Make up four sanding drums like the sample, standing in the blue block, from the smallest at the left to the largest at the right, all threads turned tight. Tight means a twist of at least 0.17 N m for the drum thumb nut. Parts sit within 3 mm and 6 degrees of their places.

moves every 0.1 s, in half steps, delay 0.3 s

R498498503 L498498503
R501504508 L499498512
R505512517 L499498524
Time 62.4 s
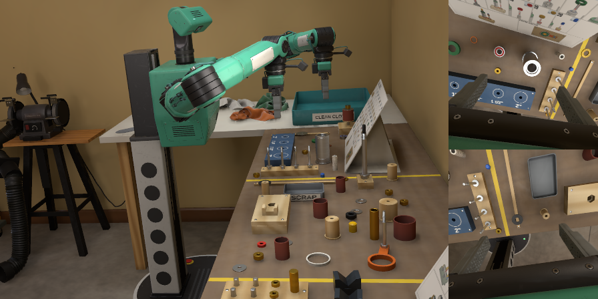C516 R536598677499600500487500401110e479558604 L587600744500600500487500401110e565559834

R513530535 L499500550
R522548556498502499460 L500500578500502500500
R530560569500502500460 L499498601
R533566574501502498460e579494539 L499498611
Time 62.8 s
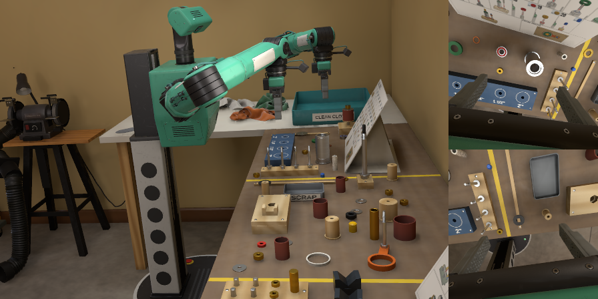C516 R537601679499600500487500401110e480557604 L587600747500600500487500401110e565559836

R532570576501502498460e584496545 L498498613500502500500
R530572575501502498468e588502553 L498496610
R532570573501504498500 L499496611500502500500
R531564567 L499498611
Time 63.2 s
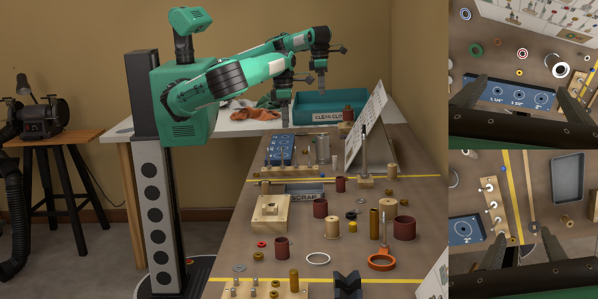C516 R543612691499600500485499401055e495556611 L587600766500600500486500401110e561562853

R525550555 L498500613e450512580
R516534538 L498498610502502501500e447512578
R507518521 L499496606e447516571
L498498600500502500500e449518562
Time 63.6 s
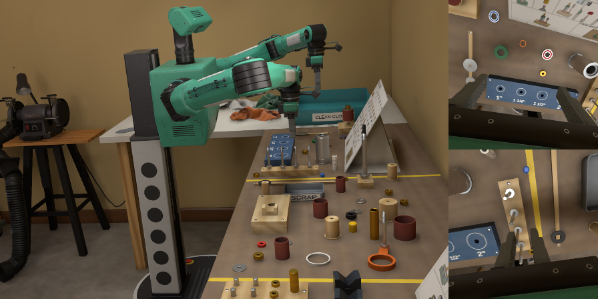C516 R550628707499600500483500401023e513557622 L588600789501600500485500401110e552565873

L498500580e459514546
L498498552e473506527
L499498527502500501500
hold
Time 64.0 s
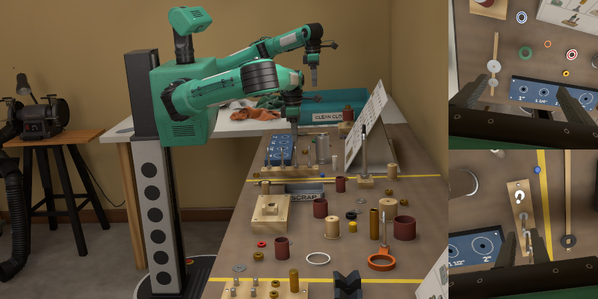C516 R552633712499600500483500401023e518559626 L588600813500600499483500401110e540568889

L497498500
hold
hold
hold
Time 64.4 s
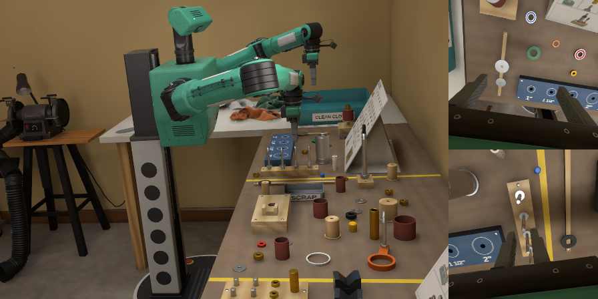C516 R552633712500600500483500401023e518559626 L588600820500600500483500401110e536569893

hold
R496498499 L497496498
hold
L496496499
hold
R498498499
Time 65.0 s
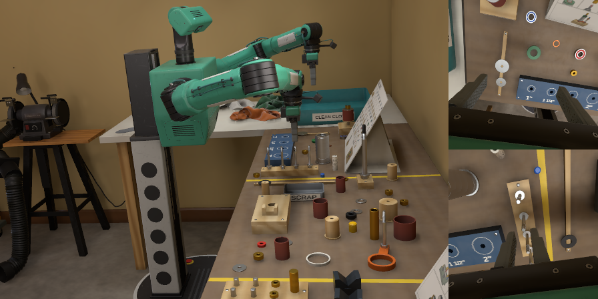C516 R552633712500600500483500401023e518559626 L588600820500600500483500401110e536569893

R498500499
R497508498
R496518499500502500500
R496534499
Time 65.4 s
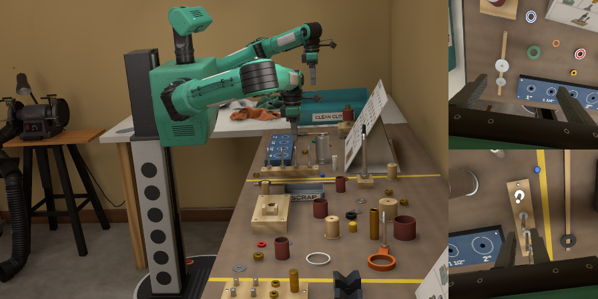C516 R552633712500600500483500401023e518559626 L588600820500600500483500401110e536569893

R496546499
R497550498
R498542499e511518506
R497530500
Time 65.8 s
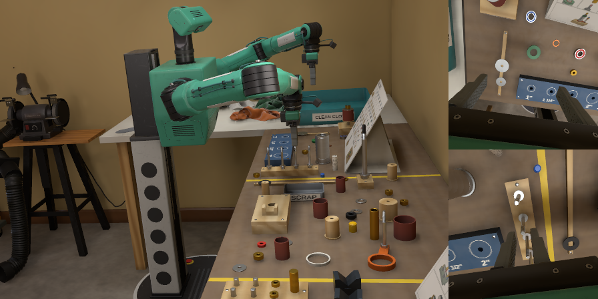C516 R551637712500600500482500402023e519561626 L587600820500600500483500401110e536569893

R497516500500500497500
R497506500
hold
hold
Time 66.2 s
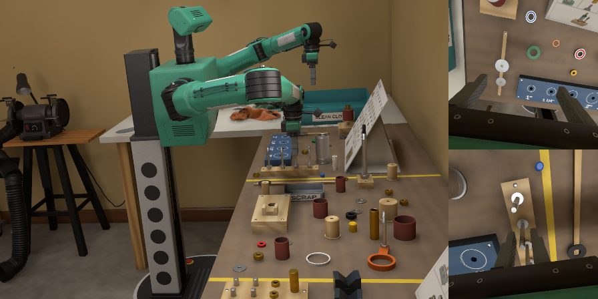C516 R551646712499600500482500402023e521565626 L588600820500600500483500401110e536569893

R498498499500500500477
R498500499
hold
hold
hold
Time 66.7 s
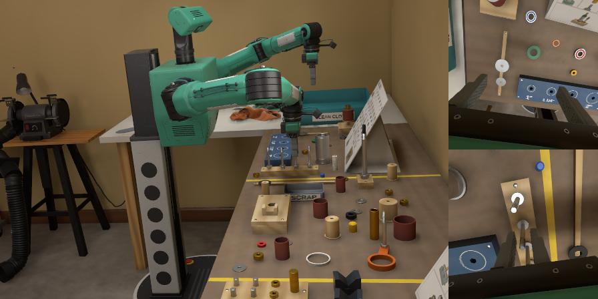C516 R551647712501600500483500402015e521566626 L588600820500600500483500401110e536569893

hold
R498486499
R498472499
R497458500
R496448502
R495442506
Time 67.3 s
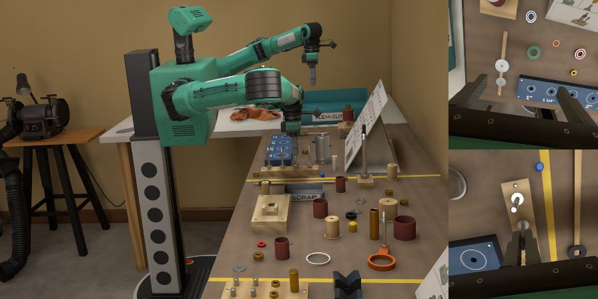C516 R551645712500600500482500402007e521565626 L588600820500600500483500401110e536569893

R492442517e500468513
R486462537e518472529
R480482561e537480547
R472494585e554486568
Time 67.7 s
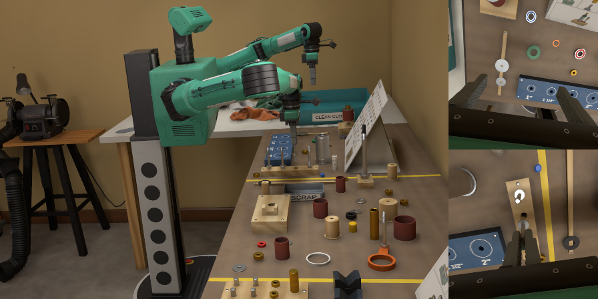C516 R551636712501600500483500402007e519561626 L587600820500600500483500401110e536569893

R468498599e560486582
R467500601e558488588
R468502592e550492585
R475508564e536500561
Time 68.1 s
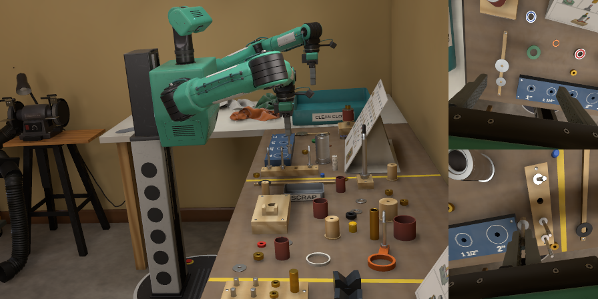C516 R546631727500600499482499402007e526555635 L588600820500600500483500401110e536569893

R486512535e521508534
R493510512e510510510
Re503506502
R498498499
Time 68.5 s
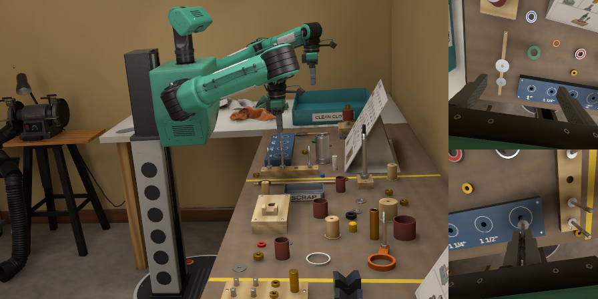C516 R541632744501600499482499402007e537553653 L588600820500600500483500401110e536569893

hold
hold
R498502499
R498506499502500501500
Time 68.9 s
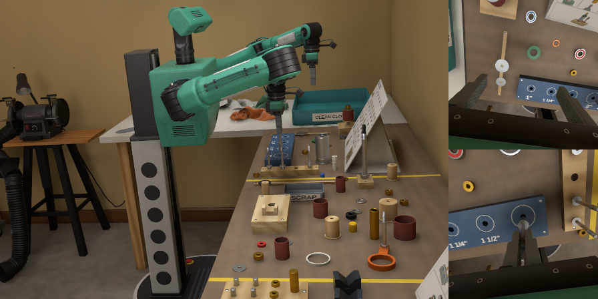C516 R541634745500600500482500402007e538554655 L588600820500600500483500401110e536569893

R497510498
R497508498
R497508498
R498508499499500502500
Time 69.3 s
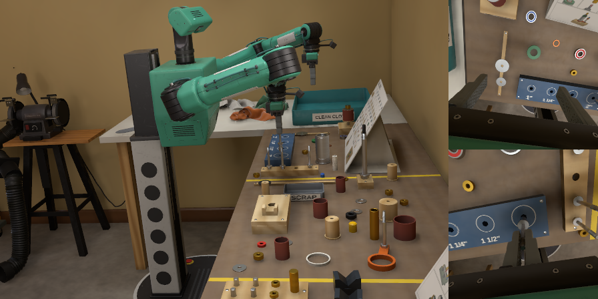C516 R541635746500600500482500402007e538555655 L588600820500600500483500401110e536569893

R498510499
R498510499
R497510498
R497508498
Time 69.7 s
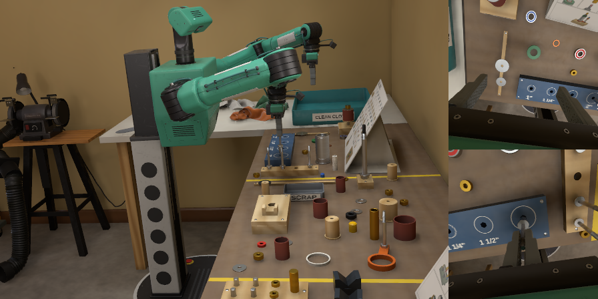C516 R541637746499600500482499402007e539556655 L588600820500600500483500401110e536569893

R497508498
R498510499
R498510499
R498510499
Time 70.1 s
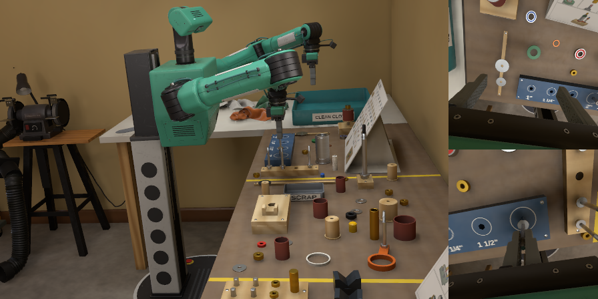C516 R541639745499600500482499402007e539558655 L588600820500600500483500401110e536569893

R498510499
R498510499
R498510499
R498510499
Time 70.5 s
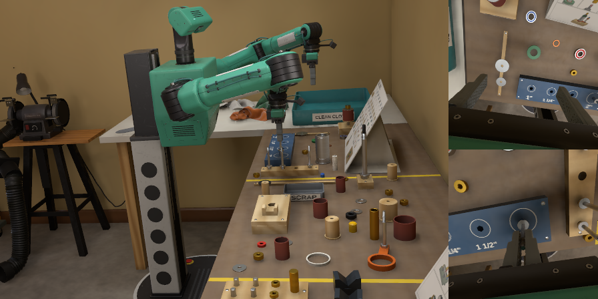C516 R541641745499600500482499402007e540559655 L588600820500600500483500401110e536569893

R498508499e502502504
R498508499e502502504
R498510499e503508500
R497510498e502506501
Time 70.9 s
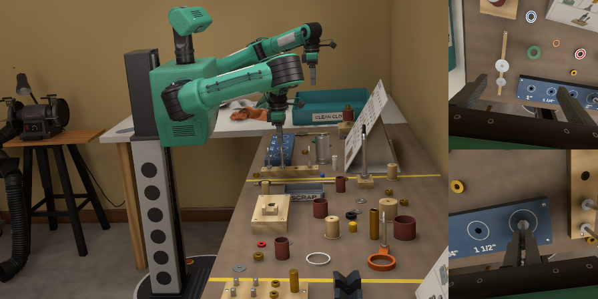C516 R541644746499600499482499402007e540561656 L588600820500600500483500401110e536569893

hold
hold
hold
R498498499
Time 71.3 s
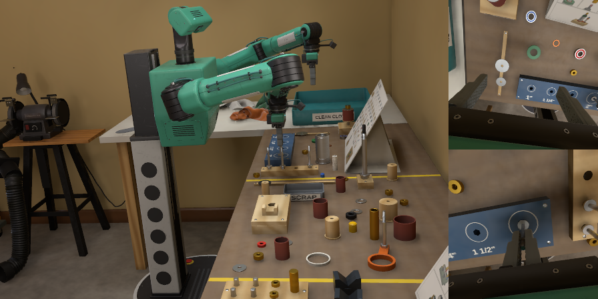C516 R541646746499600500482499402007e541561657 L587600820500600500483500401110e536569893

hold
hold
hold
R498498499501500498516
hold
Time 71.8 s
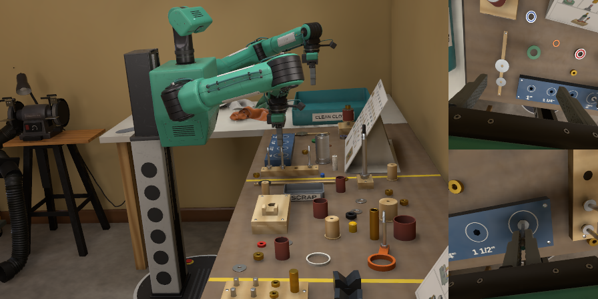C516 R541646746499600499482499402007e541561657 L588600820500600500483500401110e536569893

hold
hold
R497496498
R497486498
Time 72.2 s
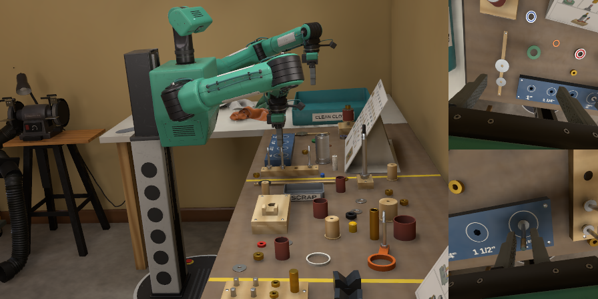C516 R541646746499600500482500402023e541561656 L588600820500600500483500401110e536569893

R497468498
R497444498
R497436488
R496450466
R495472438500498500500
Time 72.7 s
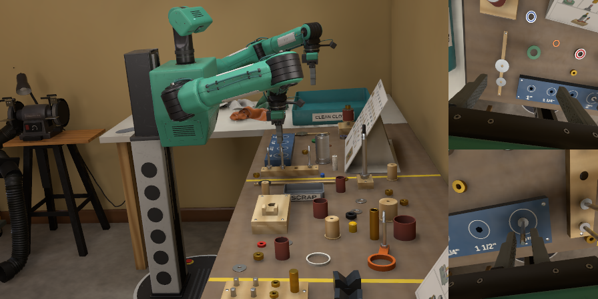C516 R541643745499600500482500402023e540559656 L588600820500600500483500401110e536569893

R492490413e449498417
R493500398500498500500
R492504400498496499500
R491504414
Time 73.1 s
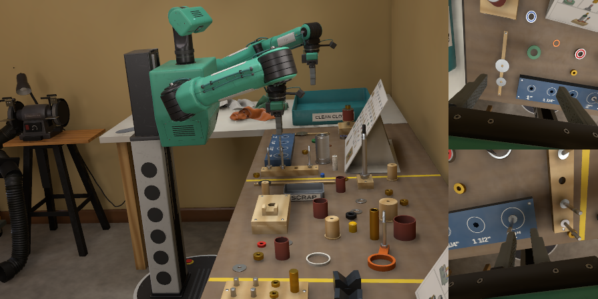C516 R540632736500600500483500401023e534555647 L588600820500600500483500401110e536569893

R494502439
R497500465500500500500
R498500486
hold
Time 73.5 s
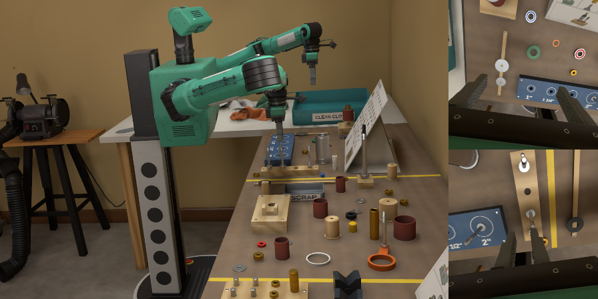C516 R539633717500600500485500401023e520557629 L587600820500600500483500401110e536569893

hold
R498512499e505504504
R500530500e509510505
R500548500e515522507
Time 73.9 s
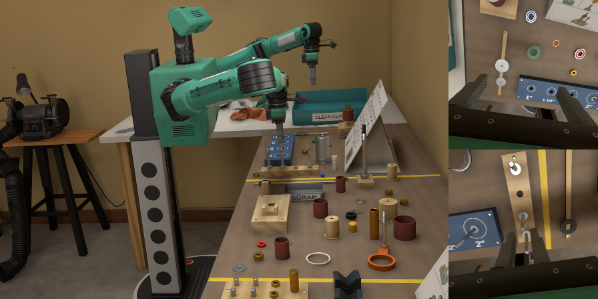C516 R539633714500600500485500401023e516559624 L588600820500600500483500401110e536569893

R500558500e518530506
R498548499
R496532499
R496514499
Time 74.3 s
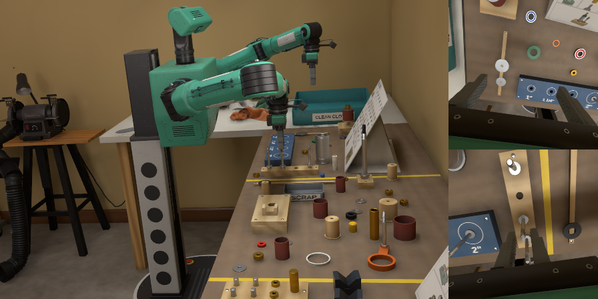C516 R539641714500600500485500401023e518561625 L588600820500600500483500401110e536569893

hold
hold
R498498499500500500477
hold
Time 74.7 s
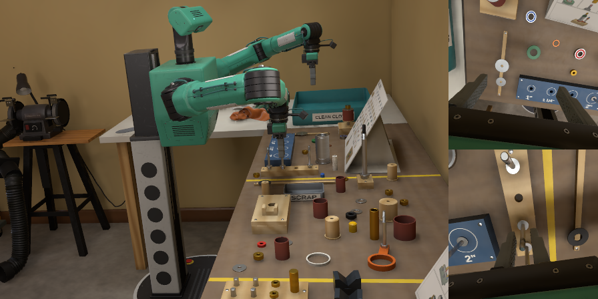C516 R539647714500600500485500401023e520565626 L588600820500600500483500401110e536569893

hold
hold
hold
hold
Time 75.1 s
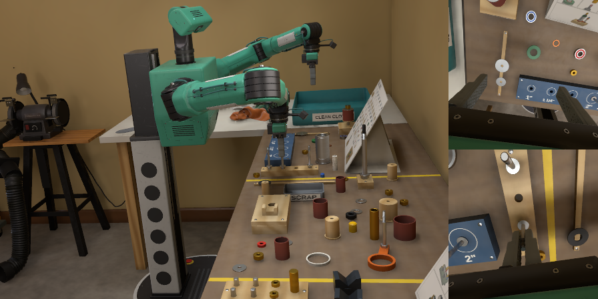C516 R539647714500600500485500401007e520565626 L588600820500600500483500401110e536569893

R498488499
R498474499
R497462500
R499454502
R505448509
R512450520
R524462544e531472542
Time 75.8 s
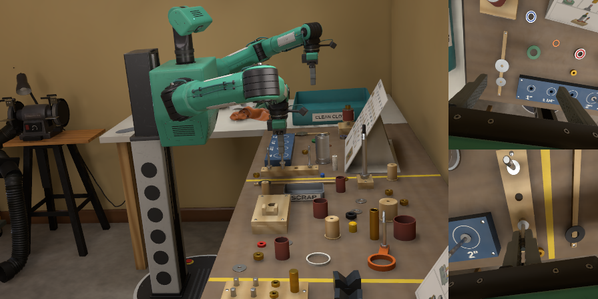C516 R539643714500600500485500401007e519563625 L588600820500600500483500401110e536569893

R533474569e551476565
R533486587e563486582
R530494595e564494591
R521498600e560496595
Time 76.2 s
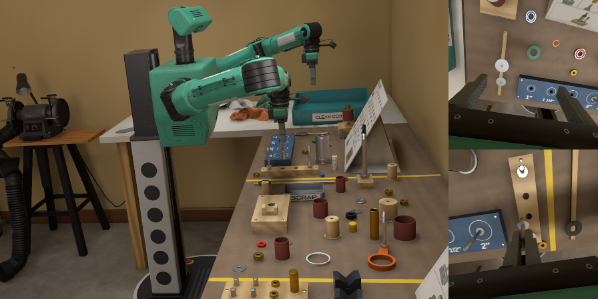C516 R542633719500600500485500401007e521557629 L587600820500600500483500401110e536569893

R511498603e553496598
R498498603
R488496600
R478500592
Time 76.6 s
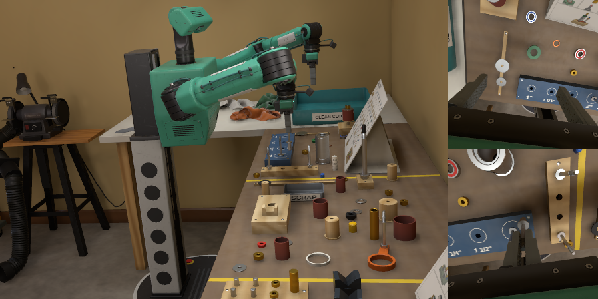C516 R549632739500600499485499401007e534554648 L588600820500600500483500401110e536569893

R474504581
R480508555
R487510530
R493506509e503502515
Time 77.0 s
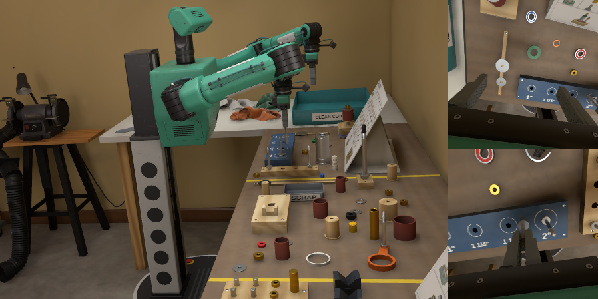C516 R548632758500600499485499401007e543554669 L588600820500600500483500401110e536569893

Re501498506
R498498499
hold
hold
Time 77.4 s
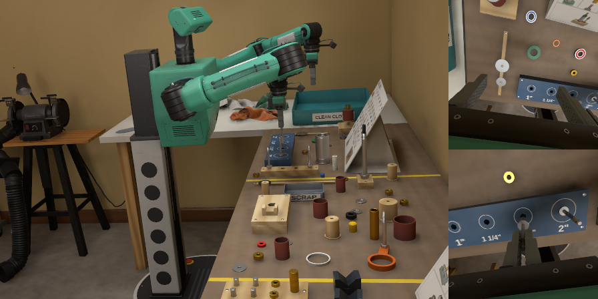C516 R544634769500600500485500401007e546555678 L588600820500600500483500401110e536569893

R497498498
hold
R498498496
hold
R497498498
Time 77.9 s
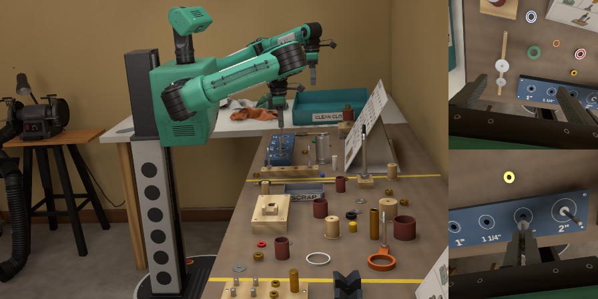C516 R544634769500600500485500401007e546554678 L588600820500600500483500401110e536569893

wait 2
R498500499
R498504499
R498508499
R496508499
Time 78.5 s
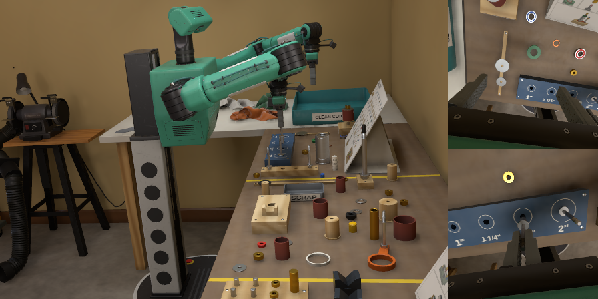C516 R544634769500600500485500401007e546554677 L588600820500600500483500401110e536569893

R496508499499500502500
R498508499
R498508499
R498508499
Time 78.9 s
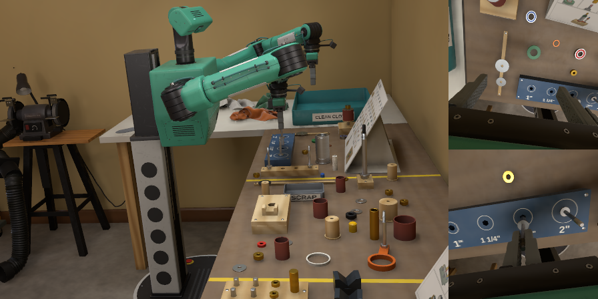C516 R544636769500600500485500401007e546555678 L588600820500600500483500401110e536569893

R497508498
R497510498
R498510499
R497510500
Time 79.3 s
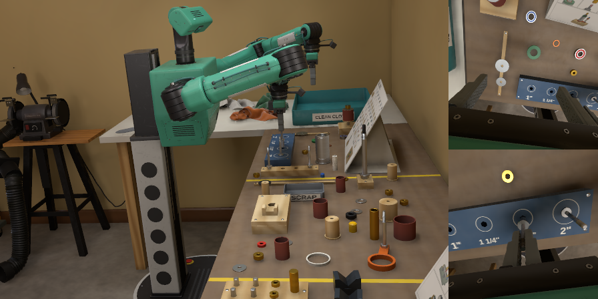C516 R544638769499600499485499401007e547557678 L588600820500600500483500401110e536569893

R497508498
R497510498
R497510498
R498510499
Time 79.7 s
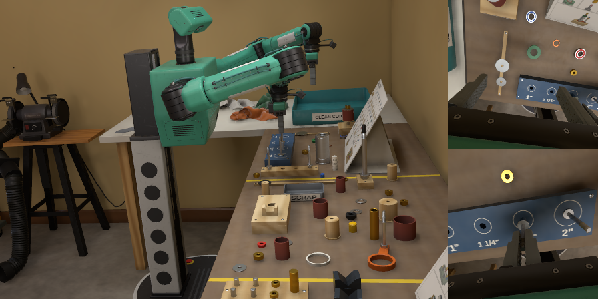C516 R544640769499600499485499401007e547558679 L588600820500600500483500401110e536569893

R498510499
R497510498
R497510498
R497508498
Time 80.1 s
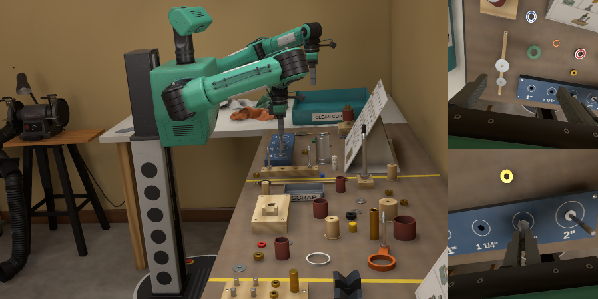C516 R544643769499600499485499401007e548559679 L588600820500600500483500401110e536569893

R497508498
R497510498
R498508499
hold
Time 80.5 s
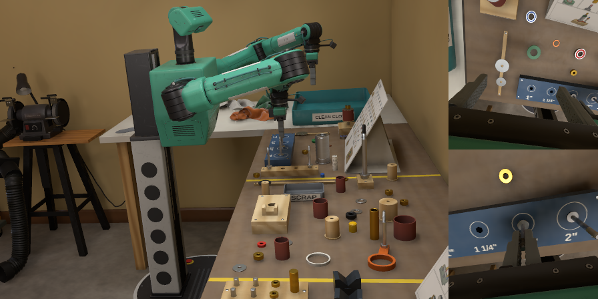C516 R544645769499600500485499401007e548561679 L588600820500600500483500401110e536569893

hold
R498498499
hold
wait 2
R497498498501500498516
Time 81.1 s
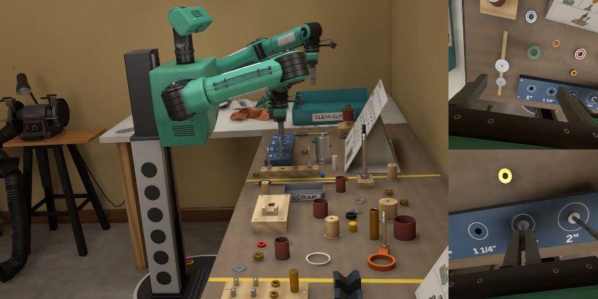C516 R544646769499600499485499401007e548562680 L588600820500600500483500401110e536569893

hold
hold
hold
R498494499
R498482499499500502500
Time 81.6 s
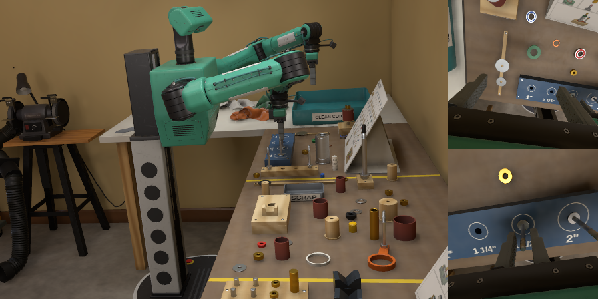C516 R544646769500600500485500401023e548562680 L588600820500600500483500401110e536569893

R498464499
R498444496
R501438483
R510450457500504500500
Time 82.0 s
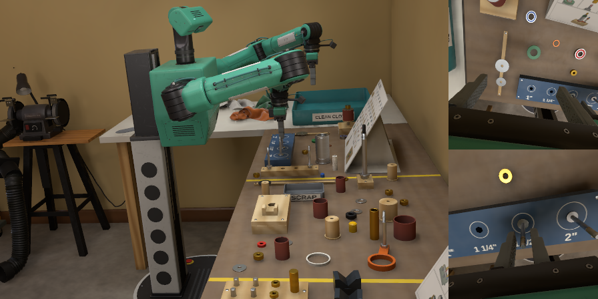C516 R544644769499600499485499401023e548561679 L588600820500600500483500401110e536569893

R521470430500506500540
R530488407500508500540e472496409
R534498395500510500540e465502402
R535500390500512500521e461508401
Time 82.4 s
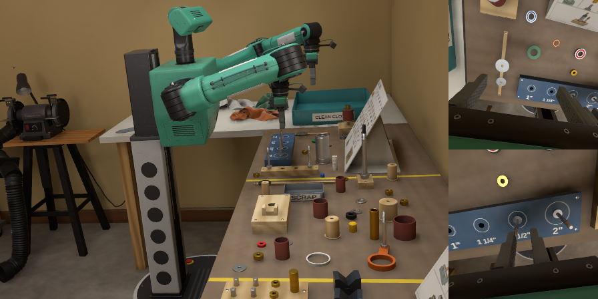C516 R546633763499600499484499401023e545555674 L587600820500600500483500401110e536569893

R534500392500510500500e457512405
R533502393500510500500e454512413
R534502392498510499500
R534500392498510499500
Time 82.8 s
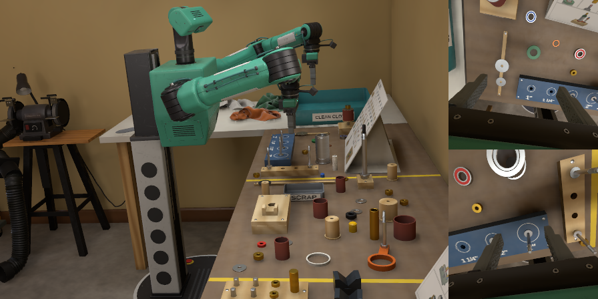C516 R553633744499600500477499403065e538555654 L588600820500600500483500401110e536569893

R535500390498510499500
R535502390500512500500e447514435
R534504395500510500500e451512446
R534506395498510499500
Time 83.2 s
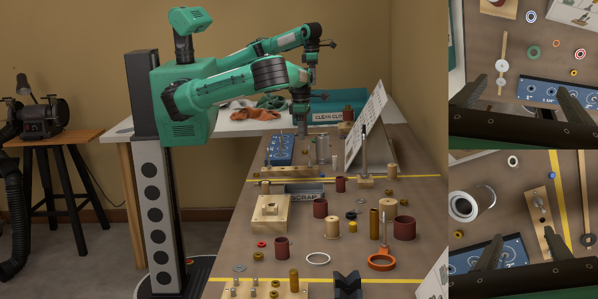C516 R561633721499600500470500404065e527558635 L588600820500600500483500401110e536569893

R534508395498510499500
R535510393498510499500
R534512392498510499500e462516468
R533512393500510500500e467512474
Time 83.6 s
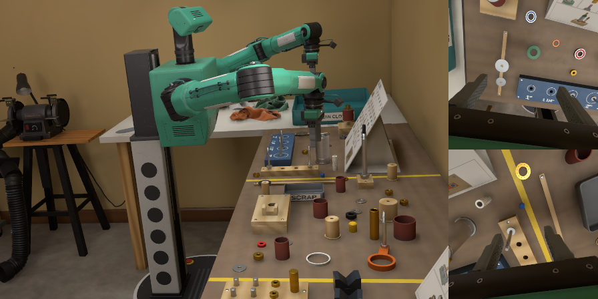C516 R569634698499600500463500407065e515562622 L587600820500600500483500401110e536569893

R534510395500510500500
R534510395498510499500
R535512393498512499500
R534512395498512499500
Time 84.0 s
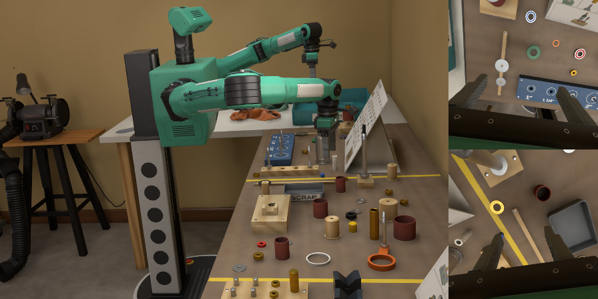C516 R577637672499600500456500410065e506565614 L587600820500600500483500401110e536569893

R534512395498510499500
R534510395500510500500e503508500
R535510393500510500500
R534510395498510499500
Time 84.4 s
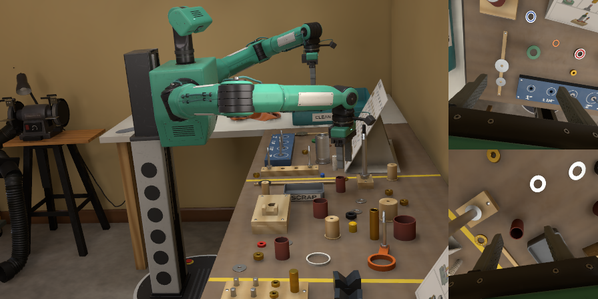C516 R585640650500600500448500414065e501569610 L588600820500600500483500401110e536569893

R534512395498510499500
R534510395498510499500
R535510398498510499500
R534508402498510499500
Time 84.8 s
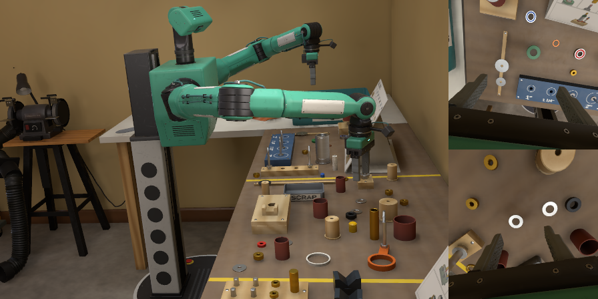C516 R593642627499600501442500418065e501572610 L588600820500600500483500401110e536569893

R528508415498508499500
R520504442498506499500
R512502469
hold
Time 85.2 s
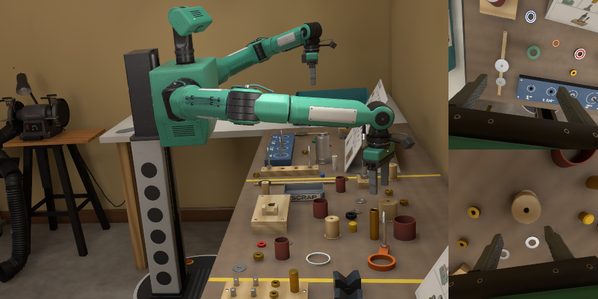C516 R601645605500600501436500423065e506576613 L588600820500600500483500401110e536569893

R498498499
hold
hold
hold
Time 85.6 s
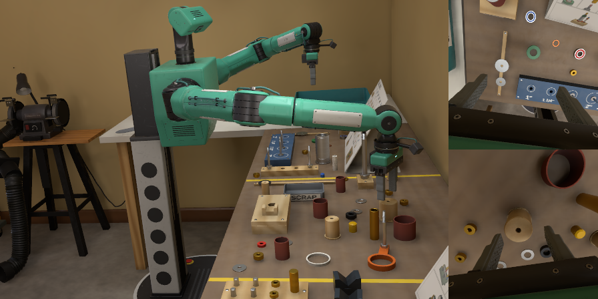C516 R603646599500600501435500424065e510578616 L588600820500600500483500401110e536569893

hold
R499496504
R501496506
hold
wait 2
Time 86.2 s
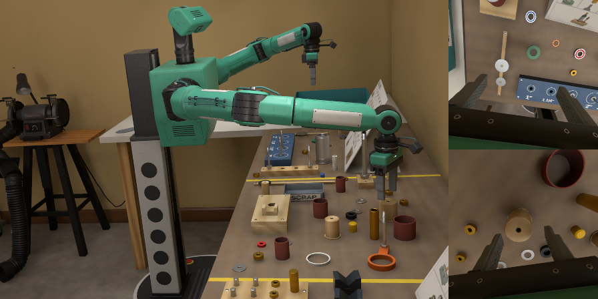C516 R603646599500600500435500424065e510578615 L587600820500600500483500401110e536569893

R499504504
R501516506
R504532508e516512512
R504544508e517516514
R501546506
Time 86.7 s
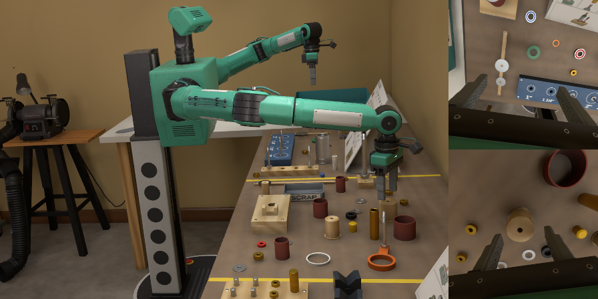C516 R603647599500600500435500424065e511578616 L587600820500600500483500401110e536569893

R498542503
R497530500
R497518500
R497506500
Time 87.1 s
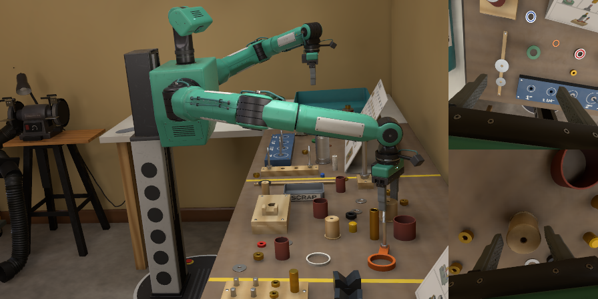C516 R604656600500600500435500424065e513581617 L588600820500600500483500401110e536569893

hold
hold
R499498502500502500460
R499498502500502500460
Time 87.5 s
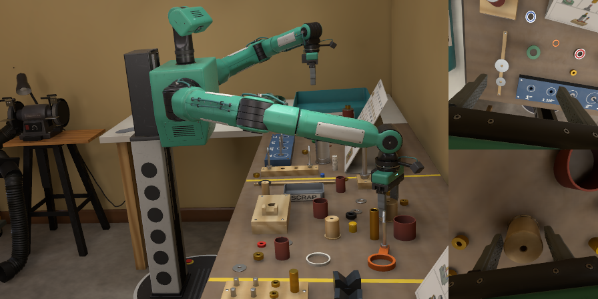C516 R604660600500600500435500424065e513583617 L587600820500600500483500401110e536569893

R499498502500500500460
R497498500498500499490
R497498500498500499490
R497498500500500500490
hold
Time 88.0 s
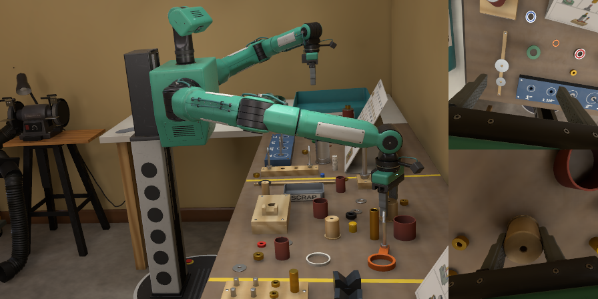C516 R604660600500600500434500424050e514584618 L588600820500600500483500401110e536569893

hold
hold
hold
R498484503
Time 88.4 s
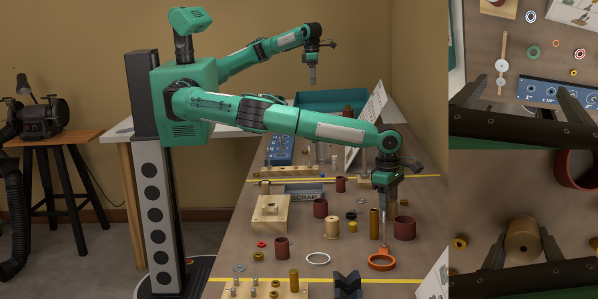C516 R604660600500600500434500424050e513583618 L587600820500600500483500401110e536569893

R498468503
R498448503
R494434508500498500500
R485436529500496500500
R475446551500494500500
R468460574500492500500
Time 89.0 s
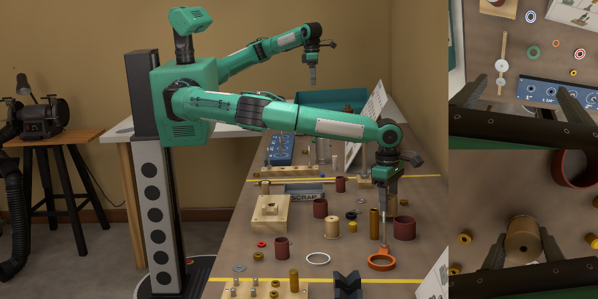C516 R604654601500600500434500425050e512581617 L588600820500600500483500401110e536569893

R460470590502490501500e470474484
R455476599502488501500
R454478601502488501500
R457480601502488501500
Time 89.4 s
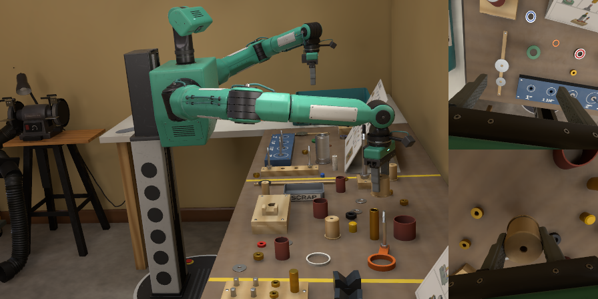C516 R601644608501600499437500422050e506575613 L587600820500600500483500401110e536569893

R455480599500488500500
R455478602500488500500
R454478601502488501500e500484503
R455480599502488501500e505480507
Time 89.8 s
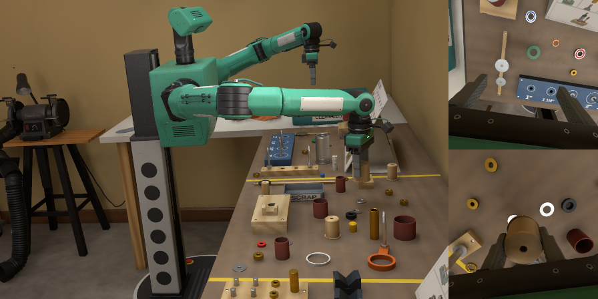C516 R591639631500600500445500417050e499571609 L587600820500600500483500401110e536569893

R457480601502488501500
R455480602502488501500
R455478602502488501500
R455480599500488500500
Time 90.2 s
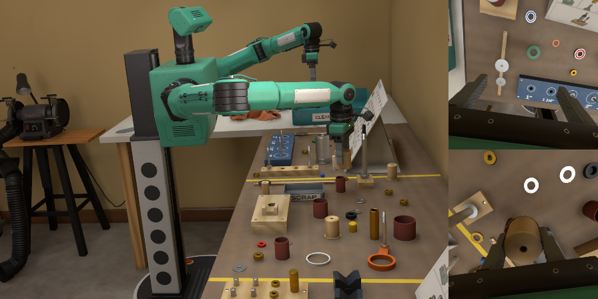C516 R581635652500600499452499412050e498567609 L587600820500600500483500401110e536569893

R455480599500488500500e531476525
R455480599502488501500
R455478599502488501500
R454482598503490500500
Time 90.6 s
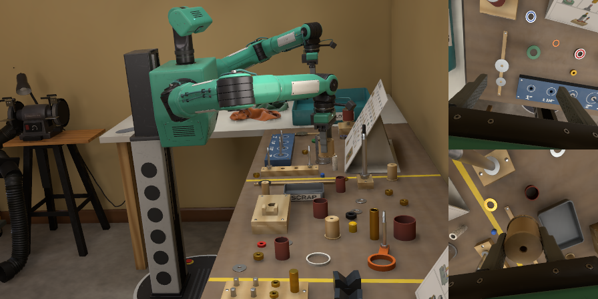C516 R572631673500600499460499408050e501564612 L588600820500600500483500401110e536569893

R455484599501488498500e546478541
R455490599500488500500e551476548
R455492599502488501500e554478555
R455494599502488501500e554482560
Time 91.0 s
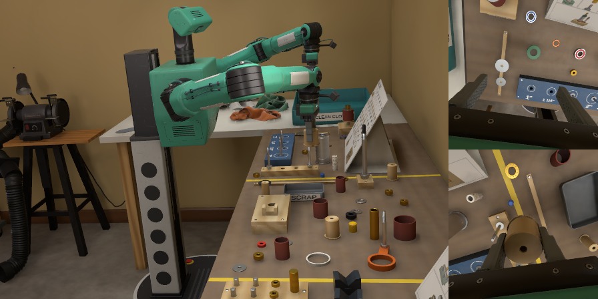C516 R563627695500600500468500405050e509560618 L588600820500600500483500401110e536569893

R455494599500488500500e557482567
R455496599500488500500e556482574
R454496598503488500500e552484576
R456498592503488500500e548488578
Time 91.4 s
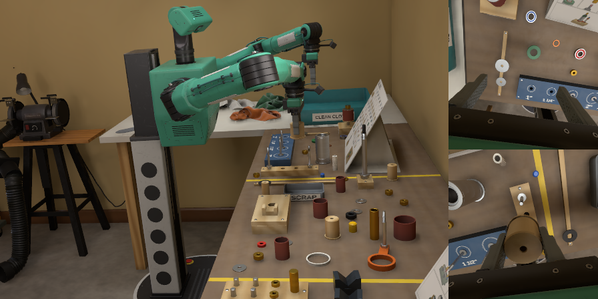C516 R555626713500600500475500403050e520554629 L588600820500600500483500401110e536569893

R460502583502490501500e543490575
R473510557500494500500e532500556
R484512533501496498500
R491508511
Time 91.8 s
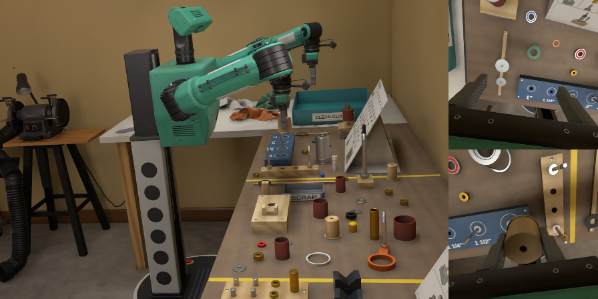C516 R544625737500600500485500401050e531550646 L588600820500600500483500401110e536569893

hold
hold
R498498499
hold
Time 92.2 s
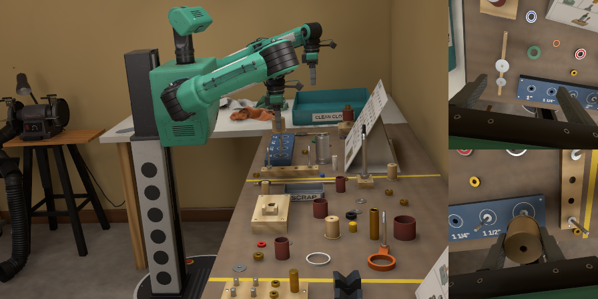C516 R540628746500600500489500401050e536550654 L588600820500600500483500401110e536569893

hold
hold
R498500496
hold
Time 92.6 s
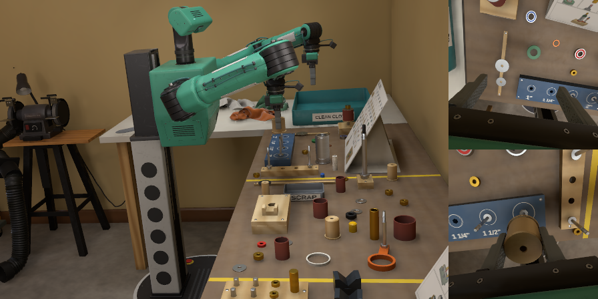C516 R540628746500600500489500401050e536550654 L588600820500600500483500401110e536569893

R498498496
hold
hold
R496500499
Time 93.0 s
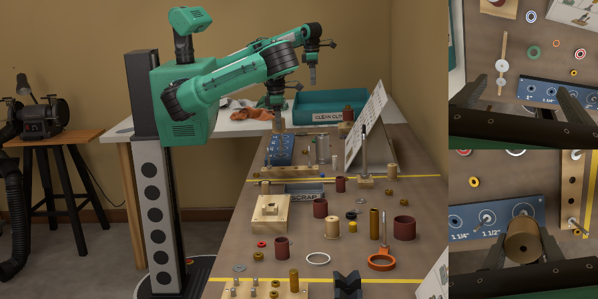C516 R540628746500600500489500401050e536550654 L588600820500600500483500401110e536569893

R498504499499500502500
R498508499
R498508499
R498508499502500501500
R498508499
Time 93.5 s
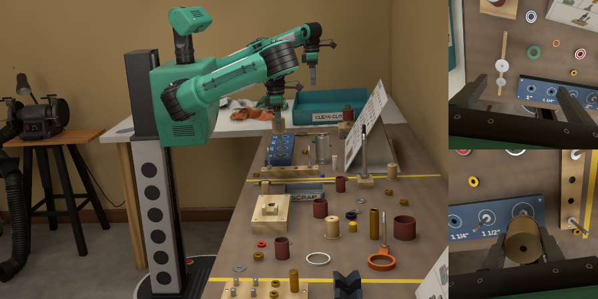C516 R540628745500600499489499401050e536551654 L587600820500600500483500401110e536569893

R500508497
R498508499499500502500
R498506499
R498506499
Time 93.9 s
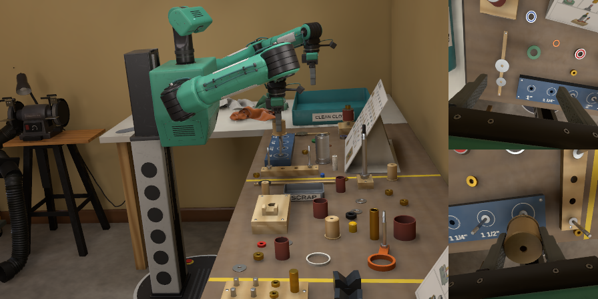C516 R541631745499600500489500401050e537552654 L588600820500600500483500401110e536569893

R497508498
R497508498
R498506499
R498506499
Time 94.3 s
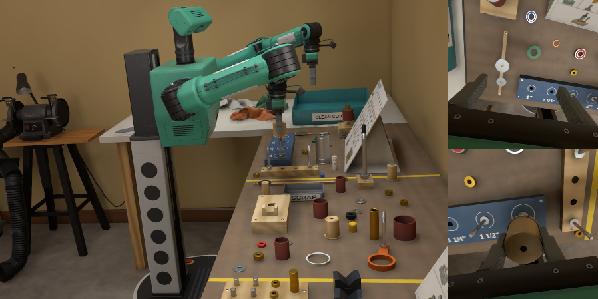C516 R541632745498600499488499401050e538553655 L588600820500600500483500401110e536569893

R498504499
R496502499
hold
hold
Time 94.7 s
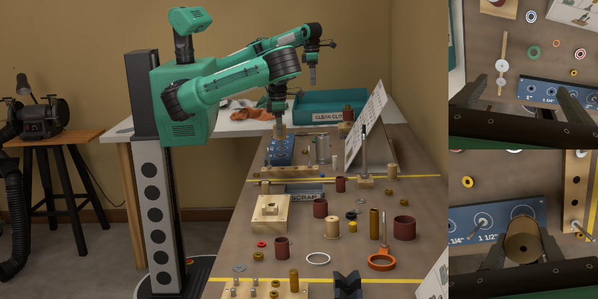C516 R541634745498600499488499401050e538555655 L588600820500600500483500401110e536569893

hold
R498510499
R498524499
R498538499e509520505
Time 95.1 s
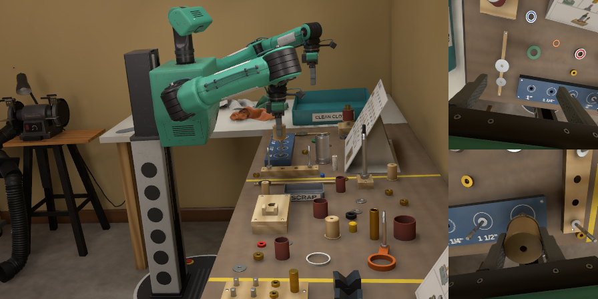C516 R541635745498600499489499401050e538555655 L588600820500600500483500401110e536569893

R498548499e511522506
R498550499
R497548498
R497534498
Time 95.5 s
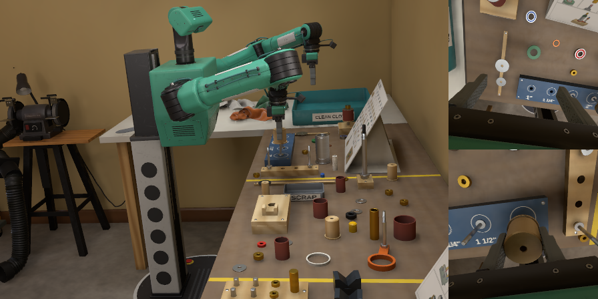C516 R541639746498600499489499401050e539557656 L588600820500600500483500401110e536569893

R498520499500500500516
R498508499
R497502498
hold
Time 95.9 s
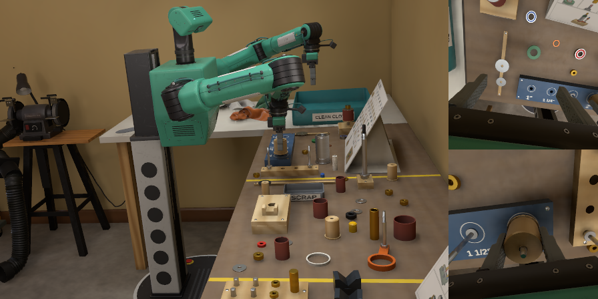C516 R541650745498600499489499401050e542563657 L588600820500600500483500401110e536569893

R498496499
R498486499
R498470499
R497442498
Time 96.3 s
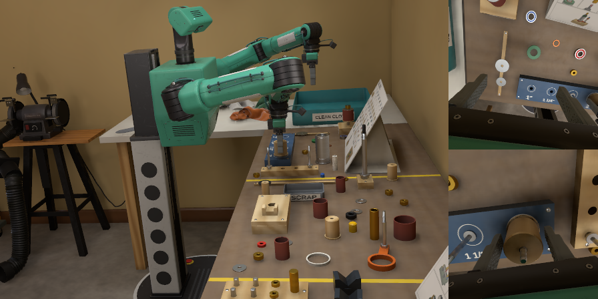C516 R541651745498600499489499401066e542564657 L588600820500600500483500401110e536569893

R498424496501500498500
R500428484e476458479
R501444470500504500500
R506466441500508500500
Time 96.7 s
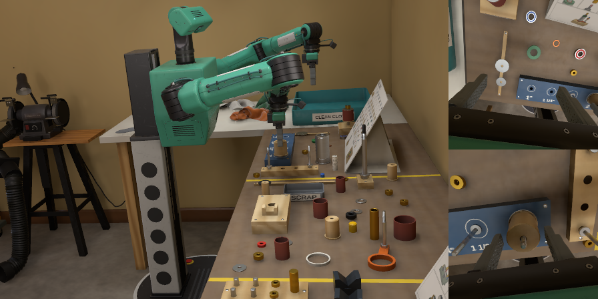C516 R541642745498600499489499401066e541560656 L588600820500600500483500401110e536569893

R508486412500510500488
R509500395500510500500
R510506391500510500500e433514407
R510508391500512500500
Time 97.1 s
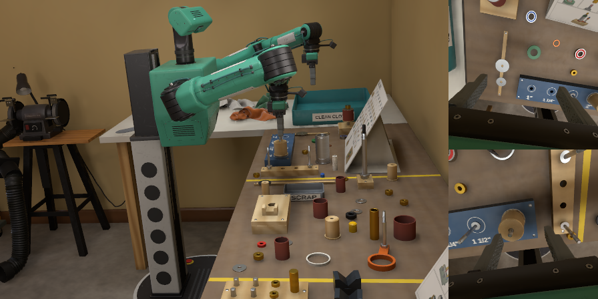C516 R542632737498600499485499401066e534553648 L588600820500600500483500401110e536569893

R508508392498512499500
R510510391498512499500
R511508392498512499500e421522433
R511508392499512502500e420520440
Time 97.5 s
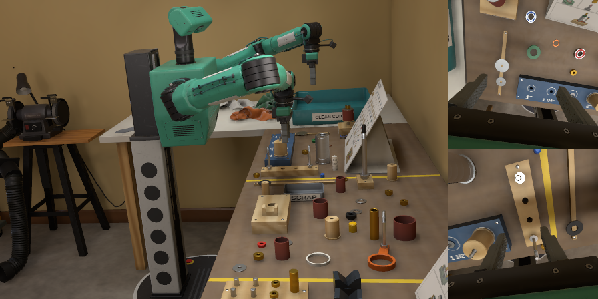C516 R544633716498600500478500402054e520557628 L588600820500600500483500401110e536569893

R510508393498512499500e423524450
R510510393498512499500e423528452
R511508392498512499500e424528458
R510508391500512500500e429528467
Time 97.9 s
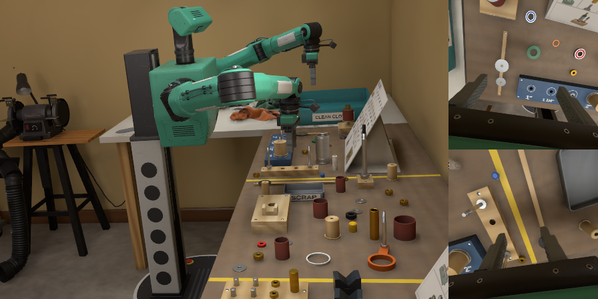C516 R547636690498600500468500405054e502562613 L587600820500600500483500401110e536569893

R511508392498512499500e433524473
R510508393497510500500
R510508393497512500500
R511508395500512500500
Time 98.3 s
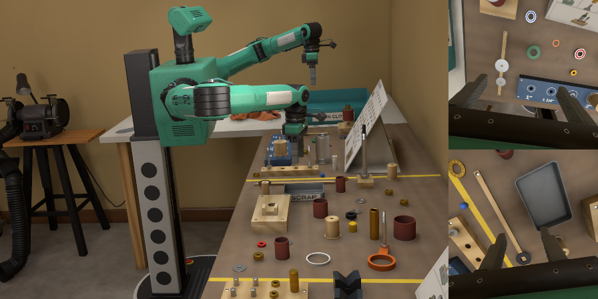C516 R550638667499600501460500408054e484568603 L587600820500600500483500401110e536569893

R510508393498512499500
R511508392498512499500
R510508393498512499500e475506496
R510508393500512500500
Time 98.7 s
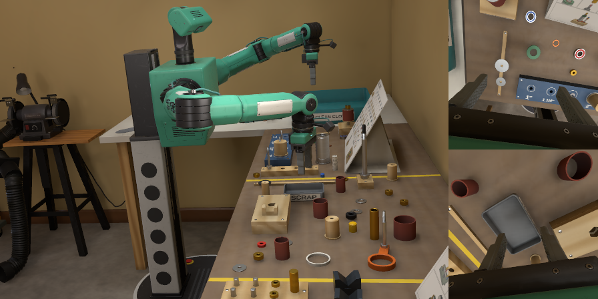C516 R552640644499600501452500412054e471574599 L587600820500600500483500401110e536569893

R511506395498512499500
R511508395498512499500
R511508392498512499500
R510508393498510499500
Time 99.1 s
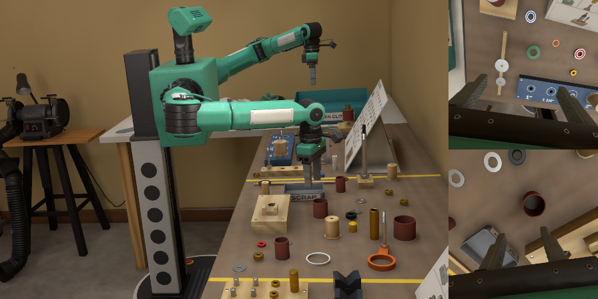C516 R555642620499600501445500417054e464576598 L587600820500600500483500401110e536569893

R510506396498510499500
R511506402498512499500e525490504
R509506411497510500500e529488505
R509500433498508499500e525494504
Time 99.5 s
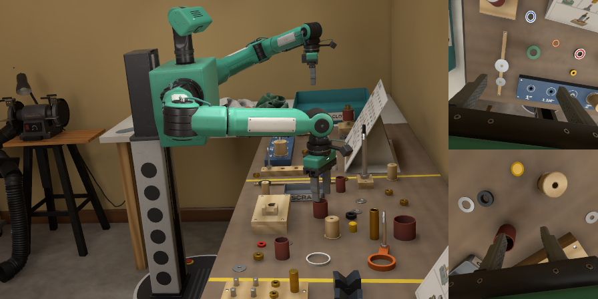C516 R557644600500600501439500421054e463578597 L587600820500600500483500401110e536569893

R504500460
R501498483
hold
hold
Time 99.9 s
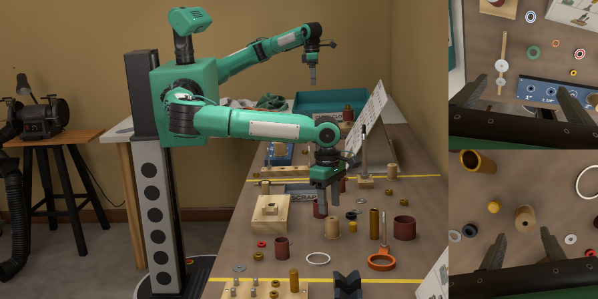C516 R559645581500600500433500426054e467577598 L588600820500600500483500401110e536569893

hold
hold
hold
R499498504
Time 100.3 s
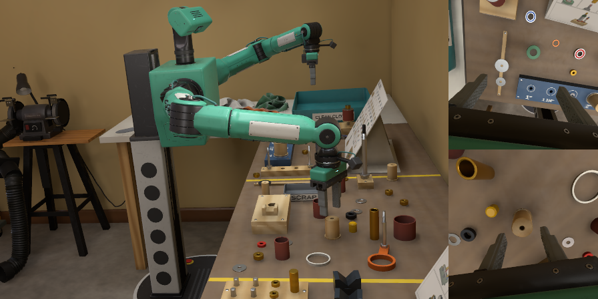C516 R559646579500600500433500426054e467577598 L587600820500600500483500401110e536569893

R501496506
R499496504
hold
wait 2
R499506502
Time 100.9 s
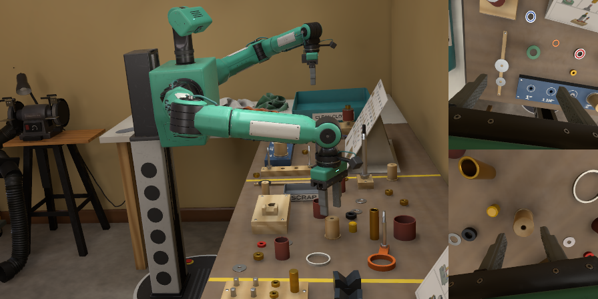C516 R560645579500600500433500426054e467577598 L588600820500600500483500401110e536569893

R500516500
R500532497
R500544497
R498548499499502502500
R500542500
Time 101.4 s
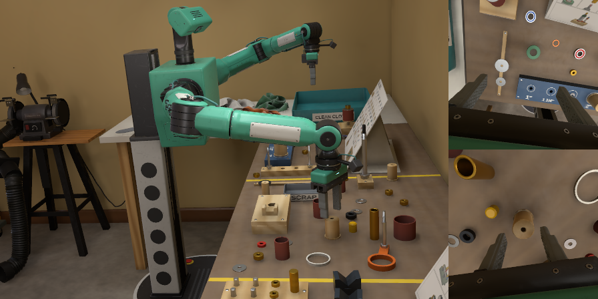C516 R560647579500600500433500426054e468577598 L587600820500600500483500401110e536569893

R499530502
R499516502
R499504502
hold
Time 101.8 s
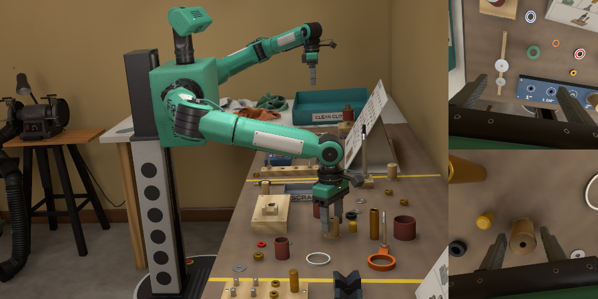C516 R560657578499600500432499426054e471579598 L588600820500600500483500401110e536569893

hold
R499498502500500500460
R499498502500500500460
R498498503500500500460
R498498503500500500490
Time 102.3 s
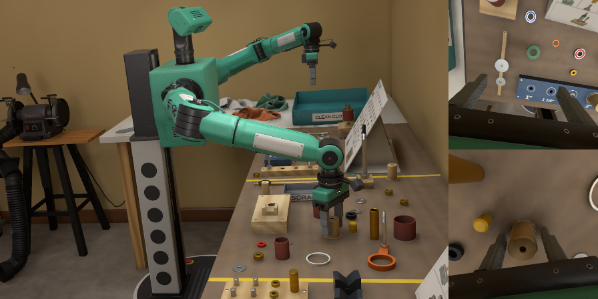C516 R560660578499600500432500426054e471580598 L587600820500600500483500401110e536569893

R497498500500500500490
R499498502500500500490
R499498502
hold
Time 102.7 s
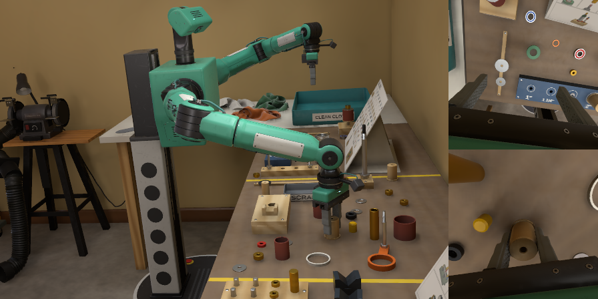C516 R560660578499600500432500426037e471580598 L587600820500600500483500401110e536569893

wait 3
R499484502
R498466503
R498442506
R497426513500498500500
R495430539500496500500
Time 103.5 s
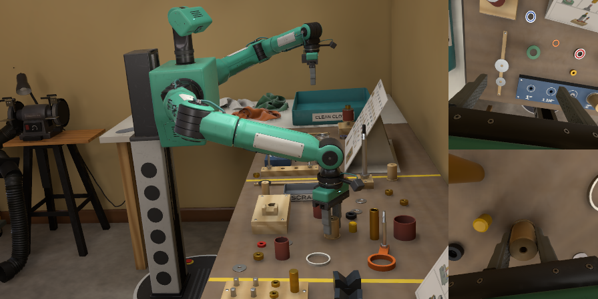C516 R560659578499600500432500426037e471580598 L588600820500600500483500401110e536569893

R492444565500496500500
R491460589500494500500e486486499
R490472607500492500500
R490480614500490500500
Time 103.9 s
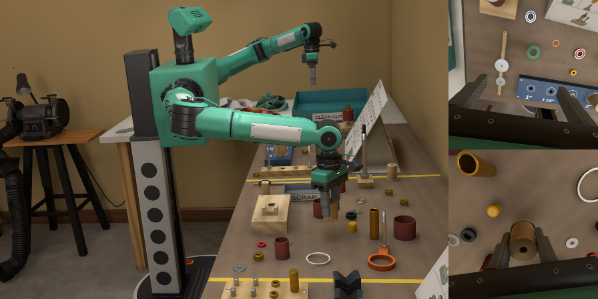C516 R560648580500600500433500426037e467578598 L587600820500600500483500401110e536569893

R490484614502490501500
R490484614503492500500
R490484617503492500500
R488484615502492501500e526484505
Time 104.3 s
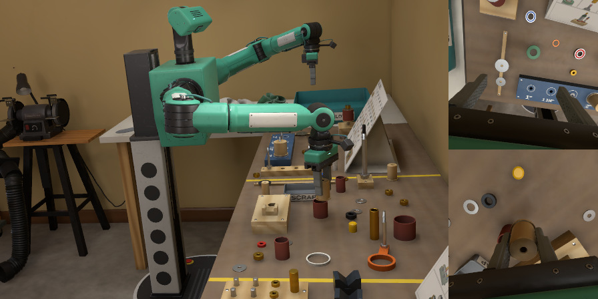C516 R558640603500600499438499422037e464576598 L587600820500600500483500401110e536569893

R488486615500490500500e531482506
R490486614501490498500e538480510
R490486614503492500500
R490484614502492501500
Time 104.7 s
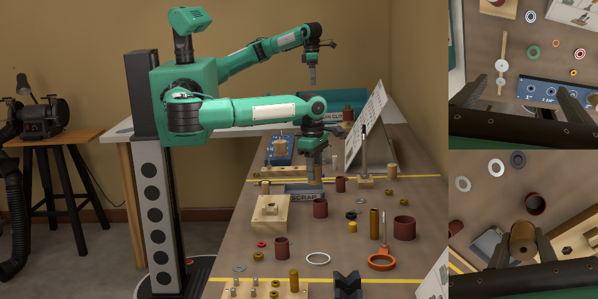C516 R556637624500600500442500419037e466575598 L587600820500600500483500401110e536569893

R490486614502490501500
R490486614500490500500e566470523
R490486614501492498500e571466530
R490484614501492498500e576466536
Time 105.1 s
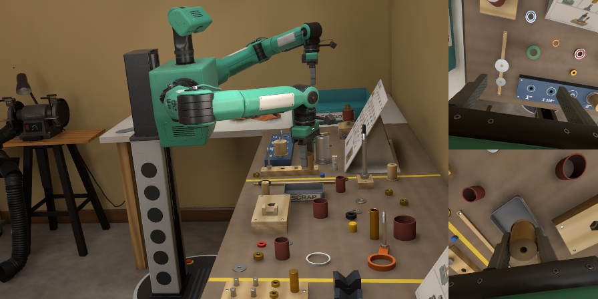C516 R554634651500600500448500415037e475571600 L587600820500600500483500401110e536569893

R488486613502492501500e581468543
R488486613502490501500
R490486614503490500500
R491486612501492498500
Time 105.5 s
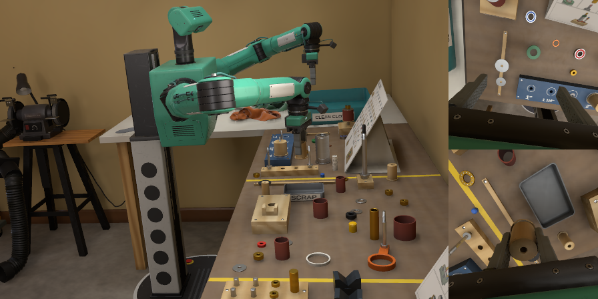C516 R552632675500600499454499411037e489564606 L588600820500600500483500401110e536569893

R489486611500492500500e583468570
R488486613502492501500e581468579
R488484613503490500500e575472582
R489484611503490500500e572478587
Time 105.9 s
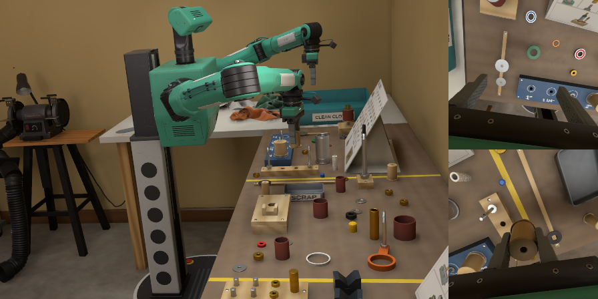C516 R550630696500600499459500409037e507558617 L588600820500600500483500401110e536569893

R489486611501492498500e570482593
R489490611500492500500e565484599
R489492611500492500500e558488601
R489494611503490500500e551492603
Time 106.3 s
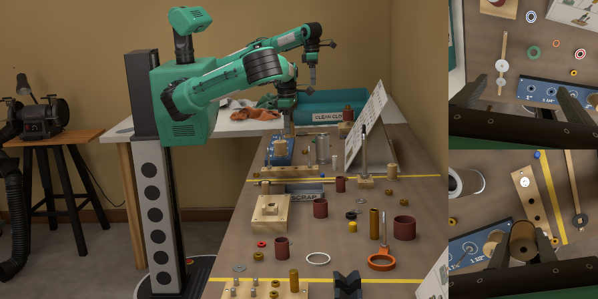C516 R548627720500600500465499406037e523551635 L588600820500600500483500401110e536569893

R489496611503490500500
R490500604501492498500
R490504594501492498500
R492510565
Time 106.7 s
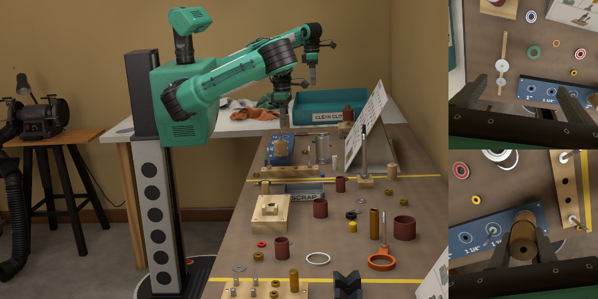C516 R546625747500600499472499404037e536548657 L588600820500600500483500401110e536569893

R494514536
R497508513
R499502502500498500500
hold
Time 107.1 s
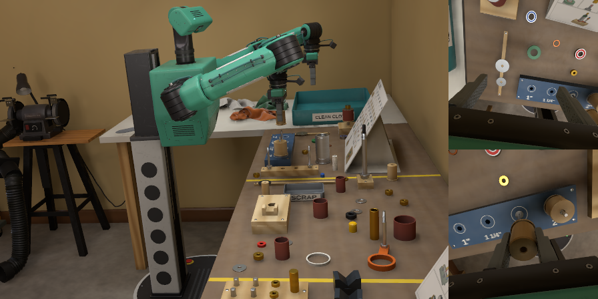C516 R544627767500600499477499403037e543548676 L588600820500600500483500401110e536569893

R497498498500500500500
hold
R497502498
R498508499
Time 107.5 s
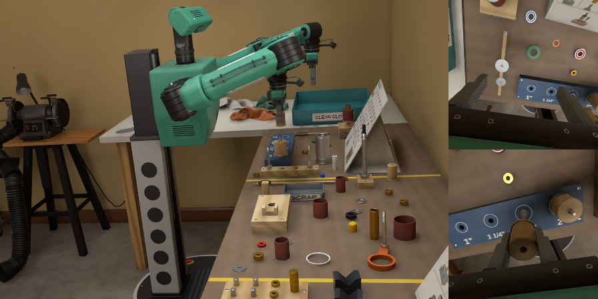C516 R544628769500600500478500403037e544549678 L588600820500600500483500401110e536569893

R500510497e502504501
R500508497500500503500e502504501
R497508498
R497508498
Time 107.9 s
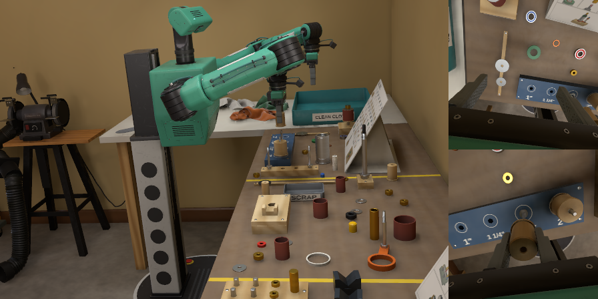C516 R544628769500600500477500403037e544550678 L588600820500600500483500401110e536569893

R498510496
R500508497
R498508499
R498508499
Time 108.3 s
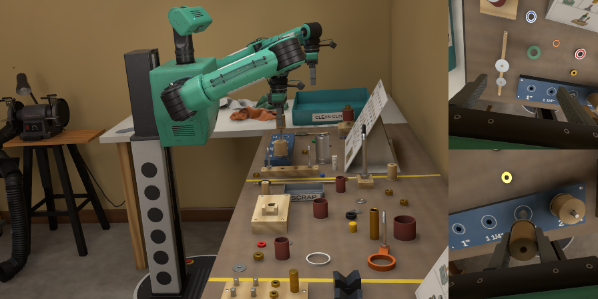C516 R544631769499600500477499403037e545551678 L588600820500600500483500401110e536569893

R497508498
R497508498
R497506498
R498506499
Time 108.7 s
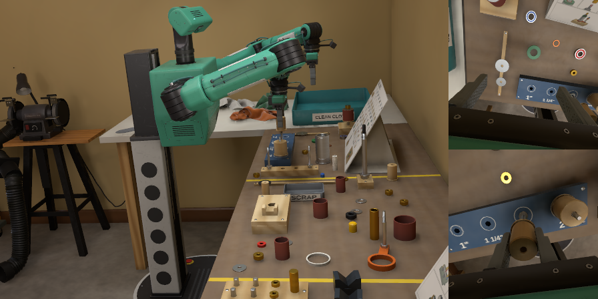C516 R544633769499600500477499403037e545552678 L588600820500600500483500401110e536569893

hold
hold
R498498499500500500500
hold
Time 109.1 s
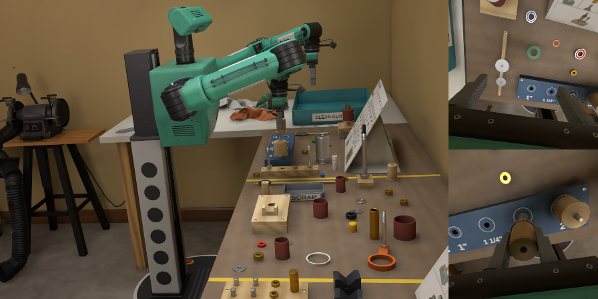C516 R544635769499600500477499403037e545553678 L588600820500600500483500401110e536569893

hold
R497498498
R497504498
R497516498
R498532499
R498544499
R497550498
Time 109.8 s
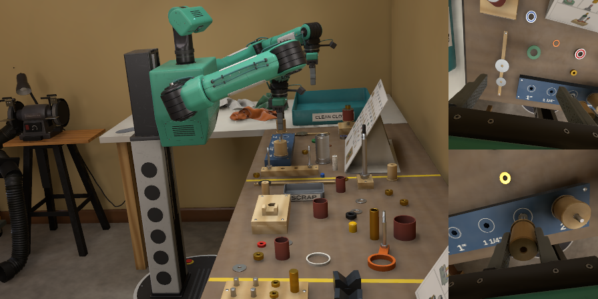C516 R544635769498600500477499403037e546553679 L588600820500600500483500401110e536569893

R498550499
R498542499
R498528499e504512508
R497514498500500500516
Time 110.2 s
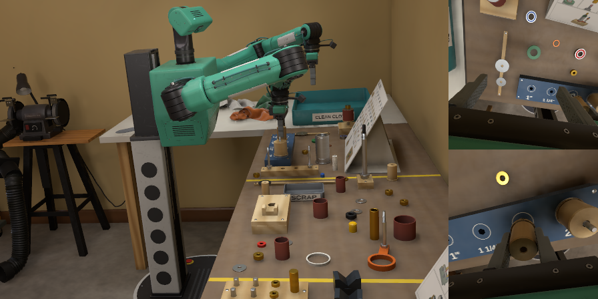C516 R545643769498600500477499403037e547558680 L588600820500600500483500401110e536569893

hold
hold
R498500499
R498494499
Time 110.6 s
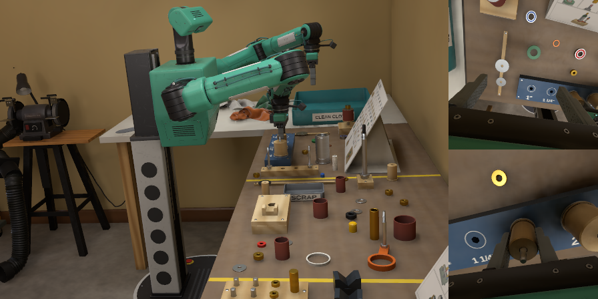C516 R544651769498600499477499403047e548561681 L588600820500600500483500401110e536569893

R498484499
R498468499
R498450499
R497434498
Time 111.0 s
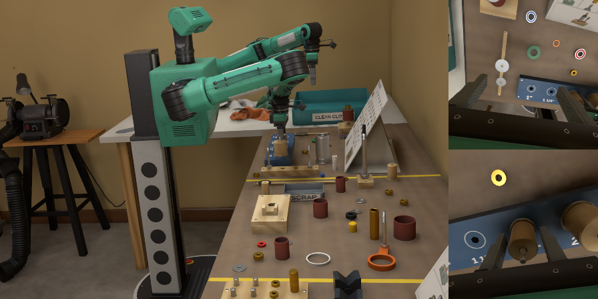C516 R544651769498600499477499403053e548561681 L588600820500600500483500401110e536569893

R497424498
R496434499
R498454499
R498476499
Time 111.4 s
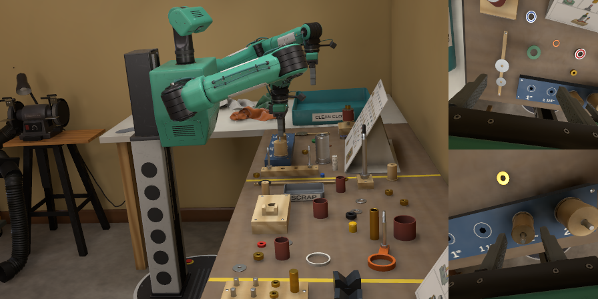C516 R544640769498600500477499403053e547556679 L588600820500600500483500401110e536569893

R498490499
hold
hold
hold
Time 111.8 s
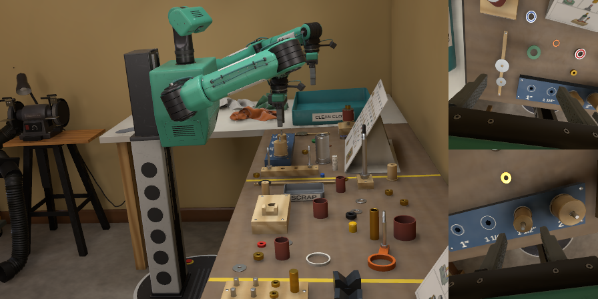C516 R544632769498600499477499403053e545552678 L588600820500600500483500401110e536569893

hold
R498500496
R497500495
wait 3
B500498502
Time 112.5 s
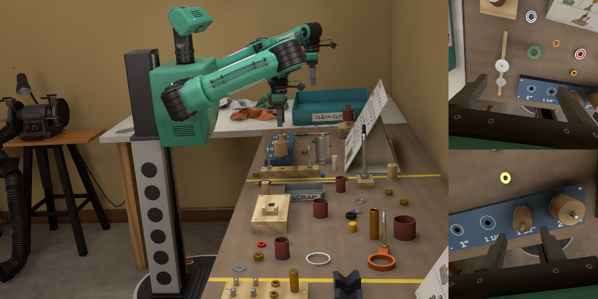C516 R544632768498600499477499403053e545552678 L588600820500600500483500401110e536569893

B498491511
R498498496 B496479525
B494465539
B493454551
B492446562
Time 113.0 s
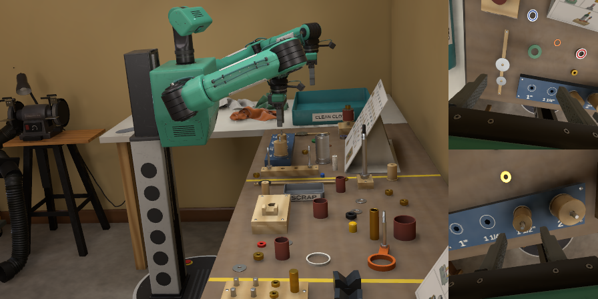C516 R544632769498600499479499402053e545552677 L586600822499600500485500401110e534569893

B491441568
B491437572
B491436573
B491439570
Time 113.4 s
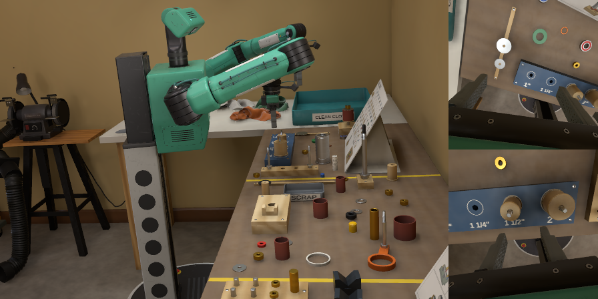C516 R537631764498600499493499400053e551551675 L571600822500600500499500400110e509569887

B492445563
B493453554
B494463543
B495475529
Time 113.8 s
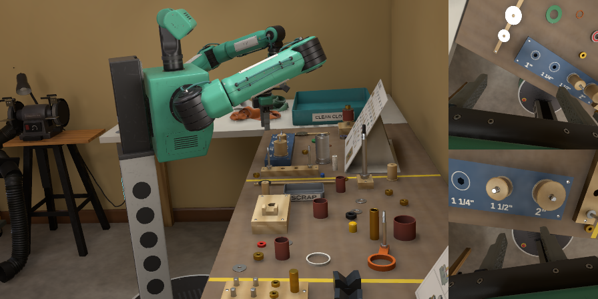C516 R528631758498600499514499401053e561552674 L549600822500600500520500402110e475569872

B498488514
hold
hold
hold
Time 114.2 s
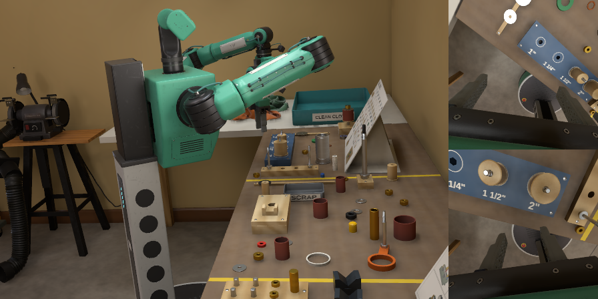C516 R523631753499600499527499404053e567552674 L536600819500600500533500406110e456569859

hold
hold
hold
hold
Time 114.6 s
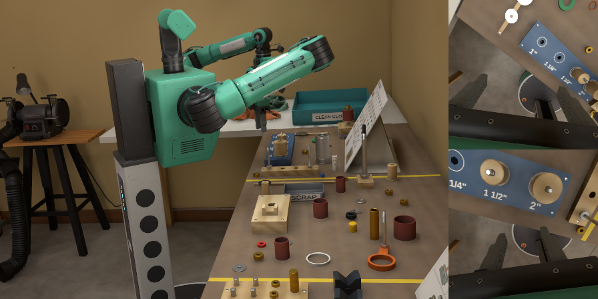C516 R523632754499600498527499404053e567552674 L535600820500600499533500406110e455569858

hold
hold
hold
R505500484500502500500
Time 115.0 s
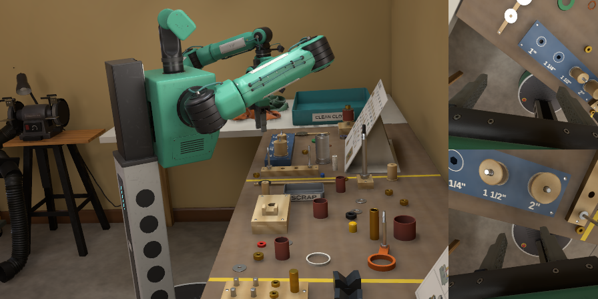C516 R523632753499600499527499404053e567552674 L535600820500600500533500406110e455569858

R513502467
R525504439500506500500
R535504416501508498518
R542506401501510498500e517500394
R544508395500510500500e512502387
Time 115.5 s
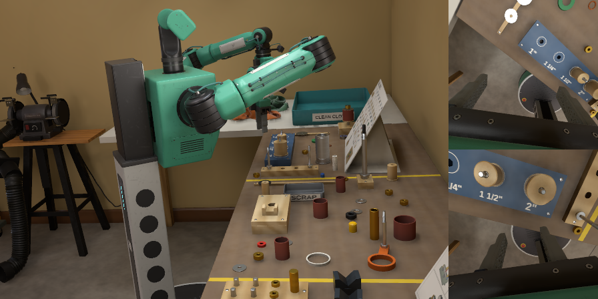C516 R524632750499600498527499404053e568552671 L535600820500600500533500406110e455569858

R545508393500510500500e506510382
R545506393500510500500e498510376
R545508393498512499500
R547506395498512499500
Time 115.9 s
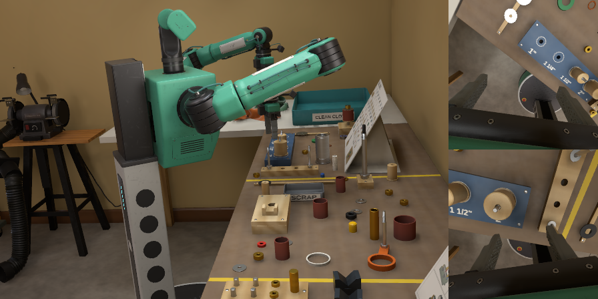C516 R532633734499600499521500402071e572552649 L535600819500600500533500406110e455569858

R545508393498510499500
R545508393500510500500e463524375
R544508395500510500500e454524380
R547508395498510499500e447528382
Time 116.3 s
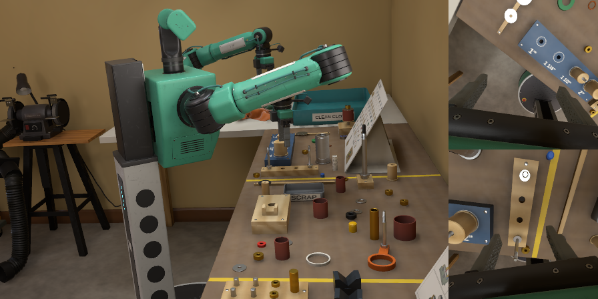C516 R543635709499600499512500401071e569555622 L535600820500600500533500406110e455569859

R545508393498510499500e440536389
R546508396498512499500e435538395
R546508396498512499500e430540405
R547506395498510499500e427542412
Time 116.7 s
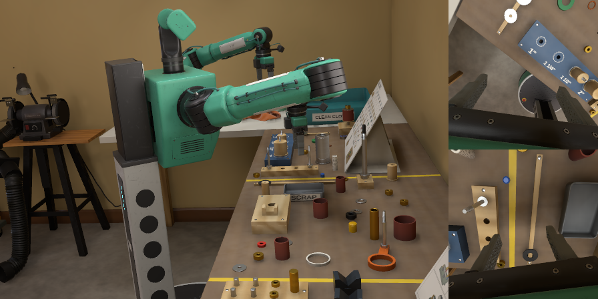C516 R552637689499600500506500400071e559561595 L535600819500600500533500406110e455569859

R547506395498510499500e425544421
R547508395498512499500e427540435
R547508395498512499500
R549506396498510499500
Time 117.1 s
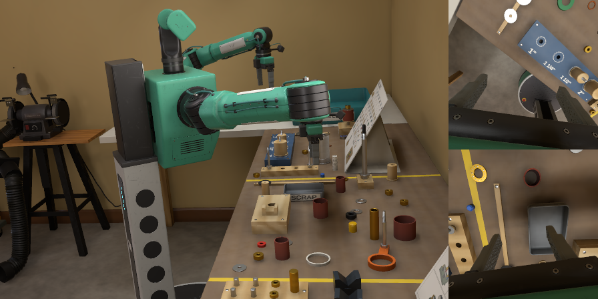C516 R563639664499600500497500400071e543570573 L536600819500600500533500406110e455569858

R547506395498510499500
R547508395498510499500
R550508394498512499500
R549506396497512500500
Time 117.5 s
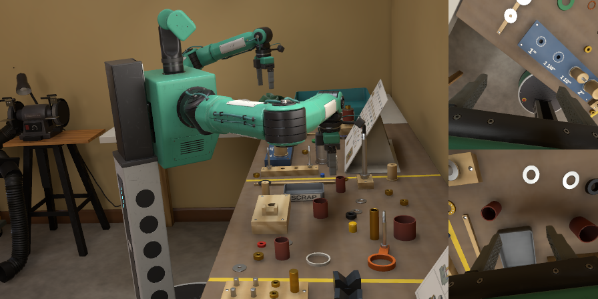C516 R572640644500600500489500401071e527580559 L536600819500600500533500406110e455569858

R547506395497510500500
R549506396498510499500
R547506395498510499500
R547506395498510499500
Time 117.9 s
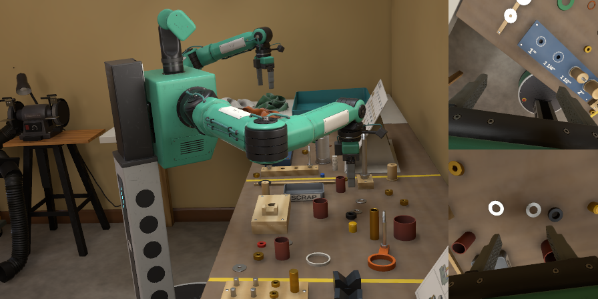C516 R582643622499600501482500402071e515586554 L535600819500600500533500406110e455569858

R546506396498512499500
R547506397498512499500
R546504402498510499500
R542504411500508497500
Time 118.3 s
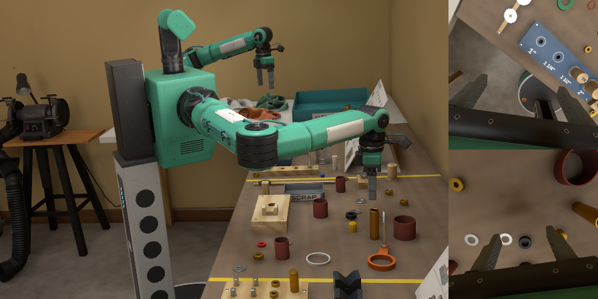C516 R593645597499600500474500404071e510589552 L536600819500600500533500406110e455569858

R531502435500506497500
R520498458498504499500
R512496481
hold
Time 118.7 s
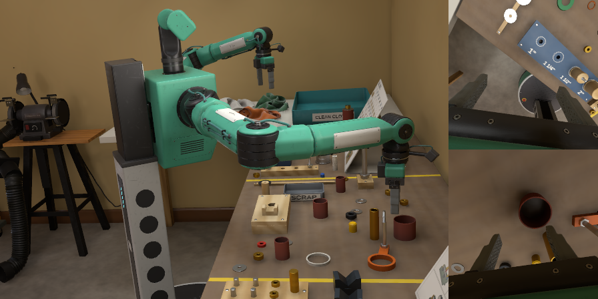C516 R603647576499600501466501406071e511588552 L536600819500600500533500406110e455569858

hold
hold
hold
hold
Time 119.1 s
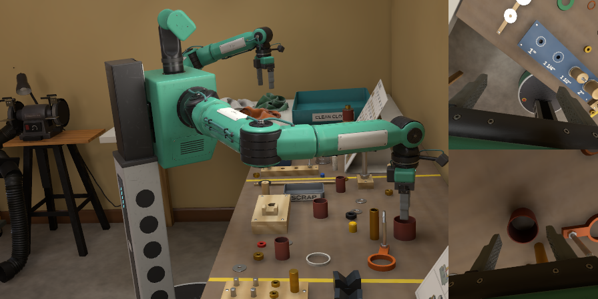C516 R606647570500600501465500406071e513587553 L536600819500600500533500406110e455569858

R498496503
R498494503
R496494502
hold
R497496500
hold
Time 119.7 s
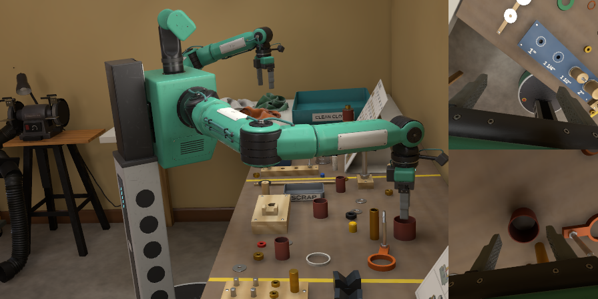C516 R606647570500600500465500406071e513587553 L536600819500600500533500406110e455569858

R499502502
R497516500
R496532502
R496548502
R497552500
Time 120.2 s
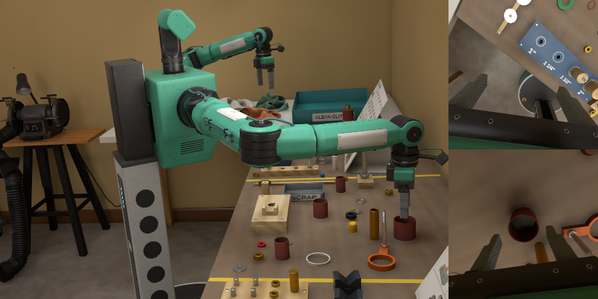C516 R606647570500600500465500406071e513587553 L536600819500600500533500406110e455569858

R496540499
R497522500
hold
hold
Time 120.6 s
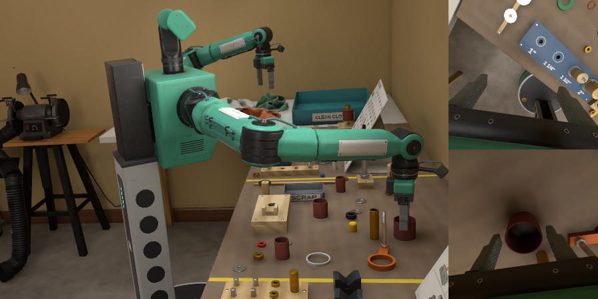C516 R606657570500600500465500406071e514587553 L536600819500600500533500406110e455569858

R497496500500502500497
R497498500
R497498500500500500497
R497498500500500500497
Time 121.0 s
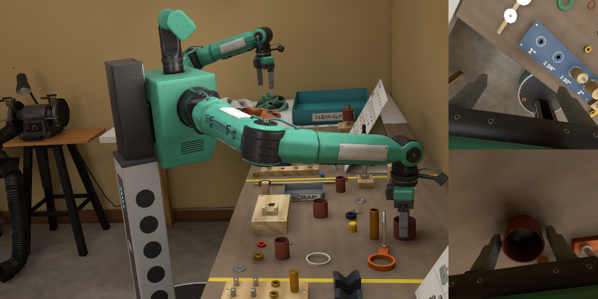C516 R606660570500600500465500406071e514587553 L536600819500600500533500406110e455569858

R497498500500500500497
R497498500500500500497
R499498502498500499497
R499496502498500499497
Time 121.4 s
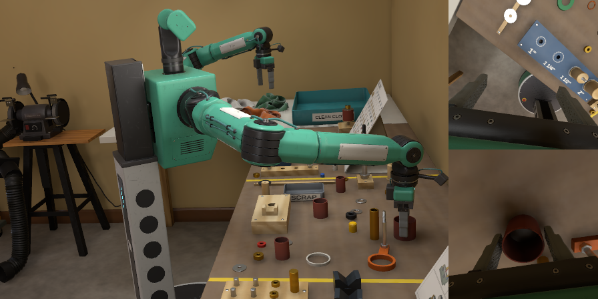C516 R606660570500600500464500407065e514587553 L536600819500600500533500406110e455569858

R497496500500500500497
R497496500500500500497
R497498500500500500497
R499498502500500500497
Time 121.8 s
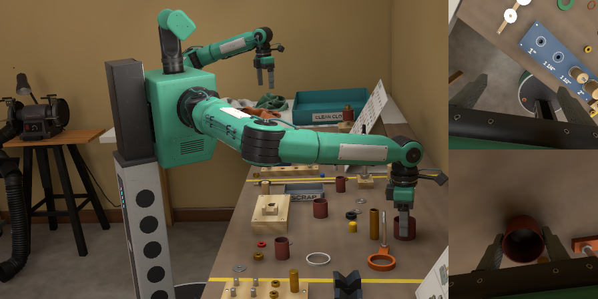C516 R606660570500600500464500407059e514587553 L536600819500600500533500406110e455569858

hold
R497498500501500498497
hold
R497498500
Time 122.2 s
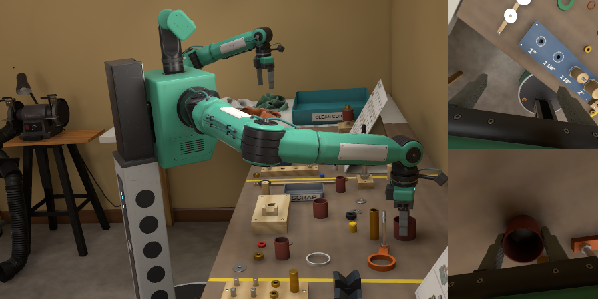C516 R606660570500600500464500407055e514587553 L536600819500600500533500406110e455569858

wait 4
R499500502
hold
hold
R498488503
R498470503
R498440503
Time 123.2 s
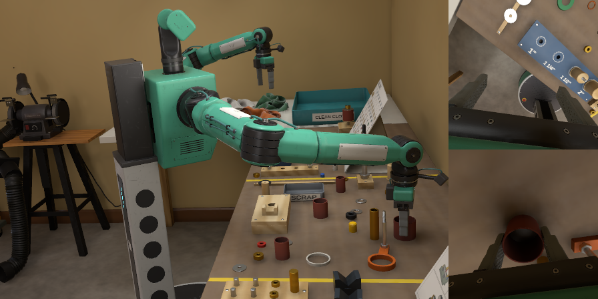C516 R606660570500600500464500407055e514587553 L535600819500600500533500406110e455569858

R494416508
R489406524
R484410540500498500500
R476428560
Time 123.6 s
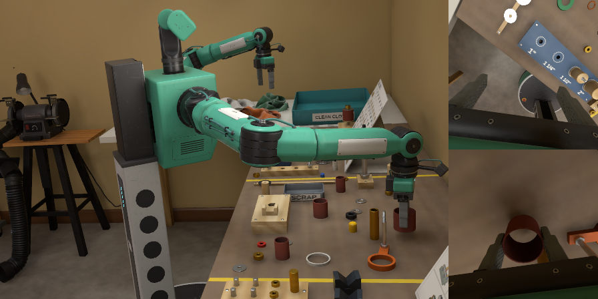C516 R606652571500600501464501407055e513587553 L536600819500600500533500406110e455569858

R470448578499498502500
R463468593499498502500
R461482602500496500500
R460490603
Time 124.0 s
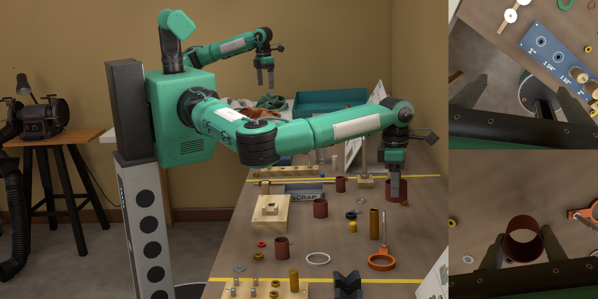C516 R602635581501600501465501406055e511587552 L536600819500600500533500406110e455569858

R460492603502498501500
R461494604502498501500
R460494606502496501500
R460492606
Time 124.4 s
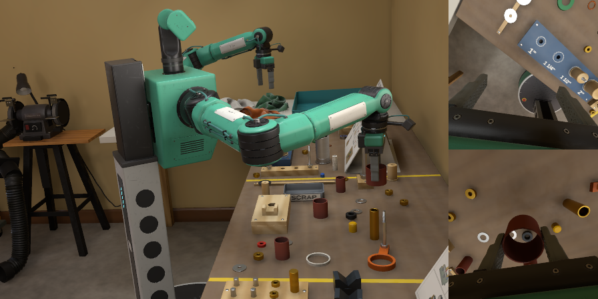C516 R594631602500600500467500406055e513586552 L536600819500600500533500406110e455569858

R460492603503496500500
R460492603e550474527 Le501500498
R459492605500498500500
R460490606500498500500
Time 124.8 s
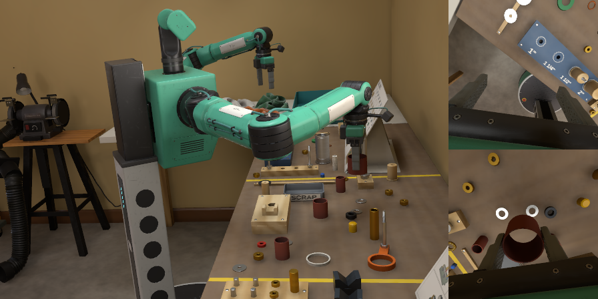C516 R587630621500600500469500405055e519584555 L536600819500600500533500406110e455569858

R459494605502496501500
R460494603
R458494602502496501500e568462559
R460492603
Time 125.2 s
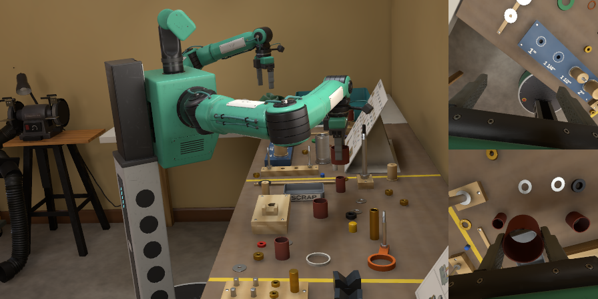C516 R579629643500600499470499405055e531578562 L535600819500600500533500406110e455569858

R460490603
R461492604501496498500
R460494603e567468593
R460492603502496501500e562468599
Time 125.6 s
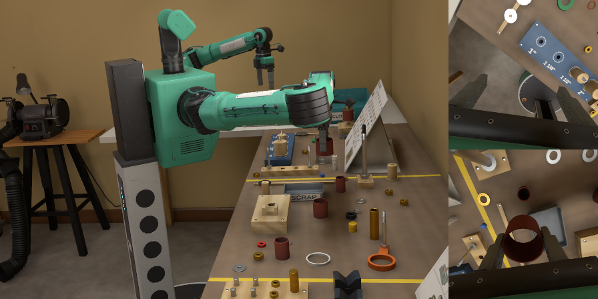C516 R569628668500600500473500404055e545571574 L536600819500600500533500406110e455569858

R461492602e555468602
R461494602503498500500e549472607
R460494603503498500500e543478610
R461494602502496501500e537482615
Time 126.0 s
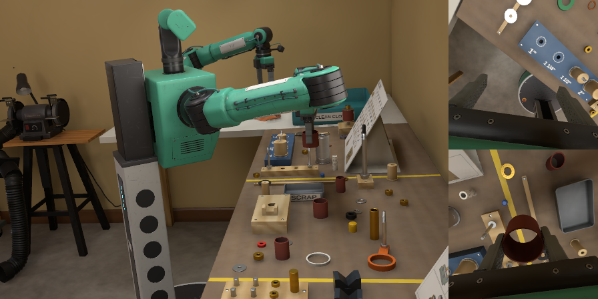C516 R562627687500600499475499403055e560564593 L536600819500600500533500406110e455569858

R461496602e530484615
R459496600501498498500e522486614
R459496600501496498500e516492616
R462496600e508492613
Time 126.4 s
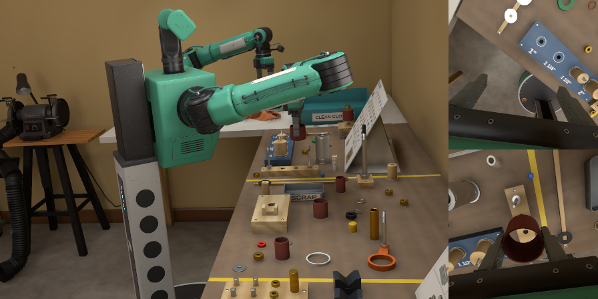C516 R553626712500600500477499403055e569558617 L535600819500600500533500406110e455569858

R463500596502498501500e500496610
R469512582
R473524563503498500500
R484530536
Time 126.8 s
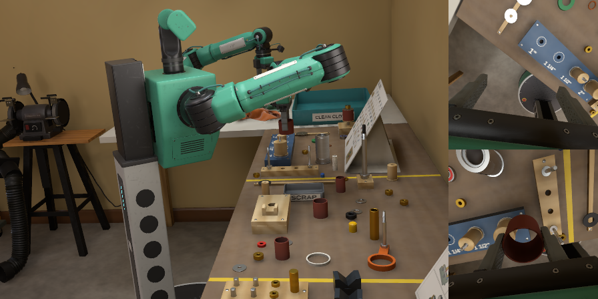C516 R545626734500600499479499402055e573556642 L535600820500600500533500406110e455569858

R495528513
R497518500
hold
hold
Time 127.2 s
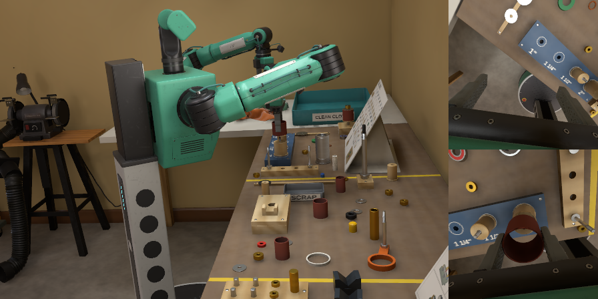C516 R540631746500600500480500402055e572557658 L535600820500600500533500406110e455569858

R500498497
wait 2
R499498494
R501498493
hold
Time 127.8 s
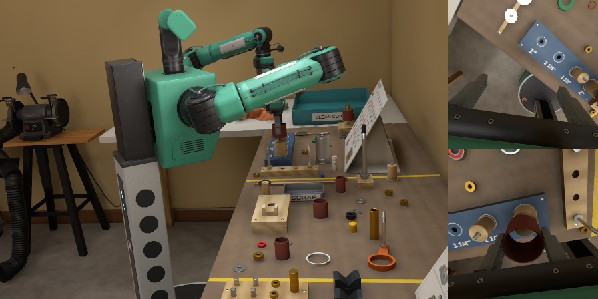C516 R540633746500600501480501402055e573559659 L535600820500600500533500406110e455569858

hold
hold
R498500499
R498504499499500502500
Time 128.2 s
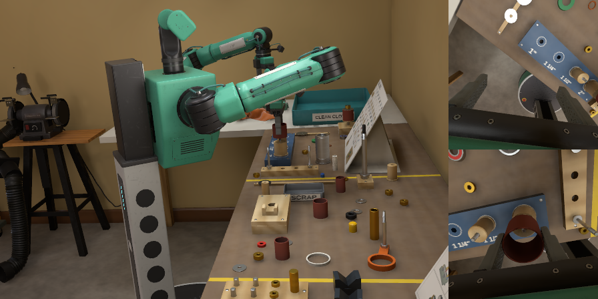C516 R540633745500600501480501402055e573559658 L535600820500600500533500406110e455569858

R498508496
R498508496
R500506497
R498506499
R497506498499500502500
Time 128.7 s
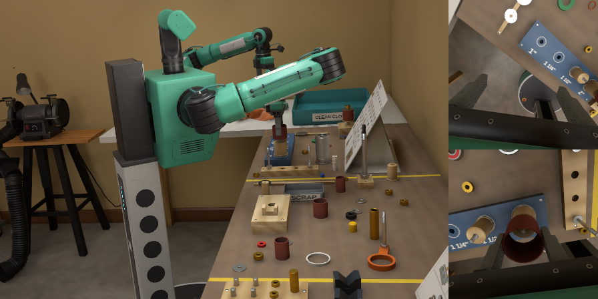C516 R540634745499600500480500402055e573560659 L535600820500600500533500406110e455569858

R498508496
R500508497
R500508497
R497508498
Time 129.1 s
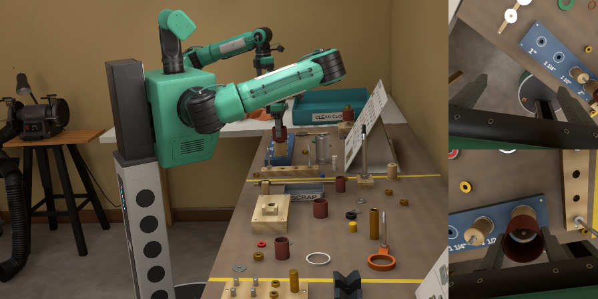C516 R540636745499600499480499402055e573561659 L535600820500600500533500406110e455569858

R497508498
R500506497
R500506497
R500506497
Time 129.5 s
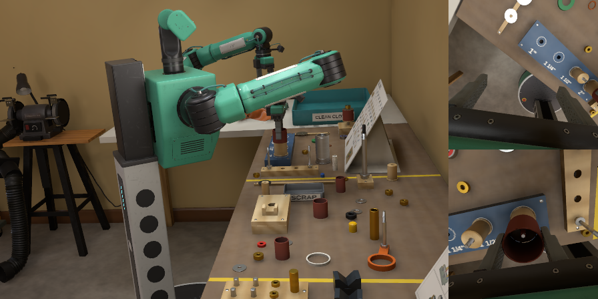C516 R540638745499600499480499402055e573562659 L535600820500600500533500406110e455569858

hold
hold
hold
hold
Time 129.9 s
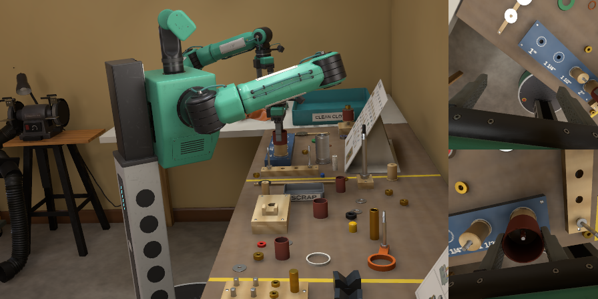C516 R540640745499600499480499402055e574563660 L535600820500600500533500406110e455569858

R498510499
R498524499
R500538497
R500542497e501520511
R500534497
R500520497500500500516
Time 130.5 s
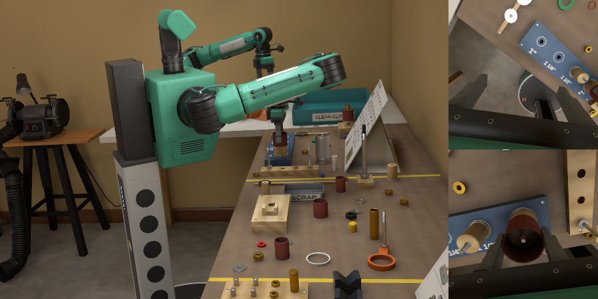C516 R540642745499600499480499402055e574565660 L535600820500600500533500406110e455569858

R500510497
hold
hold
R497496498
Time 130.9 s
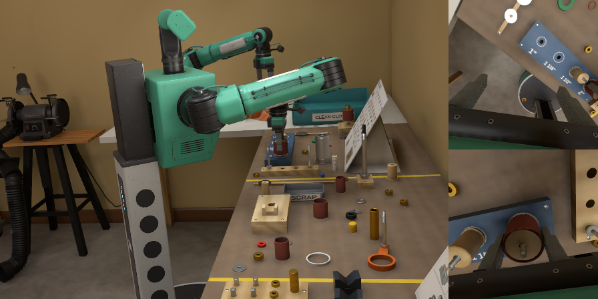C516 R540650745499600499480499402065e574568662 L535600820500600500533500406110e455569858

R497484498
R500468497
R500444497
R499428494
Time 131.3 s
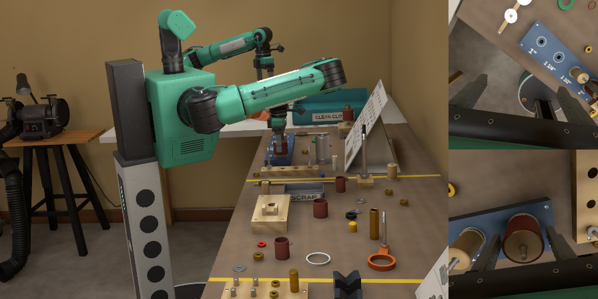C516 R540650745498600499480499402071e574568662 L535600820500600500533500406110e455569858

R501430483
R503448464500498500497
R507472432
R512490407500498500497e503492408
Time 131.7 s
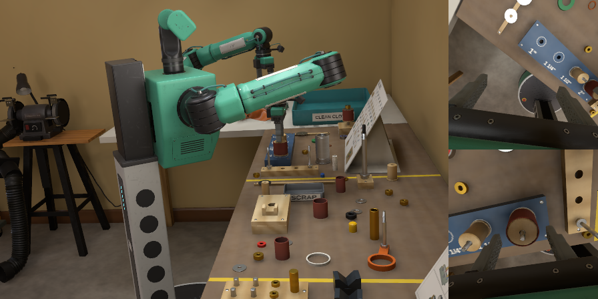C516 R540640745499600499480499402071e574563660 L535600820500600500533500406110e455569858

R513504393e500498393
R511508392500498500497e495506389
R512512390e488512389
R512512390498498499497
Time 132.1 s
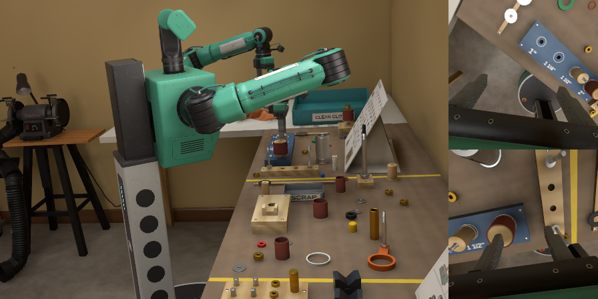C516 R542633732499600499481499402065e574559646 L535600820500600500533500406110e455569858

R512512390
R512512390500498500500
R513512393
R511514392e445524386
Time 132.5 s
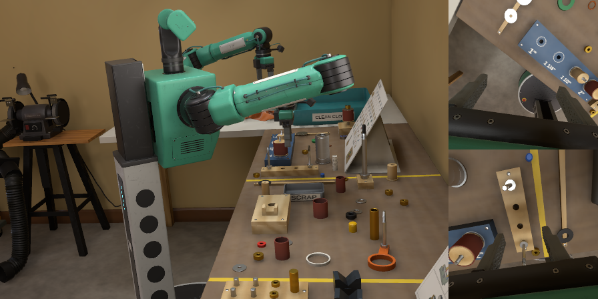C516 R545635710499600499482499402059e571561621 L535600820500600500533500406110e455569858

R511512392498498499500
R513512393
R514512391
R514512391498498499500
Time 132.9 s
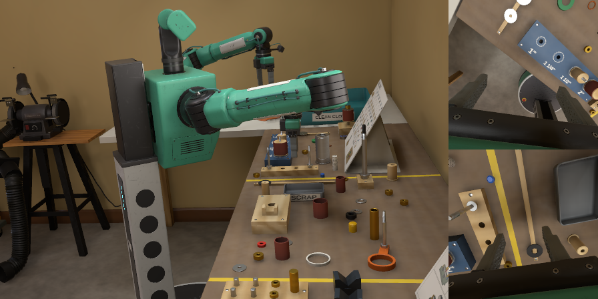C516 R548638684499600500483500401059e561566595 L536600819500600500533500406110e455569858

R513512393
R513512393
R513512393
R513510393498498499500
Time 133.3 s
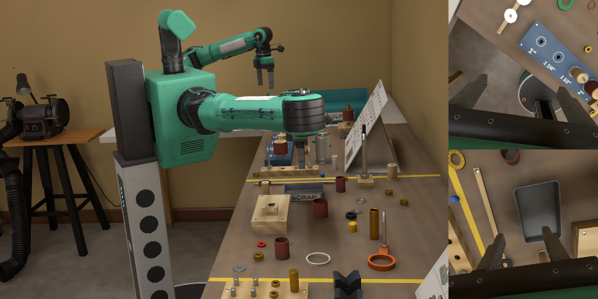C516 R551641661499600500485500401059e542576570 L535600819500600500533500406110e455569858

R514510391
R514512391e392544463
R513512399498498499500e404540473
R512510410e421534484
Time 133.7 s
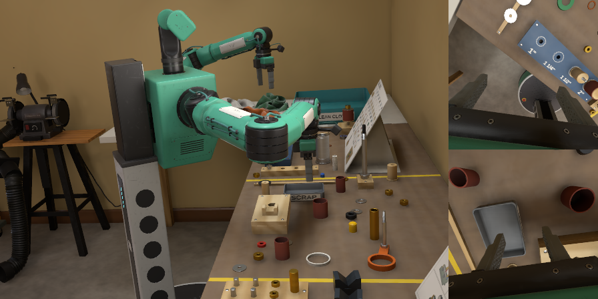C516 R554644638500600501486500401059e517586554 L535600819500600500533500406110e455569858

R509506433
R506502457
R502502478
hold
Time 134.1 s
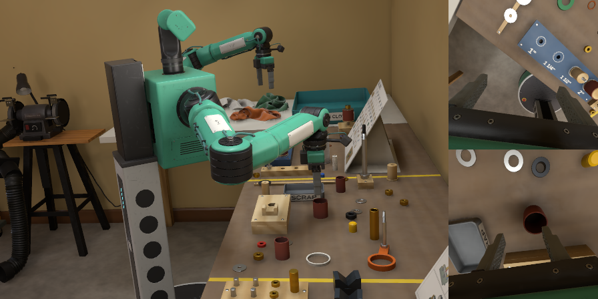C516 R557646617500600501487501401059e494595548 L536600819500600500533500406110e455569858

hold
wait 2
R498498503
hold
R498496503
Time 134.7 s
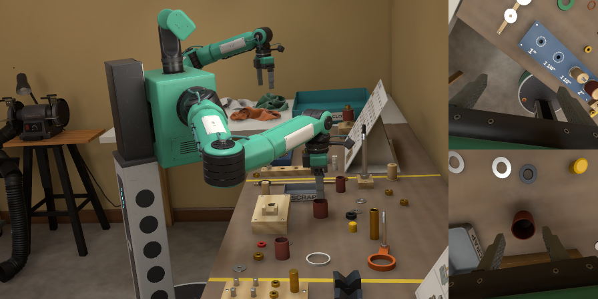C516 R557647613500600500487500401059e490596547 L536600819500600500533500406110e455569858

hold
hold
hold
R498514499
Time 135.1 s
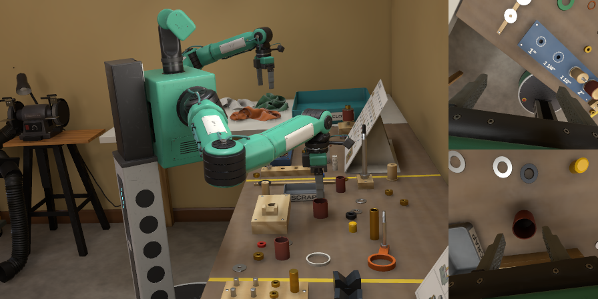C516 R557647614500600500487500401059e490596547 L536600819500600500533500406110e455569858

R497530498
R497546498
R497556498e504496501
R498546499e506502502
R497528500
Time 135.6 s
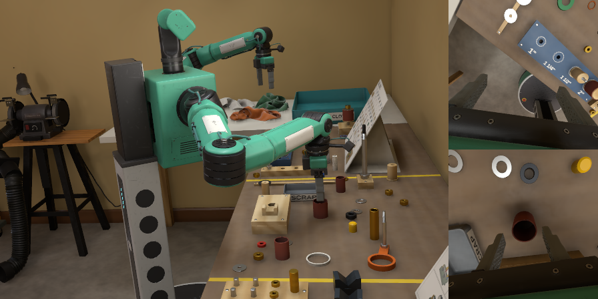C516 R557649614500600500487500401059e490595547 L536600819500600500533500406110e455569858

R497512500
hold
hold
R499498502500498500497
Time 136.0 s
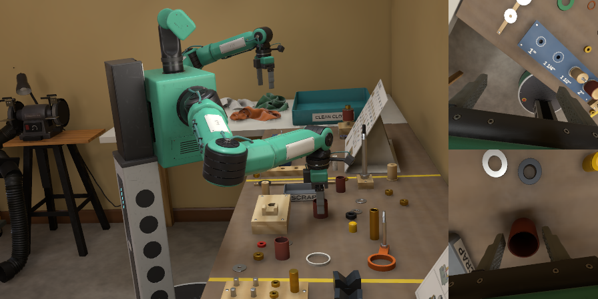C516 R557659613500600500487500401059e490595547 L536600819500600500533500406110e455569858

hold
R498498499500500500497
R498498499
R497498500500500500497
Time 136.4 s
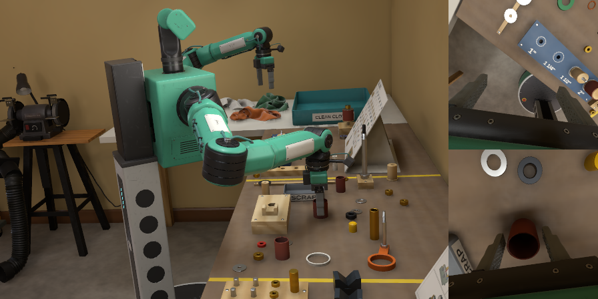C516 R557660613500600500487500401059e491595547 L536600819500600500533500406110e455569858

hold
R497498500500500500497
hold
R498498499500500500497
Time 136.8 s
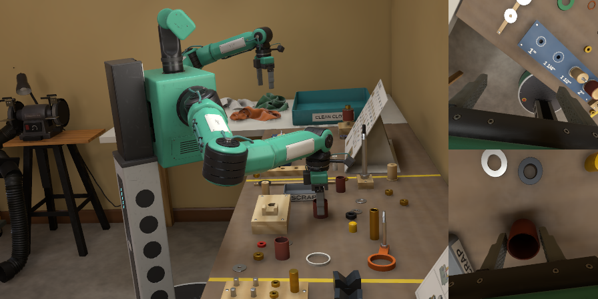C516 R557660613500600500488500401050e491595547 L536600819500600500533500406110e455569858

hold
R499500502500500500497
hold
R497498500500500500497
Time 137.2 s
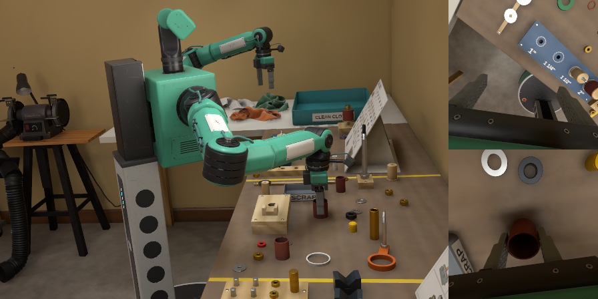C516 R557660613500600500488500401044e491595547 L536600819500600500533500406110e455569858

hold
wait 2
R498486499
R499470502
R498448503
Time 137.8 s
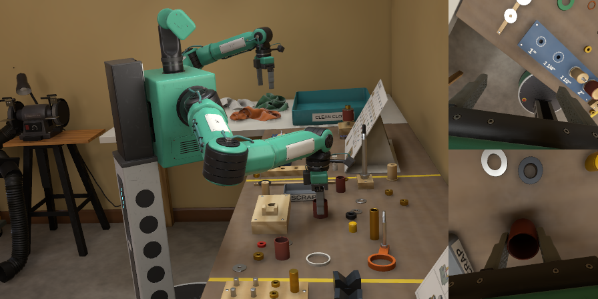C516 R557660613500600500488500401042e491595547 L536600819500600500533500406110e455569858

R497432510
R495436532e530496503
R494448559e559486508
R492464585500502500500e586474519
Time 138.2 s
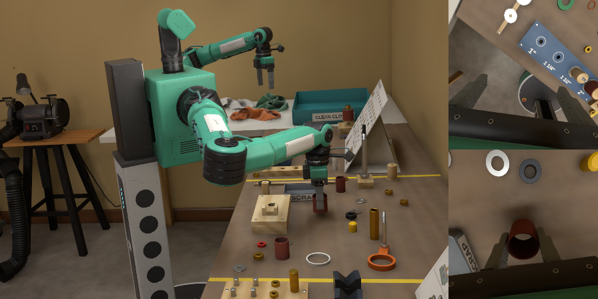C516 R557656614500600500488500401042e490595547 L536600819500600500533500406110e455569858

R491474602e604460526
R489480608
R489482608
R488480610
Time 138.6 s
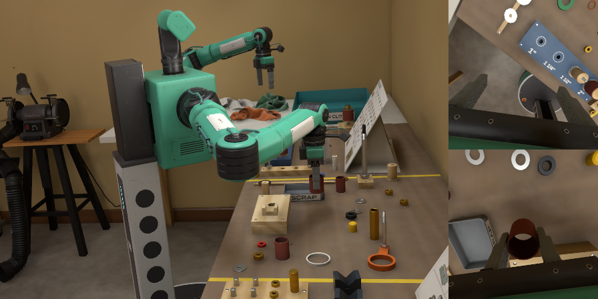C516 R556644622500600500488500401042e501592549 L535600819500600500533500406110e455569858

R489480608
R489482608
R490480609e607444591
R490480609e598442602
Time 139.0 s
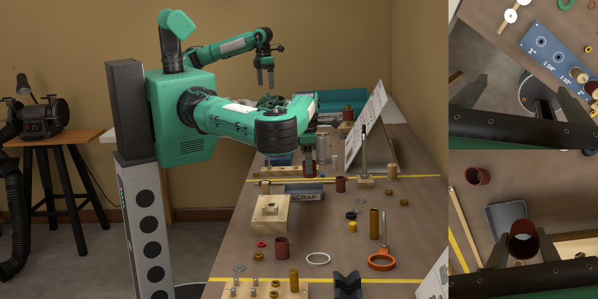C516 R554639648500600499487499401042e526581559 L536600819500600500533500406110e455569858

R489480611503502500500
R488482610
R489482608
R489480608e559466620
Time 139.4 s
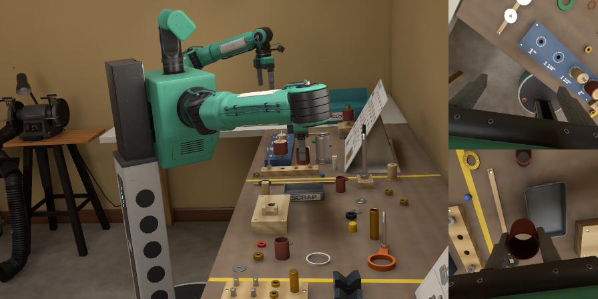C516 R553636668500600499487499401042e549570578 L536600819500600500533500406110e455569858

R489480608e547466618
R489480608e539472619
R490480607e530480615
R490480607e522484614
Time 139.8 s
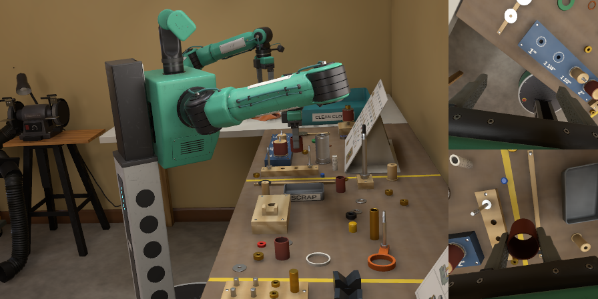C516 R550632695500600499486499401042e564562603 L536600819500600500533500406110e455569858

R490482607e515486611
R490484607502502501500e508488610
R490488607
R490492607
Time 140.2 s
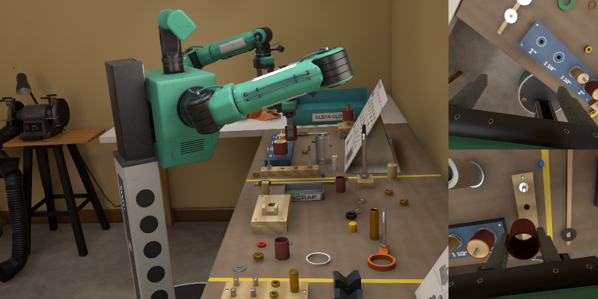C516 R548628718500600499486499401042e571556628 L535600820500600500533500406110e455569858

R490496607
R491498605
R491502602
R492514588e482514588
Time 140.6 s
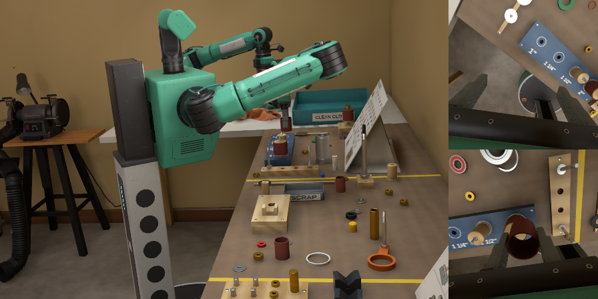C516 R546626739499600499485499401042e572554652 L535600820500600500533500406110e455569858

R494526566
R499532537
R500530513
R502518501
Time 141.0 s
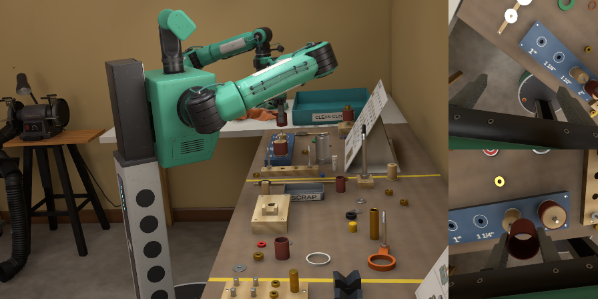C516 R544627763499600499485499401042e569556673 L535600820500600500533500406110e455569858

hold
hold
hold
hold
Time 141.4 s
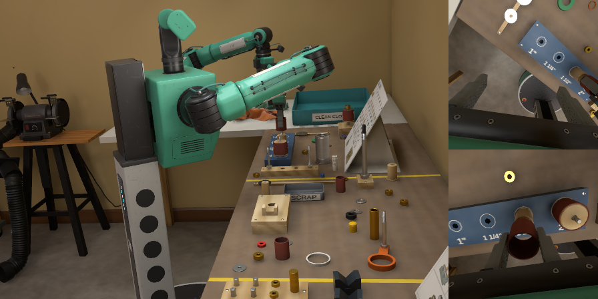C516 R544633769500600500485500401042e568560679 L535600820500600500533500406110e455569858

hold
R499498494
hold
R499498494
hold
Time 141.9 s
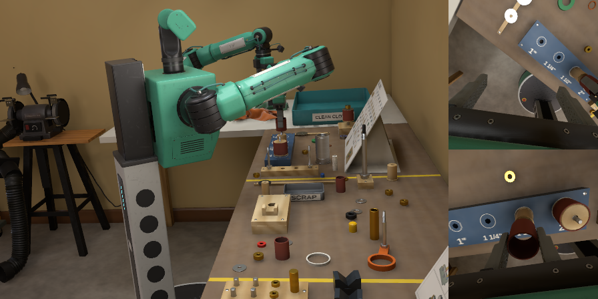C516 R544633769500600500485500401042e568560679 L535600820500600500533500406110e455569858

R500498497500502500500
hold
R498502499
R497506498
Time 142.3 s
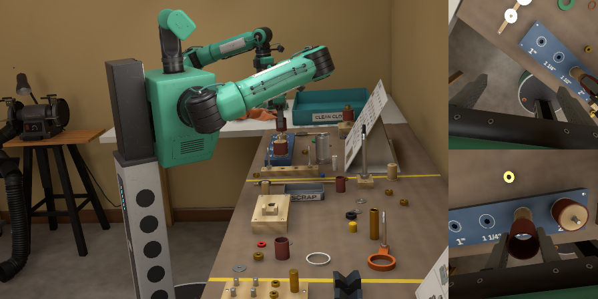C516 R544633768500600500485500401042e568560679 L535600820500600500533500406110e455569858

R498508496
R500508497
R500508497
R498506499
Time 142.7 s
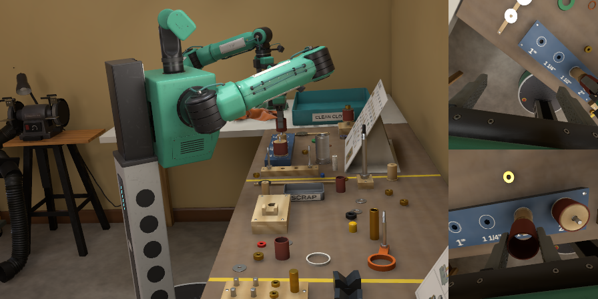C516 R544634769500600500484500401042e568560679 L535600820500600500533500406110e455569858

R498506499
R498508499
R498508496
R498508496
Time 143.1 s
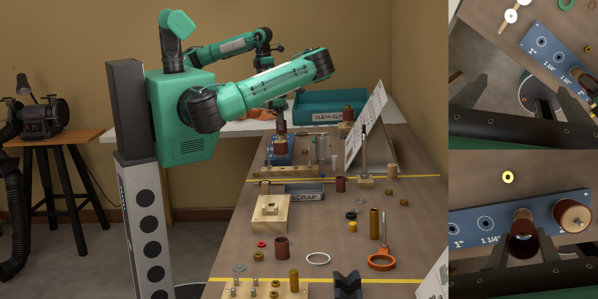C516 R544636769500600500484500401042e569561679 L535600820500600500533500406110e455569858

R500508497
R500508497
R500506497
R498506499
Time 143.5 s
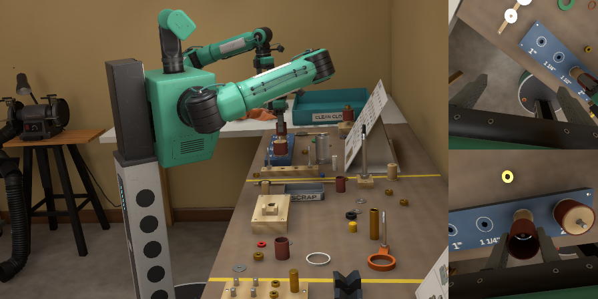C516 R544638769500600500484500401042e569563679 L535600820500600500533500406110e455569858

R498504499
hold
hold
R498510496
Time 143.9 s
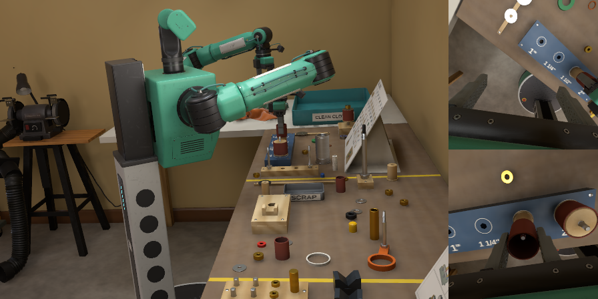C516 R544640769500600500484500401042e569564680 L535600820500600500533500406110e455569858

R498524496
R500538497
R498542499
R500534497
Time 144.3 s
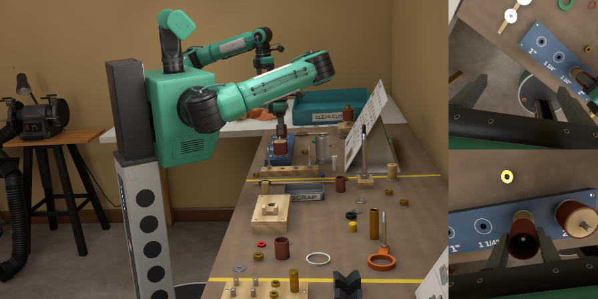C516 R544641769500600500484500401042e569564680 L535600820500600500533500406110e455569858

R500520497500500500516
R500508497
hold
hold
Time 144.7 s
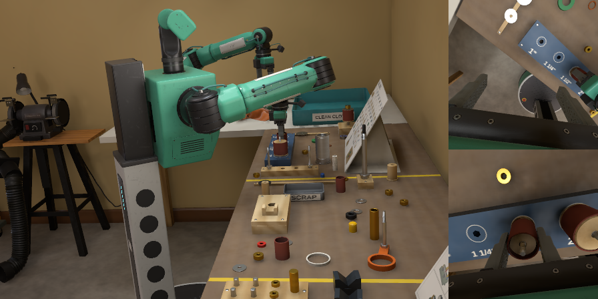C516 R544649769500600500484500401042e569569681 L535600820500600500533500406110e455569858

R497496498
R497484498
R498468499e497480498
R500444497
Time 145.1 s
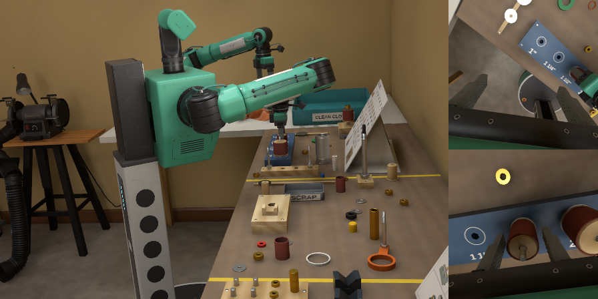C516 R544650769500600500484500401058e570570681 L535600820500600500533500406110e455569858

R499426494 L499498494
R505428484 L502500484500502500500
R514442465 L506506469500504500500
R528456438 L513514444500506500500
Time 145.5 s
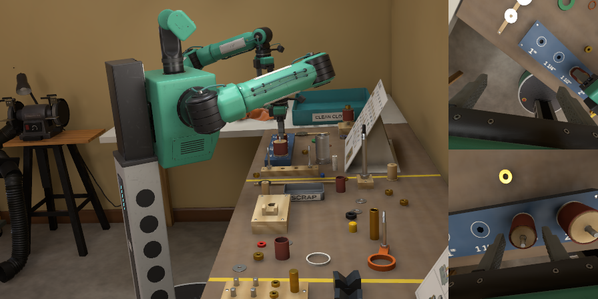C516 R544642769500600500484500401058e569565680 L535600820500600500533500406110e455569858

R538466416 L519520421500508500460
R544472402e516484401 L523524406500510500460
R545476401500500500500e512488400 L525526400500512500460
R544476402e508492399 L523528399500512500460
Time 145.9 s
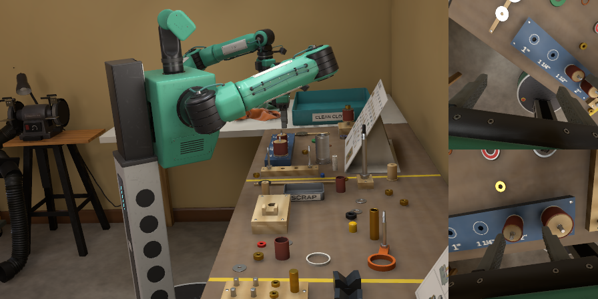C516 R548631760500600500484500401058e570559671 L537602812500600499530500405110e459569857

R544476402e502494397 L523528399500512500460
R544478402 L525528397501512498478
R544478402 L525528397500512500500e579502455
R544476402 L526528399498512499500e577502451
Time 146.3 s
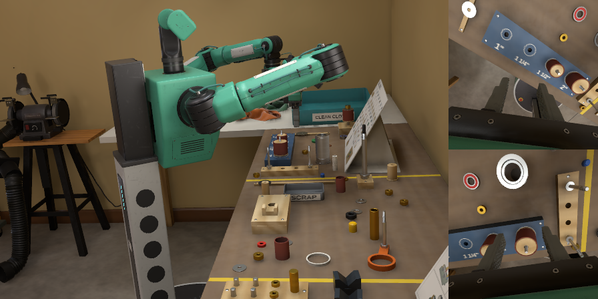C516 R558625739500600500484500401058e573556649 L543609791499600500522500402034e473569852

R544476402 L525528400498512499500e576504445
R544476402498502499500 L523528399498512499500
R544478402 L523528399500512500500
R542478404e470510415 L525528400500512500500
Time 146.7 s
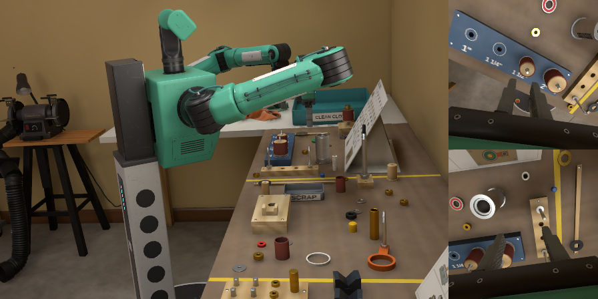C516 R568621718499600501484501401058e571556627 L549615769500600500513500401023e489569843

R544478405e466508420 L525528400498512499500
R544476405e465512424 L525528400500512497500
R542476404e464516429 L524528402500512497500
R542474404e462516432 L524528402498512499500
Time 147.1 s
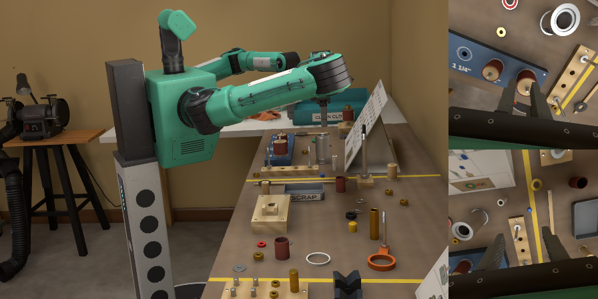C516 R576617700500600500483500401058e565558606 L553621750499600500505500400023e505571829

R543476406e463516440 L522528403498512499500
R543480406e465520447 L523526409500510500500
R543484406e467520454 L520524419500510500500
R540494410e468520457 L514516440498508499500
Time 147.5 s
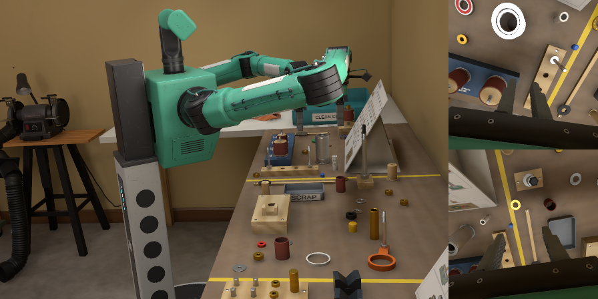C516 R588611676500600501483501401058e556561589 L560628726500600500495500400023e518573812

R537508417 L506508464
R532534426498502499500 L501502486
R530558432 L500500497
R528570438
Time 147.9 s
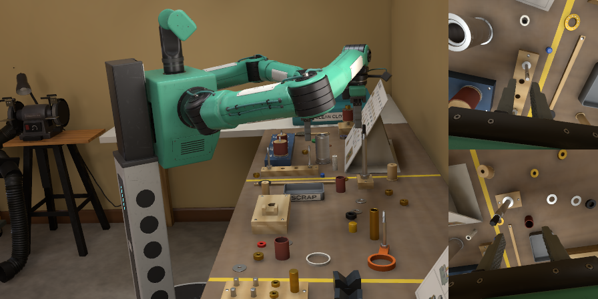C516 R597609656500600501483501401058e548565578 L564632710499600500489500401023e525576796

R522568449
R514552465
R508532481
R502512491
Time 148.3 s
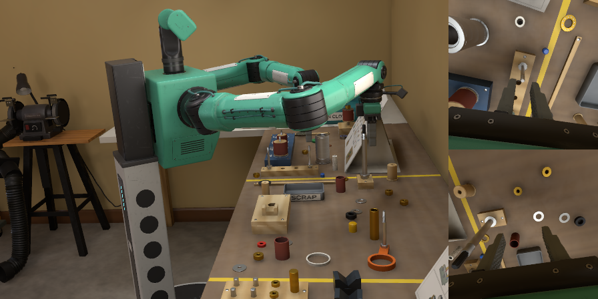C516 R604622642500600501483500402058e542572571 L564633709500600500489500401023e526577794

hold
R497498500 L497498500
hold
hold
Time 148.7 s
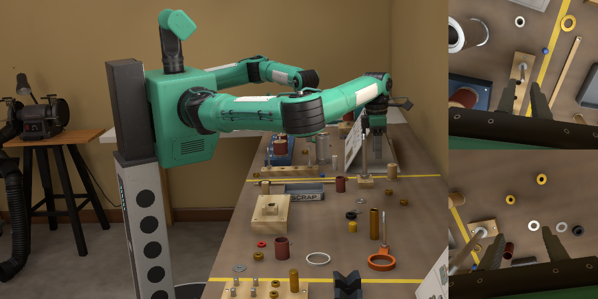C516 R606628638500600500483500402058e540575569 L564633709500600500489500401023e526577794

hold
R496496505 L496498502
R495496506 L496498505
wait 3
L498506499
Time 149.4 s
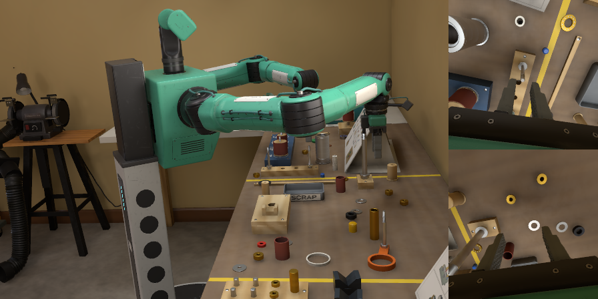C516 R606628638500600500483500402058e541575569 L564633709500600500489500401023e526577794

L498518499
L499534502500502500500
L499546502
L497548500
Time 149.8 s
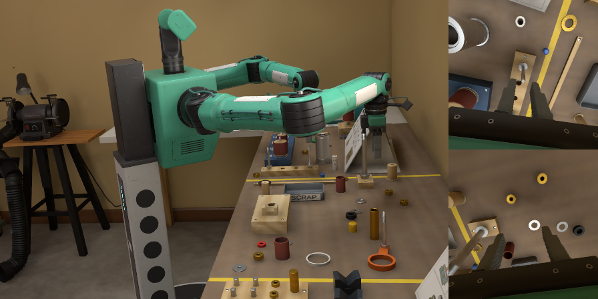C516 R606628639500600500483500402058e541575569 L564633709500600500489500401023e526577794

L497542500
L497530500
L499518502501500498500
L497506500
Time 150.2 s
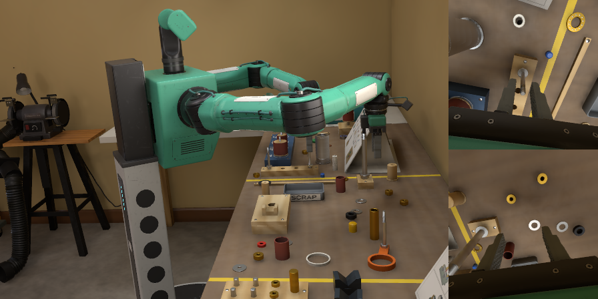C516 R606628639500600500483500402058e541575569 L565642709500600500488500401023e526582794

hold
hold
L498498503500500500477
hold
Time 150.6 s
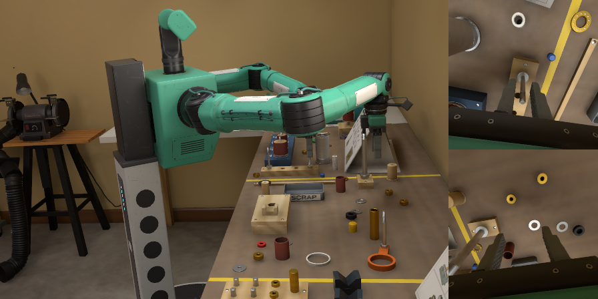C516 R606628639500600500483500402058e541575569 L564647709500600500488500401023e527584793

L497500500
hold
hold
hold
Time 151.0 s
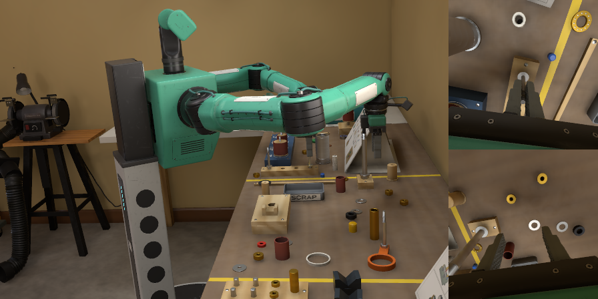C516 R606628639500600500483500402058e541575569 L564647709500600501488501401007e527584794

L497486500
L499472502
L499458502
L498450503
L498446516
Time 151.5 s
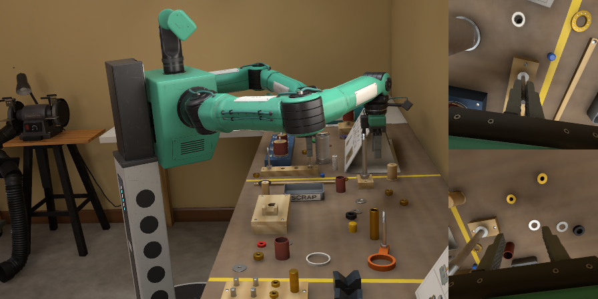C516 R606628639500600500483500402058e541575569 L564647709500600501488501401007e527584793

L500448533
L500462561
L499478586
L497490602
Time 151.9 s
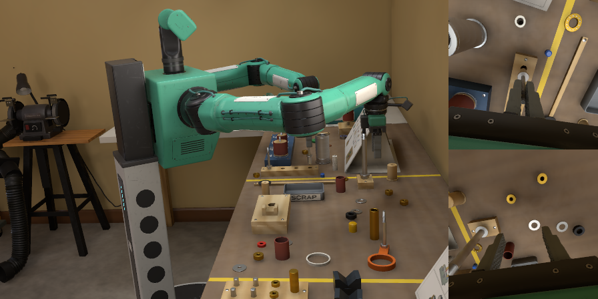C516 R606628638500600500483500402058e541575569 L564637710500600500488500401007e526579795

L496496609
L495498610
L492496608
L487496607
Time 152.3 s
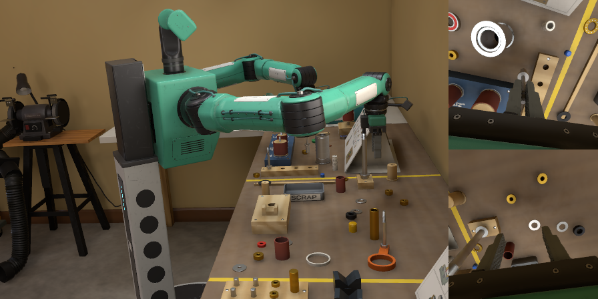C516 R606628639500600500483500402058e541575569 L565632724500600500488500401007e520576808

L483498609e443502570
L478498610e435496571
L472498607
L464498604
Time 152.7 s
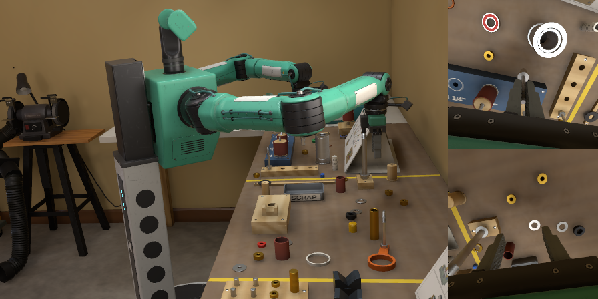C516 R606628638500600500483500402058e540575569 L564631750500600500488500401007e509577825

L459496600
L454500591
L453504580
L462508554
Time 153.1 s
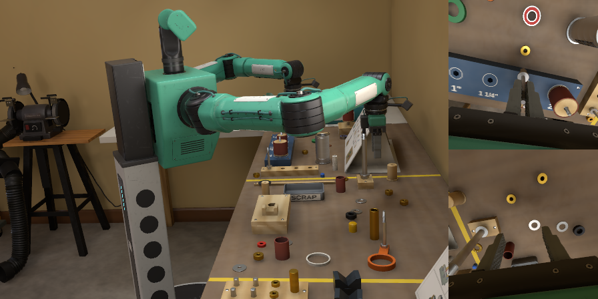C516 R606628639500600500483500402058e540575569 L559631773500600500488500401007e494577840

L477512530
L489508511
hold
hold
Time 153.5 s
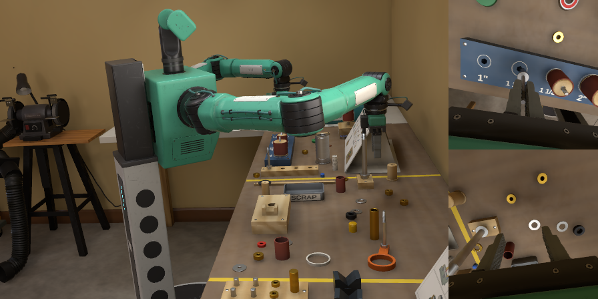C516 R606628639500600500483500402058e540575569 L551632788500600500488500401007e480579850

hold
L497502500
L497506500
L498508499
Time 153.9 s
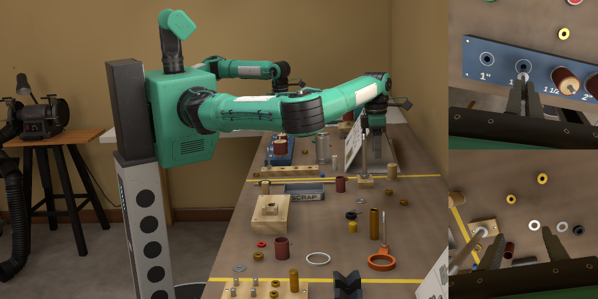C516 R606628639500600500483500402058e541575569 L549634791500600501488501401007e478580851

L498508499
L497508500
L497508500
L497508500
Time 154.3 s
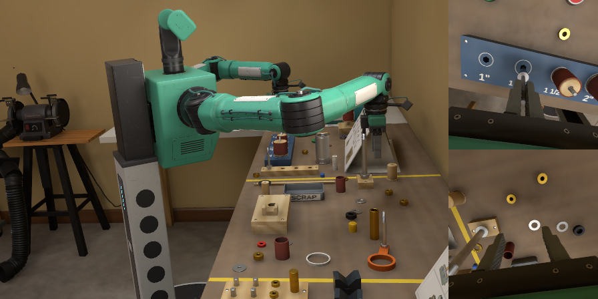C516 R606628639500600500483500402058e541575569 L549635790500600501488501401007e478580851

L497510500
L499510502
L499510502
L497510500
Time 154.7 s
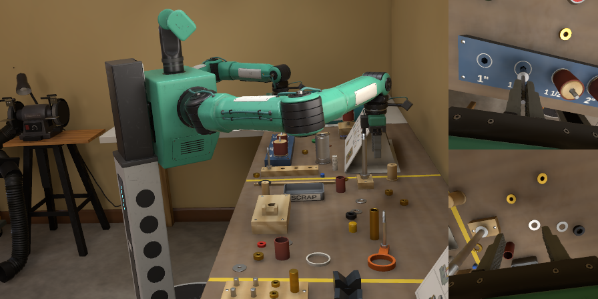C516 R606628639500600500483500402058e541575569 L549637790500600501488501401007e478581851

L497510500
L497512500
L497510500
L496508499e504502498
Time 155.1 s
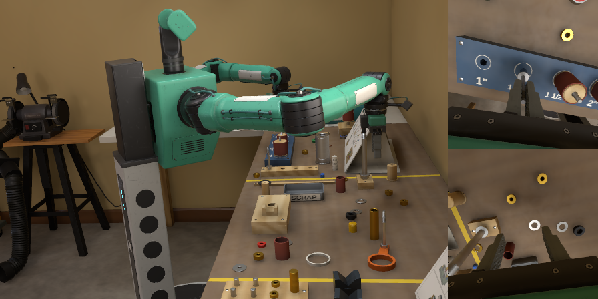C516 R606628639500600500483500402058e540575569 L549640790501600501488501401007e478582851

Re503494502 L496508499e501498498
L497510500
L497512500
L497510500
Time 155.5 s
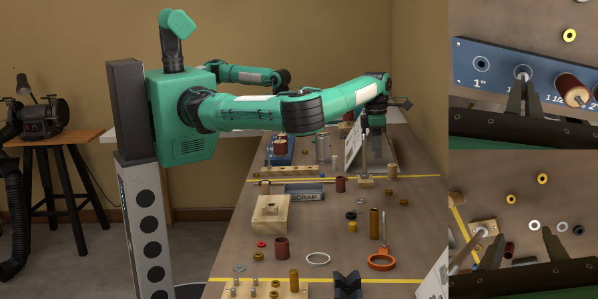C516 R606628639500600500483500402058e540575569 L549642790501600501488501401007e479583851

L496510499
L496508499
hold
hold
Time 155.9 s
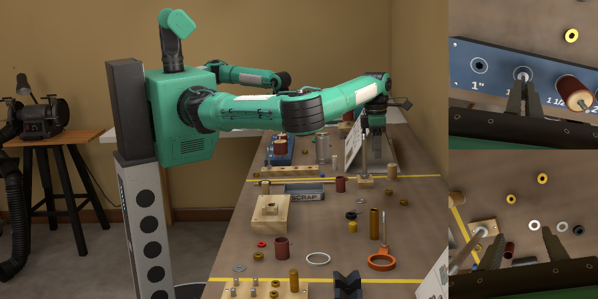C516 R606628639500600500483500402058e540574569 L549645790500600501488501401007e479584851

hold
L496498502499500502516
hold
hold
L497498500
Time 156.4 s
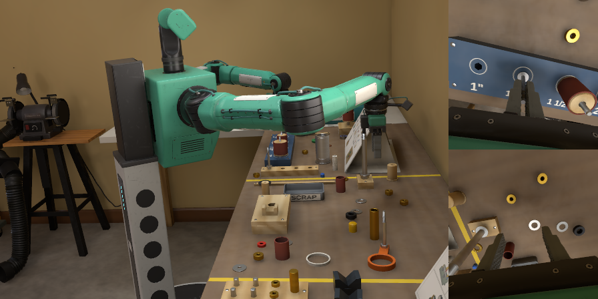C516 R606628639500600500483500402058e540574569 L549646790501600501488501401007e479584851

L498490499
L498476499
L499456502
L499438504
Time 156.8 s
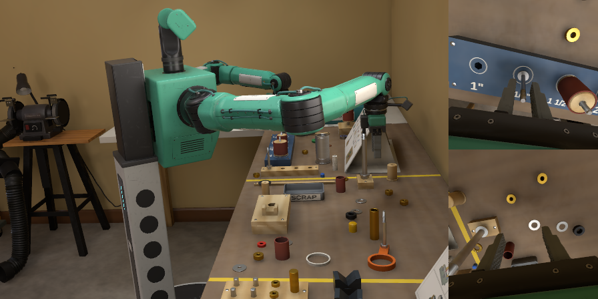C516 R606628639500600500483500402058e540574569 L549646790500600500488500401023e479584851

L507438521498494499500
L520458546500484500500
L534484573500476500540
L544508590500472500540
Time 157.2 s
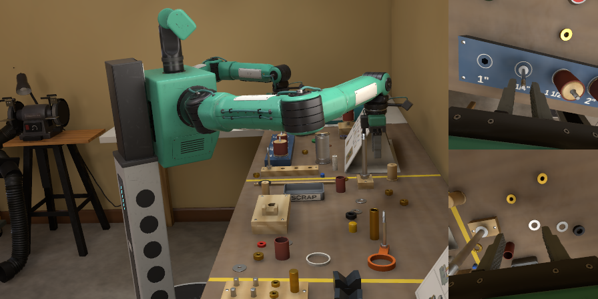C516 R606628639500600500483500402058e540574569 L549637791500600500488500401023e478581851

L546528597500470500540
L544540596501470498500e500514500
Re503496505 L544546593501470498500e508514499
L544546593501470498500
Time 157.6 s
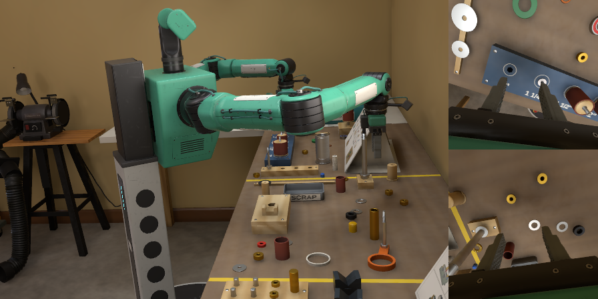C516 R606628639500600500483500402058e541574569 L557634807499600500506500400062e476580852

L540542585501472498500
L531538570501478498500
L525530555501482498500
L519528543501486498500
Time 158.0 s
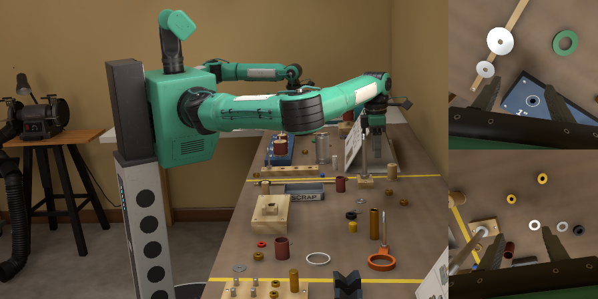C516 R606628639500600500483500402058e540574569 L567643826500600500528500404069e477583851

L516524535501488498500
L512522527501492498500
L508518516500494500500
L502508507
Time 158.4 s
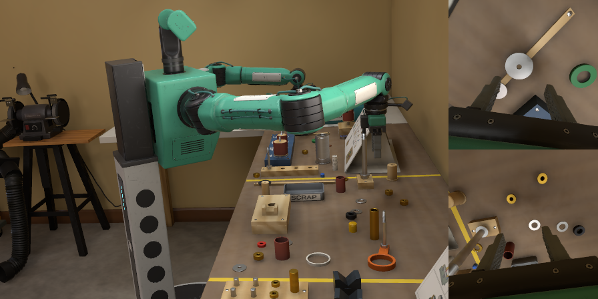C516 R606628639500600500483500402058e540574569 L573650837500600500539500408069e481587850

hold
hold
hold
L498508499
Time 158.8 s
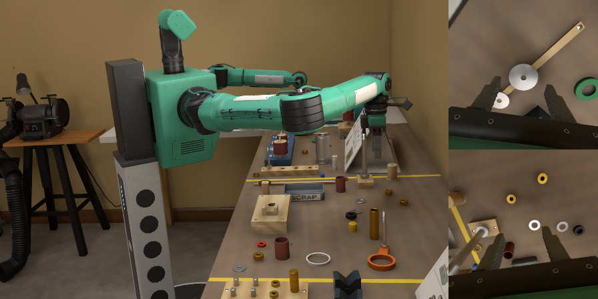C516 R606628639500600500483500402058e540574569 L575653841500600500543500410069e482589849

L498518499
L498532499
L497538500
L496532499
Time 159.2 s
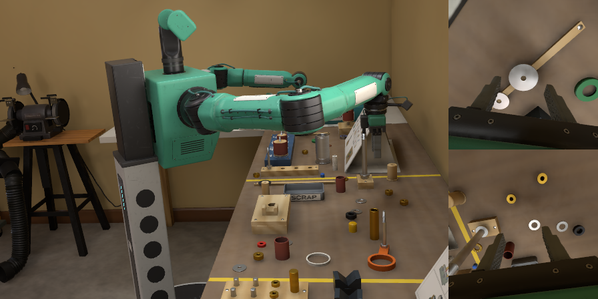C516 R606628639500600500483500402058e540574569 L575655841500600500543500410069e482589849

L498518499501500498500
hold
L497502500
hold
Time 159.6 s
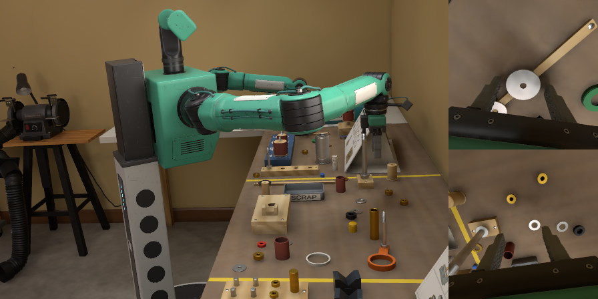C516 R606628639500600500483500402058e540574569 L575662840500600500543500410069e483592848

L497498500500500500460
L497498500500500500460
L497498500500500500460
L497500500500500500490
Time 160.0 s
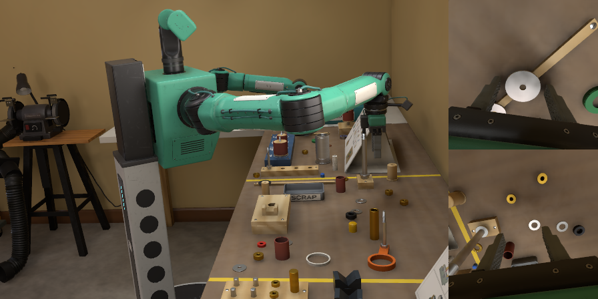C516 R606628639500600500483500402058e540574569 L575662840500600500543500410065e483593848

L497498500500500500490
L497498500500500500490
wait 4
L500486500
L498470499
L497458495
L495452491500502500500
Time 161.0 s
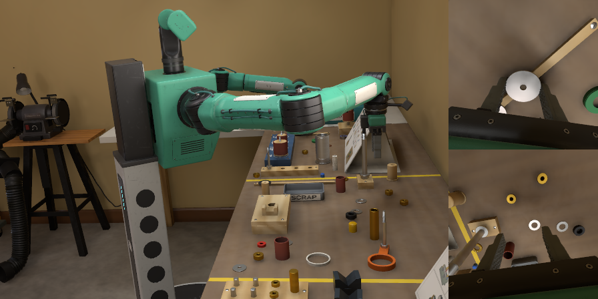C516 R606628639500600500483500402058e540574569 L575662840500600500543500410052e483593848

L492454481500504500500
L487460472500506500500
L486466463500508500500
L485468458500508500500
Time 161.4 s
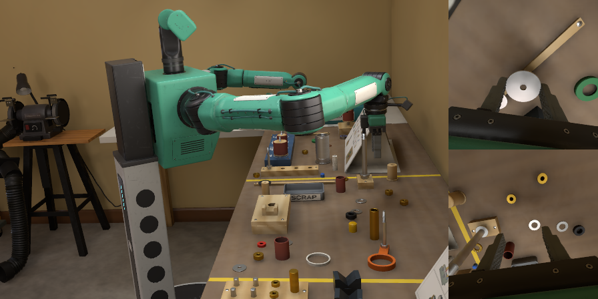C516 R606628639500600500483500402058e540574569 L574654839500600500543500409052e482589849

L479470446500510500500
Re503498502 L473466433497514500500e496480502
L469458417497516500500
L466454407500518500500
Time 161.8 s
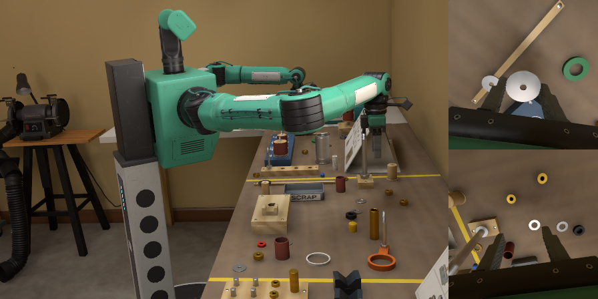C516 R606628639500600500483500402058e540574569 L571647831500600501537501407052e481586850

L465454402500520500500
L464458400499520502500
L462464399499520502500
L462474396499520502500
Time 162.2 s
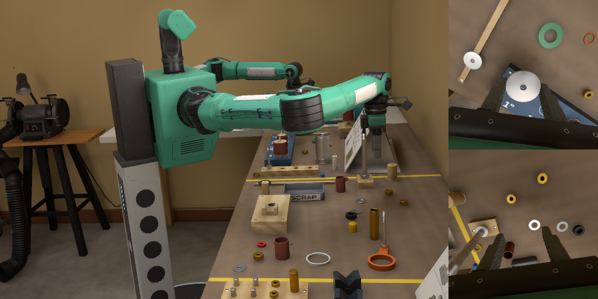C516 R606628639500600500483500402058e540574569 L566639815501600501527500404052e479582850

L461486394499520502500
L461492394500520500500
L461496394498520499500e538492474
L461498394497522500500
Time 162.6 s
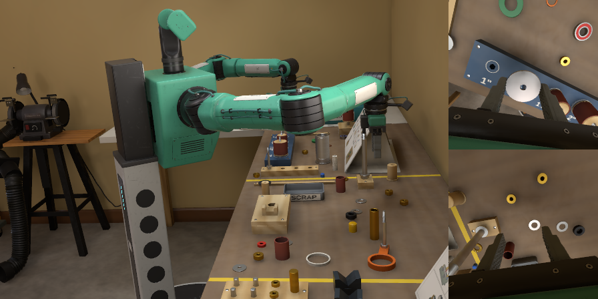C516 R606628639500600500483500402058e540574569 L557632791500600501511501401052e483579848

L461498394499522502500
L462498396500520500500
L462502402500518500500
L466506410499518502500
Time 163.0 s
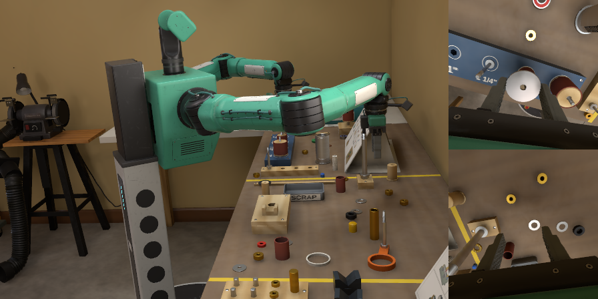C516 R606628638500600500483500402058e540575569 L549631768500600500495500400052e491577842

L475512437497514500500
L484514465
L491510488498502499500
hold
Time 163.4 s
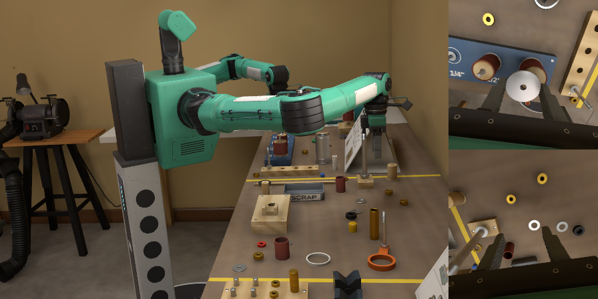C516 R606628638500600500483500402058e540574569 L543632750500600501483501401052e502577833

L497498500
hold
hold
hold
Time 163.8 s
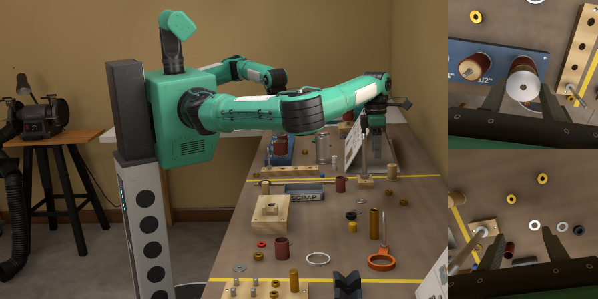C516 R606628639500600500483500402058e540574569 L541635745500600500480500402052e505578830

L499500502
L499502502
L497506500
L497506500
L496506502
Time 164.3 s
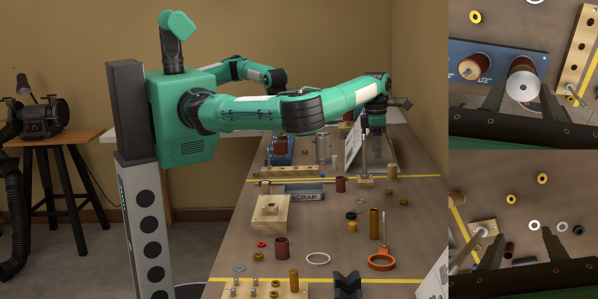C516 R606628638500600500483500402058e540574569 L541634745500600500480500402052e505578830

L498508503
L499510502
L499510502
L497508500
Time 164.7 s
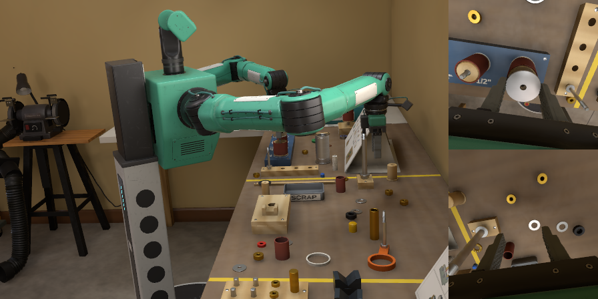C516 R606628638500600500483500402058e540574569 L541636745500600500480500402052e505579830

L497508500
L497510500
L497510500
L497510500e502500497
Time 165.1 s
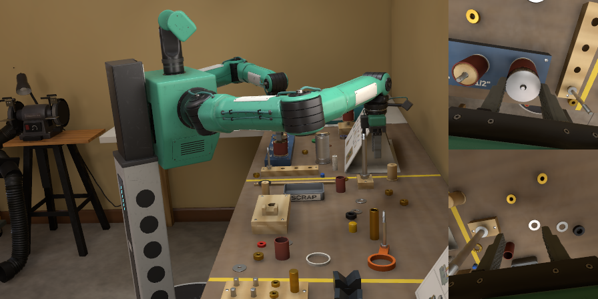C516 R606628638500600500483500402058e540574569 L541639745500600500480500402052e505581830

L497510500
L499506502
L497498500
R499496502
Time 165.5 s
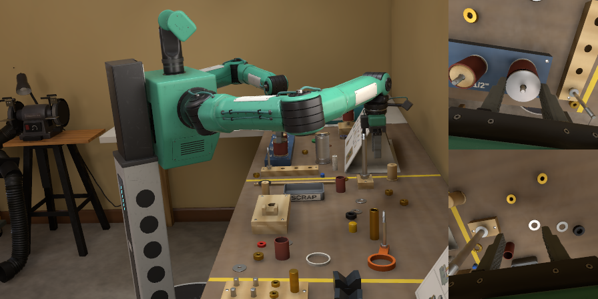C516 R606628639500600500483500402058e540574569 L541641745500600500480500402052e505582830

hold
hold
hold
hold
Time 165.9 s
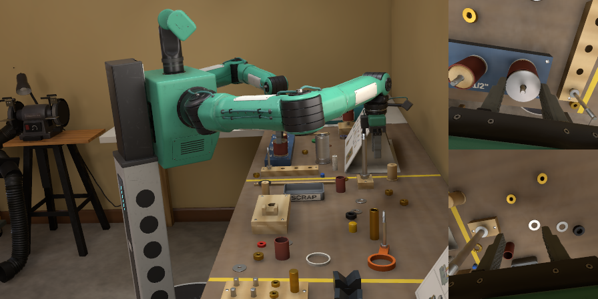C516 R606628638500600500483500402058e541574569 L541641745500600500480500402052e505581830

L497498500500500500518
hold
hold
hold
L498498503
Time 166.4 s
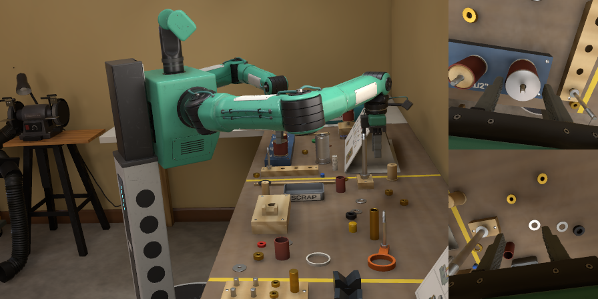C516 R606628639500600500483500402058e541574569 L541641745500600500480500402070e505581830

L498488503
L497476500
L497462495
L493454487500496500500
L480462467500488500500
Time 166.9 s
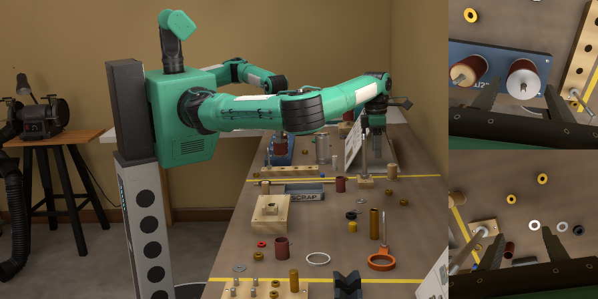C516 R606628639500600500483500402058e541574569 L541640745500600500480500402070e505581830

L469478443500480500460
R497498500 L462492422500476500460
L458500414500474500464
L457502418500472500500
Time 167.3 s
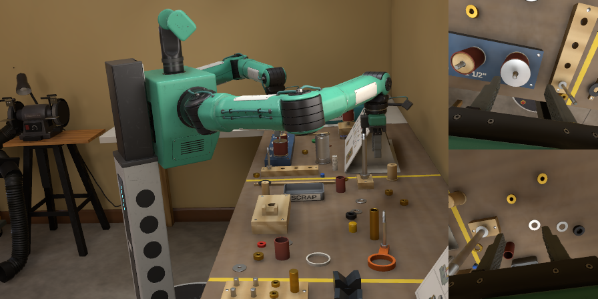C516 R606628639500600500483500402058e541574569 L539632740500600500486500401069e507577828

L461502426500474500500
L471502447499482502500e527492453
L479502468499490502500e515492471
L490500487e507502488
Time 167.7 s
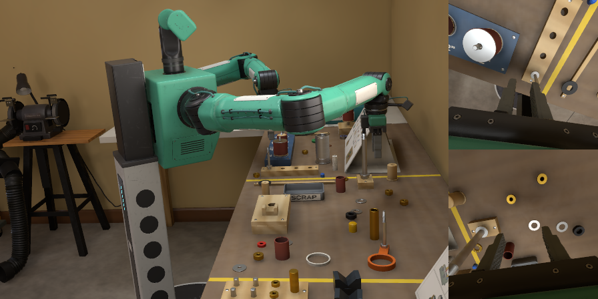C516 R606628638500600500483500402058e541574569 L530632722500600501506501400023e516575815

hold
hold
hold
L497512500
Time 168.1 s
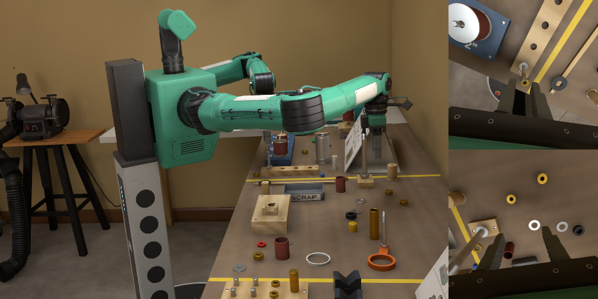C516 R606628639500600500483500402058e541574570 L527633716500600500513500401023e520574808

L496530499
L496550499500498500500
L496558502
L498548503
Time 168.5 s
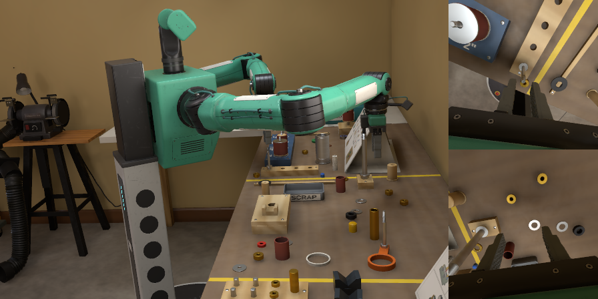C516 R606628638500600500483500402058e541574569 L527634716500600500512500401023e520574808

L499530502
L497512500
hold
hold
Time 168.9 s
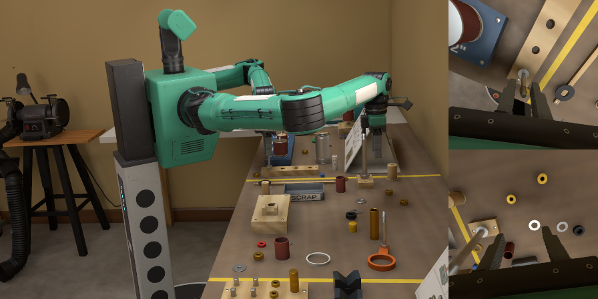C516 R606628639500600500483500402058e541574569 L527645716499600500513500401023e521581807

L499498502500500500477
L499500502
hold
hold
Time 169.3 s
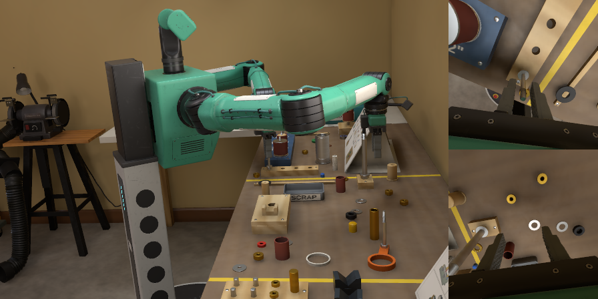C516 R606628638500600500483500402058e541574569 L527646716500600500513500401023e521582807

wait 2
L497488500
L497474500
L497460500
L496452505
L495446513
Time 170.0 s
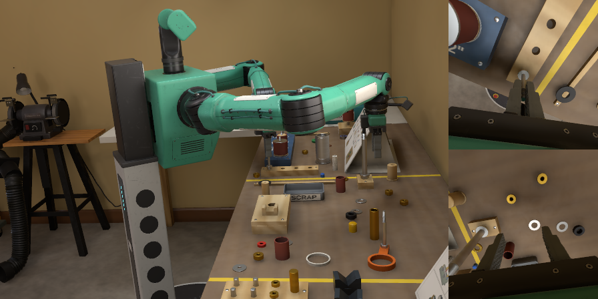C516 R606628639500600500483500402058e541574569 L527646716499600500513500401007e521582807

L489448530
L482462555
L477478578
L476490596e438496586
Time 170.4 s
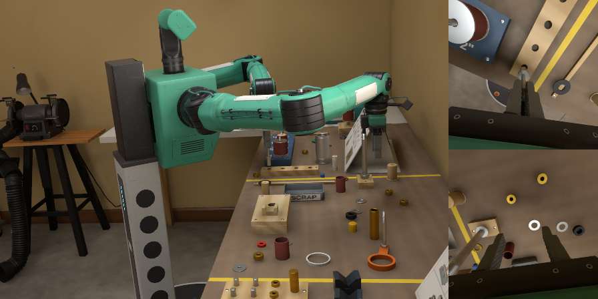C516 R606628638500600500483500402058e541574569 L527636717500600500513500401007e520576809

L481496605e426498592
L487498607
L492498608
L500498607
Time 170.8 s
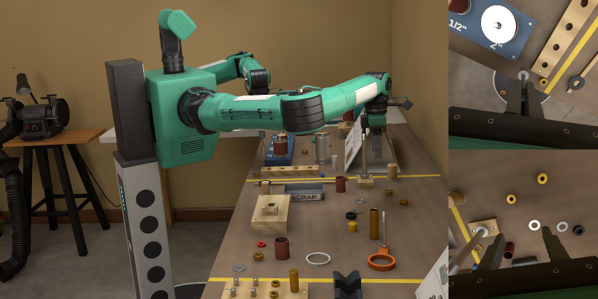C516 R606628639500600500483500402058e541574569 L523631732500600500513500401007e510574824

L507498607501500498500
L516498606
L523498604e420506547
L531498600e432500535
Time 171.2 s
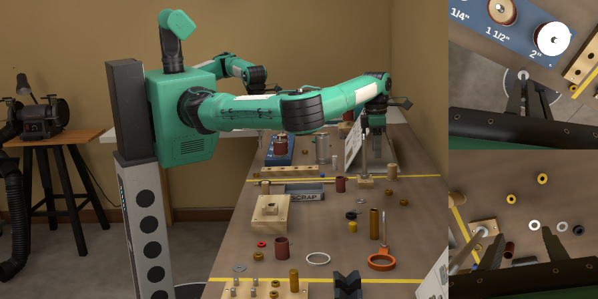C516 R606628639500600500483500402058e540574569 L522631752500600500513500401007e491575842

L538498598
L546498594
L552498592
L558498588
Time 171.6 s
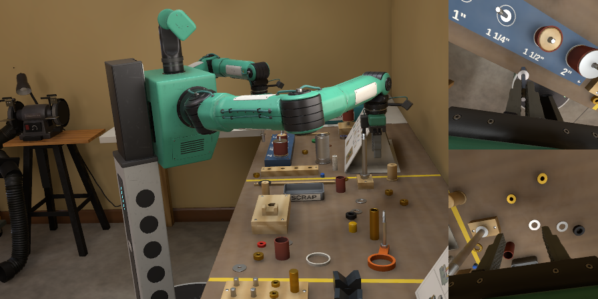C516 R606628639500600500483500402058e540574569 L527631777500600500513500401007e474577853

L561498584
L563500575
L561502565e518502494
L544508545e519498492
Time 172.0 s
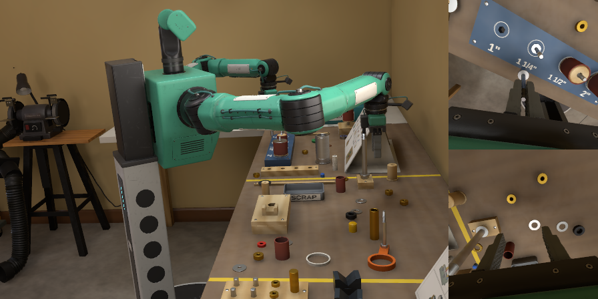C516 R606628639500600500483500402058e540574569 L537631794500600500513500401007e467579856

L524512524
L509506507
L502500501
hold
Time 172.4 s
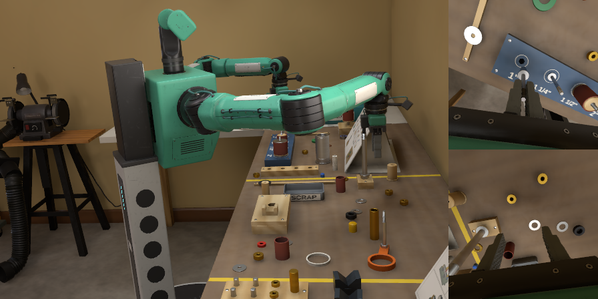C516 R606628639500600500483500402058e540574569 L550631810499600500513500401007e469579855

hold
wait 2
L498498499
hold
hold
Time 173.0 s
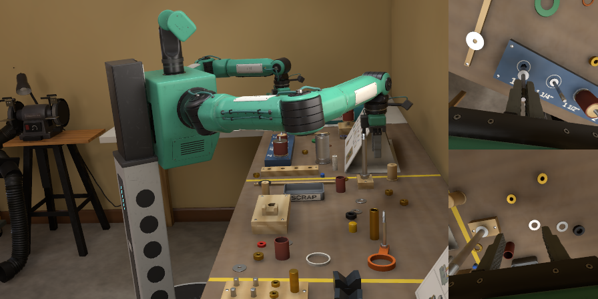C516 R606628639500600500483500402058e540574569 L552633812500600500513500401007e470579855

hold
L498500499
L498504499
L497508500
L497508500
L497508500
L497508500
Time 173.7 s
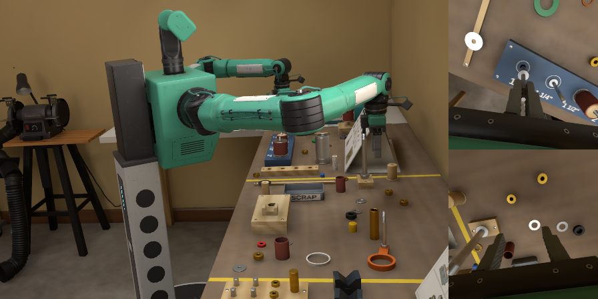C516 R606628639500600500483500402058e540574569 L553634811500600500513500401007e470580854

L497508500
L497508500
L497508500
L497508500
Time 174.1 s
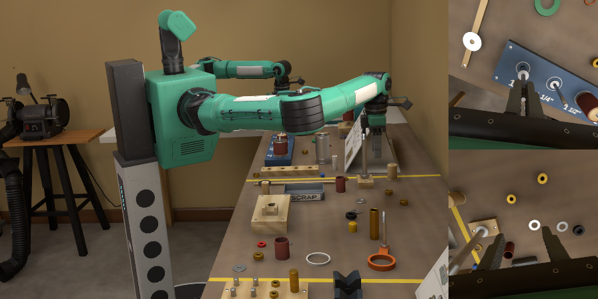C516 R606628639500600500483500402058e540574569 L553636811500600500513500401007e470581855

L497508500
L497510500
L497510500
L497510500
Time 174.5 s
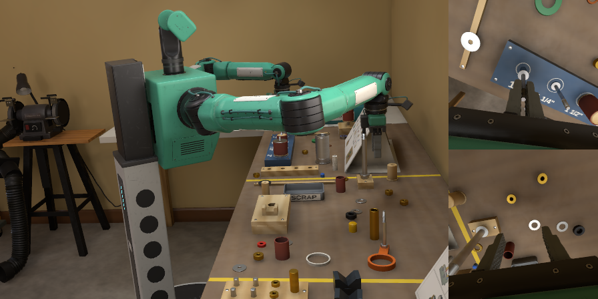C516 R606628639500600500483500402058e540574569 L552638811500600500513500401007e470582855

L500508500
L500510500
L497510500
L497510500
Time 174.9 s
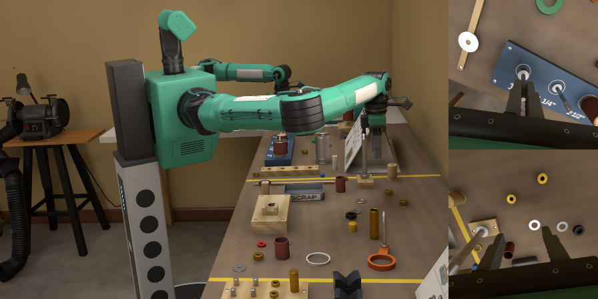C516 R606628639500600500483500402058e540574569 L552640811500600500513500401007e470583855

L497510500
L498510499
L498510499
L499508502
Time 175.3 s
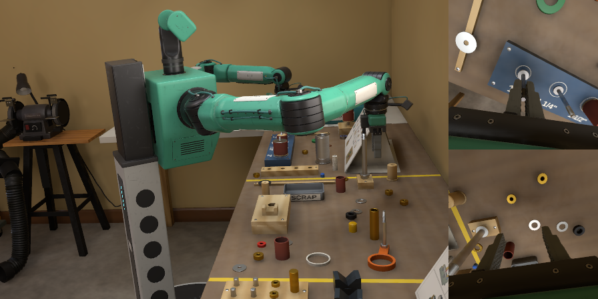C516 R606628639500600500483500402058e540574569 L552643811500600500513500401007e470584855

L499506502
hold
hold
L497504500500500500516
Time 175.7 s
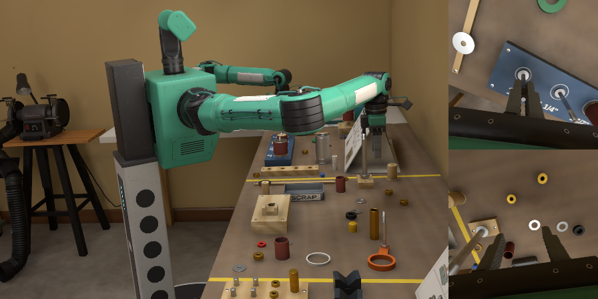C516 R606628639500600500483500402058e540574569 L552645811500600501513501401007e471585855

hold
hold
hold
L497494500
L498484499
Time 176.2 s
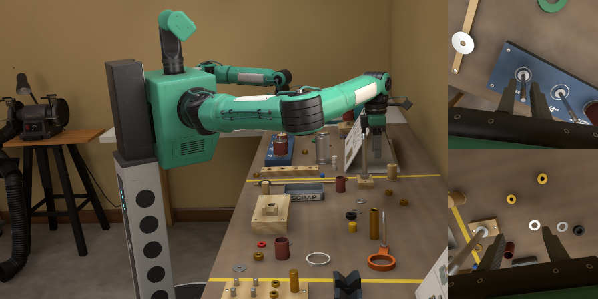C516 R606628639500600500483500402058e540574569 L552646811499600500513500401023e471585855

L498470499
L499450502
L499436507
L502444527500494500500
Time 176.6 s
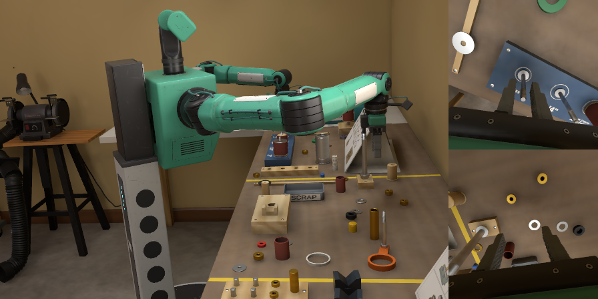C516 R606628639500600500483500402058e540574569 L552645811500600500513500401023e471585855

L505466549500488500534
L507494572498484499500e485496506
L507518582500482500500e485504506
L508542580500482500500e492514504
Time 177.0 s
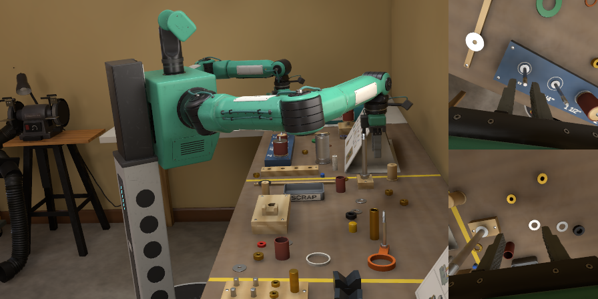C516 R606628638500600500483500402058e540574569 L553634813500600500515500401023e470581855

L507560572501484498500
L506554558501488498500
L504546544501492498500
L504538534501492498500
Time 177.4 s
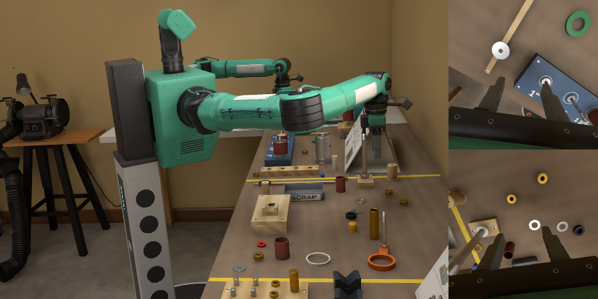C516 R606628639500600500483500402058e540574569 L555637829499600500527500404057e466581856

L501538528500492500500
L500532523
L499526514500498500500
L498512506
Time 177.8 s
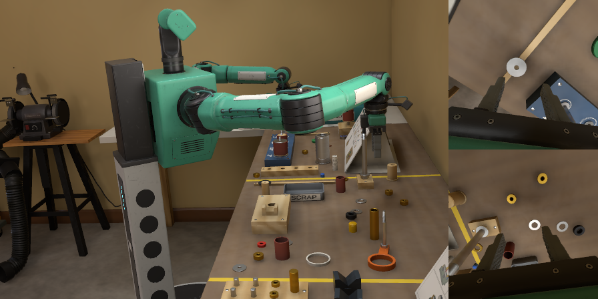C516 R606628639500600500483500402058e540574569 L557647839500600500533500406057e465586857

L499502502
hold
hold
L498508499
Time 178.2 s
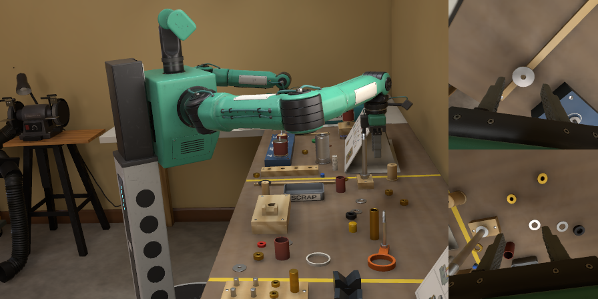C516 R606628639500600500483500402058e540574569 L557653843500600500537500407057e465588857

L498518499
L500532500
L500538500501498498500
L498532499
L498518499
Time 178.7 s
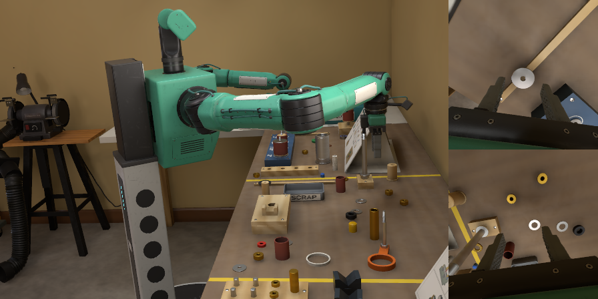C516 R606628639500600500483500402058e540574569 L557655843500600500537500407057e466589856

L497508500
hold
hold
L500496500500500500460
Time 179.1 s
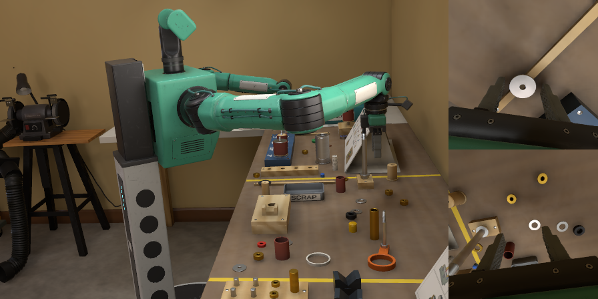C516 R606628639500600500483500402058e540574569 L557662843500600500537500407057e466592856

L500498500500500500460
L498498499500500500460
L497500500500500500461
L497500500
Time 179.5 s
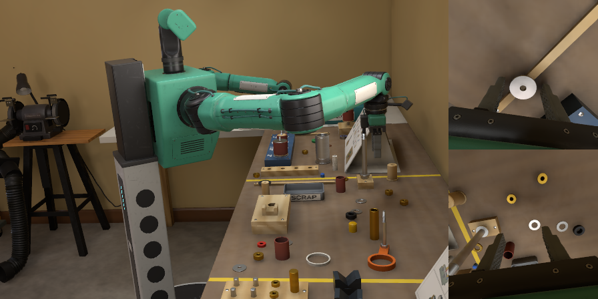C516 R606628639500600500483500402058e540574569 L557662843500600500537500407046e466592856

hold
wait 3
L498488499
L498474499
L497460498
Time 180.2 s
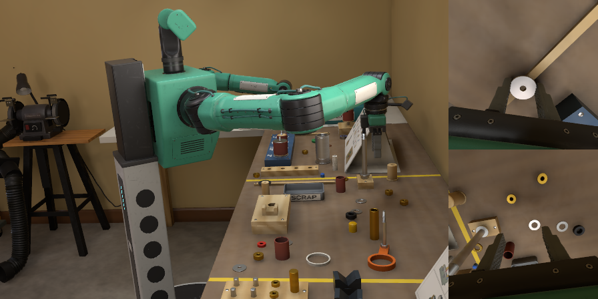C516 R606628639500600500483500402058e540574569 L557662843500600500537500407038e466592856

L497452495500502500500
L496452489
L495454483500504500500
L494456478
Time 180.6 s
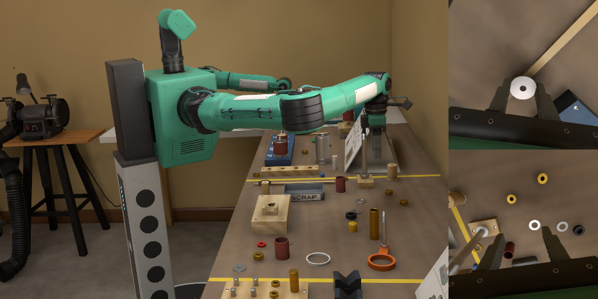C516 R606628639500600500483500402058e540574569 L557658843500600500537500407038e466590856

L494456475500504500500e506480499
L493454467500506500500e504476498
L492448458499510502500
L490444441499512502500
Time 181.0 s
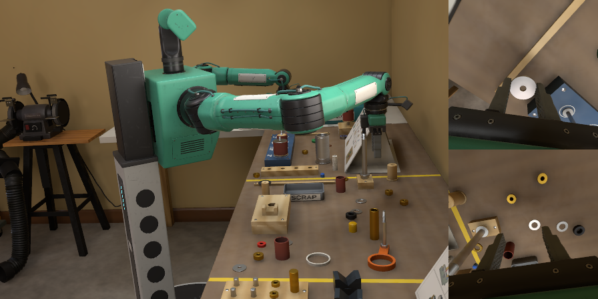C516 R606628639500600500483500402058e540574569 L557648840500600500535500406038e465587857

L487444426500514500500
L483456411500516500500
L482472402499518502500
L483488398497520500500
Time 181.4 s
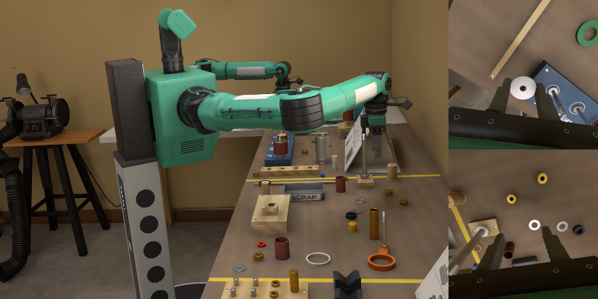C516 R606628639500600500483500402058e540574569 L555638830500600500529500404038e466582856

L483496398498520499500
L480500396500520500500e539494482
L480500396500520500500e546490477
L481498394499520502500
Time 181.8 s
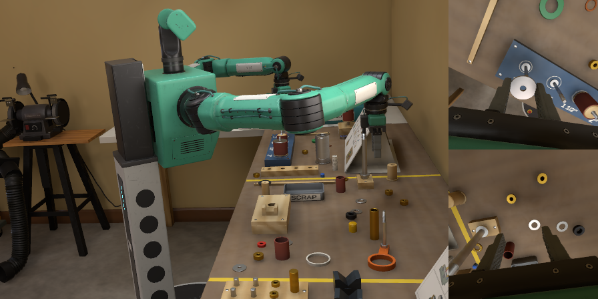C516 R606628639500600500483500402058e540574569 L552631810500600500516500401038e470580855

L483498395497520500500
L482502402498518499500
L484506414500518500500
L487510439500512500500
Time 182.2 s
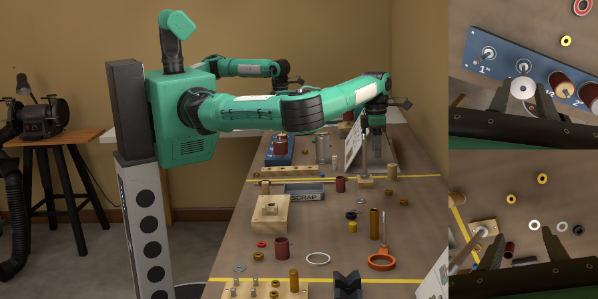C516 R606628639500600500483500402058e540574569 L549632791500600501503501400038e480578850

L492514468497506500500
L494510488
hold
hold
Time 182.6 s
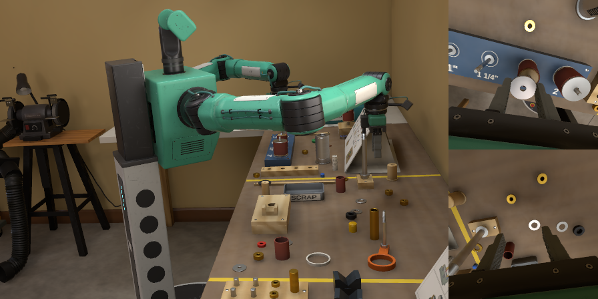C516 R606628638500600500483500402058e540574569 L546633770500600501489501401038e490579844

hold
hold
L499502502
L499504502
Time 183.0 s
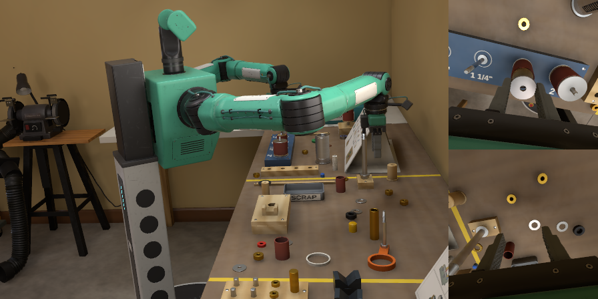C516 R606628639500600500483500402058e540574569 L545635768500600499488499401038e490580843

L499506502
L499506502501500498500
L499508502
L499508502
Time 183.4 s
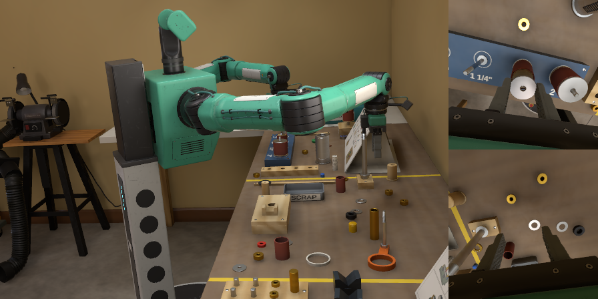C516 R606628638500600500483500402058e540574569 L545635768500600499488499401038e490580843

L497510500
L497510500
L497510500
L497510500
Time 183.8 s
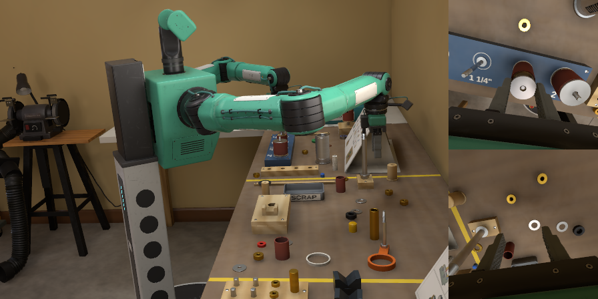C516 R606628638500600500483500402058e540574569 L546637768500600500488500401038e491581843

L496510502
L498510503
L499510502
L497508500
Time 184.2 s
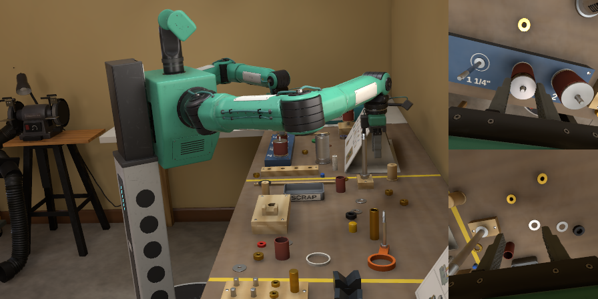C516 R606628639500600500483500402058e540574569 L546640768500600500488500401038e491582843

L497498500
hold
hold
hold
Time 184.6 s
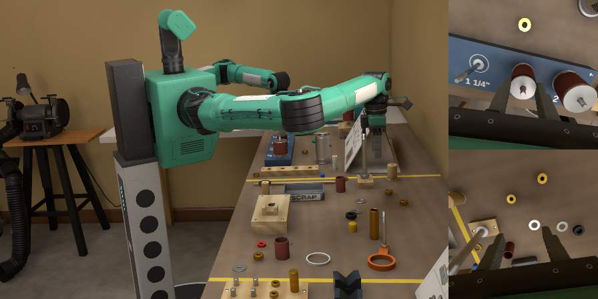C516 R606628638500600500483500402058e540574569 L546641768501600500489500401038e491583843

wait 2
R502506494500498500500 L497498500500500500519
R511518486500496500500 L497496500
R522536472500492500500 L497484500
R534550460500488500497 L496470502
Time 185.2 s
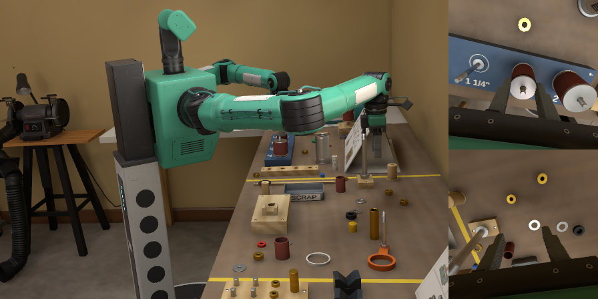C516 R606628638500600500483500401058e540574569 L546641768500600500488500401038e491583843

R540562452500484500500 L489460511
R542566449498484499500 L479456524500498500500
R541566451498484499500 L457464548500494500500
R535560459500486497500 L439478569500490500500
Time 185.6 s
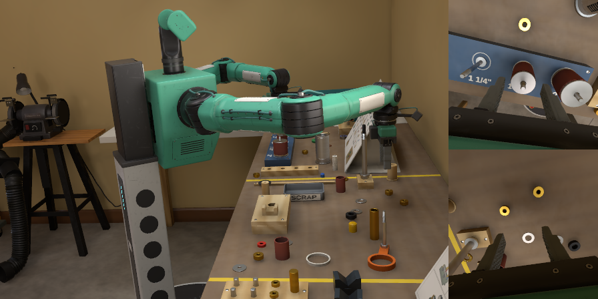C516 R612637632499600501490501401058e540576569 L545637768500600500488500401057e491582843

R521544473500492497500 L426490582499488502500
R508528486498496499497 L422492584499488502500
R504512495 L422494584500490500500e387500541
R500504497498500499497 L423494585500490500500e383500533
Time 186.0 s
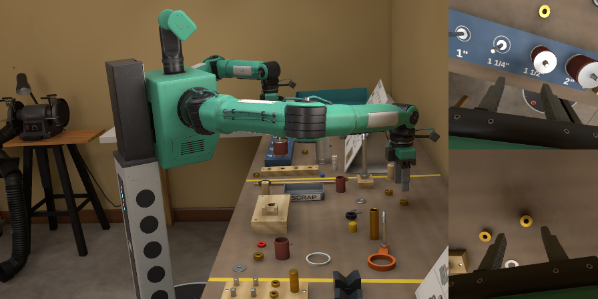C516 R620650623499600501500501400055e542580570 L538631777500600500492500400057e479579850

R497498500 L423494585502488501500e381502526
R496496502501500498497e506494505 L423494585502488501500
L425494583500488500500
R500498500500500500497 L425494583500490500500
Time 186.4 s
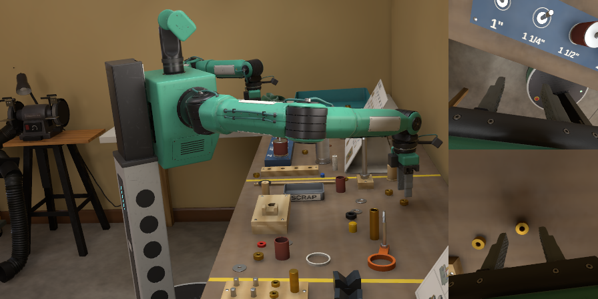C516 R621655620500600500502500400049e543581571 L520630798500600500502500400057e454580860

L427496580500490503500
R497498500500500500497 L435494571500490503500
R497498500 L451496553500492500500
L468498534
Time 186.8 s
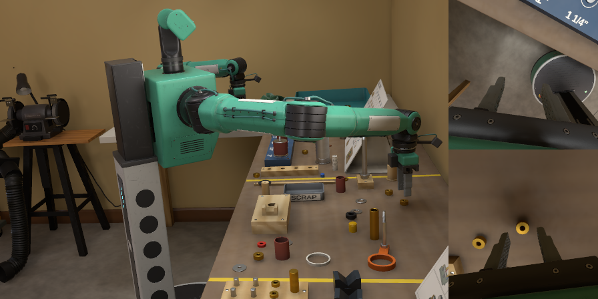C516 R621655621500600500502500400043e543580571 L506629814501600500509500400057e426581862

L485498516502498501500
hold
hold
hold
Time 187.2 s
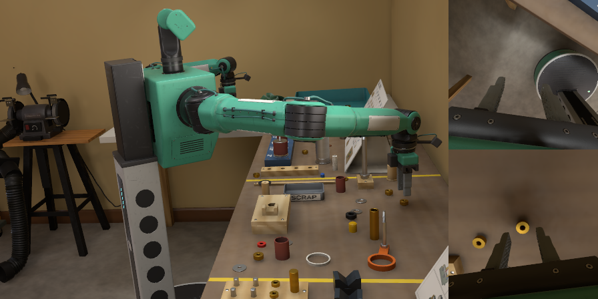C516 R621654621500600500502500400040e543580571 L495628826500600499515499401057e409583860

hold
hold
R498498499
hold
R498498499
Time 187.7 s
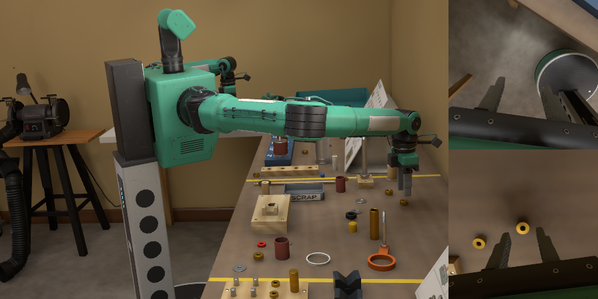C516 R621655621500600500502500400040e543580571 L495628826500600500515500401057e409583860

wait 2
R498506499
R497518500
R499532502
R499538502
R497532500
R497518500
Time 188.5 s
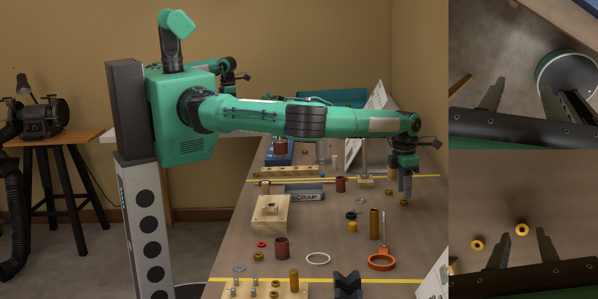C516 R621656621500600500502500400040e543580571 L495628826500600500515500401057e409583860

R497506500
hold
hold
R500498500500500500460
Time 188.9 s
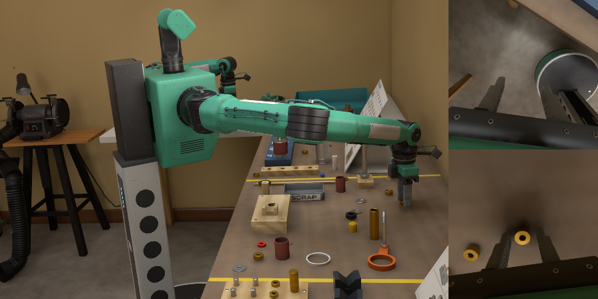C516 R621663621500600500502500400040e544582572 L495628826500600500515500401057e409583860

hold
hold
R497498500
hold
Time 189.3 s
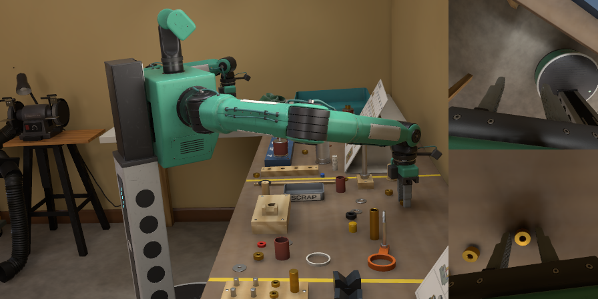C516 R621664621500600500502500400027e544582572 L495628826500600500515500401057e409583860

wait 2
R498486499
R497470500
R492450504500498500500
R484440510500496500500
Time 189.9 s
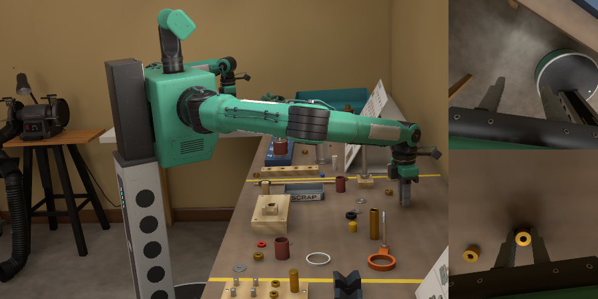C516 R621664621500600500502500400023e544582572 L495628826500600500515500401057e409583860

R466446527500488500500
R446458546500480500500
R431470563500476500500e489492491
R423478572500472500500e495492496
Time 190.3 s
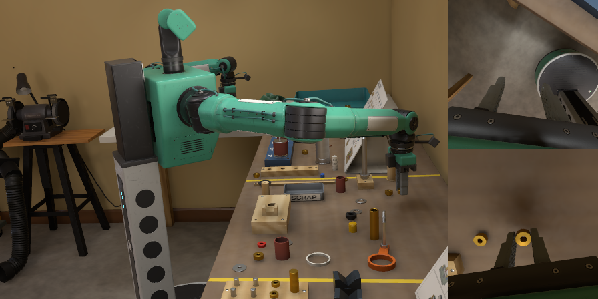C516 R620655622500600500503500400023e542581570 L495628826500600500515500401057e409583860

R422482576500470500500e503490505
R424484578500470500500
R426484582502470501500
R429482584500472503500
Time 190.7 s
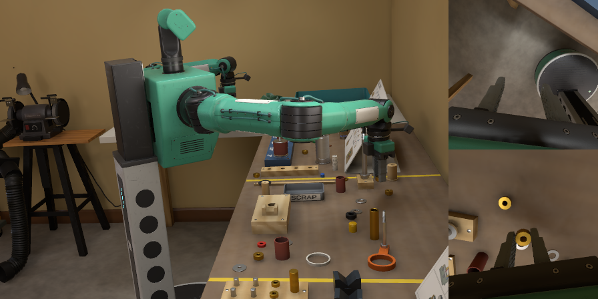C516 R605647636501600500523500403023e540579568 L495628826500600500515500401057e409583860

R432484587500472503500
R434484588500470500500e539478538
R435484589500470500500
R437482590502470501500
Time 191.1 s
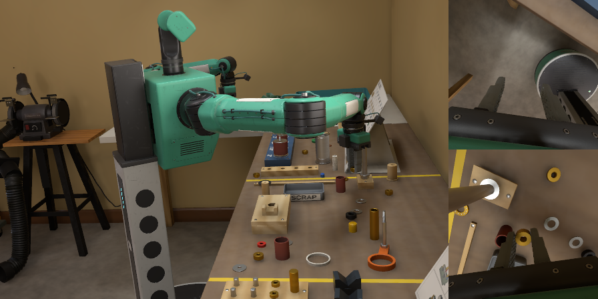C516 R591645651500600500541500409023e543577571 L495628826500600500515500401057e409584860

R440484590502470501500
R444484591502470501500e552480574
R444484594500470500500e553474582
R446482595501472498500e549472589
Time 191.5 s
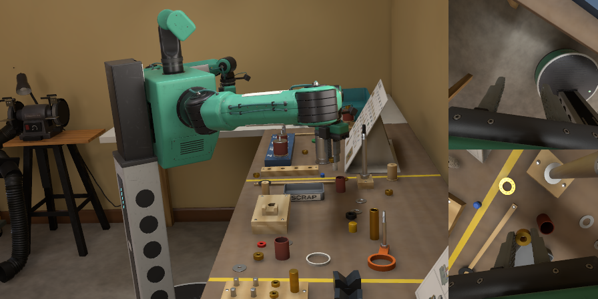C516 R576641673500600500562500422023e552573581 L495628826499600500515500401057e409583860

R446482595503472500500
R449482595502470501500
R452484594500470500500
R453484595500470500500e532482611
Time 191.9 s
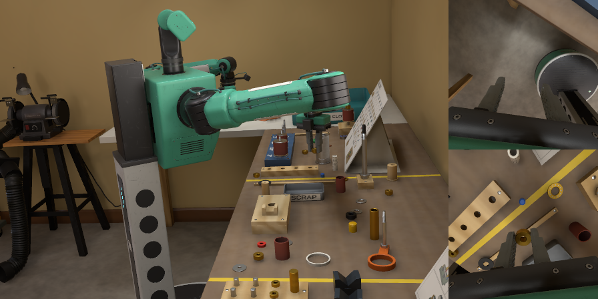C516 R565638693501600500578499437023e563568598 L495628826500600500515500401057e409584860

R454482598502470501500e525482611
R455482597502470501500e518486610
R453484595503472500500e512490608
R453486595501472498500e506492609
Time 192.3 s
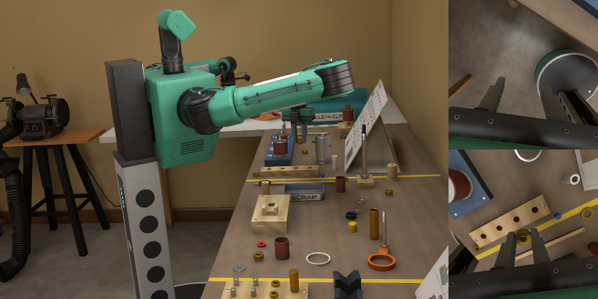C516 R554635714500600499590500456023e571564620 L495628826500600500515500401057e409583860

R455488589501472498500e500496604
R461494579500476500500e497502592
R473506550502484501500e496510563
R486516525502490501500e498512534
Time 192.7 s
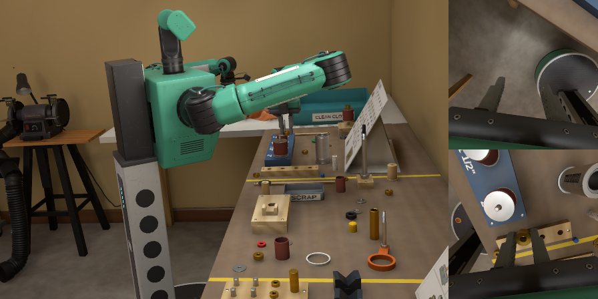C516 R546632733500600500596500473023e574561644 L495628826500600500515500401057e409583860

R495512506
hold
hold
hold
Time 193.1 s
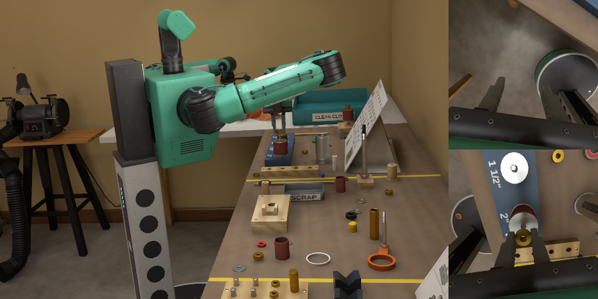C516 R540634745500600500599500487023e574562658 L495628826500600500515500401057e409583860

hold
hold
R501500496
hold
hold
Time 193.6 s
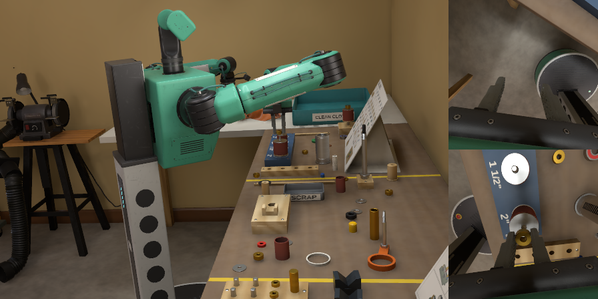C516 R540634745500600500599500487023e574562658 L495628826500600500515500401057e409583860

hold
R500500497
R500502497
R501504498
R501506498
R498506499
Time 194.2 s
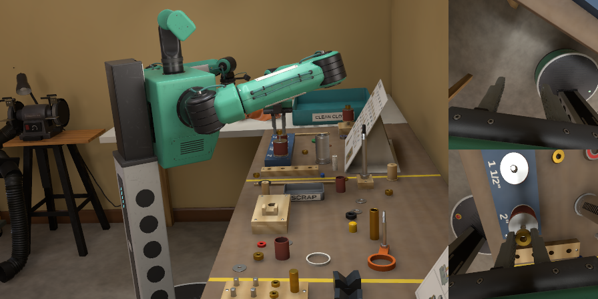C516 R540634745500600500599500487023e574563658 L495628826500600500515500401057e409583860

R498508499
R500510497
R500510497
R500508497
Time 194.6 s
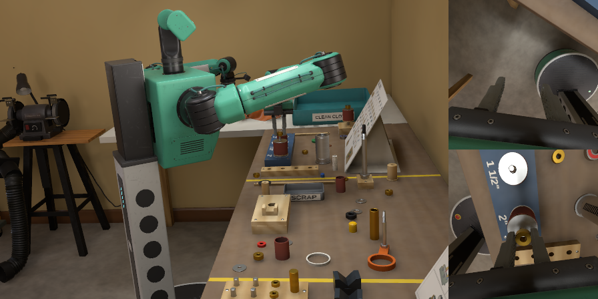C516 R540636745500600500599500487023e574563658 L495628826500600500515500401057e409583860

R498508496
R497510498
R498510499
R500498497
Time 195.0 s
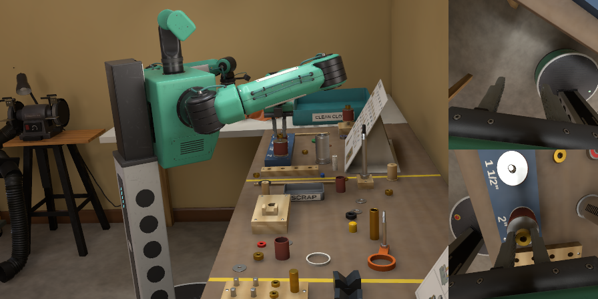C516 R540638745500600500599500487023e574565659 L495628826500600500515500401057e409583860

hold
hold
hold
hold
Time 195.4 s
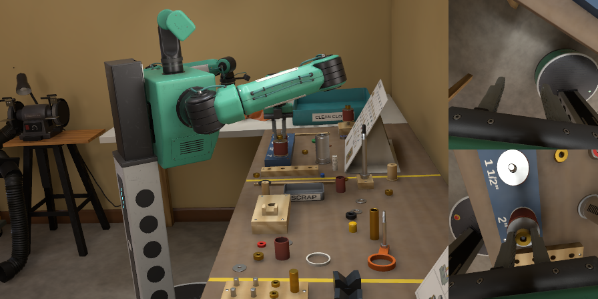C516 R540639745500600500599500487023e574565659 L495628826500600500515500401057e409583860

hold
R500500497500544500500
R500500497500590500500
R500500497500608500500e495484506
R500500497500608500500
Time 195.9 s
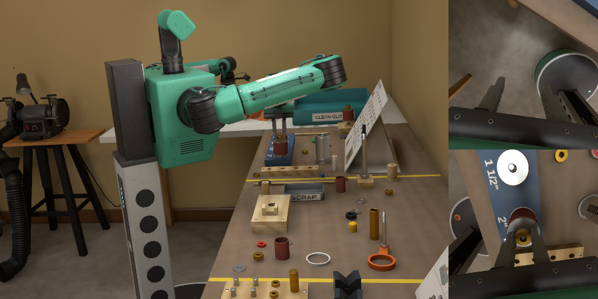C516 R540639745499600500599501487023e574565659 L495628826500600500515500401057e409583860

R500500497500610500500
R500500497500610500500e495484506
R500500497500608500500
R500500497500610500500e494482508
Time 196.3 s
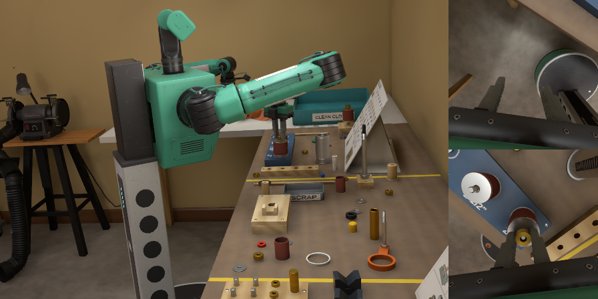C516 R540639745500600500573500432023e574563659 L495628826500600500515500401057e409583860

R500500497500610500500
R498500499502610501500e493482505
R498500499502608501500
R498500499500608500500
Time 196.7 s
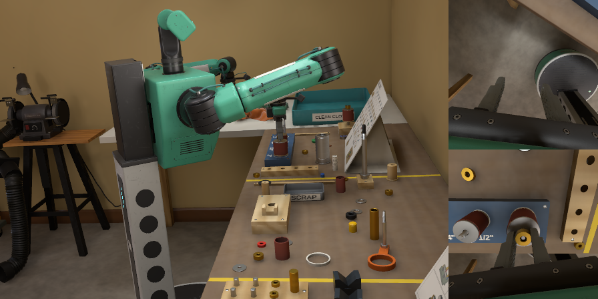C516 R540639745500600499491499400023e573559660 L495628826500600500515500401057e409583860

R498500499500608500500e492478507
R498500499502610501500
R498500499502610501500e489476507
R498500499500610500500
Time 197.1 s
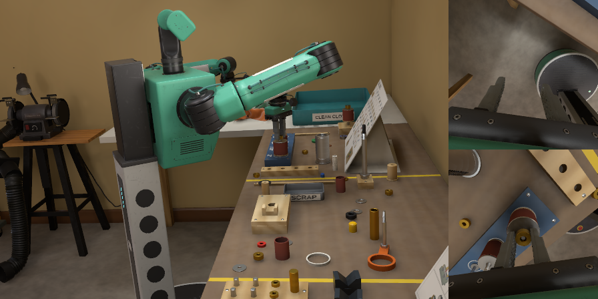C516 R540639745499600499422499437023e571555661 L495628826500600500515500401057e409583860

R498500499500608500500
R498500499502608501500e487472507
R498500499502608501500
R498500499500610500500
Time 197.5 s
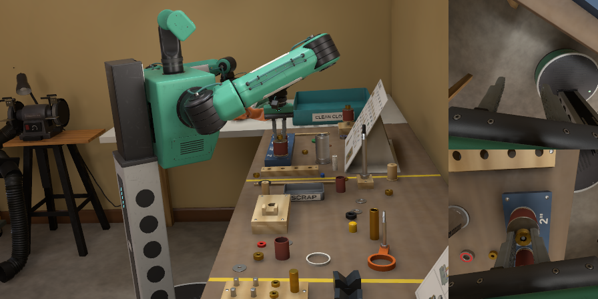C516 R540639745499600500401499514023e569549662 L495628826500600500515500401057e409583860

R498500499500610500500
R498500499502608501500e480466512
R498500499502608501500
R498498499500608503500
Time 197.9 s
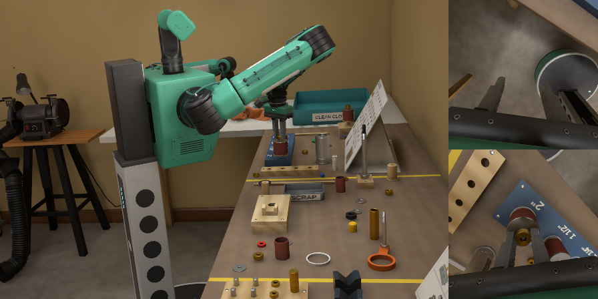C516 R540639745499600500433499574023e566542664 L495628826500600500515500401057e409583860

R498498499500608503500
R498498499502602501500
R498498499502566501500
R498498499500524500514
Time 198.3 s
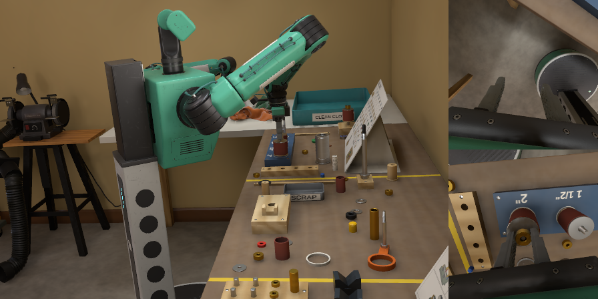C516 R540639745500600500517500598023e561535667 L495628826500600500515500401057e409583860

hold
hold
hold
R498500496502492501500
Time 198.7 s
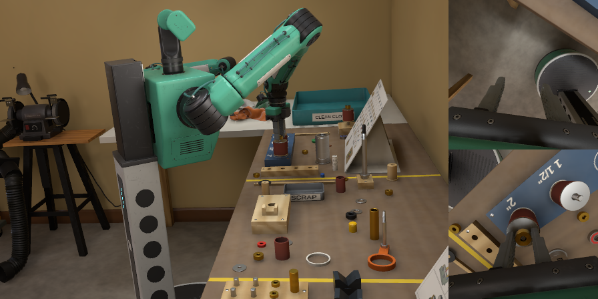C516 R540639745500600500562500578036e557530669 L495628826500600500515500401057e409583860

R498500496503454500500
R500498497501414498500e521530489
R500498497501392498500
R500498497501388498500
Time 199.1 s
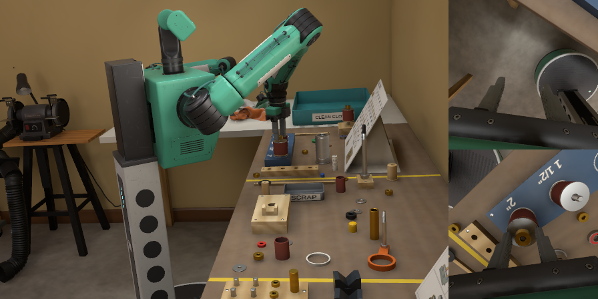C516 R540639745500600500561500579037e558531669 L495628826500600500515500401057e409583860

R500500497501388498500
R498500499501388498500
R498500499501388498500e518534494
R500498497500388497500
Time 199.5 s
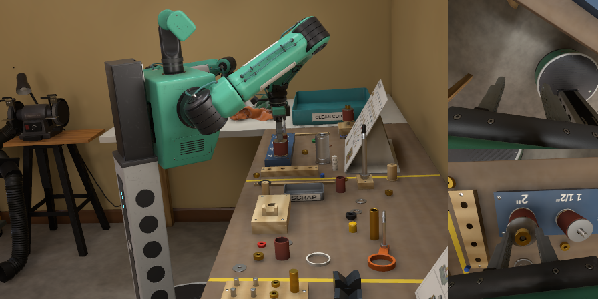C516 R540639745499600501503499600037e563538665 L495628826500600500515500401057e409584860

R500498497500388497500
R498500496500388500500
R500500497500388500500e515530494
R500498497501388498500
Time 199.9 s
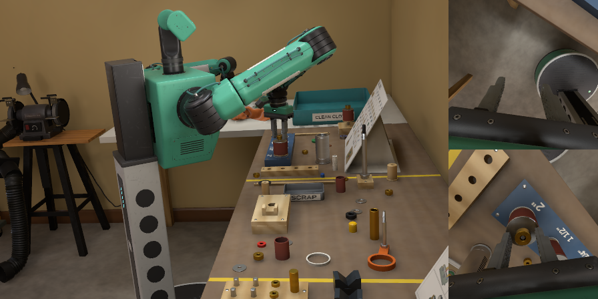C516 R540640745499600500428499570037e567545663 L495628826500600500515500401057e409584860

R500498497501388498500
R500500497500390500500
R500500497500388500500e508524496
R500498497501388498500
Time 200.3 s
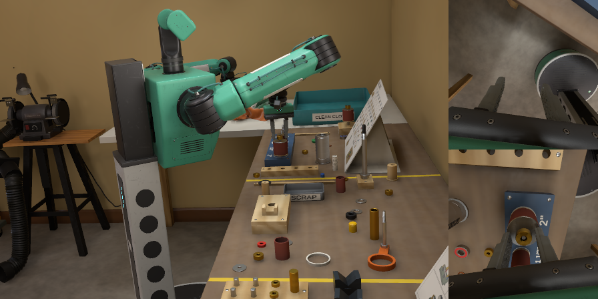C516 R540639745499600500400499494037e570551662 L495628826500600500515500401057e409583860

R497498498501388498500
R498498499500388500500
R500500497500388500500e504518501
R500500497501388498500
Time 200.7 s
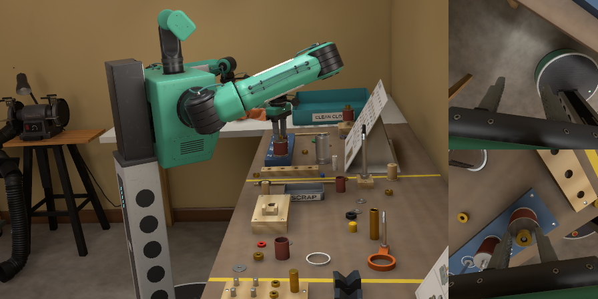C516 R540640745499600500446499416037e572557660 L495628826500600500515500401057e409583860

R500498497501388498500
R500498497500388497500
R500498497498388499500e503516502
R500500497500388500500
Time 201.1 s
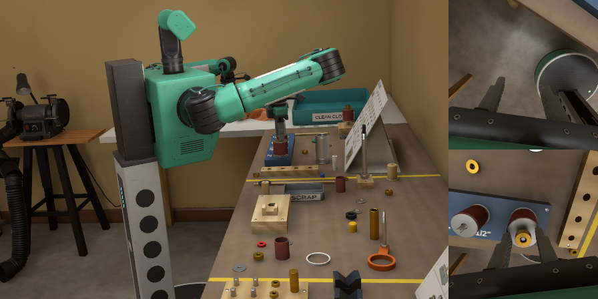C516 R540640745500600500525500403037e573561660 L495628826500600500515500401057e409583860

R498500499500388500500
R497498498501396498500e503512500
R498498499501434498500
R500498497
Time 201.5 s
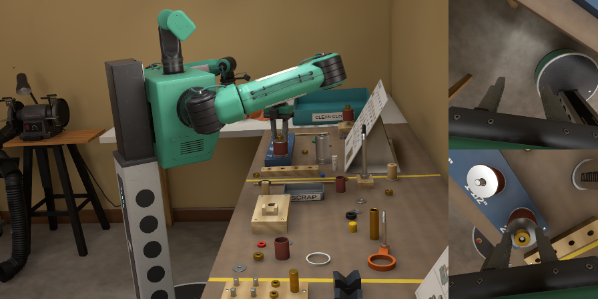C516 R540639745500600500583500444037e574565659 L495628826500600500515500401057e409583860

R500500497500496500500
hold
hold
R498498496500500500463
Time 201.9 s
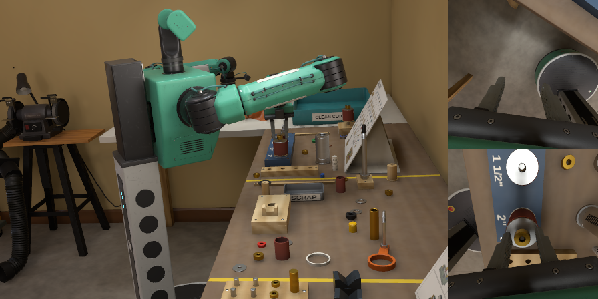C516 R540640745500600500600500501037e575566659 L495628826500600500515500401057e409583860

hold
hold
hold
R500498497500508500500
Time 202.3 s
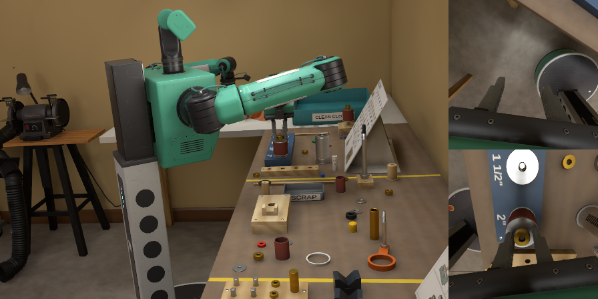C516 R540640745500600500600500502024e575567659 L495628826500600500515500401057e409583860

R500498497500548500500
R498498499500588500500
R498498499500608500500e496484505
R500498497500612500500
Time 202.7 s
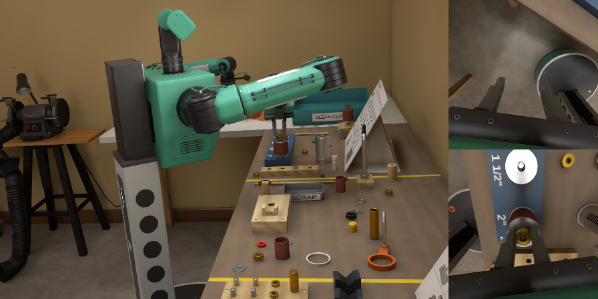C516 R540640745500600500600500495024e575567659 L495628826500600500515500401057e409583860

R500498497500612500500
R501498498502612501500e495482503
R501498498502612501500
R498498499500612500500
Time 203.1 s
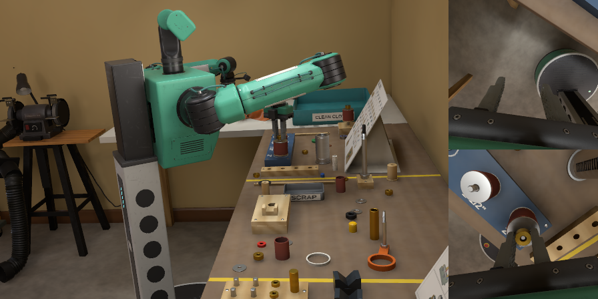C516 R540640745500600499567499426024e574564660 L495628826500600500515500401057e409583860

R498498499500612500500
R500498497500612500500e493480505
R500498497503612500500
R498498499501612498500e493476502
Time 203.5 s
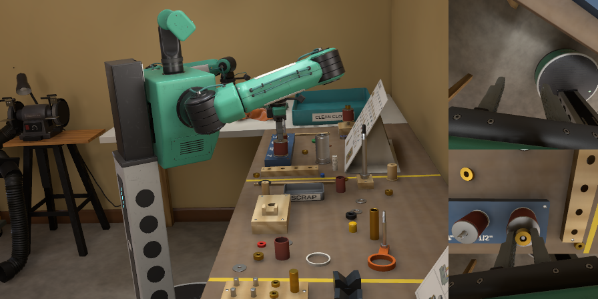C516 R540640745499600499491499400024e573560660 L495628826500600500515500401057e409583860

R498498499500612500500
R498498499500612500500e492474504
R498498499502612501500
R498498499500612500500
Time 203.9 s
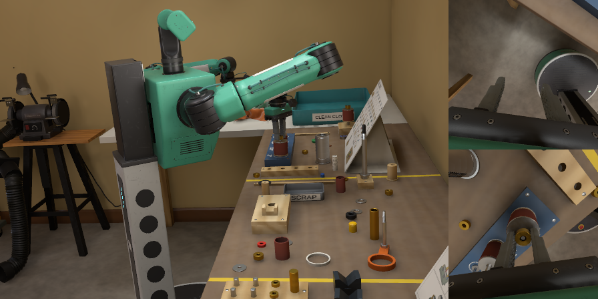C516 R540640745499600499427499432024e571556661 L495628826500600500515500401057e409583860

R500498497500612500500e488474509
R500498497500612500500
R500496497500614500500
R498496499500612500500e484468510
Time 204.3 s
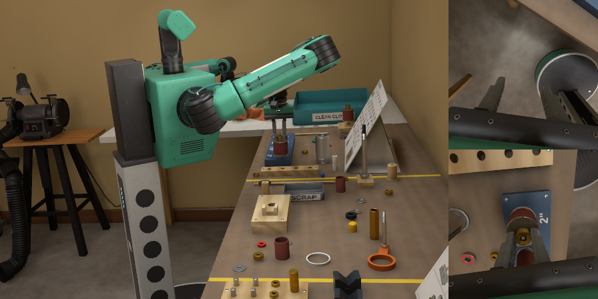C516 R540640745499600499400499508024e570551662 L495628826500600500515500401057e409583860

R497496498500610500500
R497496498500612500500
R498496499502612501500e479464514
R498496499500612503500
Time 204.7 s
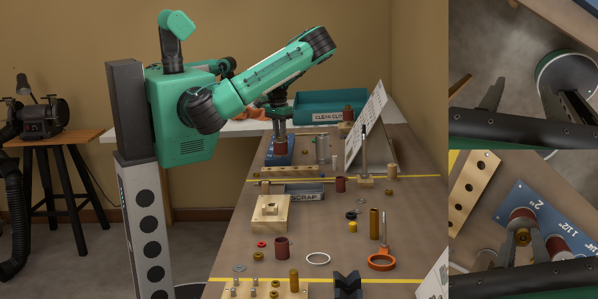C516 R540640745499600500439499579024e567544664 L495628826500600500515500401057e409583860

R496496499500612503500
R497496500502604501500
R497496500502566501500
R498496499502524501513
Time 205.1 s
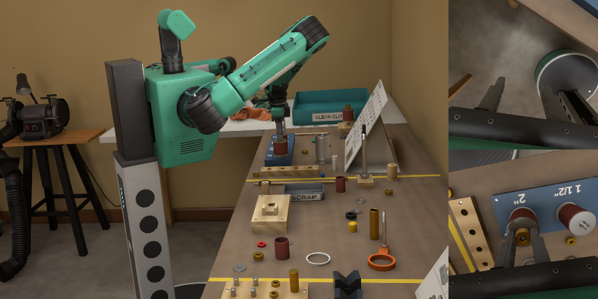C516 R540640745500600500516500599024e562536667 L495628826500600500515500401057e409583860

hold
hold
R498500496500500500500
R498500496500492500500
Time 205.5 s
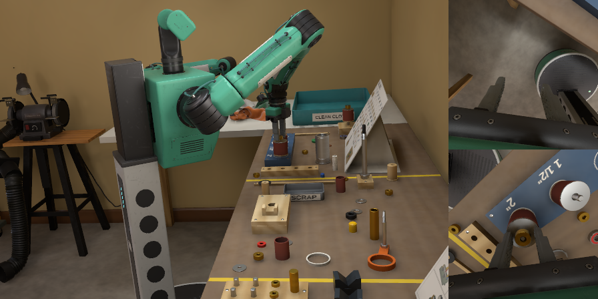C516 R540640745499600500562500578034e559532669 L495628826500600500515500401057e409583860

R498498499501454498500
R500498497501412498500
R500500497501392498500e525538487
R500500497501388498500
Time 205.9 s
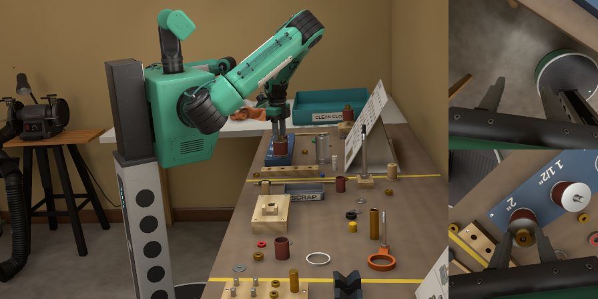C516 R540640745499600500560500580037e559532669 L495628826500600500515500401057e409583860

R500498497501388498500
R500498497501388498500
R500498497501388498500
R500500497501390498500e515532494
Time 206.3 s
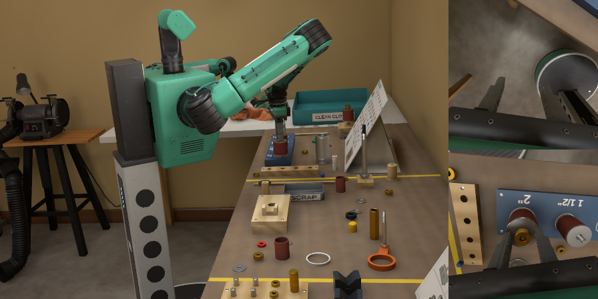C516 R540640745499600501482499598037e564539665 L495628826500600500515500401057e409583860

R500500497498390499500
R498498499500388497500
R498498499501388498500
R500498497500388500500e512526491
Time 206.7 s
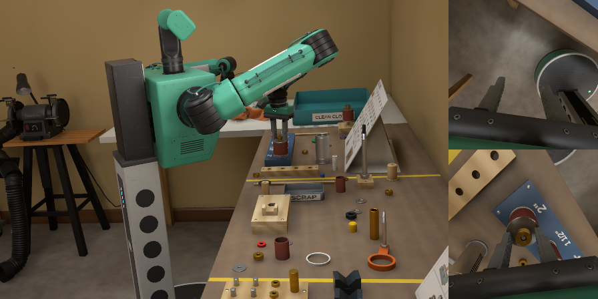C516 R540640745499600500416499554037e568546663 L495628826500600500515500401057e409583860

R499500494500388500500
R500500497501388498500
R500500497501388498500e508524496
R500498497500388500500
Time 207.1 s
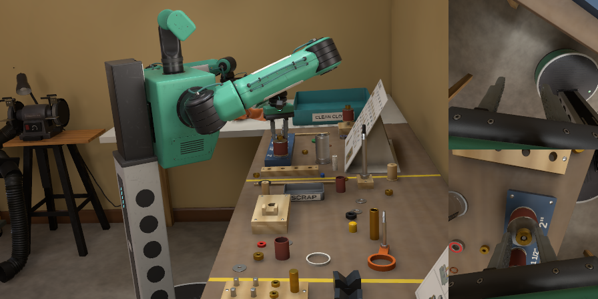C516 R540640745499600499403499474037e570552662 L495628826500600500515500401057e409583860

R498498499500388500500
R498498499501388498500e506520499
R500500497501388498500
R500498497500388500500
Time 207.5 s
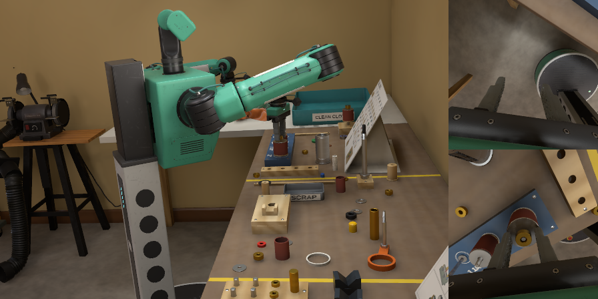C516 R540640745499600499454499411037e572557660 L495628826500600500515500401057e409583860

R500498497498388499500e504518501
R500498497500388497500
R497500498501388498500
R498500496500388500500e504516498
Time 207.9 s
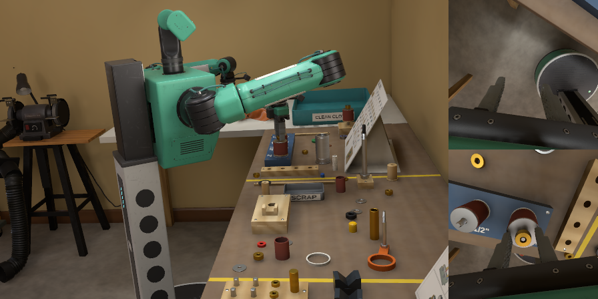C516 R540640745499600499534500406037e573562660 L495628826500600500515500401057e409583860

R500498497500388500500
R498498499501396498500
R498500499501434498500
hold
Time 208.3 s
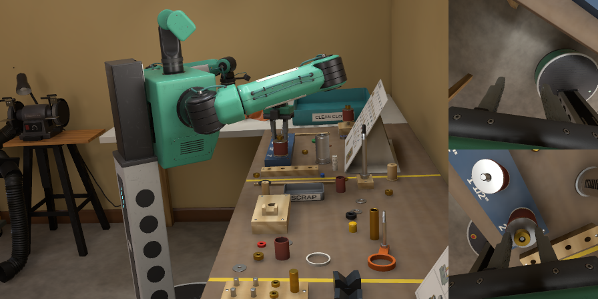C516 R540640745500600500588500453037e574565659 L495628826500600500515500401057e409583860

R500498497500496500500
hold
hold
R500498497500500500463
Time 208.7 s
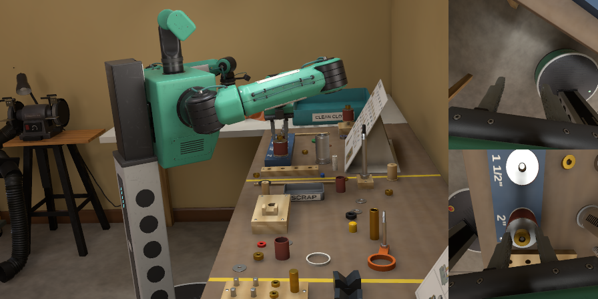C516 R540640745500600500600500501037e575568659 L495628826500600500515500401057e409583860

hold
hold
hold
R500498497500508500500
R500498497500546500500e498490503
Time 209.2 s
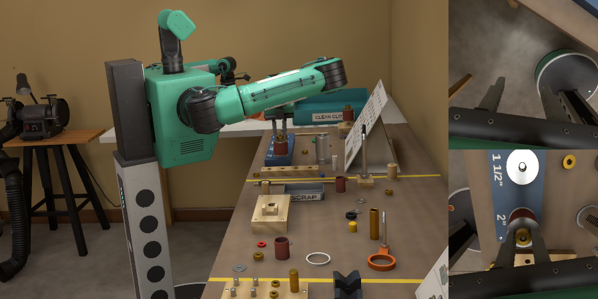C516 R540640745500600500600500502024e575568659 L495628826500600500515500401057e409583860

R498498499500588500500
R498498499500608500500
R498498499500612500500e496484505
R500498497502612501500
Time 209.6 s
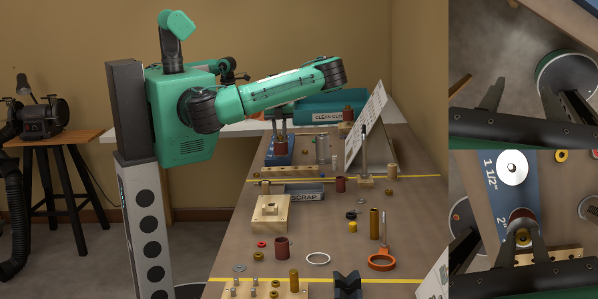C516 R540640745500600500598500479024e575567659 L495628826500600500515500401057e409583860

R500498497502612501500
R500498497502612501500e495482503
R498498499500612500500
R498498499500612500500
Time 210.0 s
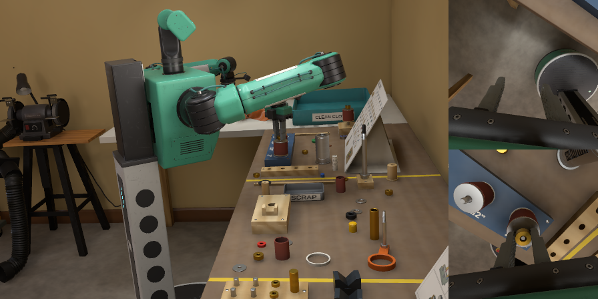C516 R540640745500600499559499420024e574563660 L495628826500600500515500401057e409583860

R498498499502612501500e495484503
R498498499502612501500
R498498499503612500500
R498498499501612498500e493476502
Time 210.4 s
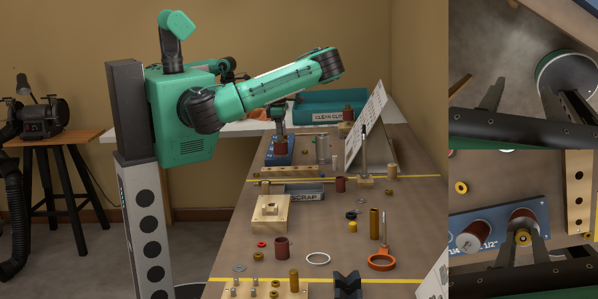C516 R540640745499600498471498404024e573560661 L495628826500600500515500401057e409583860

R498498499500612500500
R498498499500612500500
R500498497500612500500e491474505
R500498497502612501500
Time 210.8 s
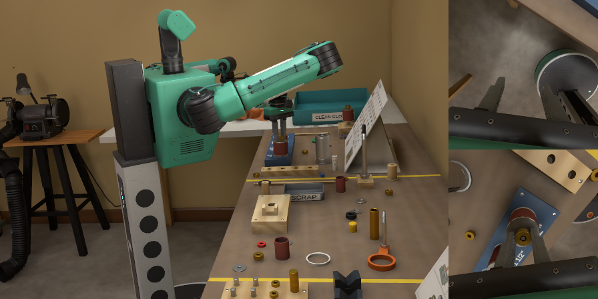C516 R540640745499600499415499448024e571555661 L495628826500600500515500401057e409583860

R500498497500612500500
R498498499500612500500e485470509
R498498499500612500500
R498498499500612500500
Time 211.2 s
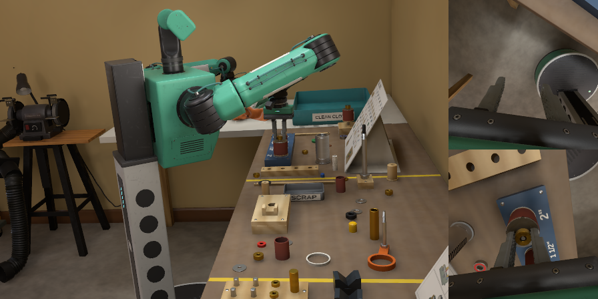C516 R540640745499600500407499537024e569550662 L495628826500600500515500401057e409583860

R498498499502612501500
R498498499502612501500e480464512
R498496499502612501500
R496496499502612501500
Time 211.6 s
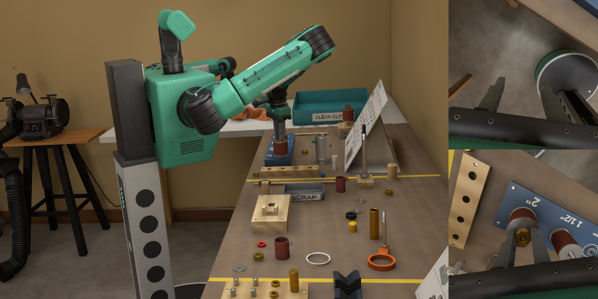C516 R540640745499600500465500594024e566543664 L495628826500600500515500401057e409583860

R497496500502604501500
R497496500502566501500
R498496499502526501513
R498496499502504501500
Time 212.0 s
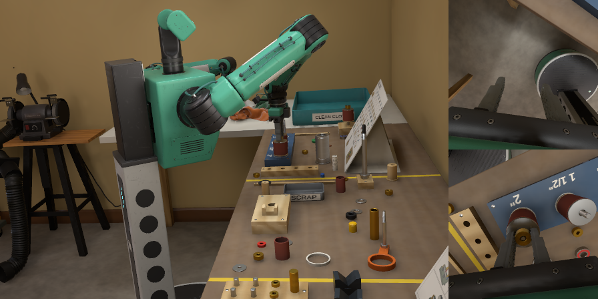C516 R540640745500600500536500593024e561535667 L495628826500600500515500401057e409583860

hold
hold
R498500496500492500500
R497500498500454500500
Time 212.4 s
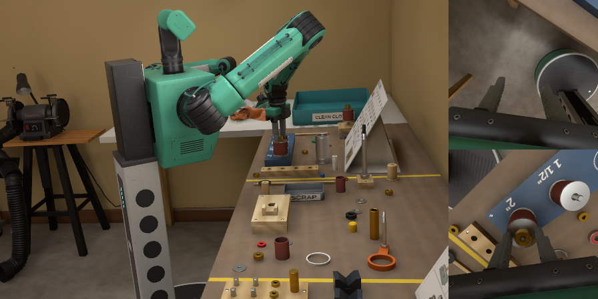C516 R540640745500600500562500578037e559533668 L495628826500600500515500401057e409583860

R498498499501412498500
R502498497501392498500
R501500496501388498500e521536489
R500500497501388498500
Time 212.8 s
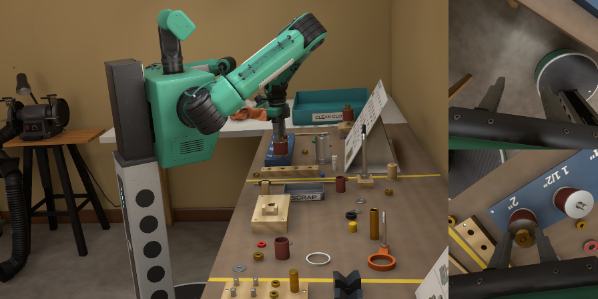C516 R540640745499600500551500586037e561534668 L495628826500600500515500401057e409583860

R497498498501388498500
R497498498501388498500
R500498497501388498500
R500500497501388498500e514532495
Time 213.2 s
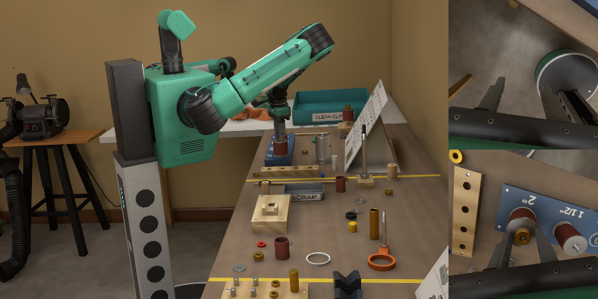C516 R540640745499600501472499596037e565542664 L495628826500600500515500401057e409583860

R500500497500390500500
R500498497501390498500
R500500497501388498500e510526497
R500498497501388498500
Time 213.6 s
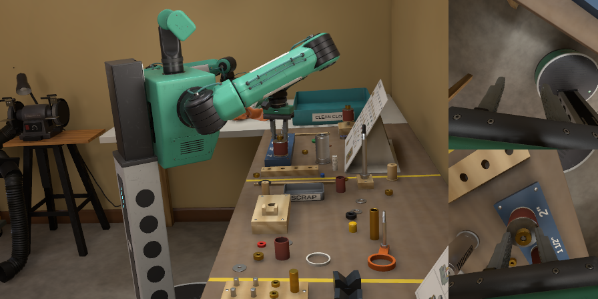C516 R540640745499600500410499544037e569549662 L495628826500600500515500401057e409583860

R500498497500388500500
R500498497498388499500
R500500497501388498500e506520499
R498500499501388498500
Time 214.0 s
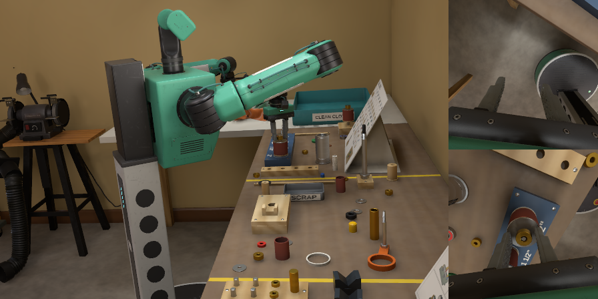C516 R540640745499600500411499454037e571554661 L495628826500600500515500401057e409583860

R498500496501388498500
R500498497500388500500
R501498498500388500500e504516498
R500500497501388498500
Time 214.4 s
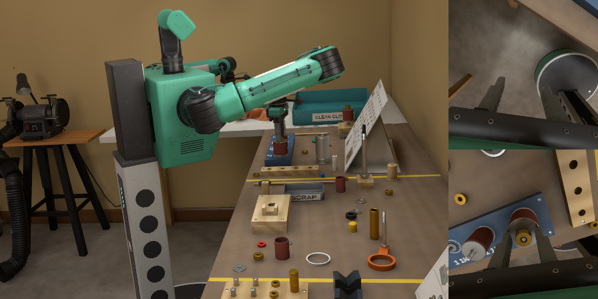C516 R540640745499600500464499407037e573559660 L495628826500600500515500401057e409583860

R497498498501388498500
R497498498500388497500
R500498497500388497500e502514504
R500498497500388500500
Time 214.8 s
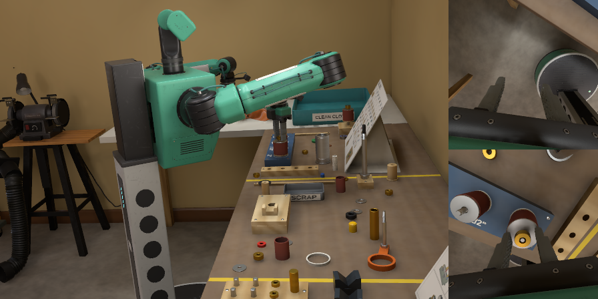C516 R540640745500600500544500410037e574563659 L495628826500600500515500401057e409583860

R500498497500396500500
R500500497500434500500
hold
hold
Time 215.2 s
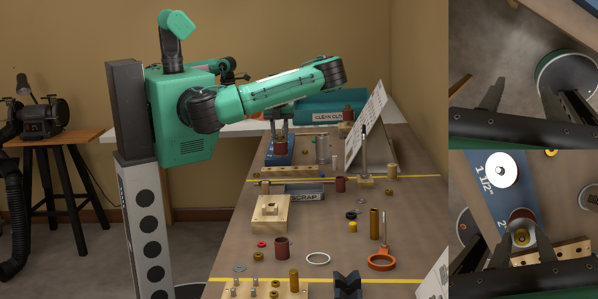C516 R540640745500600500598500482037e575567659 L495628826500600500515500401057e409583860

hold
R498498499501500498463
hold
hold
hold
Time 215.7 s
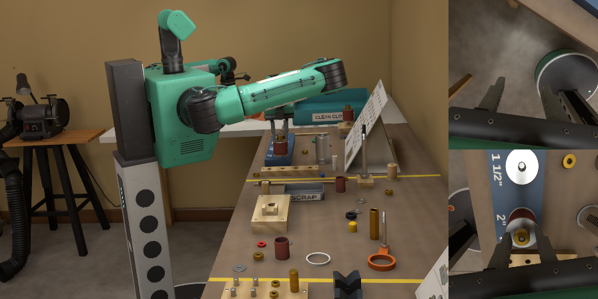C516 R540640745499600500600501501037e575568659 L495628826500600500515500401057e409583860

R500498497500524500500e498492503
R500498497499568502500
R500498497499602502500
R498498496500612500500e496484505
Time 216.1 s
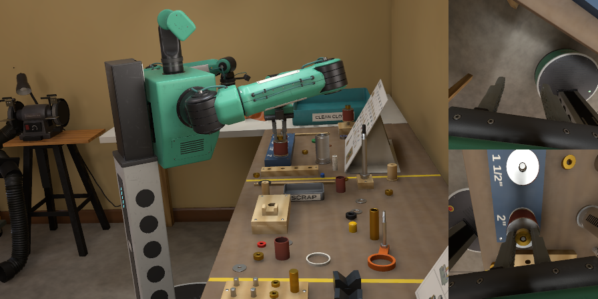C516 R540640745500600500600500501024e575568659 L495628826500600500515500401057e409583860

R498498496500612500500
R498498499502612501500
R498498499502612501500e496486505
R498498499502612501500
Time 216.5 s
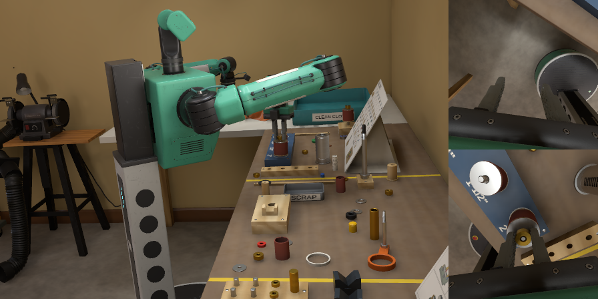C516 R540640745500600500581500441024e574565659 L495628826500600500515500401057e409584860

R498498499502612501500e495482503
R498498499502612501500
R500498497502612501500
R498498499502612501500e495482503
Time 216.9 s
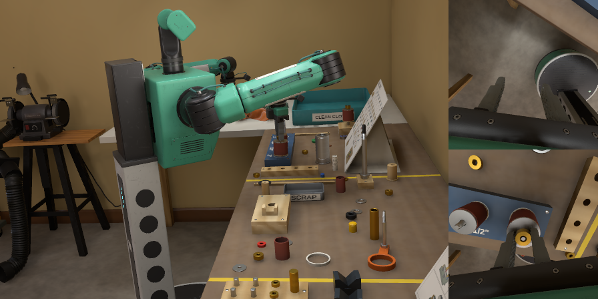C516 R540640745500600499512499401024e573562660 L495628826500600500515500401057e409583860

R498498499500612500500
R498498499500612500500
R498498499500612500500e492478504
R500498497503612500500
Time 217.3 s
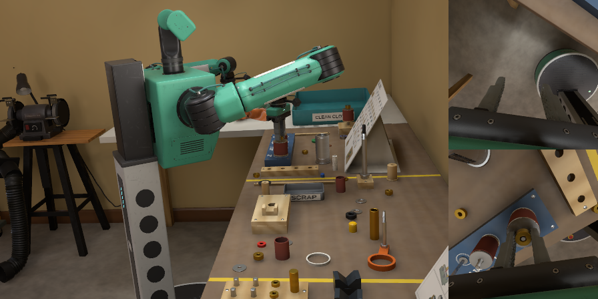C516 R540640745499600499435498424024e572558661 L495628826500600500515500401057e409583860

R498498499501612498500
R498498499500612500500e489474507
R498498499500612500500
R498498499502612501500e487470507
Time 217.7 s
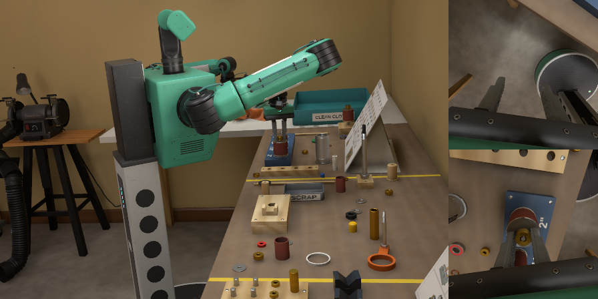C516 R540640745499600500400499497024e570553661 L495628826500600500515500401057e409583860

R498498499502612501500
R498498499502612501500
R498498499502612501500
R498498499502612501500e480466512
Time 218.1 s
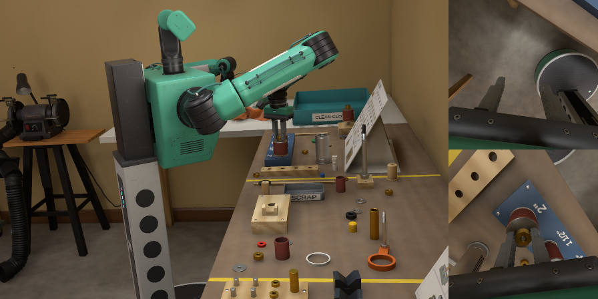C516 R540640745499600500423500564024e568547663 L495628826500600500515500401057e409583860

R498498499502612501500
R498498499502612501500
R498498499502588501500
R498498499502544501500
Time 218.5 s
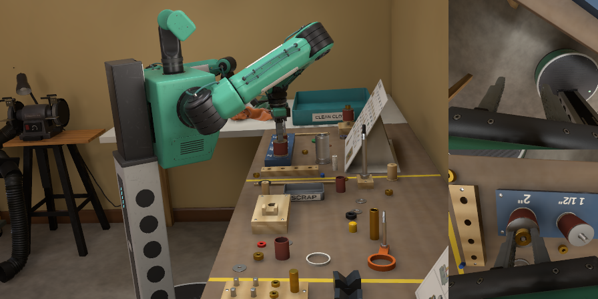C516 R540640745500600500495500600024e564540666 L495628826500600500515500401057e409583860

R498496499500512500513
hold
R498498499
hold
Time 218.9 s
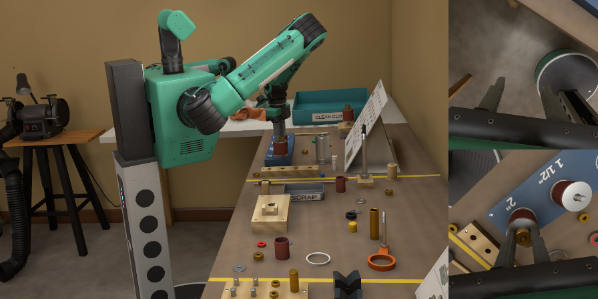C516 R540641745500600500562500579024e560534668 L495628826500600500515500401057e409583860

R500500497502474501500
R500498497500430500500
R500498497501400498500e521532489
R500500497501390498500
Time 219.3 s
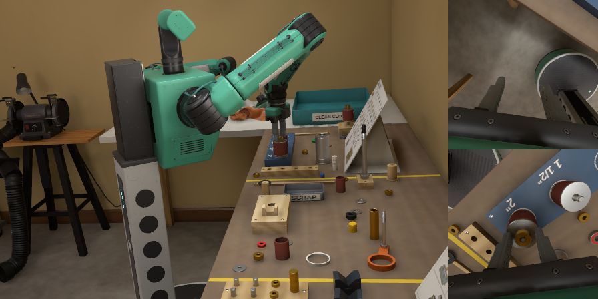C516 R540640745500600500562500578037e560534668 L495628826500600500515500401057e409583860

R498498496501388498500
R498498496501388498500
R500498497501388498500
R500500497500388500500
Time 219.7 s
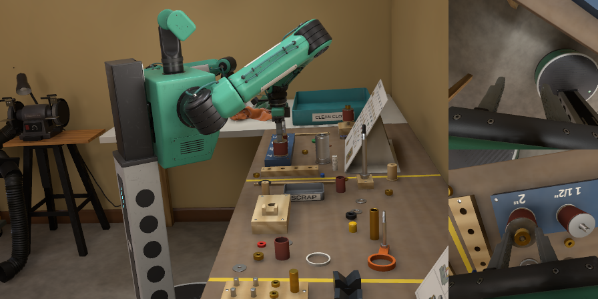C516 R540640745499600501514500599037e564540665 L495628826500600500515500401057e409583860

R500500497500388500500e512530497
R500500497501388498500
R498498499501388498500
R500500497501388498500
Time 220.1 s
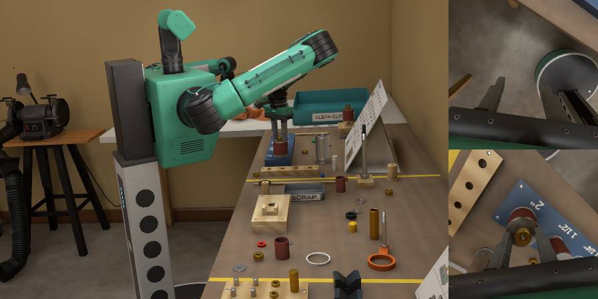C516 R540640745499600500436499577037e568548663 L495628826500600500515500401057e409583860

R500498497501388498500e508524496
R500498497501388498500
R497498498500388500500
R498500496500388500500e507522498
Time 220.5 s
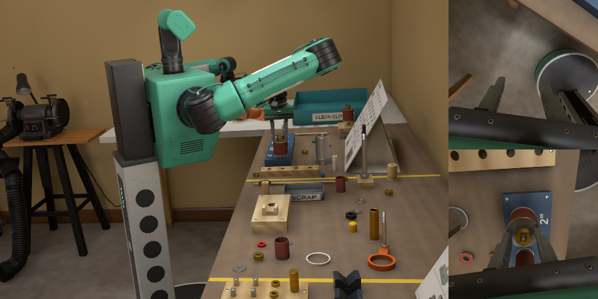C516 R540640745499600500400499505037e571554661 L495628826500600500515500401057e409583860

R500500497501388498500
R500498497501388498500
R500498497498388499500
R501498498501388498500e503518502
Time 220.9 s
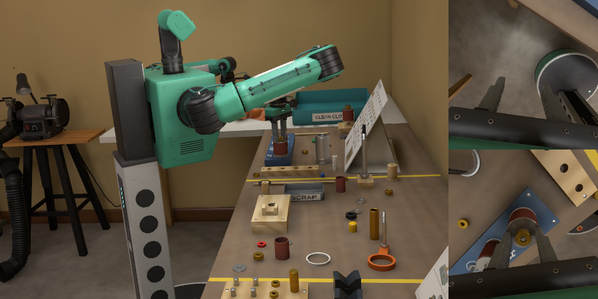C516 R540640745499600499437499422037e572558660 L495628826500600500515500401057e409583860

R500500497500388500500
R498498496500388500500
R498498499501388498500e503514500
R498500499501388498500
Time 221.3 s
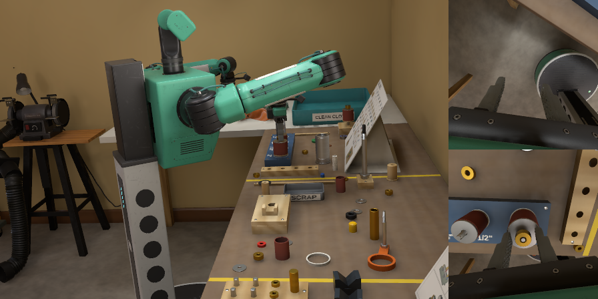C516 R540640745500600500514500401037e573562660 L495628826500600500515500401057e409583860

R500498497500388497500
R500498497500388497500
R500498497500412500500
R498500496500456500500
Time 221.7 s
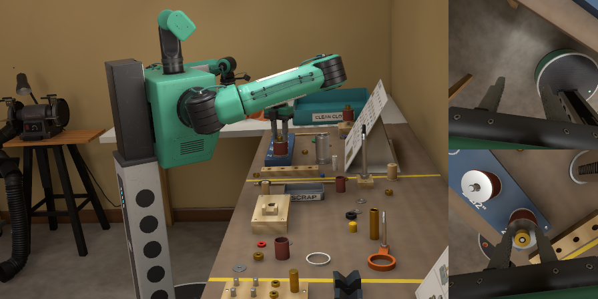C516 R540640745500600500576500436037e574566659 L495628826500600500515500401057e409583860

hold
R498498499
hold
hold
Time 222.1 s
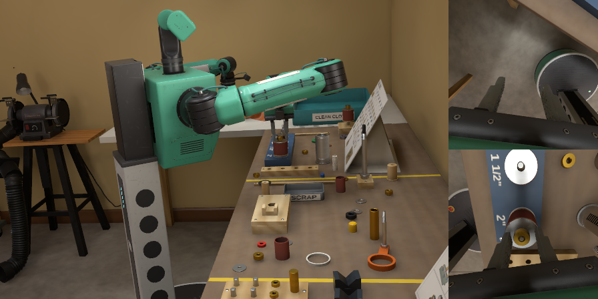C516 R540640745500600500600500501037e575569659 L495628826500600500515500401057e409583860

R500498497500500500463
hold
hold
hold
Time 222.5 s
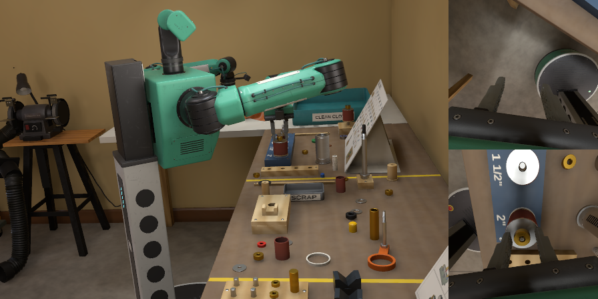C516 R540640745500600500600500501037e575568659 L495628826500600500515500401057e409583860

R500498497500508500500e499494502
R500500497500546500500e498488503
R500500497500584500500
R500500497500604500500
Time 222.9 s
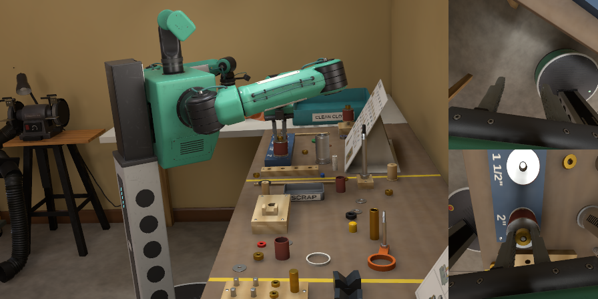C516 R540640745500600500600500502023e575569659 L495628826500600500515500401057e409583860

R500500497500606500500e498486503
R500498497500608500500
R500498497500608500500
R500498497500606500500e496488505
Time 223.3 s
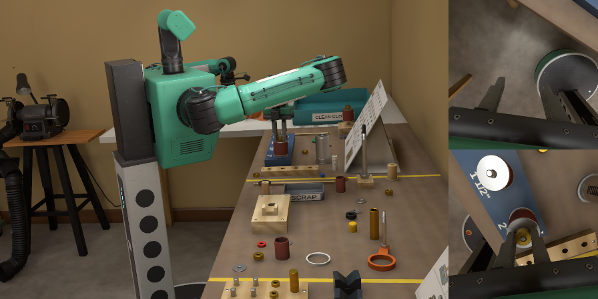C516 R540640745500600500588500452023e574566659 L495628826500600500515500401057e409583860

R500498497502608501500
R498498499502608501500e495482503
R498498499500608500500
R498498499500608500500
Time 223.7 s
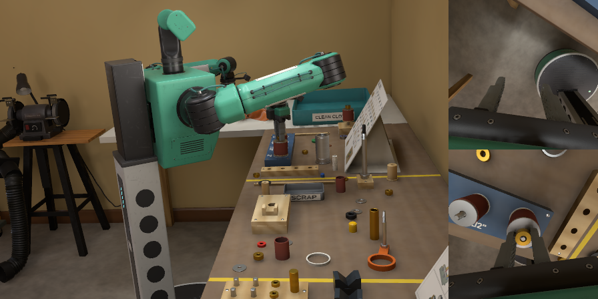C516 R540640745500600499537499407023e574563660 L495628826500600500515500401057e409583860

R500498497501608498500
R500498497501608498500e493480505
R500498497500604500500
R500498497500594500500e493480505
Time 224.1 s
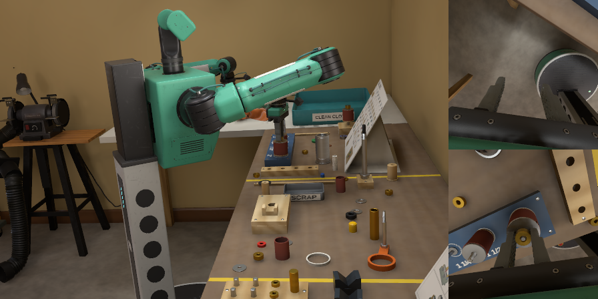C516 R540640745499600499450498413023e573559661 L495628826500600500515500401057e409583860

R498498499500584500500
R498498499500580500500
R498498499500578500500e493482505
R498498499500578500500
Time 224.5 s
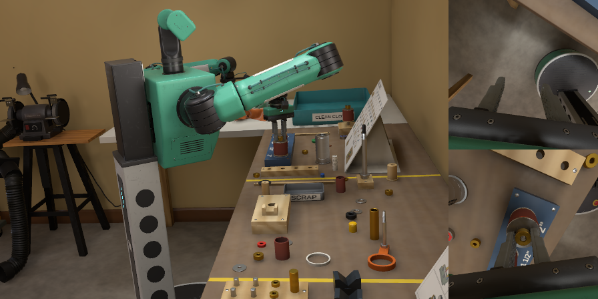C516 R540640745499600499407498464023e571555661 L495628826500600500515500401057e409583860

R498498499501578498500
R500498497503578500500
R500498497502578501500e490478503
R498498499502578501500
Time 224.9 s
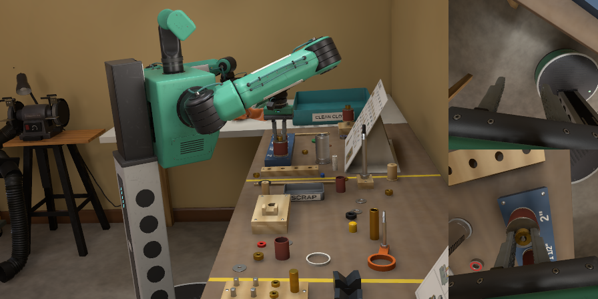C516 R540641745498600499402499522023e570551662 L495628826500600500515500401057e409583860

R498498499500578500500
R498498499500578500500
R498498499502574501500
R498498499502558501500
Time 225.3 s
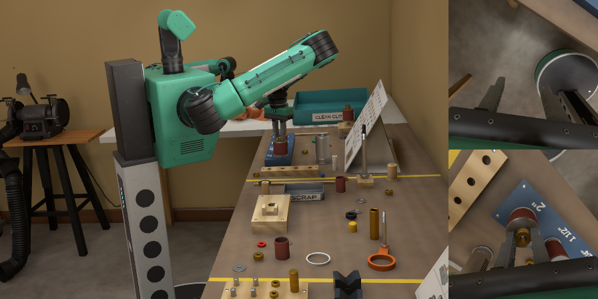C516 R540641745499600500430499572023e568547663 L495628826500600500515500401057e409583860

R500498497500474500500
hold
hold
hold
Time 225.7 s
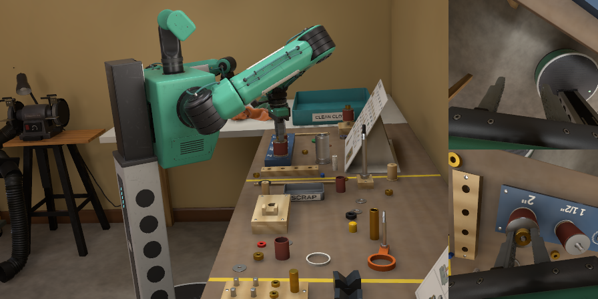C516 R540641745500600500480500598023e566543665 L495628826500600500515500401057e409583860

hold
R498498499500500500517
hold
hold
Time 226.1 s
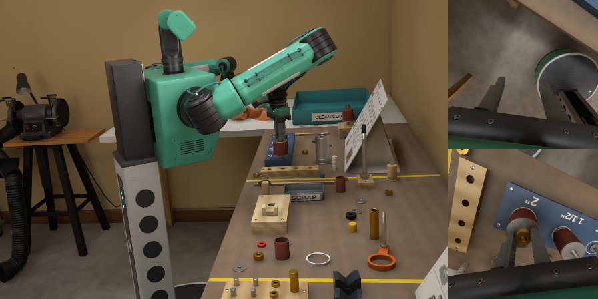C516 R540641745499600500461500592023e567545664 L495628826500600500515500401057e409583860

hold
R498492496
R498476496
R501464486501494498500
R507460465501484498500
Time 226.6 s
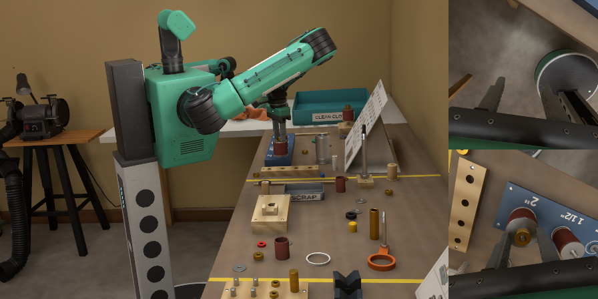C516 R540641745499600500461500592040e567545664 L495628826500600500515500401057e409583860

R518468435500472500500e504488430
R528480410500458500500
R531492392500450500500
R532496388500448500500
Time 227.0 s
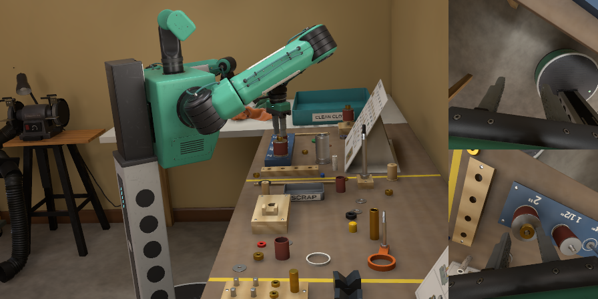C516 R541634742500600500456500590040e567542659 L495628826500600500515500401057e409583860

R532496388500446500500
R531496389498446499500e484522378
R535496390498448499500e475524379
R539496391498448499500e468532379
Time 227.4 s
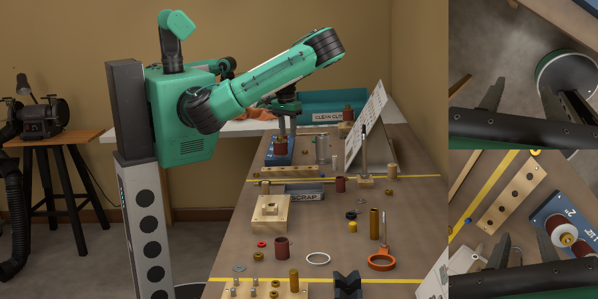C516 R547632724500600500432499573040e568544634 L495628826500600500515500401057e409583860

R545496393500448500500e461538381
R550496394500446500500e455540389
R555496398498446499500e454544400
R559498402498448499500e451540411
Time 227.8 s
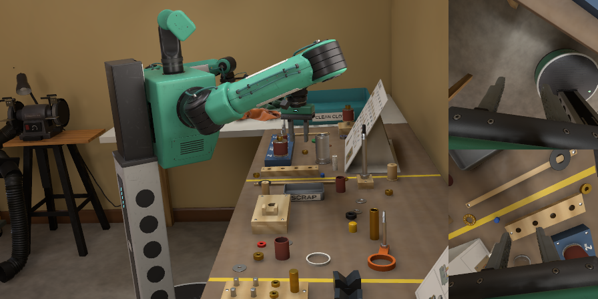C516 R555631698500600500407499537040e562550607 L495628826500600500515500401057e409583860

R566498407498448499500
R571496413498448499500
R574496421498450499500
R578496426498452499500
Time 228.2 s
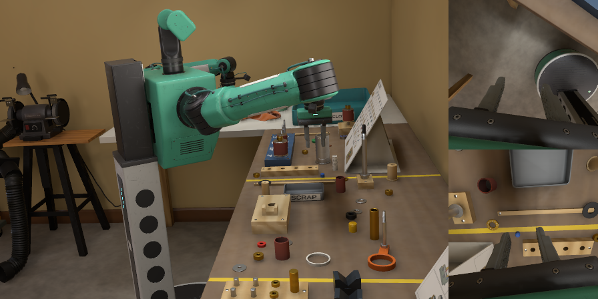C516 R567630677499600501400499498040e552559584 L495628826500600500515500401057e409583860

R581498432498452499500e485512483
R585500440500452497500e493506492
R589508448500452497500e506504505
R593522453498452499500
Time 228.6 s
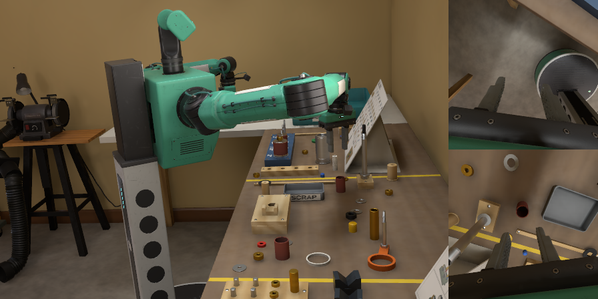C516 R583630659499600501408499462040e544567574 L495628826500600500515500401057e409583860

R589540461498454499500
R582558470498458499500
R564570479500468497500
R540578491500480497500
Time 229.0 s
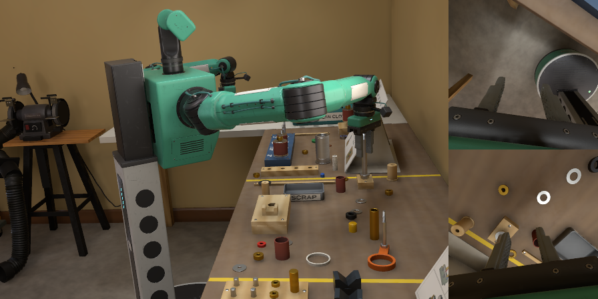C516 R602632648499600501427500432040e544568573 L495628826500600500515500401057e409583860

R518572496e519516518
R506554499e513510513
R499530502e508504509
hold
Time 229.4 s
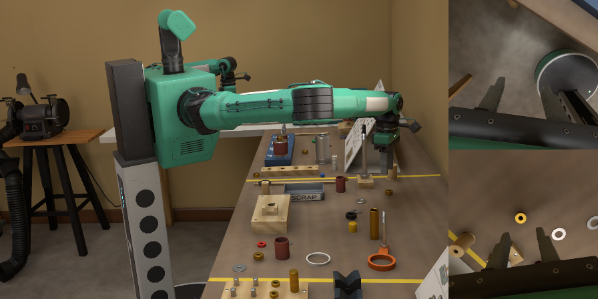C516 R615647643499600500445499417040e549572578 L495628826500600500515500401057e409583860

R499500502
hold
hold
hold
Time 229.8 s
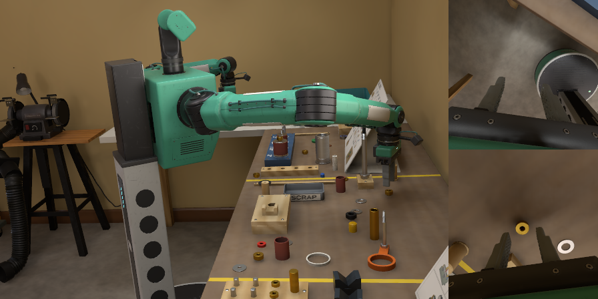C516 R616655643499600500446500416040e551573580 L495628826500600500515500401057e409583860

hold
R497498500
R496498502
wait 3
R498508499
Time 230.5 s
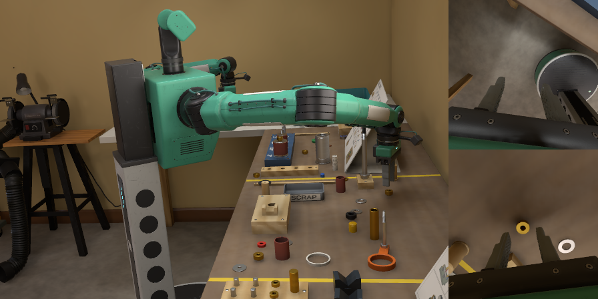C516 R616655643500600500445500416040e551573580 L495628826500600500515500401057e409583860

R498518499500498500500
R500532497
R501536498
R498530499
R498518499
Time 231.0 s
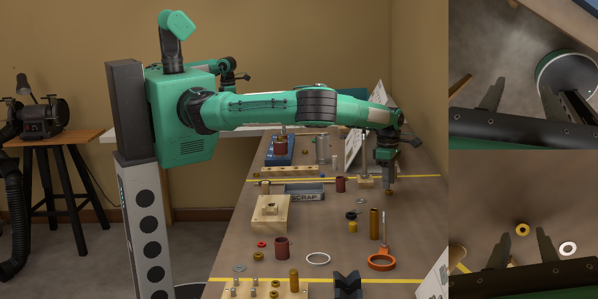C516 R616658643499600500446500416040e551574580 L495628826500600500515500401057e409583860

R498508499
R498502499
hold
R497498500500500500460
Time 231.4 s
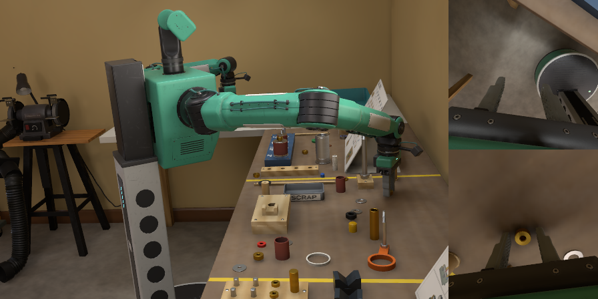C516 R616663643499600500446500416040e553576581 L495628826500600500515500401057e409583860

hold
hold
R498500499
hold
hold
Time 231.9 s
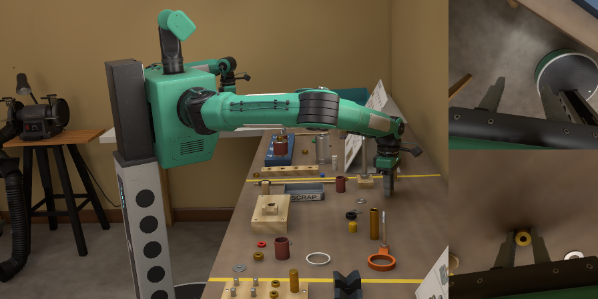C516 R616664643499600500446500416024e553576581 L495628826500600500515500401057e409583860

R498486499
R498468499
R498438499
R497414500e489474491
R495398506500498500500e489466494
R490392515500494500500e493466499
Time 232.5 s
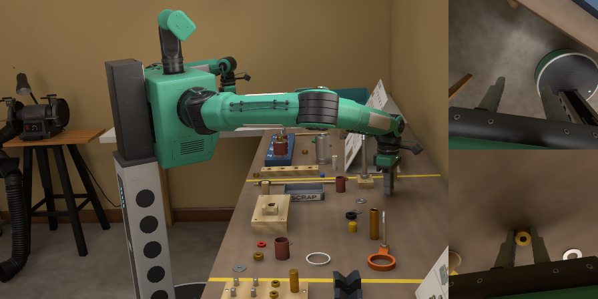C516 R616661643499600500446500416024e552576580 L495628826499600500515500401057e409583860

R483394525500488500500e498468506
R477396536500484500500
R475400541500482500500
R473402545500482500500
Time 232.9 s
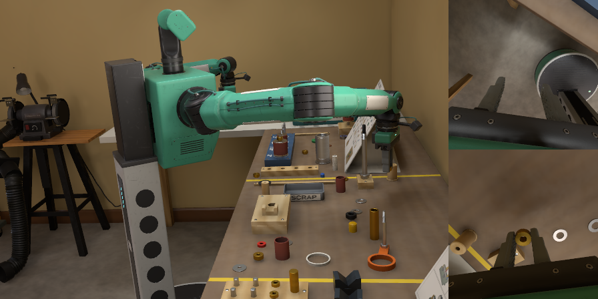C516 R616644644500600500447500415024e549569578 L495628826500600500515500401057e409583860

R470414548500480500500
R466426553499476502500e512464527
R462446562499472502500e515466532
R456466572500468500500e518472535
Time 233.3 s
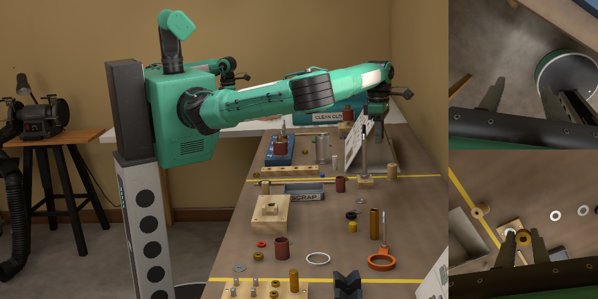C516 R611620653500600500459500409024e549563580 L495628826500600500515500401057e409583860

R450486583500464500500e524478541
R447498591500460500500e529480551
R446510592502460501500e531486555
R444514594502460501500e531488557
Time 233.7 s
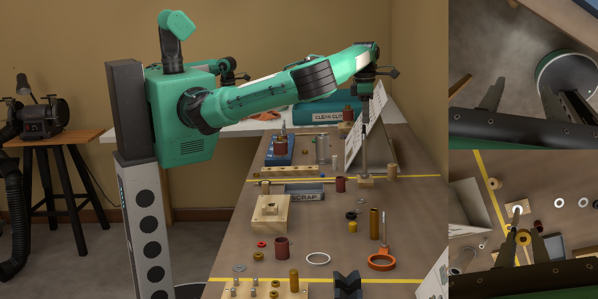C516 R603608666500600499478499402024e552556586 L495628826500600500515500401057e409583860

R443518592503458500500e532490563
R443520592501458498500e533492569
R444522591500460500500e534494577
R446524592500460500500e531494580
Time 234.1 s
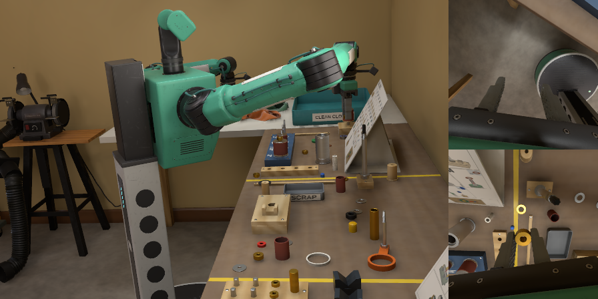C516 R593609683499600499504499400024e558553597 L495628826500600500515500401057e409583860

R446522592502460501500e529498583
R444522591502460501500e526502587
R445522589501460498500e522504591
R445522589501460498500e520508594
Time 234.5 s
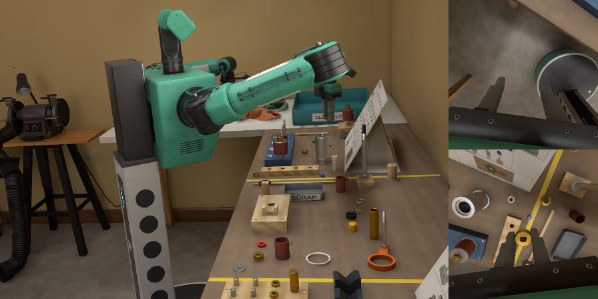C516 R580615706500600499538499407024e565551613 L495628826500600500515500401057e409583860

R446522592502460501500e516510596
R446524592502458501500e511512600
R444524591501458498500e505514603
R445522589501460498500e501516602
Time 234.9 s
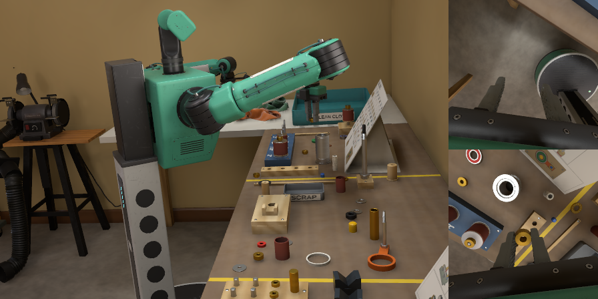C516 R570619723500600499560499420024e570551633 L495628826500600500515500401057e409583860

R445522589500460500500e495518603
R447524591502460501500e489520601
R449524585503462500500e486524596
R454524575501466498500
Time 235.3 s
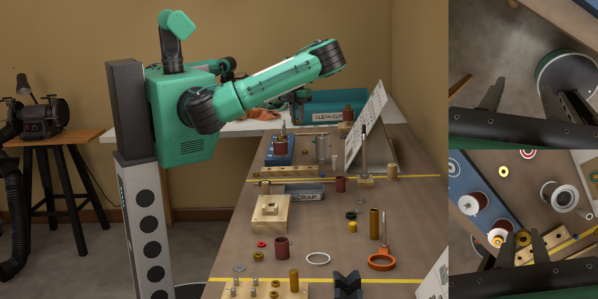C516 R557625746500600499584499446024e572553654 L495628826500600500515500401057e409583860

R468524551501476498500
R482520526501488498500
R494510508502496501500
R498502499502498501500
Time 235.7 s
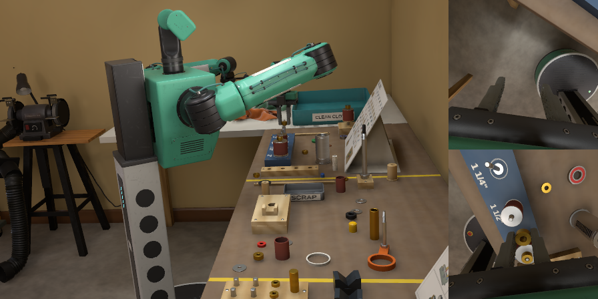C516 R546631765500600499596500471024e569558675 L495628826500600500515500401057e409583860

R500498497
hold
hold
hold
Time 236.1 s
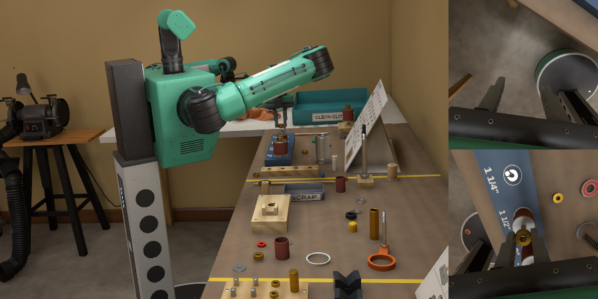C516 R544634769500600500597500477024e568560679 L495628826500600500515500401057e409583860

hold
R499498494
hold
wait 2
R500500497
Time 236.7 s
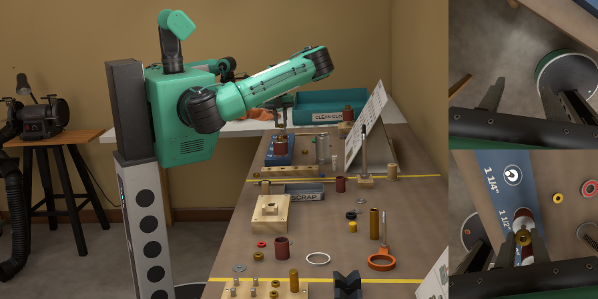C516 R543634769500600500597500477024e568560679 L495628826500600500515500401057e409583860

R500502497
R501506498
R501506498
R498506499
R498508499
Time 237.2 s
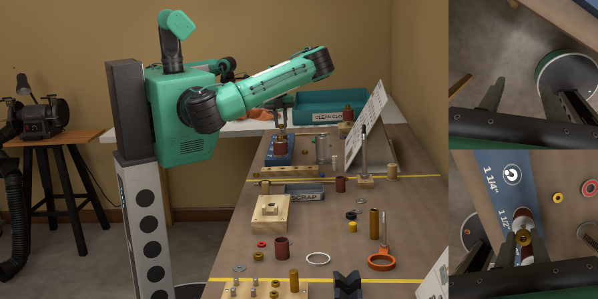C516 R544635768500600500597500477024e568560679 L495628826500600500515500401057e409583860

R500510497
R500508497
R498508496
R498508496
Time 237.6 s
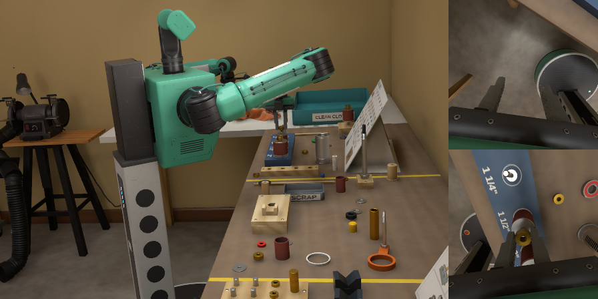C516 R544637769500600500597500477024e568562679 L495628826500600500515500401057e409583860

R500508497
R500508497
R498508499
R500498497
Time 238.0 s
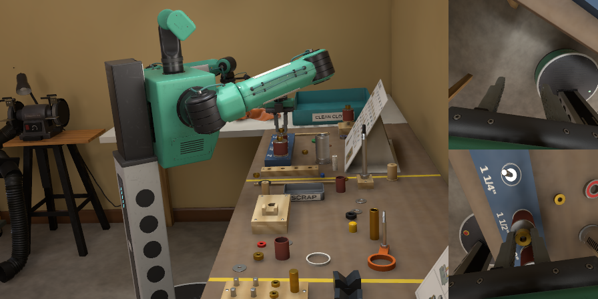C516 R544639768500600500597500477024e569563679 L495628826500600500515500401057e409583860

hold
hold
hold
hold
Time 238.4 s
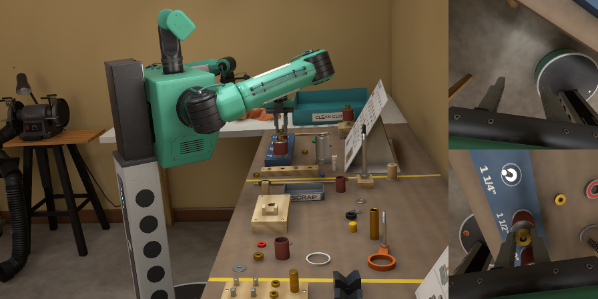C516 R544639769500600500597500477024e569563680 L495628826500600500515500401057e409583860

hold
R500498497500508500500
R500500497500546500500
R500500497500586500500
R500500497498604499500e492480507
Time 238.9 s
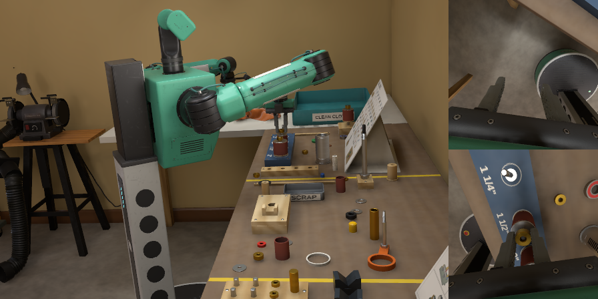C516 R544639769500600500597500476024e569563679 L495628826500600500515500401057e409583860

R500500497498608499500
R500500497500608500500
R500500497500610500500e489476507
R498500496500610500500
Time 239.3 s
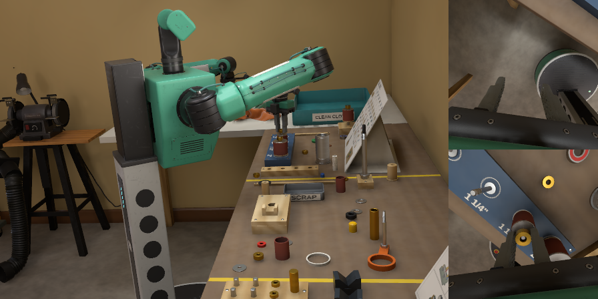C516 R544639769499600500573500431024e568561680 L495628826500600500515500401057e409583860

R498500496500610500500
R498500496500608500500e488476509
R500500497499610502500
R498500499499610502500
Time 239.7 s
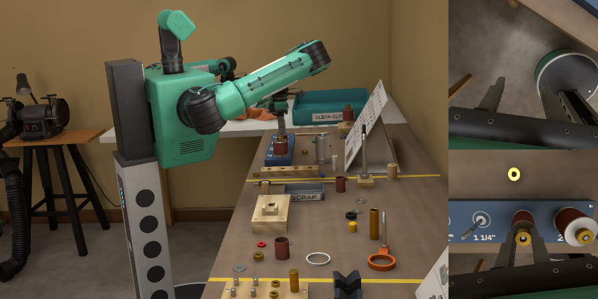C516 R544640769499600500491500400024e566556681 L495628826500600500515500401057e409583860

R497500498500610500500e482470514
R497500498500608500500
R497500498500608500500
R497498498499610502500e478468516
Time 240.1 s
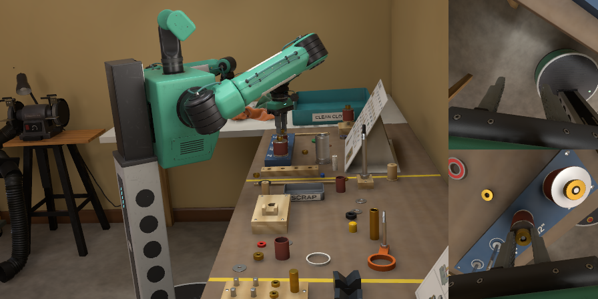C516 R544640769499600500428499430024e564551682 L495628826500600500515500401057e409583860

R497498498499610502500
R497498498499608502500
R497498498500608500500
R497498498500610500500e467464520
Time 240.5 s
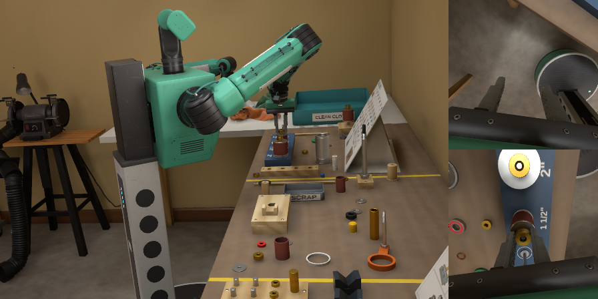C516 R544640769499600500401499514024e559543685 L495628826500600500515500401057e409583860

R497498498500610503500
R497498498500608503500
R497498498499608502500e471478521
R497498498499610502500e482488514
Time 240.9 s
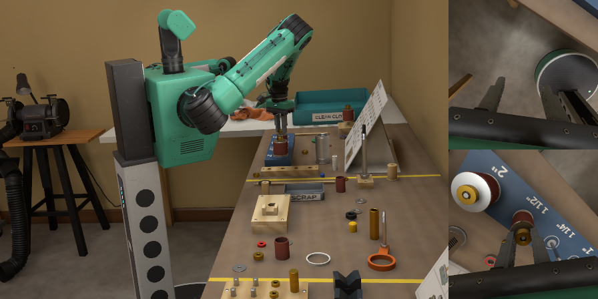C516 R544640769500600500442500581024e553535688 L495628826500600500515500401057e409583860

R497498498500610500500e498502506
R497498498500608500500e504506501
R497498498500600503500
R497498498500564503500
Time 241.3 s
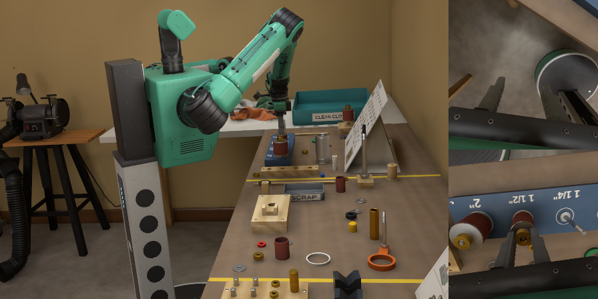C516 R544640769500600500519500598024e547529691 L495628826500600500515500401057e409583860

R497498498500524500513
hold
hold
hold
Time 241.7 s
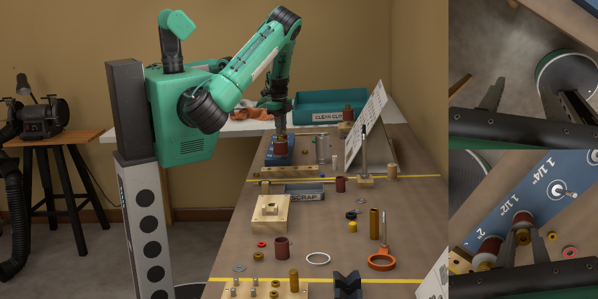C516 R544640769500600500570500572024e545528692 L495628826500600500515500401057e409583860

R500498497500492500500
R498498499500454500500
R500498497500412500500
R501500496500392500500
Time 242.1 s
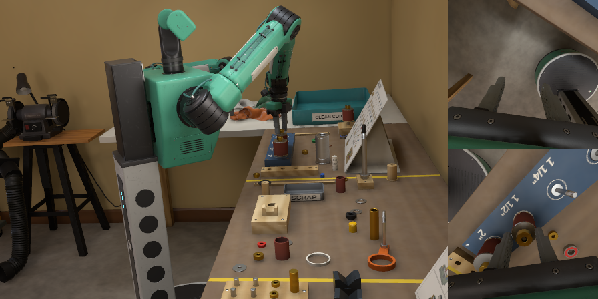C516 R544640769500600500570500572037e545528693 L495628826500600500515500401057e409583860

R501500496501390498500
R500498497501390498500
R498498499501388498500
R498500499500388500500
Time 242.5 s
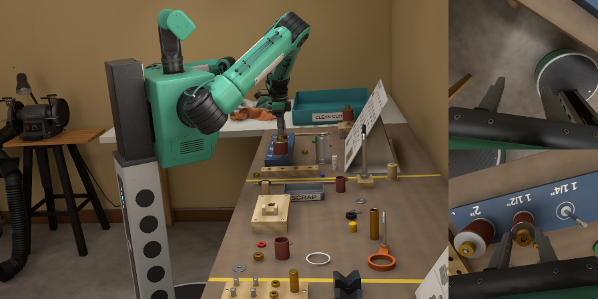C516 R544640768500600500514500599037e551533689 L495628826500600500515500401057e409583860

R500500497500388500500
R500498497501388498500
R500498497501388498500e520534490
R498498496500388500500
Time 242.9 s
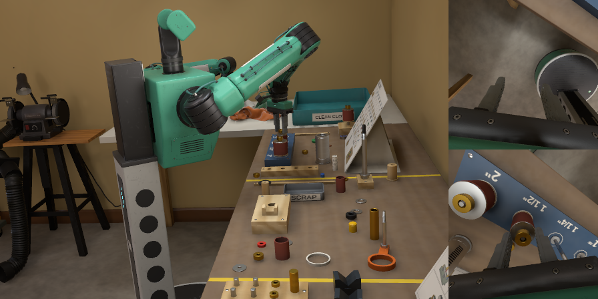C516 R544640769499600500436500577037e558542685 L495628826500600500515500401057e409583860

R498500496500388500500
R500500497500388500500
R500498497500388500500e511526496
R500498497500390500500
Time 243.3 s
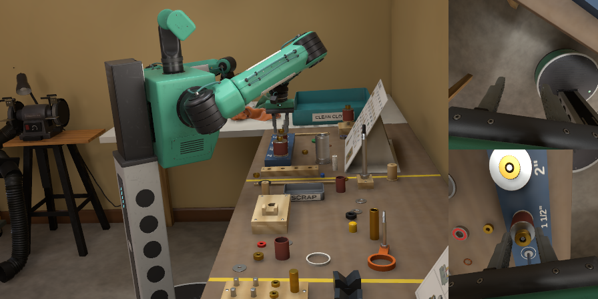C516 R544640768499600500400499505037e563549683 L495628826500600500515500401057e409583860

R500498497501388498500
R498500499503388500500
R500498497500388500500
R500498497500388500500e506524502
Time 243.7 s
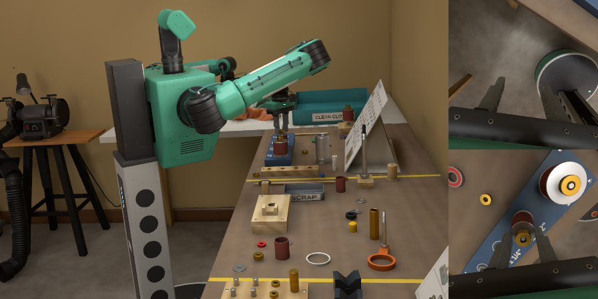C516 R544640768499600499422499438037e566555681 L495628826500600500515500401057e409583860

R500498497500388500500
R497500498501388498500
R500500497501388498500
R500498497500388500500e503516502
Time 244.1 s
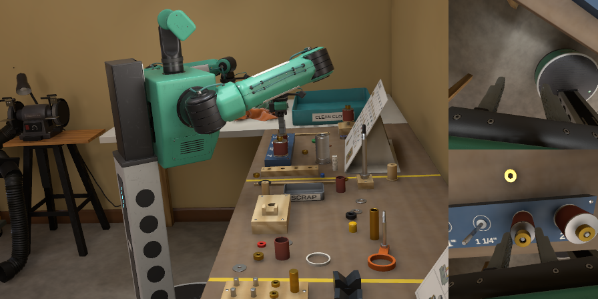C516 R544640769499600499493499400037e568561680 L495628826500600500515500401057e409583860

R500498497498388499500
R498498499501388498500
R498498499501396498500
R501498496500434500500
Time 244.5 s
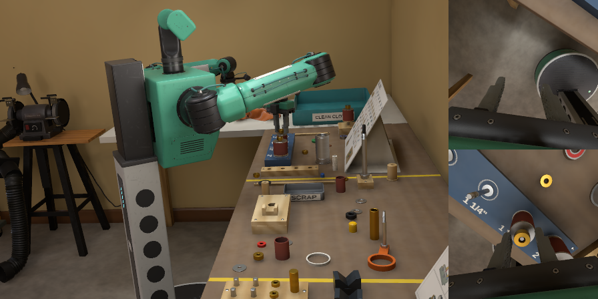C516 R544640768499600500569500428037e569565679 L495628826500600500515500401057e409583860

hold
R498498499500496500500
hold
hold
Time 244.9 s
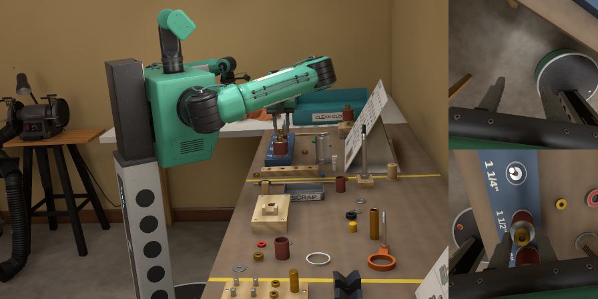C516 R544640768500600500599500490037e570568679 L495628826500600500515500401057e409583860

R498498496500502500464
hold
hold
hold
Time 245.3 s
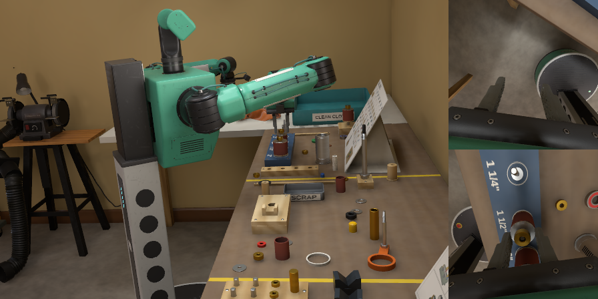C516 R544640769500600500600500490037e570568679 L495628826500600500515500401057e409583860

R500498497500506500500
R500498497500546500500
R500498497500588500500e495488506
R500498497500608500500
R500498497500612500500
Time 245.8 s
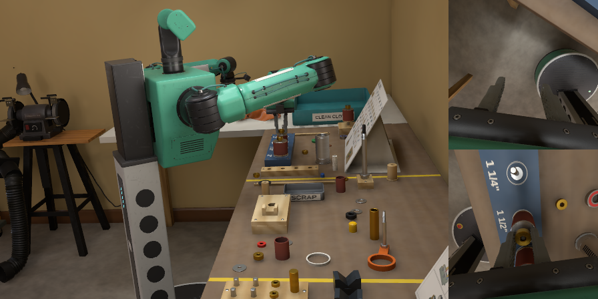C516 R544640769500600500599500488024e570568679 L495628826500600500515500401057e409583860

R500498497500612500500e493480505
R500498497500612500500
R500498497500612500500
R500498497500612500500
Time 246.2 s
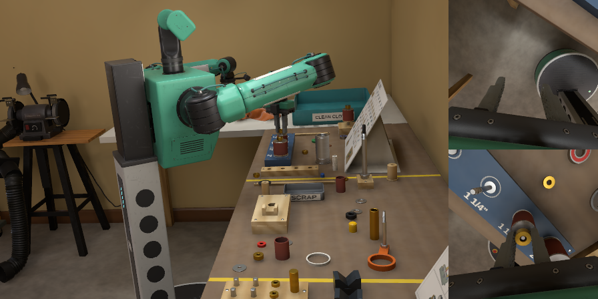C516 R544640769499600499567500426024e569566679 L495628826500600500515500401057e409583860

R500498497500612500500e491476508
R500498497500612500500
R500498497498610499500
R500498497498612499500
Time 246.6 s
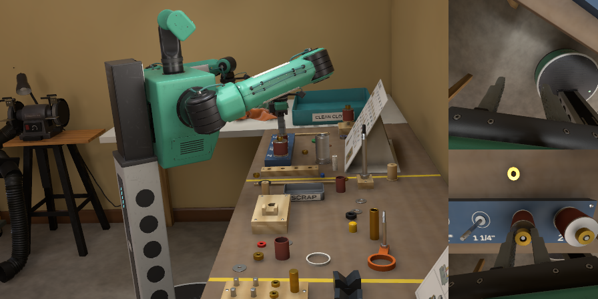C516 R544640769499600499490499400024e568562680 L495628826500600500515500401057e409583860

R500498497500612500500e488474509
R498498496500612500500
R498498496500612500500
R498498496500612500500e483470512
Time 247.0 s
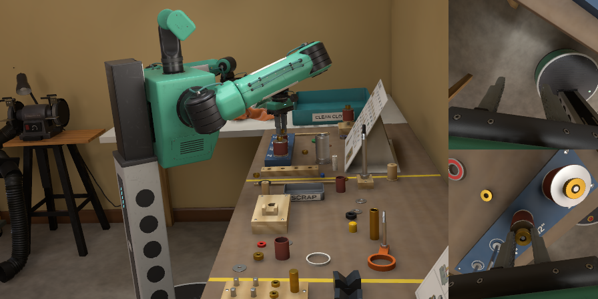C516 R544640769499600499427499432024e566556681 L495628826500600500515500401057e409583860

R498498496498612499500
R497498498497612500500
R498498496499612502500e478468516
R498498496499612502500
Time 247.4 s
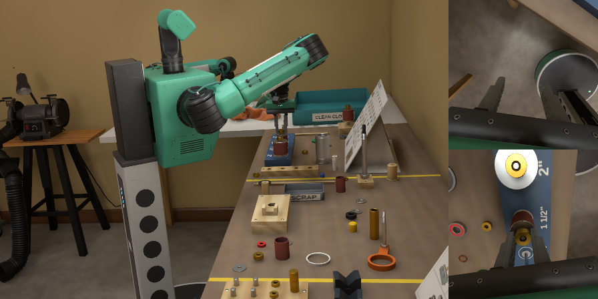C516 R544640769499600501402499518024e563550682 L495628826500600500515500401057e409583860

R497498498499612502500
R497498498499612502500
R497498498500612500500
R497498498500612500500e463462524
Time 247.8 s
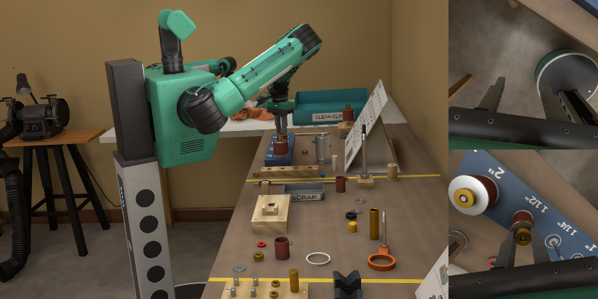C516 R544640769499600501447499585024e559542685 L495628826500600500515500401057e409583860

R497498498499612502500
R497498498499604502500
R497496498499566502500
R497496498500524500513
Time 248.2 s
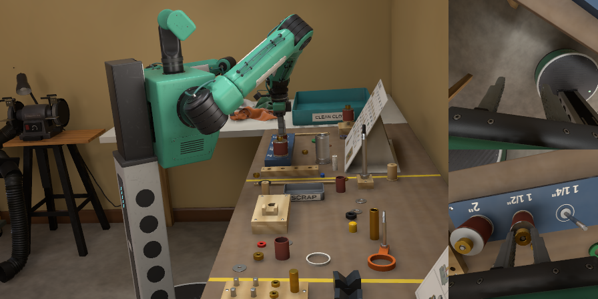C516 R544640769500600501517499599024e552534689 L495628826500600500515500401057e409583860

hold
hold
hold
R500500497502492501500
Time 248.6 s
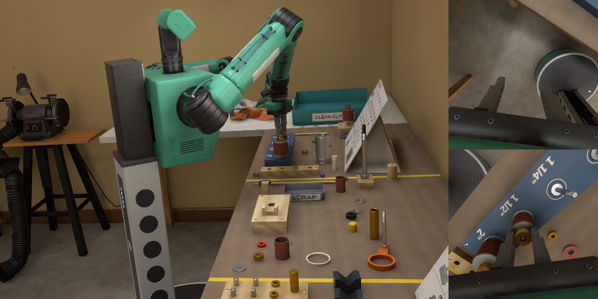C516 R544640769501600500570500571034e546529692 L495629826500600500515500401057e409583860

R500500497502454501500
R500498497500412500500
R500498497500392500500
R500498497501388498500
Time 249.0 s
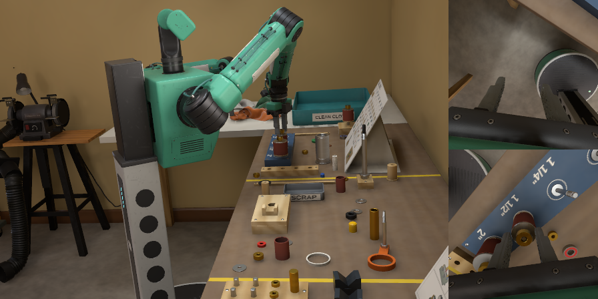C516 R544640769500600500568500573037e547529692 L495628826500600500515500401057e409583860

R500498497501388498500
R498498499501388498500
R498500499501388498500
R500500497501388498500e522536492
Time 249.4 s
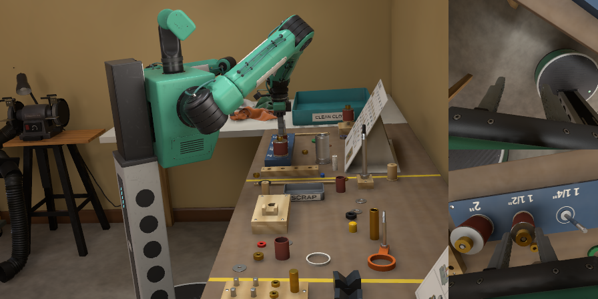C516 R544640768499600500503500600037e555537687 L495628826500600500515500401057e409583860

R500498497500388500500
R500498497500388500500
R498498496501388498500
R498500496501388498500
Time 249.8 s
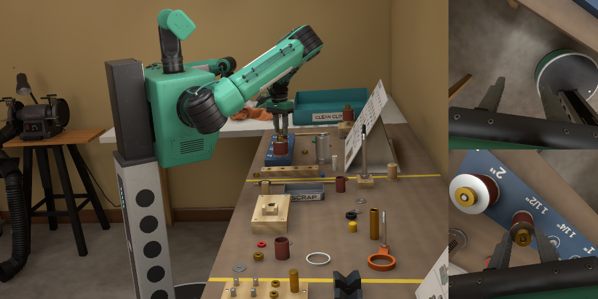C516 R544640769499600500428499570037e560545684 L495628826500600500515500401057e409583860

R500500497500388500500e512530497
R500498497500390500500
R498498499501390498500
R498500496500388500500
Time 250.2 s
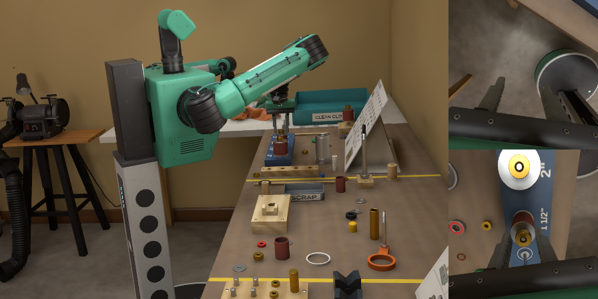C516 R544640768499600500400499504037e565552682 L495628826500600500515500401057e409583860

R500498497500388500500
R500498497500388500500e507522498
R500498497501388498500
R498498499501388498500
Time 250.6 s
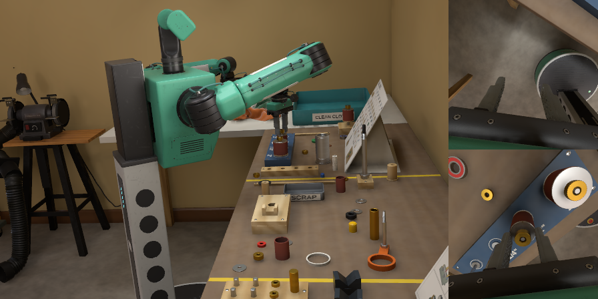C516 R544640768499600499437499422037e567558681 L495628826500600500515500401057e409583860

R500500497500388500500
R500500497500388500500
R500498497500388500500e502516504
R500498497500388497500
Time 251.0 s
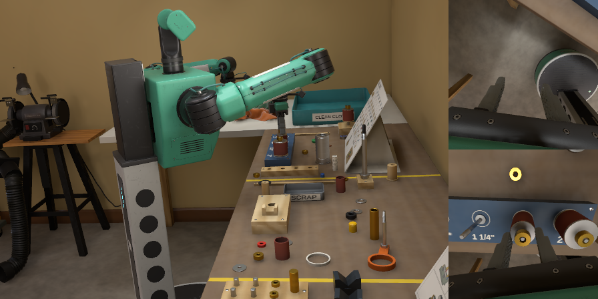C516 R544640769500600500514500401037e569563680 L495628826500600500515500401057e409583860

R498498499501388498500
R497498498500396500500
R501498496500434500500
R500498497
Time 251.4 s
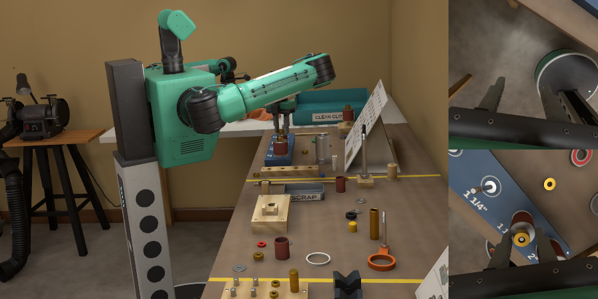C516 R544640769500600499583500444037e570566679 L495628826500600500515500401057e409583860

hold
hold
R498498499500500500463
R500498497
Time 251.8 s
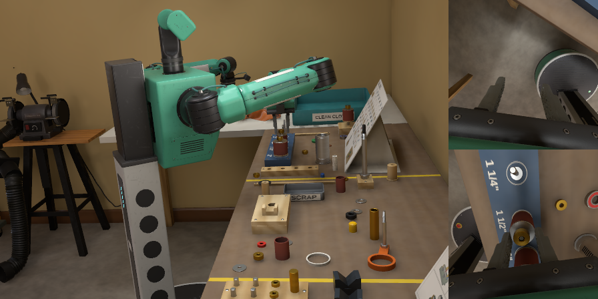C516 R544640768500600500600500491037e570569679 L495628826500600500515500401057e409583860

hold
hold
R500498497500508500500
R500498497500546500500
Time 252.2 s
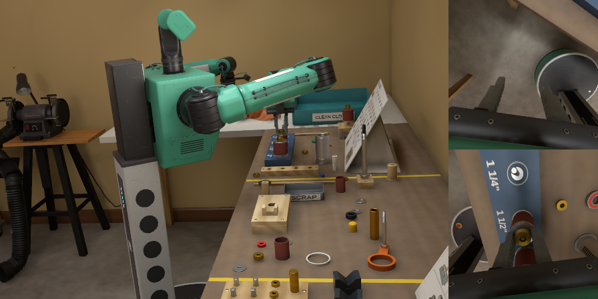C516 R544640769500600500600500491024e570569679 L495628826500600500515500401057e409583860

R500500497500588500500e495484506
R500500497500608500500
R500498497500610500500
R500498497500612500500
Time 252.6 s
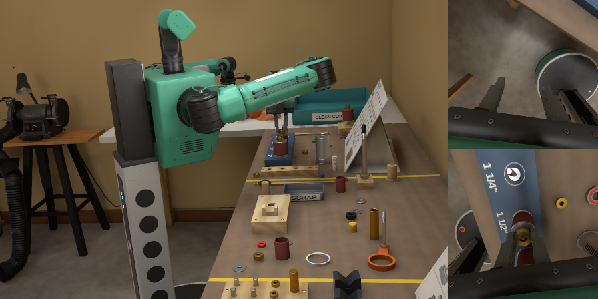C516 R544640769500600500599500485024e570569679 L495628826500600500515500401057e409583860

R500498497500612500500e493482505
R500498497500612500500
R500498497500612500500
R500498497500612500500e492478507
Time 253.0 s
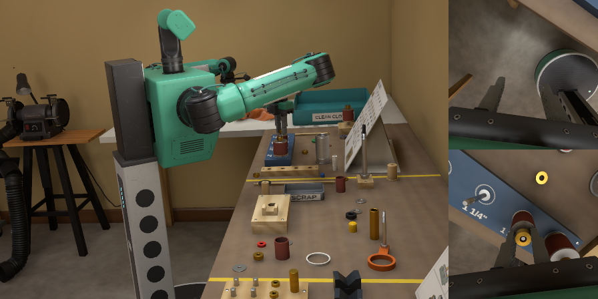C516 R544640769499600499551500414024e569565680 L495628826500600500515500401057e409583860

R500498497500612500500
R498498499501612498500
R500498497501612498500
R500498497500612500500e488472509
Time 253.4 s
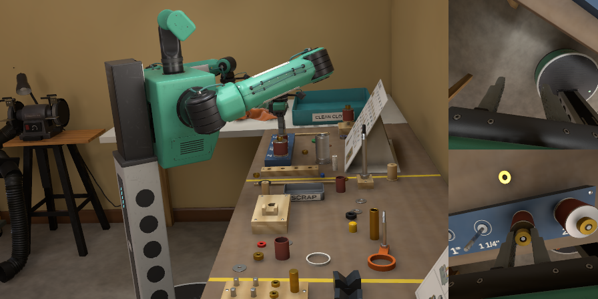C516 R544640769499600499471499404024e568561680 L495628826500600500515500401057e409583860

R500498497500610500500
R498498499500612500500
R497498498500612500500
R497498498500612500500e482470514
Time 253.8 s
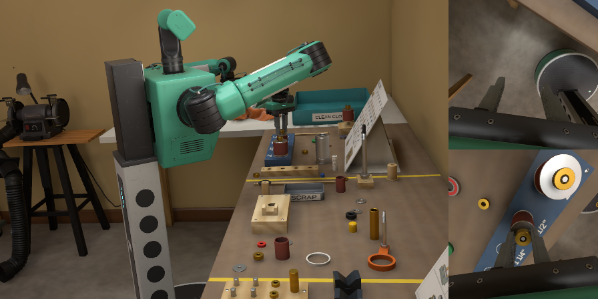C516 R544640769498600500410498457024e566555681 L495628826500600500515500401057e409583860

R497498498500612500500
R497498498500612500500
R497498498499612502500e476466517
R498498499499610502500
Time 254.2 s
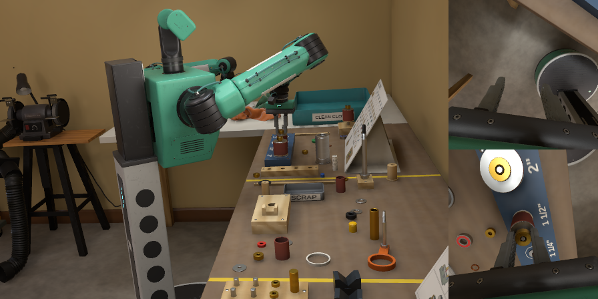C516 R544640769499600500407499538024e563549683 L495628826500600500515500401057e409583860

R498498499499612502500
R497498498500612500500
R497498498500612500500
R497498498499610502500
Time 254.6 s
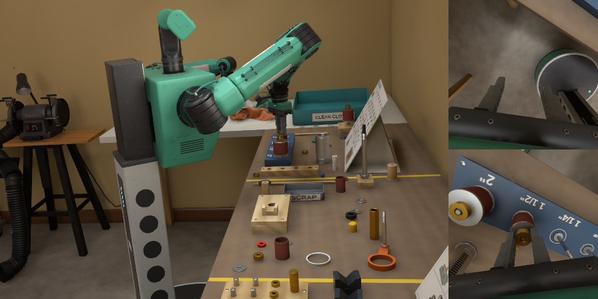C516 R544641769499600500465499594024e558541686 L495628826500600500515500401057e409583860

R497498498499604502500e460468525
R497496498499566502500
R498496496500524500513
hold
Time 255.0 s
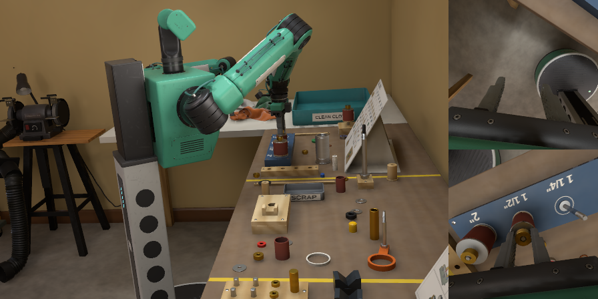C516 R544641769500600501536499593024e551534689 L495628826500600500515500401057e409583860

hold
R498498499
R498500499500492500500
R500498497500454500500
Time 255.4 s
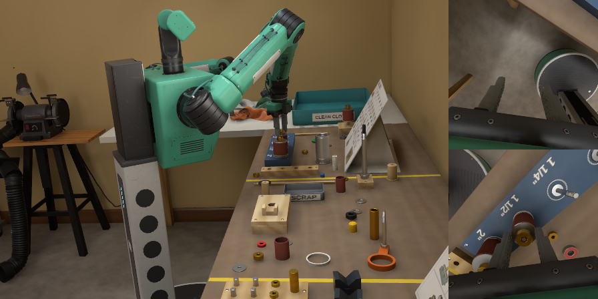C516 R544641769500600501569499572036e547530691 L495628826500600500515500401057e409583860

R500498497500412500500
R501500496500392500500
R500500497501390498500
R500498497501388498500
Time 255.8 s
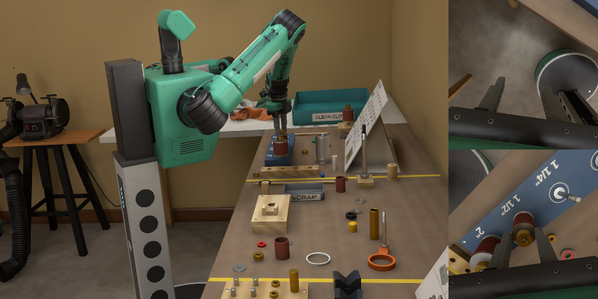C516 R544640769500600500559500581037e549532690 L495628826500600500515500401057e409583860

R500498497501388498500
R500498497501388498500
R500500497501388498500
R500500497500388500500e519534495
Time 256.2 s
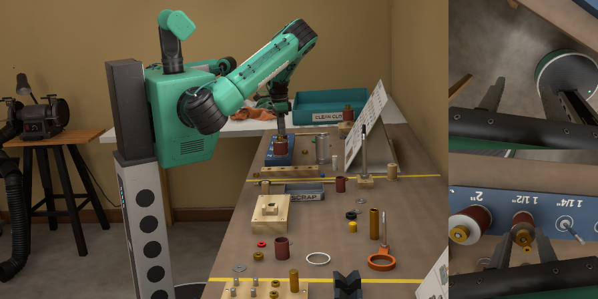C516 R544640769499600500492500600037e557540686 L495628826500600500515500401057e409583860

R500498497500388500500
R500498497501388498500
R500500497501390498500
R498498499500388500500
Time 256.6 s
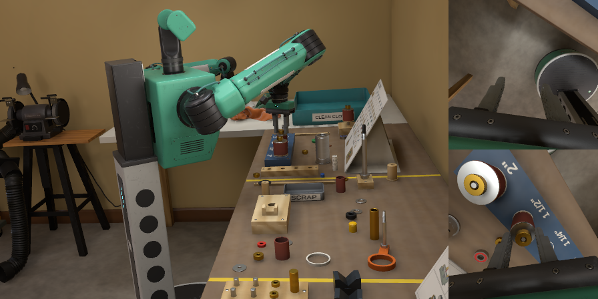C516 R544641769499600500415499553037e562548683 L495628826500600500515500401057e409583860

R498498496500388500500
R498498496501388498500e508526499
R500500497501388498500
R500500497500388500500
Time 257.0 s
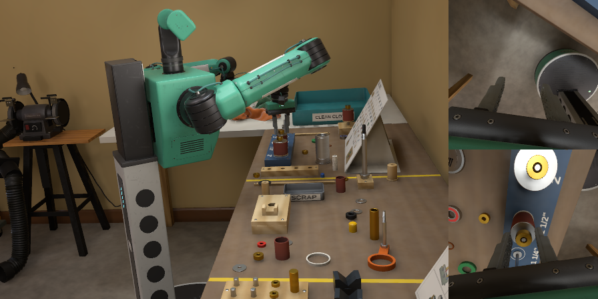C516 R544640769499600500404499473037e566555681 L495628826500600500515500401057e409583860

R500498497500388500500
R500498497500388500500e504518501
R498498499500388500500
R498498499501390498500
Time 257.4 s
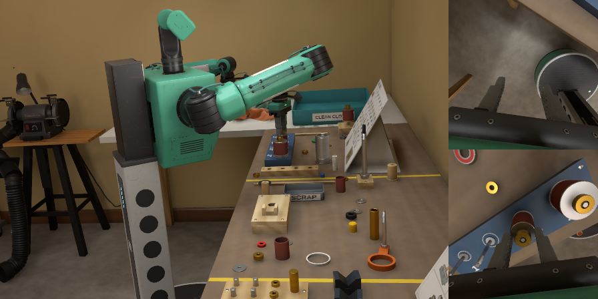C516 R544640769499600500455499411037e568560680 L495628826500600500515500401057e409583860

R498500496501388498500
R498500496500388500500
R500498497498388499500
R501498498501388498500e502512501
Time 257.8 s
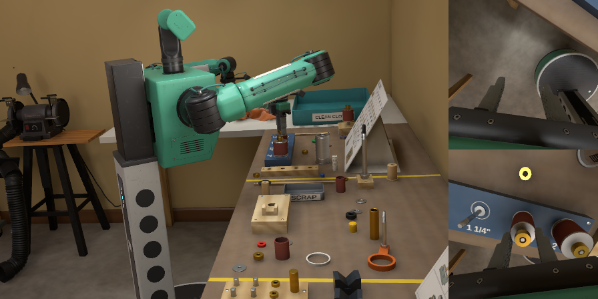C516 R544640769499600499526499403037e569564680 L495628826500600500515500401057e409583860

R500498497501396498500
R500498497500434500500
hold
R498498499500496500500
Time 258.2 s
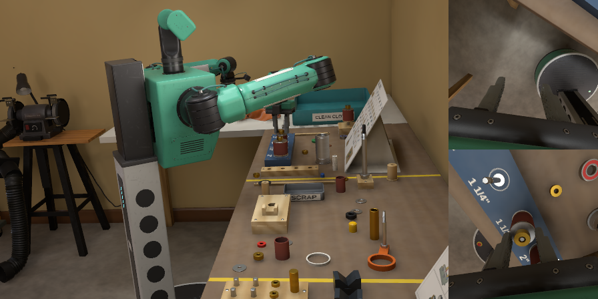C516 R544640769500600499589500454037e570568679 L495628826500600500515500401057e409583860

hold
hold
R498498496500500500464
hold
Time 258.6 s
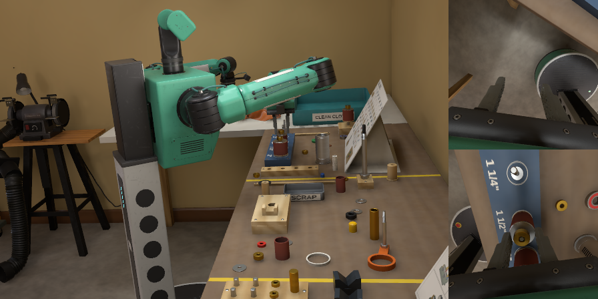C516 R544641769500600500600500492037e570569679 L495628826500600500515500401057e409583860

hold
hold
R500498497500508500500
R500498497500546500500
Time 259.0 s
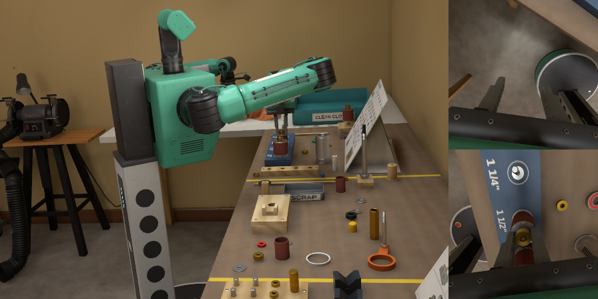C516 R544640768500600499600500492024e570569679 L495628826500600500515500401057e409583860

R500498497500588500500
R500498497500610500500e495484506
R500498497500612500500
R500498497501612498500
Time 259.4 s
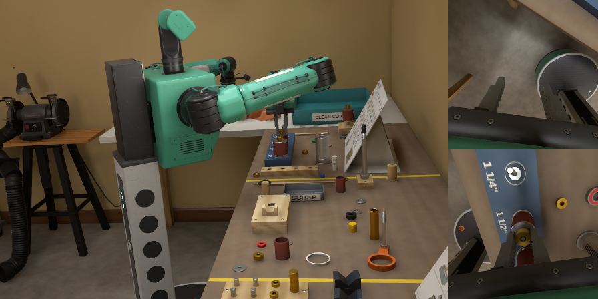C516 R544640768500600499599500486023e570569679 L495628826500600500515500401057e409583860

R500498497501612498500
R500498497500612500500e493480505
R500498497500612500500
R500498497500612500500
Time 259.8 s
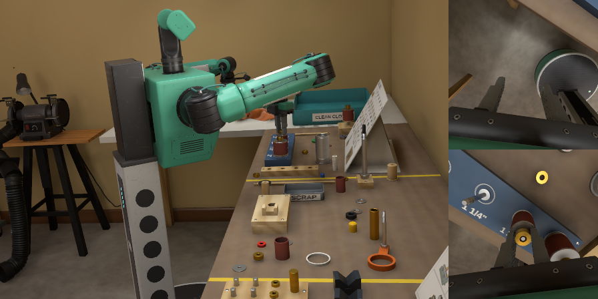C516 R544641768499600499551500414023e569566679 L495628826500600500515500401057e409583860

R500498497500612500500e492480507
R500498497500612500500
R500498497498612499500
R500498497498612499500e488472509
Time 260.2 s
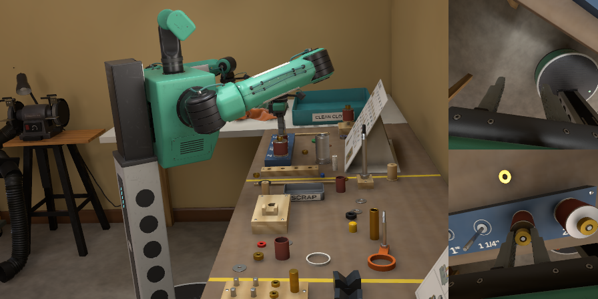C516 R544641769499600499481499402023e568562680 L495628826500600500515500401057e409583860

R500498497500612500500
R500498497500612500500
R498498496500612500500e484470510
R498498496500612500500
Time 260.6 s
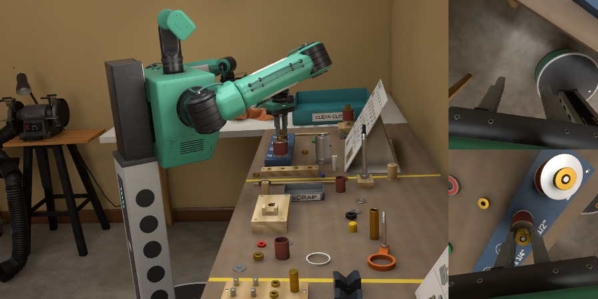C516 R544641769499600500410499456023e566556681 L495628826500600500515500401057e409583860

R497498498498612499500
R497498498497612500500
R497498498499612502500
R498496496499612502500e475464516
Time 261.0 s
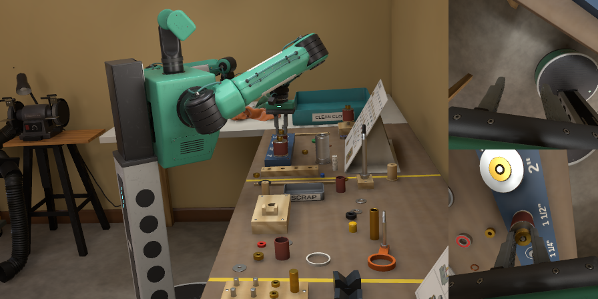C516 R544641769499600501407499537023e563550682 L495628826500600500515500401057e409583860

R497496498500612500500
R497496498500612500500
R497496498499612502500
R497496498499612502500
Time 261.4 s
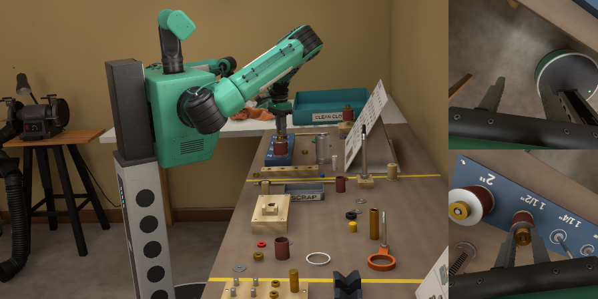C516 R544641769499600500464499593023e559543685 L495628826500600500515500401057e409583860

R497496498499604502500
R497496498500566500500
R497496498500526500514
hold
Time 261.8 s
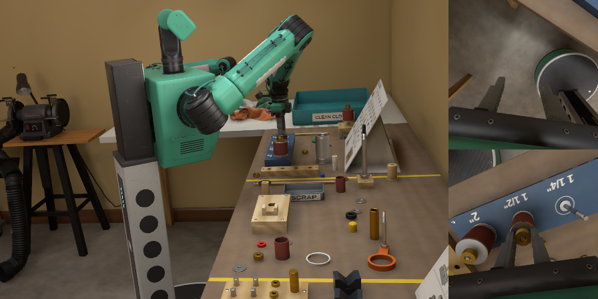C516 R544641769500600500545500589023e552535689 L495628826500600500515500401057e409583860

hold
hold
R500498497500492500500
R500498497500452500500
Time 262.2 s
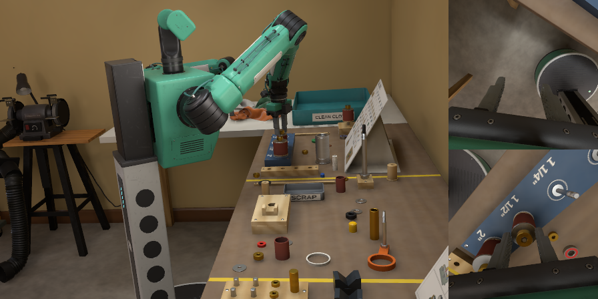C516 R544641769500600500570499572037e549532691 L495628826500600500515500401057e409583860

R500500497500412500500
R501500496500392500500
R500498497501388498500
R500498497501388498500
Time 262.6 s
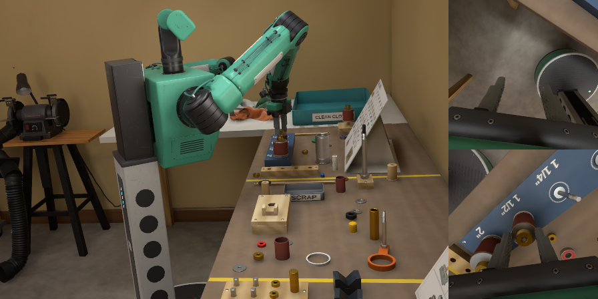C516 R544641769500600500559500581037e551533690 L495628826500600500515500401057e409583860

R500498497501388498500e526538490
R498500499500388500500
R498500499500388500500
R500500497501390498500
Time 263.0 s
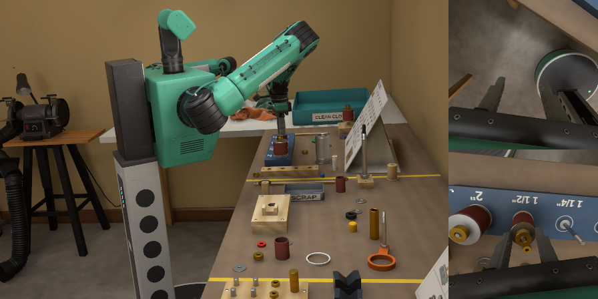C516 R544641768500600500481500598037e558542685 L495628826500600500515500401057e409583860

R500498497501390498500
R498498496500388500500e515532494
R500498497500388500500
R500498497500388500500
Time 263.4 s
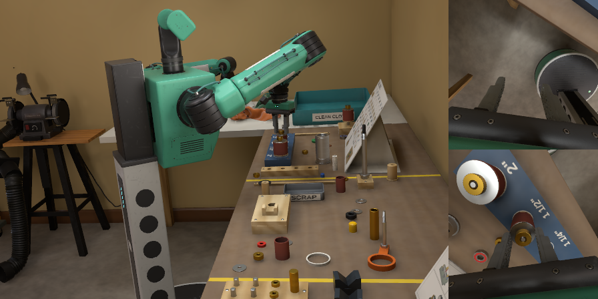C516 R544641769499600500421499561037e563549683 L495628826500600500515500401057e409583860

R500498497501388498500
R498500496501388498500e509524495
R500500497500388500500
R500498497500388500500
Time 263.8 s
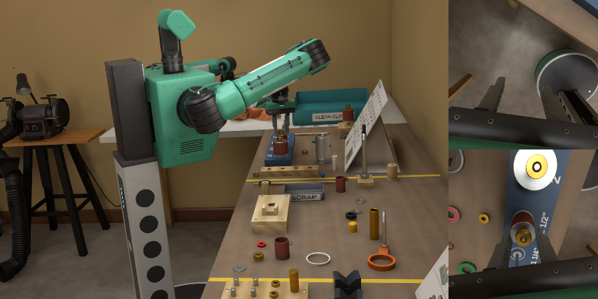C516 R544641769499600499404499473037e566556681 L495628826500600500515500401057e409583860

R500498497500388500500
R498498496500388500500e504520501
R498498499500388500500
R498498499500388500500
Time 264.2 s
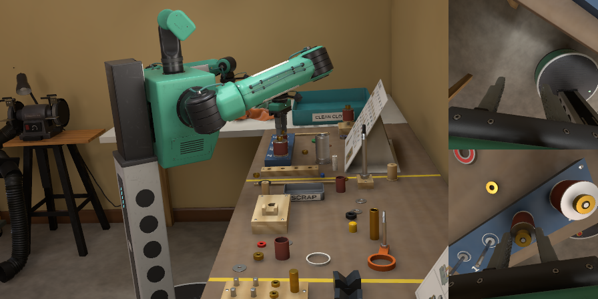C516 R544641769499600499455499411037e568561680 L495628826500600500515500401057e409583860

R500500497501388498500
R501500496501388498500e503512500
R500498497500388500500
R498498499500388500500
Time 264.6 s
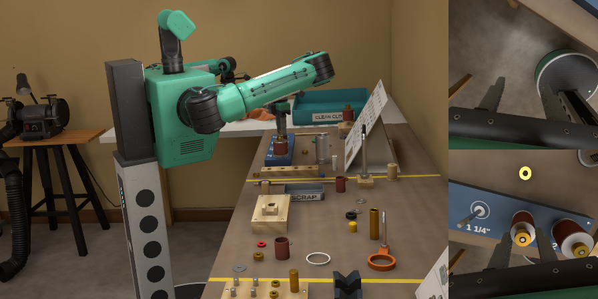C516 R544641769499600499536500407037e569565680 L495628826500600500515500401057e409583860

R498500499501396498500
R500498497501434498500
hold
hold
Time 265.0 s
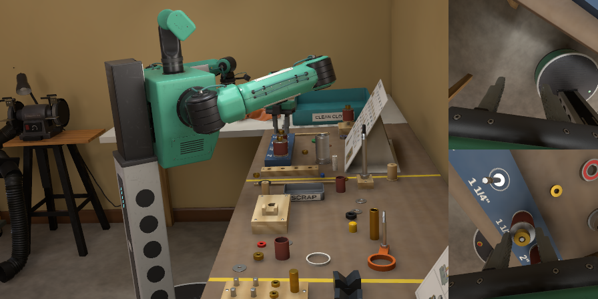C516 R544641769499600500593500463037e570569679 L495628826500600500515500401057e409583860

hold
R500498497500500500463
hold
hold
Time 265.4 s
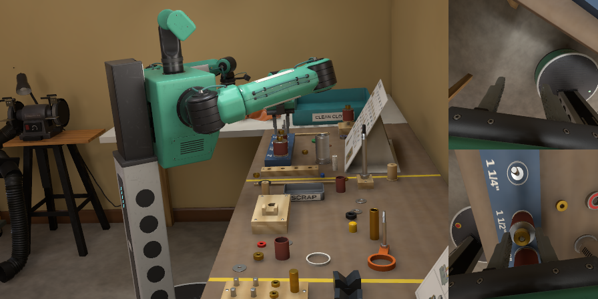C516 R544641769500600500600500492037e570570679 L495628826500600500515500401057e409583860

hold
R498498499500524500500
R497498498500566500500
R497498498500596500500e495486506
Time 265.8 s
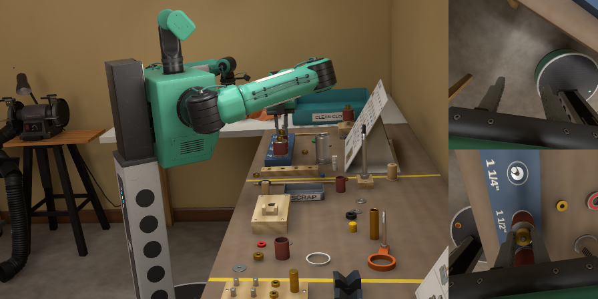C516 R544641769500600500600500492024e570570679 L495628826500600500515500401057e409583860

R500498497500606500500
R500498497500608500500
R500498497502608501500e496486505
R500498497502608501500
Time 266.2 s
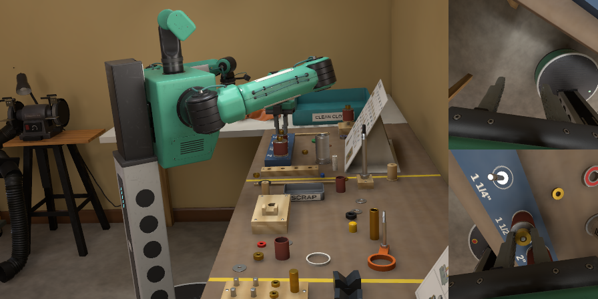C516 R544641768500600500588500452024e570568679 L495628826500600500515500401057e409583860

R500498497500608500500
R500498497500608500500
R500498497500608500500e492480507
R500498497500606500500
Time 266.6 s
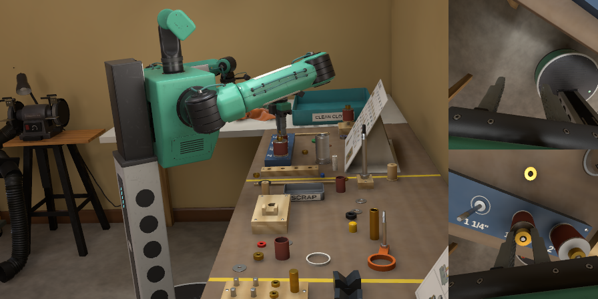C516 R544641769499600499527500404024e569565680 L495628826500600500515500401057e409583860

R500498497500608500500
R500498497500608500500e491476505
R500498497500608500500
R500498497498602499500
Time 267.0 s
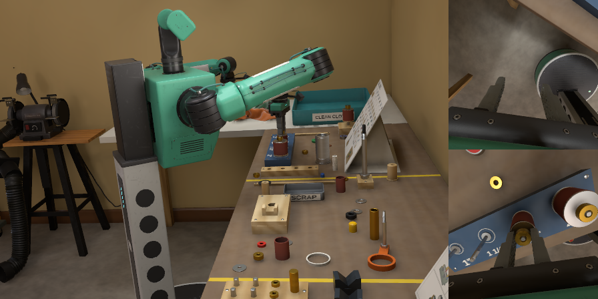C516 R544641769499600499459499409024e568561680 L495628826500600500515500401057e409583860

R500498497498590499500
R498498496501580498500
R498498496501578498500
R500498497500578500500e487476510
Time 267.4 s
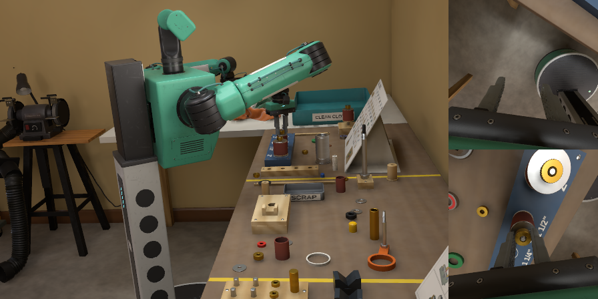C516 R544641769498600500404498474024e566556681 L495628826500600500515500401057e409583860

R500498497499578502500
R498498499498578499500
R497498498498578499500
R498498496500578500500
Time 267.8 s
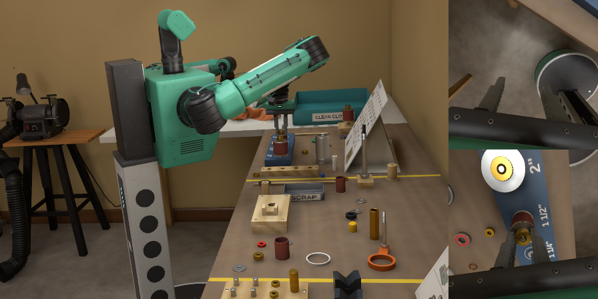C516 R544641769499600501403499525024e564552682 L495628826500600500515500401057e409583860

R498498496500576500500
R497496498500566500500
R497496498500546500500
R498496496500532500500
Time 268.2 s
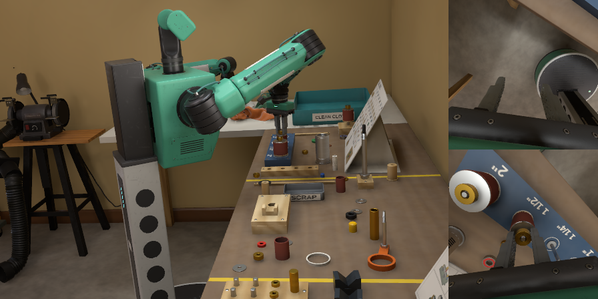C516 R544641769499600500433499574024e562547684 L495628826500600500515500401057e409583860

R500496497502528501500e492490507
R500498497500490500500
hold
hold
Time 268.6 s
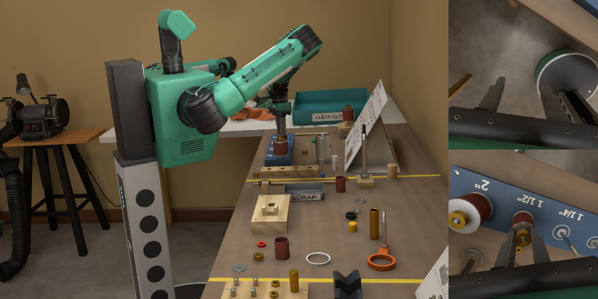C516 R544641769500600500470500595023e559544685 L495628826500600500515500401057e409583860

hold
hold
R500498497500500500517
hold
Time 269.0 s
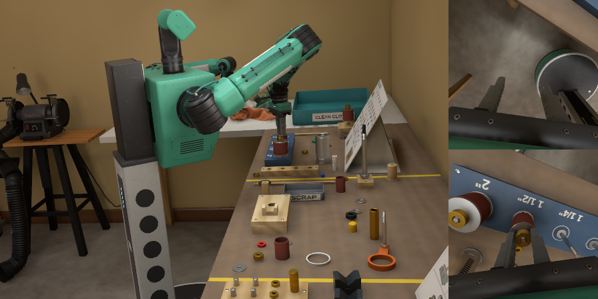C516 R544641769500600500466500594023e559543685 L495628826500600500515500401057e409583860

hold
R497498498
R497490498
R497476498
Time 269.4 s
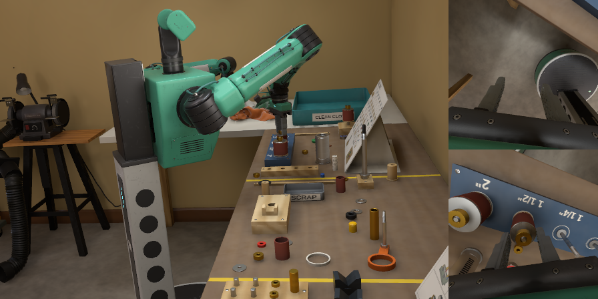C516 R544641769499600500466500594040e559544685 L495628826500600500515500401057e409583860

R504464488501498498500
R515458474501496498500
R531462451500494500507
R545474426500490500500
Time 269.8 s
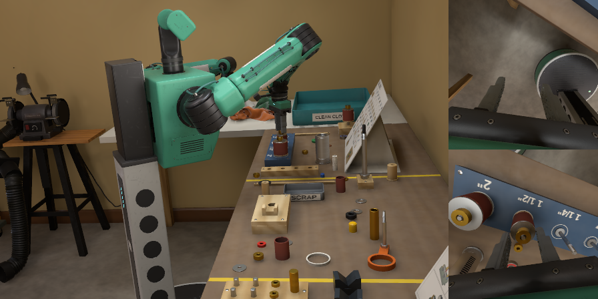C516 R544638768499600500466500594040e559542684 L495628826500600500515500401057e409583860

R555484411500486500500
R557488405500484500500
R560490404500484500500
R560490404498486499500
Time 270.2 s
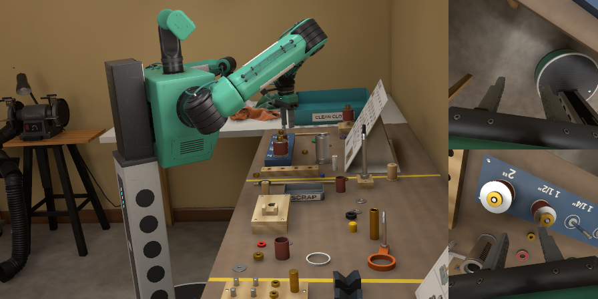C516 R550632759500600501462499592047e562539673 L495628826500600500515500401057e409583860

R561490406498486499500
R563490407500486500500
R564490408500486500500
R567490411498484499500e497514416
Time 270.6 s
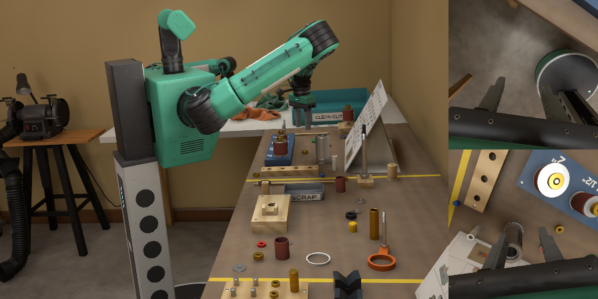C516 R565629737500600501450500587047e566539651 L495628826500600500515500401057e409583860

R568490413498484499500e494514424
R569490415500486500500e493518428
R572490414500486500500e492520433
R575490417498486499500
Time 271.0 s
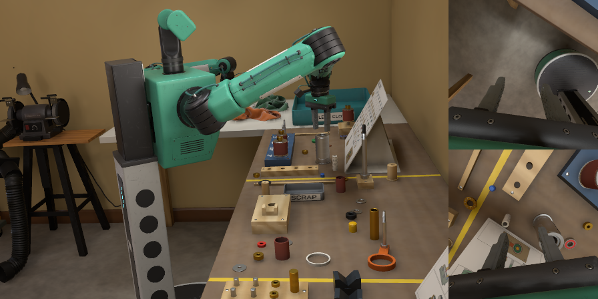C516 R577628720500600501442499581047e566542630 L495628826500600500515500401057e409583860

R579492419498486499500
R580492423498486499500
R584492426500484500500
R585490430500484500500e498516480
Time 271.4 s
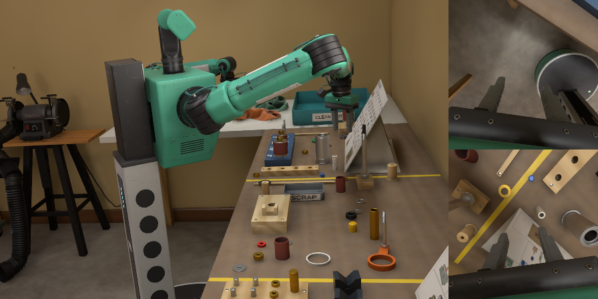C516 R595625700500600501432500574047e564546615 L495628826500600500515500401057e409583860

R586494435498486499500
R587500441498486499500
R575516452500488497500
R554534466500492497500
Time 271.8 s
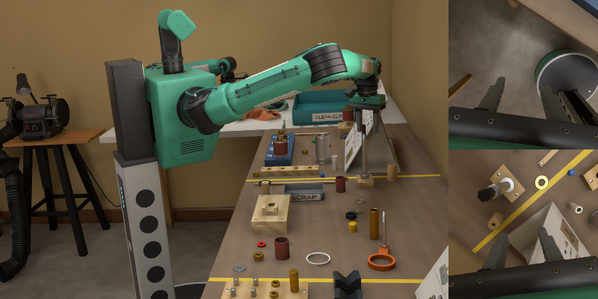C516 R613624685499600501424499565047e563551607 L495628826500600500515500401057e409583860

R530550481
R512558494500498500500
R501558498
R498554499
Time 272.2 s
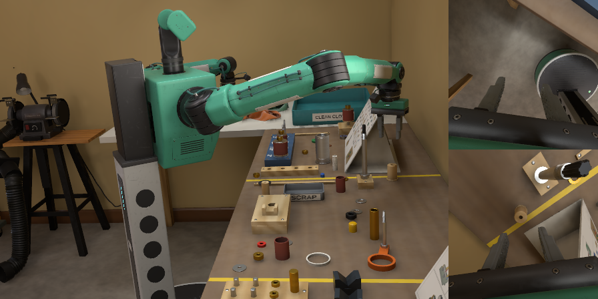C516 R628629676500600500420500560047e564556607 L495628826500600500515500401057e409583860

R498544499e507516508
R498536499e507510511
R497524500
hold
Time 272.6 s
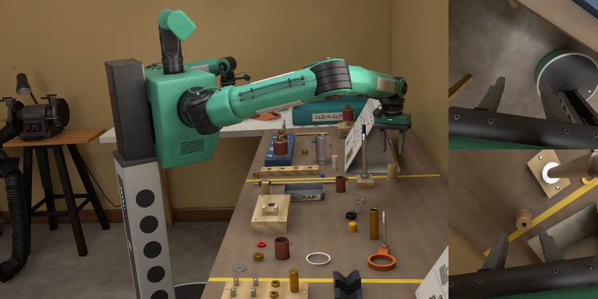C516 R629640676500600500419499559047e567562608 L495628826500600500515500401057e409583860

R498500499
hold
hold
R497506500
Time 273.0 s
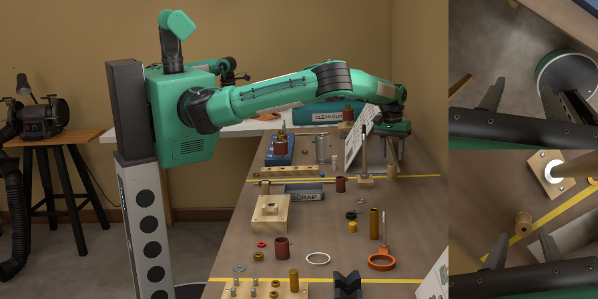C516 R629646676500600500419500559047e567563609 L495628826500600500515500401057e409583860

R497518500
R497534500
R499546502
R498550499
R498544499
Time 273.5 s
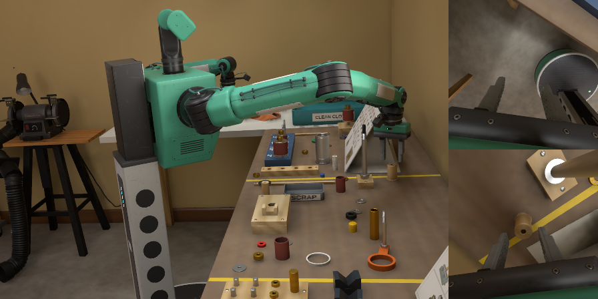C516 R629648676500600500419500559047e568564609 L495628826500600500515500401057e409583860

R498532499
R498518499
hold
R498500499e502508501
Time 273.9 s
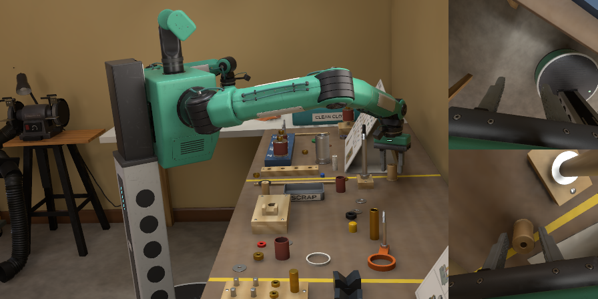C516 R629658676500600500419500559047e569569610 L495628826500600500515500401057e409583860

R498498499498500499460e502510501
R498500499498500499460e500508500
R498500499500500500460e502504504
R498498499500500500490e500500503
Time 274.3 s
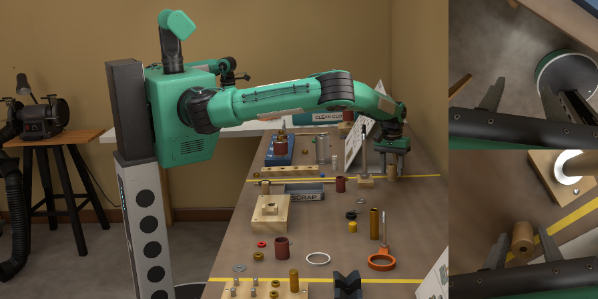C516 R629660676500600500419500559047e569570611 L495628826500600500515500401057e409583860

R498500499500500500490e500500503
R498500499500500500490
hold
hold
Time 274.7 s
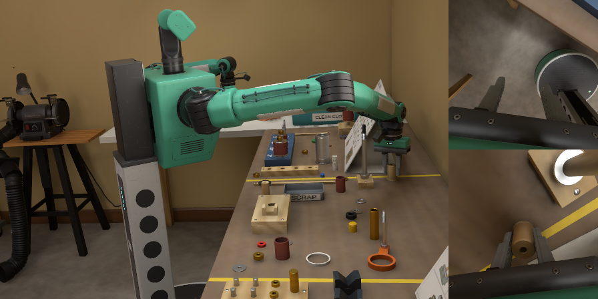C516 R629660676500600500419500559031e570571611 L495628826500600500515500401057e409583860

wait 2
R498486499
R498470499
R498456499
R497448498
R498446499
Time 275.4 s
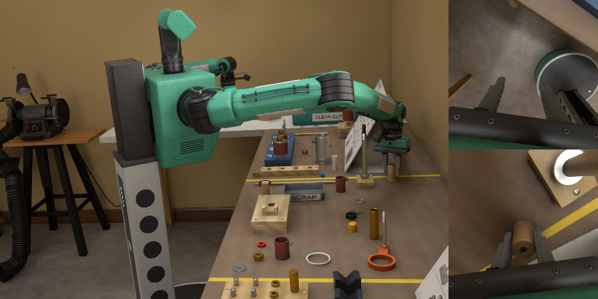C516 R629660676500600500419500559031e569571611 L495628826500600500515500401057e409583860

R498446499
R498448499
R498444499
R498432499e493470502
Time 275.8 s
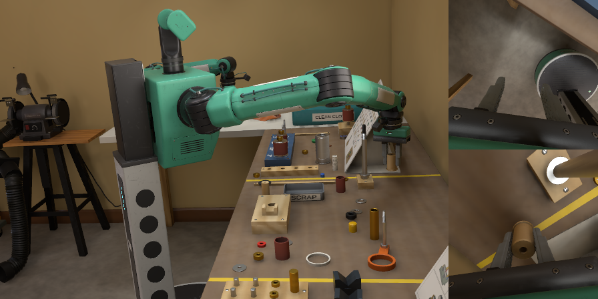C516 R629650676500600500419500559031e568567609 L495628826500600500515500401057e409583860

R497420500e492468501
R488420503500498500500e490468500
R475428506500492500500e490470497
R449448516500480500500
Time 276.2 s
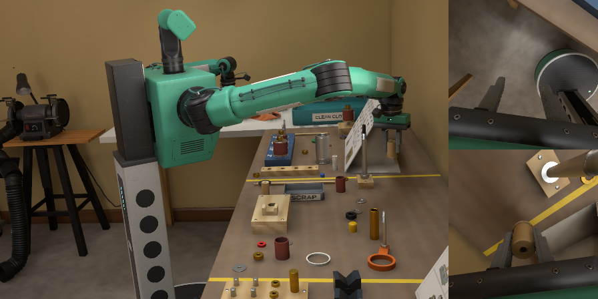C516 R629638676500600500419500559031e566561608 L495628826499600500515500401057e409583860

R427466529500470500500
R409480538500464500500
R402488548502460501500
R400494556502458501500e500486510
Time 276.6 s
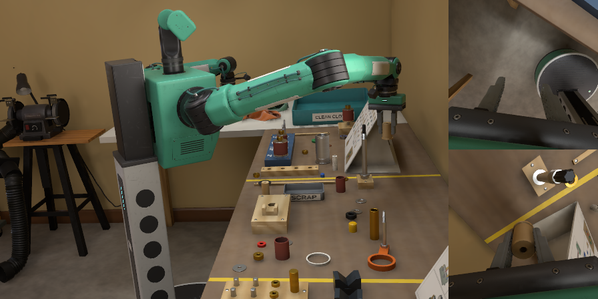C516 R623623678501600500415500553031e563555605 L495628826500600500515500401057e409583860

R402498563502458501500
R407500570499458502500
R414502575500458500500
R420504580502458501500e519488560
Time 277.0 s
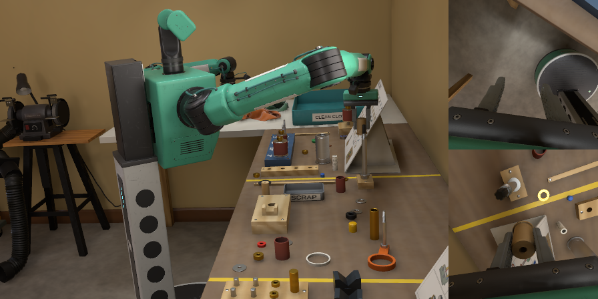C516 R603620688501600500404501527031e562552604 L495628826500600500515500401057e409583860

R425504583502458501500e519486570
R429504587500458500500
R433504592500458500500
R440502596502458501500
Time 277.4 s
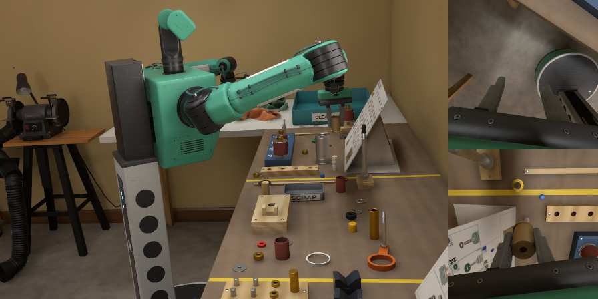C516 R587621702501600500400501500031e564549613 L495628826500600500515500401057e409583860

R446502598502458501500e514500600
R451502599501460498500e509500606
R454504601501460498500e505506608
R457504604502458501500e500512607
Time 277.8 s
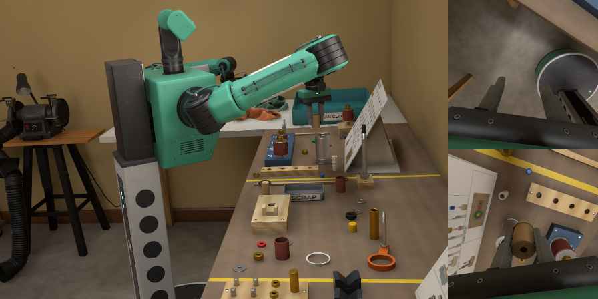C516 R572622721500600500405500469031e569548631 L495628826500600500515500401057e409583860

R461504604502458501500
R466504605501458498500
R466504605501458498500
R466502605501458498500
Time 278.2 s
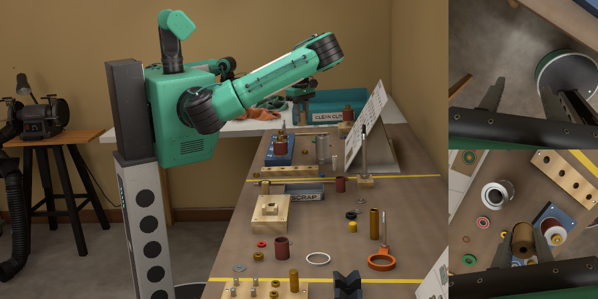C516 R562623743500600500419500442031e570548654 L495628826500600500515500401057e409583860

R467502604501458498500
R468506599501460498500
R472508590502466501500e462524590
R481512564502476501500e471520563
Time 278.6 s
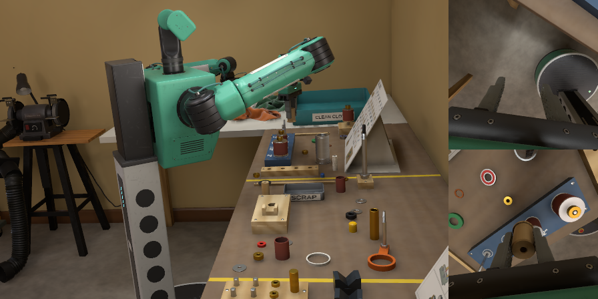C516 R555624767500600500441499419031e567553677 L495628826500600500515500401057e409583860

R488514534501486498500e483518538
R496510512501492498500
hold
hold
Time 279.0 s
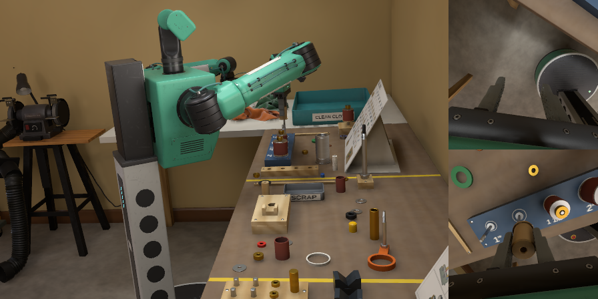C516 R548626788499600499465499406031e560558695 L495628826500600500515500401057e409583860

hold
R500500497
R500504497
R500506497
R500508497
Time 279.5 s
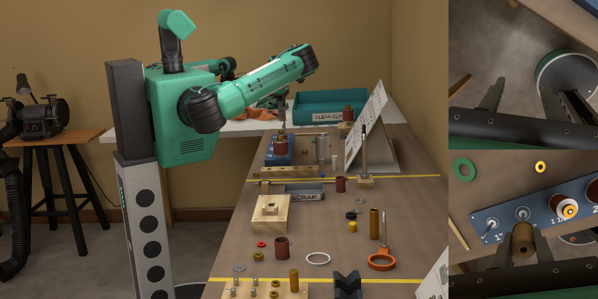C516 R547628791500600500470500405031e559560697 L495628826500600500515500401057e409583860

R500508497502500501500
R500508497
R500508497
R500508497
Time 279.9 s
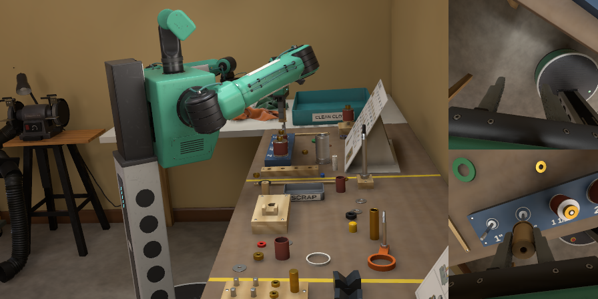C516 R547630791500600500470500405031e559560698 L495628826500600500515500401057e409583860

R500508497499500502500
R500508497
R500508497
R500506497
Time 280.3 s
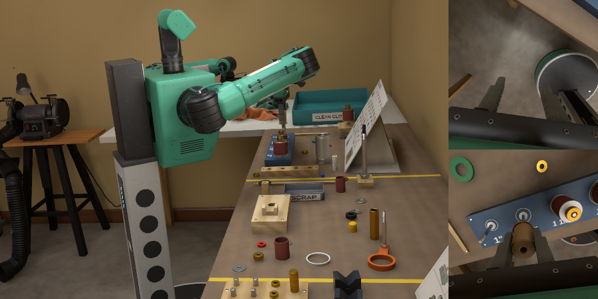C516 R548632791499600500470500405031e560562697 L495628826500600500515500401057e409583860

R498506496
R497506498
R500506497
R500502497
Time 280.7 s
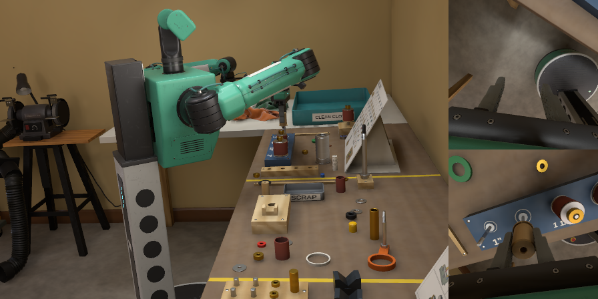C516 R548634791498600500470499405031e560563698 L495628826500600500515500401057e409583860

hold
hold
R500510497
R500524497
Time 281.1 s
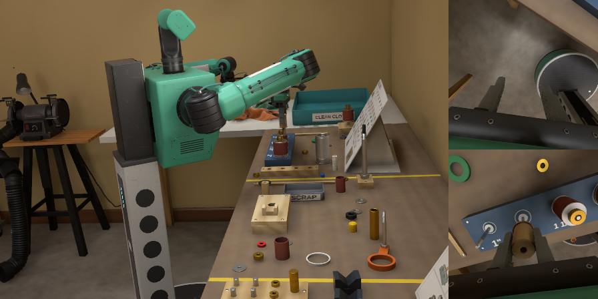C516 R548635791498600500470499405031e560564698 L495628826500600500515500401057e409583860

R498538499
R498546499
R498550496
R498548496
R500534497
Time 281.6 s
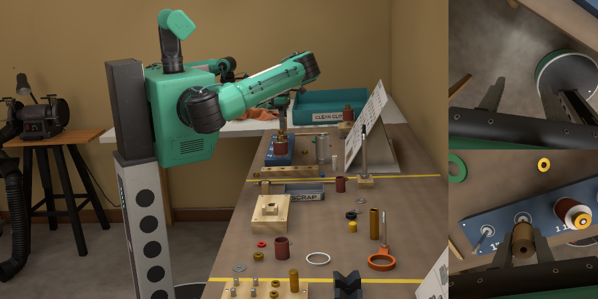C516 R548640791498600500470499405031e560567699 L495628826500600500515500401057e409583860

R500522497500500500516
R500508497
hold
hold
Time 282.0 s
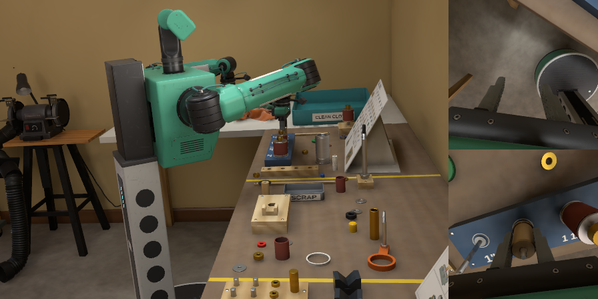C516 R548650791498600500470499405031e561572699 L495628826500600500515500401057e409583860

R500496497
R500484497
R500468497
R498442496
R498424496
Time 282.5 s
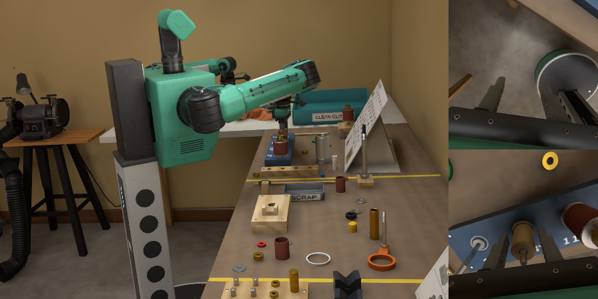C516 R548652791498600500470499405047e561573700 L495628826500600500515500401057e409583860

R500428487
R504442472e504462478
R513462441
R521478412501498498500
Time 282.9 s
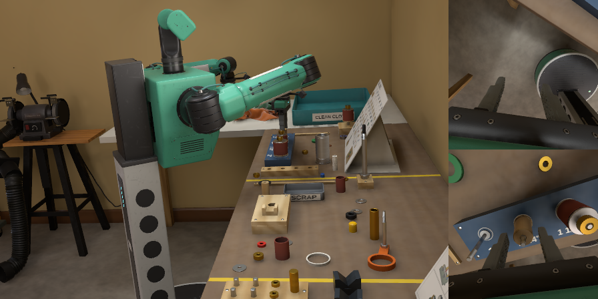C516 R548641791498600500470499405047e561567698 L495628826500600500515500401057e409583860

R523490396
R524492392500496500500
R525494393
R523496393
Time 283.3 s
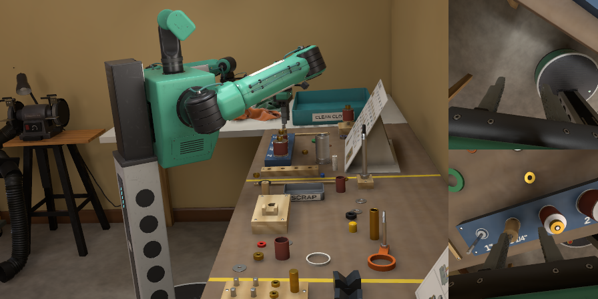C516 R550632780499600500471500404047e565560687 L495628826500600500515500401057e409583860

R524498392500498500500e518492400
R525496390500496500500e512492397
R525496390e507498397
R524496392497496500500e502500397
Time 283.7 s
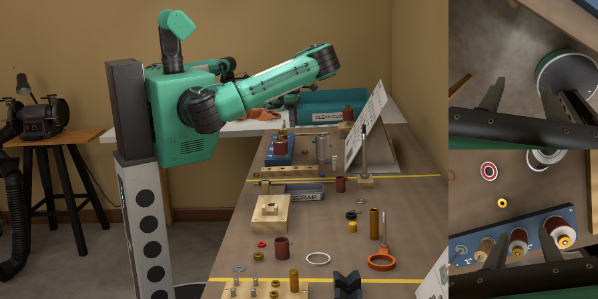C516 R556631757499600501472500404047e571558665 L495628826500600500515500401057e409583860

R524496392e496502398
R525496390500498500500e490506393
R525496390500498500500e484508394
R524496392498496499500e480514393
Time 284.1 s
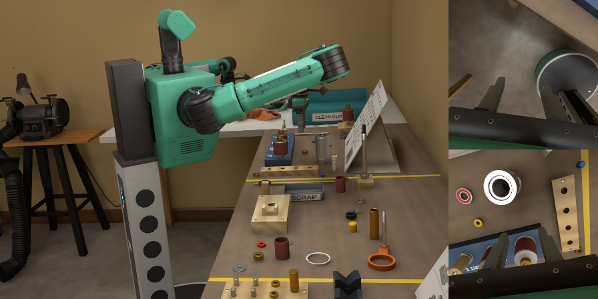C516 R561631734499600501475500403047e573556642 L495628826500600500515500401057e409583860

R525496393e473514398
R525496393500498500500e465512399
R524496392500496500500
R524496392
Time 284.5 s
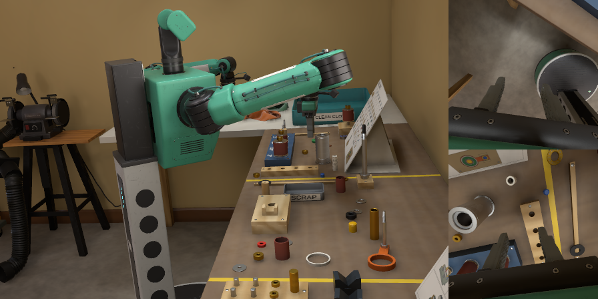C516 R567630711500600501477501403047e569558618 L495628826500600500515500401057e409583860

R525496393497498500500
R525496393497498500500
R524498394498496499500e441524416
R524498394e440524425
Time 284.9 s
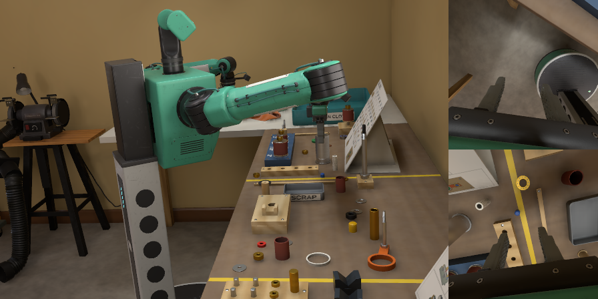C516 R573629689500600501479501402047e560562595 L495628826500600500515500401057e409583860

R522496398500498500500
R519496408500498500500
R515496433
R509498459
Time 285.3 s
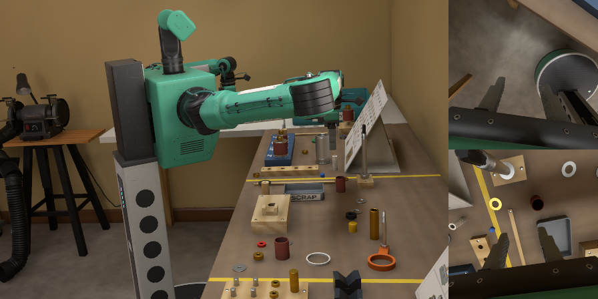C516 R578629666500600501481501402047e547568577 L495628826500600500515500401057e409583860

R505498481
hold
hold
hold
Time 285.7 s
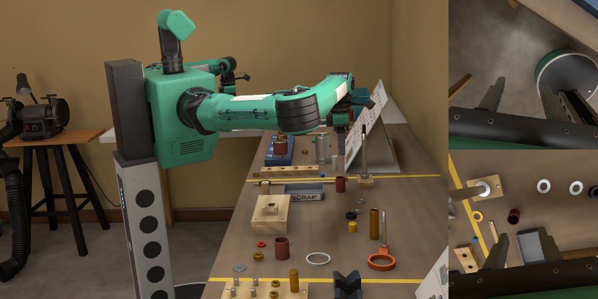C516 R582628651500600501482501402047e538573567 L495628826500600500515500401057e409583860

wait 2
R499498502
hold
R497498500
hold
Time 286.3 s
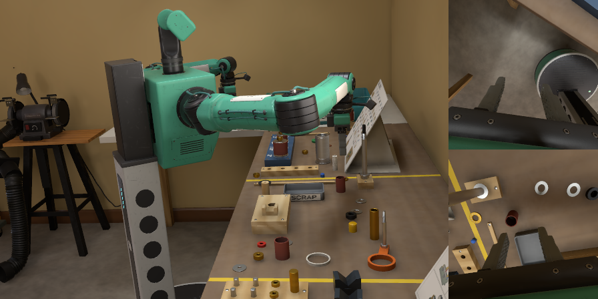C516 R582628650500600501482501402047e537574567 L495628826500600500515500401057e409583860

hold
hold
B498496494
B493489483
B487480471
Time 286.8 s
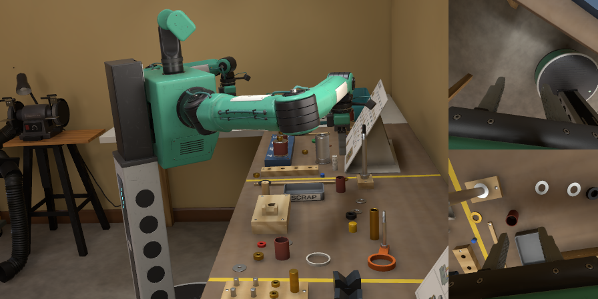C516 R582628651500600501482501402047e537574567 L495628826500600500515500401057e409583860

B482473460
B478466450
B474461440
B470456432
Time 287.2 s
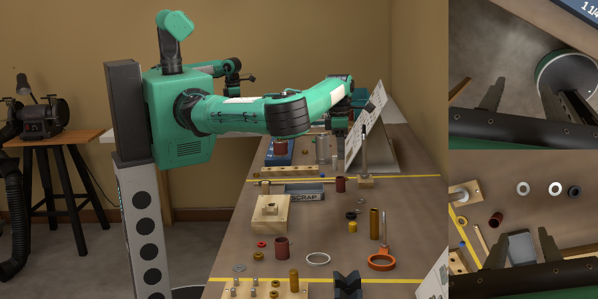C516 R579628640500600500478500403047e530574557 L500629819500600499510500401057e416583856

B467453426
B465450423
B464449421
B464449421
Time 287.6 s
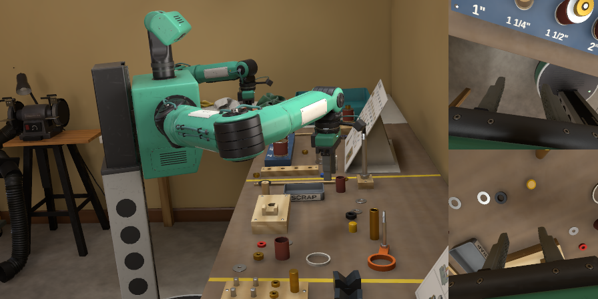C516 R559628591500600500459500409047e500574525 L517629782499600500491500400057e438583839

B465451423
B468453427
B471457433
B474462441
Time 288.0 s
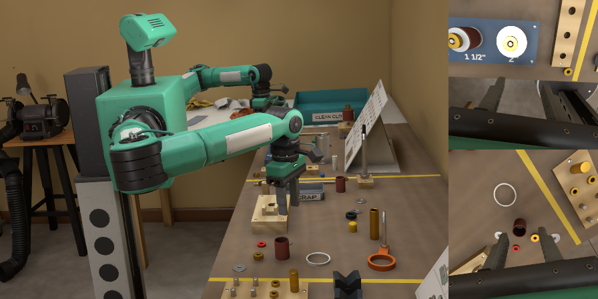C516 R523628540500600501439501421047e451574490 L526628736500600500468500405057e463583810

B478467450
B483474460
B488482472
B493490484
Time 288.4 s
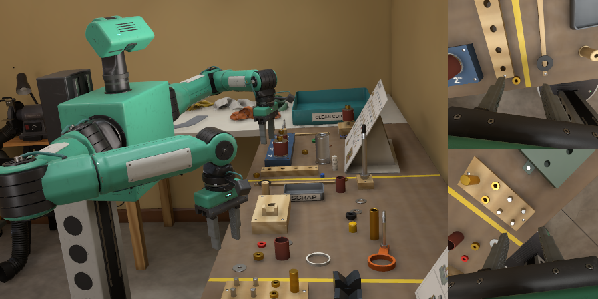C516 R486628506500600501425501434047e403574470 L526628697500600501450500413057e479583781

hold
hold
hold
hold
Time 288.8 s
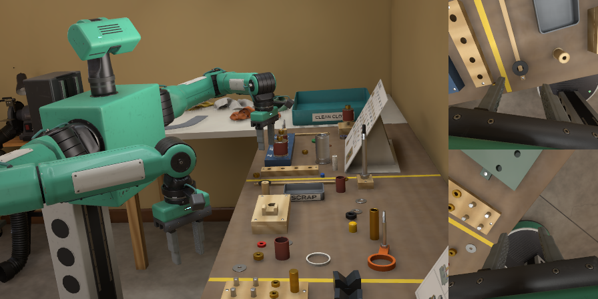C516 R470628495501600501420501440047e381573464 L524628683500600501444500417057e484583767

hold
L497500488500498500500
L498504470500494500500
L499508443500488500500
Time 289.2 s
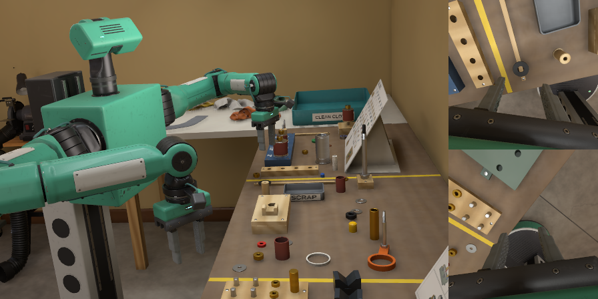C516 R470628496500600501420501440047e381574464 L525628684500600500444500417057e485583767

L497508419500482500495
L497510404500478500500
L497512396500478500500
L497514394500478500500e589492412
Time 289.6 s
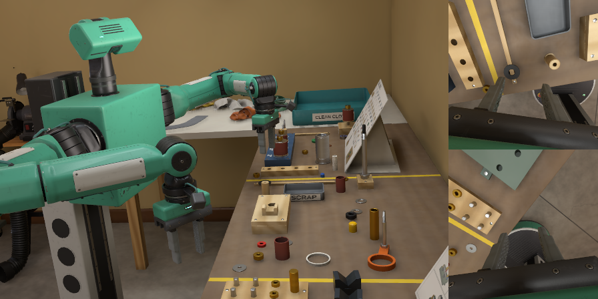C516 R470628496500600500420501439047e381574464 L524630675500600500450500414054e490583763

L497512394498476499500
L497512394498476499500
L497514394498476499500
L497512394498478499500
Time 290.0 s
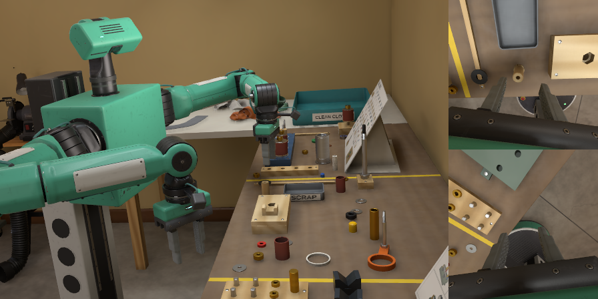C516 R470628496500600501420501439047e381573464 L524633653499600501465501406052e509582747

L497512394500478500500e555500391
L497512396500476500500e546498389
L497512396498476499500e538502390
L496514395498478499500e531506389
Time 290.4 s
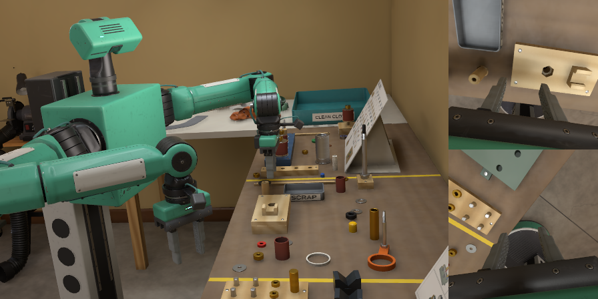C516 R470628495500600501420501439047e381573464 L524636630500600501482501402052e524583725

L499514395498478499500
L499512395498476499500
L499510395498476499500
L497512396498478499500
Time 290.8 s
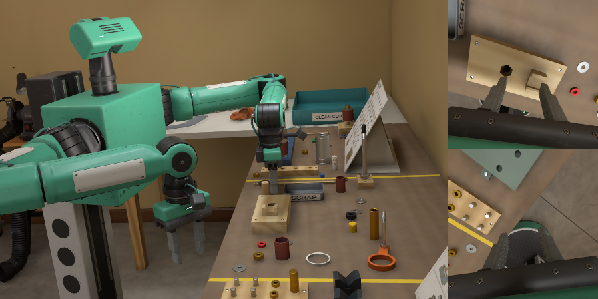C516 R470628495500600501420501439047e381573464 L523639607500600501499501400052e533582701

L497514396498478499500
L499514398498478499500
L499512398498478499500
L500510403498478499500
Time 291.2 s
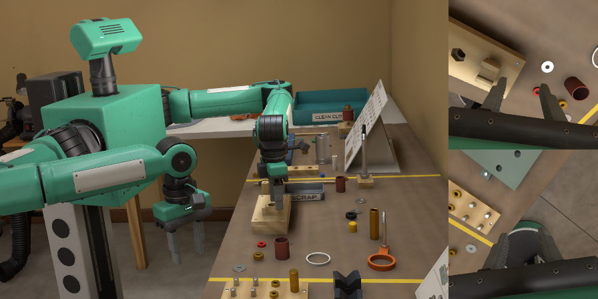C516 R470628495500600501420501439047e381574464 L523641586500600501514501401052e535584678

L501510412497480498500
L499508436497486498500
L500504462498492499500
L501500486498496499500
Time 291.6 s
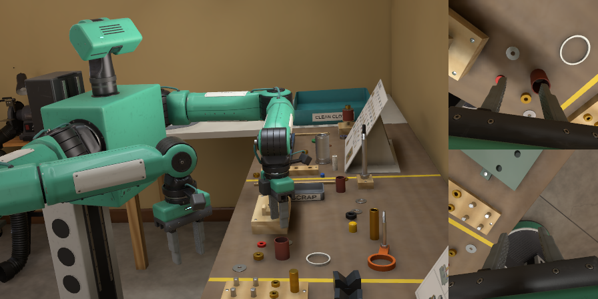C516 R470628495500600501420501439047e381574464 L522645562500600501532501405052e532586656

hold
hold
hold
L499512504
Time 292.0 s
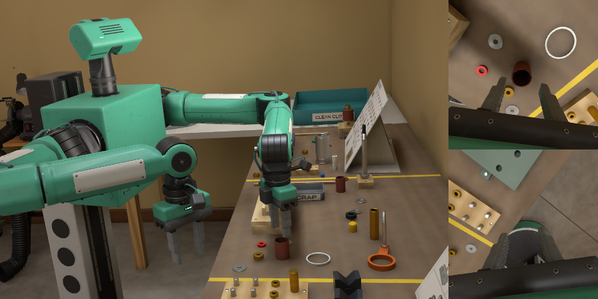C516 R470628495500600501420501439047e381574464 L522646554500600501538501407052e529587646

L498530506
L498548506
L499556504499500502500
L499548504
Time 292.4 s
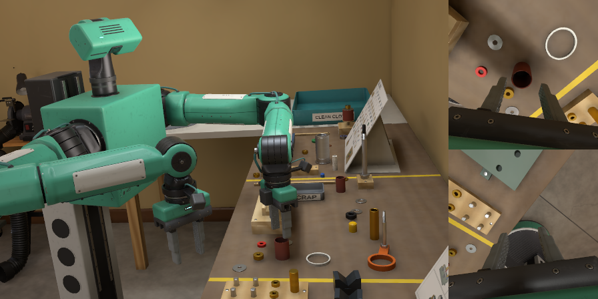C516 R470628495500600501420501439047e381574464 L522647554501600500538500407052e529588647

L498530503
L499512502
hold
hold
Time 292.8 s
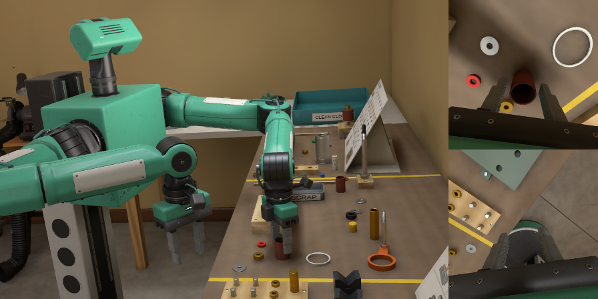C516 R470628495500600501420501439047e381574464 L522658555500600500538500407052e529594647

L500498503500500500497
hold
L498500503500500500497
hold
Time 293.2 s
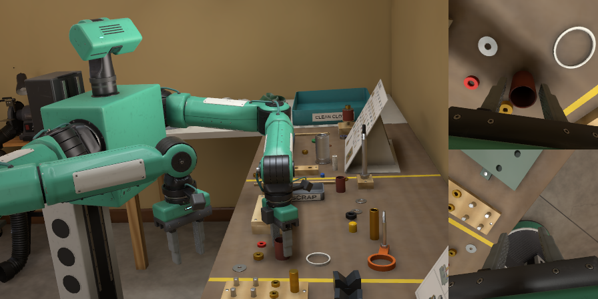C516 R470628495500600501420501439047e381574464 L522659554500600500538500407052e529595647

L499498502498500499497
hold
L500498503500500500497
hold
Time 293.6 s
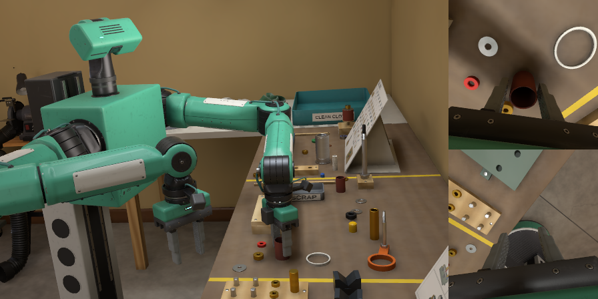C516 R470628495500600501420501439047e381574464 L522660555500600500538500407043e529595647

L499498502500500500497
hold
L498498503500500500497
hold
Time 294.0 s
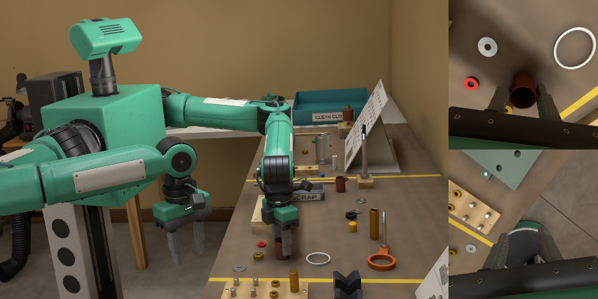C516 R470628495500600501420501439047e381574464 L522660555500600500538500407037e529595647

L499498502500500500497
hold
hold
hold
L499484504
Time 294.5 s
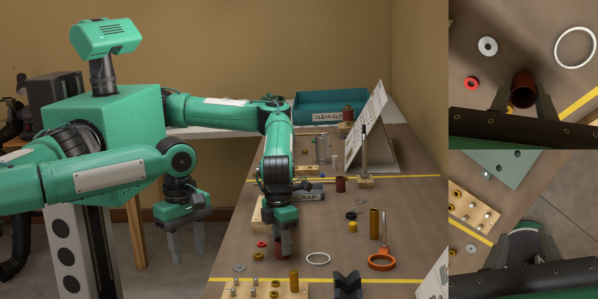C516 R470628495500600501420501439047e381574464 L522660555500600500538500407036e529595647

L499466504
L499442507
L500430513500496500500
L503436535500488500500
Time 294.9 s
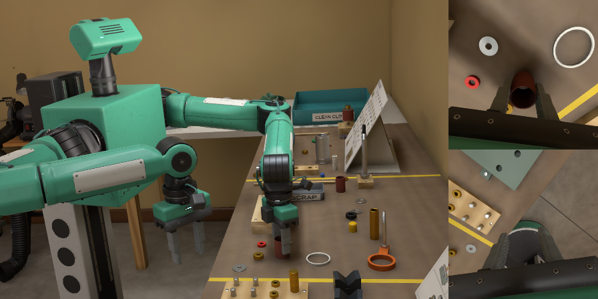C516 R470628495500600501420501439047e381574464 L522658555500600500538500407035e529594647

L505450562500480500500
L508466593500474500500
L512476608500468500500e519486602
L511482615499466502500e513486610
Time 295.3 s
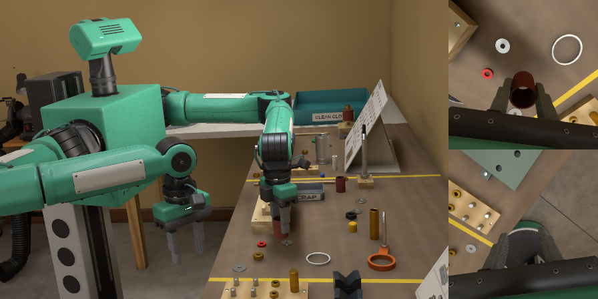C516 R470628495500600501420501439047e381574464 L523645559500600500543500410035e531588650

L510484614500466500500
L510486617502464501500
L511486615502464501500
L511488615502464501500
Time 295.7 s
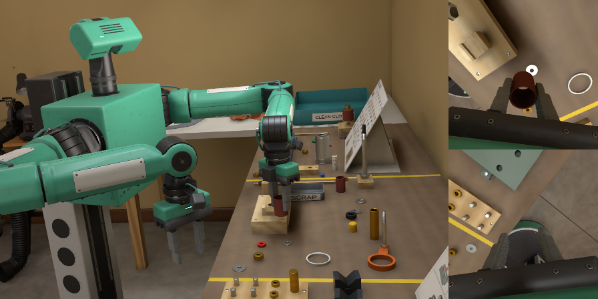C516 R470628495500600501420501439047e381573464 L526640582500600499563499422035e535584672

L511488615500466500500
L511488615500466500500
L511486615502466501500
L512486618502464501500e457492606
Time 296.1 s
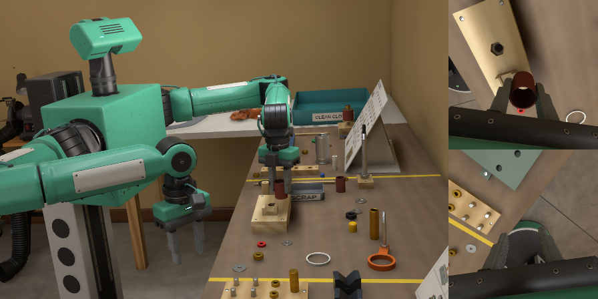C516 R470628495500600501420501439047e381574464 L528638606500600500581500441035e534583696

L510486617502464501500e450490606
L511488615500466500500
L511486615500466500500
L511488615502466501500
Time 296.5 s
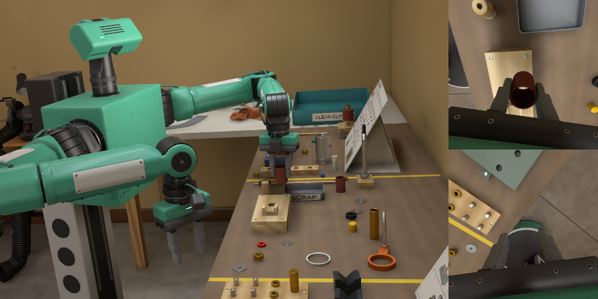C516 R470628495500600501420501439047e381574464 L531635631500600499593500464035e526582720

L510488614502466501500
L511486613500464500500e423502582
L511486613500464500500e421500575
L511486615502466501500e420502567
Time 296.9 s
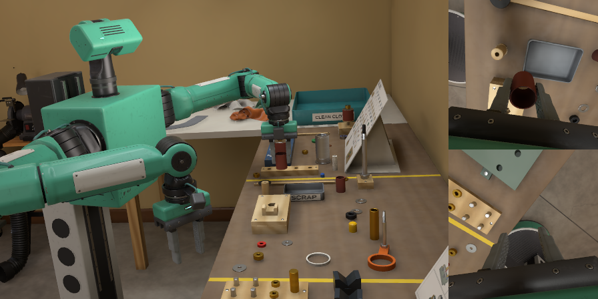C516 R470628496500600501420501439047e381574464 L533633652500600499599500485035e513582743

L511488615503466500500e422506558
L511488613501466498500e422508551
L511486613500466500500
L510486614502464501500
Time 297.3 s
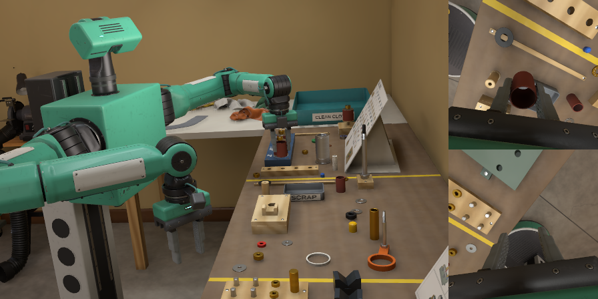C516 R470628496500600501420501439047e381573464 L536630679500600499599500515035e495582760

L511486613503464500500
L511486613501466498500
L511486615500466500500
L510488614500466500500
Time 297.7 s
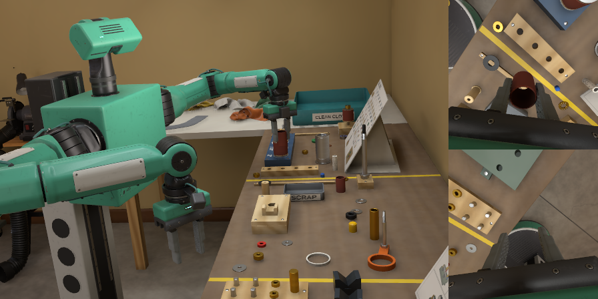C516 R470628496500600501420501439047e381574464 L539627703500600500592500540035e478584770

L511490613503466500500e457508512
L511492613503466500500e464510510
Re501502498 L511494613501464498500e471508508
L510496614501464498500e475504506
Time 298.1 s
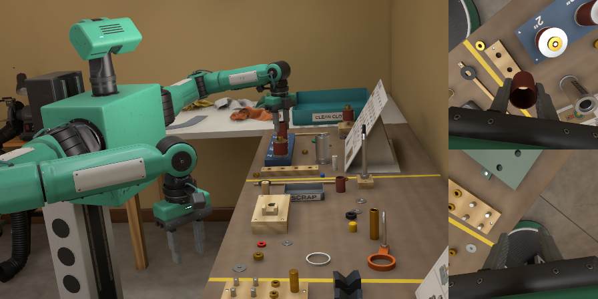C516 R470628496500600501420501439047e381574464 L542625728500600499579500562035e465585775

L510498614500466500500e482502504
L511500613502466501500e490502503
L511500613503466500500e497500500
L511500613503466500500
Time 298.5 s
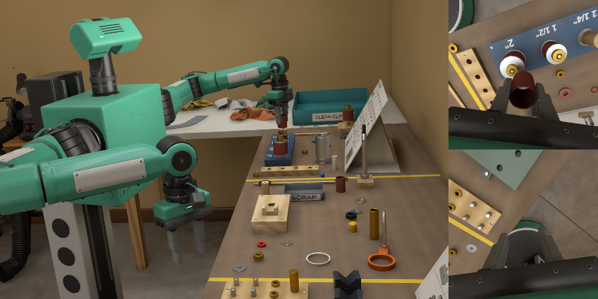C516 R470628496500600501420501439047e381574464 L545624752500600499560500580035e457587777

L509500611501466498500
L509512596501470498500
L506524576503476500500
L505530545503486500500
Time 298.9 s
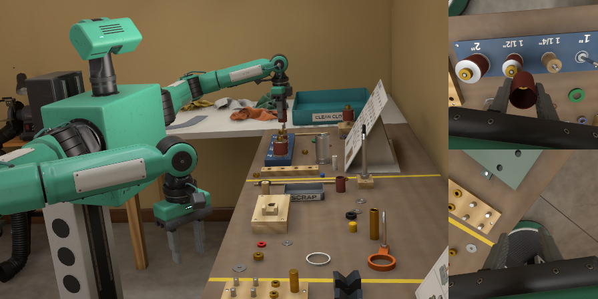C516 R470628496500600501420501439047e381574464 L547625777500600499538501593035e456587778

L502528517501494498500
L500518503
hold
hold
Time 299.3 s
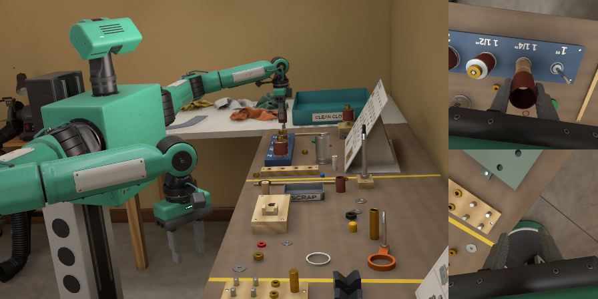C516 R470628496500600501420501439047e381574464 L549629790500600500524500597035e458586777

hold
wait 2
L498496496
hold
hold
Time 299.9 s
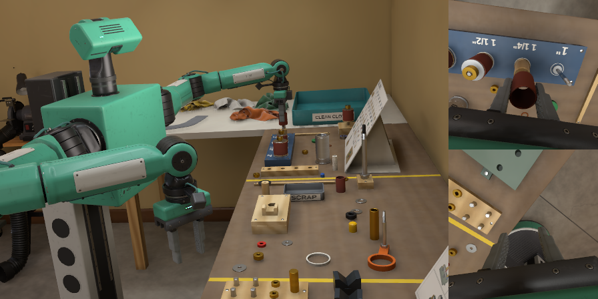C516 R470628496500600501420501439047e381574464 L549632791500600500523500597035e457586777

hold
L498500499
L498504499500500503500
L497508498
L497508498500500503500
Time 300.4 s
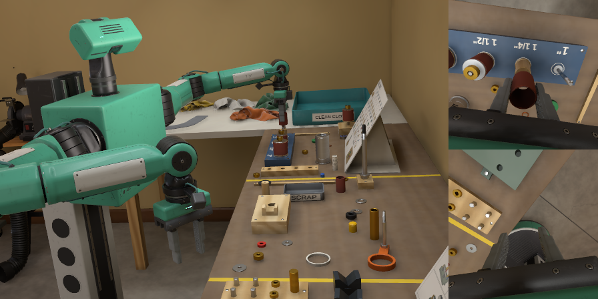C516 R470628496500600501420501439047e381574464 L549632790500600500523500597035e457586777

L496508499
L497508500500500503500
L497508500
L498508499502500501500
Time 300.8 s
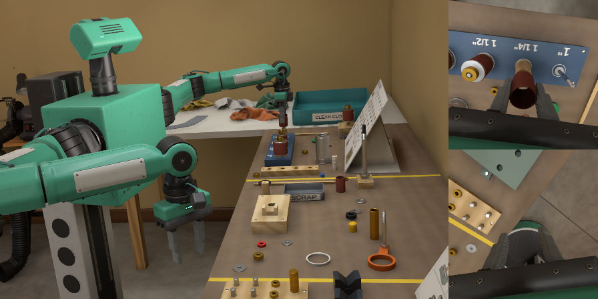C516 R470628496500600501420501439047e381574464 L549634790499600500523500597035e458586777

L497508498
L497506498
L497506500
L497506500
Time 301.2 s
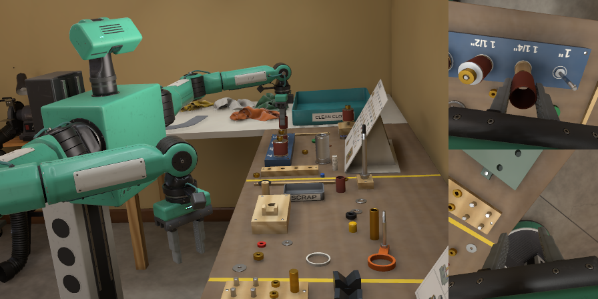C516 R470628496500600501420501439047e381574464 L549636790497600500523500597035e459585777

L498504499
hold
hold
L497502500498500499500
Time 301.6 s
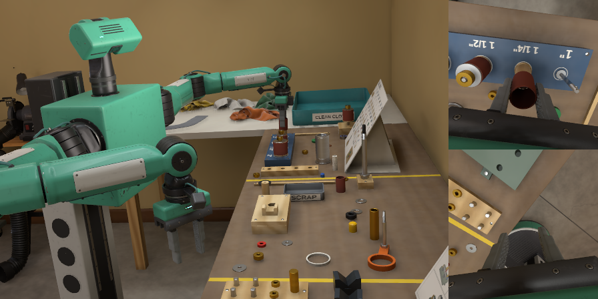C516 R470628496500600501420501439047e381574464 L549637790497600501523500597035e459585777

L497500500499500494500e492506501
Re502492501 L497500500498500493500e487510500
L497502500
L498506499
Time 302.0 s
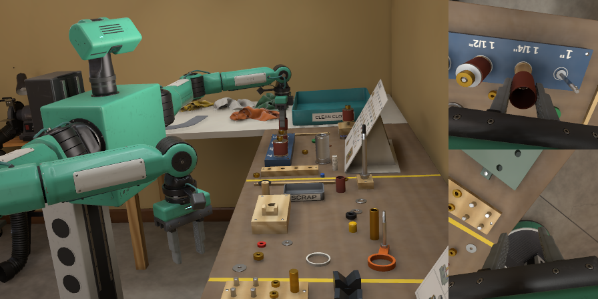C516 R470628496500600501420501439047e381574464 L549637790497600501523500597035e459585777

L498508499
L498504499
hold
hold
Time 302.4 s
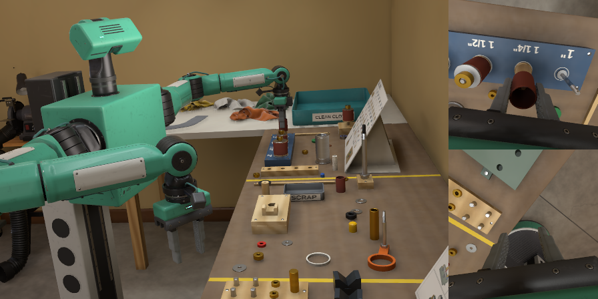C516 R470628496500600500420500439047e381573464 L549639790500600500523500597035e457587777

L497508500
L497520500
L497534500
L498540499
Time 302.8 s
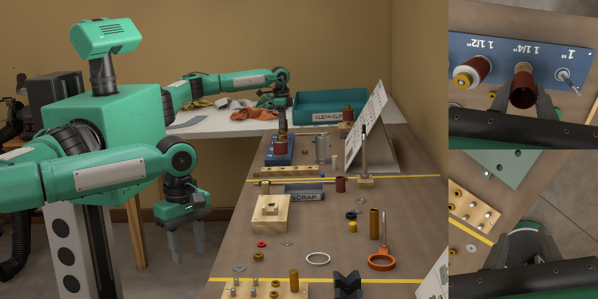C516 R470628496500600500420501439047e381573464 L549639790500600500523500597035e457587777

L498532499
L498518499500500500516
hold
L498500499
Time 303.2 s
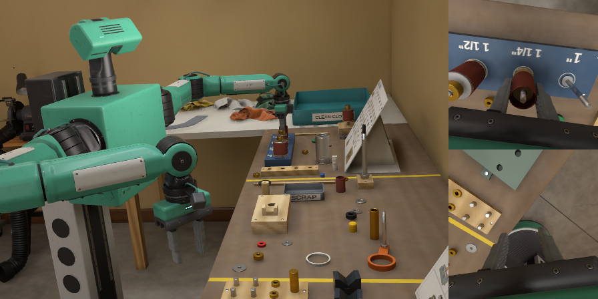C516 R470628496500600500420501439047e381573464 L549647790500600500523500597035e457586777

hold
L497494500
L497482500
L498468499
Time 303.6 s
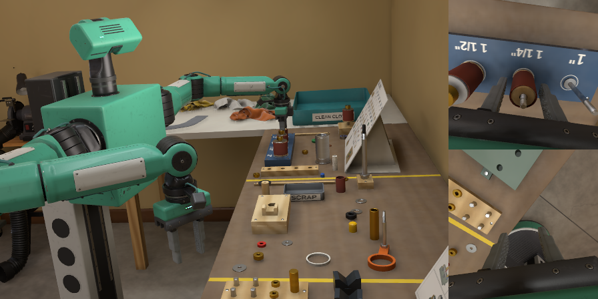C516 R470628496500600500420501439047e381573464 L549649790500600500523500597051e458586777

L497444498
L497428495
L494432482
L491450463500504500500
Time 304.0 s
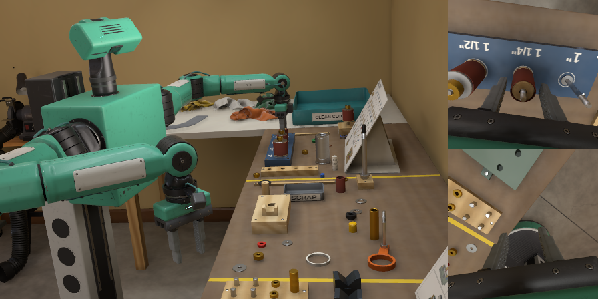C516 R470628496500600500420501439047e381573464 L549645790500600500523500597051e457586777

Re503500500 L485470432500506500500e485508503
L479486407500508500500e482510504
L474494393500510500500e482504504
L474496391500510500500e489502501
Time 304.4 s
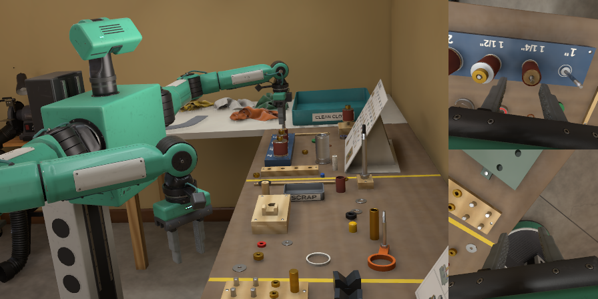C516 R470628496500600500420501439047e381573464 L548632785500600500525500597051e456586778

L474498391499508502500e497502500
L474500391497510500500e503500500
L475500389497510500500e508496499
L475498389499510502500e518498496
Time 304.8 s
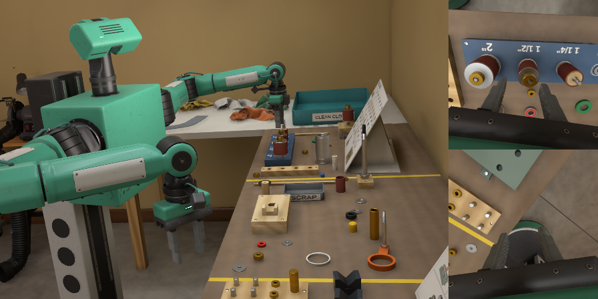C516 R470628496500600500420501439047e381573464 L543631763501600501531499595051e452587778

L475500389499510502500e527500495
L475504389500510500500
L474506391498510499500
L474508391497510500500
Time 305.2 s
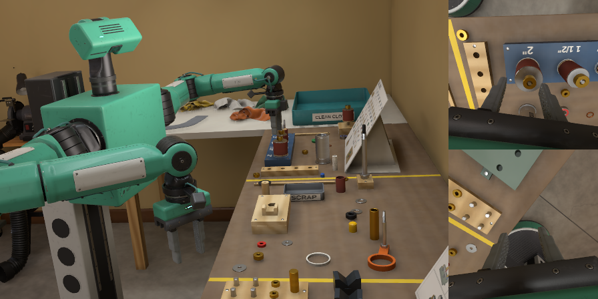C516 R470628496500600500420501439047e381573464 L538631739500600501538499593051e453587778

L475510392499508502500
L475510392499508502500
L475510392497510500500
L474510391498510499500
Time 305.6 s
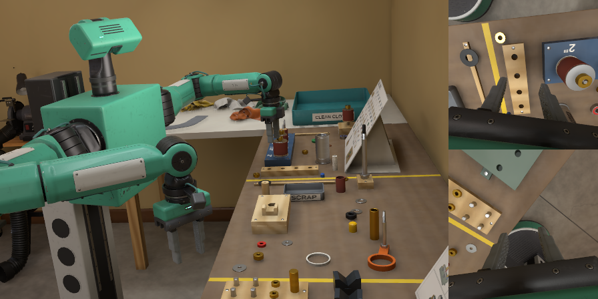C516 R470628496500600500420501439047e381573464 L532633716500600501544499590051e460586777

L474510391500510500500
L475510392499510502500
Re504500501 L476510395499510502500e591490449
L474510393500508500500
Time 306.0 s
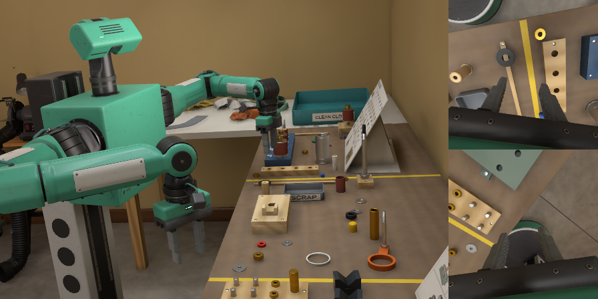C516 R470628496500600500420501439047e381573464 L527635693501600501550499587051e475585772

L474508393498508499500
L474510393497510500500
L476510395500510500500
L477510393500510500500
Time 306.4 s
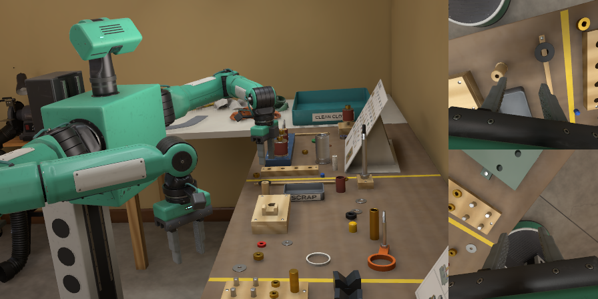C516 R470628496500600500420501439047e381574464 L523638673500600501555499583051e494583761

L475510392498510499500e581496396
L474510393497510500500e572498391
L474508393497508500500e564500385
L476510395500508500500
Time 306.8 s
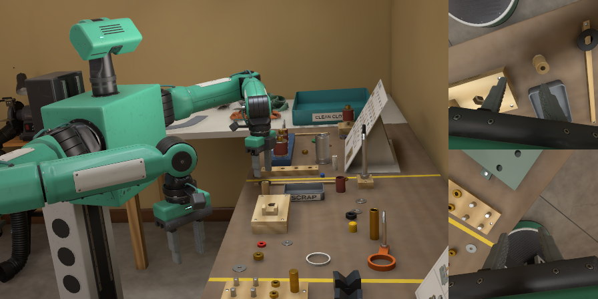C516 R470628495500600501420501439047e381574464 L517640647500600501562499579051e513584742

L476510395500510500500
L476510395498510499500
L475510396498510499500
L475510396497510500500e523506383
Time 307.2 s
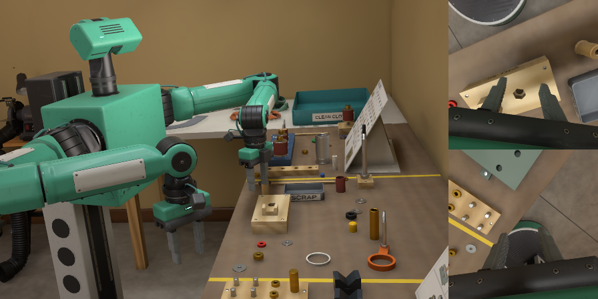C516 R470628495500600501420501439047e381574464 L512643624500600501567499574051e527583718

L476510395497508500500e514502384
L476508395498508499500
L476510395500510500500
L475510396500510500500
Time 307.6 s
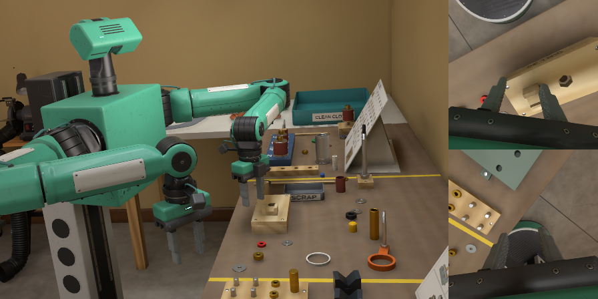C516 R470628495500600501420501439047e381573464 L507645601500600501572500569051e534585692

L477510396497510500500
L477508396497510500500
L477510396498508499500
L476510397498508499500
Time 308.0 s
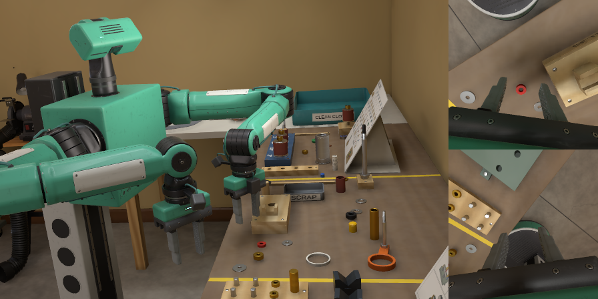C516 R470628495500600501420501439047e381573464 L502648578500600501577499564051e534586667

L477514403498510499500
L481518414498508499500
L489522443498506499500
L495522473
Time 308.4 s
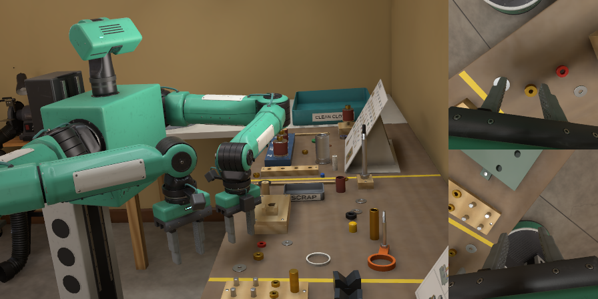C516 R470628495500600501420501439047e381573464 L497650555500600501581500559051e528589644

L499514494
L502504501
hold
hold
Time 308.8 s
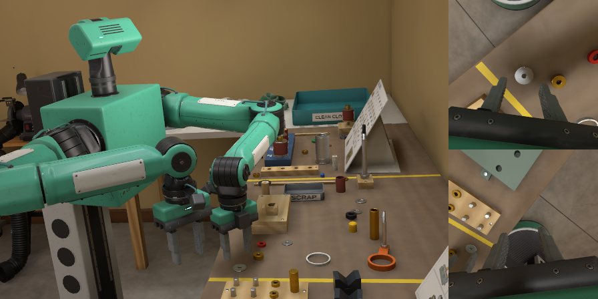C516 R470628495500600501420501439047e381573464 L494655544500600501583499556051e522591632

hold
hold
L499498504
L499498507
hold
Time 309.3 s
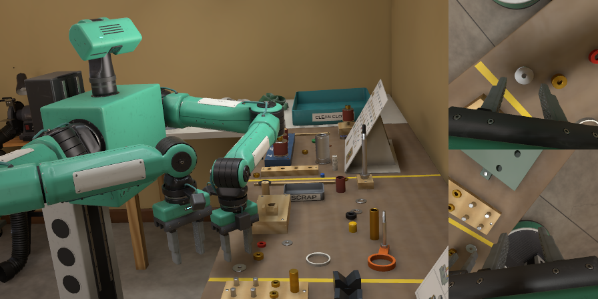C516 R470628495500600501420501439047e381573464 L494655544500600501583499556051e522592632

L499498504
hold
hold
hold
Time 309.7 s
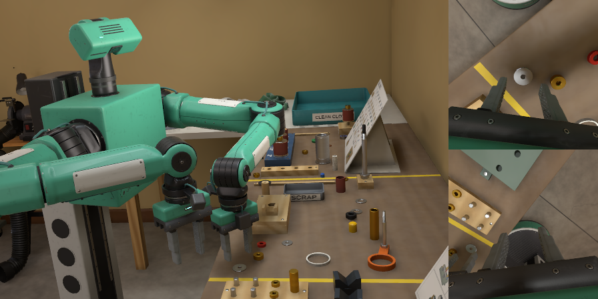C516 R470628495500600501420501439047e381573464 L494655545500600501583499556051e523592632

L499502502
L499506502
L498508503
L499508504
L499508504
L500508503
L499508502
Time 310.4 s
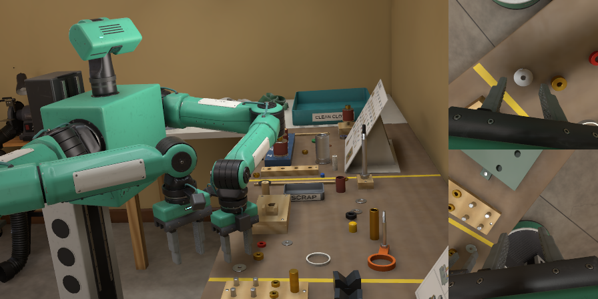C516 R470628495500600501420501439047e381573464 L494657544500600501583499556051e523593632

L499510502
L498510503
L499508504
L499508504
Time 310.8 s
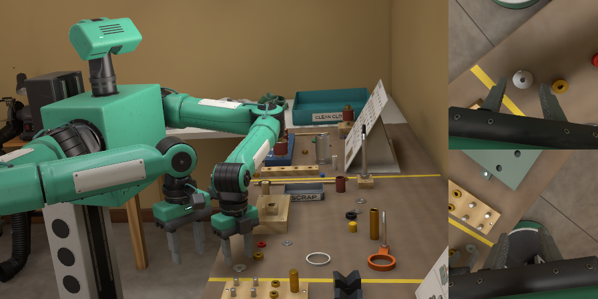C516 R470628495500600501420501439047e381573464 L494658545500600501583499556051e522594632

L499508502
L499508502
L499508502
L499508502
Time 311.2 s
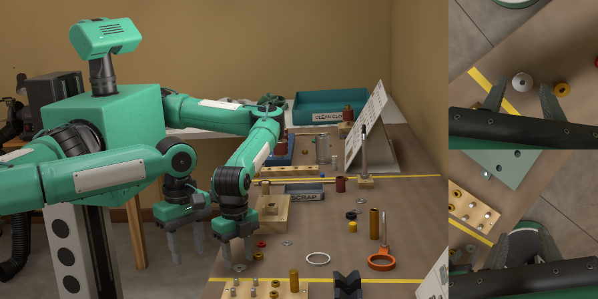C516 R470628495500600501420501439047e381573464 L494661545500600501583499556051e522595632

L498508503
L498510503
L500510503
L499498502
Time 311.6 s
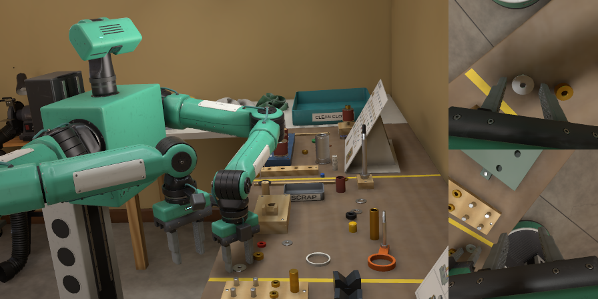C516 R470628495500600501420501439047e381573464 L494663545500600501583499556051e522596632

L499498502500500500500
hold
hold
hold
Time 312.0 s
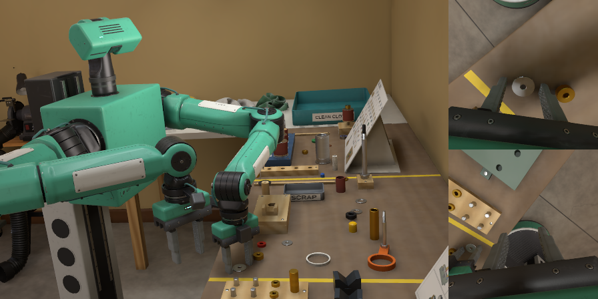C516 R470628496500600501420501439047e381573464 L494664545500600500583500556051e522597632

hold
L500498503500500500460
L500498503500500500460
L500498503500500500461
hold
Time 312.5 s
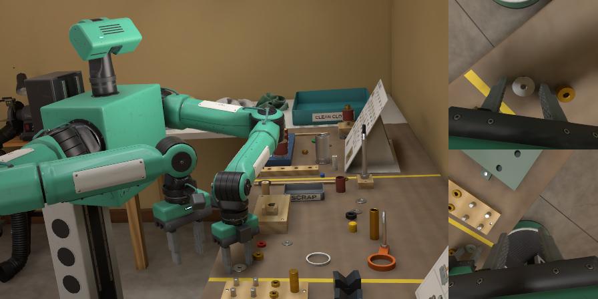C516 R470628495500600501420501439047e381573464 L494664545500600500583500556051e522597632

L498496503
L498484503
L498468503
L501450508
L502440520500498500500
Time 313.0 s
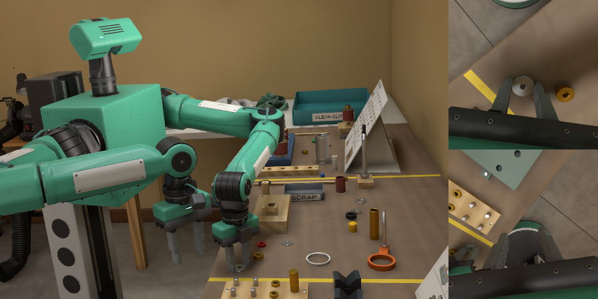C516 R470628495500600501420501439047e381573464 L494664545500600500583500556033e522597632

L510446546500496500500
L514460572500494500500
L519474596499492502500
L522484608500490500500
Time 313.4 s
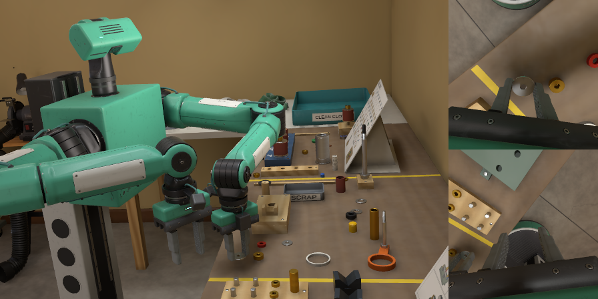C516 R470628495500600501420501439047e381573464 L495655547500600500583500556033e524592634

L522488611502490501500
L522488611502490501500
L522488611502490501500
L524488613502492501500
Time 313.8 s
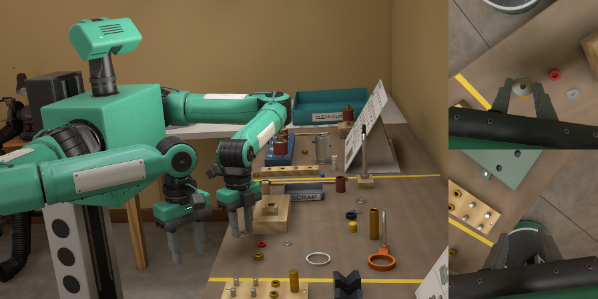C516 R470628495500600501420501439047e381573464 L499649565500600499579500561033e531588652

L524488613502492501500
L524488613501490498500
L522488611501490498500
L522488611500490500500e480490619
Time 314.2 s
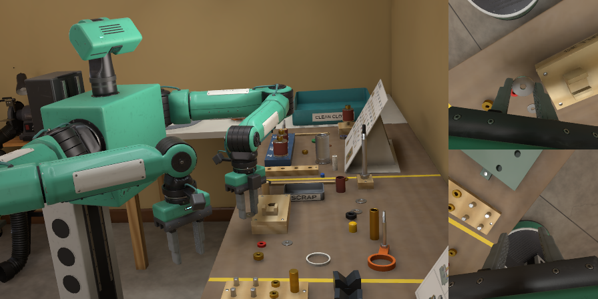C516 R470628495500600501420501439047e381573464 L504646588500600499575501566033e535587676

L524486613502490501500e471488622
L522486611502490501500e463490618
L522488611502490501500e454496617
L522488611500492500500e444496614
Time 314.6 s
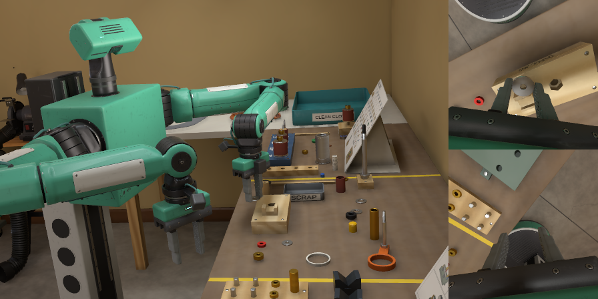C516 R470628495500600501420501439047e381573464 L509644611500600499570500572033e533585701

L522488611500492500500
L522488611500490500500
L523488610501490498500
L523488610503490500500
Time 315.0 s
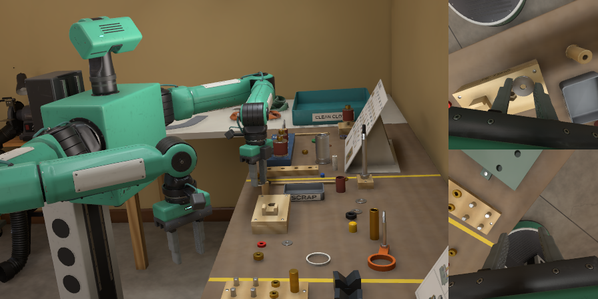C516 R470628495500600501420501439047e381573464 L514641635500600499565500576033e523584727

L523488610502490501500
L523486610500490500500
L522486611500490500500
L520488610501490498500
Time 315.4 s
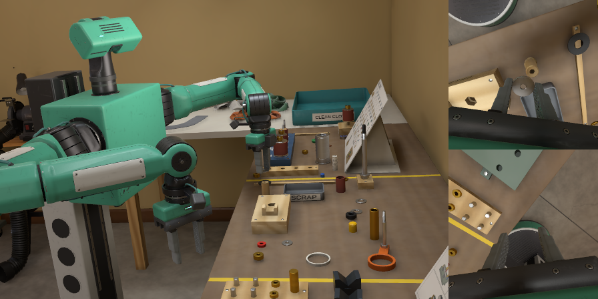C516 R470628496500600501420501439047e381573464 L520639658500600500559500581033e506584750

L522488608501492498500
L522488608500492500500
L523488610502490501500e423506534
L523488610503490500500e431508527
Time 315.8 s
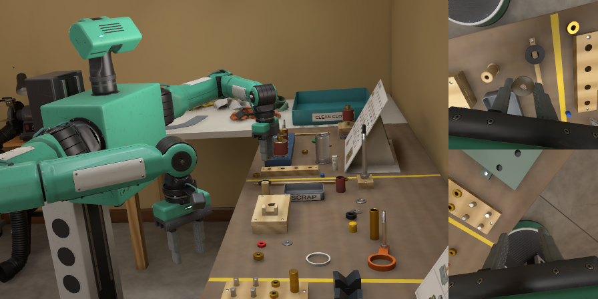C516 R470628496500600501420501439047e381573464 L524637679500600499554501584033e485584766

L523486610501490498500e437508522
Re501500498 L522486608500490500500e444508517
L522488608500490500500
L522490608501490498500
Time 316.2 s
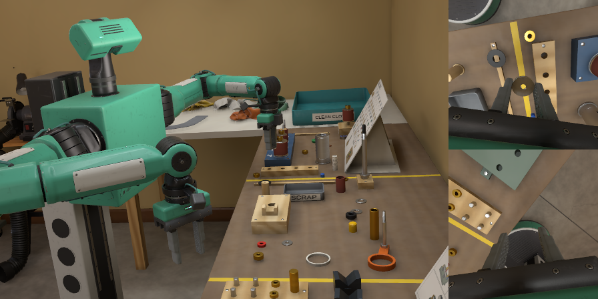C516 R470628496500600501420501439047e381574464 L529635702500600500548501588033e468585774

L520492610503490500500
L522494608503492500500
L523496610501492498500e480506502
L523498610501490498500e488504503
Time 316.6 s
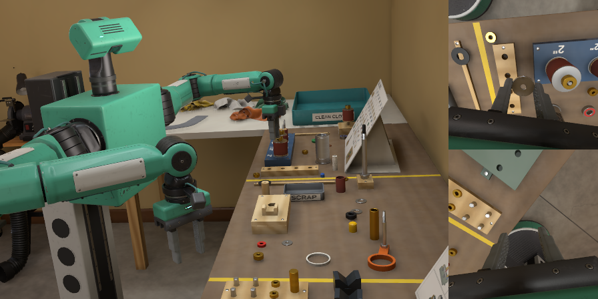C516 R470628496500600501420501439047e381574464 L535632726500600499541501591033e457586777

L523498610501490498500e497502500
L522498608501490498500e503498500
L522496608501490498500e511498499
L523498607503490500500e518498496
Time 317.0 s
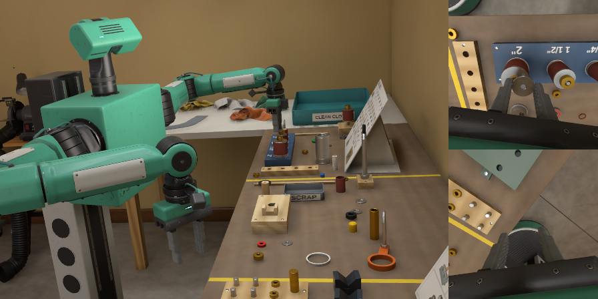C516 R470628496500600501420501439047e381574464 L540632752500600499534501594033e452587778

L522500601503492500500e527498495
L520502592501492498500e527498495
L515508565501494498500
L509512537
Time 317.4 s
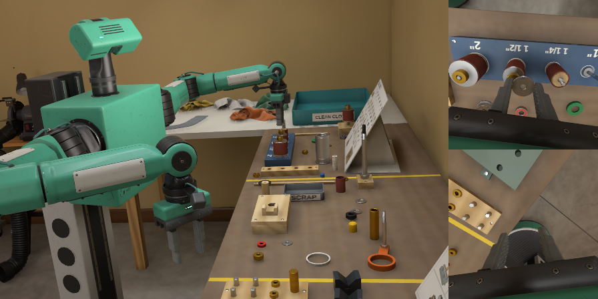C516 R470628496500600501420501439047e381574464 L545632776500600499527501596033e453587778

L502508514
hold
hold
L500496497
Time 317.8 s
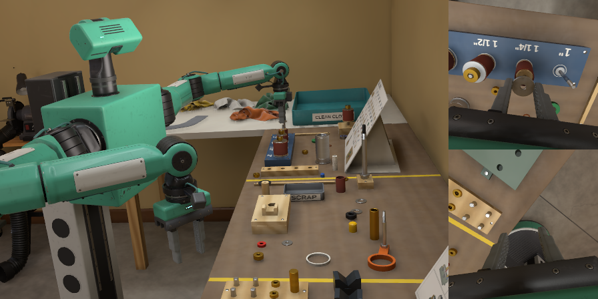C516 R470628496500600500420501439047e381574464 L549634790500600499523501597033e457586777

hold
hold
hold
L498496496
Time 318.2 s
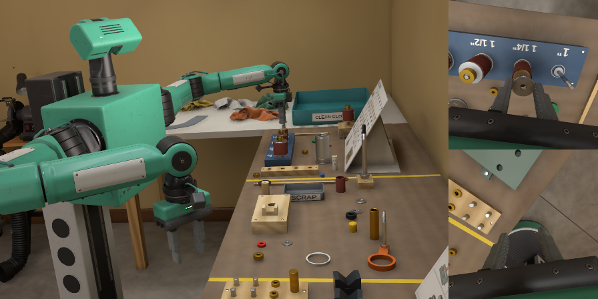C516 R470628496500600501420501439047e381574464 L549634791500600500523500597033e457586777

hold
L498498496
hold
hold
L497498500
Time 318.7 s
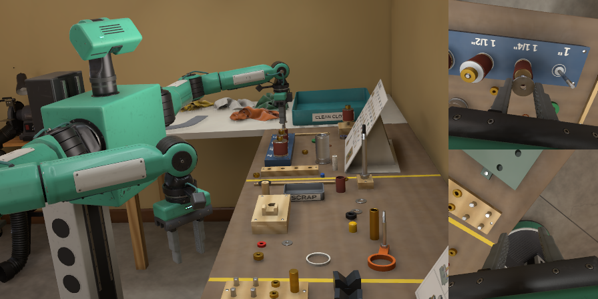C516 R470628496500600501420501439047e381574464 L549634790500600500523500597033e457586777

L497502500
L496504499
L496504499
L496504499
L496508499
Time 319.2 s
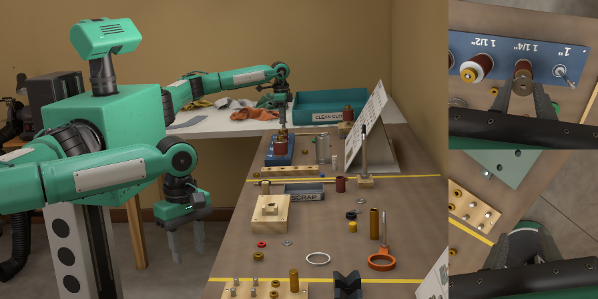C516 R470628496500600501420501439047e381574464 L549635790500600500523500597033e457586777

L497508500
L497508500
L498508499
L498510499
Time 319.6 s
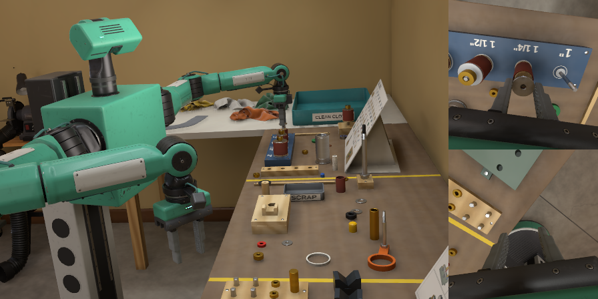C516 R470628496500600501420501439047e381574464 L549636790500600500523500597033e457586777

L498508499
L497508500
L497508500
L497508500
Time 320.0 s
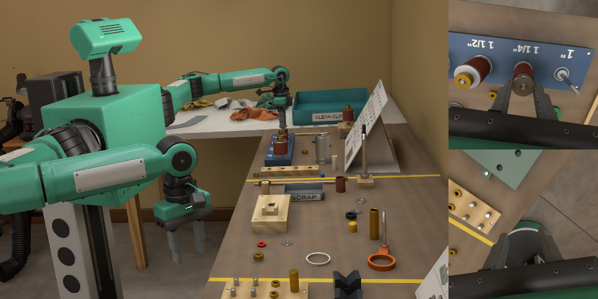C516 R470628496500600501420501439047e381574464 L549639790500600500523500597033e457586777

L497506498
L497502498
L498498499
hold
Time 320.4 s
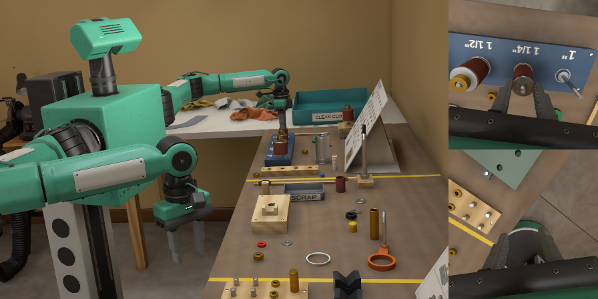C516 R470628496500600501420501439047e381574464 L549641790500600500523500597033e457586777

hold
hold
hold
hold
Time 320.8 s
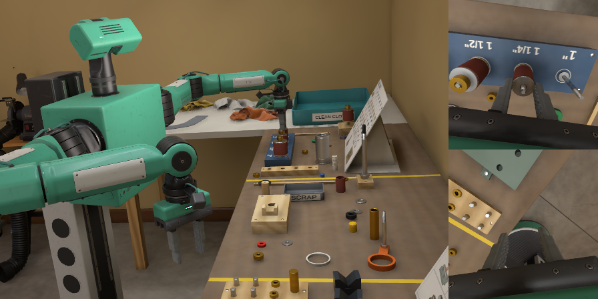C516 R470628496500600501420501439047e381574464 L549641790500600500523500597033e457586777

L497498500500500500517
hold
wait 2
L497492498
L497478498
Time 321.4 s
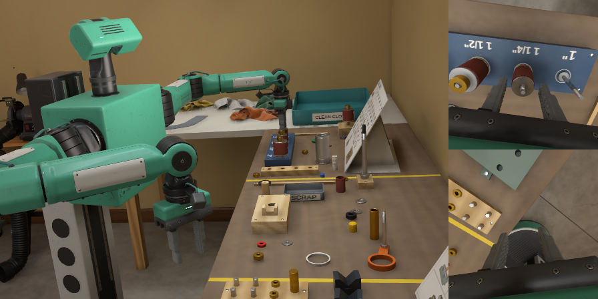C516 R470628496500600501420501439047e381574464 L549641790500600500523500597050e457586777

L497466495500498500500
L492456484500492500500
L483458464500484500490
L471470434500472500500
L459484410500462500500
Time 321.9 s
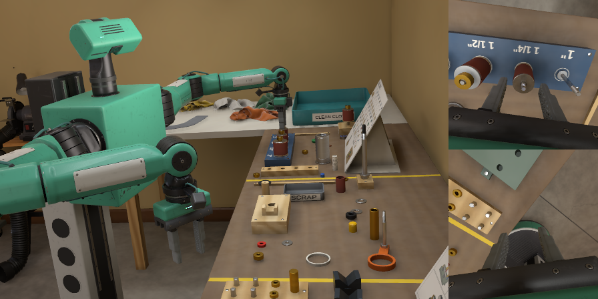C516 R470628496500600500420501439047e381574464 L549638790500600500523500597050e457586777

L455492396500456500500e462506503
L454496393499454502500e469510504
L454500393497454500500e475504503
L454504393497454500500e482504501
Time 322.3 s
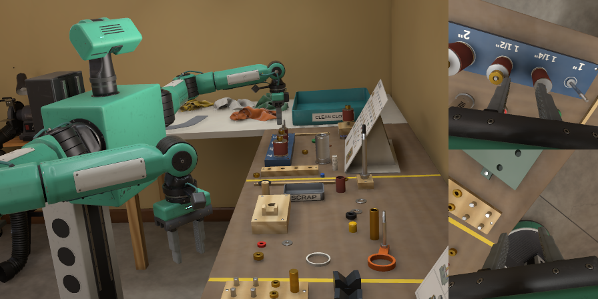C516 R470628496500600500420501439047e381574464 L544632780500600500508500600040e451586779

L453510395499454502500
L453520395499454502500
L455534399499456502500
L458544401497458500500e507502498
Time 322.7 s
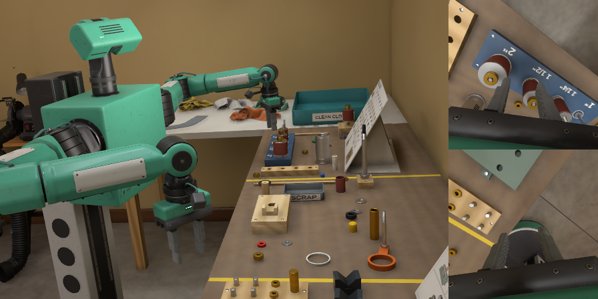C516 R470628496500600501420501439047e381574464 L535632758501600500474500597040e444587779

L458550404497460500500e514504498
L461548411499462502500
L467540426500468500500
L473534441498474499500
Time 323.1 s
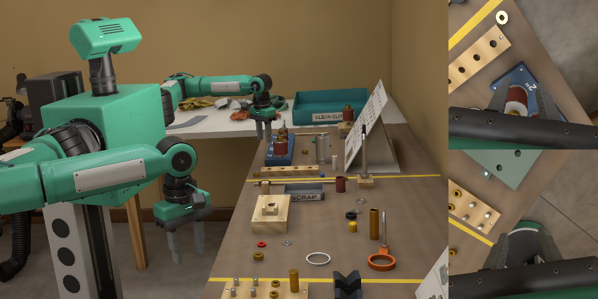C516 R470628496500600501420501439047e381574464 L525637736500600501444499583040e444586779

L479528453498478499500
L481526460499482502500
L487526472499488502500
L491522483500494500500
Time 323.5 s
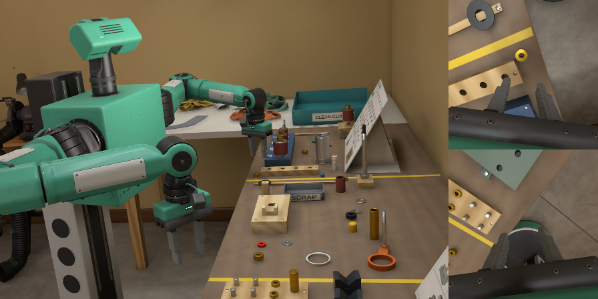C516 R470628496500600501420501439047e381574464 L518648717501600500423500564040e448586779

L493512492500496500500
hold
hold
hold
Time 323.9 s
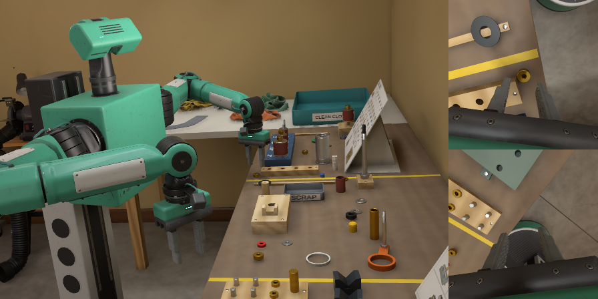C516 R470628496500600501420501439047e381574464 L515653711500600500418500557040e452585778

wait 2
L499500502
hold
L499498502
L499498502
hold
L497502500
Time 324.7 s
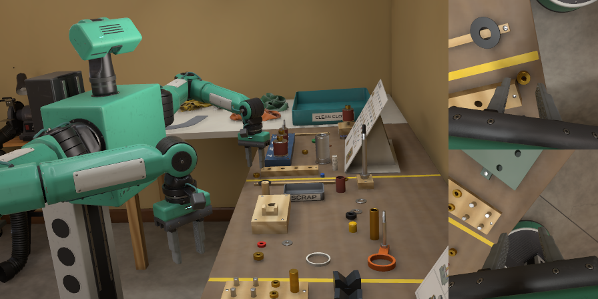C516 R470628496500600501420501439047e381574464 L515654711500600500417500556040e453585778

L497510500
L497520500
L496532502
L496538502e508504499
L497530500e508504499
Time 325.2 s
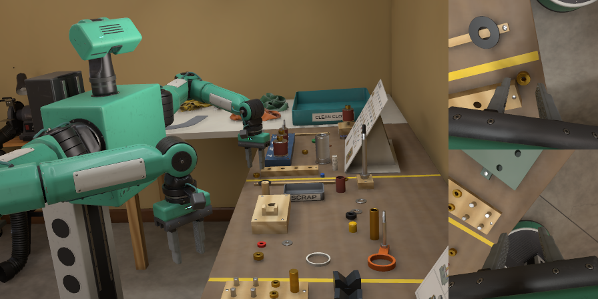C516 R470628496500600501420501439047e381574464 L515656711500600500417500556040e453585778

L497518500e507502501
Le504500501
hold
hold
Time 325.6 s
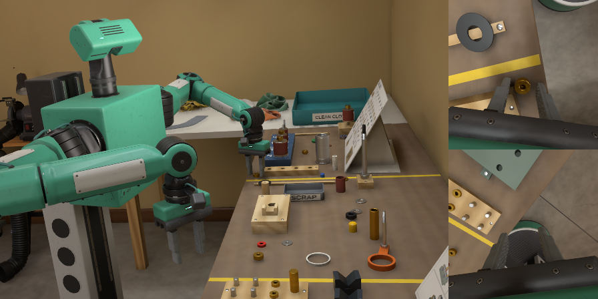C516 R470628496500600501420501439047e381575464 L514663711500600500417500556040e454585778

L500498500500502500460
hold
L496500502500500500500
hold
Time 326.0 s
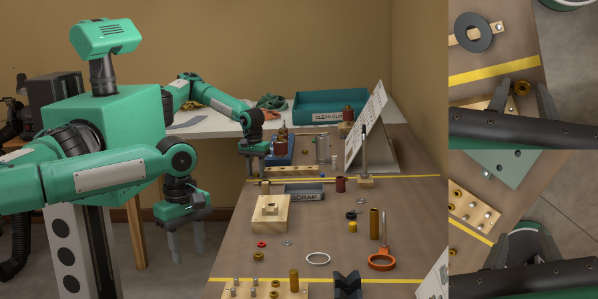C516 R470628496500600501420501439047e381574464 L514663711500600500417500556040e454585778

hold
hold
hold
hold
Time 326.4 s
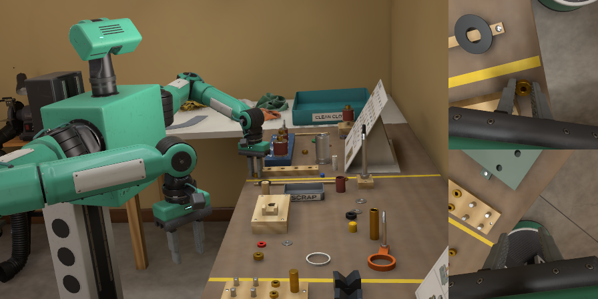C516 R470628496500600501420501439047e381574464 L514663711500600500417500556024e454585778

L500486503
L500472503
L502458504501498498500
L502450507501496498500
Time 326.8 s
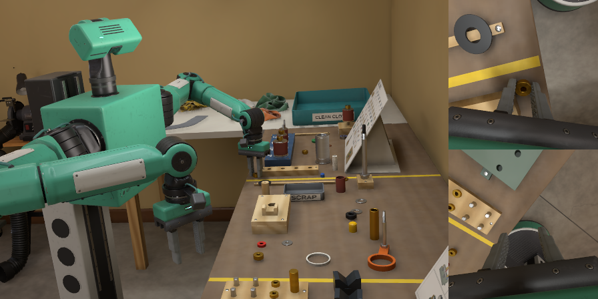C516 R470628496500600501420501439047e381574464 L514663711500600500417500556024e454585778

L506448515500492500500
L508454522500486500500
L511460529500480500500
L513462535500476500500e482508501
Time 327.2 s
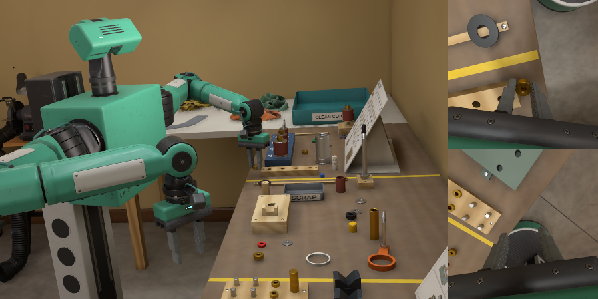C516 R470628496500600501420501439047e381574464 L515654712500600500416500555024e452585778

L521460552500468500500e482510501
L527454567500458500500e482508501
L533450582500448500500e484504500
L535448588501444498500e490502500
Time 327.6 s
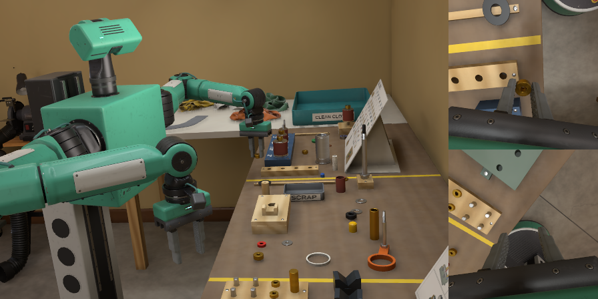C516 R470628496500600501420501439047e381574464 L518646719500600500409500541024e448586779

L537450590503444500500e497502500
L537458590502442501500e502500501
L538474594500440500500e508500499
L540488598501436498500e511500499
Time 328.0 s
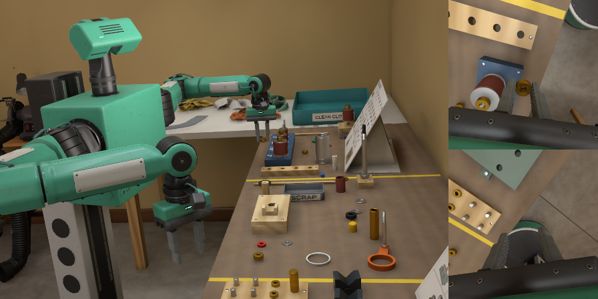C516 R470628496500600501420501439047e381574464 L524637733500600499400500509024e443587779

L542496602503434500500e516496500
L543498605503434500500e522498497
L543500605503432500500
L543500605503432500500
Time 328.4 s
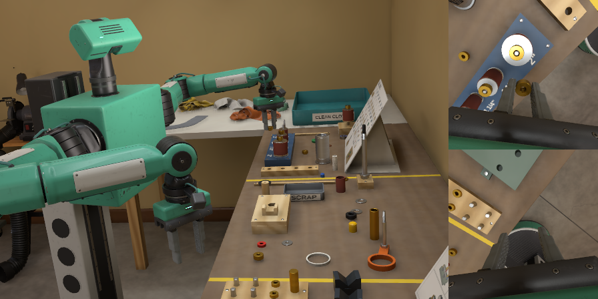C516 R470628496500600501420501439047e381574464 L534630756500600499409500459024e444587779

L541502600503436500500
L537504590501442498500
L526508564501458498500
L514512537503476500500
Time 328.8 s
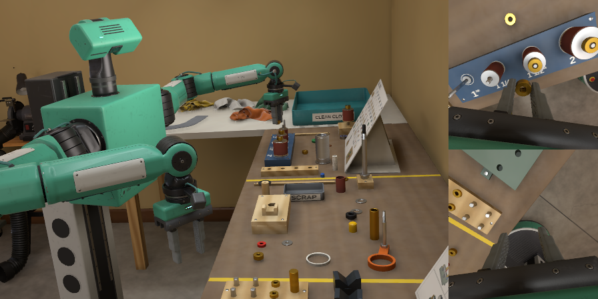C516 R470628496500600501420501439047e381574464 L543631778499600499440499420024e450586779

L505508517503490500500
hold
L498498499501500498500
hold
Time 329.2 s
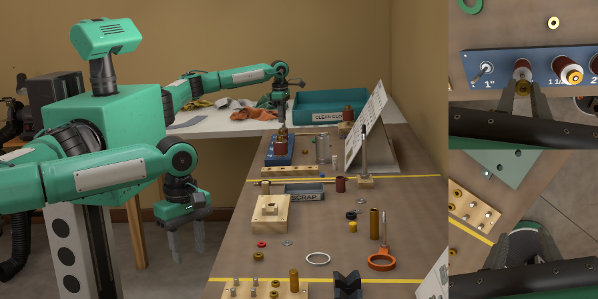C516 R470628496500600500420501439047e381574464 L548633791499600500463500407024e457585777

hold
L500500497
L500504497
L501506496
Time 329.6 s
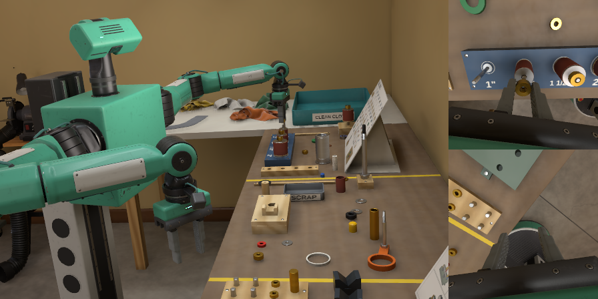C516 R470628496500600501420501439047e381574464 L549633791500600500463500407024e457585777

L498504496
L498504496
L498506499
L498508499
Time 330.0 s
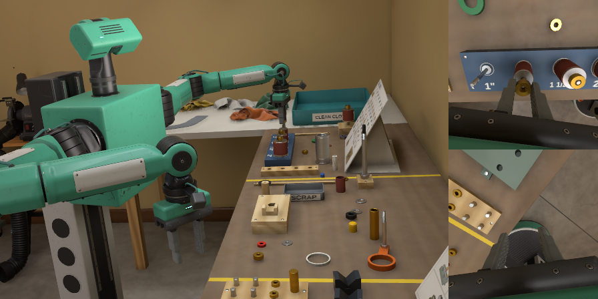C516 R470628496500600501420501439047e381574464 L549634790500600500463500407024e457585777

L497508500
L497508500
L498508499
L498508499
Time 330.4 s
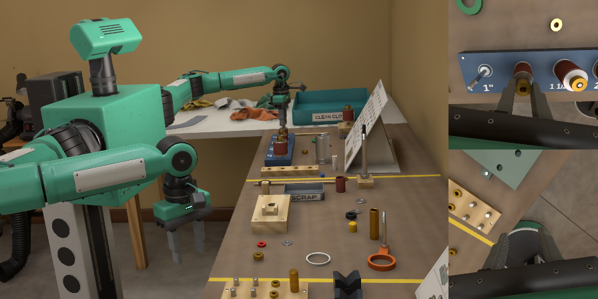C516 R470628496500600501420501439047e381574464 L549637790500600500463500407024e457585777

L498508499
L498498499
hold
hold
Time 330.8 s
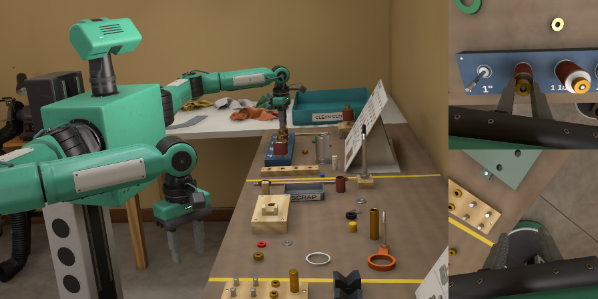C516 R470628496500600501420501439047e381574464 L549638790500600501463501407024e457585777

hold
hold
hold
L498498499500546500500
L498500499500592500500
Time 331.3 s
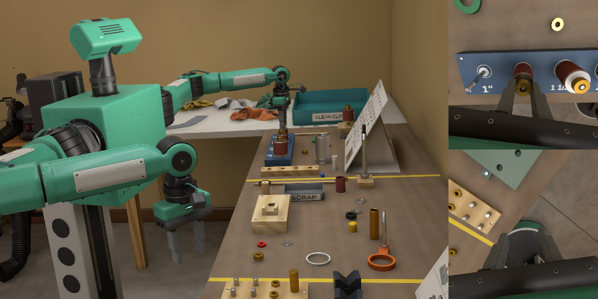C516 R470628496500600501420501439047e381574464 L549638790500600500463500407024e457585777

L498500499500610500500
L498500499498610499500
L498500499499612502500e502504501
L498500499500612500500
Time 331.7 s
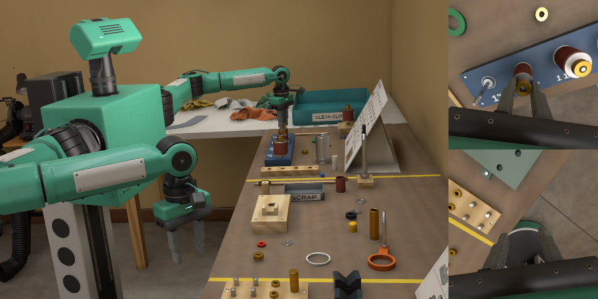C516 R470628496500600501420501439047e381574464 L549638790500600501428500431024e457585777

L498500499500612500500
L498500499498612499500
L500500500498610499500e502502501
L500500500500610500500
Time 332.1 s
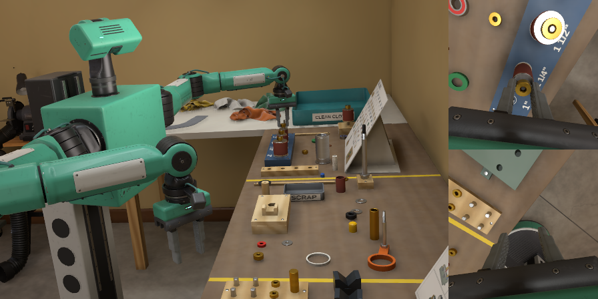C516 R470628496500600501420501439047e381574464 L549638790499600500400499506024e457585777

L500500500500612500500
L498500499498612499500e500504503
L500500500498612499500
L501500498498612499500
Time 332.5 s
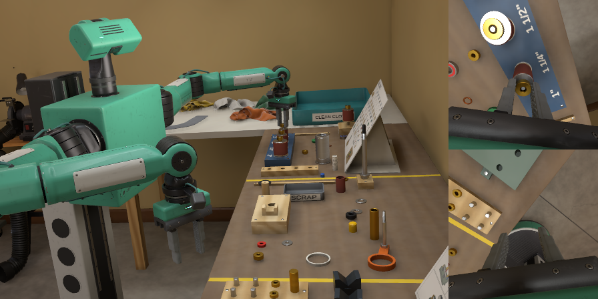C516 R470628496500600501420501439047e381574464 L549638790499600500436499577024e458584777

L500500497498612499500
L500500497498612499500
Re503500500 L500500497498612499500e500506500
L500500497498612499500
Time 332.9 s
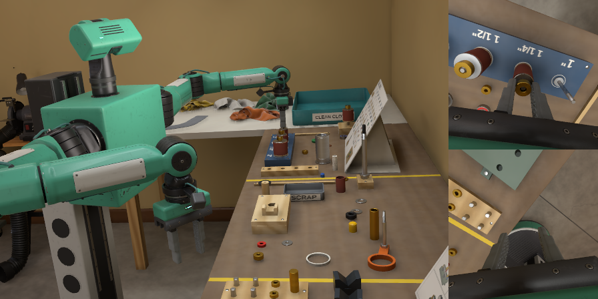C516 R470628496500600501420501439047e381574464 L549638790499600501513500599024e458584777

L501500498498612499500
L500500497500612500500
L500500497500612500500
L500500497498612499500e500504503
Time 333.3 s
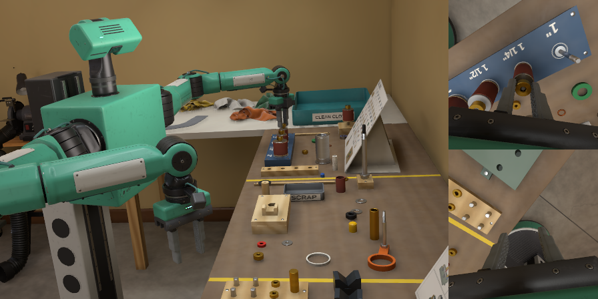C516 R470628496500600501420501439047e381574464 L549638790499600501582500557024e457585777

L500500500497612500500
L501500498499612502500
L500500497500612500500
L500500497498604499500e499504502
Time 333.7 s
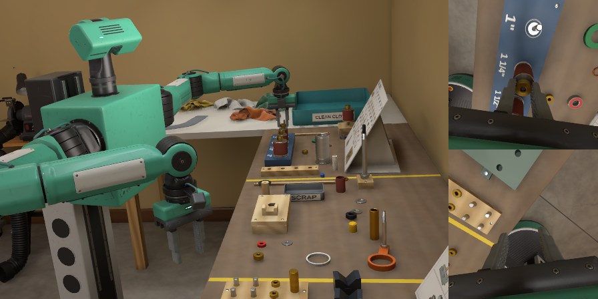C516 R470628496500600501420501439047e381574464 L549638790500600501599500489024e457584777

L498500499498566499500
L500500497498526499513
hold
L498500499
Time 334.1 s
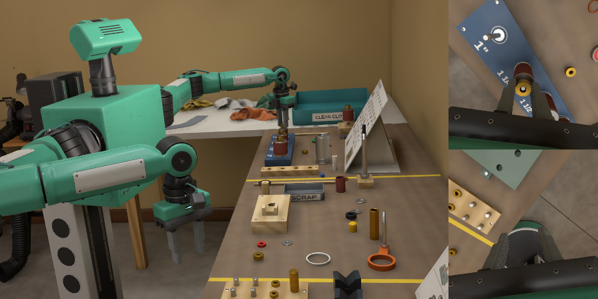C516 R470628496500600501420501439047e381575464 L549638790500600501556501417024e457584777

hold
L497496500500492500500
L497496500500454500500
L498498499501412498500
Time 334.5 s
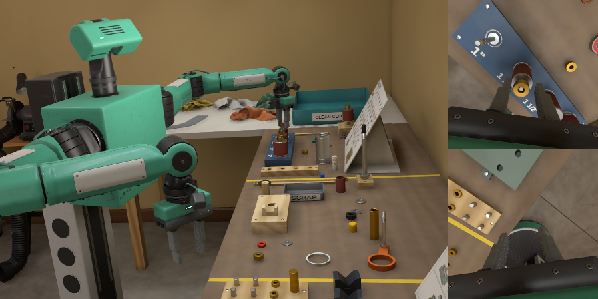C516 R470628496500600501420501439047e381575464 L549639790500600500551500414037e457585777

L498498499501392498500
L498496499500388500500e503502500
L497496500500388500500
L497498500501388498500
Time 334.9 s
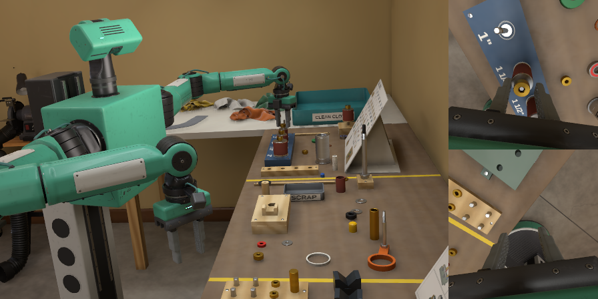C516 R470628496500600501420501439047e381575464 L549639790500600501582500443037e457584777

L498498499501388498500e502502501
L497498498500388500500
L498498499500388500500
L497498500501388498500
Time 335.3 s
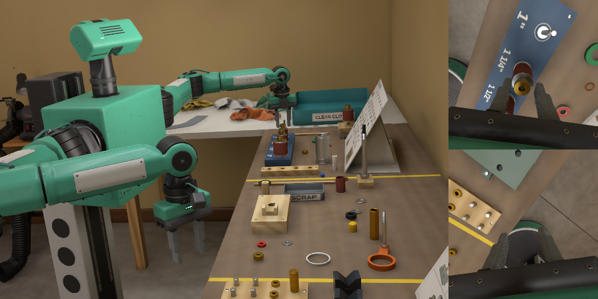C516 R470628496500600501420501439047e381575464 L549639790500600501599500512037e457584777

L497496500501388498500e500504503
L496496499501388498500
L498498499501388498500
L498500499500388500500
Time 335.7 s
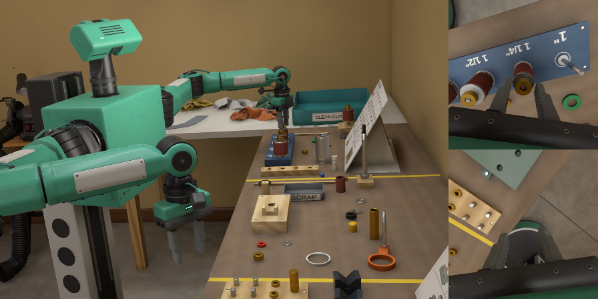C516 R470628496500600501420501439047e381575464 L549639790499600501549500587037e458584777

L498496499500388500500e504504501
L498496499501388498500
L498496499501388498500
L496498499500388500500
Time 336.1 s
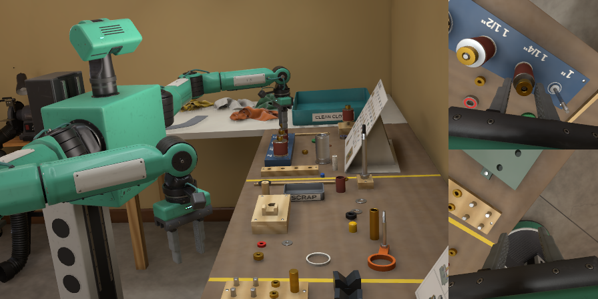C516 R470628496500600501420501439047e381575464 L549639790499600500479499598037e458584777

L498498499500388500500e502502501
L498498499501388498500
L498498499501388498500
L497498500500388500500e502502501
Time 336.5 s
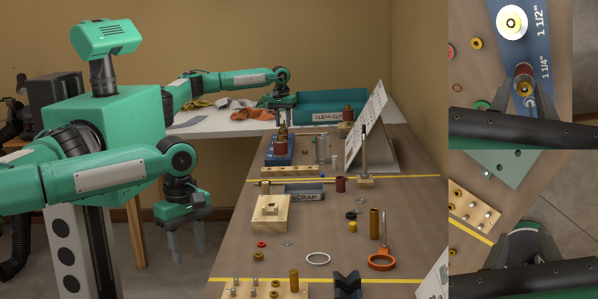C516 R470628496500600501420501439047e381575464 L549639790499600500409499541037e457584777

L497496500500386500500
L498496499500388500500
L498498499500388500500
L498498499501396498500e502504501
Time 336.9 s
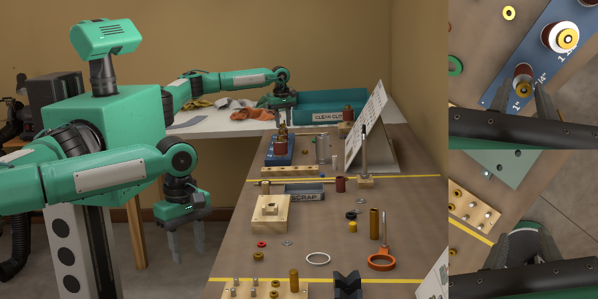C516 R470628496500600501420501439047e381575464 L549639790500600500408500460037e457585777

L497498500500434500500
L496496499500476500500
hold
L498498499
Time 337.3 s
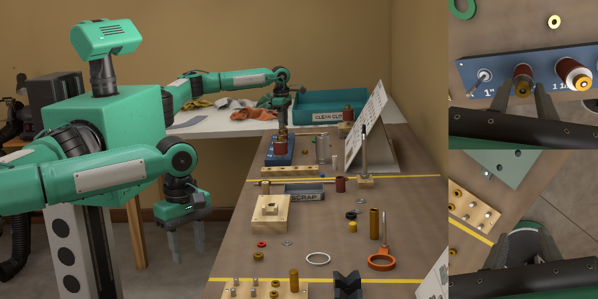C516 R470628496500600501420501439047e381575464 L549639790500600501461501408037e457584777

L498498499500500500463
hold
hold
hold
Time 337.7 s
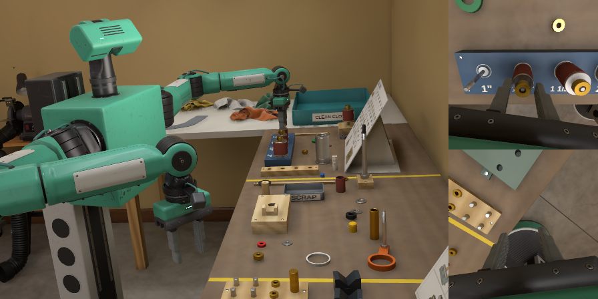C516 R470628496500600501420501439047e381575464 L549639790500600500466500406037e457585777

L498498499500508500500
L498498499500546500500
L498498499500588500500
L497498500500608500500
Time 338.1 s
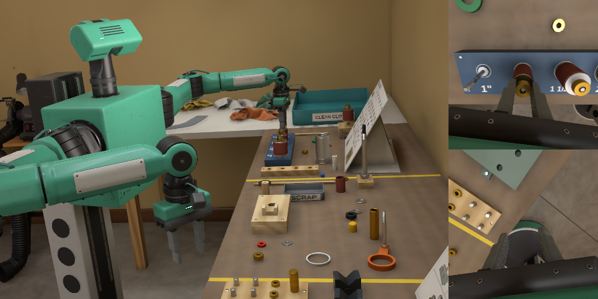C516 R470628496500600501420501439047e381575464 L549639790500600500465500406023e457585777

Re501500498 L497498500500612500500e500504500
L497498500498612499500
L500498500498612499500
L500498500500612500500
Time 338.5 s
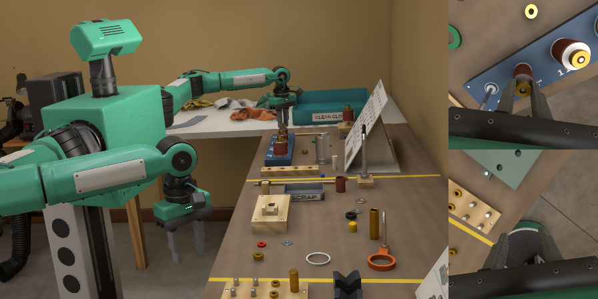C516 R470628496500600501420501439047e381575464 L549639790499600500416499445023e457584777

L500498500501612498500e502502501
Re502492501 L500498500500612497500
L500498500498612499500
L500498500500612500500
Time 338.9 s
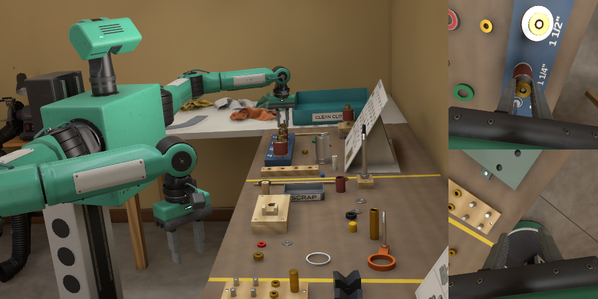C516 R470628496500600501420501439047e381575464 L549639790499600500403499524023e458584777

L501498498500614500500
L501498498498614499500e502504501
L501498498498612499500
L501498498498612499500
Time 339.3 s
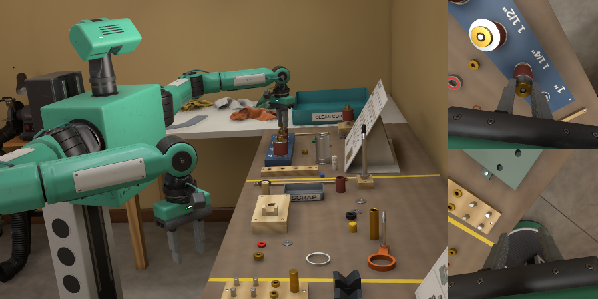C516 R470628496500600501420501439047e381574464 L549639790498600501452499588023e458584777

L501498498498612499500
L500498497498612499500
L500498497498614499500e500504503
L500498497498612499500
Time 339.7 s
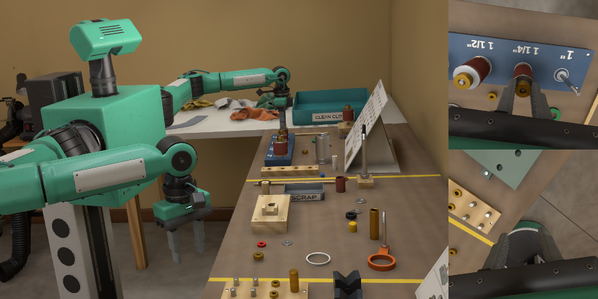C516 R470628496500600501420501439047e381574464 L549639790499600501523499597023e458584777

L500498497498612499500
L500498497500612500500
L500498497500612500500e502504501
L500498497499612502500
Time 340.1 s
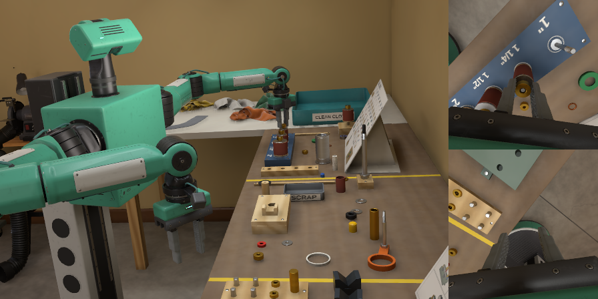C516 R470628496500600500420501439047e381574464 L549639790499600501592500540023e457585777

L500498497497614500500
L500498497498614499500
L498498496498604499500
Re503498500 L498498496500566500500e500506500
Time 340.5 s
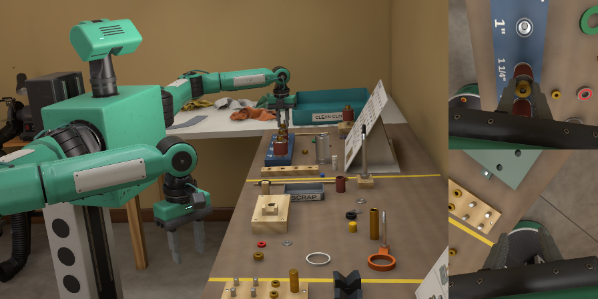C516 R470628496500600501420501439047e381574464 L549639790499600501591501459023e457585777

L498498499500526500514
hold
hold
hold
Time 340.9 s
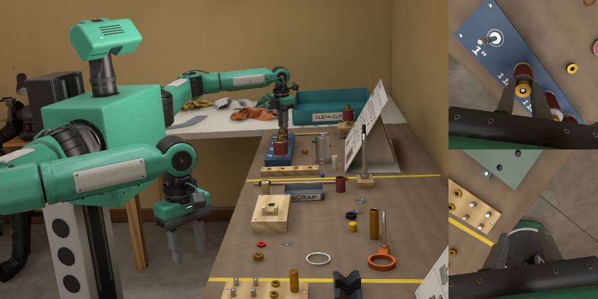C516 R470628496500600500420501439047e381574464 L549639790500600501552501415023e457585777

L496496499500492500500
L498496499500452500500
L498498499500412500500
L498498499501392498500
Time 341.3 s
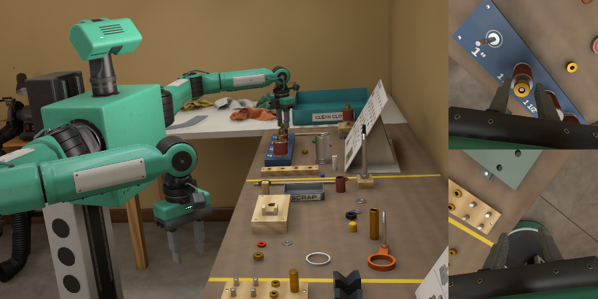C516 R470628496500600501420501439047e381574464 L549639790500600501552501414037e457585777

L497498500501388498500
Re503500500 L496498499500388497500e500506500
L498496499500388497500
L498496499500388500500
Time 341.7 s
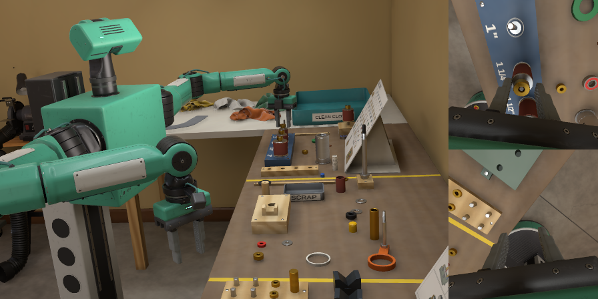C516 R470628496500600501420501439047e381574464 L549639790500600501588501452037e457584777

L497498500500388500500
L498498499501388498500
L497498498501388498500e503504502
L497498498500388500500
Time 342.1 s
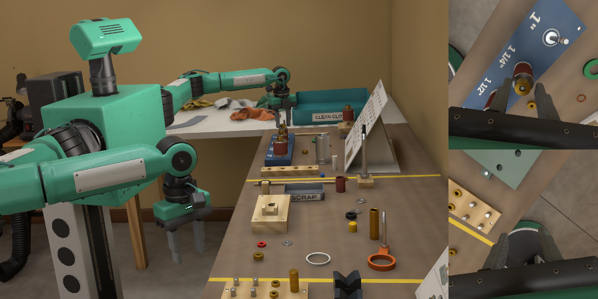C516 R470628496500600501420501439047e381574464 L549639790499600501591501542037e457585777

L497496500500388500500
L497496500501388498500
L498498499501388498500e502502501
L498498499501388498500
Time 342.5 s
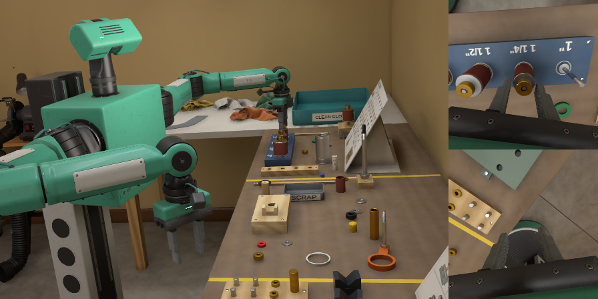C516 R470628496500600501420501439047e381575464 L549639790499600500530500595037e457585777

L498496499500388500500
L497498500500388500500e502502501
L498498499501388498500
L498498499501388498500
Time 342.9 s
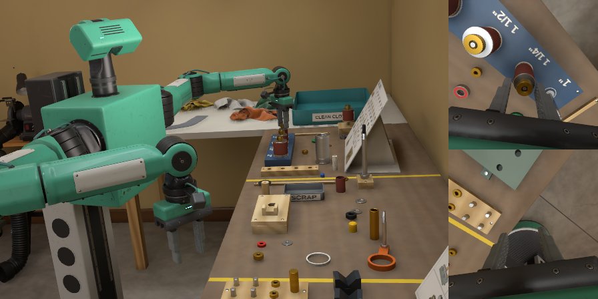C516 R470628496500600501420501439047e381575464 L549639790499600500450499586037e457585777

L496496499500388500500
L497496500500388500500e502504501
L498498499500388500500
L498498499500388500500
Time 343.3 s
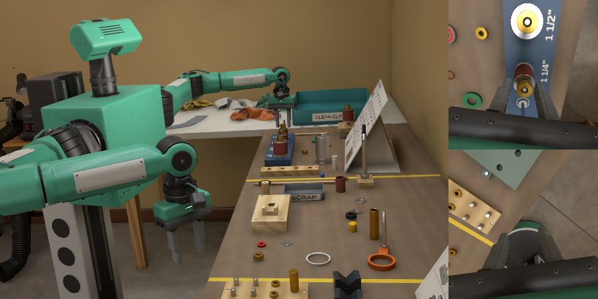C516 R470628496500600501420501439047e381575464 L549639790500600500402500521037e457584777

L498498499500388500500
Re503498500 L498496499501388498500e500504500
L497496500501396498500
L497498500500434500500
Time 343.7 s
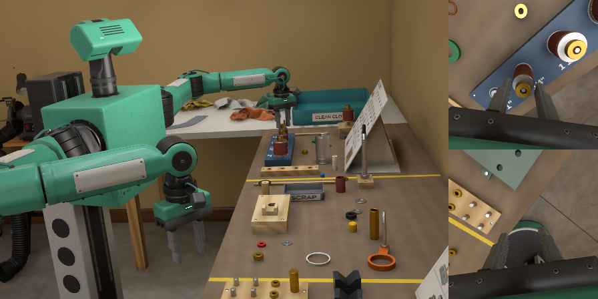C516 R470628496500600501420501439047e381575464 L549639790500600500418500442037e457584777

hold
L498496499500496500500
L498496499
hold
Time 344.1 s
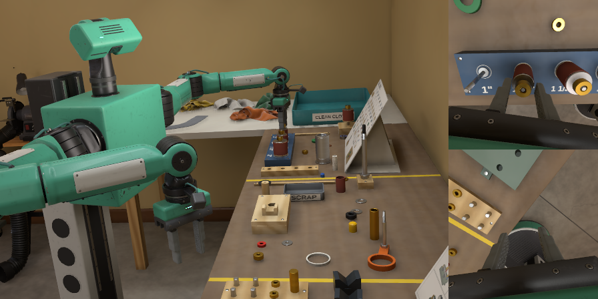C516 R470628496500600501420501439047e381575464 L549639790500600500465500406037e457585777

hold
hold
L497496498
hold
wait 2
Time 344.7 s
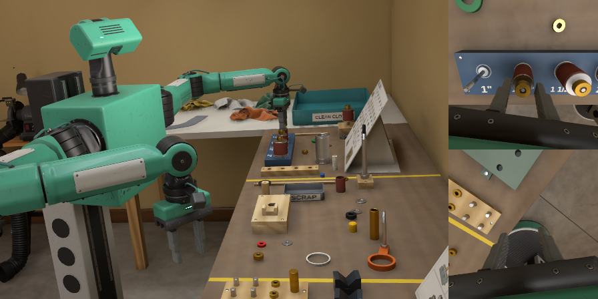C516 R470628496500600501420501439047e381575464 L549639790500600500466500406037e457585777

L498498499500500500463
hold
hold
hold
L496498499500526500500
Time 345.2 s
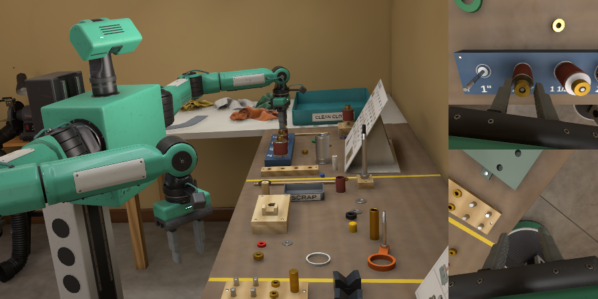C516 R470628496500600501420501439047e381575464 L549639790500600500466500406024e457585777

L496498499500570500500
L497498500500600500500
L498498499500610500500e502502501
L498498499500612500500
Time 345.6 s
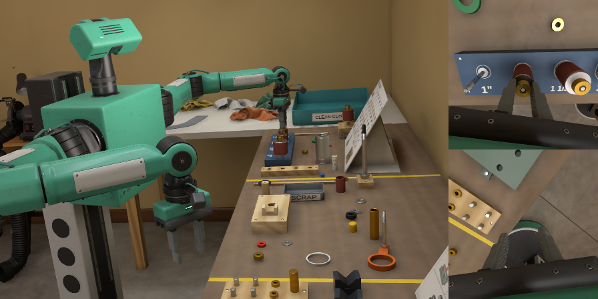C516 R470628496500600501420501439047e381575464 L549639790500600500459500409023e457584777

L498498499500612500500
L498498499500612500500e502502501
L498498499500612500500
L498498499498612499500
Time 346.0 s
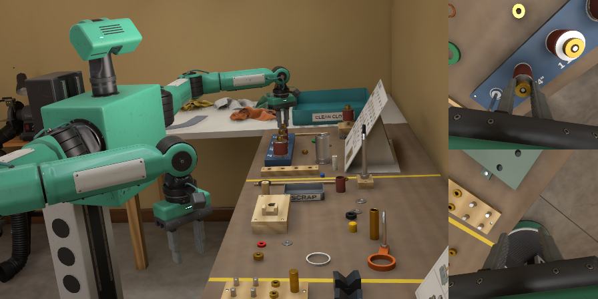C516 R470628496500600501420501439047e381575464 L549639790499600500407500463023e457584777

L500498500498612499500
L500498500500614500500e502504501
L501498498500614500500
L501498498498612499500
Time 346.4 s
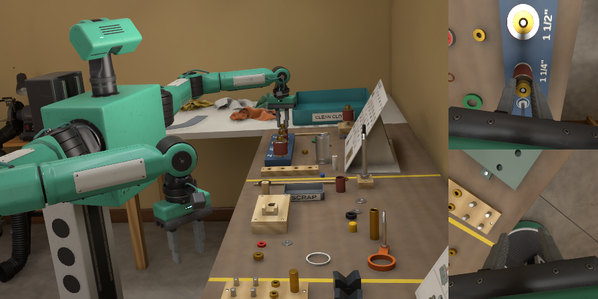C516 R470628496500600501420501439047e381575464 L549639790499600500406499534023e457584777

L501498498498612499500
L500498497498612499500e500504503
L500498497498612499500
L500498497497612500500
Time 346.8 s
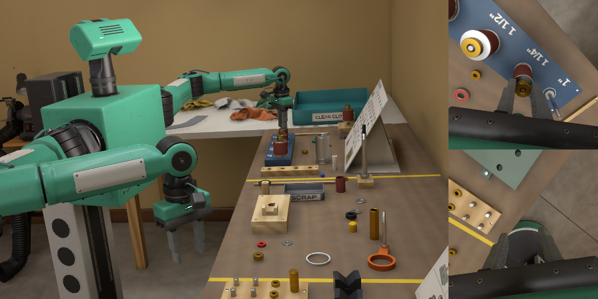C516 R470628496500600501420501439047e381575464 L549639790498600501471499596023e457584777

L500498497497614500500
L501498496497614500500e502502501
L501498496497612500500
L499498494497612500500
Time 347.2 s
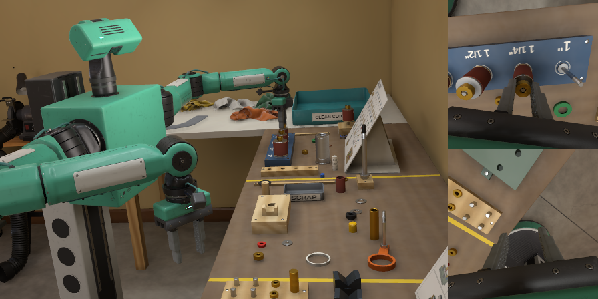C516 R470628496500600501420501439047e381575464 L549639790499600501551499586023e457584777

L498498496498612499500e500504503
L498498496498614499500
L498498496499612502500
L498498496499612502500
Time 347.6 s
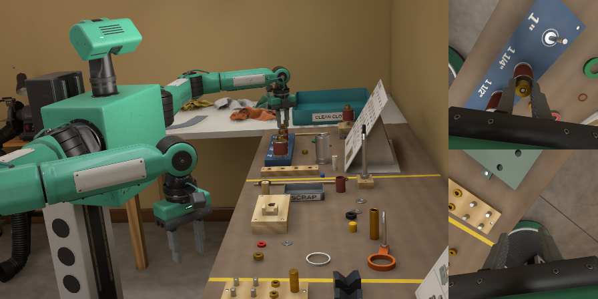C516 R470628496500600500420501439047e381575464 L549639790499600501595500530023e457584777

L498498496497612500500
Re503498500 L498498496498588499500e500506500
L498498496498544499500
L497498498498512499514
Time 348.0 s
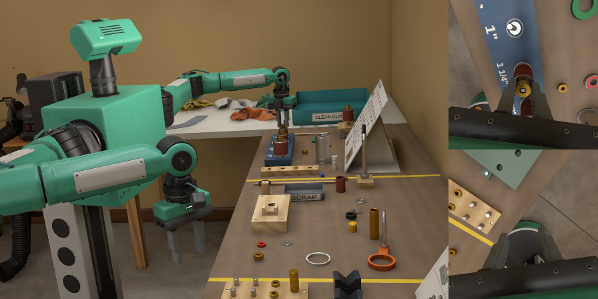C516 R470628496500600501420501439047e381575464 L549639790500600501581501441023e457584777

hold
hold
hold
L498498499500474500500
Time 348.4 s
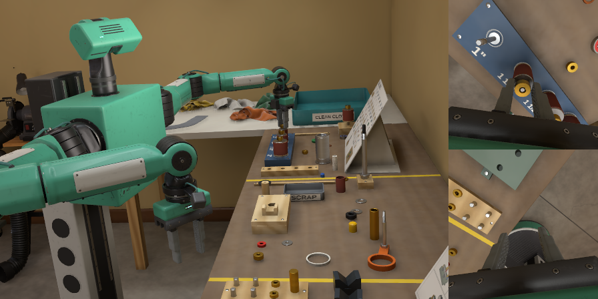C516 R470628496500600501420501439047e381575464 L549639790500600501551501414037e457585777

L498498499500432500500
L498496499500400500500
L497496500500388500500
L497498500501388498500e502502501
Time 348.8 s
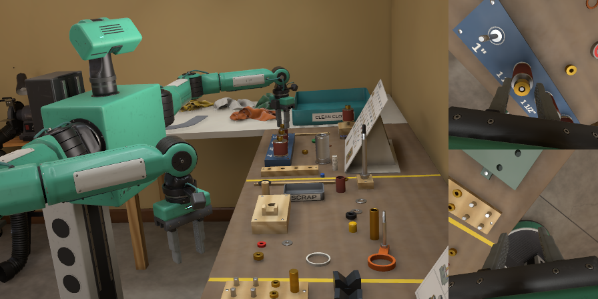C516 R470628496500600501420501439047e381575464 L549639790500600501563500422037e457585777

L498498499501388498500
L498498499500388500500
L498496499500388500500
L496498499501388498500e502504501
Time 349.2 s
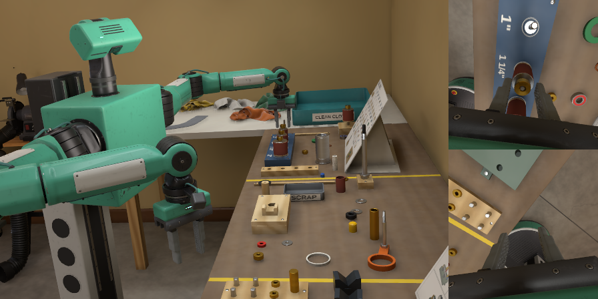C516 R470628496500600501420501439047e381575464 L549639790500600501600500492037e457584777

Re500494500 L496498499501388498500
L497496500501388498500
L498496499501388498500e504504501
L498498499500388500500
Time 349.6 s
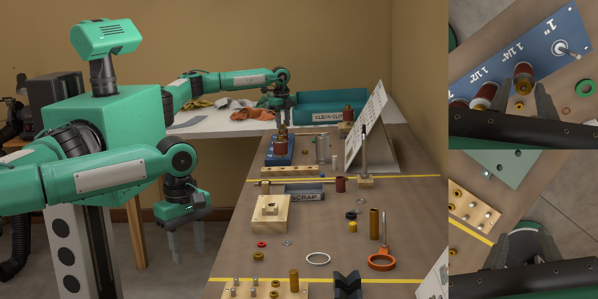C516 R470628496500600501420501439047e381575464 L549639790499600501573500568037e457584777

L498498499500388500500
L498498499501388498500
L498498499501388498500
Re501500498 L497496500501388498500e500504500
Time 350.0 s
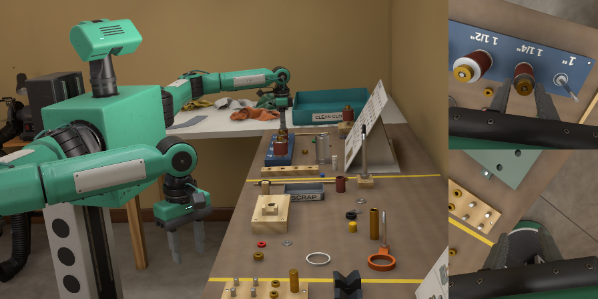C516 R470628496500600501420501439047e381575464 L549639790499600500499500600037e457585777

L497496500500388500500
L498498499501388498500
L497500498500388500500
L497496498500388500500e502502501
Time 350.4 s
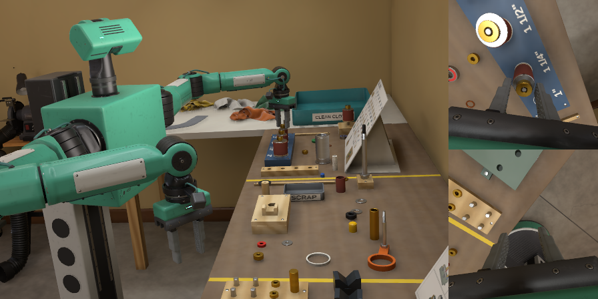C516 R470628496500600501420501439047e381575464 L549639790499600500426499567037e457585777

L498496499501388498500
L498498499501388498500
L497498500500388500500e502502501
L497496500500388500500
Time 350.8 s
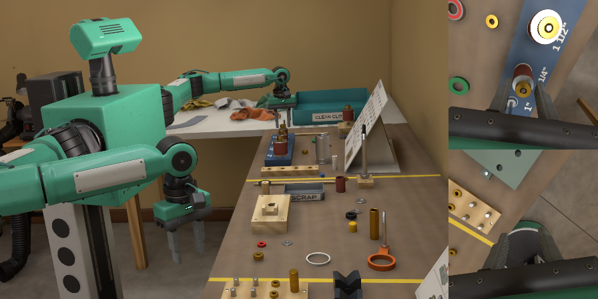C516 R470628496500600501420501439047e381575464 L549639790499600500400499491037e457584777

L498496499500388500500
L498498499500414500500
L497498500500458500500
L497498500500488500500
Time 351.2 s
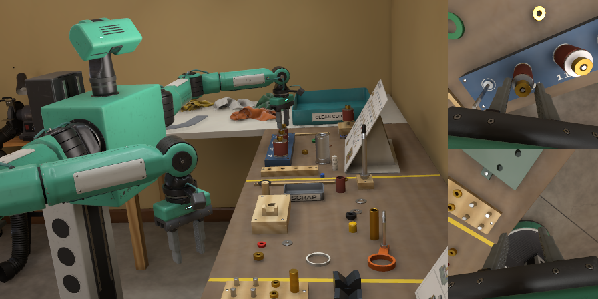C516 R470628496500600501420501439047e381575464 L549639790500600500440500420037e457585777

hold
hold
L498498499501502498463
hold
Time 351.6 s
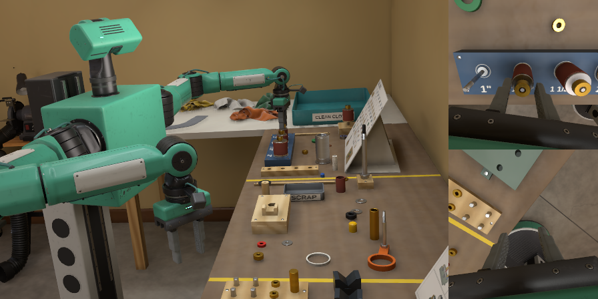C516 R470628496500600501420501439047e381575464 L549639790500600500466500406037e457584777

L497496498500500500500
hold
L498496499500524500500
L498496499500568500500e503506500
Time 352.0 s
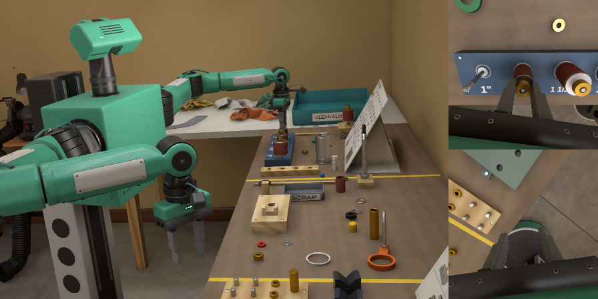C516 R470628496500600501420501439047e381575464 L549639790500600500465500406024e457584777

Re500494500 L498496499500600500500
L498496499500612500500e502502501
L498496499500612500500
L498496499500612500500
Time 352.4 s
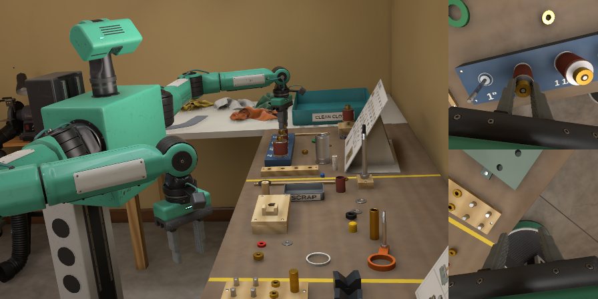C516 R470628496500600501420501439047e381575464 L549639790500600500445500416024e457584777

L498496499498612499500e499502502
L498496499498614499500
L498496499498614499500
L498496499498612499500
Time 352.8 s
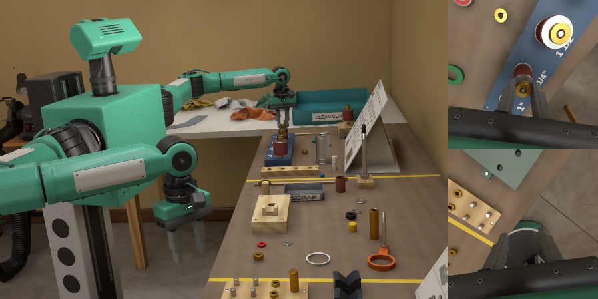C516 R470628496500600501420501439047e381574464 L549639790499600500400499493024e457584777

L498496499498612499500e502504501
L500498497498612499500
L500496497498612499500
L500498497498612499500
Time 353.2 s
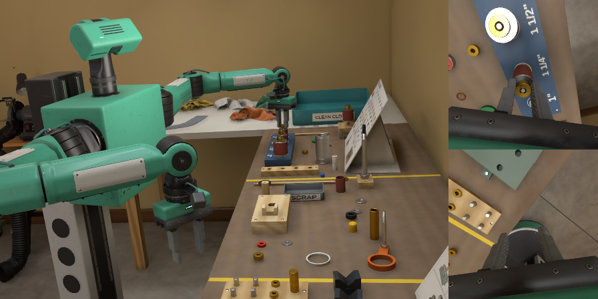C516 R470628496500600500420501439047e381574464 L549639790499600500428499569024e457584777

Re503498500 L500498497498612499500e500504500
L500498497498612499500
L500496497497612500500
L500496497497612500500
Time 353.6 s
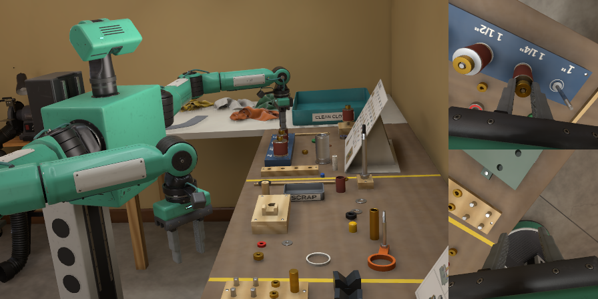C516 R470628496500600500420501439047e381575464 L549639790499600501502499600024e457584777

L500496497497612500500e502502501
L498498496497614500500
L498498496498614499500
L498498496500612500500e499502502
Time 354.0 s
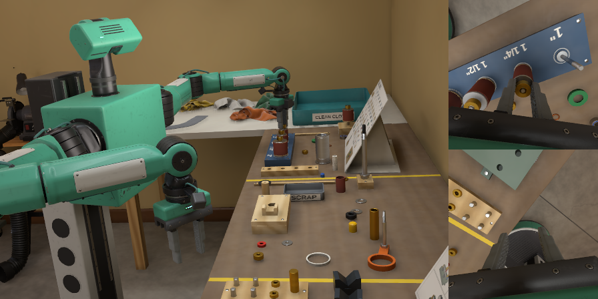C516 R470628496500600500420501439047e381574464 L549639790499600501568500574024e457584777

L498498496499612502500
L498498496499612502500
L498498496499612502500
L498498496497612500500e502504501
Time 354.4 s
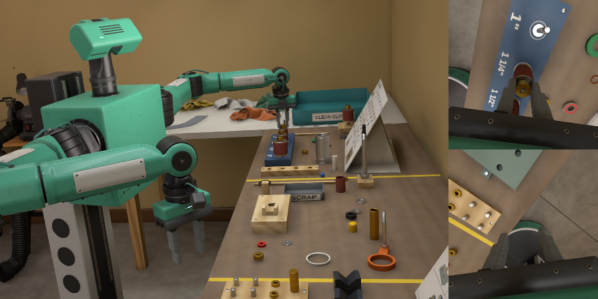C516 R470628496500600501420501439047e381574464 L549639790500600502599500489024e457584777

L497498498497588500500
L497496498498544499500
L497496498500512500513
hold
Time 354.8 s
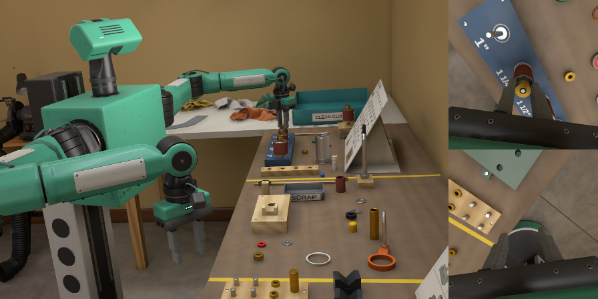C516 R470628496500600501420501439047e381575464 L549639790500600501567501426024e457584777

hold
hold
L497498500500476500500
L498498499500432500500
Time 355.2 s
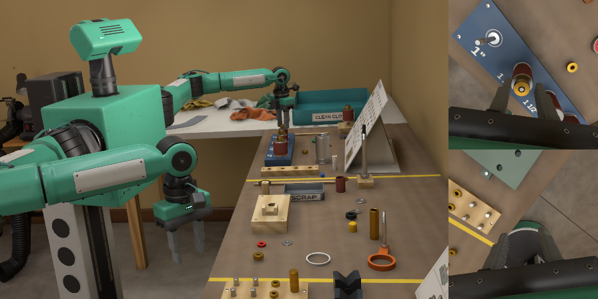C516 R470628496500600501420501439047e381575464 L549639790500600501551501414037e457585777

L498498499501400498500
L498498499501388498500e502504501
L496498499501386498500
L498496499500388497500
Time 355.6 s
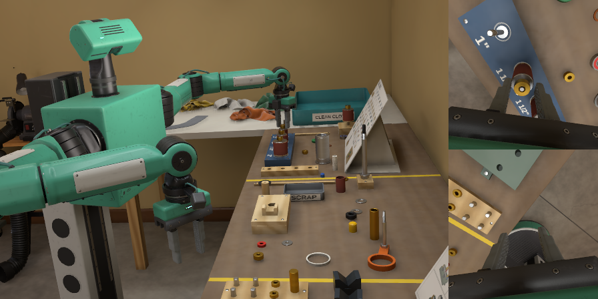C516 R470628496500600501420501439047e381575464 L549639790499600501576501435037e457584777

L497498500501388498500
L497498500500388500500e504502501
L498498499500388500500
L498496499501388498500
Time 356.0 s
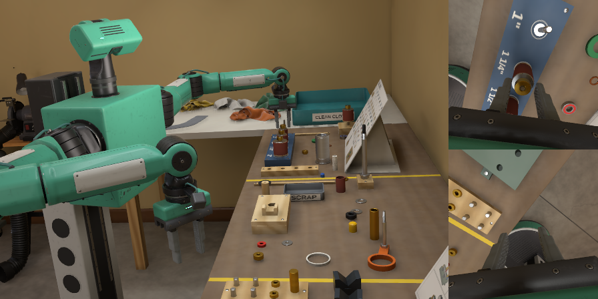C516 R470628496500600501420501439047e381575464 L549639790500600501600500502037e457584777

L497498498501388498500
L497496498501388498500e502504501
L497496500501388498500
L497498500501388498500
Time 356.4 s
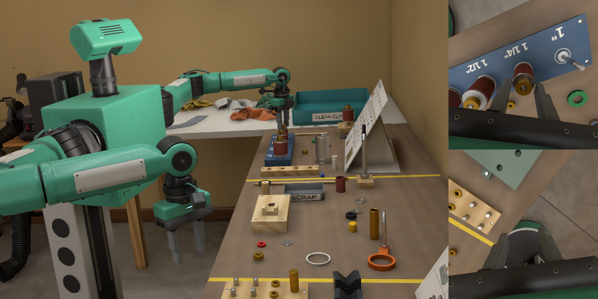C516 R470628496500600501420501439047e381575464 L549639790499600501558500582037e457584777

L498498499500388500500
Re501500498 L498498499500388500500e503504500
L498498499501388498500
L498496499501388498500
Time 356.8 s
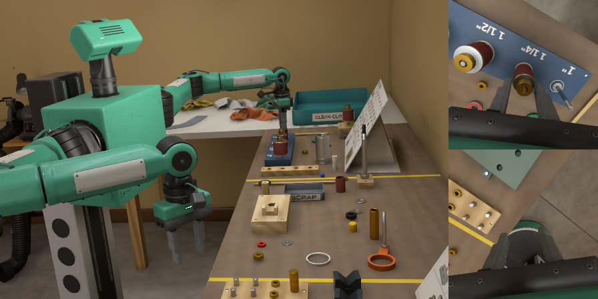C516 R470628496500600501420501439047e381575464 L549639790499600501479499598037e457584777

L496498499500388500500
L498498499501388498500e500504503
Re502492501 L498498499501388498500
L498496499500388500500
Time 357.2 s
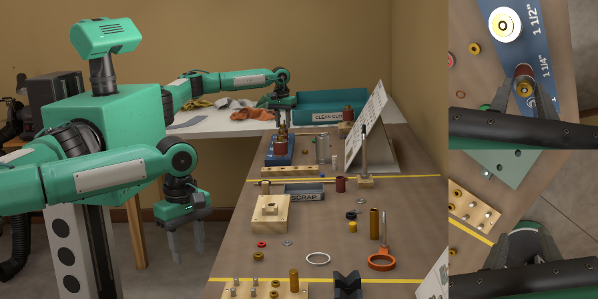C516 R470628496500600501420501439047e381575464 L549639790499600500419499559037e457584777

L497496500500388500500
L497498500500388500500
L498498499501388498500
L498498499501388498500e502504501
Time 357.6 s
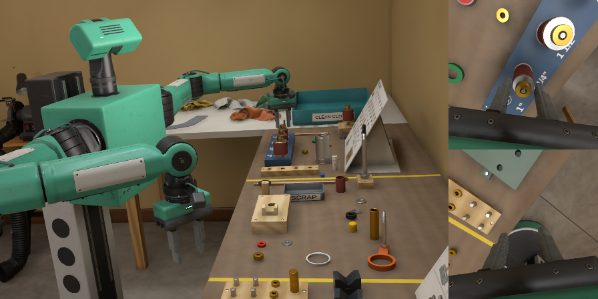C516 R470628496500600500420501439047e381574464 L549639790499600500405499470037e457585777

L497496500500412500500
L497496500500456500500
hold
hold
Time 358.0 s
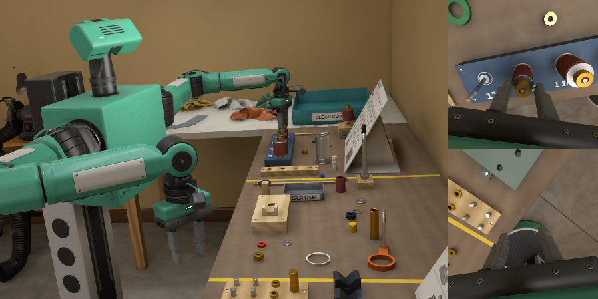C516 R470628496500600501420501439047e381574464 L549640790500600500456501410037e457584777

L497498498500502500463
hold
hold
hold
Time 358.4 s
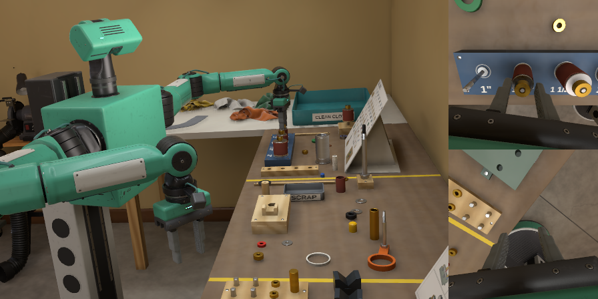C516 R470628496500600501420501439047e381574464 L549639790500600501466500406037e457585777

L497498500500506500500
L497498500500542500500
L498498499500580500500
L498498499500598500500
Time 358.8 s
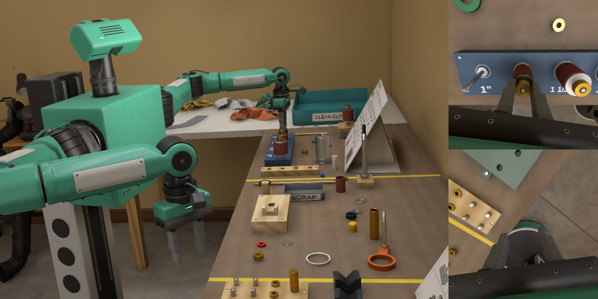C516 R470628496500600501420501439047e381574464 L549639790500600501465501406024e457585777

Re503498500 L498498499500602500500e503506500
L498498499500604500500
L498498499498604499500
L498498499498602499500
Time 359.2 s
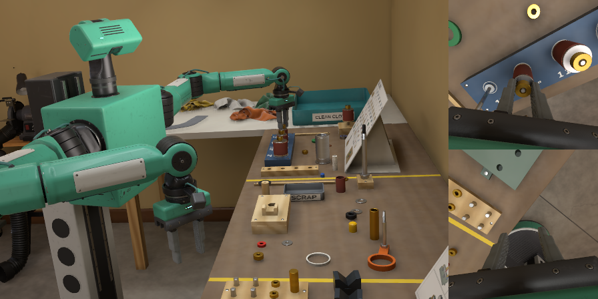C516 R470628496500600501420501439047e381574464 L549639790499600500420500440024e457584777

L498498499498602499500
L498498499500604500500e502502501
L500498500498604499500
L500498500498604499500
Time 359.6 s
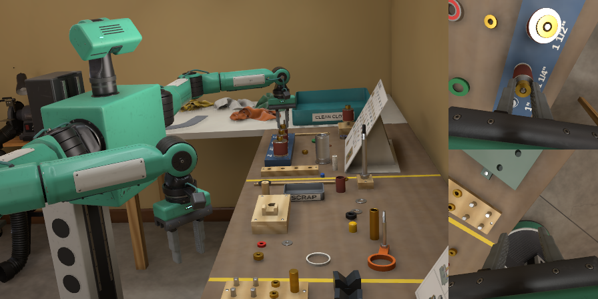C516 R470628496500600500420501439047e381574464 L549640790499600500400499503024e457584777

L501498498498602499500
L500498497498602499500e502504501
L500498497498600499500
L500498497498592499500
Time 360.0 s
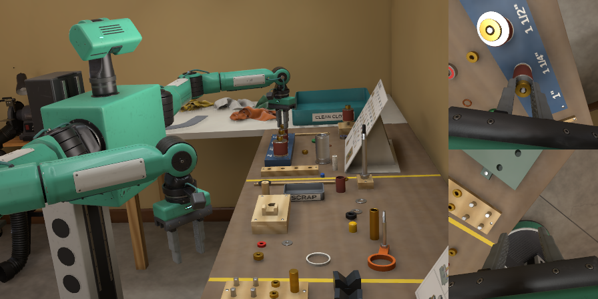C516 R470628496500600501420501439047e381574464 L549640790499600500430499571024e457584777

L500498497498580499500
L500498497498576499500
L501498496497574500500e504504501
L501498496497574500500
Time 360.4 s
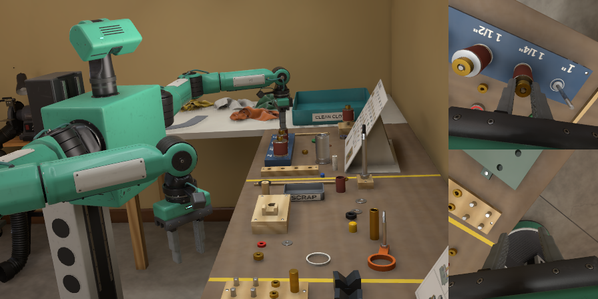C516 R470628496500600501420501439047e381574464 L548640790499600501502499600024e457584777

L501498496497574500500
L500498497498574499500
L500498497498574499500
L499498494497574500500
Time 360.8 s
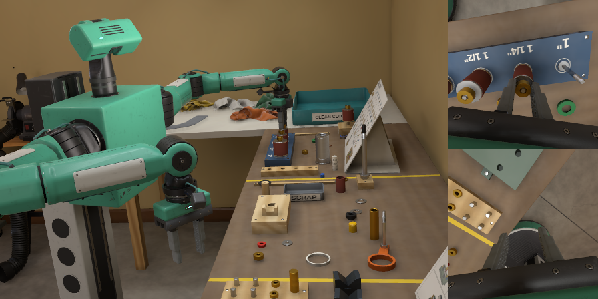C516 R470628496500600500420501439047e381574464 L549640790499600501554499584024e457585777

L499498494497574500500e502506501
L499498494498574499500
L499498494500572500500
L499498494500556500500
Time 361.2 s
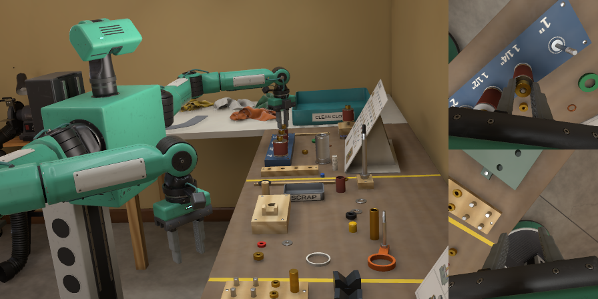C516 R470628496500600500420501439047e381574464 L549640790499600501589500545024e457584777

L498496499500476500500
hold
hold
hold
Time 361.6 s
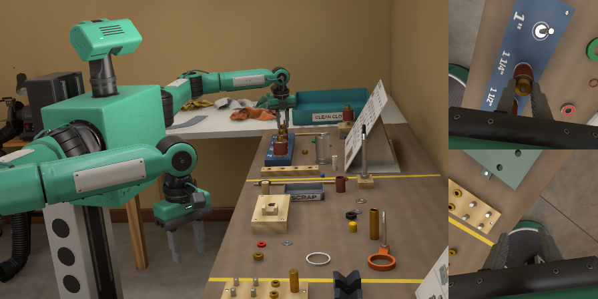C516 R470628496500600500420501439047e381575464 L549640790500600502600500505024e457584777

hold
L498496499501500498516
hold
hold
L497498500
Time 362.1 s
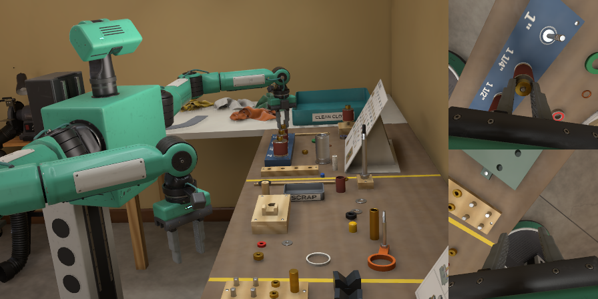C516 R470628496500600501420501439047e381575464 L549640790499600501597500523024e457584777

L497492500
L497480500
L495468491
L491462473
L486466446498502499500e486506505
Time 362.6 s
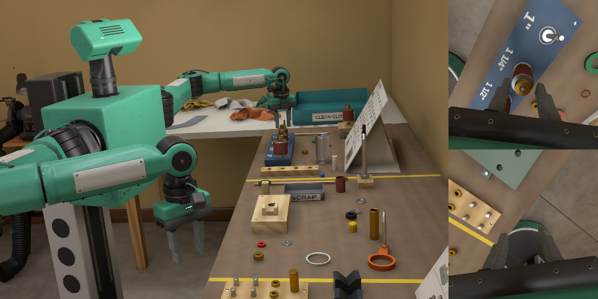C516 R470628496500600501420501439047e381575464 L549639790500600502597500523040e457584777

L482478420498504499500
L478488402500504500500
L474496393499504502500
L474498393499506502500
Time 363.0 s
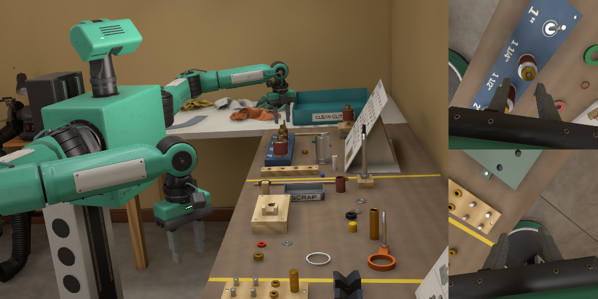C516 R470628496500600500420501439047e381575464 L547633785500600501597499523040e455584778

L474498393e502506501
L475498392497504500500
L475500392497504500500
L475502392499506502500
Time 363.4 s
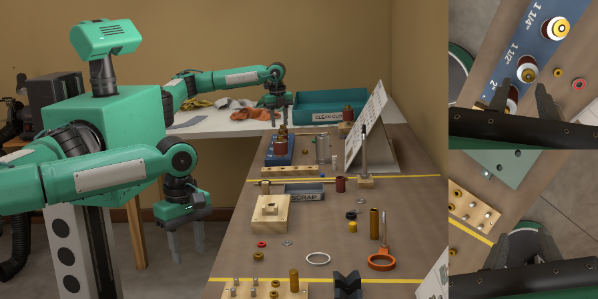C516 R470628496500600501420501439047e381575464 L543631766500600501598499520040e451584778

L475504392498506499500
L475508392498504499500
L474514393497504500500
L474516393499504502500
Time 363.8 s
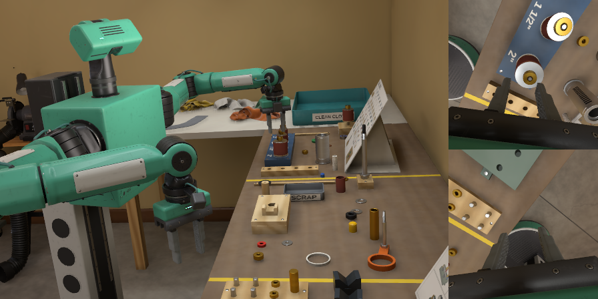C516 R470628496500600501420501439047e381575464 L538632740500600501599500516040e454584778

L474518393499506502500
L476518395
L476516395498504499500
L476516395498506499500
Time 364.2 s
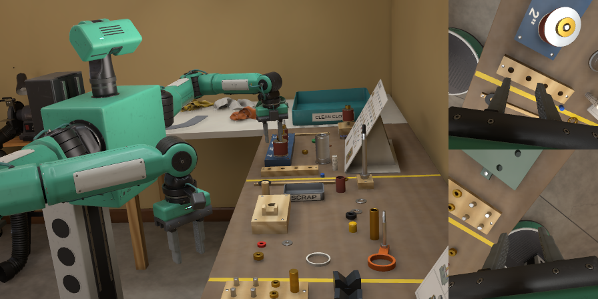C516 R470628496500600501420501439047e381575464 L532634718501600501599499513040e461584776

L476516395
Re504500501 L476516395499504502500e587508457
L475516396499506502500
L478516399
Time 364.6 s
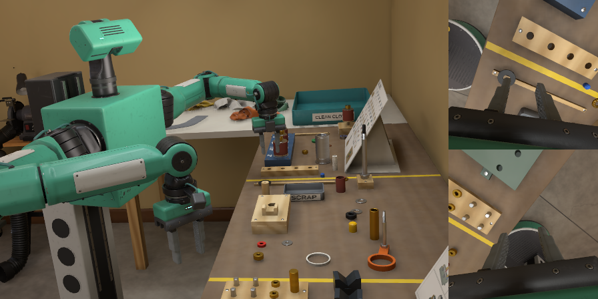C516 R470628496500600501420501439047e381575464 L528638695501600501600499509040e475586771

L477518406498504499500
L480512421498504499500
L485508445
L491504470
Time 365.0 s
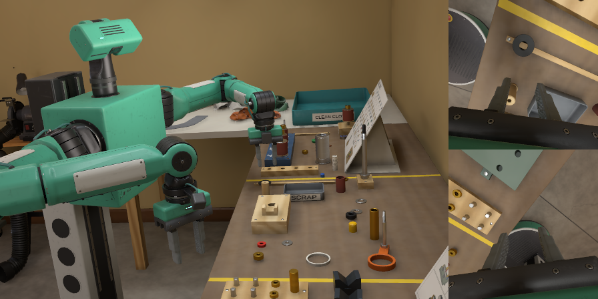C516 R470628496500600501420501439047e381575464 L523642673500600501600500506040e494588761

hold
L498498499
hold
hold
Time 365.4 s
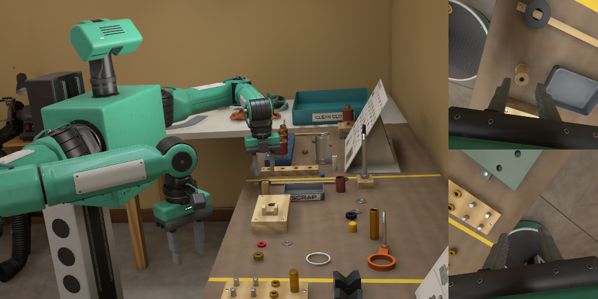C516 R470628495500600501420501439047e381575464 L520645660501600500600499504040e505590751

hold
hold
L499500504
hold
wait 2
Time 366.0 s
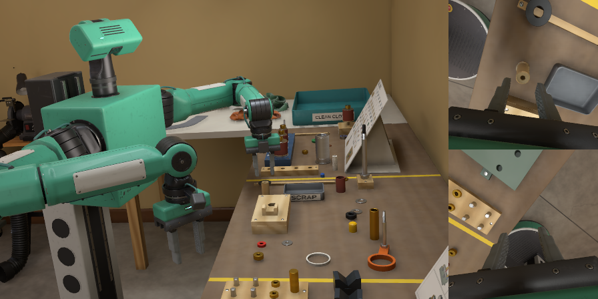C516 R470628496500600501420501439047e381575464 L520644660501600500600499504040e505590751

L497508500
L497518500e502502497
L497534500500502500500e502504501
L499546502
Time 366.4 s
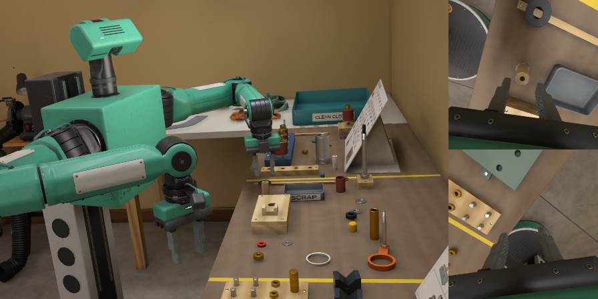C516 R470628496500600501420501439047e381575464 L520645660501600500600499504040e504590752

L499550502
L499544502
L497532500
L497520500
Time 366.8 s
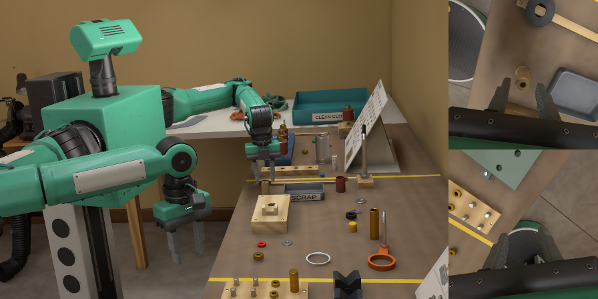C516 R470628496500600501420501439047e381575464 L520652660501600500600499503040e505592751

hold
hold
L499498502500500500460
L499500502
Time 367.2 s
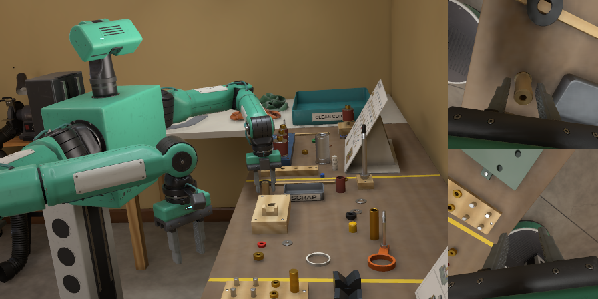C516 R470628496500600501420501439047e381575464 L520659660501600500600499503040e505594751

hold
hold
hold
hold
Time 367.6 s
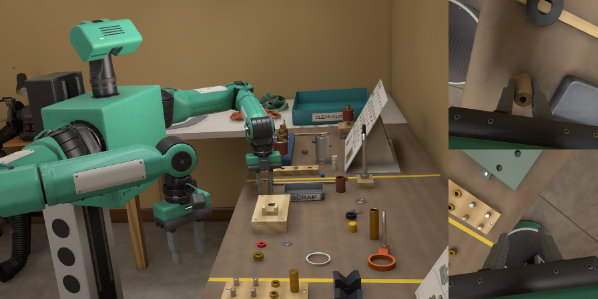C516 R470628496500600501420501439047e381575464 L520659660501600500600499503024e505594751

L497486500
L499468502
L499444504
L501430511500496500500
L506432535500490500500
L512444563500486500500
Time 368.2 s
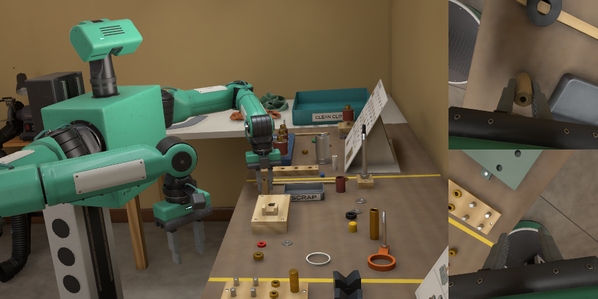C516 R470628496500600501420501439047e381575464 L520657660501600500600499503024e505594751

L517456589500480500500
L520466604500476500500
L522470608500474500500
L522472608502474501500
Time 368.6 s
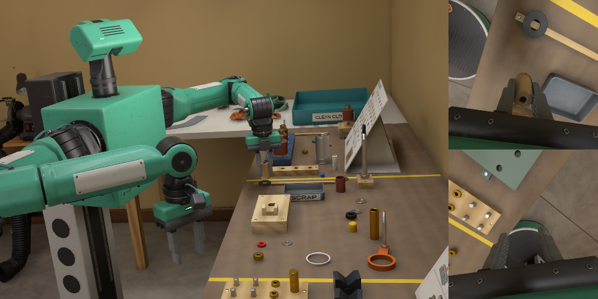C516 R470628495500600501420501439047e381575464 L521643667501600500600499510024e498589757

L522470608502474501500
L522472608500474500500
L522470608501474498500
L522470608501474498500e440500522
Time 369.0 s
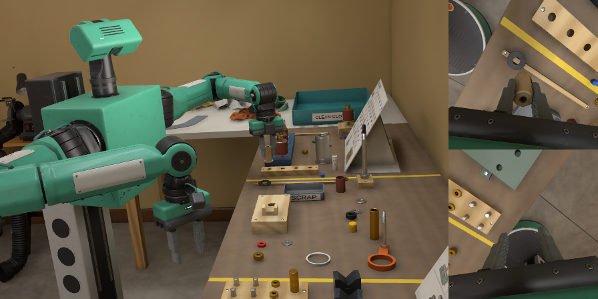C516 R470628496500600501420501439047e381575464 L526636690500600500596500528024e479586770

L522470608501474498500e449502516
L520472607502474501500e456504514
L522476608502474501500e465502508
L520480610501474498500
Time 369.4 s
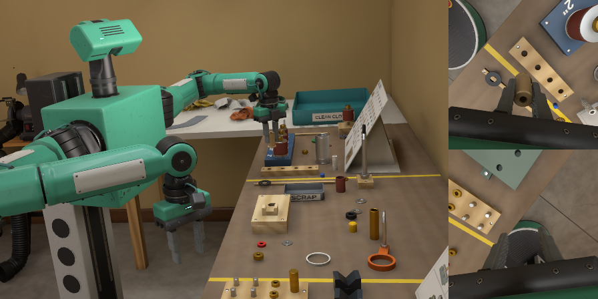C516 R470628496500600501420501439047e381575464 L531630713500600500589500546024e463585776

L520486610501472498500
L520492610503472500500
L522496611503474500500
L522498611501474498500e496502502
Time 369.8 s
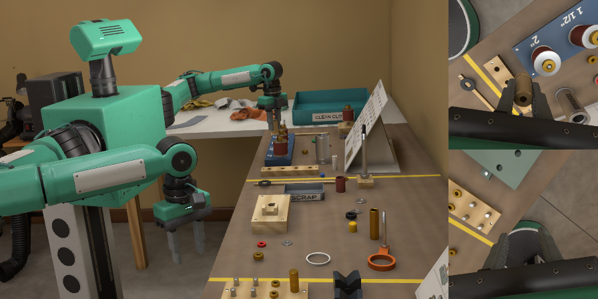C516 R470628496500600501420501439047e381575464 L536626733500600499580500560024e454585778

L522498611501472498500e506506499
L522500611503474500500
L522500611503474500500
L523498610501472498500
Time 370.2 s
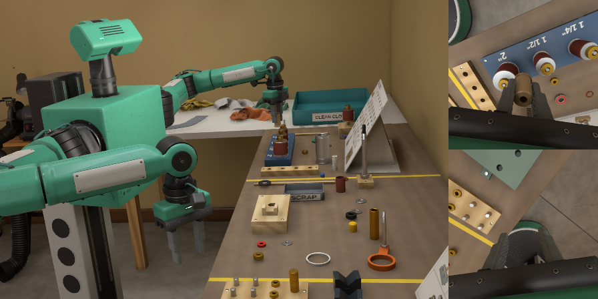C516 R470628496500600501420501439047e381575464 L541624760500600500564500577024e451585778

L523498610501472498500
L523498610503474500500
L521500606503476500500
L520504594503478500500
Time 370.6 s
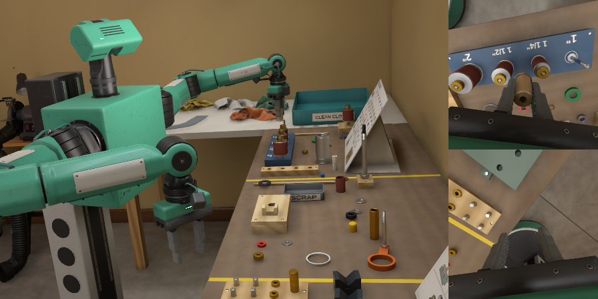C516 R470628496500600501420501439047e381575464 L546625784500600499547500588024e455585778

L514508567503484500500
L509512537503490500500
L505506514
L500500503
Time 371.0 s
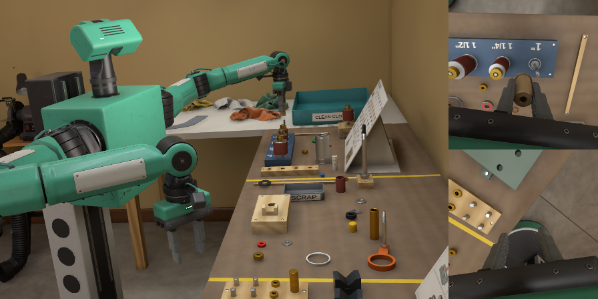C516 R470628496500600501420501439047e381575464 L551625806500600499530501595024e465584775

hold
hold
hold
hold
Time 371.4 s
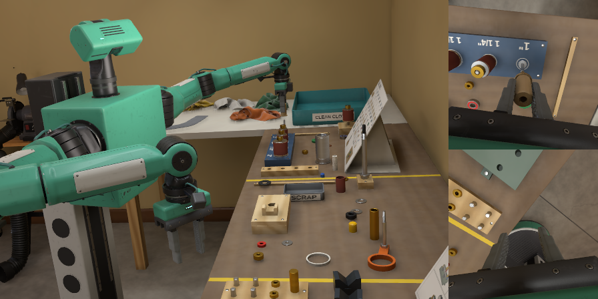C516 R470628496500600501420501439047e381575464 L552627812500600500526500597024e468585774

L498496496
hold
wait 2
L497500498
L497502498
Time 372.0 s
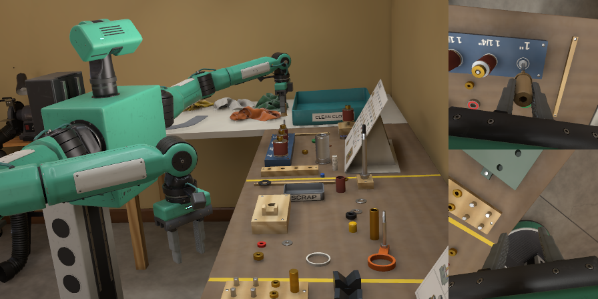C516 R470628496500600501420501439047e381575464 L552627811500600500526500597024e468585774

L496504499
L496506499
L497506498
L498506499
L497506500
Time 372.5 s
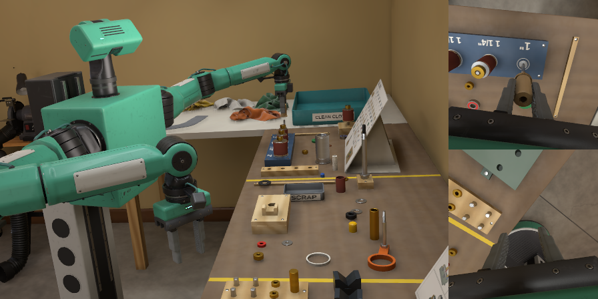C516 R470628496500600501420501439047e381575464 L552628811500600500526500597024e468584774

L497506500
L497506498
L497506498
L497506498
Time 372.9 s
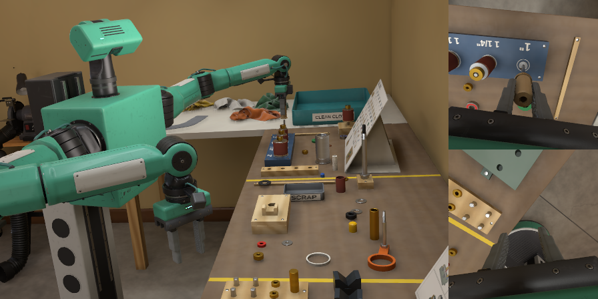C516 R470628496500600501420501439047e381575464 L552630811500600500526500597024e467584774

L498506499
L498506499
L498506499
hold
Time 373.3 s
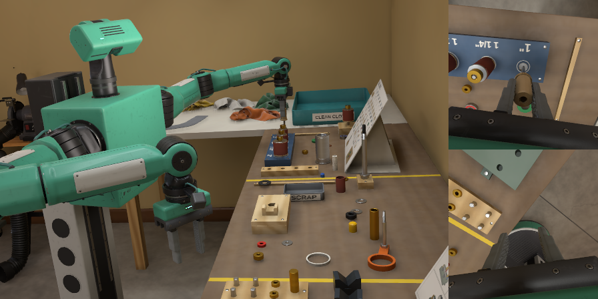C516 R470628496500600501420501439047e381575464 L552632811500600500526500597024e467584775

L496500499
hold
hold
L498496499
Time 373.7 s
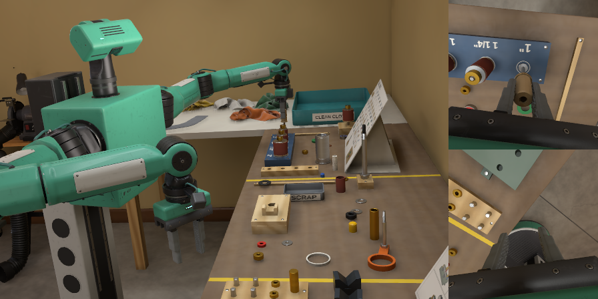C516 R470628496500600501420501439047e381575464 L552634811500600500526500597024e467584775

L498502499
L498514499
L498530499
L498542499
L496548499
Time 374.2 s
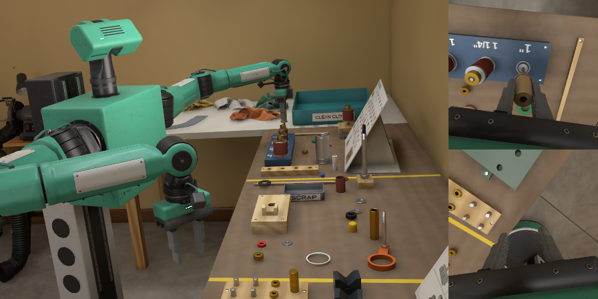C516 R470628496500600501420501439047e381575464 L552634811500600500526500597024e467584775

L496548499
L497540500
L498526499
L497514498500500500516
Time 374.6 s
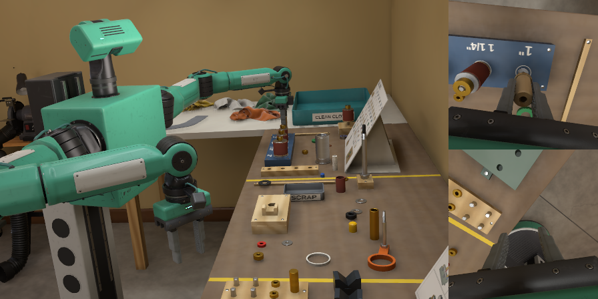C516 R470628496500600501420501439047e381575464 L552642811500600500526500597024e467585775

hold
hold
hold
L498488499
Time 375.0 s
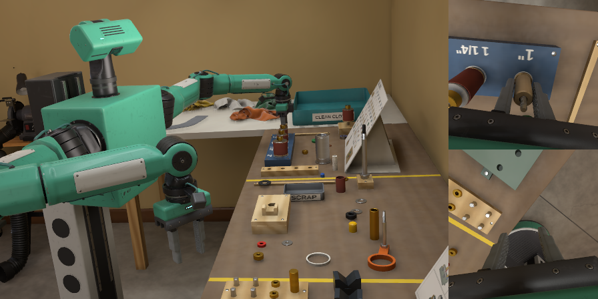C516 R470628496500600501420501439047e381575464 L552650811500600500526500597028e467585774

L498476499
L497456500
L497432500e498504503
L499424492e498504503
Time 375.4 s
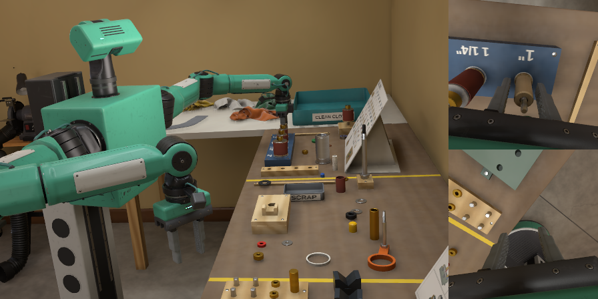C516 R470628496500600501420501439047e381575464 L552650811500600500526500597040e467585774

L502436478500502500500e500502500
L507456455500506500500
L514476424500510500500
L518488402500512500506
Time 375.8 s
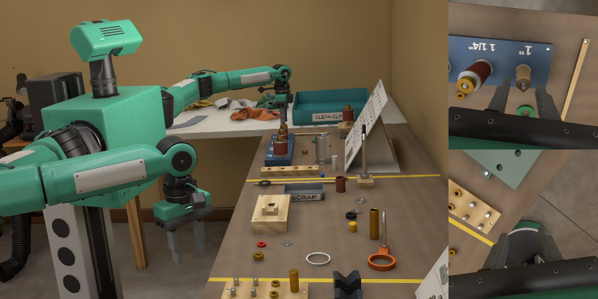C516 R470628496500600500420501439047e381575464 L552638811500600500526500597040e466585775

L519494395500514500500
L518496392500514500500
L519498391498514499500
L519498391497514500500
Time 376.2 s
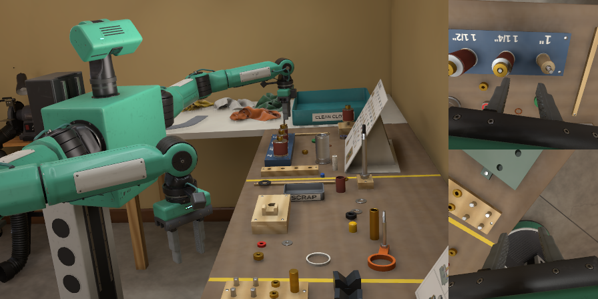C516 R470628496500600500420501439047e381575464 L555632796500600501532499595046e465585775

L519498391499514502500
L519498391500514500500
L519498391498514499500
L519498391497516500500
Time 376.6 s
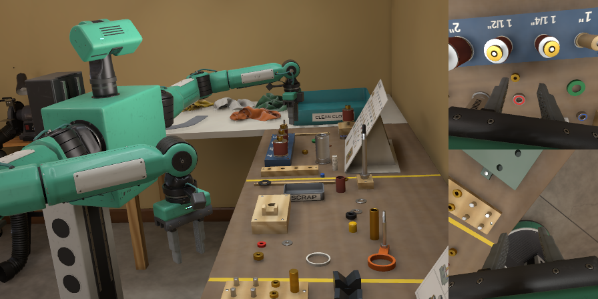C516 R470628496500600501420501439047e381575464 L559632774500600501542499591046e467585775

L520498394499516502500
L518498392500514500500
L518500392500514500500e554502476
Re502494501 L518500392498514499500e556498470
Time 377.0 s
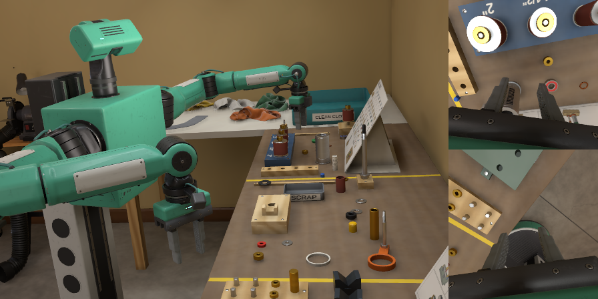C516 R470628496500600501420501439047e381575464 L563632753501600501550499586046e474585772

L520502394498514499500
L520506394500514500500
L518512392500514500500
L520516394498514499500
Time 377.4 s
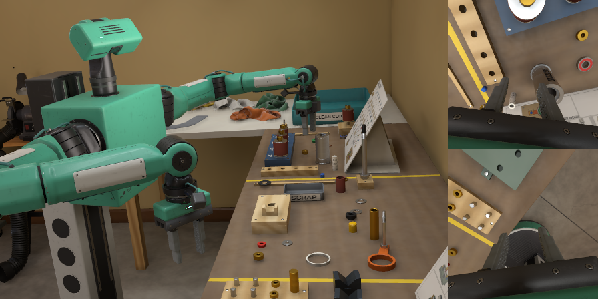C516 R470628496500600501420501439047e381574464 L568632727500600500561500580046e485586767

L519518395498514499500
L519518395500514500500
L519518395500514500500e561506441
Re503502500 L520520394500514500500e562504434
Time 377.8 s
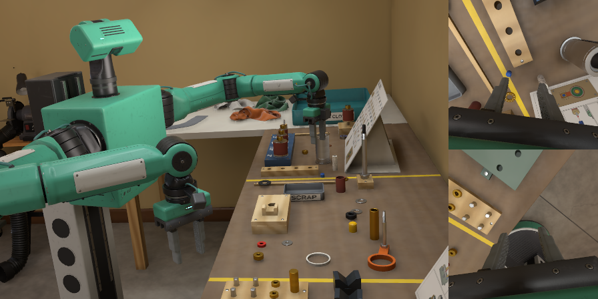C516 R470628496500600501420501439047e381574464 L573635704500600500568499573046e497587758

L519522395498514499500
L518524400498514499500
L517524407498512499500
L514522424500510500500
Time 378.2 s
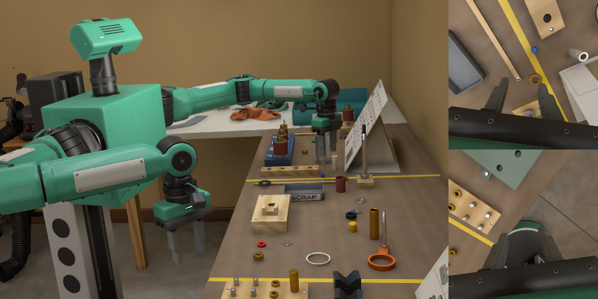C516 R470628496500600500420501439047e381574464 L577639682500600501576500565046e510589746

L508516448500508500500
L504508472
hold
hold
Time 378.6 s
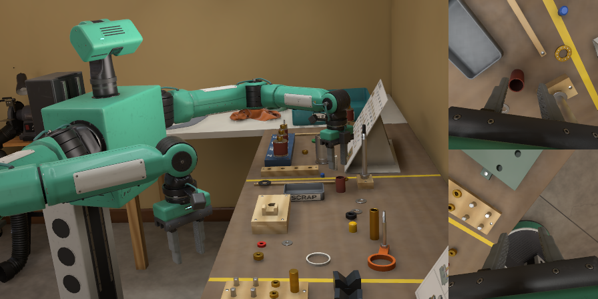C516 R470628495500600501420501439047e381575464 L581645662500600500581500558046e520591732

hold
hold
hold
hold
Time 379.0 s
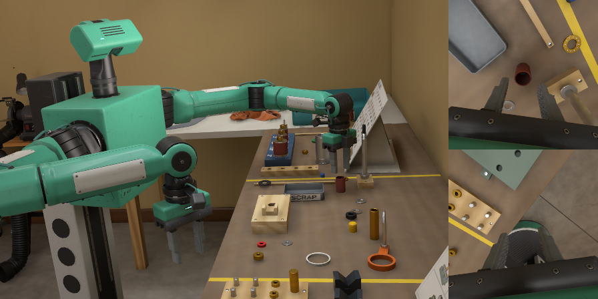C516 R470628496500600501420501439047e381575464 L582646658500600500582500557046e522592729

L498498503
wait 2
L499498502
hold
L499500502
L497512500
L497528500
L497548500
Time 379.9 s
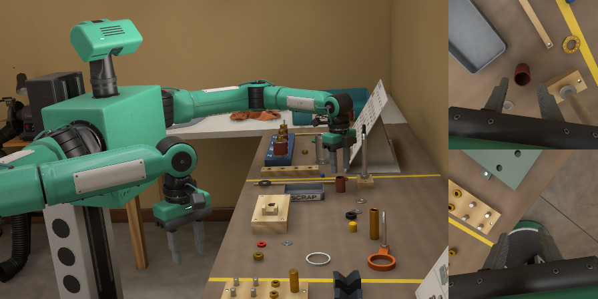C516 R470628496500600501420501439047e381575464 L582646659500600500582500557046e521592730

L497560500
L497550500
L496530502
L499510502
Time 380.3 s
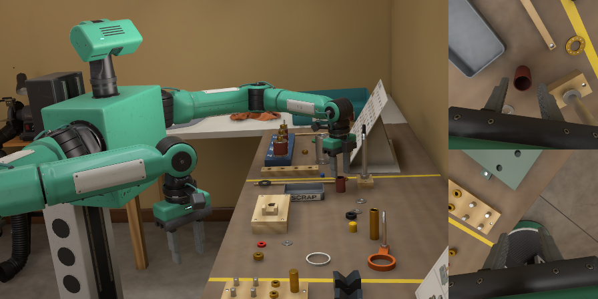C516 R470628496500600501420501439047e381575464 L581652658500600500582500557046e521594729

L499502502
hold
L497498500500502500497
hold
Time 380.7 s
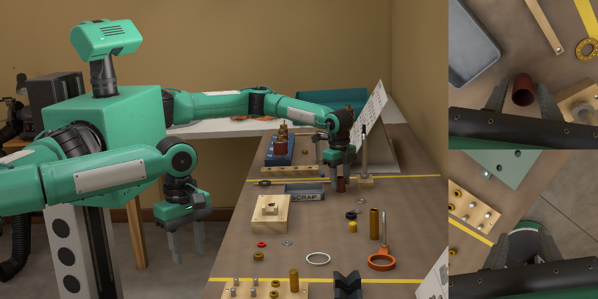C516 R470628496500600501420501439047e381575464 L581659659500600500582500557046e521597729

L499500502500500500497
L499500502
L499500502500500500497
hold
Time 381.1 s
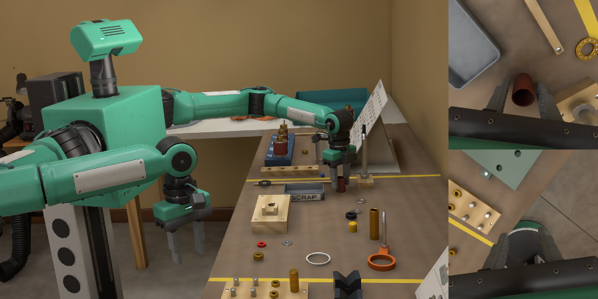C516 R470628496500600501420501439047e381575464 L581659658500600500583500556043e521597729

L497498500498500499497
hold
L499498502500500500497
hold
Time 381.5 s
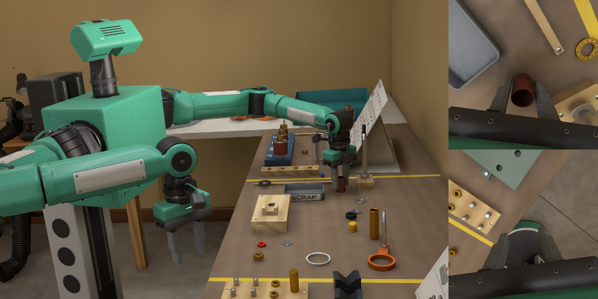C516 R470628496500600501420501439047e381575464 L581660659500600500583500556037e521597729

L499498502500500500497
hold
L497498500500500500497
hold
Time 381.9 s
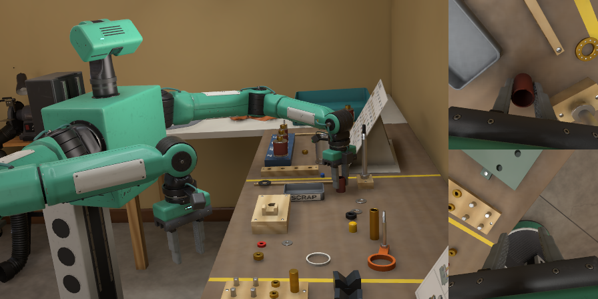C516 R470628496500600501420501439047e381575464 L581660659500600500583500556031e521597729

hold
hold
L499484502
L499468502
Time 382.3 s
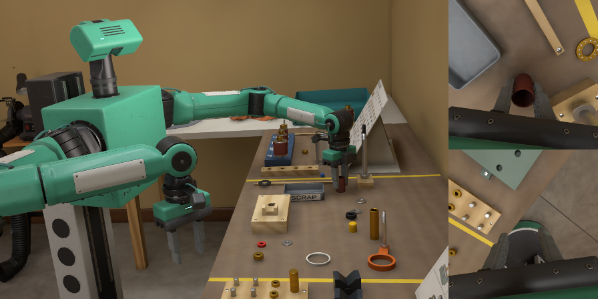C516 R470628496500600501420501439047e381575464 L581660658500600500583500556029e521597729

L499444504
L497430510500498500500e499472504
Re506498499 L493430532500496500500e491470521
L487442556500492500500e478474538
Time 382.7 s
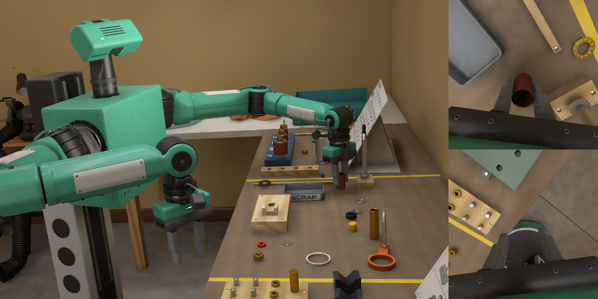C516 R470628496500600501420501439047e381575464 L581656659500600500583500556029e521596729

L481456582500488500500
L480460596500488500500
L479468605500486500500
L479468605500486500500
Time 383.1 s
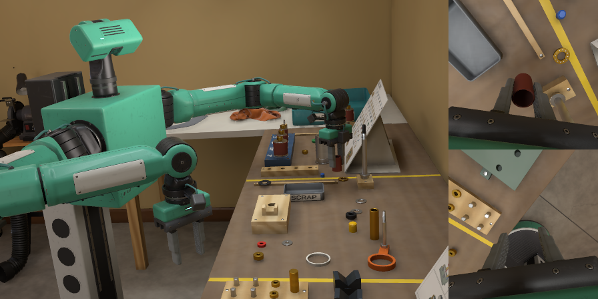C516 R470628495500600501420501439047e381575464 L580644665500600500581500559029e518591735

L479468605500486500500
L477468604500486500500
L477468604502486501500
L479470605502486501500
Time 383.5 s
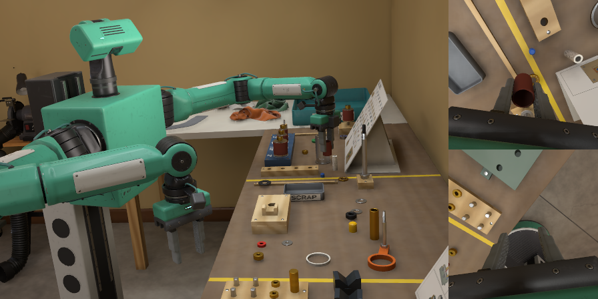C516 R470628496500600501420501439047e381575464 L576635689501600500574500568029e507588749

L479470605500486500500
L477472607500486500500
L477476607500486500500
L477482607500486500500
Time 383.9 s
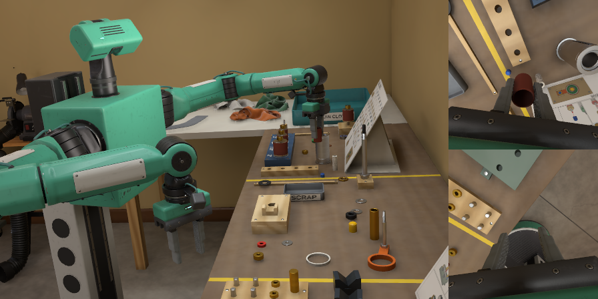C516 R470628496500600501420501439047e381575464 L571629711501600500566500575029e495586760

L476490608502486501500
L476496608502486501500
L476498608500484500500
L476498608500484500500
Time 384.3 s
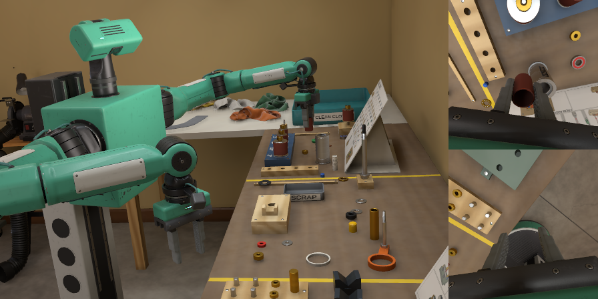C516 R470628496500600501420501439047e381575464 L567625734501600500558500581029e483585768

L478496610501486498500
L477496607501486498500
L477498607502486501500
L476498608502486501500e482504506
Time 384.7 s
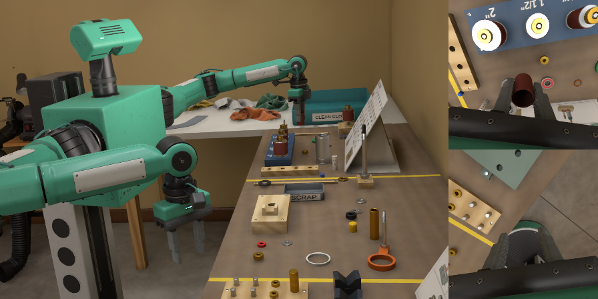C516 R470628496500600501420501439047e381575464 L562625758500600499549500587029e473585772

L476498608501486498500e485504506
L476496608501486498500e492502504
L477496607502486501500e502500501
L478500602502486501500e510502497
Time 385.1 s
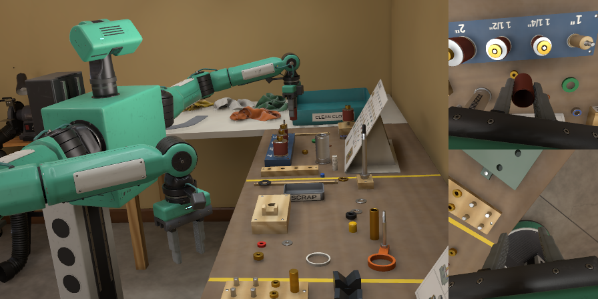C516 R470628496500600501420501439047e381575464 L559625778500600500540500592029e467585774

L482512588501488498500
L484526569501490498500
L489530540
L495528516503498500500
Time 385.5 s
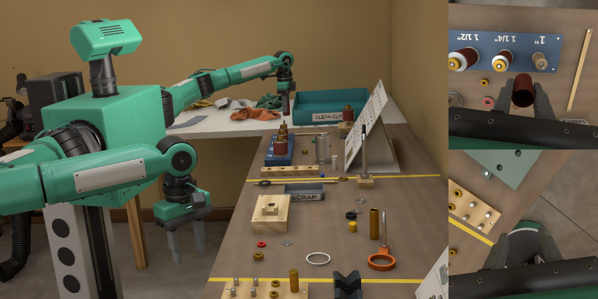C516 R470628496500600501420501439047e381575464 L554625804500600499529501596029e467585775

L498516503
L497502500
hold
hold
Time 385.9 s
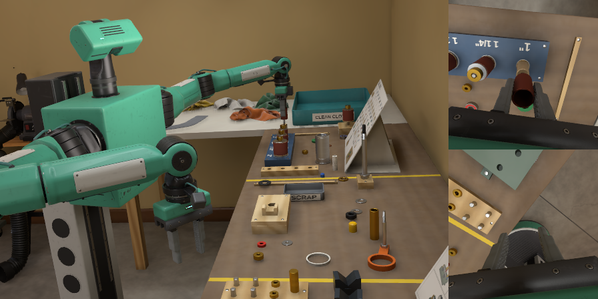C516 R470628496500600501420501439047e381575464 L552632812500600500526500597029e468585774

hold
hold
L498496496
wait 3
L497498498
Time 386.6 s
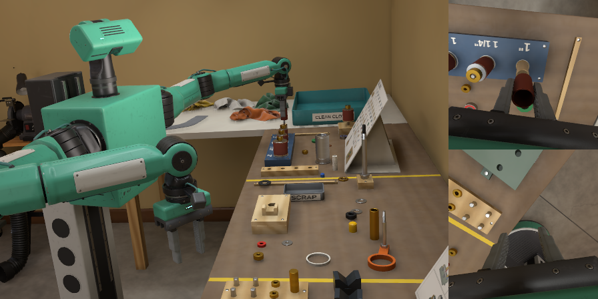C516 R470628496500600500420501439047e381575464 L552632811500600500526500597029e467585774

L497502498
L497506498
L498506499
L498506499
L498506499
L497506500
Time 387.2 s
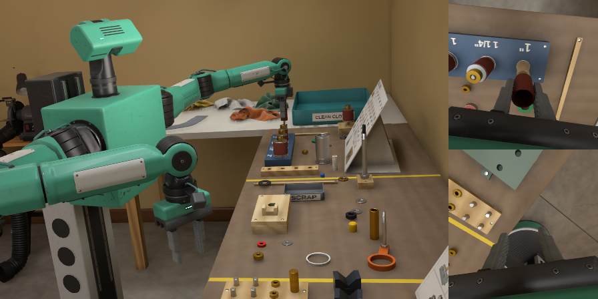C516 R470628496500600501420501439047e381575464 L552633811500600500526500597029e467585775

L497506500
L497506498
L497506498
L498506499
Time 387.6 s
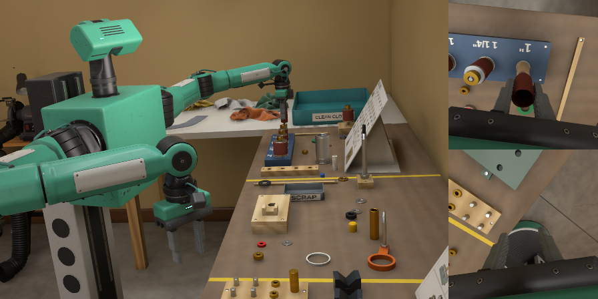C516 R470628496500600500420501439047e381575464 L552635811500600500526500597029e467585775

L498506499
L498506499
L496506499
L497508500
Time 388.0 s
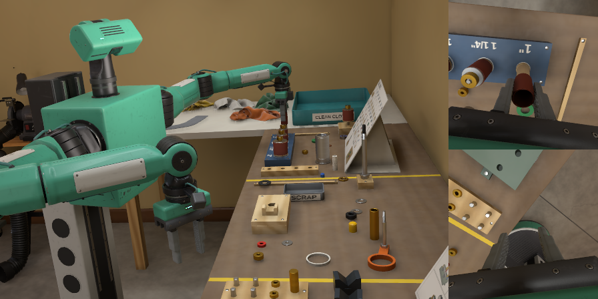C516 R470628496500600501420501439047e381575464 L552637811500600500526500597029e467585775

hold
hold
hold
hold
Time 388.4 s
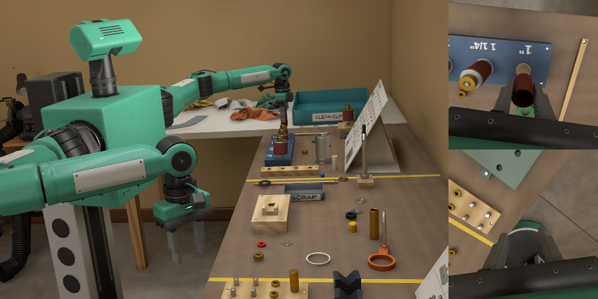C516 R470628496500600501420501439047e381575464 L552638811500600501526499597029e467585775

hold
L498510499
L498522499
L497536498
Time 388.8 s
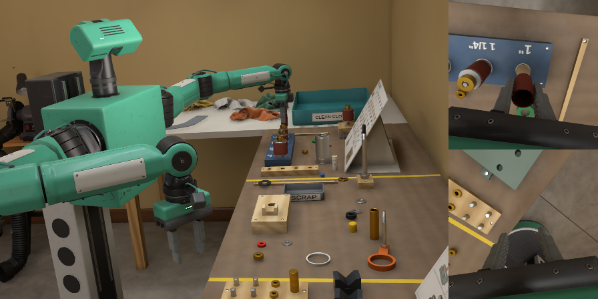C516 R470628496500600501420501439047e381575464 L552639811500600500526500597029e467585775

L496542499
L498532499
L498520499500500500516
hold
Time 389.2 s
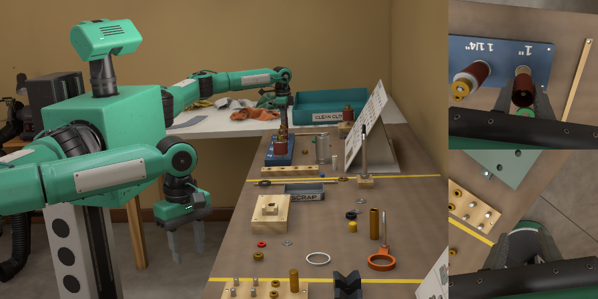C516 R470628496500600501420501439047e381575464 L552644811500600500526500597029e467585775

hold
hold
L497494500
L497484500
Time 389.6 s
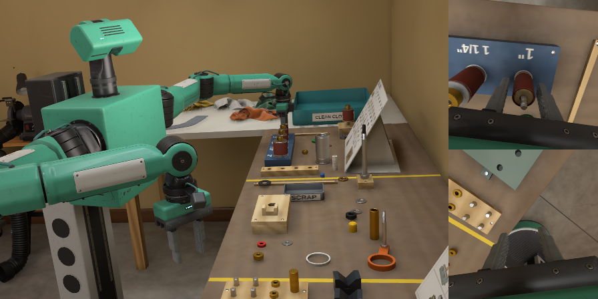C516 R470628496500600501420501439047e381575464 L552649811500600500526500597045e467585774

L498468499
L497442498
L497426495
L496432482
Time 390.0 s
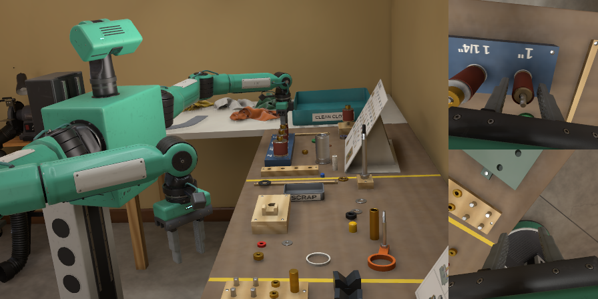C516 R470628496500600500420501439047e381575464 L552647811500600500526500597045e467585774

L495450461500502500500
L491470430500504500500e473504509
Re501504498 L487484403500506500500e464506510
L487492390500506500500e468504508
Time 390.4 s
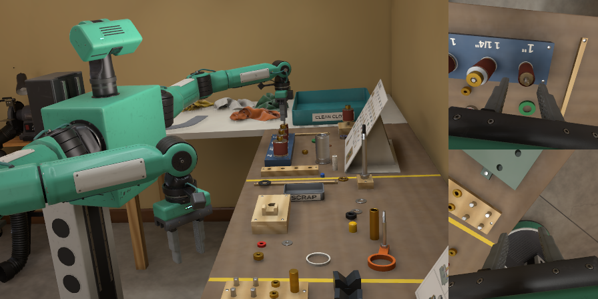C516 R470628496500600500420501439047e381575464 L552634809500600500526499597045e466585775

L488496386497506500500e475500506
L486502385497506500500
L486500385497506500500
L486498385499506502500
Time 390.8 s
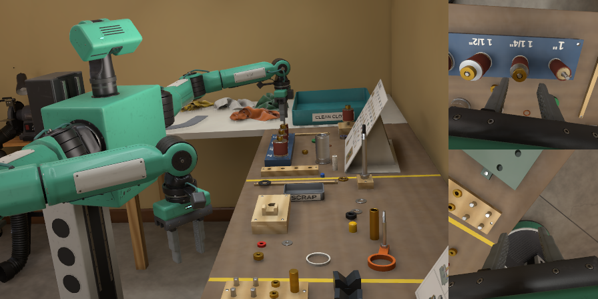C516 R470628496500600501420501439047e381575464 L550631789501600501530499595045e459585777

L488498386499506502500
L488498386497506500500
L488500386497506500500
L488500386499508502500e529506495
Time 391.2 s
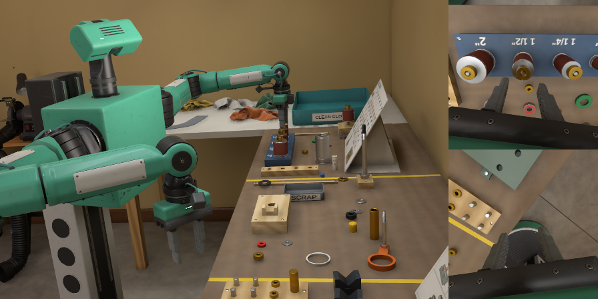C516 R470628496500600501420501439047e381575464 L548631768500600501534499594045e456585778

L488500386499508502500e536506493
L486500388498506499500e539504490
L486504388498506499500
L486508388499506502500
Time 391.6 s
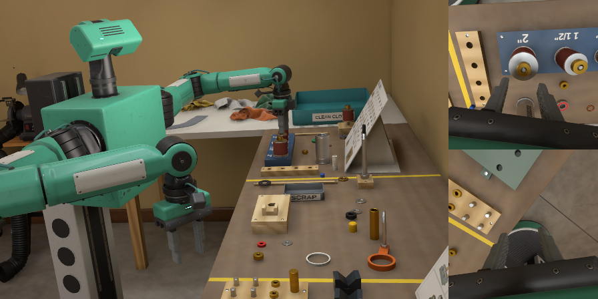C516 R470628496500600501420501439047e381575464 L545631741500600501539499592045e459585777

L488508386499506502500
L488510389500506500500
L487510390498506499500
L486510388497508500500
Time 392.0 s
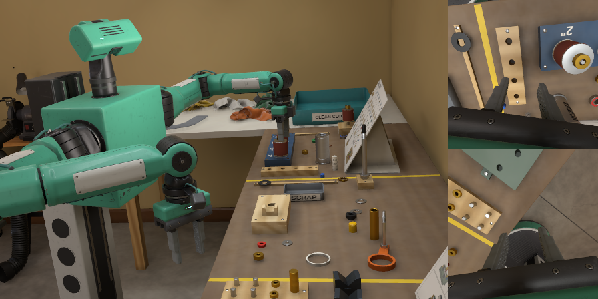C516 R470628496500600501420501439047e381575464 L542633717500600501543499590045e468585774

L486510388499508502500e580504459
L488510389500506500500e583502453
L487510390500506500500e582500447
L487510390498506499500
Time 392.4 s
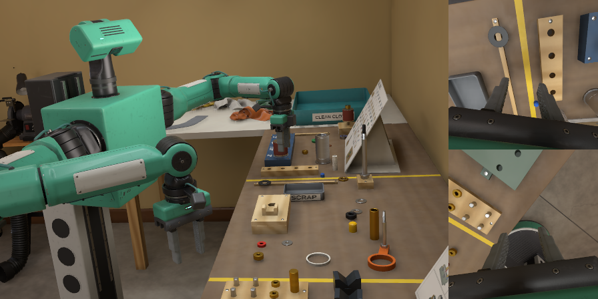C516 R470628496500600501420501439047e381575464 L540635693500600500548500588045e482586768

L488508389498506499500
L488510389500506500500
L488510389499506502500
L487510390497506500500
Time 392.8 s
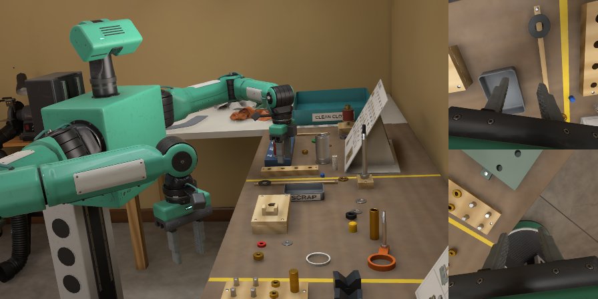C516 R470628496500600501420501439047e381575464 L537638669500600500551499586045e499587756

L487510390498508499500e567502408
Re504494501 L487510390500508500500
L487508390500506500500
L487510390498506499500
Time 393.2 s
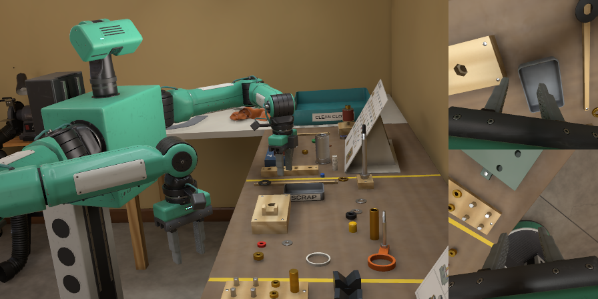C516 R470628496500600501420501439047e381575464 L535640645500600500555500583045e516589739

L488512392498506499500
L487510390498506499500
L487510390498506499500
L487510390498506499500
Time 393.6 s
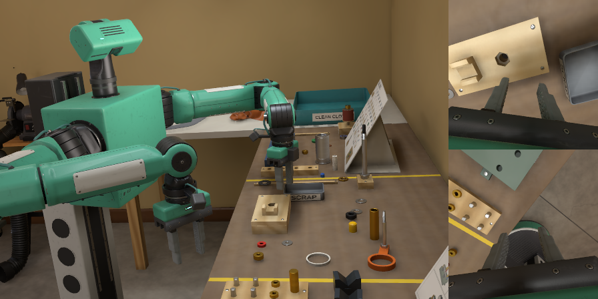C516 R470628495500600501420501439047e381575464 L533642624500600501559500581045e528589717

L488510392500506500500
L488510392500508500500
L487512396498506499500
L489522410497506500500
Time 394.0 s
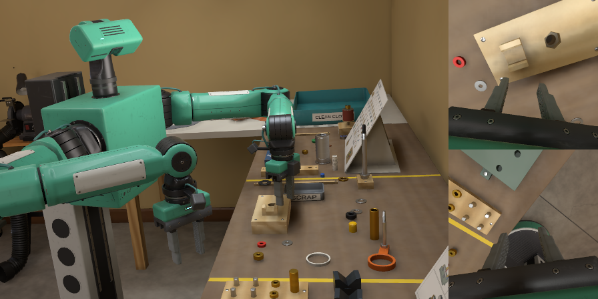C516 R470628495500600501420501439047e381575464 L530645597500600501563500578045e534592693

L492534433
L497538462498502499500
L500532487
L500516500
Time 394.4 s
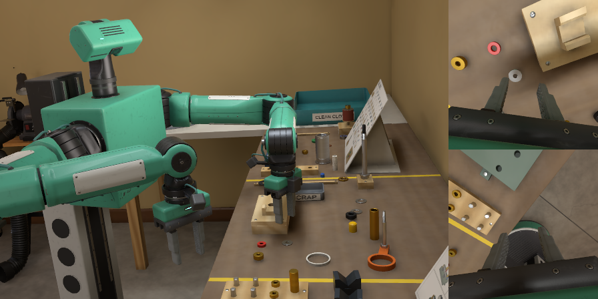C516 R470628495500600501420501439047e381575464 L527650576499600501566500575045e534594671

hold
hold
hold
hold
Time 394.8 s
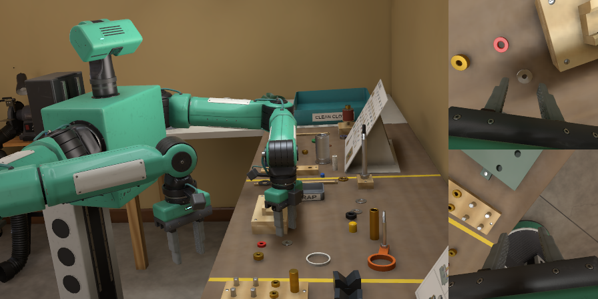C516 R470628495500600501420501439047e381575464 L527655573500600501567500574045e533597665

L499500504
L501500506
hold
hold
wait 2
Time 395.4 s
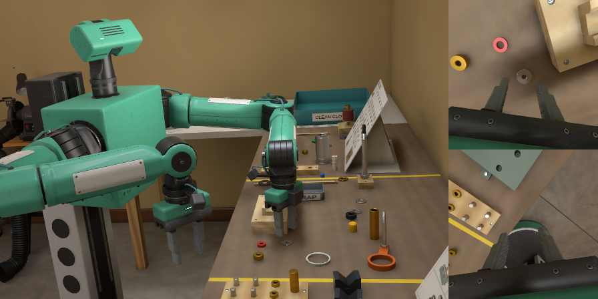C516 R470628495500600501420501439047e381575464 L527655573500600500567500575045e533598666

L498502503
L498506503
L498508503
L499508504
L499508504
L499508502
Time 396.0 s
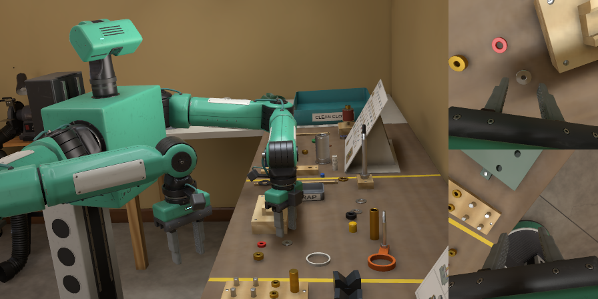C516 R470628495500600501420501439047e381575464 L527656573500600500567500574045e533598666

L499508502
L499508502
L499508504
L499508504
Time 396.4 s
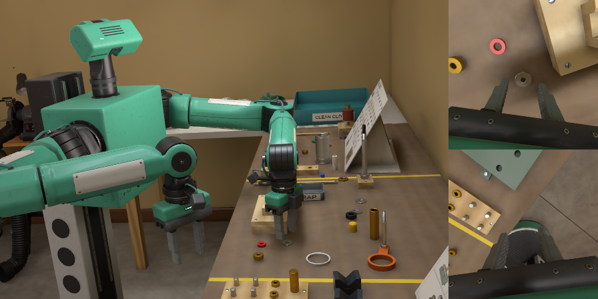C516 R470628495500600501420501439047e381575464 L527658573500600500567500575045e533599666

L500510503
L499510502
L497508500
L499508502
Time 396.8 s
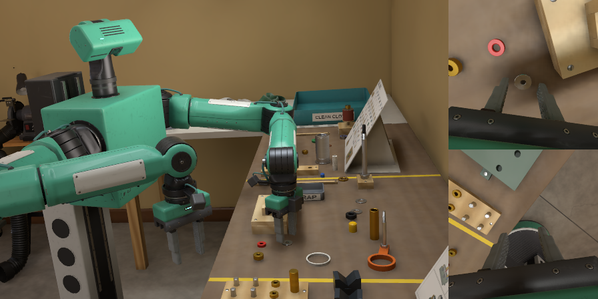C516 R470628495500600501420501439047e381575464 L527660574500600500567500575045e533600666

L499508504
L499510504
L499508502
L499508502
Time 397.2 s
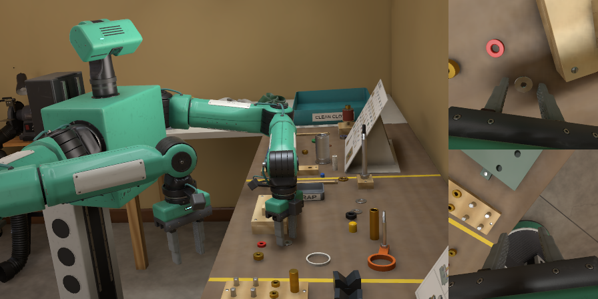C516 R470628495500600501420501439047e381575464 L527663573500600500567500574045e533601666

L499498502
hold
hold
hold
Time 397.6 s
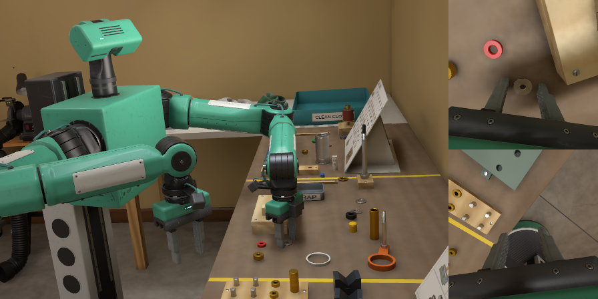C516 R470628496501600501420501439047e381575464 L527664574500600500567500575045e533602666

hold
hold
L499498502500500500460
L499498502500500500460
L499498502500502500467
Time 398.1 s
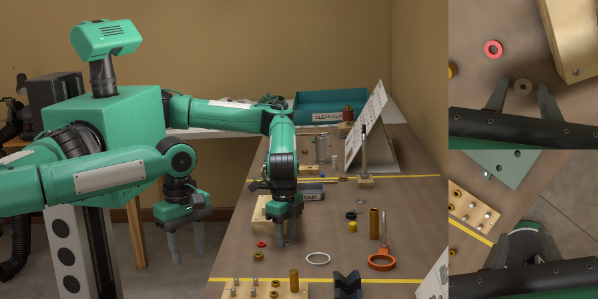C516 R470628495500600501420501439047e381575464 L527664573500600500567500575045e533602666

hold
L500492503498500499500
L499480504
L499462504
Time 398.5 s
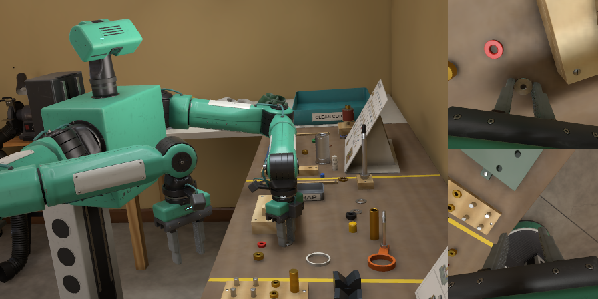C516 R470628495500600501420501439047e381575464 L527664573500600500567500574028e533602666

L499440504
L499430517
L502438542502498501500
L506456571502496501500
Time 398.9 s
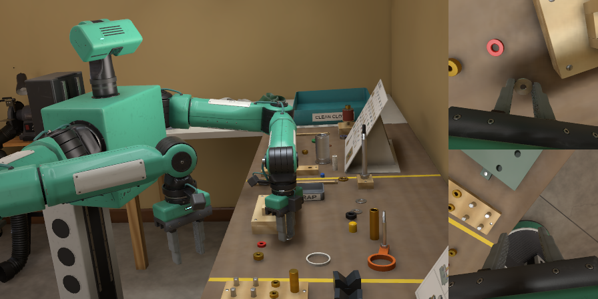C516 R470628495500600501420501439047e381575464 L528660574501600500567500574028e533600666

L509472596500494500500
L509482609499494502500
L510486614499494502500
L510488614502494501500
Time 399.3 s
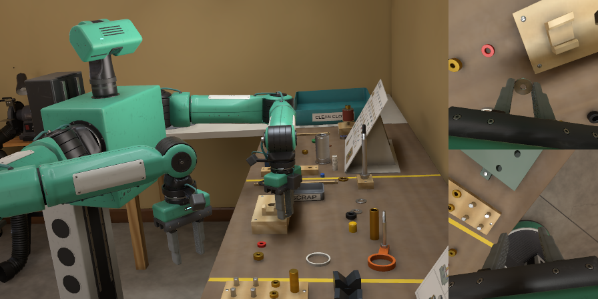C516 R470628495500600501420501439047e381575464 L528648582500600500566500575028e534594674

L510488614502494501500
L510488614502494501500
L510488614500492500500
L511486613500492500500e457488606
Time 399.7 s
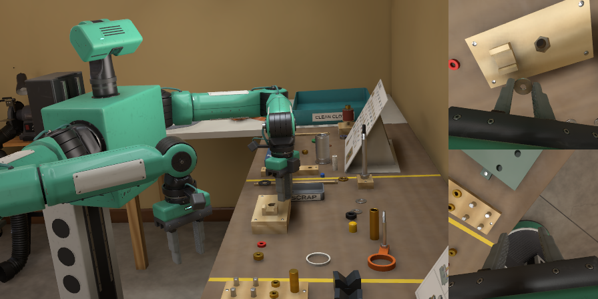C516 R470628495500600501420501439047e381575464 L531644608500600499562500578028e533593698

L511486613502494501500e453482603
L510488614502494501500
L510488614500494500500
L511486613501494498500
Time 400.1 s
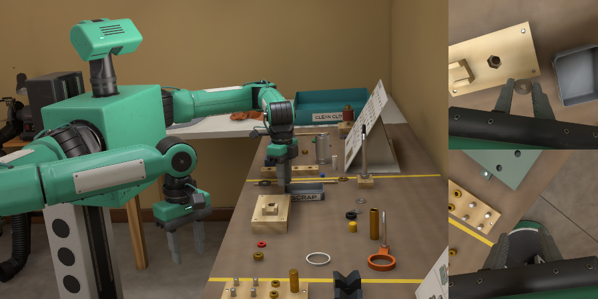C516 R470628495500600501420501439047e381574464 L533642629500600499558501581028e525591722

L510488614503494500500
L510488614502494501500
L511486613500494500500
L511486613500492500500
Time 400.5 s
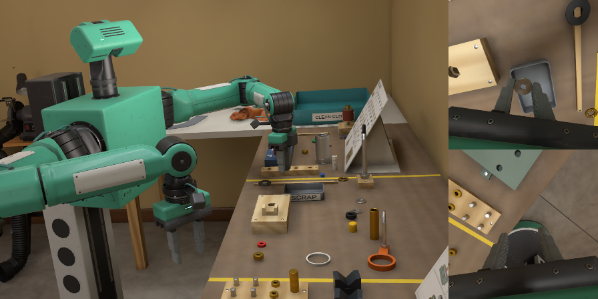C516 R470628496500600501420501439047e381575464 L536639656501600500554500584028e512589743

L509486611500492500500e423486559
L509488611500494500500
L509488611501494498500
L510488614501494498500
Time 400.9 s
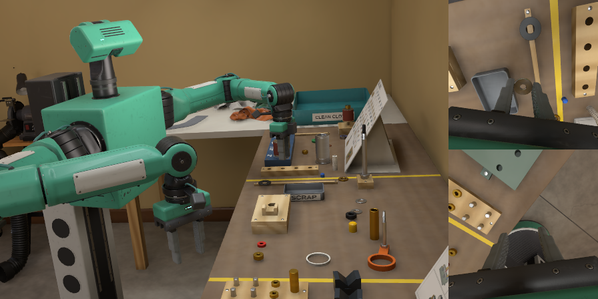C516 R470628496500600501420501439047e381575464 L539637680500600499550501587028e495588760

L509486611500494500500
L509486611502494501500
L511486613503494500500
L511488613501494498500
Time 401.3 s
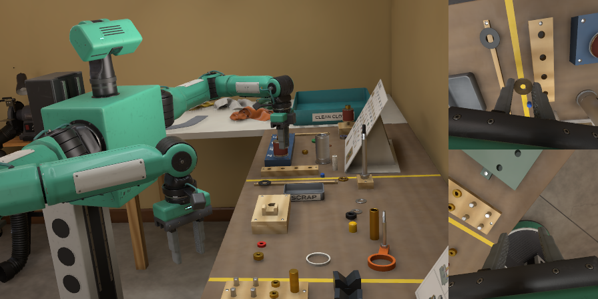C516 R470628496500600501420501439047e381575464 L541634704500600499546500589028e478586770

L508490613500492500500
L508492613500492500500e462504513
L509496611501494498500
L511498613501494498500
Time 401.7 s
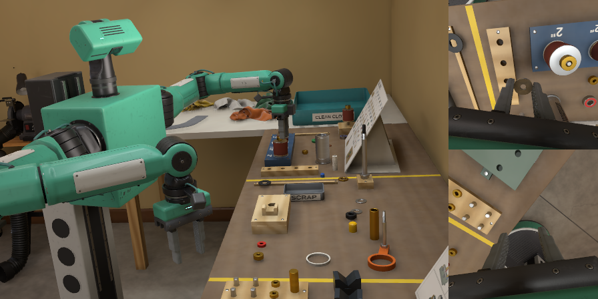C516 R470628496500600501420501439047e381575464 L544632728500600499542501591028e465585775

L509498611503494500500
L509498611501494498500
L509498611501494498500e496502502
L508498613501492498500e502506501
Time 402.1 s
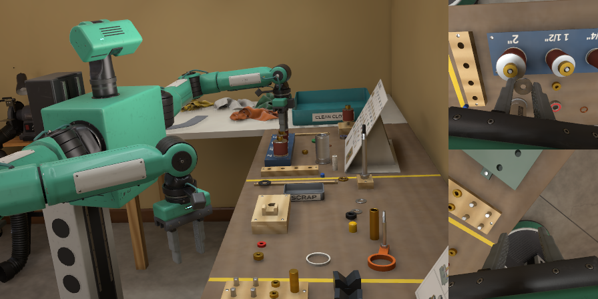C516 R470628496500600501420501439047e381575464 L546632752500600499537501593028e458585777

L509496611503494500500
L511496613502494501500
L510498610500494500500
L509500609501494498500
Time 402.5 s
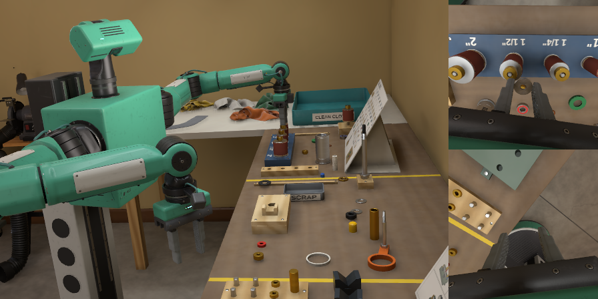C516 R470628496500600501420501439047e381575464 L548632773500600499533501594028e456585778

L508500603503494500500
L508504587503494500500
L506510558
L504510531
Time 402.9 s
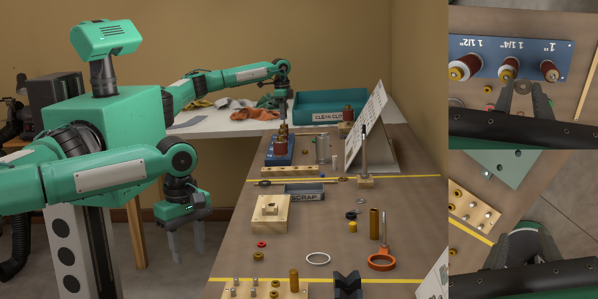C516 R470628496500600501420501439047e381575464 L551632801500600499529501596028e461585776

L503504510
hold
L497498498
hold
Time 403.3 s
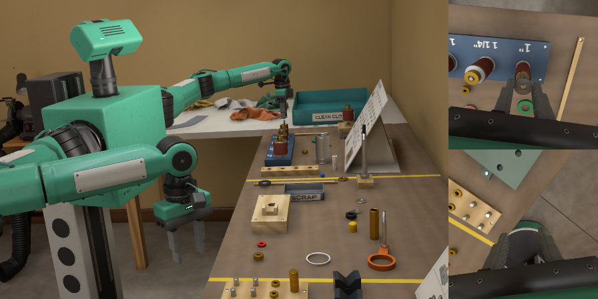C516 R470628496500600500420501439047e381575464 L552634812500600499527501596028e467585774

hold
L497500498
L495504496
L495504496
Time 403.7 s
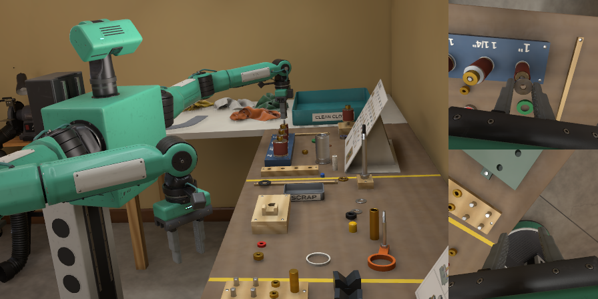C516 R470628496500600501420501439047e381575464 L552634812500600500527500596028e468585774

L497504498
L497506498
L497508498
L498508499
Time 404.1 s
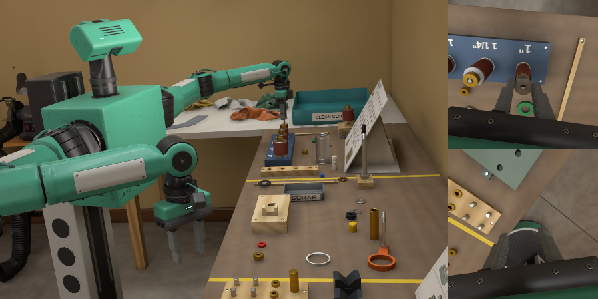C516 R470628496500600500420501439047e381575464 L552636811500600500527500596028e467585775

L498508499
L498508499
L498508499
L498508499
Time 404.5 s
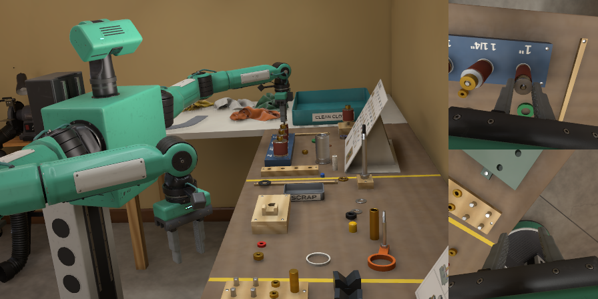C516 R470628496500600500420501439047e381575464 L552638811500600500527500596028e467585775

L497508498
L496508499
L497508500
hold
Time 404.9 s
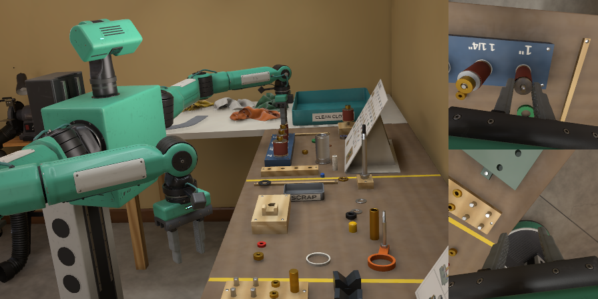C516 R470628496500600500420501439047e381575464 L552640811500600500527500596028e467585775

L498496499
hold
hold
hold
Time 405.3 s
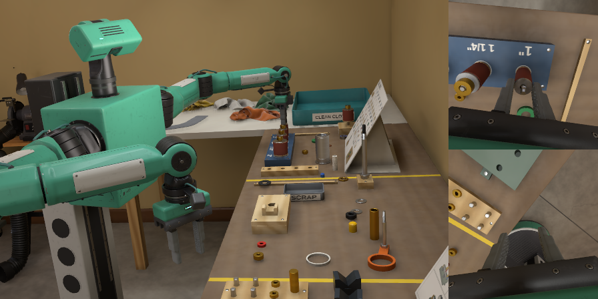C516 R470628496500600501420501439047e381575464 L552641811500600500527500596028e467585775

hold
hold
L498498499500500500516
hold
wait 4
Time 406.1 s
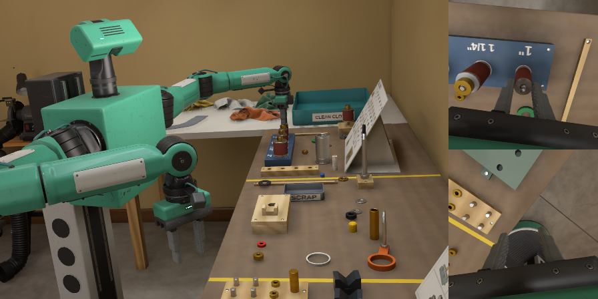C516 R470628496500600500420501439047e381575464 L552641811500600500527500596028e467585775

hold
hold
L496488499
L496474499
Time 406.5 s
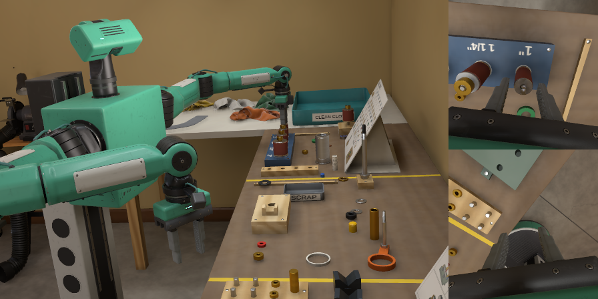C516 R470628496500600500420501439047e381575464 L552641811500600500527500596044e467585775

L502462491501494498500
L507454478500486500500
L515460451500470500496
L528478423500450500500
L535498403500438500500
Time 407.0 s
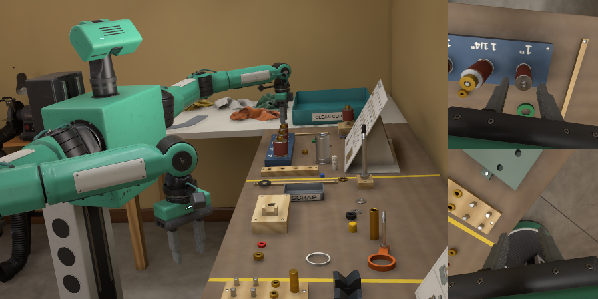C516 R470628496500600500420501439047e381575464 L552638811500600500526500597044e466585775

L536514396500434500500
L535532400500434500500
L532550408500438500500
L529564418500446500500
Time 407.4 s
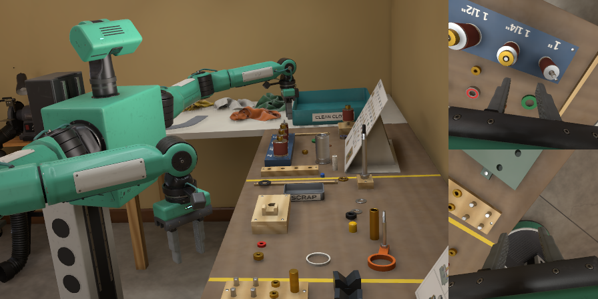C516 R470628496500600500420501439047e381575464 L557632799500600500499500600040e468585774

L524572430498454499500
L517566450498466499500
L508548471500480500500
L500526487
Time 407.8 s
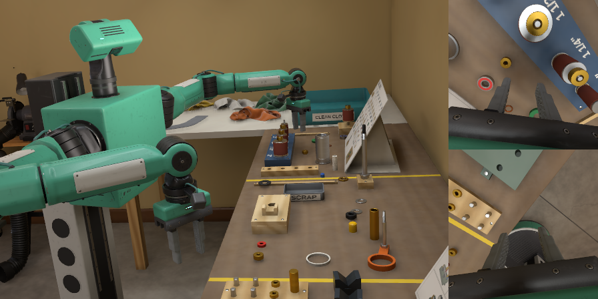C516 R470628496500600501420501439047e381575464 L565643776500600501450499587040e472586773

L498508496498498499500
hold
hold
hold
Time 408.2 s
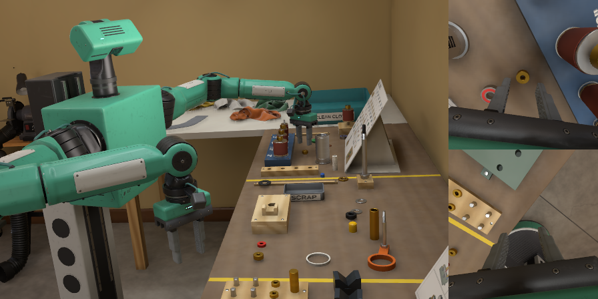C516 R470628496500600501420501439047e381575464 L568654769500600501436499577040e476587771

hold
hold
L498496496
hold
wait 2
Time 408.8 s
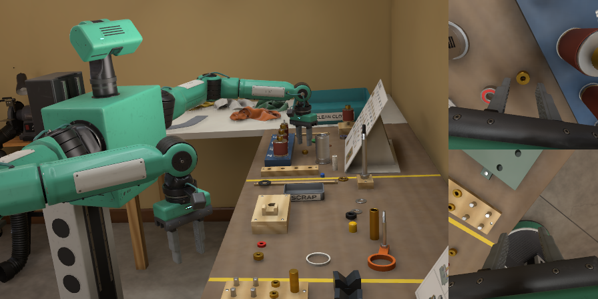C516 R470628496500600501420501439047e381575464 L568654769500600500436500577040e476587771

L496508499
L496518499
L497530500
L497538500
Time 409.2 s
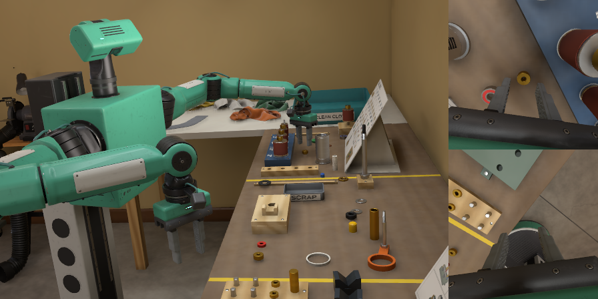C516 R470628496500600501420501439047e381575464 L568654768500600500436500577040e476587771

L497532500
L497520500
hold
hold
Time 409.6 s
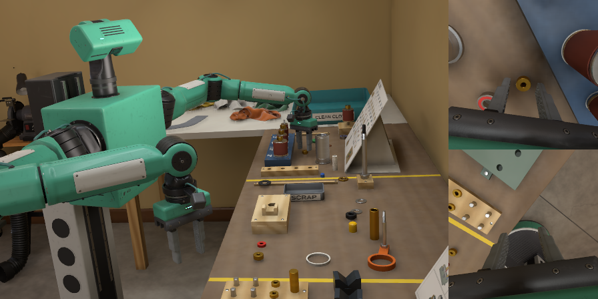C516 R470628496500600501420501439047e381575464 L568659768500600500436500577040e476588771

hold
L498498499502502501460
hold
L500498500500500500500
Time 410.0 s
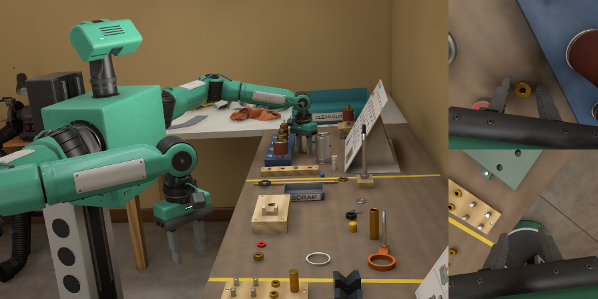C516 R470628496500600501420501439047e381575464 L567663769500600500436500577040e477588771

hold
hold
hold
L497484498
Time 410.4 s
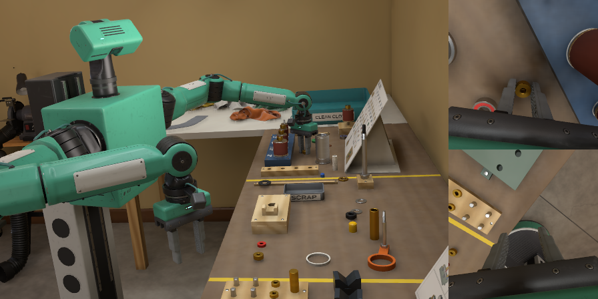C516 R470628496500600501420501439047e381575464 L568663769500600500436499577023e477588770

L497466500501498498500
L495440506501490498500
L492422514500478500500
L488414529500456500500
L484420540500434500500
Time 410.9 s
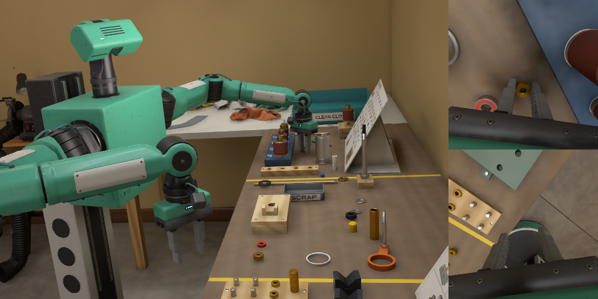C516 R470628496500600501420501439047e381575464 L568662768500600500436500577023e476588771

L480430548500424500500
L480438548500422500500
L481446546500426500500
L481452544500430500500
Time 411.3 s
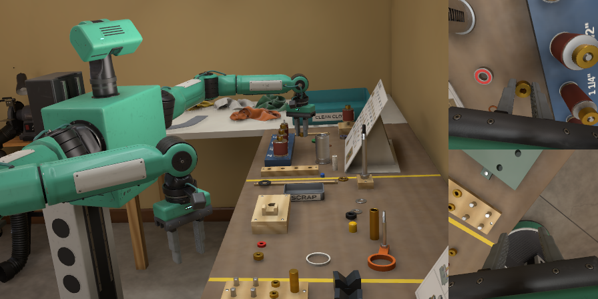C516 R470628496500600501420501439047e381575464 L566646773500600501419500559023e473585772

L482468539500436500500
L483484538500440500500
L484494540502434501500e498504503
L480496545502426501500e496506502
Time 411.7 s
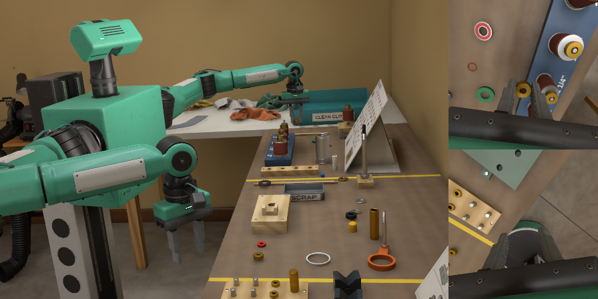C516 R470628496500600501420501439047e381575464 L562632784500600500400500501023e470584774

L480496548500424500500e495502503
L480496548500424500500e496500502
L480498548500422500500e499502502
L480500548500422500500
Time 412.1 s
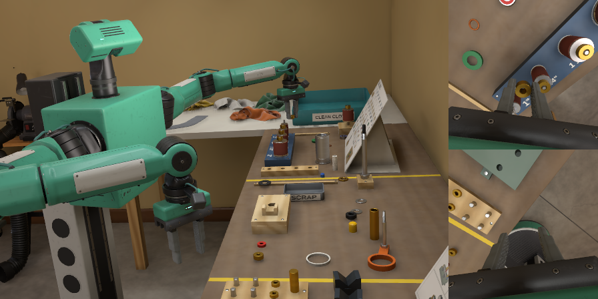C516 R470628496500600501420501439047e381575464 L559631793499600500412500453023e468585774

L480502545501426498500
L481502541503434500500
L484506530502452501500
L492508517500470500500
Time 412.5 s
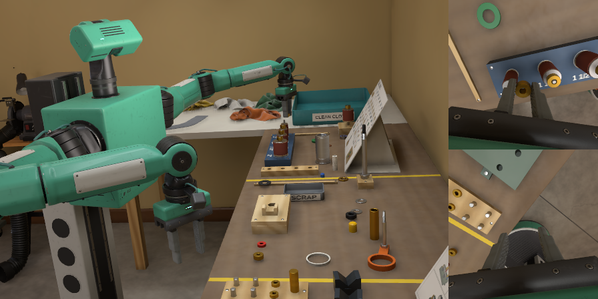C516 R470628496500600501420501439047e381575464 L555631804499600499452499412023e468585774

L495506506500486500500
L497500500
hold
hold
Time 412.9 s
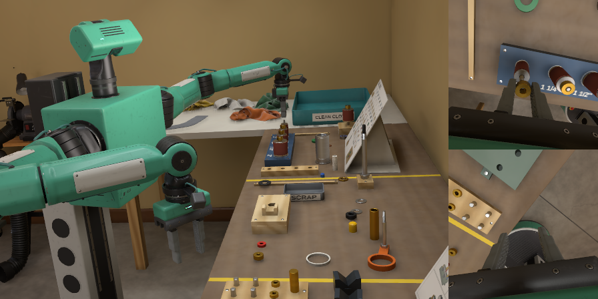C516 R470628496500600500420501439047e381575464 L552633811499600500487500401023e468585774

L498498499
L498502499
L498504499
L498504499
L498504499
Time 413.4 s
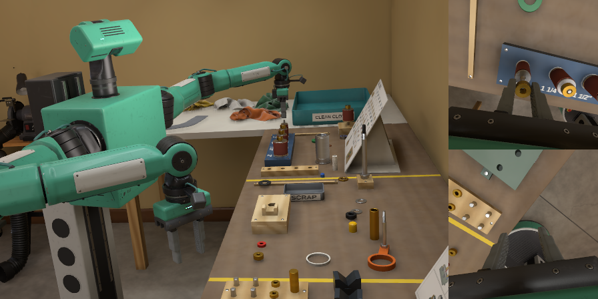C516 R470628496500600500420501439047e381575464 L552633811499600500489500401023e468585774

L498506499
L497506500
L497506500
L497508500
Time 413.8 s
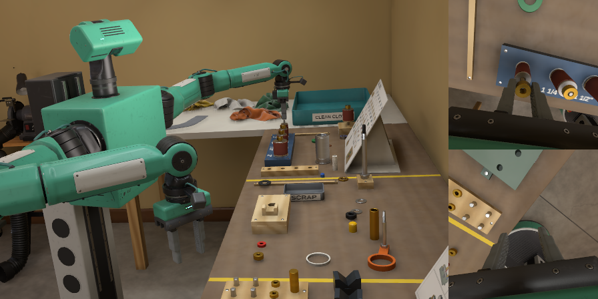C516 R470628496500600500420501439047e381575464 L553635811499600500489500401023e468585774

L498508499
L497508498
L497506498
L497504500
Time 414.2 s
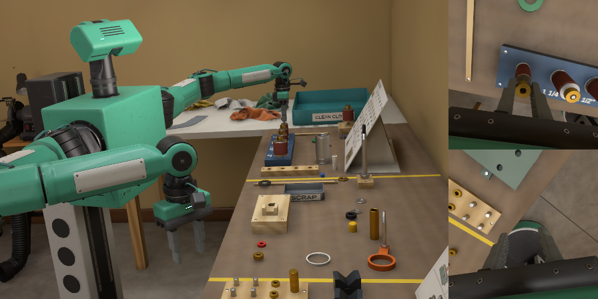C516 R470628496500600500420501439047e381575464 L553637811499600500489500401023e468585774

hold
L498498499
hold
hold
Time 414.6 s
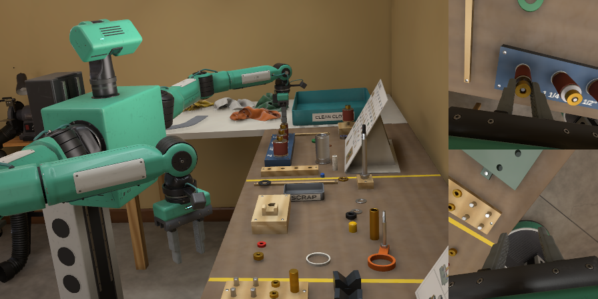C516 R470628496500600501420501439047e381575464 L553639811500600500489500401023e468585774

hold
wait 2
L497498500500544500500
L496500499498590499500
L496500499498610499500
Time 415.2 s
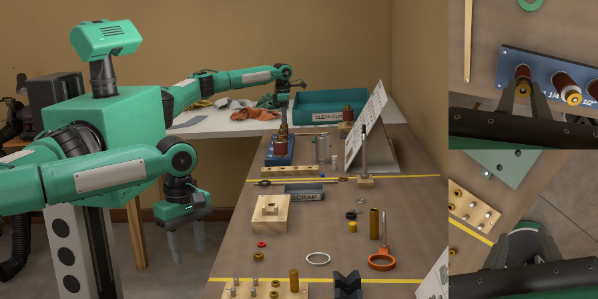C516 R470628496500600501420501439047e381575464 L553639811499600500489500401023e468585774

L497500500500612500500
L497500500500612500500
L498500499498612499500
L498500499498610499500
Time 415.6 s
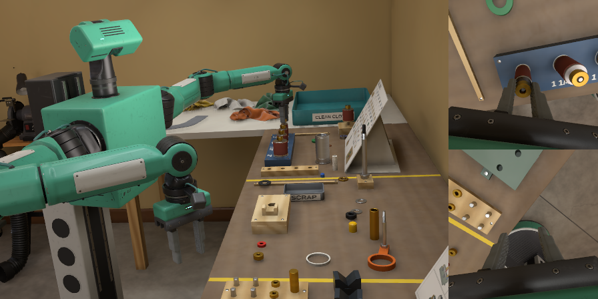C516 R470628496500600501420501439047e381575464 L553639811500600499440499420023e468584774

L498500499498612499500
L500500500498612499500
L500500500498612499500
L500500500498612499500
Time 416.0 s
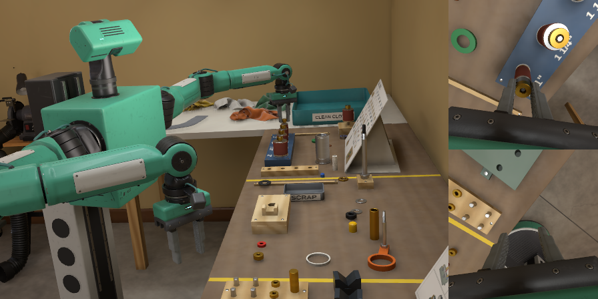C516 R470628496500600501420501439047e381575464 L552639811499600499401499489023e468584774

L500500500500612497500
L500500500498612499500e499504502
L500500500498612499500
L501500498498612499500
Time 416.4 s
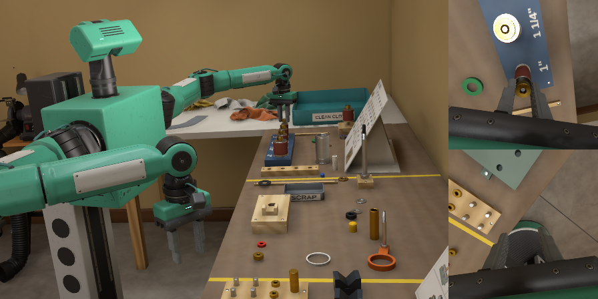C516 R470628496500600501420501439047e381575464 L552639811498600499424499565023e468584774

L500500497498612499500
L500500497498612499500
L500500497498612499500
L500500497497612500500
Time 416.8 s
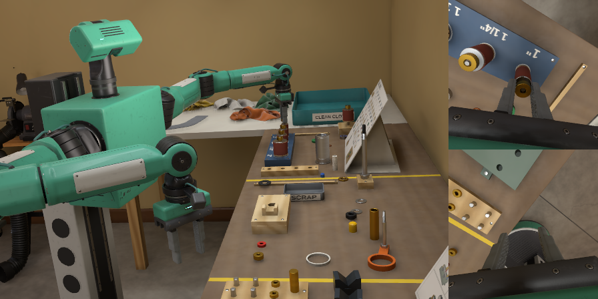C516 R470628496500600501420501439047e381575464 L552639811498600500497500600023e468584774

L500500497497610500500
L500500497497612500500e503508500
L498500496497612500500
L498500496497612500500
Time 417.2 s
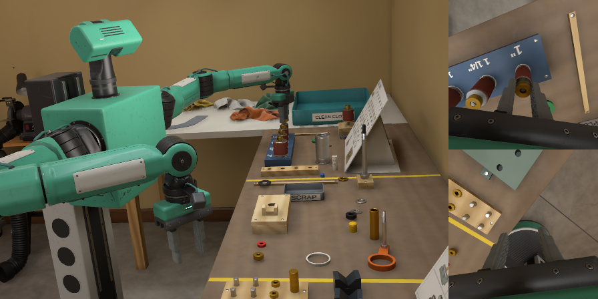C516 R470628496500600501420501439047e381575464 L552639811499600501564500577023e468584774

L500500497497612500500
L498500499498612499500
L497500498498604499500
L497500498500566500500
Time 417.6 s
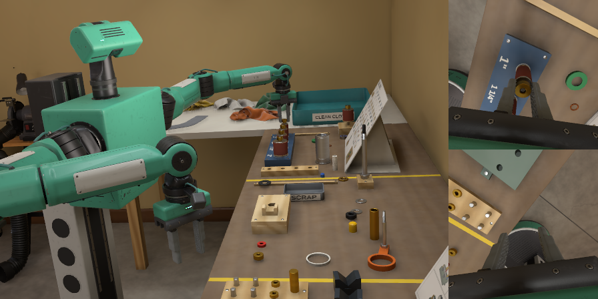C516 R470628496500600501420501439047e381576464 L553639811499600500600501506023e468584774

L500500497500524500514
hold
hold
L496496499
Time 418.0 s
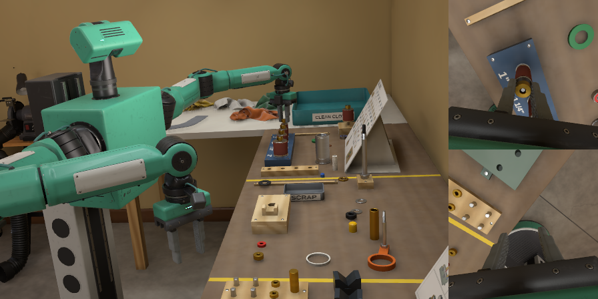C516 R470628496500600501420501439047e381576464 L553639811500600500574500433023e467584774

L496496499500492500500
L496496499500454500500
L498498499502412501500
L498498499502392501500
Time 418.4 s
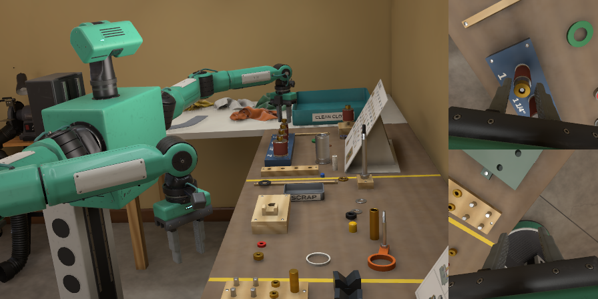C516 R470628496500600500420501439047e381576464 L553639811500600500573500432037e467584774

L498498499500388500500
L496496499500388500500
L496496499500388500500
Re504500498 L498496499503388500500e503508500
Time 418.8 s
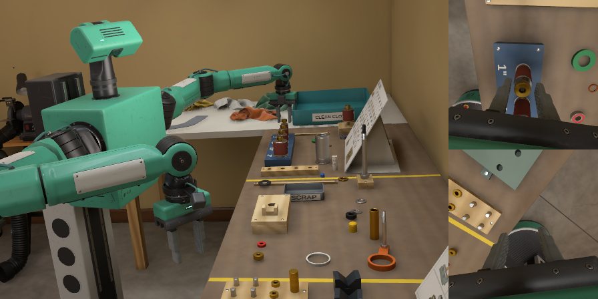C516 R470628496500600500420501439047e381576464 L553639811499600500598501478037e468584774

L498496499503388500500
L500496497501388498500
L496498499500386500500
L498498499500386500500
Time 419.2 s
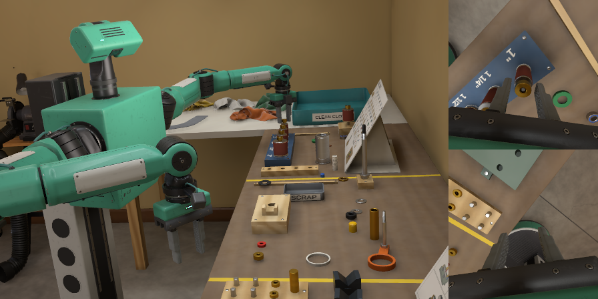C516 R470628496500600500420501439047e381576464 L552639811499600500587501549037e468584774

L498498499502388501500
L498498499502390501500
L498496499501388498500
L498496499501388498500
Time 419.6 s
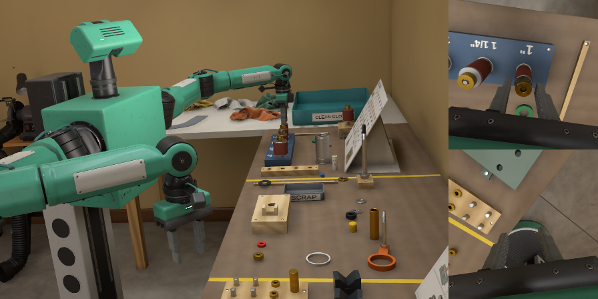C516 R470628496500600501420501439047e381576464 L553639811499600499512501599037e468584774

L496496499502388501500
L496498499502388501500
L498498499500388500500
Re504500498 L498498499500388500500e500508500
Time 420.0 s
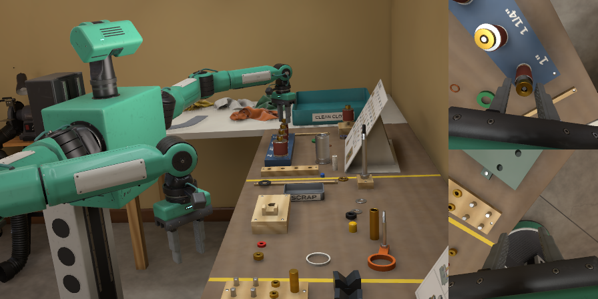C516 R470628496500600501420501439047e381576464 L553639811499600499435500576037e468584774

L498496499502388501500
L498496499502386501500
L496498499502386501500
L496498499501388498500
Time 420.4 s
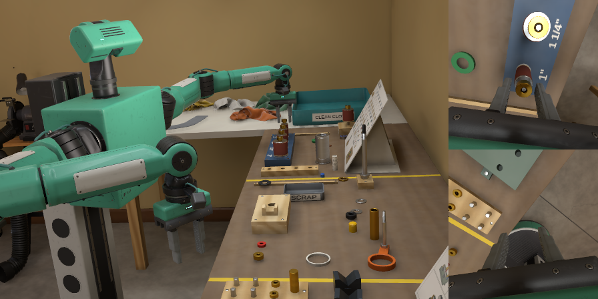C516 R470628496500600501420501439047e381576464 L552639811499600499400499505037e468584774

L498496499501388498500
L498496499500388500500
L498498499500394500500
L497498498500434500500
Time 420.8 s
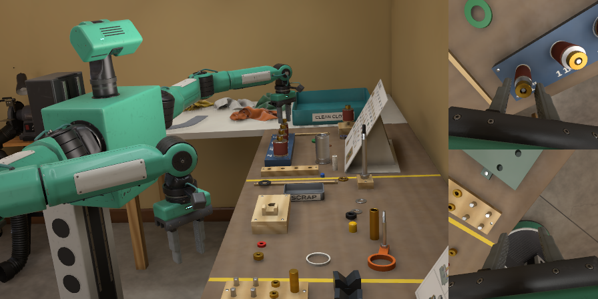C516 R470628496500600501420501439047e381576464 L553639811500600500429500429037e467584774

L497496498500476500500
hold
hold
L498498499500500500463
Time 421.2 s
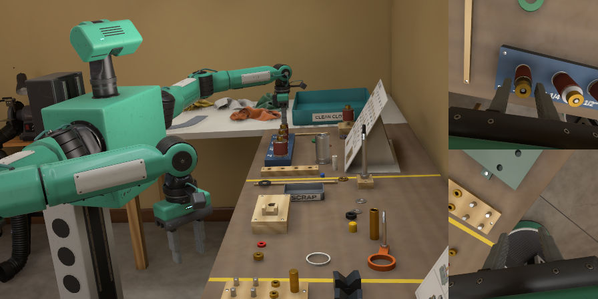C516 R470628496500600501420501439047e381576464 L553639811500600500489500401037e467584774

hold
hold
hold
L497496500500508500500
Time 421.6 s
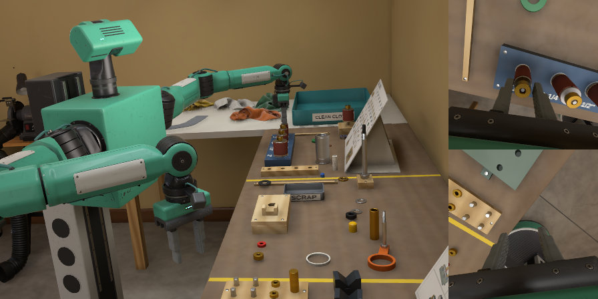C516 R470628496500600501420501439047e381576464 L553639811500600500493500400024e467584774

L497496500500546500500
L498496499500588500500
L497496498500608500500
L497496500500612500500
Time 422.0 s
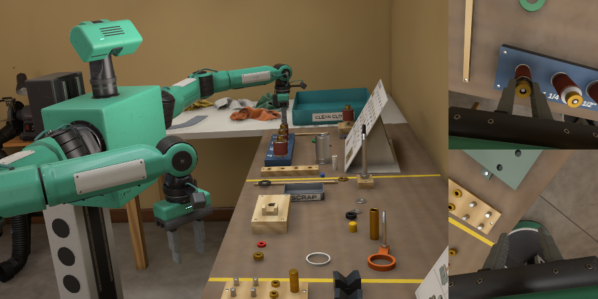C516 R470628496500600501420501439047e381576464 L553639811500600499487499401023e468584774

L497496500498612499500
L497496500498612499500e502506501
Re500494500 L498496499500612497500
L498496499500612497500
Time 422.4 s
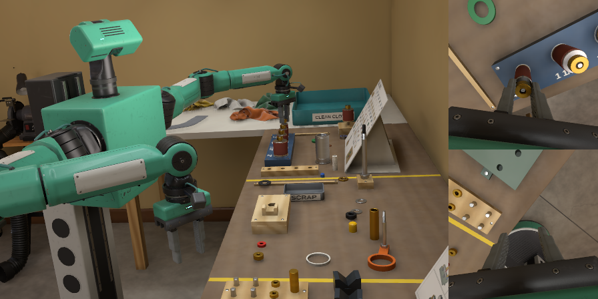C516 R470628496500600501420501439047e381576464 L553639811499600499421499439023e468584774

L498496499500612497500
L498496499500612500500
L498496499500614500500
L500496500498614499500e500506500
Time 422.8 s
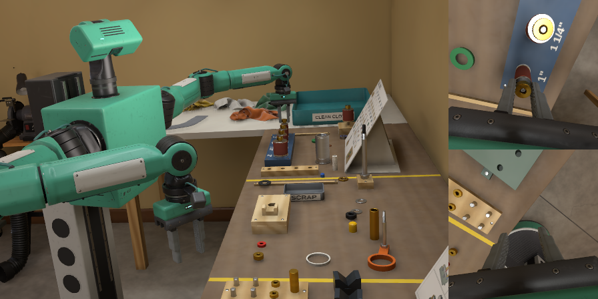C516 R470628496500600500420501439047e381575464 L552639811499600499401499517023e468584774

L498496499498612499500
L498496499498612499500
L498498499498612499500
L498498499497612498500
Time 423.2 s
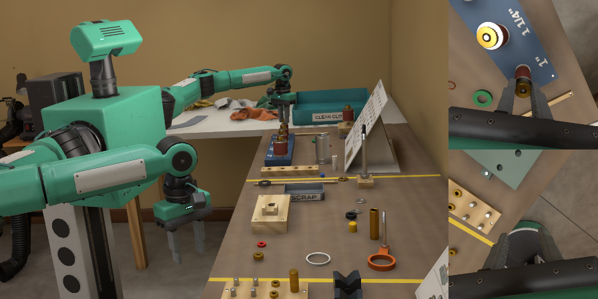C516 R470628496500600501420501439047e381575464 L552639811498600499447500585023e468584774

L500496497498612499500
L500496497498612499500
L498496499498612499500
L498496499498612499500
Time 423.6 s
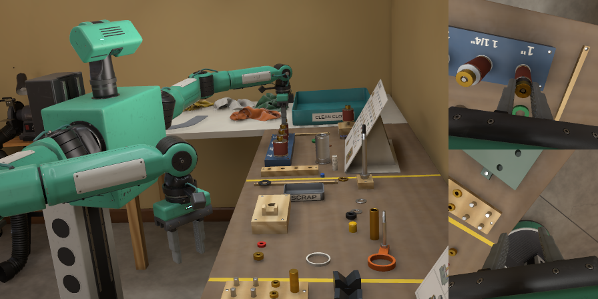C516 R470628496500600501420501439047e381575464 L552639811499600500526500597023e468584774

L498496499498612499500
Re504500498 L497496498498612499500e503508500
L497496498498612499500
L500496497500612500500
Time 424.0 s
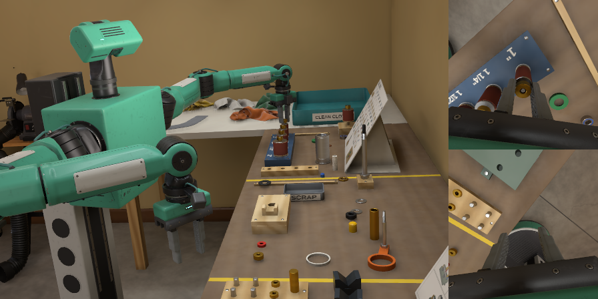C516 R470628496500600500420501439047e381575464 L553639811499600500583501555023e468584774

L498498499500612500500
L498498499500606500500
L498496499500568500500
L498496499500524500514
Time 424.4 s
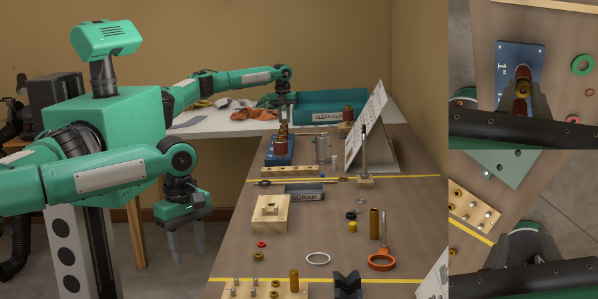C516 R470628496500600500420501439047e381575464 L553639811499600500594501466023e467584774

hold
hold
hold
L496498499500492500500
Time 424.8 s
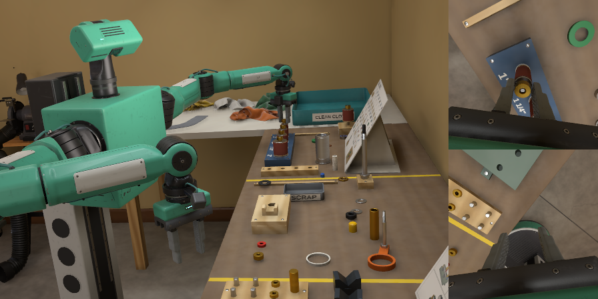C516 R470628496500600501420501439047e381575464 L553639811499600500573501432037e468584774

L496498499500454500500
L497498500500414500500
L498496499500392500500
L498496499501388498500
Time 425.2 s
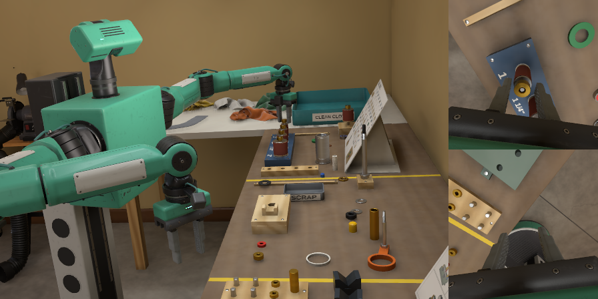C516 R470628496500600501420501439047e381575464 L553639811499600500575501434037e468584774

L497498498503388500500
L496498499500388500500
L498496499500388500500
L498496499500388500500
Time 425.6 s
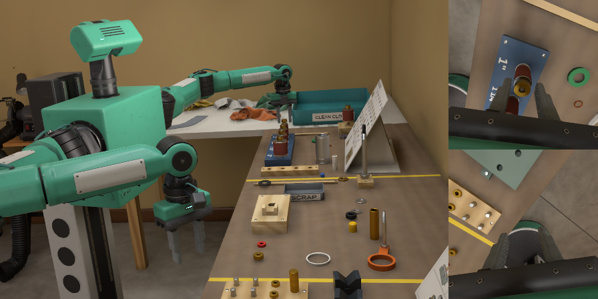C516 R470628496500600501420501439047e381575464 L553639811499600500600501509037e468584774

L498498499502388501500e502506501
L497496500503388500500
L498496499501388498500
L497498498500388500500
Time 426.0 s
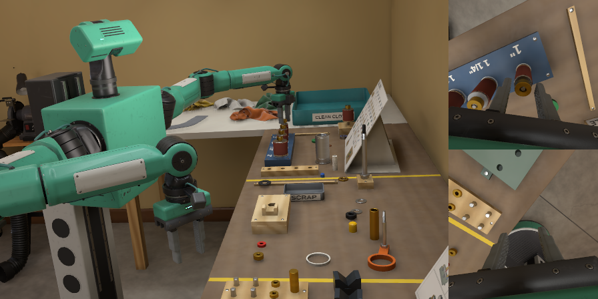C516 R470628496500600501420501439047e381575464 L553639811499600499560501580037e468584774

L497498498500388500500
L498496499502388501500
L497496500502388501500
L498498499502388501500
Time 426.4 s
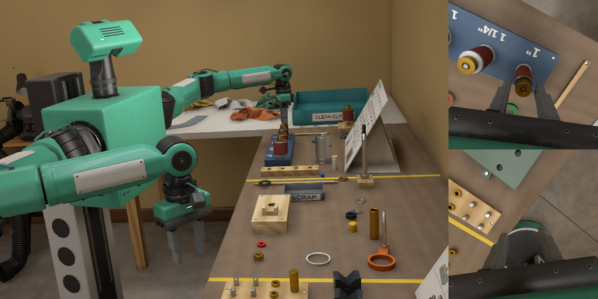C516 R470628496500600501420501439047e381576464 L553639811499600499482501598037e468584774

L498496499503388500500
Re504500498 L497496498501388498500e499506502
L496498499500388500500
L498496499500388500500
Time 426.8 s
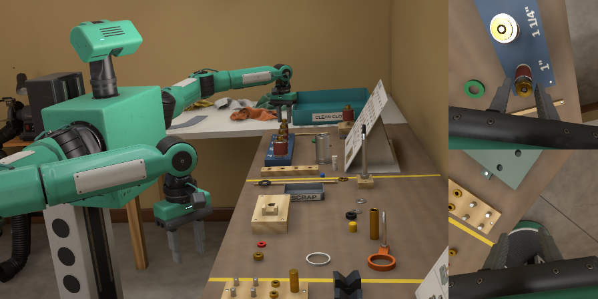C516 R470628496500600501420501439047e381576464 L553639811499600499421499562037e468584774

L498498499502388501500
L498498499502388501500
L496496499500388500500
L496496499500388500500
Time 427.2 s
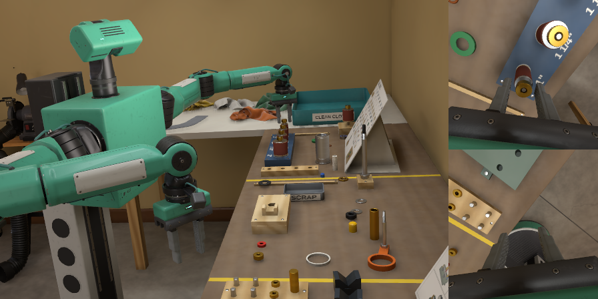C516 R470628496500600501420501439047e381576464 L553639811499600499401499483037e468584774

L497498500502388501500
L498498499502396501500
L500496497501434498500
hold
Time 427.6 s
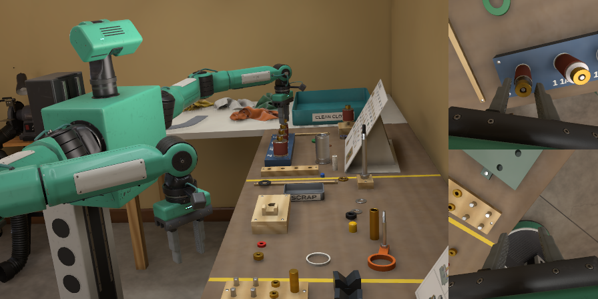C516 R470628496500600501420501439047e381576464 L552639811500600499446499416037e467584774

L496496499500496500500
hold
L498498499
hold
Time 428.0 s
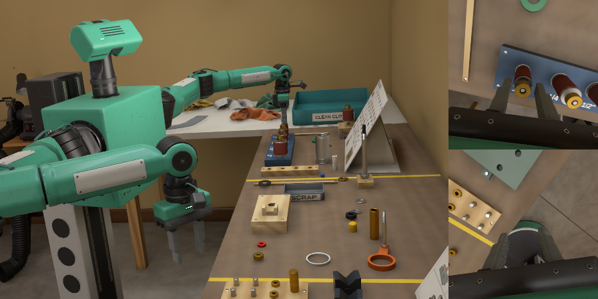C516 R470628496500600501420501439047e381576464 L553639811500600500493500400037e467584774

hold
L497498500500500500463
hold
L497496498
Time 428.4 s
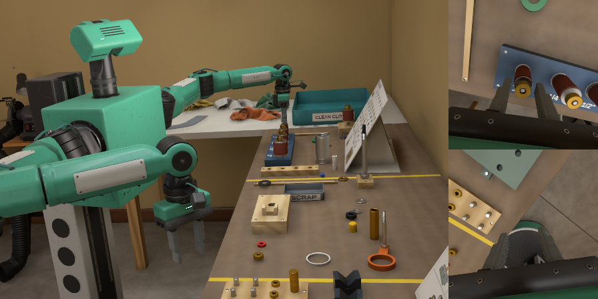C516 R470628496500600501420501439047e381576464 L553639811499600500493500400037e468584774

hold
L498496499500526500500
L498496499498570499500
L497496498498600499500
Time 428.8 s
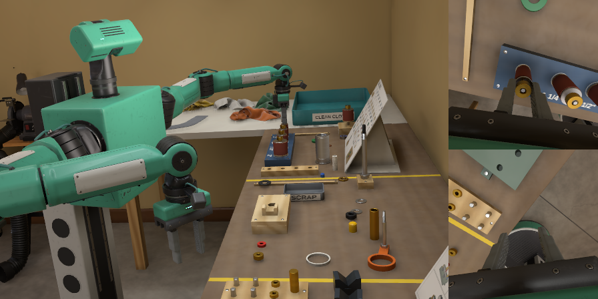C516 R470628496500600501420501439047e381576464 L553639811499600500493500400024e468584774

L497498498498610499500e502506501
Re500494500 L498498499498612499500
L498496499498612499500
L498496499498612499500
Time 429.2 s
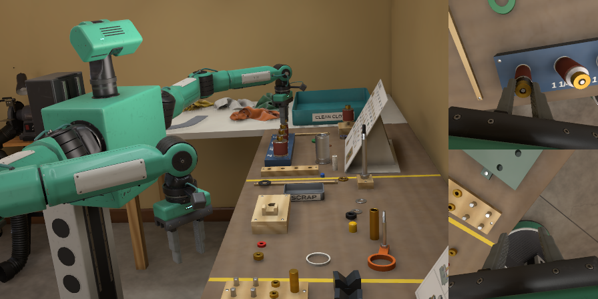C516 R470628496500600501420501439047e381576464 L553639811500600500452500412024e468584774

L498498499500612500500e502506501
L498498499500612500500
L498498499498612499500
L498498499498612499500
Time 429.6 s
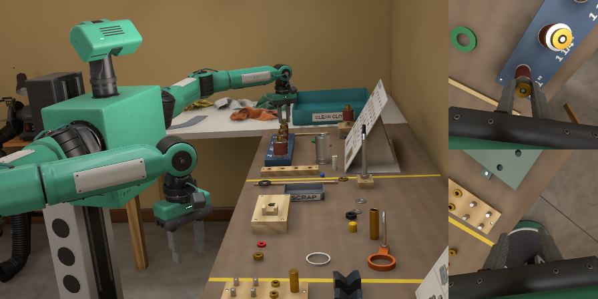C516 R470628496500600501420501439047e381575464 L553639811499600499403499476024e468584774

L498498499498612499500
L498498499498614499500
L498498499498612499500
L498498499498612499500
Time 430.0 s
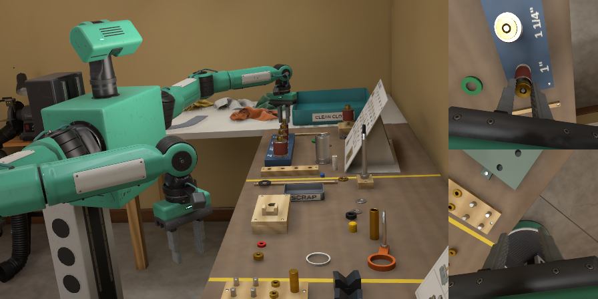C516 R470628496500600501420501439047e381575464 L552639811499600500423499564024e468584774

L498498499498612499500
L498498499498612499500
Re504500498 L500498497498612499500e503508500
L500498497498614499500
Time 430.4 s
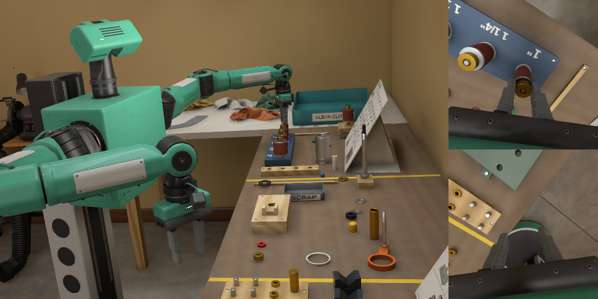C516 R470628496500600501420501439047e381575464 L552639811499600500485500599024e468584774

L500498497498616499500
L498498499500612500500
L498498499500612500500
L498498499497612500500
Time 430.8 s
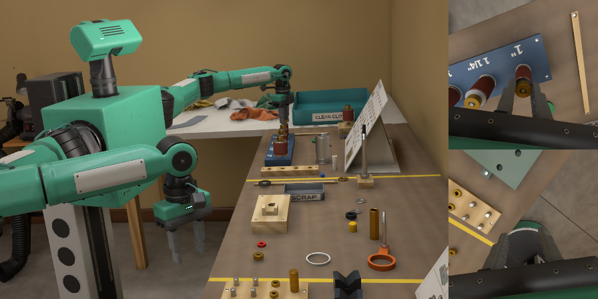C516 R470628496500600501420501439047e381575464 L552640811499600500570501571024e468584774

L498498499498612499500
L498498499498612499500
L498498499498612499500
L498498499500588500500
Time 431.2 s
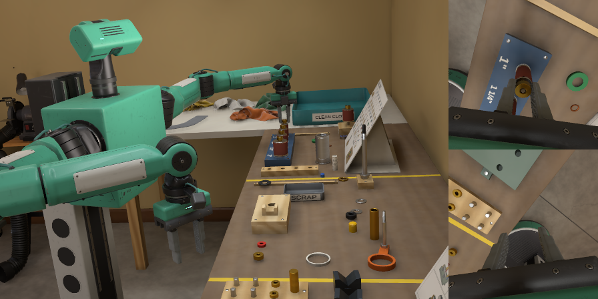C516 R470628496500600501420501439047e381575464 L553640811499600500600501506024e468584774

L497496498500544500500
L497496498500512500513
hold
hold
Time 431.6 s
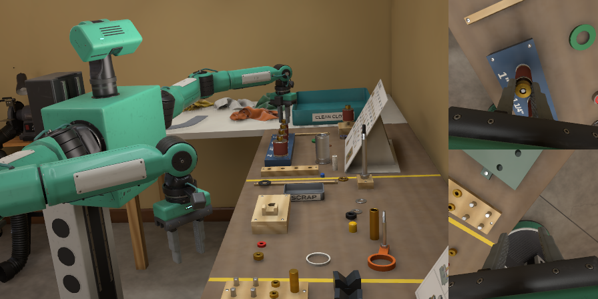C516 R470628496500600501420501439047e381575464 L553640811499600500577501436024e468584774

L498498499
L498498499500474500500
L498498499500432500500
L497496500501400498500
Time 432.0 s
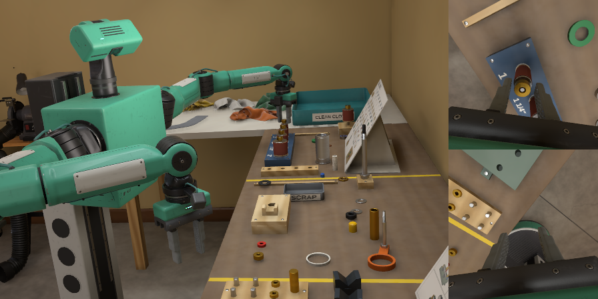C516 R470628496500600501420501439047e381575464 L553639811499600500573501432037e468584774

L497496500501388498500e499506502
Re500496500 L496496499500388500500
L497498498500388500500
L498498499502388501500
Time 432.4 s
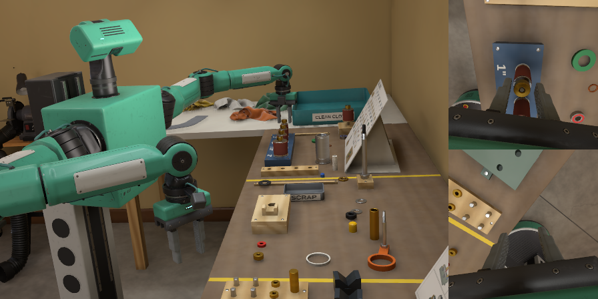C516 R470628496500600501420501439047e381575464 L553640811499600500598501478037e468584774

L497498500502388501500
L498496499500388500500
L498496499501388498500
Re504500498 L497496498503388500500e500508500
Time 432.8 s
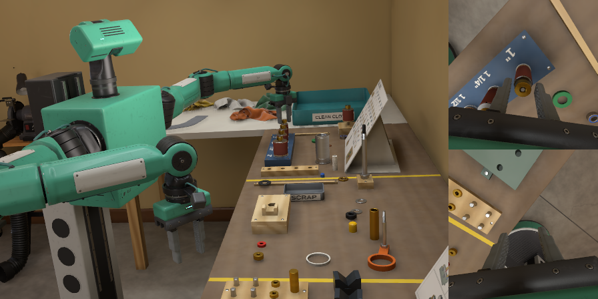C516 R470628496500600501420501439047e381575464 L553640811499600500587501549037e468584774

L496498499502388501500
L498496499500386500500
L497498500502386501500
L498498499503388500500
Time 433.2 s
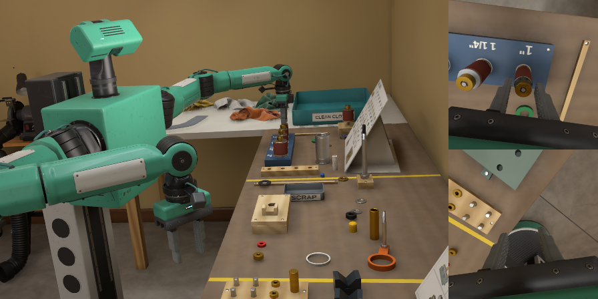C516 R470628496500600500420501439047e381575464 L553640811499600500514500599037e468584774

L498498499503388500500
L497496498500388500500
L497496498500388500500
L497498500500388500500
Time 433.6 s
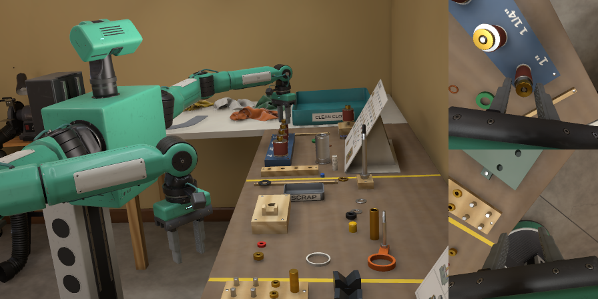C516 R470628496500600501420501439047e381575464 L553640811499600500435499576037e468585774

L498496499501388498500
L498496499502388501500
L496498499502388501500
L498498499500388500500
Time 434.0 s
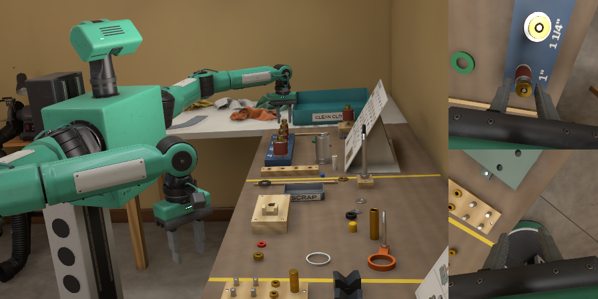C516 R470628496500600501420501439047e381575464 L553640811500600499400500504037e468584774

L498496499500388500500e499506502
L498496499502388501500
L498496499502388501500
L497498498500414500500
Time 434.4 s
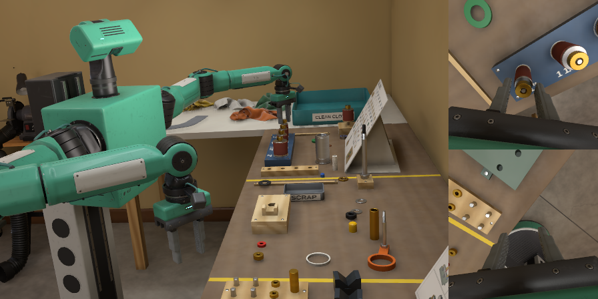C516 R470628496500600501420501439047e381575464 L553640811500600499423499437037e468584774

L496498499500458500500
L497496500500488500500
hold
hold
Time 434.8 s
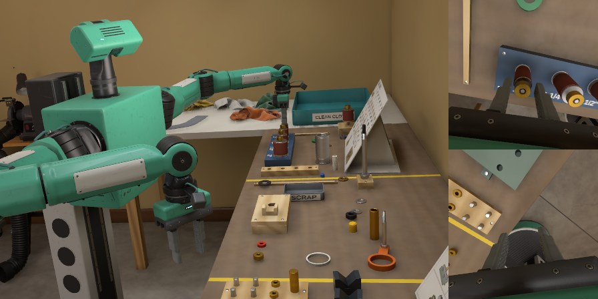C516 R470628496500600501420501439047e381575464 L553640811499600500491500400037e468584774

L497498498500500500463
hold
hold
hold
L498496499501526498500
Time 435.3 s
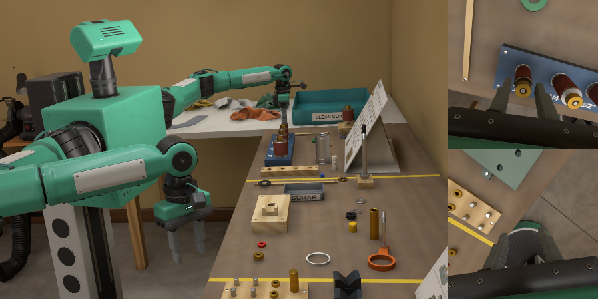C516 R470628496500600501420501439047e381575464 L553640811499600500493499400037e468584774

L498496499500570497500
L497496500498600499500
L498496499500610500500
L498496499501612498500
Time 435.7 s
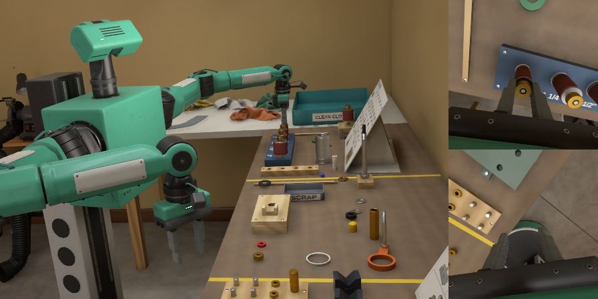C516 R470628496500600501420501439047e381575464 L553640811499600500486500401023e468584774

L498496499500612497500
L498496499498612499500
L498496499498612499500
Re504500498 L498496499500612497500e500508500
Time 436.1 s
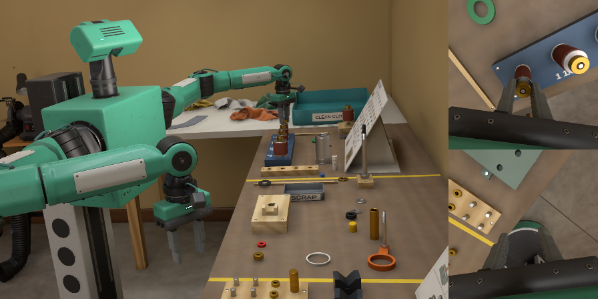C516 R470628496500600501420501439047e381575464 L553640811499600499421499439023e468584774

L498496499500614497500
L498496499498614499500
L498496499498612499500
L498496499498612499500
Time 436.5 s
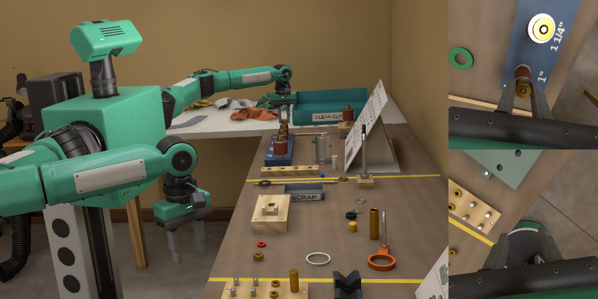C516 R470628496500600501420501439047e381575464 L552640811499600499400499507023e468584774

L498496499498612499500
L498496499498612499500
L498496499498612499500
L500496497498612499500
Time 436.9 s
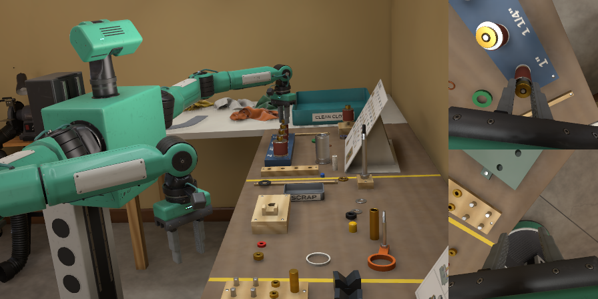C516 R470628496500600501420501439047e381575464 L552640811498600500447499585023e468585774

L500496497498612499500
L500496497498614499500
L498496499497612500500
L498496499497612500500
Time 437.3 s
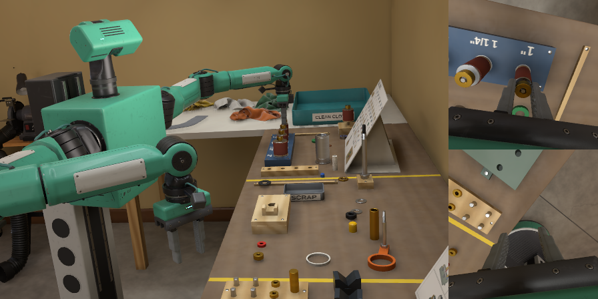C516 R470628496500600501420501439047e381575464 L552640811498600500516500599023e468584774

L497496498498612499500
Re504500498 L497496498498612499500e500508500
L497496498497612500500
L500496497497612500500
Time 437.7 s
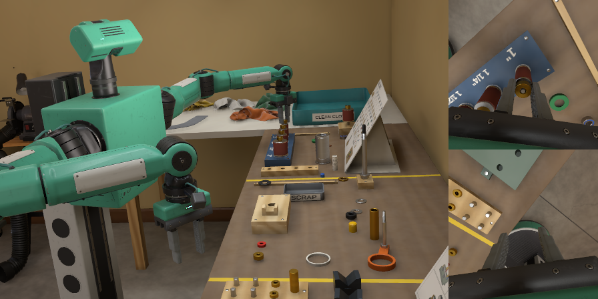C516 R470628496500600501420501439047e381575464 L553640811499600501589501546023e468584774

L498498496498614499500
L497496498500588500500
L497496498500544500500
L498496499499512502513
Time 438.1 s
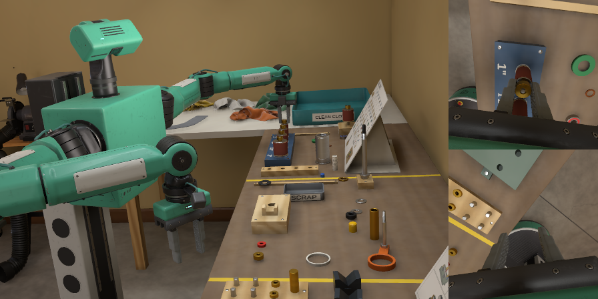C516 R470628496500600500420501439047e381576464 L553640811499600500594501466023e468585774

hold
hold
hold
L496498499500474500500
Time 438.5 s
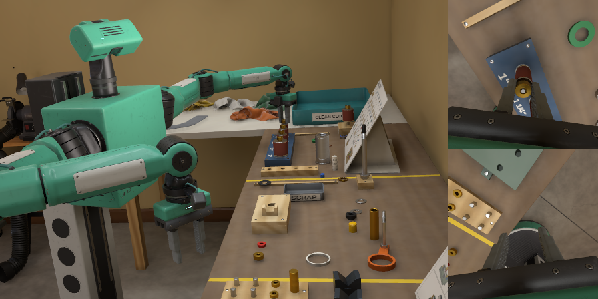C516 R470628496500600501420501439047e381576464 L553640811499600500573500431032e468584774

L496498499501430498500
L498496499501400498500
L498496499500390500500
L498498499500388500500
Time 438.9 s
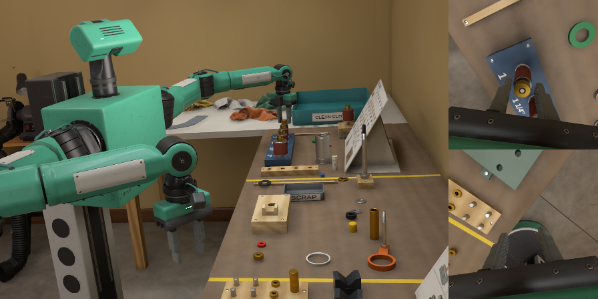C516 R470628496500600501420501439047e381576464 L553640811499600500578501437036e468585774

L497498498502388501500
L496496499502388501500
L496496499500388500500
L498496499501388498500
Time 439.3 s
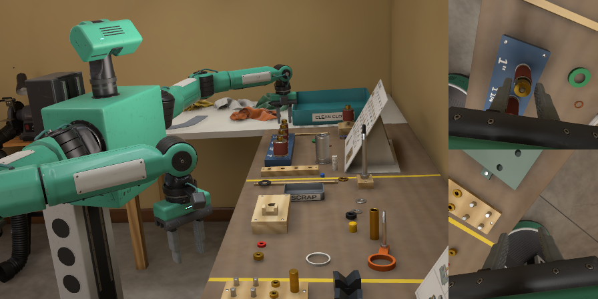C516 R470628496500600501420501439047e381576464 L553640811499600500600501509036e468584774

L498498499503386500500e500504500
Re500496500 L498498499502388501500
L498498499500388500500
L498496499501388498500
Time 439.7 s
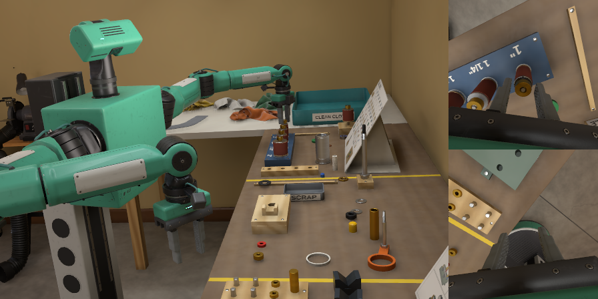C516 R470628496500600501420501439047e381576464 L553640811499600500560501580036e468584774

L496498499503388500500
L496496499502388501500
L498496499500388500500e503508500
L498498499500388500500
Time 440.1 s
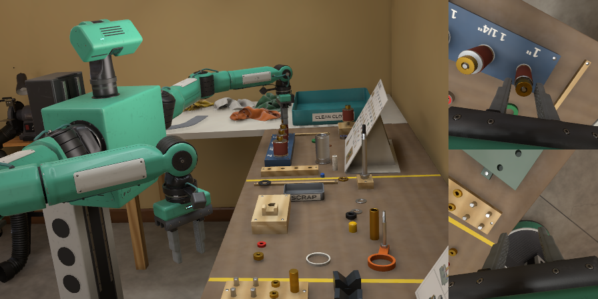C516 R471628496500600501420501439047e381575464 L553640811499600499492501600036e468584774

L498498499502388501500
L497496500502388501500
L497496498503388500500
L497496498501388498500
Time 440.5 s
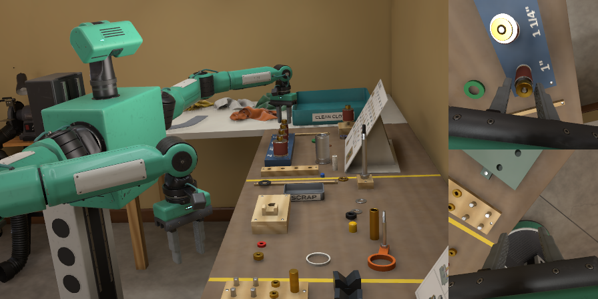C516 R470628496500600501420501439047e381576464 L553640811499600499415500553036e468585774

L498496499500388500500
L497498500500388500500
L498498499502388501500
L497496500502388501500
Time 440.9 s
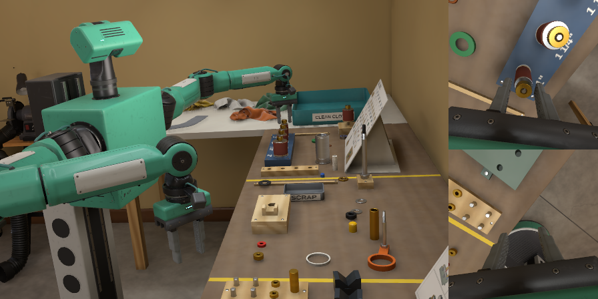C516 R470628496500600500420501439047e381576464 L553640811499600500401499484036e467584774

L498498499500388500500
Re504500498 L497498498500412500500e500506500
L497498498500456500500
hold
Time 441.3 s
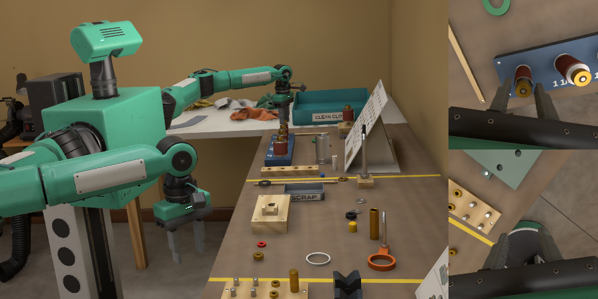C516 R470628496500600501420501439047e381576464 L553640811499600500455499411036e468584774

hold
hold
L497496500501500498463
hold
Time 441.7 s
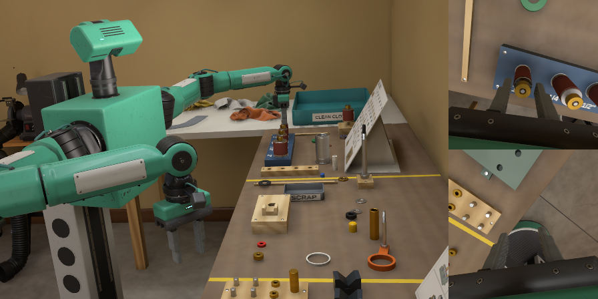C516 R470628496500600501420501439047e381576464 L553640811499600499493499400036e468584774

L497496500500500500500
hold
L497496498500524500500
L497496498500564500500
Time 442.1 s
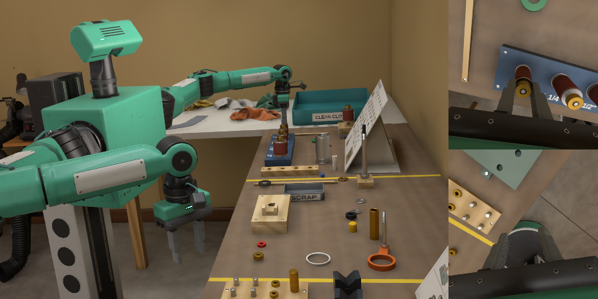C516 R470628496500600501420501439047e381576464 L553640811500600500493500400024e467584774

L497496498500592500500
L498496499500602500500
L497496500500604500500
L497496500498604499500
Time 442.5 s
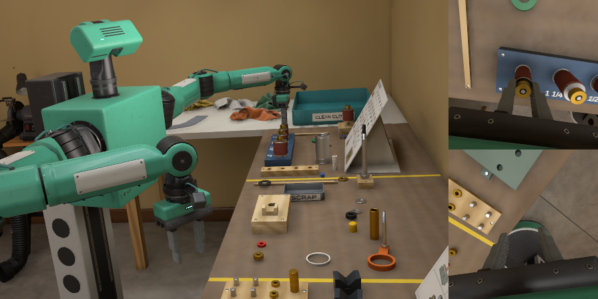C516 R470628496500600501420501439047e381576464 L553640811500600499472499404023e468584774

L497496500498602499500
L498496499500602497500
L498496499500604497500
L498496499498604499500
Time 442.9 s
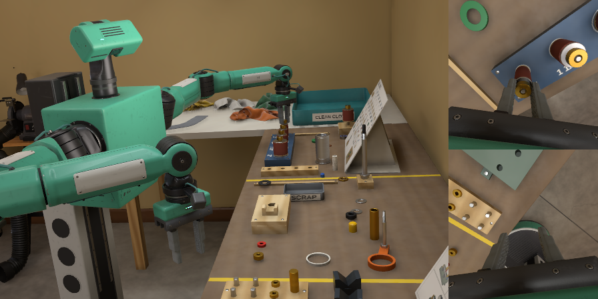C516 R470628496500600501420501439047e381576464 L553640811499600499414499450023e468584774

L498496499498604499500
L498496499498604499500
L498496499498602499500e502506501
Re500494500 L498496499498602499500
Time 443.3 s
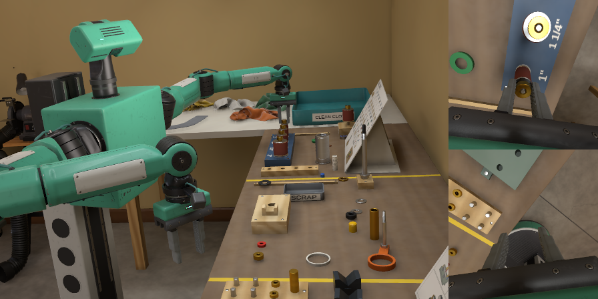C516 R470628496500600501420501439047e381576464 L552640811499600499401499514023e468584774

L498496499498598499500
L498496499498586499500
L500496497498576499500
L500496497498572499500e502506501
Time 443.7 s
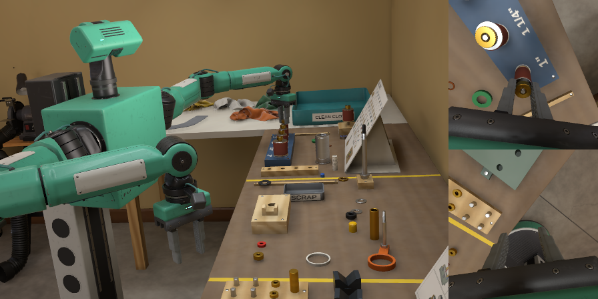C516 R470628496500600501420501439047e381576464 L552640811498600500446499584023e468584774

L500496497498574499500
L500496497498574499500
L500496497498574499500
L498496496498572499500
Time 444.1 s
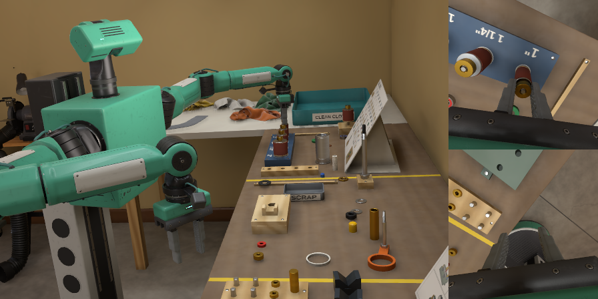C516 R470628496500600500420501439047e381575464 L552640811498600500496500600023e468584774

L498496496498572499500
L500496497498574499500
L500496497497564500500
L500496497497544500500
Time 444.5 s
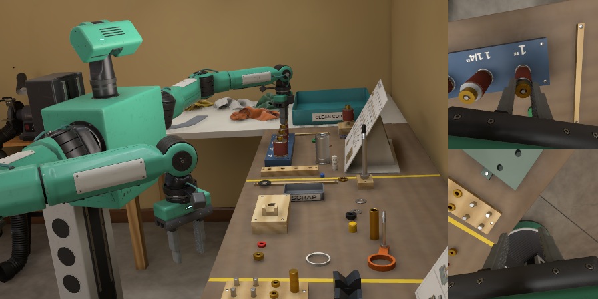C516 R470628496500600500420501439047e381575464 L552640811499600501554500584023e468584774

L498496499500498500500
hold
hold
hold
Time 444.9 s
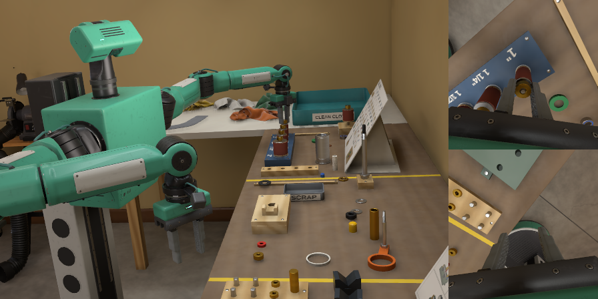C516 R470628496500600500420501439047e381575464 L552640812499600500584501554023e468584774

hold
L498496499501500498517
hold
hold
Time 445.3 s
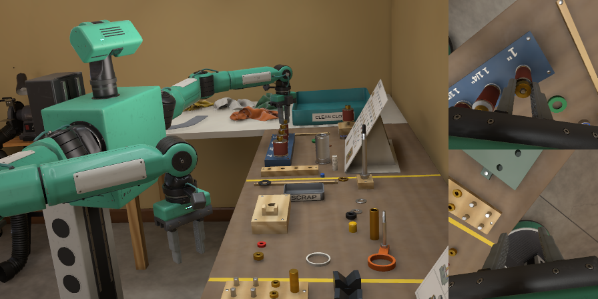C516 R470628496500600500420501439047e381575464 L552640811498600500580501560023e468584774

hold
hold
L496488499
L497474498
L488450493
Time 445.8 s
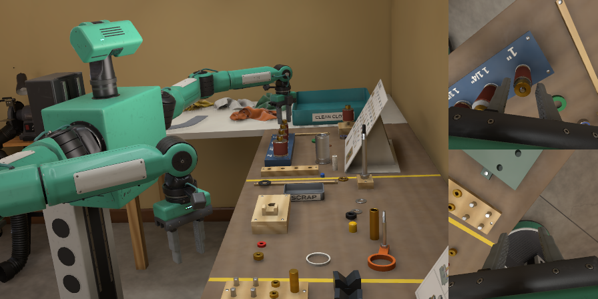C516 R470628496500600501420501439047e381575464 L553640811499600501580500560040e468584774

L473428486498500499500
L455418480500500497500
L443422476
L449440478
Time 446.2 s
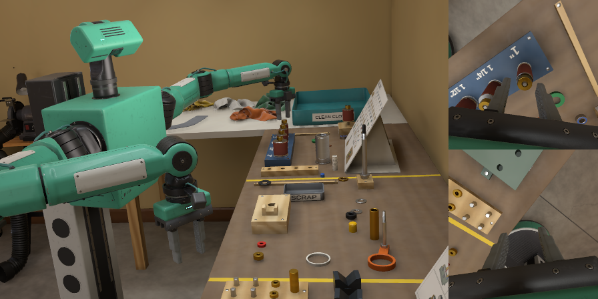C516 R471628496500600500420501439047e381575464 L551633811499600501580500560040e467583775

L465460483498500499500e469494507
L483480489e485502503
L492492497
hold
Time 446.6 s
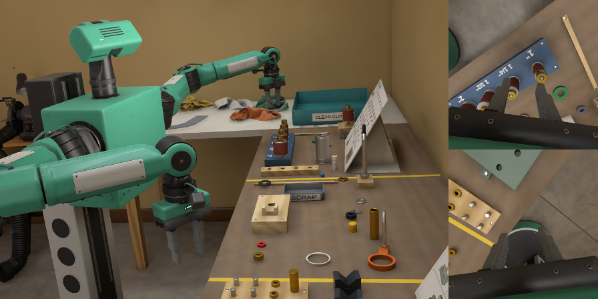C516 R470628496500600501420501439047e381575464 L542619807500600501580499560040e454579778

hold
hold
hold
hold
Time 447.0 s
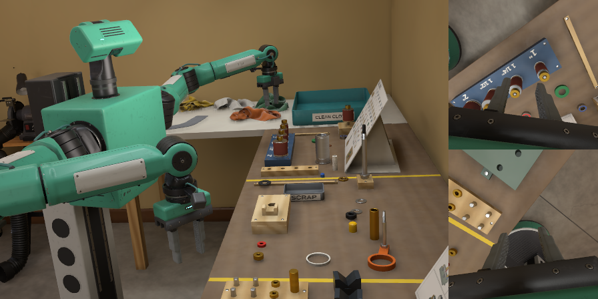C516 R470628496500600500420501439047e381575464 L540617806501600500580499560040e452579778

hold
hold
hold
hold
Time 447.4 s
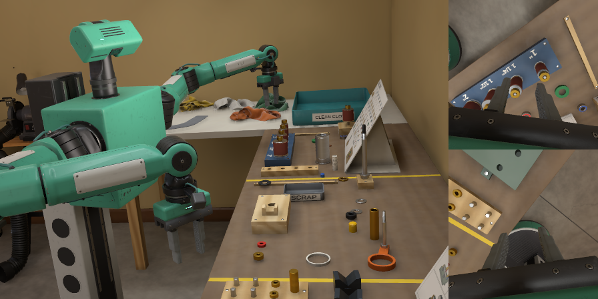C516 R470628496500600501420501439047e381575464 L540617806501600500580499560040e452579778

hold
hold
hold
hold
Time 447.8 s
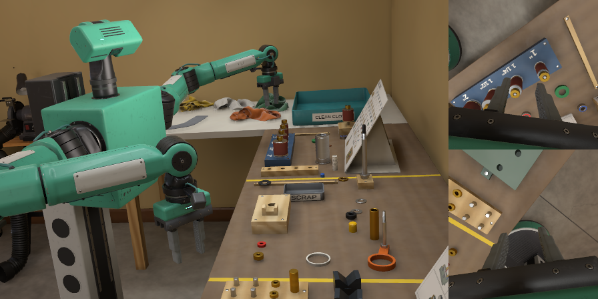C516 R470628496500600501420501439047e381575464 L540617806501600500580499560040e452579778

done
